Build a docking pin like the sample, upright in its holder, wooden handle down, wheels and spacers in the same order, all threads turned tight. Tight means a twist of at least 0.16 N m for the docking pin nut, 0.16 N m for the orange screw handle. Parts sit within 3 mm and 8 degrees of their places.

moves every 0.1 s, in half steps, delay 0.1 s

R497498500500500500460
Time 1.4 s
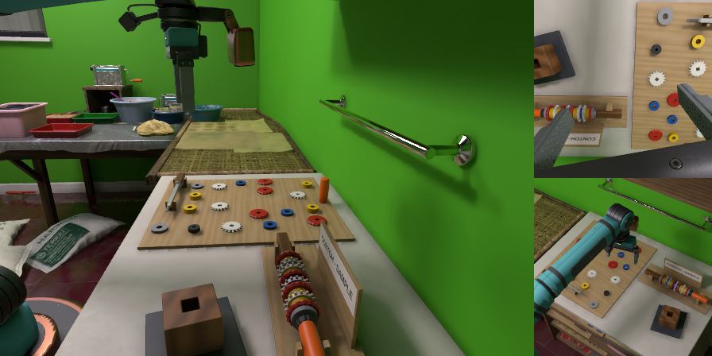C520 R460520404500600500466500594110

R493504508500496500460
R490512520500490497460
R483526540502480496474
R474542562504470492500
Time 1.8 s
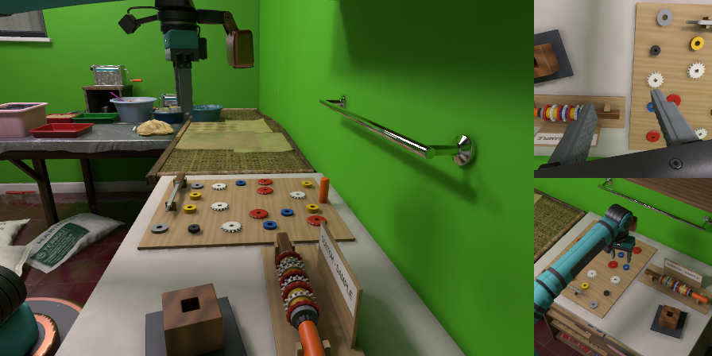C520 R459522406501600500461500592050

R465558584506460491500
R457568599507452490500
R454574609507446490500
R452578613509444488500
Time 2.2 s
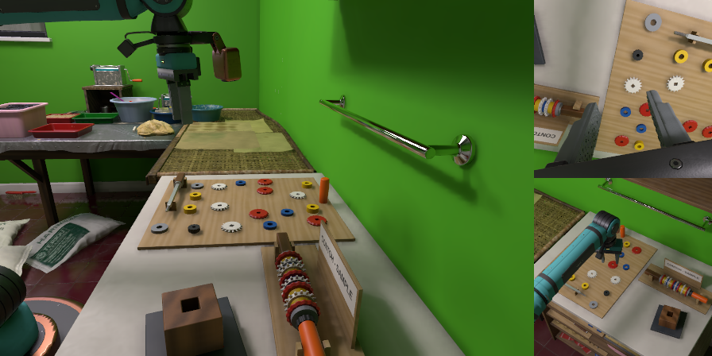C520 R454531419505600503443500582050

R452580616510444490500
R450580614513444490500
R452582616512444493500
R452582616514442492500
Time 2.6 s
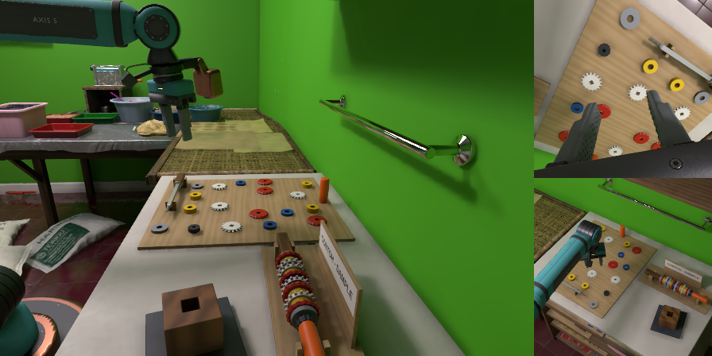C520 R446544437508599510420500560050

R452580616514442495500
R449580615515442494500
R449580615515444496500
R449582615515444496500
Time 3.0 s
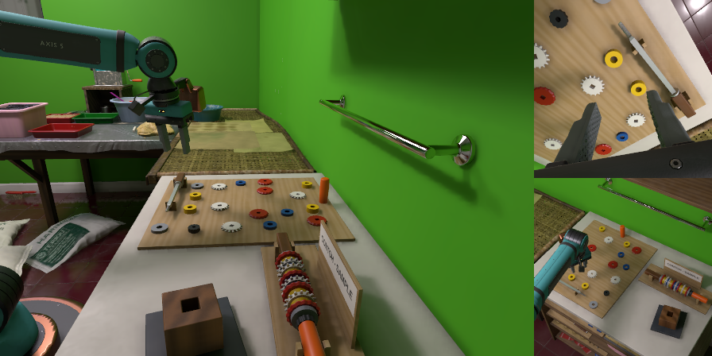C520 R438559459506598520404500527050

R452578610514446499500
R456574605514448499500
R463560587513456500500
R472544566510468500500
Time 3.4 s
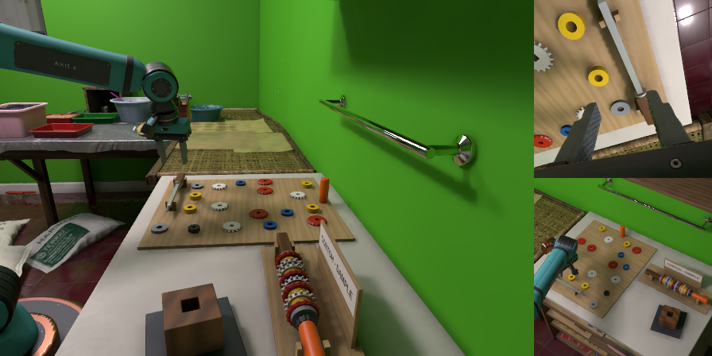C520 R431572476500596528400500498050

R481526542507480502500
hold
R495504506503496500500
hold
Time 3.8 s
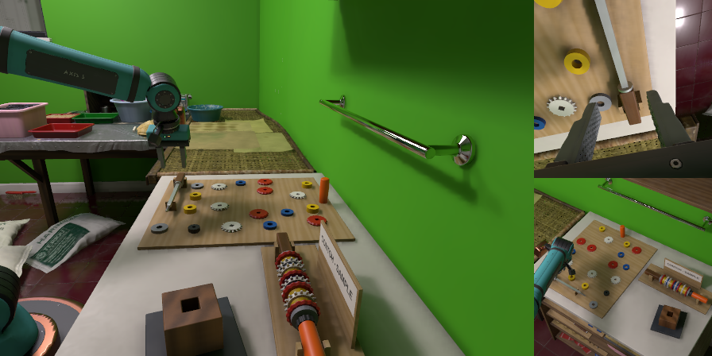C520 R429575481496595530401500490050

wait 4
R497496500
hold
hold
R499496498
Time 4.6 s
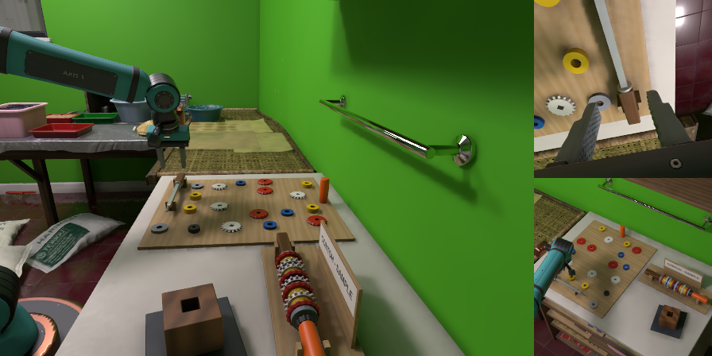C520 R428575481497595531401500490050

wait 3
R497506500506500501484
R497516500514500502500
R500532500527500502500
R500546500540500503500
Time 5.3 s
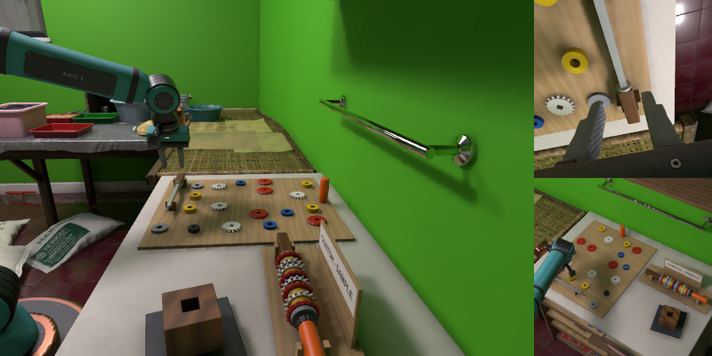C520 R428576481496594533401500490034

R498558501548500504500
R498566501551500505500
R500566500540500503500
R500564500527500502500
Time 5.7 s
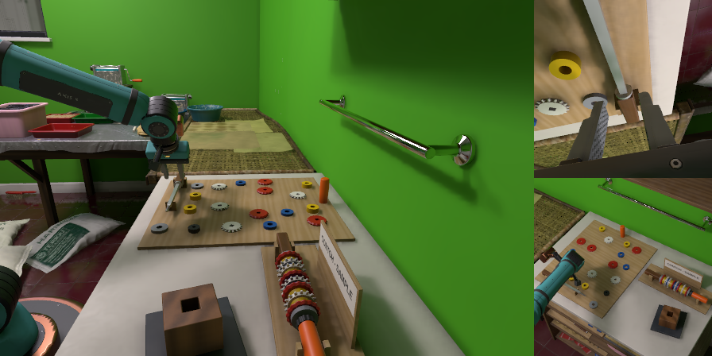C520 R428585482494584555401500489034

R499552498
R497540500
R499522498
R499510498500500500466
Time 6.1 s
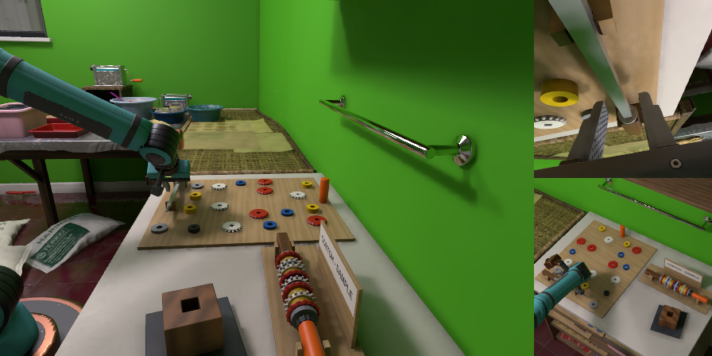C520 R428594482493576564401500489034

hold
hold
hold
hold
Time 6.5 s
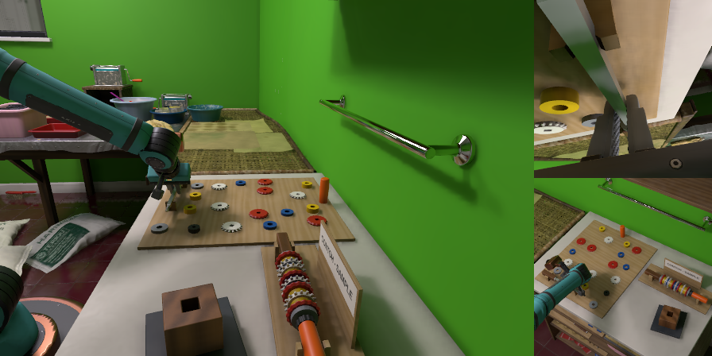C520 R428596481493576564401500489010

hold
R499482498
R499464498499500498500
R500434490496500498500
R505412476493500498500
R517408442483498498500
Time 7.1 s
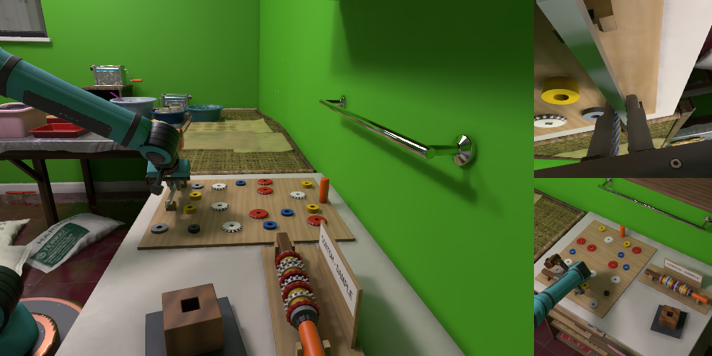C520 R428592481493577563401500489009

R528416407470496497500
R536428381462494496500
R541434367456494495500
R542440362454494495500
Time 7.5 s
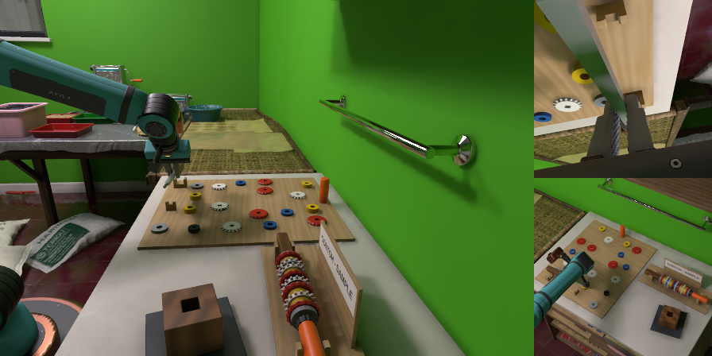C520 R432578469493585552401500487009

R544442358452494493500
R542444356452494493500
R544446355451492491500
R544450355451492491500
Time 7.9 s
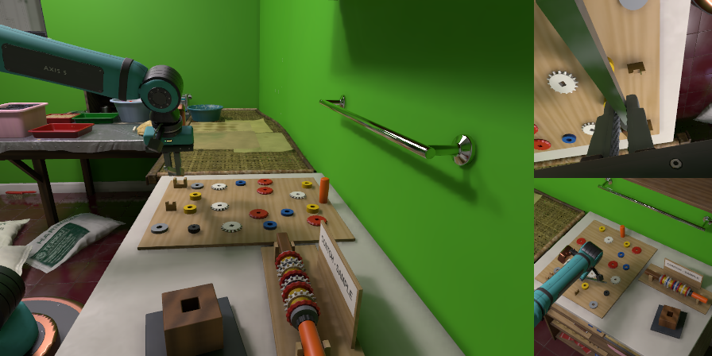C520 R439569446495596529401500483009

R544452352450492490500
R546454351450494490500
R545456349450492490500
R548460350450492490500
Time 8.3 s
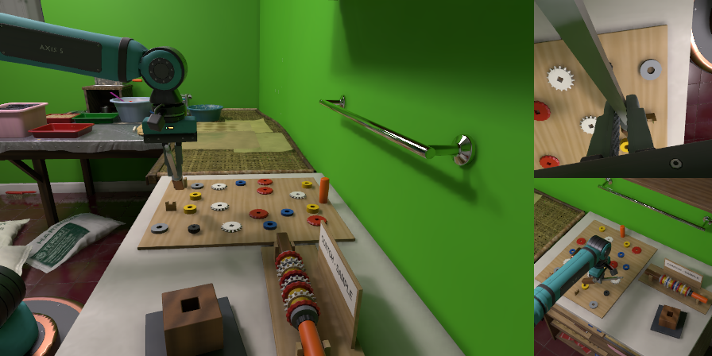C520 R448560420501600499402500479009

R545462349449492488500
R546464348450494487500
R546466348449492485500
R546470348449492485500
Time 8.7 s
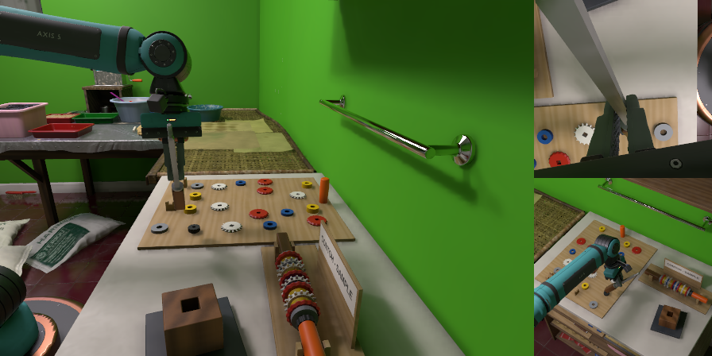C520 R454555398506597475403500475009

R546472348449492485500
R548476350449492485500
R546478351450492487500
R543482361452492486500
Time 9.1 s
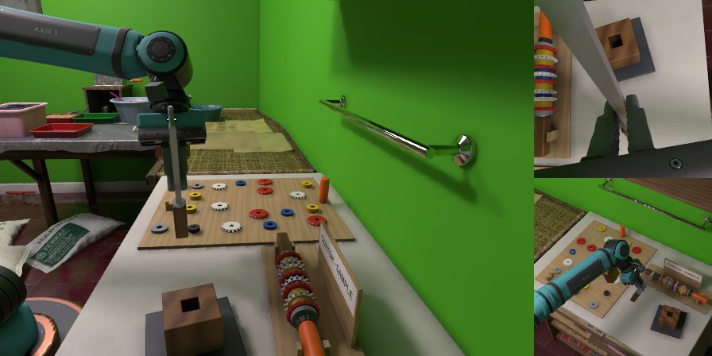C520 R462551373515585450404500471009

R540484373458492487500
R530488400466494488500
R522492426476496491500
R512496459
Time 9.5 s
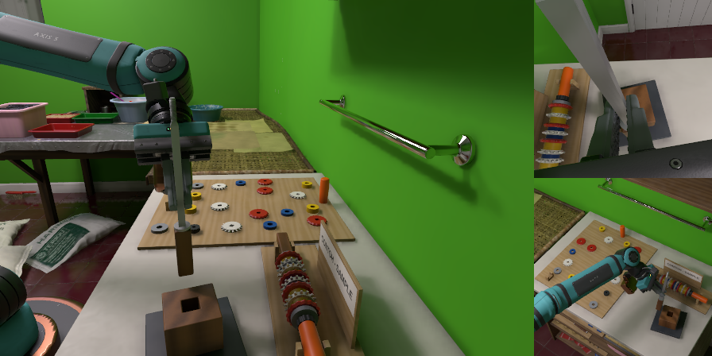C520 R470548350524568431406500467009

R503498480493498498500
hold
hold
R498496501
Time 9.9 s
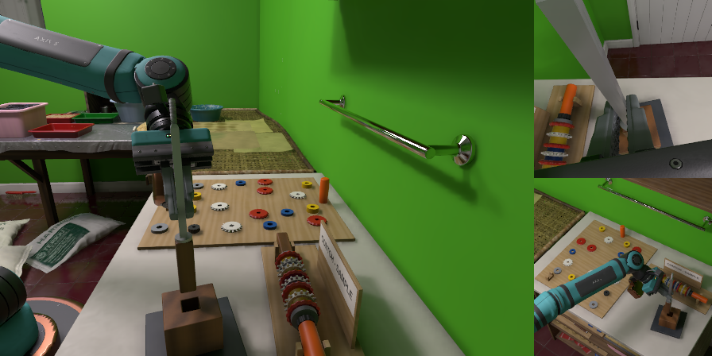C520 R471548346526565428406500466009

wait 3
R497496502
hold
hold
R501504492
R505512484
R506522481
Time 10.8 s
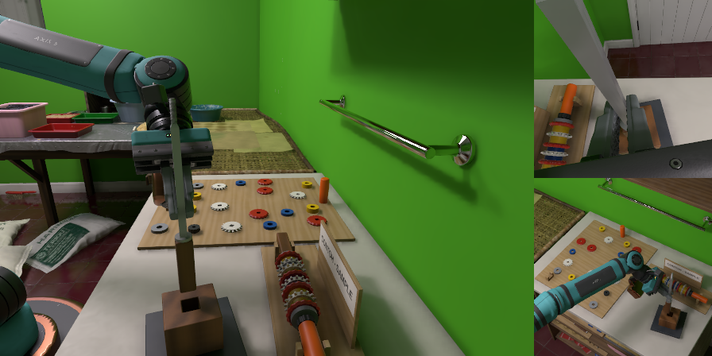C520 R471548346526565428406500466009

R503526488499500498500
R501526494
R497528500
R497536500
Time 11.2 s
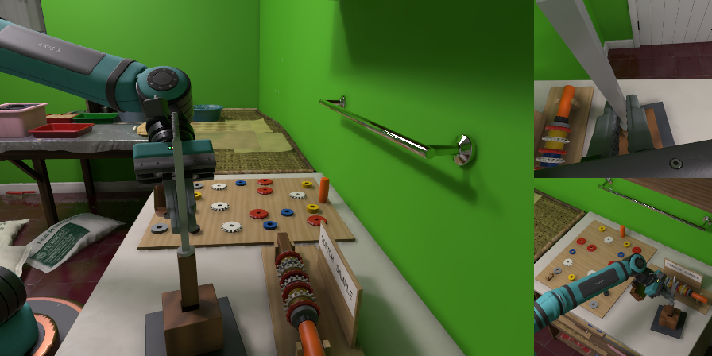C520 R472553344526564428406500466009

R497546500
R498556501
R497560502
R497550502
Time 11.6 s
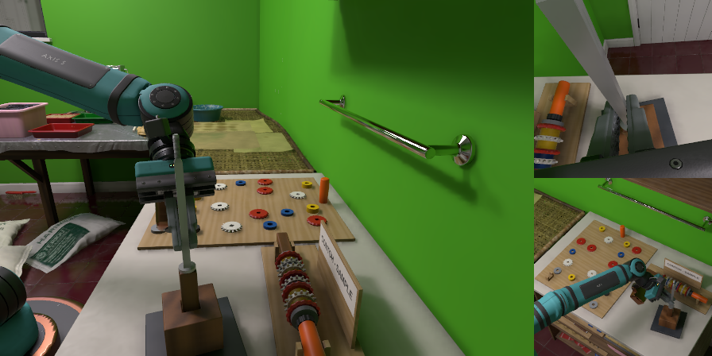C520 R472560344526564428406500466009

R497538502
hold
hold
R497500500
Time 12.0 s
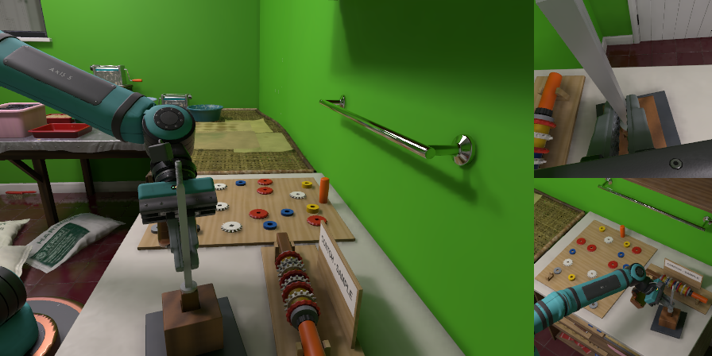C520 R472568344526564428406500466009

hold
hold
hold
R497498502498500501525
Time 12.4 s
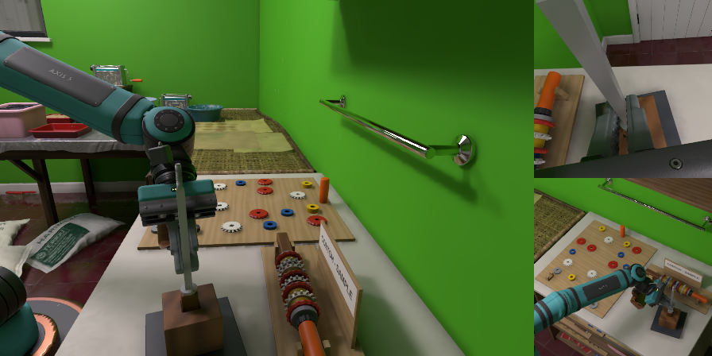C520 R472568344526564428406500466009

hold
hold
hold
R496496508
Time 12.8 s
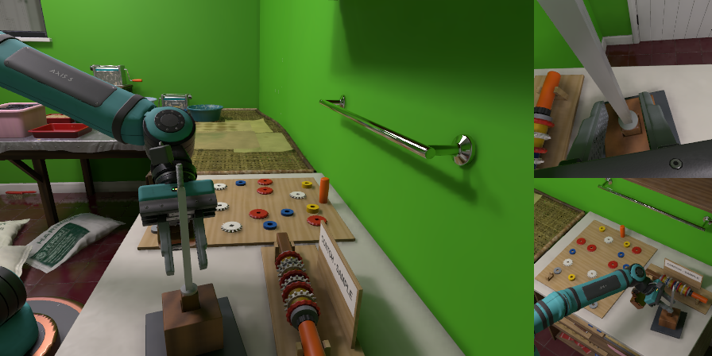C520 R472568344526564428406500466034

R492494519
R484494542
R473492568
R463494595503498500500
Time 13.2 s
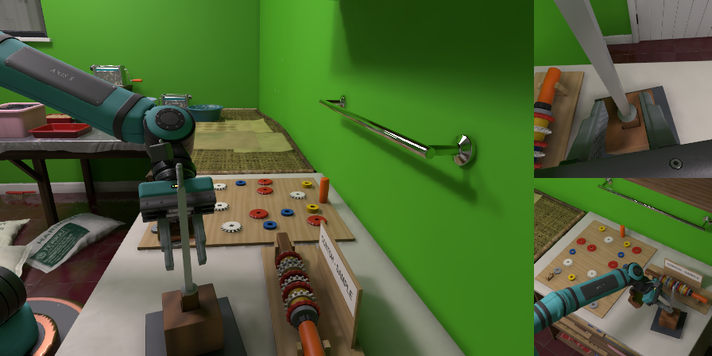C520 R471568348526564428406499466034

R454500612506496501500
R446510622511492504521
R442524626516488505500
R439534625520484507500
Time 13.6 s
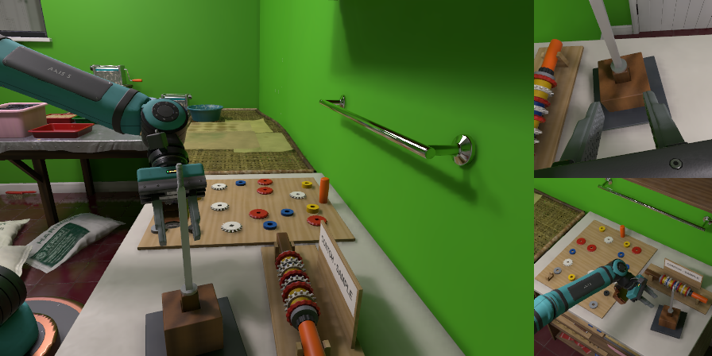C520 R464568365527566430407500464053

R436540625523482510500
R436540625523482510500
R436542628524480512500
R436542628524480512500
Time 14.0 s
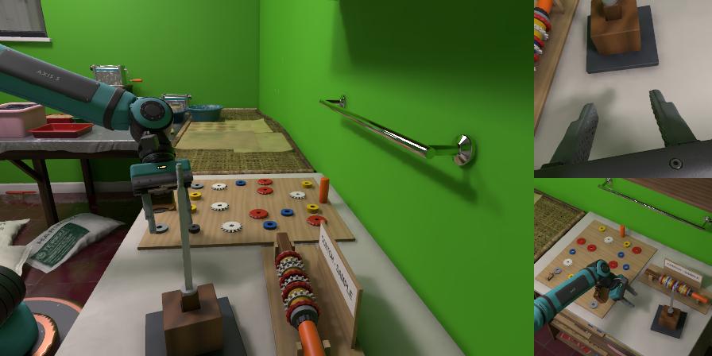C520 R454575386530575441411500455055

R436542628522480513500
R436542625522482513500
R436544625524482515500
R438542621524482515500
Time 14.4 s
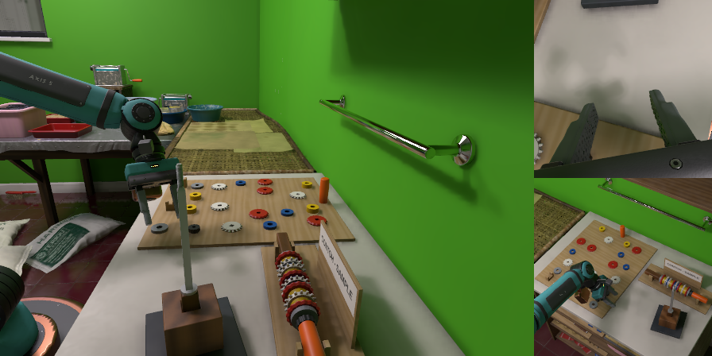C520 R443582406530583454416500446055

R442538613521482514500
R452530596517484512500
R462524573513488510500
R476516548
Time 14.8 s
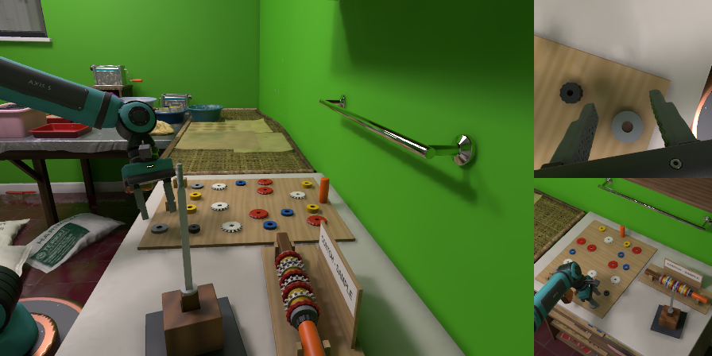C520 R435588424527590465422500438055

R486508525
hold
hold
hold
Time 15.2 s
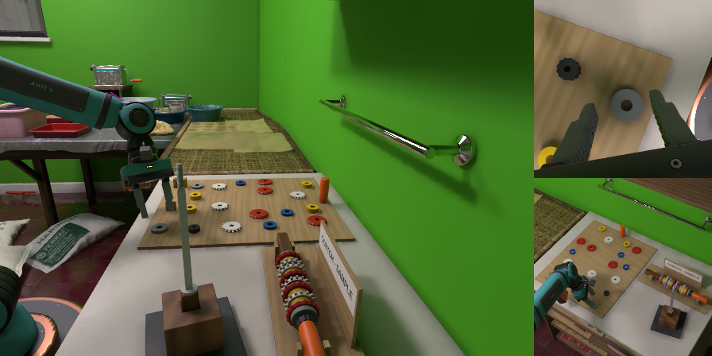C520 R432589429526591468423499436055

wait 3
R499498498
hold
hold
R499510498
R498522497502500499500
R498538497
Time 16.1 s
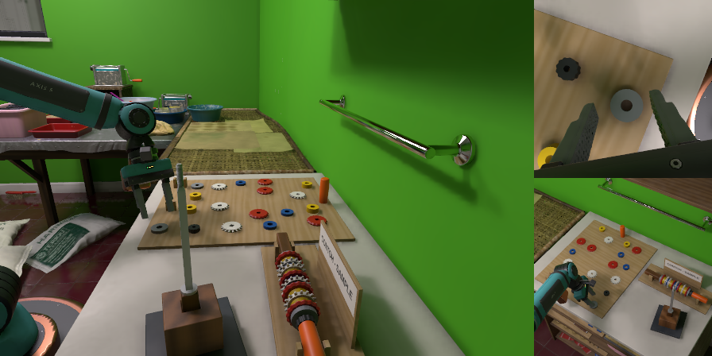C520 R432590429526591468423500436055

R498546497
R499542498
R499534498
R498520501
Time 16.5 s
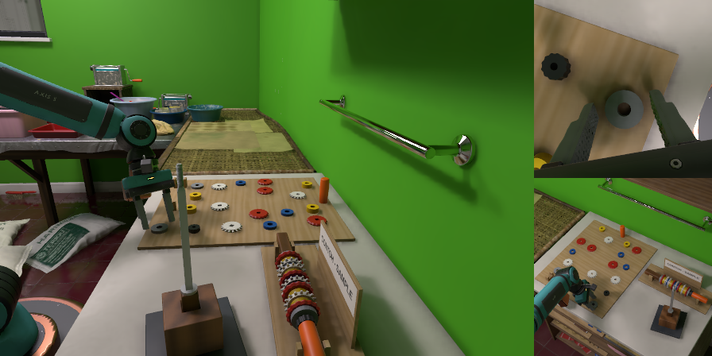C520 R432597428526591468423500436055

hold
hold
R499498498
R499498498500498500476
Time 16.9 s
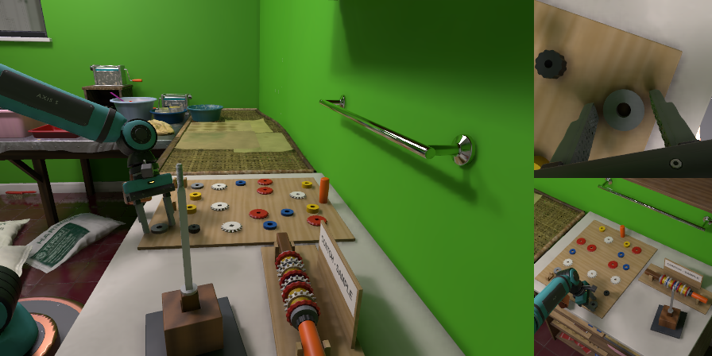C520 R432599428526591469423500436055

hold
hold
hold
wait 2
R499482498
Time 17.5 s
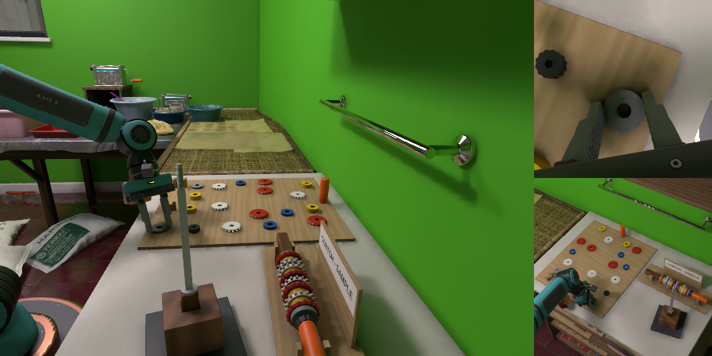C520 R432599428526591469423500436040

R499464496
R505436484500502500500
R513414468500506500500
R526400441500510500500
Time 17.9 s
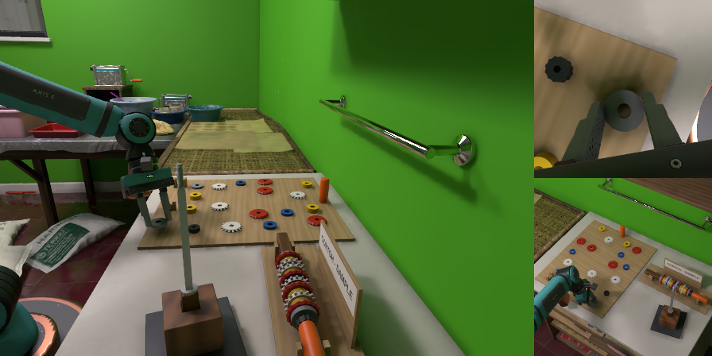C520 R433593427526591469423500436040

R536396418500512500500
R543398403500512500500
R545398399499512498500
R546398398499514498500
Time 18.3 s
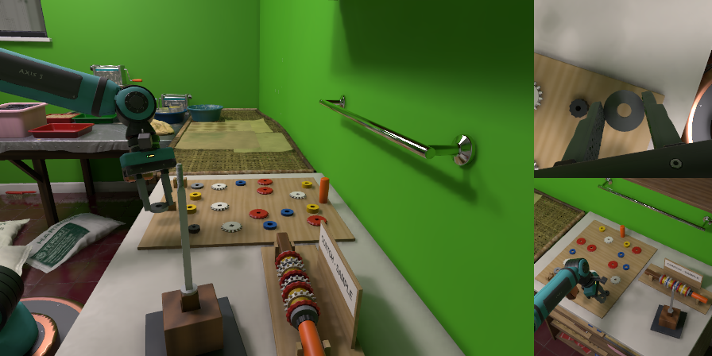C520 R439577414524592468419500441040

R545398397497514500500
R545398397497514500500
R545398397497514500500
R545398397497514500500
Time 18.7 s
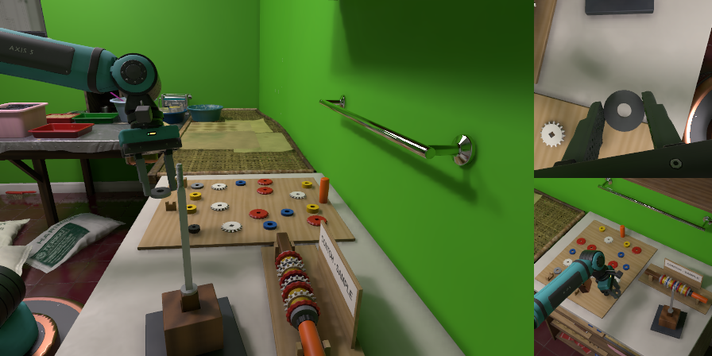C520 R447559396521592466415500448040

R545398397497514500500
R546398398497514500500
R546398398499514498500
R545400397499514498500
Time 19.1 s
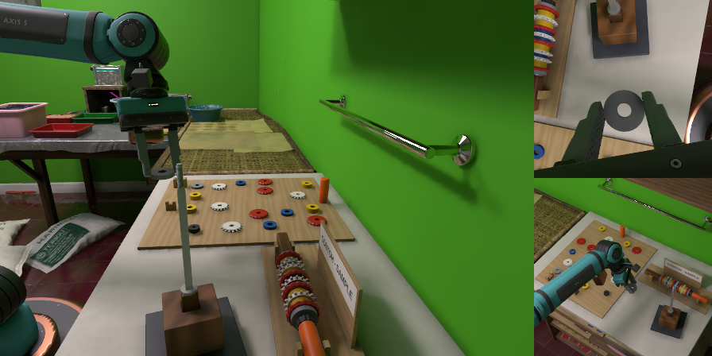C520 R454544381519592465411500454040

R547402395499514498500
R549414389497514500500
R553430383497514500500
R553454381497512500500
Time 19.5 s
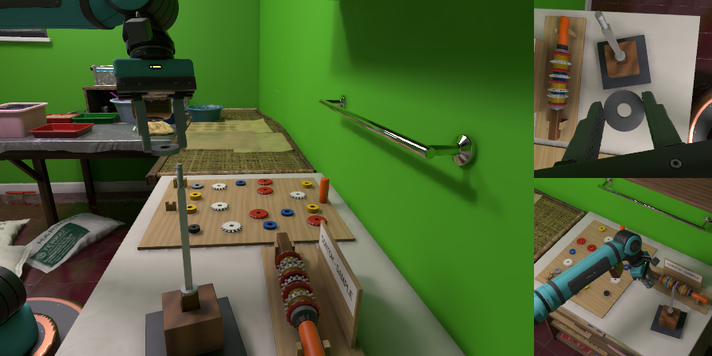C520 R463528362516592463408501461040

R551476387497510500500
R539492409
R530500433
R517502462499502498500
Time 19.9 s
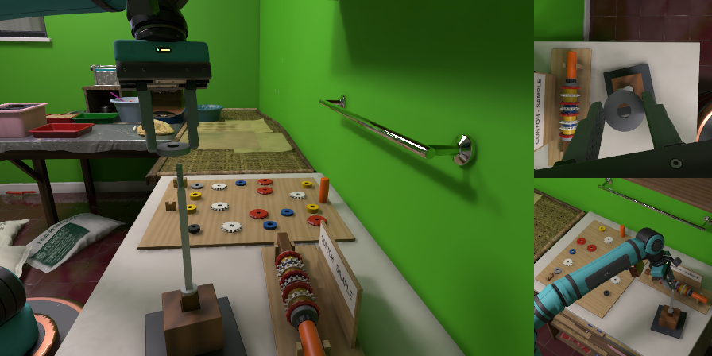C520 R470526347514592462406500465040

hold
R499498496500502500500
hold
hold
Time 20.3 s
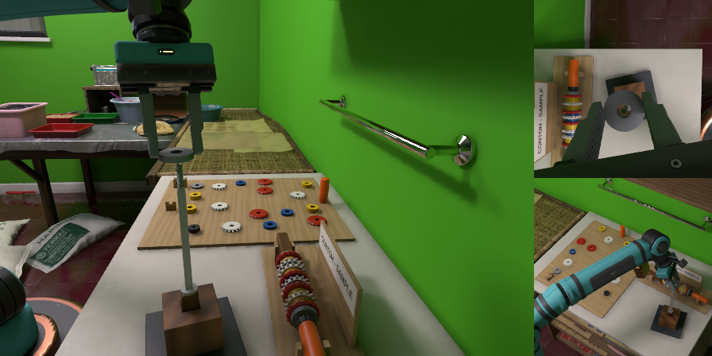C520 R472526343514591462406500466040

R498498501
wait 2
R498496504
R496496505
hold
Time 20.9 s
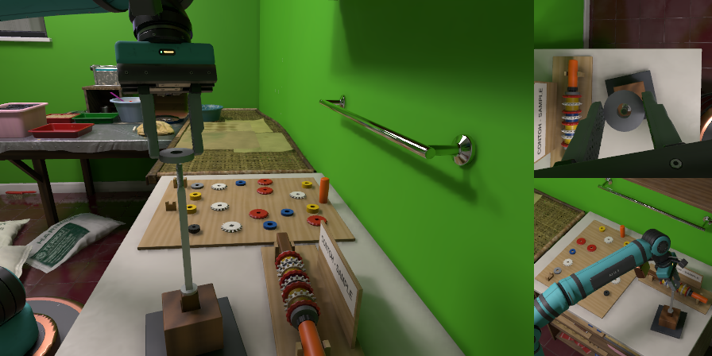C520 R472526343514591462406500466040

hold
hold
R500508503
R501520504
R499534506
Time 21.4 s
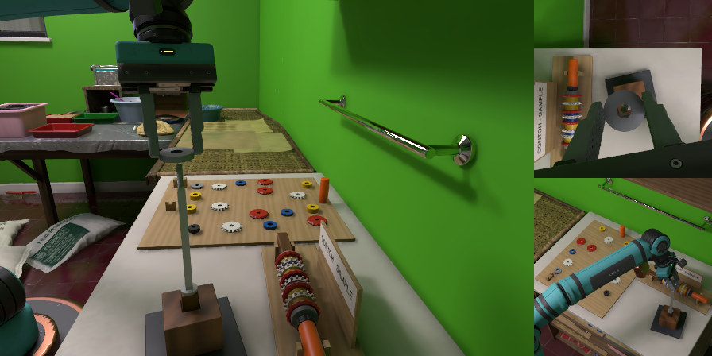C520 R472527344514592462406500466040

R498542504
R497546502
R496550501
R497556500
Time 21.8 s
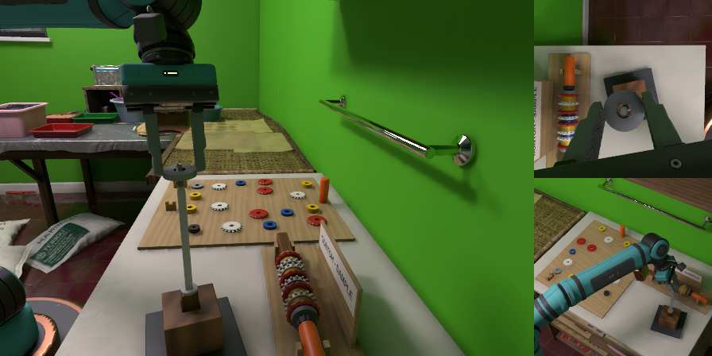C520 R472533344514591462406500466040

R496566501499500498500
R498586501
R497604502
R497618502499500498500
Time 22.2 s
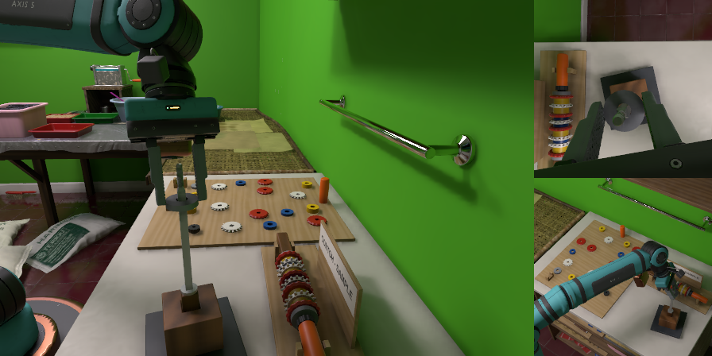C520 R472546344514591461406500467040

R497624502
R497616502499500496500
R497602502
R496576501
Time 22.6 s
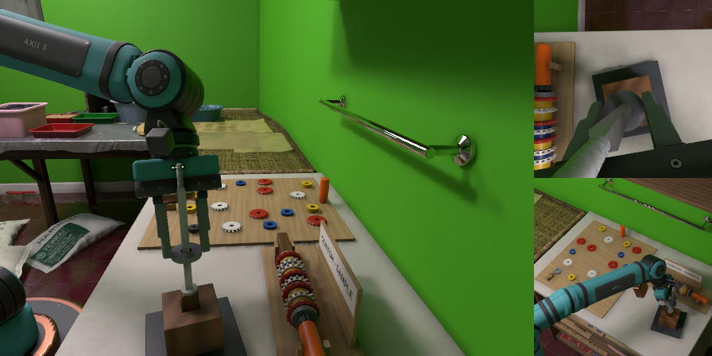C520 R472564344515591461406501467040

R496552501
R498528501
hold
R498500501
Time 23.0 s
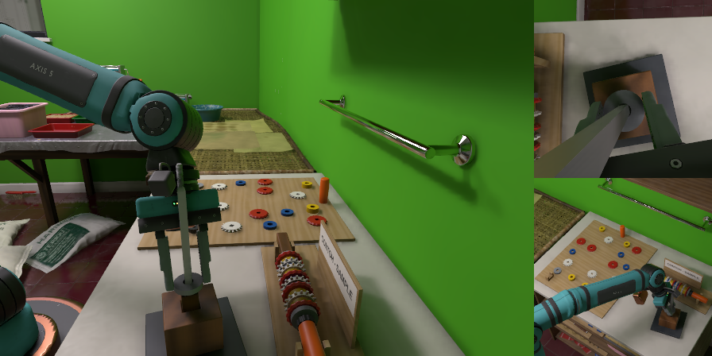C520 R472575344516591461406502467040

hold
hold
R498498501500500500515
hold
hold
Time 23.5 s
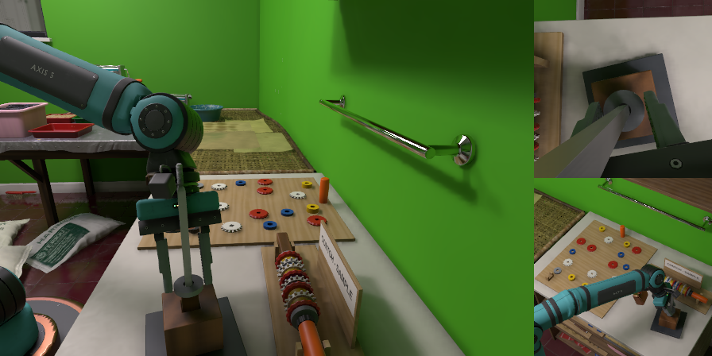C520 R472575344516591461406502467054

hold
R494496509
R490496523
R481494549
R472490576498500501500
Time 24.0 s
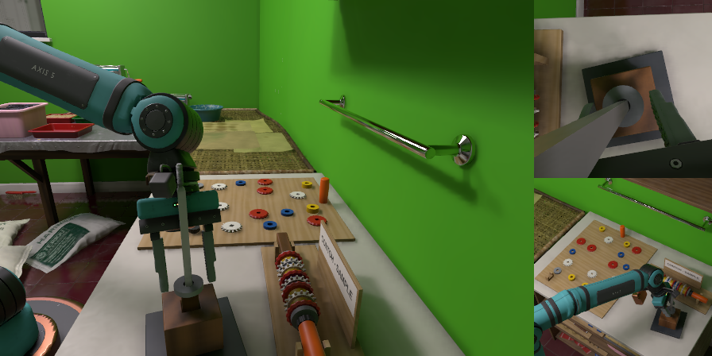C520 R471575346516591461406502466055

R473492605500500503512
R482498626500502503500
R501506639501504502500
R519514643501506502500
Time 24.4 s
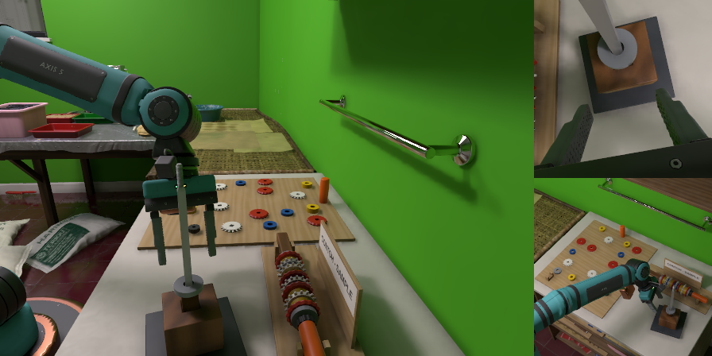C520 R468575363514590460406500467067

R534520642501506502500
R541522642501508502500
R544524642503508500500
R544522642502508499500
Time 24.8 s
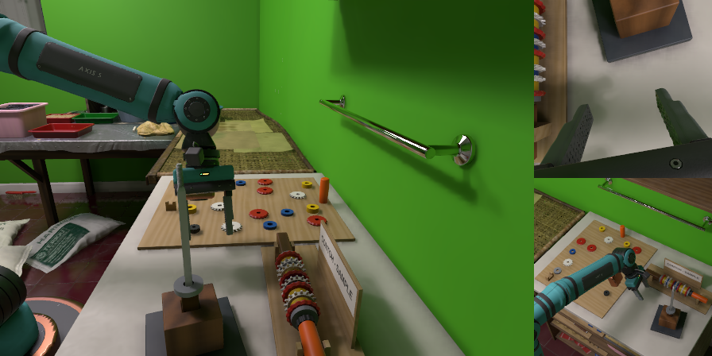C520 R474578388512591459404500471067

R542524643502508499500
R544522642502508499500
R544524642503508500500
R544524642503506500500
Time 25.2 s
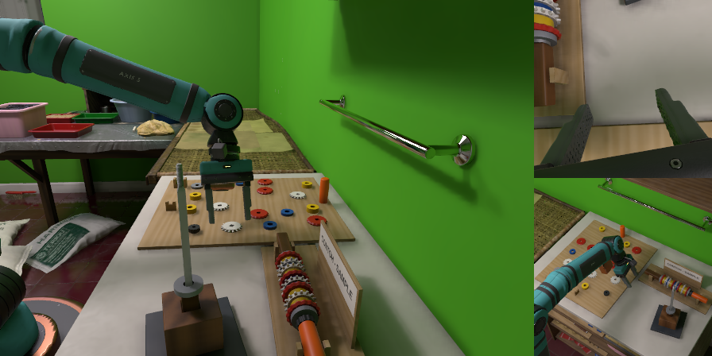C520 R480582409511591459403500476067

R544524642503506500500
R544522642503506500500
R543522638503508500500
R540520630503508500500
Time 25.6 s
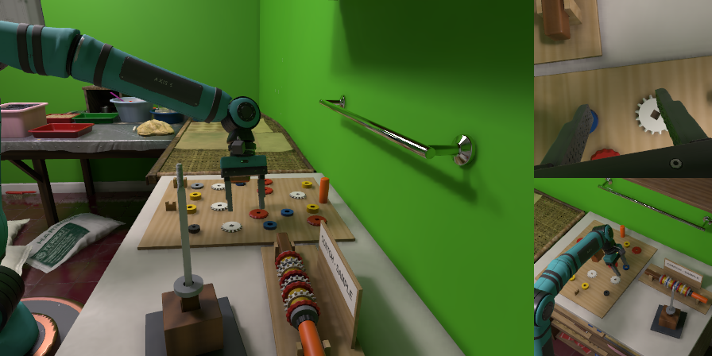C520 R488586431509591459402500479067

R534518609
R525514584502504499500
R516510555
hold
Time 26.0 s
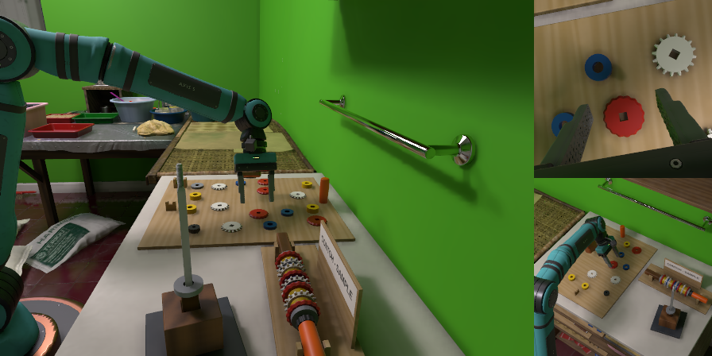C520 R493589449507591460402500483067

hold
R500498503
hold
hold
hold
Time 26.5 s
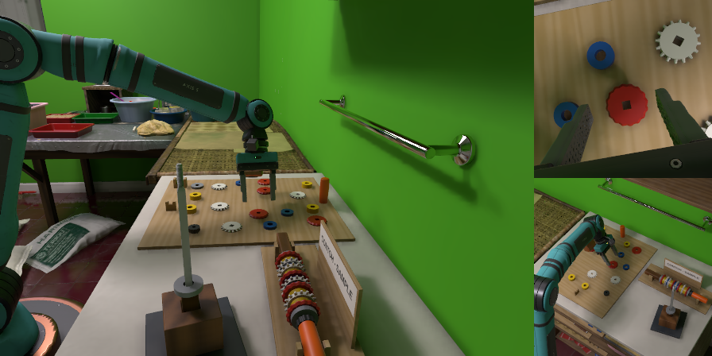C520 R494590451507591460402500483067

hold
R499496496
hold
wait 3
R499510498500502500500
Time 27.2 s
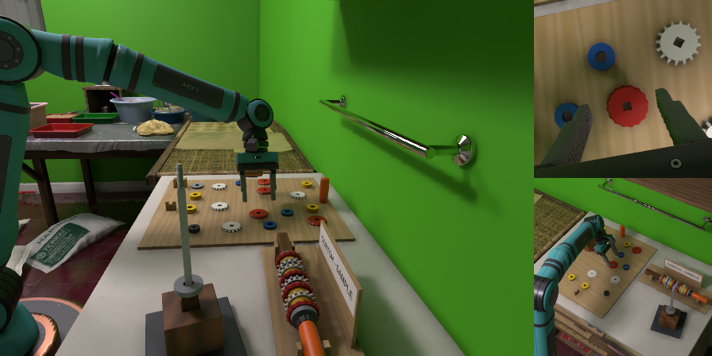C520 R494589451507591460402501483067

R497522500
R497538500
R497546500
R500542500
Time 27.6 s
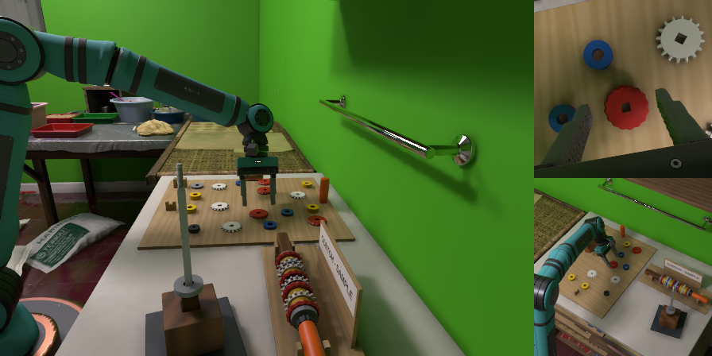C520 R494594451507591460401500484067

R500534500
hold
R497510500
hold
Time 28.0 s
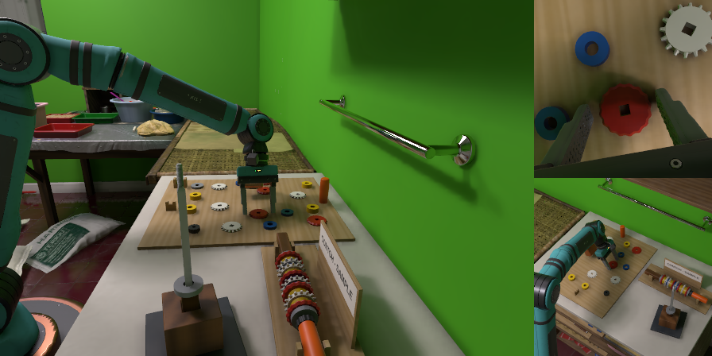C520 R494599451507591460401500484067

hold
hold
R499496498500500500477
hold
hold
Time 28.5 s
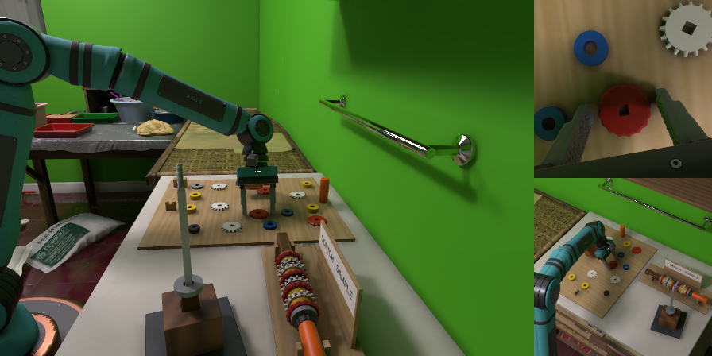C520 R494599451507591460401500484057

hold
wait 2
R499484498500500500490
R498468497
R495442486
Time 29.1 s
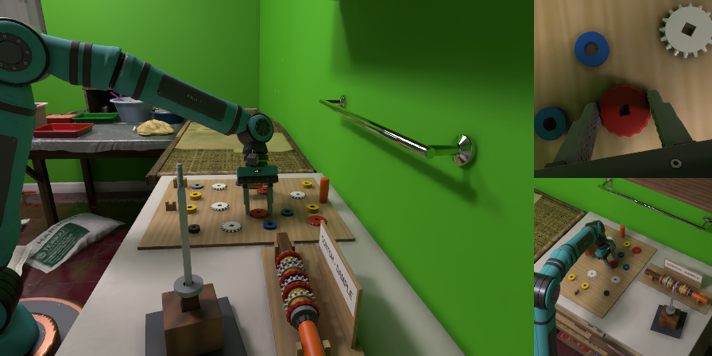C520 R494598451507591460401500484051

R492424469
R486412441500498500500
R482410416500496500500
R478412397500494500500
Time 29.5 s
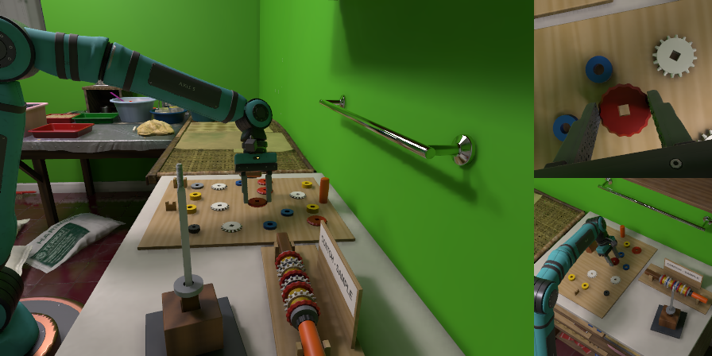C520 R493587445507591460401500483051

R476414391
R478416390498494501500
R478416390
R476414391498494501500
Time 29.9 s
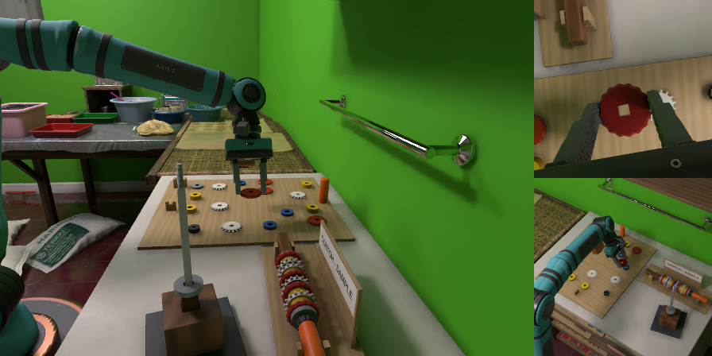C520 R489573428508592461402500480051

R475414389
R475414389499494498500
R475416389
R476416391499494498500
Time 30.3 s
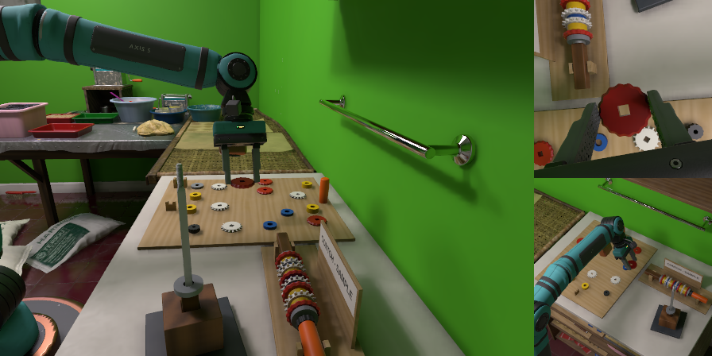C520 R486560410509592461403500477051

R476416391
R476414391498494501500
R475416389498494501500
R473414390
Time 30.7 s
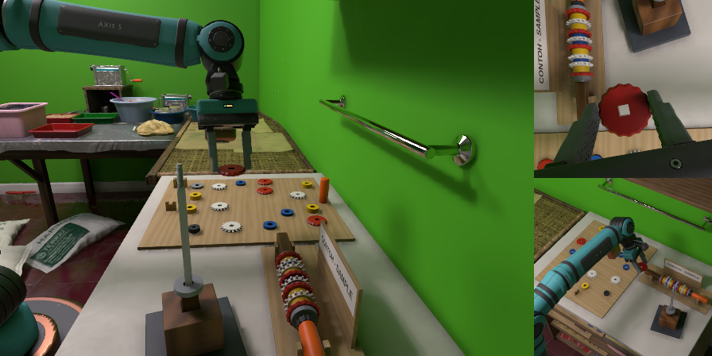C520 R482546392511592461404500473051

R474416392499496498500
R475418389499496498500
R474422388497494500500
R473434380497494500500
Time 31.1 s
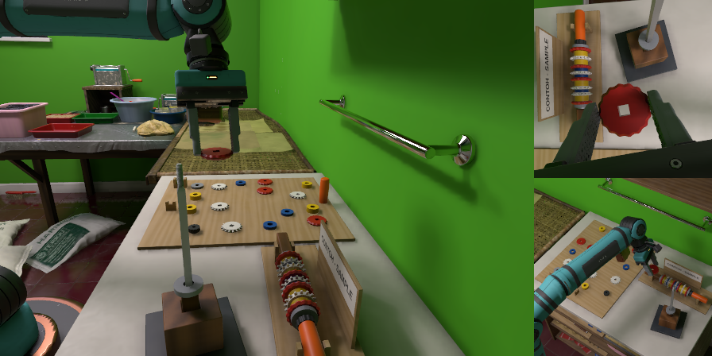C520 R478532371512592462405500470051

R472448379
R473468380499496498500
R476486391
R480498413498498501500
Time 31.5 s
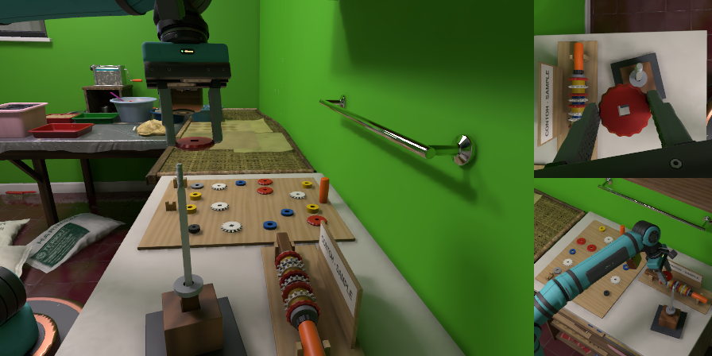C520 R474525352514592462405501467051

R486502438498498501500
R491502464
hold
hold
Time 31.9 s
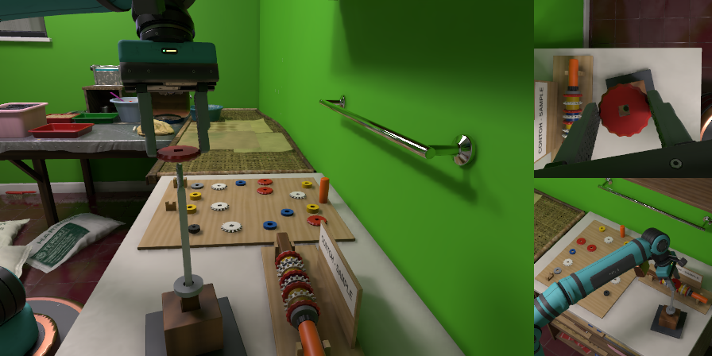C520 R472526344513591462406500467051

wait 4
R495498504
hold
hold
hold
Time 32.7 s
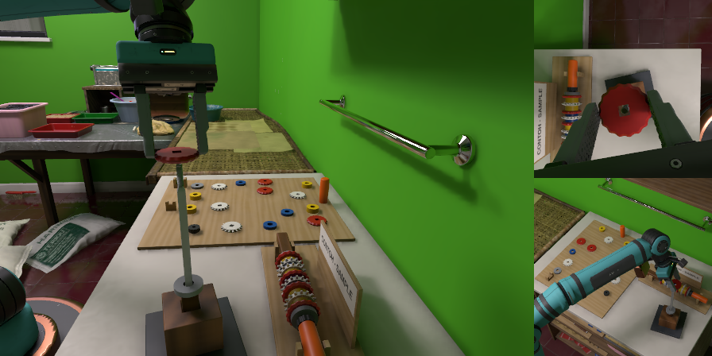C520 R472526344513591462406500467051

hold
R498506504
R499518506
R499532506
R500542503
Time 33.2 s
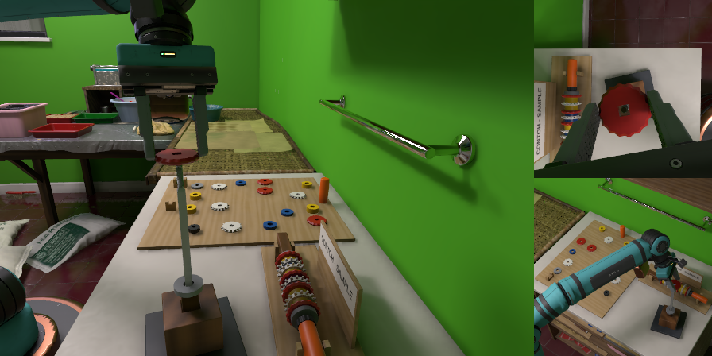C520 R472527344513591462406500467051

R498546501
R497550502
R497554502
R497562502500498497500
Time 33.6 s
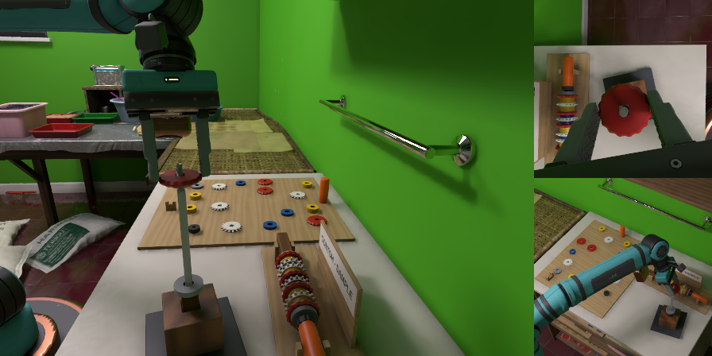C520 R472535344513591462406500467051

R498580501
R496598501
R496614501499500498500
R497620502
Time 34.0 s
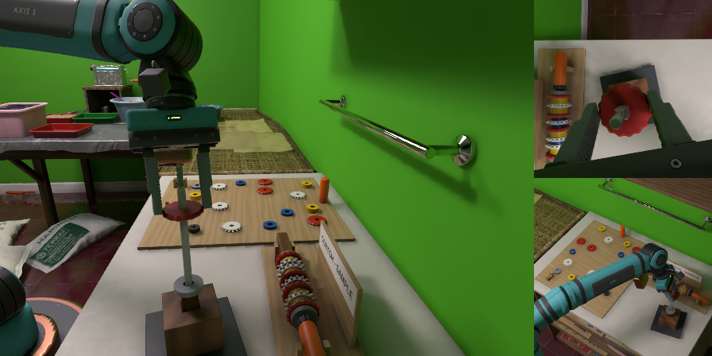C520 R472547344515591462406501466051

R497612502499500498500
R497598502500500497500
R497572502
R497550502
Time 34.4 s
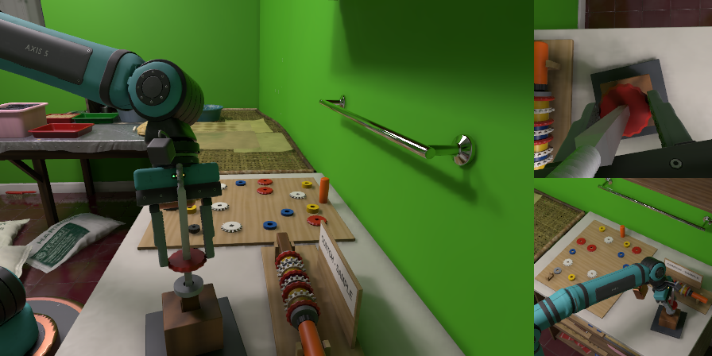C520 R472567344515591461406501466051

R497526502
R498510501
hold
hold
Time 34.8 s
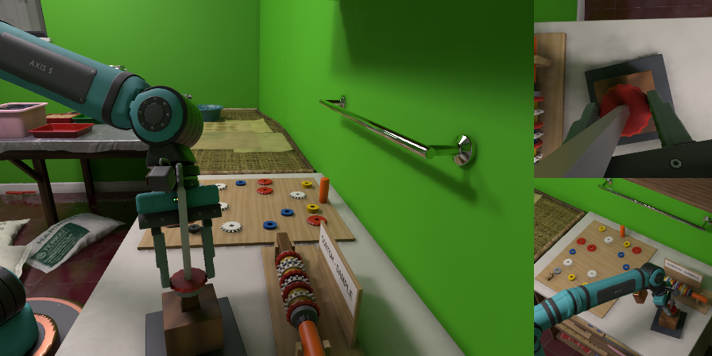C520 R472573344516591461406502466051

hold
R497498500499500498517
hold
hold
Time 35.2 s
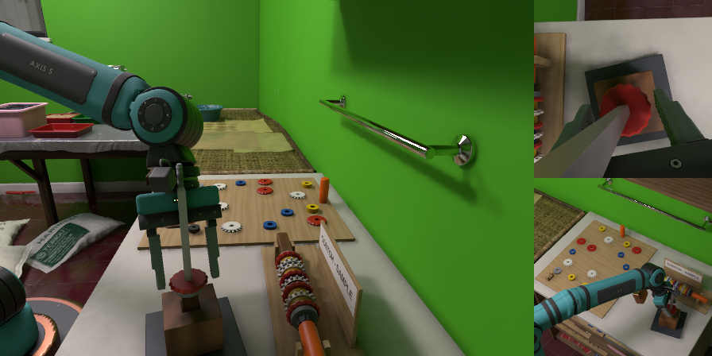C520 R472573344516591461406502466068

R497498502500500500500
R498498504
R494496515
R487494530
R478492554498500501500
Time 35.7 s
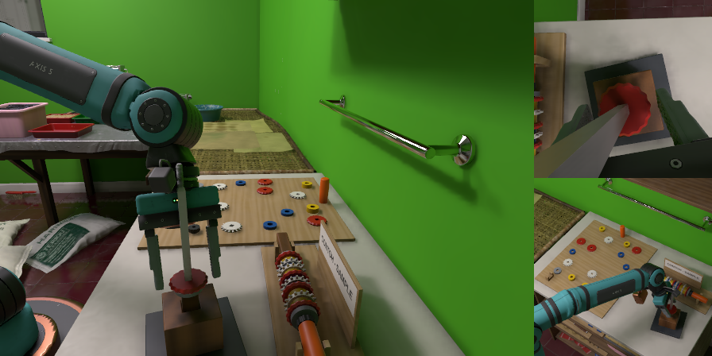C520 R472574345516591461406502466068

R470490580
R465492604500498503500
R462498620500496503481
R461508629500492503500
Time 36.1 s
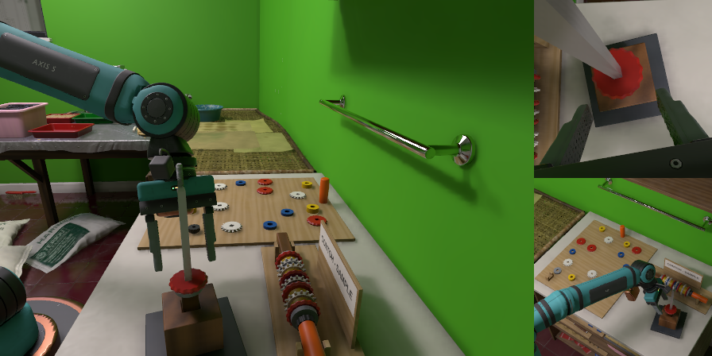C520 R468572356515590460406501466068

R465514634501488502500
R466520635503486500500
R469522636503486500500
R469522636503486500500
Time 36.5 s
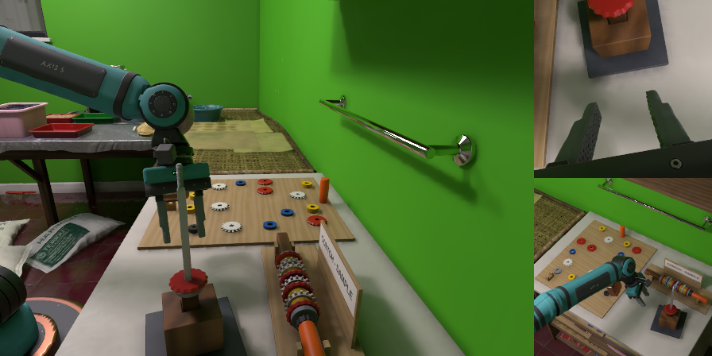C520 R463575377517590461408500461049

R469522636503486500500
R469522636503484500500
R469524636503484500500
R469524636501484502500
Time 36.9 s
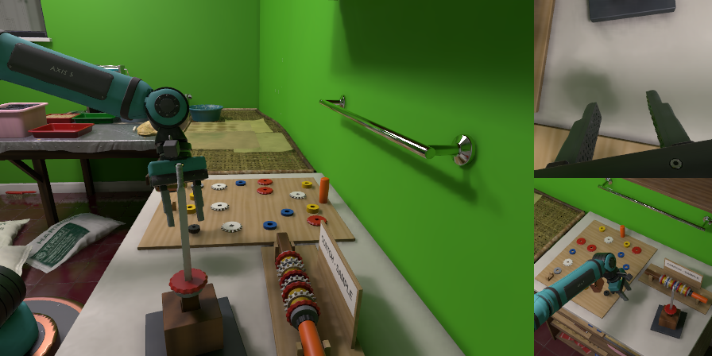C520 R458578399519591463411500454049

R470524637501486502500
R470524637503486500500
R469524636503486500500
R469524636503484500500
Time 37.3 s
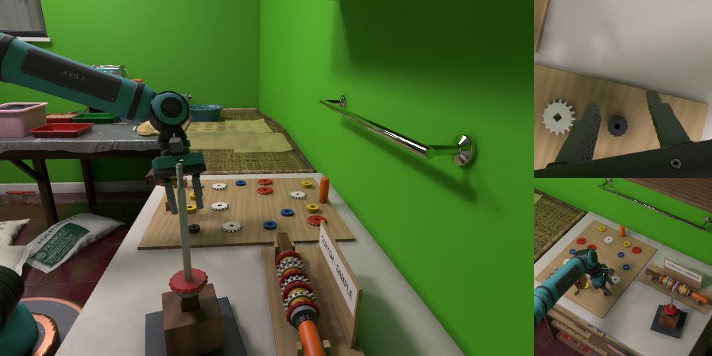C520 R453583424523591464416500446049

R470524634503484500500
R472522626503486500500
R475518614503488500500
R480514590503490500500
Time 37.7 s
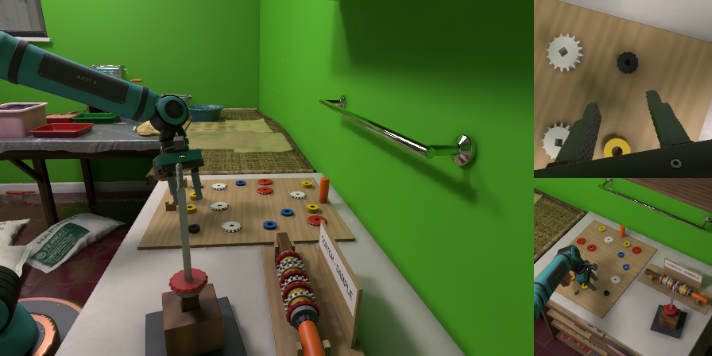C520 R448587442525591466420500440049

R486510565
R490506537501496502500
hold
R496500505501498502500
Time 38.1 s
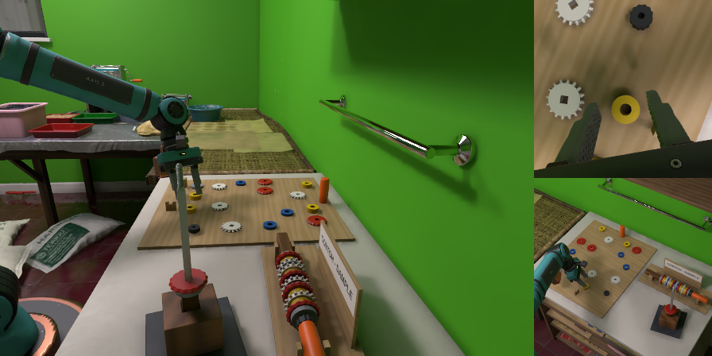C520 R446589455526591468423500437049

hold
R500498500
hold
hold
R499498498
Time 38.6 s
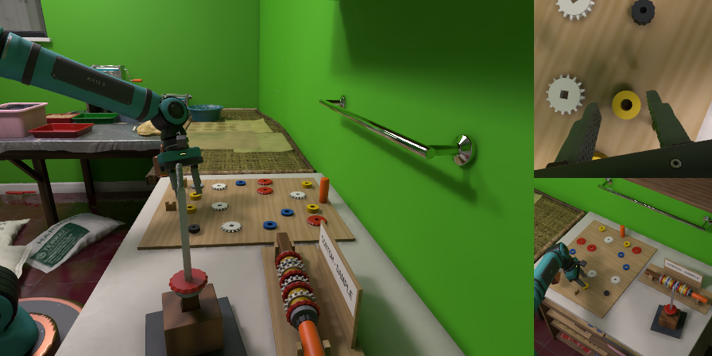C520 R446589456526591469423500436049

R500498497
hold
R500498497
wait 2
R499508498
R498520497
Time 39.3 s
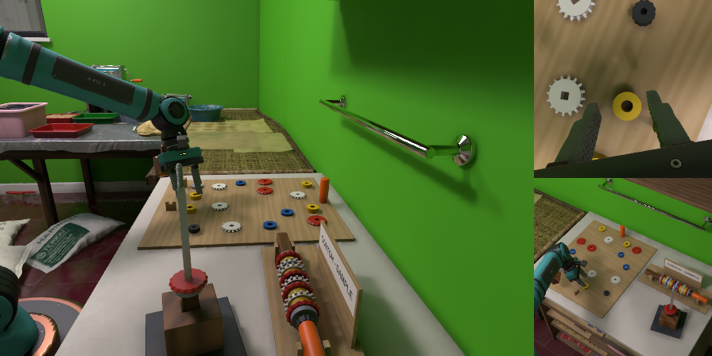C520 R446589455526591469423500436049

R498536497
R499546498
R499544498
R497536500
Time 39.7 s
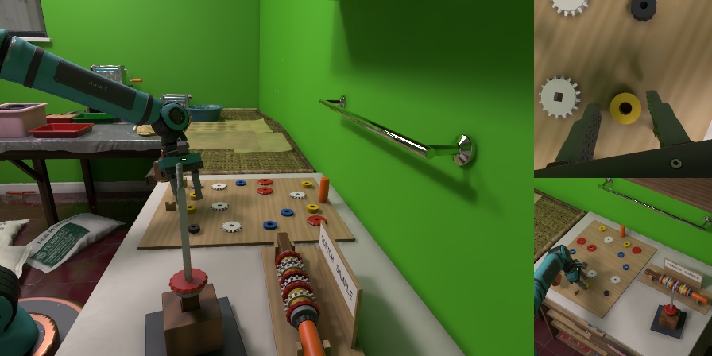C520 R446594455526591469423500436049

R497520500
hold
hold
hold
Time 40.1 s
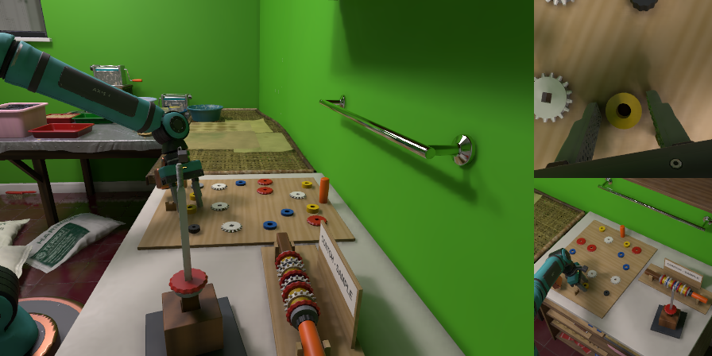C520 R446599455526591469423500436049

R499498498502500499478
hold
hold
R499498498500500500500
hold
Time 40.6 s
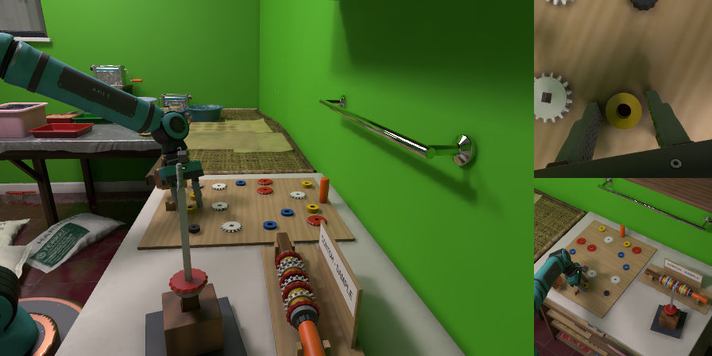C520 R446599455526591469423501436048

hold
hold
hold
hold
R499498498500500500490
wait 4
R499484498
R499466496
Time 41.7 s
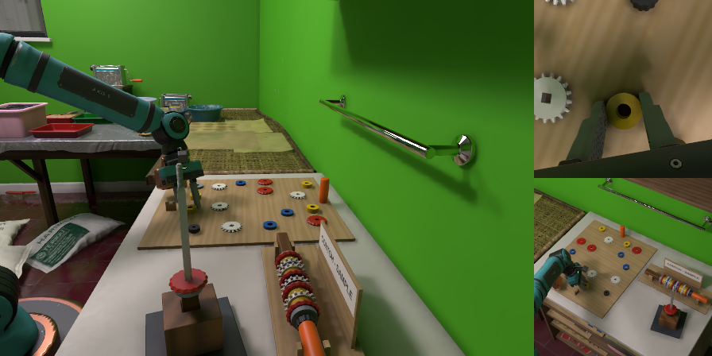C520 R446599455526591469423500436035

R502440483500502500500
R506422465500504500500
R512412436500506500500
R519412411500508500500
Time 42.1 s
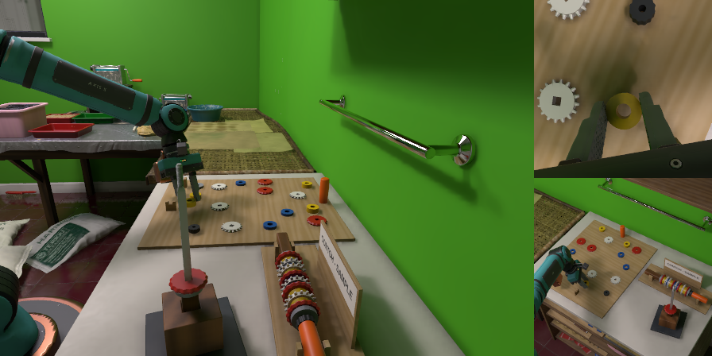C520 R446591453526591469423500437035

R523412393499510498500
R525416386499512498500
R527416385499512498500
R526418384497512500500
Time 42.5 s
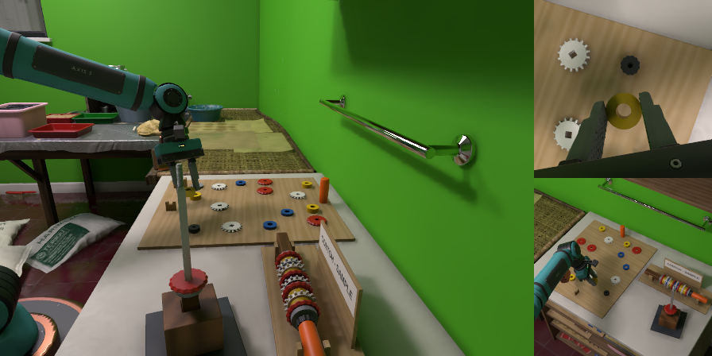C520 R450577438524592468420501440035

R526416384497512500500
R526416384497512500500
R526414384497512500500
R526416384499512498500
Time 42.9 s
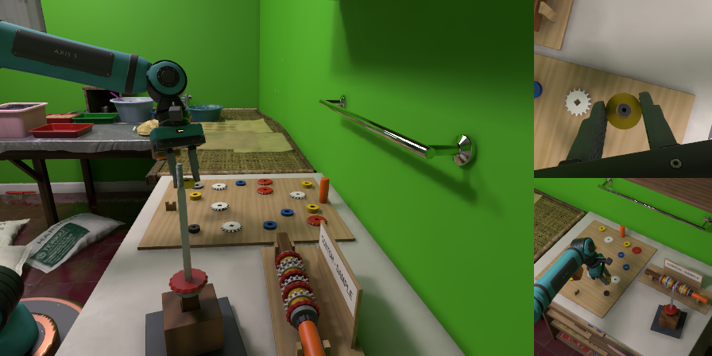C520 R454564419522592467416500446035

R524416385499512498500
R524416385499512498500
R526416384497510500500
R526416384497510500500
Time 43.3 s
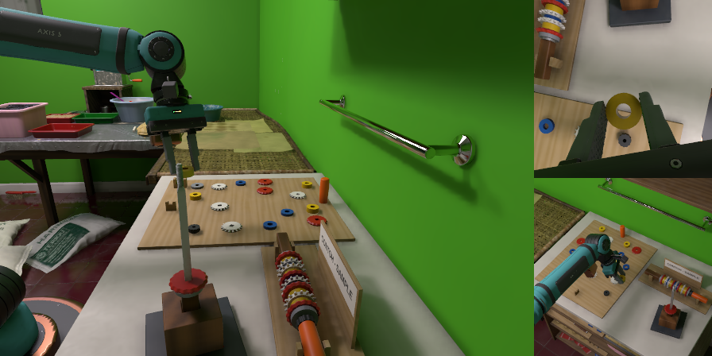C520 R458551400520592466413501451035

R526416384497512500500
R526416384497512500500
R526418384498512501500
R527424382498512501500
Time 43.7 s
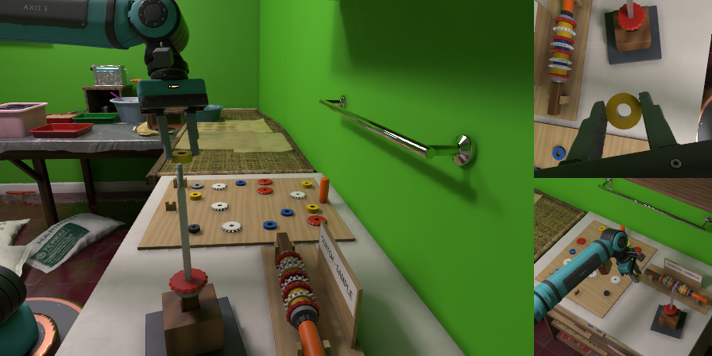C520 R463537382518592464410501456035

R528434377497512500500
R529448371497512500500
R528468374497510500500
R526486384499508498500
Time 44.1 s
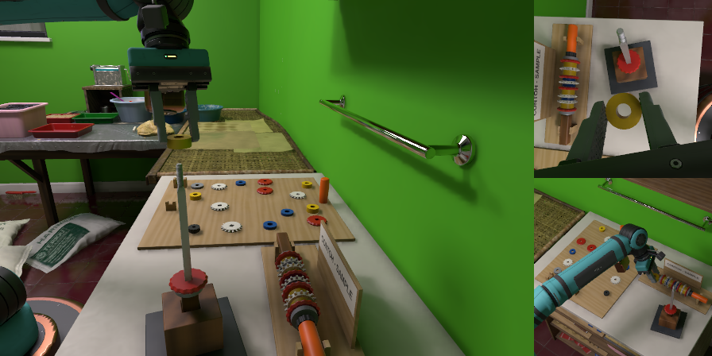C520 R468526362515592463407500462035

R519498408499506498500
R513502433
R507502462
hold
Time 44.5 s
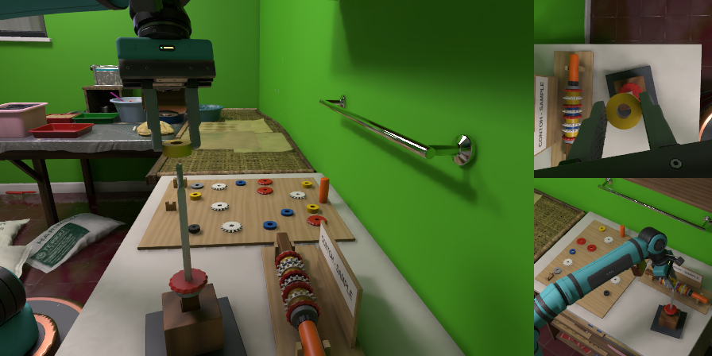C520 R471525346514592463406501466035

hold
hold
hold
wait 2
R497498502
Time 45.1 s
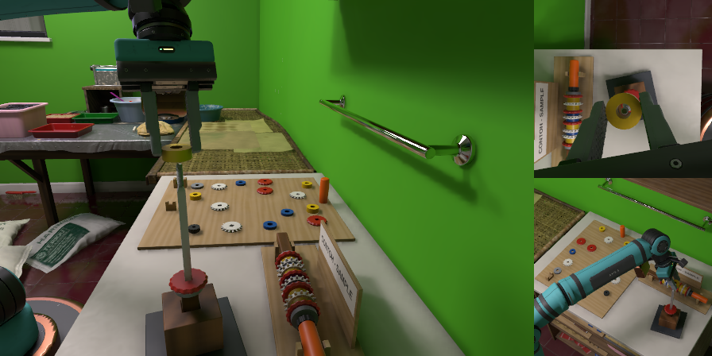C520 R472525343514591462406501466035

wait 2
R496506505
R498518507
R498532507
R499540506
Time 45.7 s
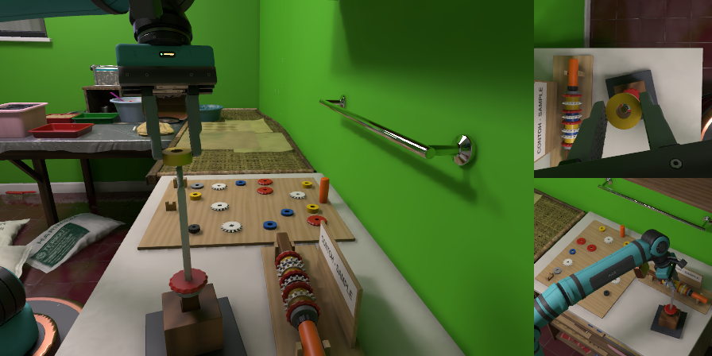C520 R472528344514591462406500466035

R498546504
R497550502
R496550501500502500500
R496556501
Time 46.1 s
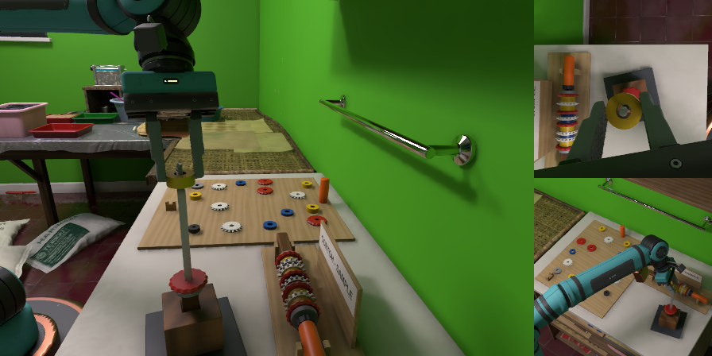C520 R472537344514591462406500466035

R498568501
R498588501499500498500
R498604501
R497614502
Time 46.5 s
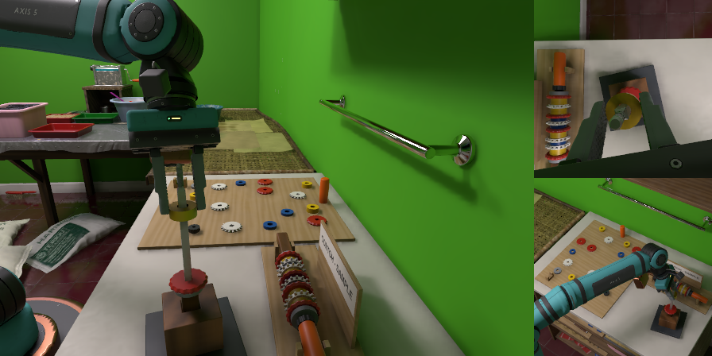C520 R472550344514591461406500467035

R497610502499500496500
R497598502
R496574501
R496550501
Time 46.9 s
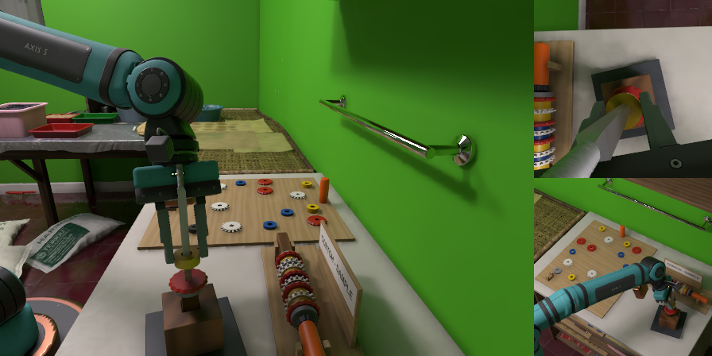C520 R472567344516591461406502467035

R497526502
R497512502
hold
hold
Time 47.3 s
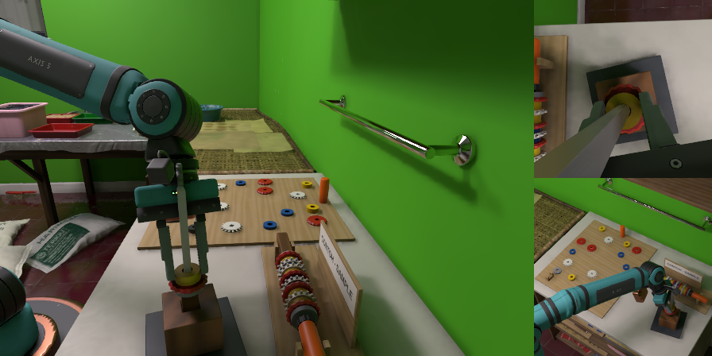C520 R472571344516591461406502467035

hold
R500498500500500500516
hold
hold
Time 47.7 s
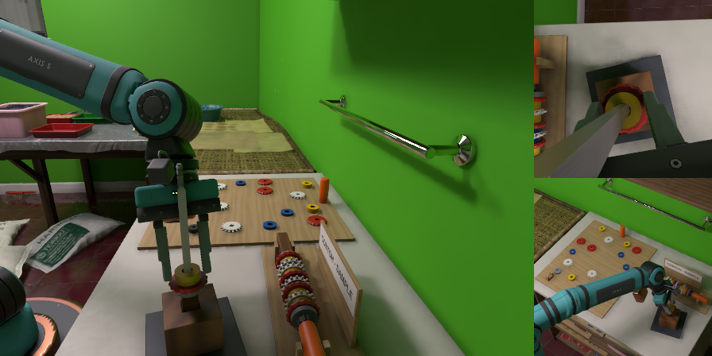C520 R472571344515591461406502467051

hold
R493496508
R490494520
R483494540498500501500
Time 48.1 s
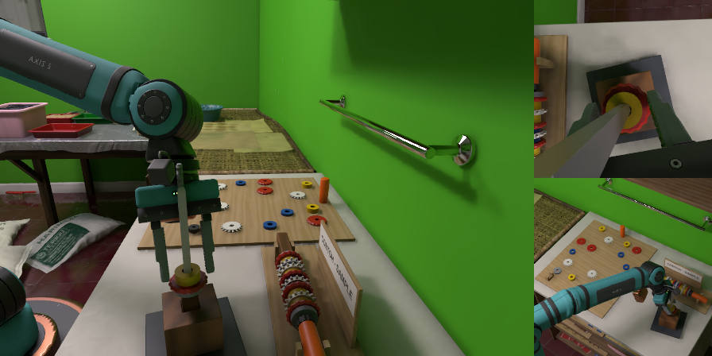C520 R472571345515591461406502467051

R476492565
R471494592498496501500
R472498613500490503500
R484508626500482503517
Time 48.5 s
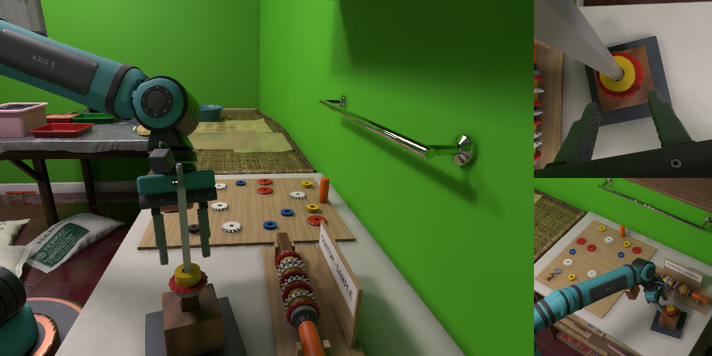C520 R468570358515590460406501465051

R499520633501474502500
R510528634501468502500
R518534634503464500500
R520536634503464500500
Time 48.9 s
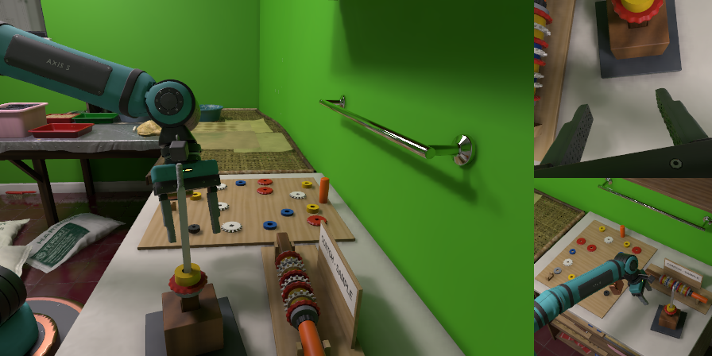C520 R468573377520590462412500453068

R520536634503462500500
R522536636503462500500
R520538634503462500500
R523538635503462500500
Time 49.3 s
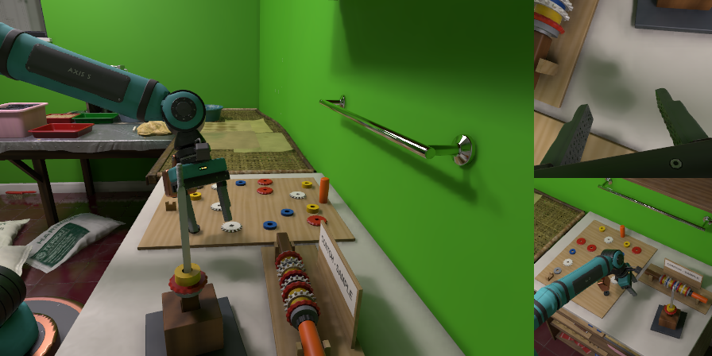C520 R472580401527591468425500434068

R523536635503460500500
R521534629503462500500
R518532618503464500500
R515528601503472500500
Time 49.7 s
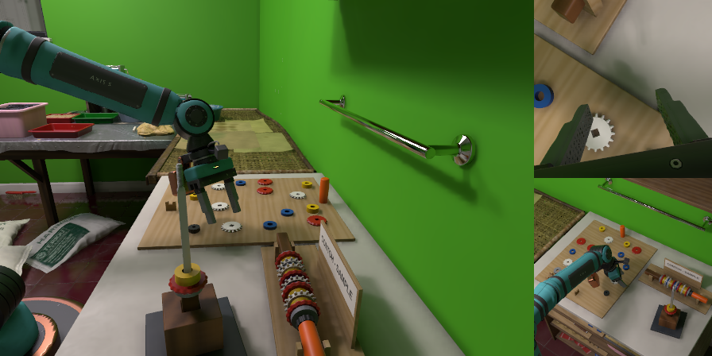C520 R476586422533591475440500420068

R512520576501478502500
R508512551500486500500
hold
R501502512502496499500
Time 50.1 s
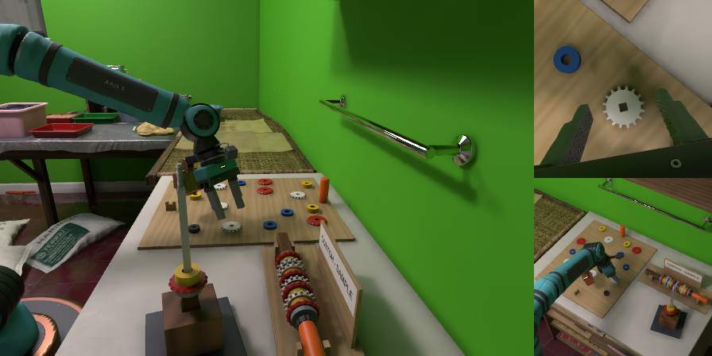C520 R478589432535591478448499415068

hold
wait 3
R499496498
R498496497
hold
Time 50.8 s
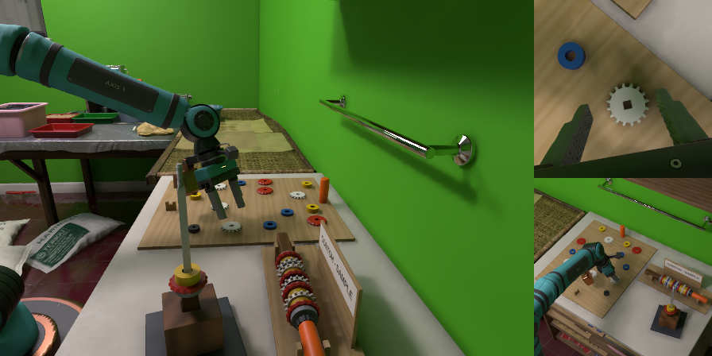C520 R478590433535591479449500414068

R499498498
hold
hold
R499508498
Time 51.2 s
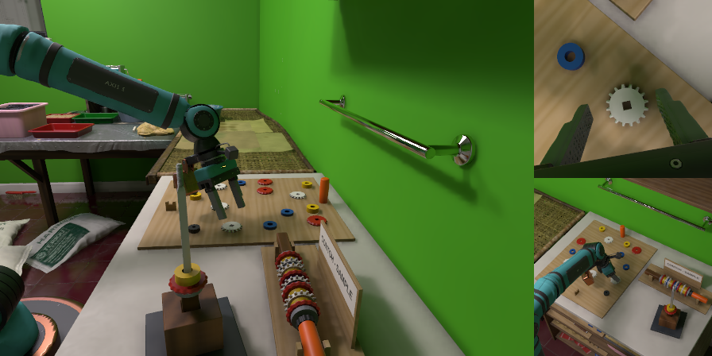C520 R478589433535591479449500414068

R499522498
R499538498
R499546498
R497544500
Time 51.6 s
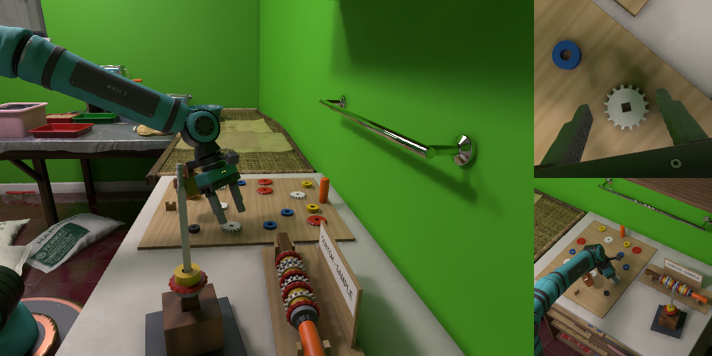C520 R478595432535591479449500414068

R497534500
R497520500
hold
hold
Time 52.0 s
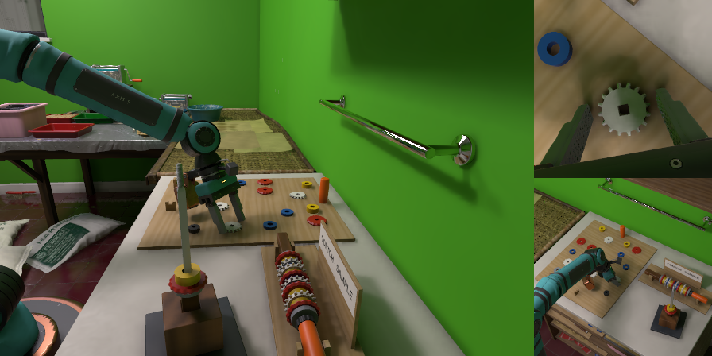C520 R478599432535591479449500414068

hold
R500498500500500500475
hold
hold
R497498500
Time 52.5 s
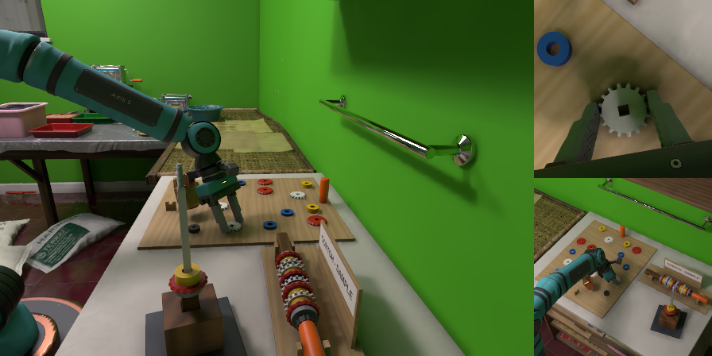C520 R478599432535591479449500414050

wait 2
R499498498500500500490
R499496498
R499484498
R498466497
R496438485500504500500
R496416468500508500500
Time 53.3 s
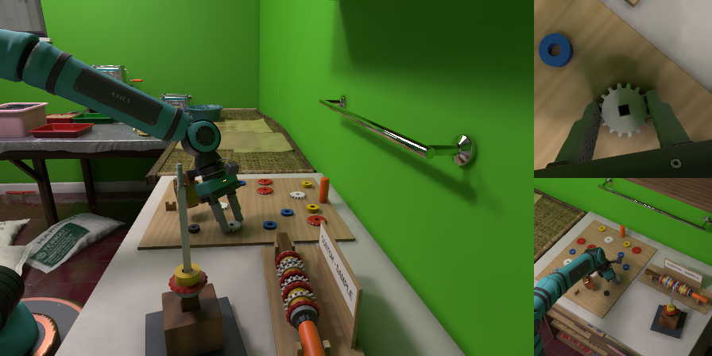C520 R478598432535591479449500414049

R494402442500516500500
R493396418500522500500
R491396402500524500500
R491396394500526500500
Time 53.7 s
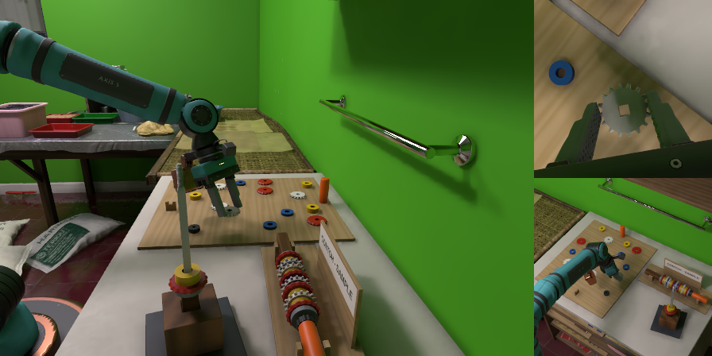C520 R478584425533592477443500418049

R491396394497526500500
R490398393497528500500
R490398393497528500500
R490396393497528500500
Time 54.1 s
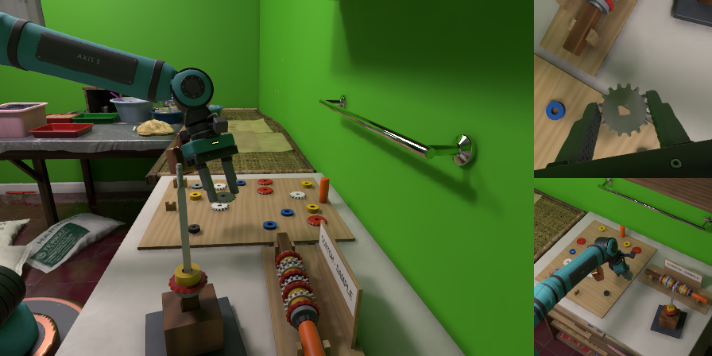C520 R476567408530592473432500427049

R491398394498528501500
R491398394498528501500
R490398393500528500500
R492398392499528498500
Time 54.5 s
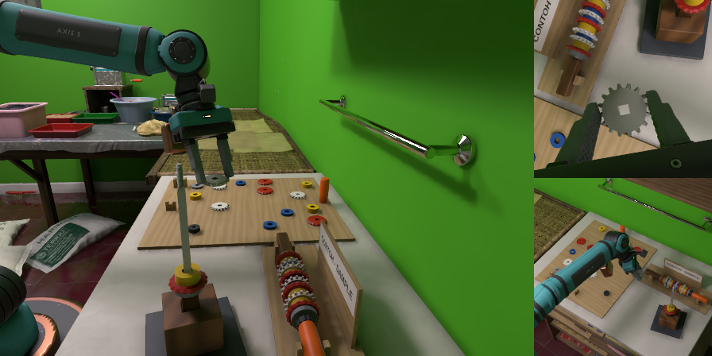C520 R475551390525592469422500438049

R492398392497528500500
R490402390497528500500
R490414383497526500500
R490430376497526500500
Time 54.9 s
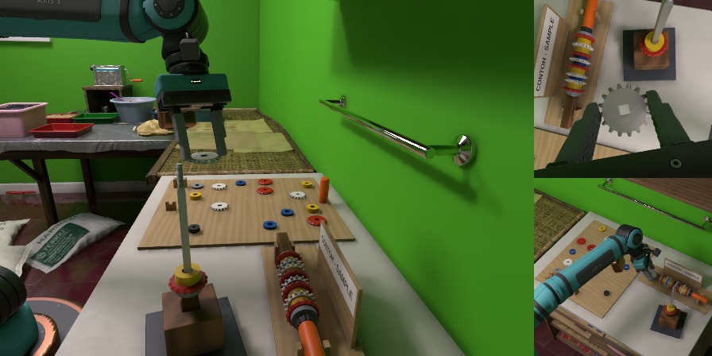C520 R474534373520592465413500451049

R488454374498522501500
R490476383498520501500
R491494404498514501500
R493500430499510498500
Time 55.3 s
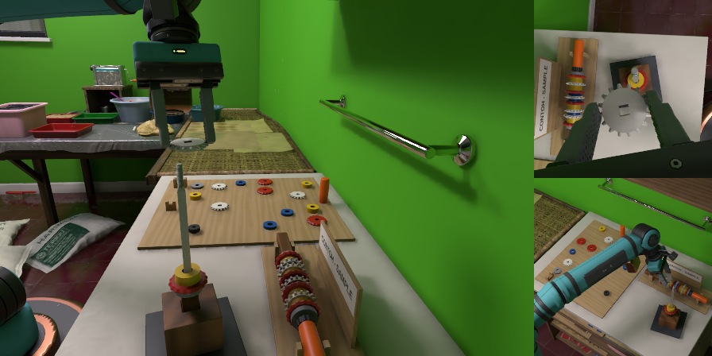C520 R473525353515592463407500462049

R495502459
hold
hold
hold
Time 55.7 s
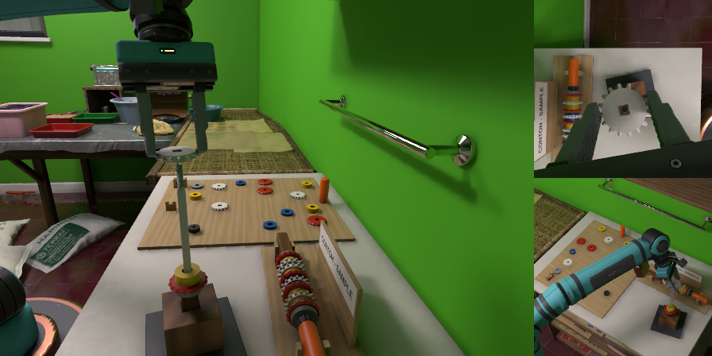C520 R472526344514592462406500466049

hold
hold
hold
R498498504
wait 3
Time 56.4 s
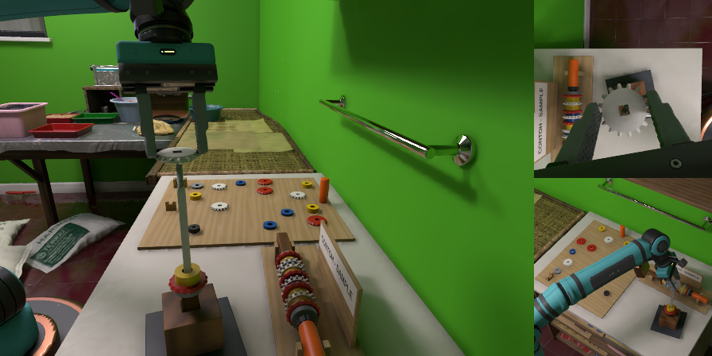C520 R472526344514591462406500466049

hold
R497506502
R496516505
R496530505
R498538504
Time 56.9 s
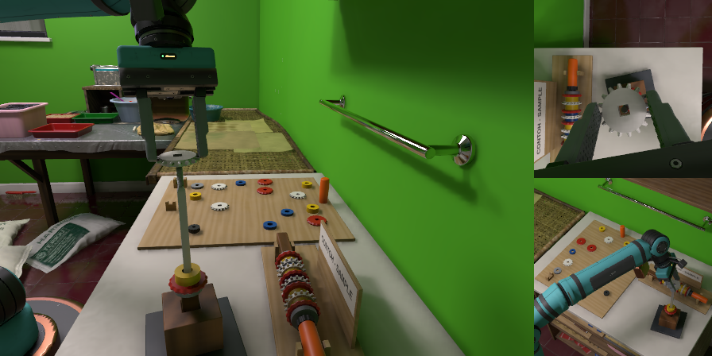C520 R472528344514591462406500466049

R497542502
R497546502
R496548501
R496554501
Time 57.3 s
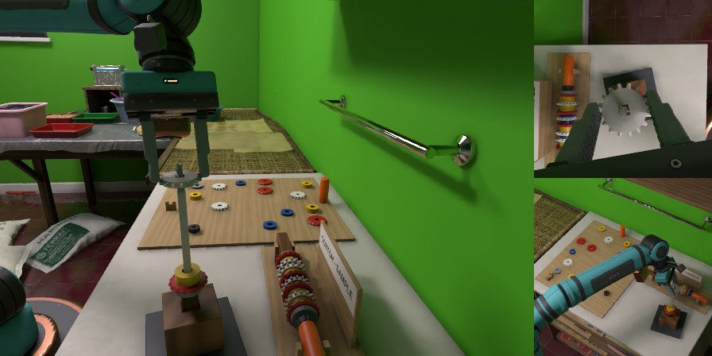C520 R472535344514591462406500466049

R497566500
R498584501499500498500
R498598501
R497606502498500497500
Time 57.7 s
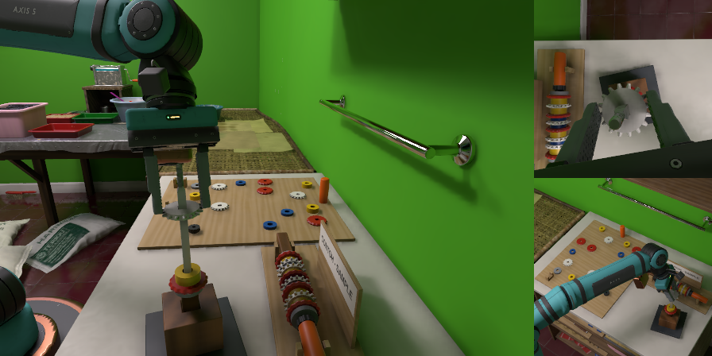C520 R472547344514591462406500467049

R497598502
R497584502
R497562502
R497544502
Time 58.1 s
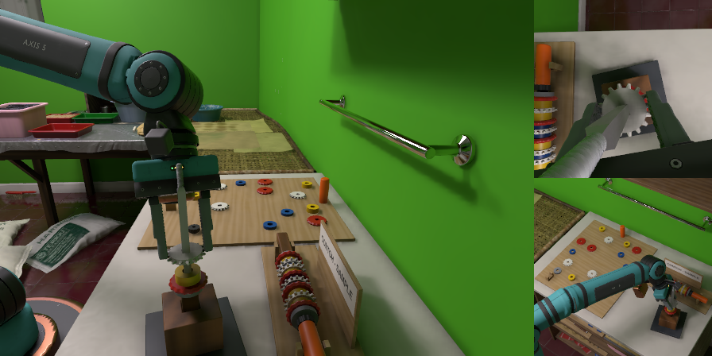C520 R472563344515591461406501467049

R496524501
hold
hold
R498498501
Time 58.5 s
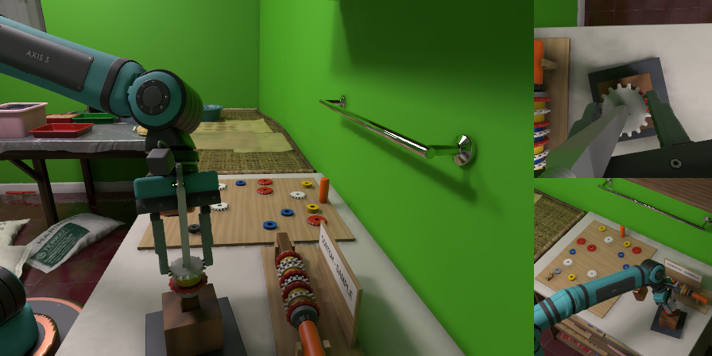C520 R472568344515591461406501466049

hold
hold
R498498501499500498517
hold
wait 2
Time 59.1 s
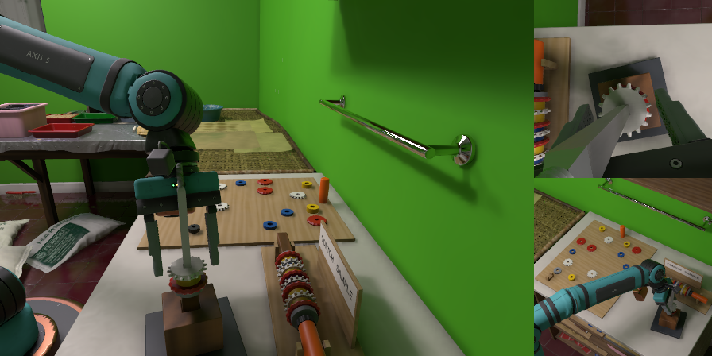C520 R472568344515591461406501466066

R495496506
R490494520
R483494540
R475492566500500503500
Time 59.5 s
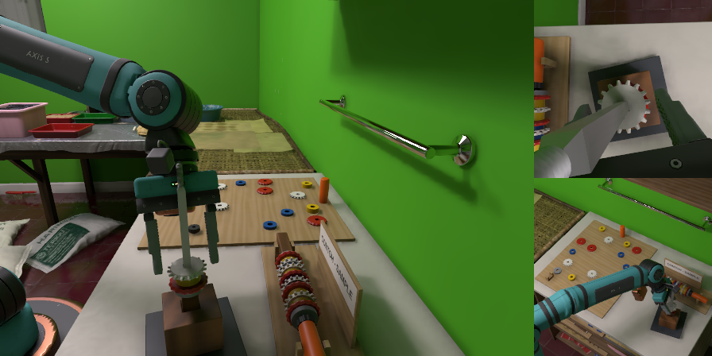C520 R471568347516590460406502467066

R475494591
R484498612
R502508623500500503483
R524520626501500502500
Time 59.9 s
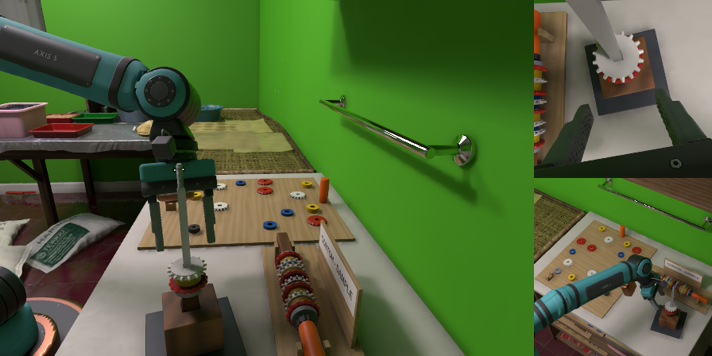C520 R468567360514590460406500467066

R540528625
R551534622
R555536621
R557536620
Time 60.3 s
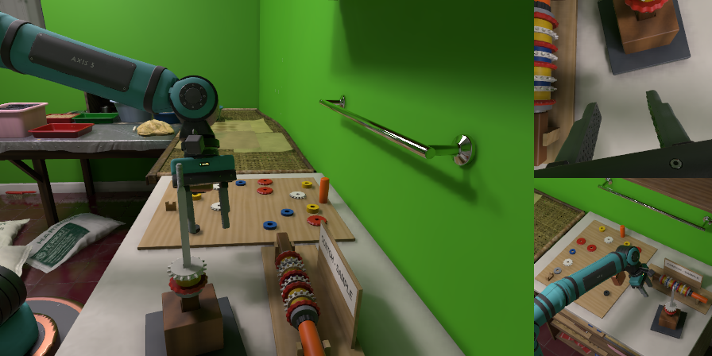C520 R475572380514591460406500467049

R558536621
R560536620
R560536620
R558536619503500500500
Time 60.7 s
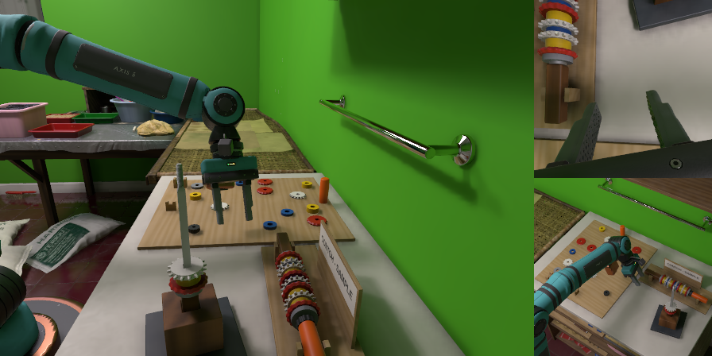C520 R484578400514591460406499467049

R557536620
R557536620
R555534614
R551532605502498499500
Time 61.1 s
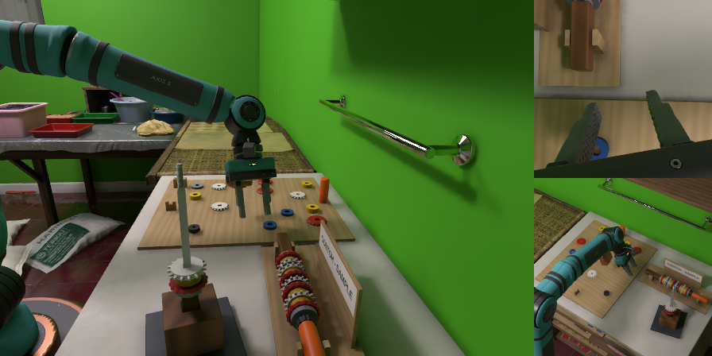C520 R495585422513591461406499467049

R543526588
R532520566
R521512544
hold
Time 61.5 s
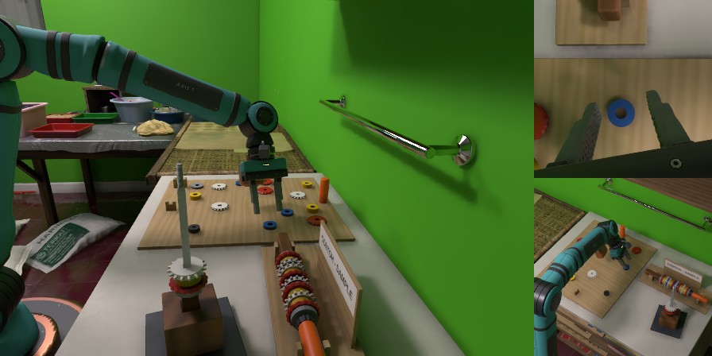C520 R501589433514591461406500467049

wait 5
R499498498
hold
hold
R499508498
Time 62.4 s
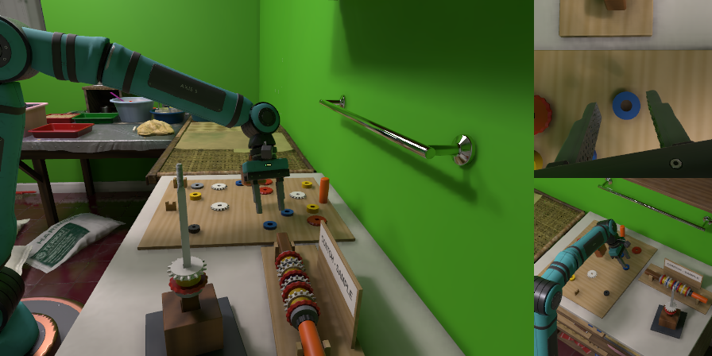C520 R502589435514591461406500466049

R499520498
R499536498501500502500
R499544498
R499542498
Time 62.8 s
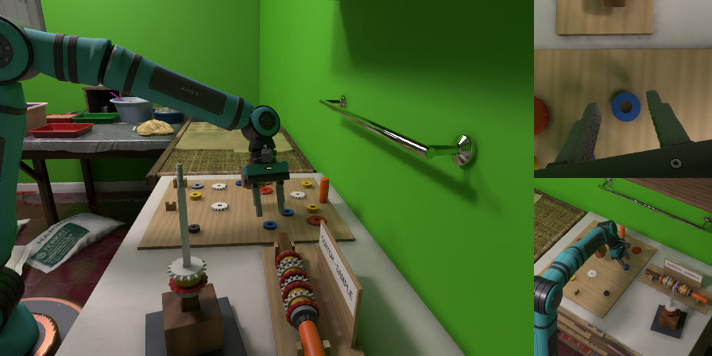C520 R502592435514591461406500466049

R497534500
R497520500
hold
hold
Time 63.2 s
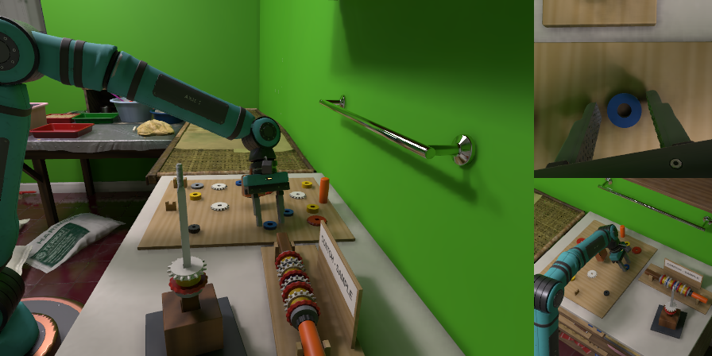C520 R502599435513591462406499466049

hold
R499498498502500499478
hold
hold
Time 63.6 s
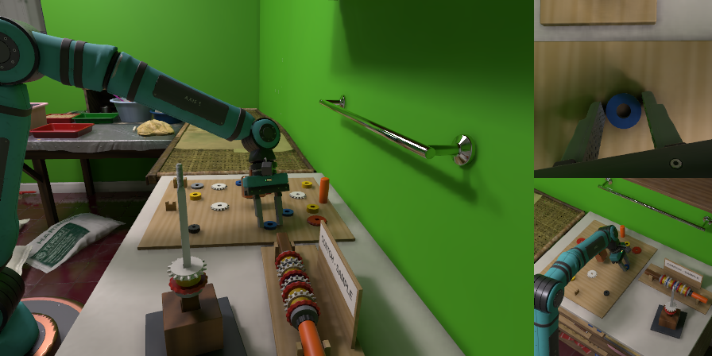C520 R502599435513592462406500466035

hold
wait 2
R498484501500500500490
R499466498
R493440488
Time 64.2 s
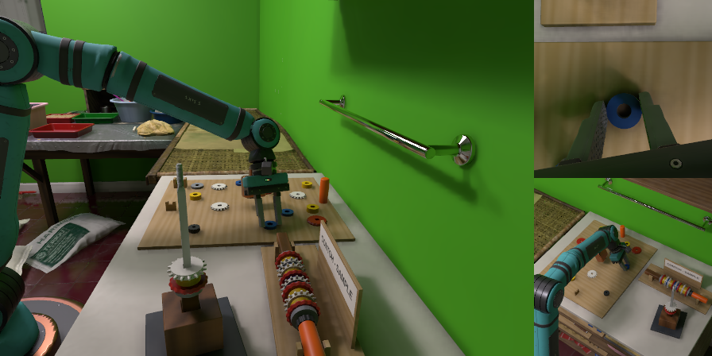C520 R502598435513592462406500466035

R488420471
R479408446
R473406423
R469406408
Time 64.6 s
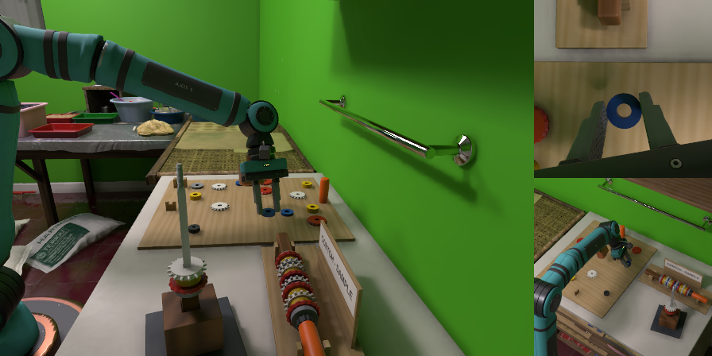C520 R500586429513592463406500466035

R467406402
R466406401
R465406399
R465406399
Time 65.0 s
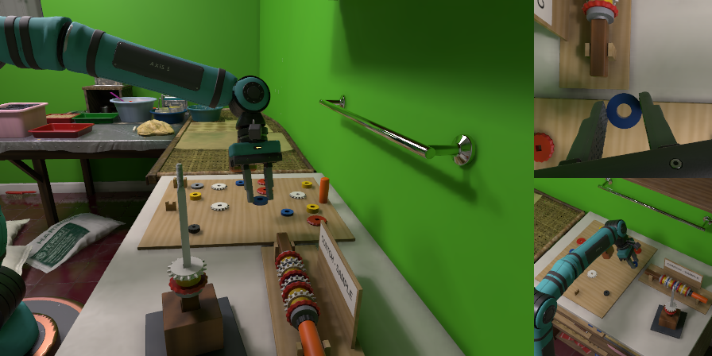C520 R495571413514592463406500466035

R465406399
R465406399
R465406399
R463406400
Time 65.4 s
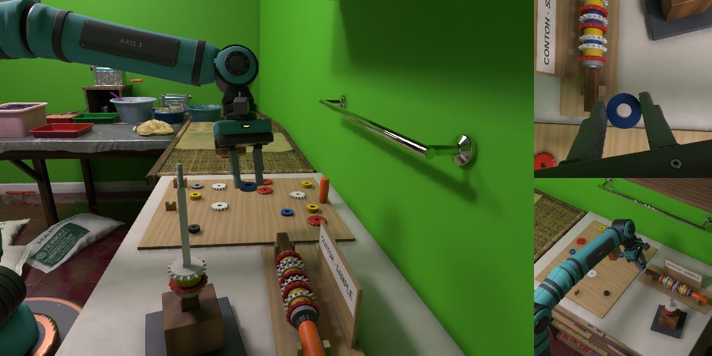C520 R490556397514592463406500466035

R463406400
R464406402497500500500
R465406399
R465408399
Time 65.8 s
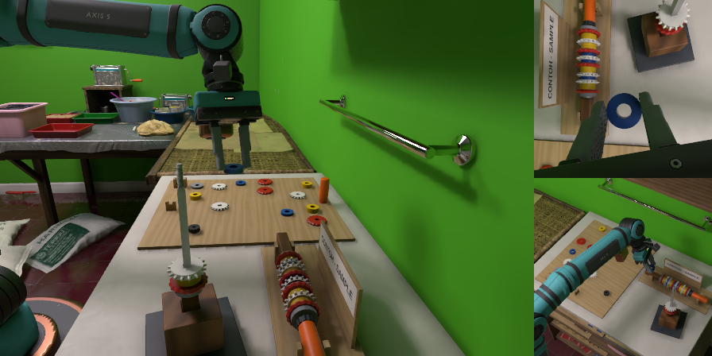C520 R484542380514592463406500466035

R462412396
R460426390
R458442384
R460464385
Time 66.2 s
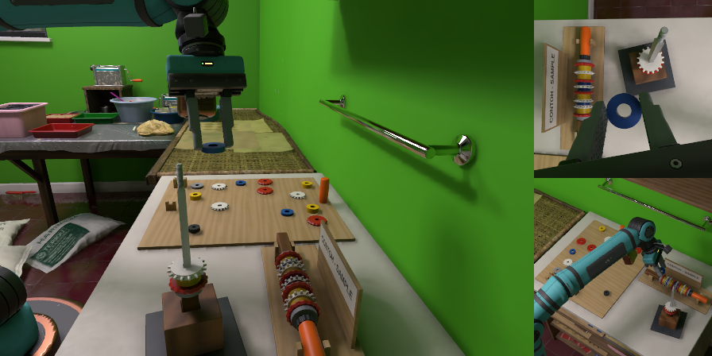C520 R479528363514592463406500466035

R461482394
R469494416
R477502440
R486502465
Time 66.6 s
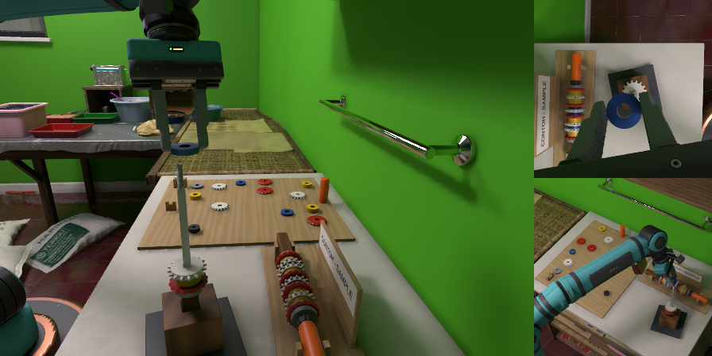C520 R473525346514592462406500466035

hold
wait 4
R497498502
R495498504
hold
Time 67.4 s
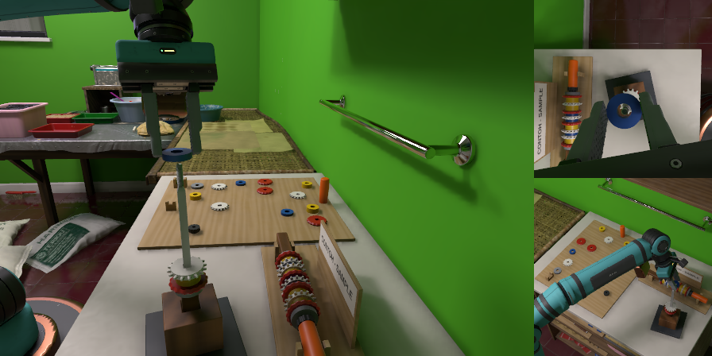C520 R472526343514591462406500466035

hold
hold
R498506504
R499516506
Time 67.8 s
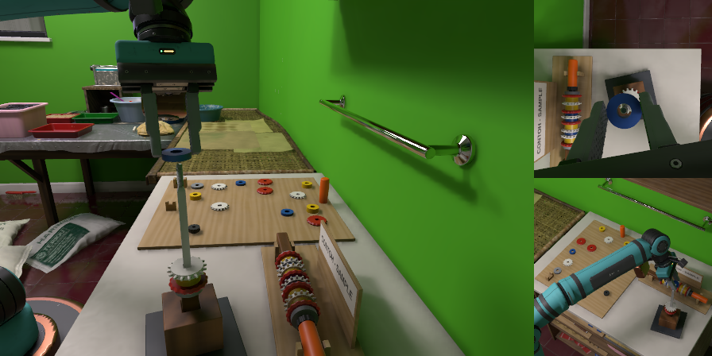C520 R472526343514591462406500466035

R499528506
R500536503
R498542501
R497544502
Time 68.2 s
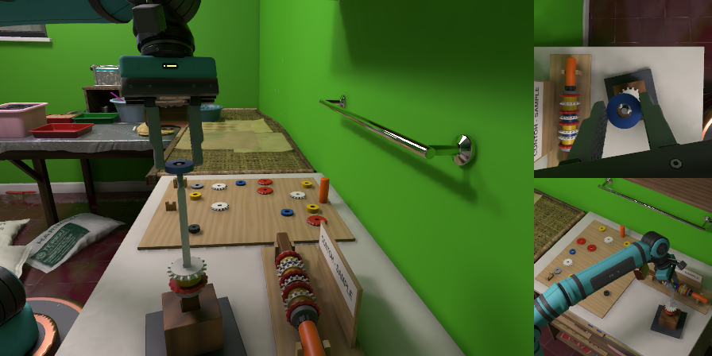C520 R472531344514591462406500466035

R497546502
R497550502
R498562501499500498500
R498578501
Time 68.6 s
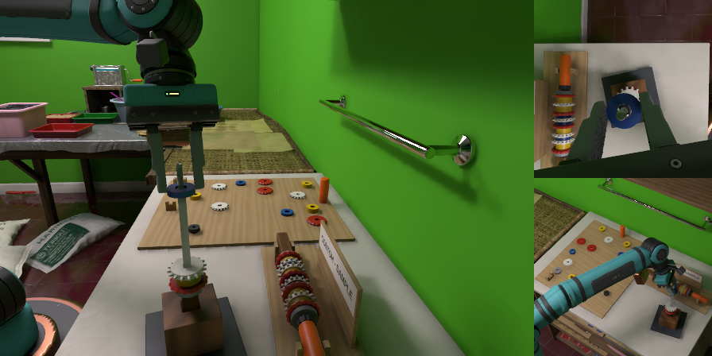C520 R472541344514591462406500466035

R496592501499500496500
R496602501
R496596501
R497582502
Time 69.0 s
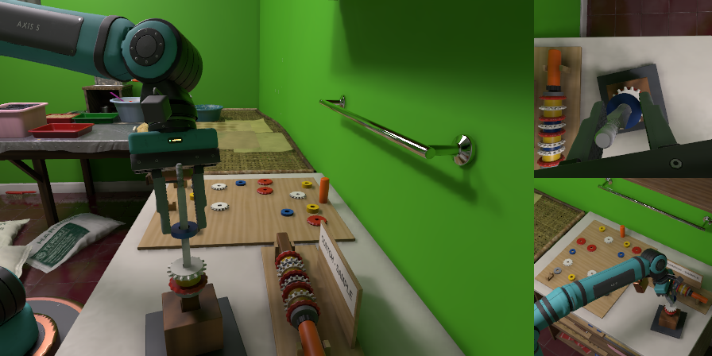C520 R472555344515591461406501466035

R497560502499500498500
R497542502
hold
R498510501
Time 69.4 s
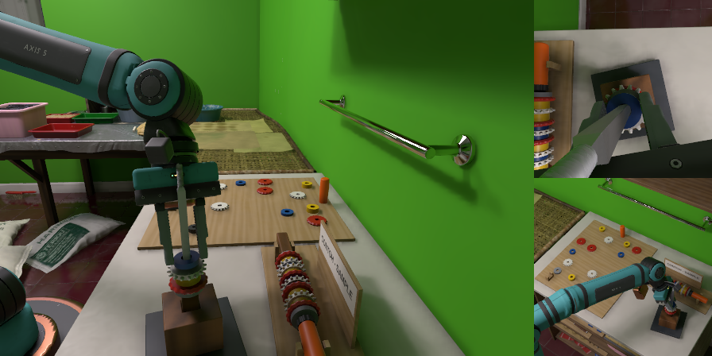C520 R472565344516591461406502466035

hold
hold
R498498501500500500516
hold
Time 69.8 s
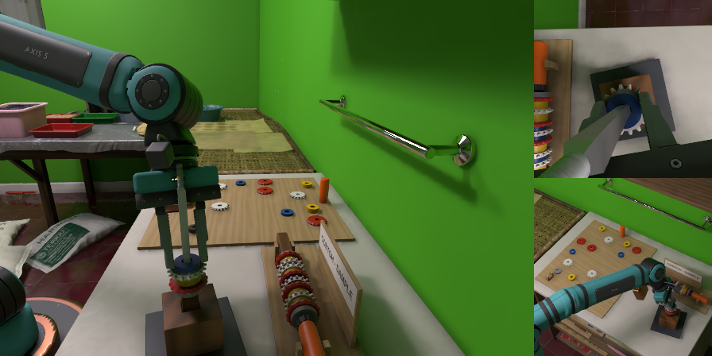C520 R472566344515591461406502466041

hold
hold
R495496504
R492496513
R486494531
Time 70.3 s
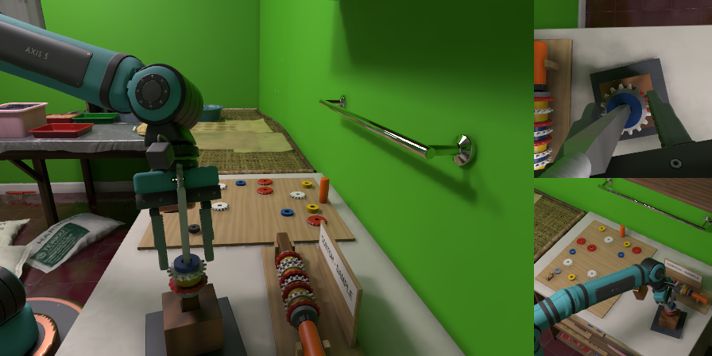C520 R472566344515591461406501466051

R477492560
R470492587498500501517
R468496614500500503500
R471504629
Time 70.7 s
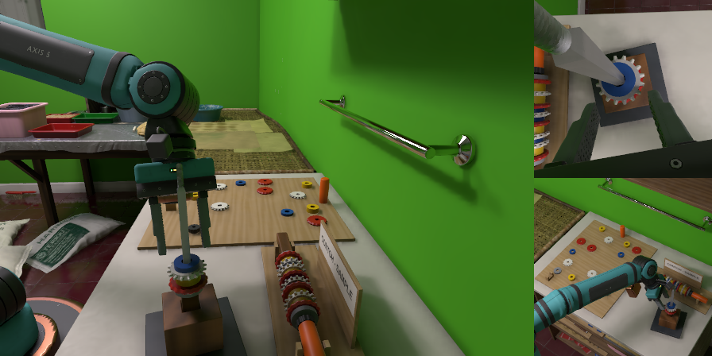C520 R469565354515590460406501466063

R480514637
R486524642
R494532642
R495534644
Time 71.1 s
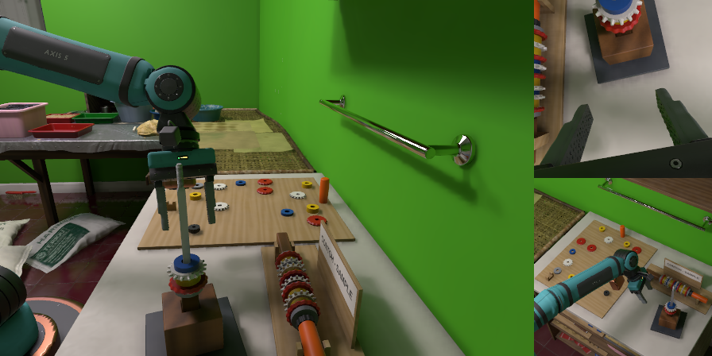C520 R466568379514590460406500467068

R498534644503500500500
R498534644
R498534644
R496536642
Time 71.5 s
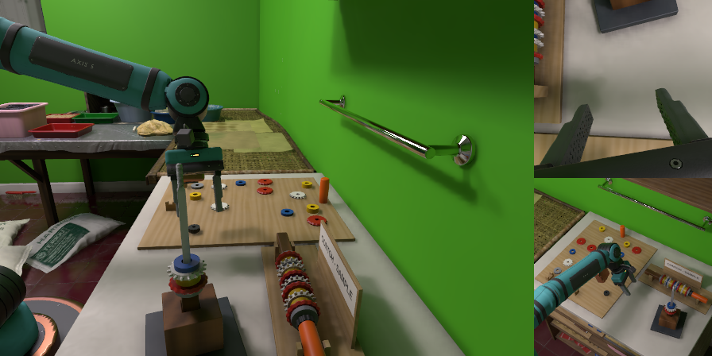C520 R466573399514591460406500467068

R496534642503500500500
R496534642
R499534643
R499536643
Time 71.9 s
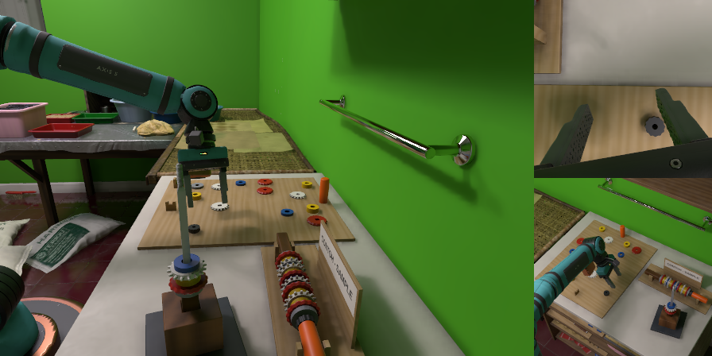C520 R465579422514591460406500467068

R499536643
R498534641503502500500
R498532634
R498528621
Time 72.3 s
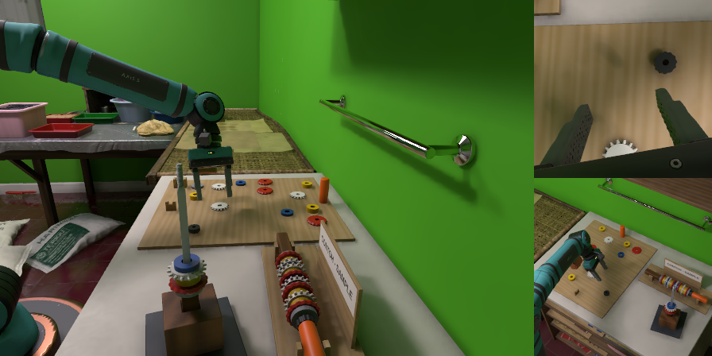C520 R465586448514591461405500468068

R497524597
R500516570
R500508540
R499504518
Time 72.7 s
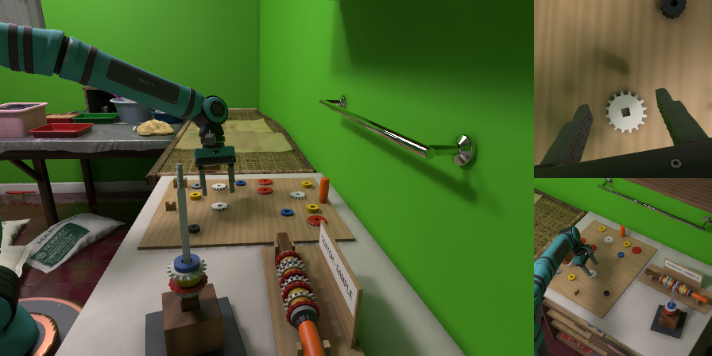C520 R465589462514591461405500468068

hold
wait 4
R500498497
R501498494
hold
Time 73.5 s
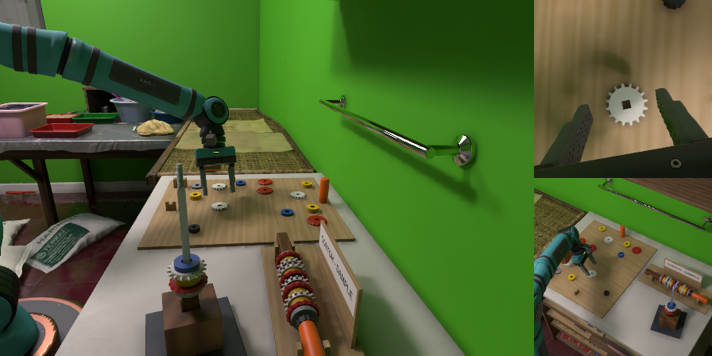C520 R465589462513591461405500468068

hold
R499496498
hold
hold
R499510498501500502500
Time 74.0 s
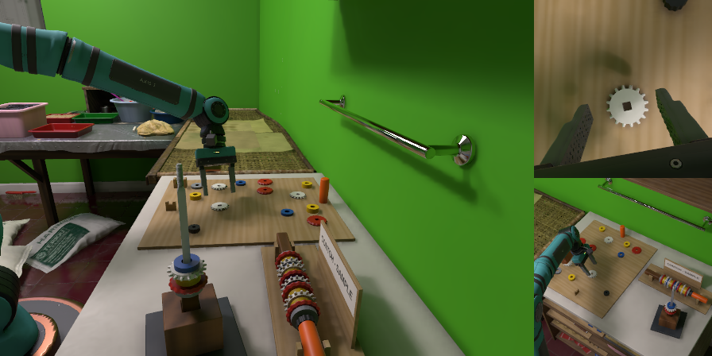C520 R465589462513591461405500468068

R497522500
R497538500
R497546500
R499544498
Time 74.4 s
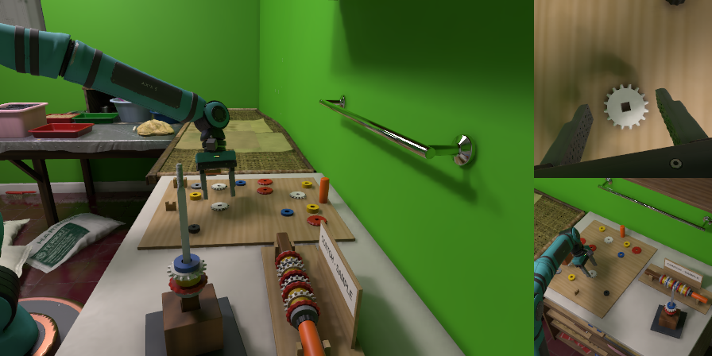C520 R465593462513592462405500468068

R499534498
R499520498
hold
hold
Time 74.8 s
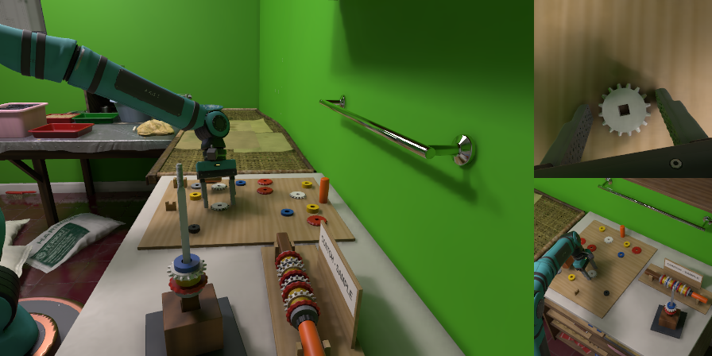C520 R465599462513591462405500468068

hold
R500498500500500500475
hold
hold
hold
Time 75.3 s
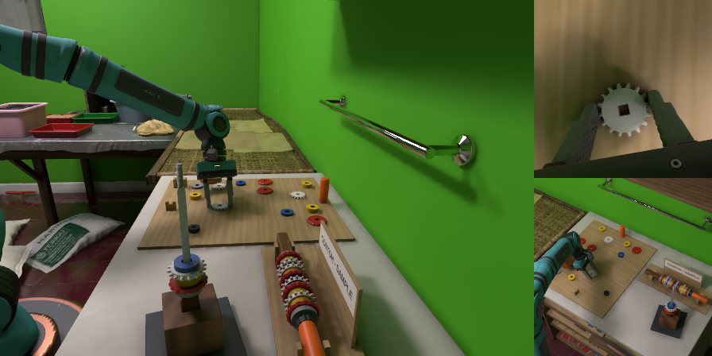C520 R465599462513591462405500468050

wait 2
R498482497500500500490
R498464494
R500438480
R500420460
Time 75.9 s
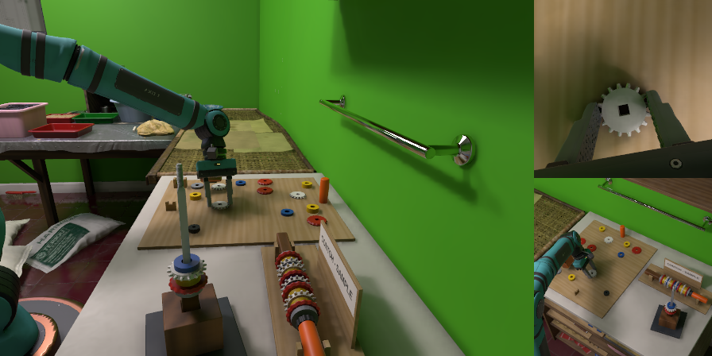C520 R465597462513591462405500468049

R503412430
R504412405
R505414386
R505416379
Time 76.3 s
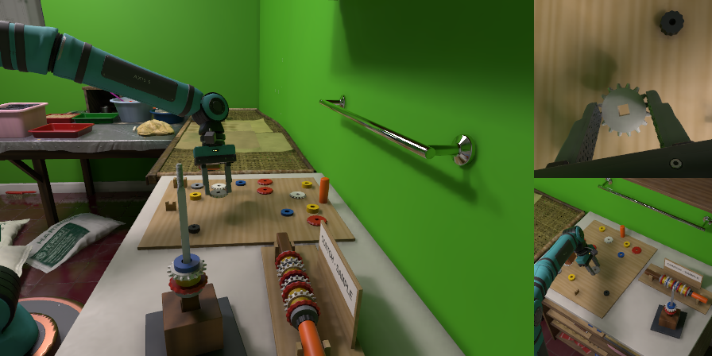C520 R466584453513592462405500468049

R504416378
R504416378499498498500
R506416378
R506416378
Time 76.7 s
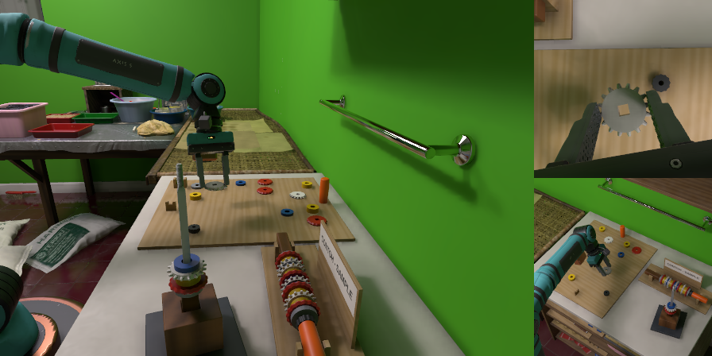C520 R467571433513592462405500467049

R506418378
R505416379
R504416378
R504416378
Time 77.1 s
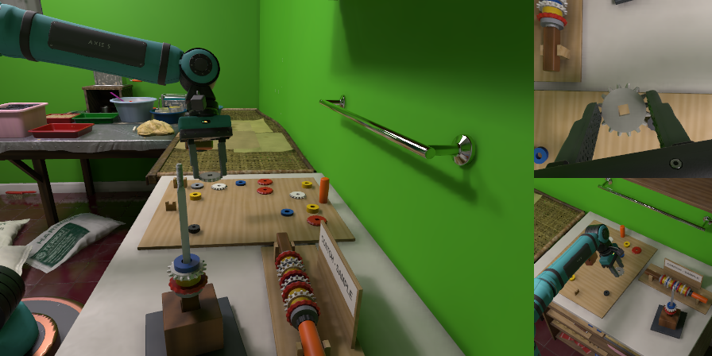C520 R468558414513592463406500467049

R505416376
R506416378
R505418379
R505418379
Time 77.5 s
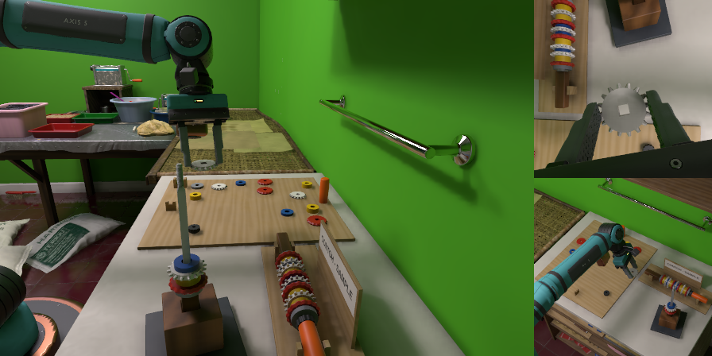C520 R469545394513592463406500467049

R505418376
R507422375
R506432371
R506446368
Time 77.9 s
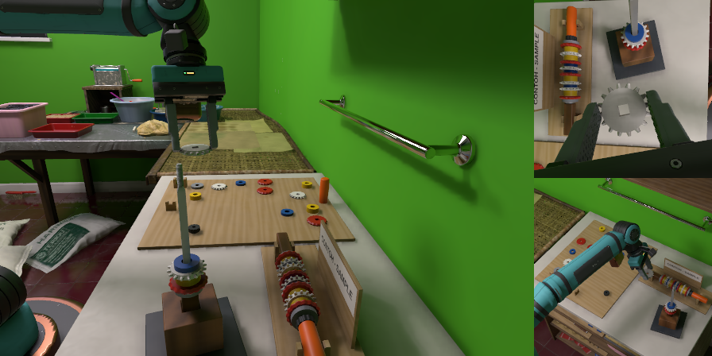C520 R470532374513592463406500467049

R505466369497500500500
R505484379
R504498402
R502502429
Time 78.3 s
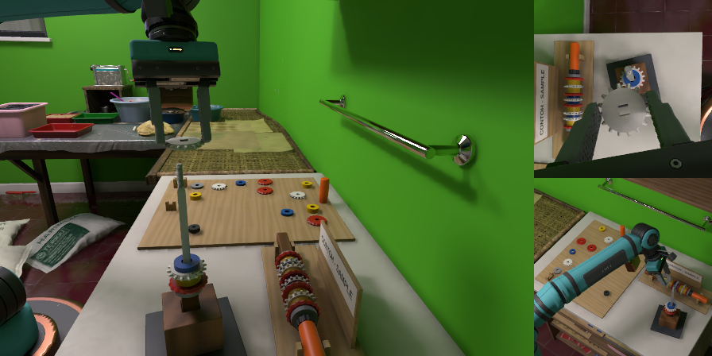C520 R471525353513592463406500466049

R500502460
hold
hold
hold
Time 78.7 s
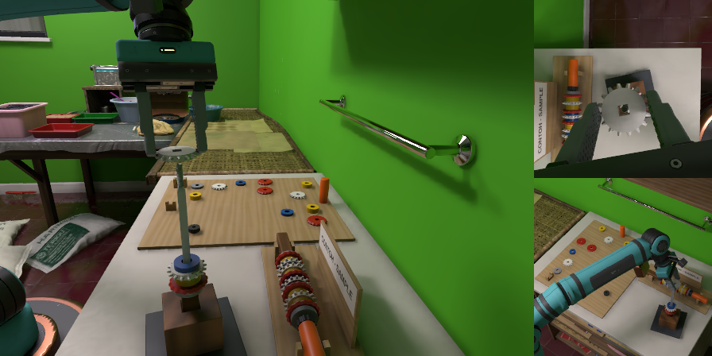C520 R472526344514591462406500467049

hold
R498498501
hold
R497498502
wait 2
R496508505
R498520507
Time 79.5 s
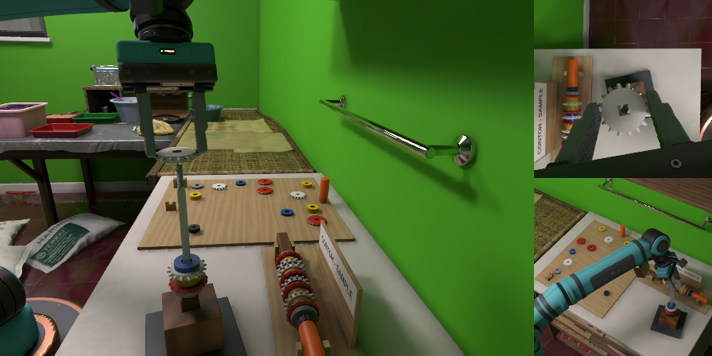C520 R472526344513591462406500467049

R498534507
R498540504
R497546502
R497550502
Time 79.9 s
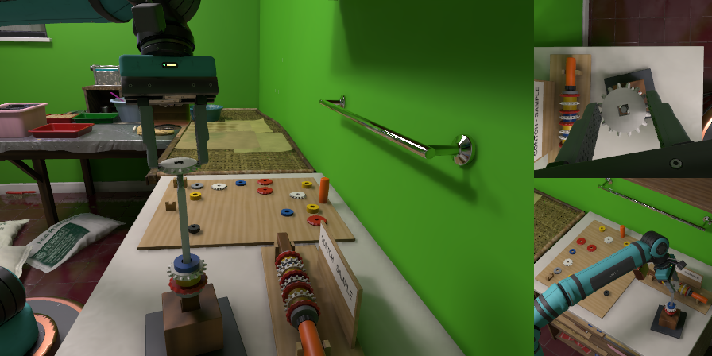C520 R472531344513591462406500467049

R497556502
R497566502
R498584501500500497500
R498600501499500496500
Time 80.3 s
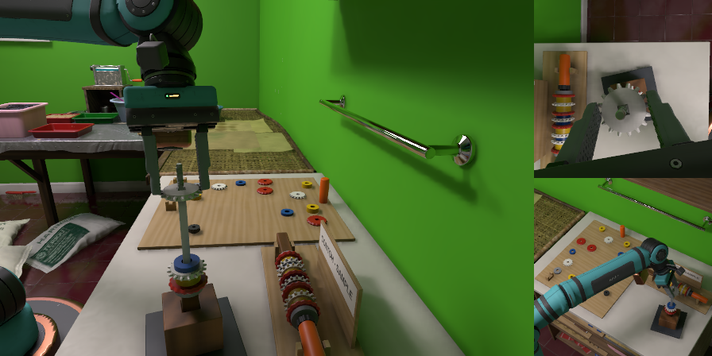C520 R472540344513591462406500467049

R496604501
R496596501
R497574502499500498500
R497552502
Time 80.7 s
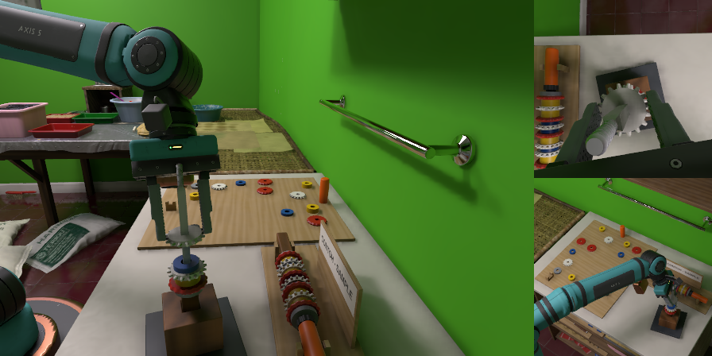C520 R472557344515591461406501467049

R497528502
hold
hold
hold
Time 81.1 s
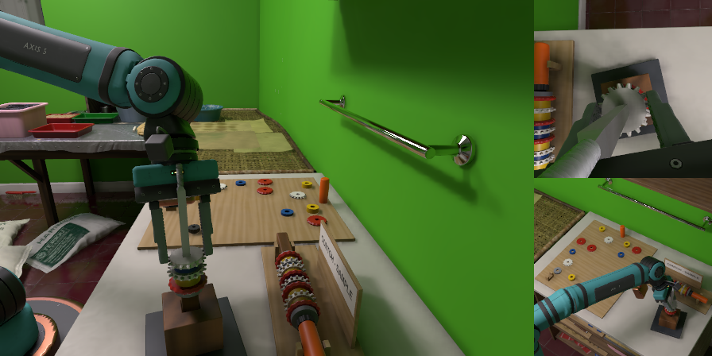C520 R472564344515591461406501467049

hold
R498498501500500500517
hold
hold
hold
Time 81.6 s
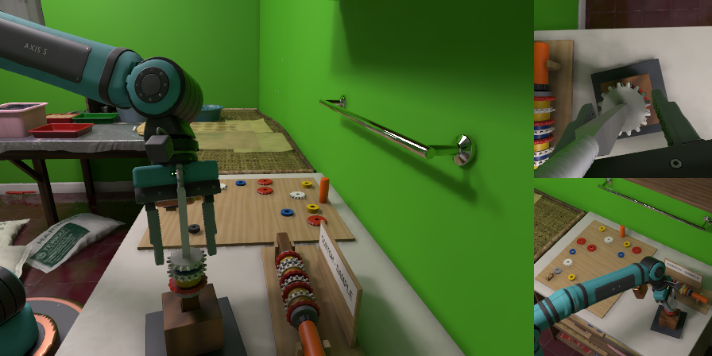C520 R472564344515591461406501467066

R493496508
R490496520
R482494543
R474490569498500501500
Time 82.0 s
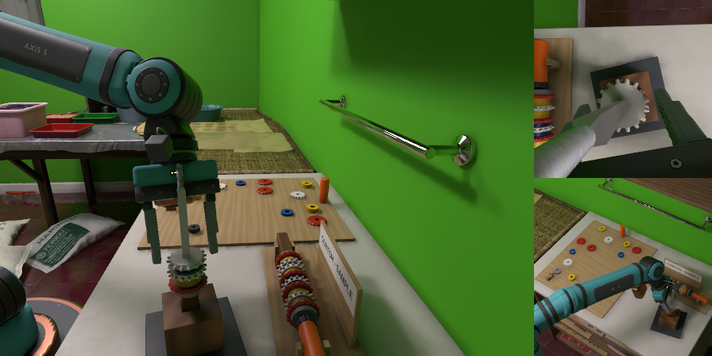C520 R471564346515591461406501467066

R468492594
R463496615500502503500
R463506627501506502483
R466514632501508502500
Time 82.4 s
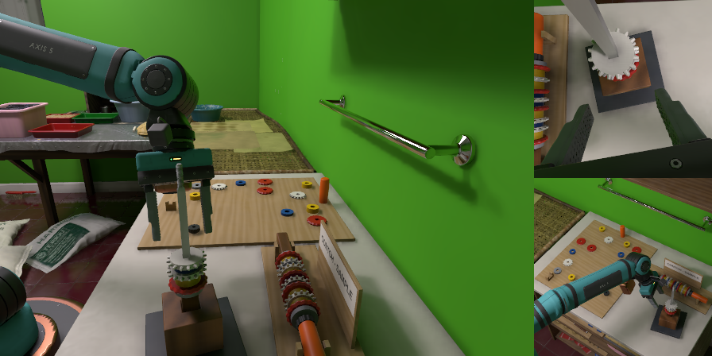C520 R466563364514591460405500468065

R469524636501510502500
R472528636501510502500
R472528636503510500500
R472528636503512500500
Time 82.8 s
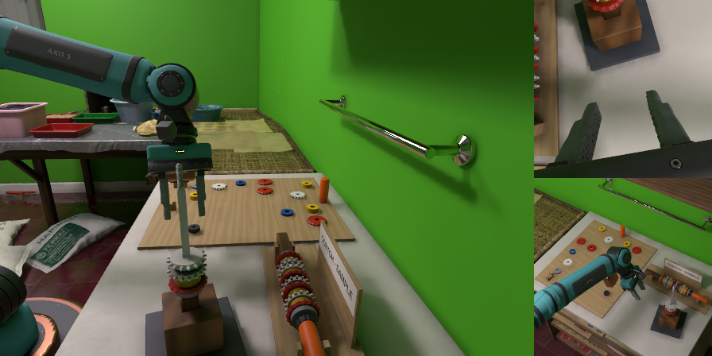C520 R462567383511591459404500473049

R472528636502512499500
R472530636503512500500
R473532638503510500500
R474530636503512500500
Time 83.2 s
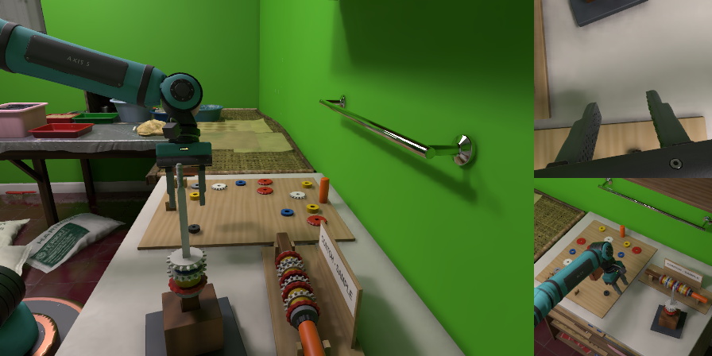C520 R457572405509591459402500479049

R474530636503512500500
R472530636503512500500
R472530636503512500500
R472530636503512500500
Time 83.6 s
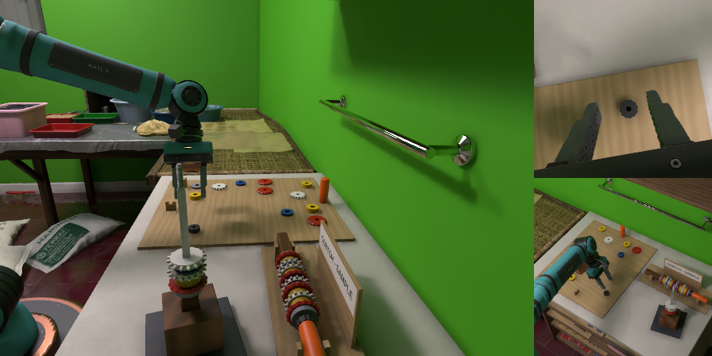C520 R453577427506591459401500485049

R474530636503512500500
R474530636503510500500
R473530638501510502500
R472530636501512502500
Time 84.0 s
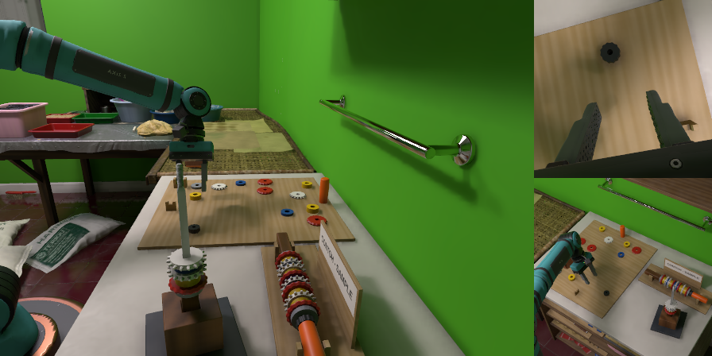C520 R449582449504591459400500492049

R472530630501512502500
R475526621503512500500
R481522602
R485516576503506500500
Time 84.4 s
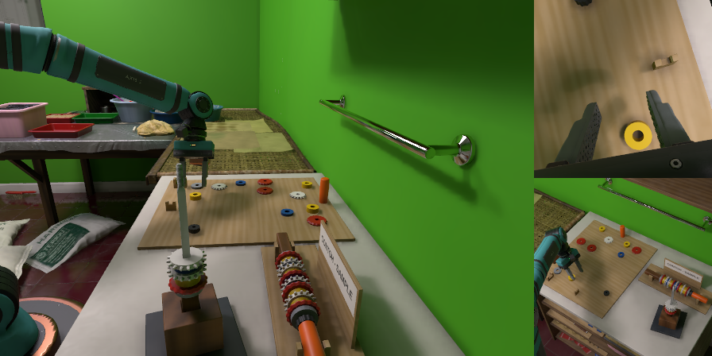C520 R445587472501591459400500498049

R490510550
R495504526
hold
hold
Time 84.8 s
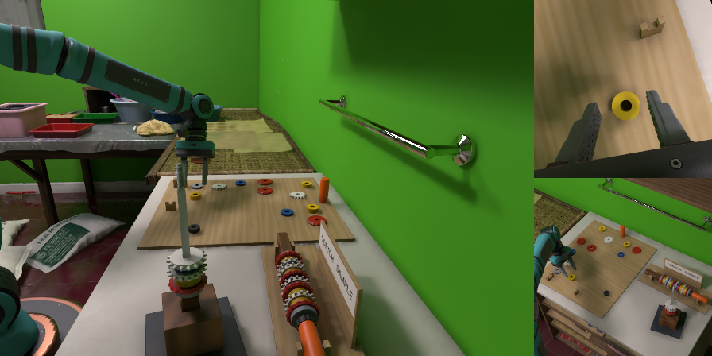C520 R444589478500591459400500500049

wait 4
R499498496
hold
hold
hold
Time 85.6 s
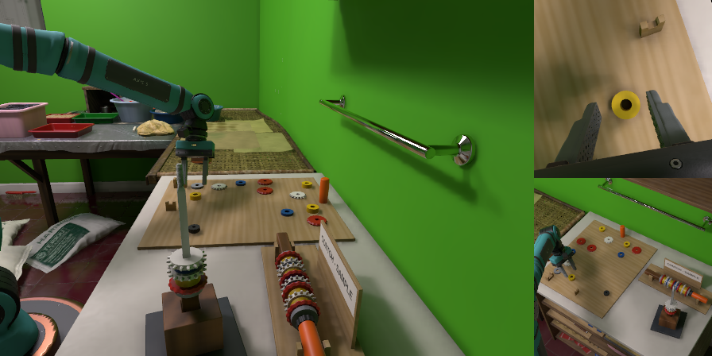C520 R444589478500591459400500500049

hold
R498508497500502500500
R498522497
R499538496
R499546496
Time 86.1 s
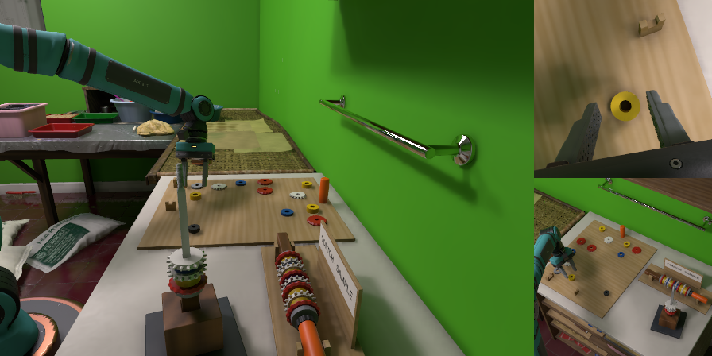C520 R444591478499591459400500501049

R500542497
R499534498
R499520498
hold
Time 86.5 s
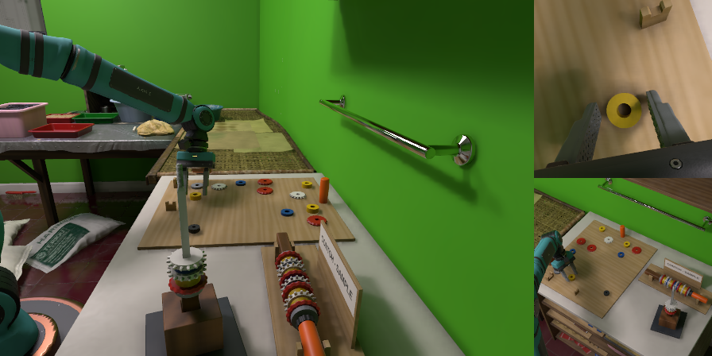C520 R444598478499591459400500501049

hold
hold
R499498498500500500478
hold
hold
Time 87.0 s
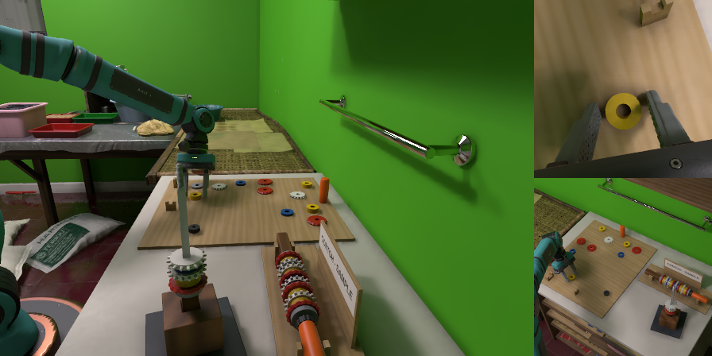C520 R444599478499591459400500501039

hold
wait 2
R499482498502500499490
R501464494
R503438478500498500500
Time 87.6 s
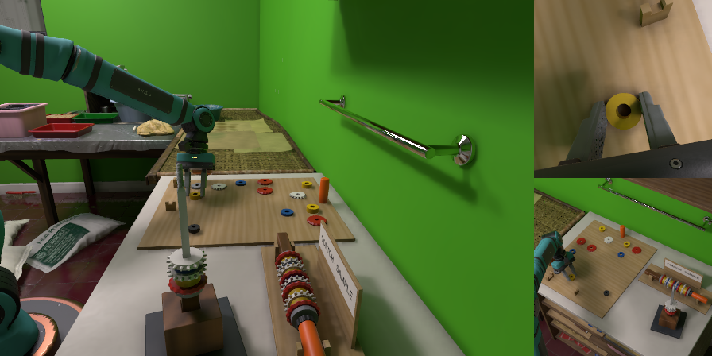C520 R444598478500591459400500501035

R508422454500496500500
R514416422500494500500
R519416396500492500500
R524420378499492498500
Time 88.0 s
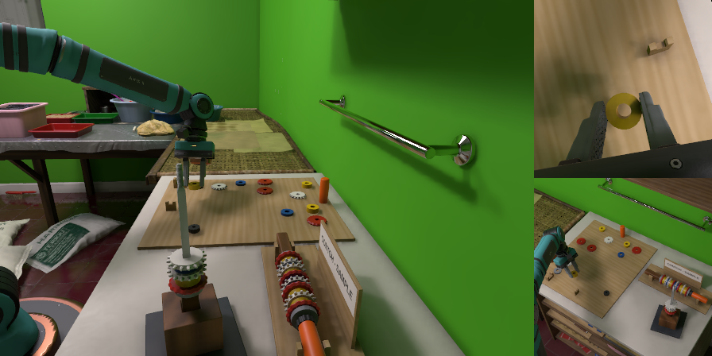C520 R445586470500592460400500498035

R524422372499492498500
R526424371499490498500
R526424371497490500500
R526424371497490500500
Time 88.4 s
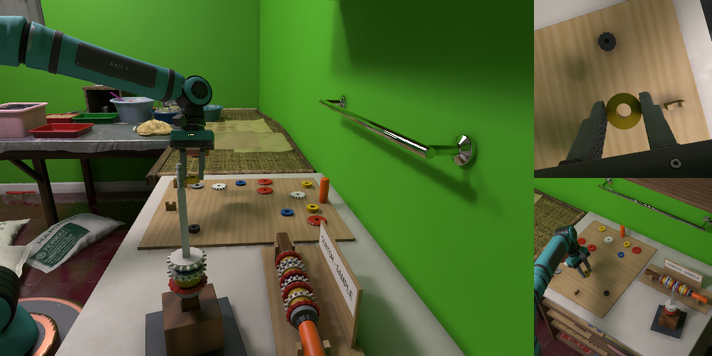C520 R450572447503592460400500492035

R526424371497490500500
R524424372499490498500
R524424372499490498500
R523424370499490498500
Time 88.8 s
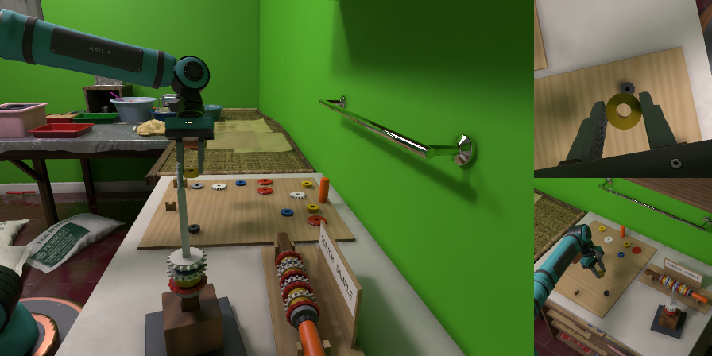C520 R454562429505592460401500488035

R525426369497490500500
R526424371497490500500
R526424371497490500500
R526424371497492500500
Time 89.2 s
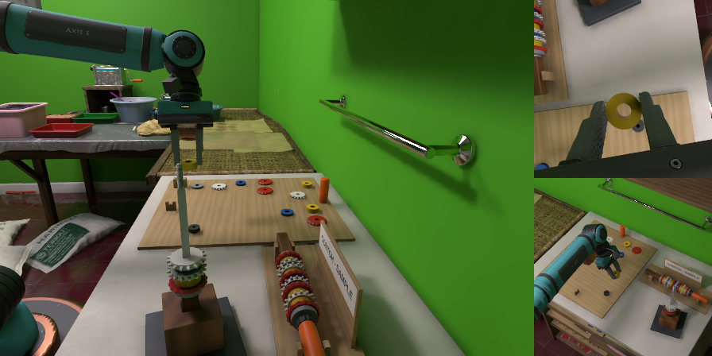C520 R459548406508592461402500481035

R526424371497492500500
R526424371499490498500
R526426371500490500500
R526426371499490498500
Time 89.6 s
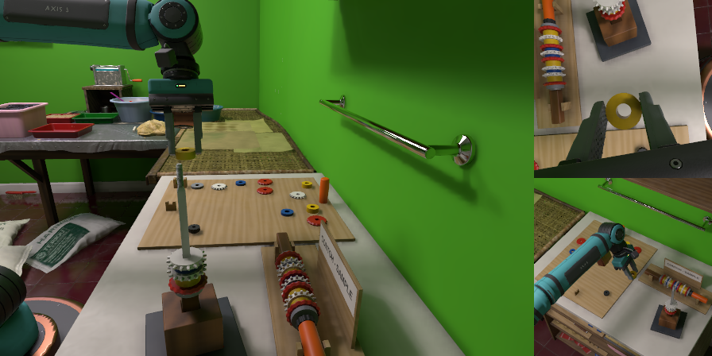C520 R463536385510592462403500476035

R526430371497490500500
R527438365497490500500
R527450362497490500500
R527470365497492500500
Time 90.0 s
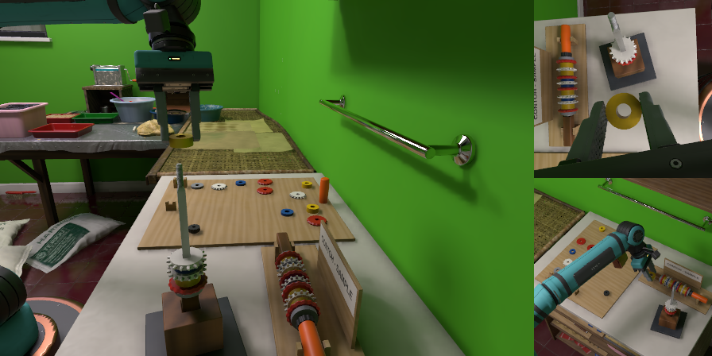C520 R467527366512592462404500471035

R525486376497492500500
R519498401
R513504428
R506504458
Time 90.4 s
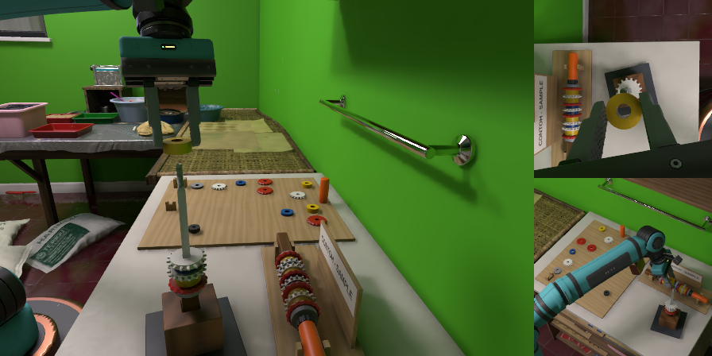C520 R471525347513592462406500467035

hold
hold
R498498501500498500500
R498498501
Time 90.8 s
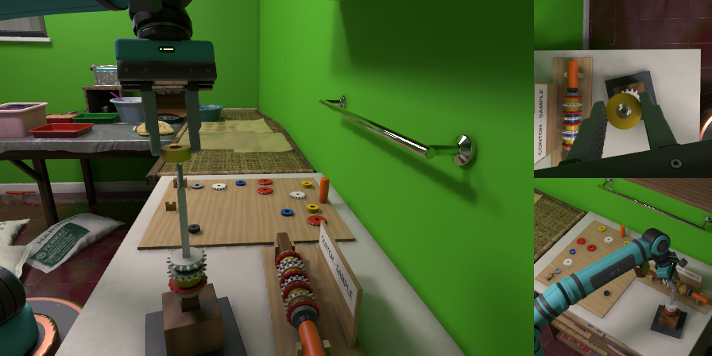C520 R472525343513591462406500467035

hold
hold
R498506504
R499518506
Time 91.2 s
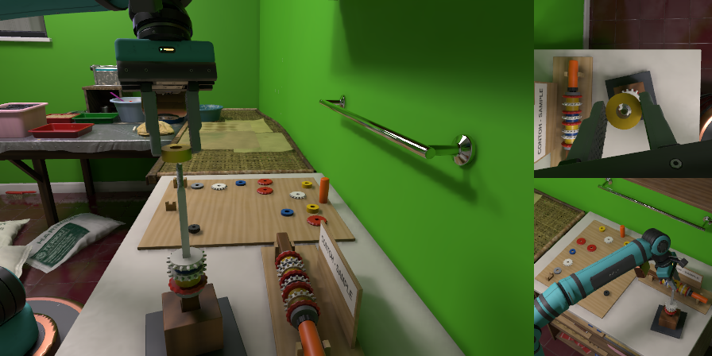C520 R472526343514591462406500466035

R499532506
R499542506
R498548504
R497550502
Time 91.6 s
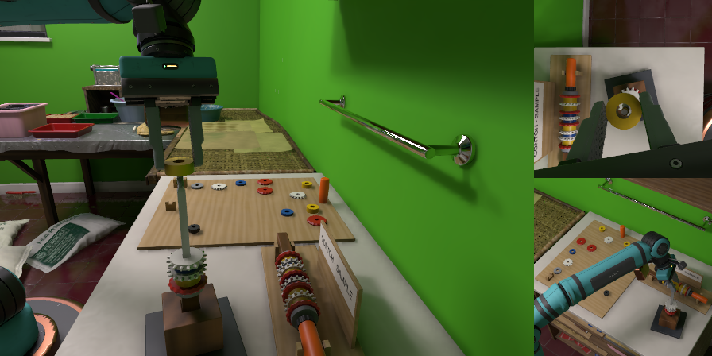C520 R472531344514591462406500466035

R496552501
R496558501
R498572501500500497500
R498590501
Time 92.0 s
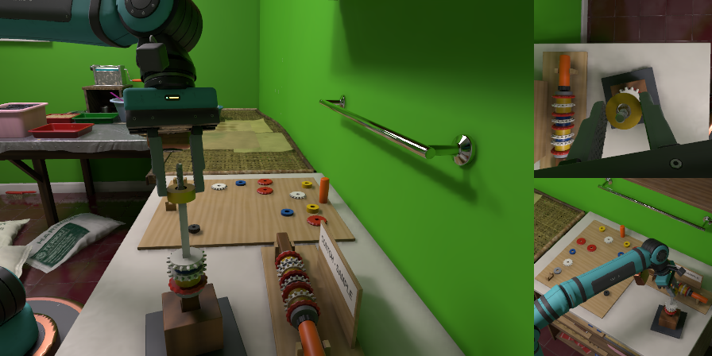C520 R472540344514591462406500466035

R498596501499500496500
R497592502
R497572502498500497500
R497550502
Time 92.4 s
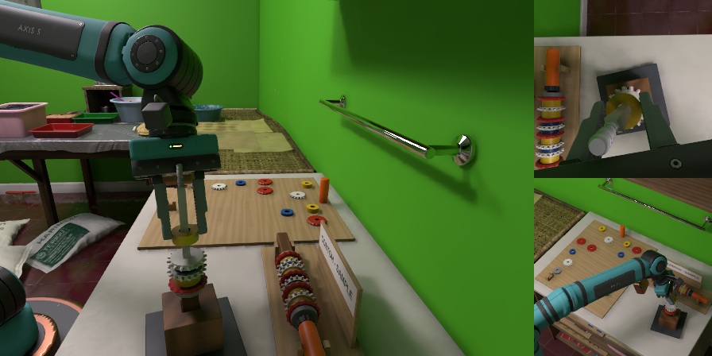C520 R472557344515591461406501467035

R497528502
hold
hold
hold
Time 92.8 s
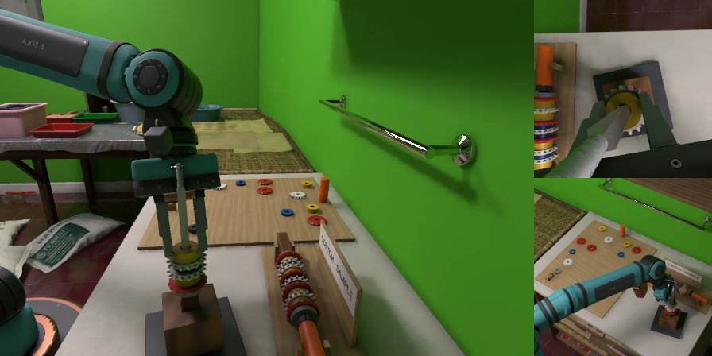C520 R472561344516591461406502467035

R497498500500500500516
hold
hold
hold
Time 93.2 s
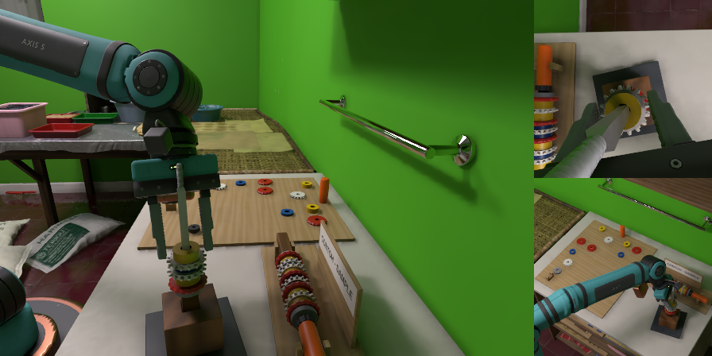C520 R472561344515591461406502466051

R498496504
R494496515
R489494528
R478492554
R474492579
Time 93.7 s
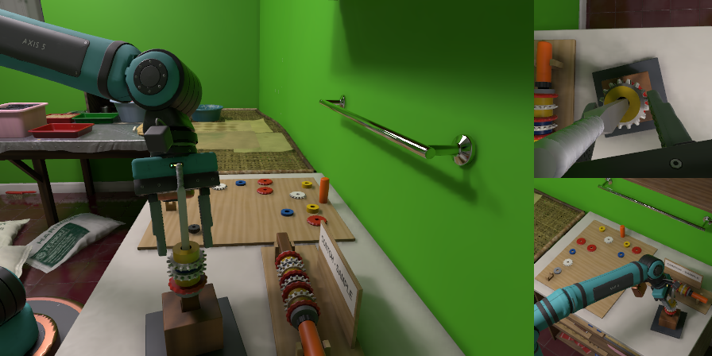C520 R471561346515591461406502467051

R483498605500498503500
R503506618500496503516
R534516619500492503500
R558526614501490502500
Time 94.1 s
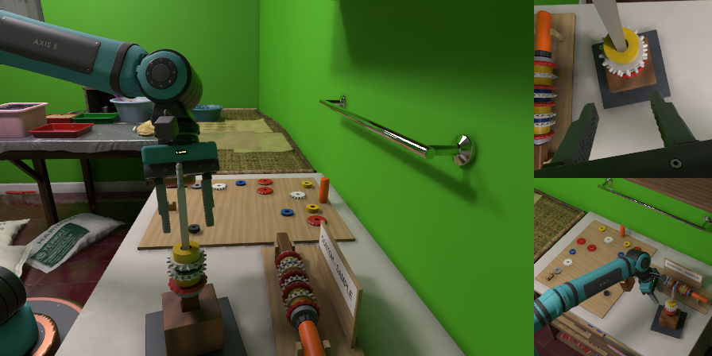C520 R470561363515591460406501465065

R576532608501488502500
R583536605503488500500
R586536605502486499500
R585536604502486499500
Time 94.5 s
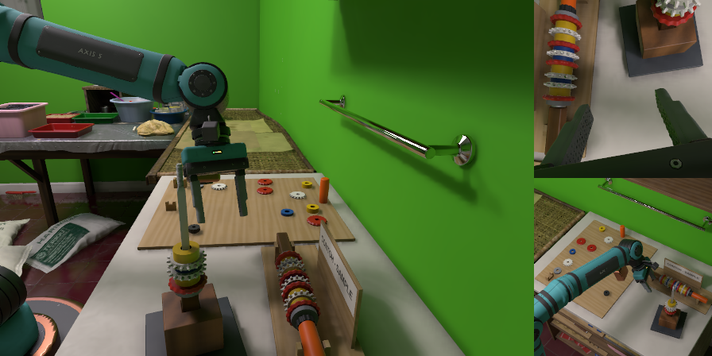C520 R482567380517591461408500460067

R586536605502486499500
R585536604503488500500
R586538605503488500500
R586536605503488500500
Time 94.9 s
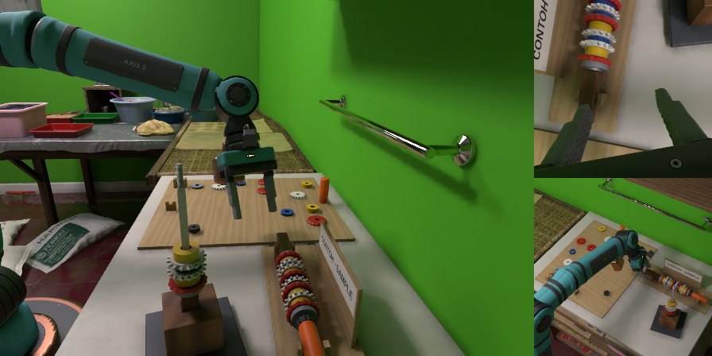C520 R496573397519591463412500453067

R586536605502486499500
R585536604502486499500
R587536603502486499500
R587536603500488500500
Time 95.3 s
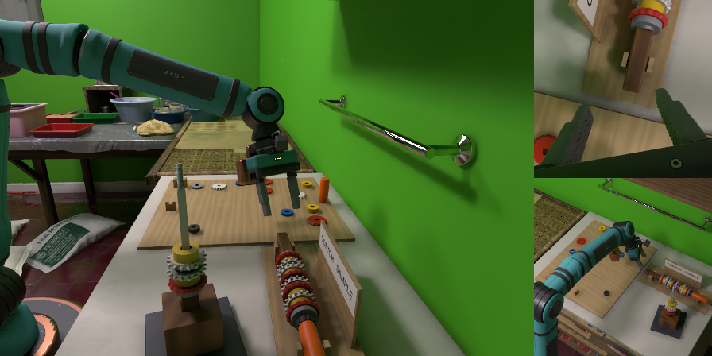C520 R510579414522591465415500447067

R585536604500488500500
R584534602500488500500
R577532597502488499500
R571528585502488499500
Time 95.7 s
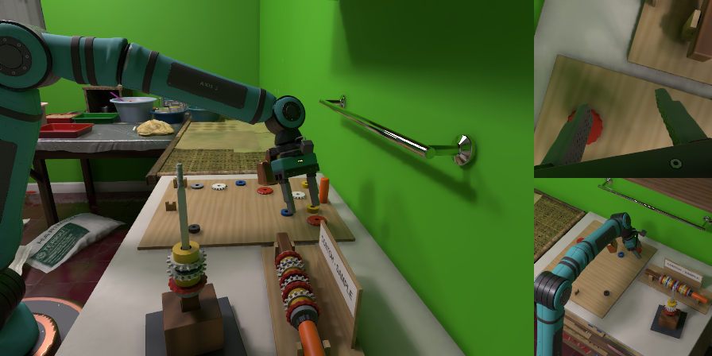C520 R524585431523591466419499442067

R555522567
R539514546502494499500
R520508527
hold
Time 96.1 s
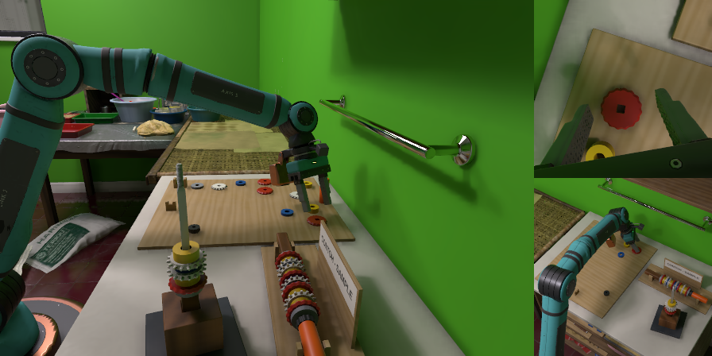C520 R533589442525591468421500438067

R501500504500498500500
hold
hold
hold
hold
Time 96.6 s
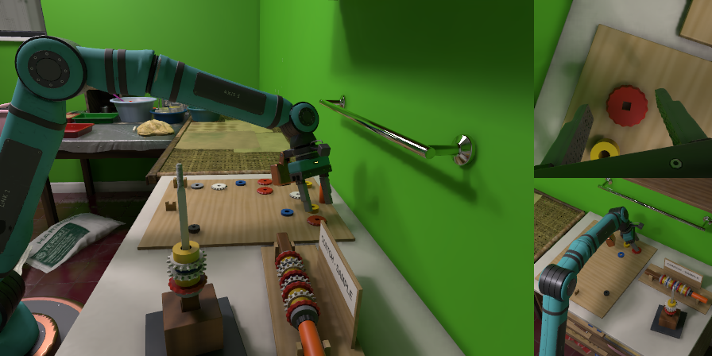C520 R534589443525591469422500437067

hold
R498496501
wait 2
R497508500
R497520500
R497536500
R498546501
R498542501
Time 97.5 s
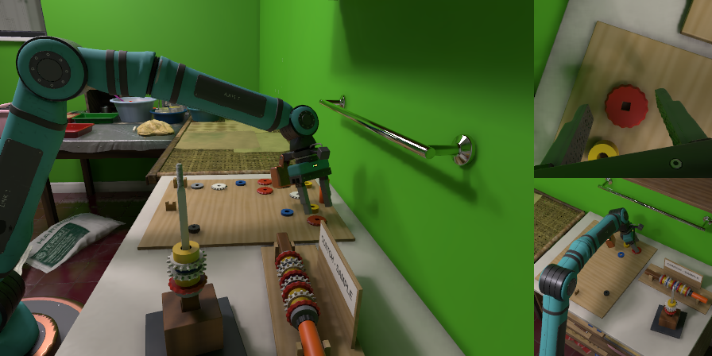C520 R534592443525591468422500437067

R497534500
R497520500
hold
hold
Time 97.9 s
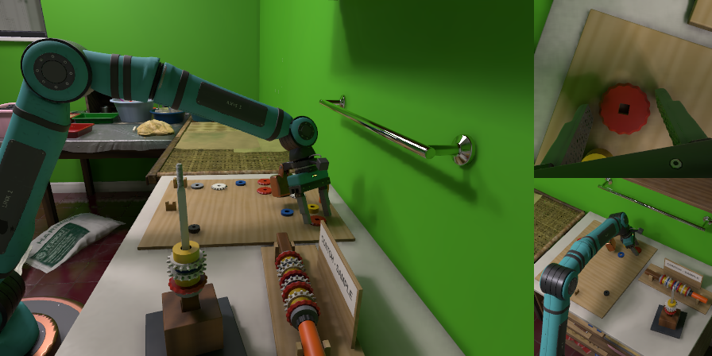C520 R534599443525591468422500437067

hold
R497496500500500500478
hold
hold
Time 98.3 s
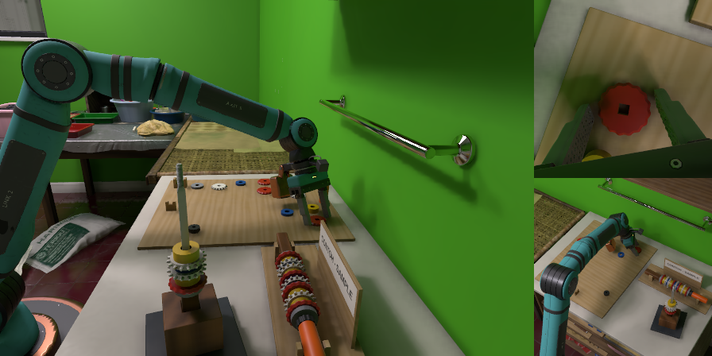C520 R534599443525591468422500437054

hold
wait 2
R498484501499500498490
R498466497
R489440486
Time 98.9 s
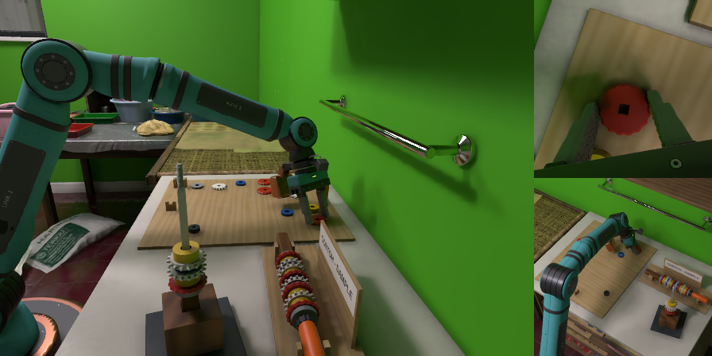C520 R534598443526591468422500437051

R479420468
R463410443
R449410421500498500500
R439414405
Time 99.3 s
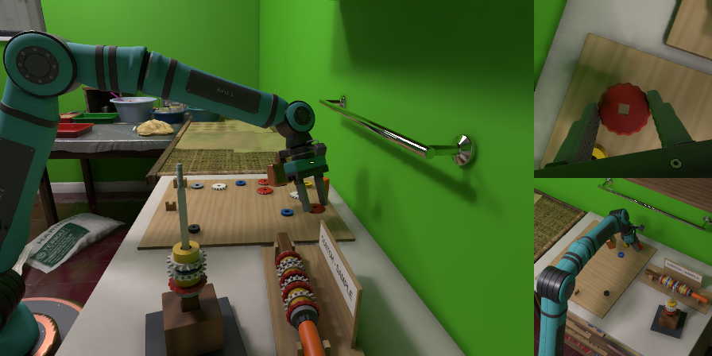C520 R529585435526591468422500437051

R437414399
R435416399
R435416399500498500500
R435416399
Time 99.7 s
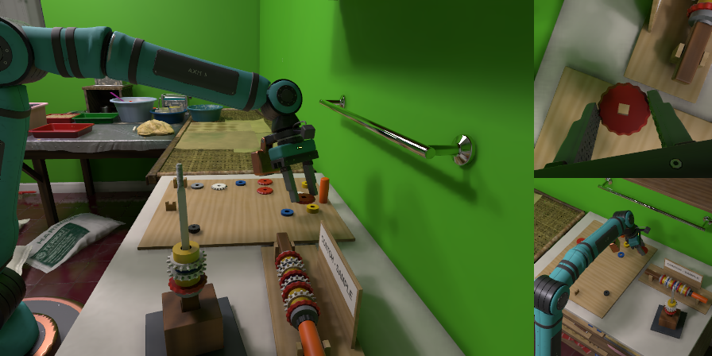C520 R519571419526591469423500436051

R435416399
R435416399
R436416401498500501500
R436416401498498501500
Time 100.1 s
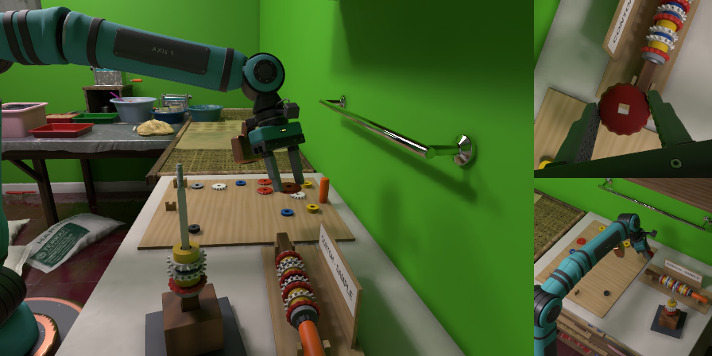C520 R509558402527591469424501435051

R436416401
R435416399
R435416399500500500500
R435414399
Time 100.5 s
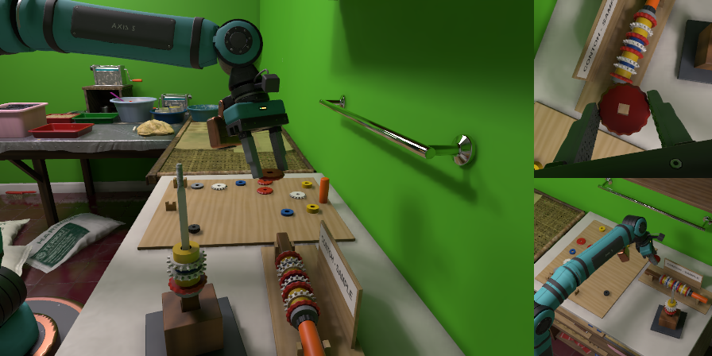C520 R500546388527591470424500435051

R435416399500498500500
R433416400
R433422397
R431432394
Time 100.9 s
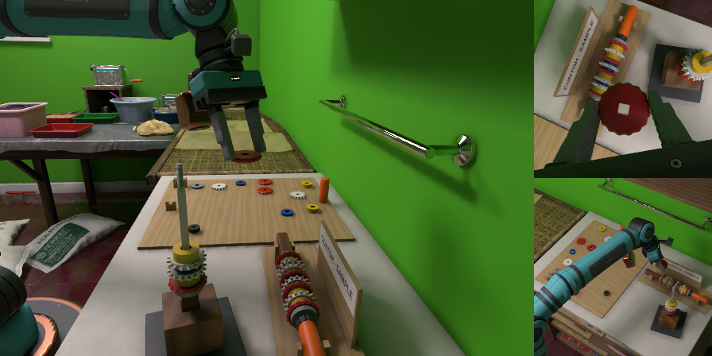C520 R490533371527592471425501434051

R429448391497500500500
R430466393
R434484402
R447496419498500501500
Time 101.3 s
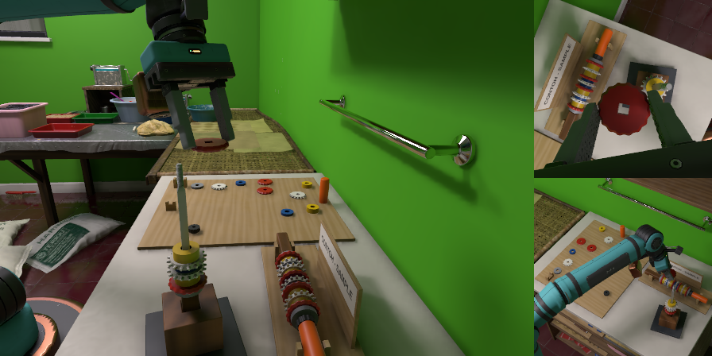C520 R479525354528591470426501433051

R460502443
R476502468
R486502485500500500500
R495498496
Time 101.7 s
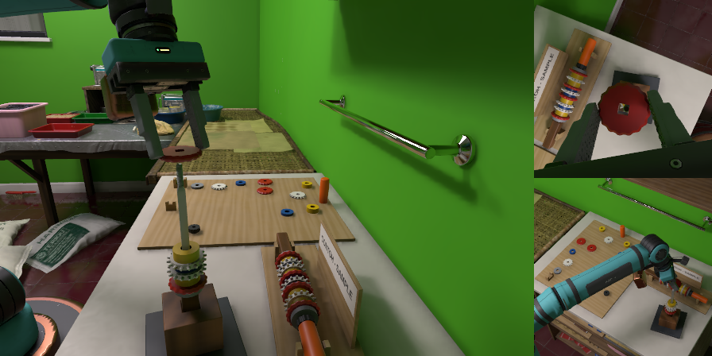C520 R473526344527591470426500433051

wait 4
R497498502
R495498504
hold
R497496502
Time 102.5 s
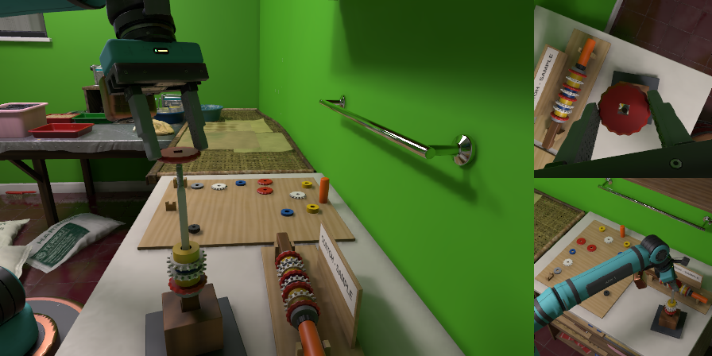C520 R472526344527591470426500433051

hold
hold
R495506504
R495516506
R496530505
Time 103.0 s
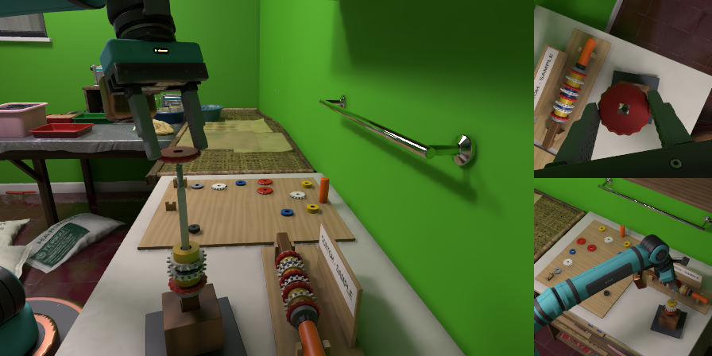C520 R472526344527591470426500433051

R498538504
R497544502
R497546502
R497548502
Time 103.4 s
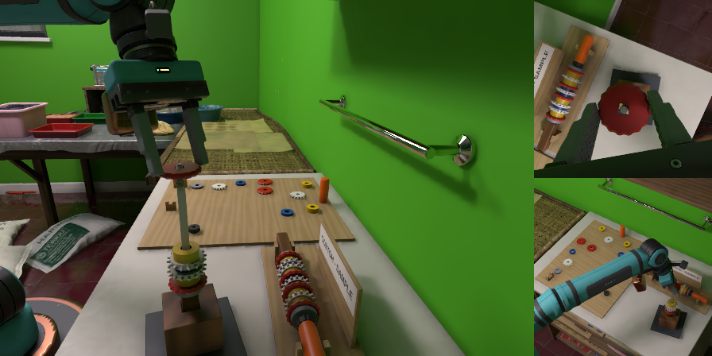C520 R472533345527591470426500433051

R497554502499500498500
R497568502498500497500
R497582502499500496500
R497586502499500496500
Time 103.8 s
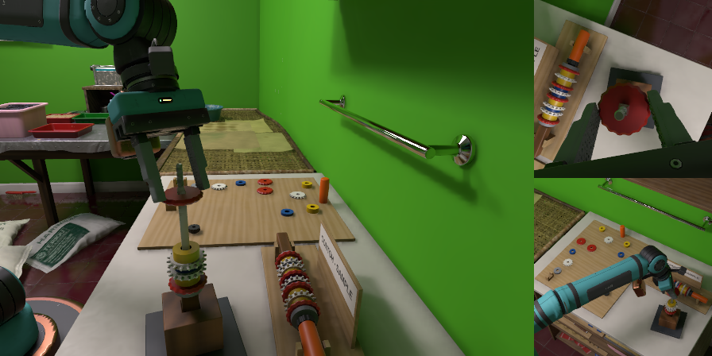C520 R472541345528591470426500433051

R497580500499500496500
R496562501
R496542501
R497522502
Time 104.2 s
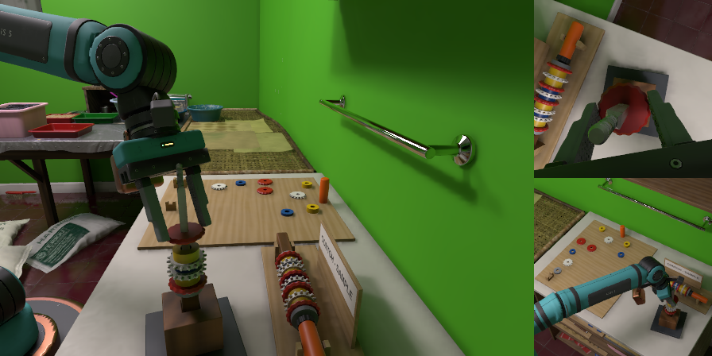C520 R472555345530590469426502433051

R498510501
hold
R498498501
hold
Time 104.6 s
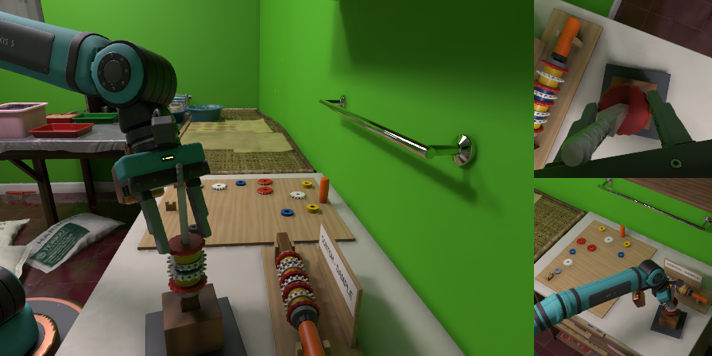C520 R472558345530590469426502433051

hold
R498498501500500500517
hold
hold
hold
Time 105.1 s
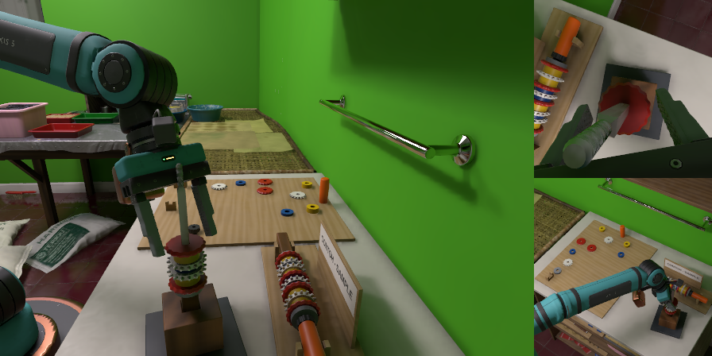C520 R472558345530590469426502433068

R492496506
R482494516
R466492535
R449490558498500501500
R446496585498500501481
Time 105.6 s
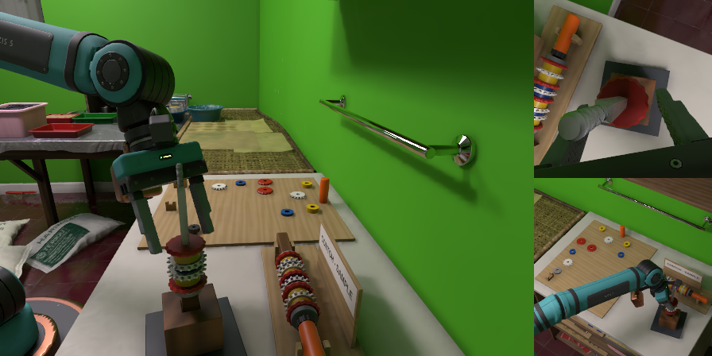C520 R470558347530590469426502433068

R460504607498504501500
R492516620498508501500
R525528624501512502500
R549536623501512502500
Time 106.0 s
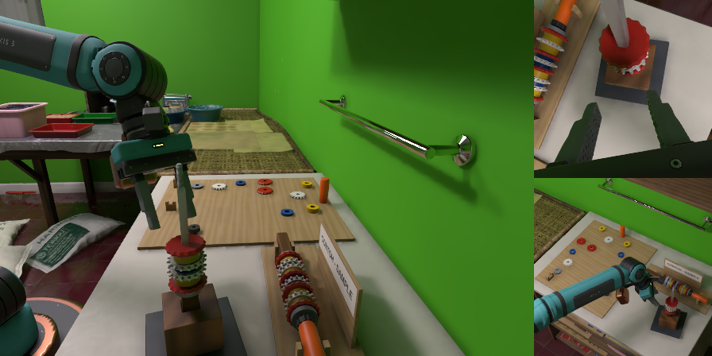C520 R464559365529590467424500435049

R562538621501512502500
R567540620501512502500
R567538620503514500500
R567538620503514500500
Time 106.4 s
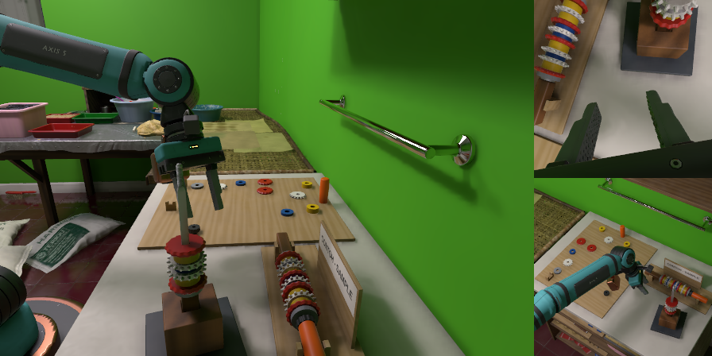C520 R474565384525590465419499441049

R567540620503514500500
R567540620503514500500
R568540621502514499500
R568540621502514499500
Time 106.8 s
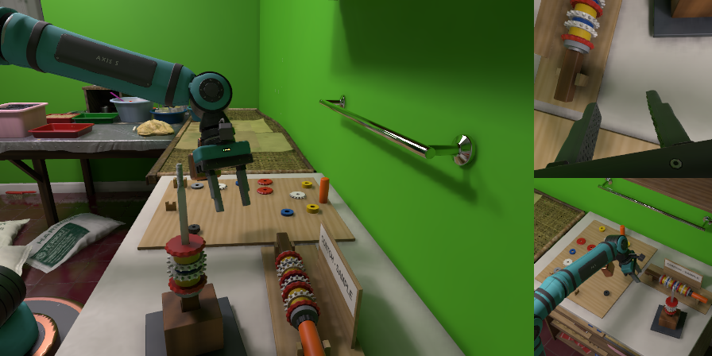C520 R484571401522591464415500447049

R568540621502512499500
R567540620503512500500
R566540618501512502500
R567538620501514502500
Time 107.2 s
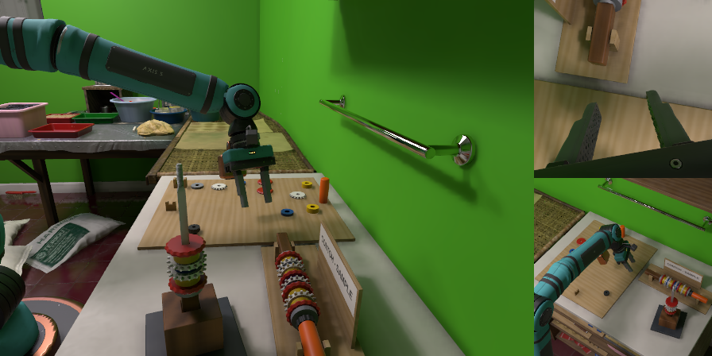C520 R495578421519591463411500454049

R567538620502514499500
R564538617502514499500
R559534606502512499500
R550530590502510499500
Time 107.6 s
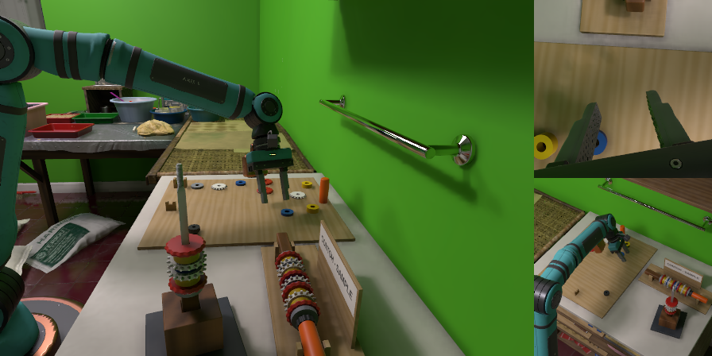C520 R506584440516591462408500461049

R537522570
R523514545502504499500
hold
hold
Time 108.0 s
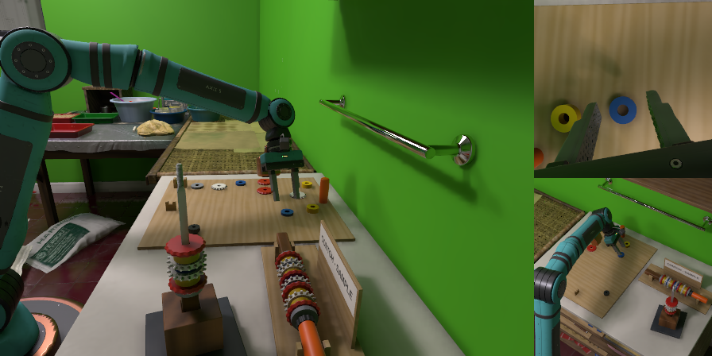C520 R513589453514591461406500466049

hold
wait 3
R500498497
hold
hold
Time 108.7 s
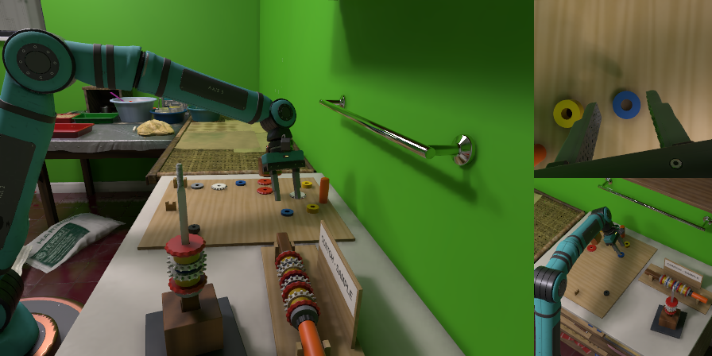C520 R514589454514591462406501466049

hold
hold
R499508498
R499520498
R499536498501500502500
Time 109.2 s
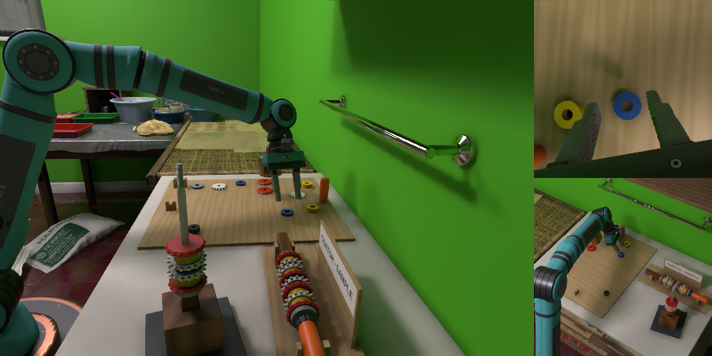C520 R514590454514591462406501466049

R497544500
R497544500
R497536500
hold
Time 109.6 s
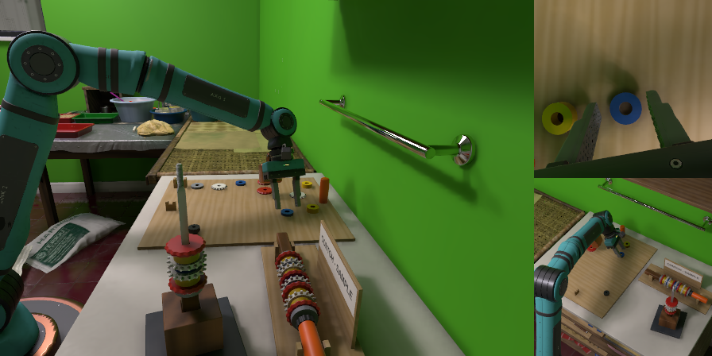C520 R514596454514591462406500466049

hold
hold
R499498498500500500478
hold
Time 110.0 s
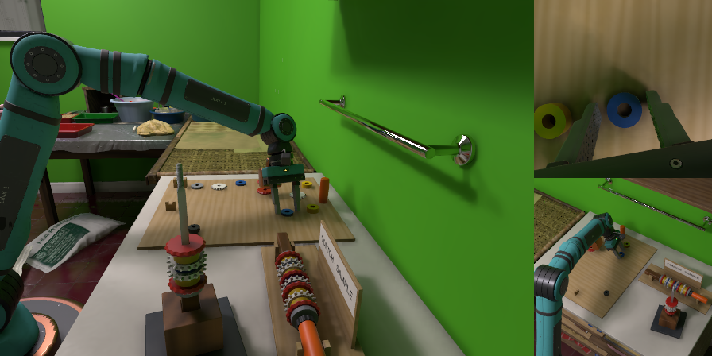C520 R514599454514591462406500466049

hold
hold
hold
R497498500
R497498500500500500490
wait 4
R499484498
R498466497
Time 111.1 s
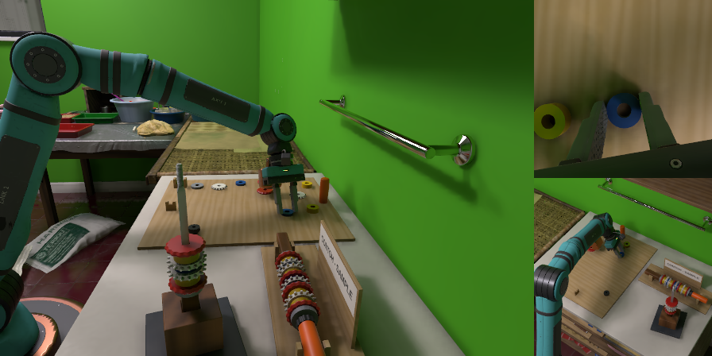C520 R514599454514591462406500466035

R491438482
R485418464
R474410435
R464412412
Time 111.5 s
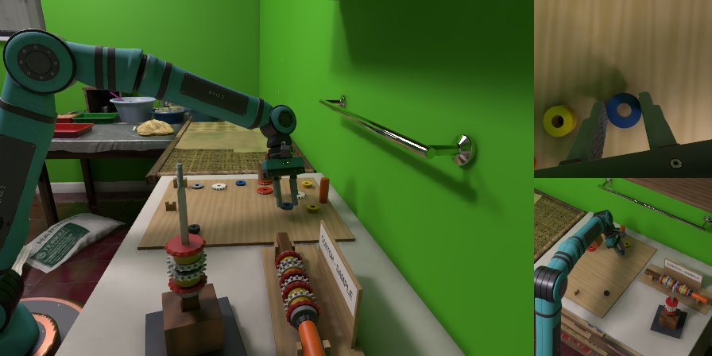C520 R513592452514592462406500466035

R458414394
R456416388
R455416386
R455416386
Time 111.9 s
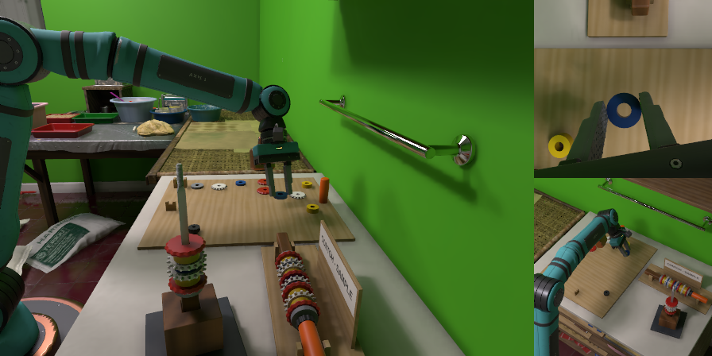C520 R507578436514592462406500466035

R455416386
R455416386
R455416389
R455416389
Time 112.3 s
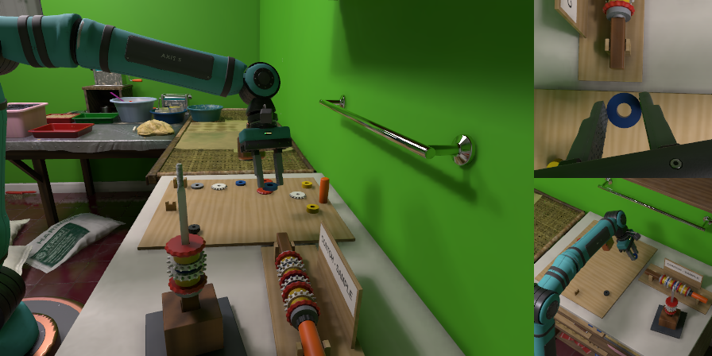C520 R500564418514592463406500466035

R455416389
R455416386
R455416386
R454416387
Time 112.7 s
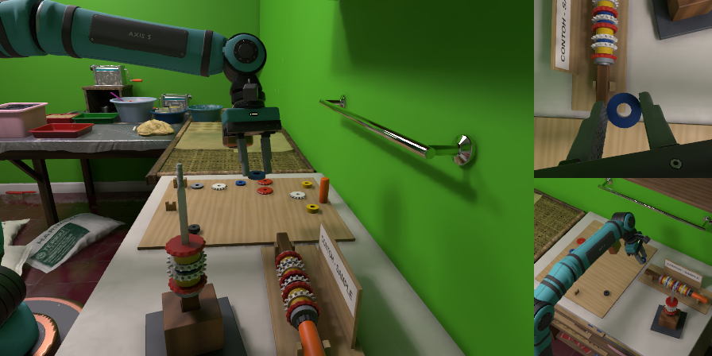C520 R494551399514592463406500466035

R455418389
R455416389
R454418387
R454422385
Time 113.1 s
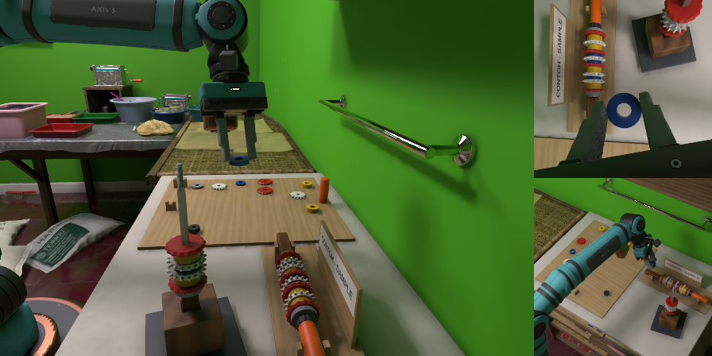C520 R486538381514592463406500466035

R452432381
R451446377
R450468380
R455482389497502500500
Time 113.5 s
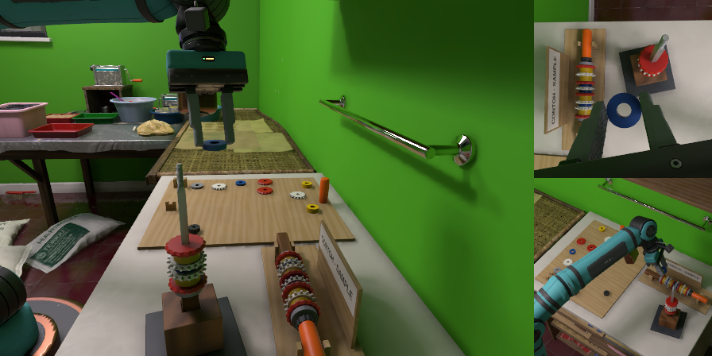C520 R479527362514592463406500466035

R461496411
R472502436
R483502463
hold
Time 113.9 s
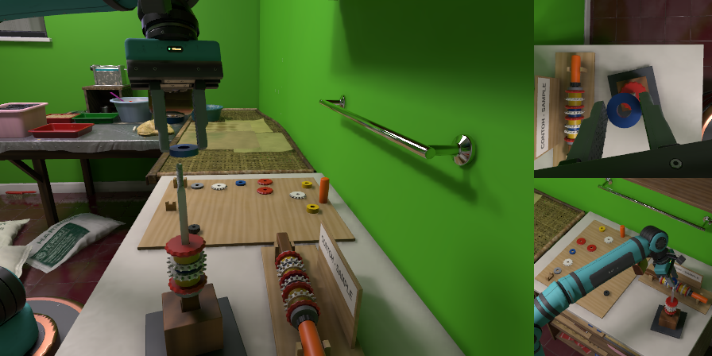C520 R473525345514591462406500466035

hold
hold
R498498501
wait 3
R495498504
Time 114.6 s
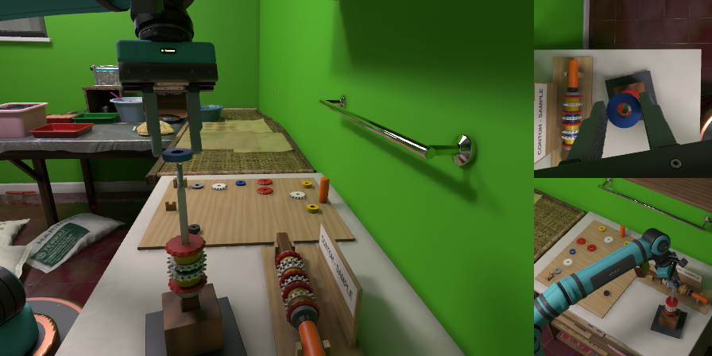C520 R472526343513591462406500467035

hold
hold
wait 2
R498506504
R499516506
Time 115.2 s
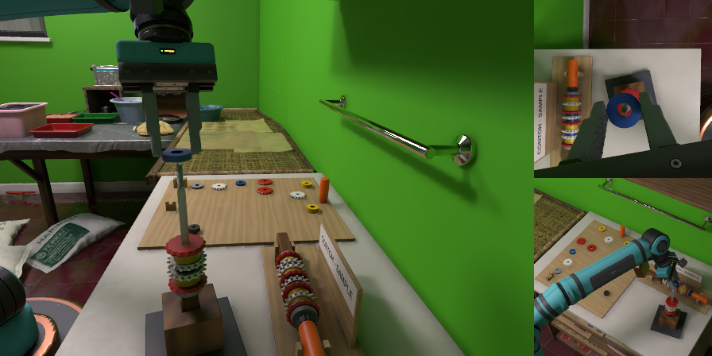C520 R472526344513591462406500467035

R499528506
R498536504
R498540501
R497544502
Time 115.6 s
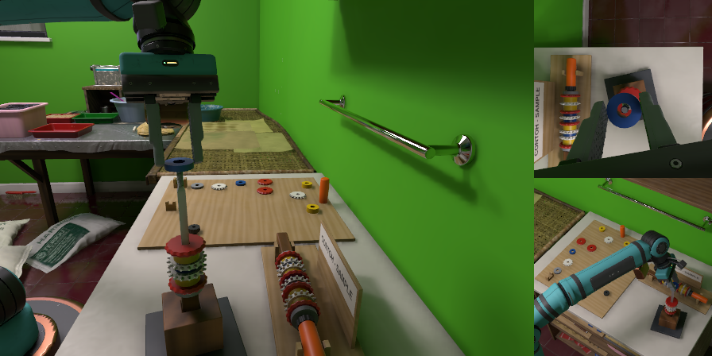C520 R472530344513591461406500467035

R498546501
R497550502
R496562501500498497500
R496574501
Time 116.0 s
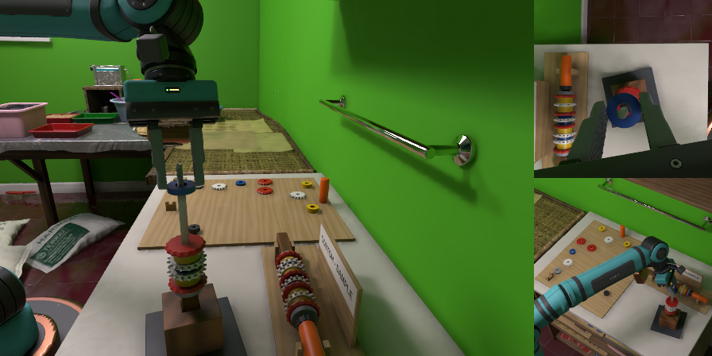C520 R472539344513591461406500467035

R496578501499500496500
R498574501
R497558502
R497540502499500498500
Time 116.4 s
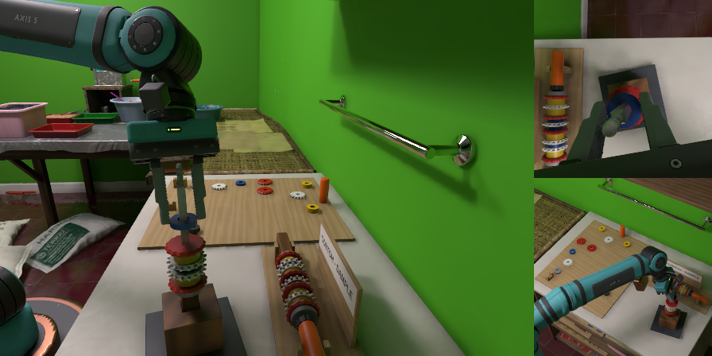C520 R472550344515591461406501466035

R497522502
hold
hold
hold
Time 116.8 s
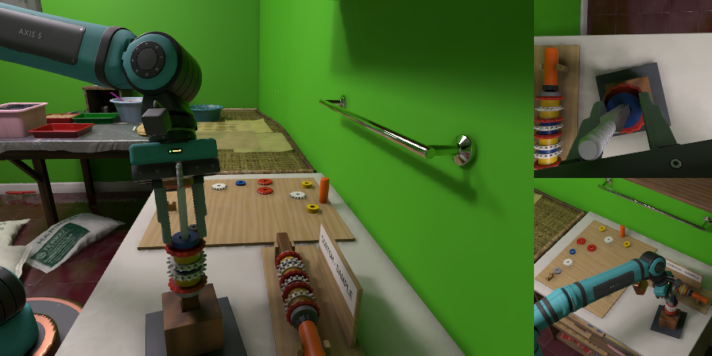C520 R472556344515591461406502466035

R498498501500500500516
hold
hold
hold
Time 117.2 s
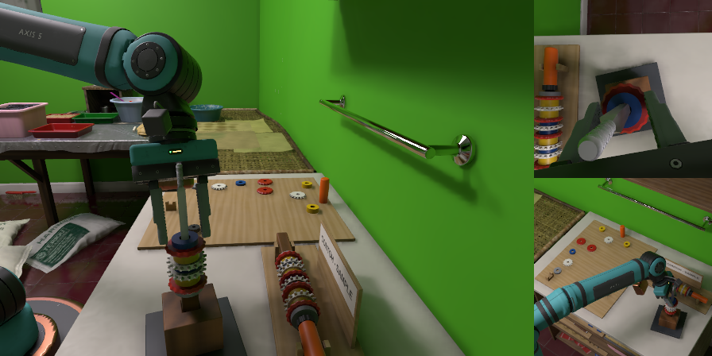C520 R472556344515591461406501466051

R497496502
R494494515
R487494532
R477492560
R470492587498498501517
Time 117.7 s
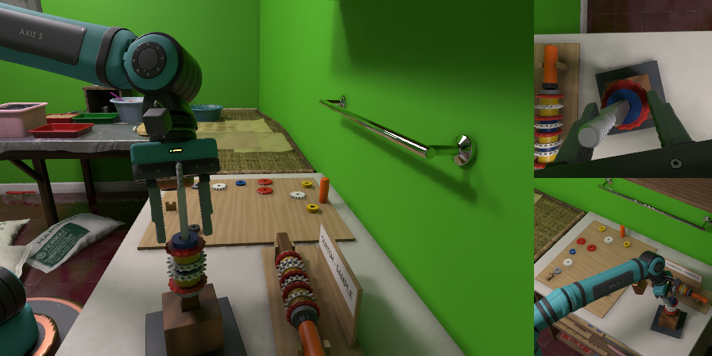C520 R472556346515591461406501466051

R479498613500496503500
R497506630500494503500
R520518634501494502500
R540528635501492502500
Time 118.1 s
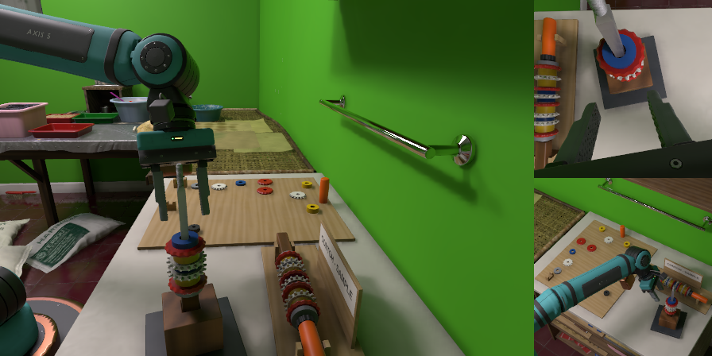C520 R469556362515590460406500465051

R554532632501490502500
R558534631501488502500
R561534632503488500500
R561536632502488499500
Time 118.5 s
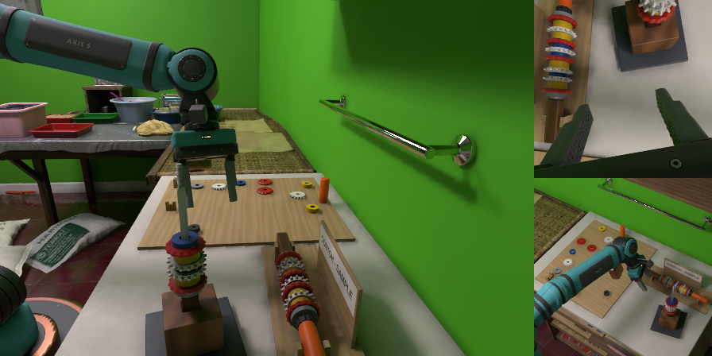C520 R476560384516591461408499461068

R561534632502488499500
R560536630502488499500
R560536630503488500500
R560536630503488500500
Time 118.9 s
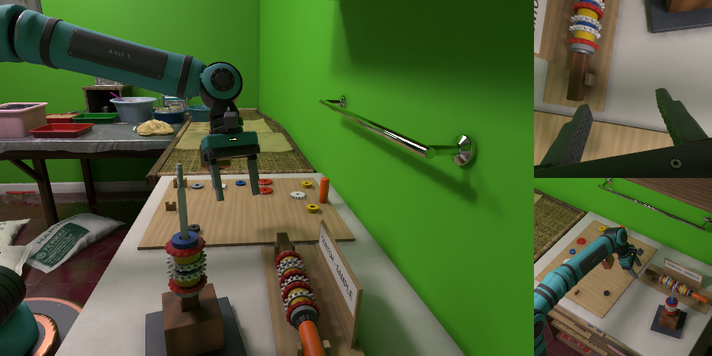C520 R487567407519591462411500454068

R562534631503488500500
R562536631502488499500
R562534631502488499500
R561536632502488499500
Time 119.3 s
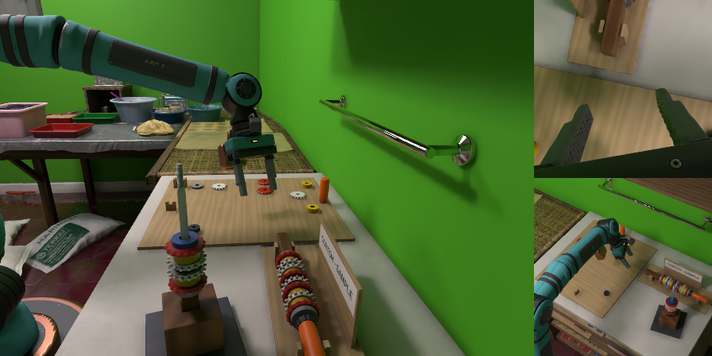C520 R496572426521591464414500449068

R561536632503488500500
R561536632503488500500
R561536629502488499500
R561534629500486500500
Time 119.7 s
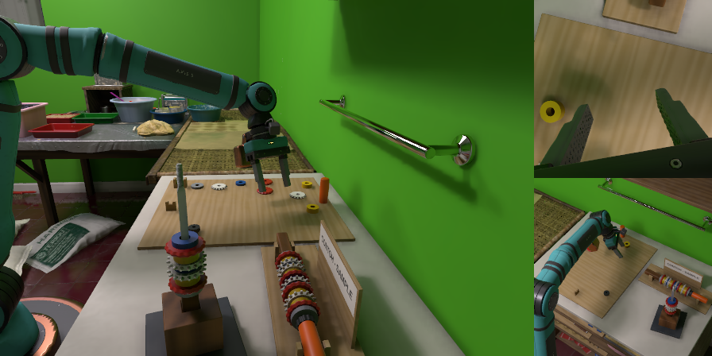C520 R506578447523591466417500444068

R561534629500486500500
R560534627502488499500
R557532620502490499500
R550528610502490499500
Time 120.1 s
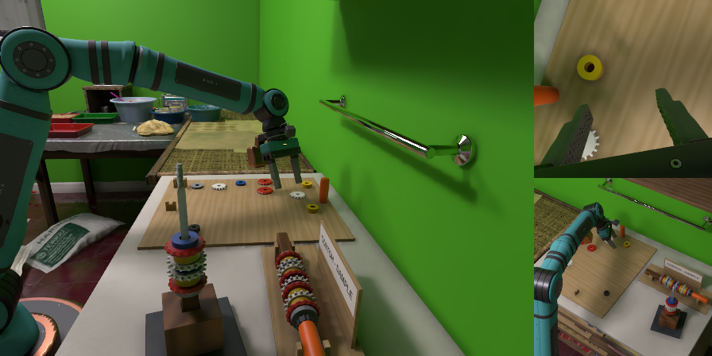C520 R516584468525591467422499438068

R540522587
R529516563502494499500
R516508535
hold
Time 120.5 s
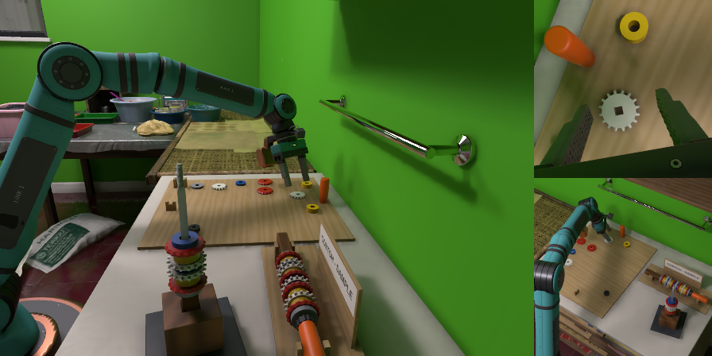C520 R524589485527591469424500435068

hold
hold
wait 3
R499498496
hold
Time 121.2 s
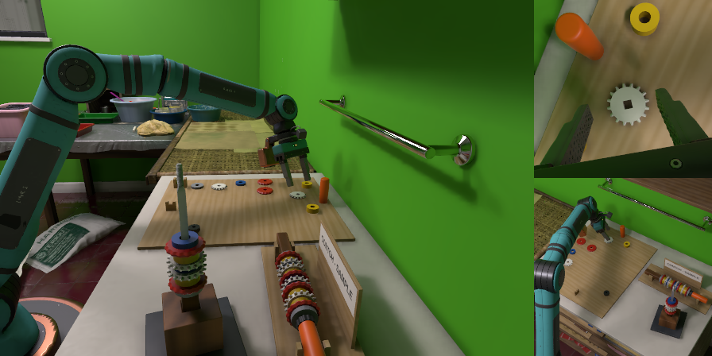C520 R525589486527591469425500434068

R499496496
R500496497
hold
hold
hold
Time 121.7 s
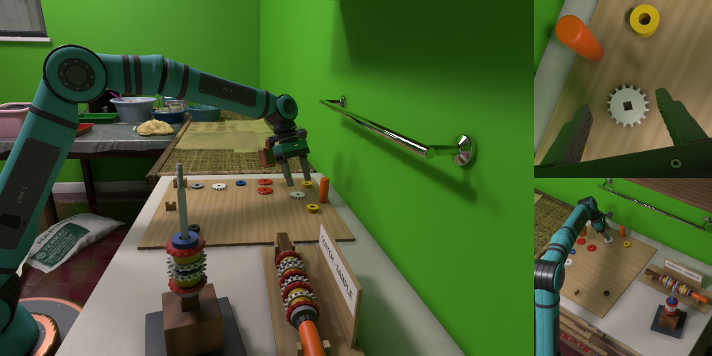C520 R525589486527591470425500434068

R498508497
R496522498
R496538498501500502500
R497546500
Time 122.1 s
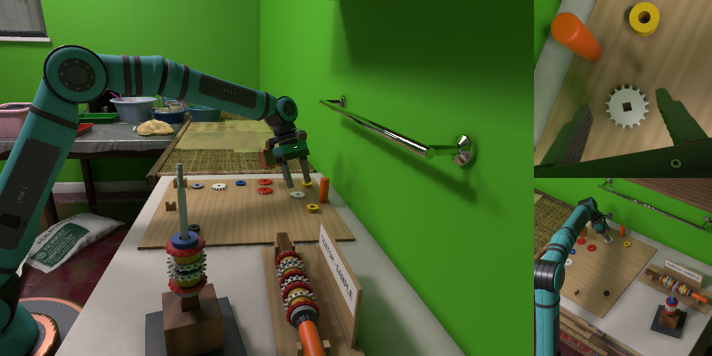C520 R525591486527591470425500434068

R499544498
R499534498
R499520498
hold
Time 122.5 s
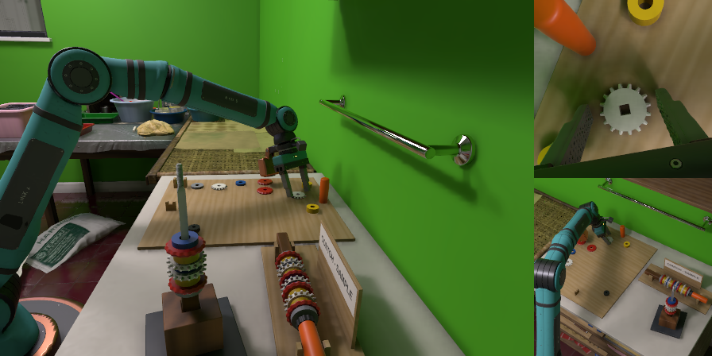C520 R525599486527592470425500434068

hold
hold
R499498498500500500475
hold
hold
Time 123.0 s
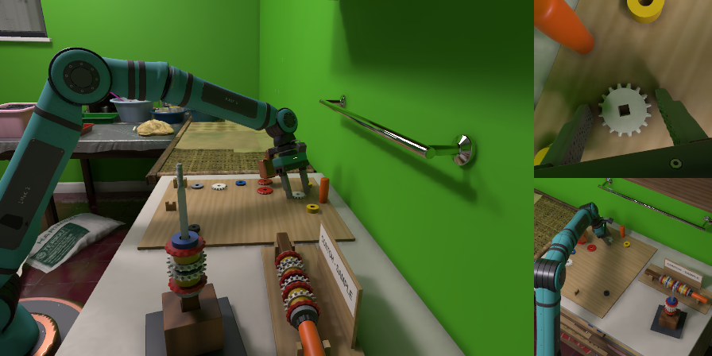C520 R525599486527592470425500434064

hold
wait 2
R498480497500500500490
R495464494
R490438477500502500500
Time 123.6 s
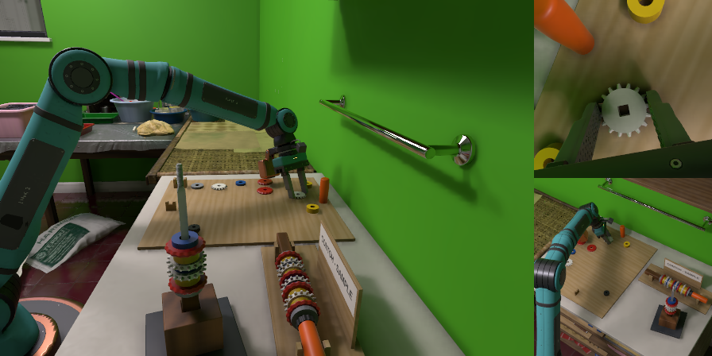C520 R525599486526592470425500434050

R482422456500504500500
R473418423500506500500
R461420397500508500500
R455426379500510500500
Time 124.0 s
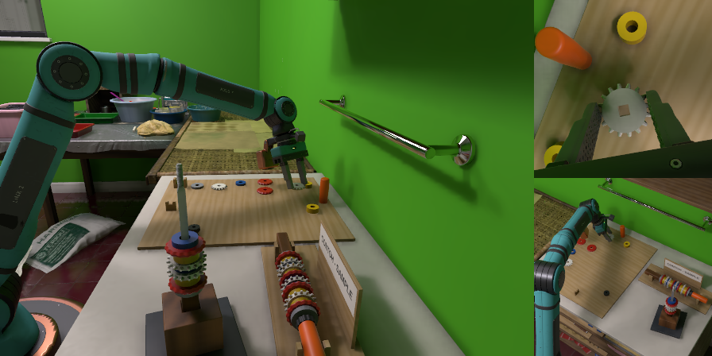C520 R522589480526592469424500435049

R452428376500510500500
R453430373498510501500
R453430373497510500500
R453430373497510500500
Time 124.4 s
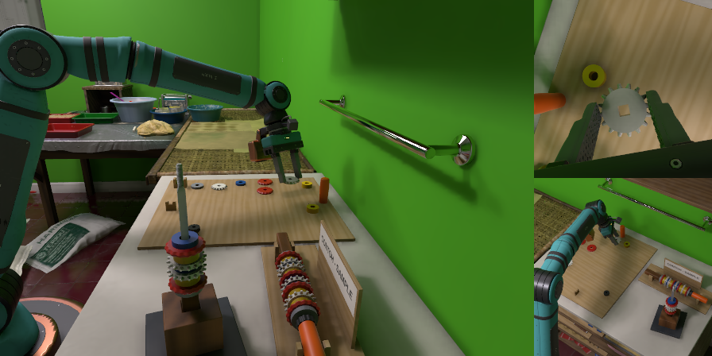C520 R515577461524592468421500439049

R451428374500510500500
R451430374500510500500
R451430374500510500500
R451430374498510501500
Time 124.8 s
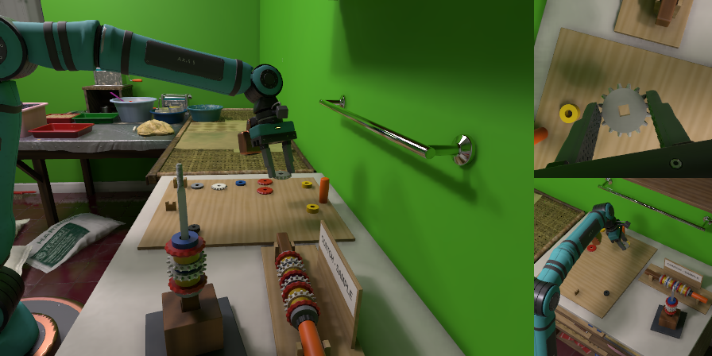C520 R507565437523592467417500444049

R451430374498510501500
R452430376498510501500
R452430376499510498500
R452430376499510498500
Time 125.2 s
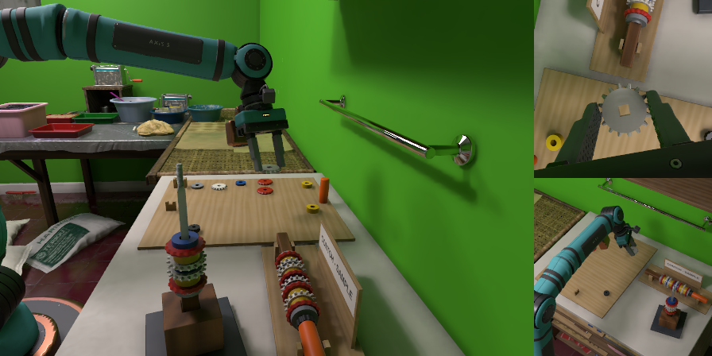C520 R500555419521592466415500448049

R451428374499512498500
R451428374498512501500
R451430374498510501500
R452430376498510501500
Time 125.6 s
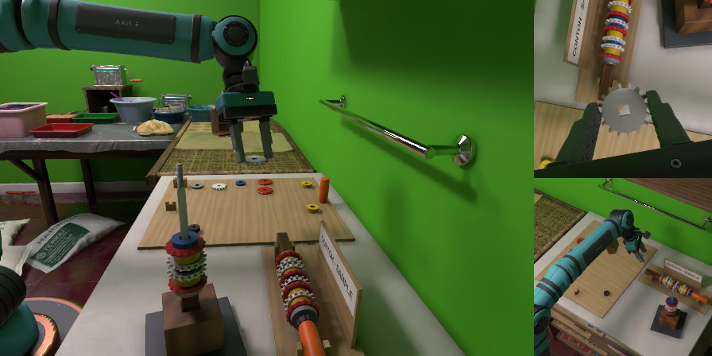C520 R493544399519592465412500453049

R451430374499510498500
R451430374499510498500
R451434374499510498500
R449442371498510501500
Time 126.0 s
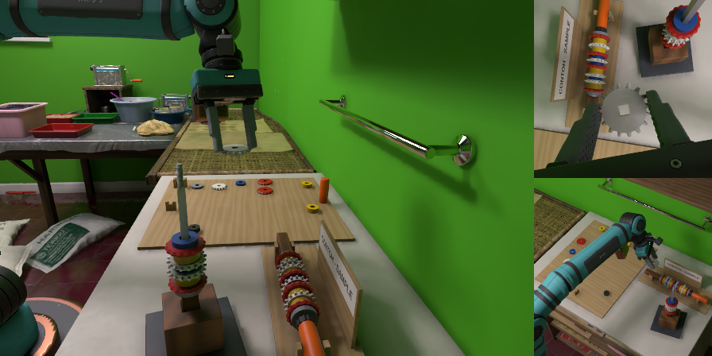C520 R485533378517592464409500458049

R450456370498510501500
R450472373498510501500
R454488382497510500500
R462498406
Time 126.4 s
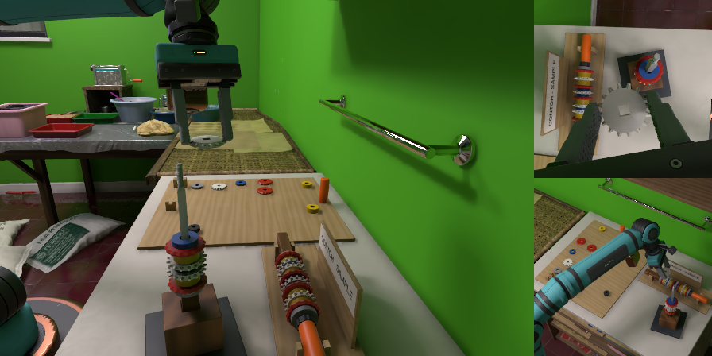C520 R477525357515592463407500463049

R473504433497506500500
R484502462
R491500482500502500500
hold
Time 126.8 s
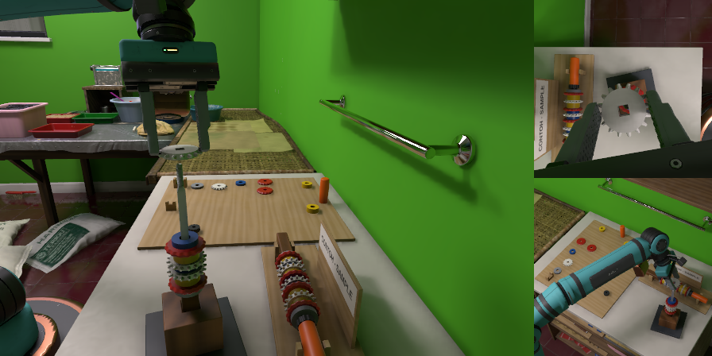C520 R472526344514591462406500466049

R497498500
hold
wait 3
R496498505
hold
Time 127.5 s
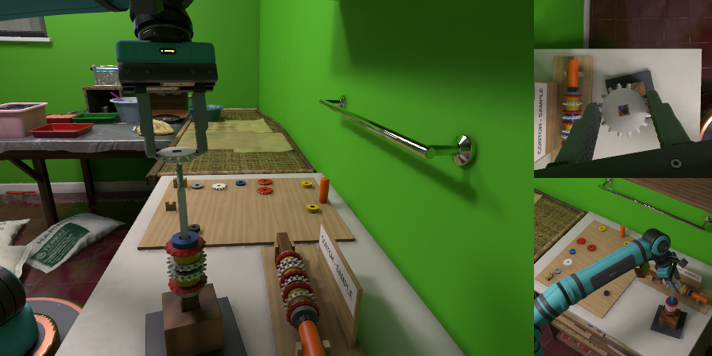C520 R472526343514591462406500466049

hold
hold
hold
R497508502
R498520504
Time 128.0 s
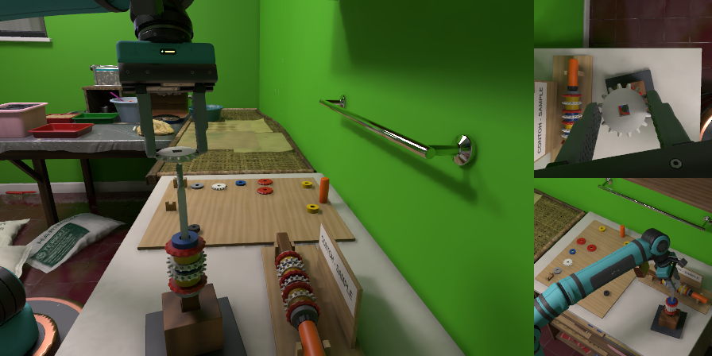C520 R472526344514591462406500466049

R498534504
R498542504
R497548502
R497552502
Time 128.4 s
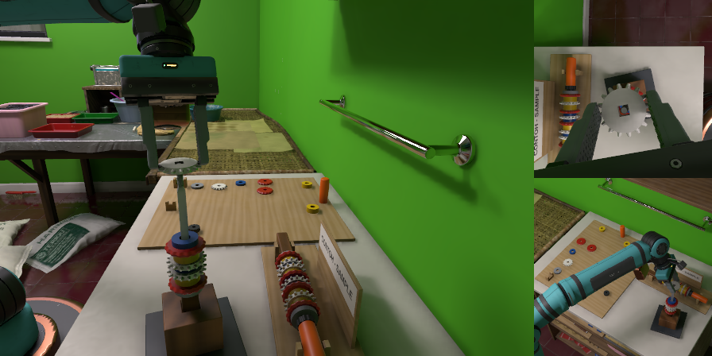C520 R472531344514591462406500466049

R496558501
R496566501499500498500
R496576501498500497500
R498580501
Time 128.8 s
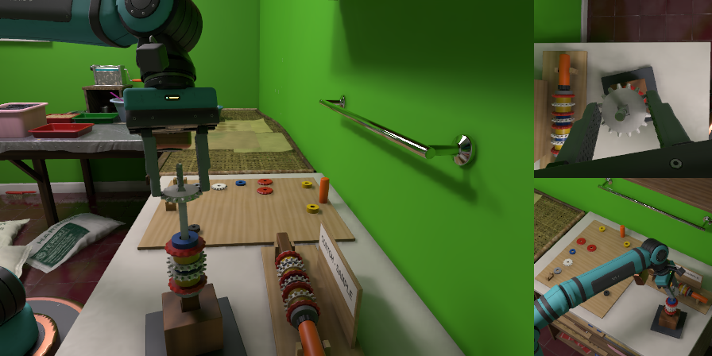C520 R472541344514591462406500466049

R497568502499500496500
R497550502
R497528502
hold
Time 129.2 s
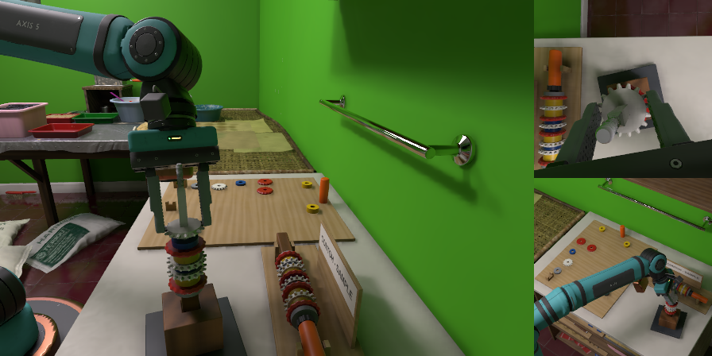C520 R472553344515591461406501466049

hold
hold
hold
R496496501500500500517
hold
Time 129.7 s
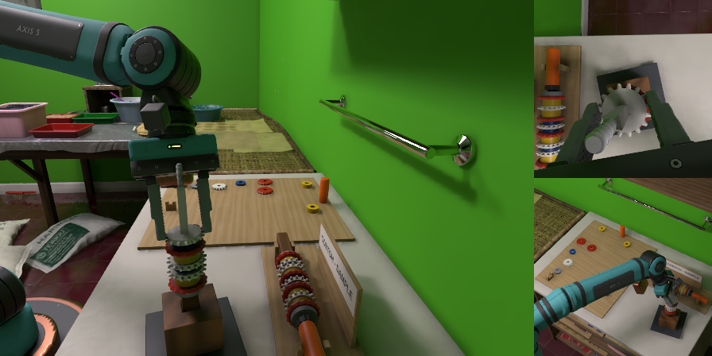C520 R472554344516591461406502466049

hold
R498498501
R496498508
R491496522498500501500
R482494546
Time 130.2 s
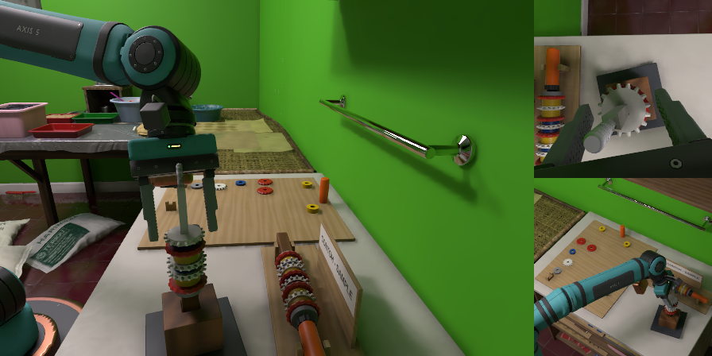C520 R472555345516591461406502466066

R472490576
R469492603498500501483
R472500623500500503500
R482510636
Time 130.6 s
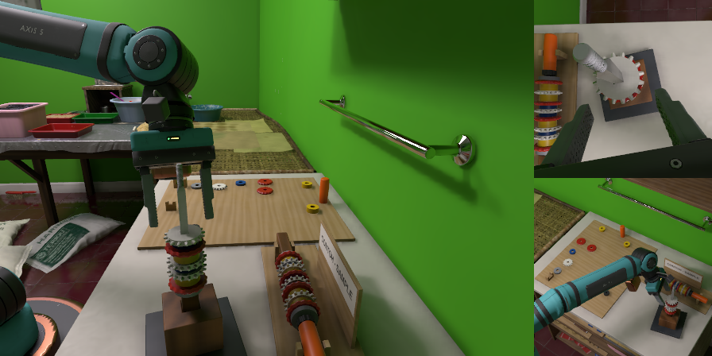C520 R468554357515590460406501466050

R494522642
R500528644
R505532644
R508532644
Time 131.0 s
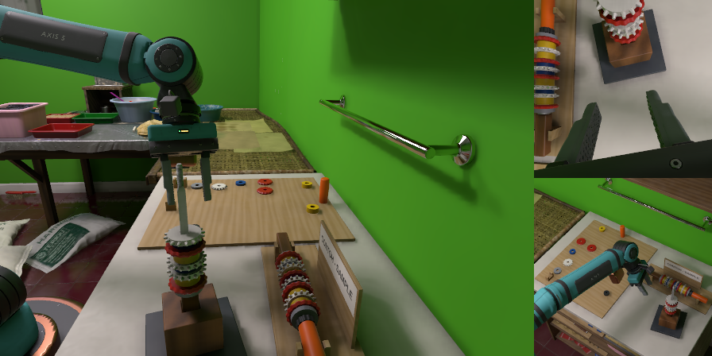C520 R467557377514590460406500467049

R509534646
R509536646503498500500
R509536646
R509534643
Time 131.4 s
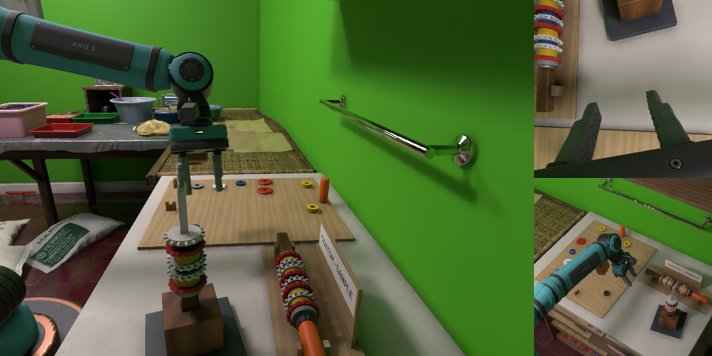C520 R468562400514590460406500467049

R509534643
R510534644
R509534646503500500500
R508534644
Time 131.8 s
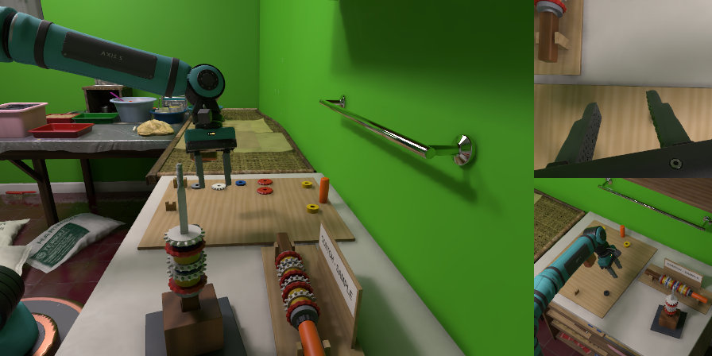C520 R470568423514591460406500466049

R509534643
R510534644
R510536644
R510536644
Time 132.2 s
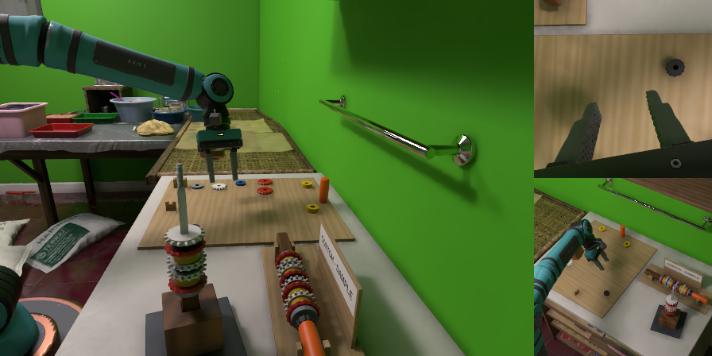C520 R472573447514591460406500466049

R510536644
R510534644
R510534644
R509534643503500500500
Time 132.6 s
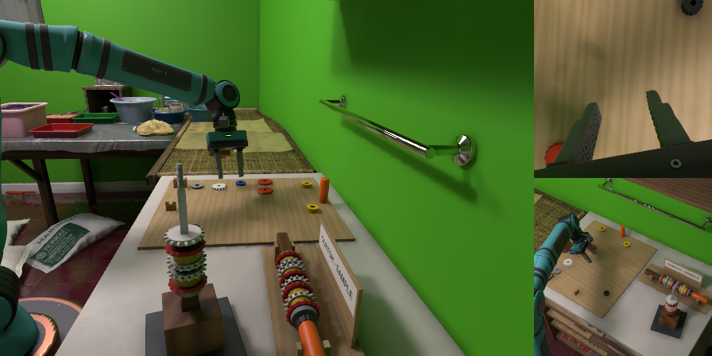C520 R473579470514591461406500466049

R509534643
R510534637
R510532630
R507526610
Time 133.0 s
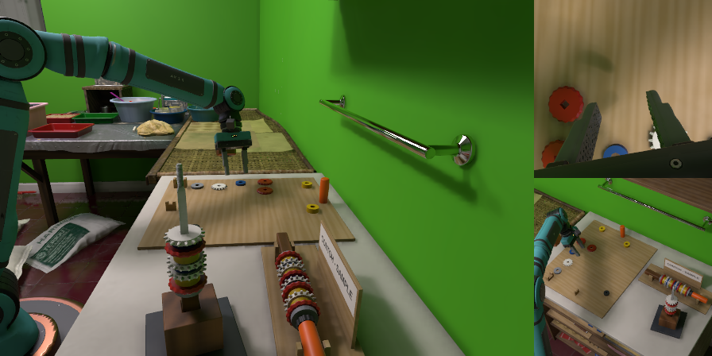C520 R475586496514591461406500466049

R505520584
R504512552
R502504526
hold
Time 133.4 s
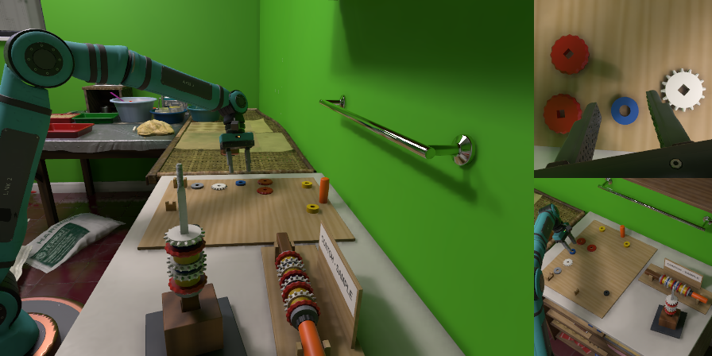C520 R476589509514591461406500466049

hold
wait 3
R499496496
R501496494
hold
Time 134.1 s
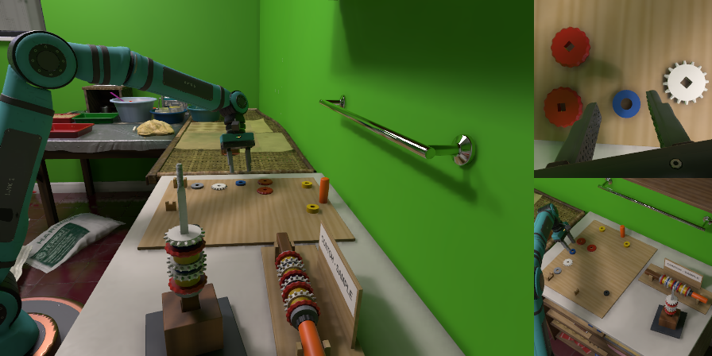C520 R476589511514591462406500466049

hold
hold
R499508496
R499520496
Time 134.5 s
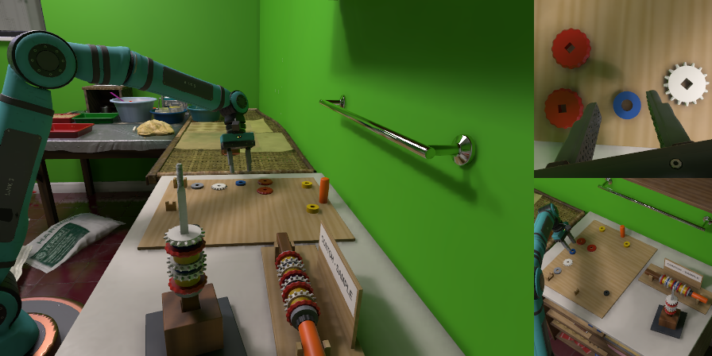C520 R477589510514591462406500466049

R499536496
R498546497
R498544497
R498534497
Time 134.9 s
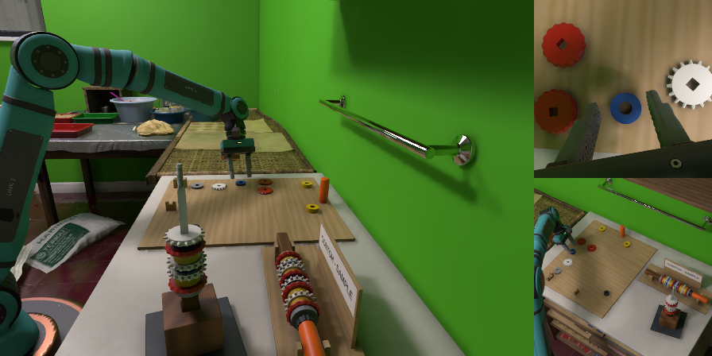C520 R477596510514591461406500466049

R498520497
R499508498
hold
hold
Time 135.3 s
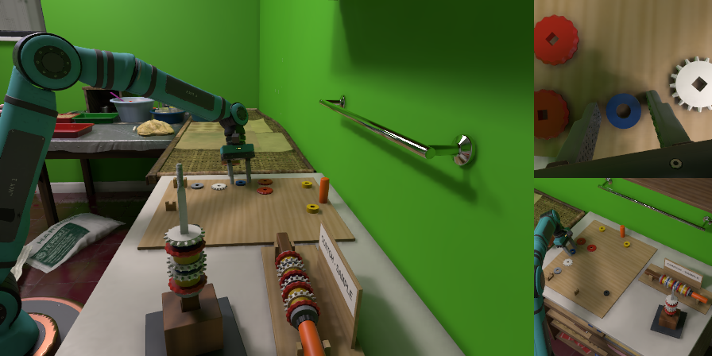C520 R476599510514591462406500466049

R499498498500500500477
hold
hold
hold
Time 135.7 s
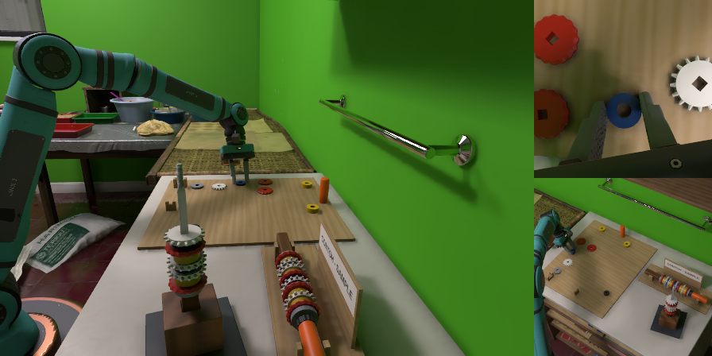C520 R476599510514591461406500466035

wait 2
R500484497
R500466493
R499442478
R498426457
R497422425
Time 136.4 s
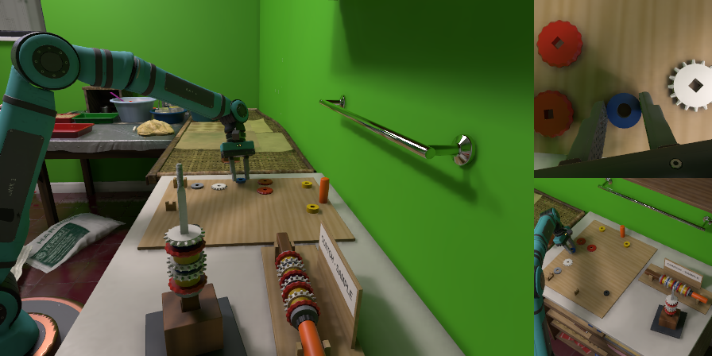C520 R477594508514591461406500466035

R495428396
R495434379
R496438371
R495438369
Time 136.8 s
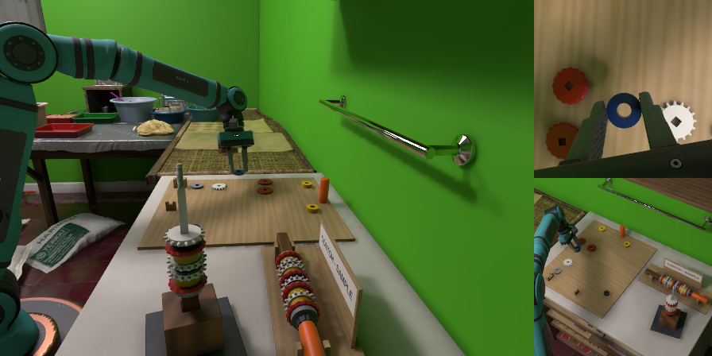C520 R476583492514591462406500466035

R495438369500500500500
R495438369
R495438369
R495438369
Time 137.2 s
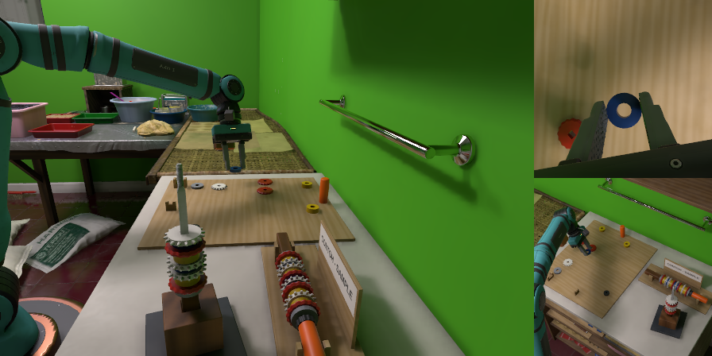C520 R476574474514592462406500466035

R495438369
R493440370
R493440370
R493438370
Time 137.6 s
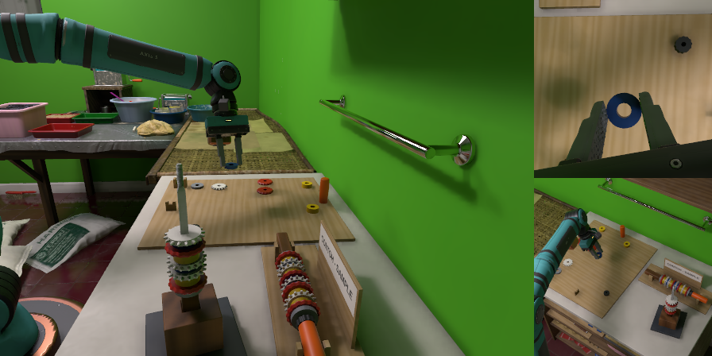C520 R475563450514592462406500466035

R495438369
R495438369
R496438371
R496438371
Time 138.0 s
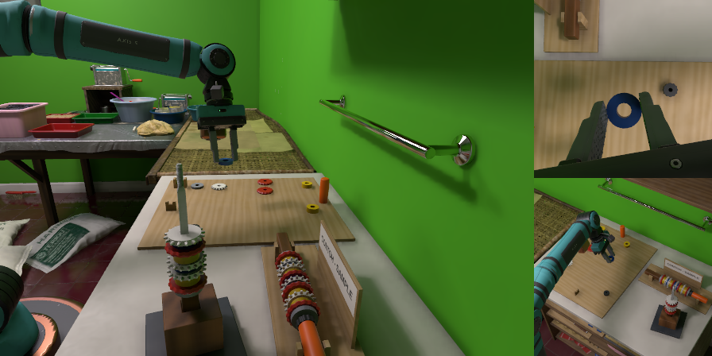C520 R474555432514592463406500466035

R496438371
R495438369
R495438369
R493438370
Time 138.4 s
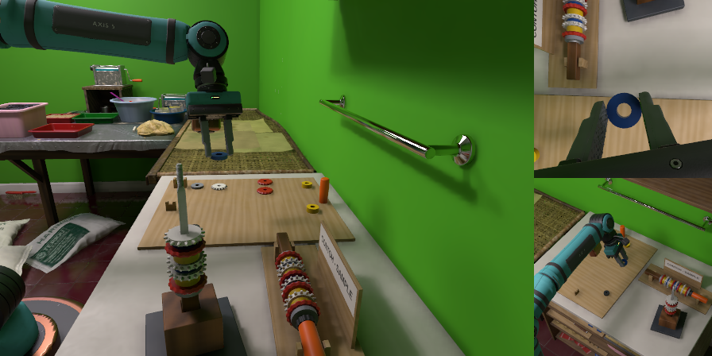C520 R474545410514592463406500466035

R494438372
R494438372
R496440371
R496440368
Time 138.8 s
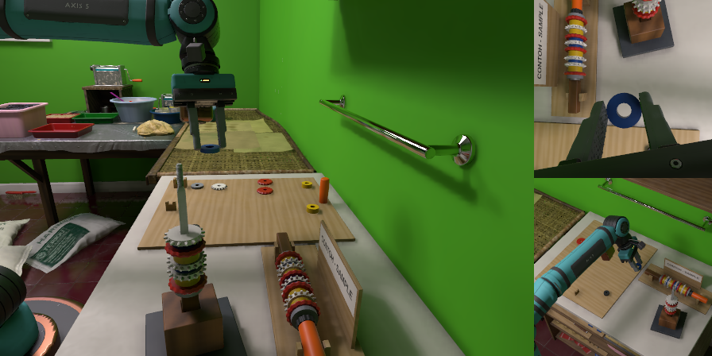C520 R473536389514592463406500466035

R496444368
R495454366
R495466366
R496482371
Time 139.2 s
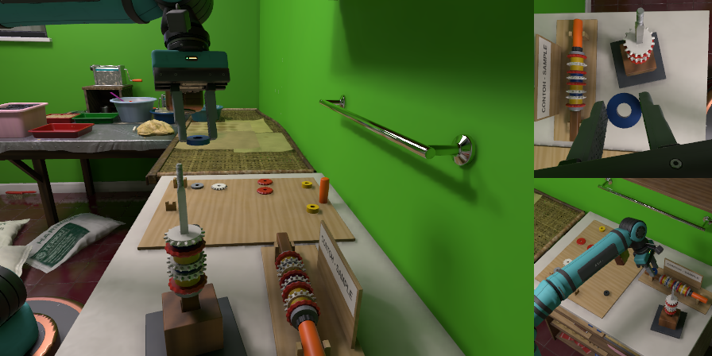C520 R472526365514592463406500466035

R496492381
R497500405
R497502432
R497502462
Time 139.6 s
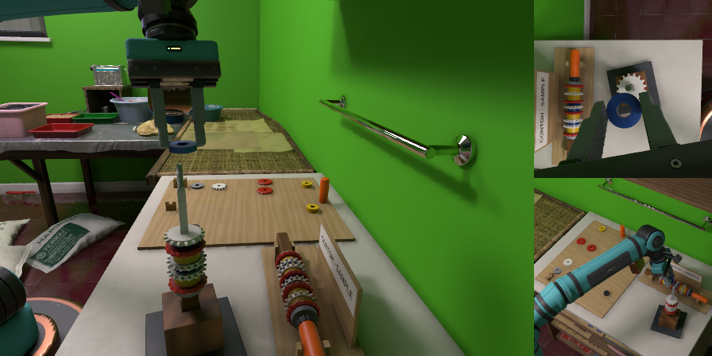C520 R472525347514592462406500466035

hold
hold
hold
R498498501
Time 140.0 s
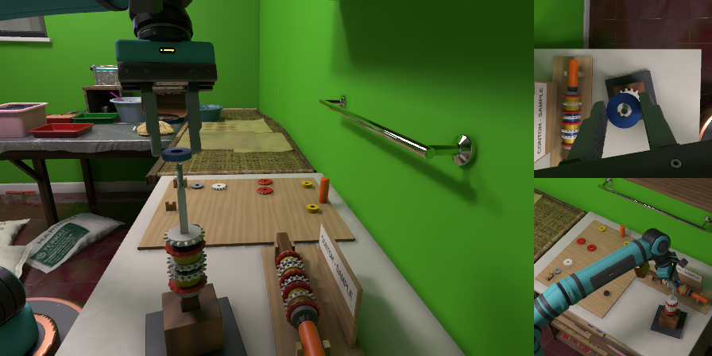C520 R472526343514591462406500466035

hold
hold
hold
R495498504
R496498505
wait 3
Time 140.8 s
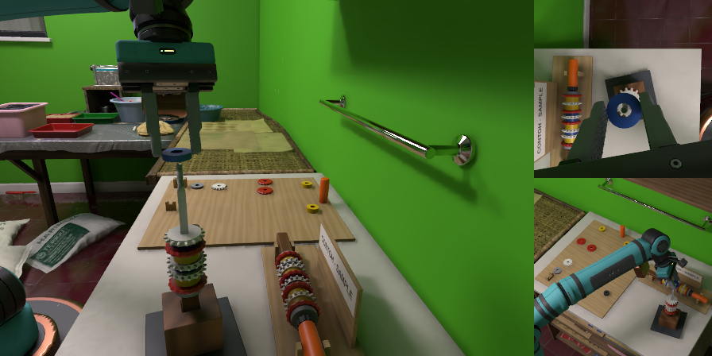C520 R472526344514591462406500466035

R497508502
R498518504
R498532504
R498540504
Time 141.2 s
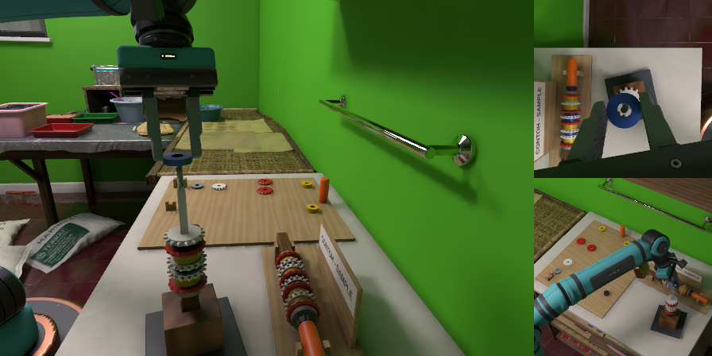C520 R472528344513591462406500466035

R497546502
R497550502
R498554501500500497500
R498562501
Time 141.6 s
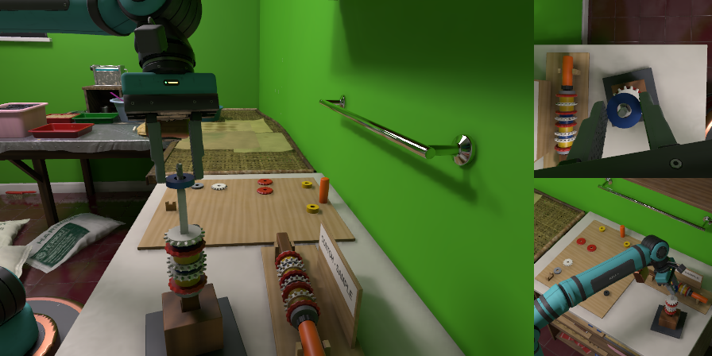C520 R472536344514591462406500466035

R497568500499500496500
R496572501498500497500
R496562501498500497500
R497546502
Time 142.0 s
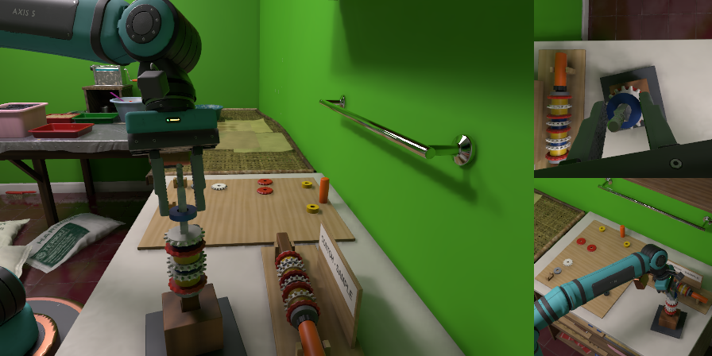C520 R472547344515591461406501466035

R497526502
hold
hold
hold
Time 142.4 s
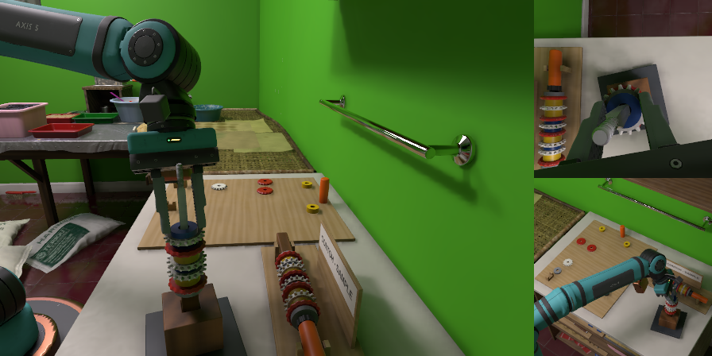C520 R472552344516591461406502466035

R498498501500500500516
hold
hold
hold
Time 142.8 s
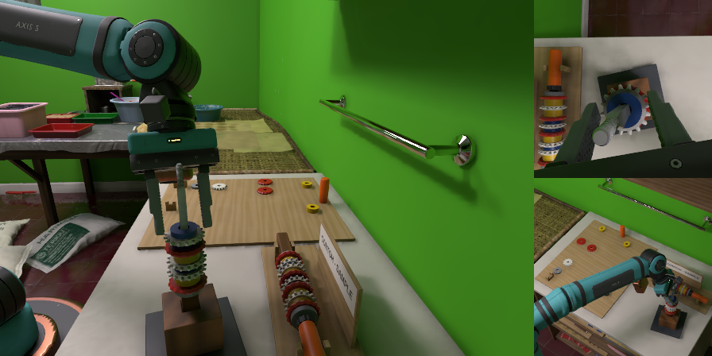C520 R472552344516591461406502466051

R495496504
R491496514
R487494532
R477492560
R471492589498500501516
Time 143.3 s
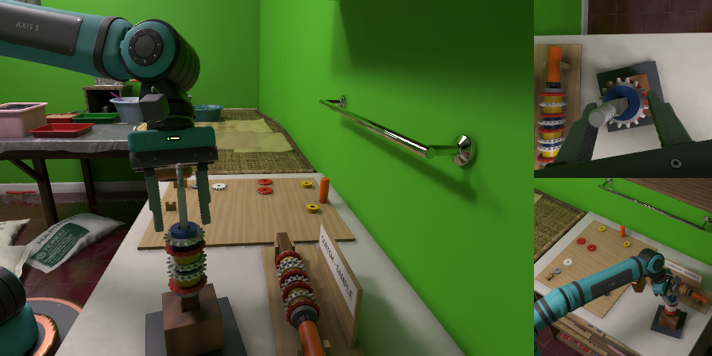C520 R471552347516591461406502466051

R475498614500496503500
R485506631500494503500
R503520638501488502500
R517530640501486502500
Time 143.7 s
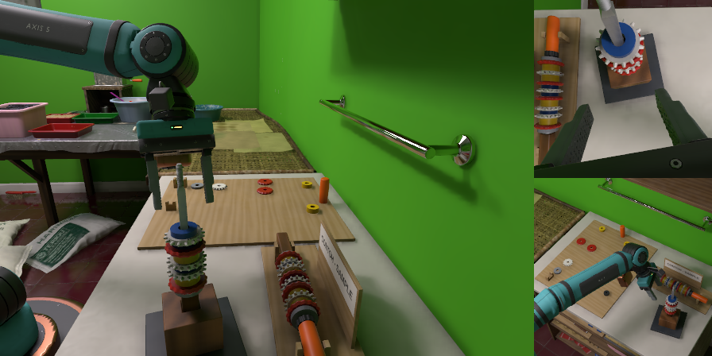C520 R468552365515590460407500464067

R527536640501484502500
R530538640503482500500
R532540640503482500500
R532540640503482500500
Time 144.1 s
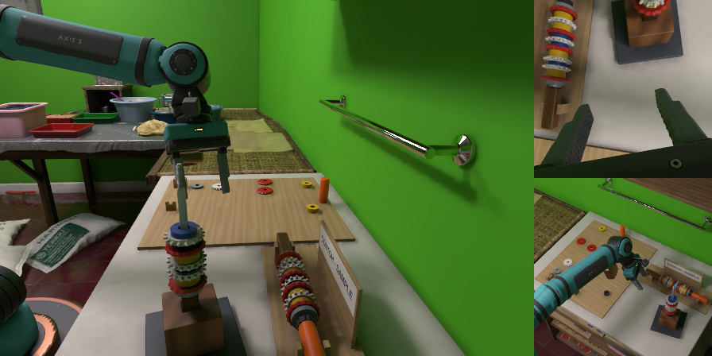C520 R473559390519591462411500455067

R534540639502482499500
R534538639502482499500
R534538639502482499500
R532538640503482500500
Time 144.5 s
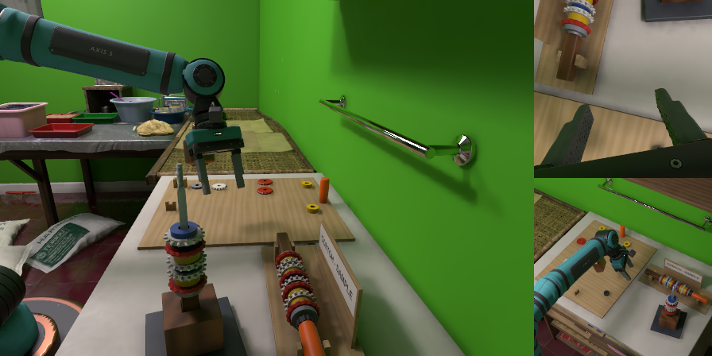C520 R478566413522591464415500447067

R532540640503482500500
R532540640503482500500
R534540639501482502500
R535540641501482502500
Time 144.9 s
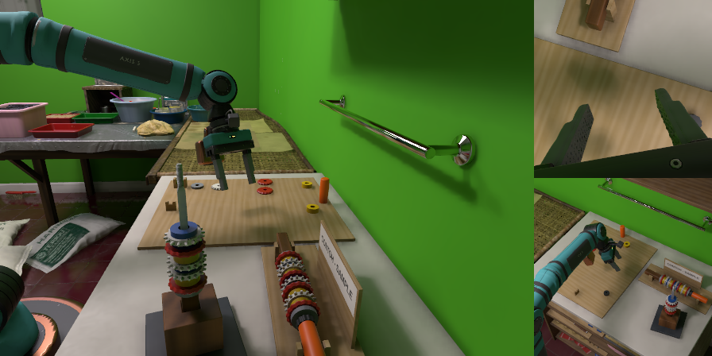C520 R483571433525591467420500440067

R535540641503482500500
R534540639502482499500
R534540639502482499500
R534538639502482499500
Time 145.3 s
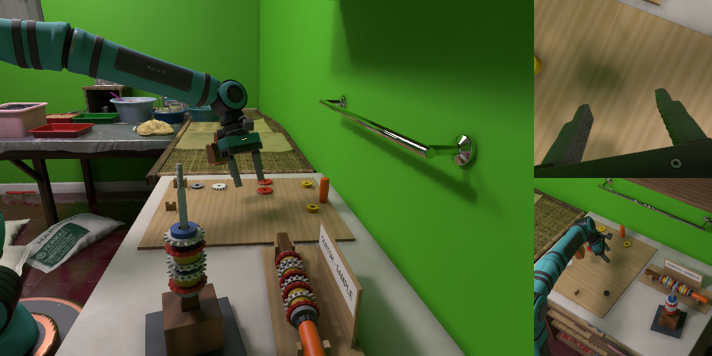C520 R489578455528591469426500432067

R534538639503482500500
R533538638503482500500
R532538630501482502500
R528534618500484500500
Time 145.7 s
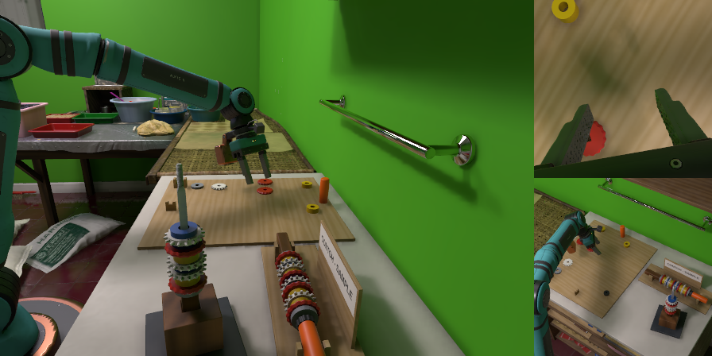C520 R495585481531591473434500425067

R523526595500488500500
R516518568502490499500
R510508537
hold
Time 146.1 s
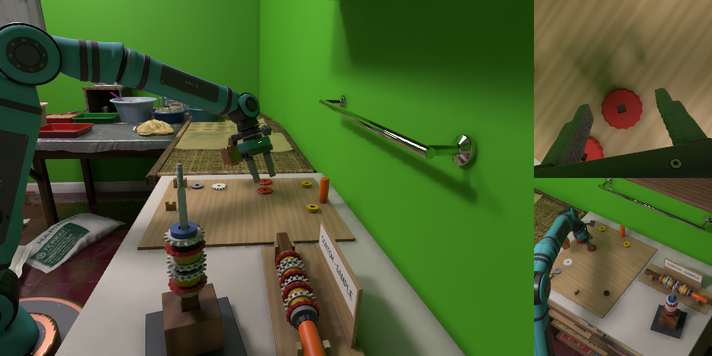C520 R498589494532591475439500421067

hold
hold
R499498498
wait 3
R499498496
hold
hold
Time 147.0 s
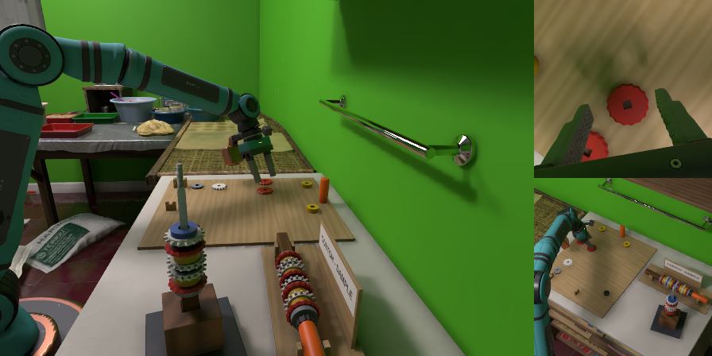C520 R498589495533591475439500421067

R500496497
hold
hold
R499508498
R498522497
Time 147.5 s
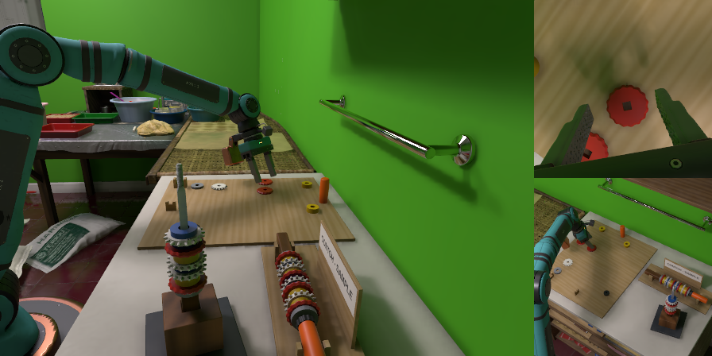C520 R499590494533591475439500421067

R498538497
R498546497
R499542498
R499532498
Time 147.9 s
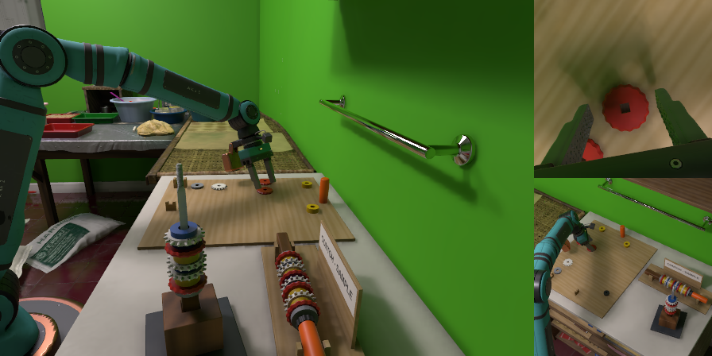C520 R498596494532591475439500421067

R499518498
hold
hold
hold
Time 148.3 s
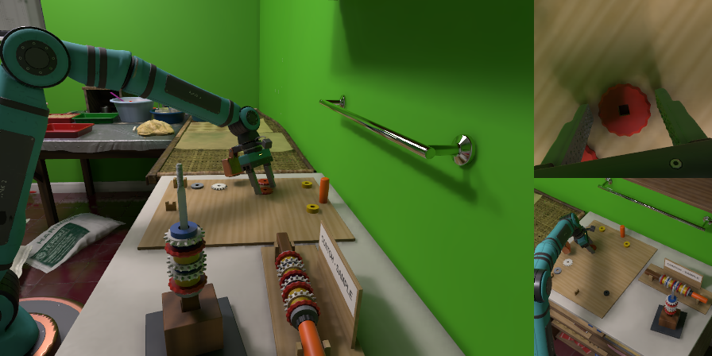C520 R499599494533591475439500421067

R499498498501500502478
hold
hold
hold
hold
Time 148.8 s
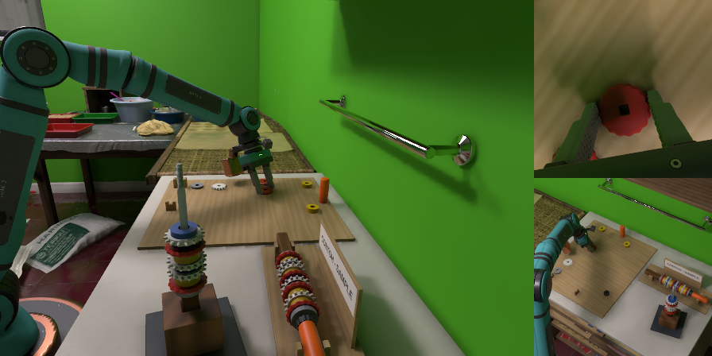C520 R499599494532592476439500421052

hold
R499482498500500500490
R498464494
R494438475500502500500
R490422450500506500500
R485416416500510500500
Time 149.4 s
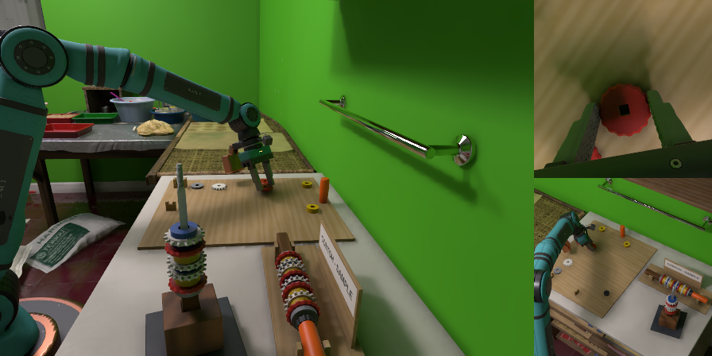C520 R498594492532592475439500421051

R482420392500512500500
R478426374499514498500
R476430368499514498500
R474430365500516500500
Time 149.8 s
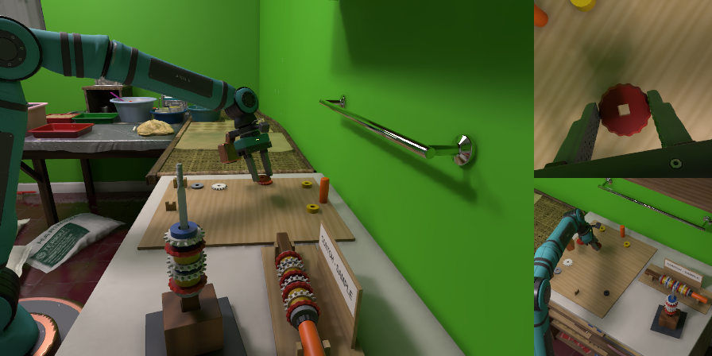C520 R496582478531592474435500424051

R474430365500516500500
R474430365498516501500
R475430366497516500500
R475430366497516500500
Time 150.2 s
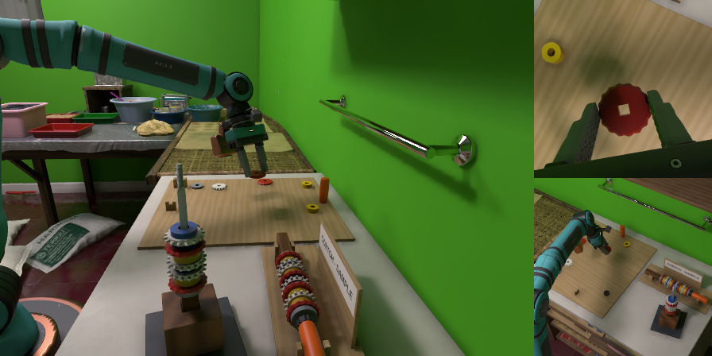C520 R492571456528592472429501430051

R475430366500516500500
R475430366500516500500
R475430366500516500500
R475430366497516500500
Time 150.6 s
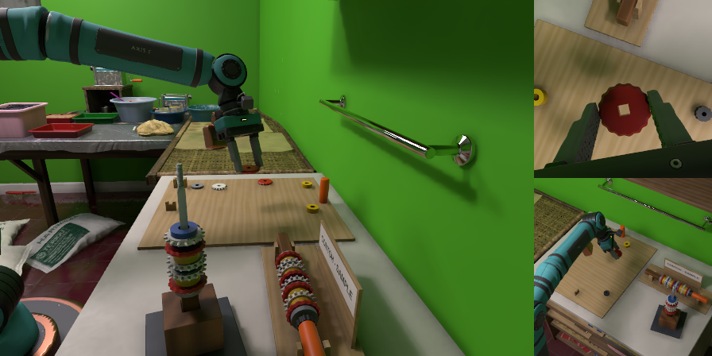C520 R488560435526592469423500437051

R475430366497514500500
R475430366497514500500
R475430366498514501500
R474430368498516501500
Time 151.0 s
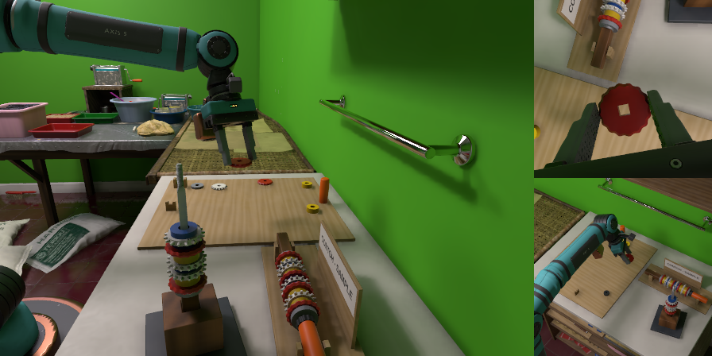C520 R484549413523592467418500443051

R475428366499516498500
R474430368499516498500
R475430366499516498500
R475430366498516501500
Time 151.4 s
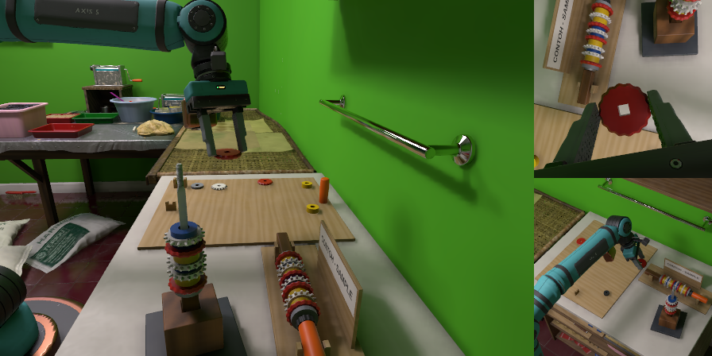C520 R480538391520592466413501450051

R474434365498516501500
R474442362497516500500
R473456360497516500500
R474472365497514500500
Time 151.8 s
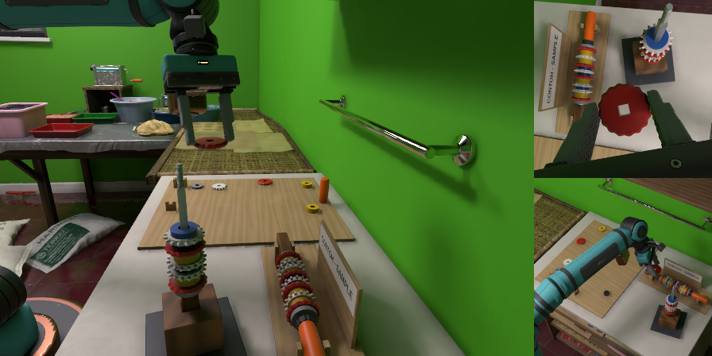C520 R477528369517592464409500458051

R477488375497512500500
R480498400497510500500
R485502426498508501500
R491502457
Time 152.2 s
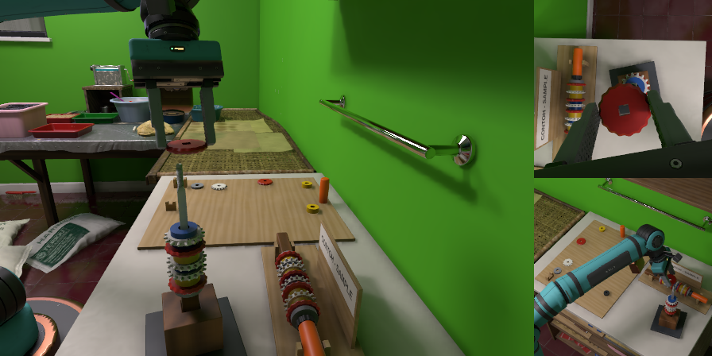C520 R473525349515592463407500464051

hold
hold
hold
hold
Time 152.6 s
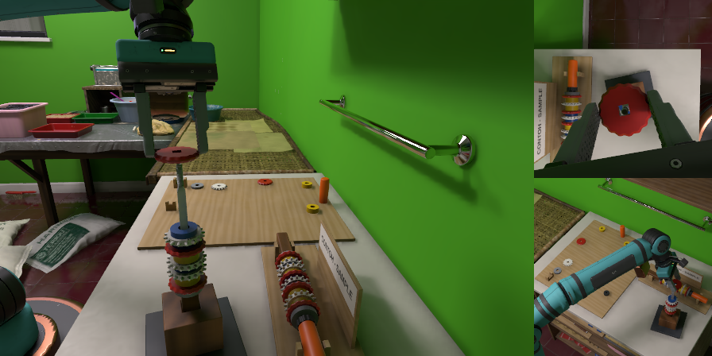C520 R472526343513591462406499466051

hold
R497498502
R496498505
hold
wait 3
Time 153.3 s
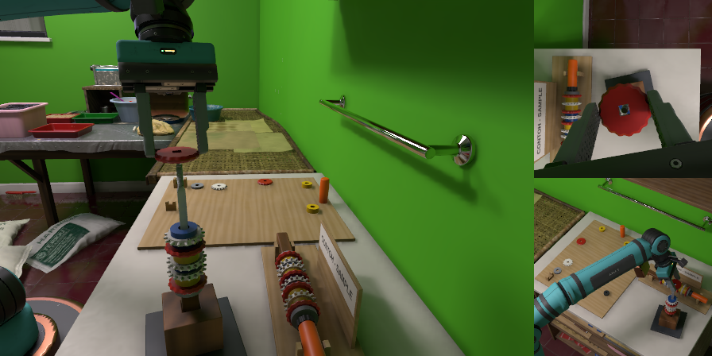C520 R472526344513591462406499466051

R498506504500500497500
R498516507
R498530507
R498538504
R498544501
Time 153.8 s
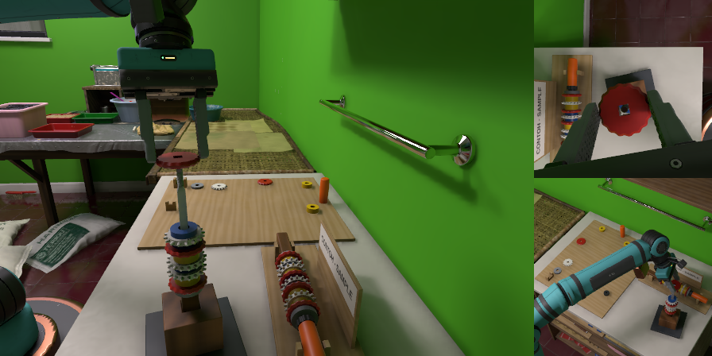C520 R472528344514591462406500466051

R497548500
R496550501
R497554502499500498500
R497560502498500497500
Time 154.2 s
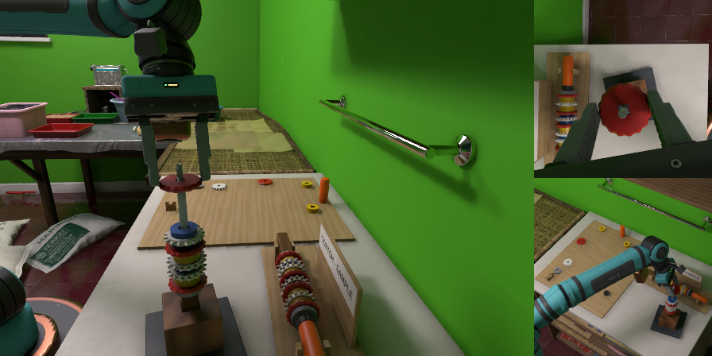C520 R472536344514591462406500466051

R497566502
R496558501499500496500
R498542501
R497524502
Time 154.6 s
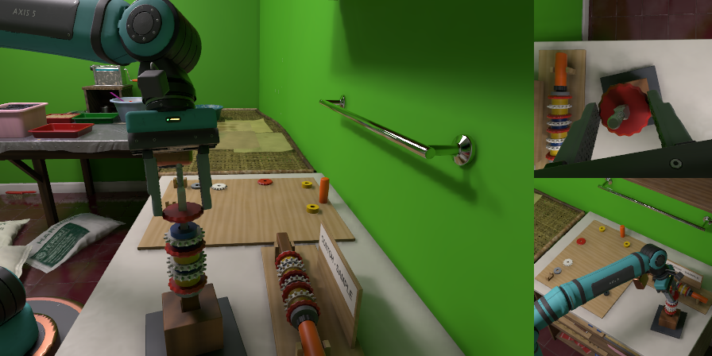C520 R472547344515591461406501467051

R497510502
hold
hold
R497498500500500500517
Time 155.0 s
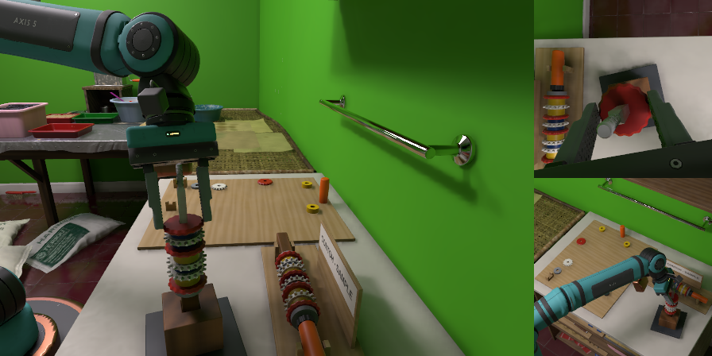C520 R472550344516591461406502466051

hold
hold
R498496501
R498496504
R494496515
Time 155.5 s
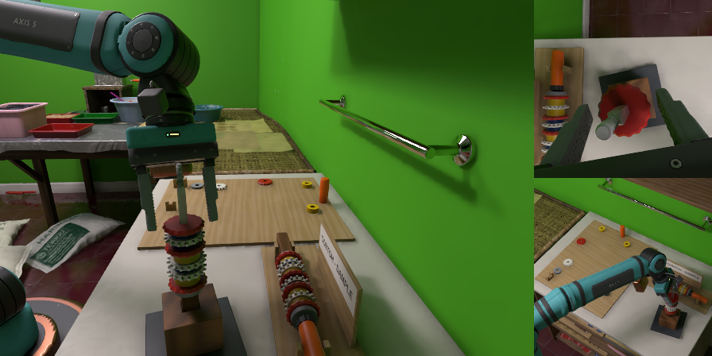C520 R472550344516591461406502466068

R487494530498500501500
R477492557
R472492583498500501481
R483500608500496503500
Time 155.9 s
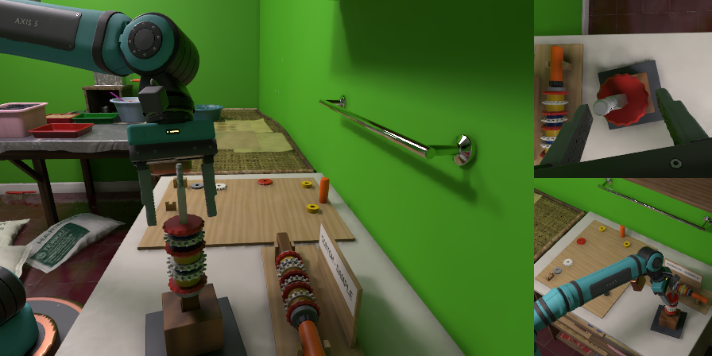C520 R471550348516591461406502466068

R501510622500492503500
R529522626501488502500
R552534623501486502500
R567542617503484500500
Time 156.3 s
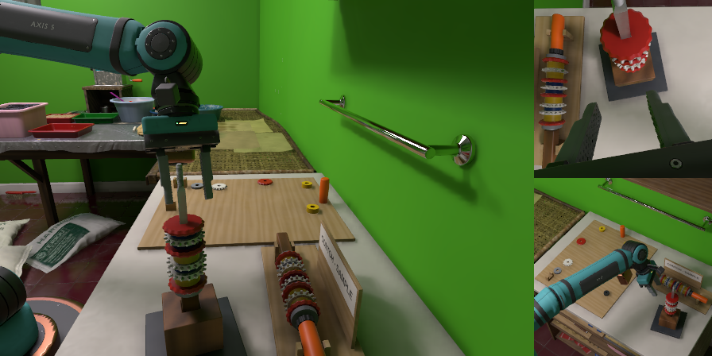C520 R470551366516590460407500463049

R575544614503482500500
R576544613502482499500
R578544614502482499500
R578544614502482499500
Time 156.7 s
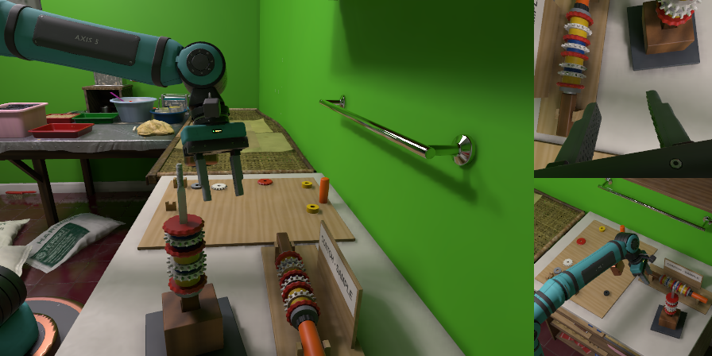C520 R482558385519591462411500455049

R578544614503482500500
R575546614501482502500
R578544614500482500500
R576544613502482499500
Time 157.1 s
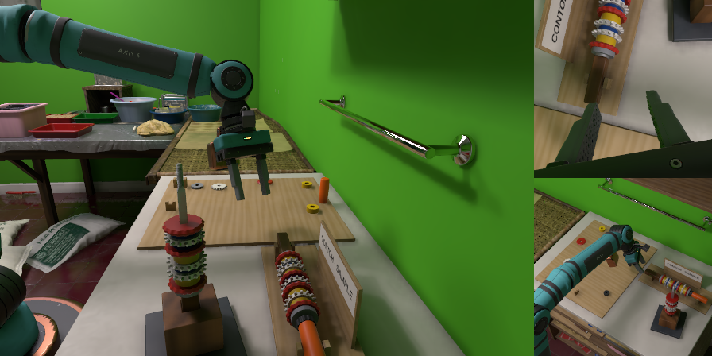C520 R496567406522591465416500446049

R576544613502482499500
R576544613503482500500
R578546614502482499500
R576544613502482499500
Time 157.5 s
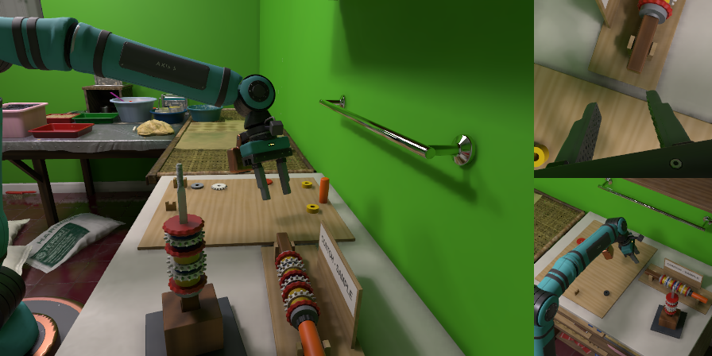C520 R507573422525591467421500439049

R576544613502482499500
R575544614500482500500
R575544611500482500500
R571542605502484499500
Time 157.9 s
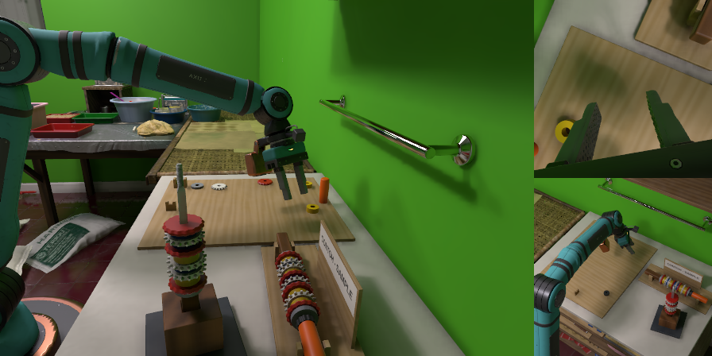C520 R520581440528591470427500431049

R562536593502484499500
R549528573502488499500
R535518554
R520510530502494499500
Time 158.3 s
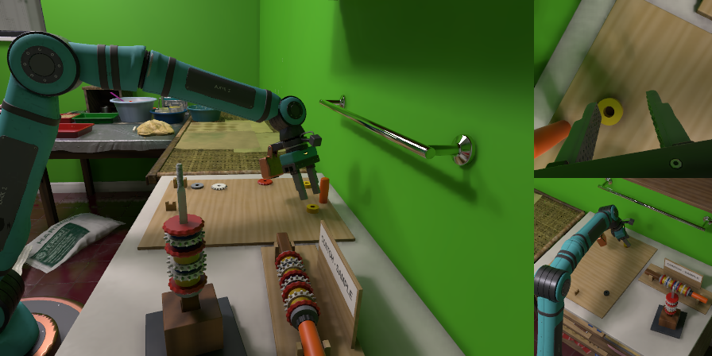C520 R531587456531591473433500425049

hold
hold
R500498500500500500500
hold
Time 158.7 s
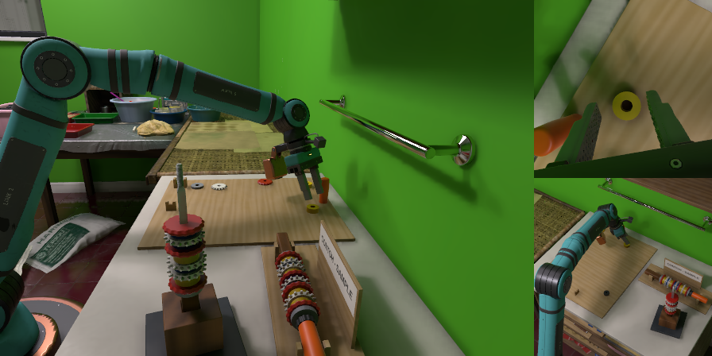C520 R533589460532591474435501424049

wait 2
R497496500
hold
R498496497
hold
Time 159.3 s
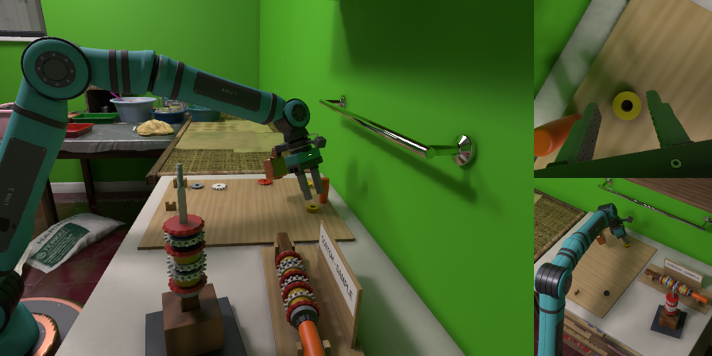C520 R533589460531591474435500424049

hold
R499496498
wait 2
R497508500
R497520500
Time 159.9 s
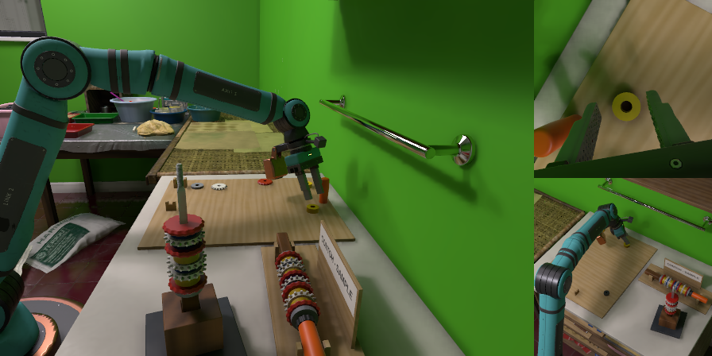C520 R533589460531591474435500424049

R497536500
R498546501
R497542500
R498534501
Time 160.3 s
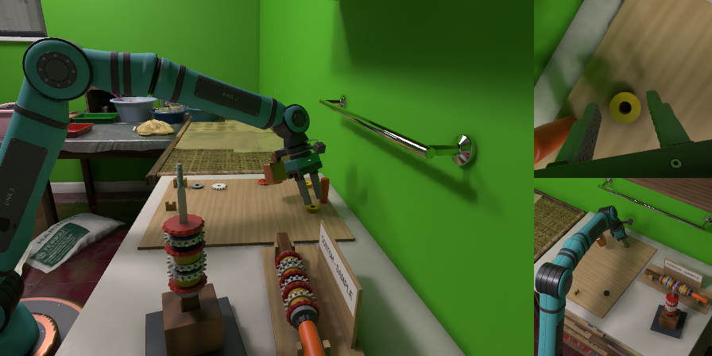C520 R533595460531591474435500424049

hold
R499508498
hold
R499498498500500500478
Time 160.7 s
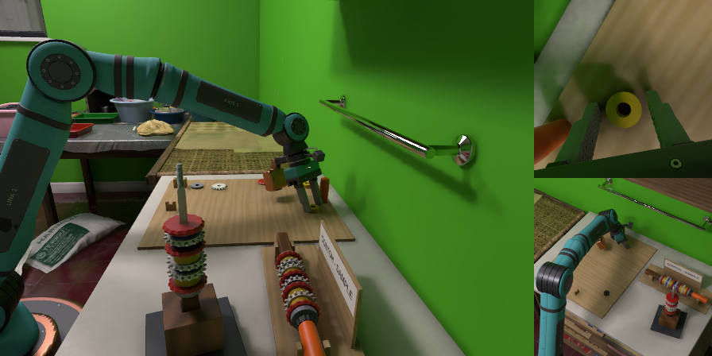C520 R533598460531591474435500424049

hold
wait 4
R497498500500500500490
hold
hold
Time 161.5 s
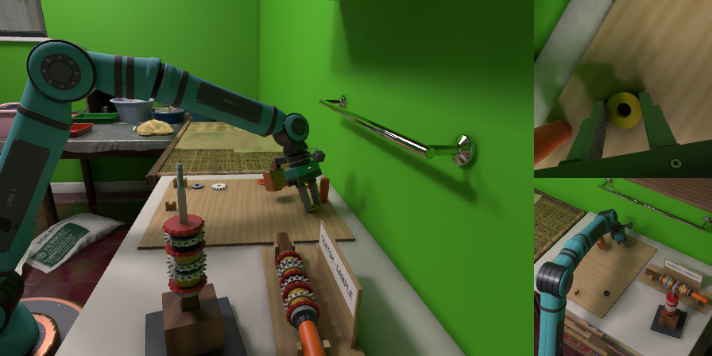C520 R533599460531591474435500424035

R500500500
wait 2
R499486498
R496468495
R488440481500502500500
R478420464500504500500
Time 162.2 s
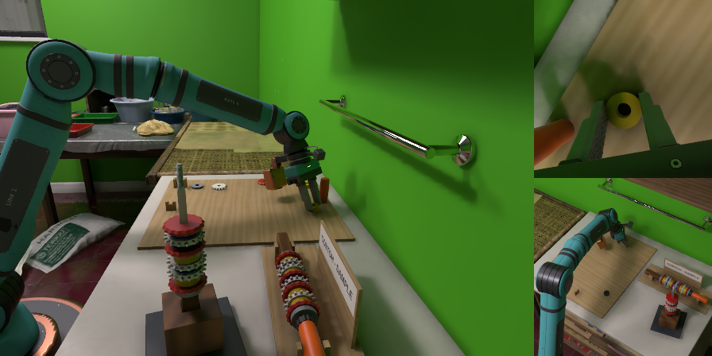C520 R533596460531591474435500424035

R465414436500508500500
R453416413500512500500
R446420398500514500500
R442422391500516500500
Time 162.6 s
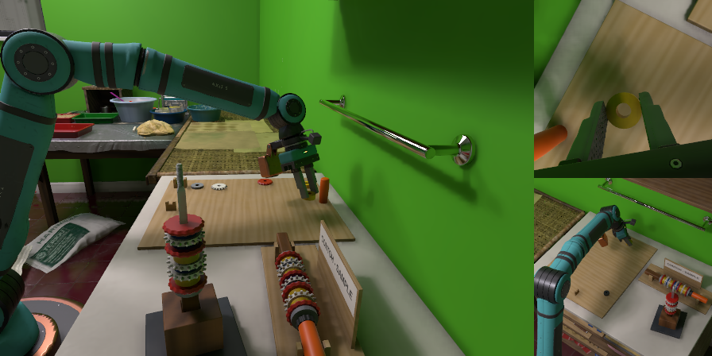C520 R528583449530591473432500427035

R440422390500516500500
R440424390500516500500
R439424388498514501500
R439424388498514501500
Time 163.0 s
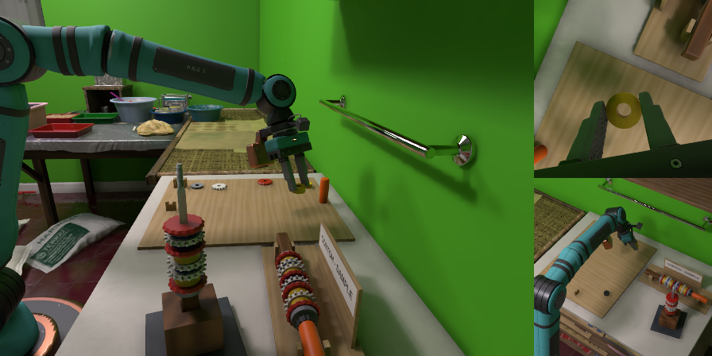C520 R518571431528591471426501433035

R439422388498516501500
R439422391500516500500
R440424390500516500500
R439424391500516500500
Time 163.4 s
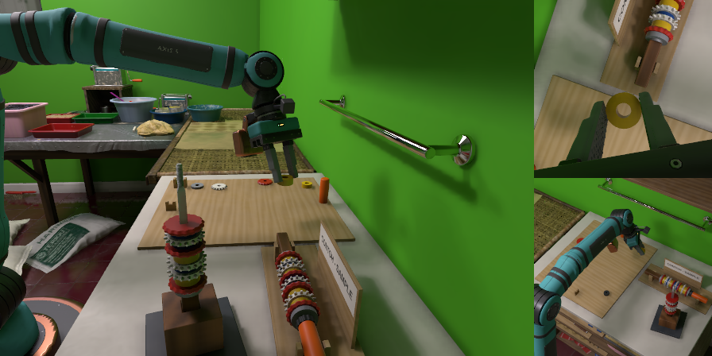C520 R508557411525592468420501440035

R439424391498516501500
R440424390498516501500
R440422390497516500500
R440422390499516498500
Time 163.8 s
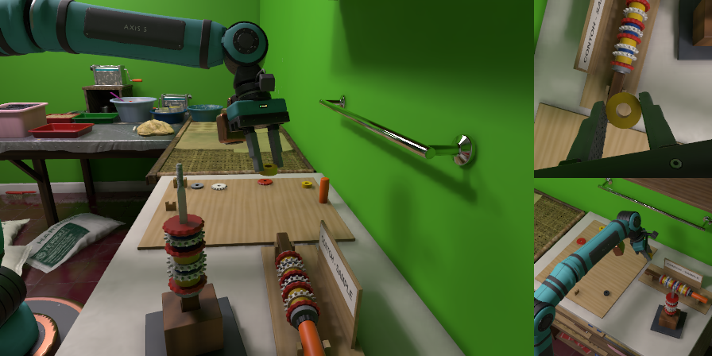C520 R499547395522592466416500446035

R439422391499514498500
R439424391500514500500
R438424389498514501500
R439428388498516501500
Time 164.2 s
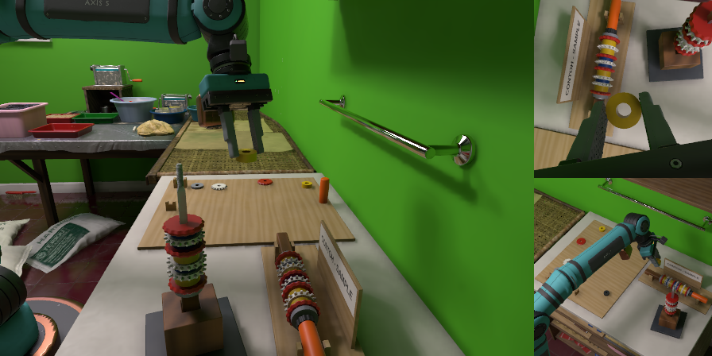C520 R489533375519592465411501454035

R437440385498516501500
R434452382497516500500
R437472385497514500500
R441486394497512500500
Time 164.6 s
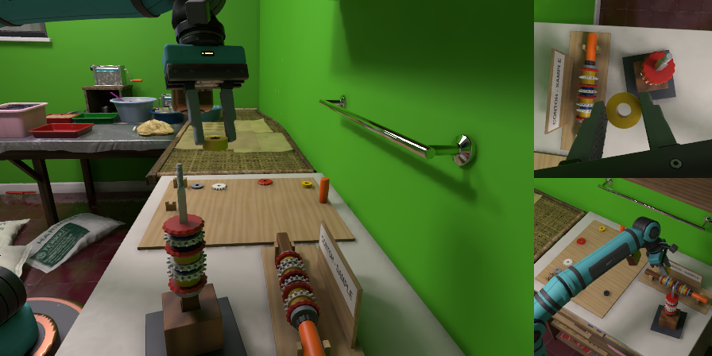C520 R480525358516592463408500461035

R453498417500510500500
R466502441
R479502466
R488500484498502501500
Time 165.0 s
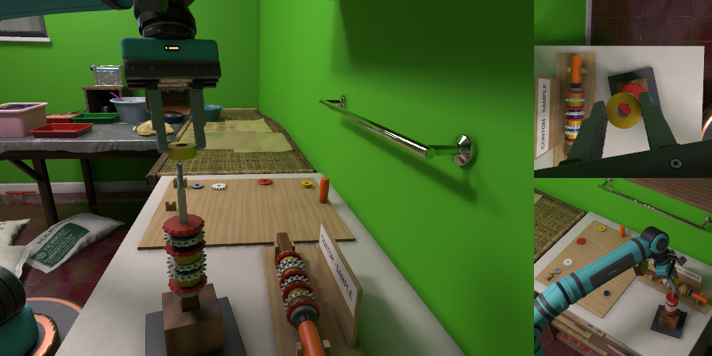C520 R473525345514592463406501466035

hold
hold
hold
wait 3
R498498504
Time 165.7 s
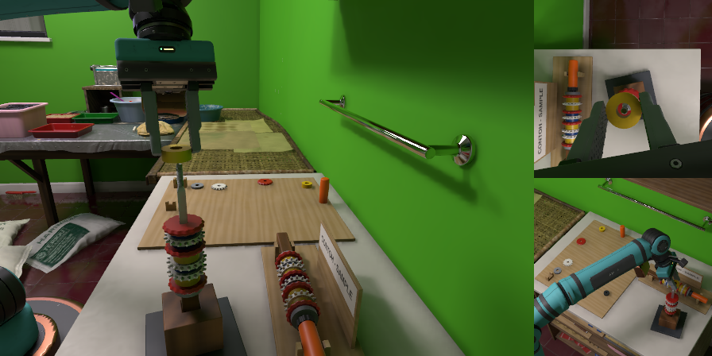C520 R472525343513591462406500466035

hold
hold
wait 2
R497506502
R496516505
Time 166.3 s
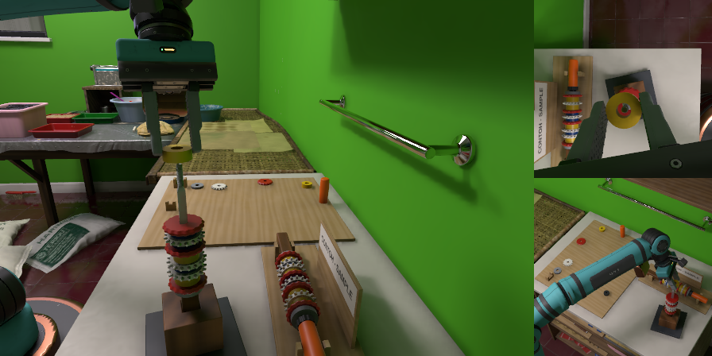C520 R472525344513591462406500466035

R496530505
R498538504
R498542501
R498544501
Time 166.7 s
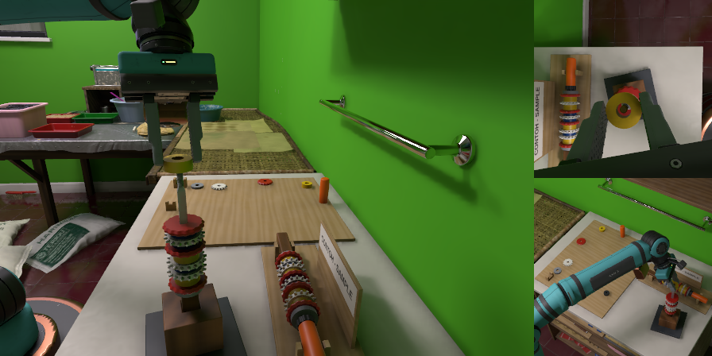C520 R472530344513591462406500466035

R497544502
R497546502
R497552502
R498556501
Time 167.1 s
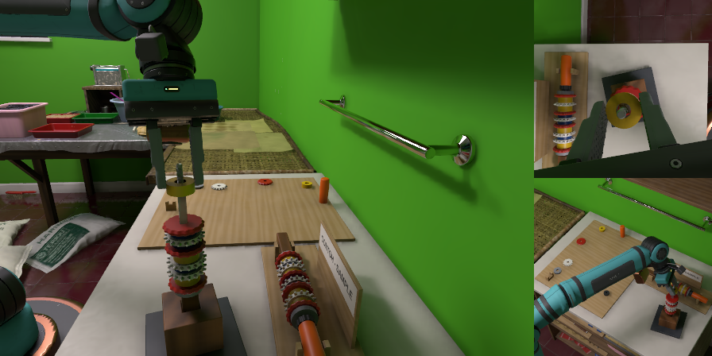C520 R472539344513591462406500467035

R498550501
R497538502
R496520501
R496508501
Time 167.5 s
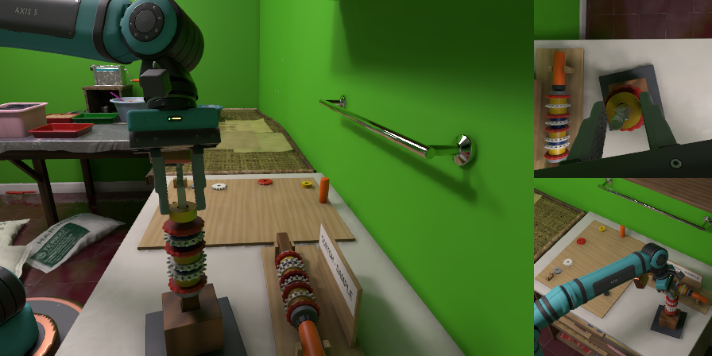C520 R472546344513591462406500467035

hold
hold
hold
R498498501499500498516
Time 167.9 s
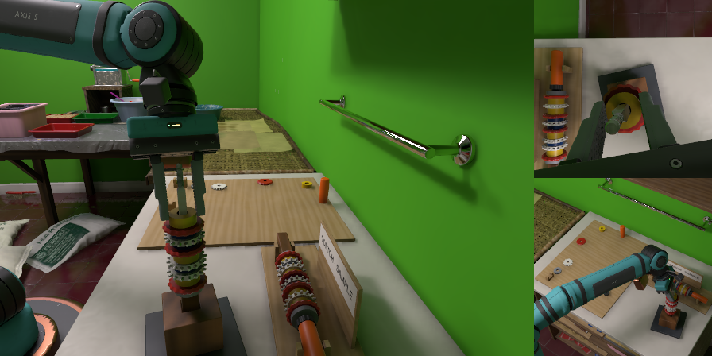C520 R472548344513591462406500466035

hold
hold
hold
R494496509
R490494520
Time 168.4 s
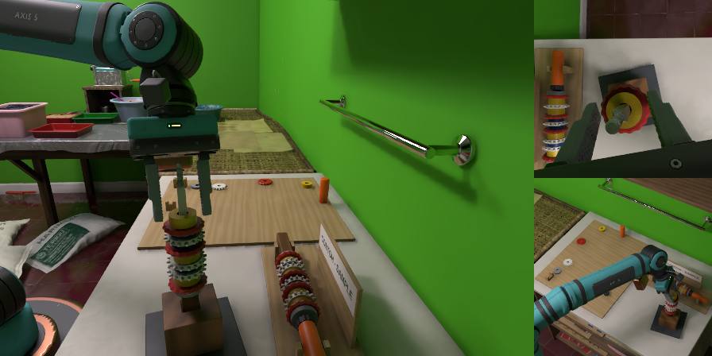C520 R472548344514591462406500466051

R482492543
R473490568
R469494596500498500500
R467502617500496500500
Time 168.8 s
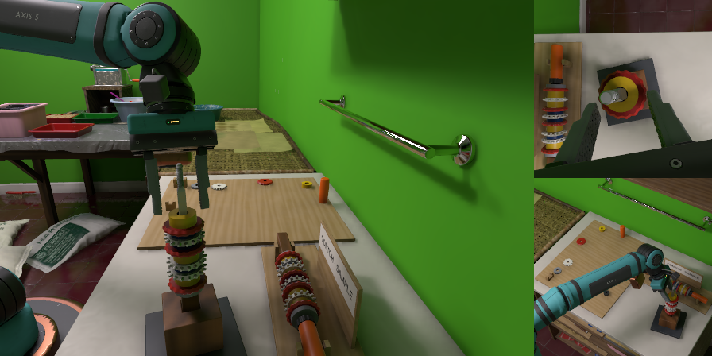C520 R470547350514591461406500467051

R472512630503492500518
R479524636503488500500
R484532636503484500500
R490538637500482500500
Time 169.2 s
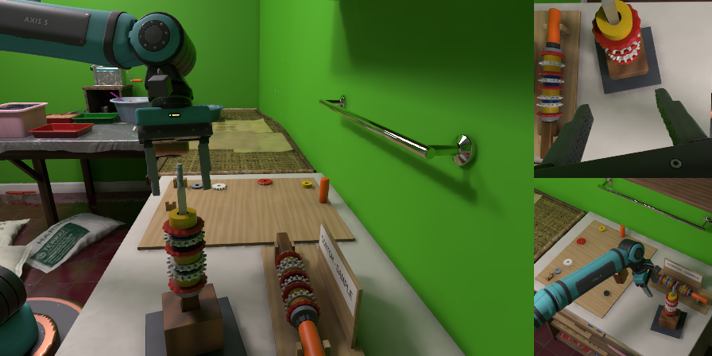C520 R466549369515591462407500463069

R492540636500482500500
R493542638500482500500
R493540638503482500500
R493540638503482500500
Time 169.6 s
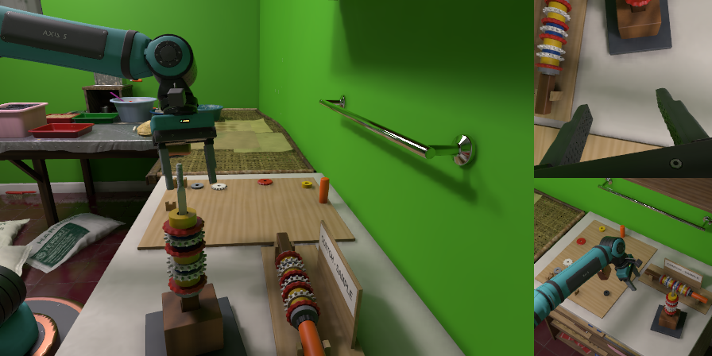C520 R464556394519591463412500453069

R492540636503482500500
R492542636503482500500
R493542638502482499500
R493540638502482499500
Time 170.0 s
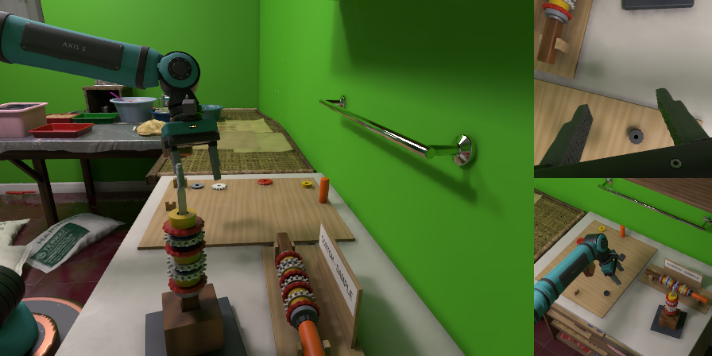C520 R463563416523591466417500445069

R493542638503482500500
R493542638501482502500
R493542638501482502500
R493540638503482500500
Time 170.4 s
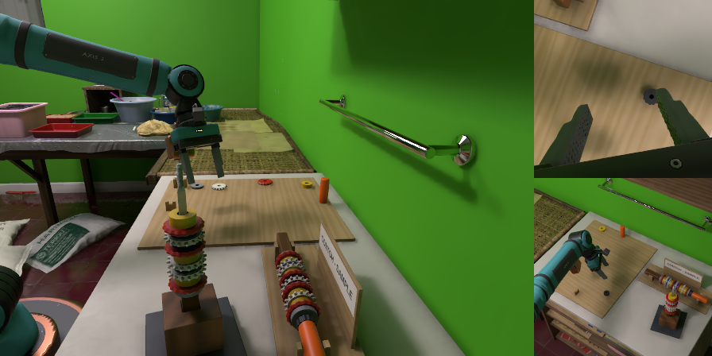C520 R462570439526591468422500437069

R493542638503480500500
R493540638503480500500
R493542638502482499500
R494542636502482499500
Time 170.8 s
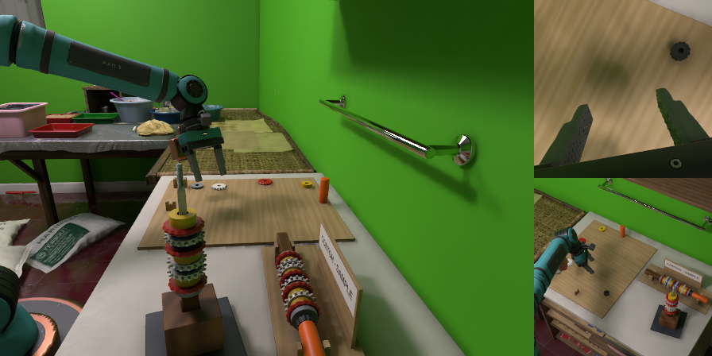C520 R461576461529591471429500429069

R494542636501482502500
R494542636501482502500
R494540632501482502500
R494536622502484499500
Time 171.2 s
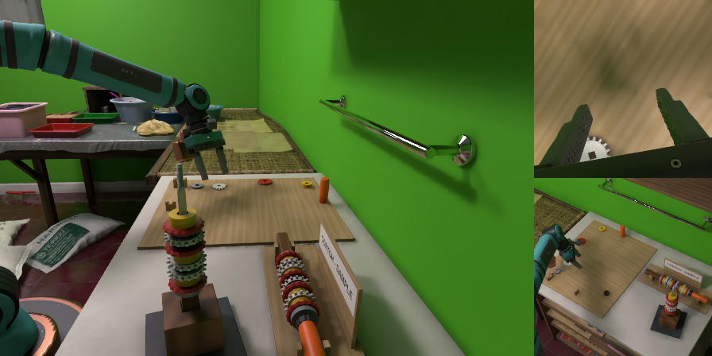C520 R460583483532591474436500423069

R494530602502486499500
R496522578503490500500
R497514550503492500500
R499508526
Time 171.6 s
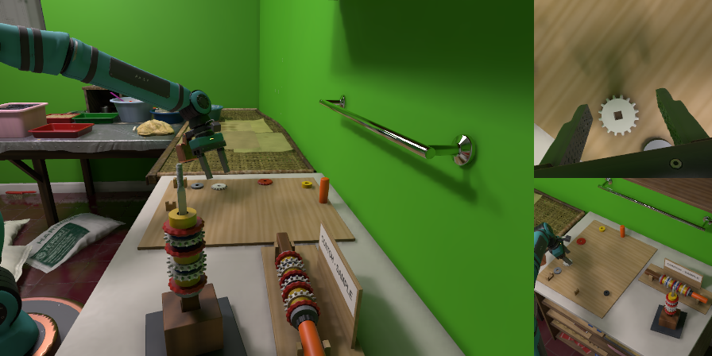C520 R460588498534591476442500419069

hold
hold
R499496498500500500500
R499496498
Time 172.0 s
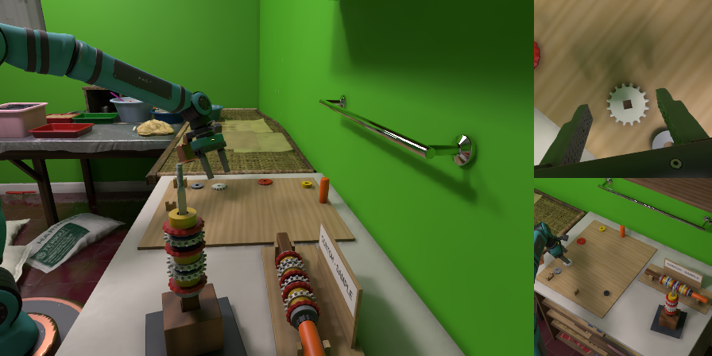C520 R460589502534591477443500418069

hold
R499500498
R500508497
R499520496
R499536496
R499546496
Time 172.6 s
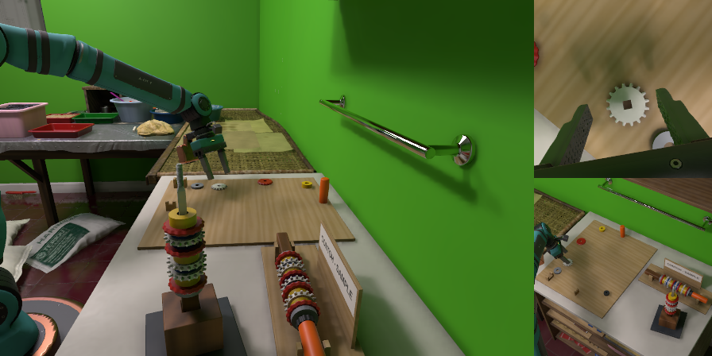C520 R460591502534591477443500418069

R498544497
R499534498
R499520498
hold
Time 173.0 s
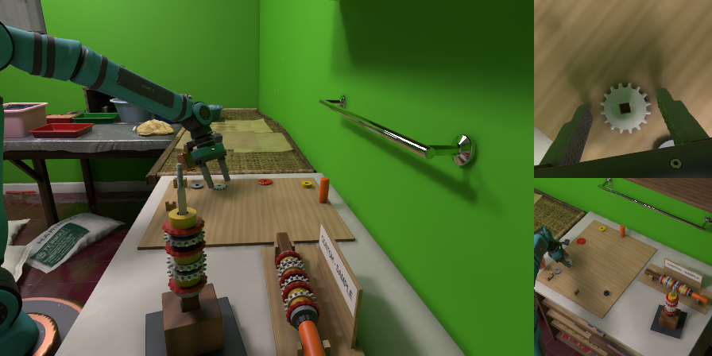C520 R460598502534591477443500418069

hold
hold
R499496498500500500474
hold
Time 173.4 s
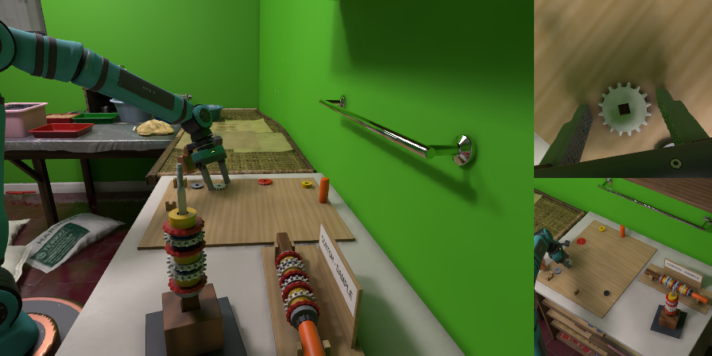C520 R460599501534591477443500418069

hold
hold
hold
hold
R498498497500500500490
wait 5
R500498497
R502498496
hold
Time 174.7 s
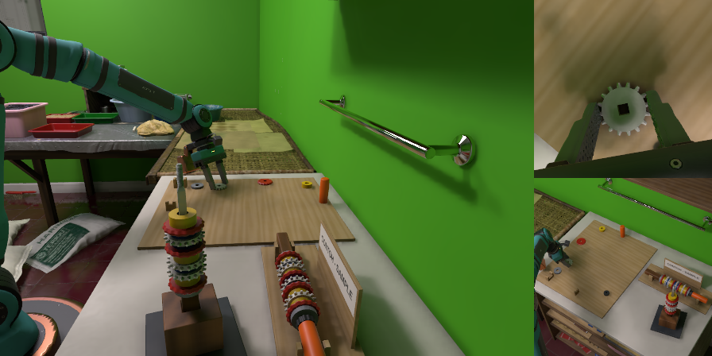C520 R459599501534591477443500418049

R501498494
hold
hold
hold
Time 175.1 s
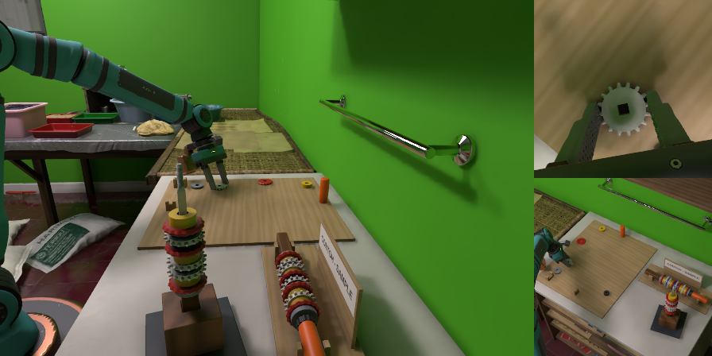C520 R460599501534591477443500418049

hold
R499484498
R501466494
R500442477500502500500
R502426456500506500500
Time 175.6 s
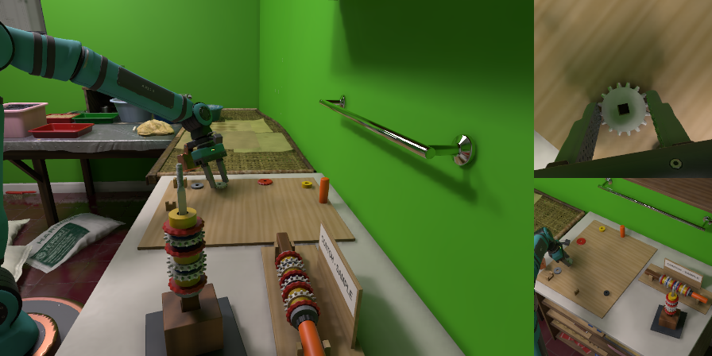C520 R460595500534591477443500418049

R504420422500510500500
R507424395500512500500
R508430377500514500500
R509434368500516500500
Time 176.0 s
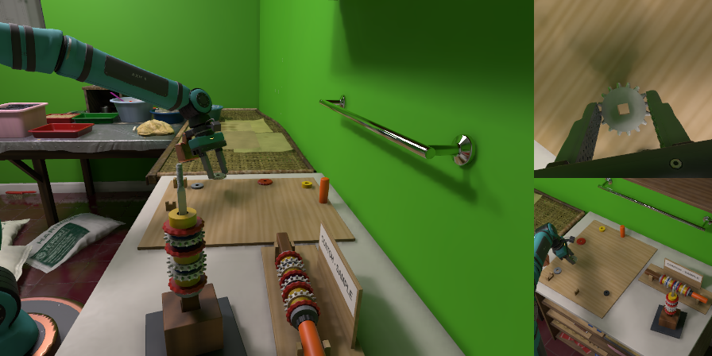C520 R461585488532591476439500421049

R509434368500516500500
R509434368499516498500
R509434368499516498500
R508434367499516498500
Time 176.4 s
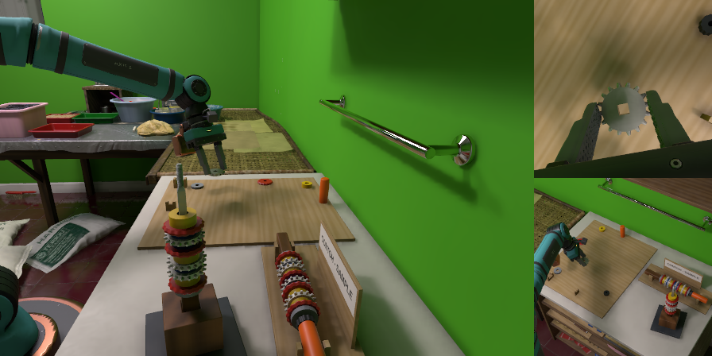C520 R463574467530592473433501426049

R508434367498516501500
R508434367497516500500
R511436367497516500500
R509436368499516498500
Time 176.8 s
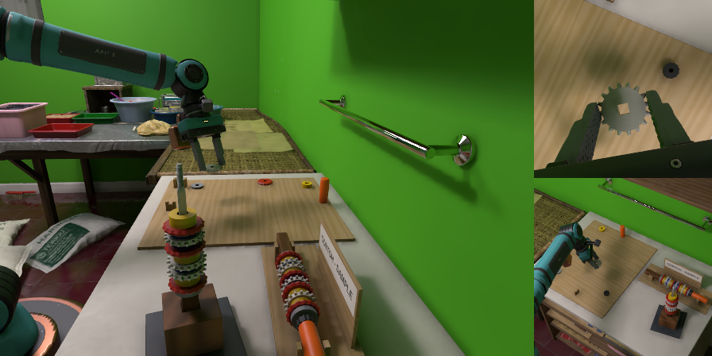C520 R464564446527592471427500432049

R509434368499514498500
R508434367500514500500
R508434367497516500500
R509434368497516500500
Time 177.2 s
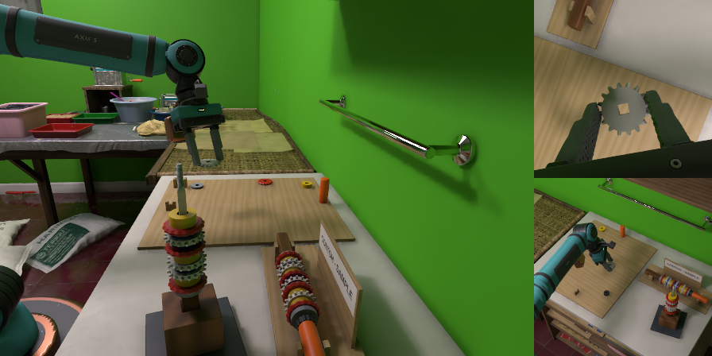C520 R466554425525592469421501438049

R509436368497516500500
R509434368497516500500
R509434368499516498500
R509434368499516498500
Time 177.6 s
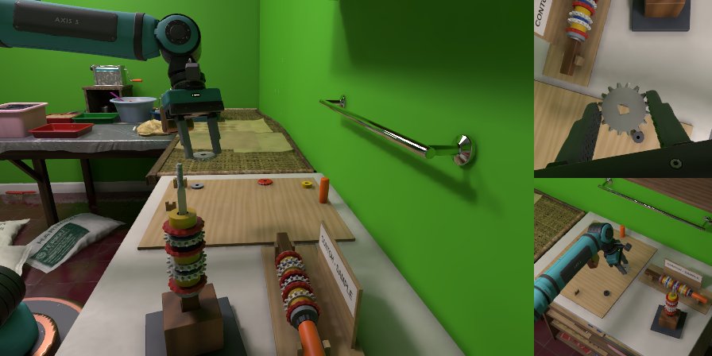C520 R467543403522592467416500445049

R509436368498516501500
R509436368498516501500
R509438368498516501500
R510440366497516500500
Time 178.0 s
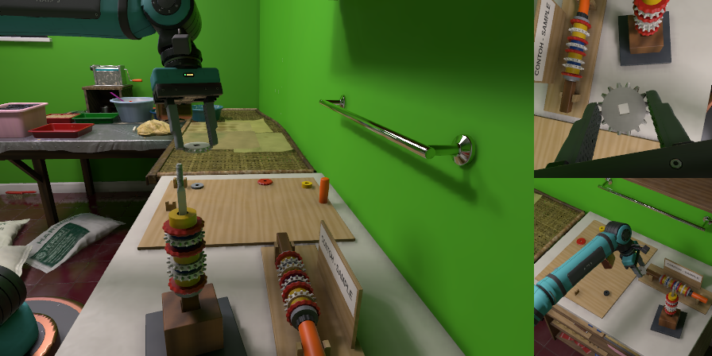C520 R469533382519592465412500453049

R508450364497516500500
R509462361497516500500
R510478366497514500500
R508490377499512498500
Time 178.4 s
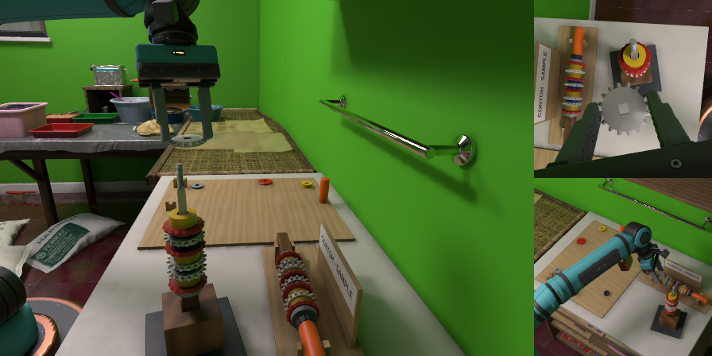C520 R471526360516592463408500461049

R505500404499510498500
R503504430499508498500
R501502462
R501500482
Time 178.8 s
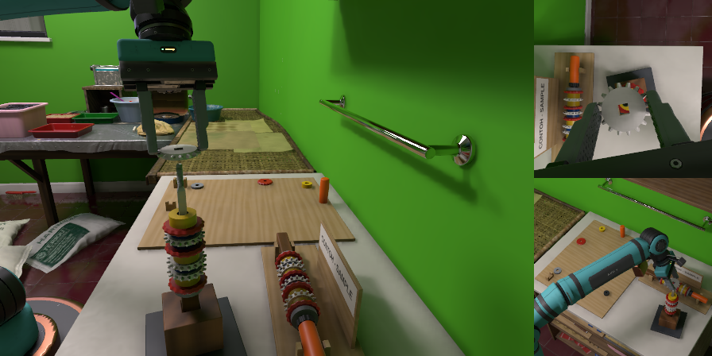C520 R472526344514592462406501466049

hold
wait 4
R497498502
R495498504
hold
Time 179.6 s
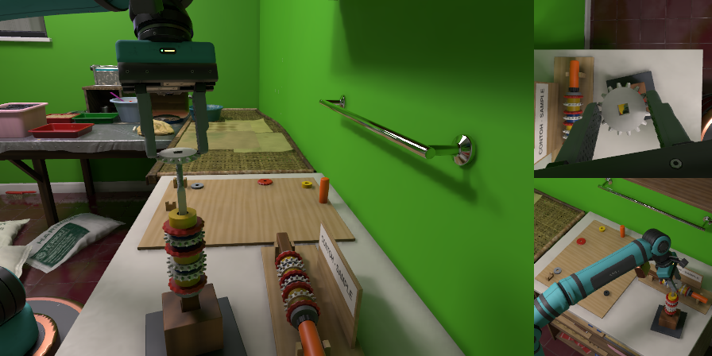C520 R472526343514591462406501466049

R496496505
hold
hold
hold
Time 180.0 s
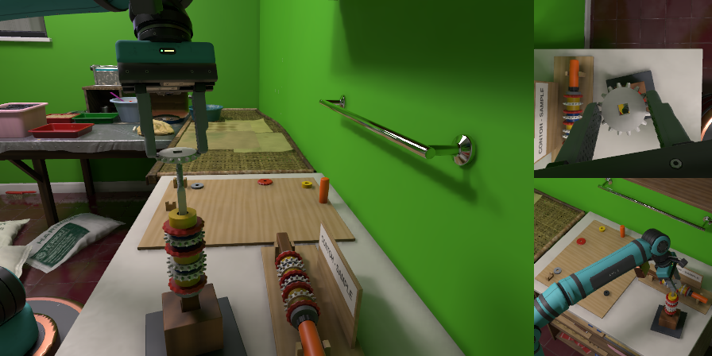C520 R472526343514591462406501466049

hold
R495508504
R495518506498502501500
R495532506
R496540505
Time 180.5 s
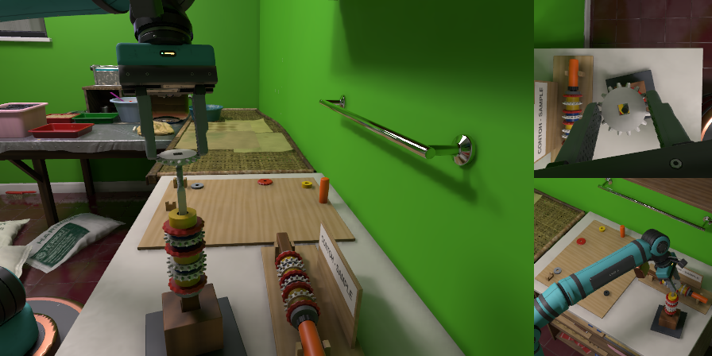C520 R472528344514591462406500467049

R497546502
R497550502
R498552501
R498554501
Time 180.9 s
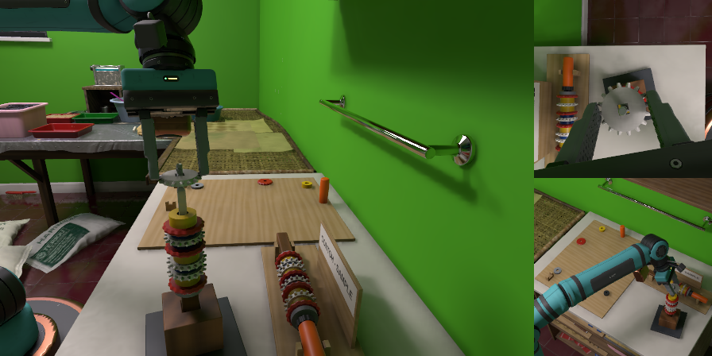C520 R472535344513591461406500467049

R497548500
R496540501
R496524501
hold
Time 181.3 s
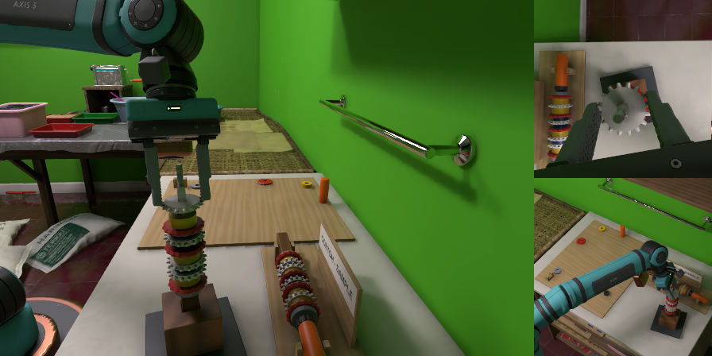C520 R472544344513591461406500467049

hold
hold
R498498501500500500517
hold
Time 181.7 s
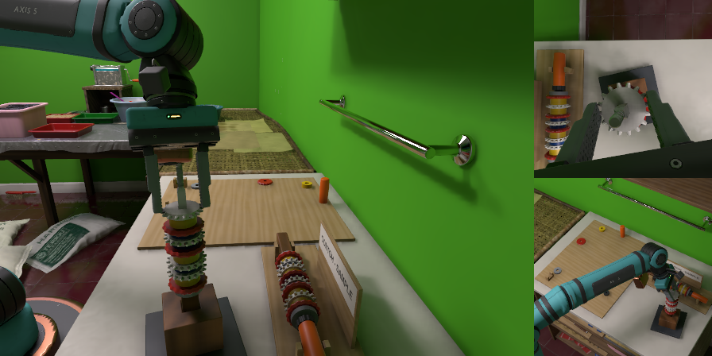C520 R472545344513591461406500467051

hold
hold
R495496504
R492496516
R487494532
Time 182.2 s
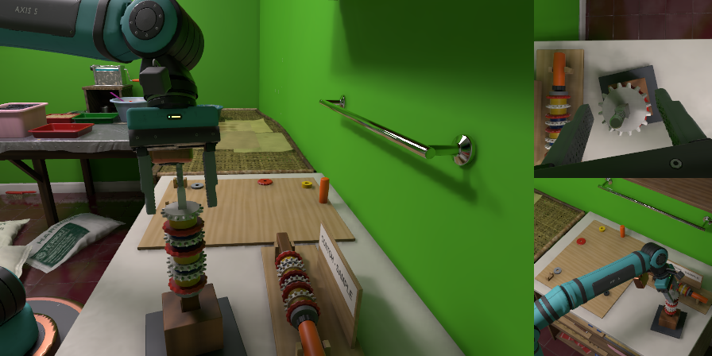C520 R472545344513591461406500467066

R477492562
R471492589500498500483
R480498614502496499500
R497508630502494499500
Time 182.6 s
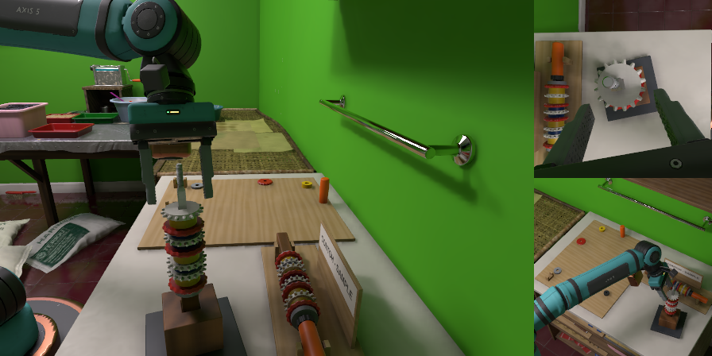C520 R469544352513591461406499467054

R522522636502492499500
R540534635501488502500
R554540632501486502500
R558542631501486502500
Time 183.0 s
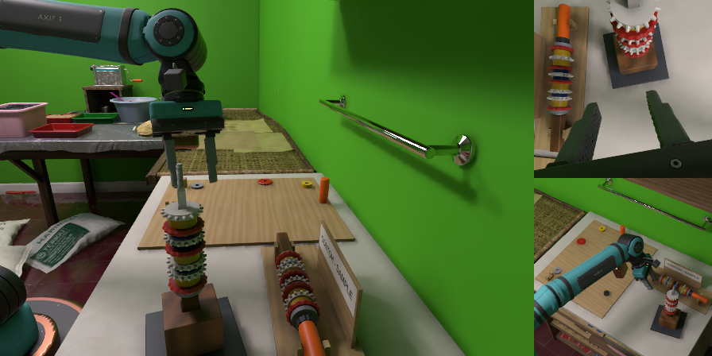C520 R471547373515591462407500463049

R560540630502486499500
R560540630502486499500
R560540630502486499500
R561542632502486499500
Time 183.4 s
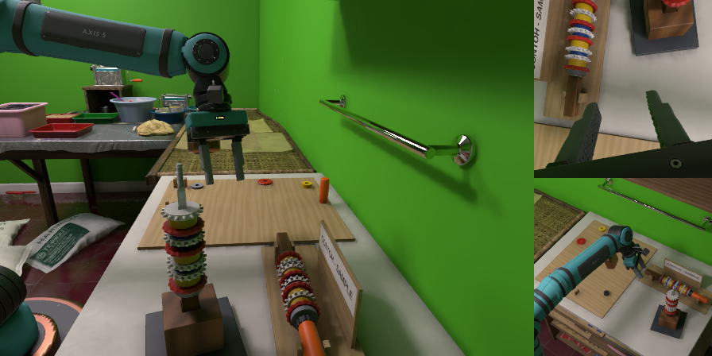C520 R481554394518591463410499456049

R561542632502486499500
R561542632502486499500
R560542630502486499500
R561542629500486500500
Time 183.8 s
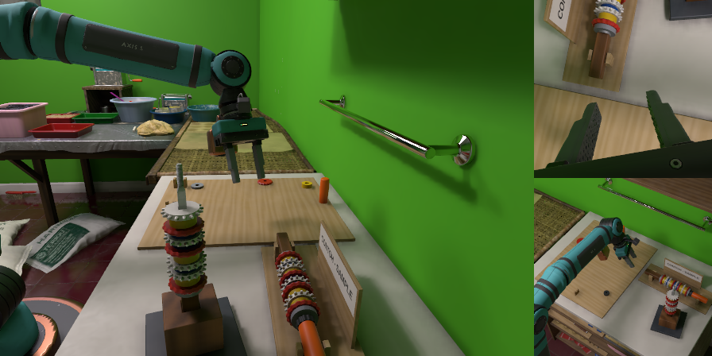C520 R492562418521591465414500449049

R561542629501486502500
R562542631501486502500
R561542632502486499500
R560542630502486499500
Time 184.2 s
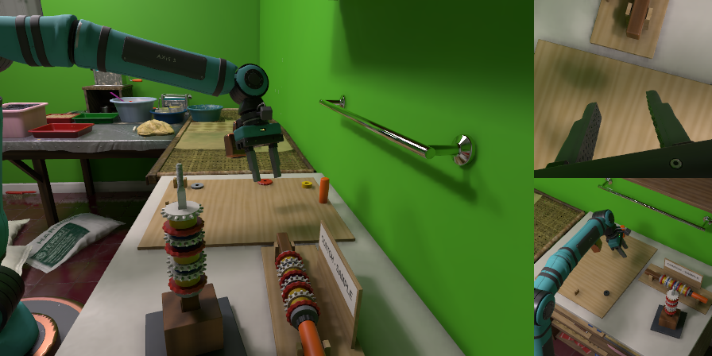C520 R502569439523591466418499442049

R560542630502486499500
R560542630502484499500
R561542629502484499500
R561540629502486499500
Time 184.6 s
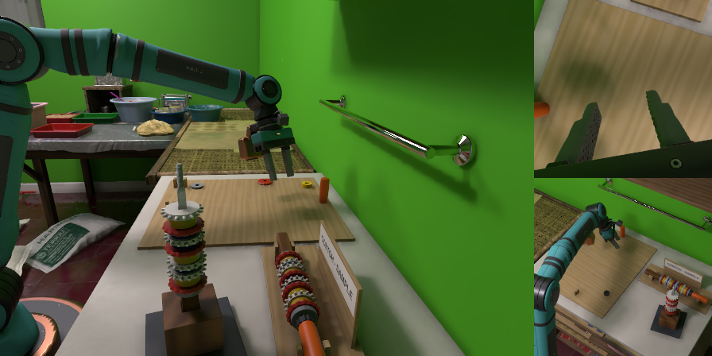C520 R511575458525591468422499437049

R560540627500486500500
R560540630500486500500
R560542627500486500500
R559540626502486499500
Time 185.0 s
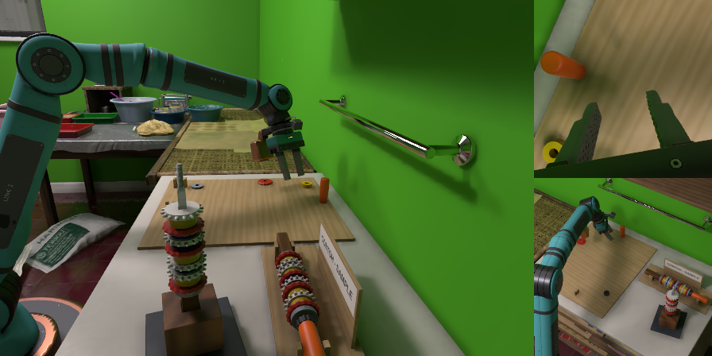C520 R521582479528591470428499431049

R556538618502486499500
R550534610502488499500
R539526586502490499500
R529520563
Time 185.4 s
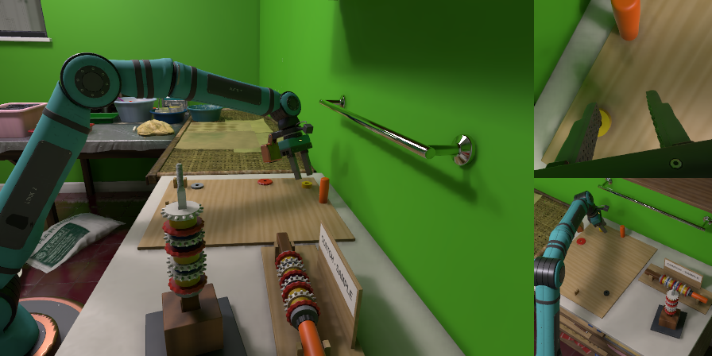C520 R530589499530591472433499426049

R517510532502496499500
hold
R501498504
hold
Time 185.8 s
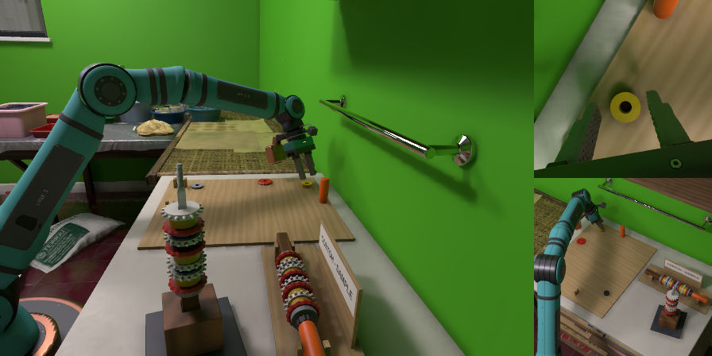C520 R534592507531591473435500424049

hold
hold
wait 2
R501496494
hold
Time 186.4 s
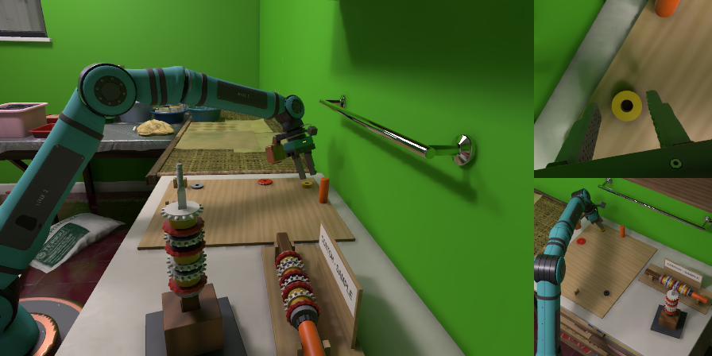C520 R534592508531591474435500424049

R501496494
R499496496
hold
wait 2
R499506498
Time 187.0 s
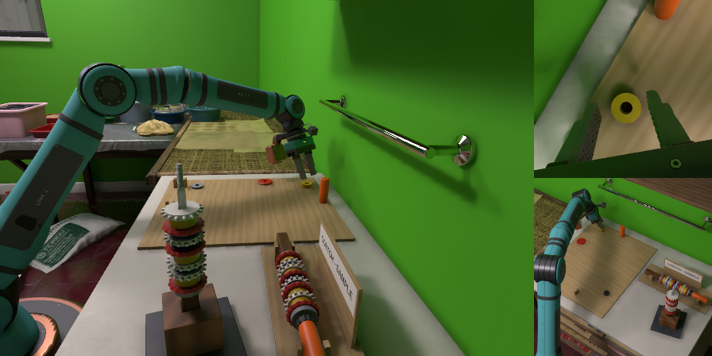C520 R534591507531591474435500424049

R498514497
R496526498
R496532498
R497530500
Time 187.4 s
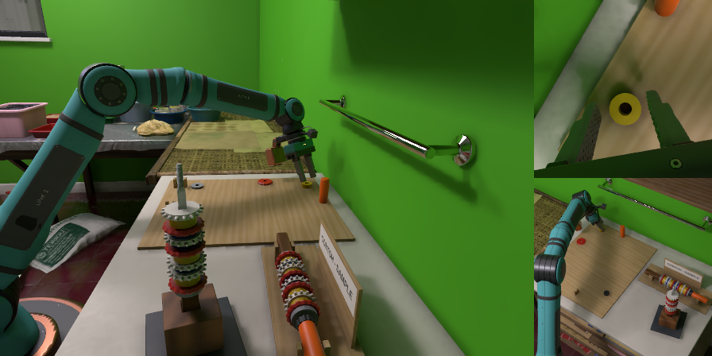C520 R534594507531591474435500424049

R499526498
hold
hold
hold
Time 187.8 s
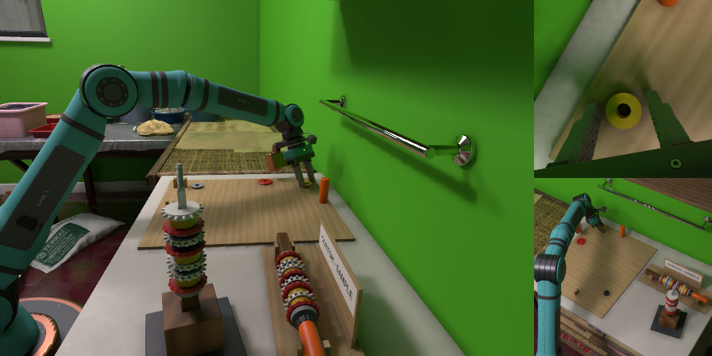C520 R534599507531591474435500424049

R499498498500500500478
hold
hold
hold
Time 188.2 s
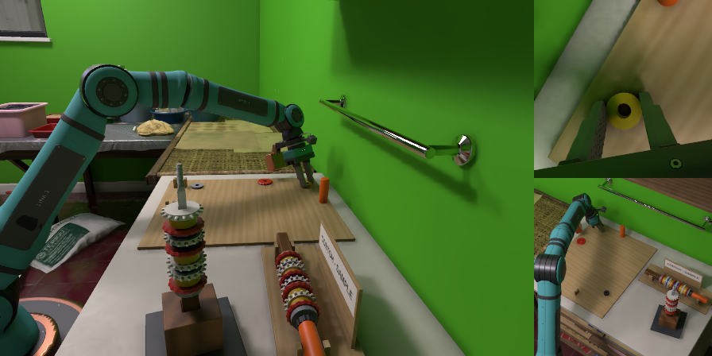C520 R534599507531591474435500424035

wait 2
R498482497500500500490
R497466492
R490440477500502500500
R483424453500504500500
R470422423500506500500
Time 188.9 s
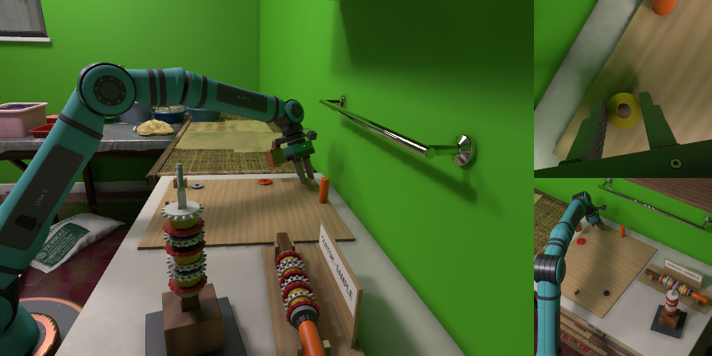C520 R533592504531591473435500424035

R459428395500508500500
R455434379500510500500
R453438373500512500500
R452438371500514500500
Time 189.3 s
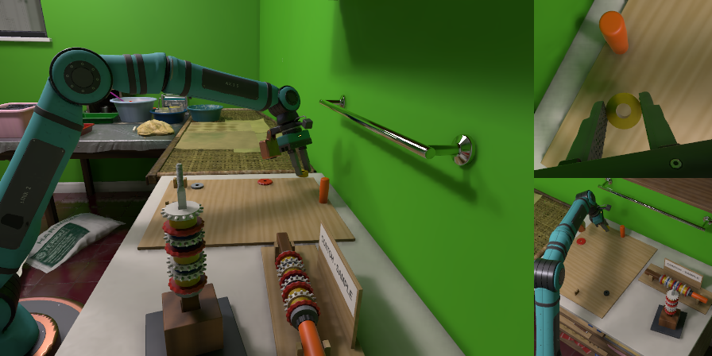C520 R527582489530591472432500427035

R450440373500514500500
R450438373500512500500
R450440373498512501500
R450438373498512501500
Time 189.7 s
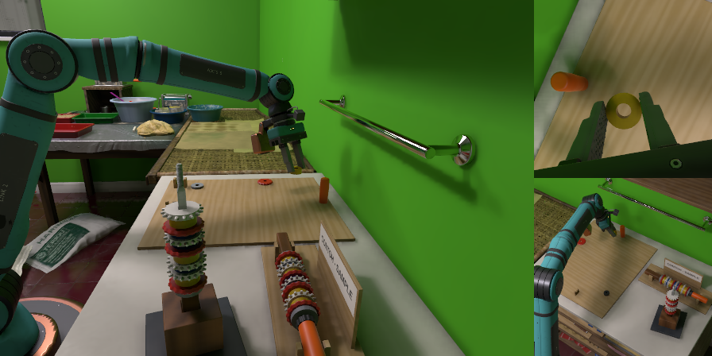C520 R519571466528591470426500433035

R449440371498512501500
R450438373500512500500
R449440371500512500500
R450438373500512500500
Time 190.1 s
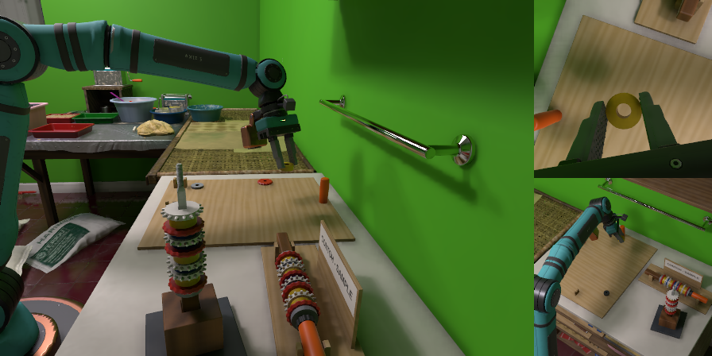C520 R512563448526591469422500437035

R450440373500512500500
R450438373498512501500
R450440373498514501500
R450440375497512500500
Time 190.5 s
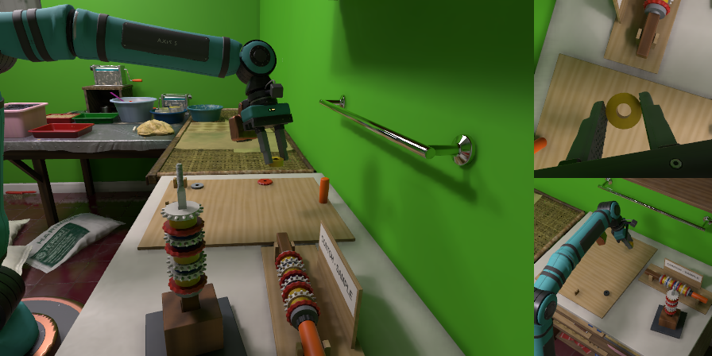C520 R503552424523592467418500443035

R450438375499512498500
R448438374499512498500
R450438373500512500500
R450440373498512501500
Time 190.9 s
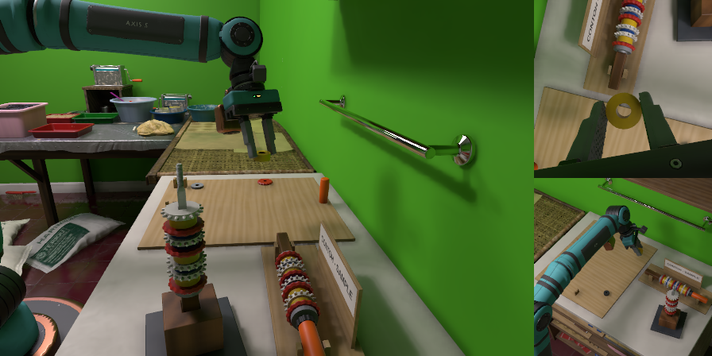C520 R496544406521591466415501448035

R451440374498512501500
R450438375498512501500
R450438375497512500500
R448440374499514498500
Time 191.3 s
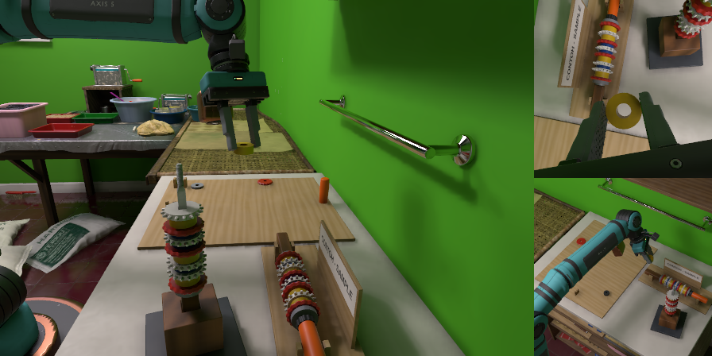C520 R488534386519592465412500453035

R447442372499514498500
R448452369500514500500
R449464368498512501500
R451478374498512501500
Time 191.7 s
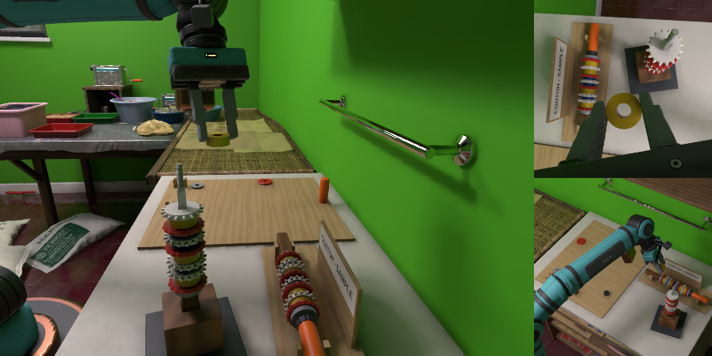C520 R480526365516592464408500460035

R454492385497510500500
R462500409497510500500
R473504433
R484502462
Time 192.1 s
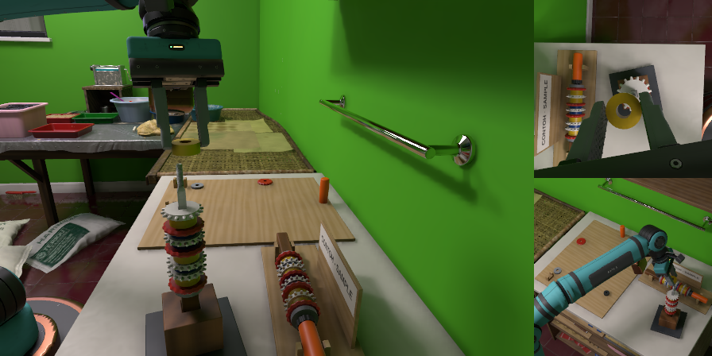C520 R473525345514591462406500466035

hold
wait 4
R497498502
R496498505
hold
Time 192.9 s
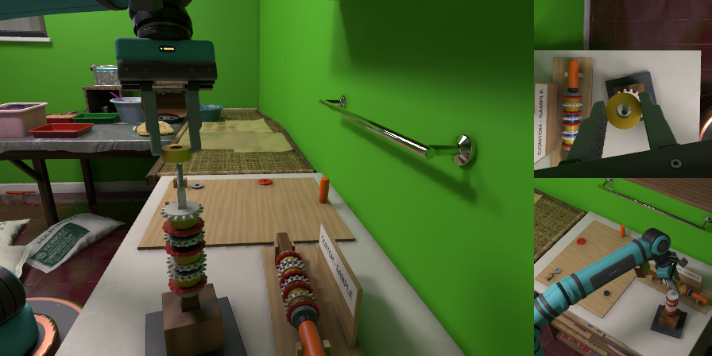C520 R472525343514591461406500466035

hold
hold
hold
R498506504
R498516507
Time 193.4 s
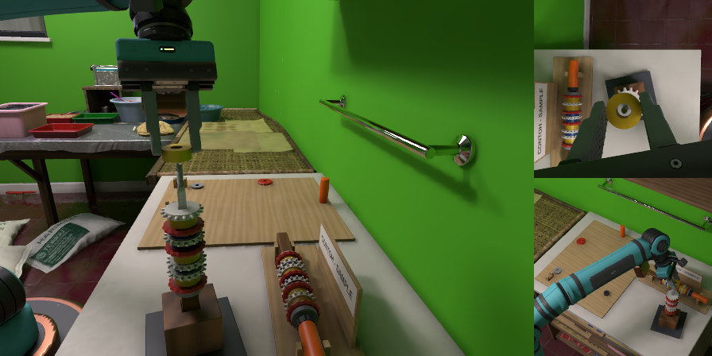C520 R472525343514591461406500466035

R498530507502500499500
R498538504
R498544501
R498546501
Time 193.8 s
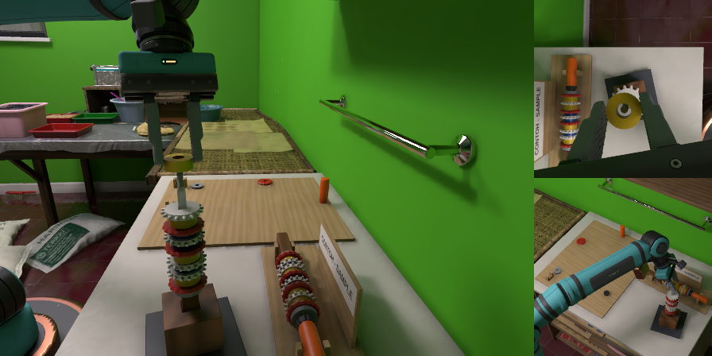C520 R472530344514591462406500466035

R497546502500500500500
R497544502
R496540501
R496532501
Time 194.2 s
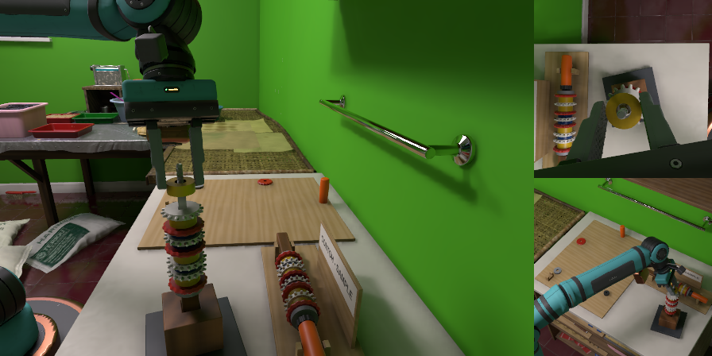C520 R472538344514591462406500466035

R496520501
hold
R498502501
hold
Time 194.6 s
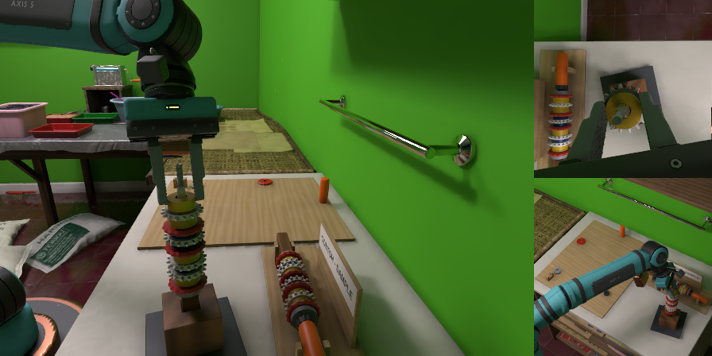C520 R472542344514591462406500466035

hold
R497496502500500500516
R497496502
hold
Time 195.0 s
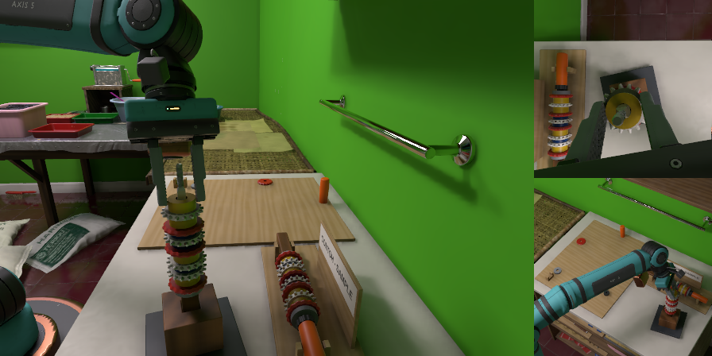C520 R472542344514591462406500466047

hold
R496498508
R491496522
R482494546
R472490573
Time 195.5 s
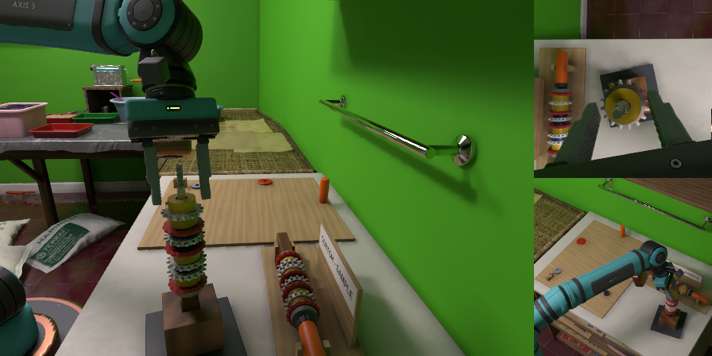C520 R471542347514592462406500466051

R470494600500500500516
R475502621
R489516633500502500500
R506526638
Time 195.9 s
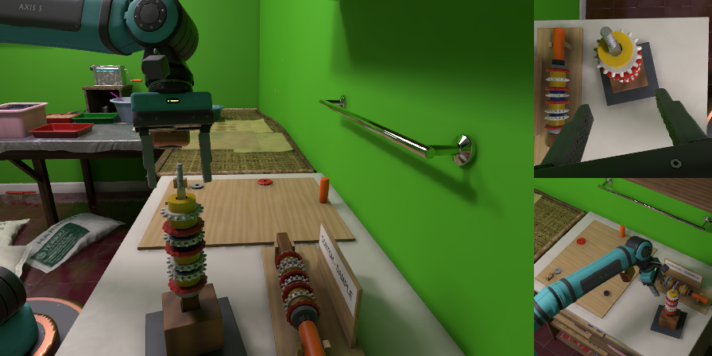C520 R467542365514591462406500466067

R518536638
R524540639501502502500
R527542640503504500500
R527542640
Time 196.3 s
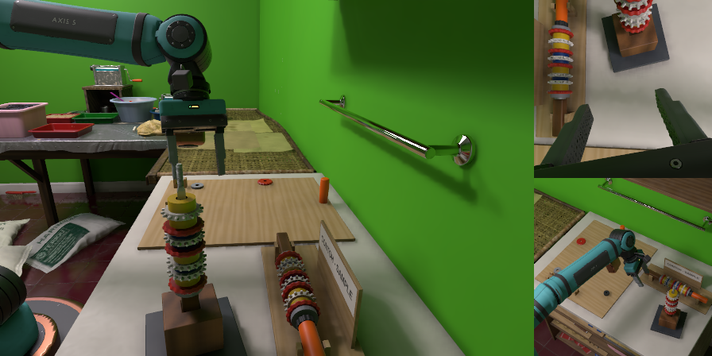C520 R470548384513591461405500468067

R526542638
R527542637502502499500
R527544637
R527542637500502500500
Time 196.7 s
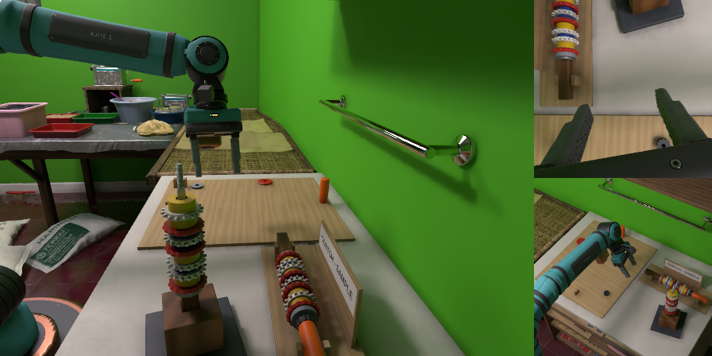C520 R475555407512591461405500470067

R528542638
R528542638503502500500
R528544638503504500500
R527544637
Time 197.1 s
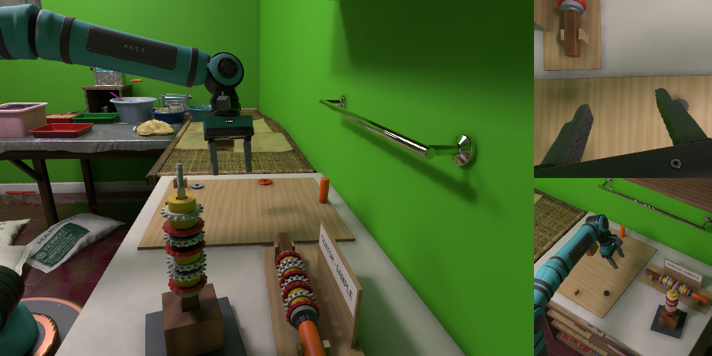C520 R480563432512591461404500471067

R527542637
R527542637500502500500
R527542637
R528542638502502499500
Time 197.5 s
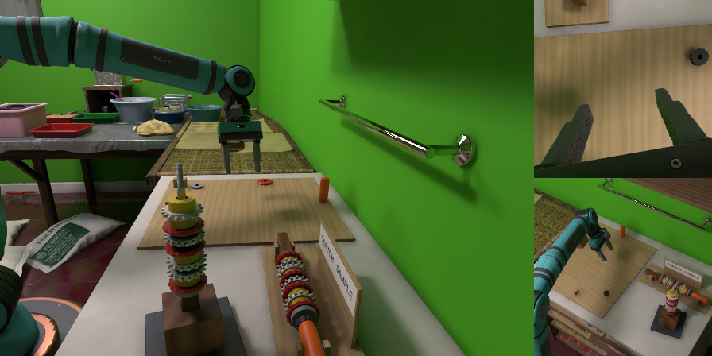C520 R484569451511591461404500472067

R527544637502502499500
R527542637502504499500
R529544636
R529542636
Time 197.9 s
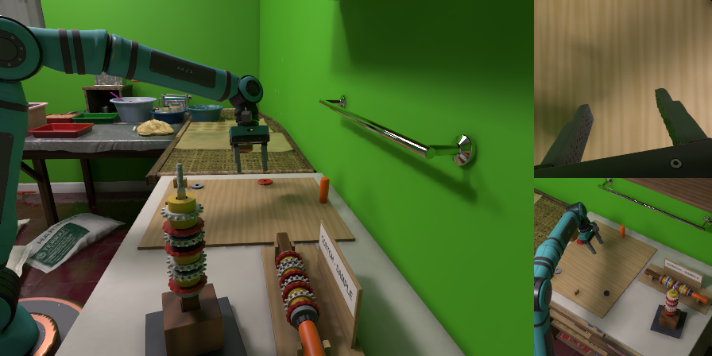C520 R490577476511591460403500474067

R528542634501502502500
R526542635
R527540630500502500500
R525538621502502499500
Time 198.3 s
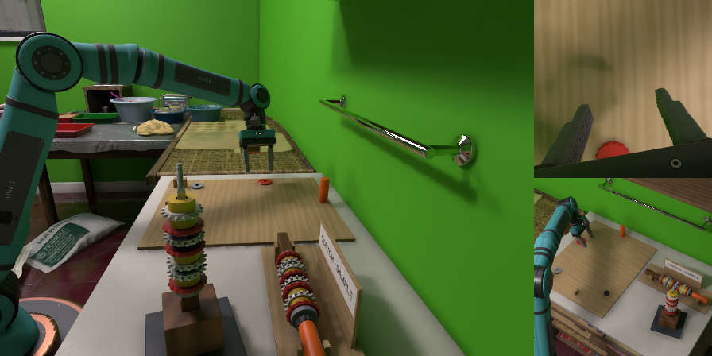C520 R494583496510591460403500475067

R521530602502502499500
R515522576
R510514550
hold
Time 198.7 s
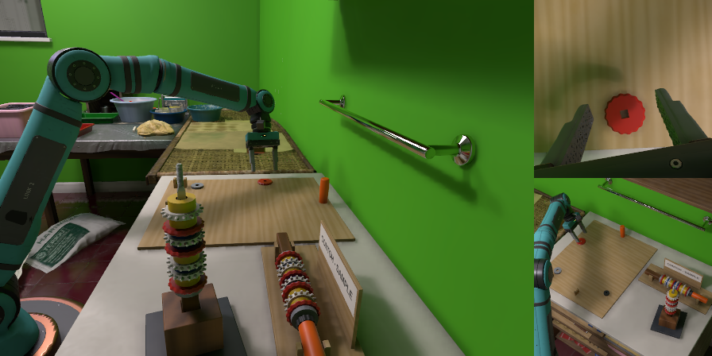C520 R497589513510591460403500476067

R502500509
hold
hold
hold
hold
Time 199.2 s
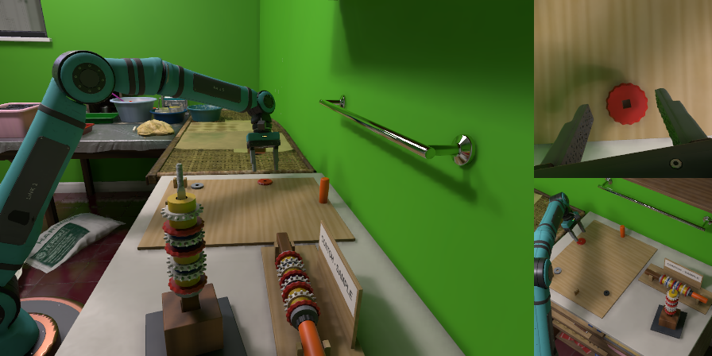C520 R498589515510591461403500476067

hold
R499498496
R500496493
hold
R499496496
hold
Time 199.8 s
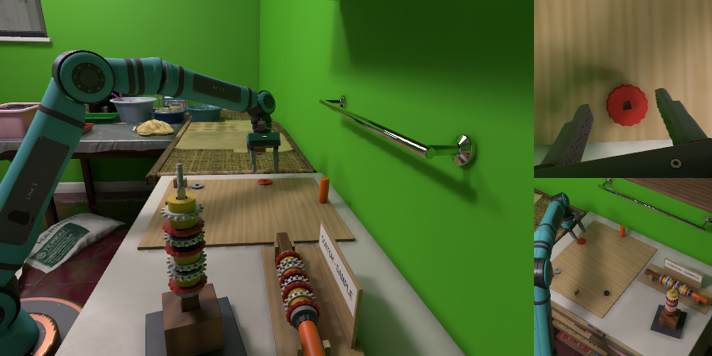C520 R498589514510591461403500476067

hold
R499508498
R498520497
R498538497
R500546497
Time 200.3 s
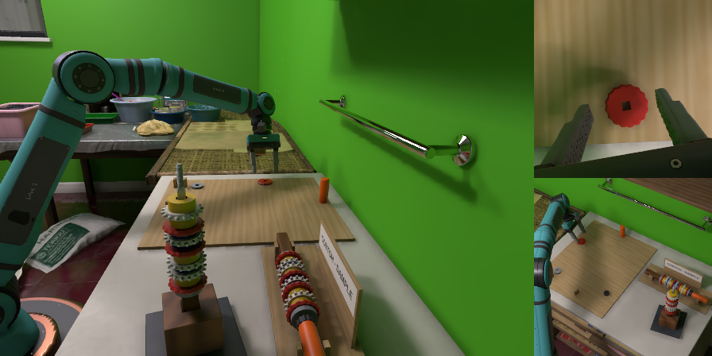C520 R498592514510591461403500476067

R500544497
R499534498
R498518497
hold
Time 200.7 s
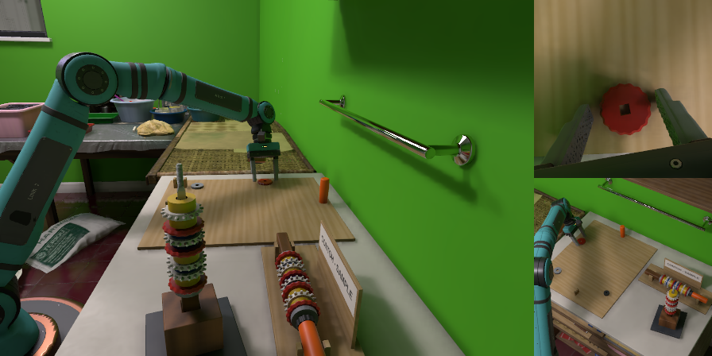C520 R498599514510591460403500476067

R499500498
hold
R499498498500500500478
hold
hold
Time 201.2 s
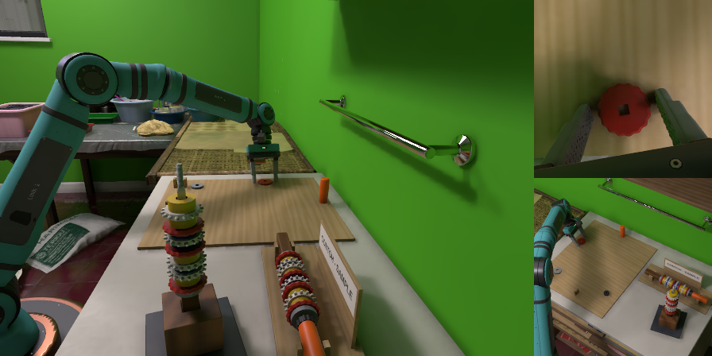C520 R498599514510591461403500476061

hold
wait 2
R500482497500500500490
R498466494
R495440476
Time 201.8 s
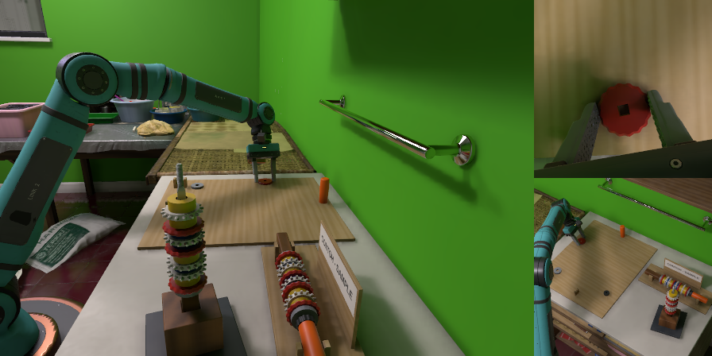C520 R498599514510591460403500476051

R493424453
R487422420
R484428392
R480434376500498500500
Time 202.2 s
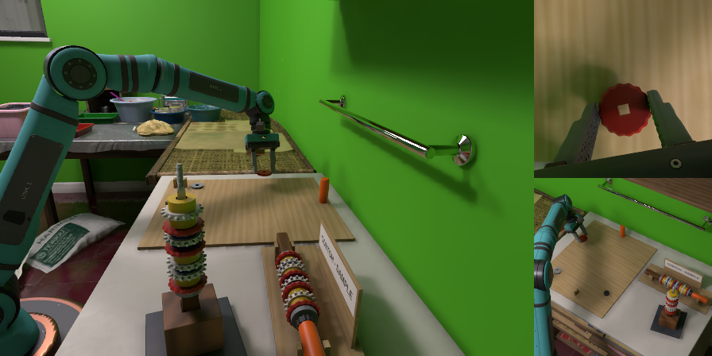C520 R496588506510591461403500476051

R479438368
R478438367500498500500
R480438366500498500500
R480438366
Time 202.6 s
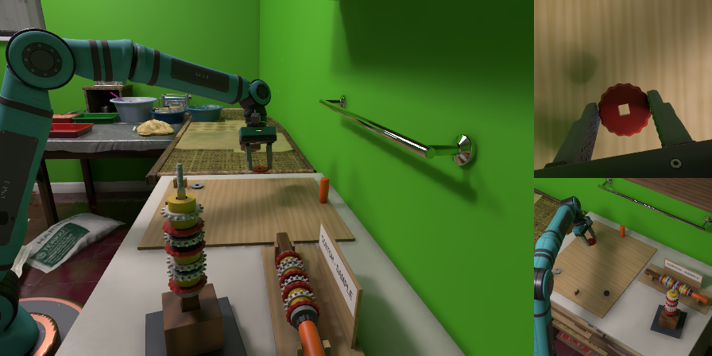C520 R493578485510592461403500475051

R480438366500498500500
R478438367
R478440367497498500500
R478438367497498500500
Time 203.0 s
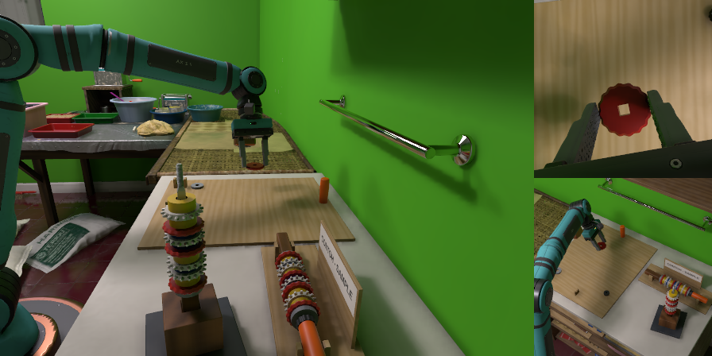C520 R490568463511592462403500474051

R478440367
R478438367500498500500
R478440367500498500500
R478438367
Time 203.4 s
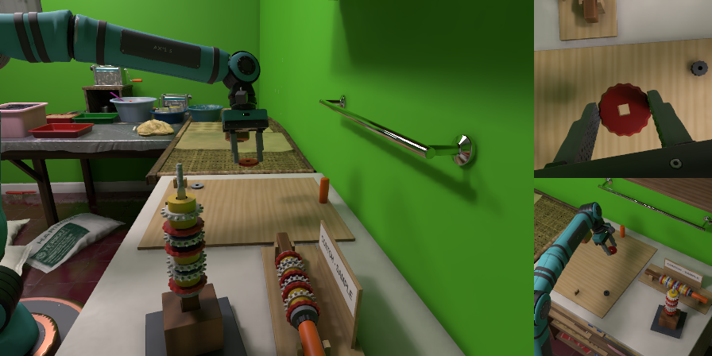C520 R487559442511592461404500473051

R479438368500498500500
R479438368
R478438370497498500500
R476440368497498500500
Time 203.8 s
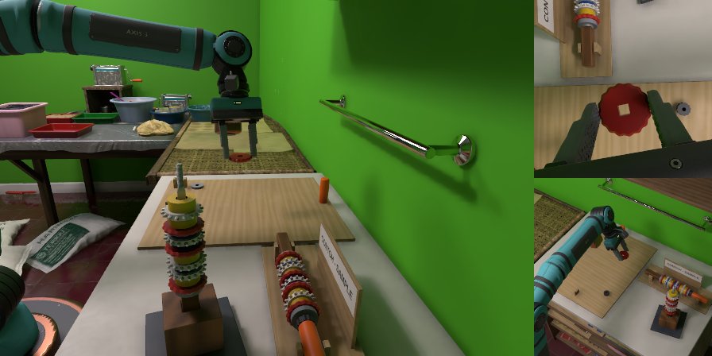C520 R483548417512592462404500471051

R476440368
R478440367500498500500
R479438368500498500500
R479438368
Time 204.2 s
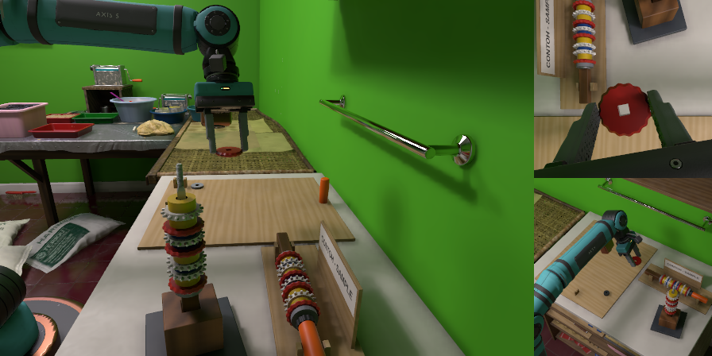C520 R480540398512592462405500470051

R479438368497498500500
R478440367497498500500
R478442367497498500500
R478452364497498500500
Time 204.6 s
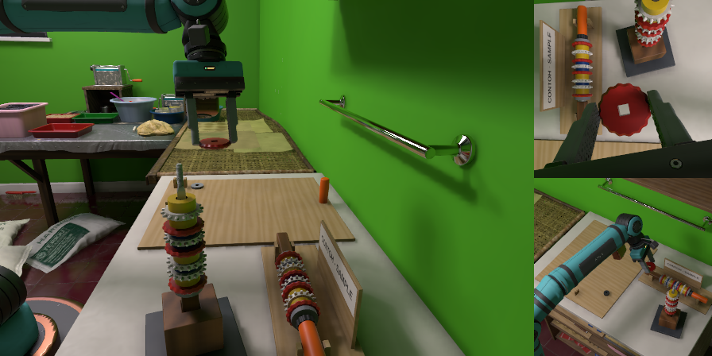C520 R477529374513592462405500468051

R477464362
R479480368499498498500
R480492380
R484500405498498501500
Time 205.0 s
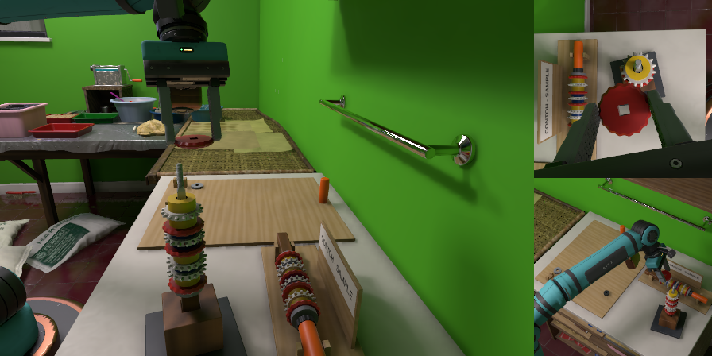C520 R474525355513592462405500467051

R487504430
R493502460
hold
R496498495
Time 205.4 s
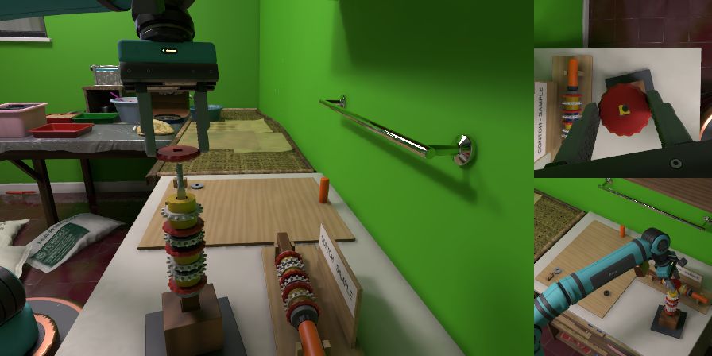C520 R472526344513592462406500467051

hold
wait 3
R496498505
hold
hold
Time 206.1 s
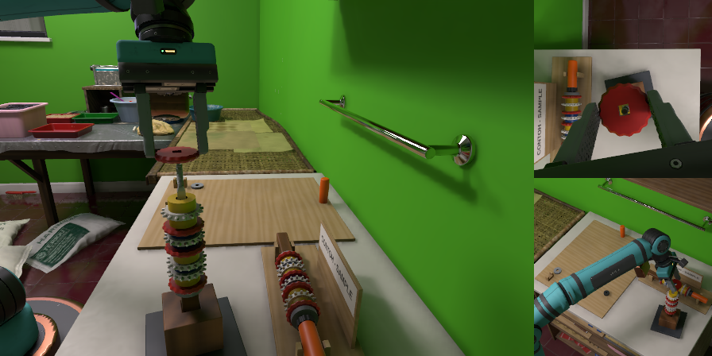C520 R472526344513591462406499467051

hold
hold
R498506504500500497500
R498518507
R496532505
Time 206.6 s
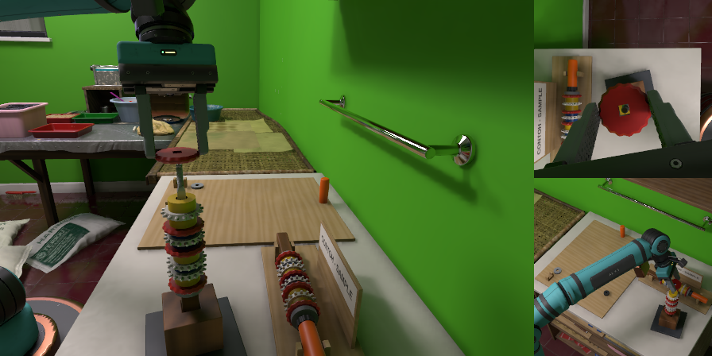C520 R472527344514591462406500467051

R498540504
R498546501
R497546502
R497542502
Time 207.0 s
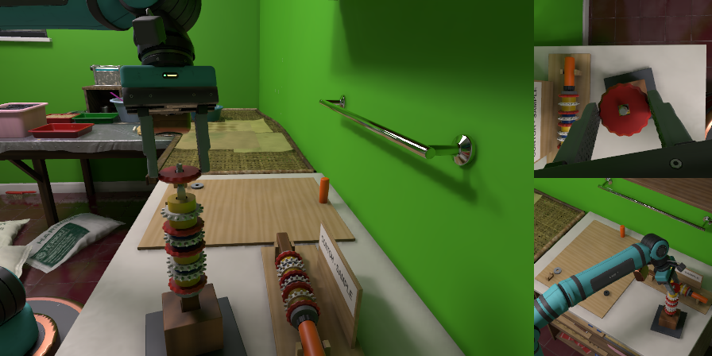C520 R472534344514591462406500467051

R496534501
R497522500
hold
hold
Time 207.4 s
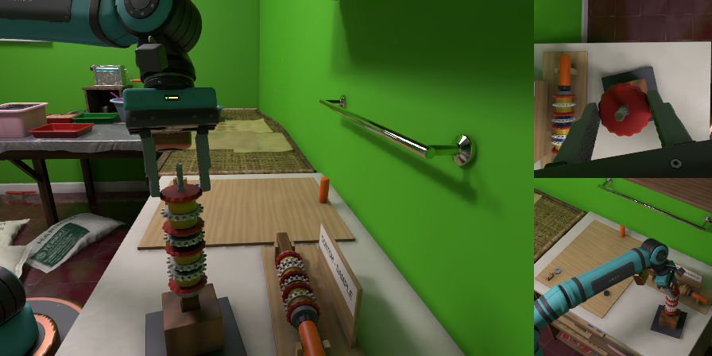C520 R472539344514591462406500467051

hold
R497496502
hold
hold
R497496502500498500517
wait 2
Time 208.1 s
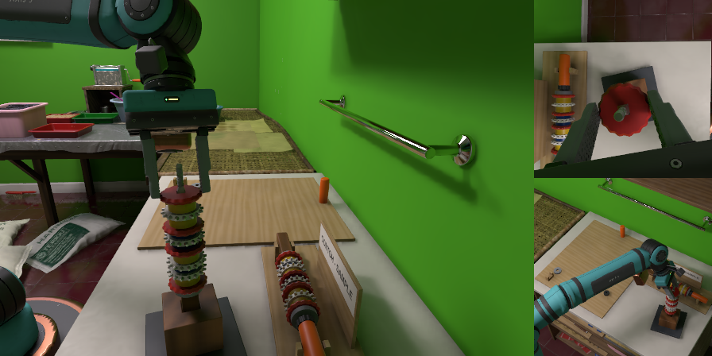C520 R472540344514591462406500466066

R498498501500500500500
R497498502
R494496515
R487494532
R477492560
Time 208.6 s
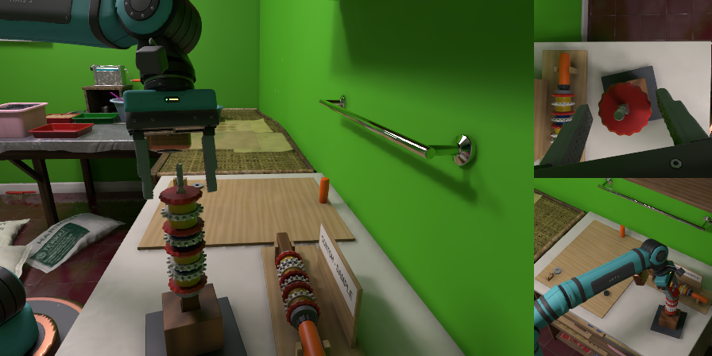C520 R472540345514591462406500466068

R468492584500500500487
R462500610500494500500
R462510626500490500500
R465524634500482500500
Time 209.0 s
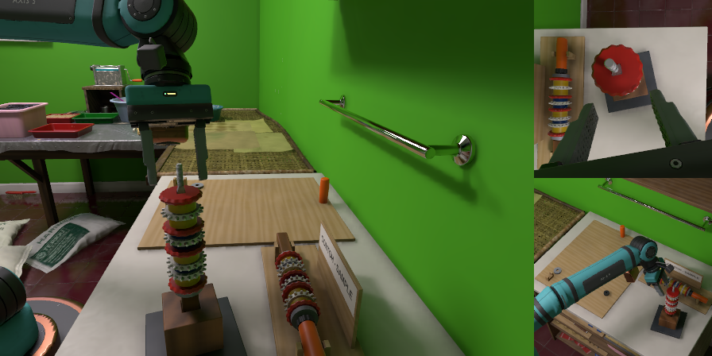C520 R468539357514591462406500466055

R470536637500476500500
R473544638502472499500
R474546636503472500500
R474548636503472500500
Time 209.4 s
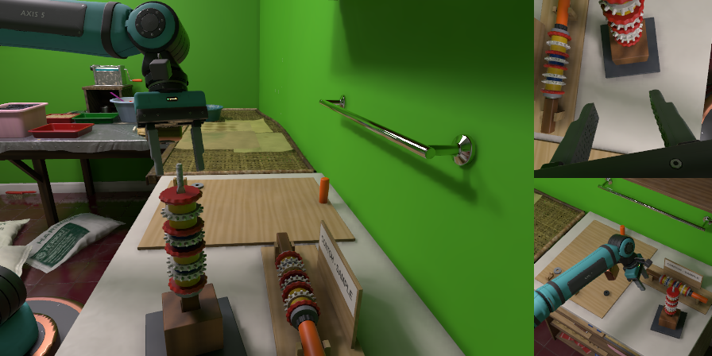C520 R463544378519591463411500455055

R474548636503470500500
R474548636503470500500
R474548636503470500500
R474548636501470502500
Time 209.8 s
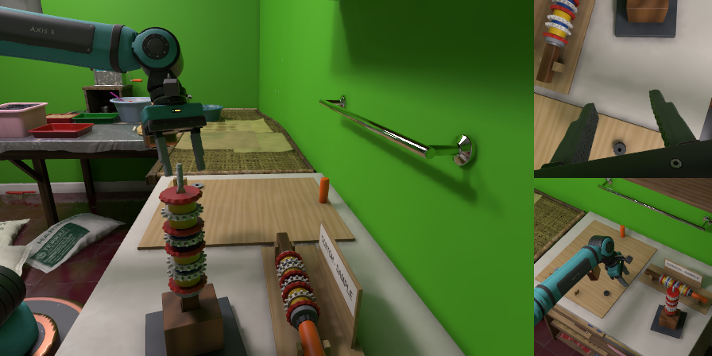C520 R459552400524591467419500441055

R476548638502470499500
R474550636502470499500
R476548638503470500500
R474550636501470502500
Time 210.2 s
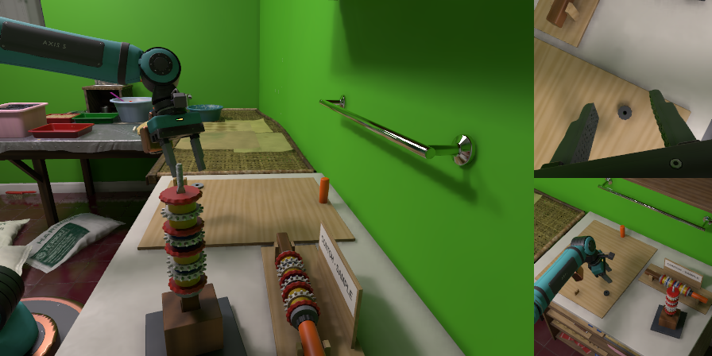C520 R455561425530591471431500428055

R476548638501470502500
R474550636503470500500
R476548638503470500500
R476548638503470500500
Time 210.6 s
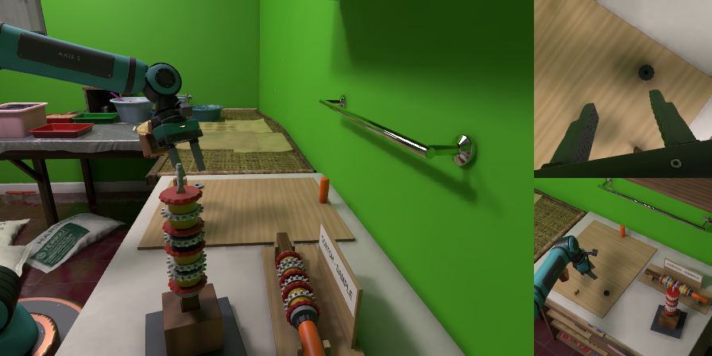C520 R451568445533591476442500418055

R476550638501470502500
R473550638501468502500
R474550639503468500500
R476548638503470500500
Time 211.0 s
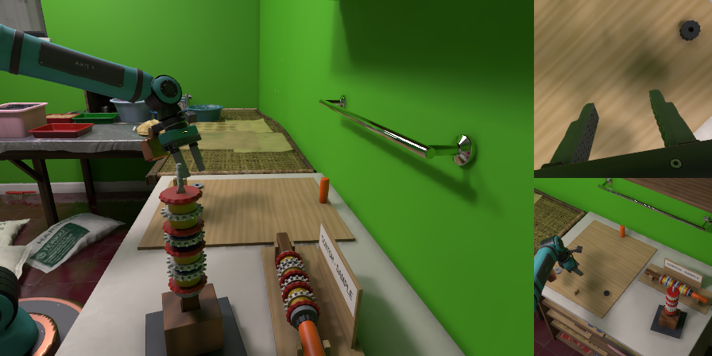C520 R447577470537591483458499409055

R476548635503470500500
R477546630501472502500
R477542617501474502500
R482532593503480500500
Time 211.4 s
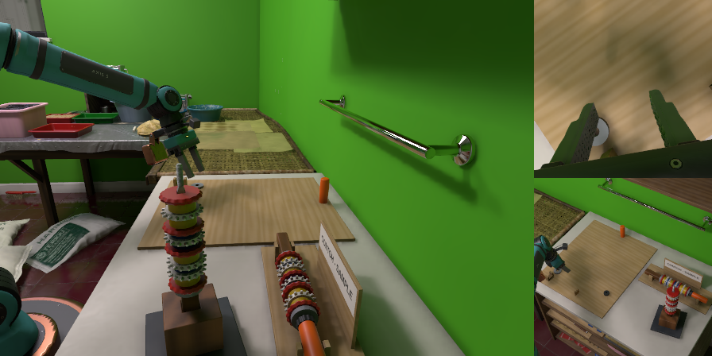C520 R443585492539591489473500404055

R487524567503484500500
R493512538
hold
R498500504500498500500
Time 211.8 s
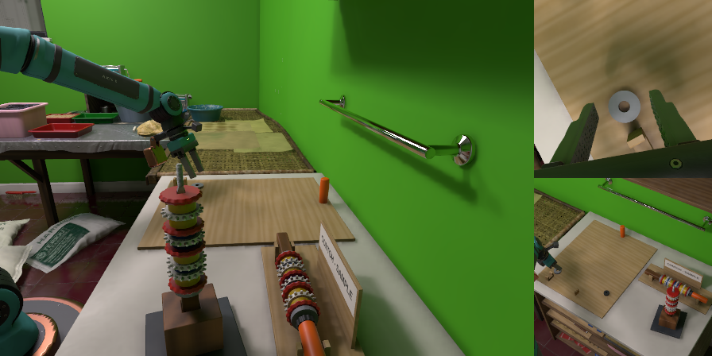C520 R441589502540591493481500402055

hold
hold
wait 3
R502498496
hold
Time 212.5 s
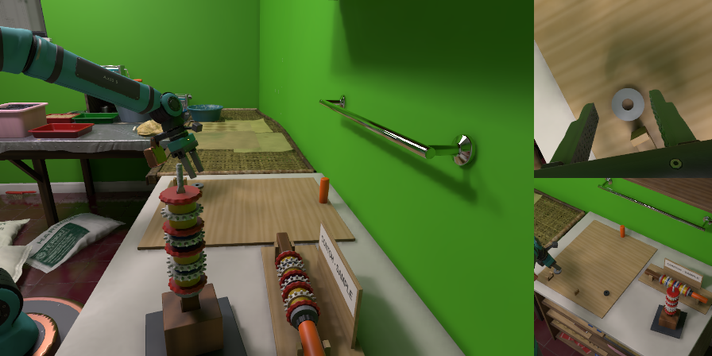C520 R441589503540591493482500402055

hold
hold
R498496497
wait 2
R499508498
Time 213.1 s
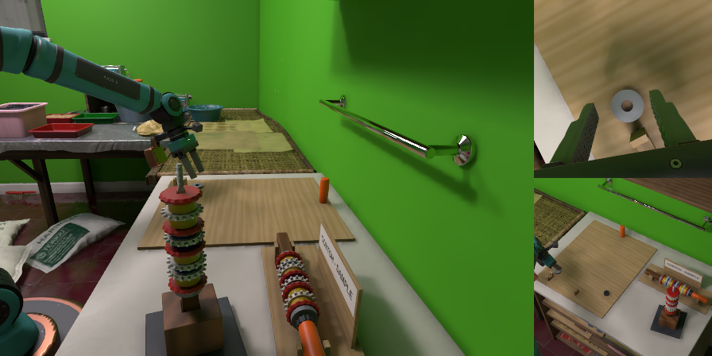C520 R441589503540591493482500402055

R499522498
R498536497
R498544497
R498542497
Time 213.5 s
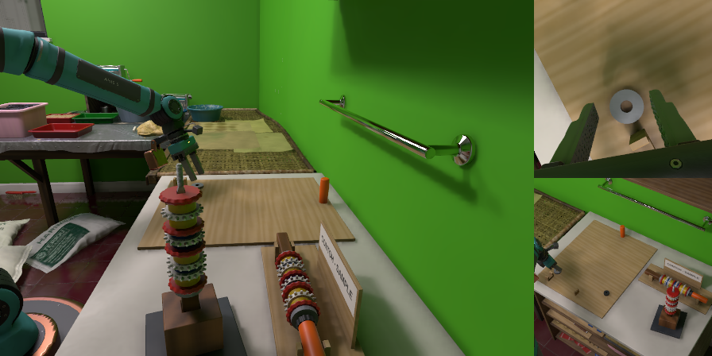C520 R441592503540591493482500402055

R499534498
R499520498
hold
hold
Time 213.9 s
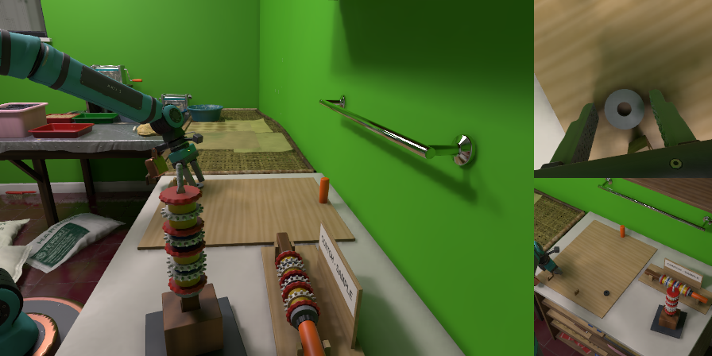C520 R441599502540591493482500402055

hold
R500498497500500500476
hold
hold
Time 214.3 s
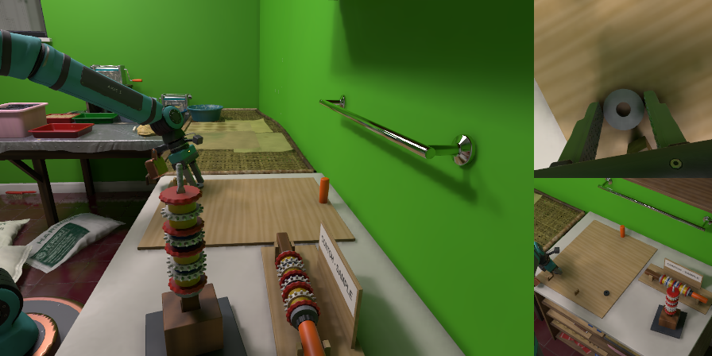C520 R441599502540591493482500402041

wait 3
R499482498
R500466493
R502440476500504500500
R507424452500508500500
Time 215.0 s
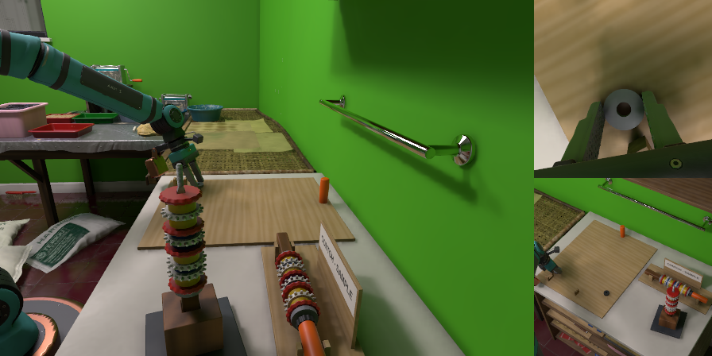C520 R441597502540591493482500402041

R514418422502516499500
R518424394502520499500
R522432376500524500500
R524434368499526498500
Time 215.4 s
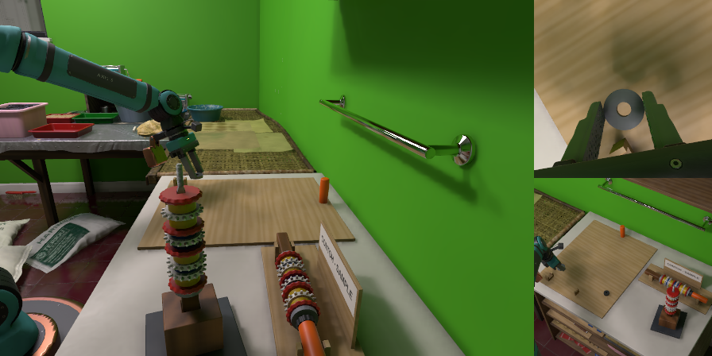C520 R443586492539592491475501403041

R525434366497526500500
R525434366499526498500
R525434366499526498500
R522434366499526498500
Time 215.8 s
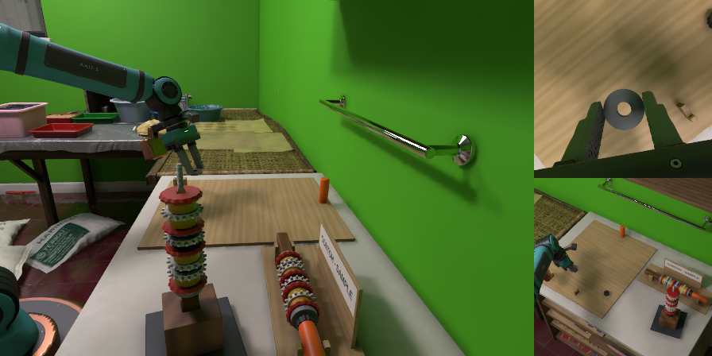C520 R448575471538592485462501407041

R522434366497526500500
R522434366497526500500
R525434366497526500500
R525436366500526500500
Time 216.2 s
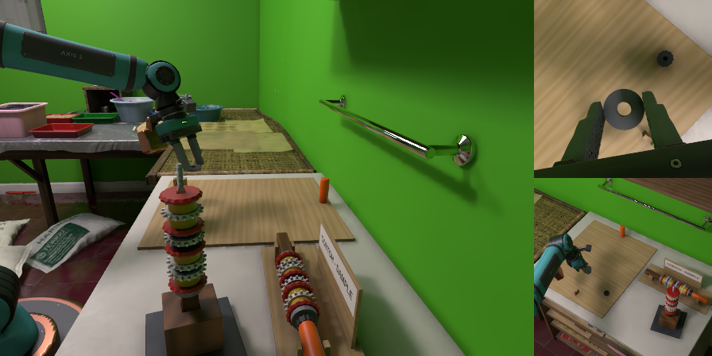C520 R452564447535592480448501415041

R525434366500526500500
R524434368499526498500
R524434368497526500500
R524434368497526500500
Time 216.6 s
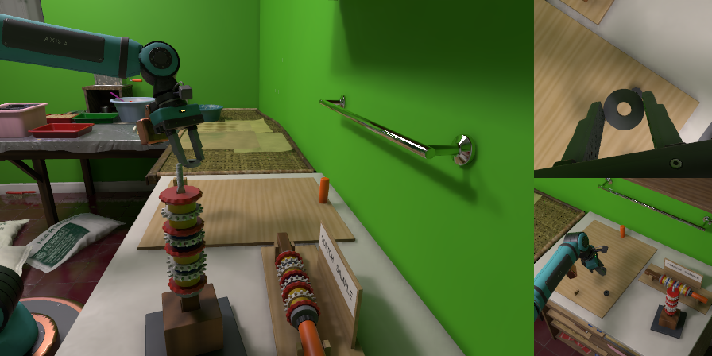C520 R456555428532592476438501422041

R525434366497526500500
R525436366497526500500
R524436368499526498500
R524434368499526498500
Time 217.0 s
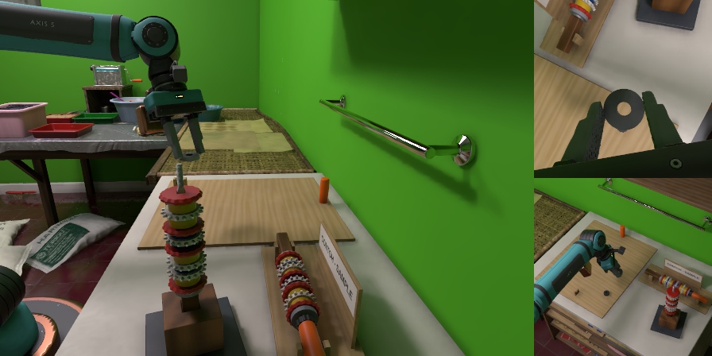C520 R460544406528592471427501431041

R524434368499526498500
R524436368497526500500
R525438366497526500500
R524440365497526500500
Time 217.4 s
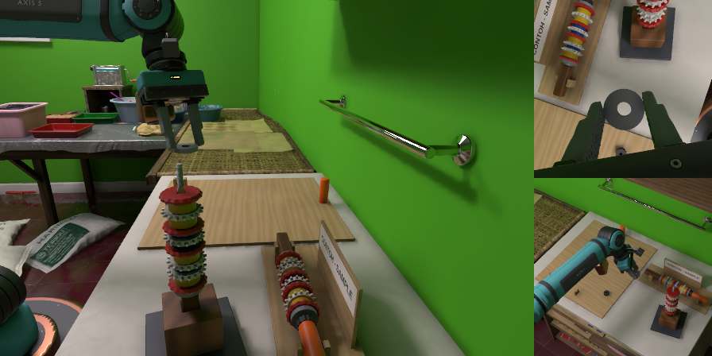C520 R464534385524592468418501442041

R524448362497526500500
R523460360497526500500
R524478365497526500500
R522490376497524500500
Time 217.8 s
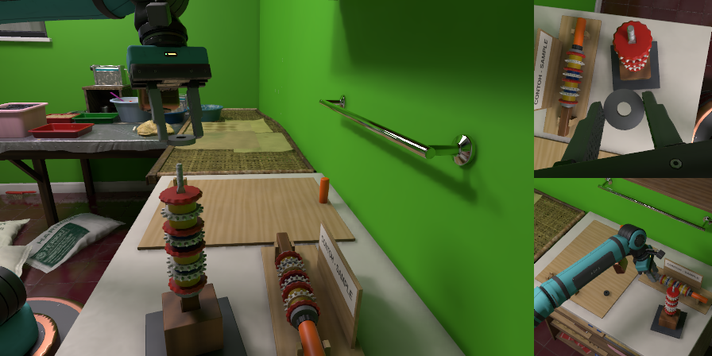C520 R468526363519592465411501455041

R517500402498518501500
R512502429498512501500
R507502460
R501500482499504498500
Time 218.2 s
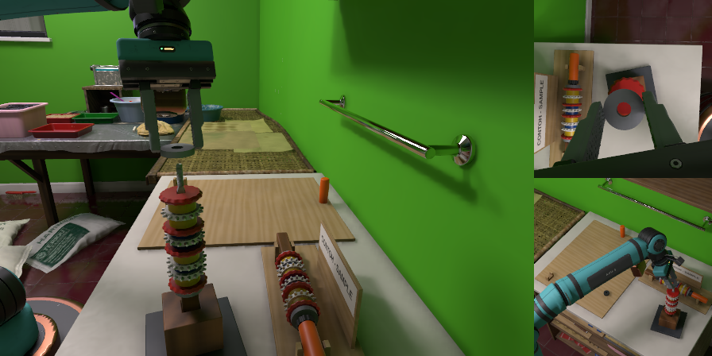C520 R471525346514592463406500465041

hold
hold
hold
hold
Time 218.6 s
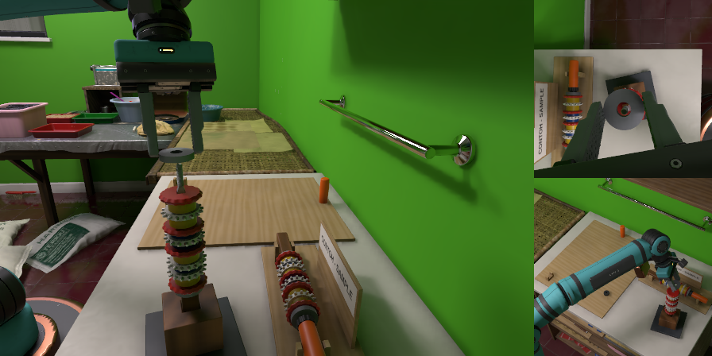C520 R472526343514591462406501466041

hold
R498498504
R496498505
hold
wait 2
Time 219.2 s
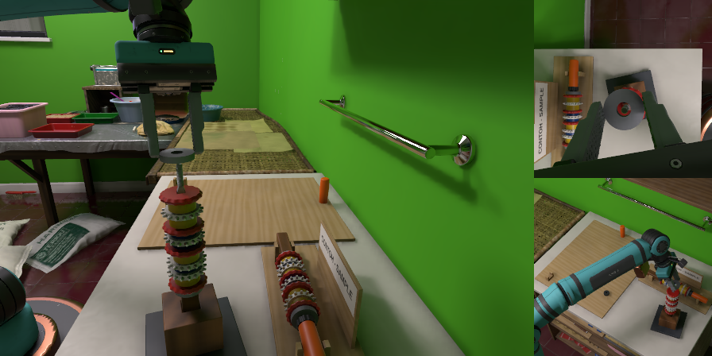C520 R472526344514591462406501466041

R498504504
R498512507
R498524507
R498532504
R497538502
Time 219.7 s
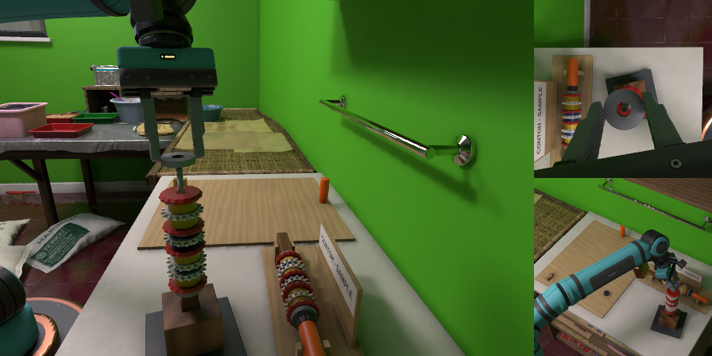C520 R472528344514591462406501466041

R497540502
R497536502500500500500
R497530502
hold
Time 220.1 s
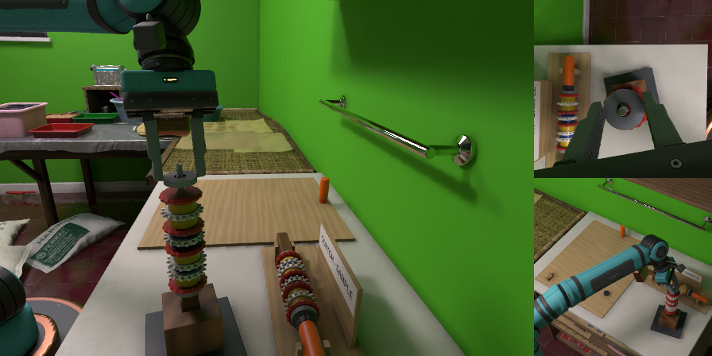C520 R472535344514591462406501466041

hold
hold
hold
R498498501500500500515
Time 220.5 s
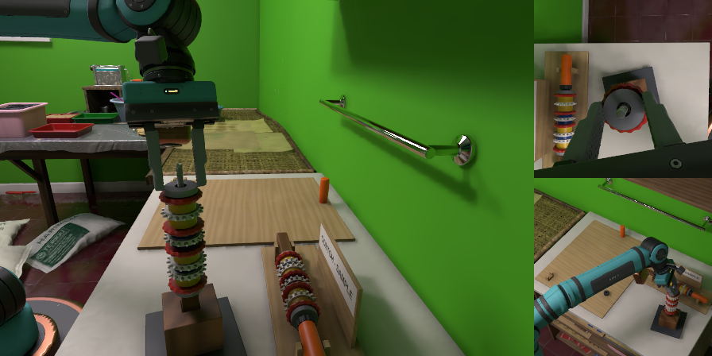C520 R472537344514591462406500466041

hold
hold
hold
R495498504
R492496516
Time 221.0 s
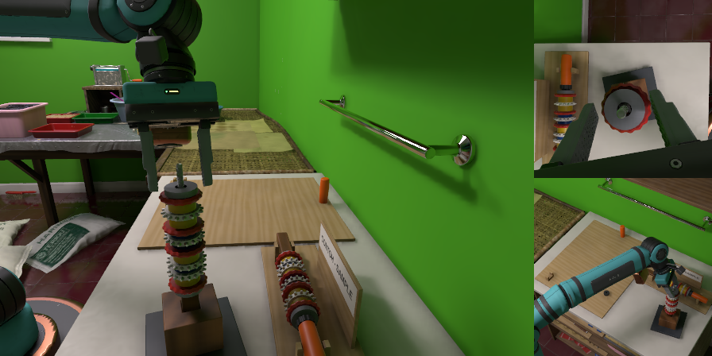C520 R472537344514591462406500466056

R485494534
R475492564
R467494590500502500486
R462512613504512502500
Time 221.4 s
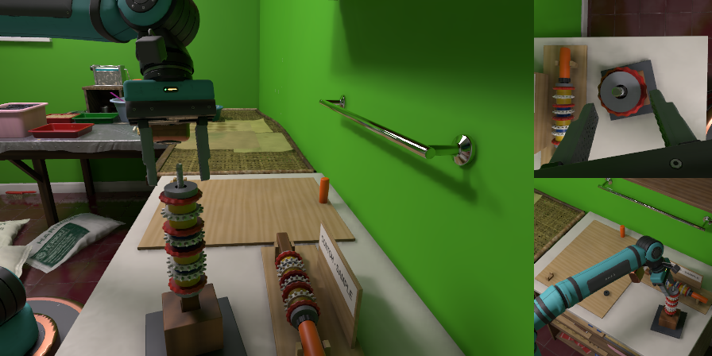C520 R470537351514591462406500466056

R463534625510522503500
R467560627515534504500
R470578624518542504500
R474590622522546503500
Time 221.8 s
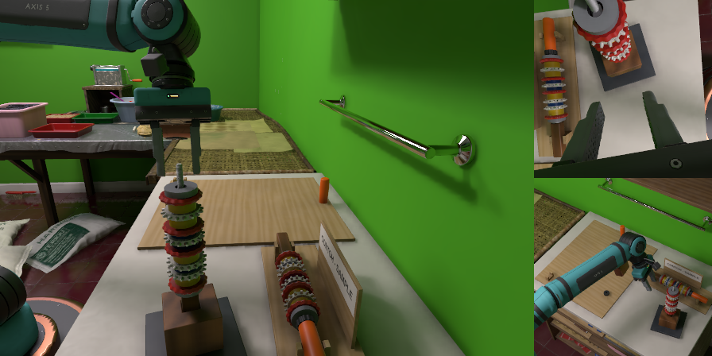C520 R464545373507594466402500482042

R475596621524548502500
R477598620523550500500
R477598620524550499500
R477598620523550498500
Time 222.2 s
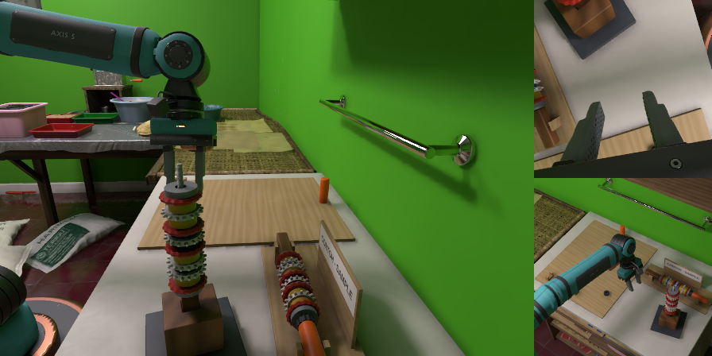C520 R460560392498597476400501509042

R475596621525550496500
R475596621524550495500
R476596618522550493500
R478590611521546492500
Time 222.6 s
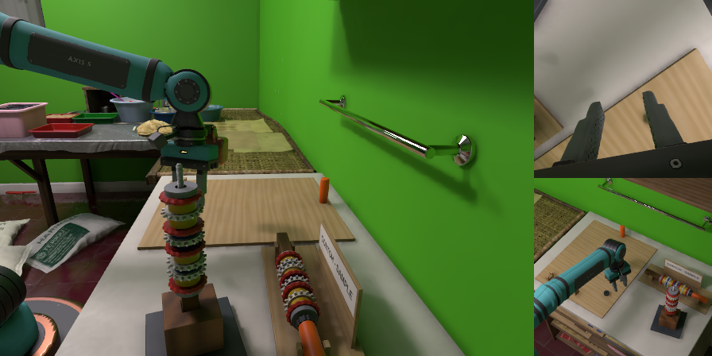C520 R457574409496599488406500533042

R481582602518542491500
R484564582516534491500
R488548561512526493500
R494526535
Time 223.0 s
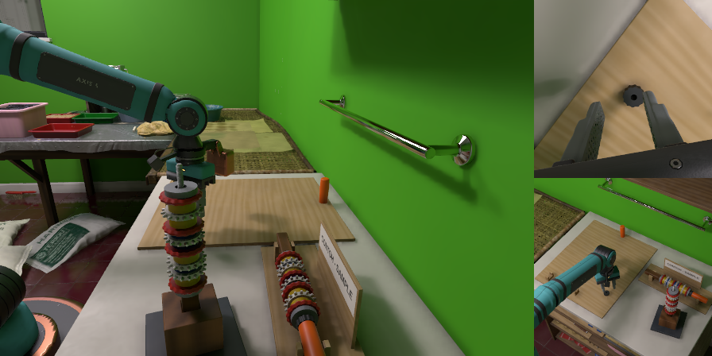C520 R454588426499600498417501555042

R496512515
hold
hold
R498498501
hold
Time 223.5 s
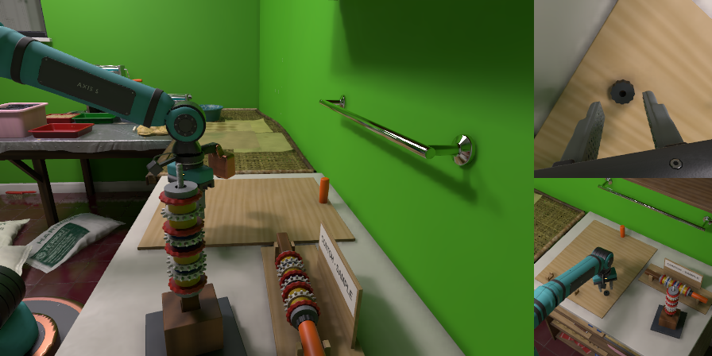C520 R454590428500600500418500558042

R498504501
R497514500
R499530498
R499542498
R499546498
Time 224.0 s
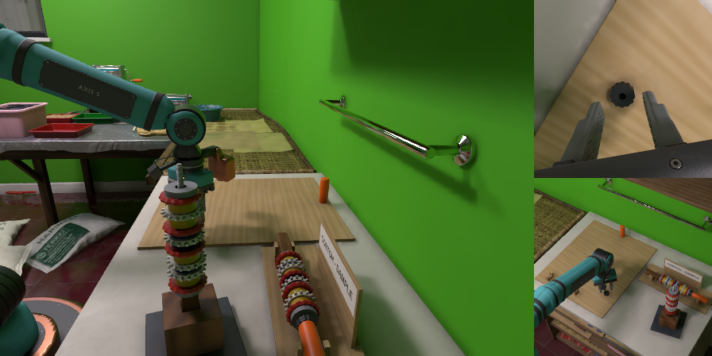C520 R454593428500600500418500558042

R498540501
R498526501
R498514501
hold
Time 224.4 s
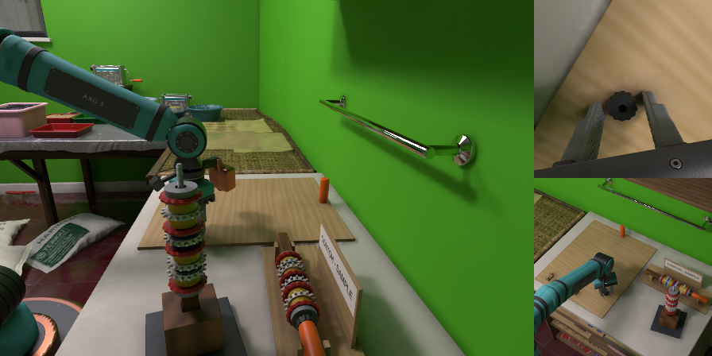C520 R454599428500600500418500558042

hold
hold
R497498500500502500476
hold
hold
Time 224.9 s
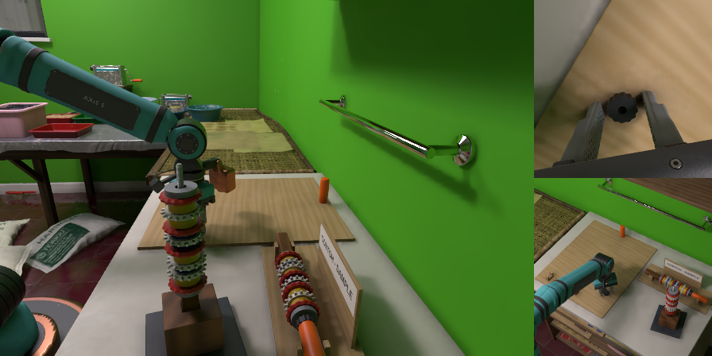C520 R454600428500600500418500558040

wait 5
R499498498
hold
hold
R499484498
R499468496502498499500
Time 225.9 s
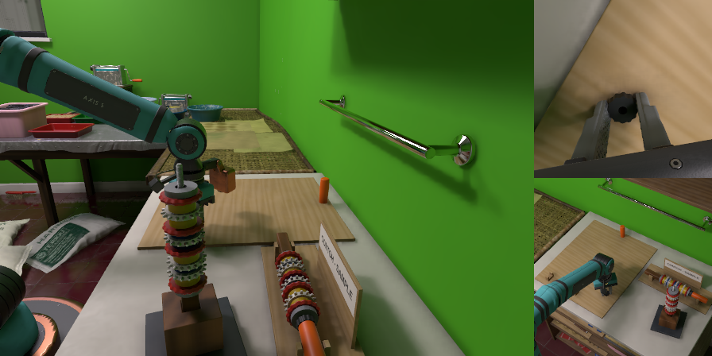C520 R454600428500600500419500558028

R500442487502492499500
R504422475500482500500
R509406451500468500500
R512400429500454500500
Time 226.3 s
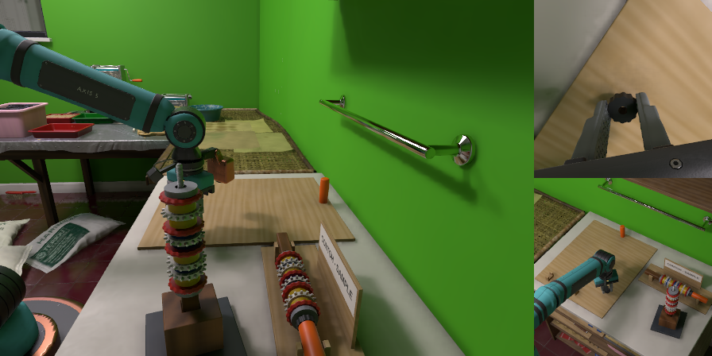C520 R454591425500600500415500553028

R514398412500446500500
R514400405498440501500
R515400404497440500500
R515400404497438500500
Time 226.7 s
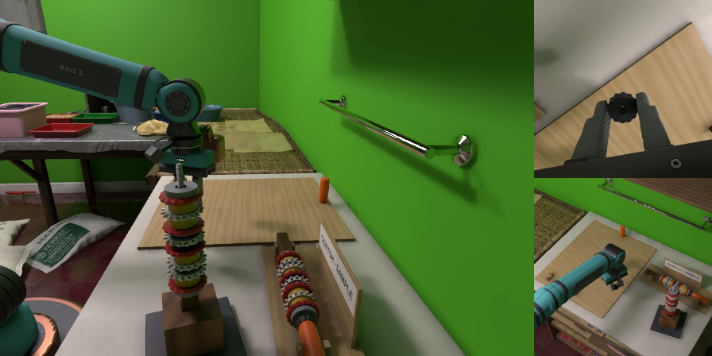C520 R457575412500600501403500525028

R515400404497438500500
R515400404498438501500
R517400402498438501500
R517400402498440501500
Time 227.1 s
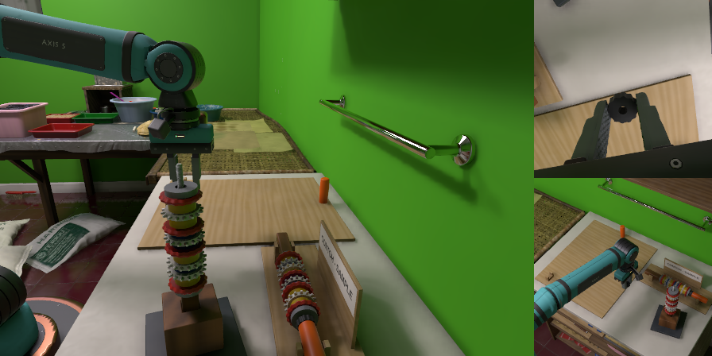C520 R460557394500600501401500486028

R517400402499440498500
R515400404499440498500
R514402402497438500500
R515406399498438501500
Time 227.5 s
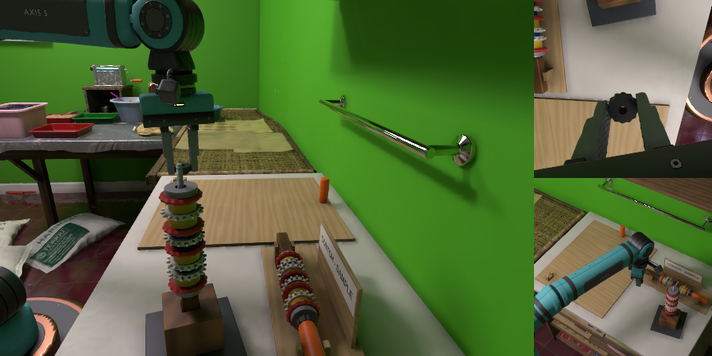C520 R463543380500600501410501457028

R519418391498442501500
R521432384498446501500
R518452384497452500500
R517470392497460500500
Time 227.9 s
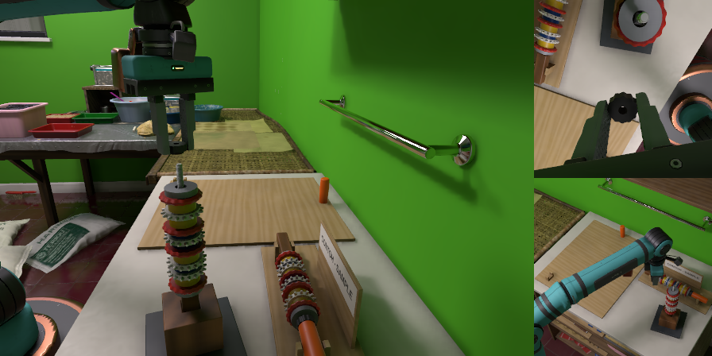C520 R466530363500600501429501430028

R513484413497472500500
R511494437498482501500
R505498464
hold
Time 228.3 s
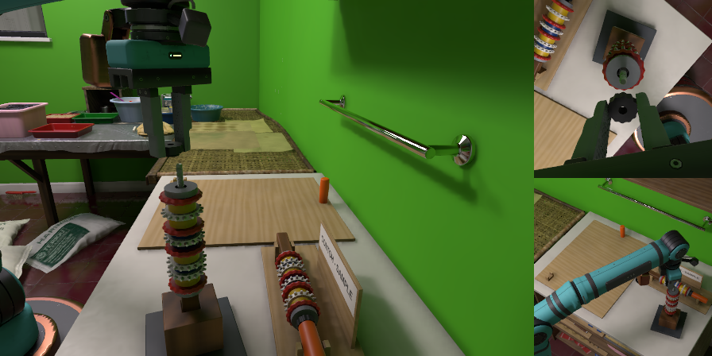C520 R468527349500600501441500419028

R499498496499498498500
R497496500
hold
hold
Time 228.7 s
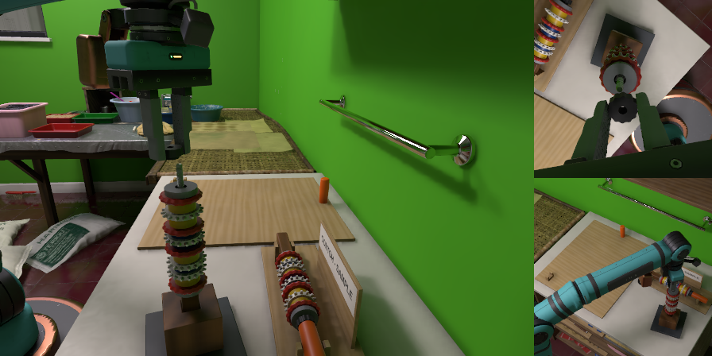C520 R469527347500600500442500419028

R506498495
R514500489
R516504488
R511510492
R503514498
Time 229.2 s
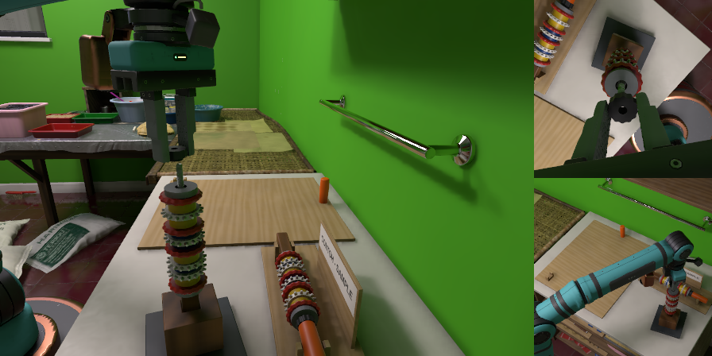C520 R471528346500600500442500419028

R500518500
R498522501
R497522500
R497522500
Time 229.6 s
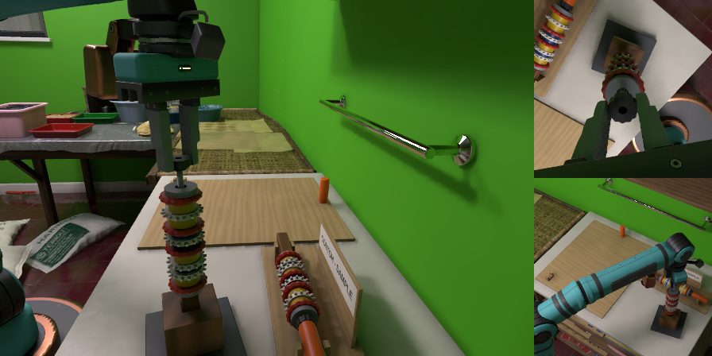C520 R471531345500600500442500419028

R497520500
R497514502
R497506502
hold
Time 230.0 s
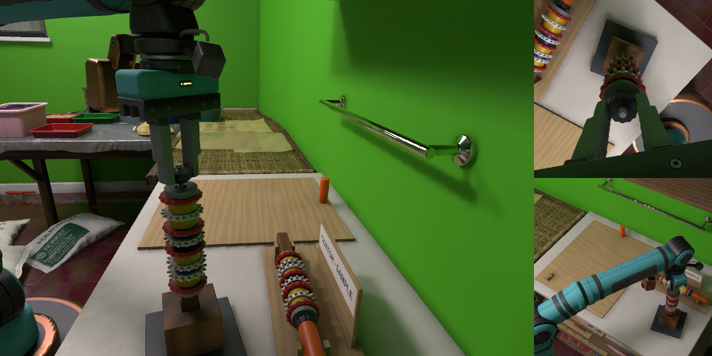C520 R471535345500600500442500419028

hold
R498500501500546500500
R498500501500592500500
R498500501500630500500
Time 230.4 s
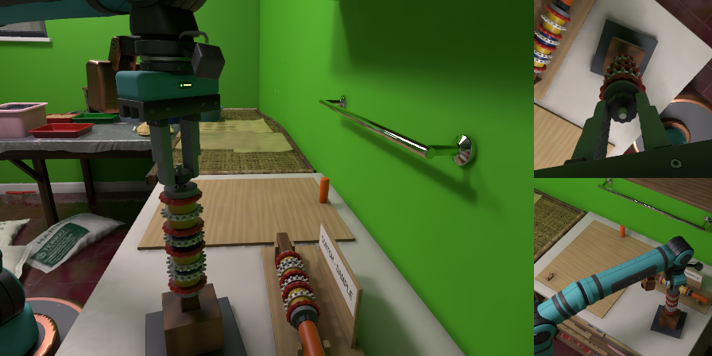C520 R471535345500600500438500421028

R497500500500642500500
R497500500500646500500
R496500501500648500500
R496500501500648500500
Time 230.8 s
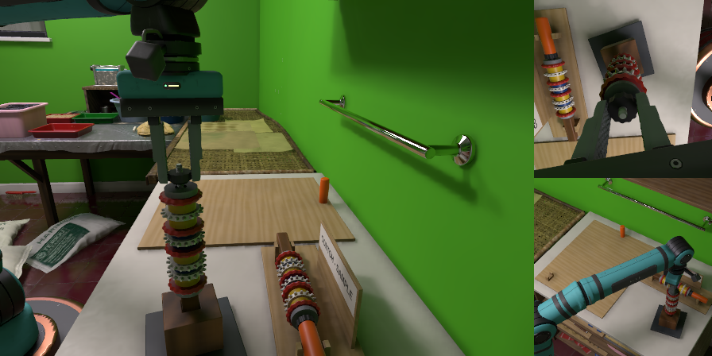C520 R472535345500600500400500495028

R496500501500648500500
R496500501500648500500
R497500502500648500500
R497500502500648500500
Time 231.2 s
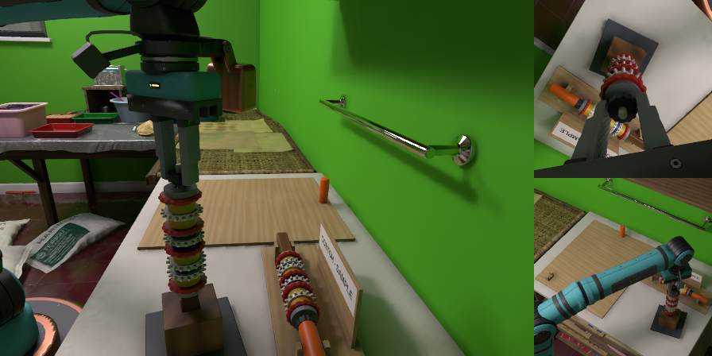C520 R472535345500600500422500563028

R497500502500648500500
R496500501500648500500
R496500501500648500500
R496500501500648500500
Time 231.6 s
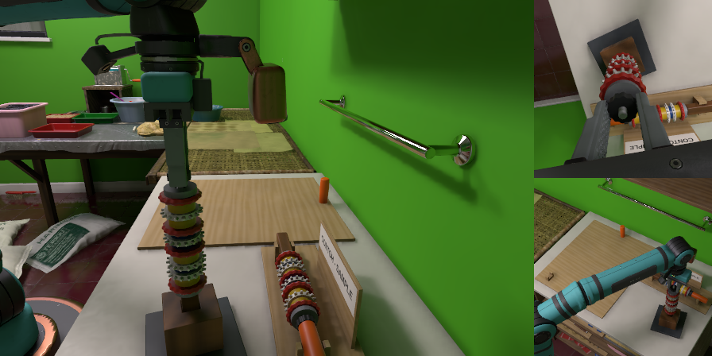C520 R472535345500600500494500600028

R497500502500648500500
R498500501500648500500
R498500501500648500500
R498500501500648500500
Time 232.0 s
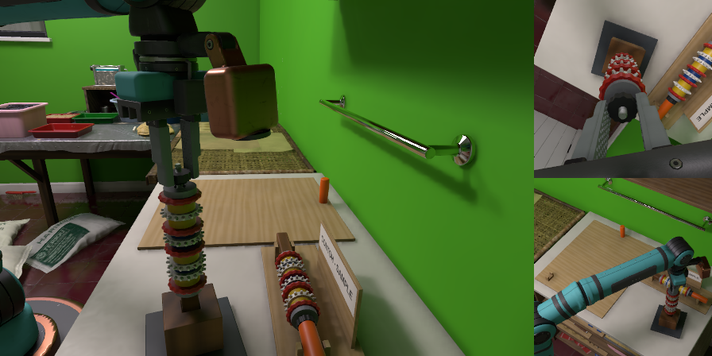C520 R471535345500600500570500571028

R497500502500648500500
R497500502500648500500
R497500502500648500500
R498500501501646502500
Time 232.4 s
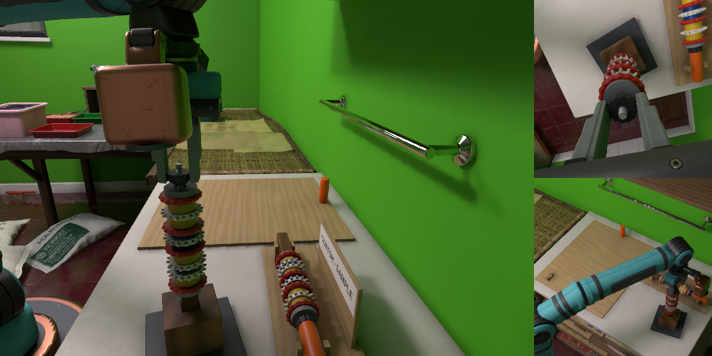C520 R471535345500600500600500496028

R498500501501646502500
R498500501501648502500
R497500502500648500500
R497500502500648500500
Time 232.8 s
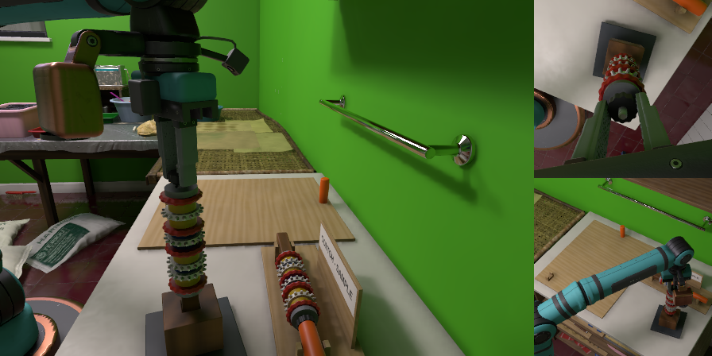C520 R471535345500600500565500424028

R497500500500640500500
R497500500500602500500
R497500500501550502510
R498500501500476500500
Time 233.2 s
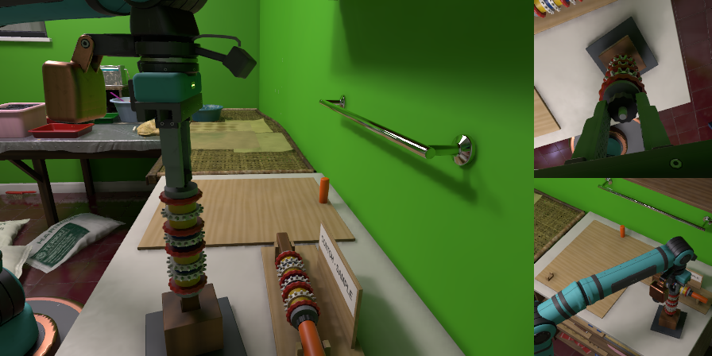C520 R471535345500600500493500400028

R498500501500416500500
R497496502500376500500
R496496501500360500500
R496496501500354500500
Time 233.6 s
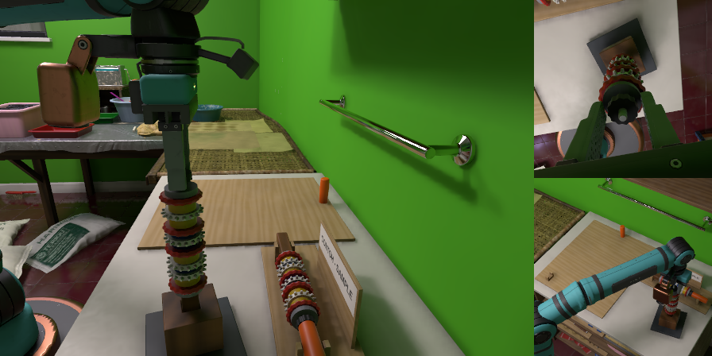C520 R471535345500600500532500405038

R497498502500352500500
R497498502500352500500
R498498501499354498500
R498496501499354498500
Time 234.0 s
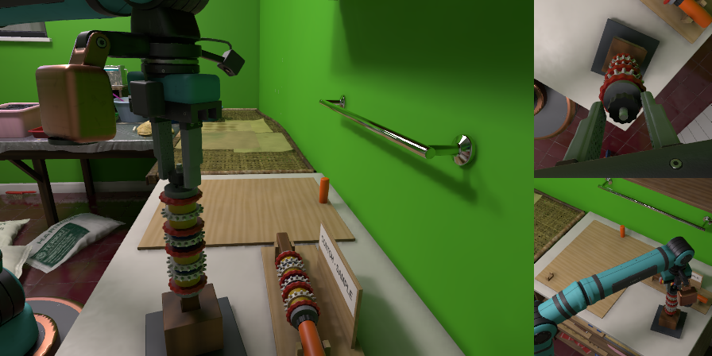C520 R471535345499600500587501451038

R497496500499354498500
R497496502500354500500
R496498501500354500500
R497498502502354499500
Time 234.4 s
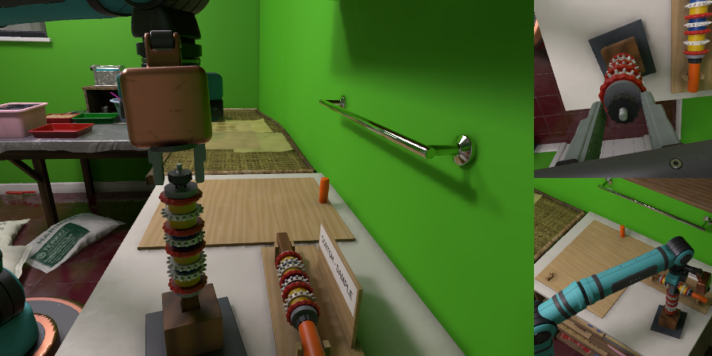C520 R471535345500600500595501532038

R497498500502354499500
R498496501502354499500
R498496501500354500500
R497496502500354500500
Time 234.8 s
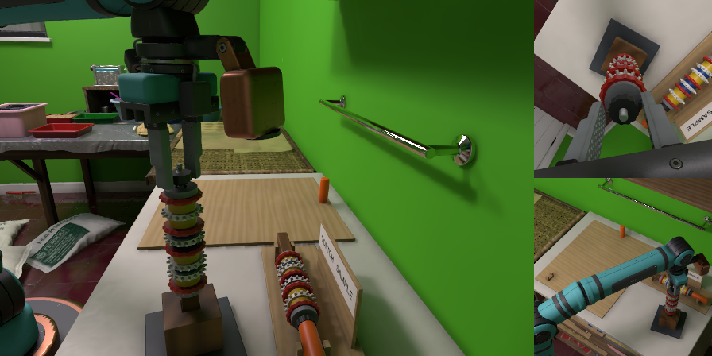C520 R471535345500600500541500591038

R496498501500354500500
R496498501502354499500
R497498500502354499500
R498496501502354499500
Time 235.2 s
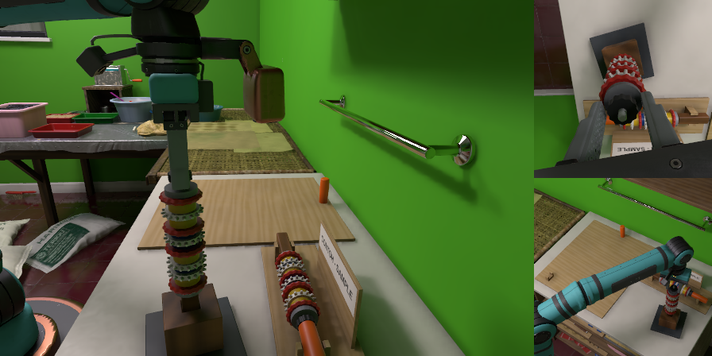C520 R471535345500600500460500592038

R498496501500354500500
R498496501500354500500
R498498501500354500500
R498498501500354500500
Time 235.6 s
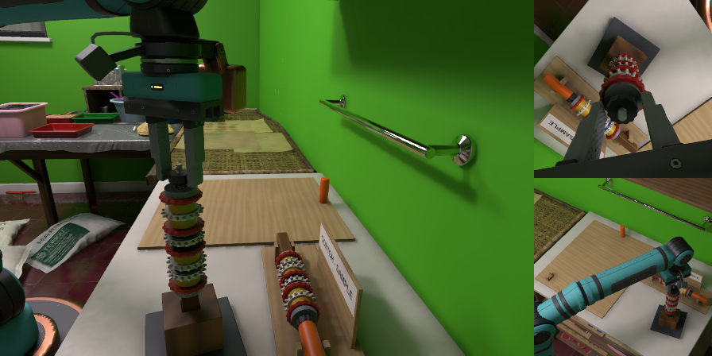C520 R471535345500600500405500532038

R497498502500354500500
R496498501500354500500
R496496501500360500500
R497496500500400500500
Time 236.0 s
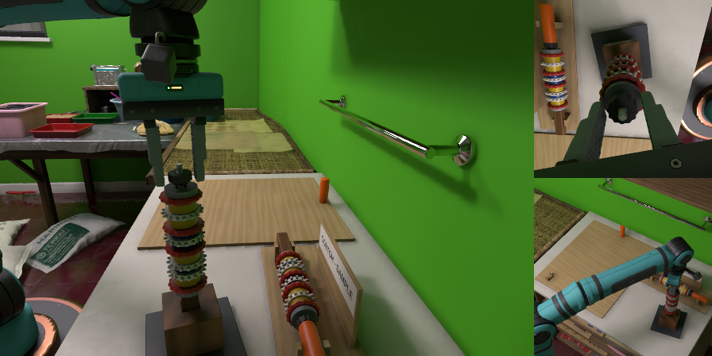C520 R471535345500600500413501451038

R498496501498444501500
hold
hold
R497498502500500500500
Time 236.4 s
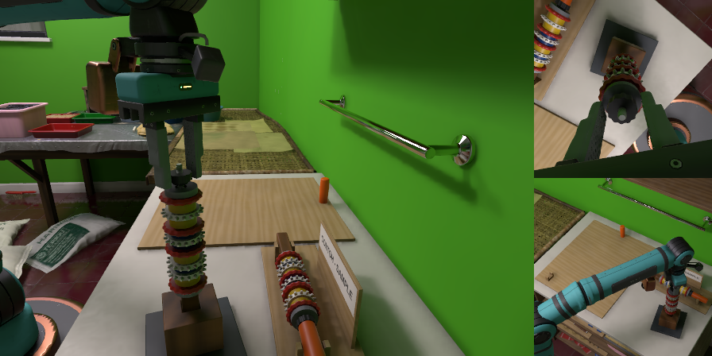C520 R471535345500600500442500418038

hold
R498498501500526500480
R497498500500570500500
R497498500500612500500
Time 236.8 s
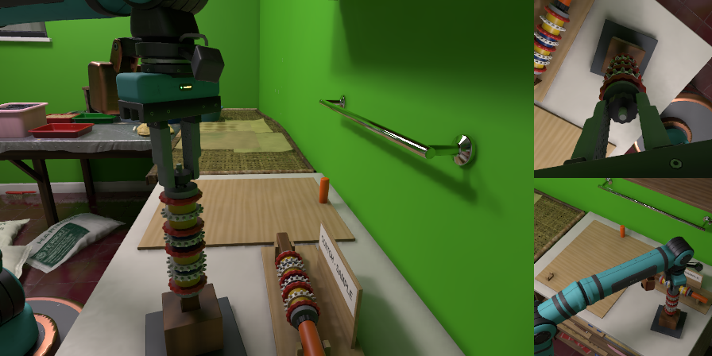C520 R471535345500600500437500422029

R496498501500636500500
R496498501500644500500
R496498501500646500500
R496498501500646500500
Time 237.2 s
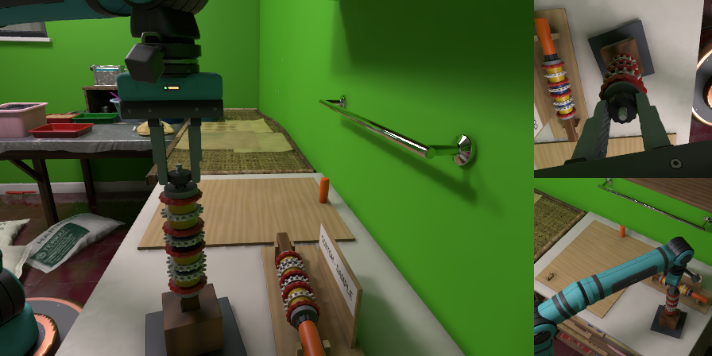C520 R472535345500600500401500486028

R498498501500646500500
R498498501500646500500
R497498502498646501500
R496498501500646500500
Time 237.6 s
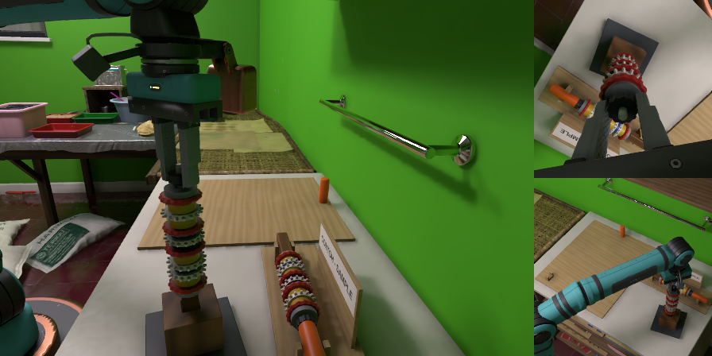C520 R472535345500600500430500571028

R496498501500646500500
R496498501500646500500
R496498501498646501500
R497498502498646501500
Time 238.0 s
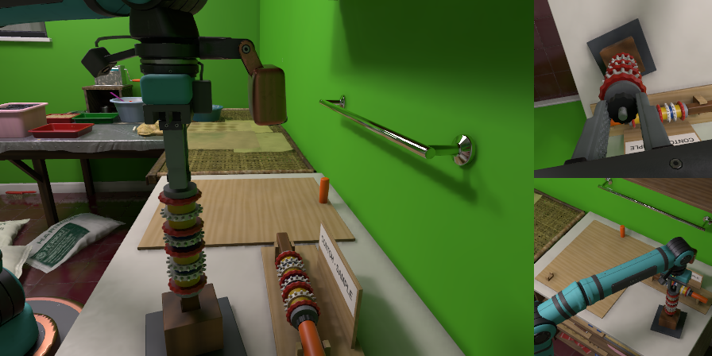C520 R472535345500600500495500600028

R497498502498646501500
R497498502500646500500
R496498501500646500500
R496498501500646500500
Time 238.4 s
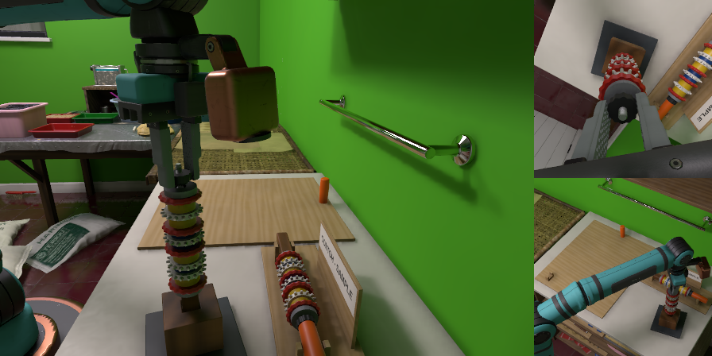C520 R471535345500600500577500564028

R498498501501648502500
R498498501501648502500
R498498501501646502500
R497498502500646500500
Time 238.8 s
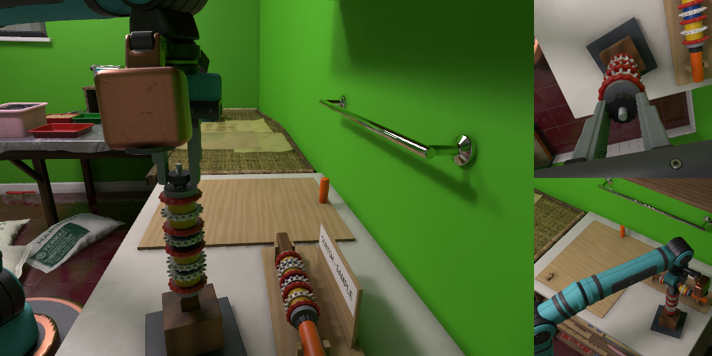C520 R472535345500600500600500496028

R497498502500646500500
R497498502501646502500
R498498501501646502500
R498498501501646502500
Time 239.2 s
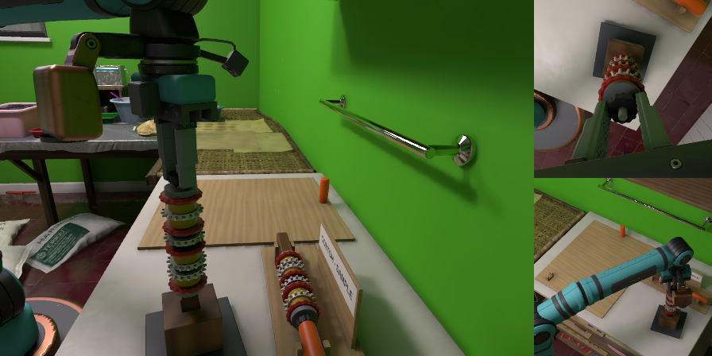C520 R471536345500600500564500423028

R498498501500646500500
R496498501500622500500
R496498501500578500500
R496498501500512500510
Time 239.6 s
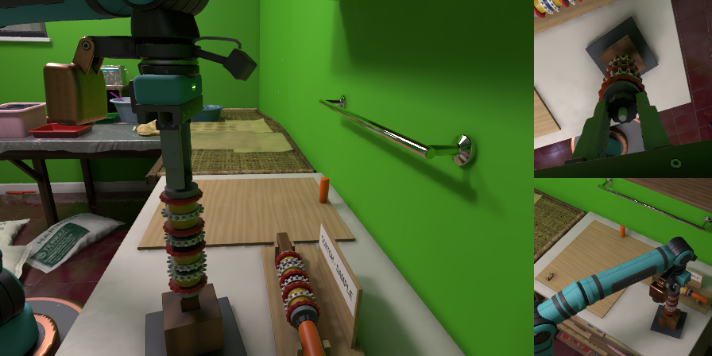C520 R471536345500600500493500400028

R498498501500442500500
R498496501500392500500
R498496501500364500500
R496496501500356500500
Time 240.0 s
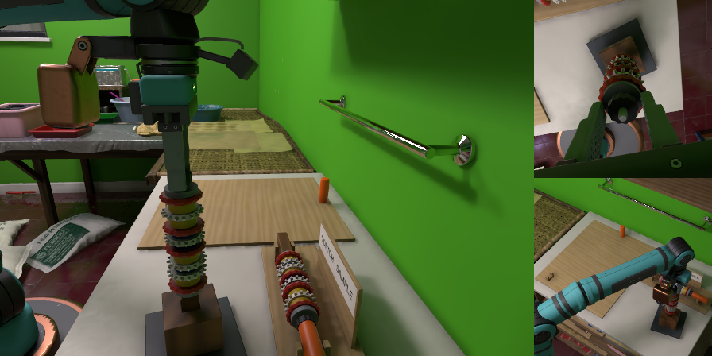C520 R472536345500600500523500403038

R496498501500354500500
R497498502500354500500
R498498501500354500500
R498496501499354498500
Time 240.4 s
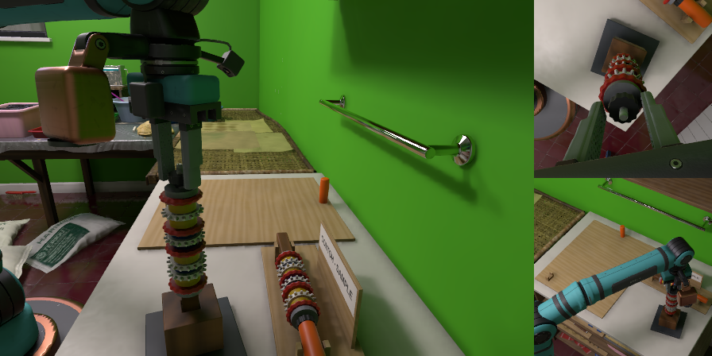C520 R471536345500600501587501451038

R498496501499354498500
R496496501499354498500
R497498502500354500500
R496498501500354500500
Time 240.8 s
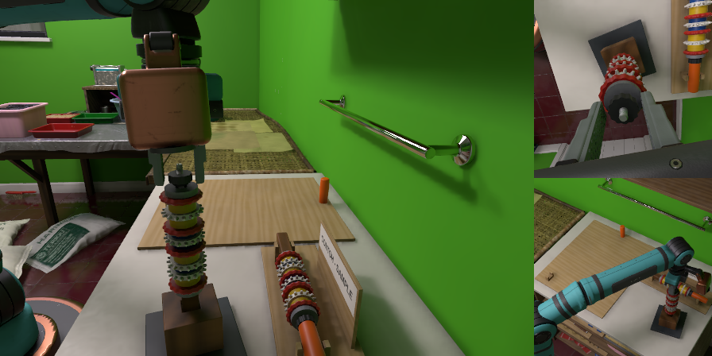C520 R471535345500600500595500531038

R498498501500354500500
R497496500502354499500
R498496501502352499500
R496496501502352499500
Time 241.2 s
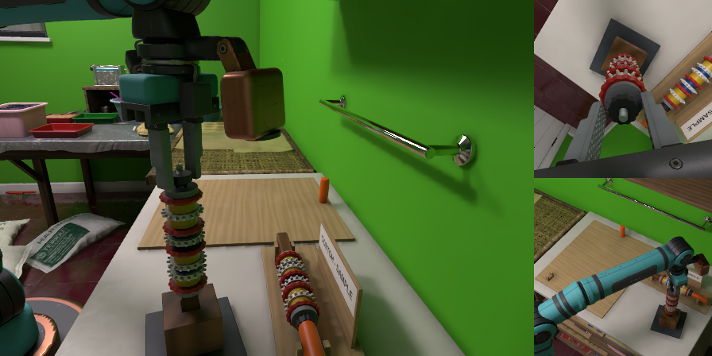C520 R472536345499600500541500591038

R497498502500354500500
R497498502500354500500
R498498501500354500500
R497498500502354499500
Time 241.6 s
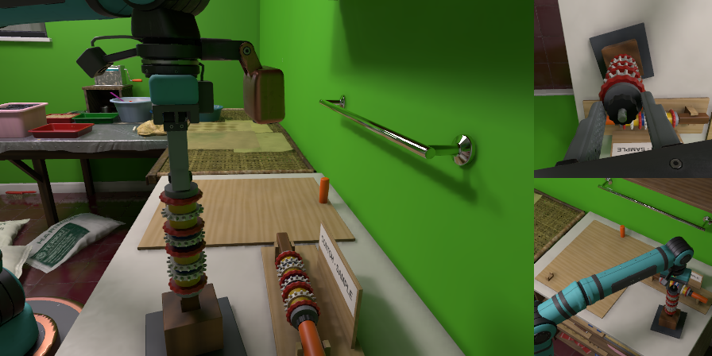C520 R471536345500600500460500591038

R497496500502354499500
R497496500502354499500
R498496501500354500500
R497498502500354500500
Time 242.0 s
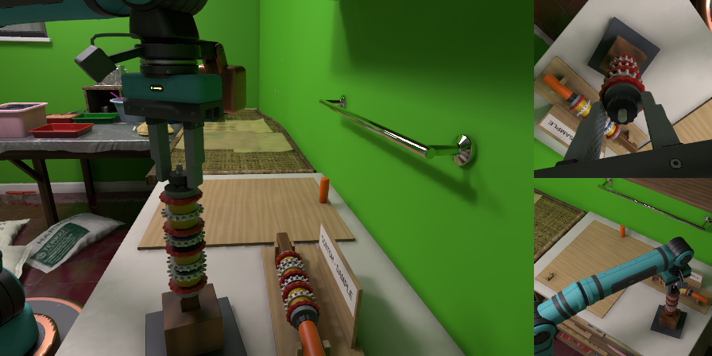C520 R471535345500600500405500532038

R497498502500354500500
R497498502500354500500
R498496501500354500500
R498496501498378501500
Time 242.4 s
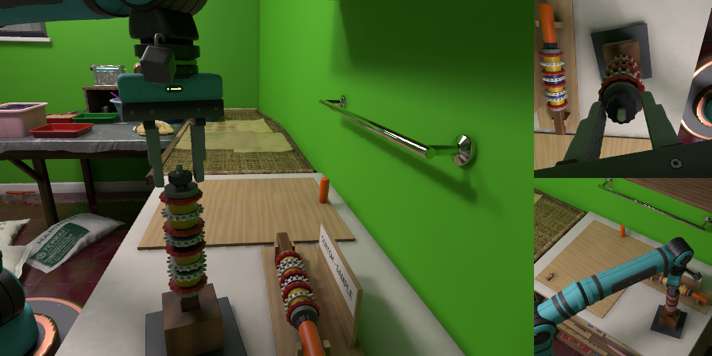C520 R471536345501600500413501451038

R498498501498422501500
hold
hold
hold
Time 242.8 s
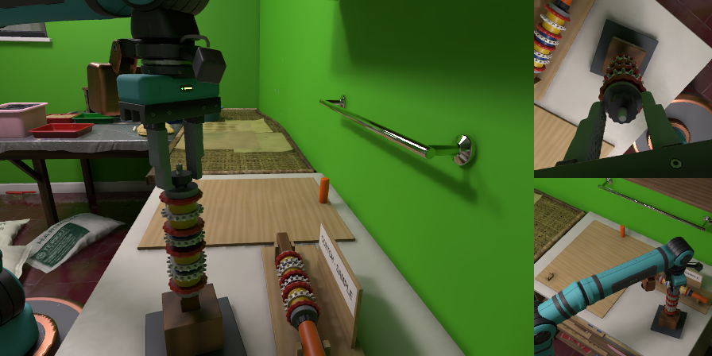C520 R472536345500600500442500418038

hold
R496496501500546500480
R496496501500594500500
R497496500500630500500
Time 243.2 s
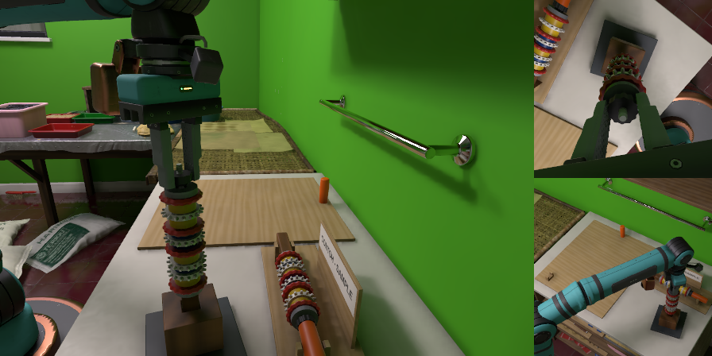C520 R471536345500600500434500425029

R497496500500642500500
R497496500500646500500
R496496501500646500500
R497496502499646498500
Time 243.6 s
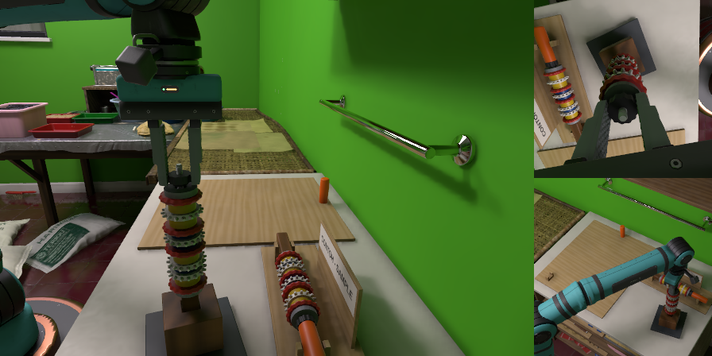C520 R472536345500600500400500496028

R497496502499646498500
R497496502498646501500
R497496500500648500500
R497496500500648500500
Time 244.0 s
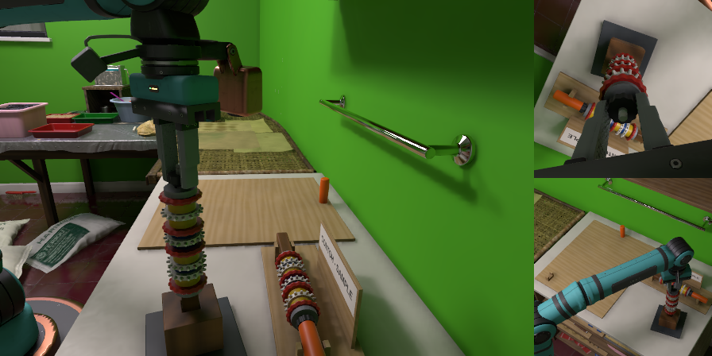C520 R472536345500600500429500571028

R496496501500646500500
R496496501498646501500
R496496501498646501500
R497496502498646501500
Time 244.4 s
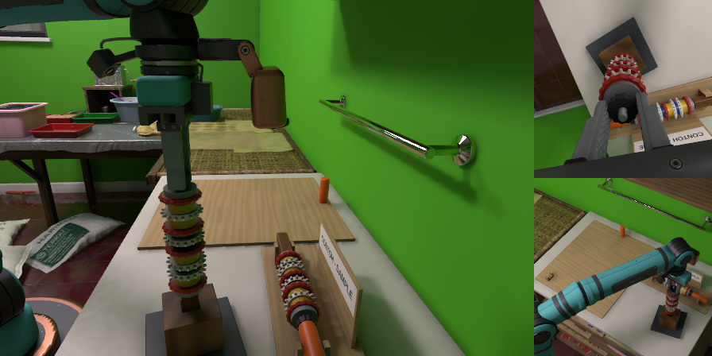C520 R472536345500600500515500599028

R497496502498646501500
R497496502498646501500
R496496501498646501500
R496496501500646500500
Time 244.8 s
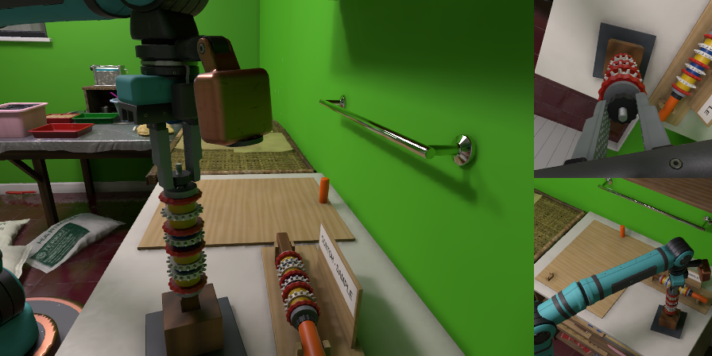C520 R472536345500600500577500564028

R496496501500646500500
R498496501500646503500
R498496501500648503500
R498496501501648502500
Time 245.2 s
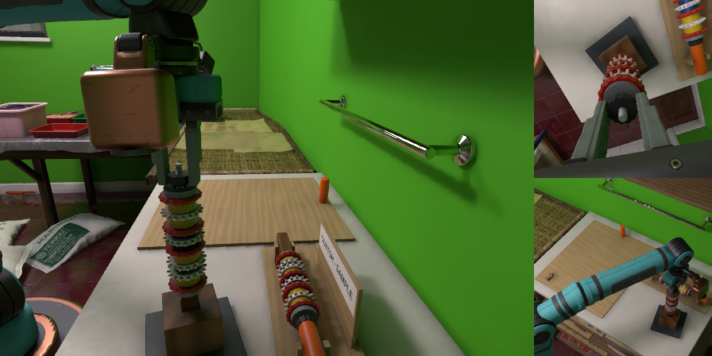C520 R471536345501600500599499486028

R496496501501646502500
R496496501500646500500
R497496502501646502500
R497496502501646502500
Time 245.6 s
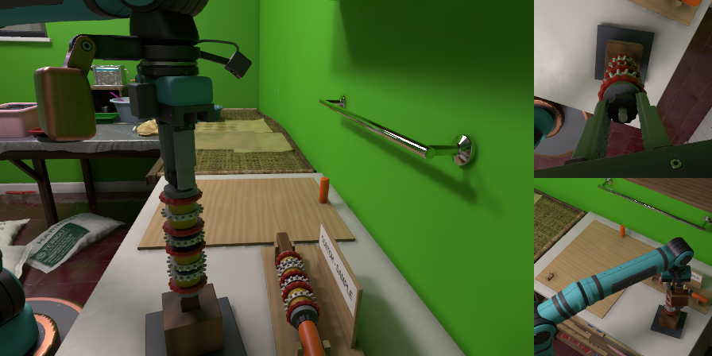C520 R471536345500600500556500417028

R498496501501638502500
R498496501501600502500
R498496501500548500510
R496496501500476500500
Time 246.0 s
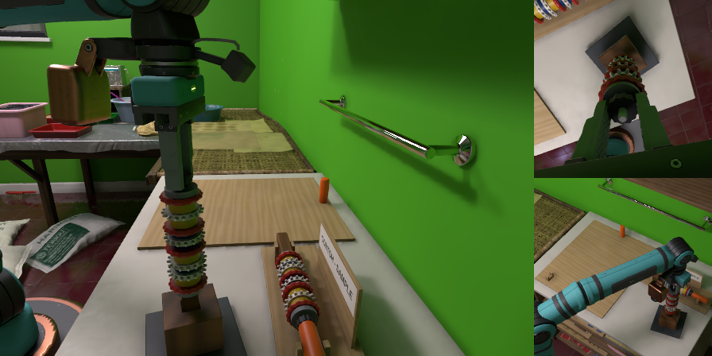C520 R472536345500600500489500401028

R496496501500414500500
R496498501500374500500
R498498501500358500500
R498498501500356500500
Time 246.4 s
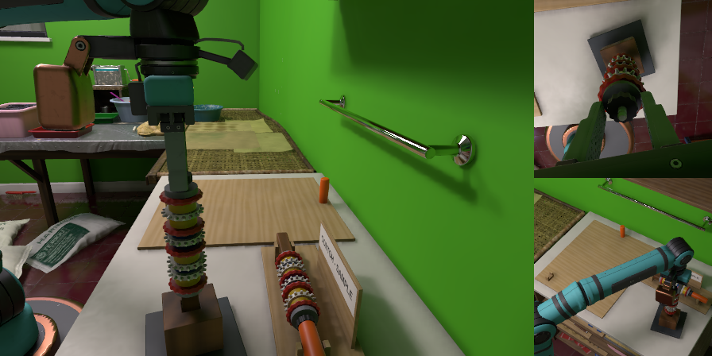C520 R471536345500600500533500405038

R498498501500354500500
R497498502500354500500
R497498502500354500500
R497498502499354498500
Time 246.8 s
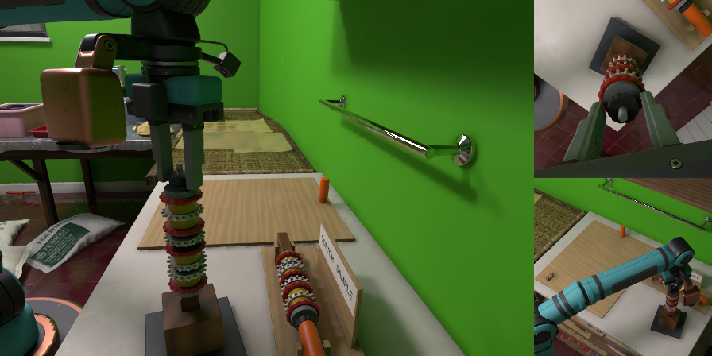C520 R472536345500600500592501460038

R496498501499354498500
R496496501499354498500
R497496500500354500500
R498496501500354500500
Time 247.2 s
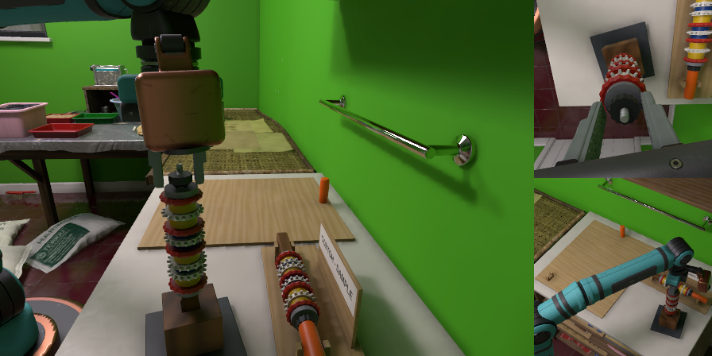C520 R471536345500600500591500541038

R498498501500354500500
R497498502502354499500
R497496502502354499500
R497496500502354499500
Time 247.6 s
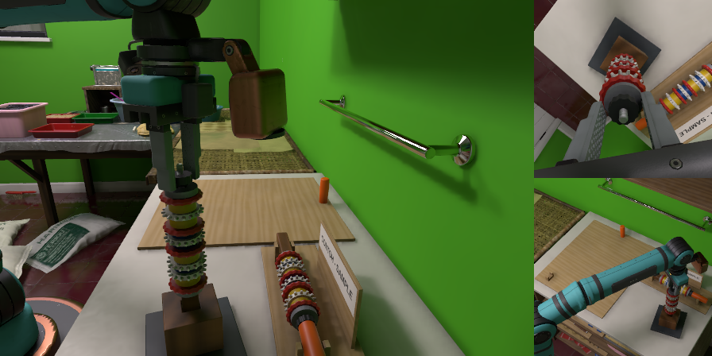C520 R471536345500600500531500595038

R497496500500354500500
R497498500500352500500
R497498502500352500500
R498498501500354500500
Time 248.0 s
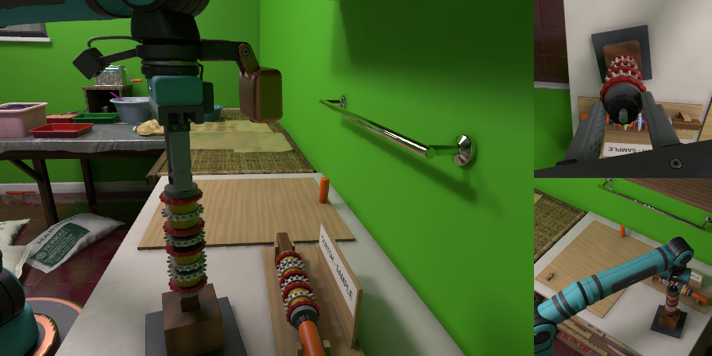C520 R471536345500600500450500587038

R498496501500354500500
R498496501500354500500
R497498502501354502500
R497498502501354502500
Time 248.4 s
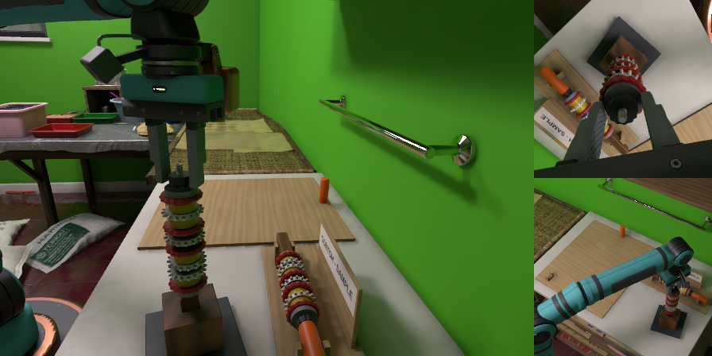C520 R472536345500600499402500522038

R497498500501354502500
R497496500500354500500
R497496500500362500500
R497498502500400500500
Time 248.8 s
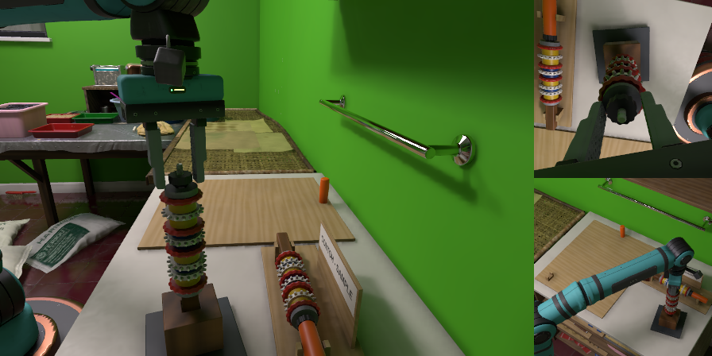C520 R471536345500600500424500435038

R497498502500444500500
hold
hold
hold
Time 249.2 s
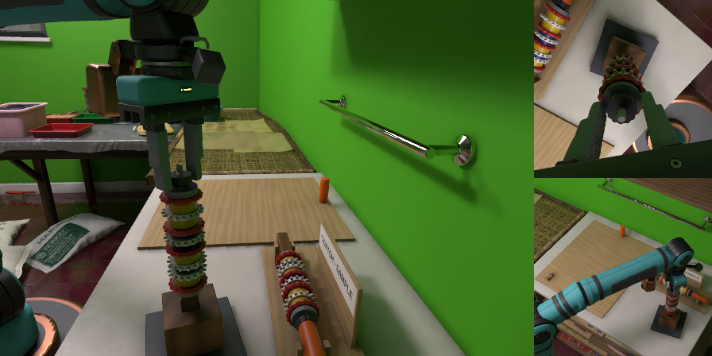C520 R471536345500600500442500418038

hold
R498496501500548500480
R498498501500594500500
R498498501500630500500
R497498500500642500500
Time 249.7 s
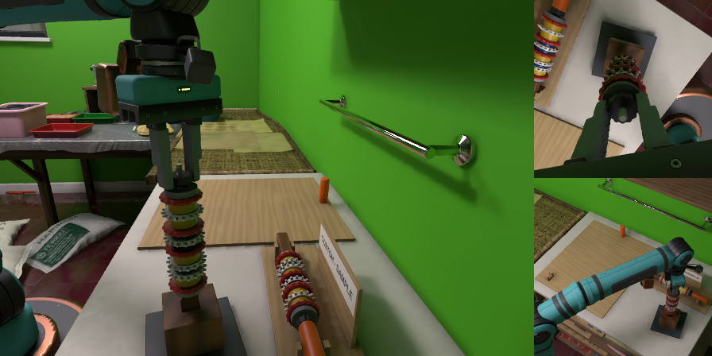C520 R471536345500600500427500432028

R497498500500646500500
R497498500500646500500
R496498501500646500500
R496498501500646500500
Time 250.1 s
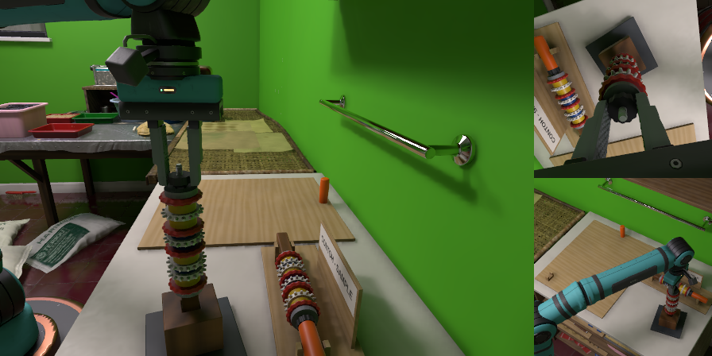C520 R472536345500600501400500506028

R496498501498646501500
R496498501498646501500
R496498501498646501500
R496498501498646501500
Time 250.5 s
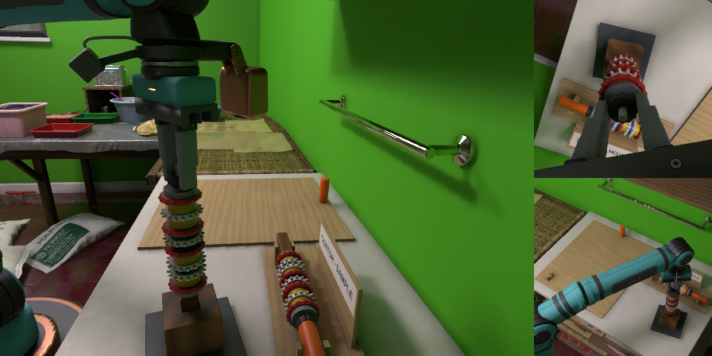C520 R472536345500600500437500578028

R496498501498648501500
R497498502498648501500
R497498502498646501500
R497498502498646501500
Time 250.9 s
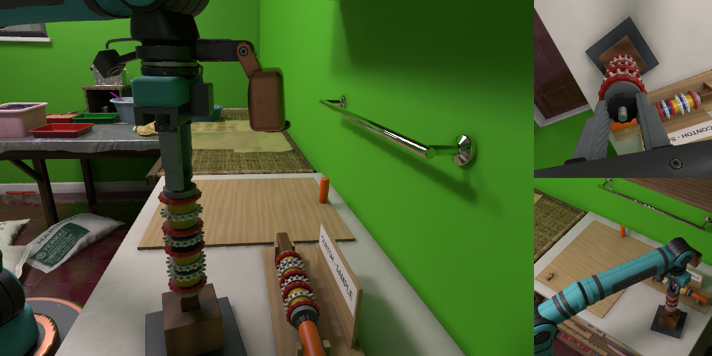C520 R471536345500600501516499599028

R496498501498646501500
R496498501498646501500
R497498500498646501500
R498498501498646501500
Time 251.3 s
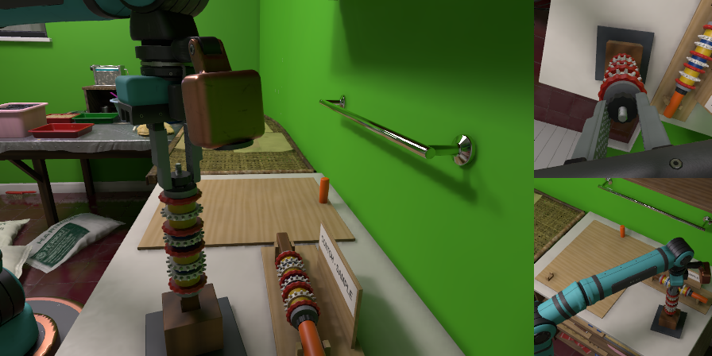C520 R471536345500600501583499555028

R498498501498646501500
R497498502498646501500
R496498501498646501500
R496498501501648502500
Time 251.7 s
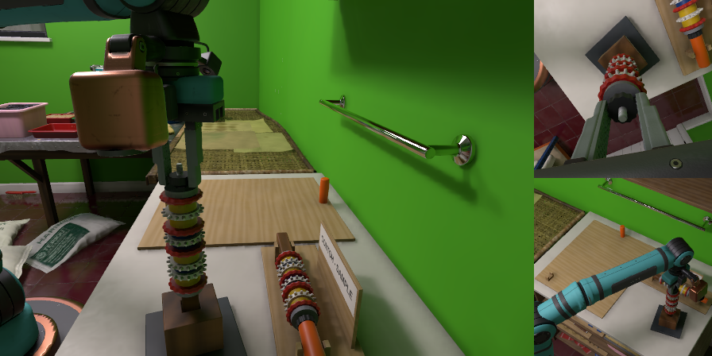C520 R472536345500600500597500476028

R497498500501648502500
R498498501501646502500
R498498501501646502500
R497498502501638502500
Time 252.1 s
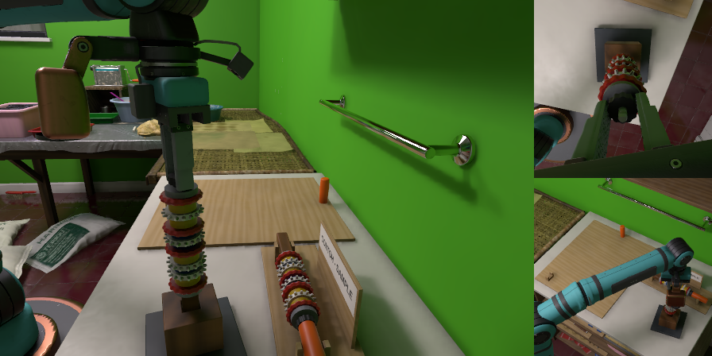C520 R471536345500600500537500407028

R497498502500600500500
R497496502500548500510
R498496501500478500500
R497496500501422502500
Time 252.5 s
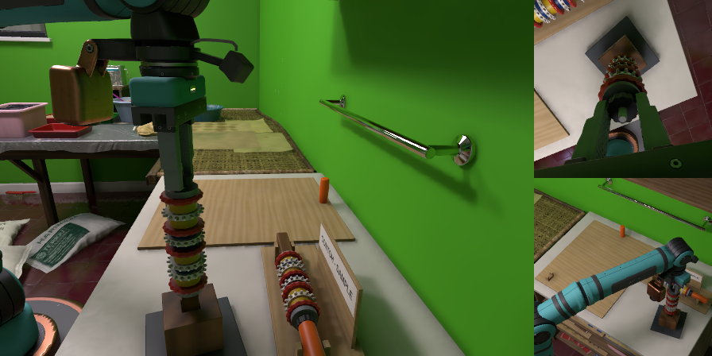C520 R471536345500600500487500401034

R497498500501384502500
R496498501500370500500
R497498502500366500500
R497496502500366500500
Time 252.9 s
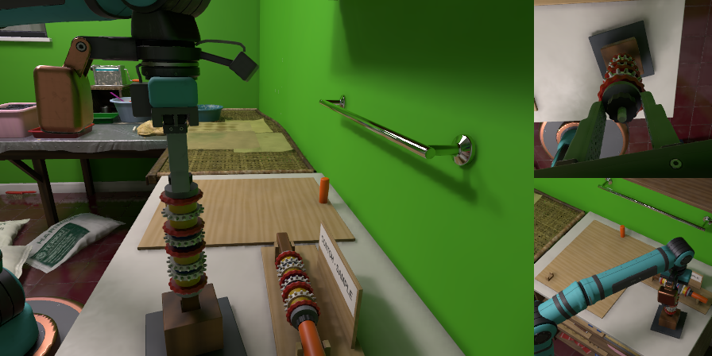C520 R472536345500600500538501407038

R498498501500366500500
R498498501499364498500
R497498502499364498500
R497496502499364498500
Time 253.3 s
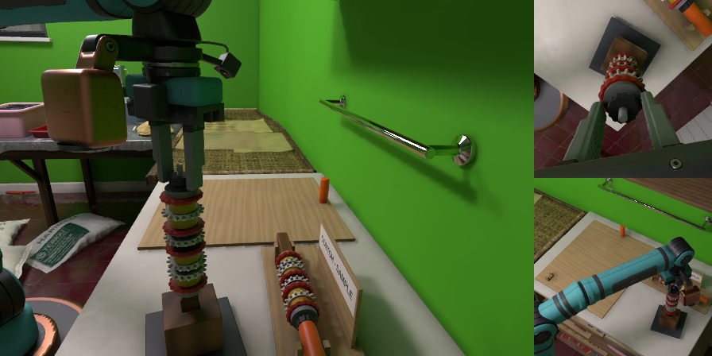C520 R472536345499600500595501469038

R496496501500366500500
R497496500500366500500
R497498500500366500500
R498498501502366499500
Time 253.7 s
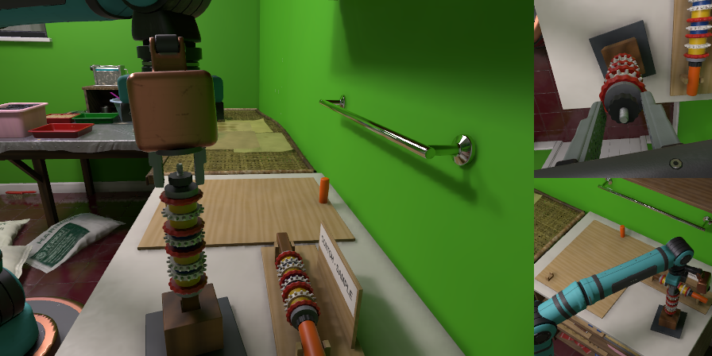C520 R471536345499600500590501543038

R497498502502366499500
R497496502502372499500
R496496501500408500500
R497496500500448500500
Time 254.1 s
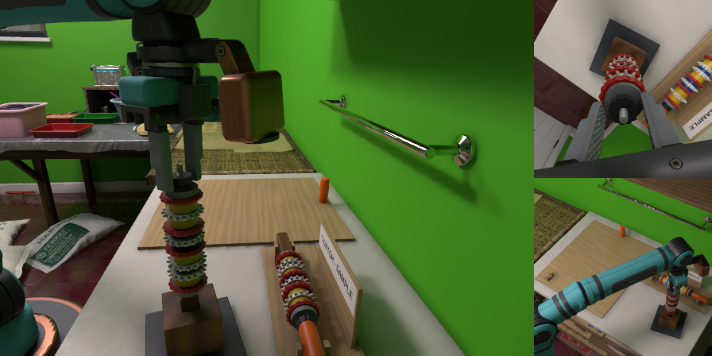C520 R471536345500600500544500590038

hold
R498498501
hold
hold
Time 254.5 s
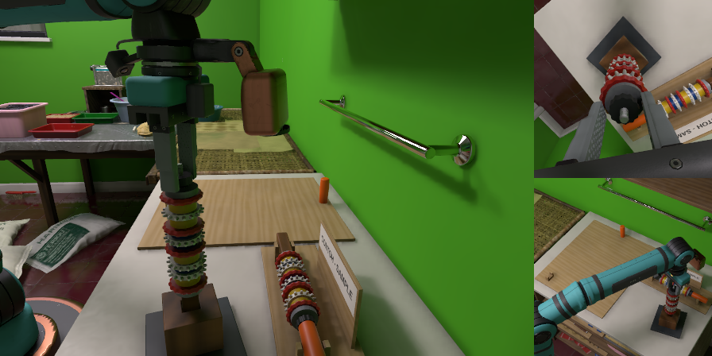C520 R471536345499600500523500597038

hold
hold
R497496502
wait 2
R497498502499538498480
R496498501499574498500
R496498501500604500500
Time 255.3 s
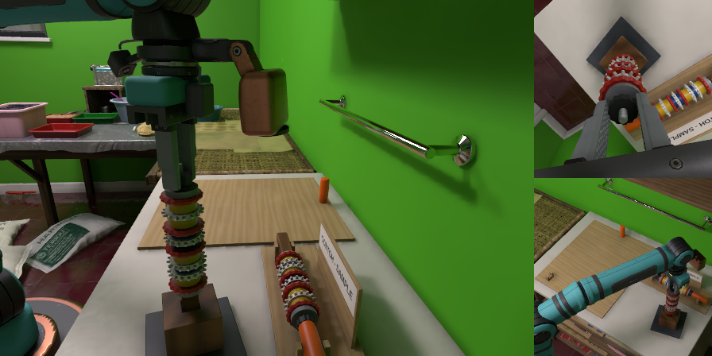C520 R471536346500600500532500595028

R496498501500614500500
R498498501500616500500
R497498502500616500500
R497498502500616500500
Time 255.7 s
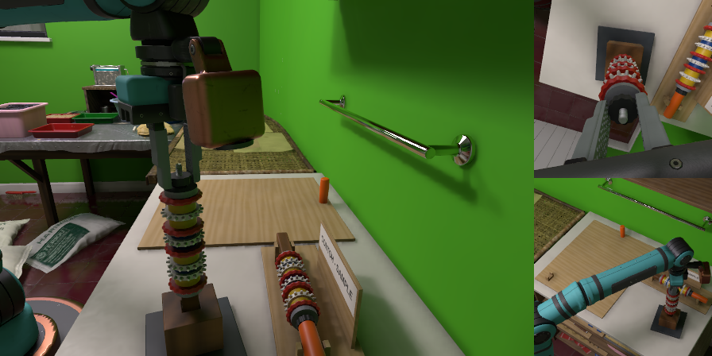C520 R471536346500600500582500557028

R497498502498614501500
R496498501498602501500
R497498500498586501500
R497498500498576501500
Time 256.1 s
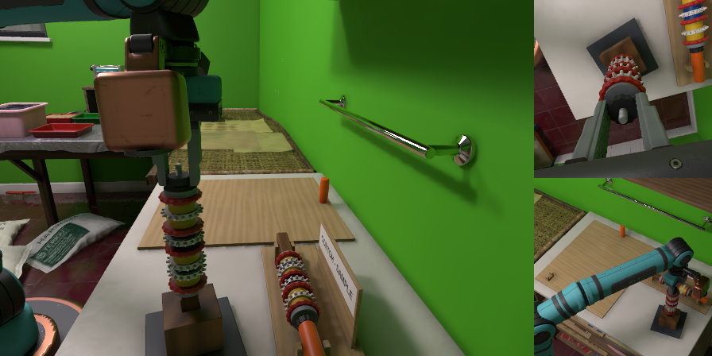C520 R471536346500600500600500499028

R497498500498570501500
R497498502498568501500
R497498502500568500500
R497498502501568502500
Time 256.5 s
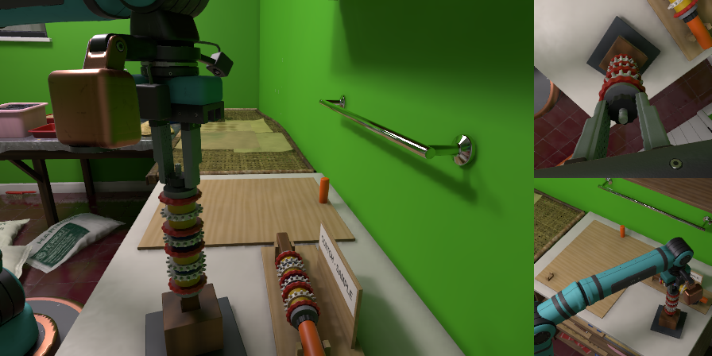C520 R471536346500600500591500459028

R496498501501566502500
R496498501501548502500
hold
hold
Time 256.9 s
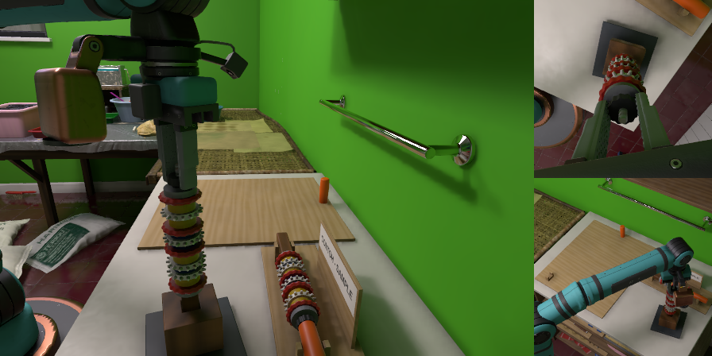C520 R471536346500600500573500432028

R497496502500504500500
hold
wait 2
R496496501500502500518
hold
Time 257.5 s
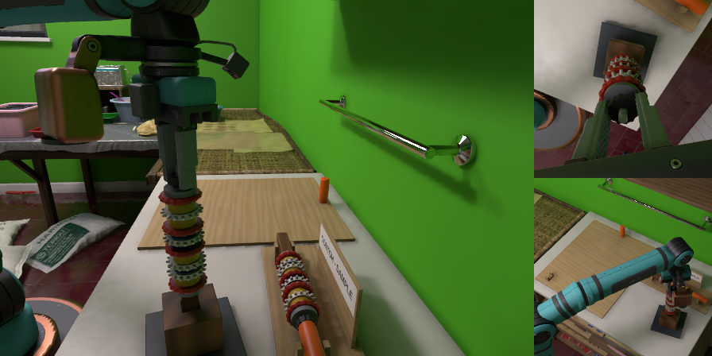C520 R471536346500600500572500430028

hold
R498498501
R505498506
R515496516
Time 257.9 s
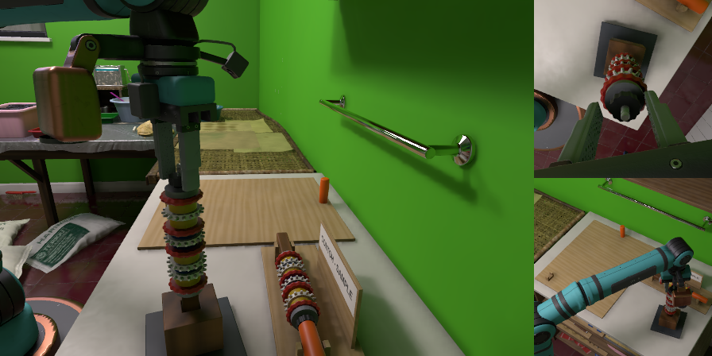C520 R471536346500600500571500430046

R532494536
R553492558500498500500
R563494578500486500500
R565500591502468499500
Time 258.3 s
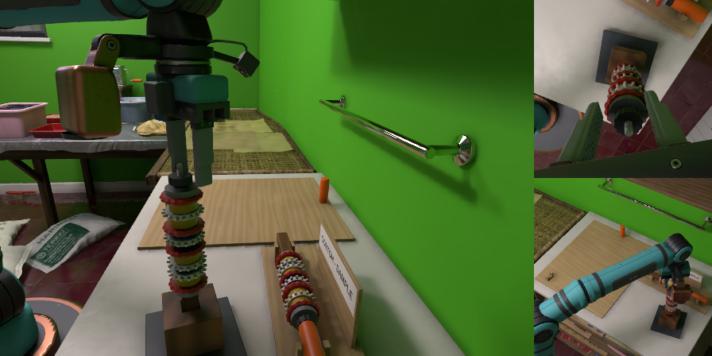C520 R476536350500600500571500430046

R552508593505448496500
R538514584506434495500
R523516575506426495500
R516518568508422497500
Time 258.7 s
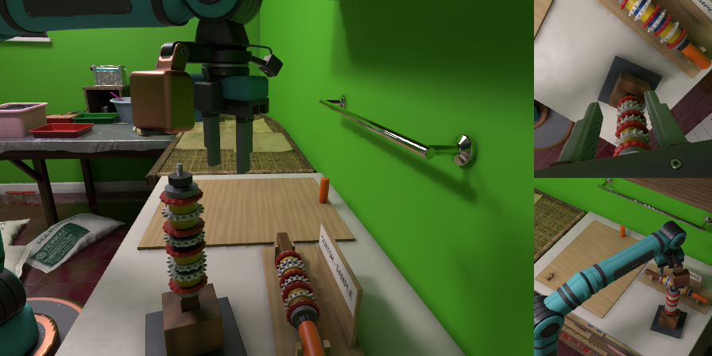C520 R486537364500600502586501449046

R513520568508422497500
R513520565506422498500
R513520565506422498500
R513520565507422500500
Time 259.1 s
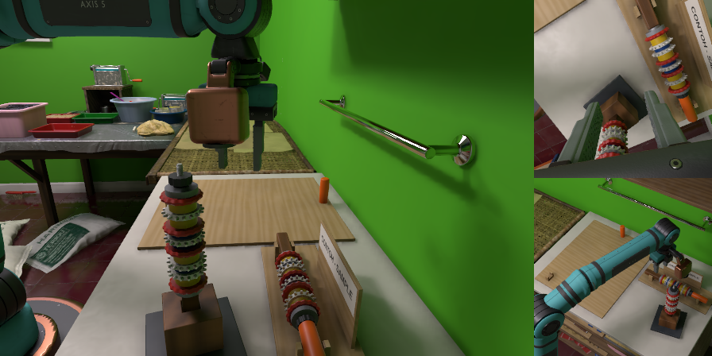C520 R489541377500600506600500496046

R512522566508422501500
R513522565507422502500
R513520565507422502500
R515520564507422502500
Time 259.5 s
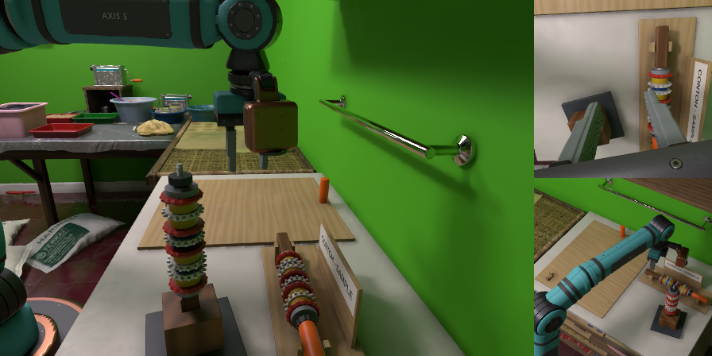C520 R491544386496600508594501535046

R512520563507424502500
R514520562505424504500
R514520562505422504500
R517520562504422505500
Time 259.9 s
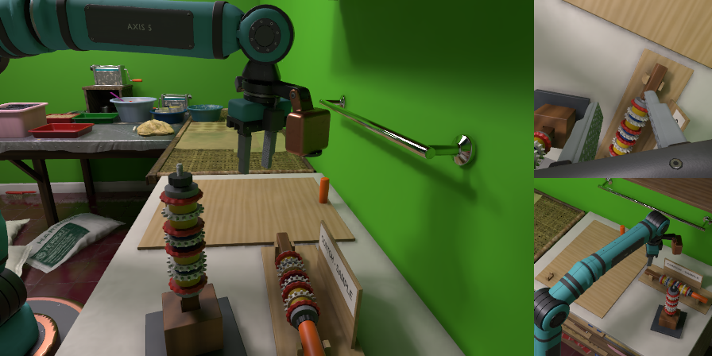C520 R494548397490599508566500575046

R515520564504422505500
R515520564502422506500
R517520562502422506500
R515520561502422506500
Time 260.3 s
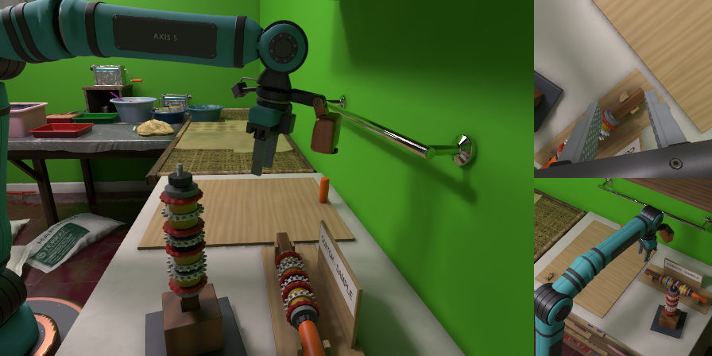C520 R497552406484599505532501595046

R515520561502424506500
R517522562500424507500
R517520562499424506500
R519520563499422506500
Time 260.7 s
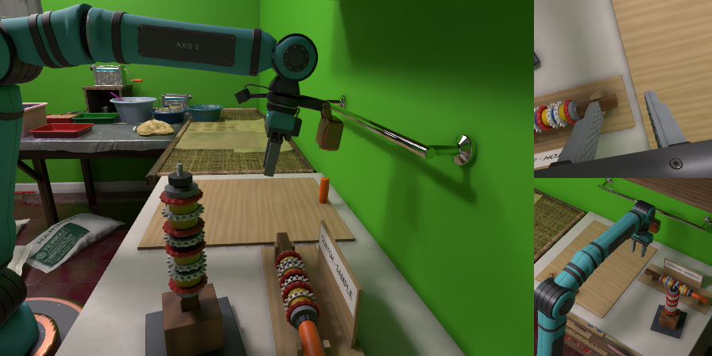C520 R500555416480598497488500599046

R518520561499422506500
R518520561498422507500
R518522561496422505500
R519522563495422504500
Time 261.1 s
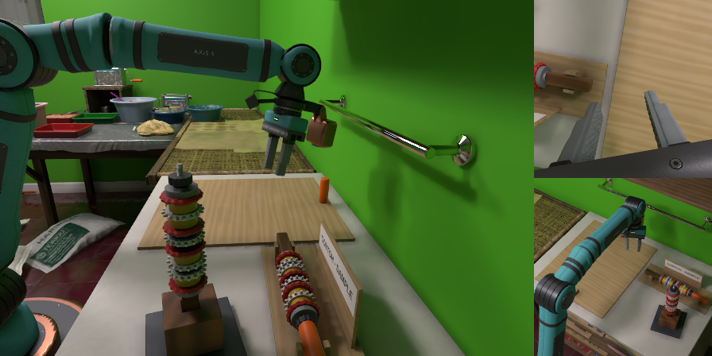C520 R503559426480597487446500584046

R522522563495422504500
R522520563495422504500
R525522564495422504500
R528524564494424502500
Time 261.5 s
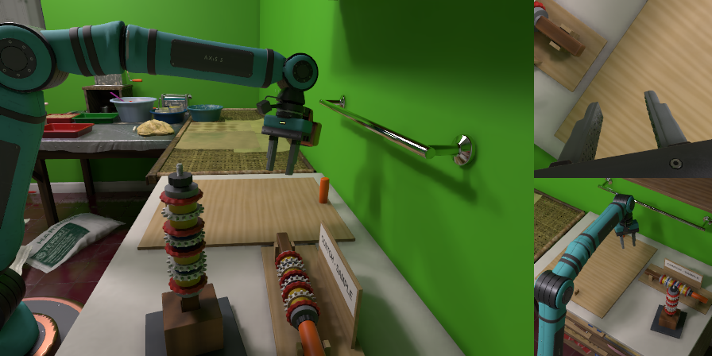C520 R507563436486596477415500552046

R531526564494424502500
R533528565493422500500
R535528566494422499500
R537528567494422499500
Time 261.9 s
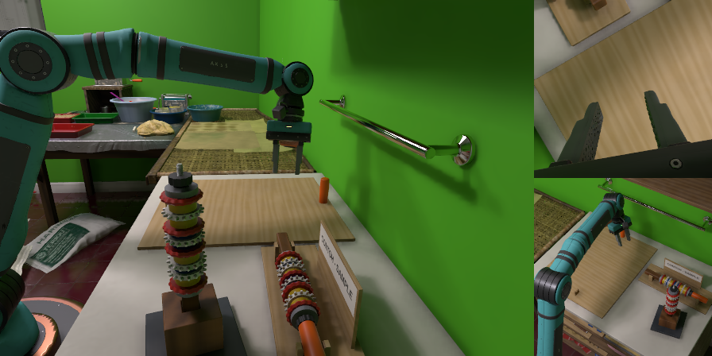C520 R512568447496595469401500511046

R539530566494422499500
R543532568494422499500
R545532567495422496500
R546532568496422495500
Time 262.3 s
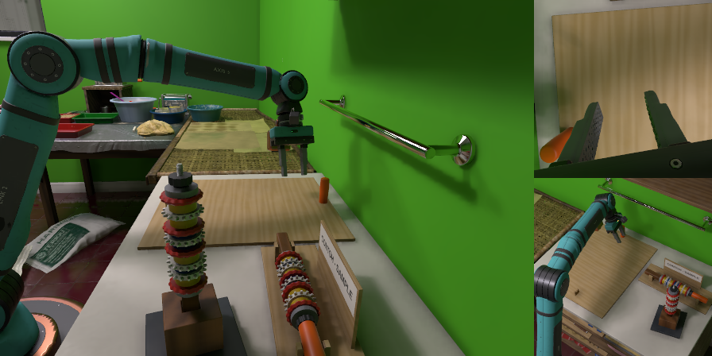C520 R519573458511594468406499467046

R546532568496422495500
R547534570496422495500
R546534568496424495500
R543532565498428494500
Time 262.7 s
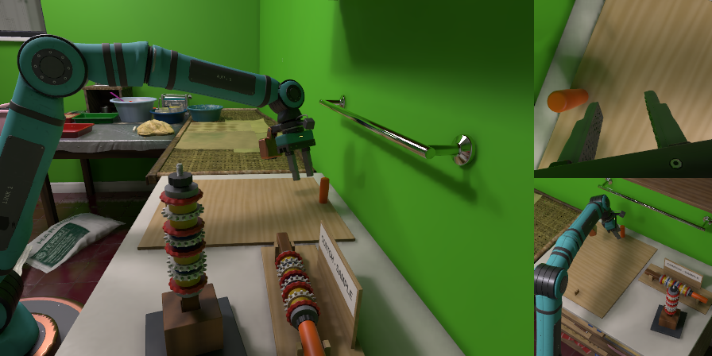C520 R526579469526593473429499430046

R537526553498440494500
R527518540499454496500
R518510524499470496500
hold
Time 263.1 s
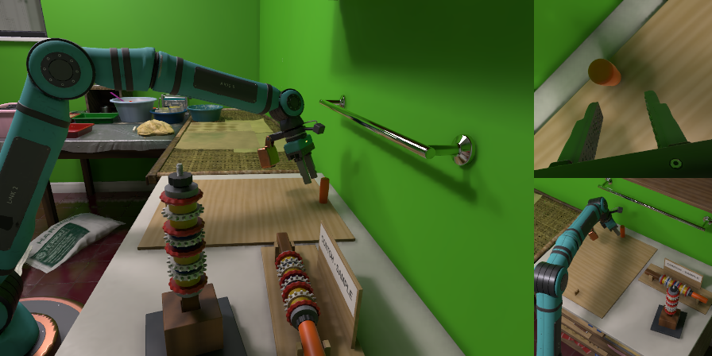C520 R533584478536592483459499409046

hold
R498498501
hold
hold
hold
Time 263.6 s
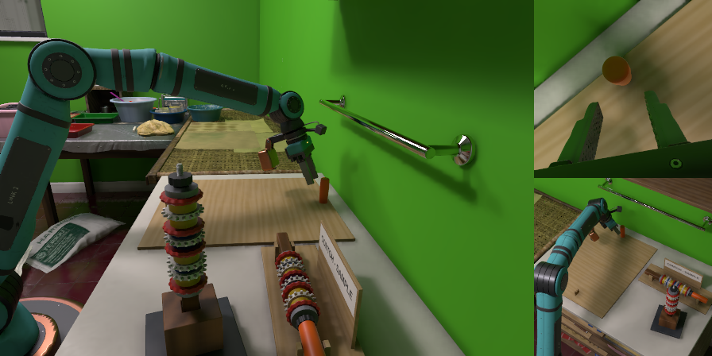C520 R534585480538591486465500406046

hold
R500496497
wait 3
R505508494
R513518490
R526536485501500502500
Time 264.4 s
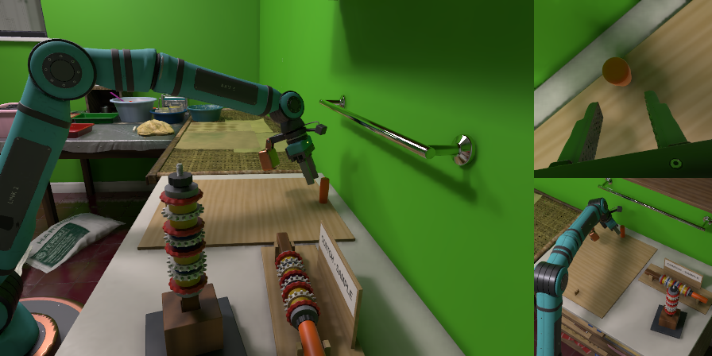C520 R535585480538591486465500406046

R537548483
R543554481
R540550483
R529540488
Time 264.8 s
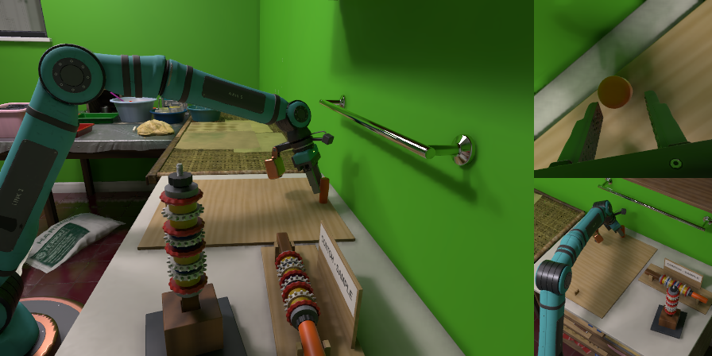C520 R540592477537592486465500406046

R515532494
hold
hold
hold
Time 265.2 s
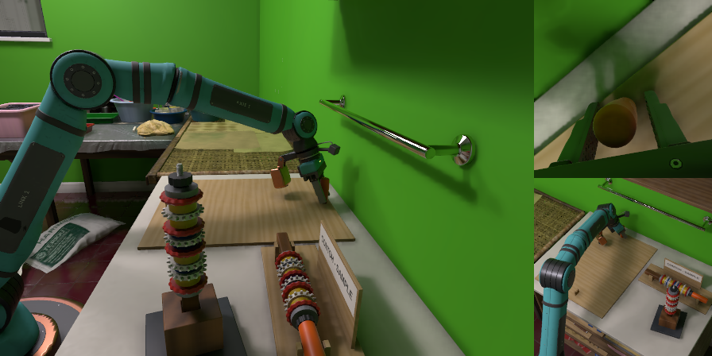C520 R544598476538592486465500406046

hold
R499498498500500500472
hold
hold
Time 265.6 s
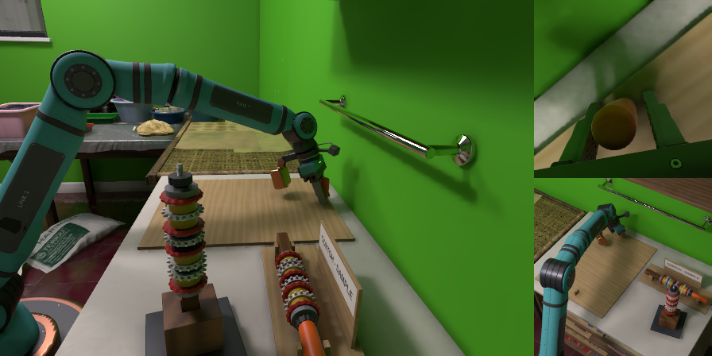C520 R544599476538592486465500406033

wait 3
R497484500
R496466495
R488442481500502500500
R477424462500506500500
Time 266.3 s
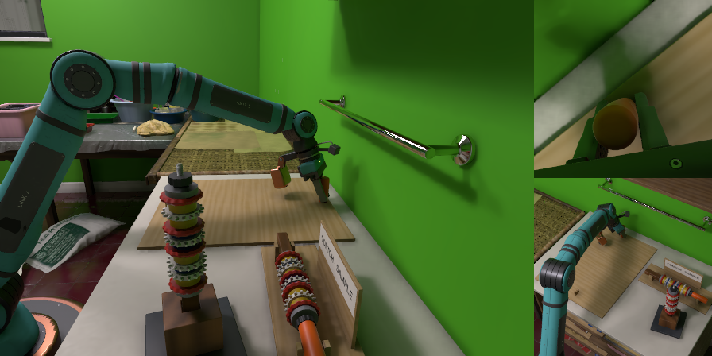C520 R544597476538592486465500406026

R461418434500512500500
R447420412499518498500
R438428394500522500500
R435432389500524500500
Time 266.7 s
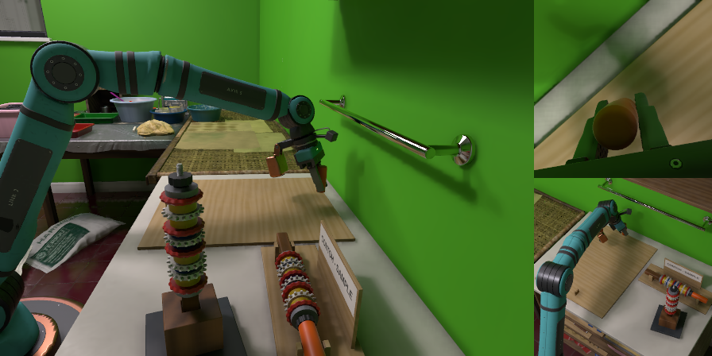C520 R538584465537592483459500409026

R434432385500524500500
R434432387500524500500
R432432386500524500500
R434432387498522501500
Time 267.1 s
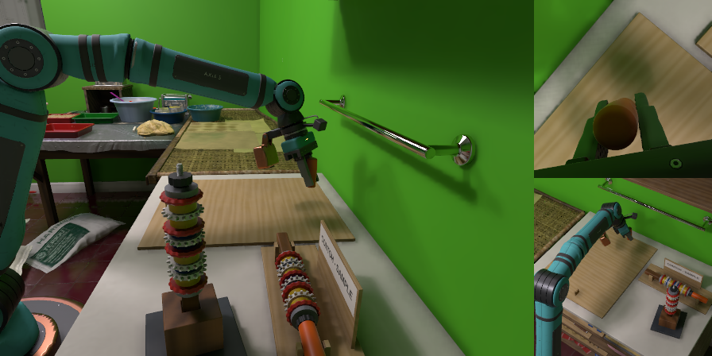C520 R529575449535591480449501414026

R432434386498522501500
R434432387498522501500
R432432386500524500500
R432432386500524500500
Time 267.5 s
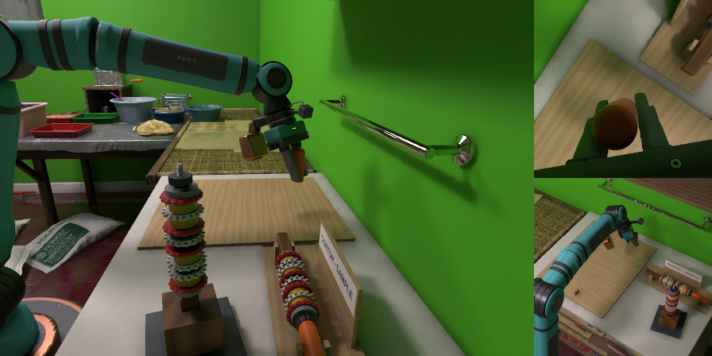C520 R518564430532592476438501421026

R434432387500524500500
R432432389498524501500
R434432387497524500500
R432432389498524501500
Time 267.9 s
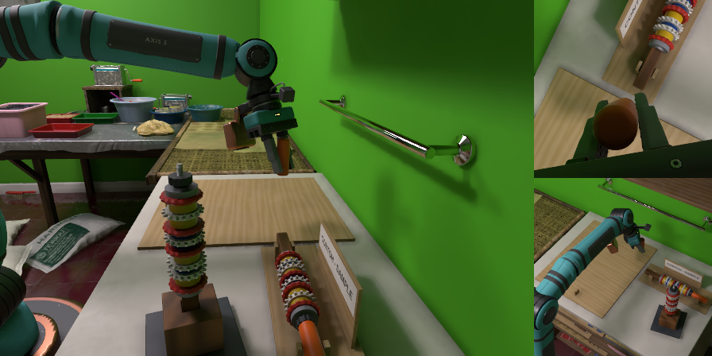C520 R507553412528592472428501430026

R434432387498522501500
R434432387498522501500
R434432387498524501500
R432432389499524498500
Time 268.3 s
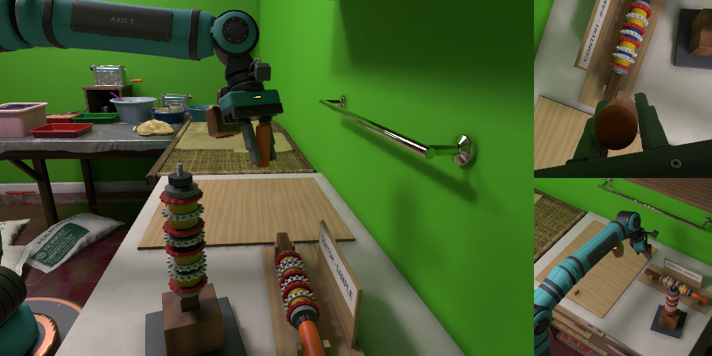C520 R497543393524592468420500440026

R431434387499524498500
R431436387497522500500
R430444383498522501500
R430454383498522501500
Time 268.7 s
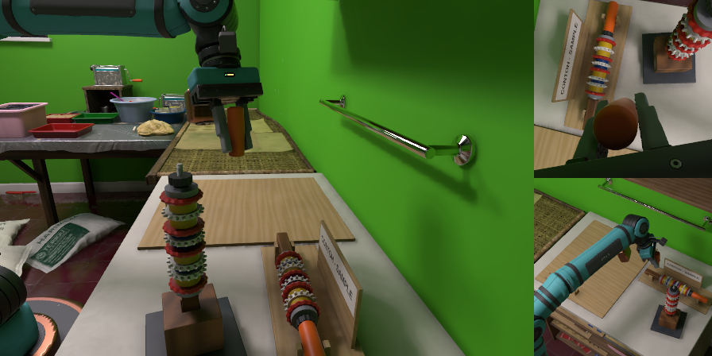C520 R484531373520592465412501452026

R432466386500522500500
R438478397500520500500
R451488417498516501500
R463494440498512501500
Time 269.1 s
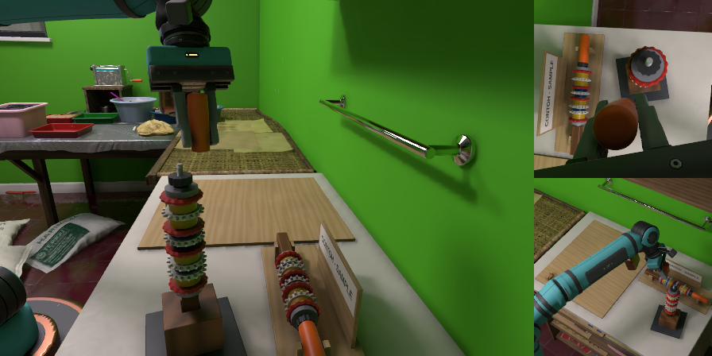C520 R475526356516592464408501462026

R478496467
hold
hold
hold
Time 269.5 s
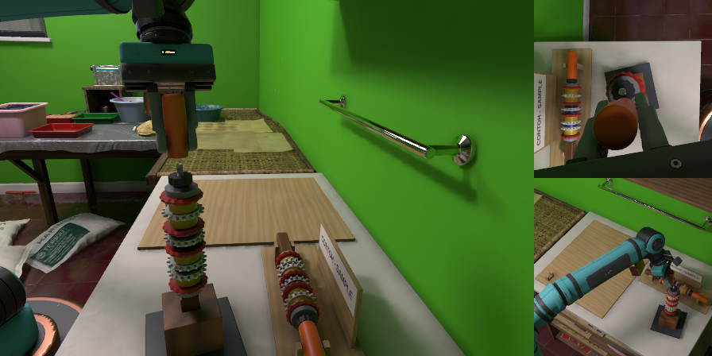C520 R471526348514592462406500466026

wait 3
R497498502
hold
hold
R500496493
R502496483
R505498476
R506502475499500498500
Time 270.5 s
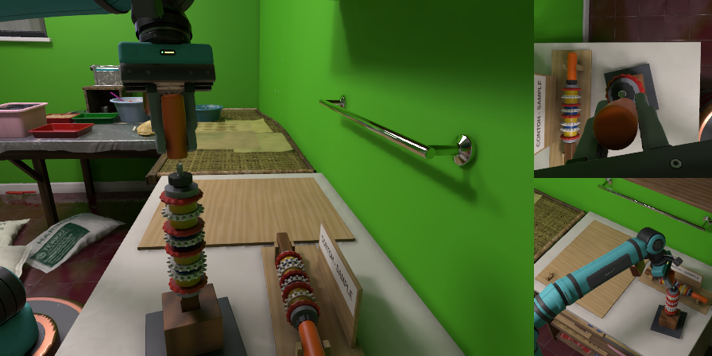C520 R471526347514592462406500466026

R504508482
R501512492
R499516498
R498516501
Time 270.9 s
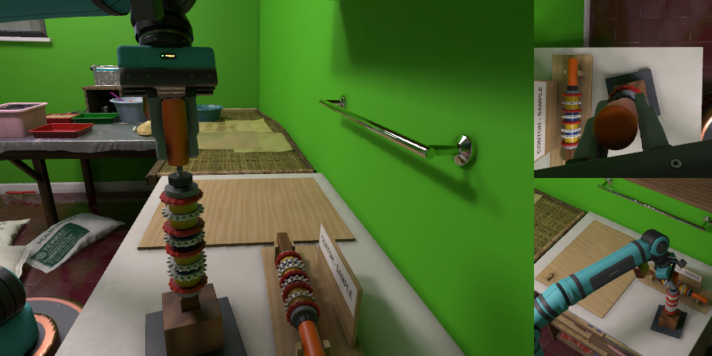C520 R472528344514591462406500466026

hold
hold
hold
R496500501500500500512
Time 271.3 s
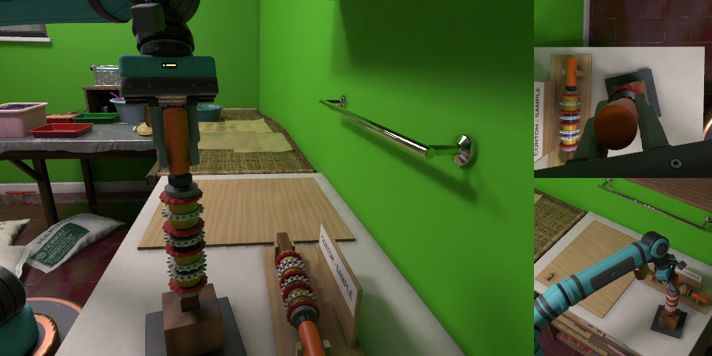C520 R472530344514591462406500466026

hold
hold
R498498501503496500500
R498498501507492502500
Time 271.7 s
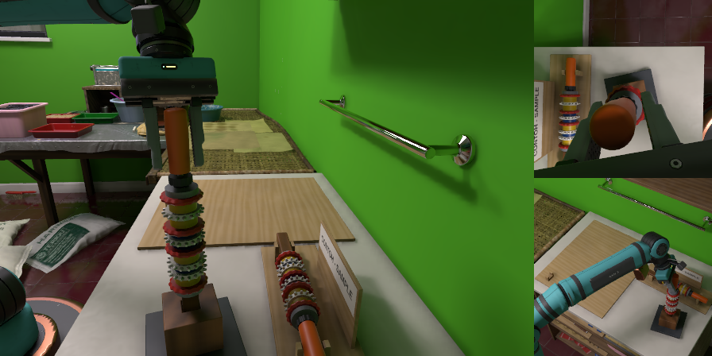C520 R472530344514591462406500466038

R498498504514484505500
R496498505522476509500
R496498505531466514500
R496498505534458519500
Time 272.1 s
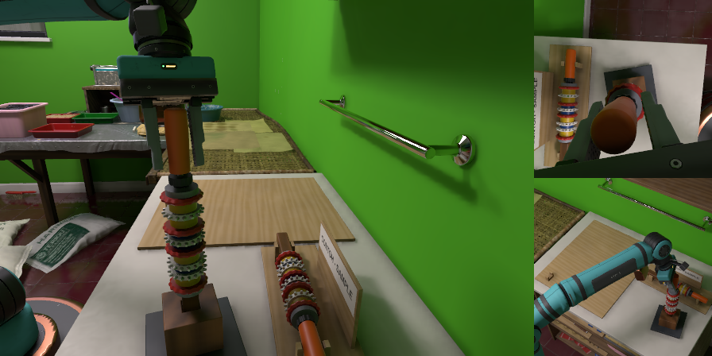C520 R472530344514594469409500459038

R496500505537456523500
R495498506534458522500
R496498505527464520500
R496498505519474516500
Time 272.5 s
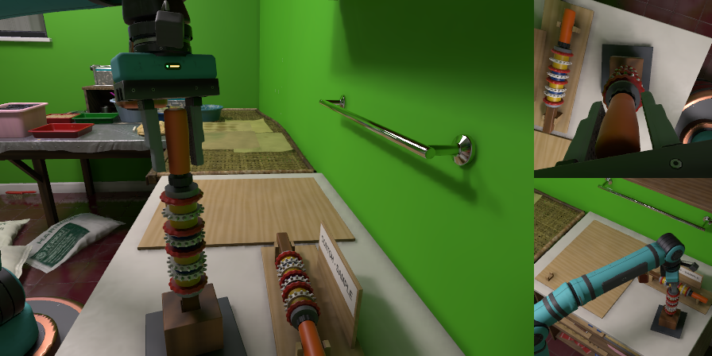C520 R472531345508599490421500439038

R498498504511472512500
R497498502505462506500
R497498502502460503500
hold
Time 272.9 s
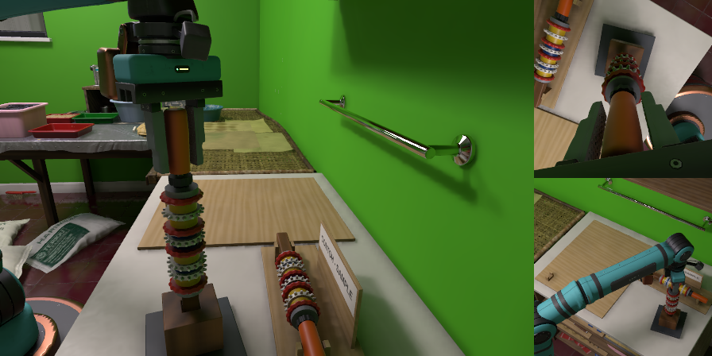C520 R472531346501600500435500424038

hold
hold
hold
R496496501500508500479
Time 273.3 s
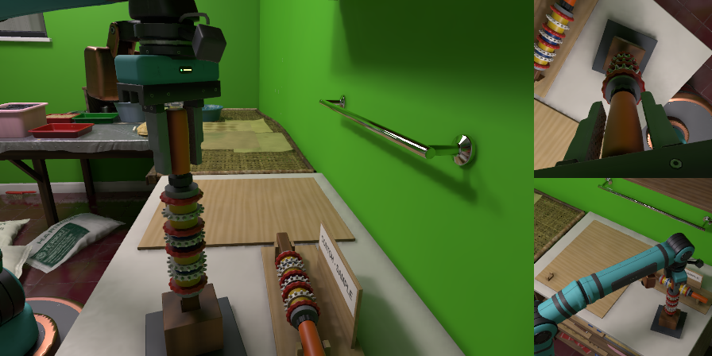C520 R472531346500600500442500418038

R497496500500546500500
R497496500500590500500
R498496501500626500500
R497496502500640500500
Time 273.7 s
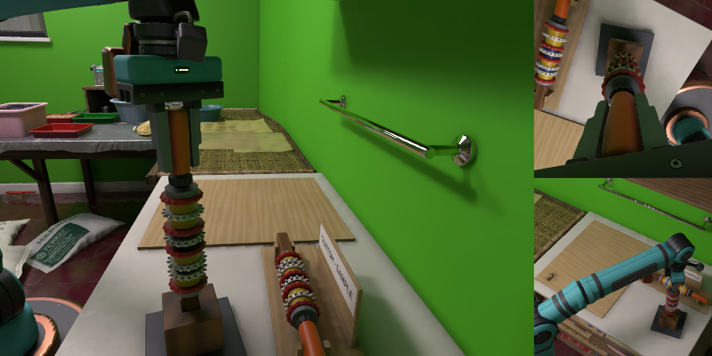C520 R472531345500600500421500439026

R496496501500646500500
R496496501500646500500
R496496501500646500500
R496496501500646500500
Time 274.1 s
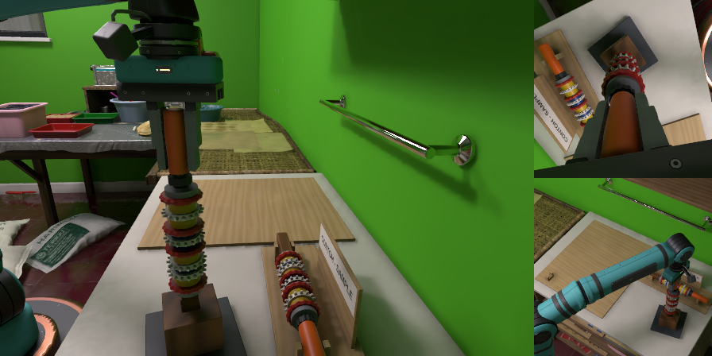C520 R472531345501600500404500526026

R496496501500646500500
R497496502500646500500
R497496502500646500500
R497496502500646500500
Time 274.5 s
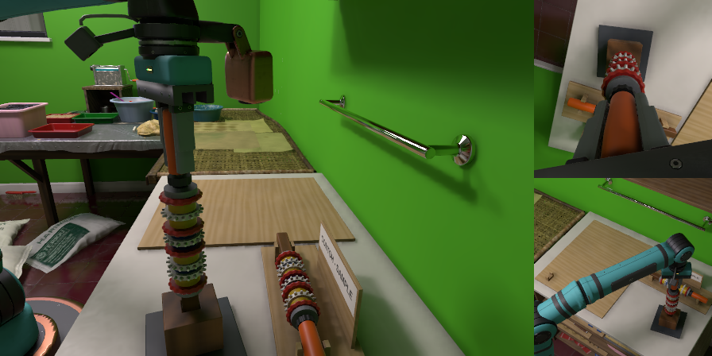C520 R472531345501600500445500584026

R497496502500646500500
R496496501500648500500
R497496502501648502500
R497496502501646502500
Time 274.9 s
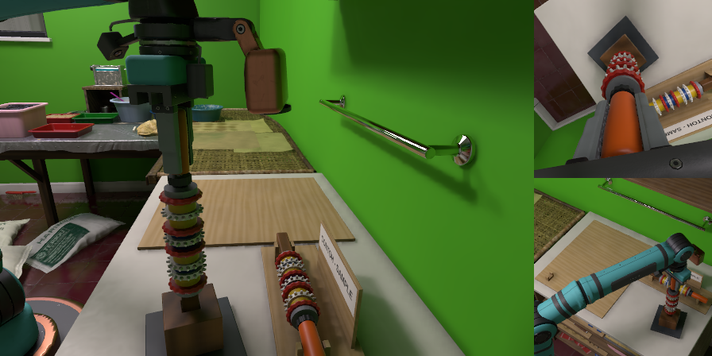C520 R472531345500600500525500597026

R497496502501646502500
R497496502500646500500
R497496502500646500500
R497496502500646500500
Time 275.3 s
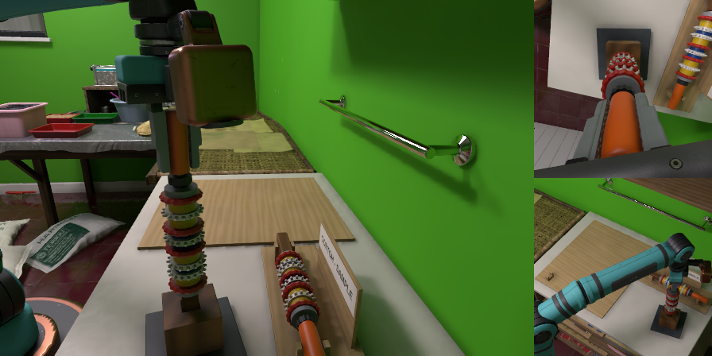C520 R472531345500600500593500537026

R498496501500646500500
R498496501500646500500
R498496501500646500500
R498496501500646500500
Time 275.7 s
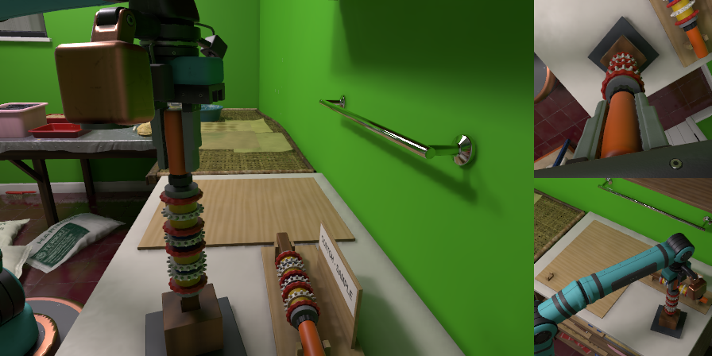C520 R472531346500600500594500466026

R498496501500648500500
R498496501500648500500
R498496501500646500500
R496496501500638500500
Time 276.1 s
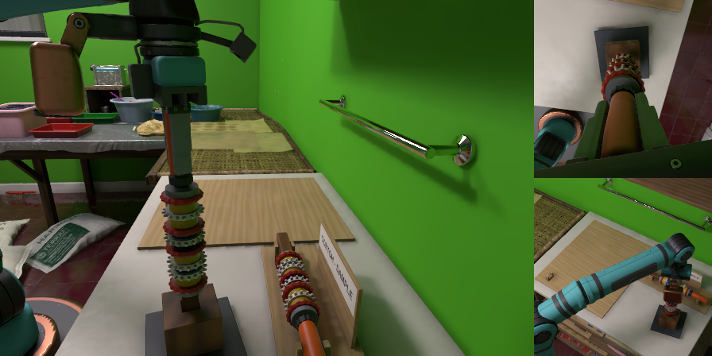C520 R472531346500600500537500407026

R496496501500600500500
R496496501500548500510
R498496501500474500500
R498496501500414500500
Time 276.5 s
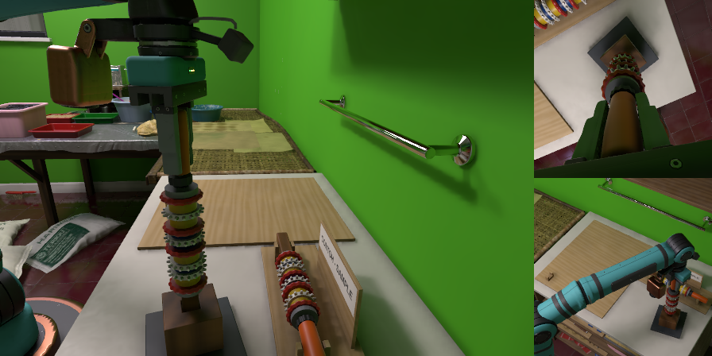C520 R472531346500600500490500400036

R498498501500374500500
R496498501500360500500
R496498501500356500500
R497498502500354500500
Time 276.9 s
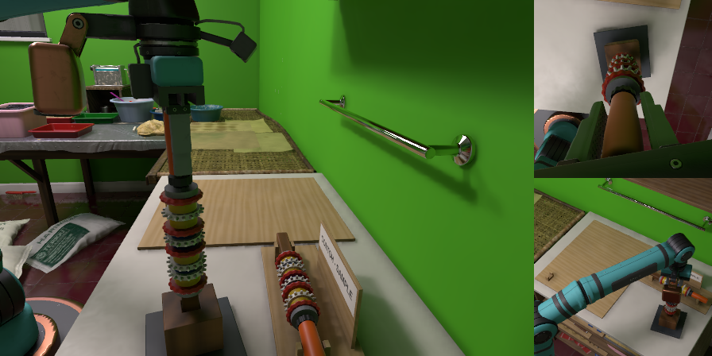C520 R472531345500600501551501414036

R498498501500354500500
R498496501500352500500
R496496501499354498500
R496496501499354498500
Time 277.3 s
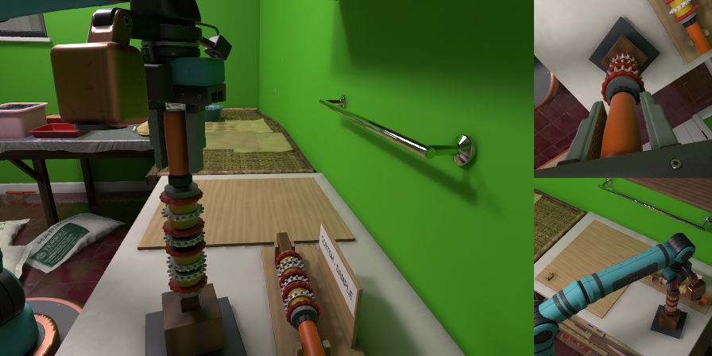C520 R472531345499600501598501480036

R496496501499354498500
R498498501500354500500
R498498501500354500500
R498498501500354500500
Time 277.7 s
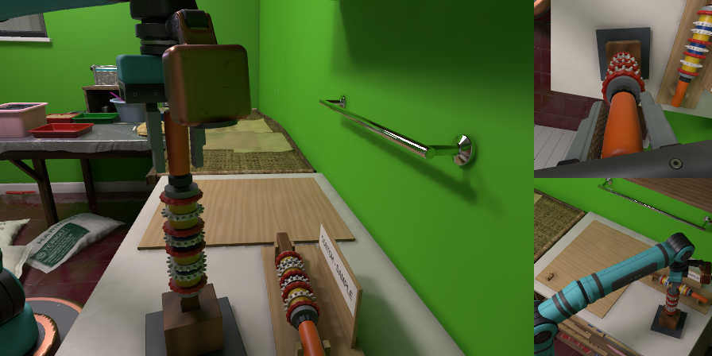C520 R472531345499600500581501559036

R497496502502354499500
R496496501502354499500
R496498501502354499500
R497498500500354500500
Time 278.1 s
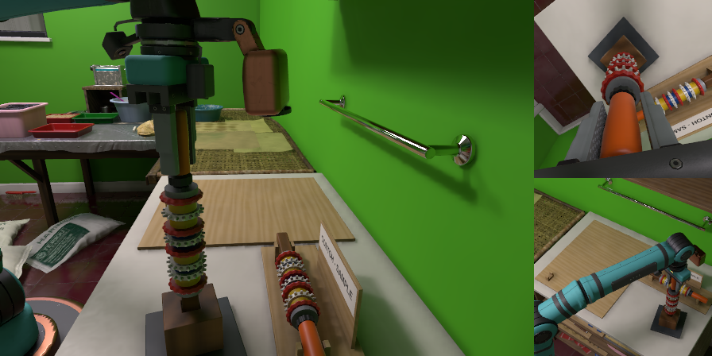C520 R472531346499600500511500599036

R498498501500354500500
R498496501500354500500
R498496501502354499500
R497496502502354499500
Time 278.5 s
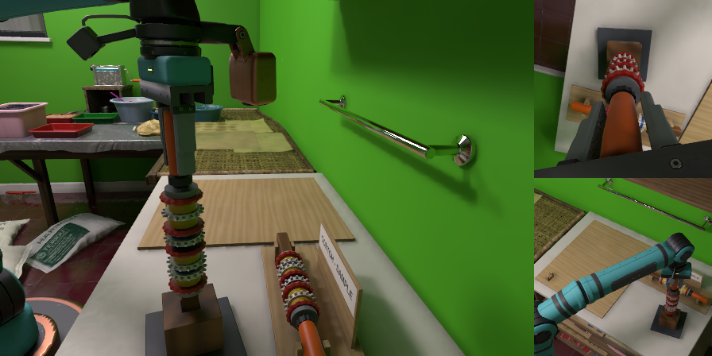C520 R472531345500600499434501575036

R498498501500354500500
R498498501500354500500
R498498501500352500500
R496498501500354500500
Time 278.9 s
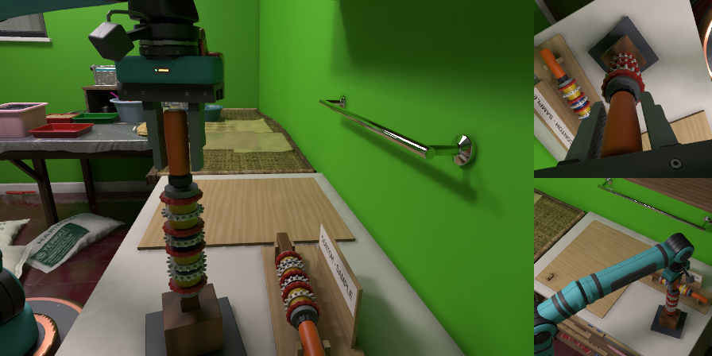C520 R472531346501600500400501501036

R496498501500354500500
R497496502498362501500
R498496501498400501500
R498498501498444501500
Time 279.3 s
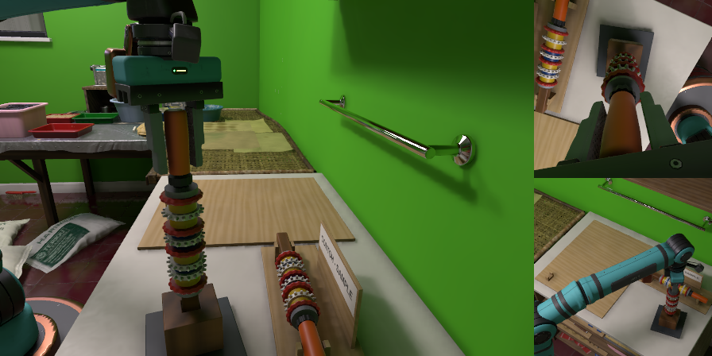C520 R472531346501600500435500424036

hold
hold
hold
hold
R497496502500546500481
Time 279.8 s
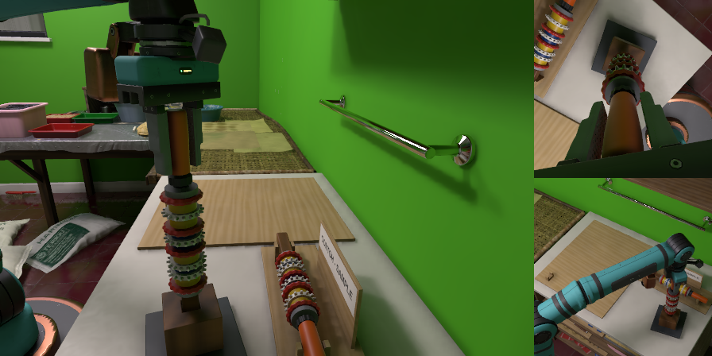C520 R472531345500600500442500418036

R497496502500592500500
R498496501500630500500
R497496500500642500500
R497496500502646499500
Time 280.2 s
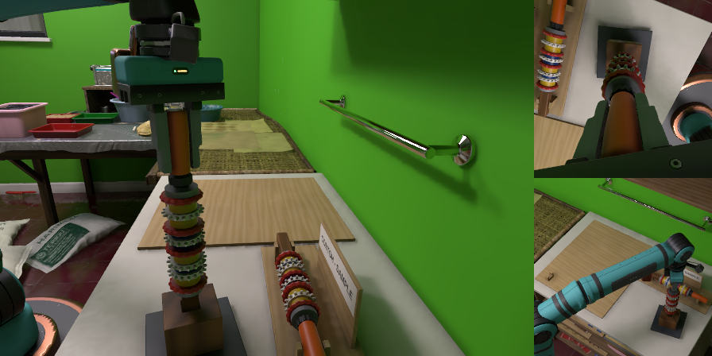C520 R472531346500600500416500446027

R496496501500648500500
R496496501499646498500
R497496502499646498500
R497496502500646500500
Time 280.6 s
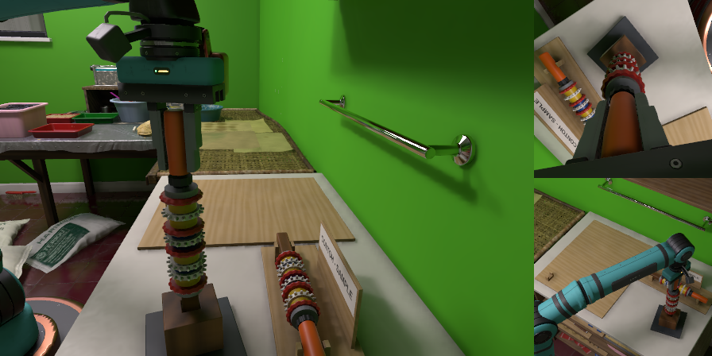C520 R472531345500600500404500526026

R497496502500646500500
R496496501500646500500
R496496501500646500500
R496496501500646500500
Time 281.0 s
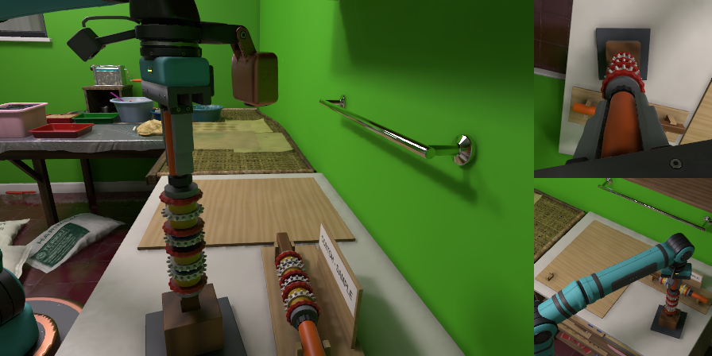C520 R472531345500600500454500589026

R497496502500648500500
R497496502500648500500
R497496502498646501500
R497496502500646500500
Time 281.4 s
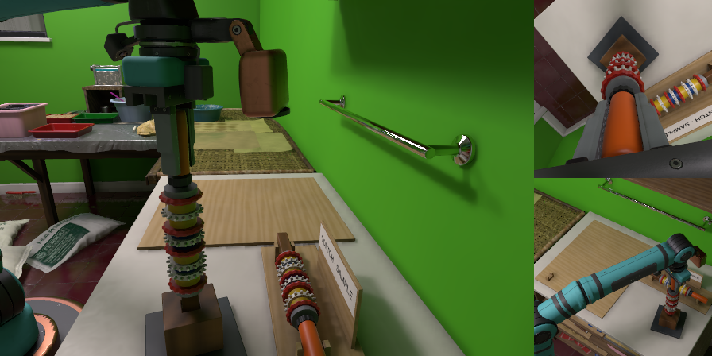C520 R472531345500600500545500589026

R497496502500646500500
R497496502500646500500
R498496501501646502500
R498496501501646502500
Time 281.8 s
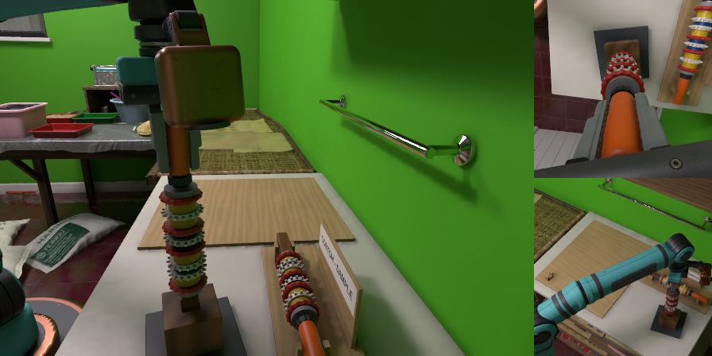C520 R472531345500600500593500537026

R498496501501646502500
R497496502500646500500
R497496502500646500500
R497496502500648500500
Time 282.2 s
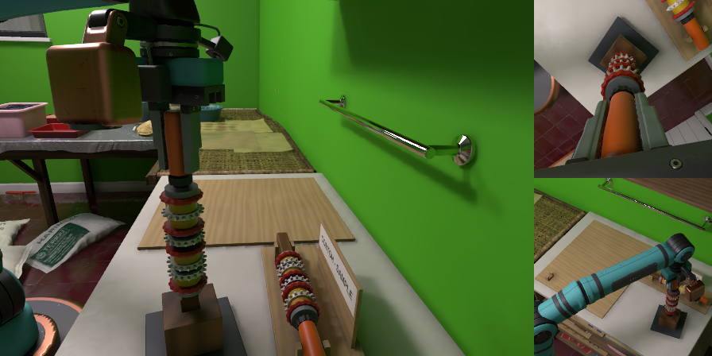C520 R472531345500600500590500456026

R498496501501648502500
R498496501501646502500
R498496501500638500500
R496496501500600500500
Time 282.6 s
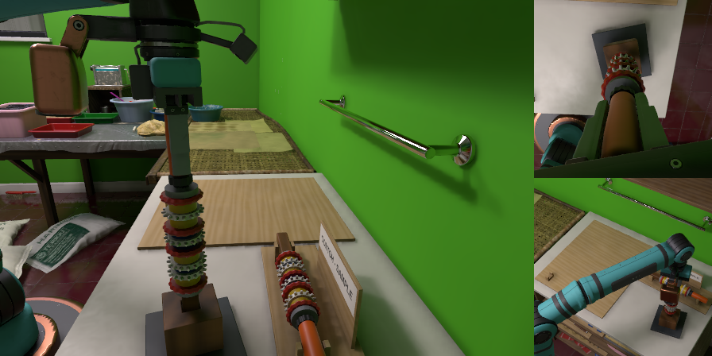C520 R472531346500600500528500404026

R496496501502548499510
R496496501502474499500
R497496502500414500500
R498498501500374500500
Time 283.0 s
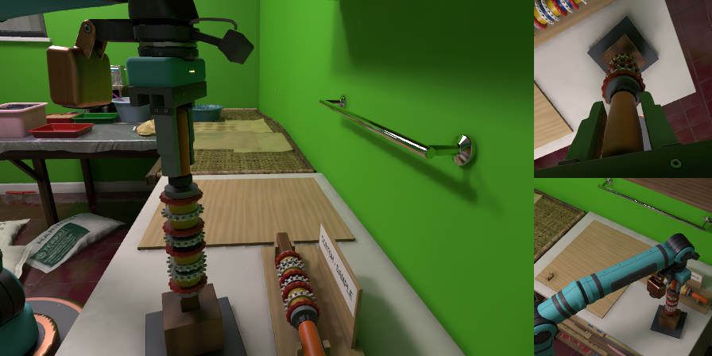C520 R471531346500600500496501400036

R498498501500360500500
R498498501500356500500
R496498501500354500500
R497498502500354500500
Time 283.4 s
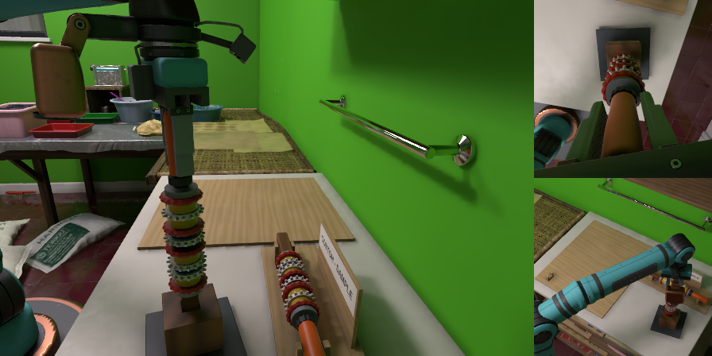C520 R472531345500600501560501420036

R496496501499352498500
R498496501499354498500
R496496501499354498500
R497498502500354500500
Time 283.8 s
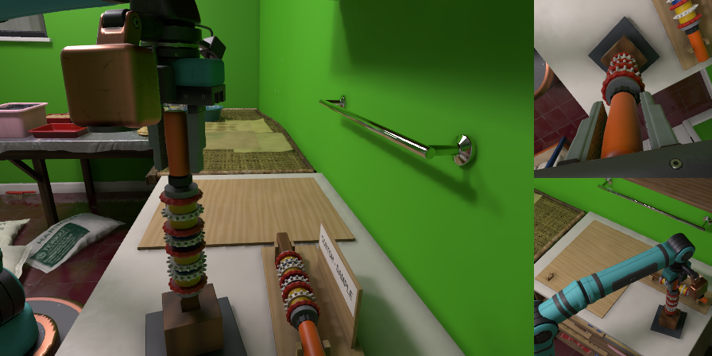C520 R472531345499600500600501491036

R497498502500354500500
R498498501500354500500
R497496500502354499500
R497496500502354499500
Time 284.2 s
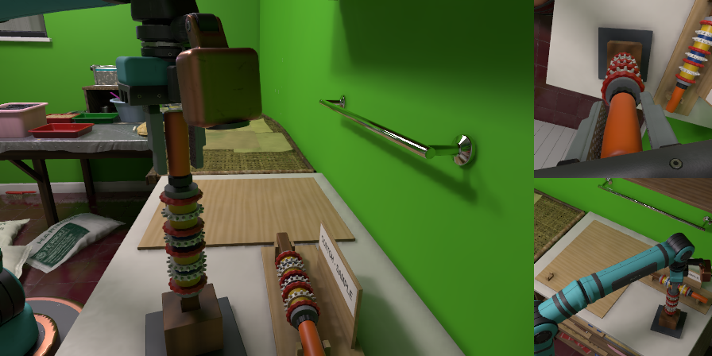C520 R472531346499600500574501567036

R497496500502354499500
R498498501499354498500
R497498502500354500500
R497498502500354500500
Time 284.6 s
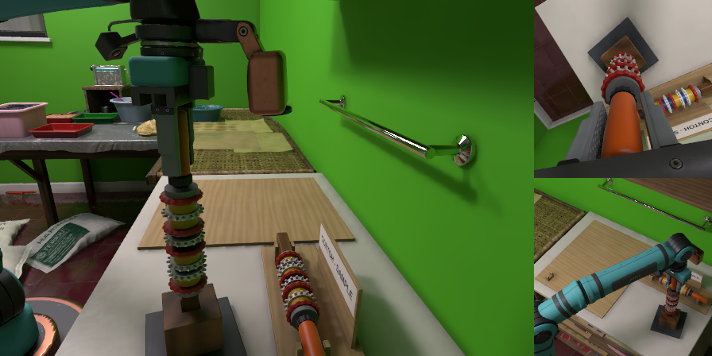C520 R472531345500600500500500600036

R498498501500354500500
R497498500502354499500
R497496500502354499500
R496496501500354500500
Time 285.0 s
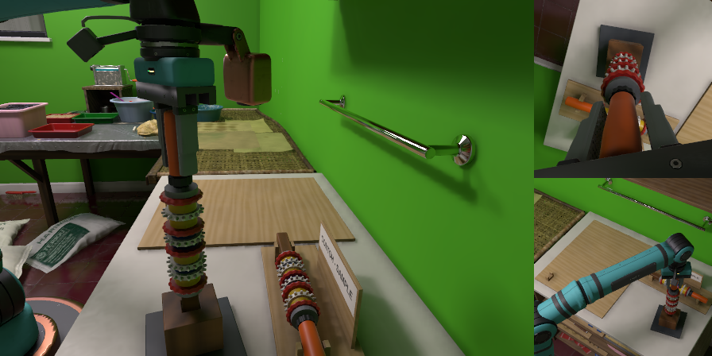C520 R472531346500600499426501568036

R497496502500352500500
R497498502500352500500
R498498501501354502500
R498498501500354500500
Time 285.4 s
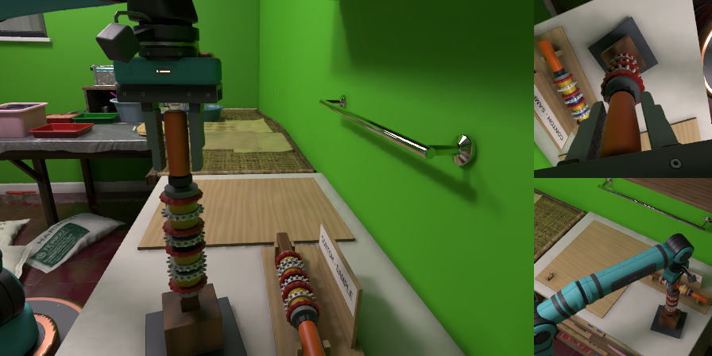C520 R471531346501600500400501490036

R498498501498362501500
R498496501498400501500
R497496502498444501500
R498498501500480500500
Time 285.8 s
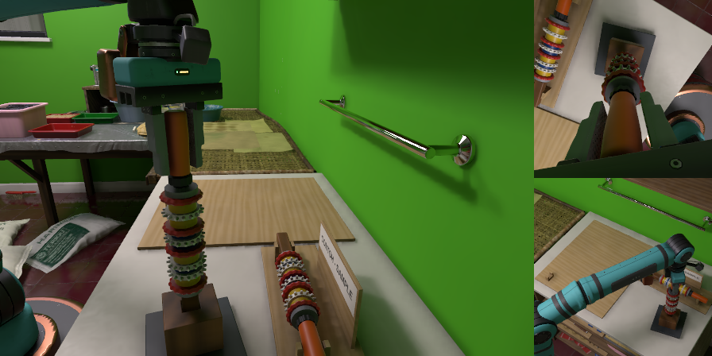C520 R472531346500600500435500424036

hold
hold
hold
R496496501500546500481
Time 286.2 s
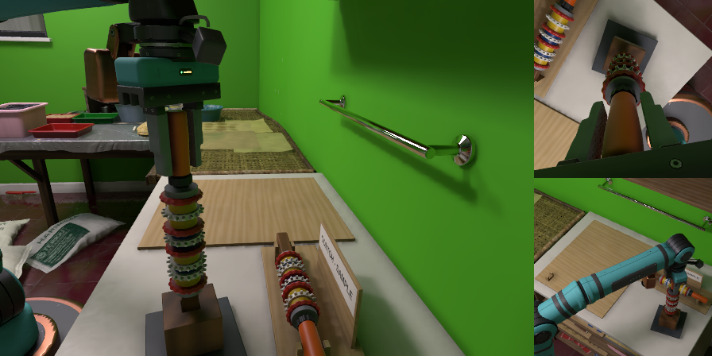C520 R472531346500600500442501418036

R496496501500592500500
R496496501500630500500
R498498501500642500500
R498498501500646500500
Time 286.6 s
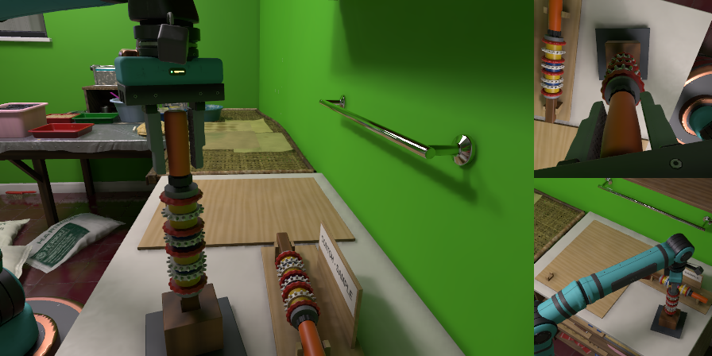C520 R472531345500600500410500456030

R498498501500646500500
R498498501499646498500
R496498501499646498500
R496498501499646498500
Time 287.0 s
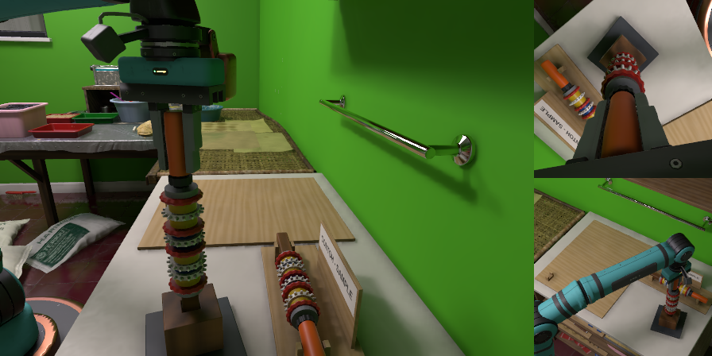C520 R472531346500600500407500536026

R496498501499646498500
R497498500500646500500
R498498501500646500500
R497498502498648501500
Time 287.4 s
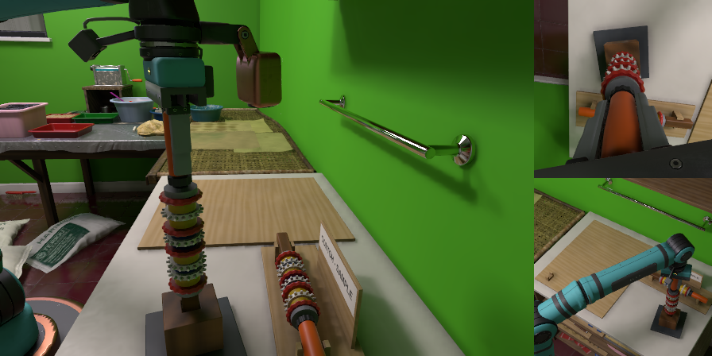C520 R472531345500600500464500593026

R497498502498648501500
R497498502498646501500
R496498501500646500500
R496498501498646501500
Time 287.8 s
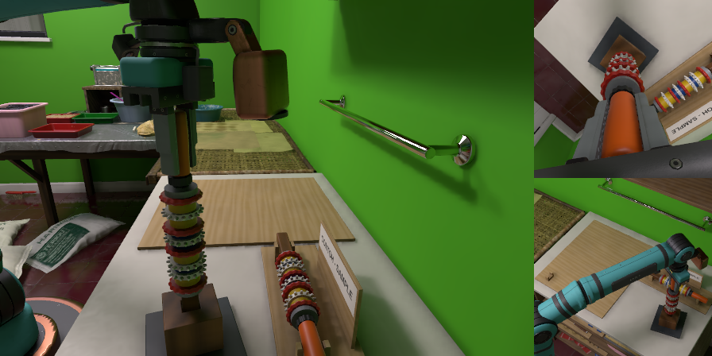C520 R472531345500600500545500589026

R496498501498646501500
R497498502498646501500
R497498502501646502500
R497498502501646502500
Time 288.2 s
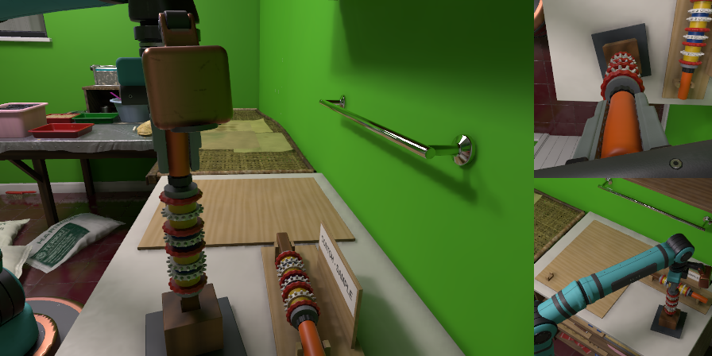C520 R472531345500600500596500527026

R497498502501646502500
R497498502501646502500
R497498502501646502500
R497498502501648502500
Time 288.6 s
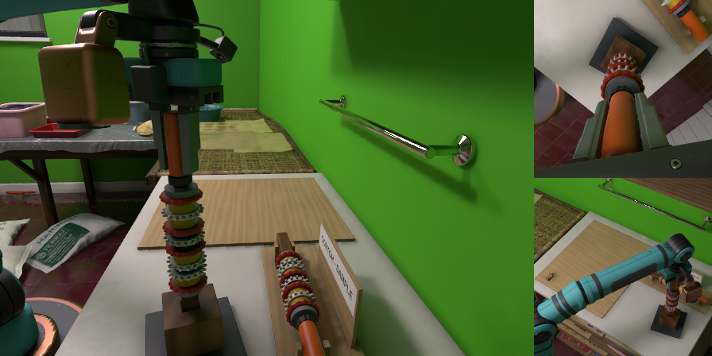C520 R472531345500600500585500447026

R498498501501648502500
R498498501501646502500
R498498501503638500500
R497498502502600499500
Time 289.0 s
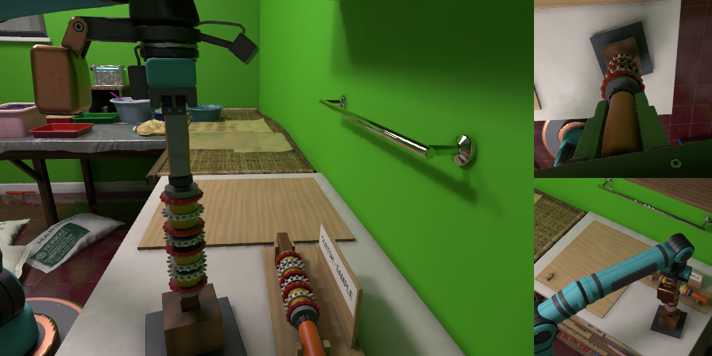C520 R472531345500600500508500400026

R497498502502548499510
R497498502500474500500
R498498501501414502500
R497496500500374500500
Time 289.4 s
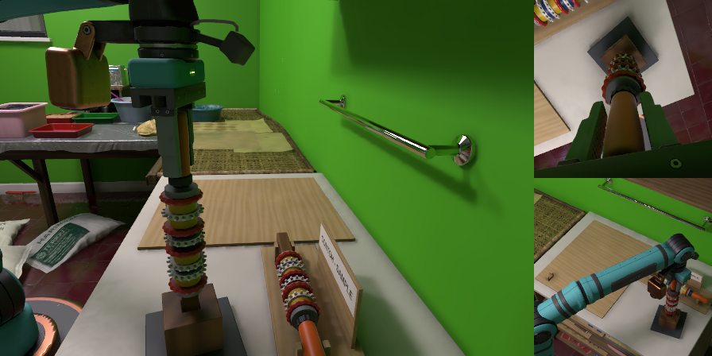C520 R472532346500600500504500400036

R497496500500360500500
R496496501500356500500
R497498502500354500500
R497498502500354500500
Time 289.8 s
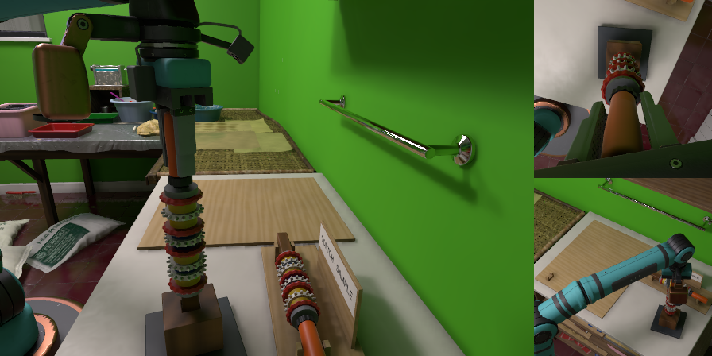C520 R472531345499600500575501434036

R497498502500352500500
R497496502500354500500
R498496501499354498500
R497496500500354497500
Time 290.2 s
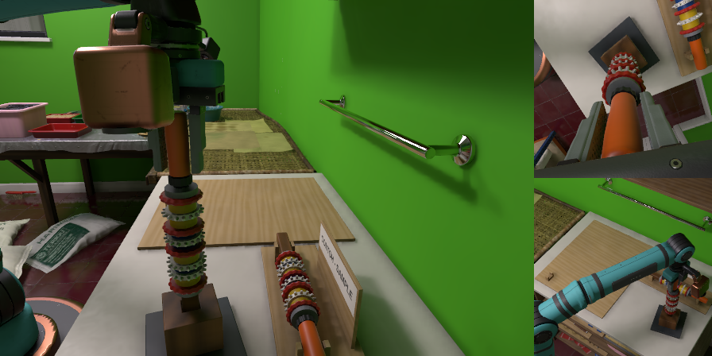C520 R472531346499600500599501511036

R497498500502354499500
R496498501500354500500
R497498502500354500500
R497496502499354498500
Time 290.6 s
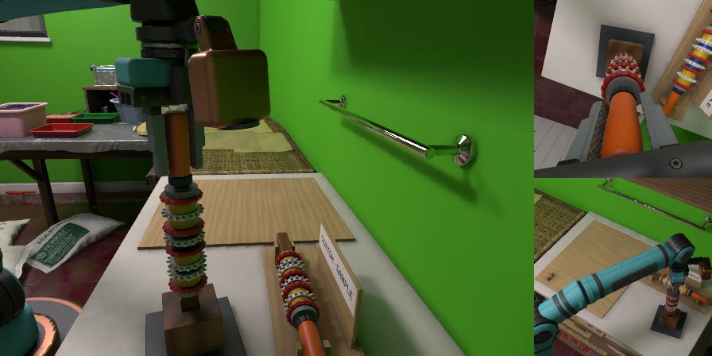C520 R472532345499600500559501581036

R498496501502354499500
R497496500502354499500
R497498500500354500500
R497498500500354500500
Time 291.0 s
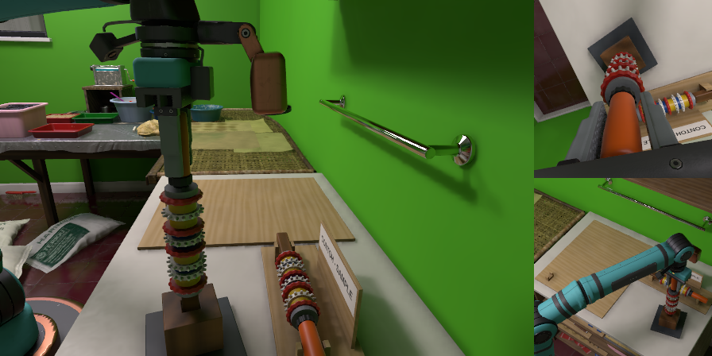C520 R472531345500600500480500598036

R497498502500354500500
R498498501500354500500
R498498501500354500500
R498496501500354500500
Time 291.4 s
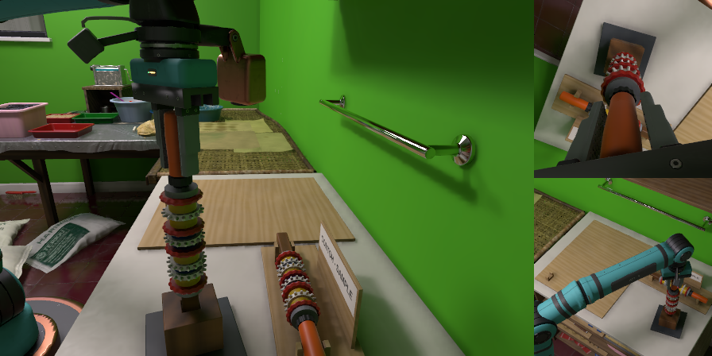C520 R472532345500600499420501560036

R497496502501352502500
R497496502501352502500
R497498502501354502500
R498498501500354500500
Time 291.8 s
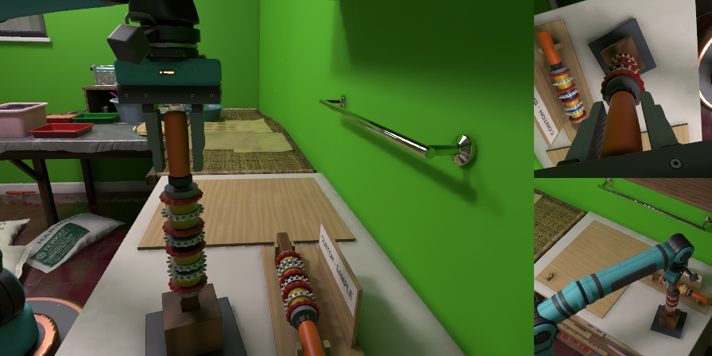C520 R472531346500600500405500470036

R497498500500362500500
R497498500500400500500
R497496500500444500500
hold
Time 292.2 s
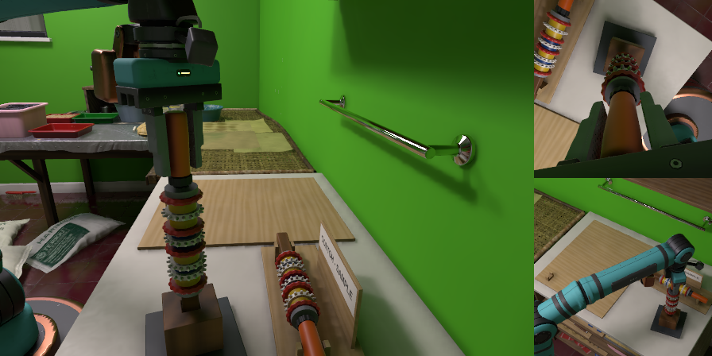C520 R472532345500600500439501421036

R497496502
hold
R497498502
R498498501500526500481
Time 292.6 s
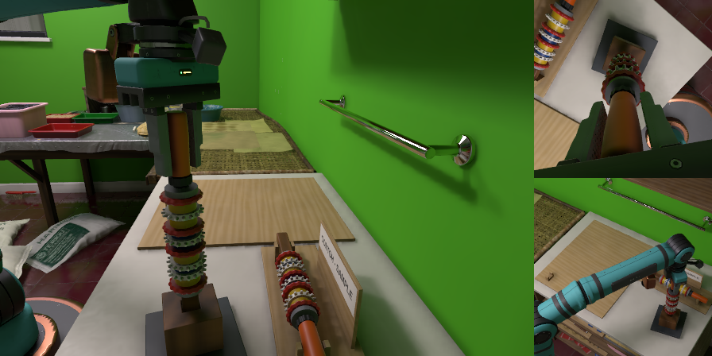C520 R472531346500600500443501418036

R498498501500570500500
R498498501500612500500
R497498502500636500500
R496498501500644500500
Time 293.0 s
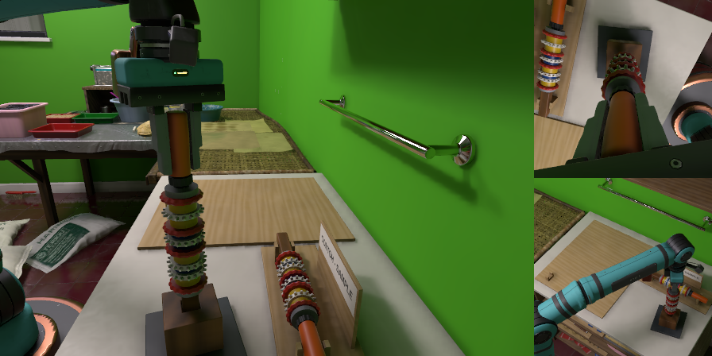C520 R472531346500600500410500456026

R496498501500646500500
R497498500500646500500
R497498500500646500500
R496498501500646500500
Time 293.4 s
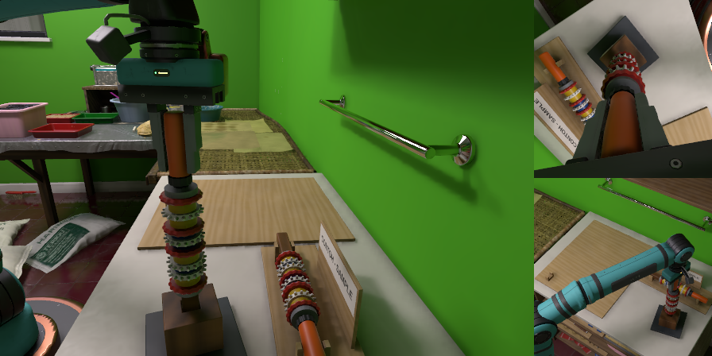C520 R472532345500600500404500526026

R496498501500646500500
R497498502500646500500
R497498502500646500500
R497498502500646500500
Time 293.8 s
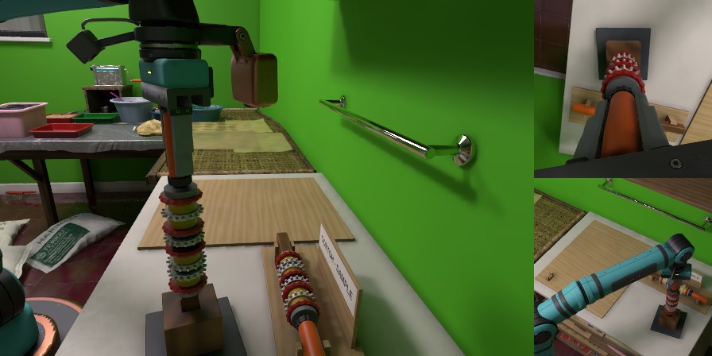C520 R472532345500600500464500593026

R497498502500646500500
R497498502500646500500
R497498502500646500500
R497498502500646500500
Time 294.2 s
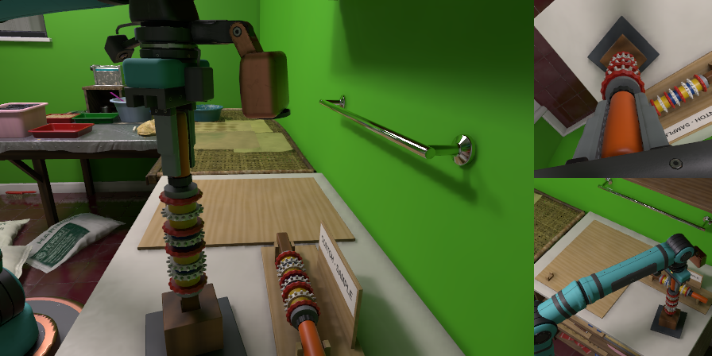C520 R472532345500600500535500594026

R497498502500648500500
R497498502500648500500
R497498502500646500500
R497498502500646500500
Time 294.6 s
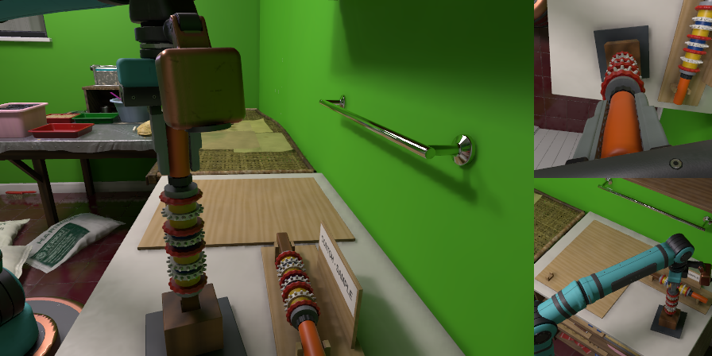C520 R472532345500600500593500537026

R498498501500646500500
R498498501500646500500
R498498501500646500500
R498498501500646500500
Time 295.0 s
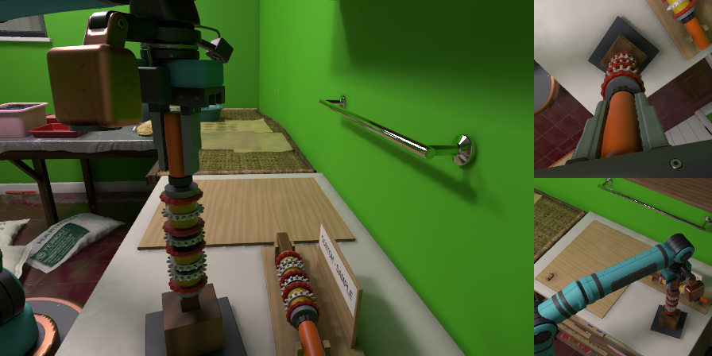C520 R472532346500600500590500456026

R497498502502646499500
R498498501502646499500
R498498501500646500500
R498498501500622500500
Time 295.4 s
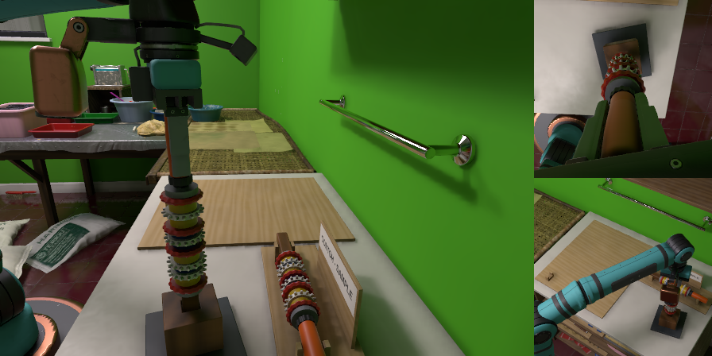C520 R472532346500600500528500404026

R498498501500578500500
R496498501502514499510
R496498501502448499500
R496496501500400500500
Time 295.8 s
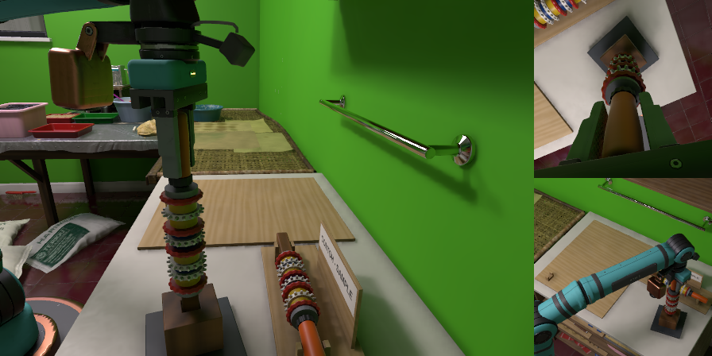C520 R472532346500600501495501400036

R498496501500376500500
R498496501500368500500
R498498501500366500500
R496498501499364498500
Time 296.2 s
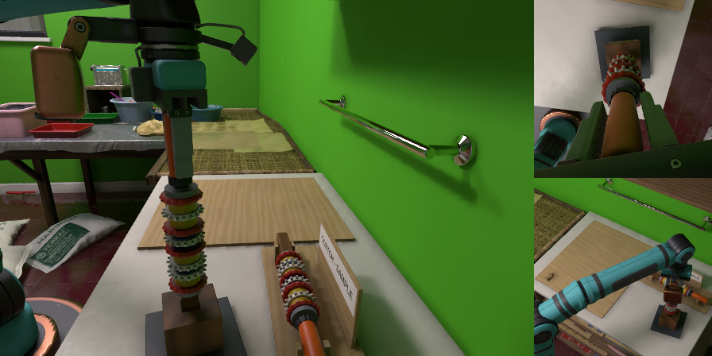C520 R472532346499600501554501416036

R496496501499364498500
R497496502499364498500
R497496502500366500500
R498498501500366500500
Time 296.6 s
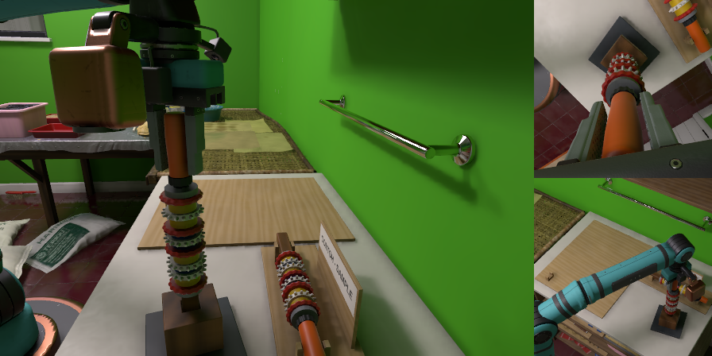C520 R472532346499600500598501478036

R497498500500366500500
R497498500500364500500
R496496501502364499500
R497496502502366499500
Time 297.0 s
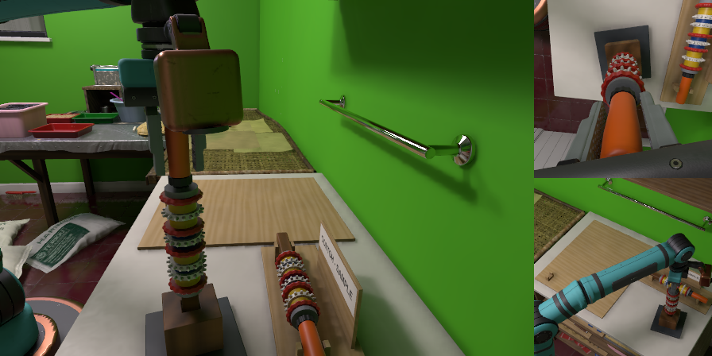C520 R472532345499600500585501552036

R497496502500366497500
R498498501499388498500
R498498501499428498500
hold
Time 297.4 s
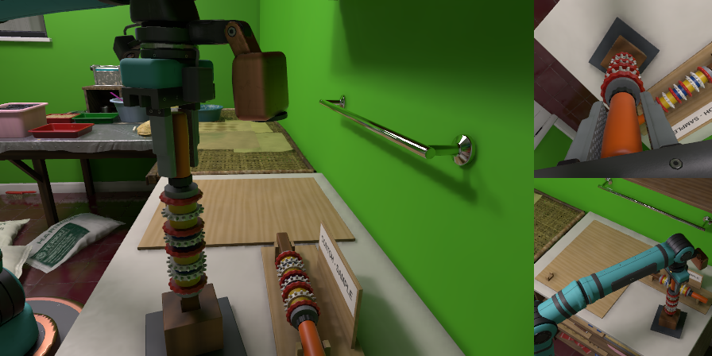C520 R472532346500600499531501595036

hold
hold
hold
R496496501500538500481
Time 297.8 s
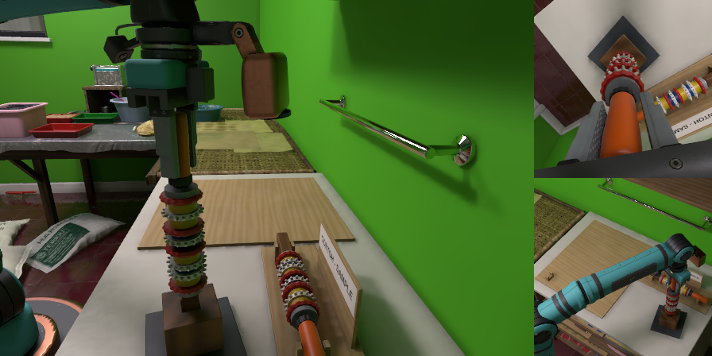C520 R472532345500600499523501597036

R496496501500574500500
R496496501500604500500
R497496502500614500500
R497496502500616500500
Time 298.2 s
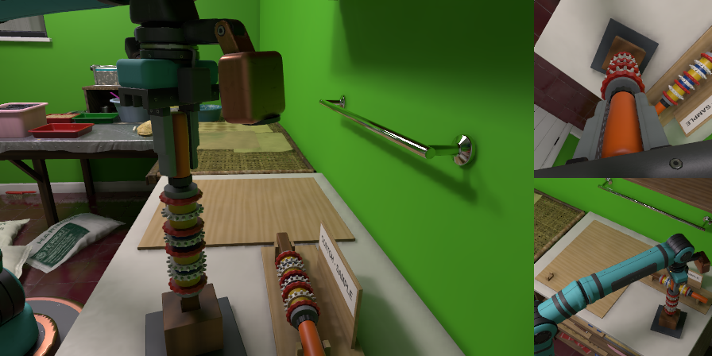C520 R472532345500600500565500576027

R497496502500616500500
R497496502500616500500
R498496501500614500500
R498496501500602500500
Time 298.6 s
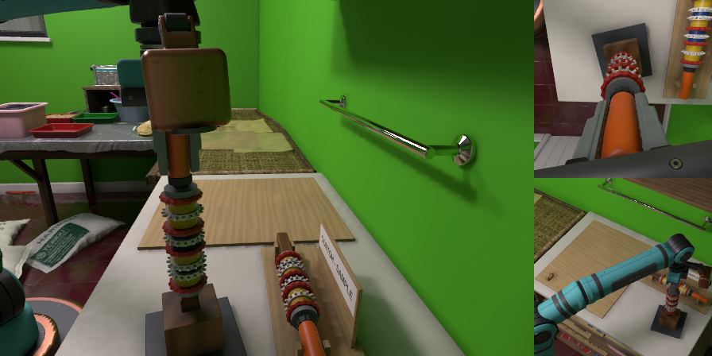C520 R472532345500600500596500528027

R498496501500586500500
R497496502500576500500
R497496502500570500500
R497496502500570500500
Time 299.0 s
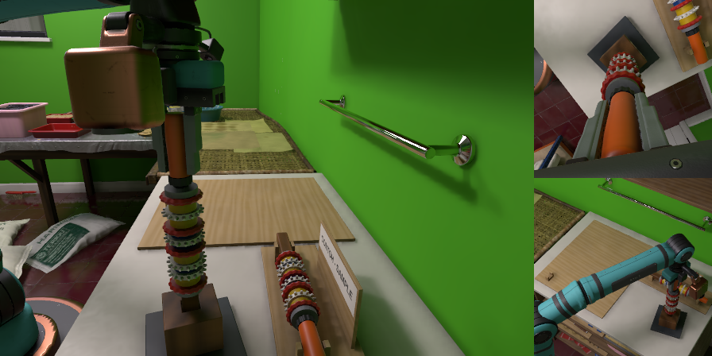C520 R472532346500600500598500478027

R498496501500568500500
R498496501500568500500
R497496500500564500500
R496496501500546500500
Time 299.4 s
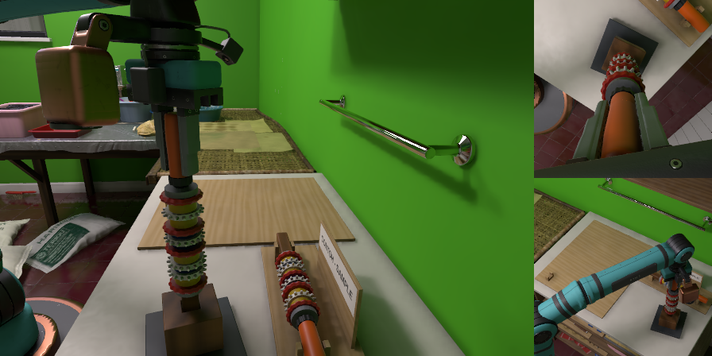C520 R472532346500600500582500442027

R496496501500526500500
hold
hold
hold
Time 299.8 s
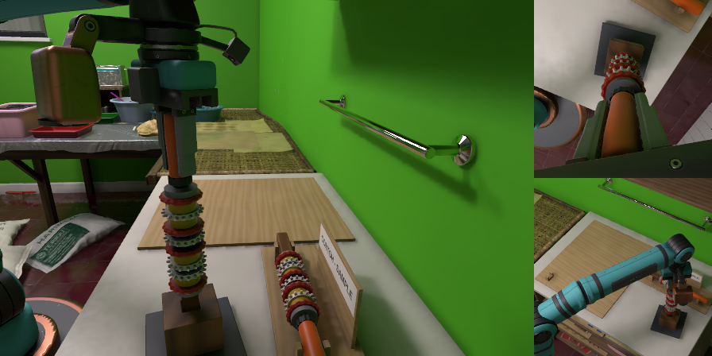C520 R472532345500600500572500430027

hold
R498496501500518500500
R498496501500534500500
R498496501500548500500
R497496502500550500500
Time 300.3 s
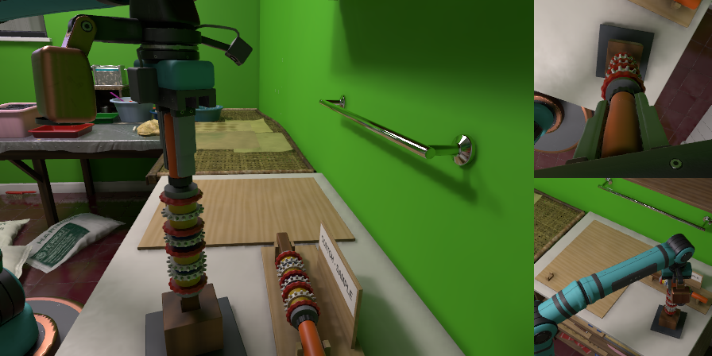C520 R472532345500600500561500421027

R497496502500538500500
hold
hold
R497496502500504500500
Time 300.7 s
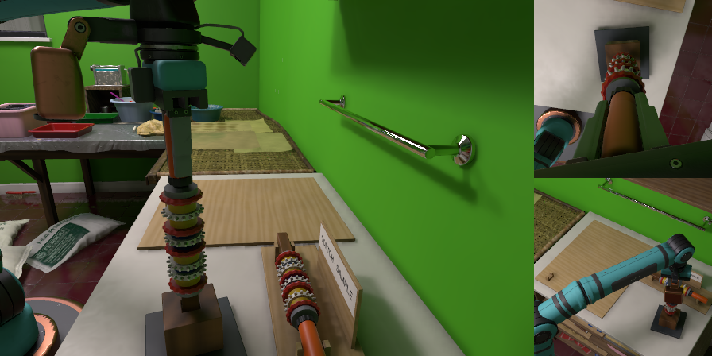C520 R472532345500600500548500412027

hold
hold
hold
R497496502500502500519
hold
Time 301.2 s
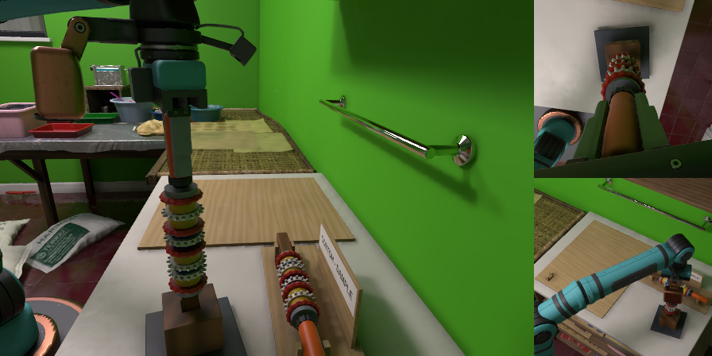C520 R472532346500600500547500412028

R497496500
hold
R492496496
R480496493
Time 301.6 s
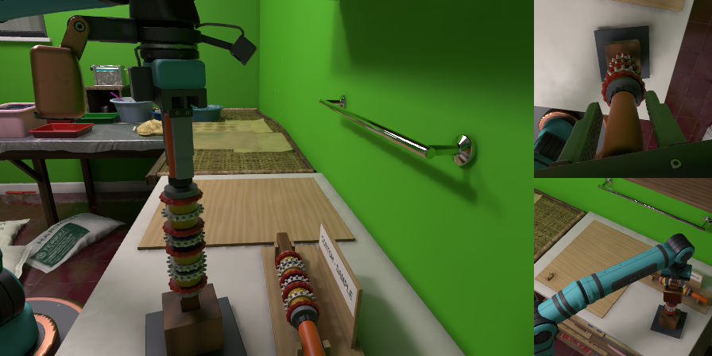C520 R471532345500600500547500411046

R461492484
R440488473
R415482463
R396476458
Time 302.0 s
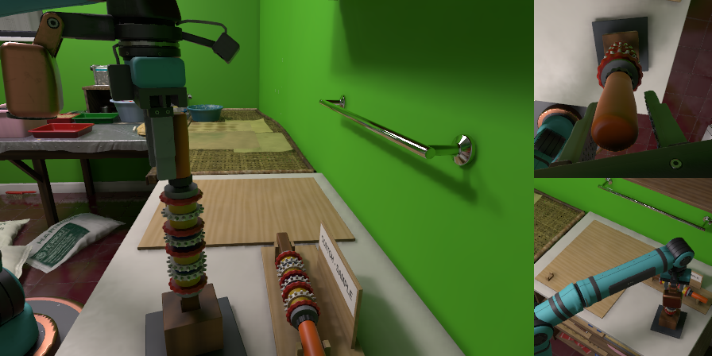C520 R465531342500600500546500411046

R382472458
R376468460
R379468465
R389470468
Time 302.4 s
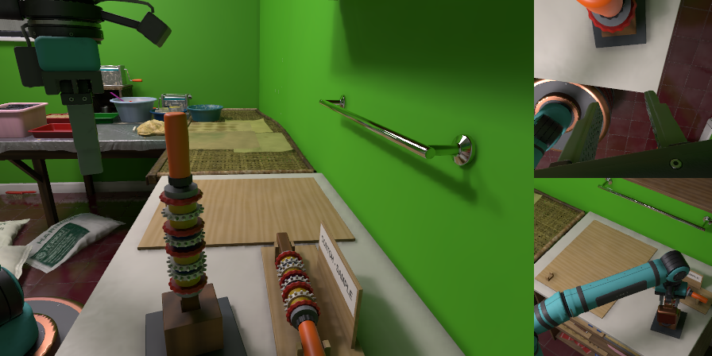C520 R447527335500600501547501411046

R408474474
R428480481
R453486487
R474490495
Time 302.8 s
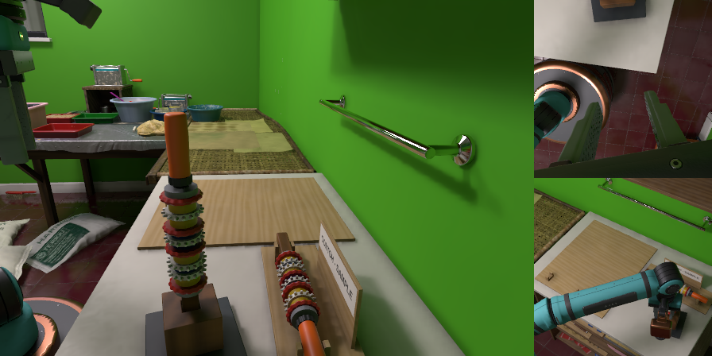C520 R432523331500600501547500411046

hold
hold
hold
hold
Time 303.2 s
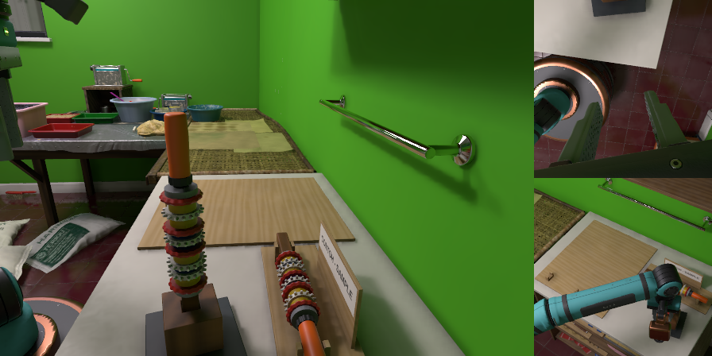C520 R431522331500600500546500411046

hold
hold
hold
hold
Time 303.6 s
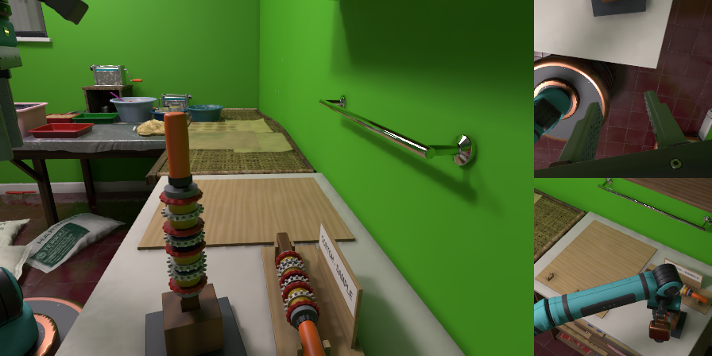C520 R431522331500600500546500411046

hold
hold
hold
hold
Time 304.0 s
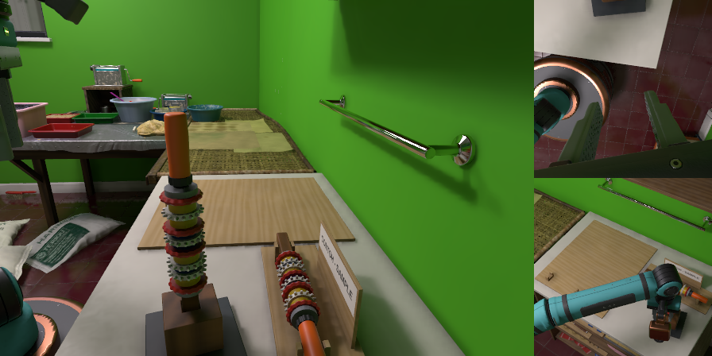C520 R431522331500600500546500411046

done
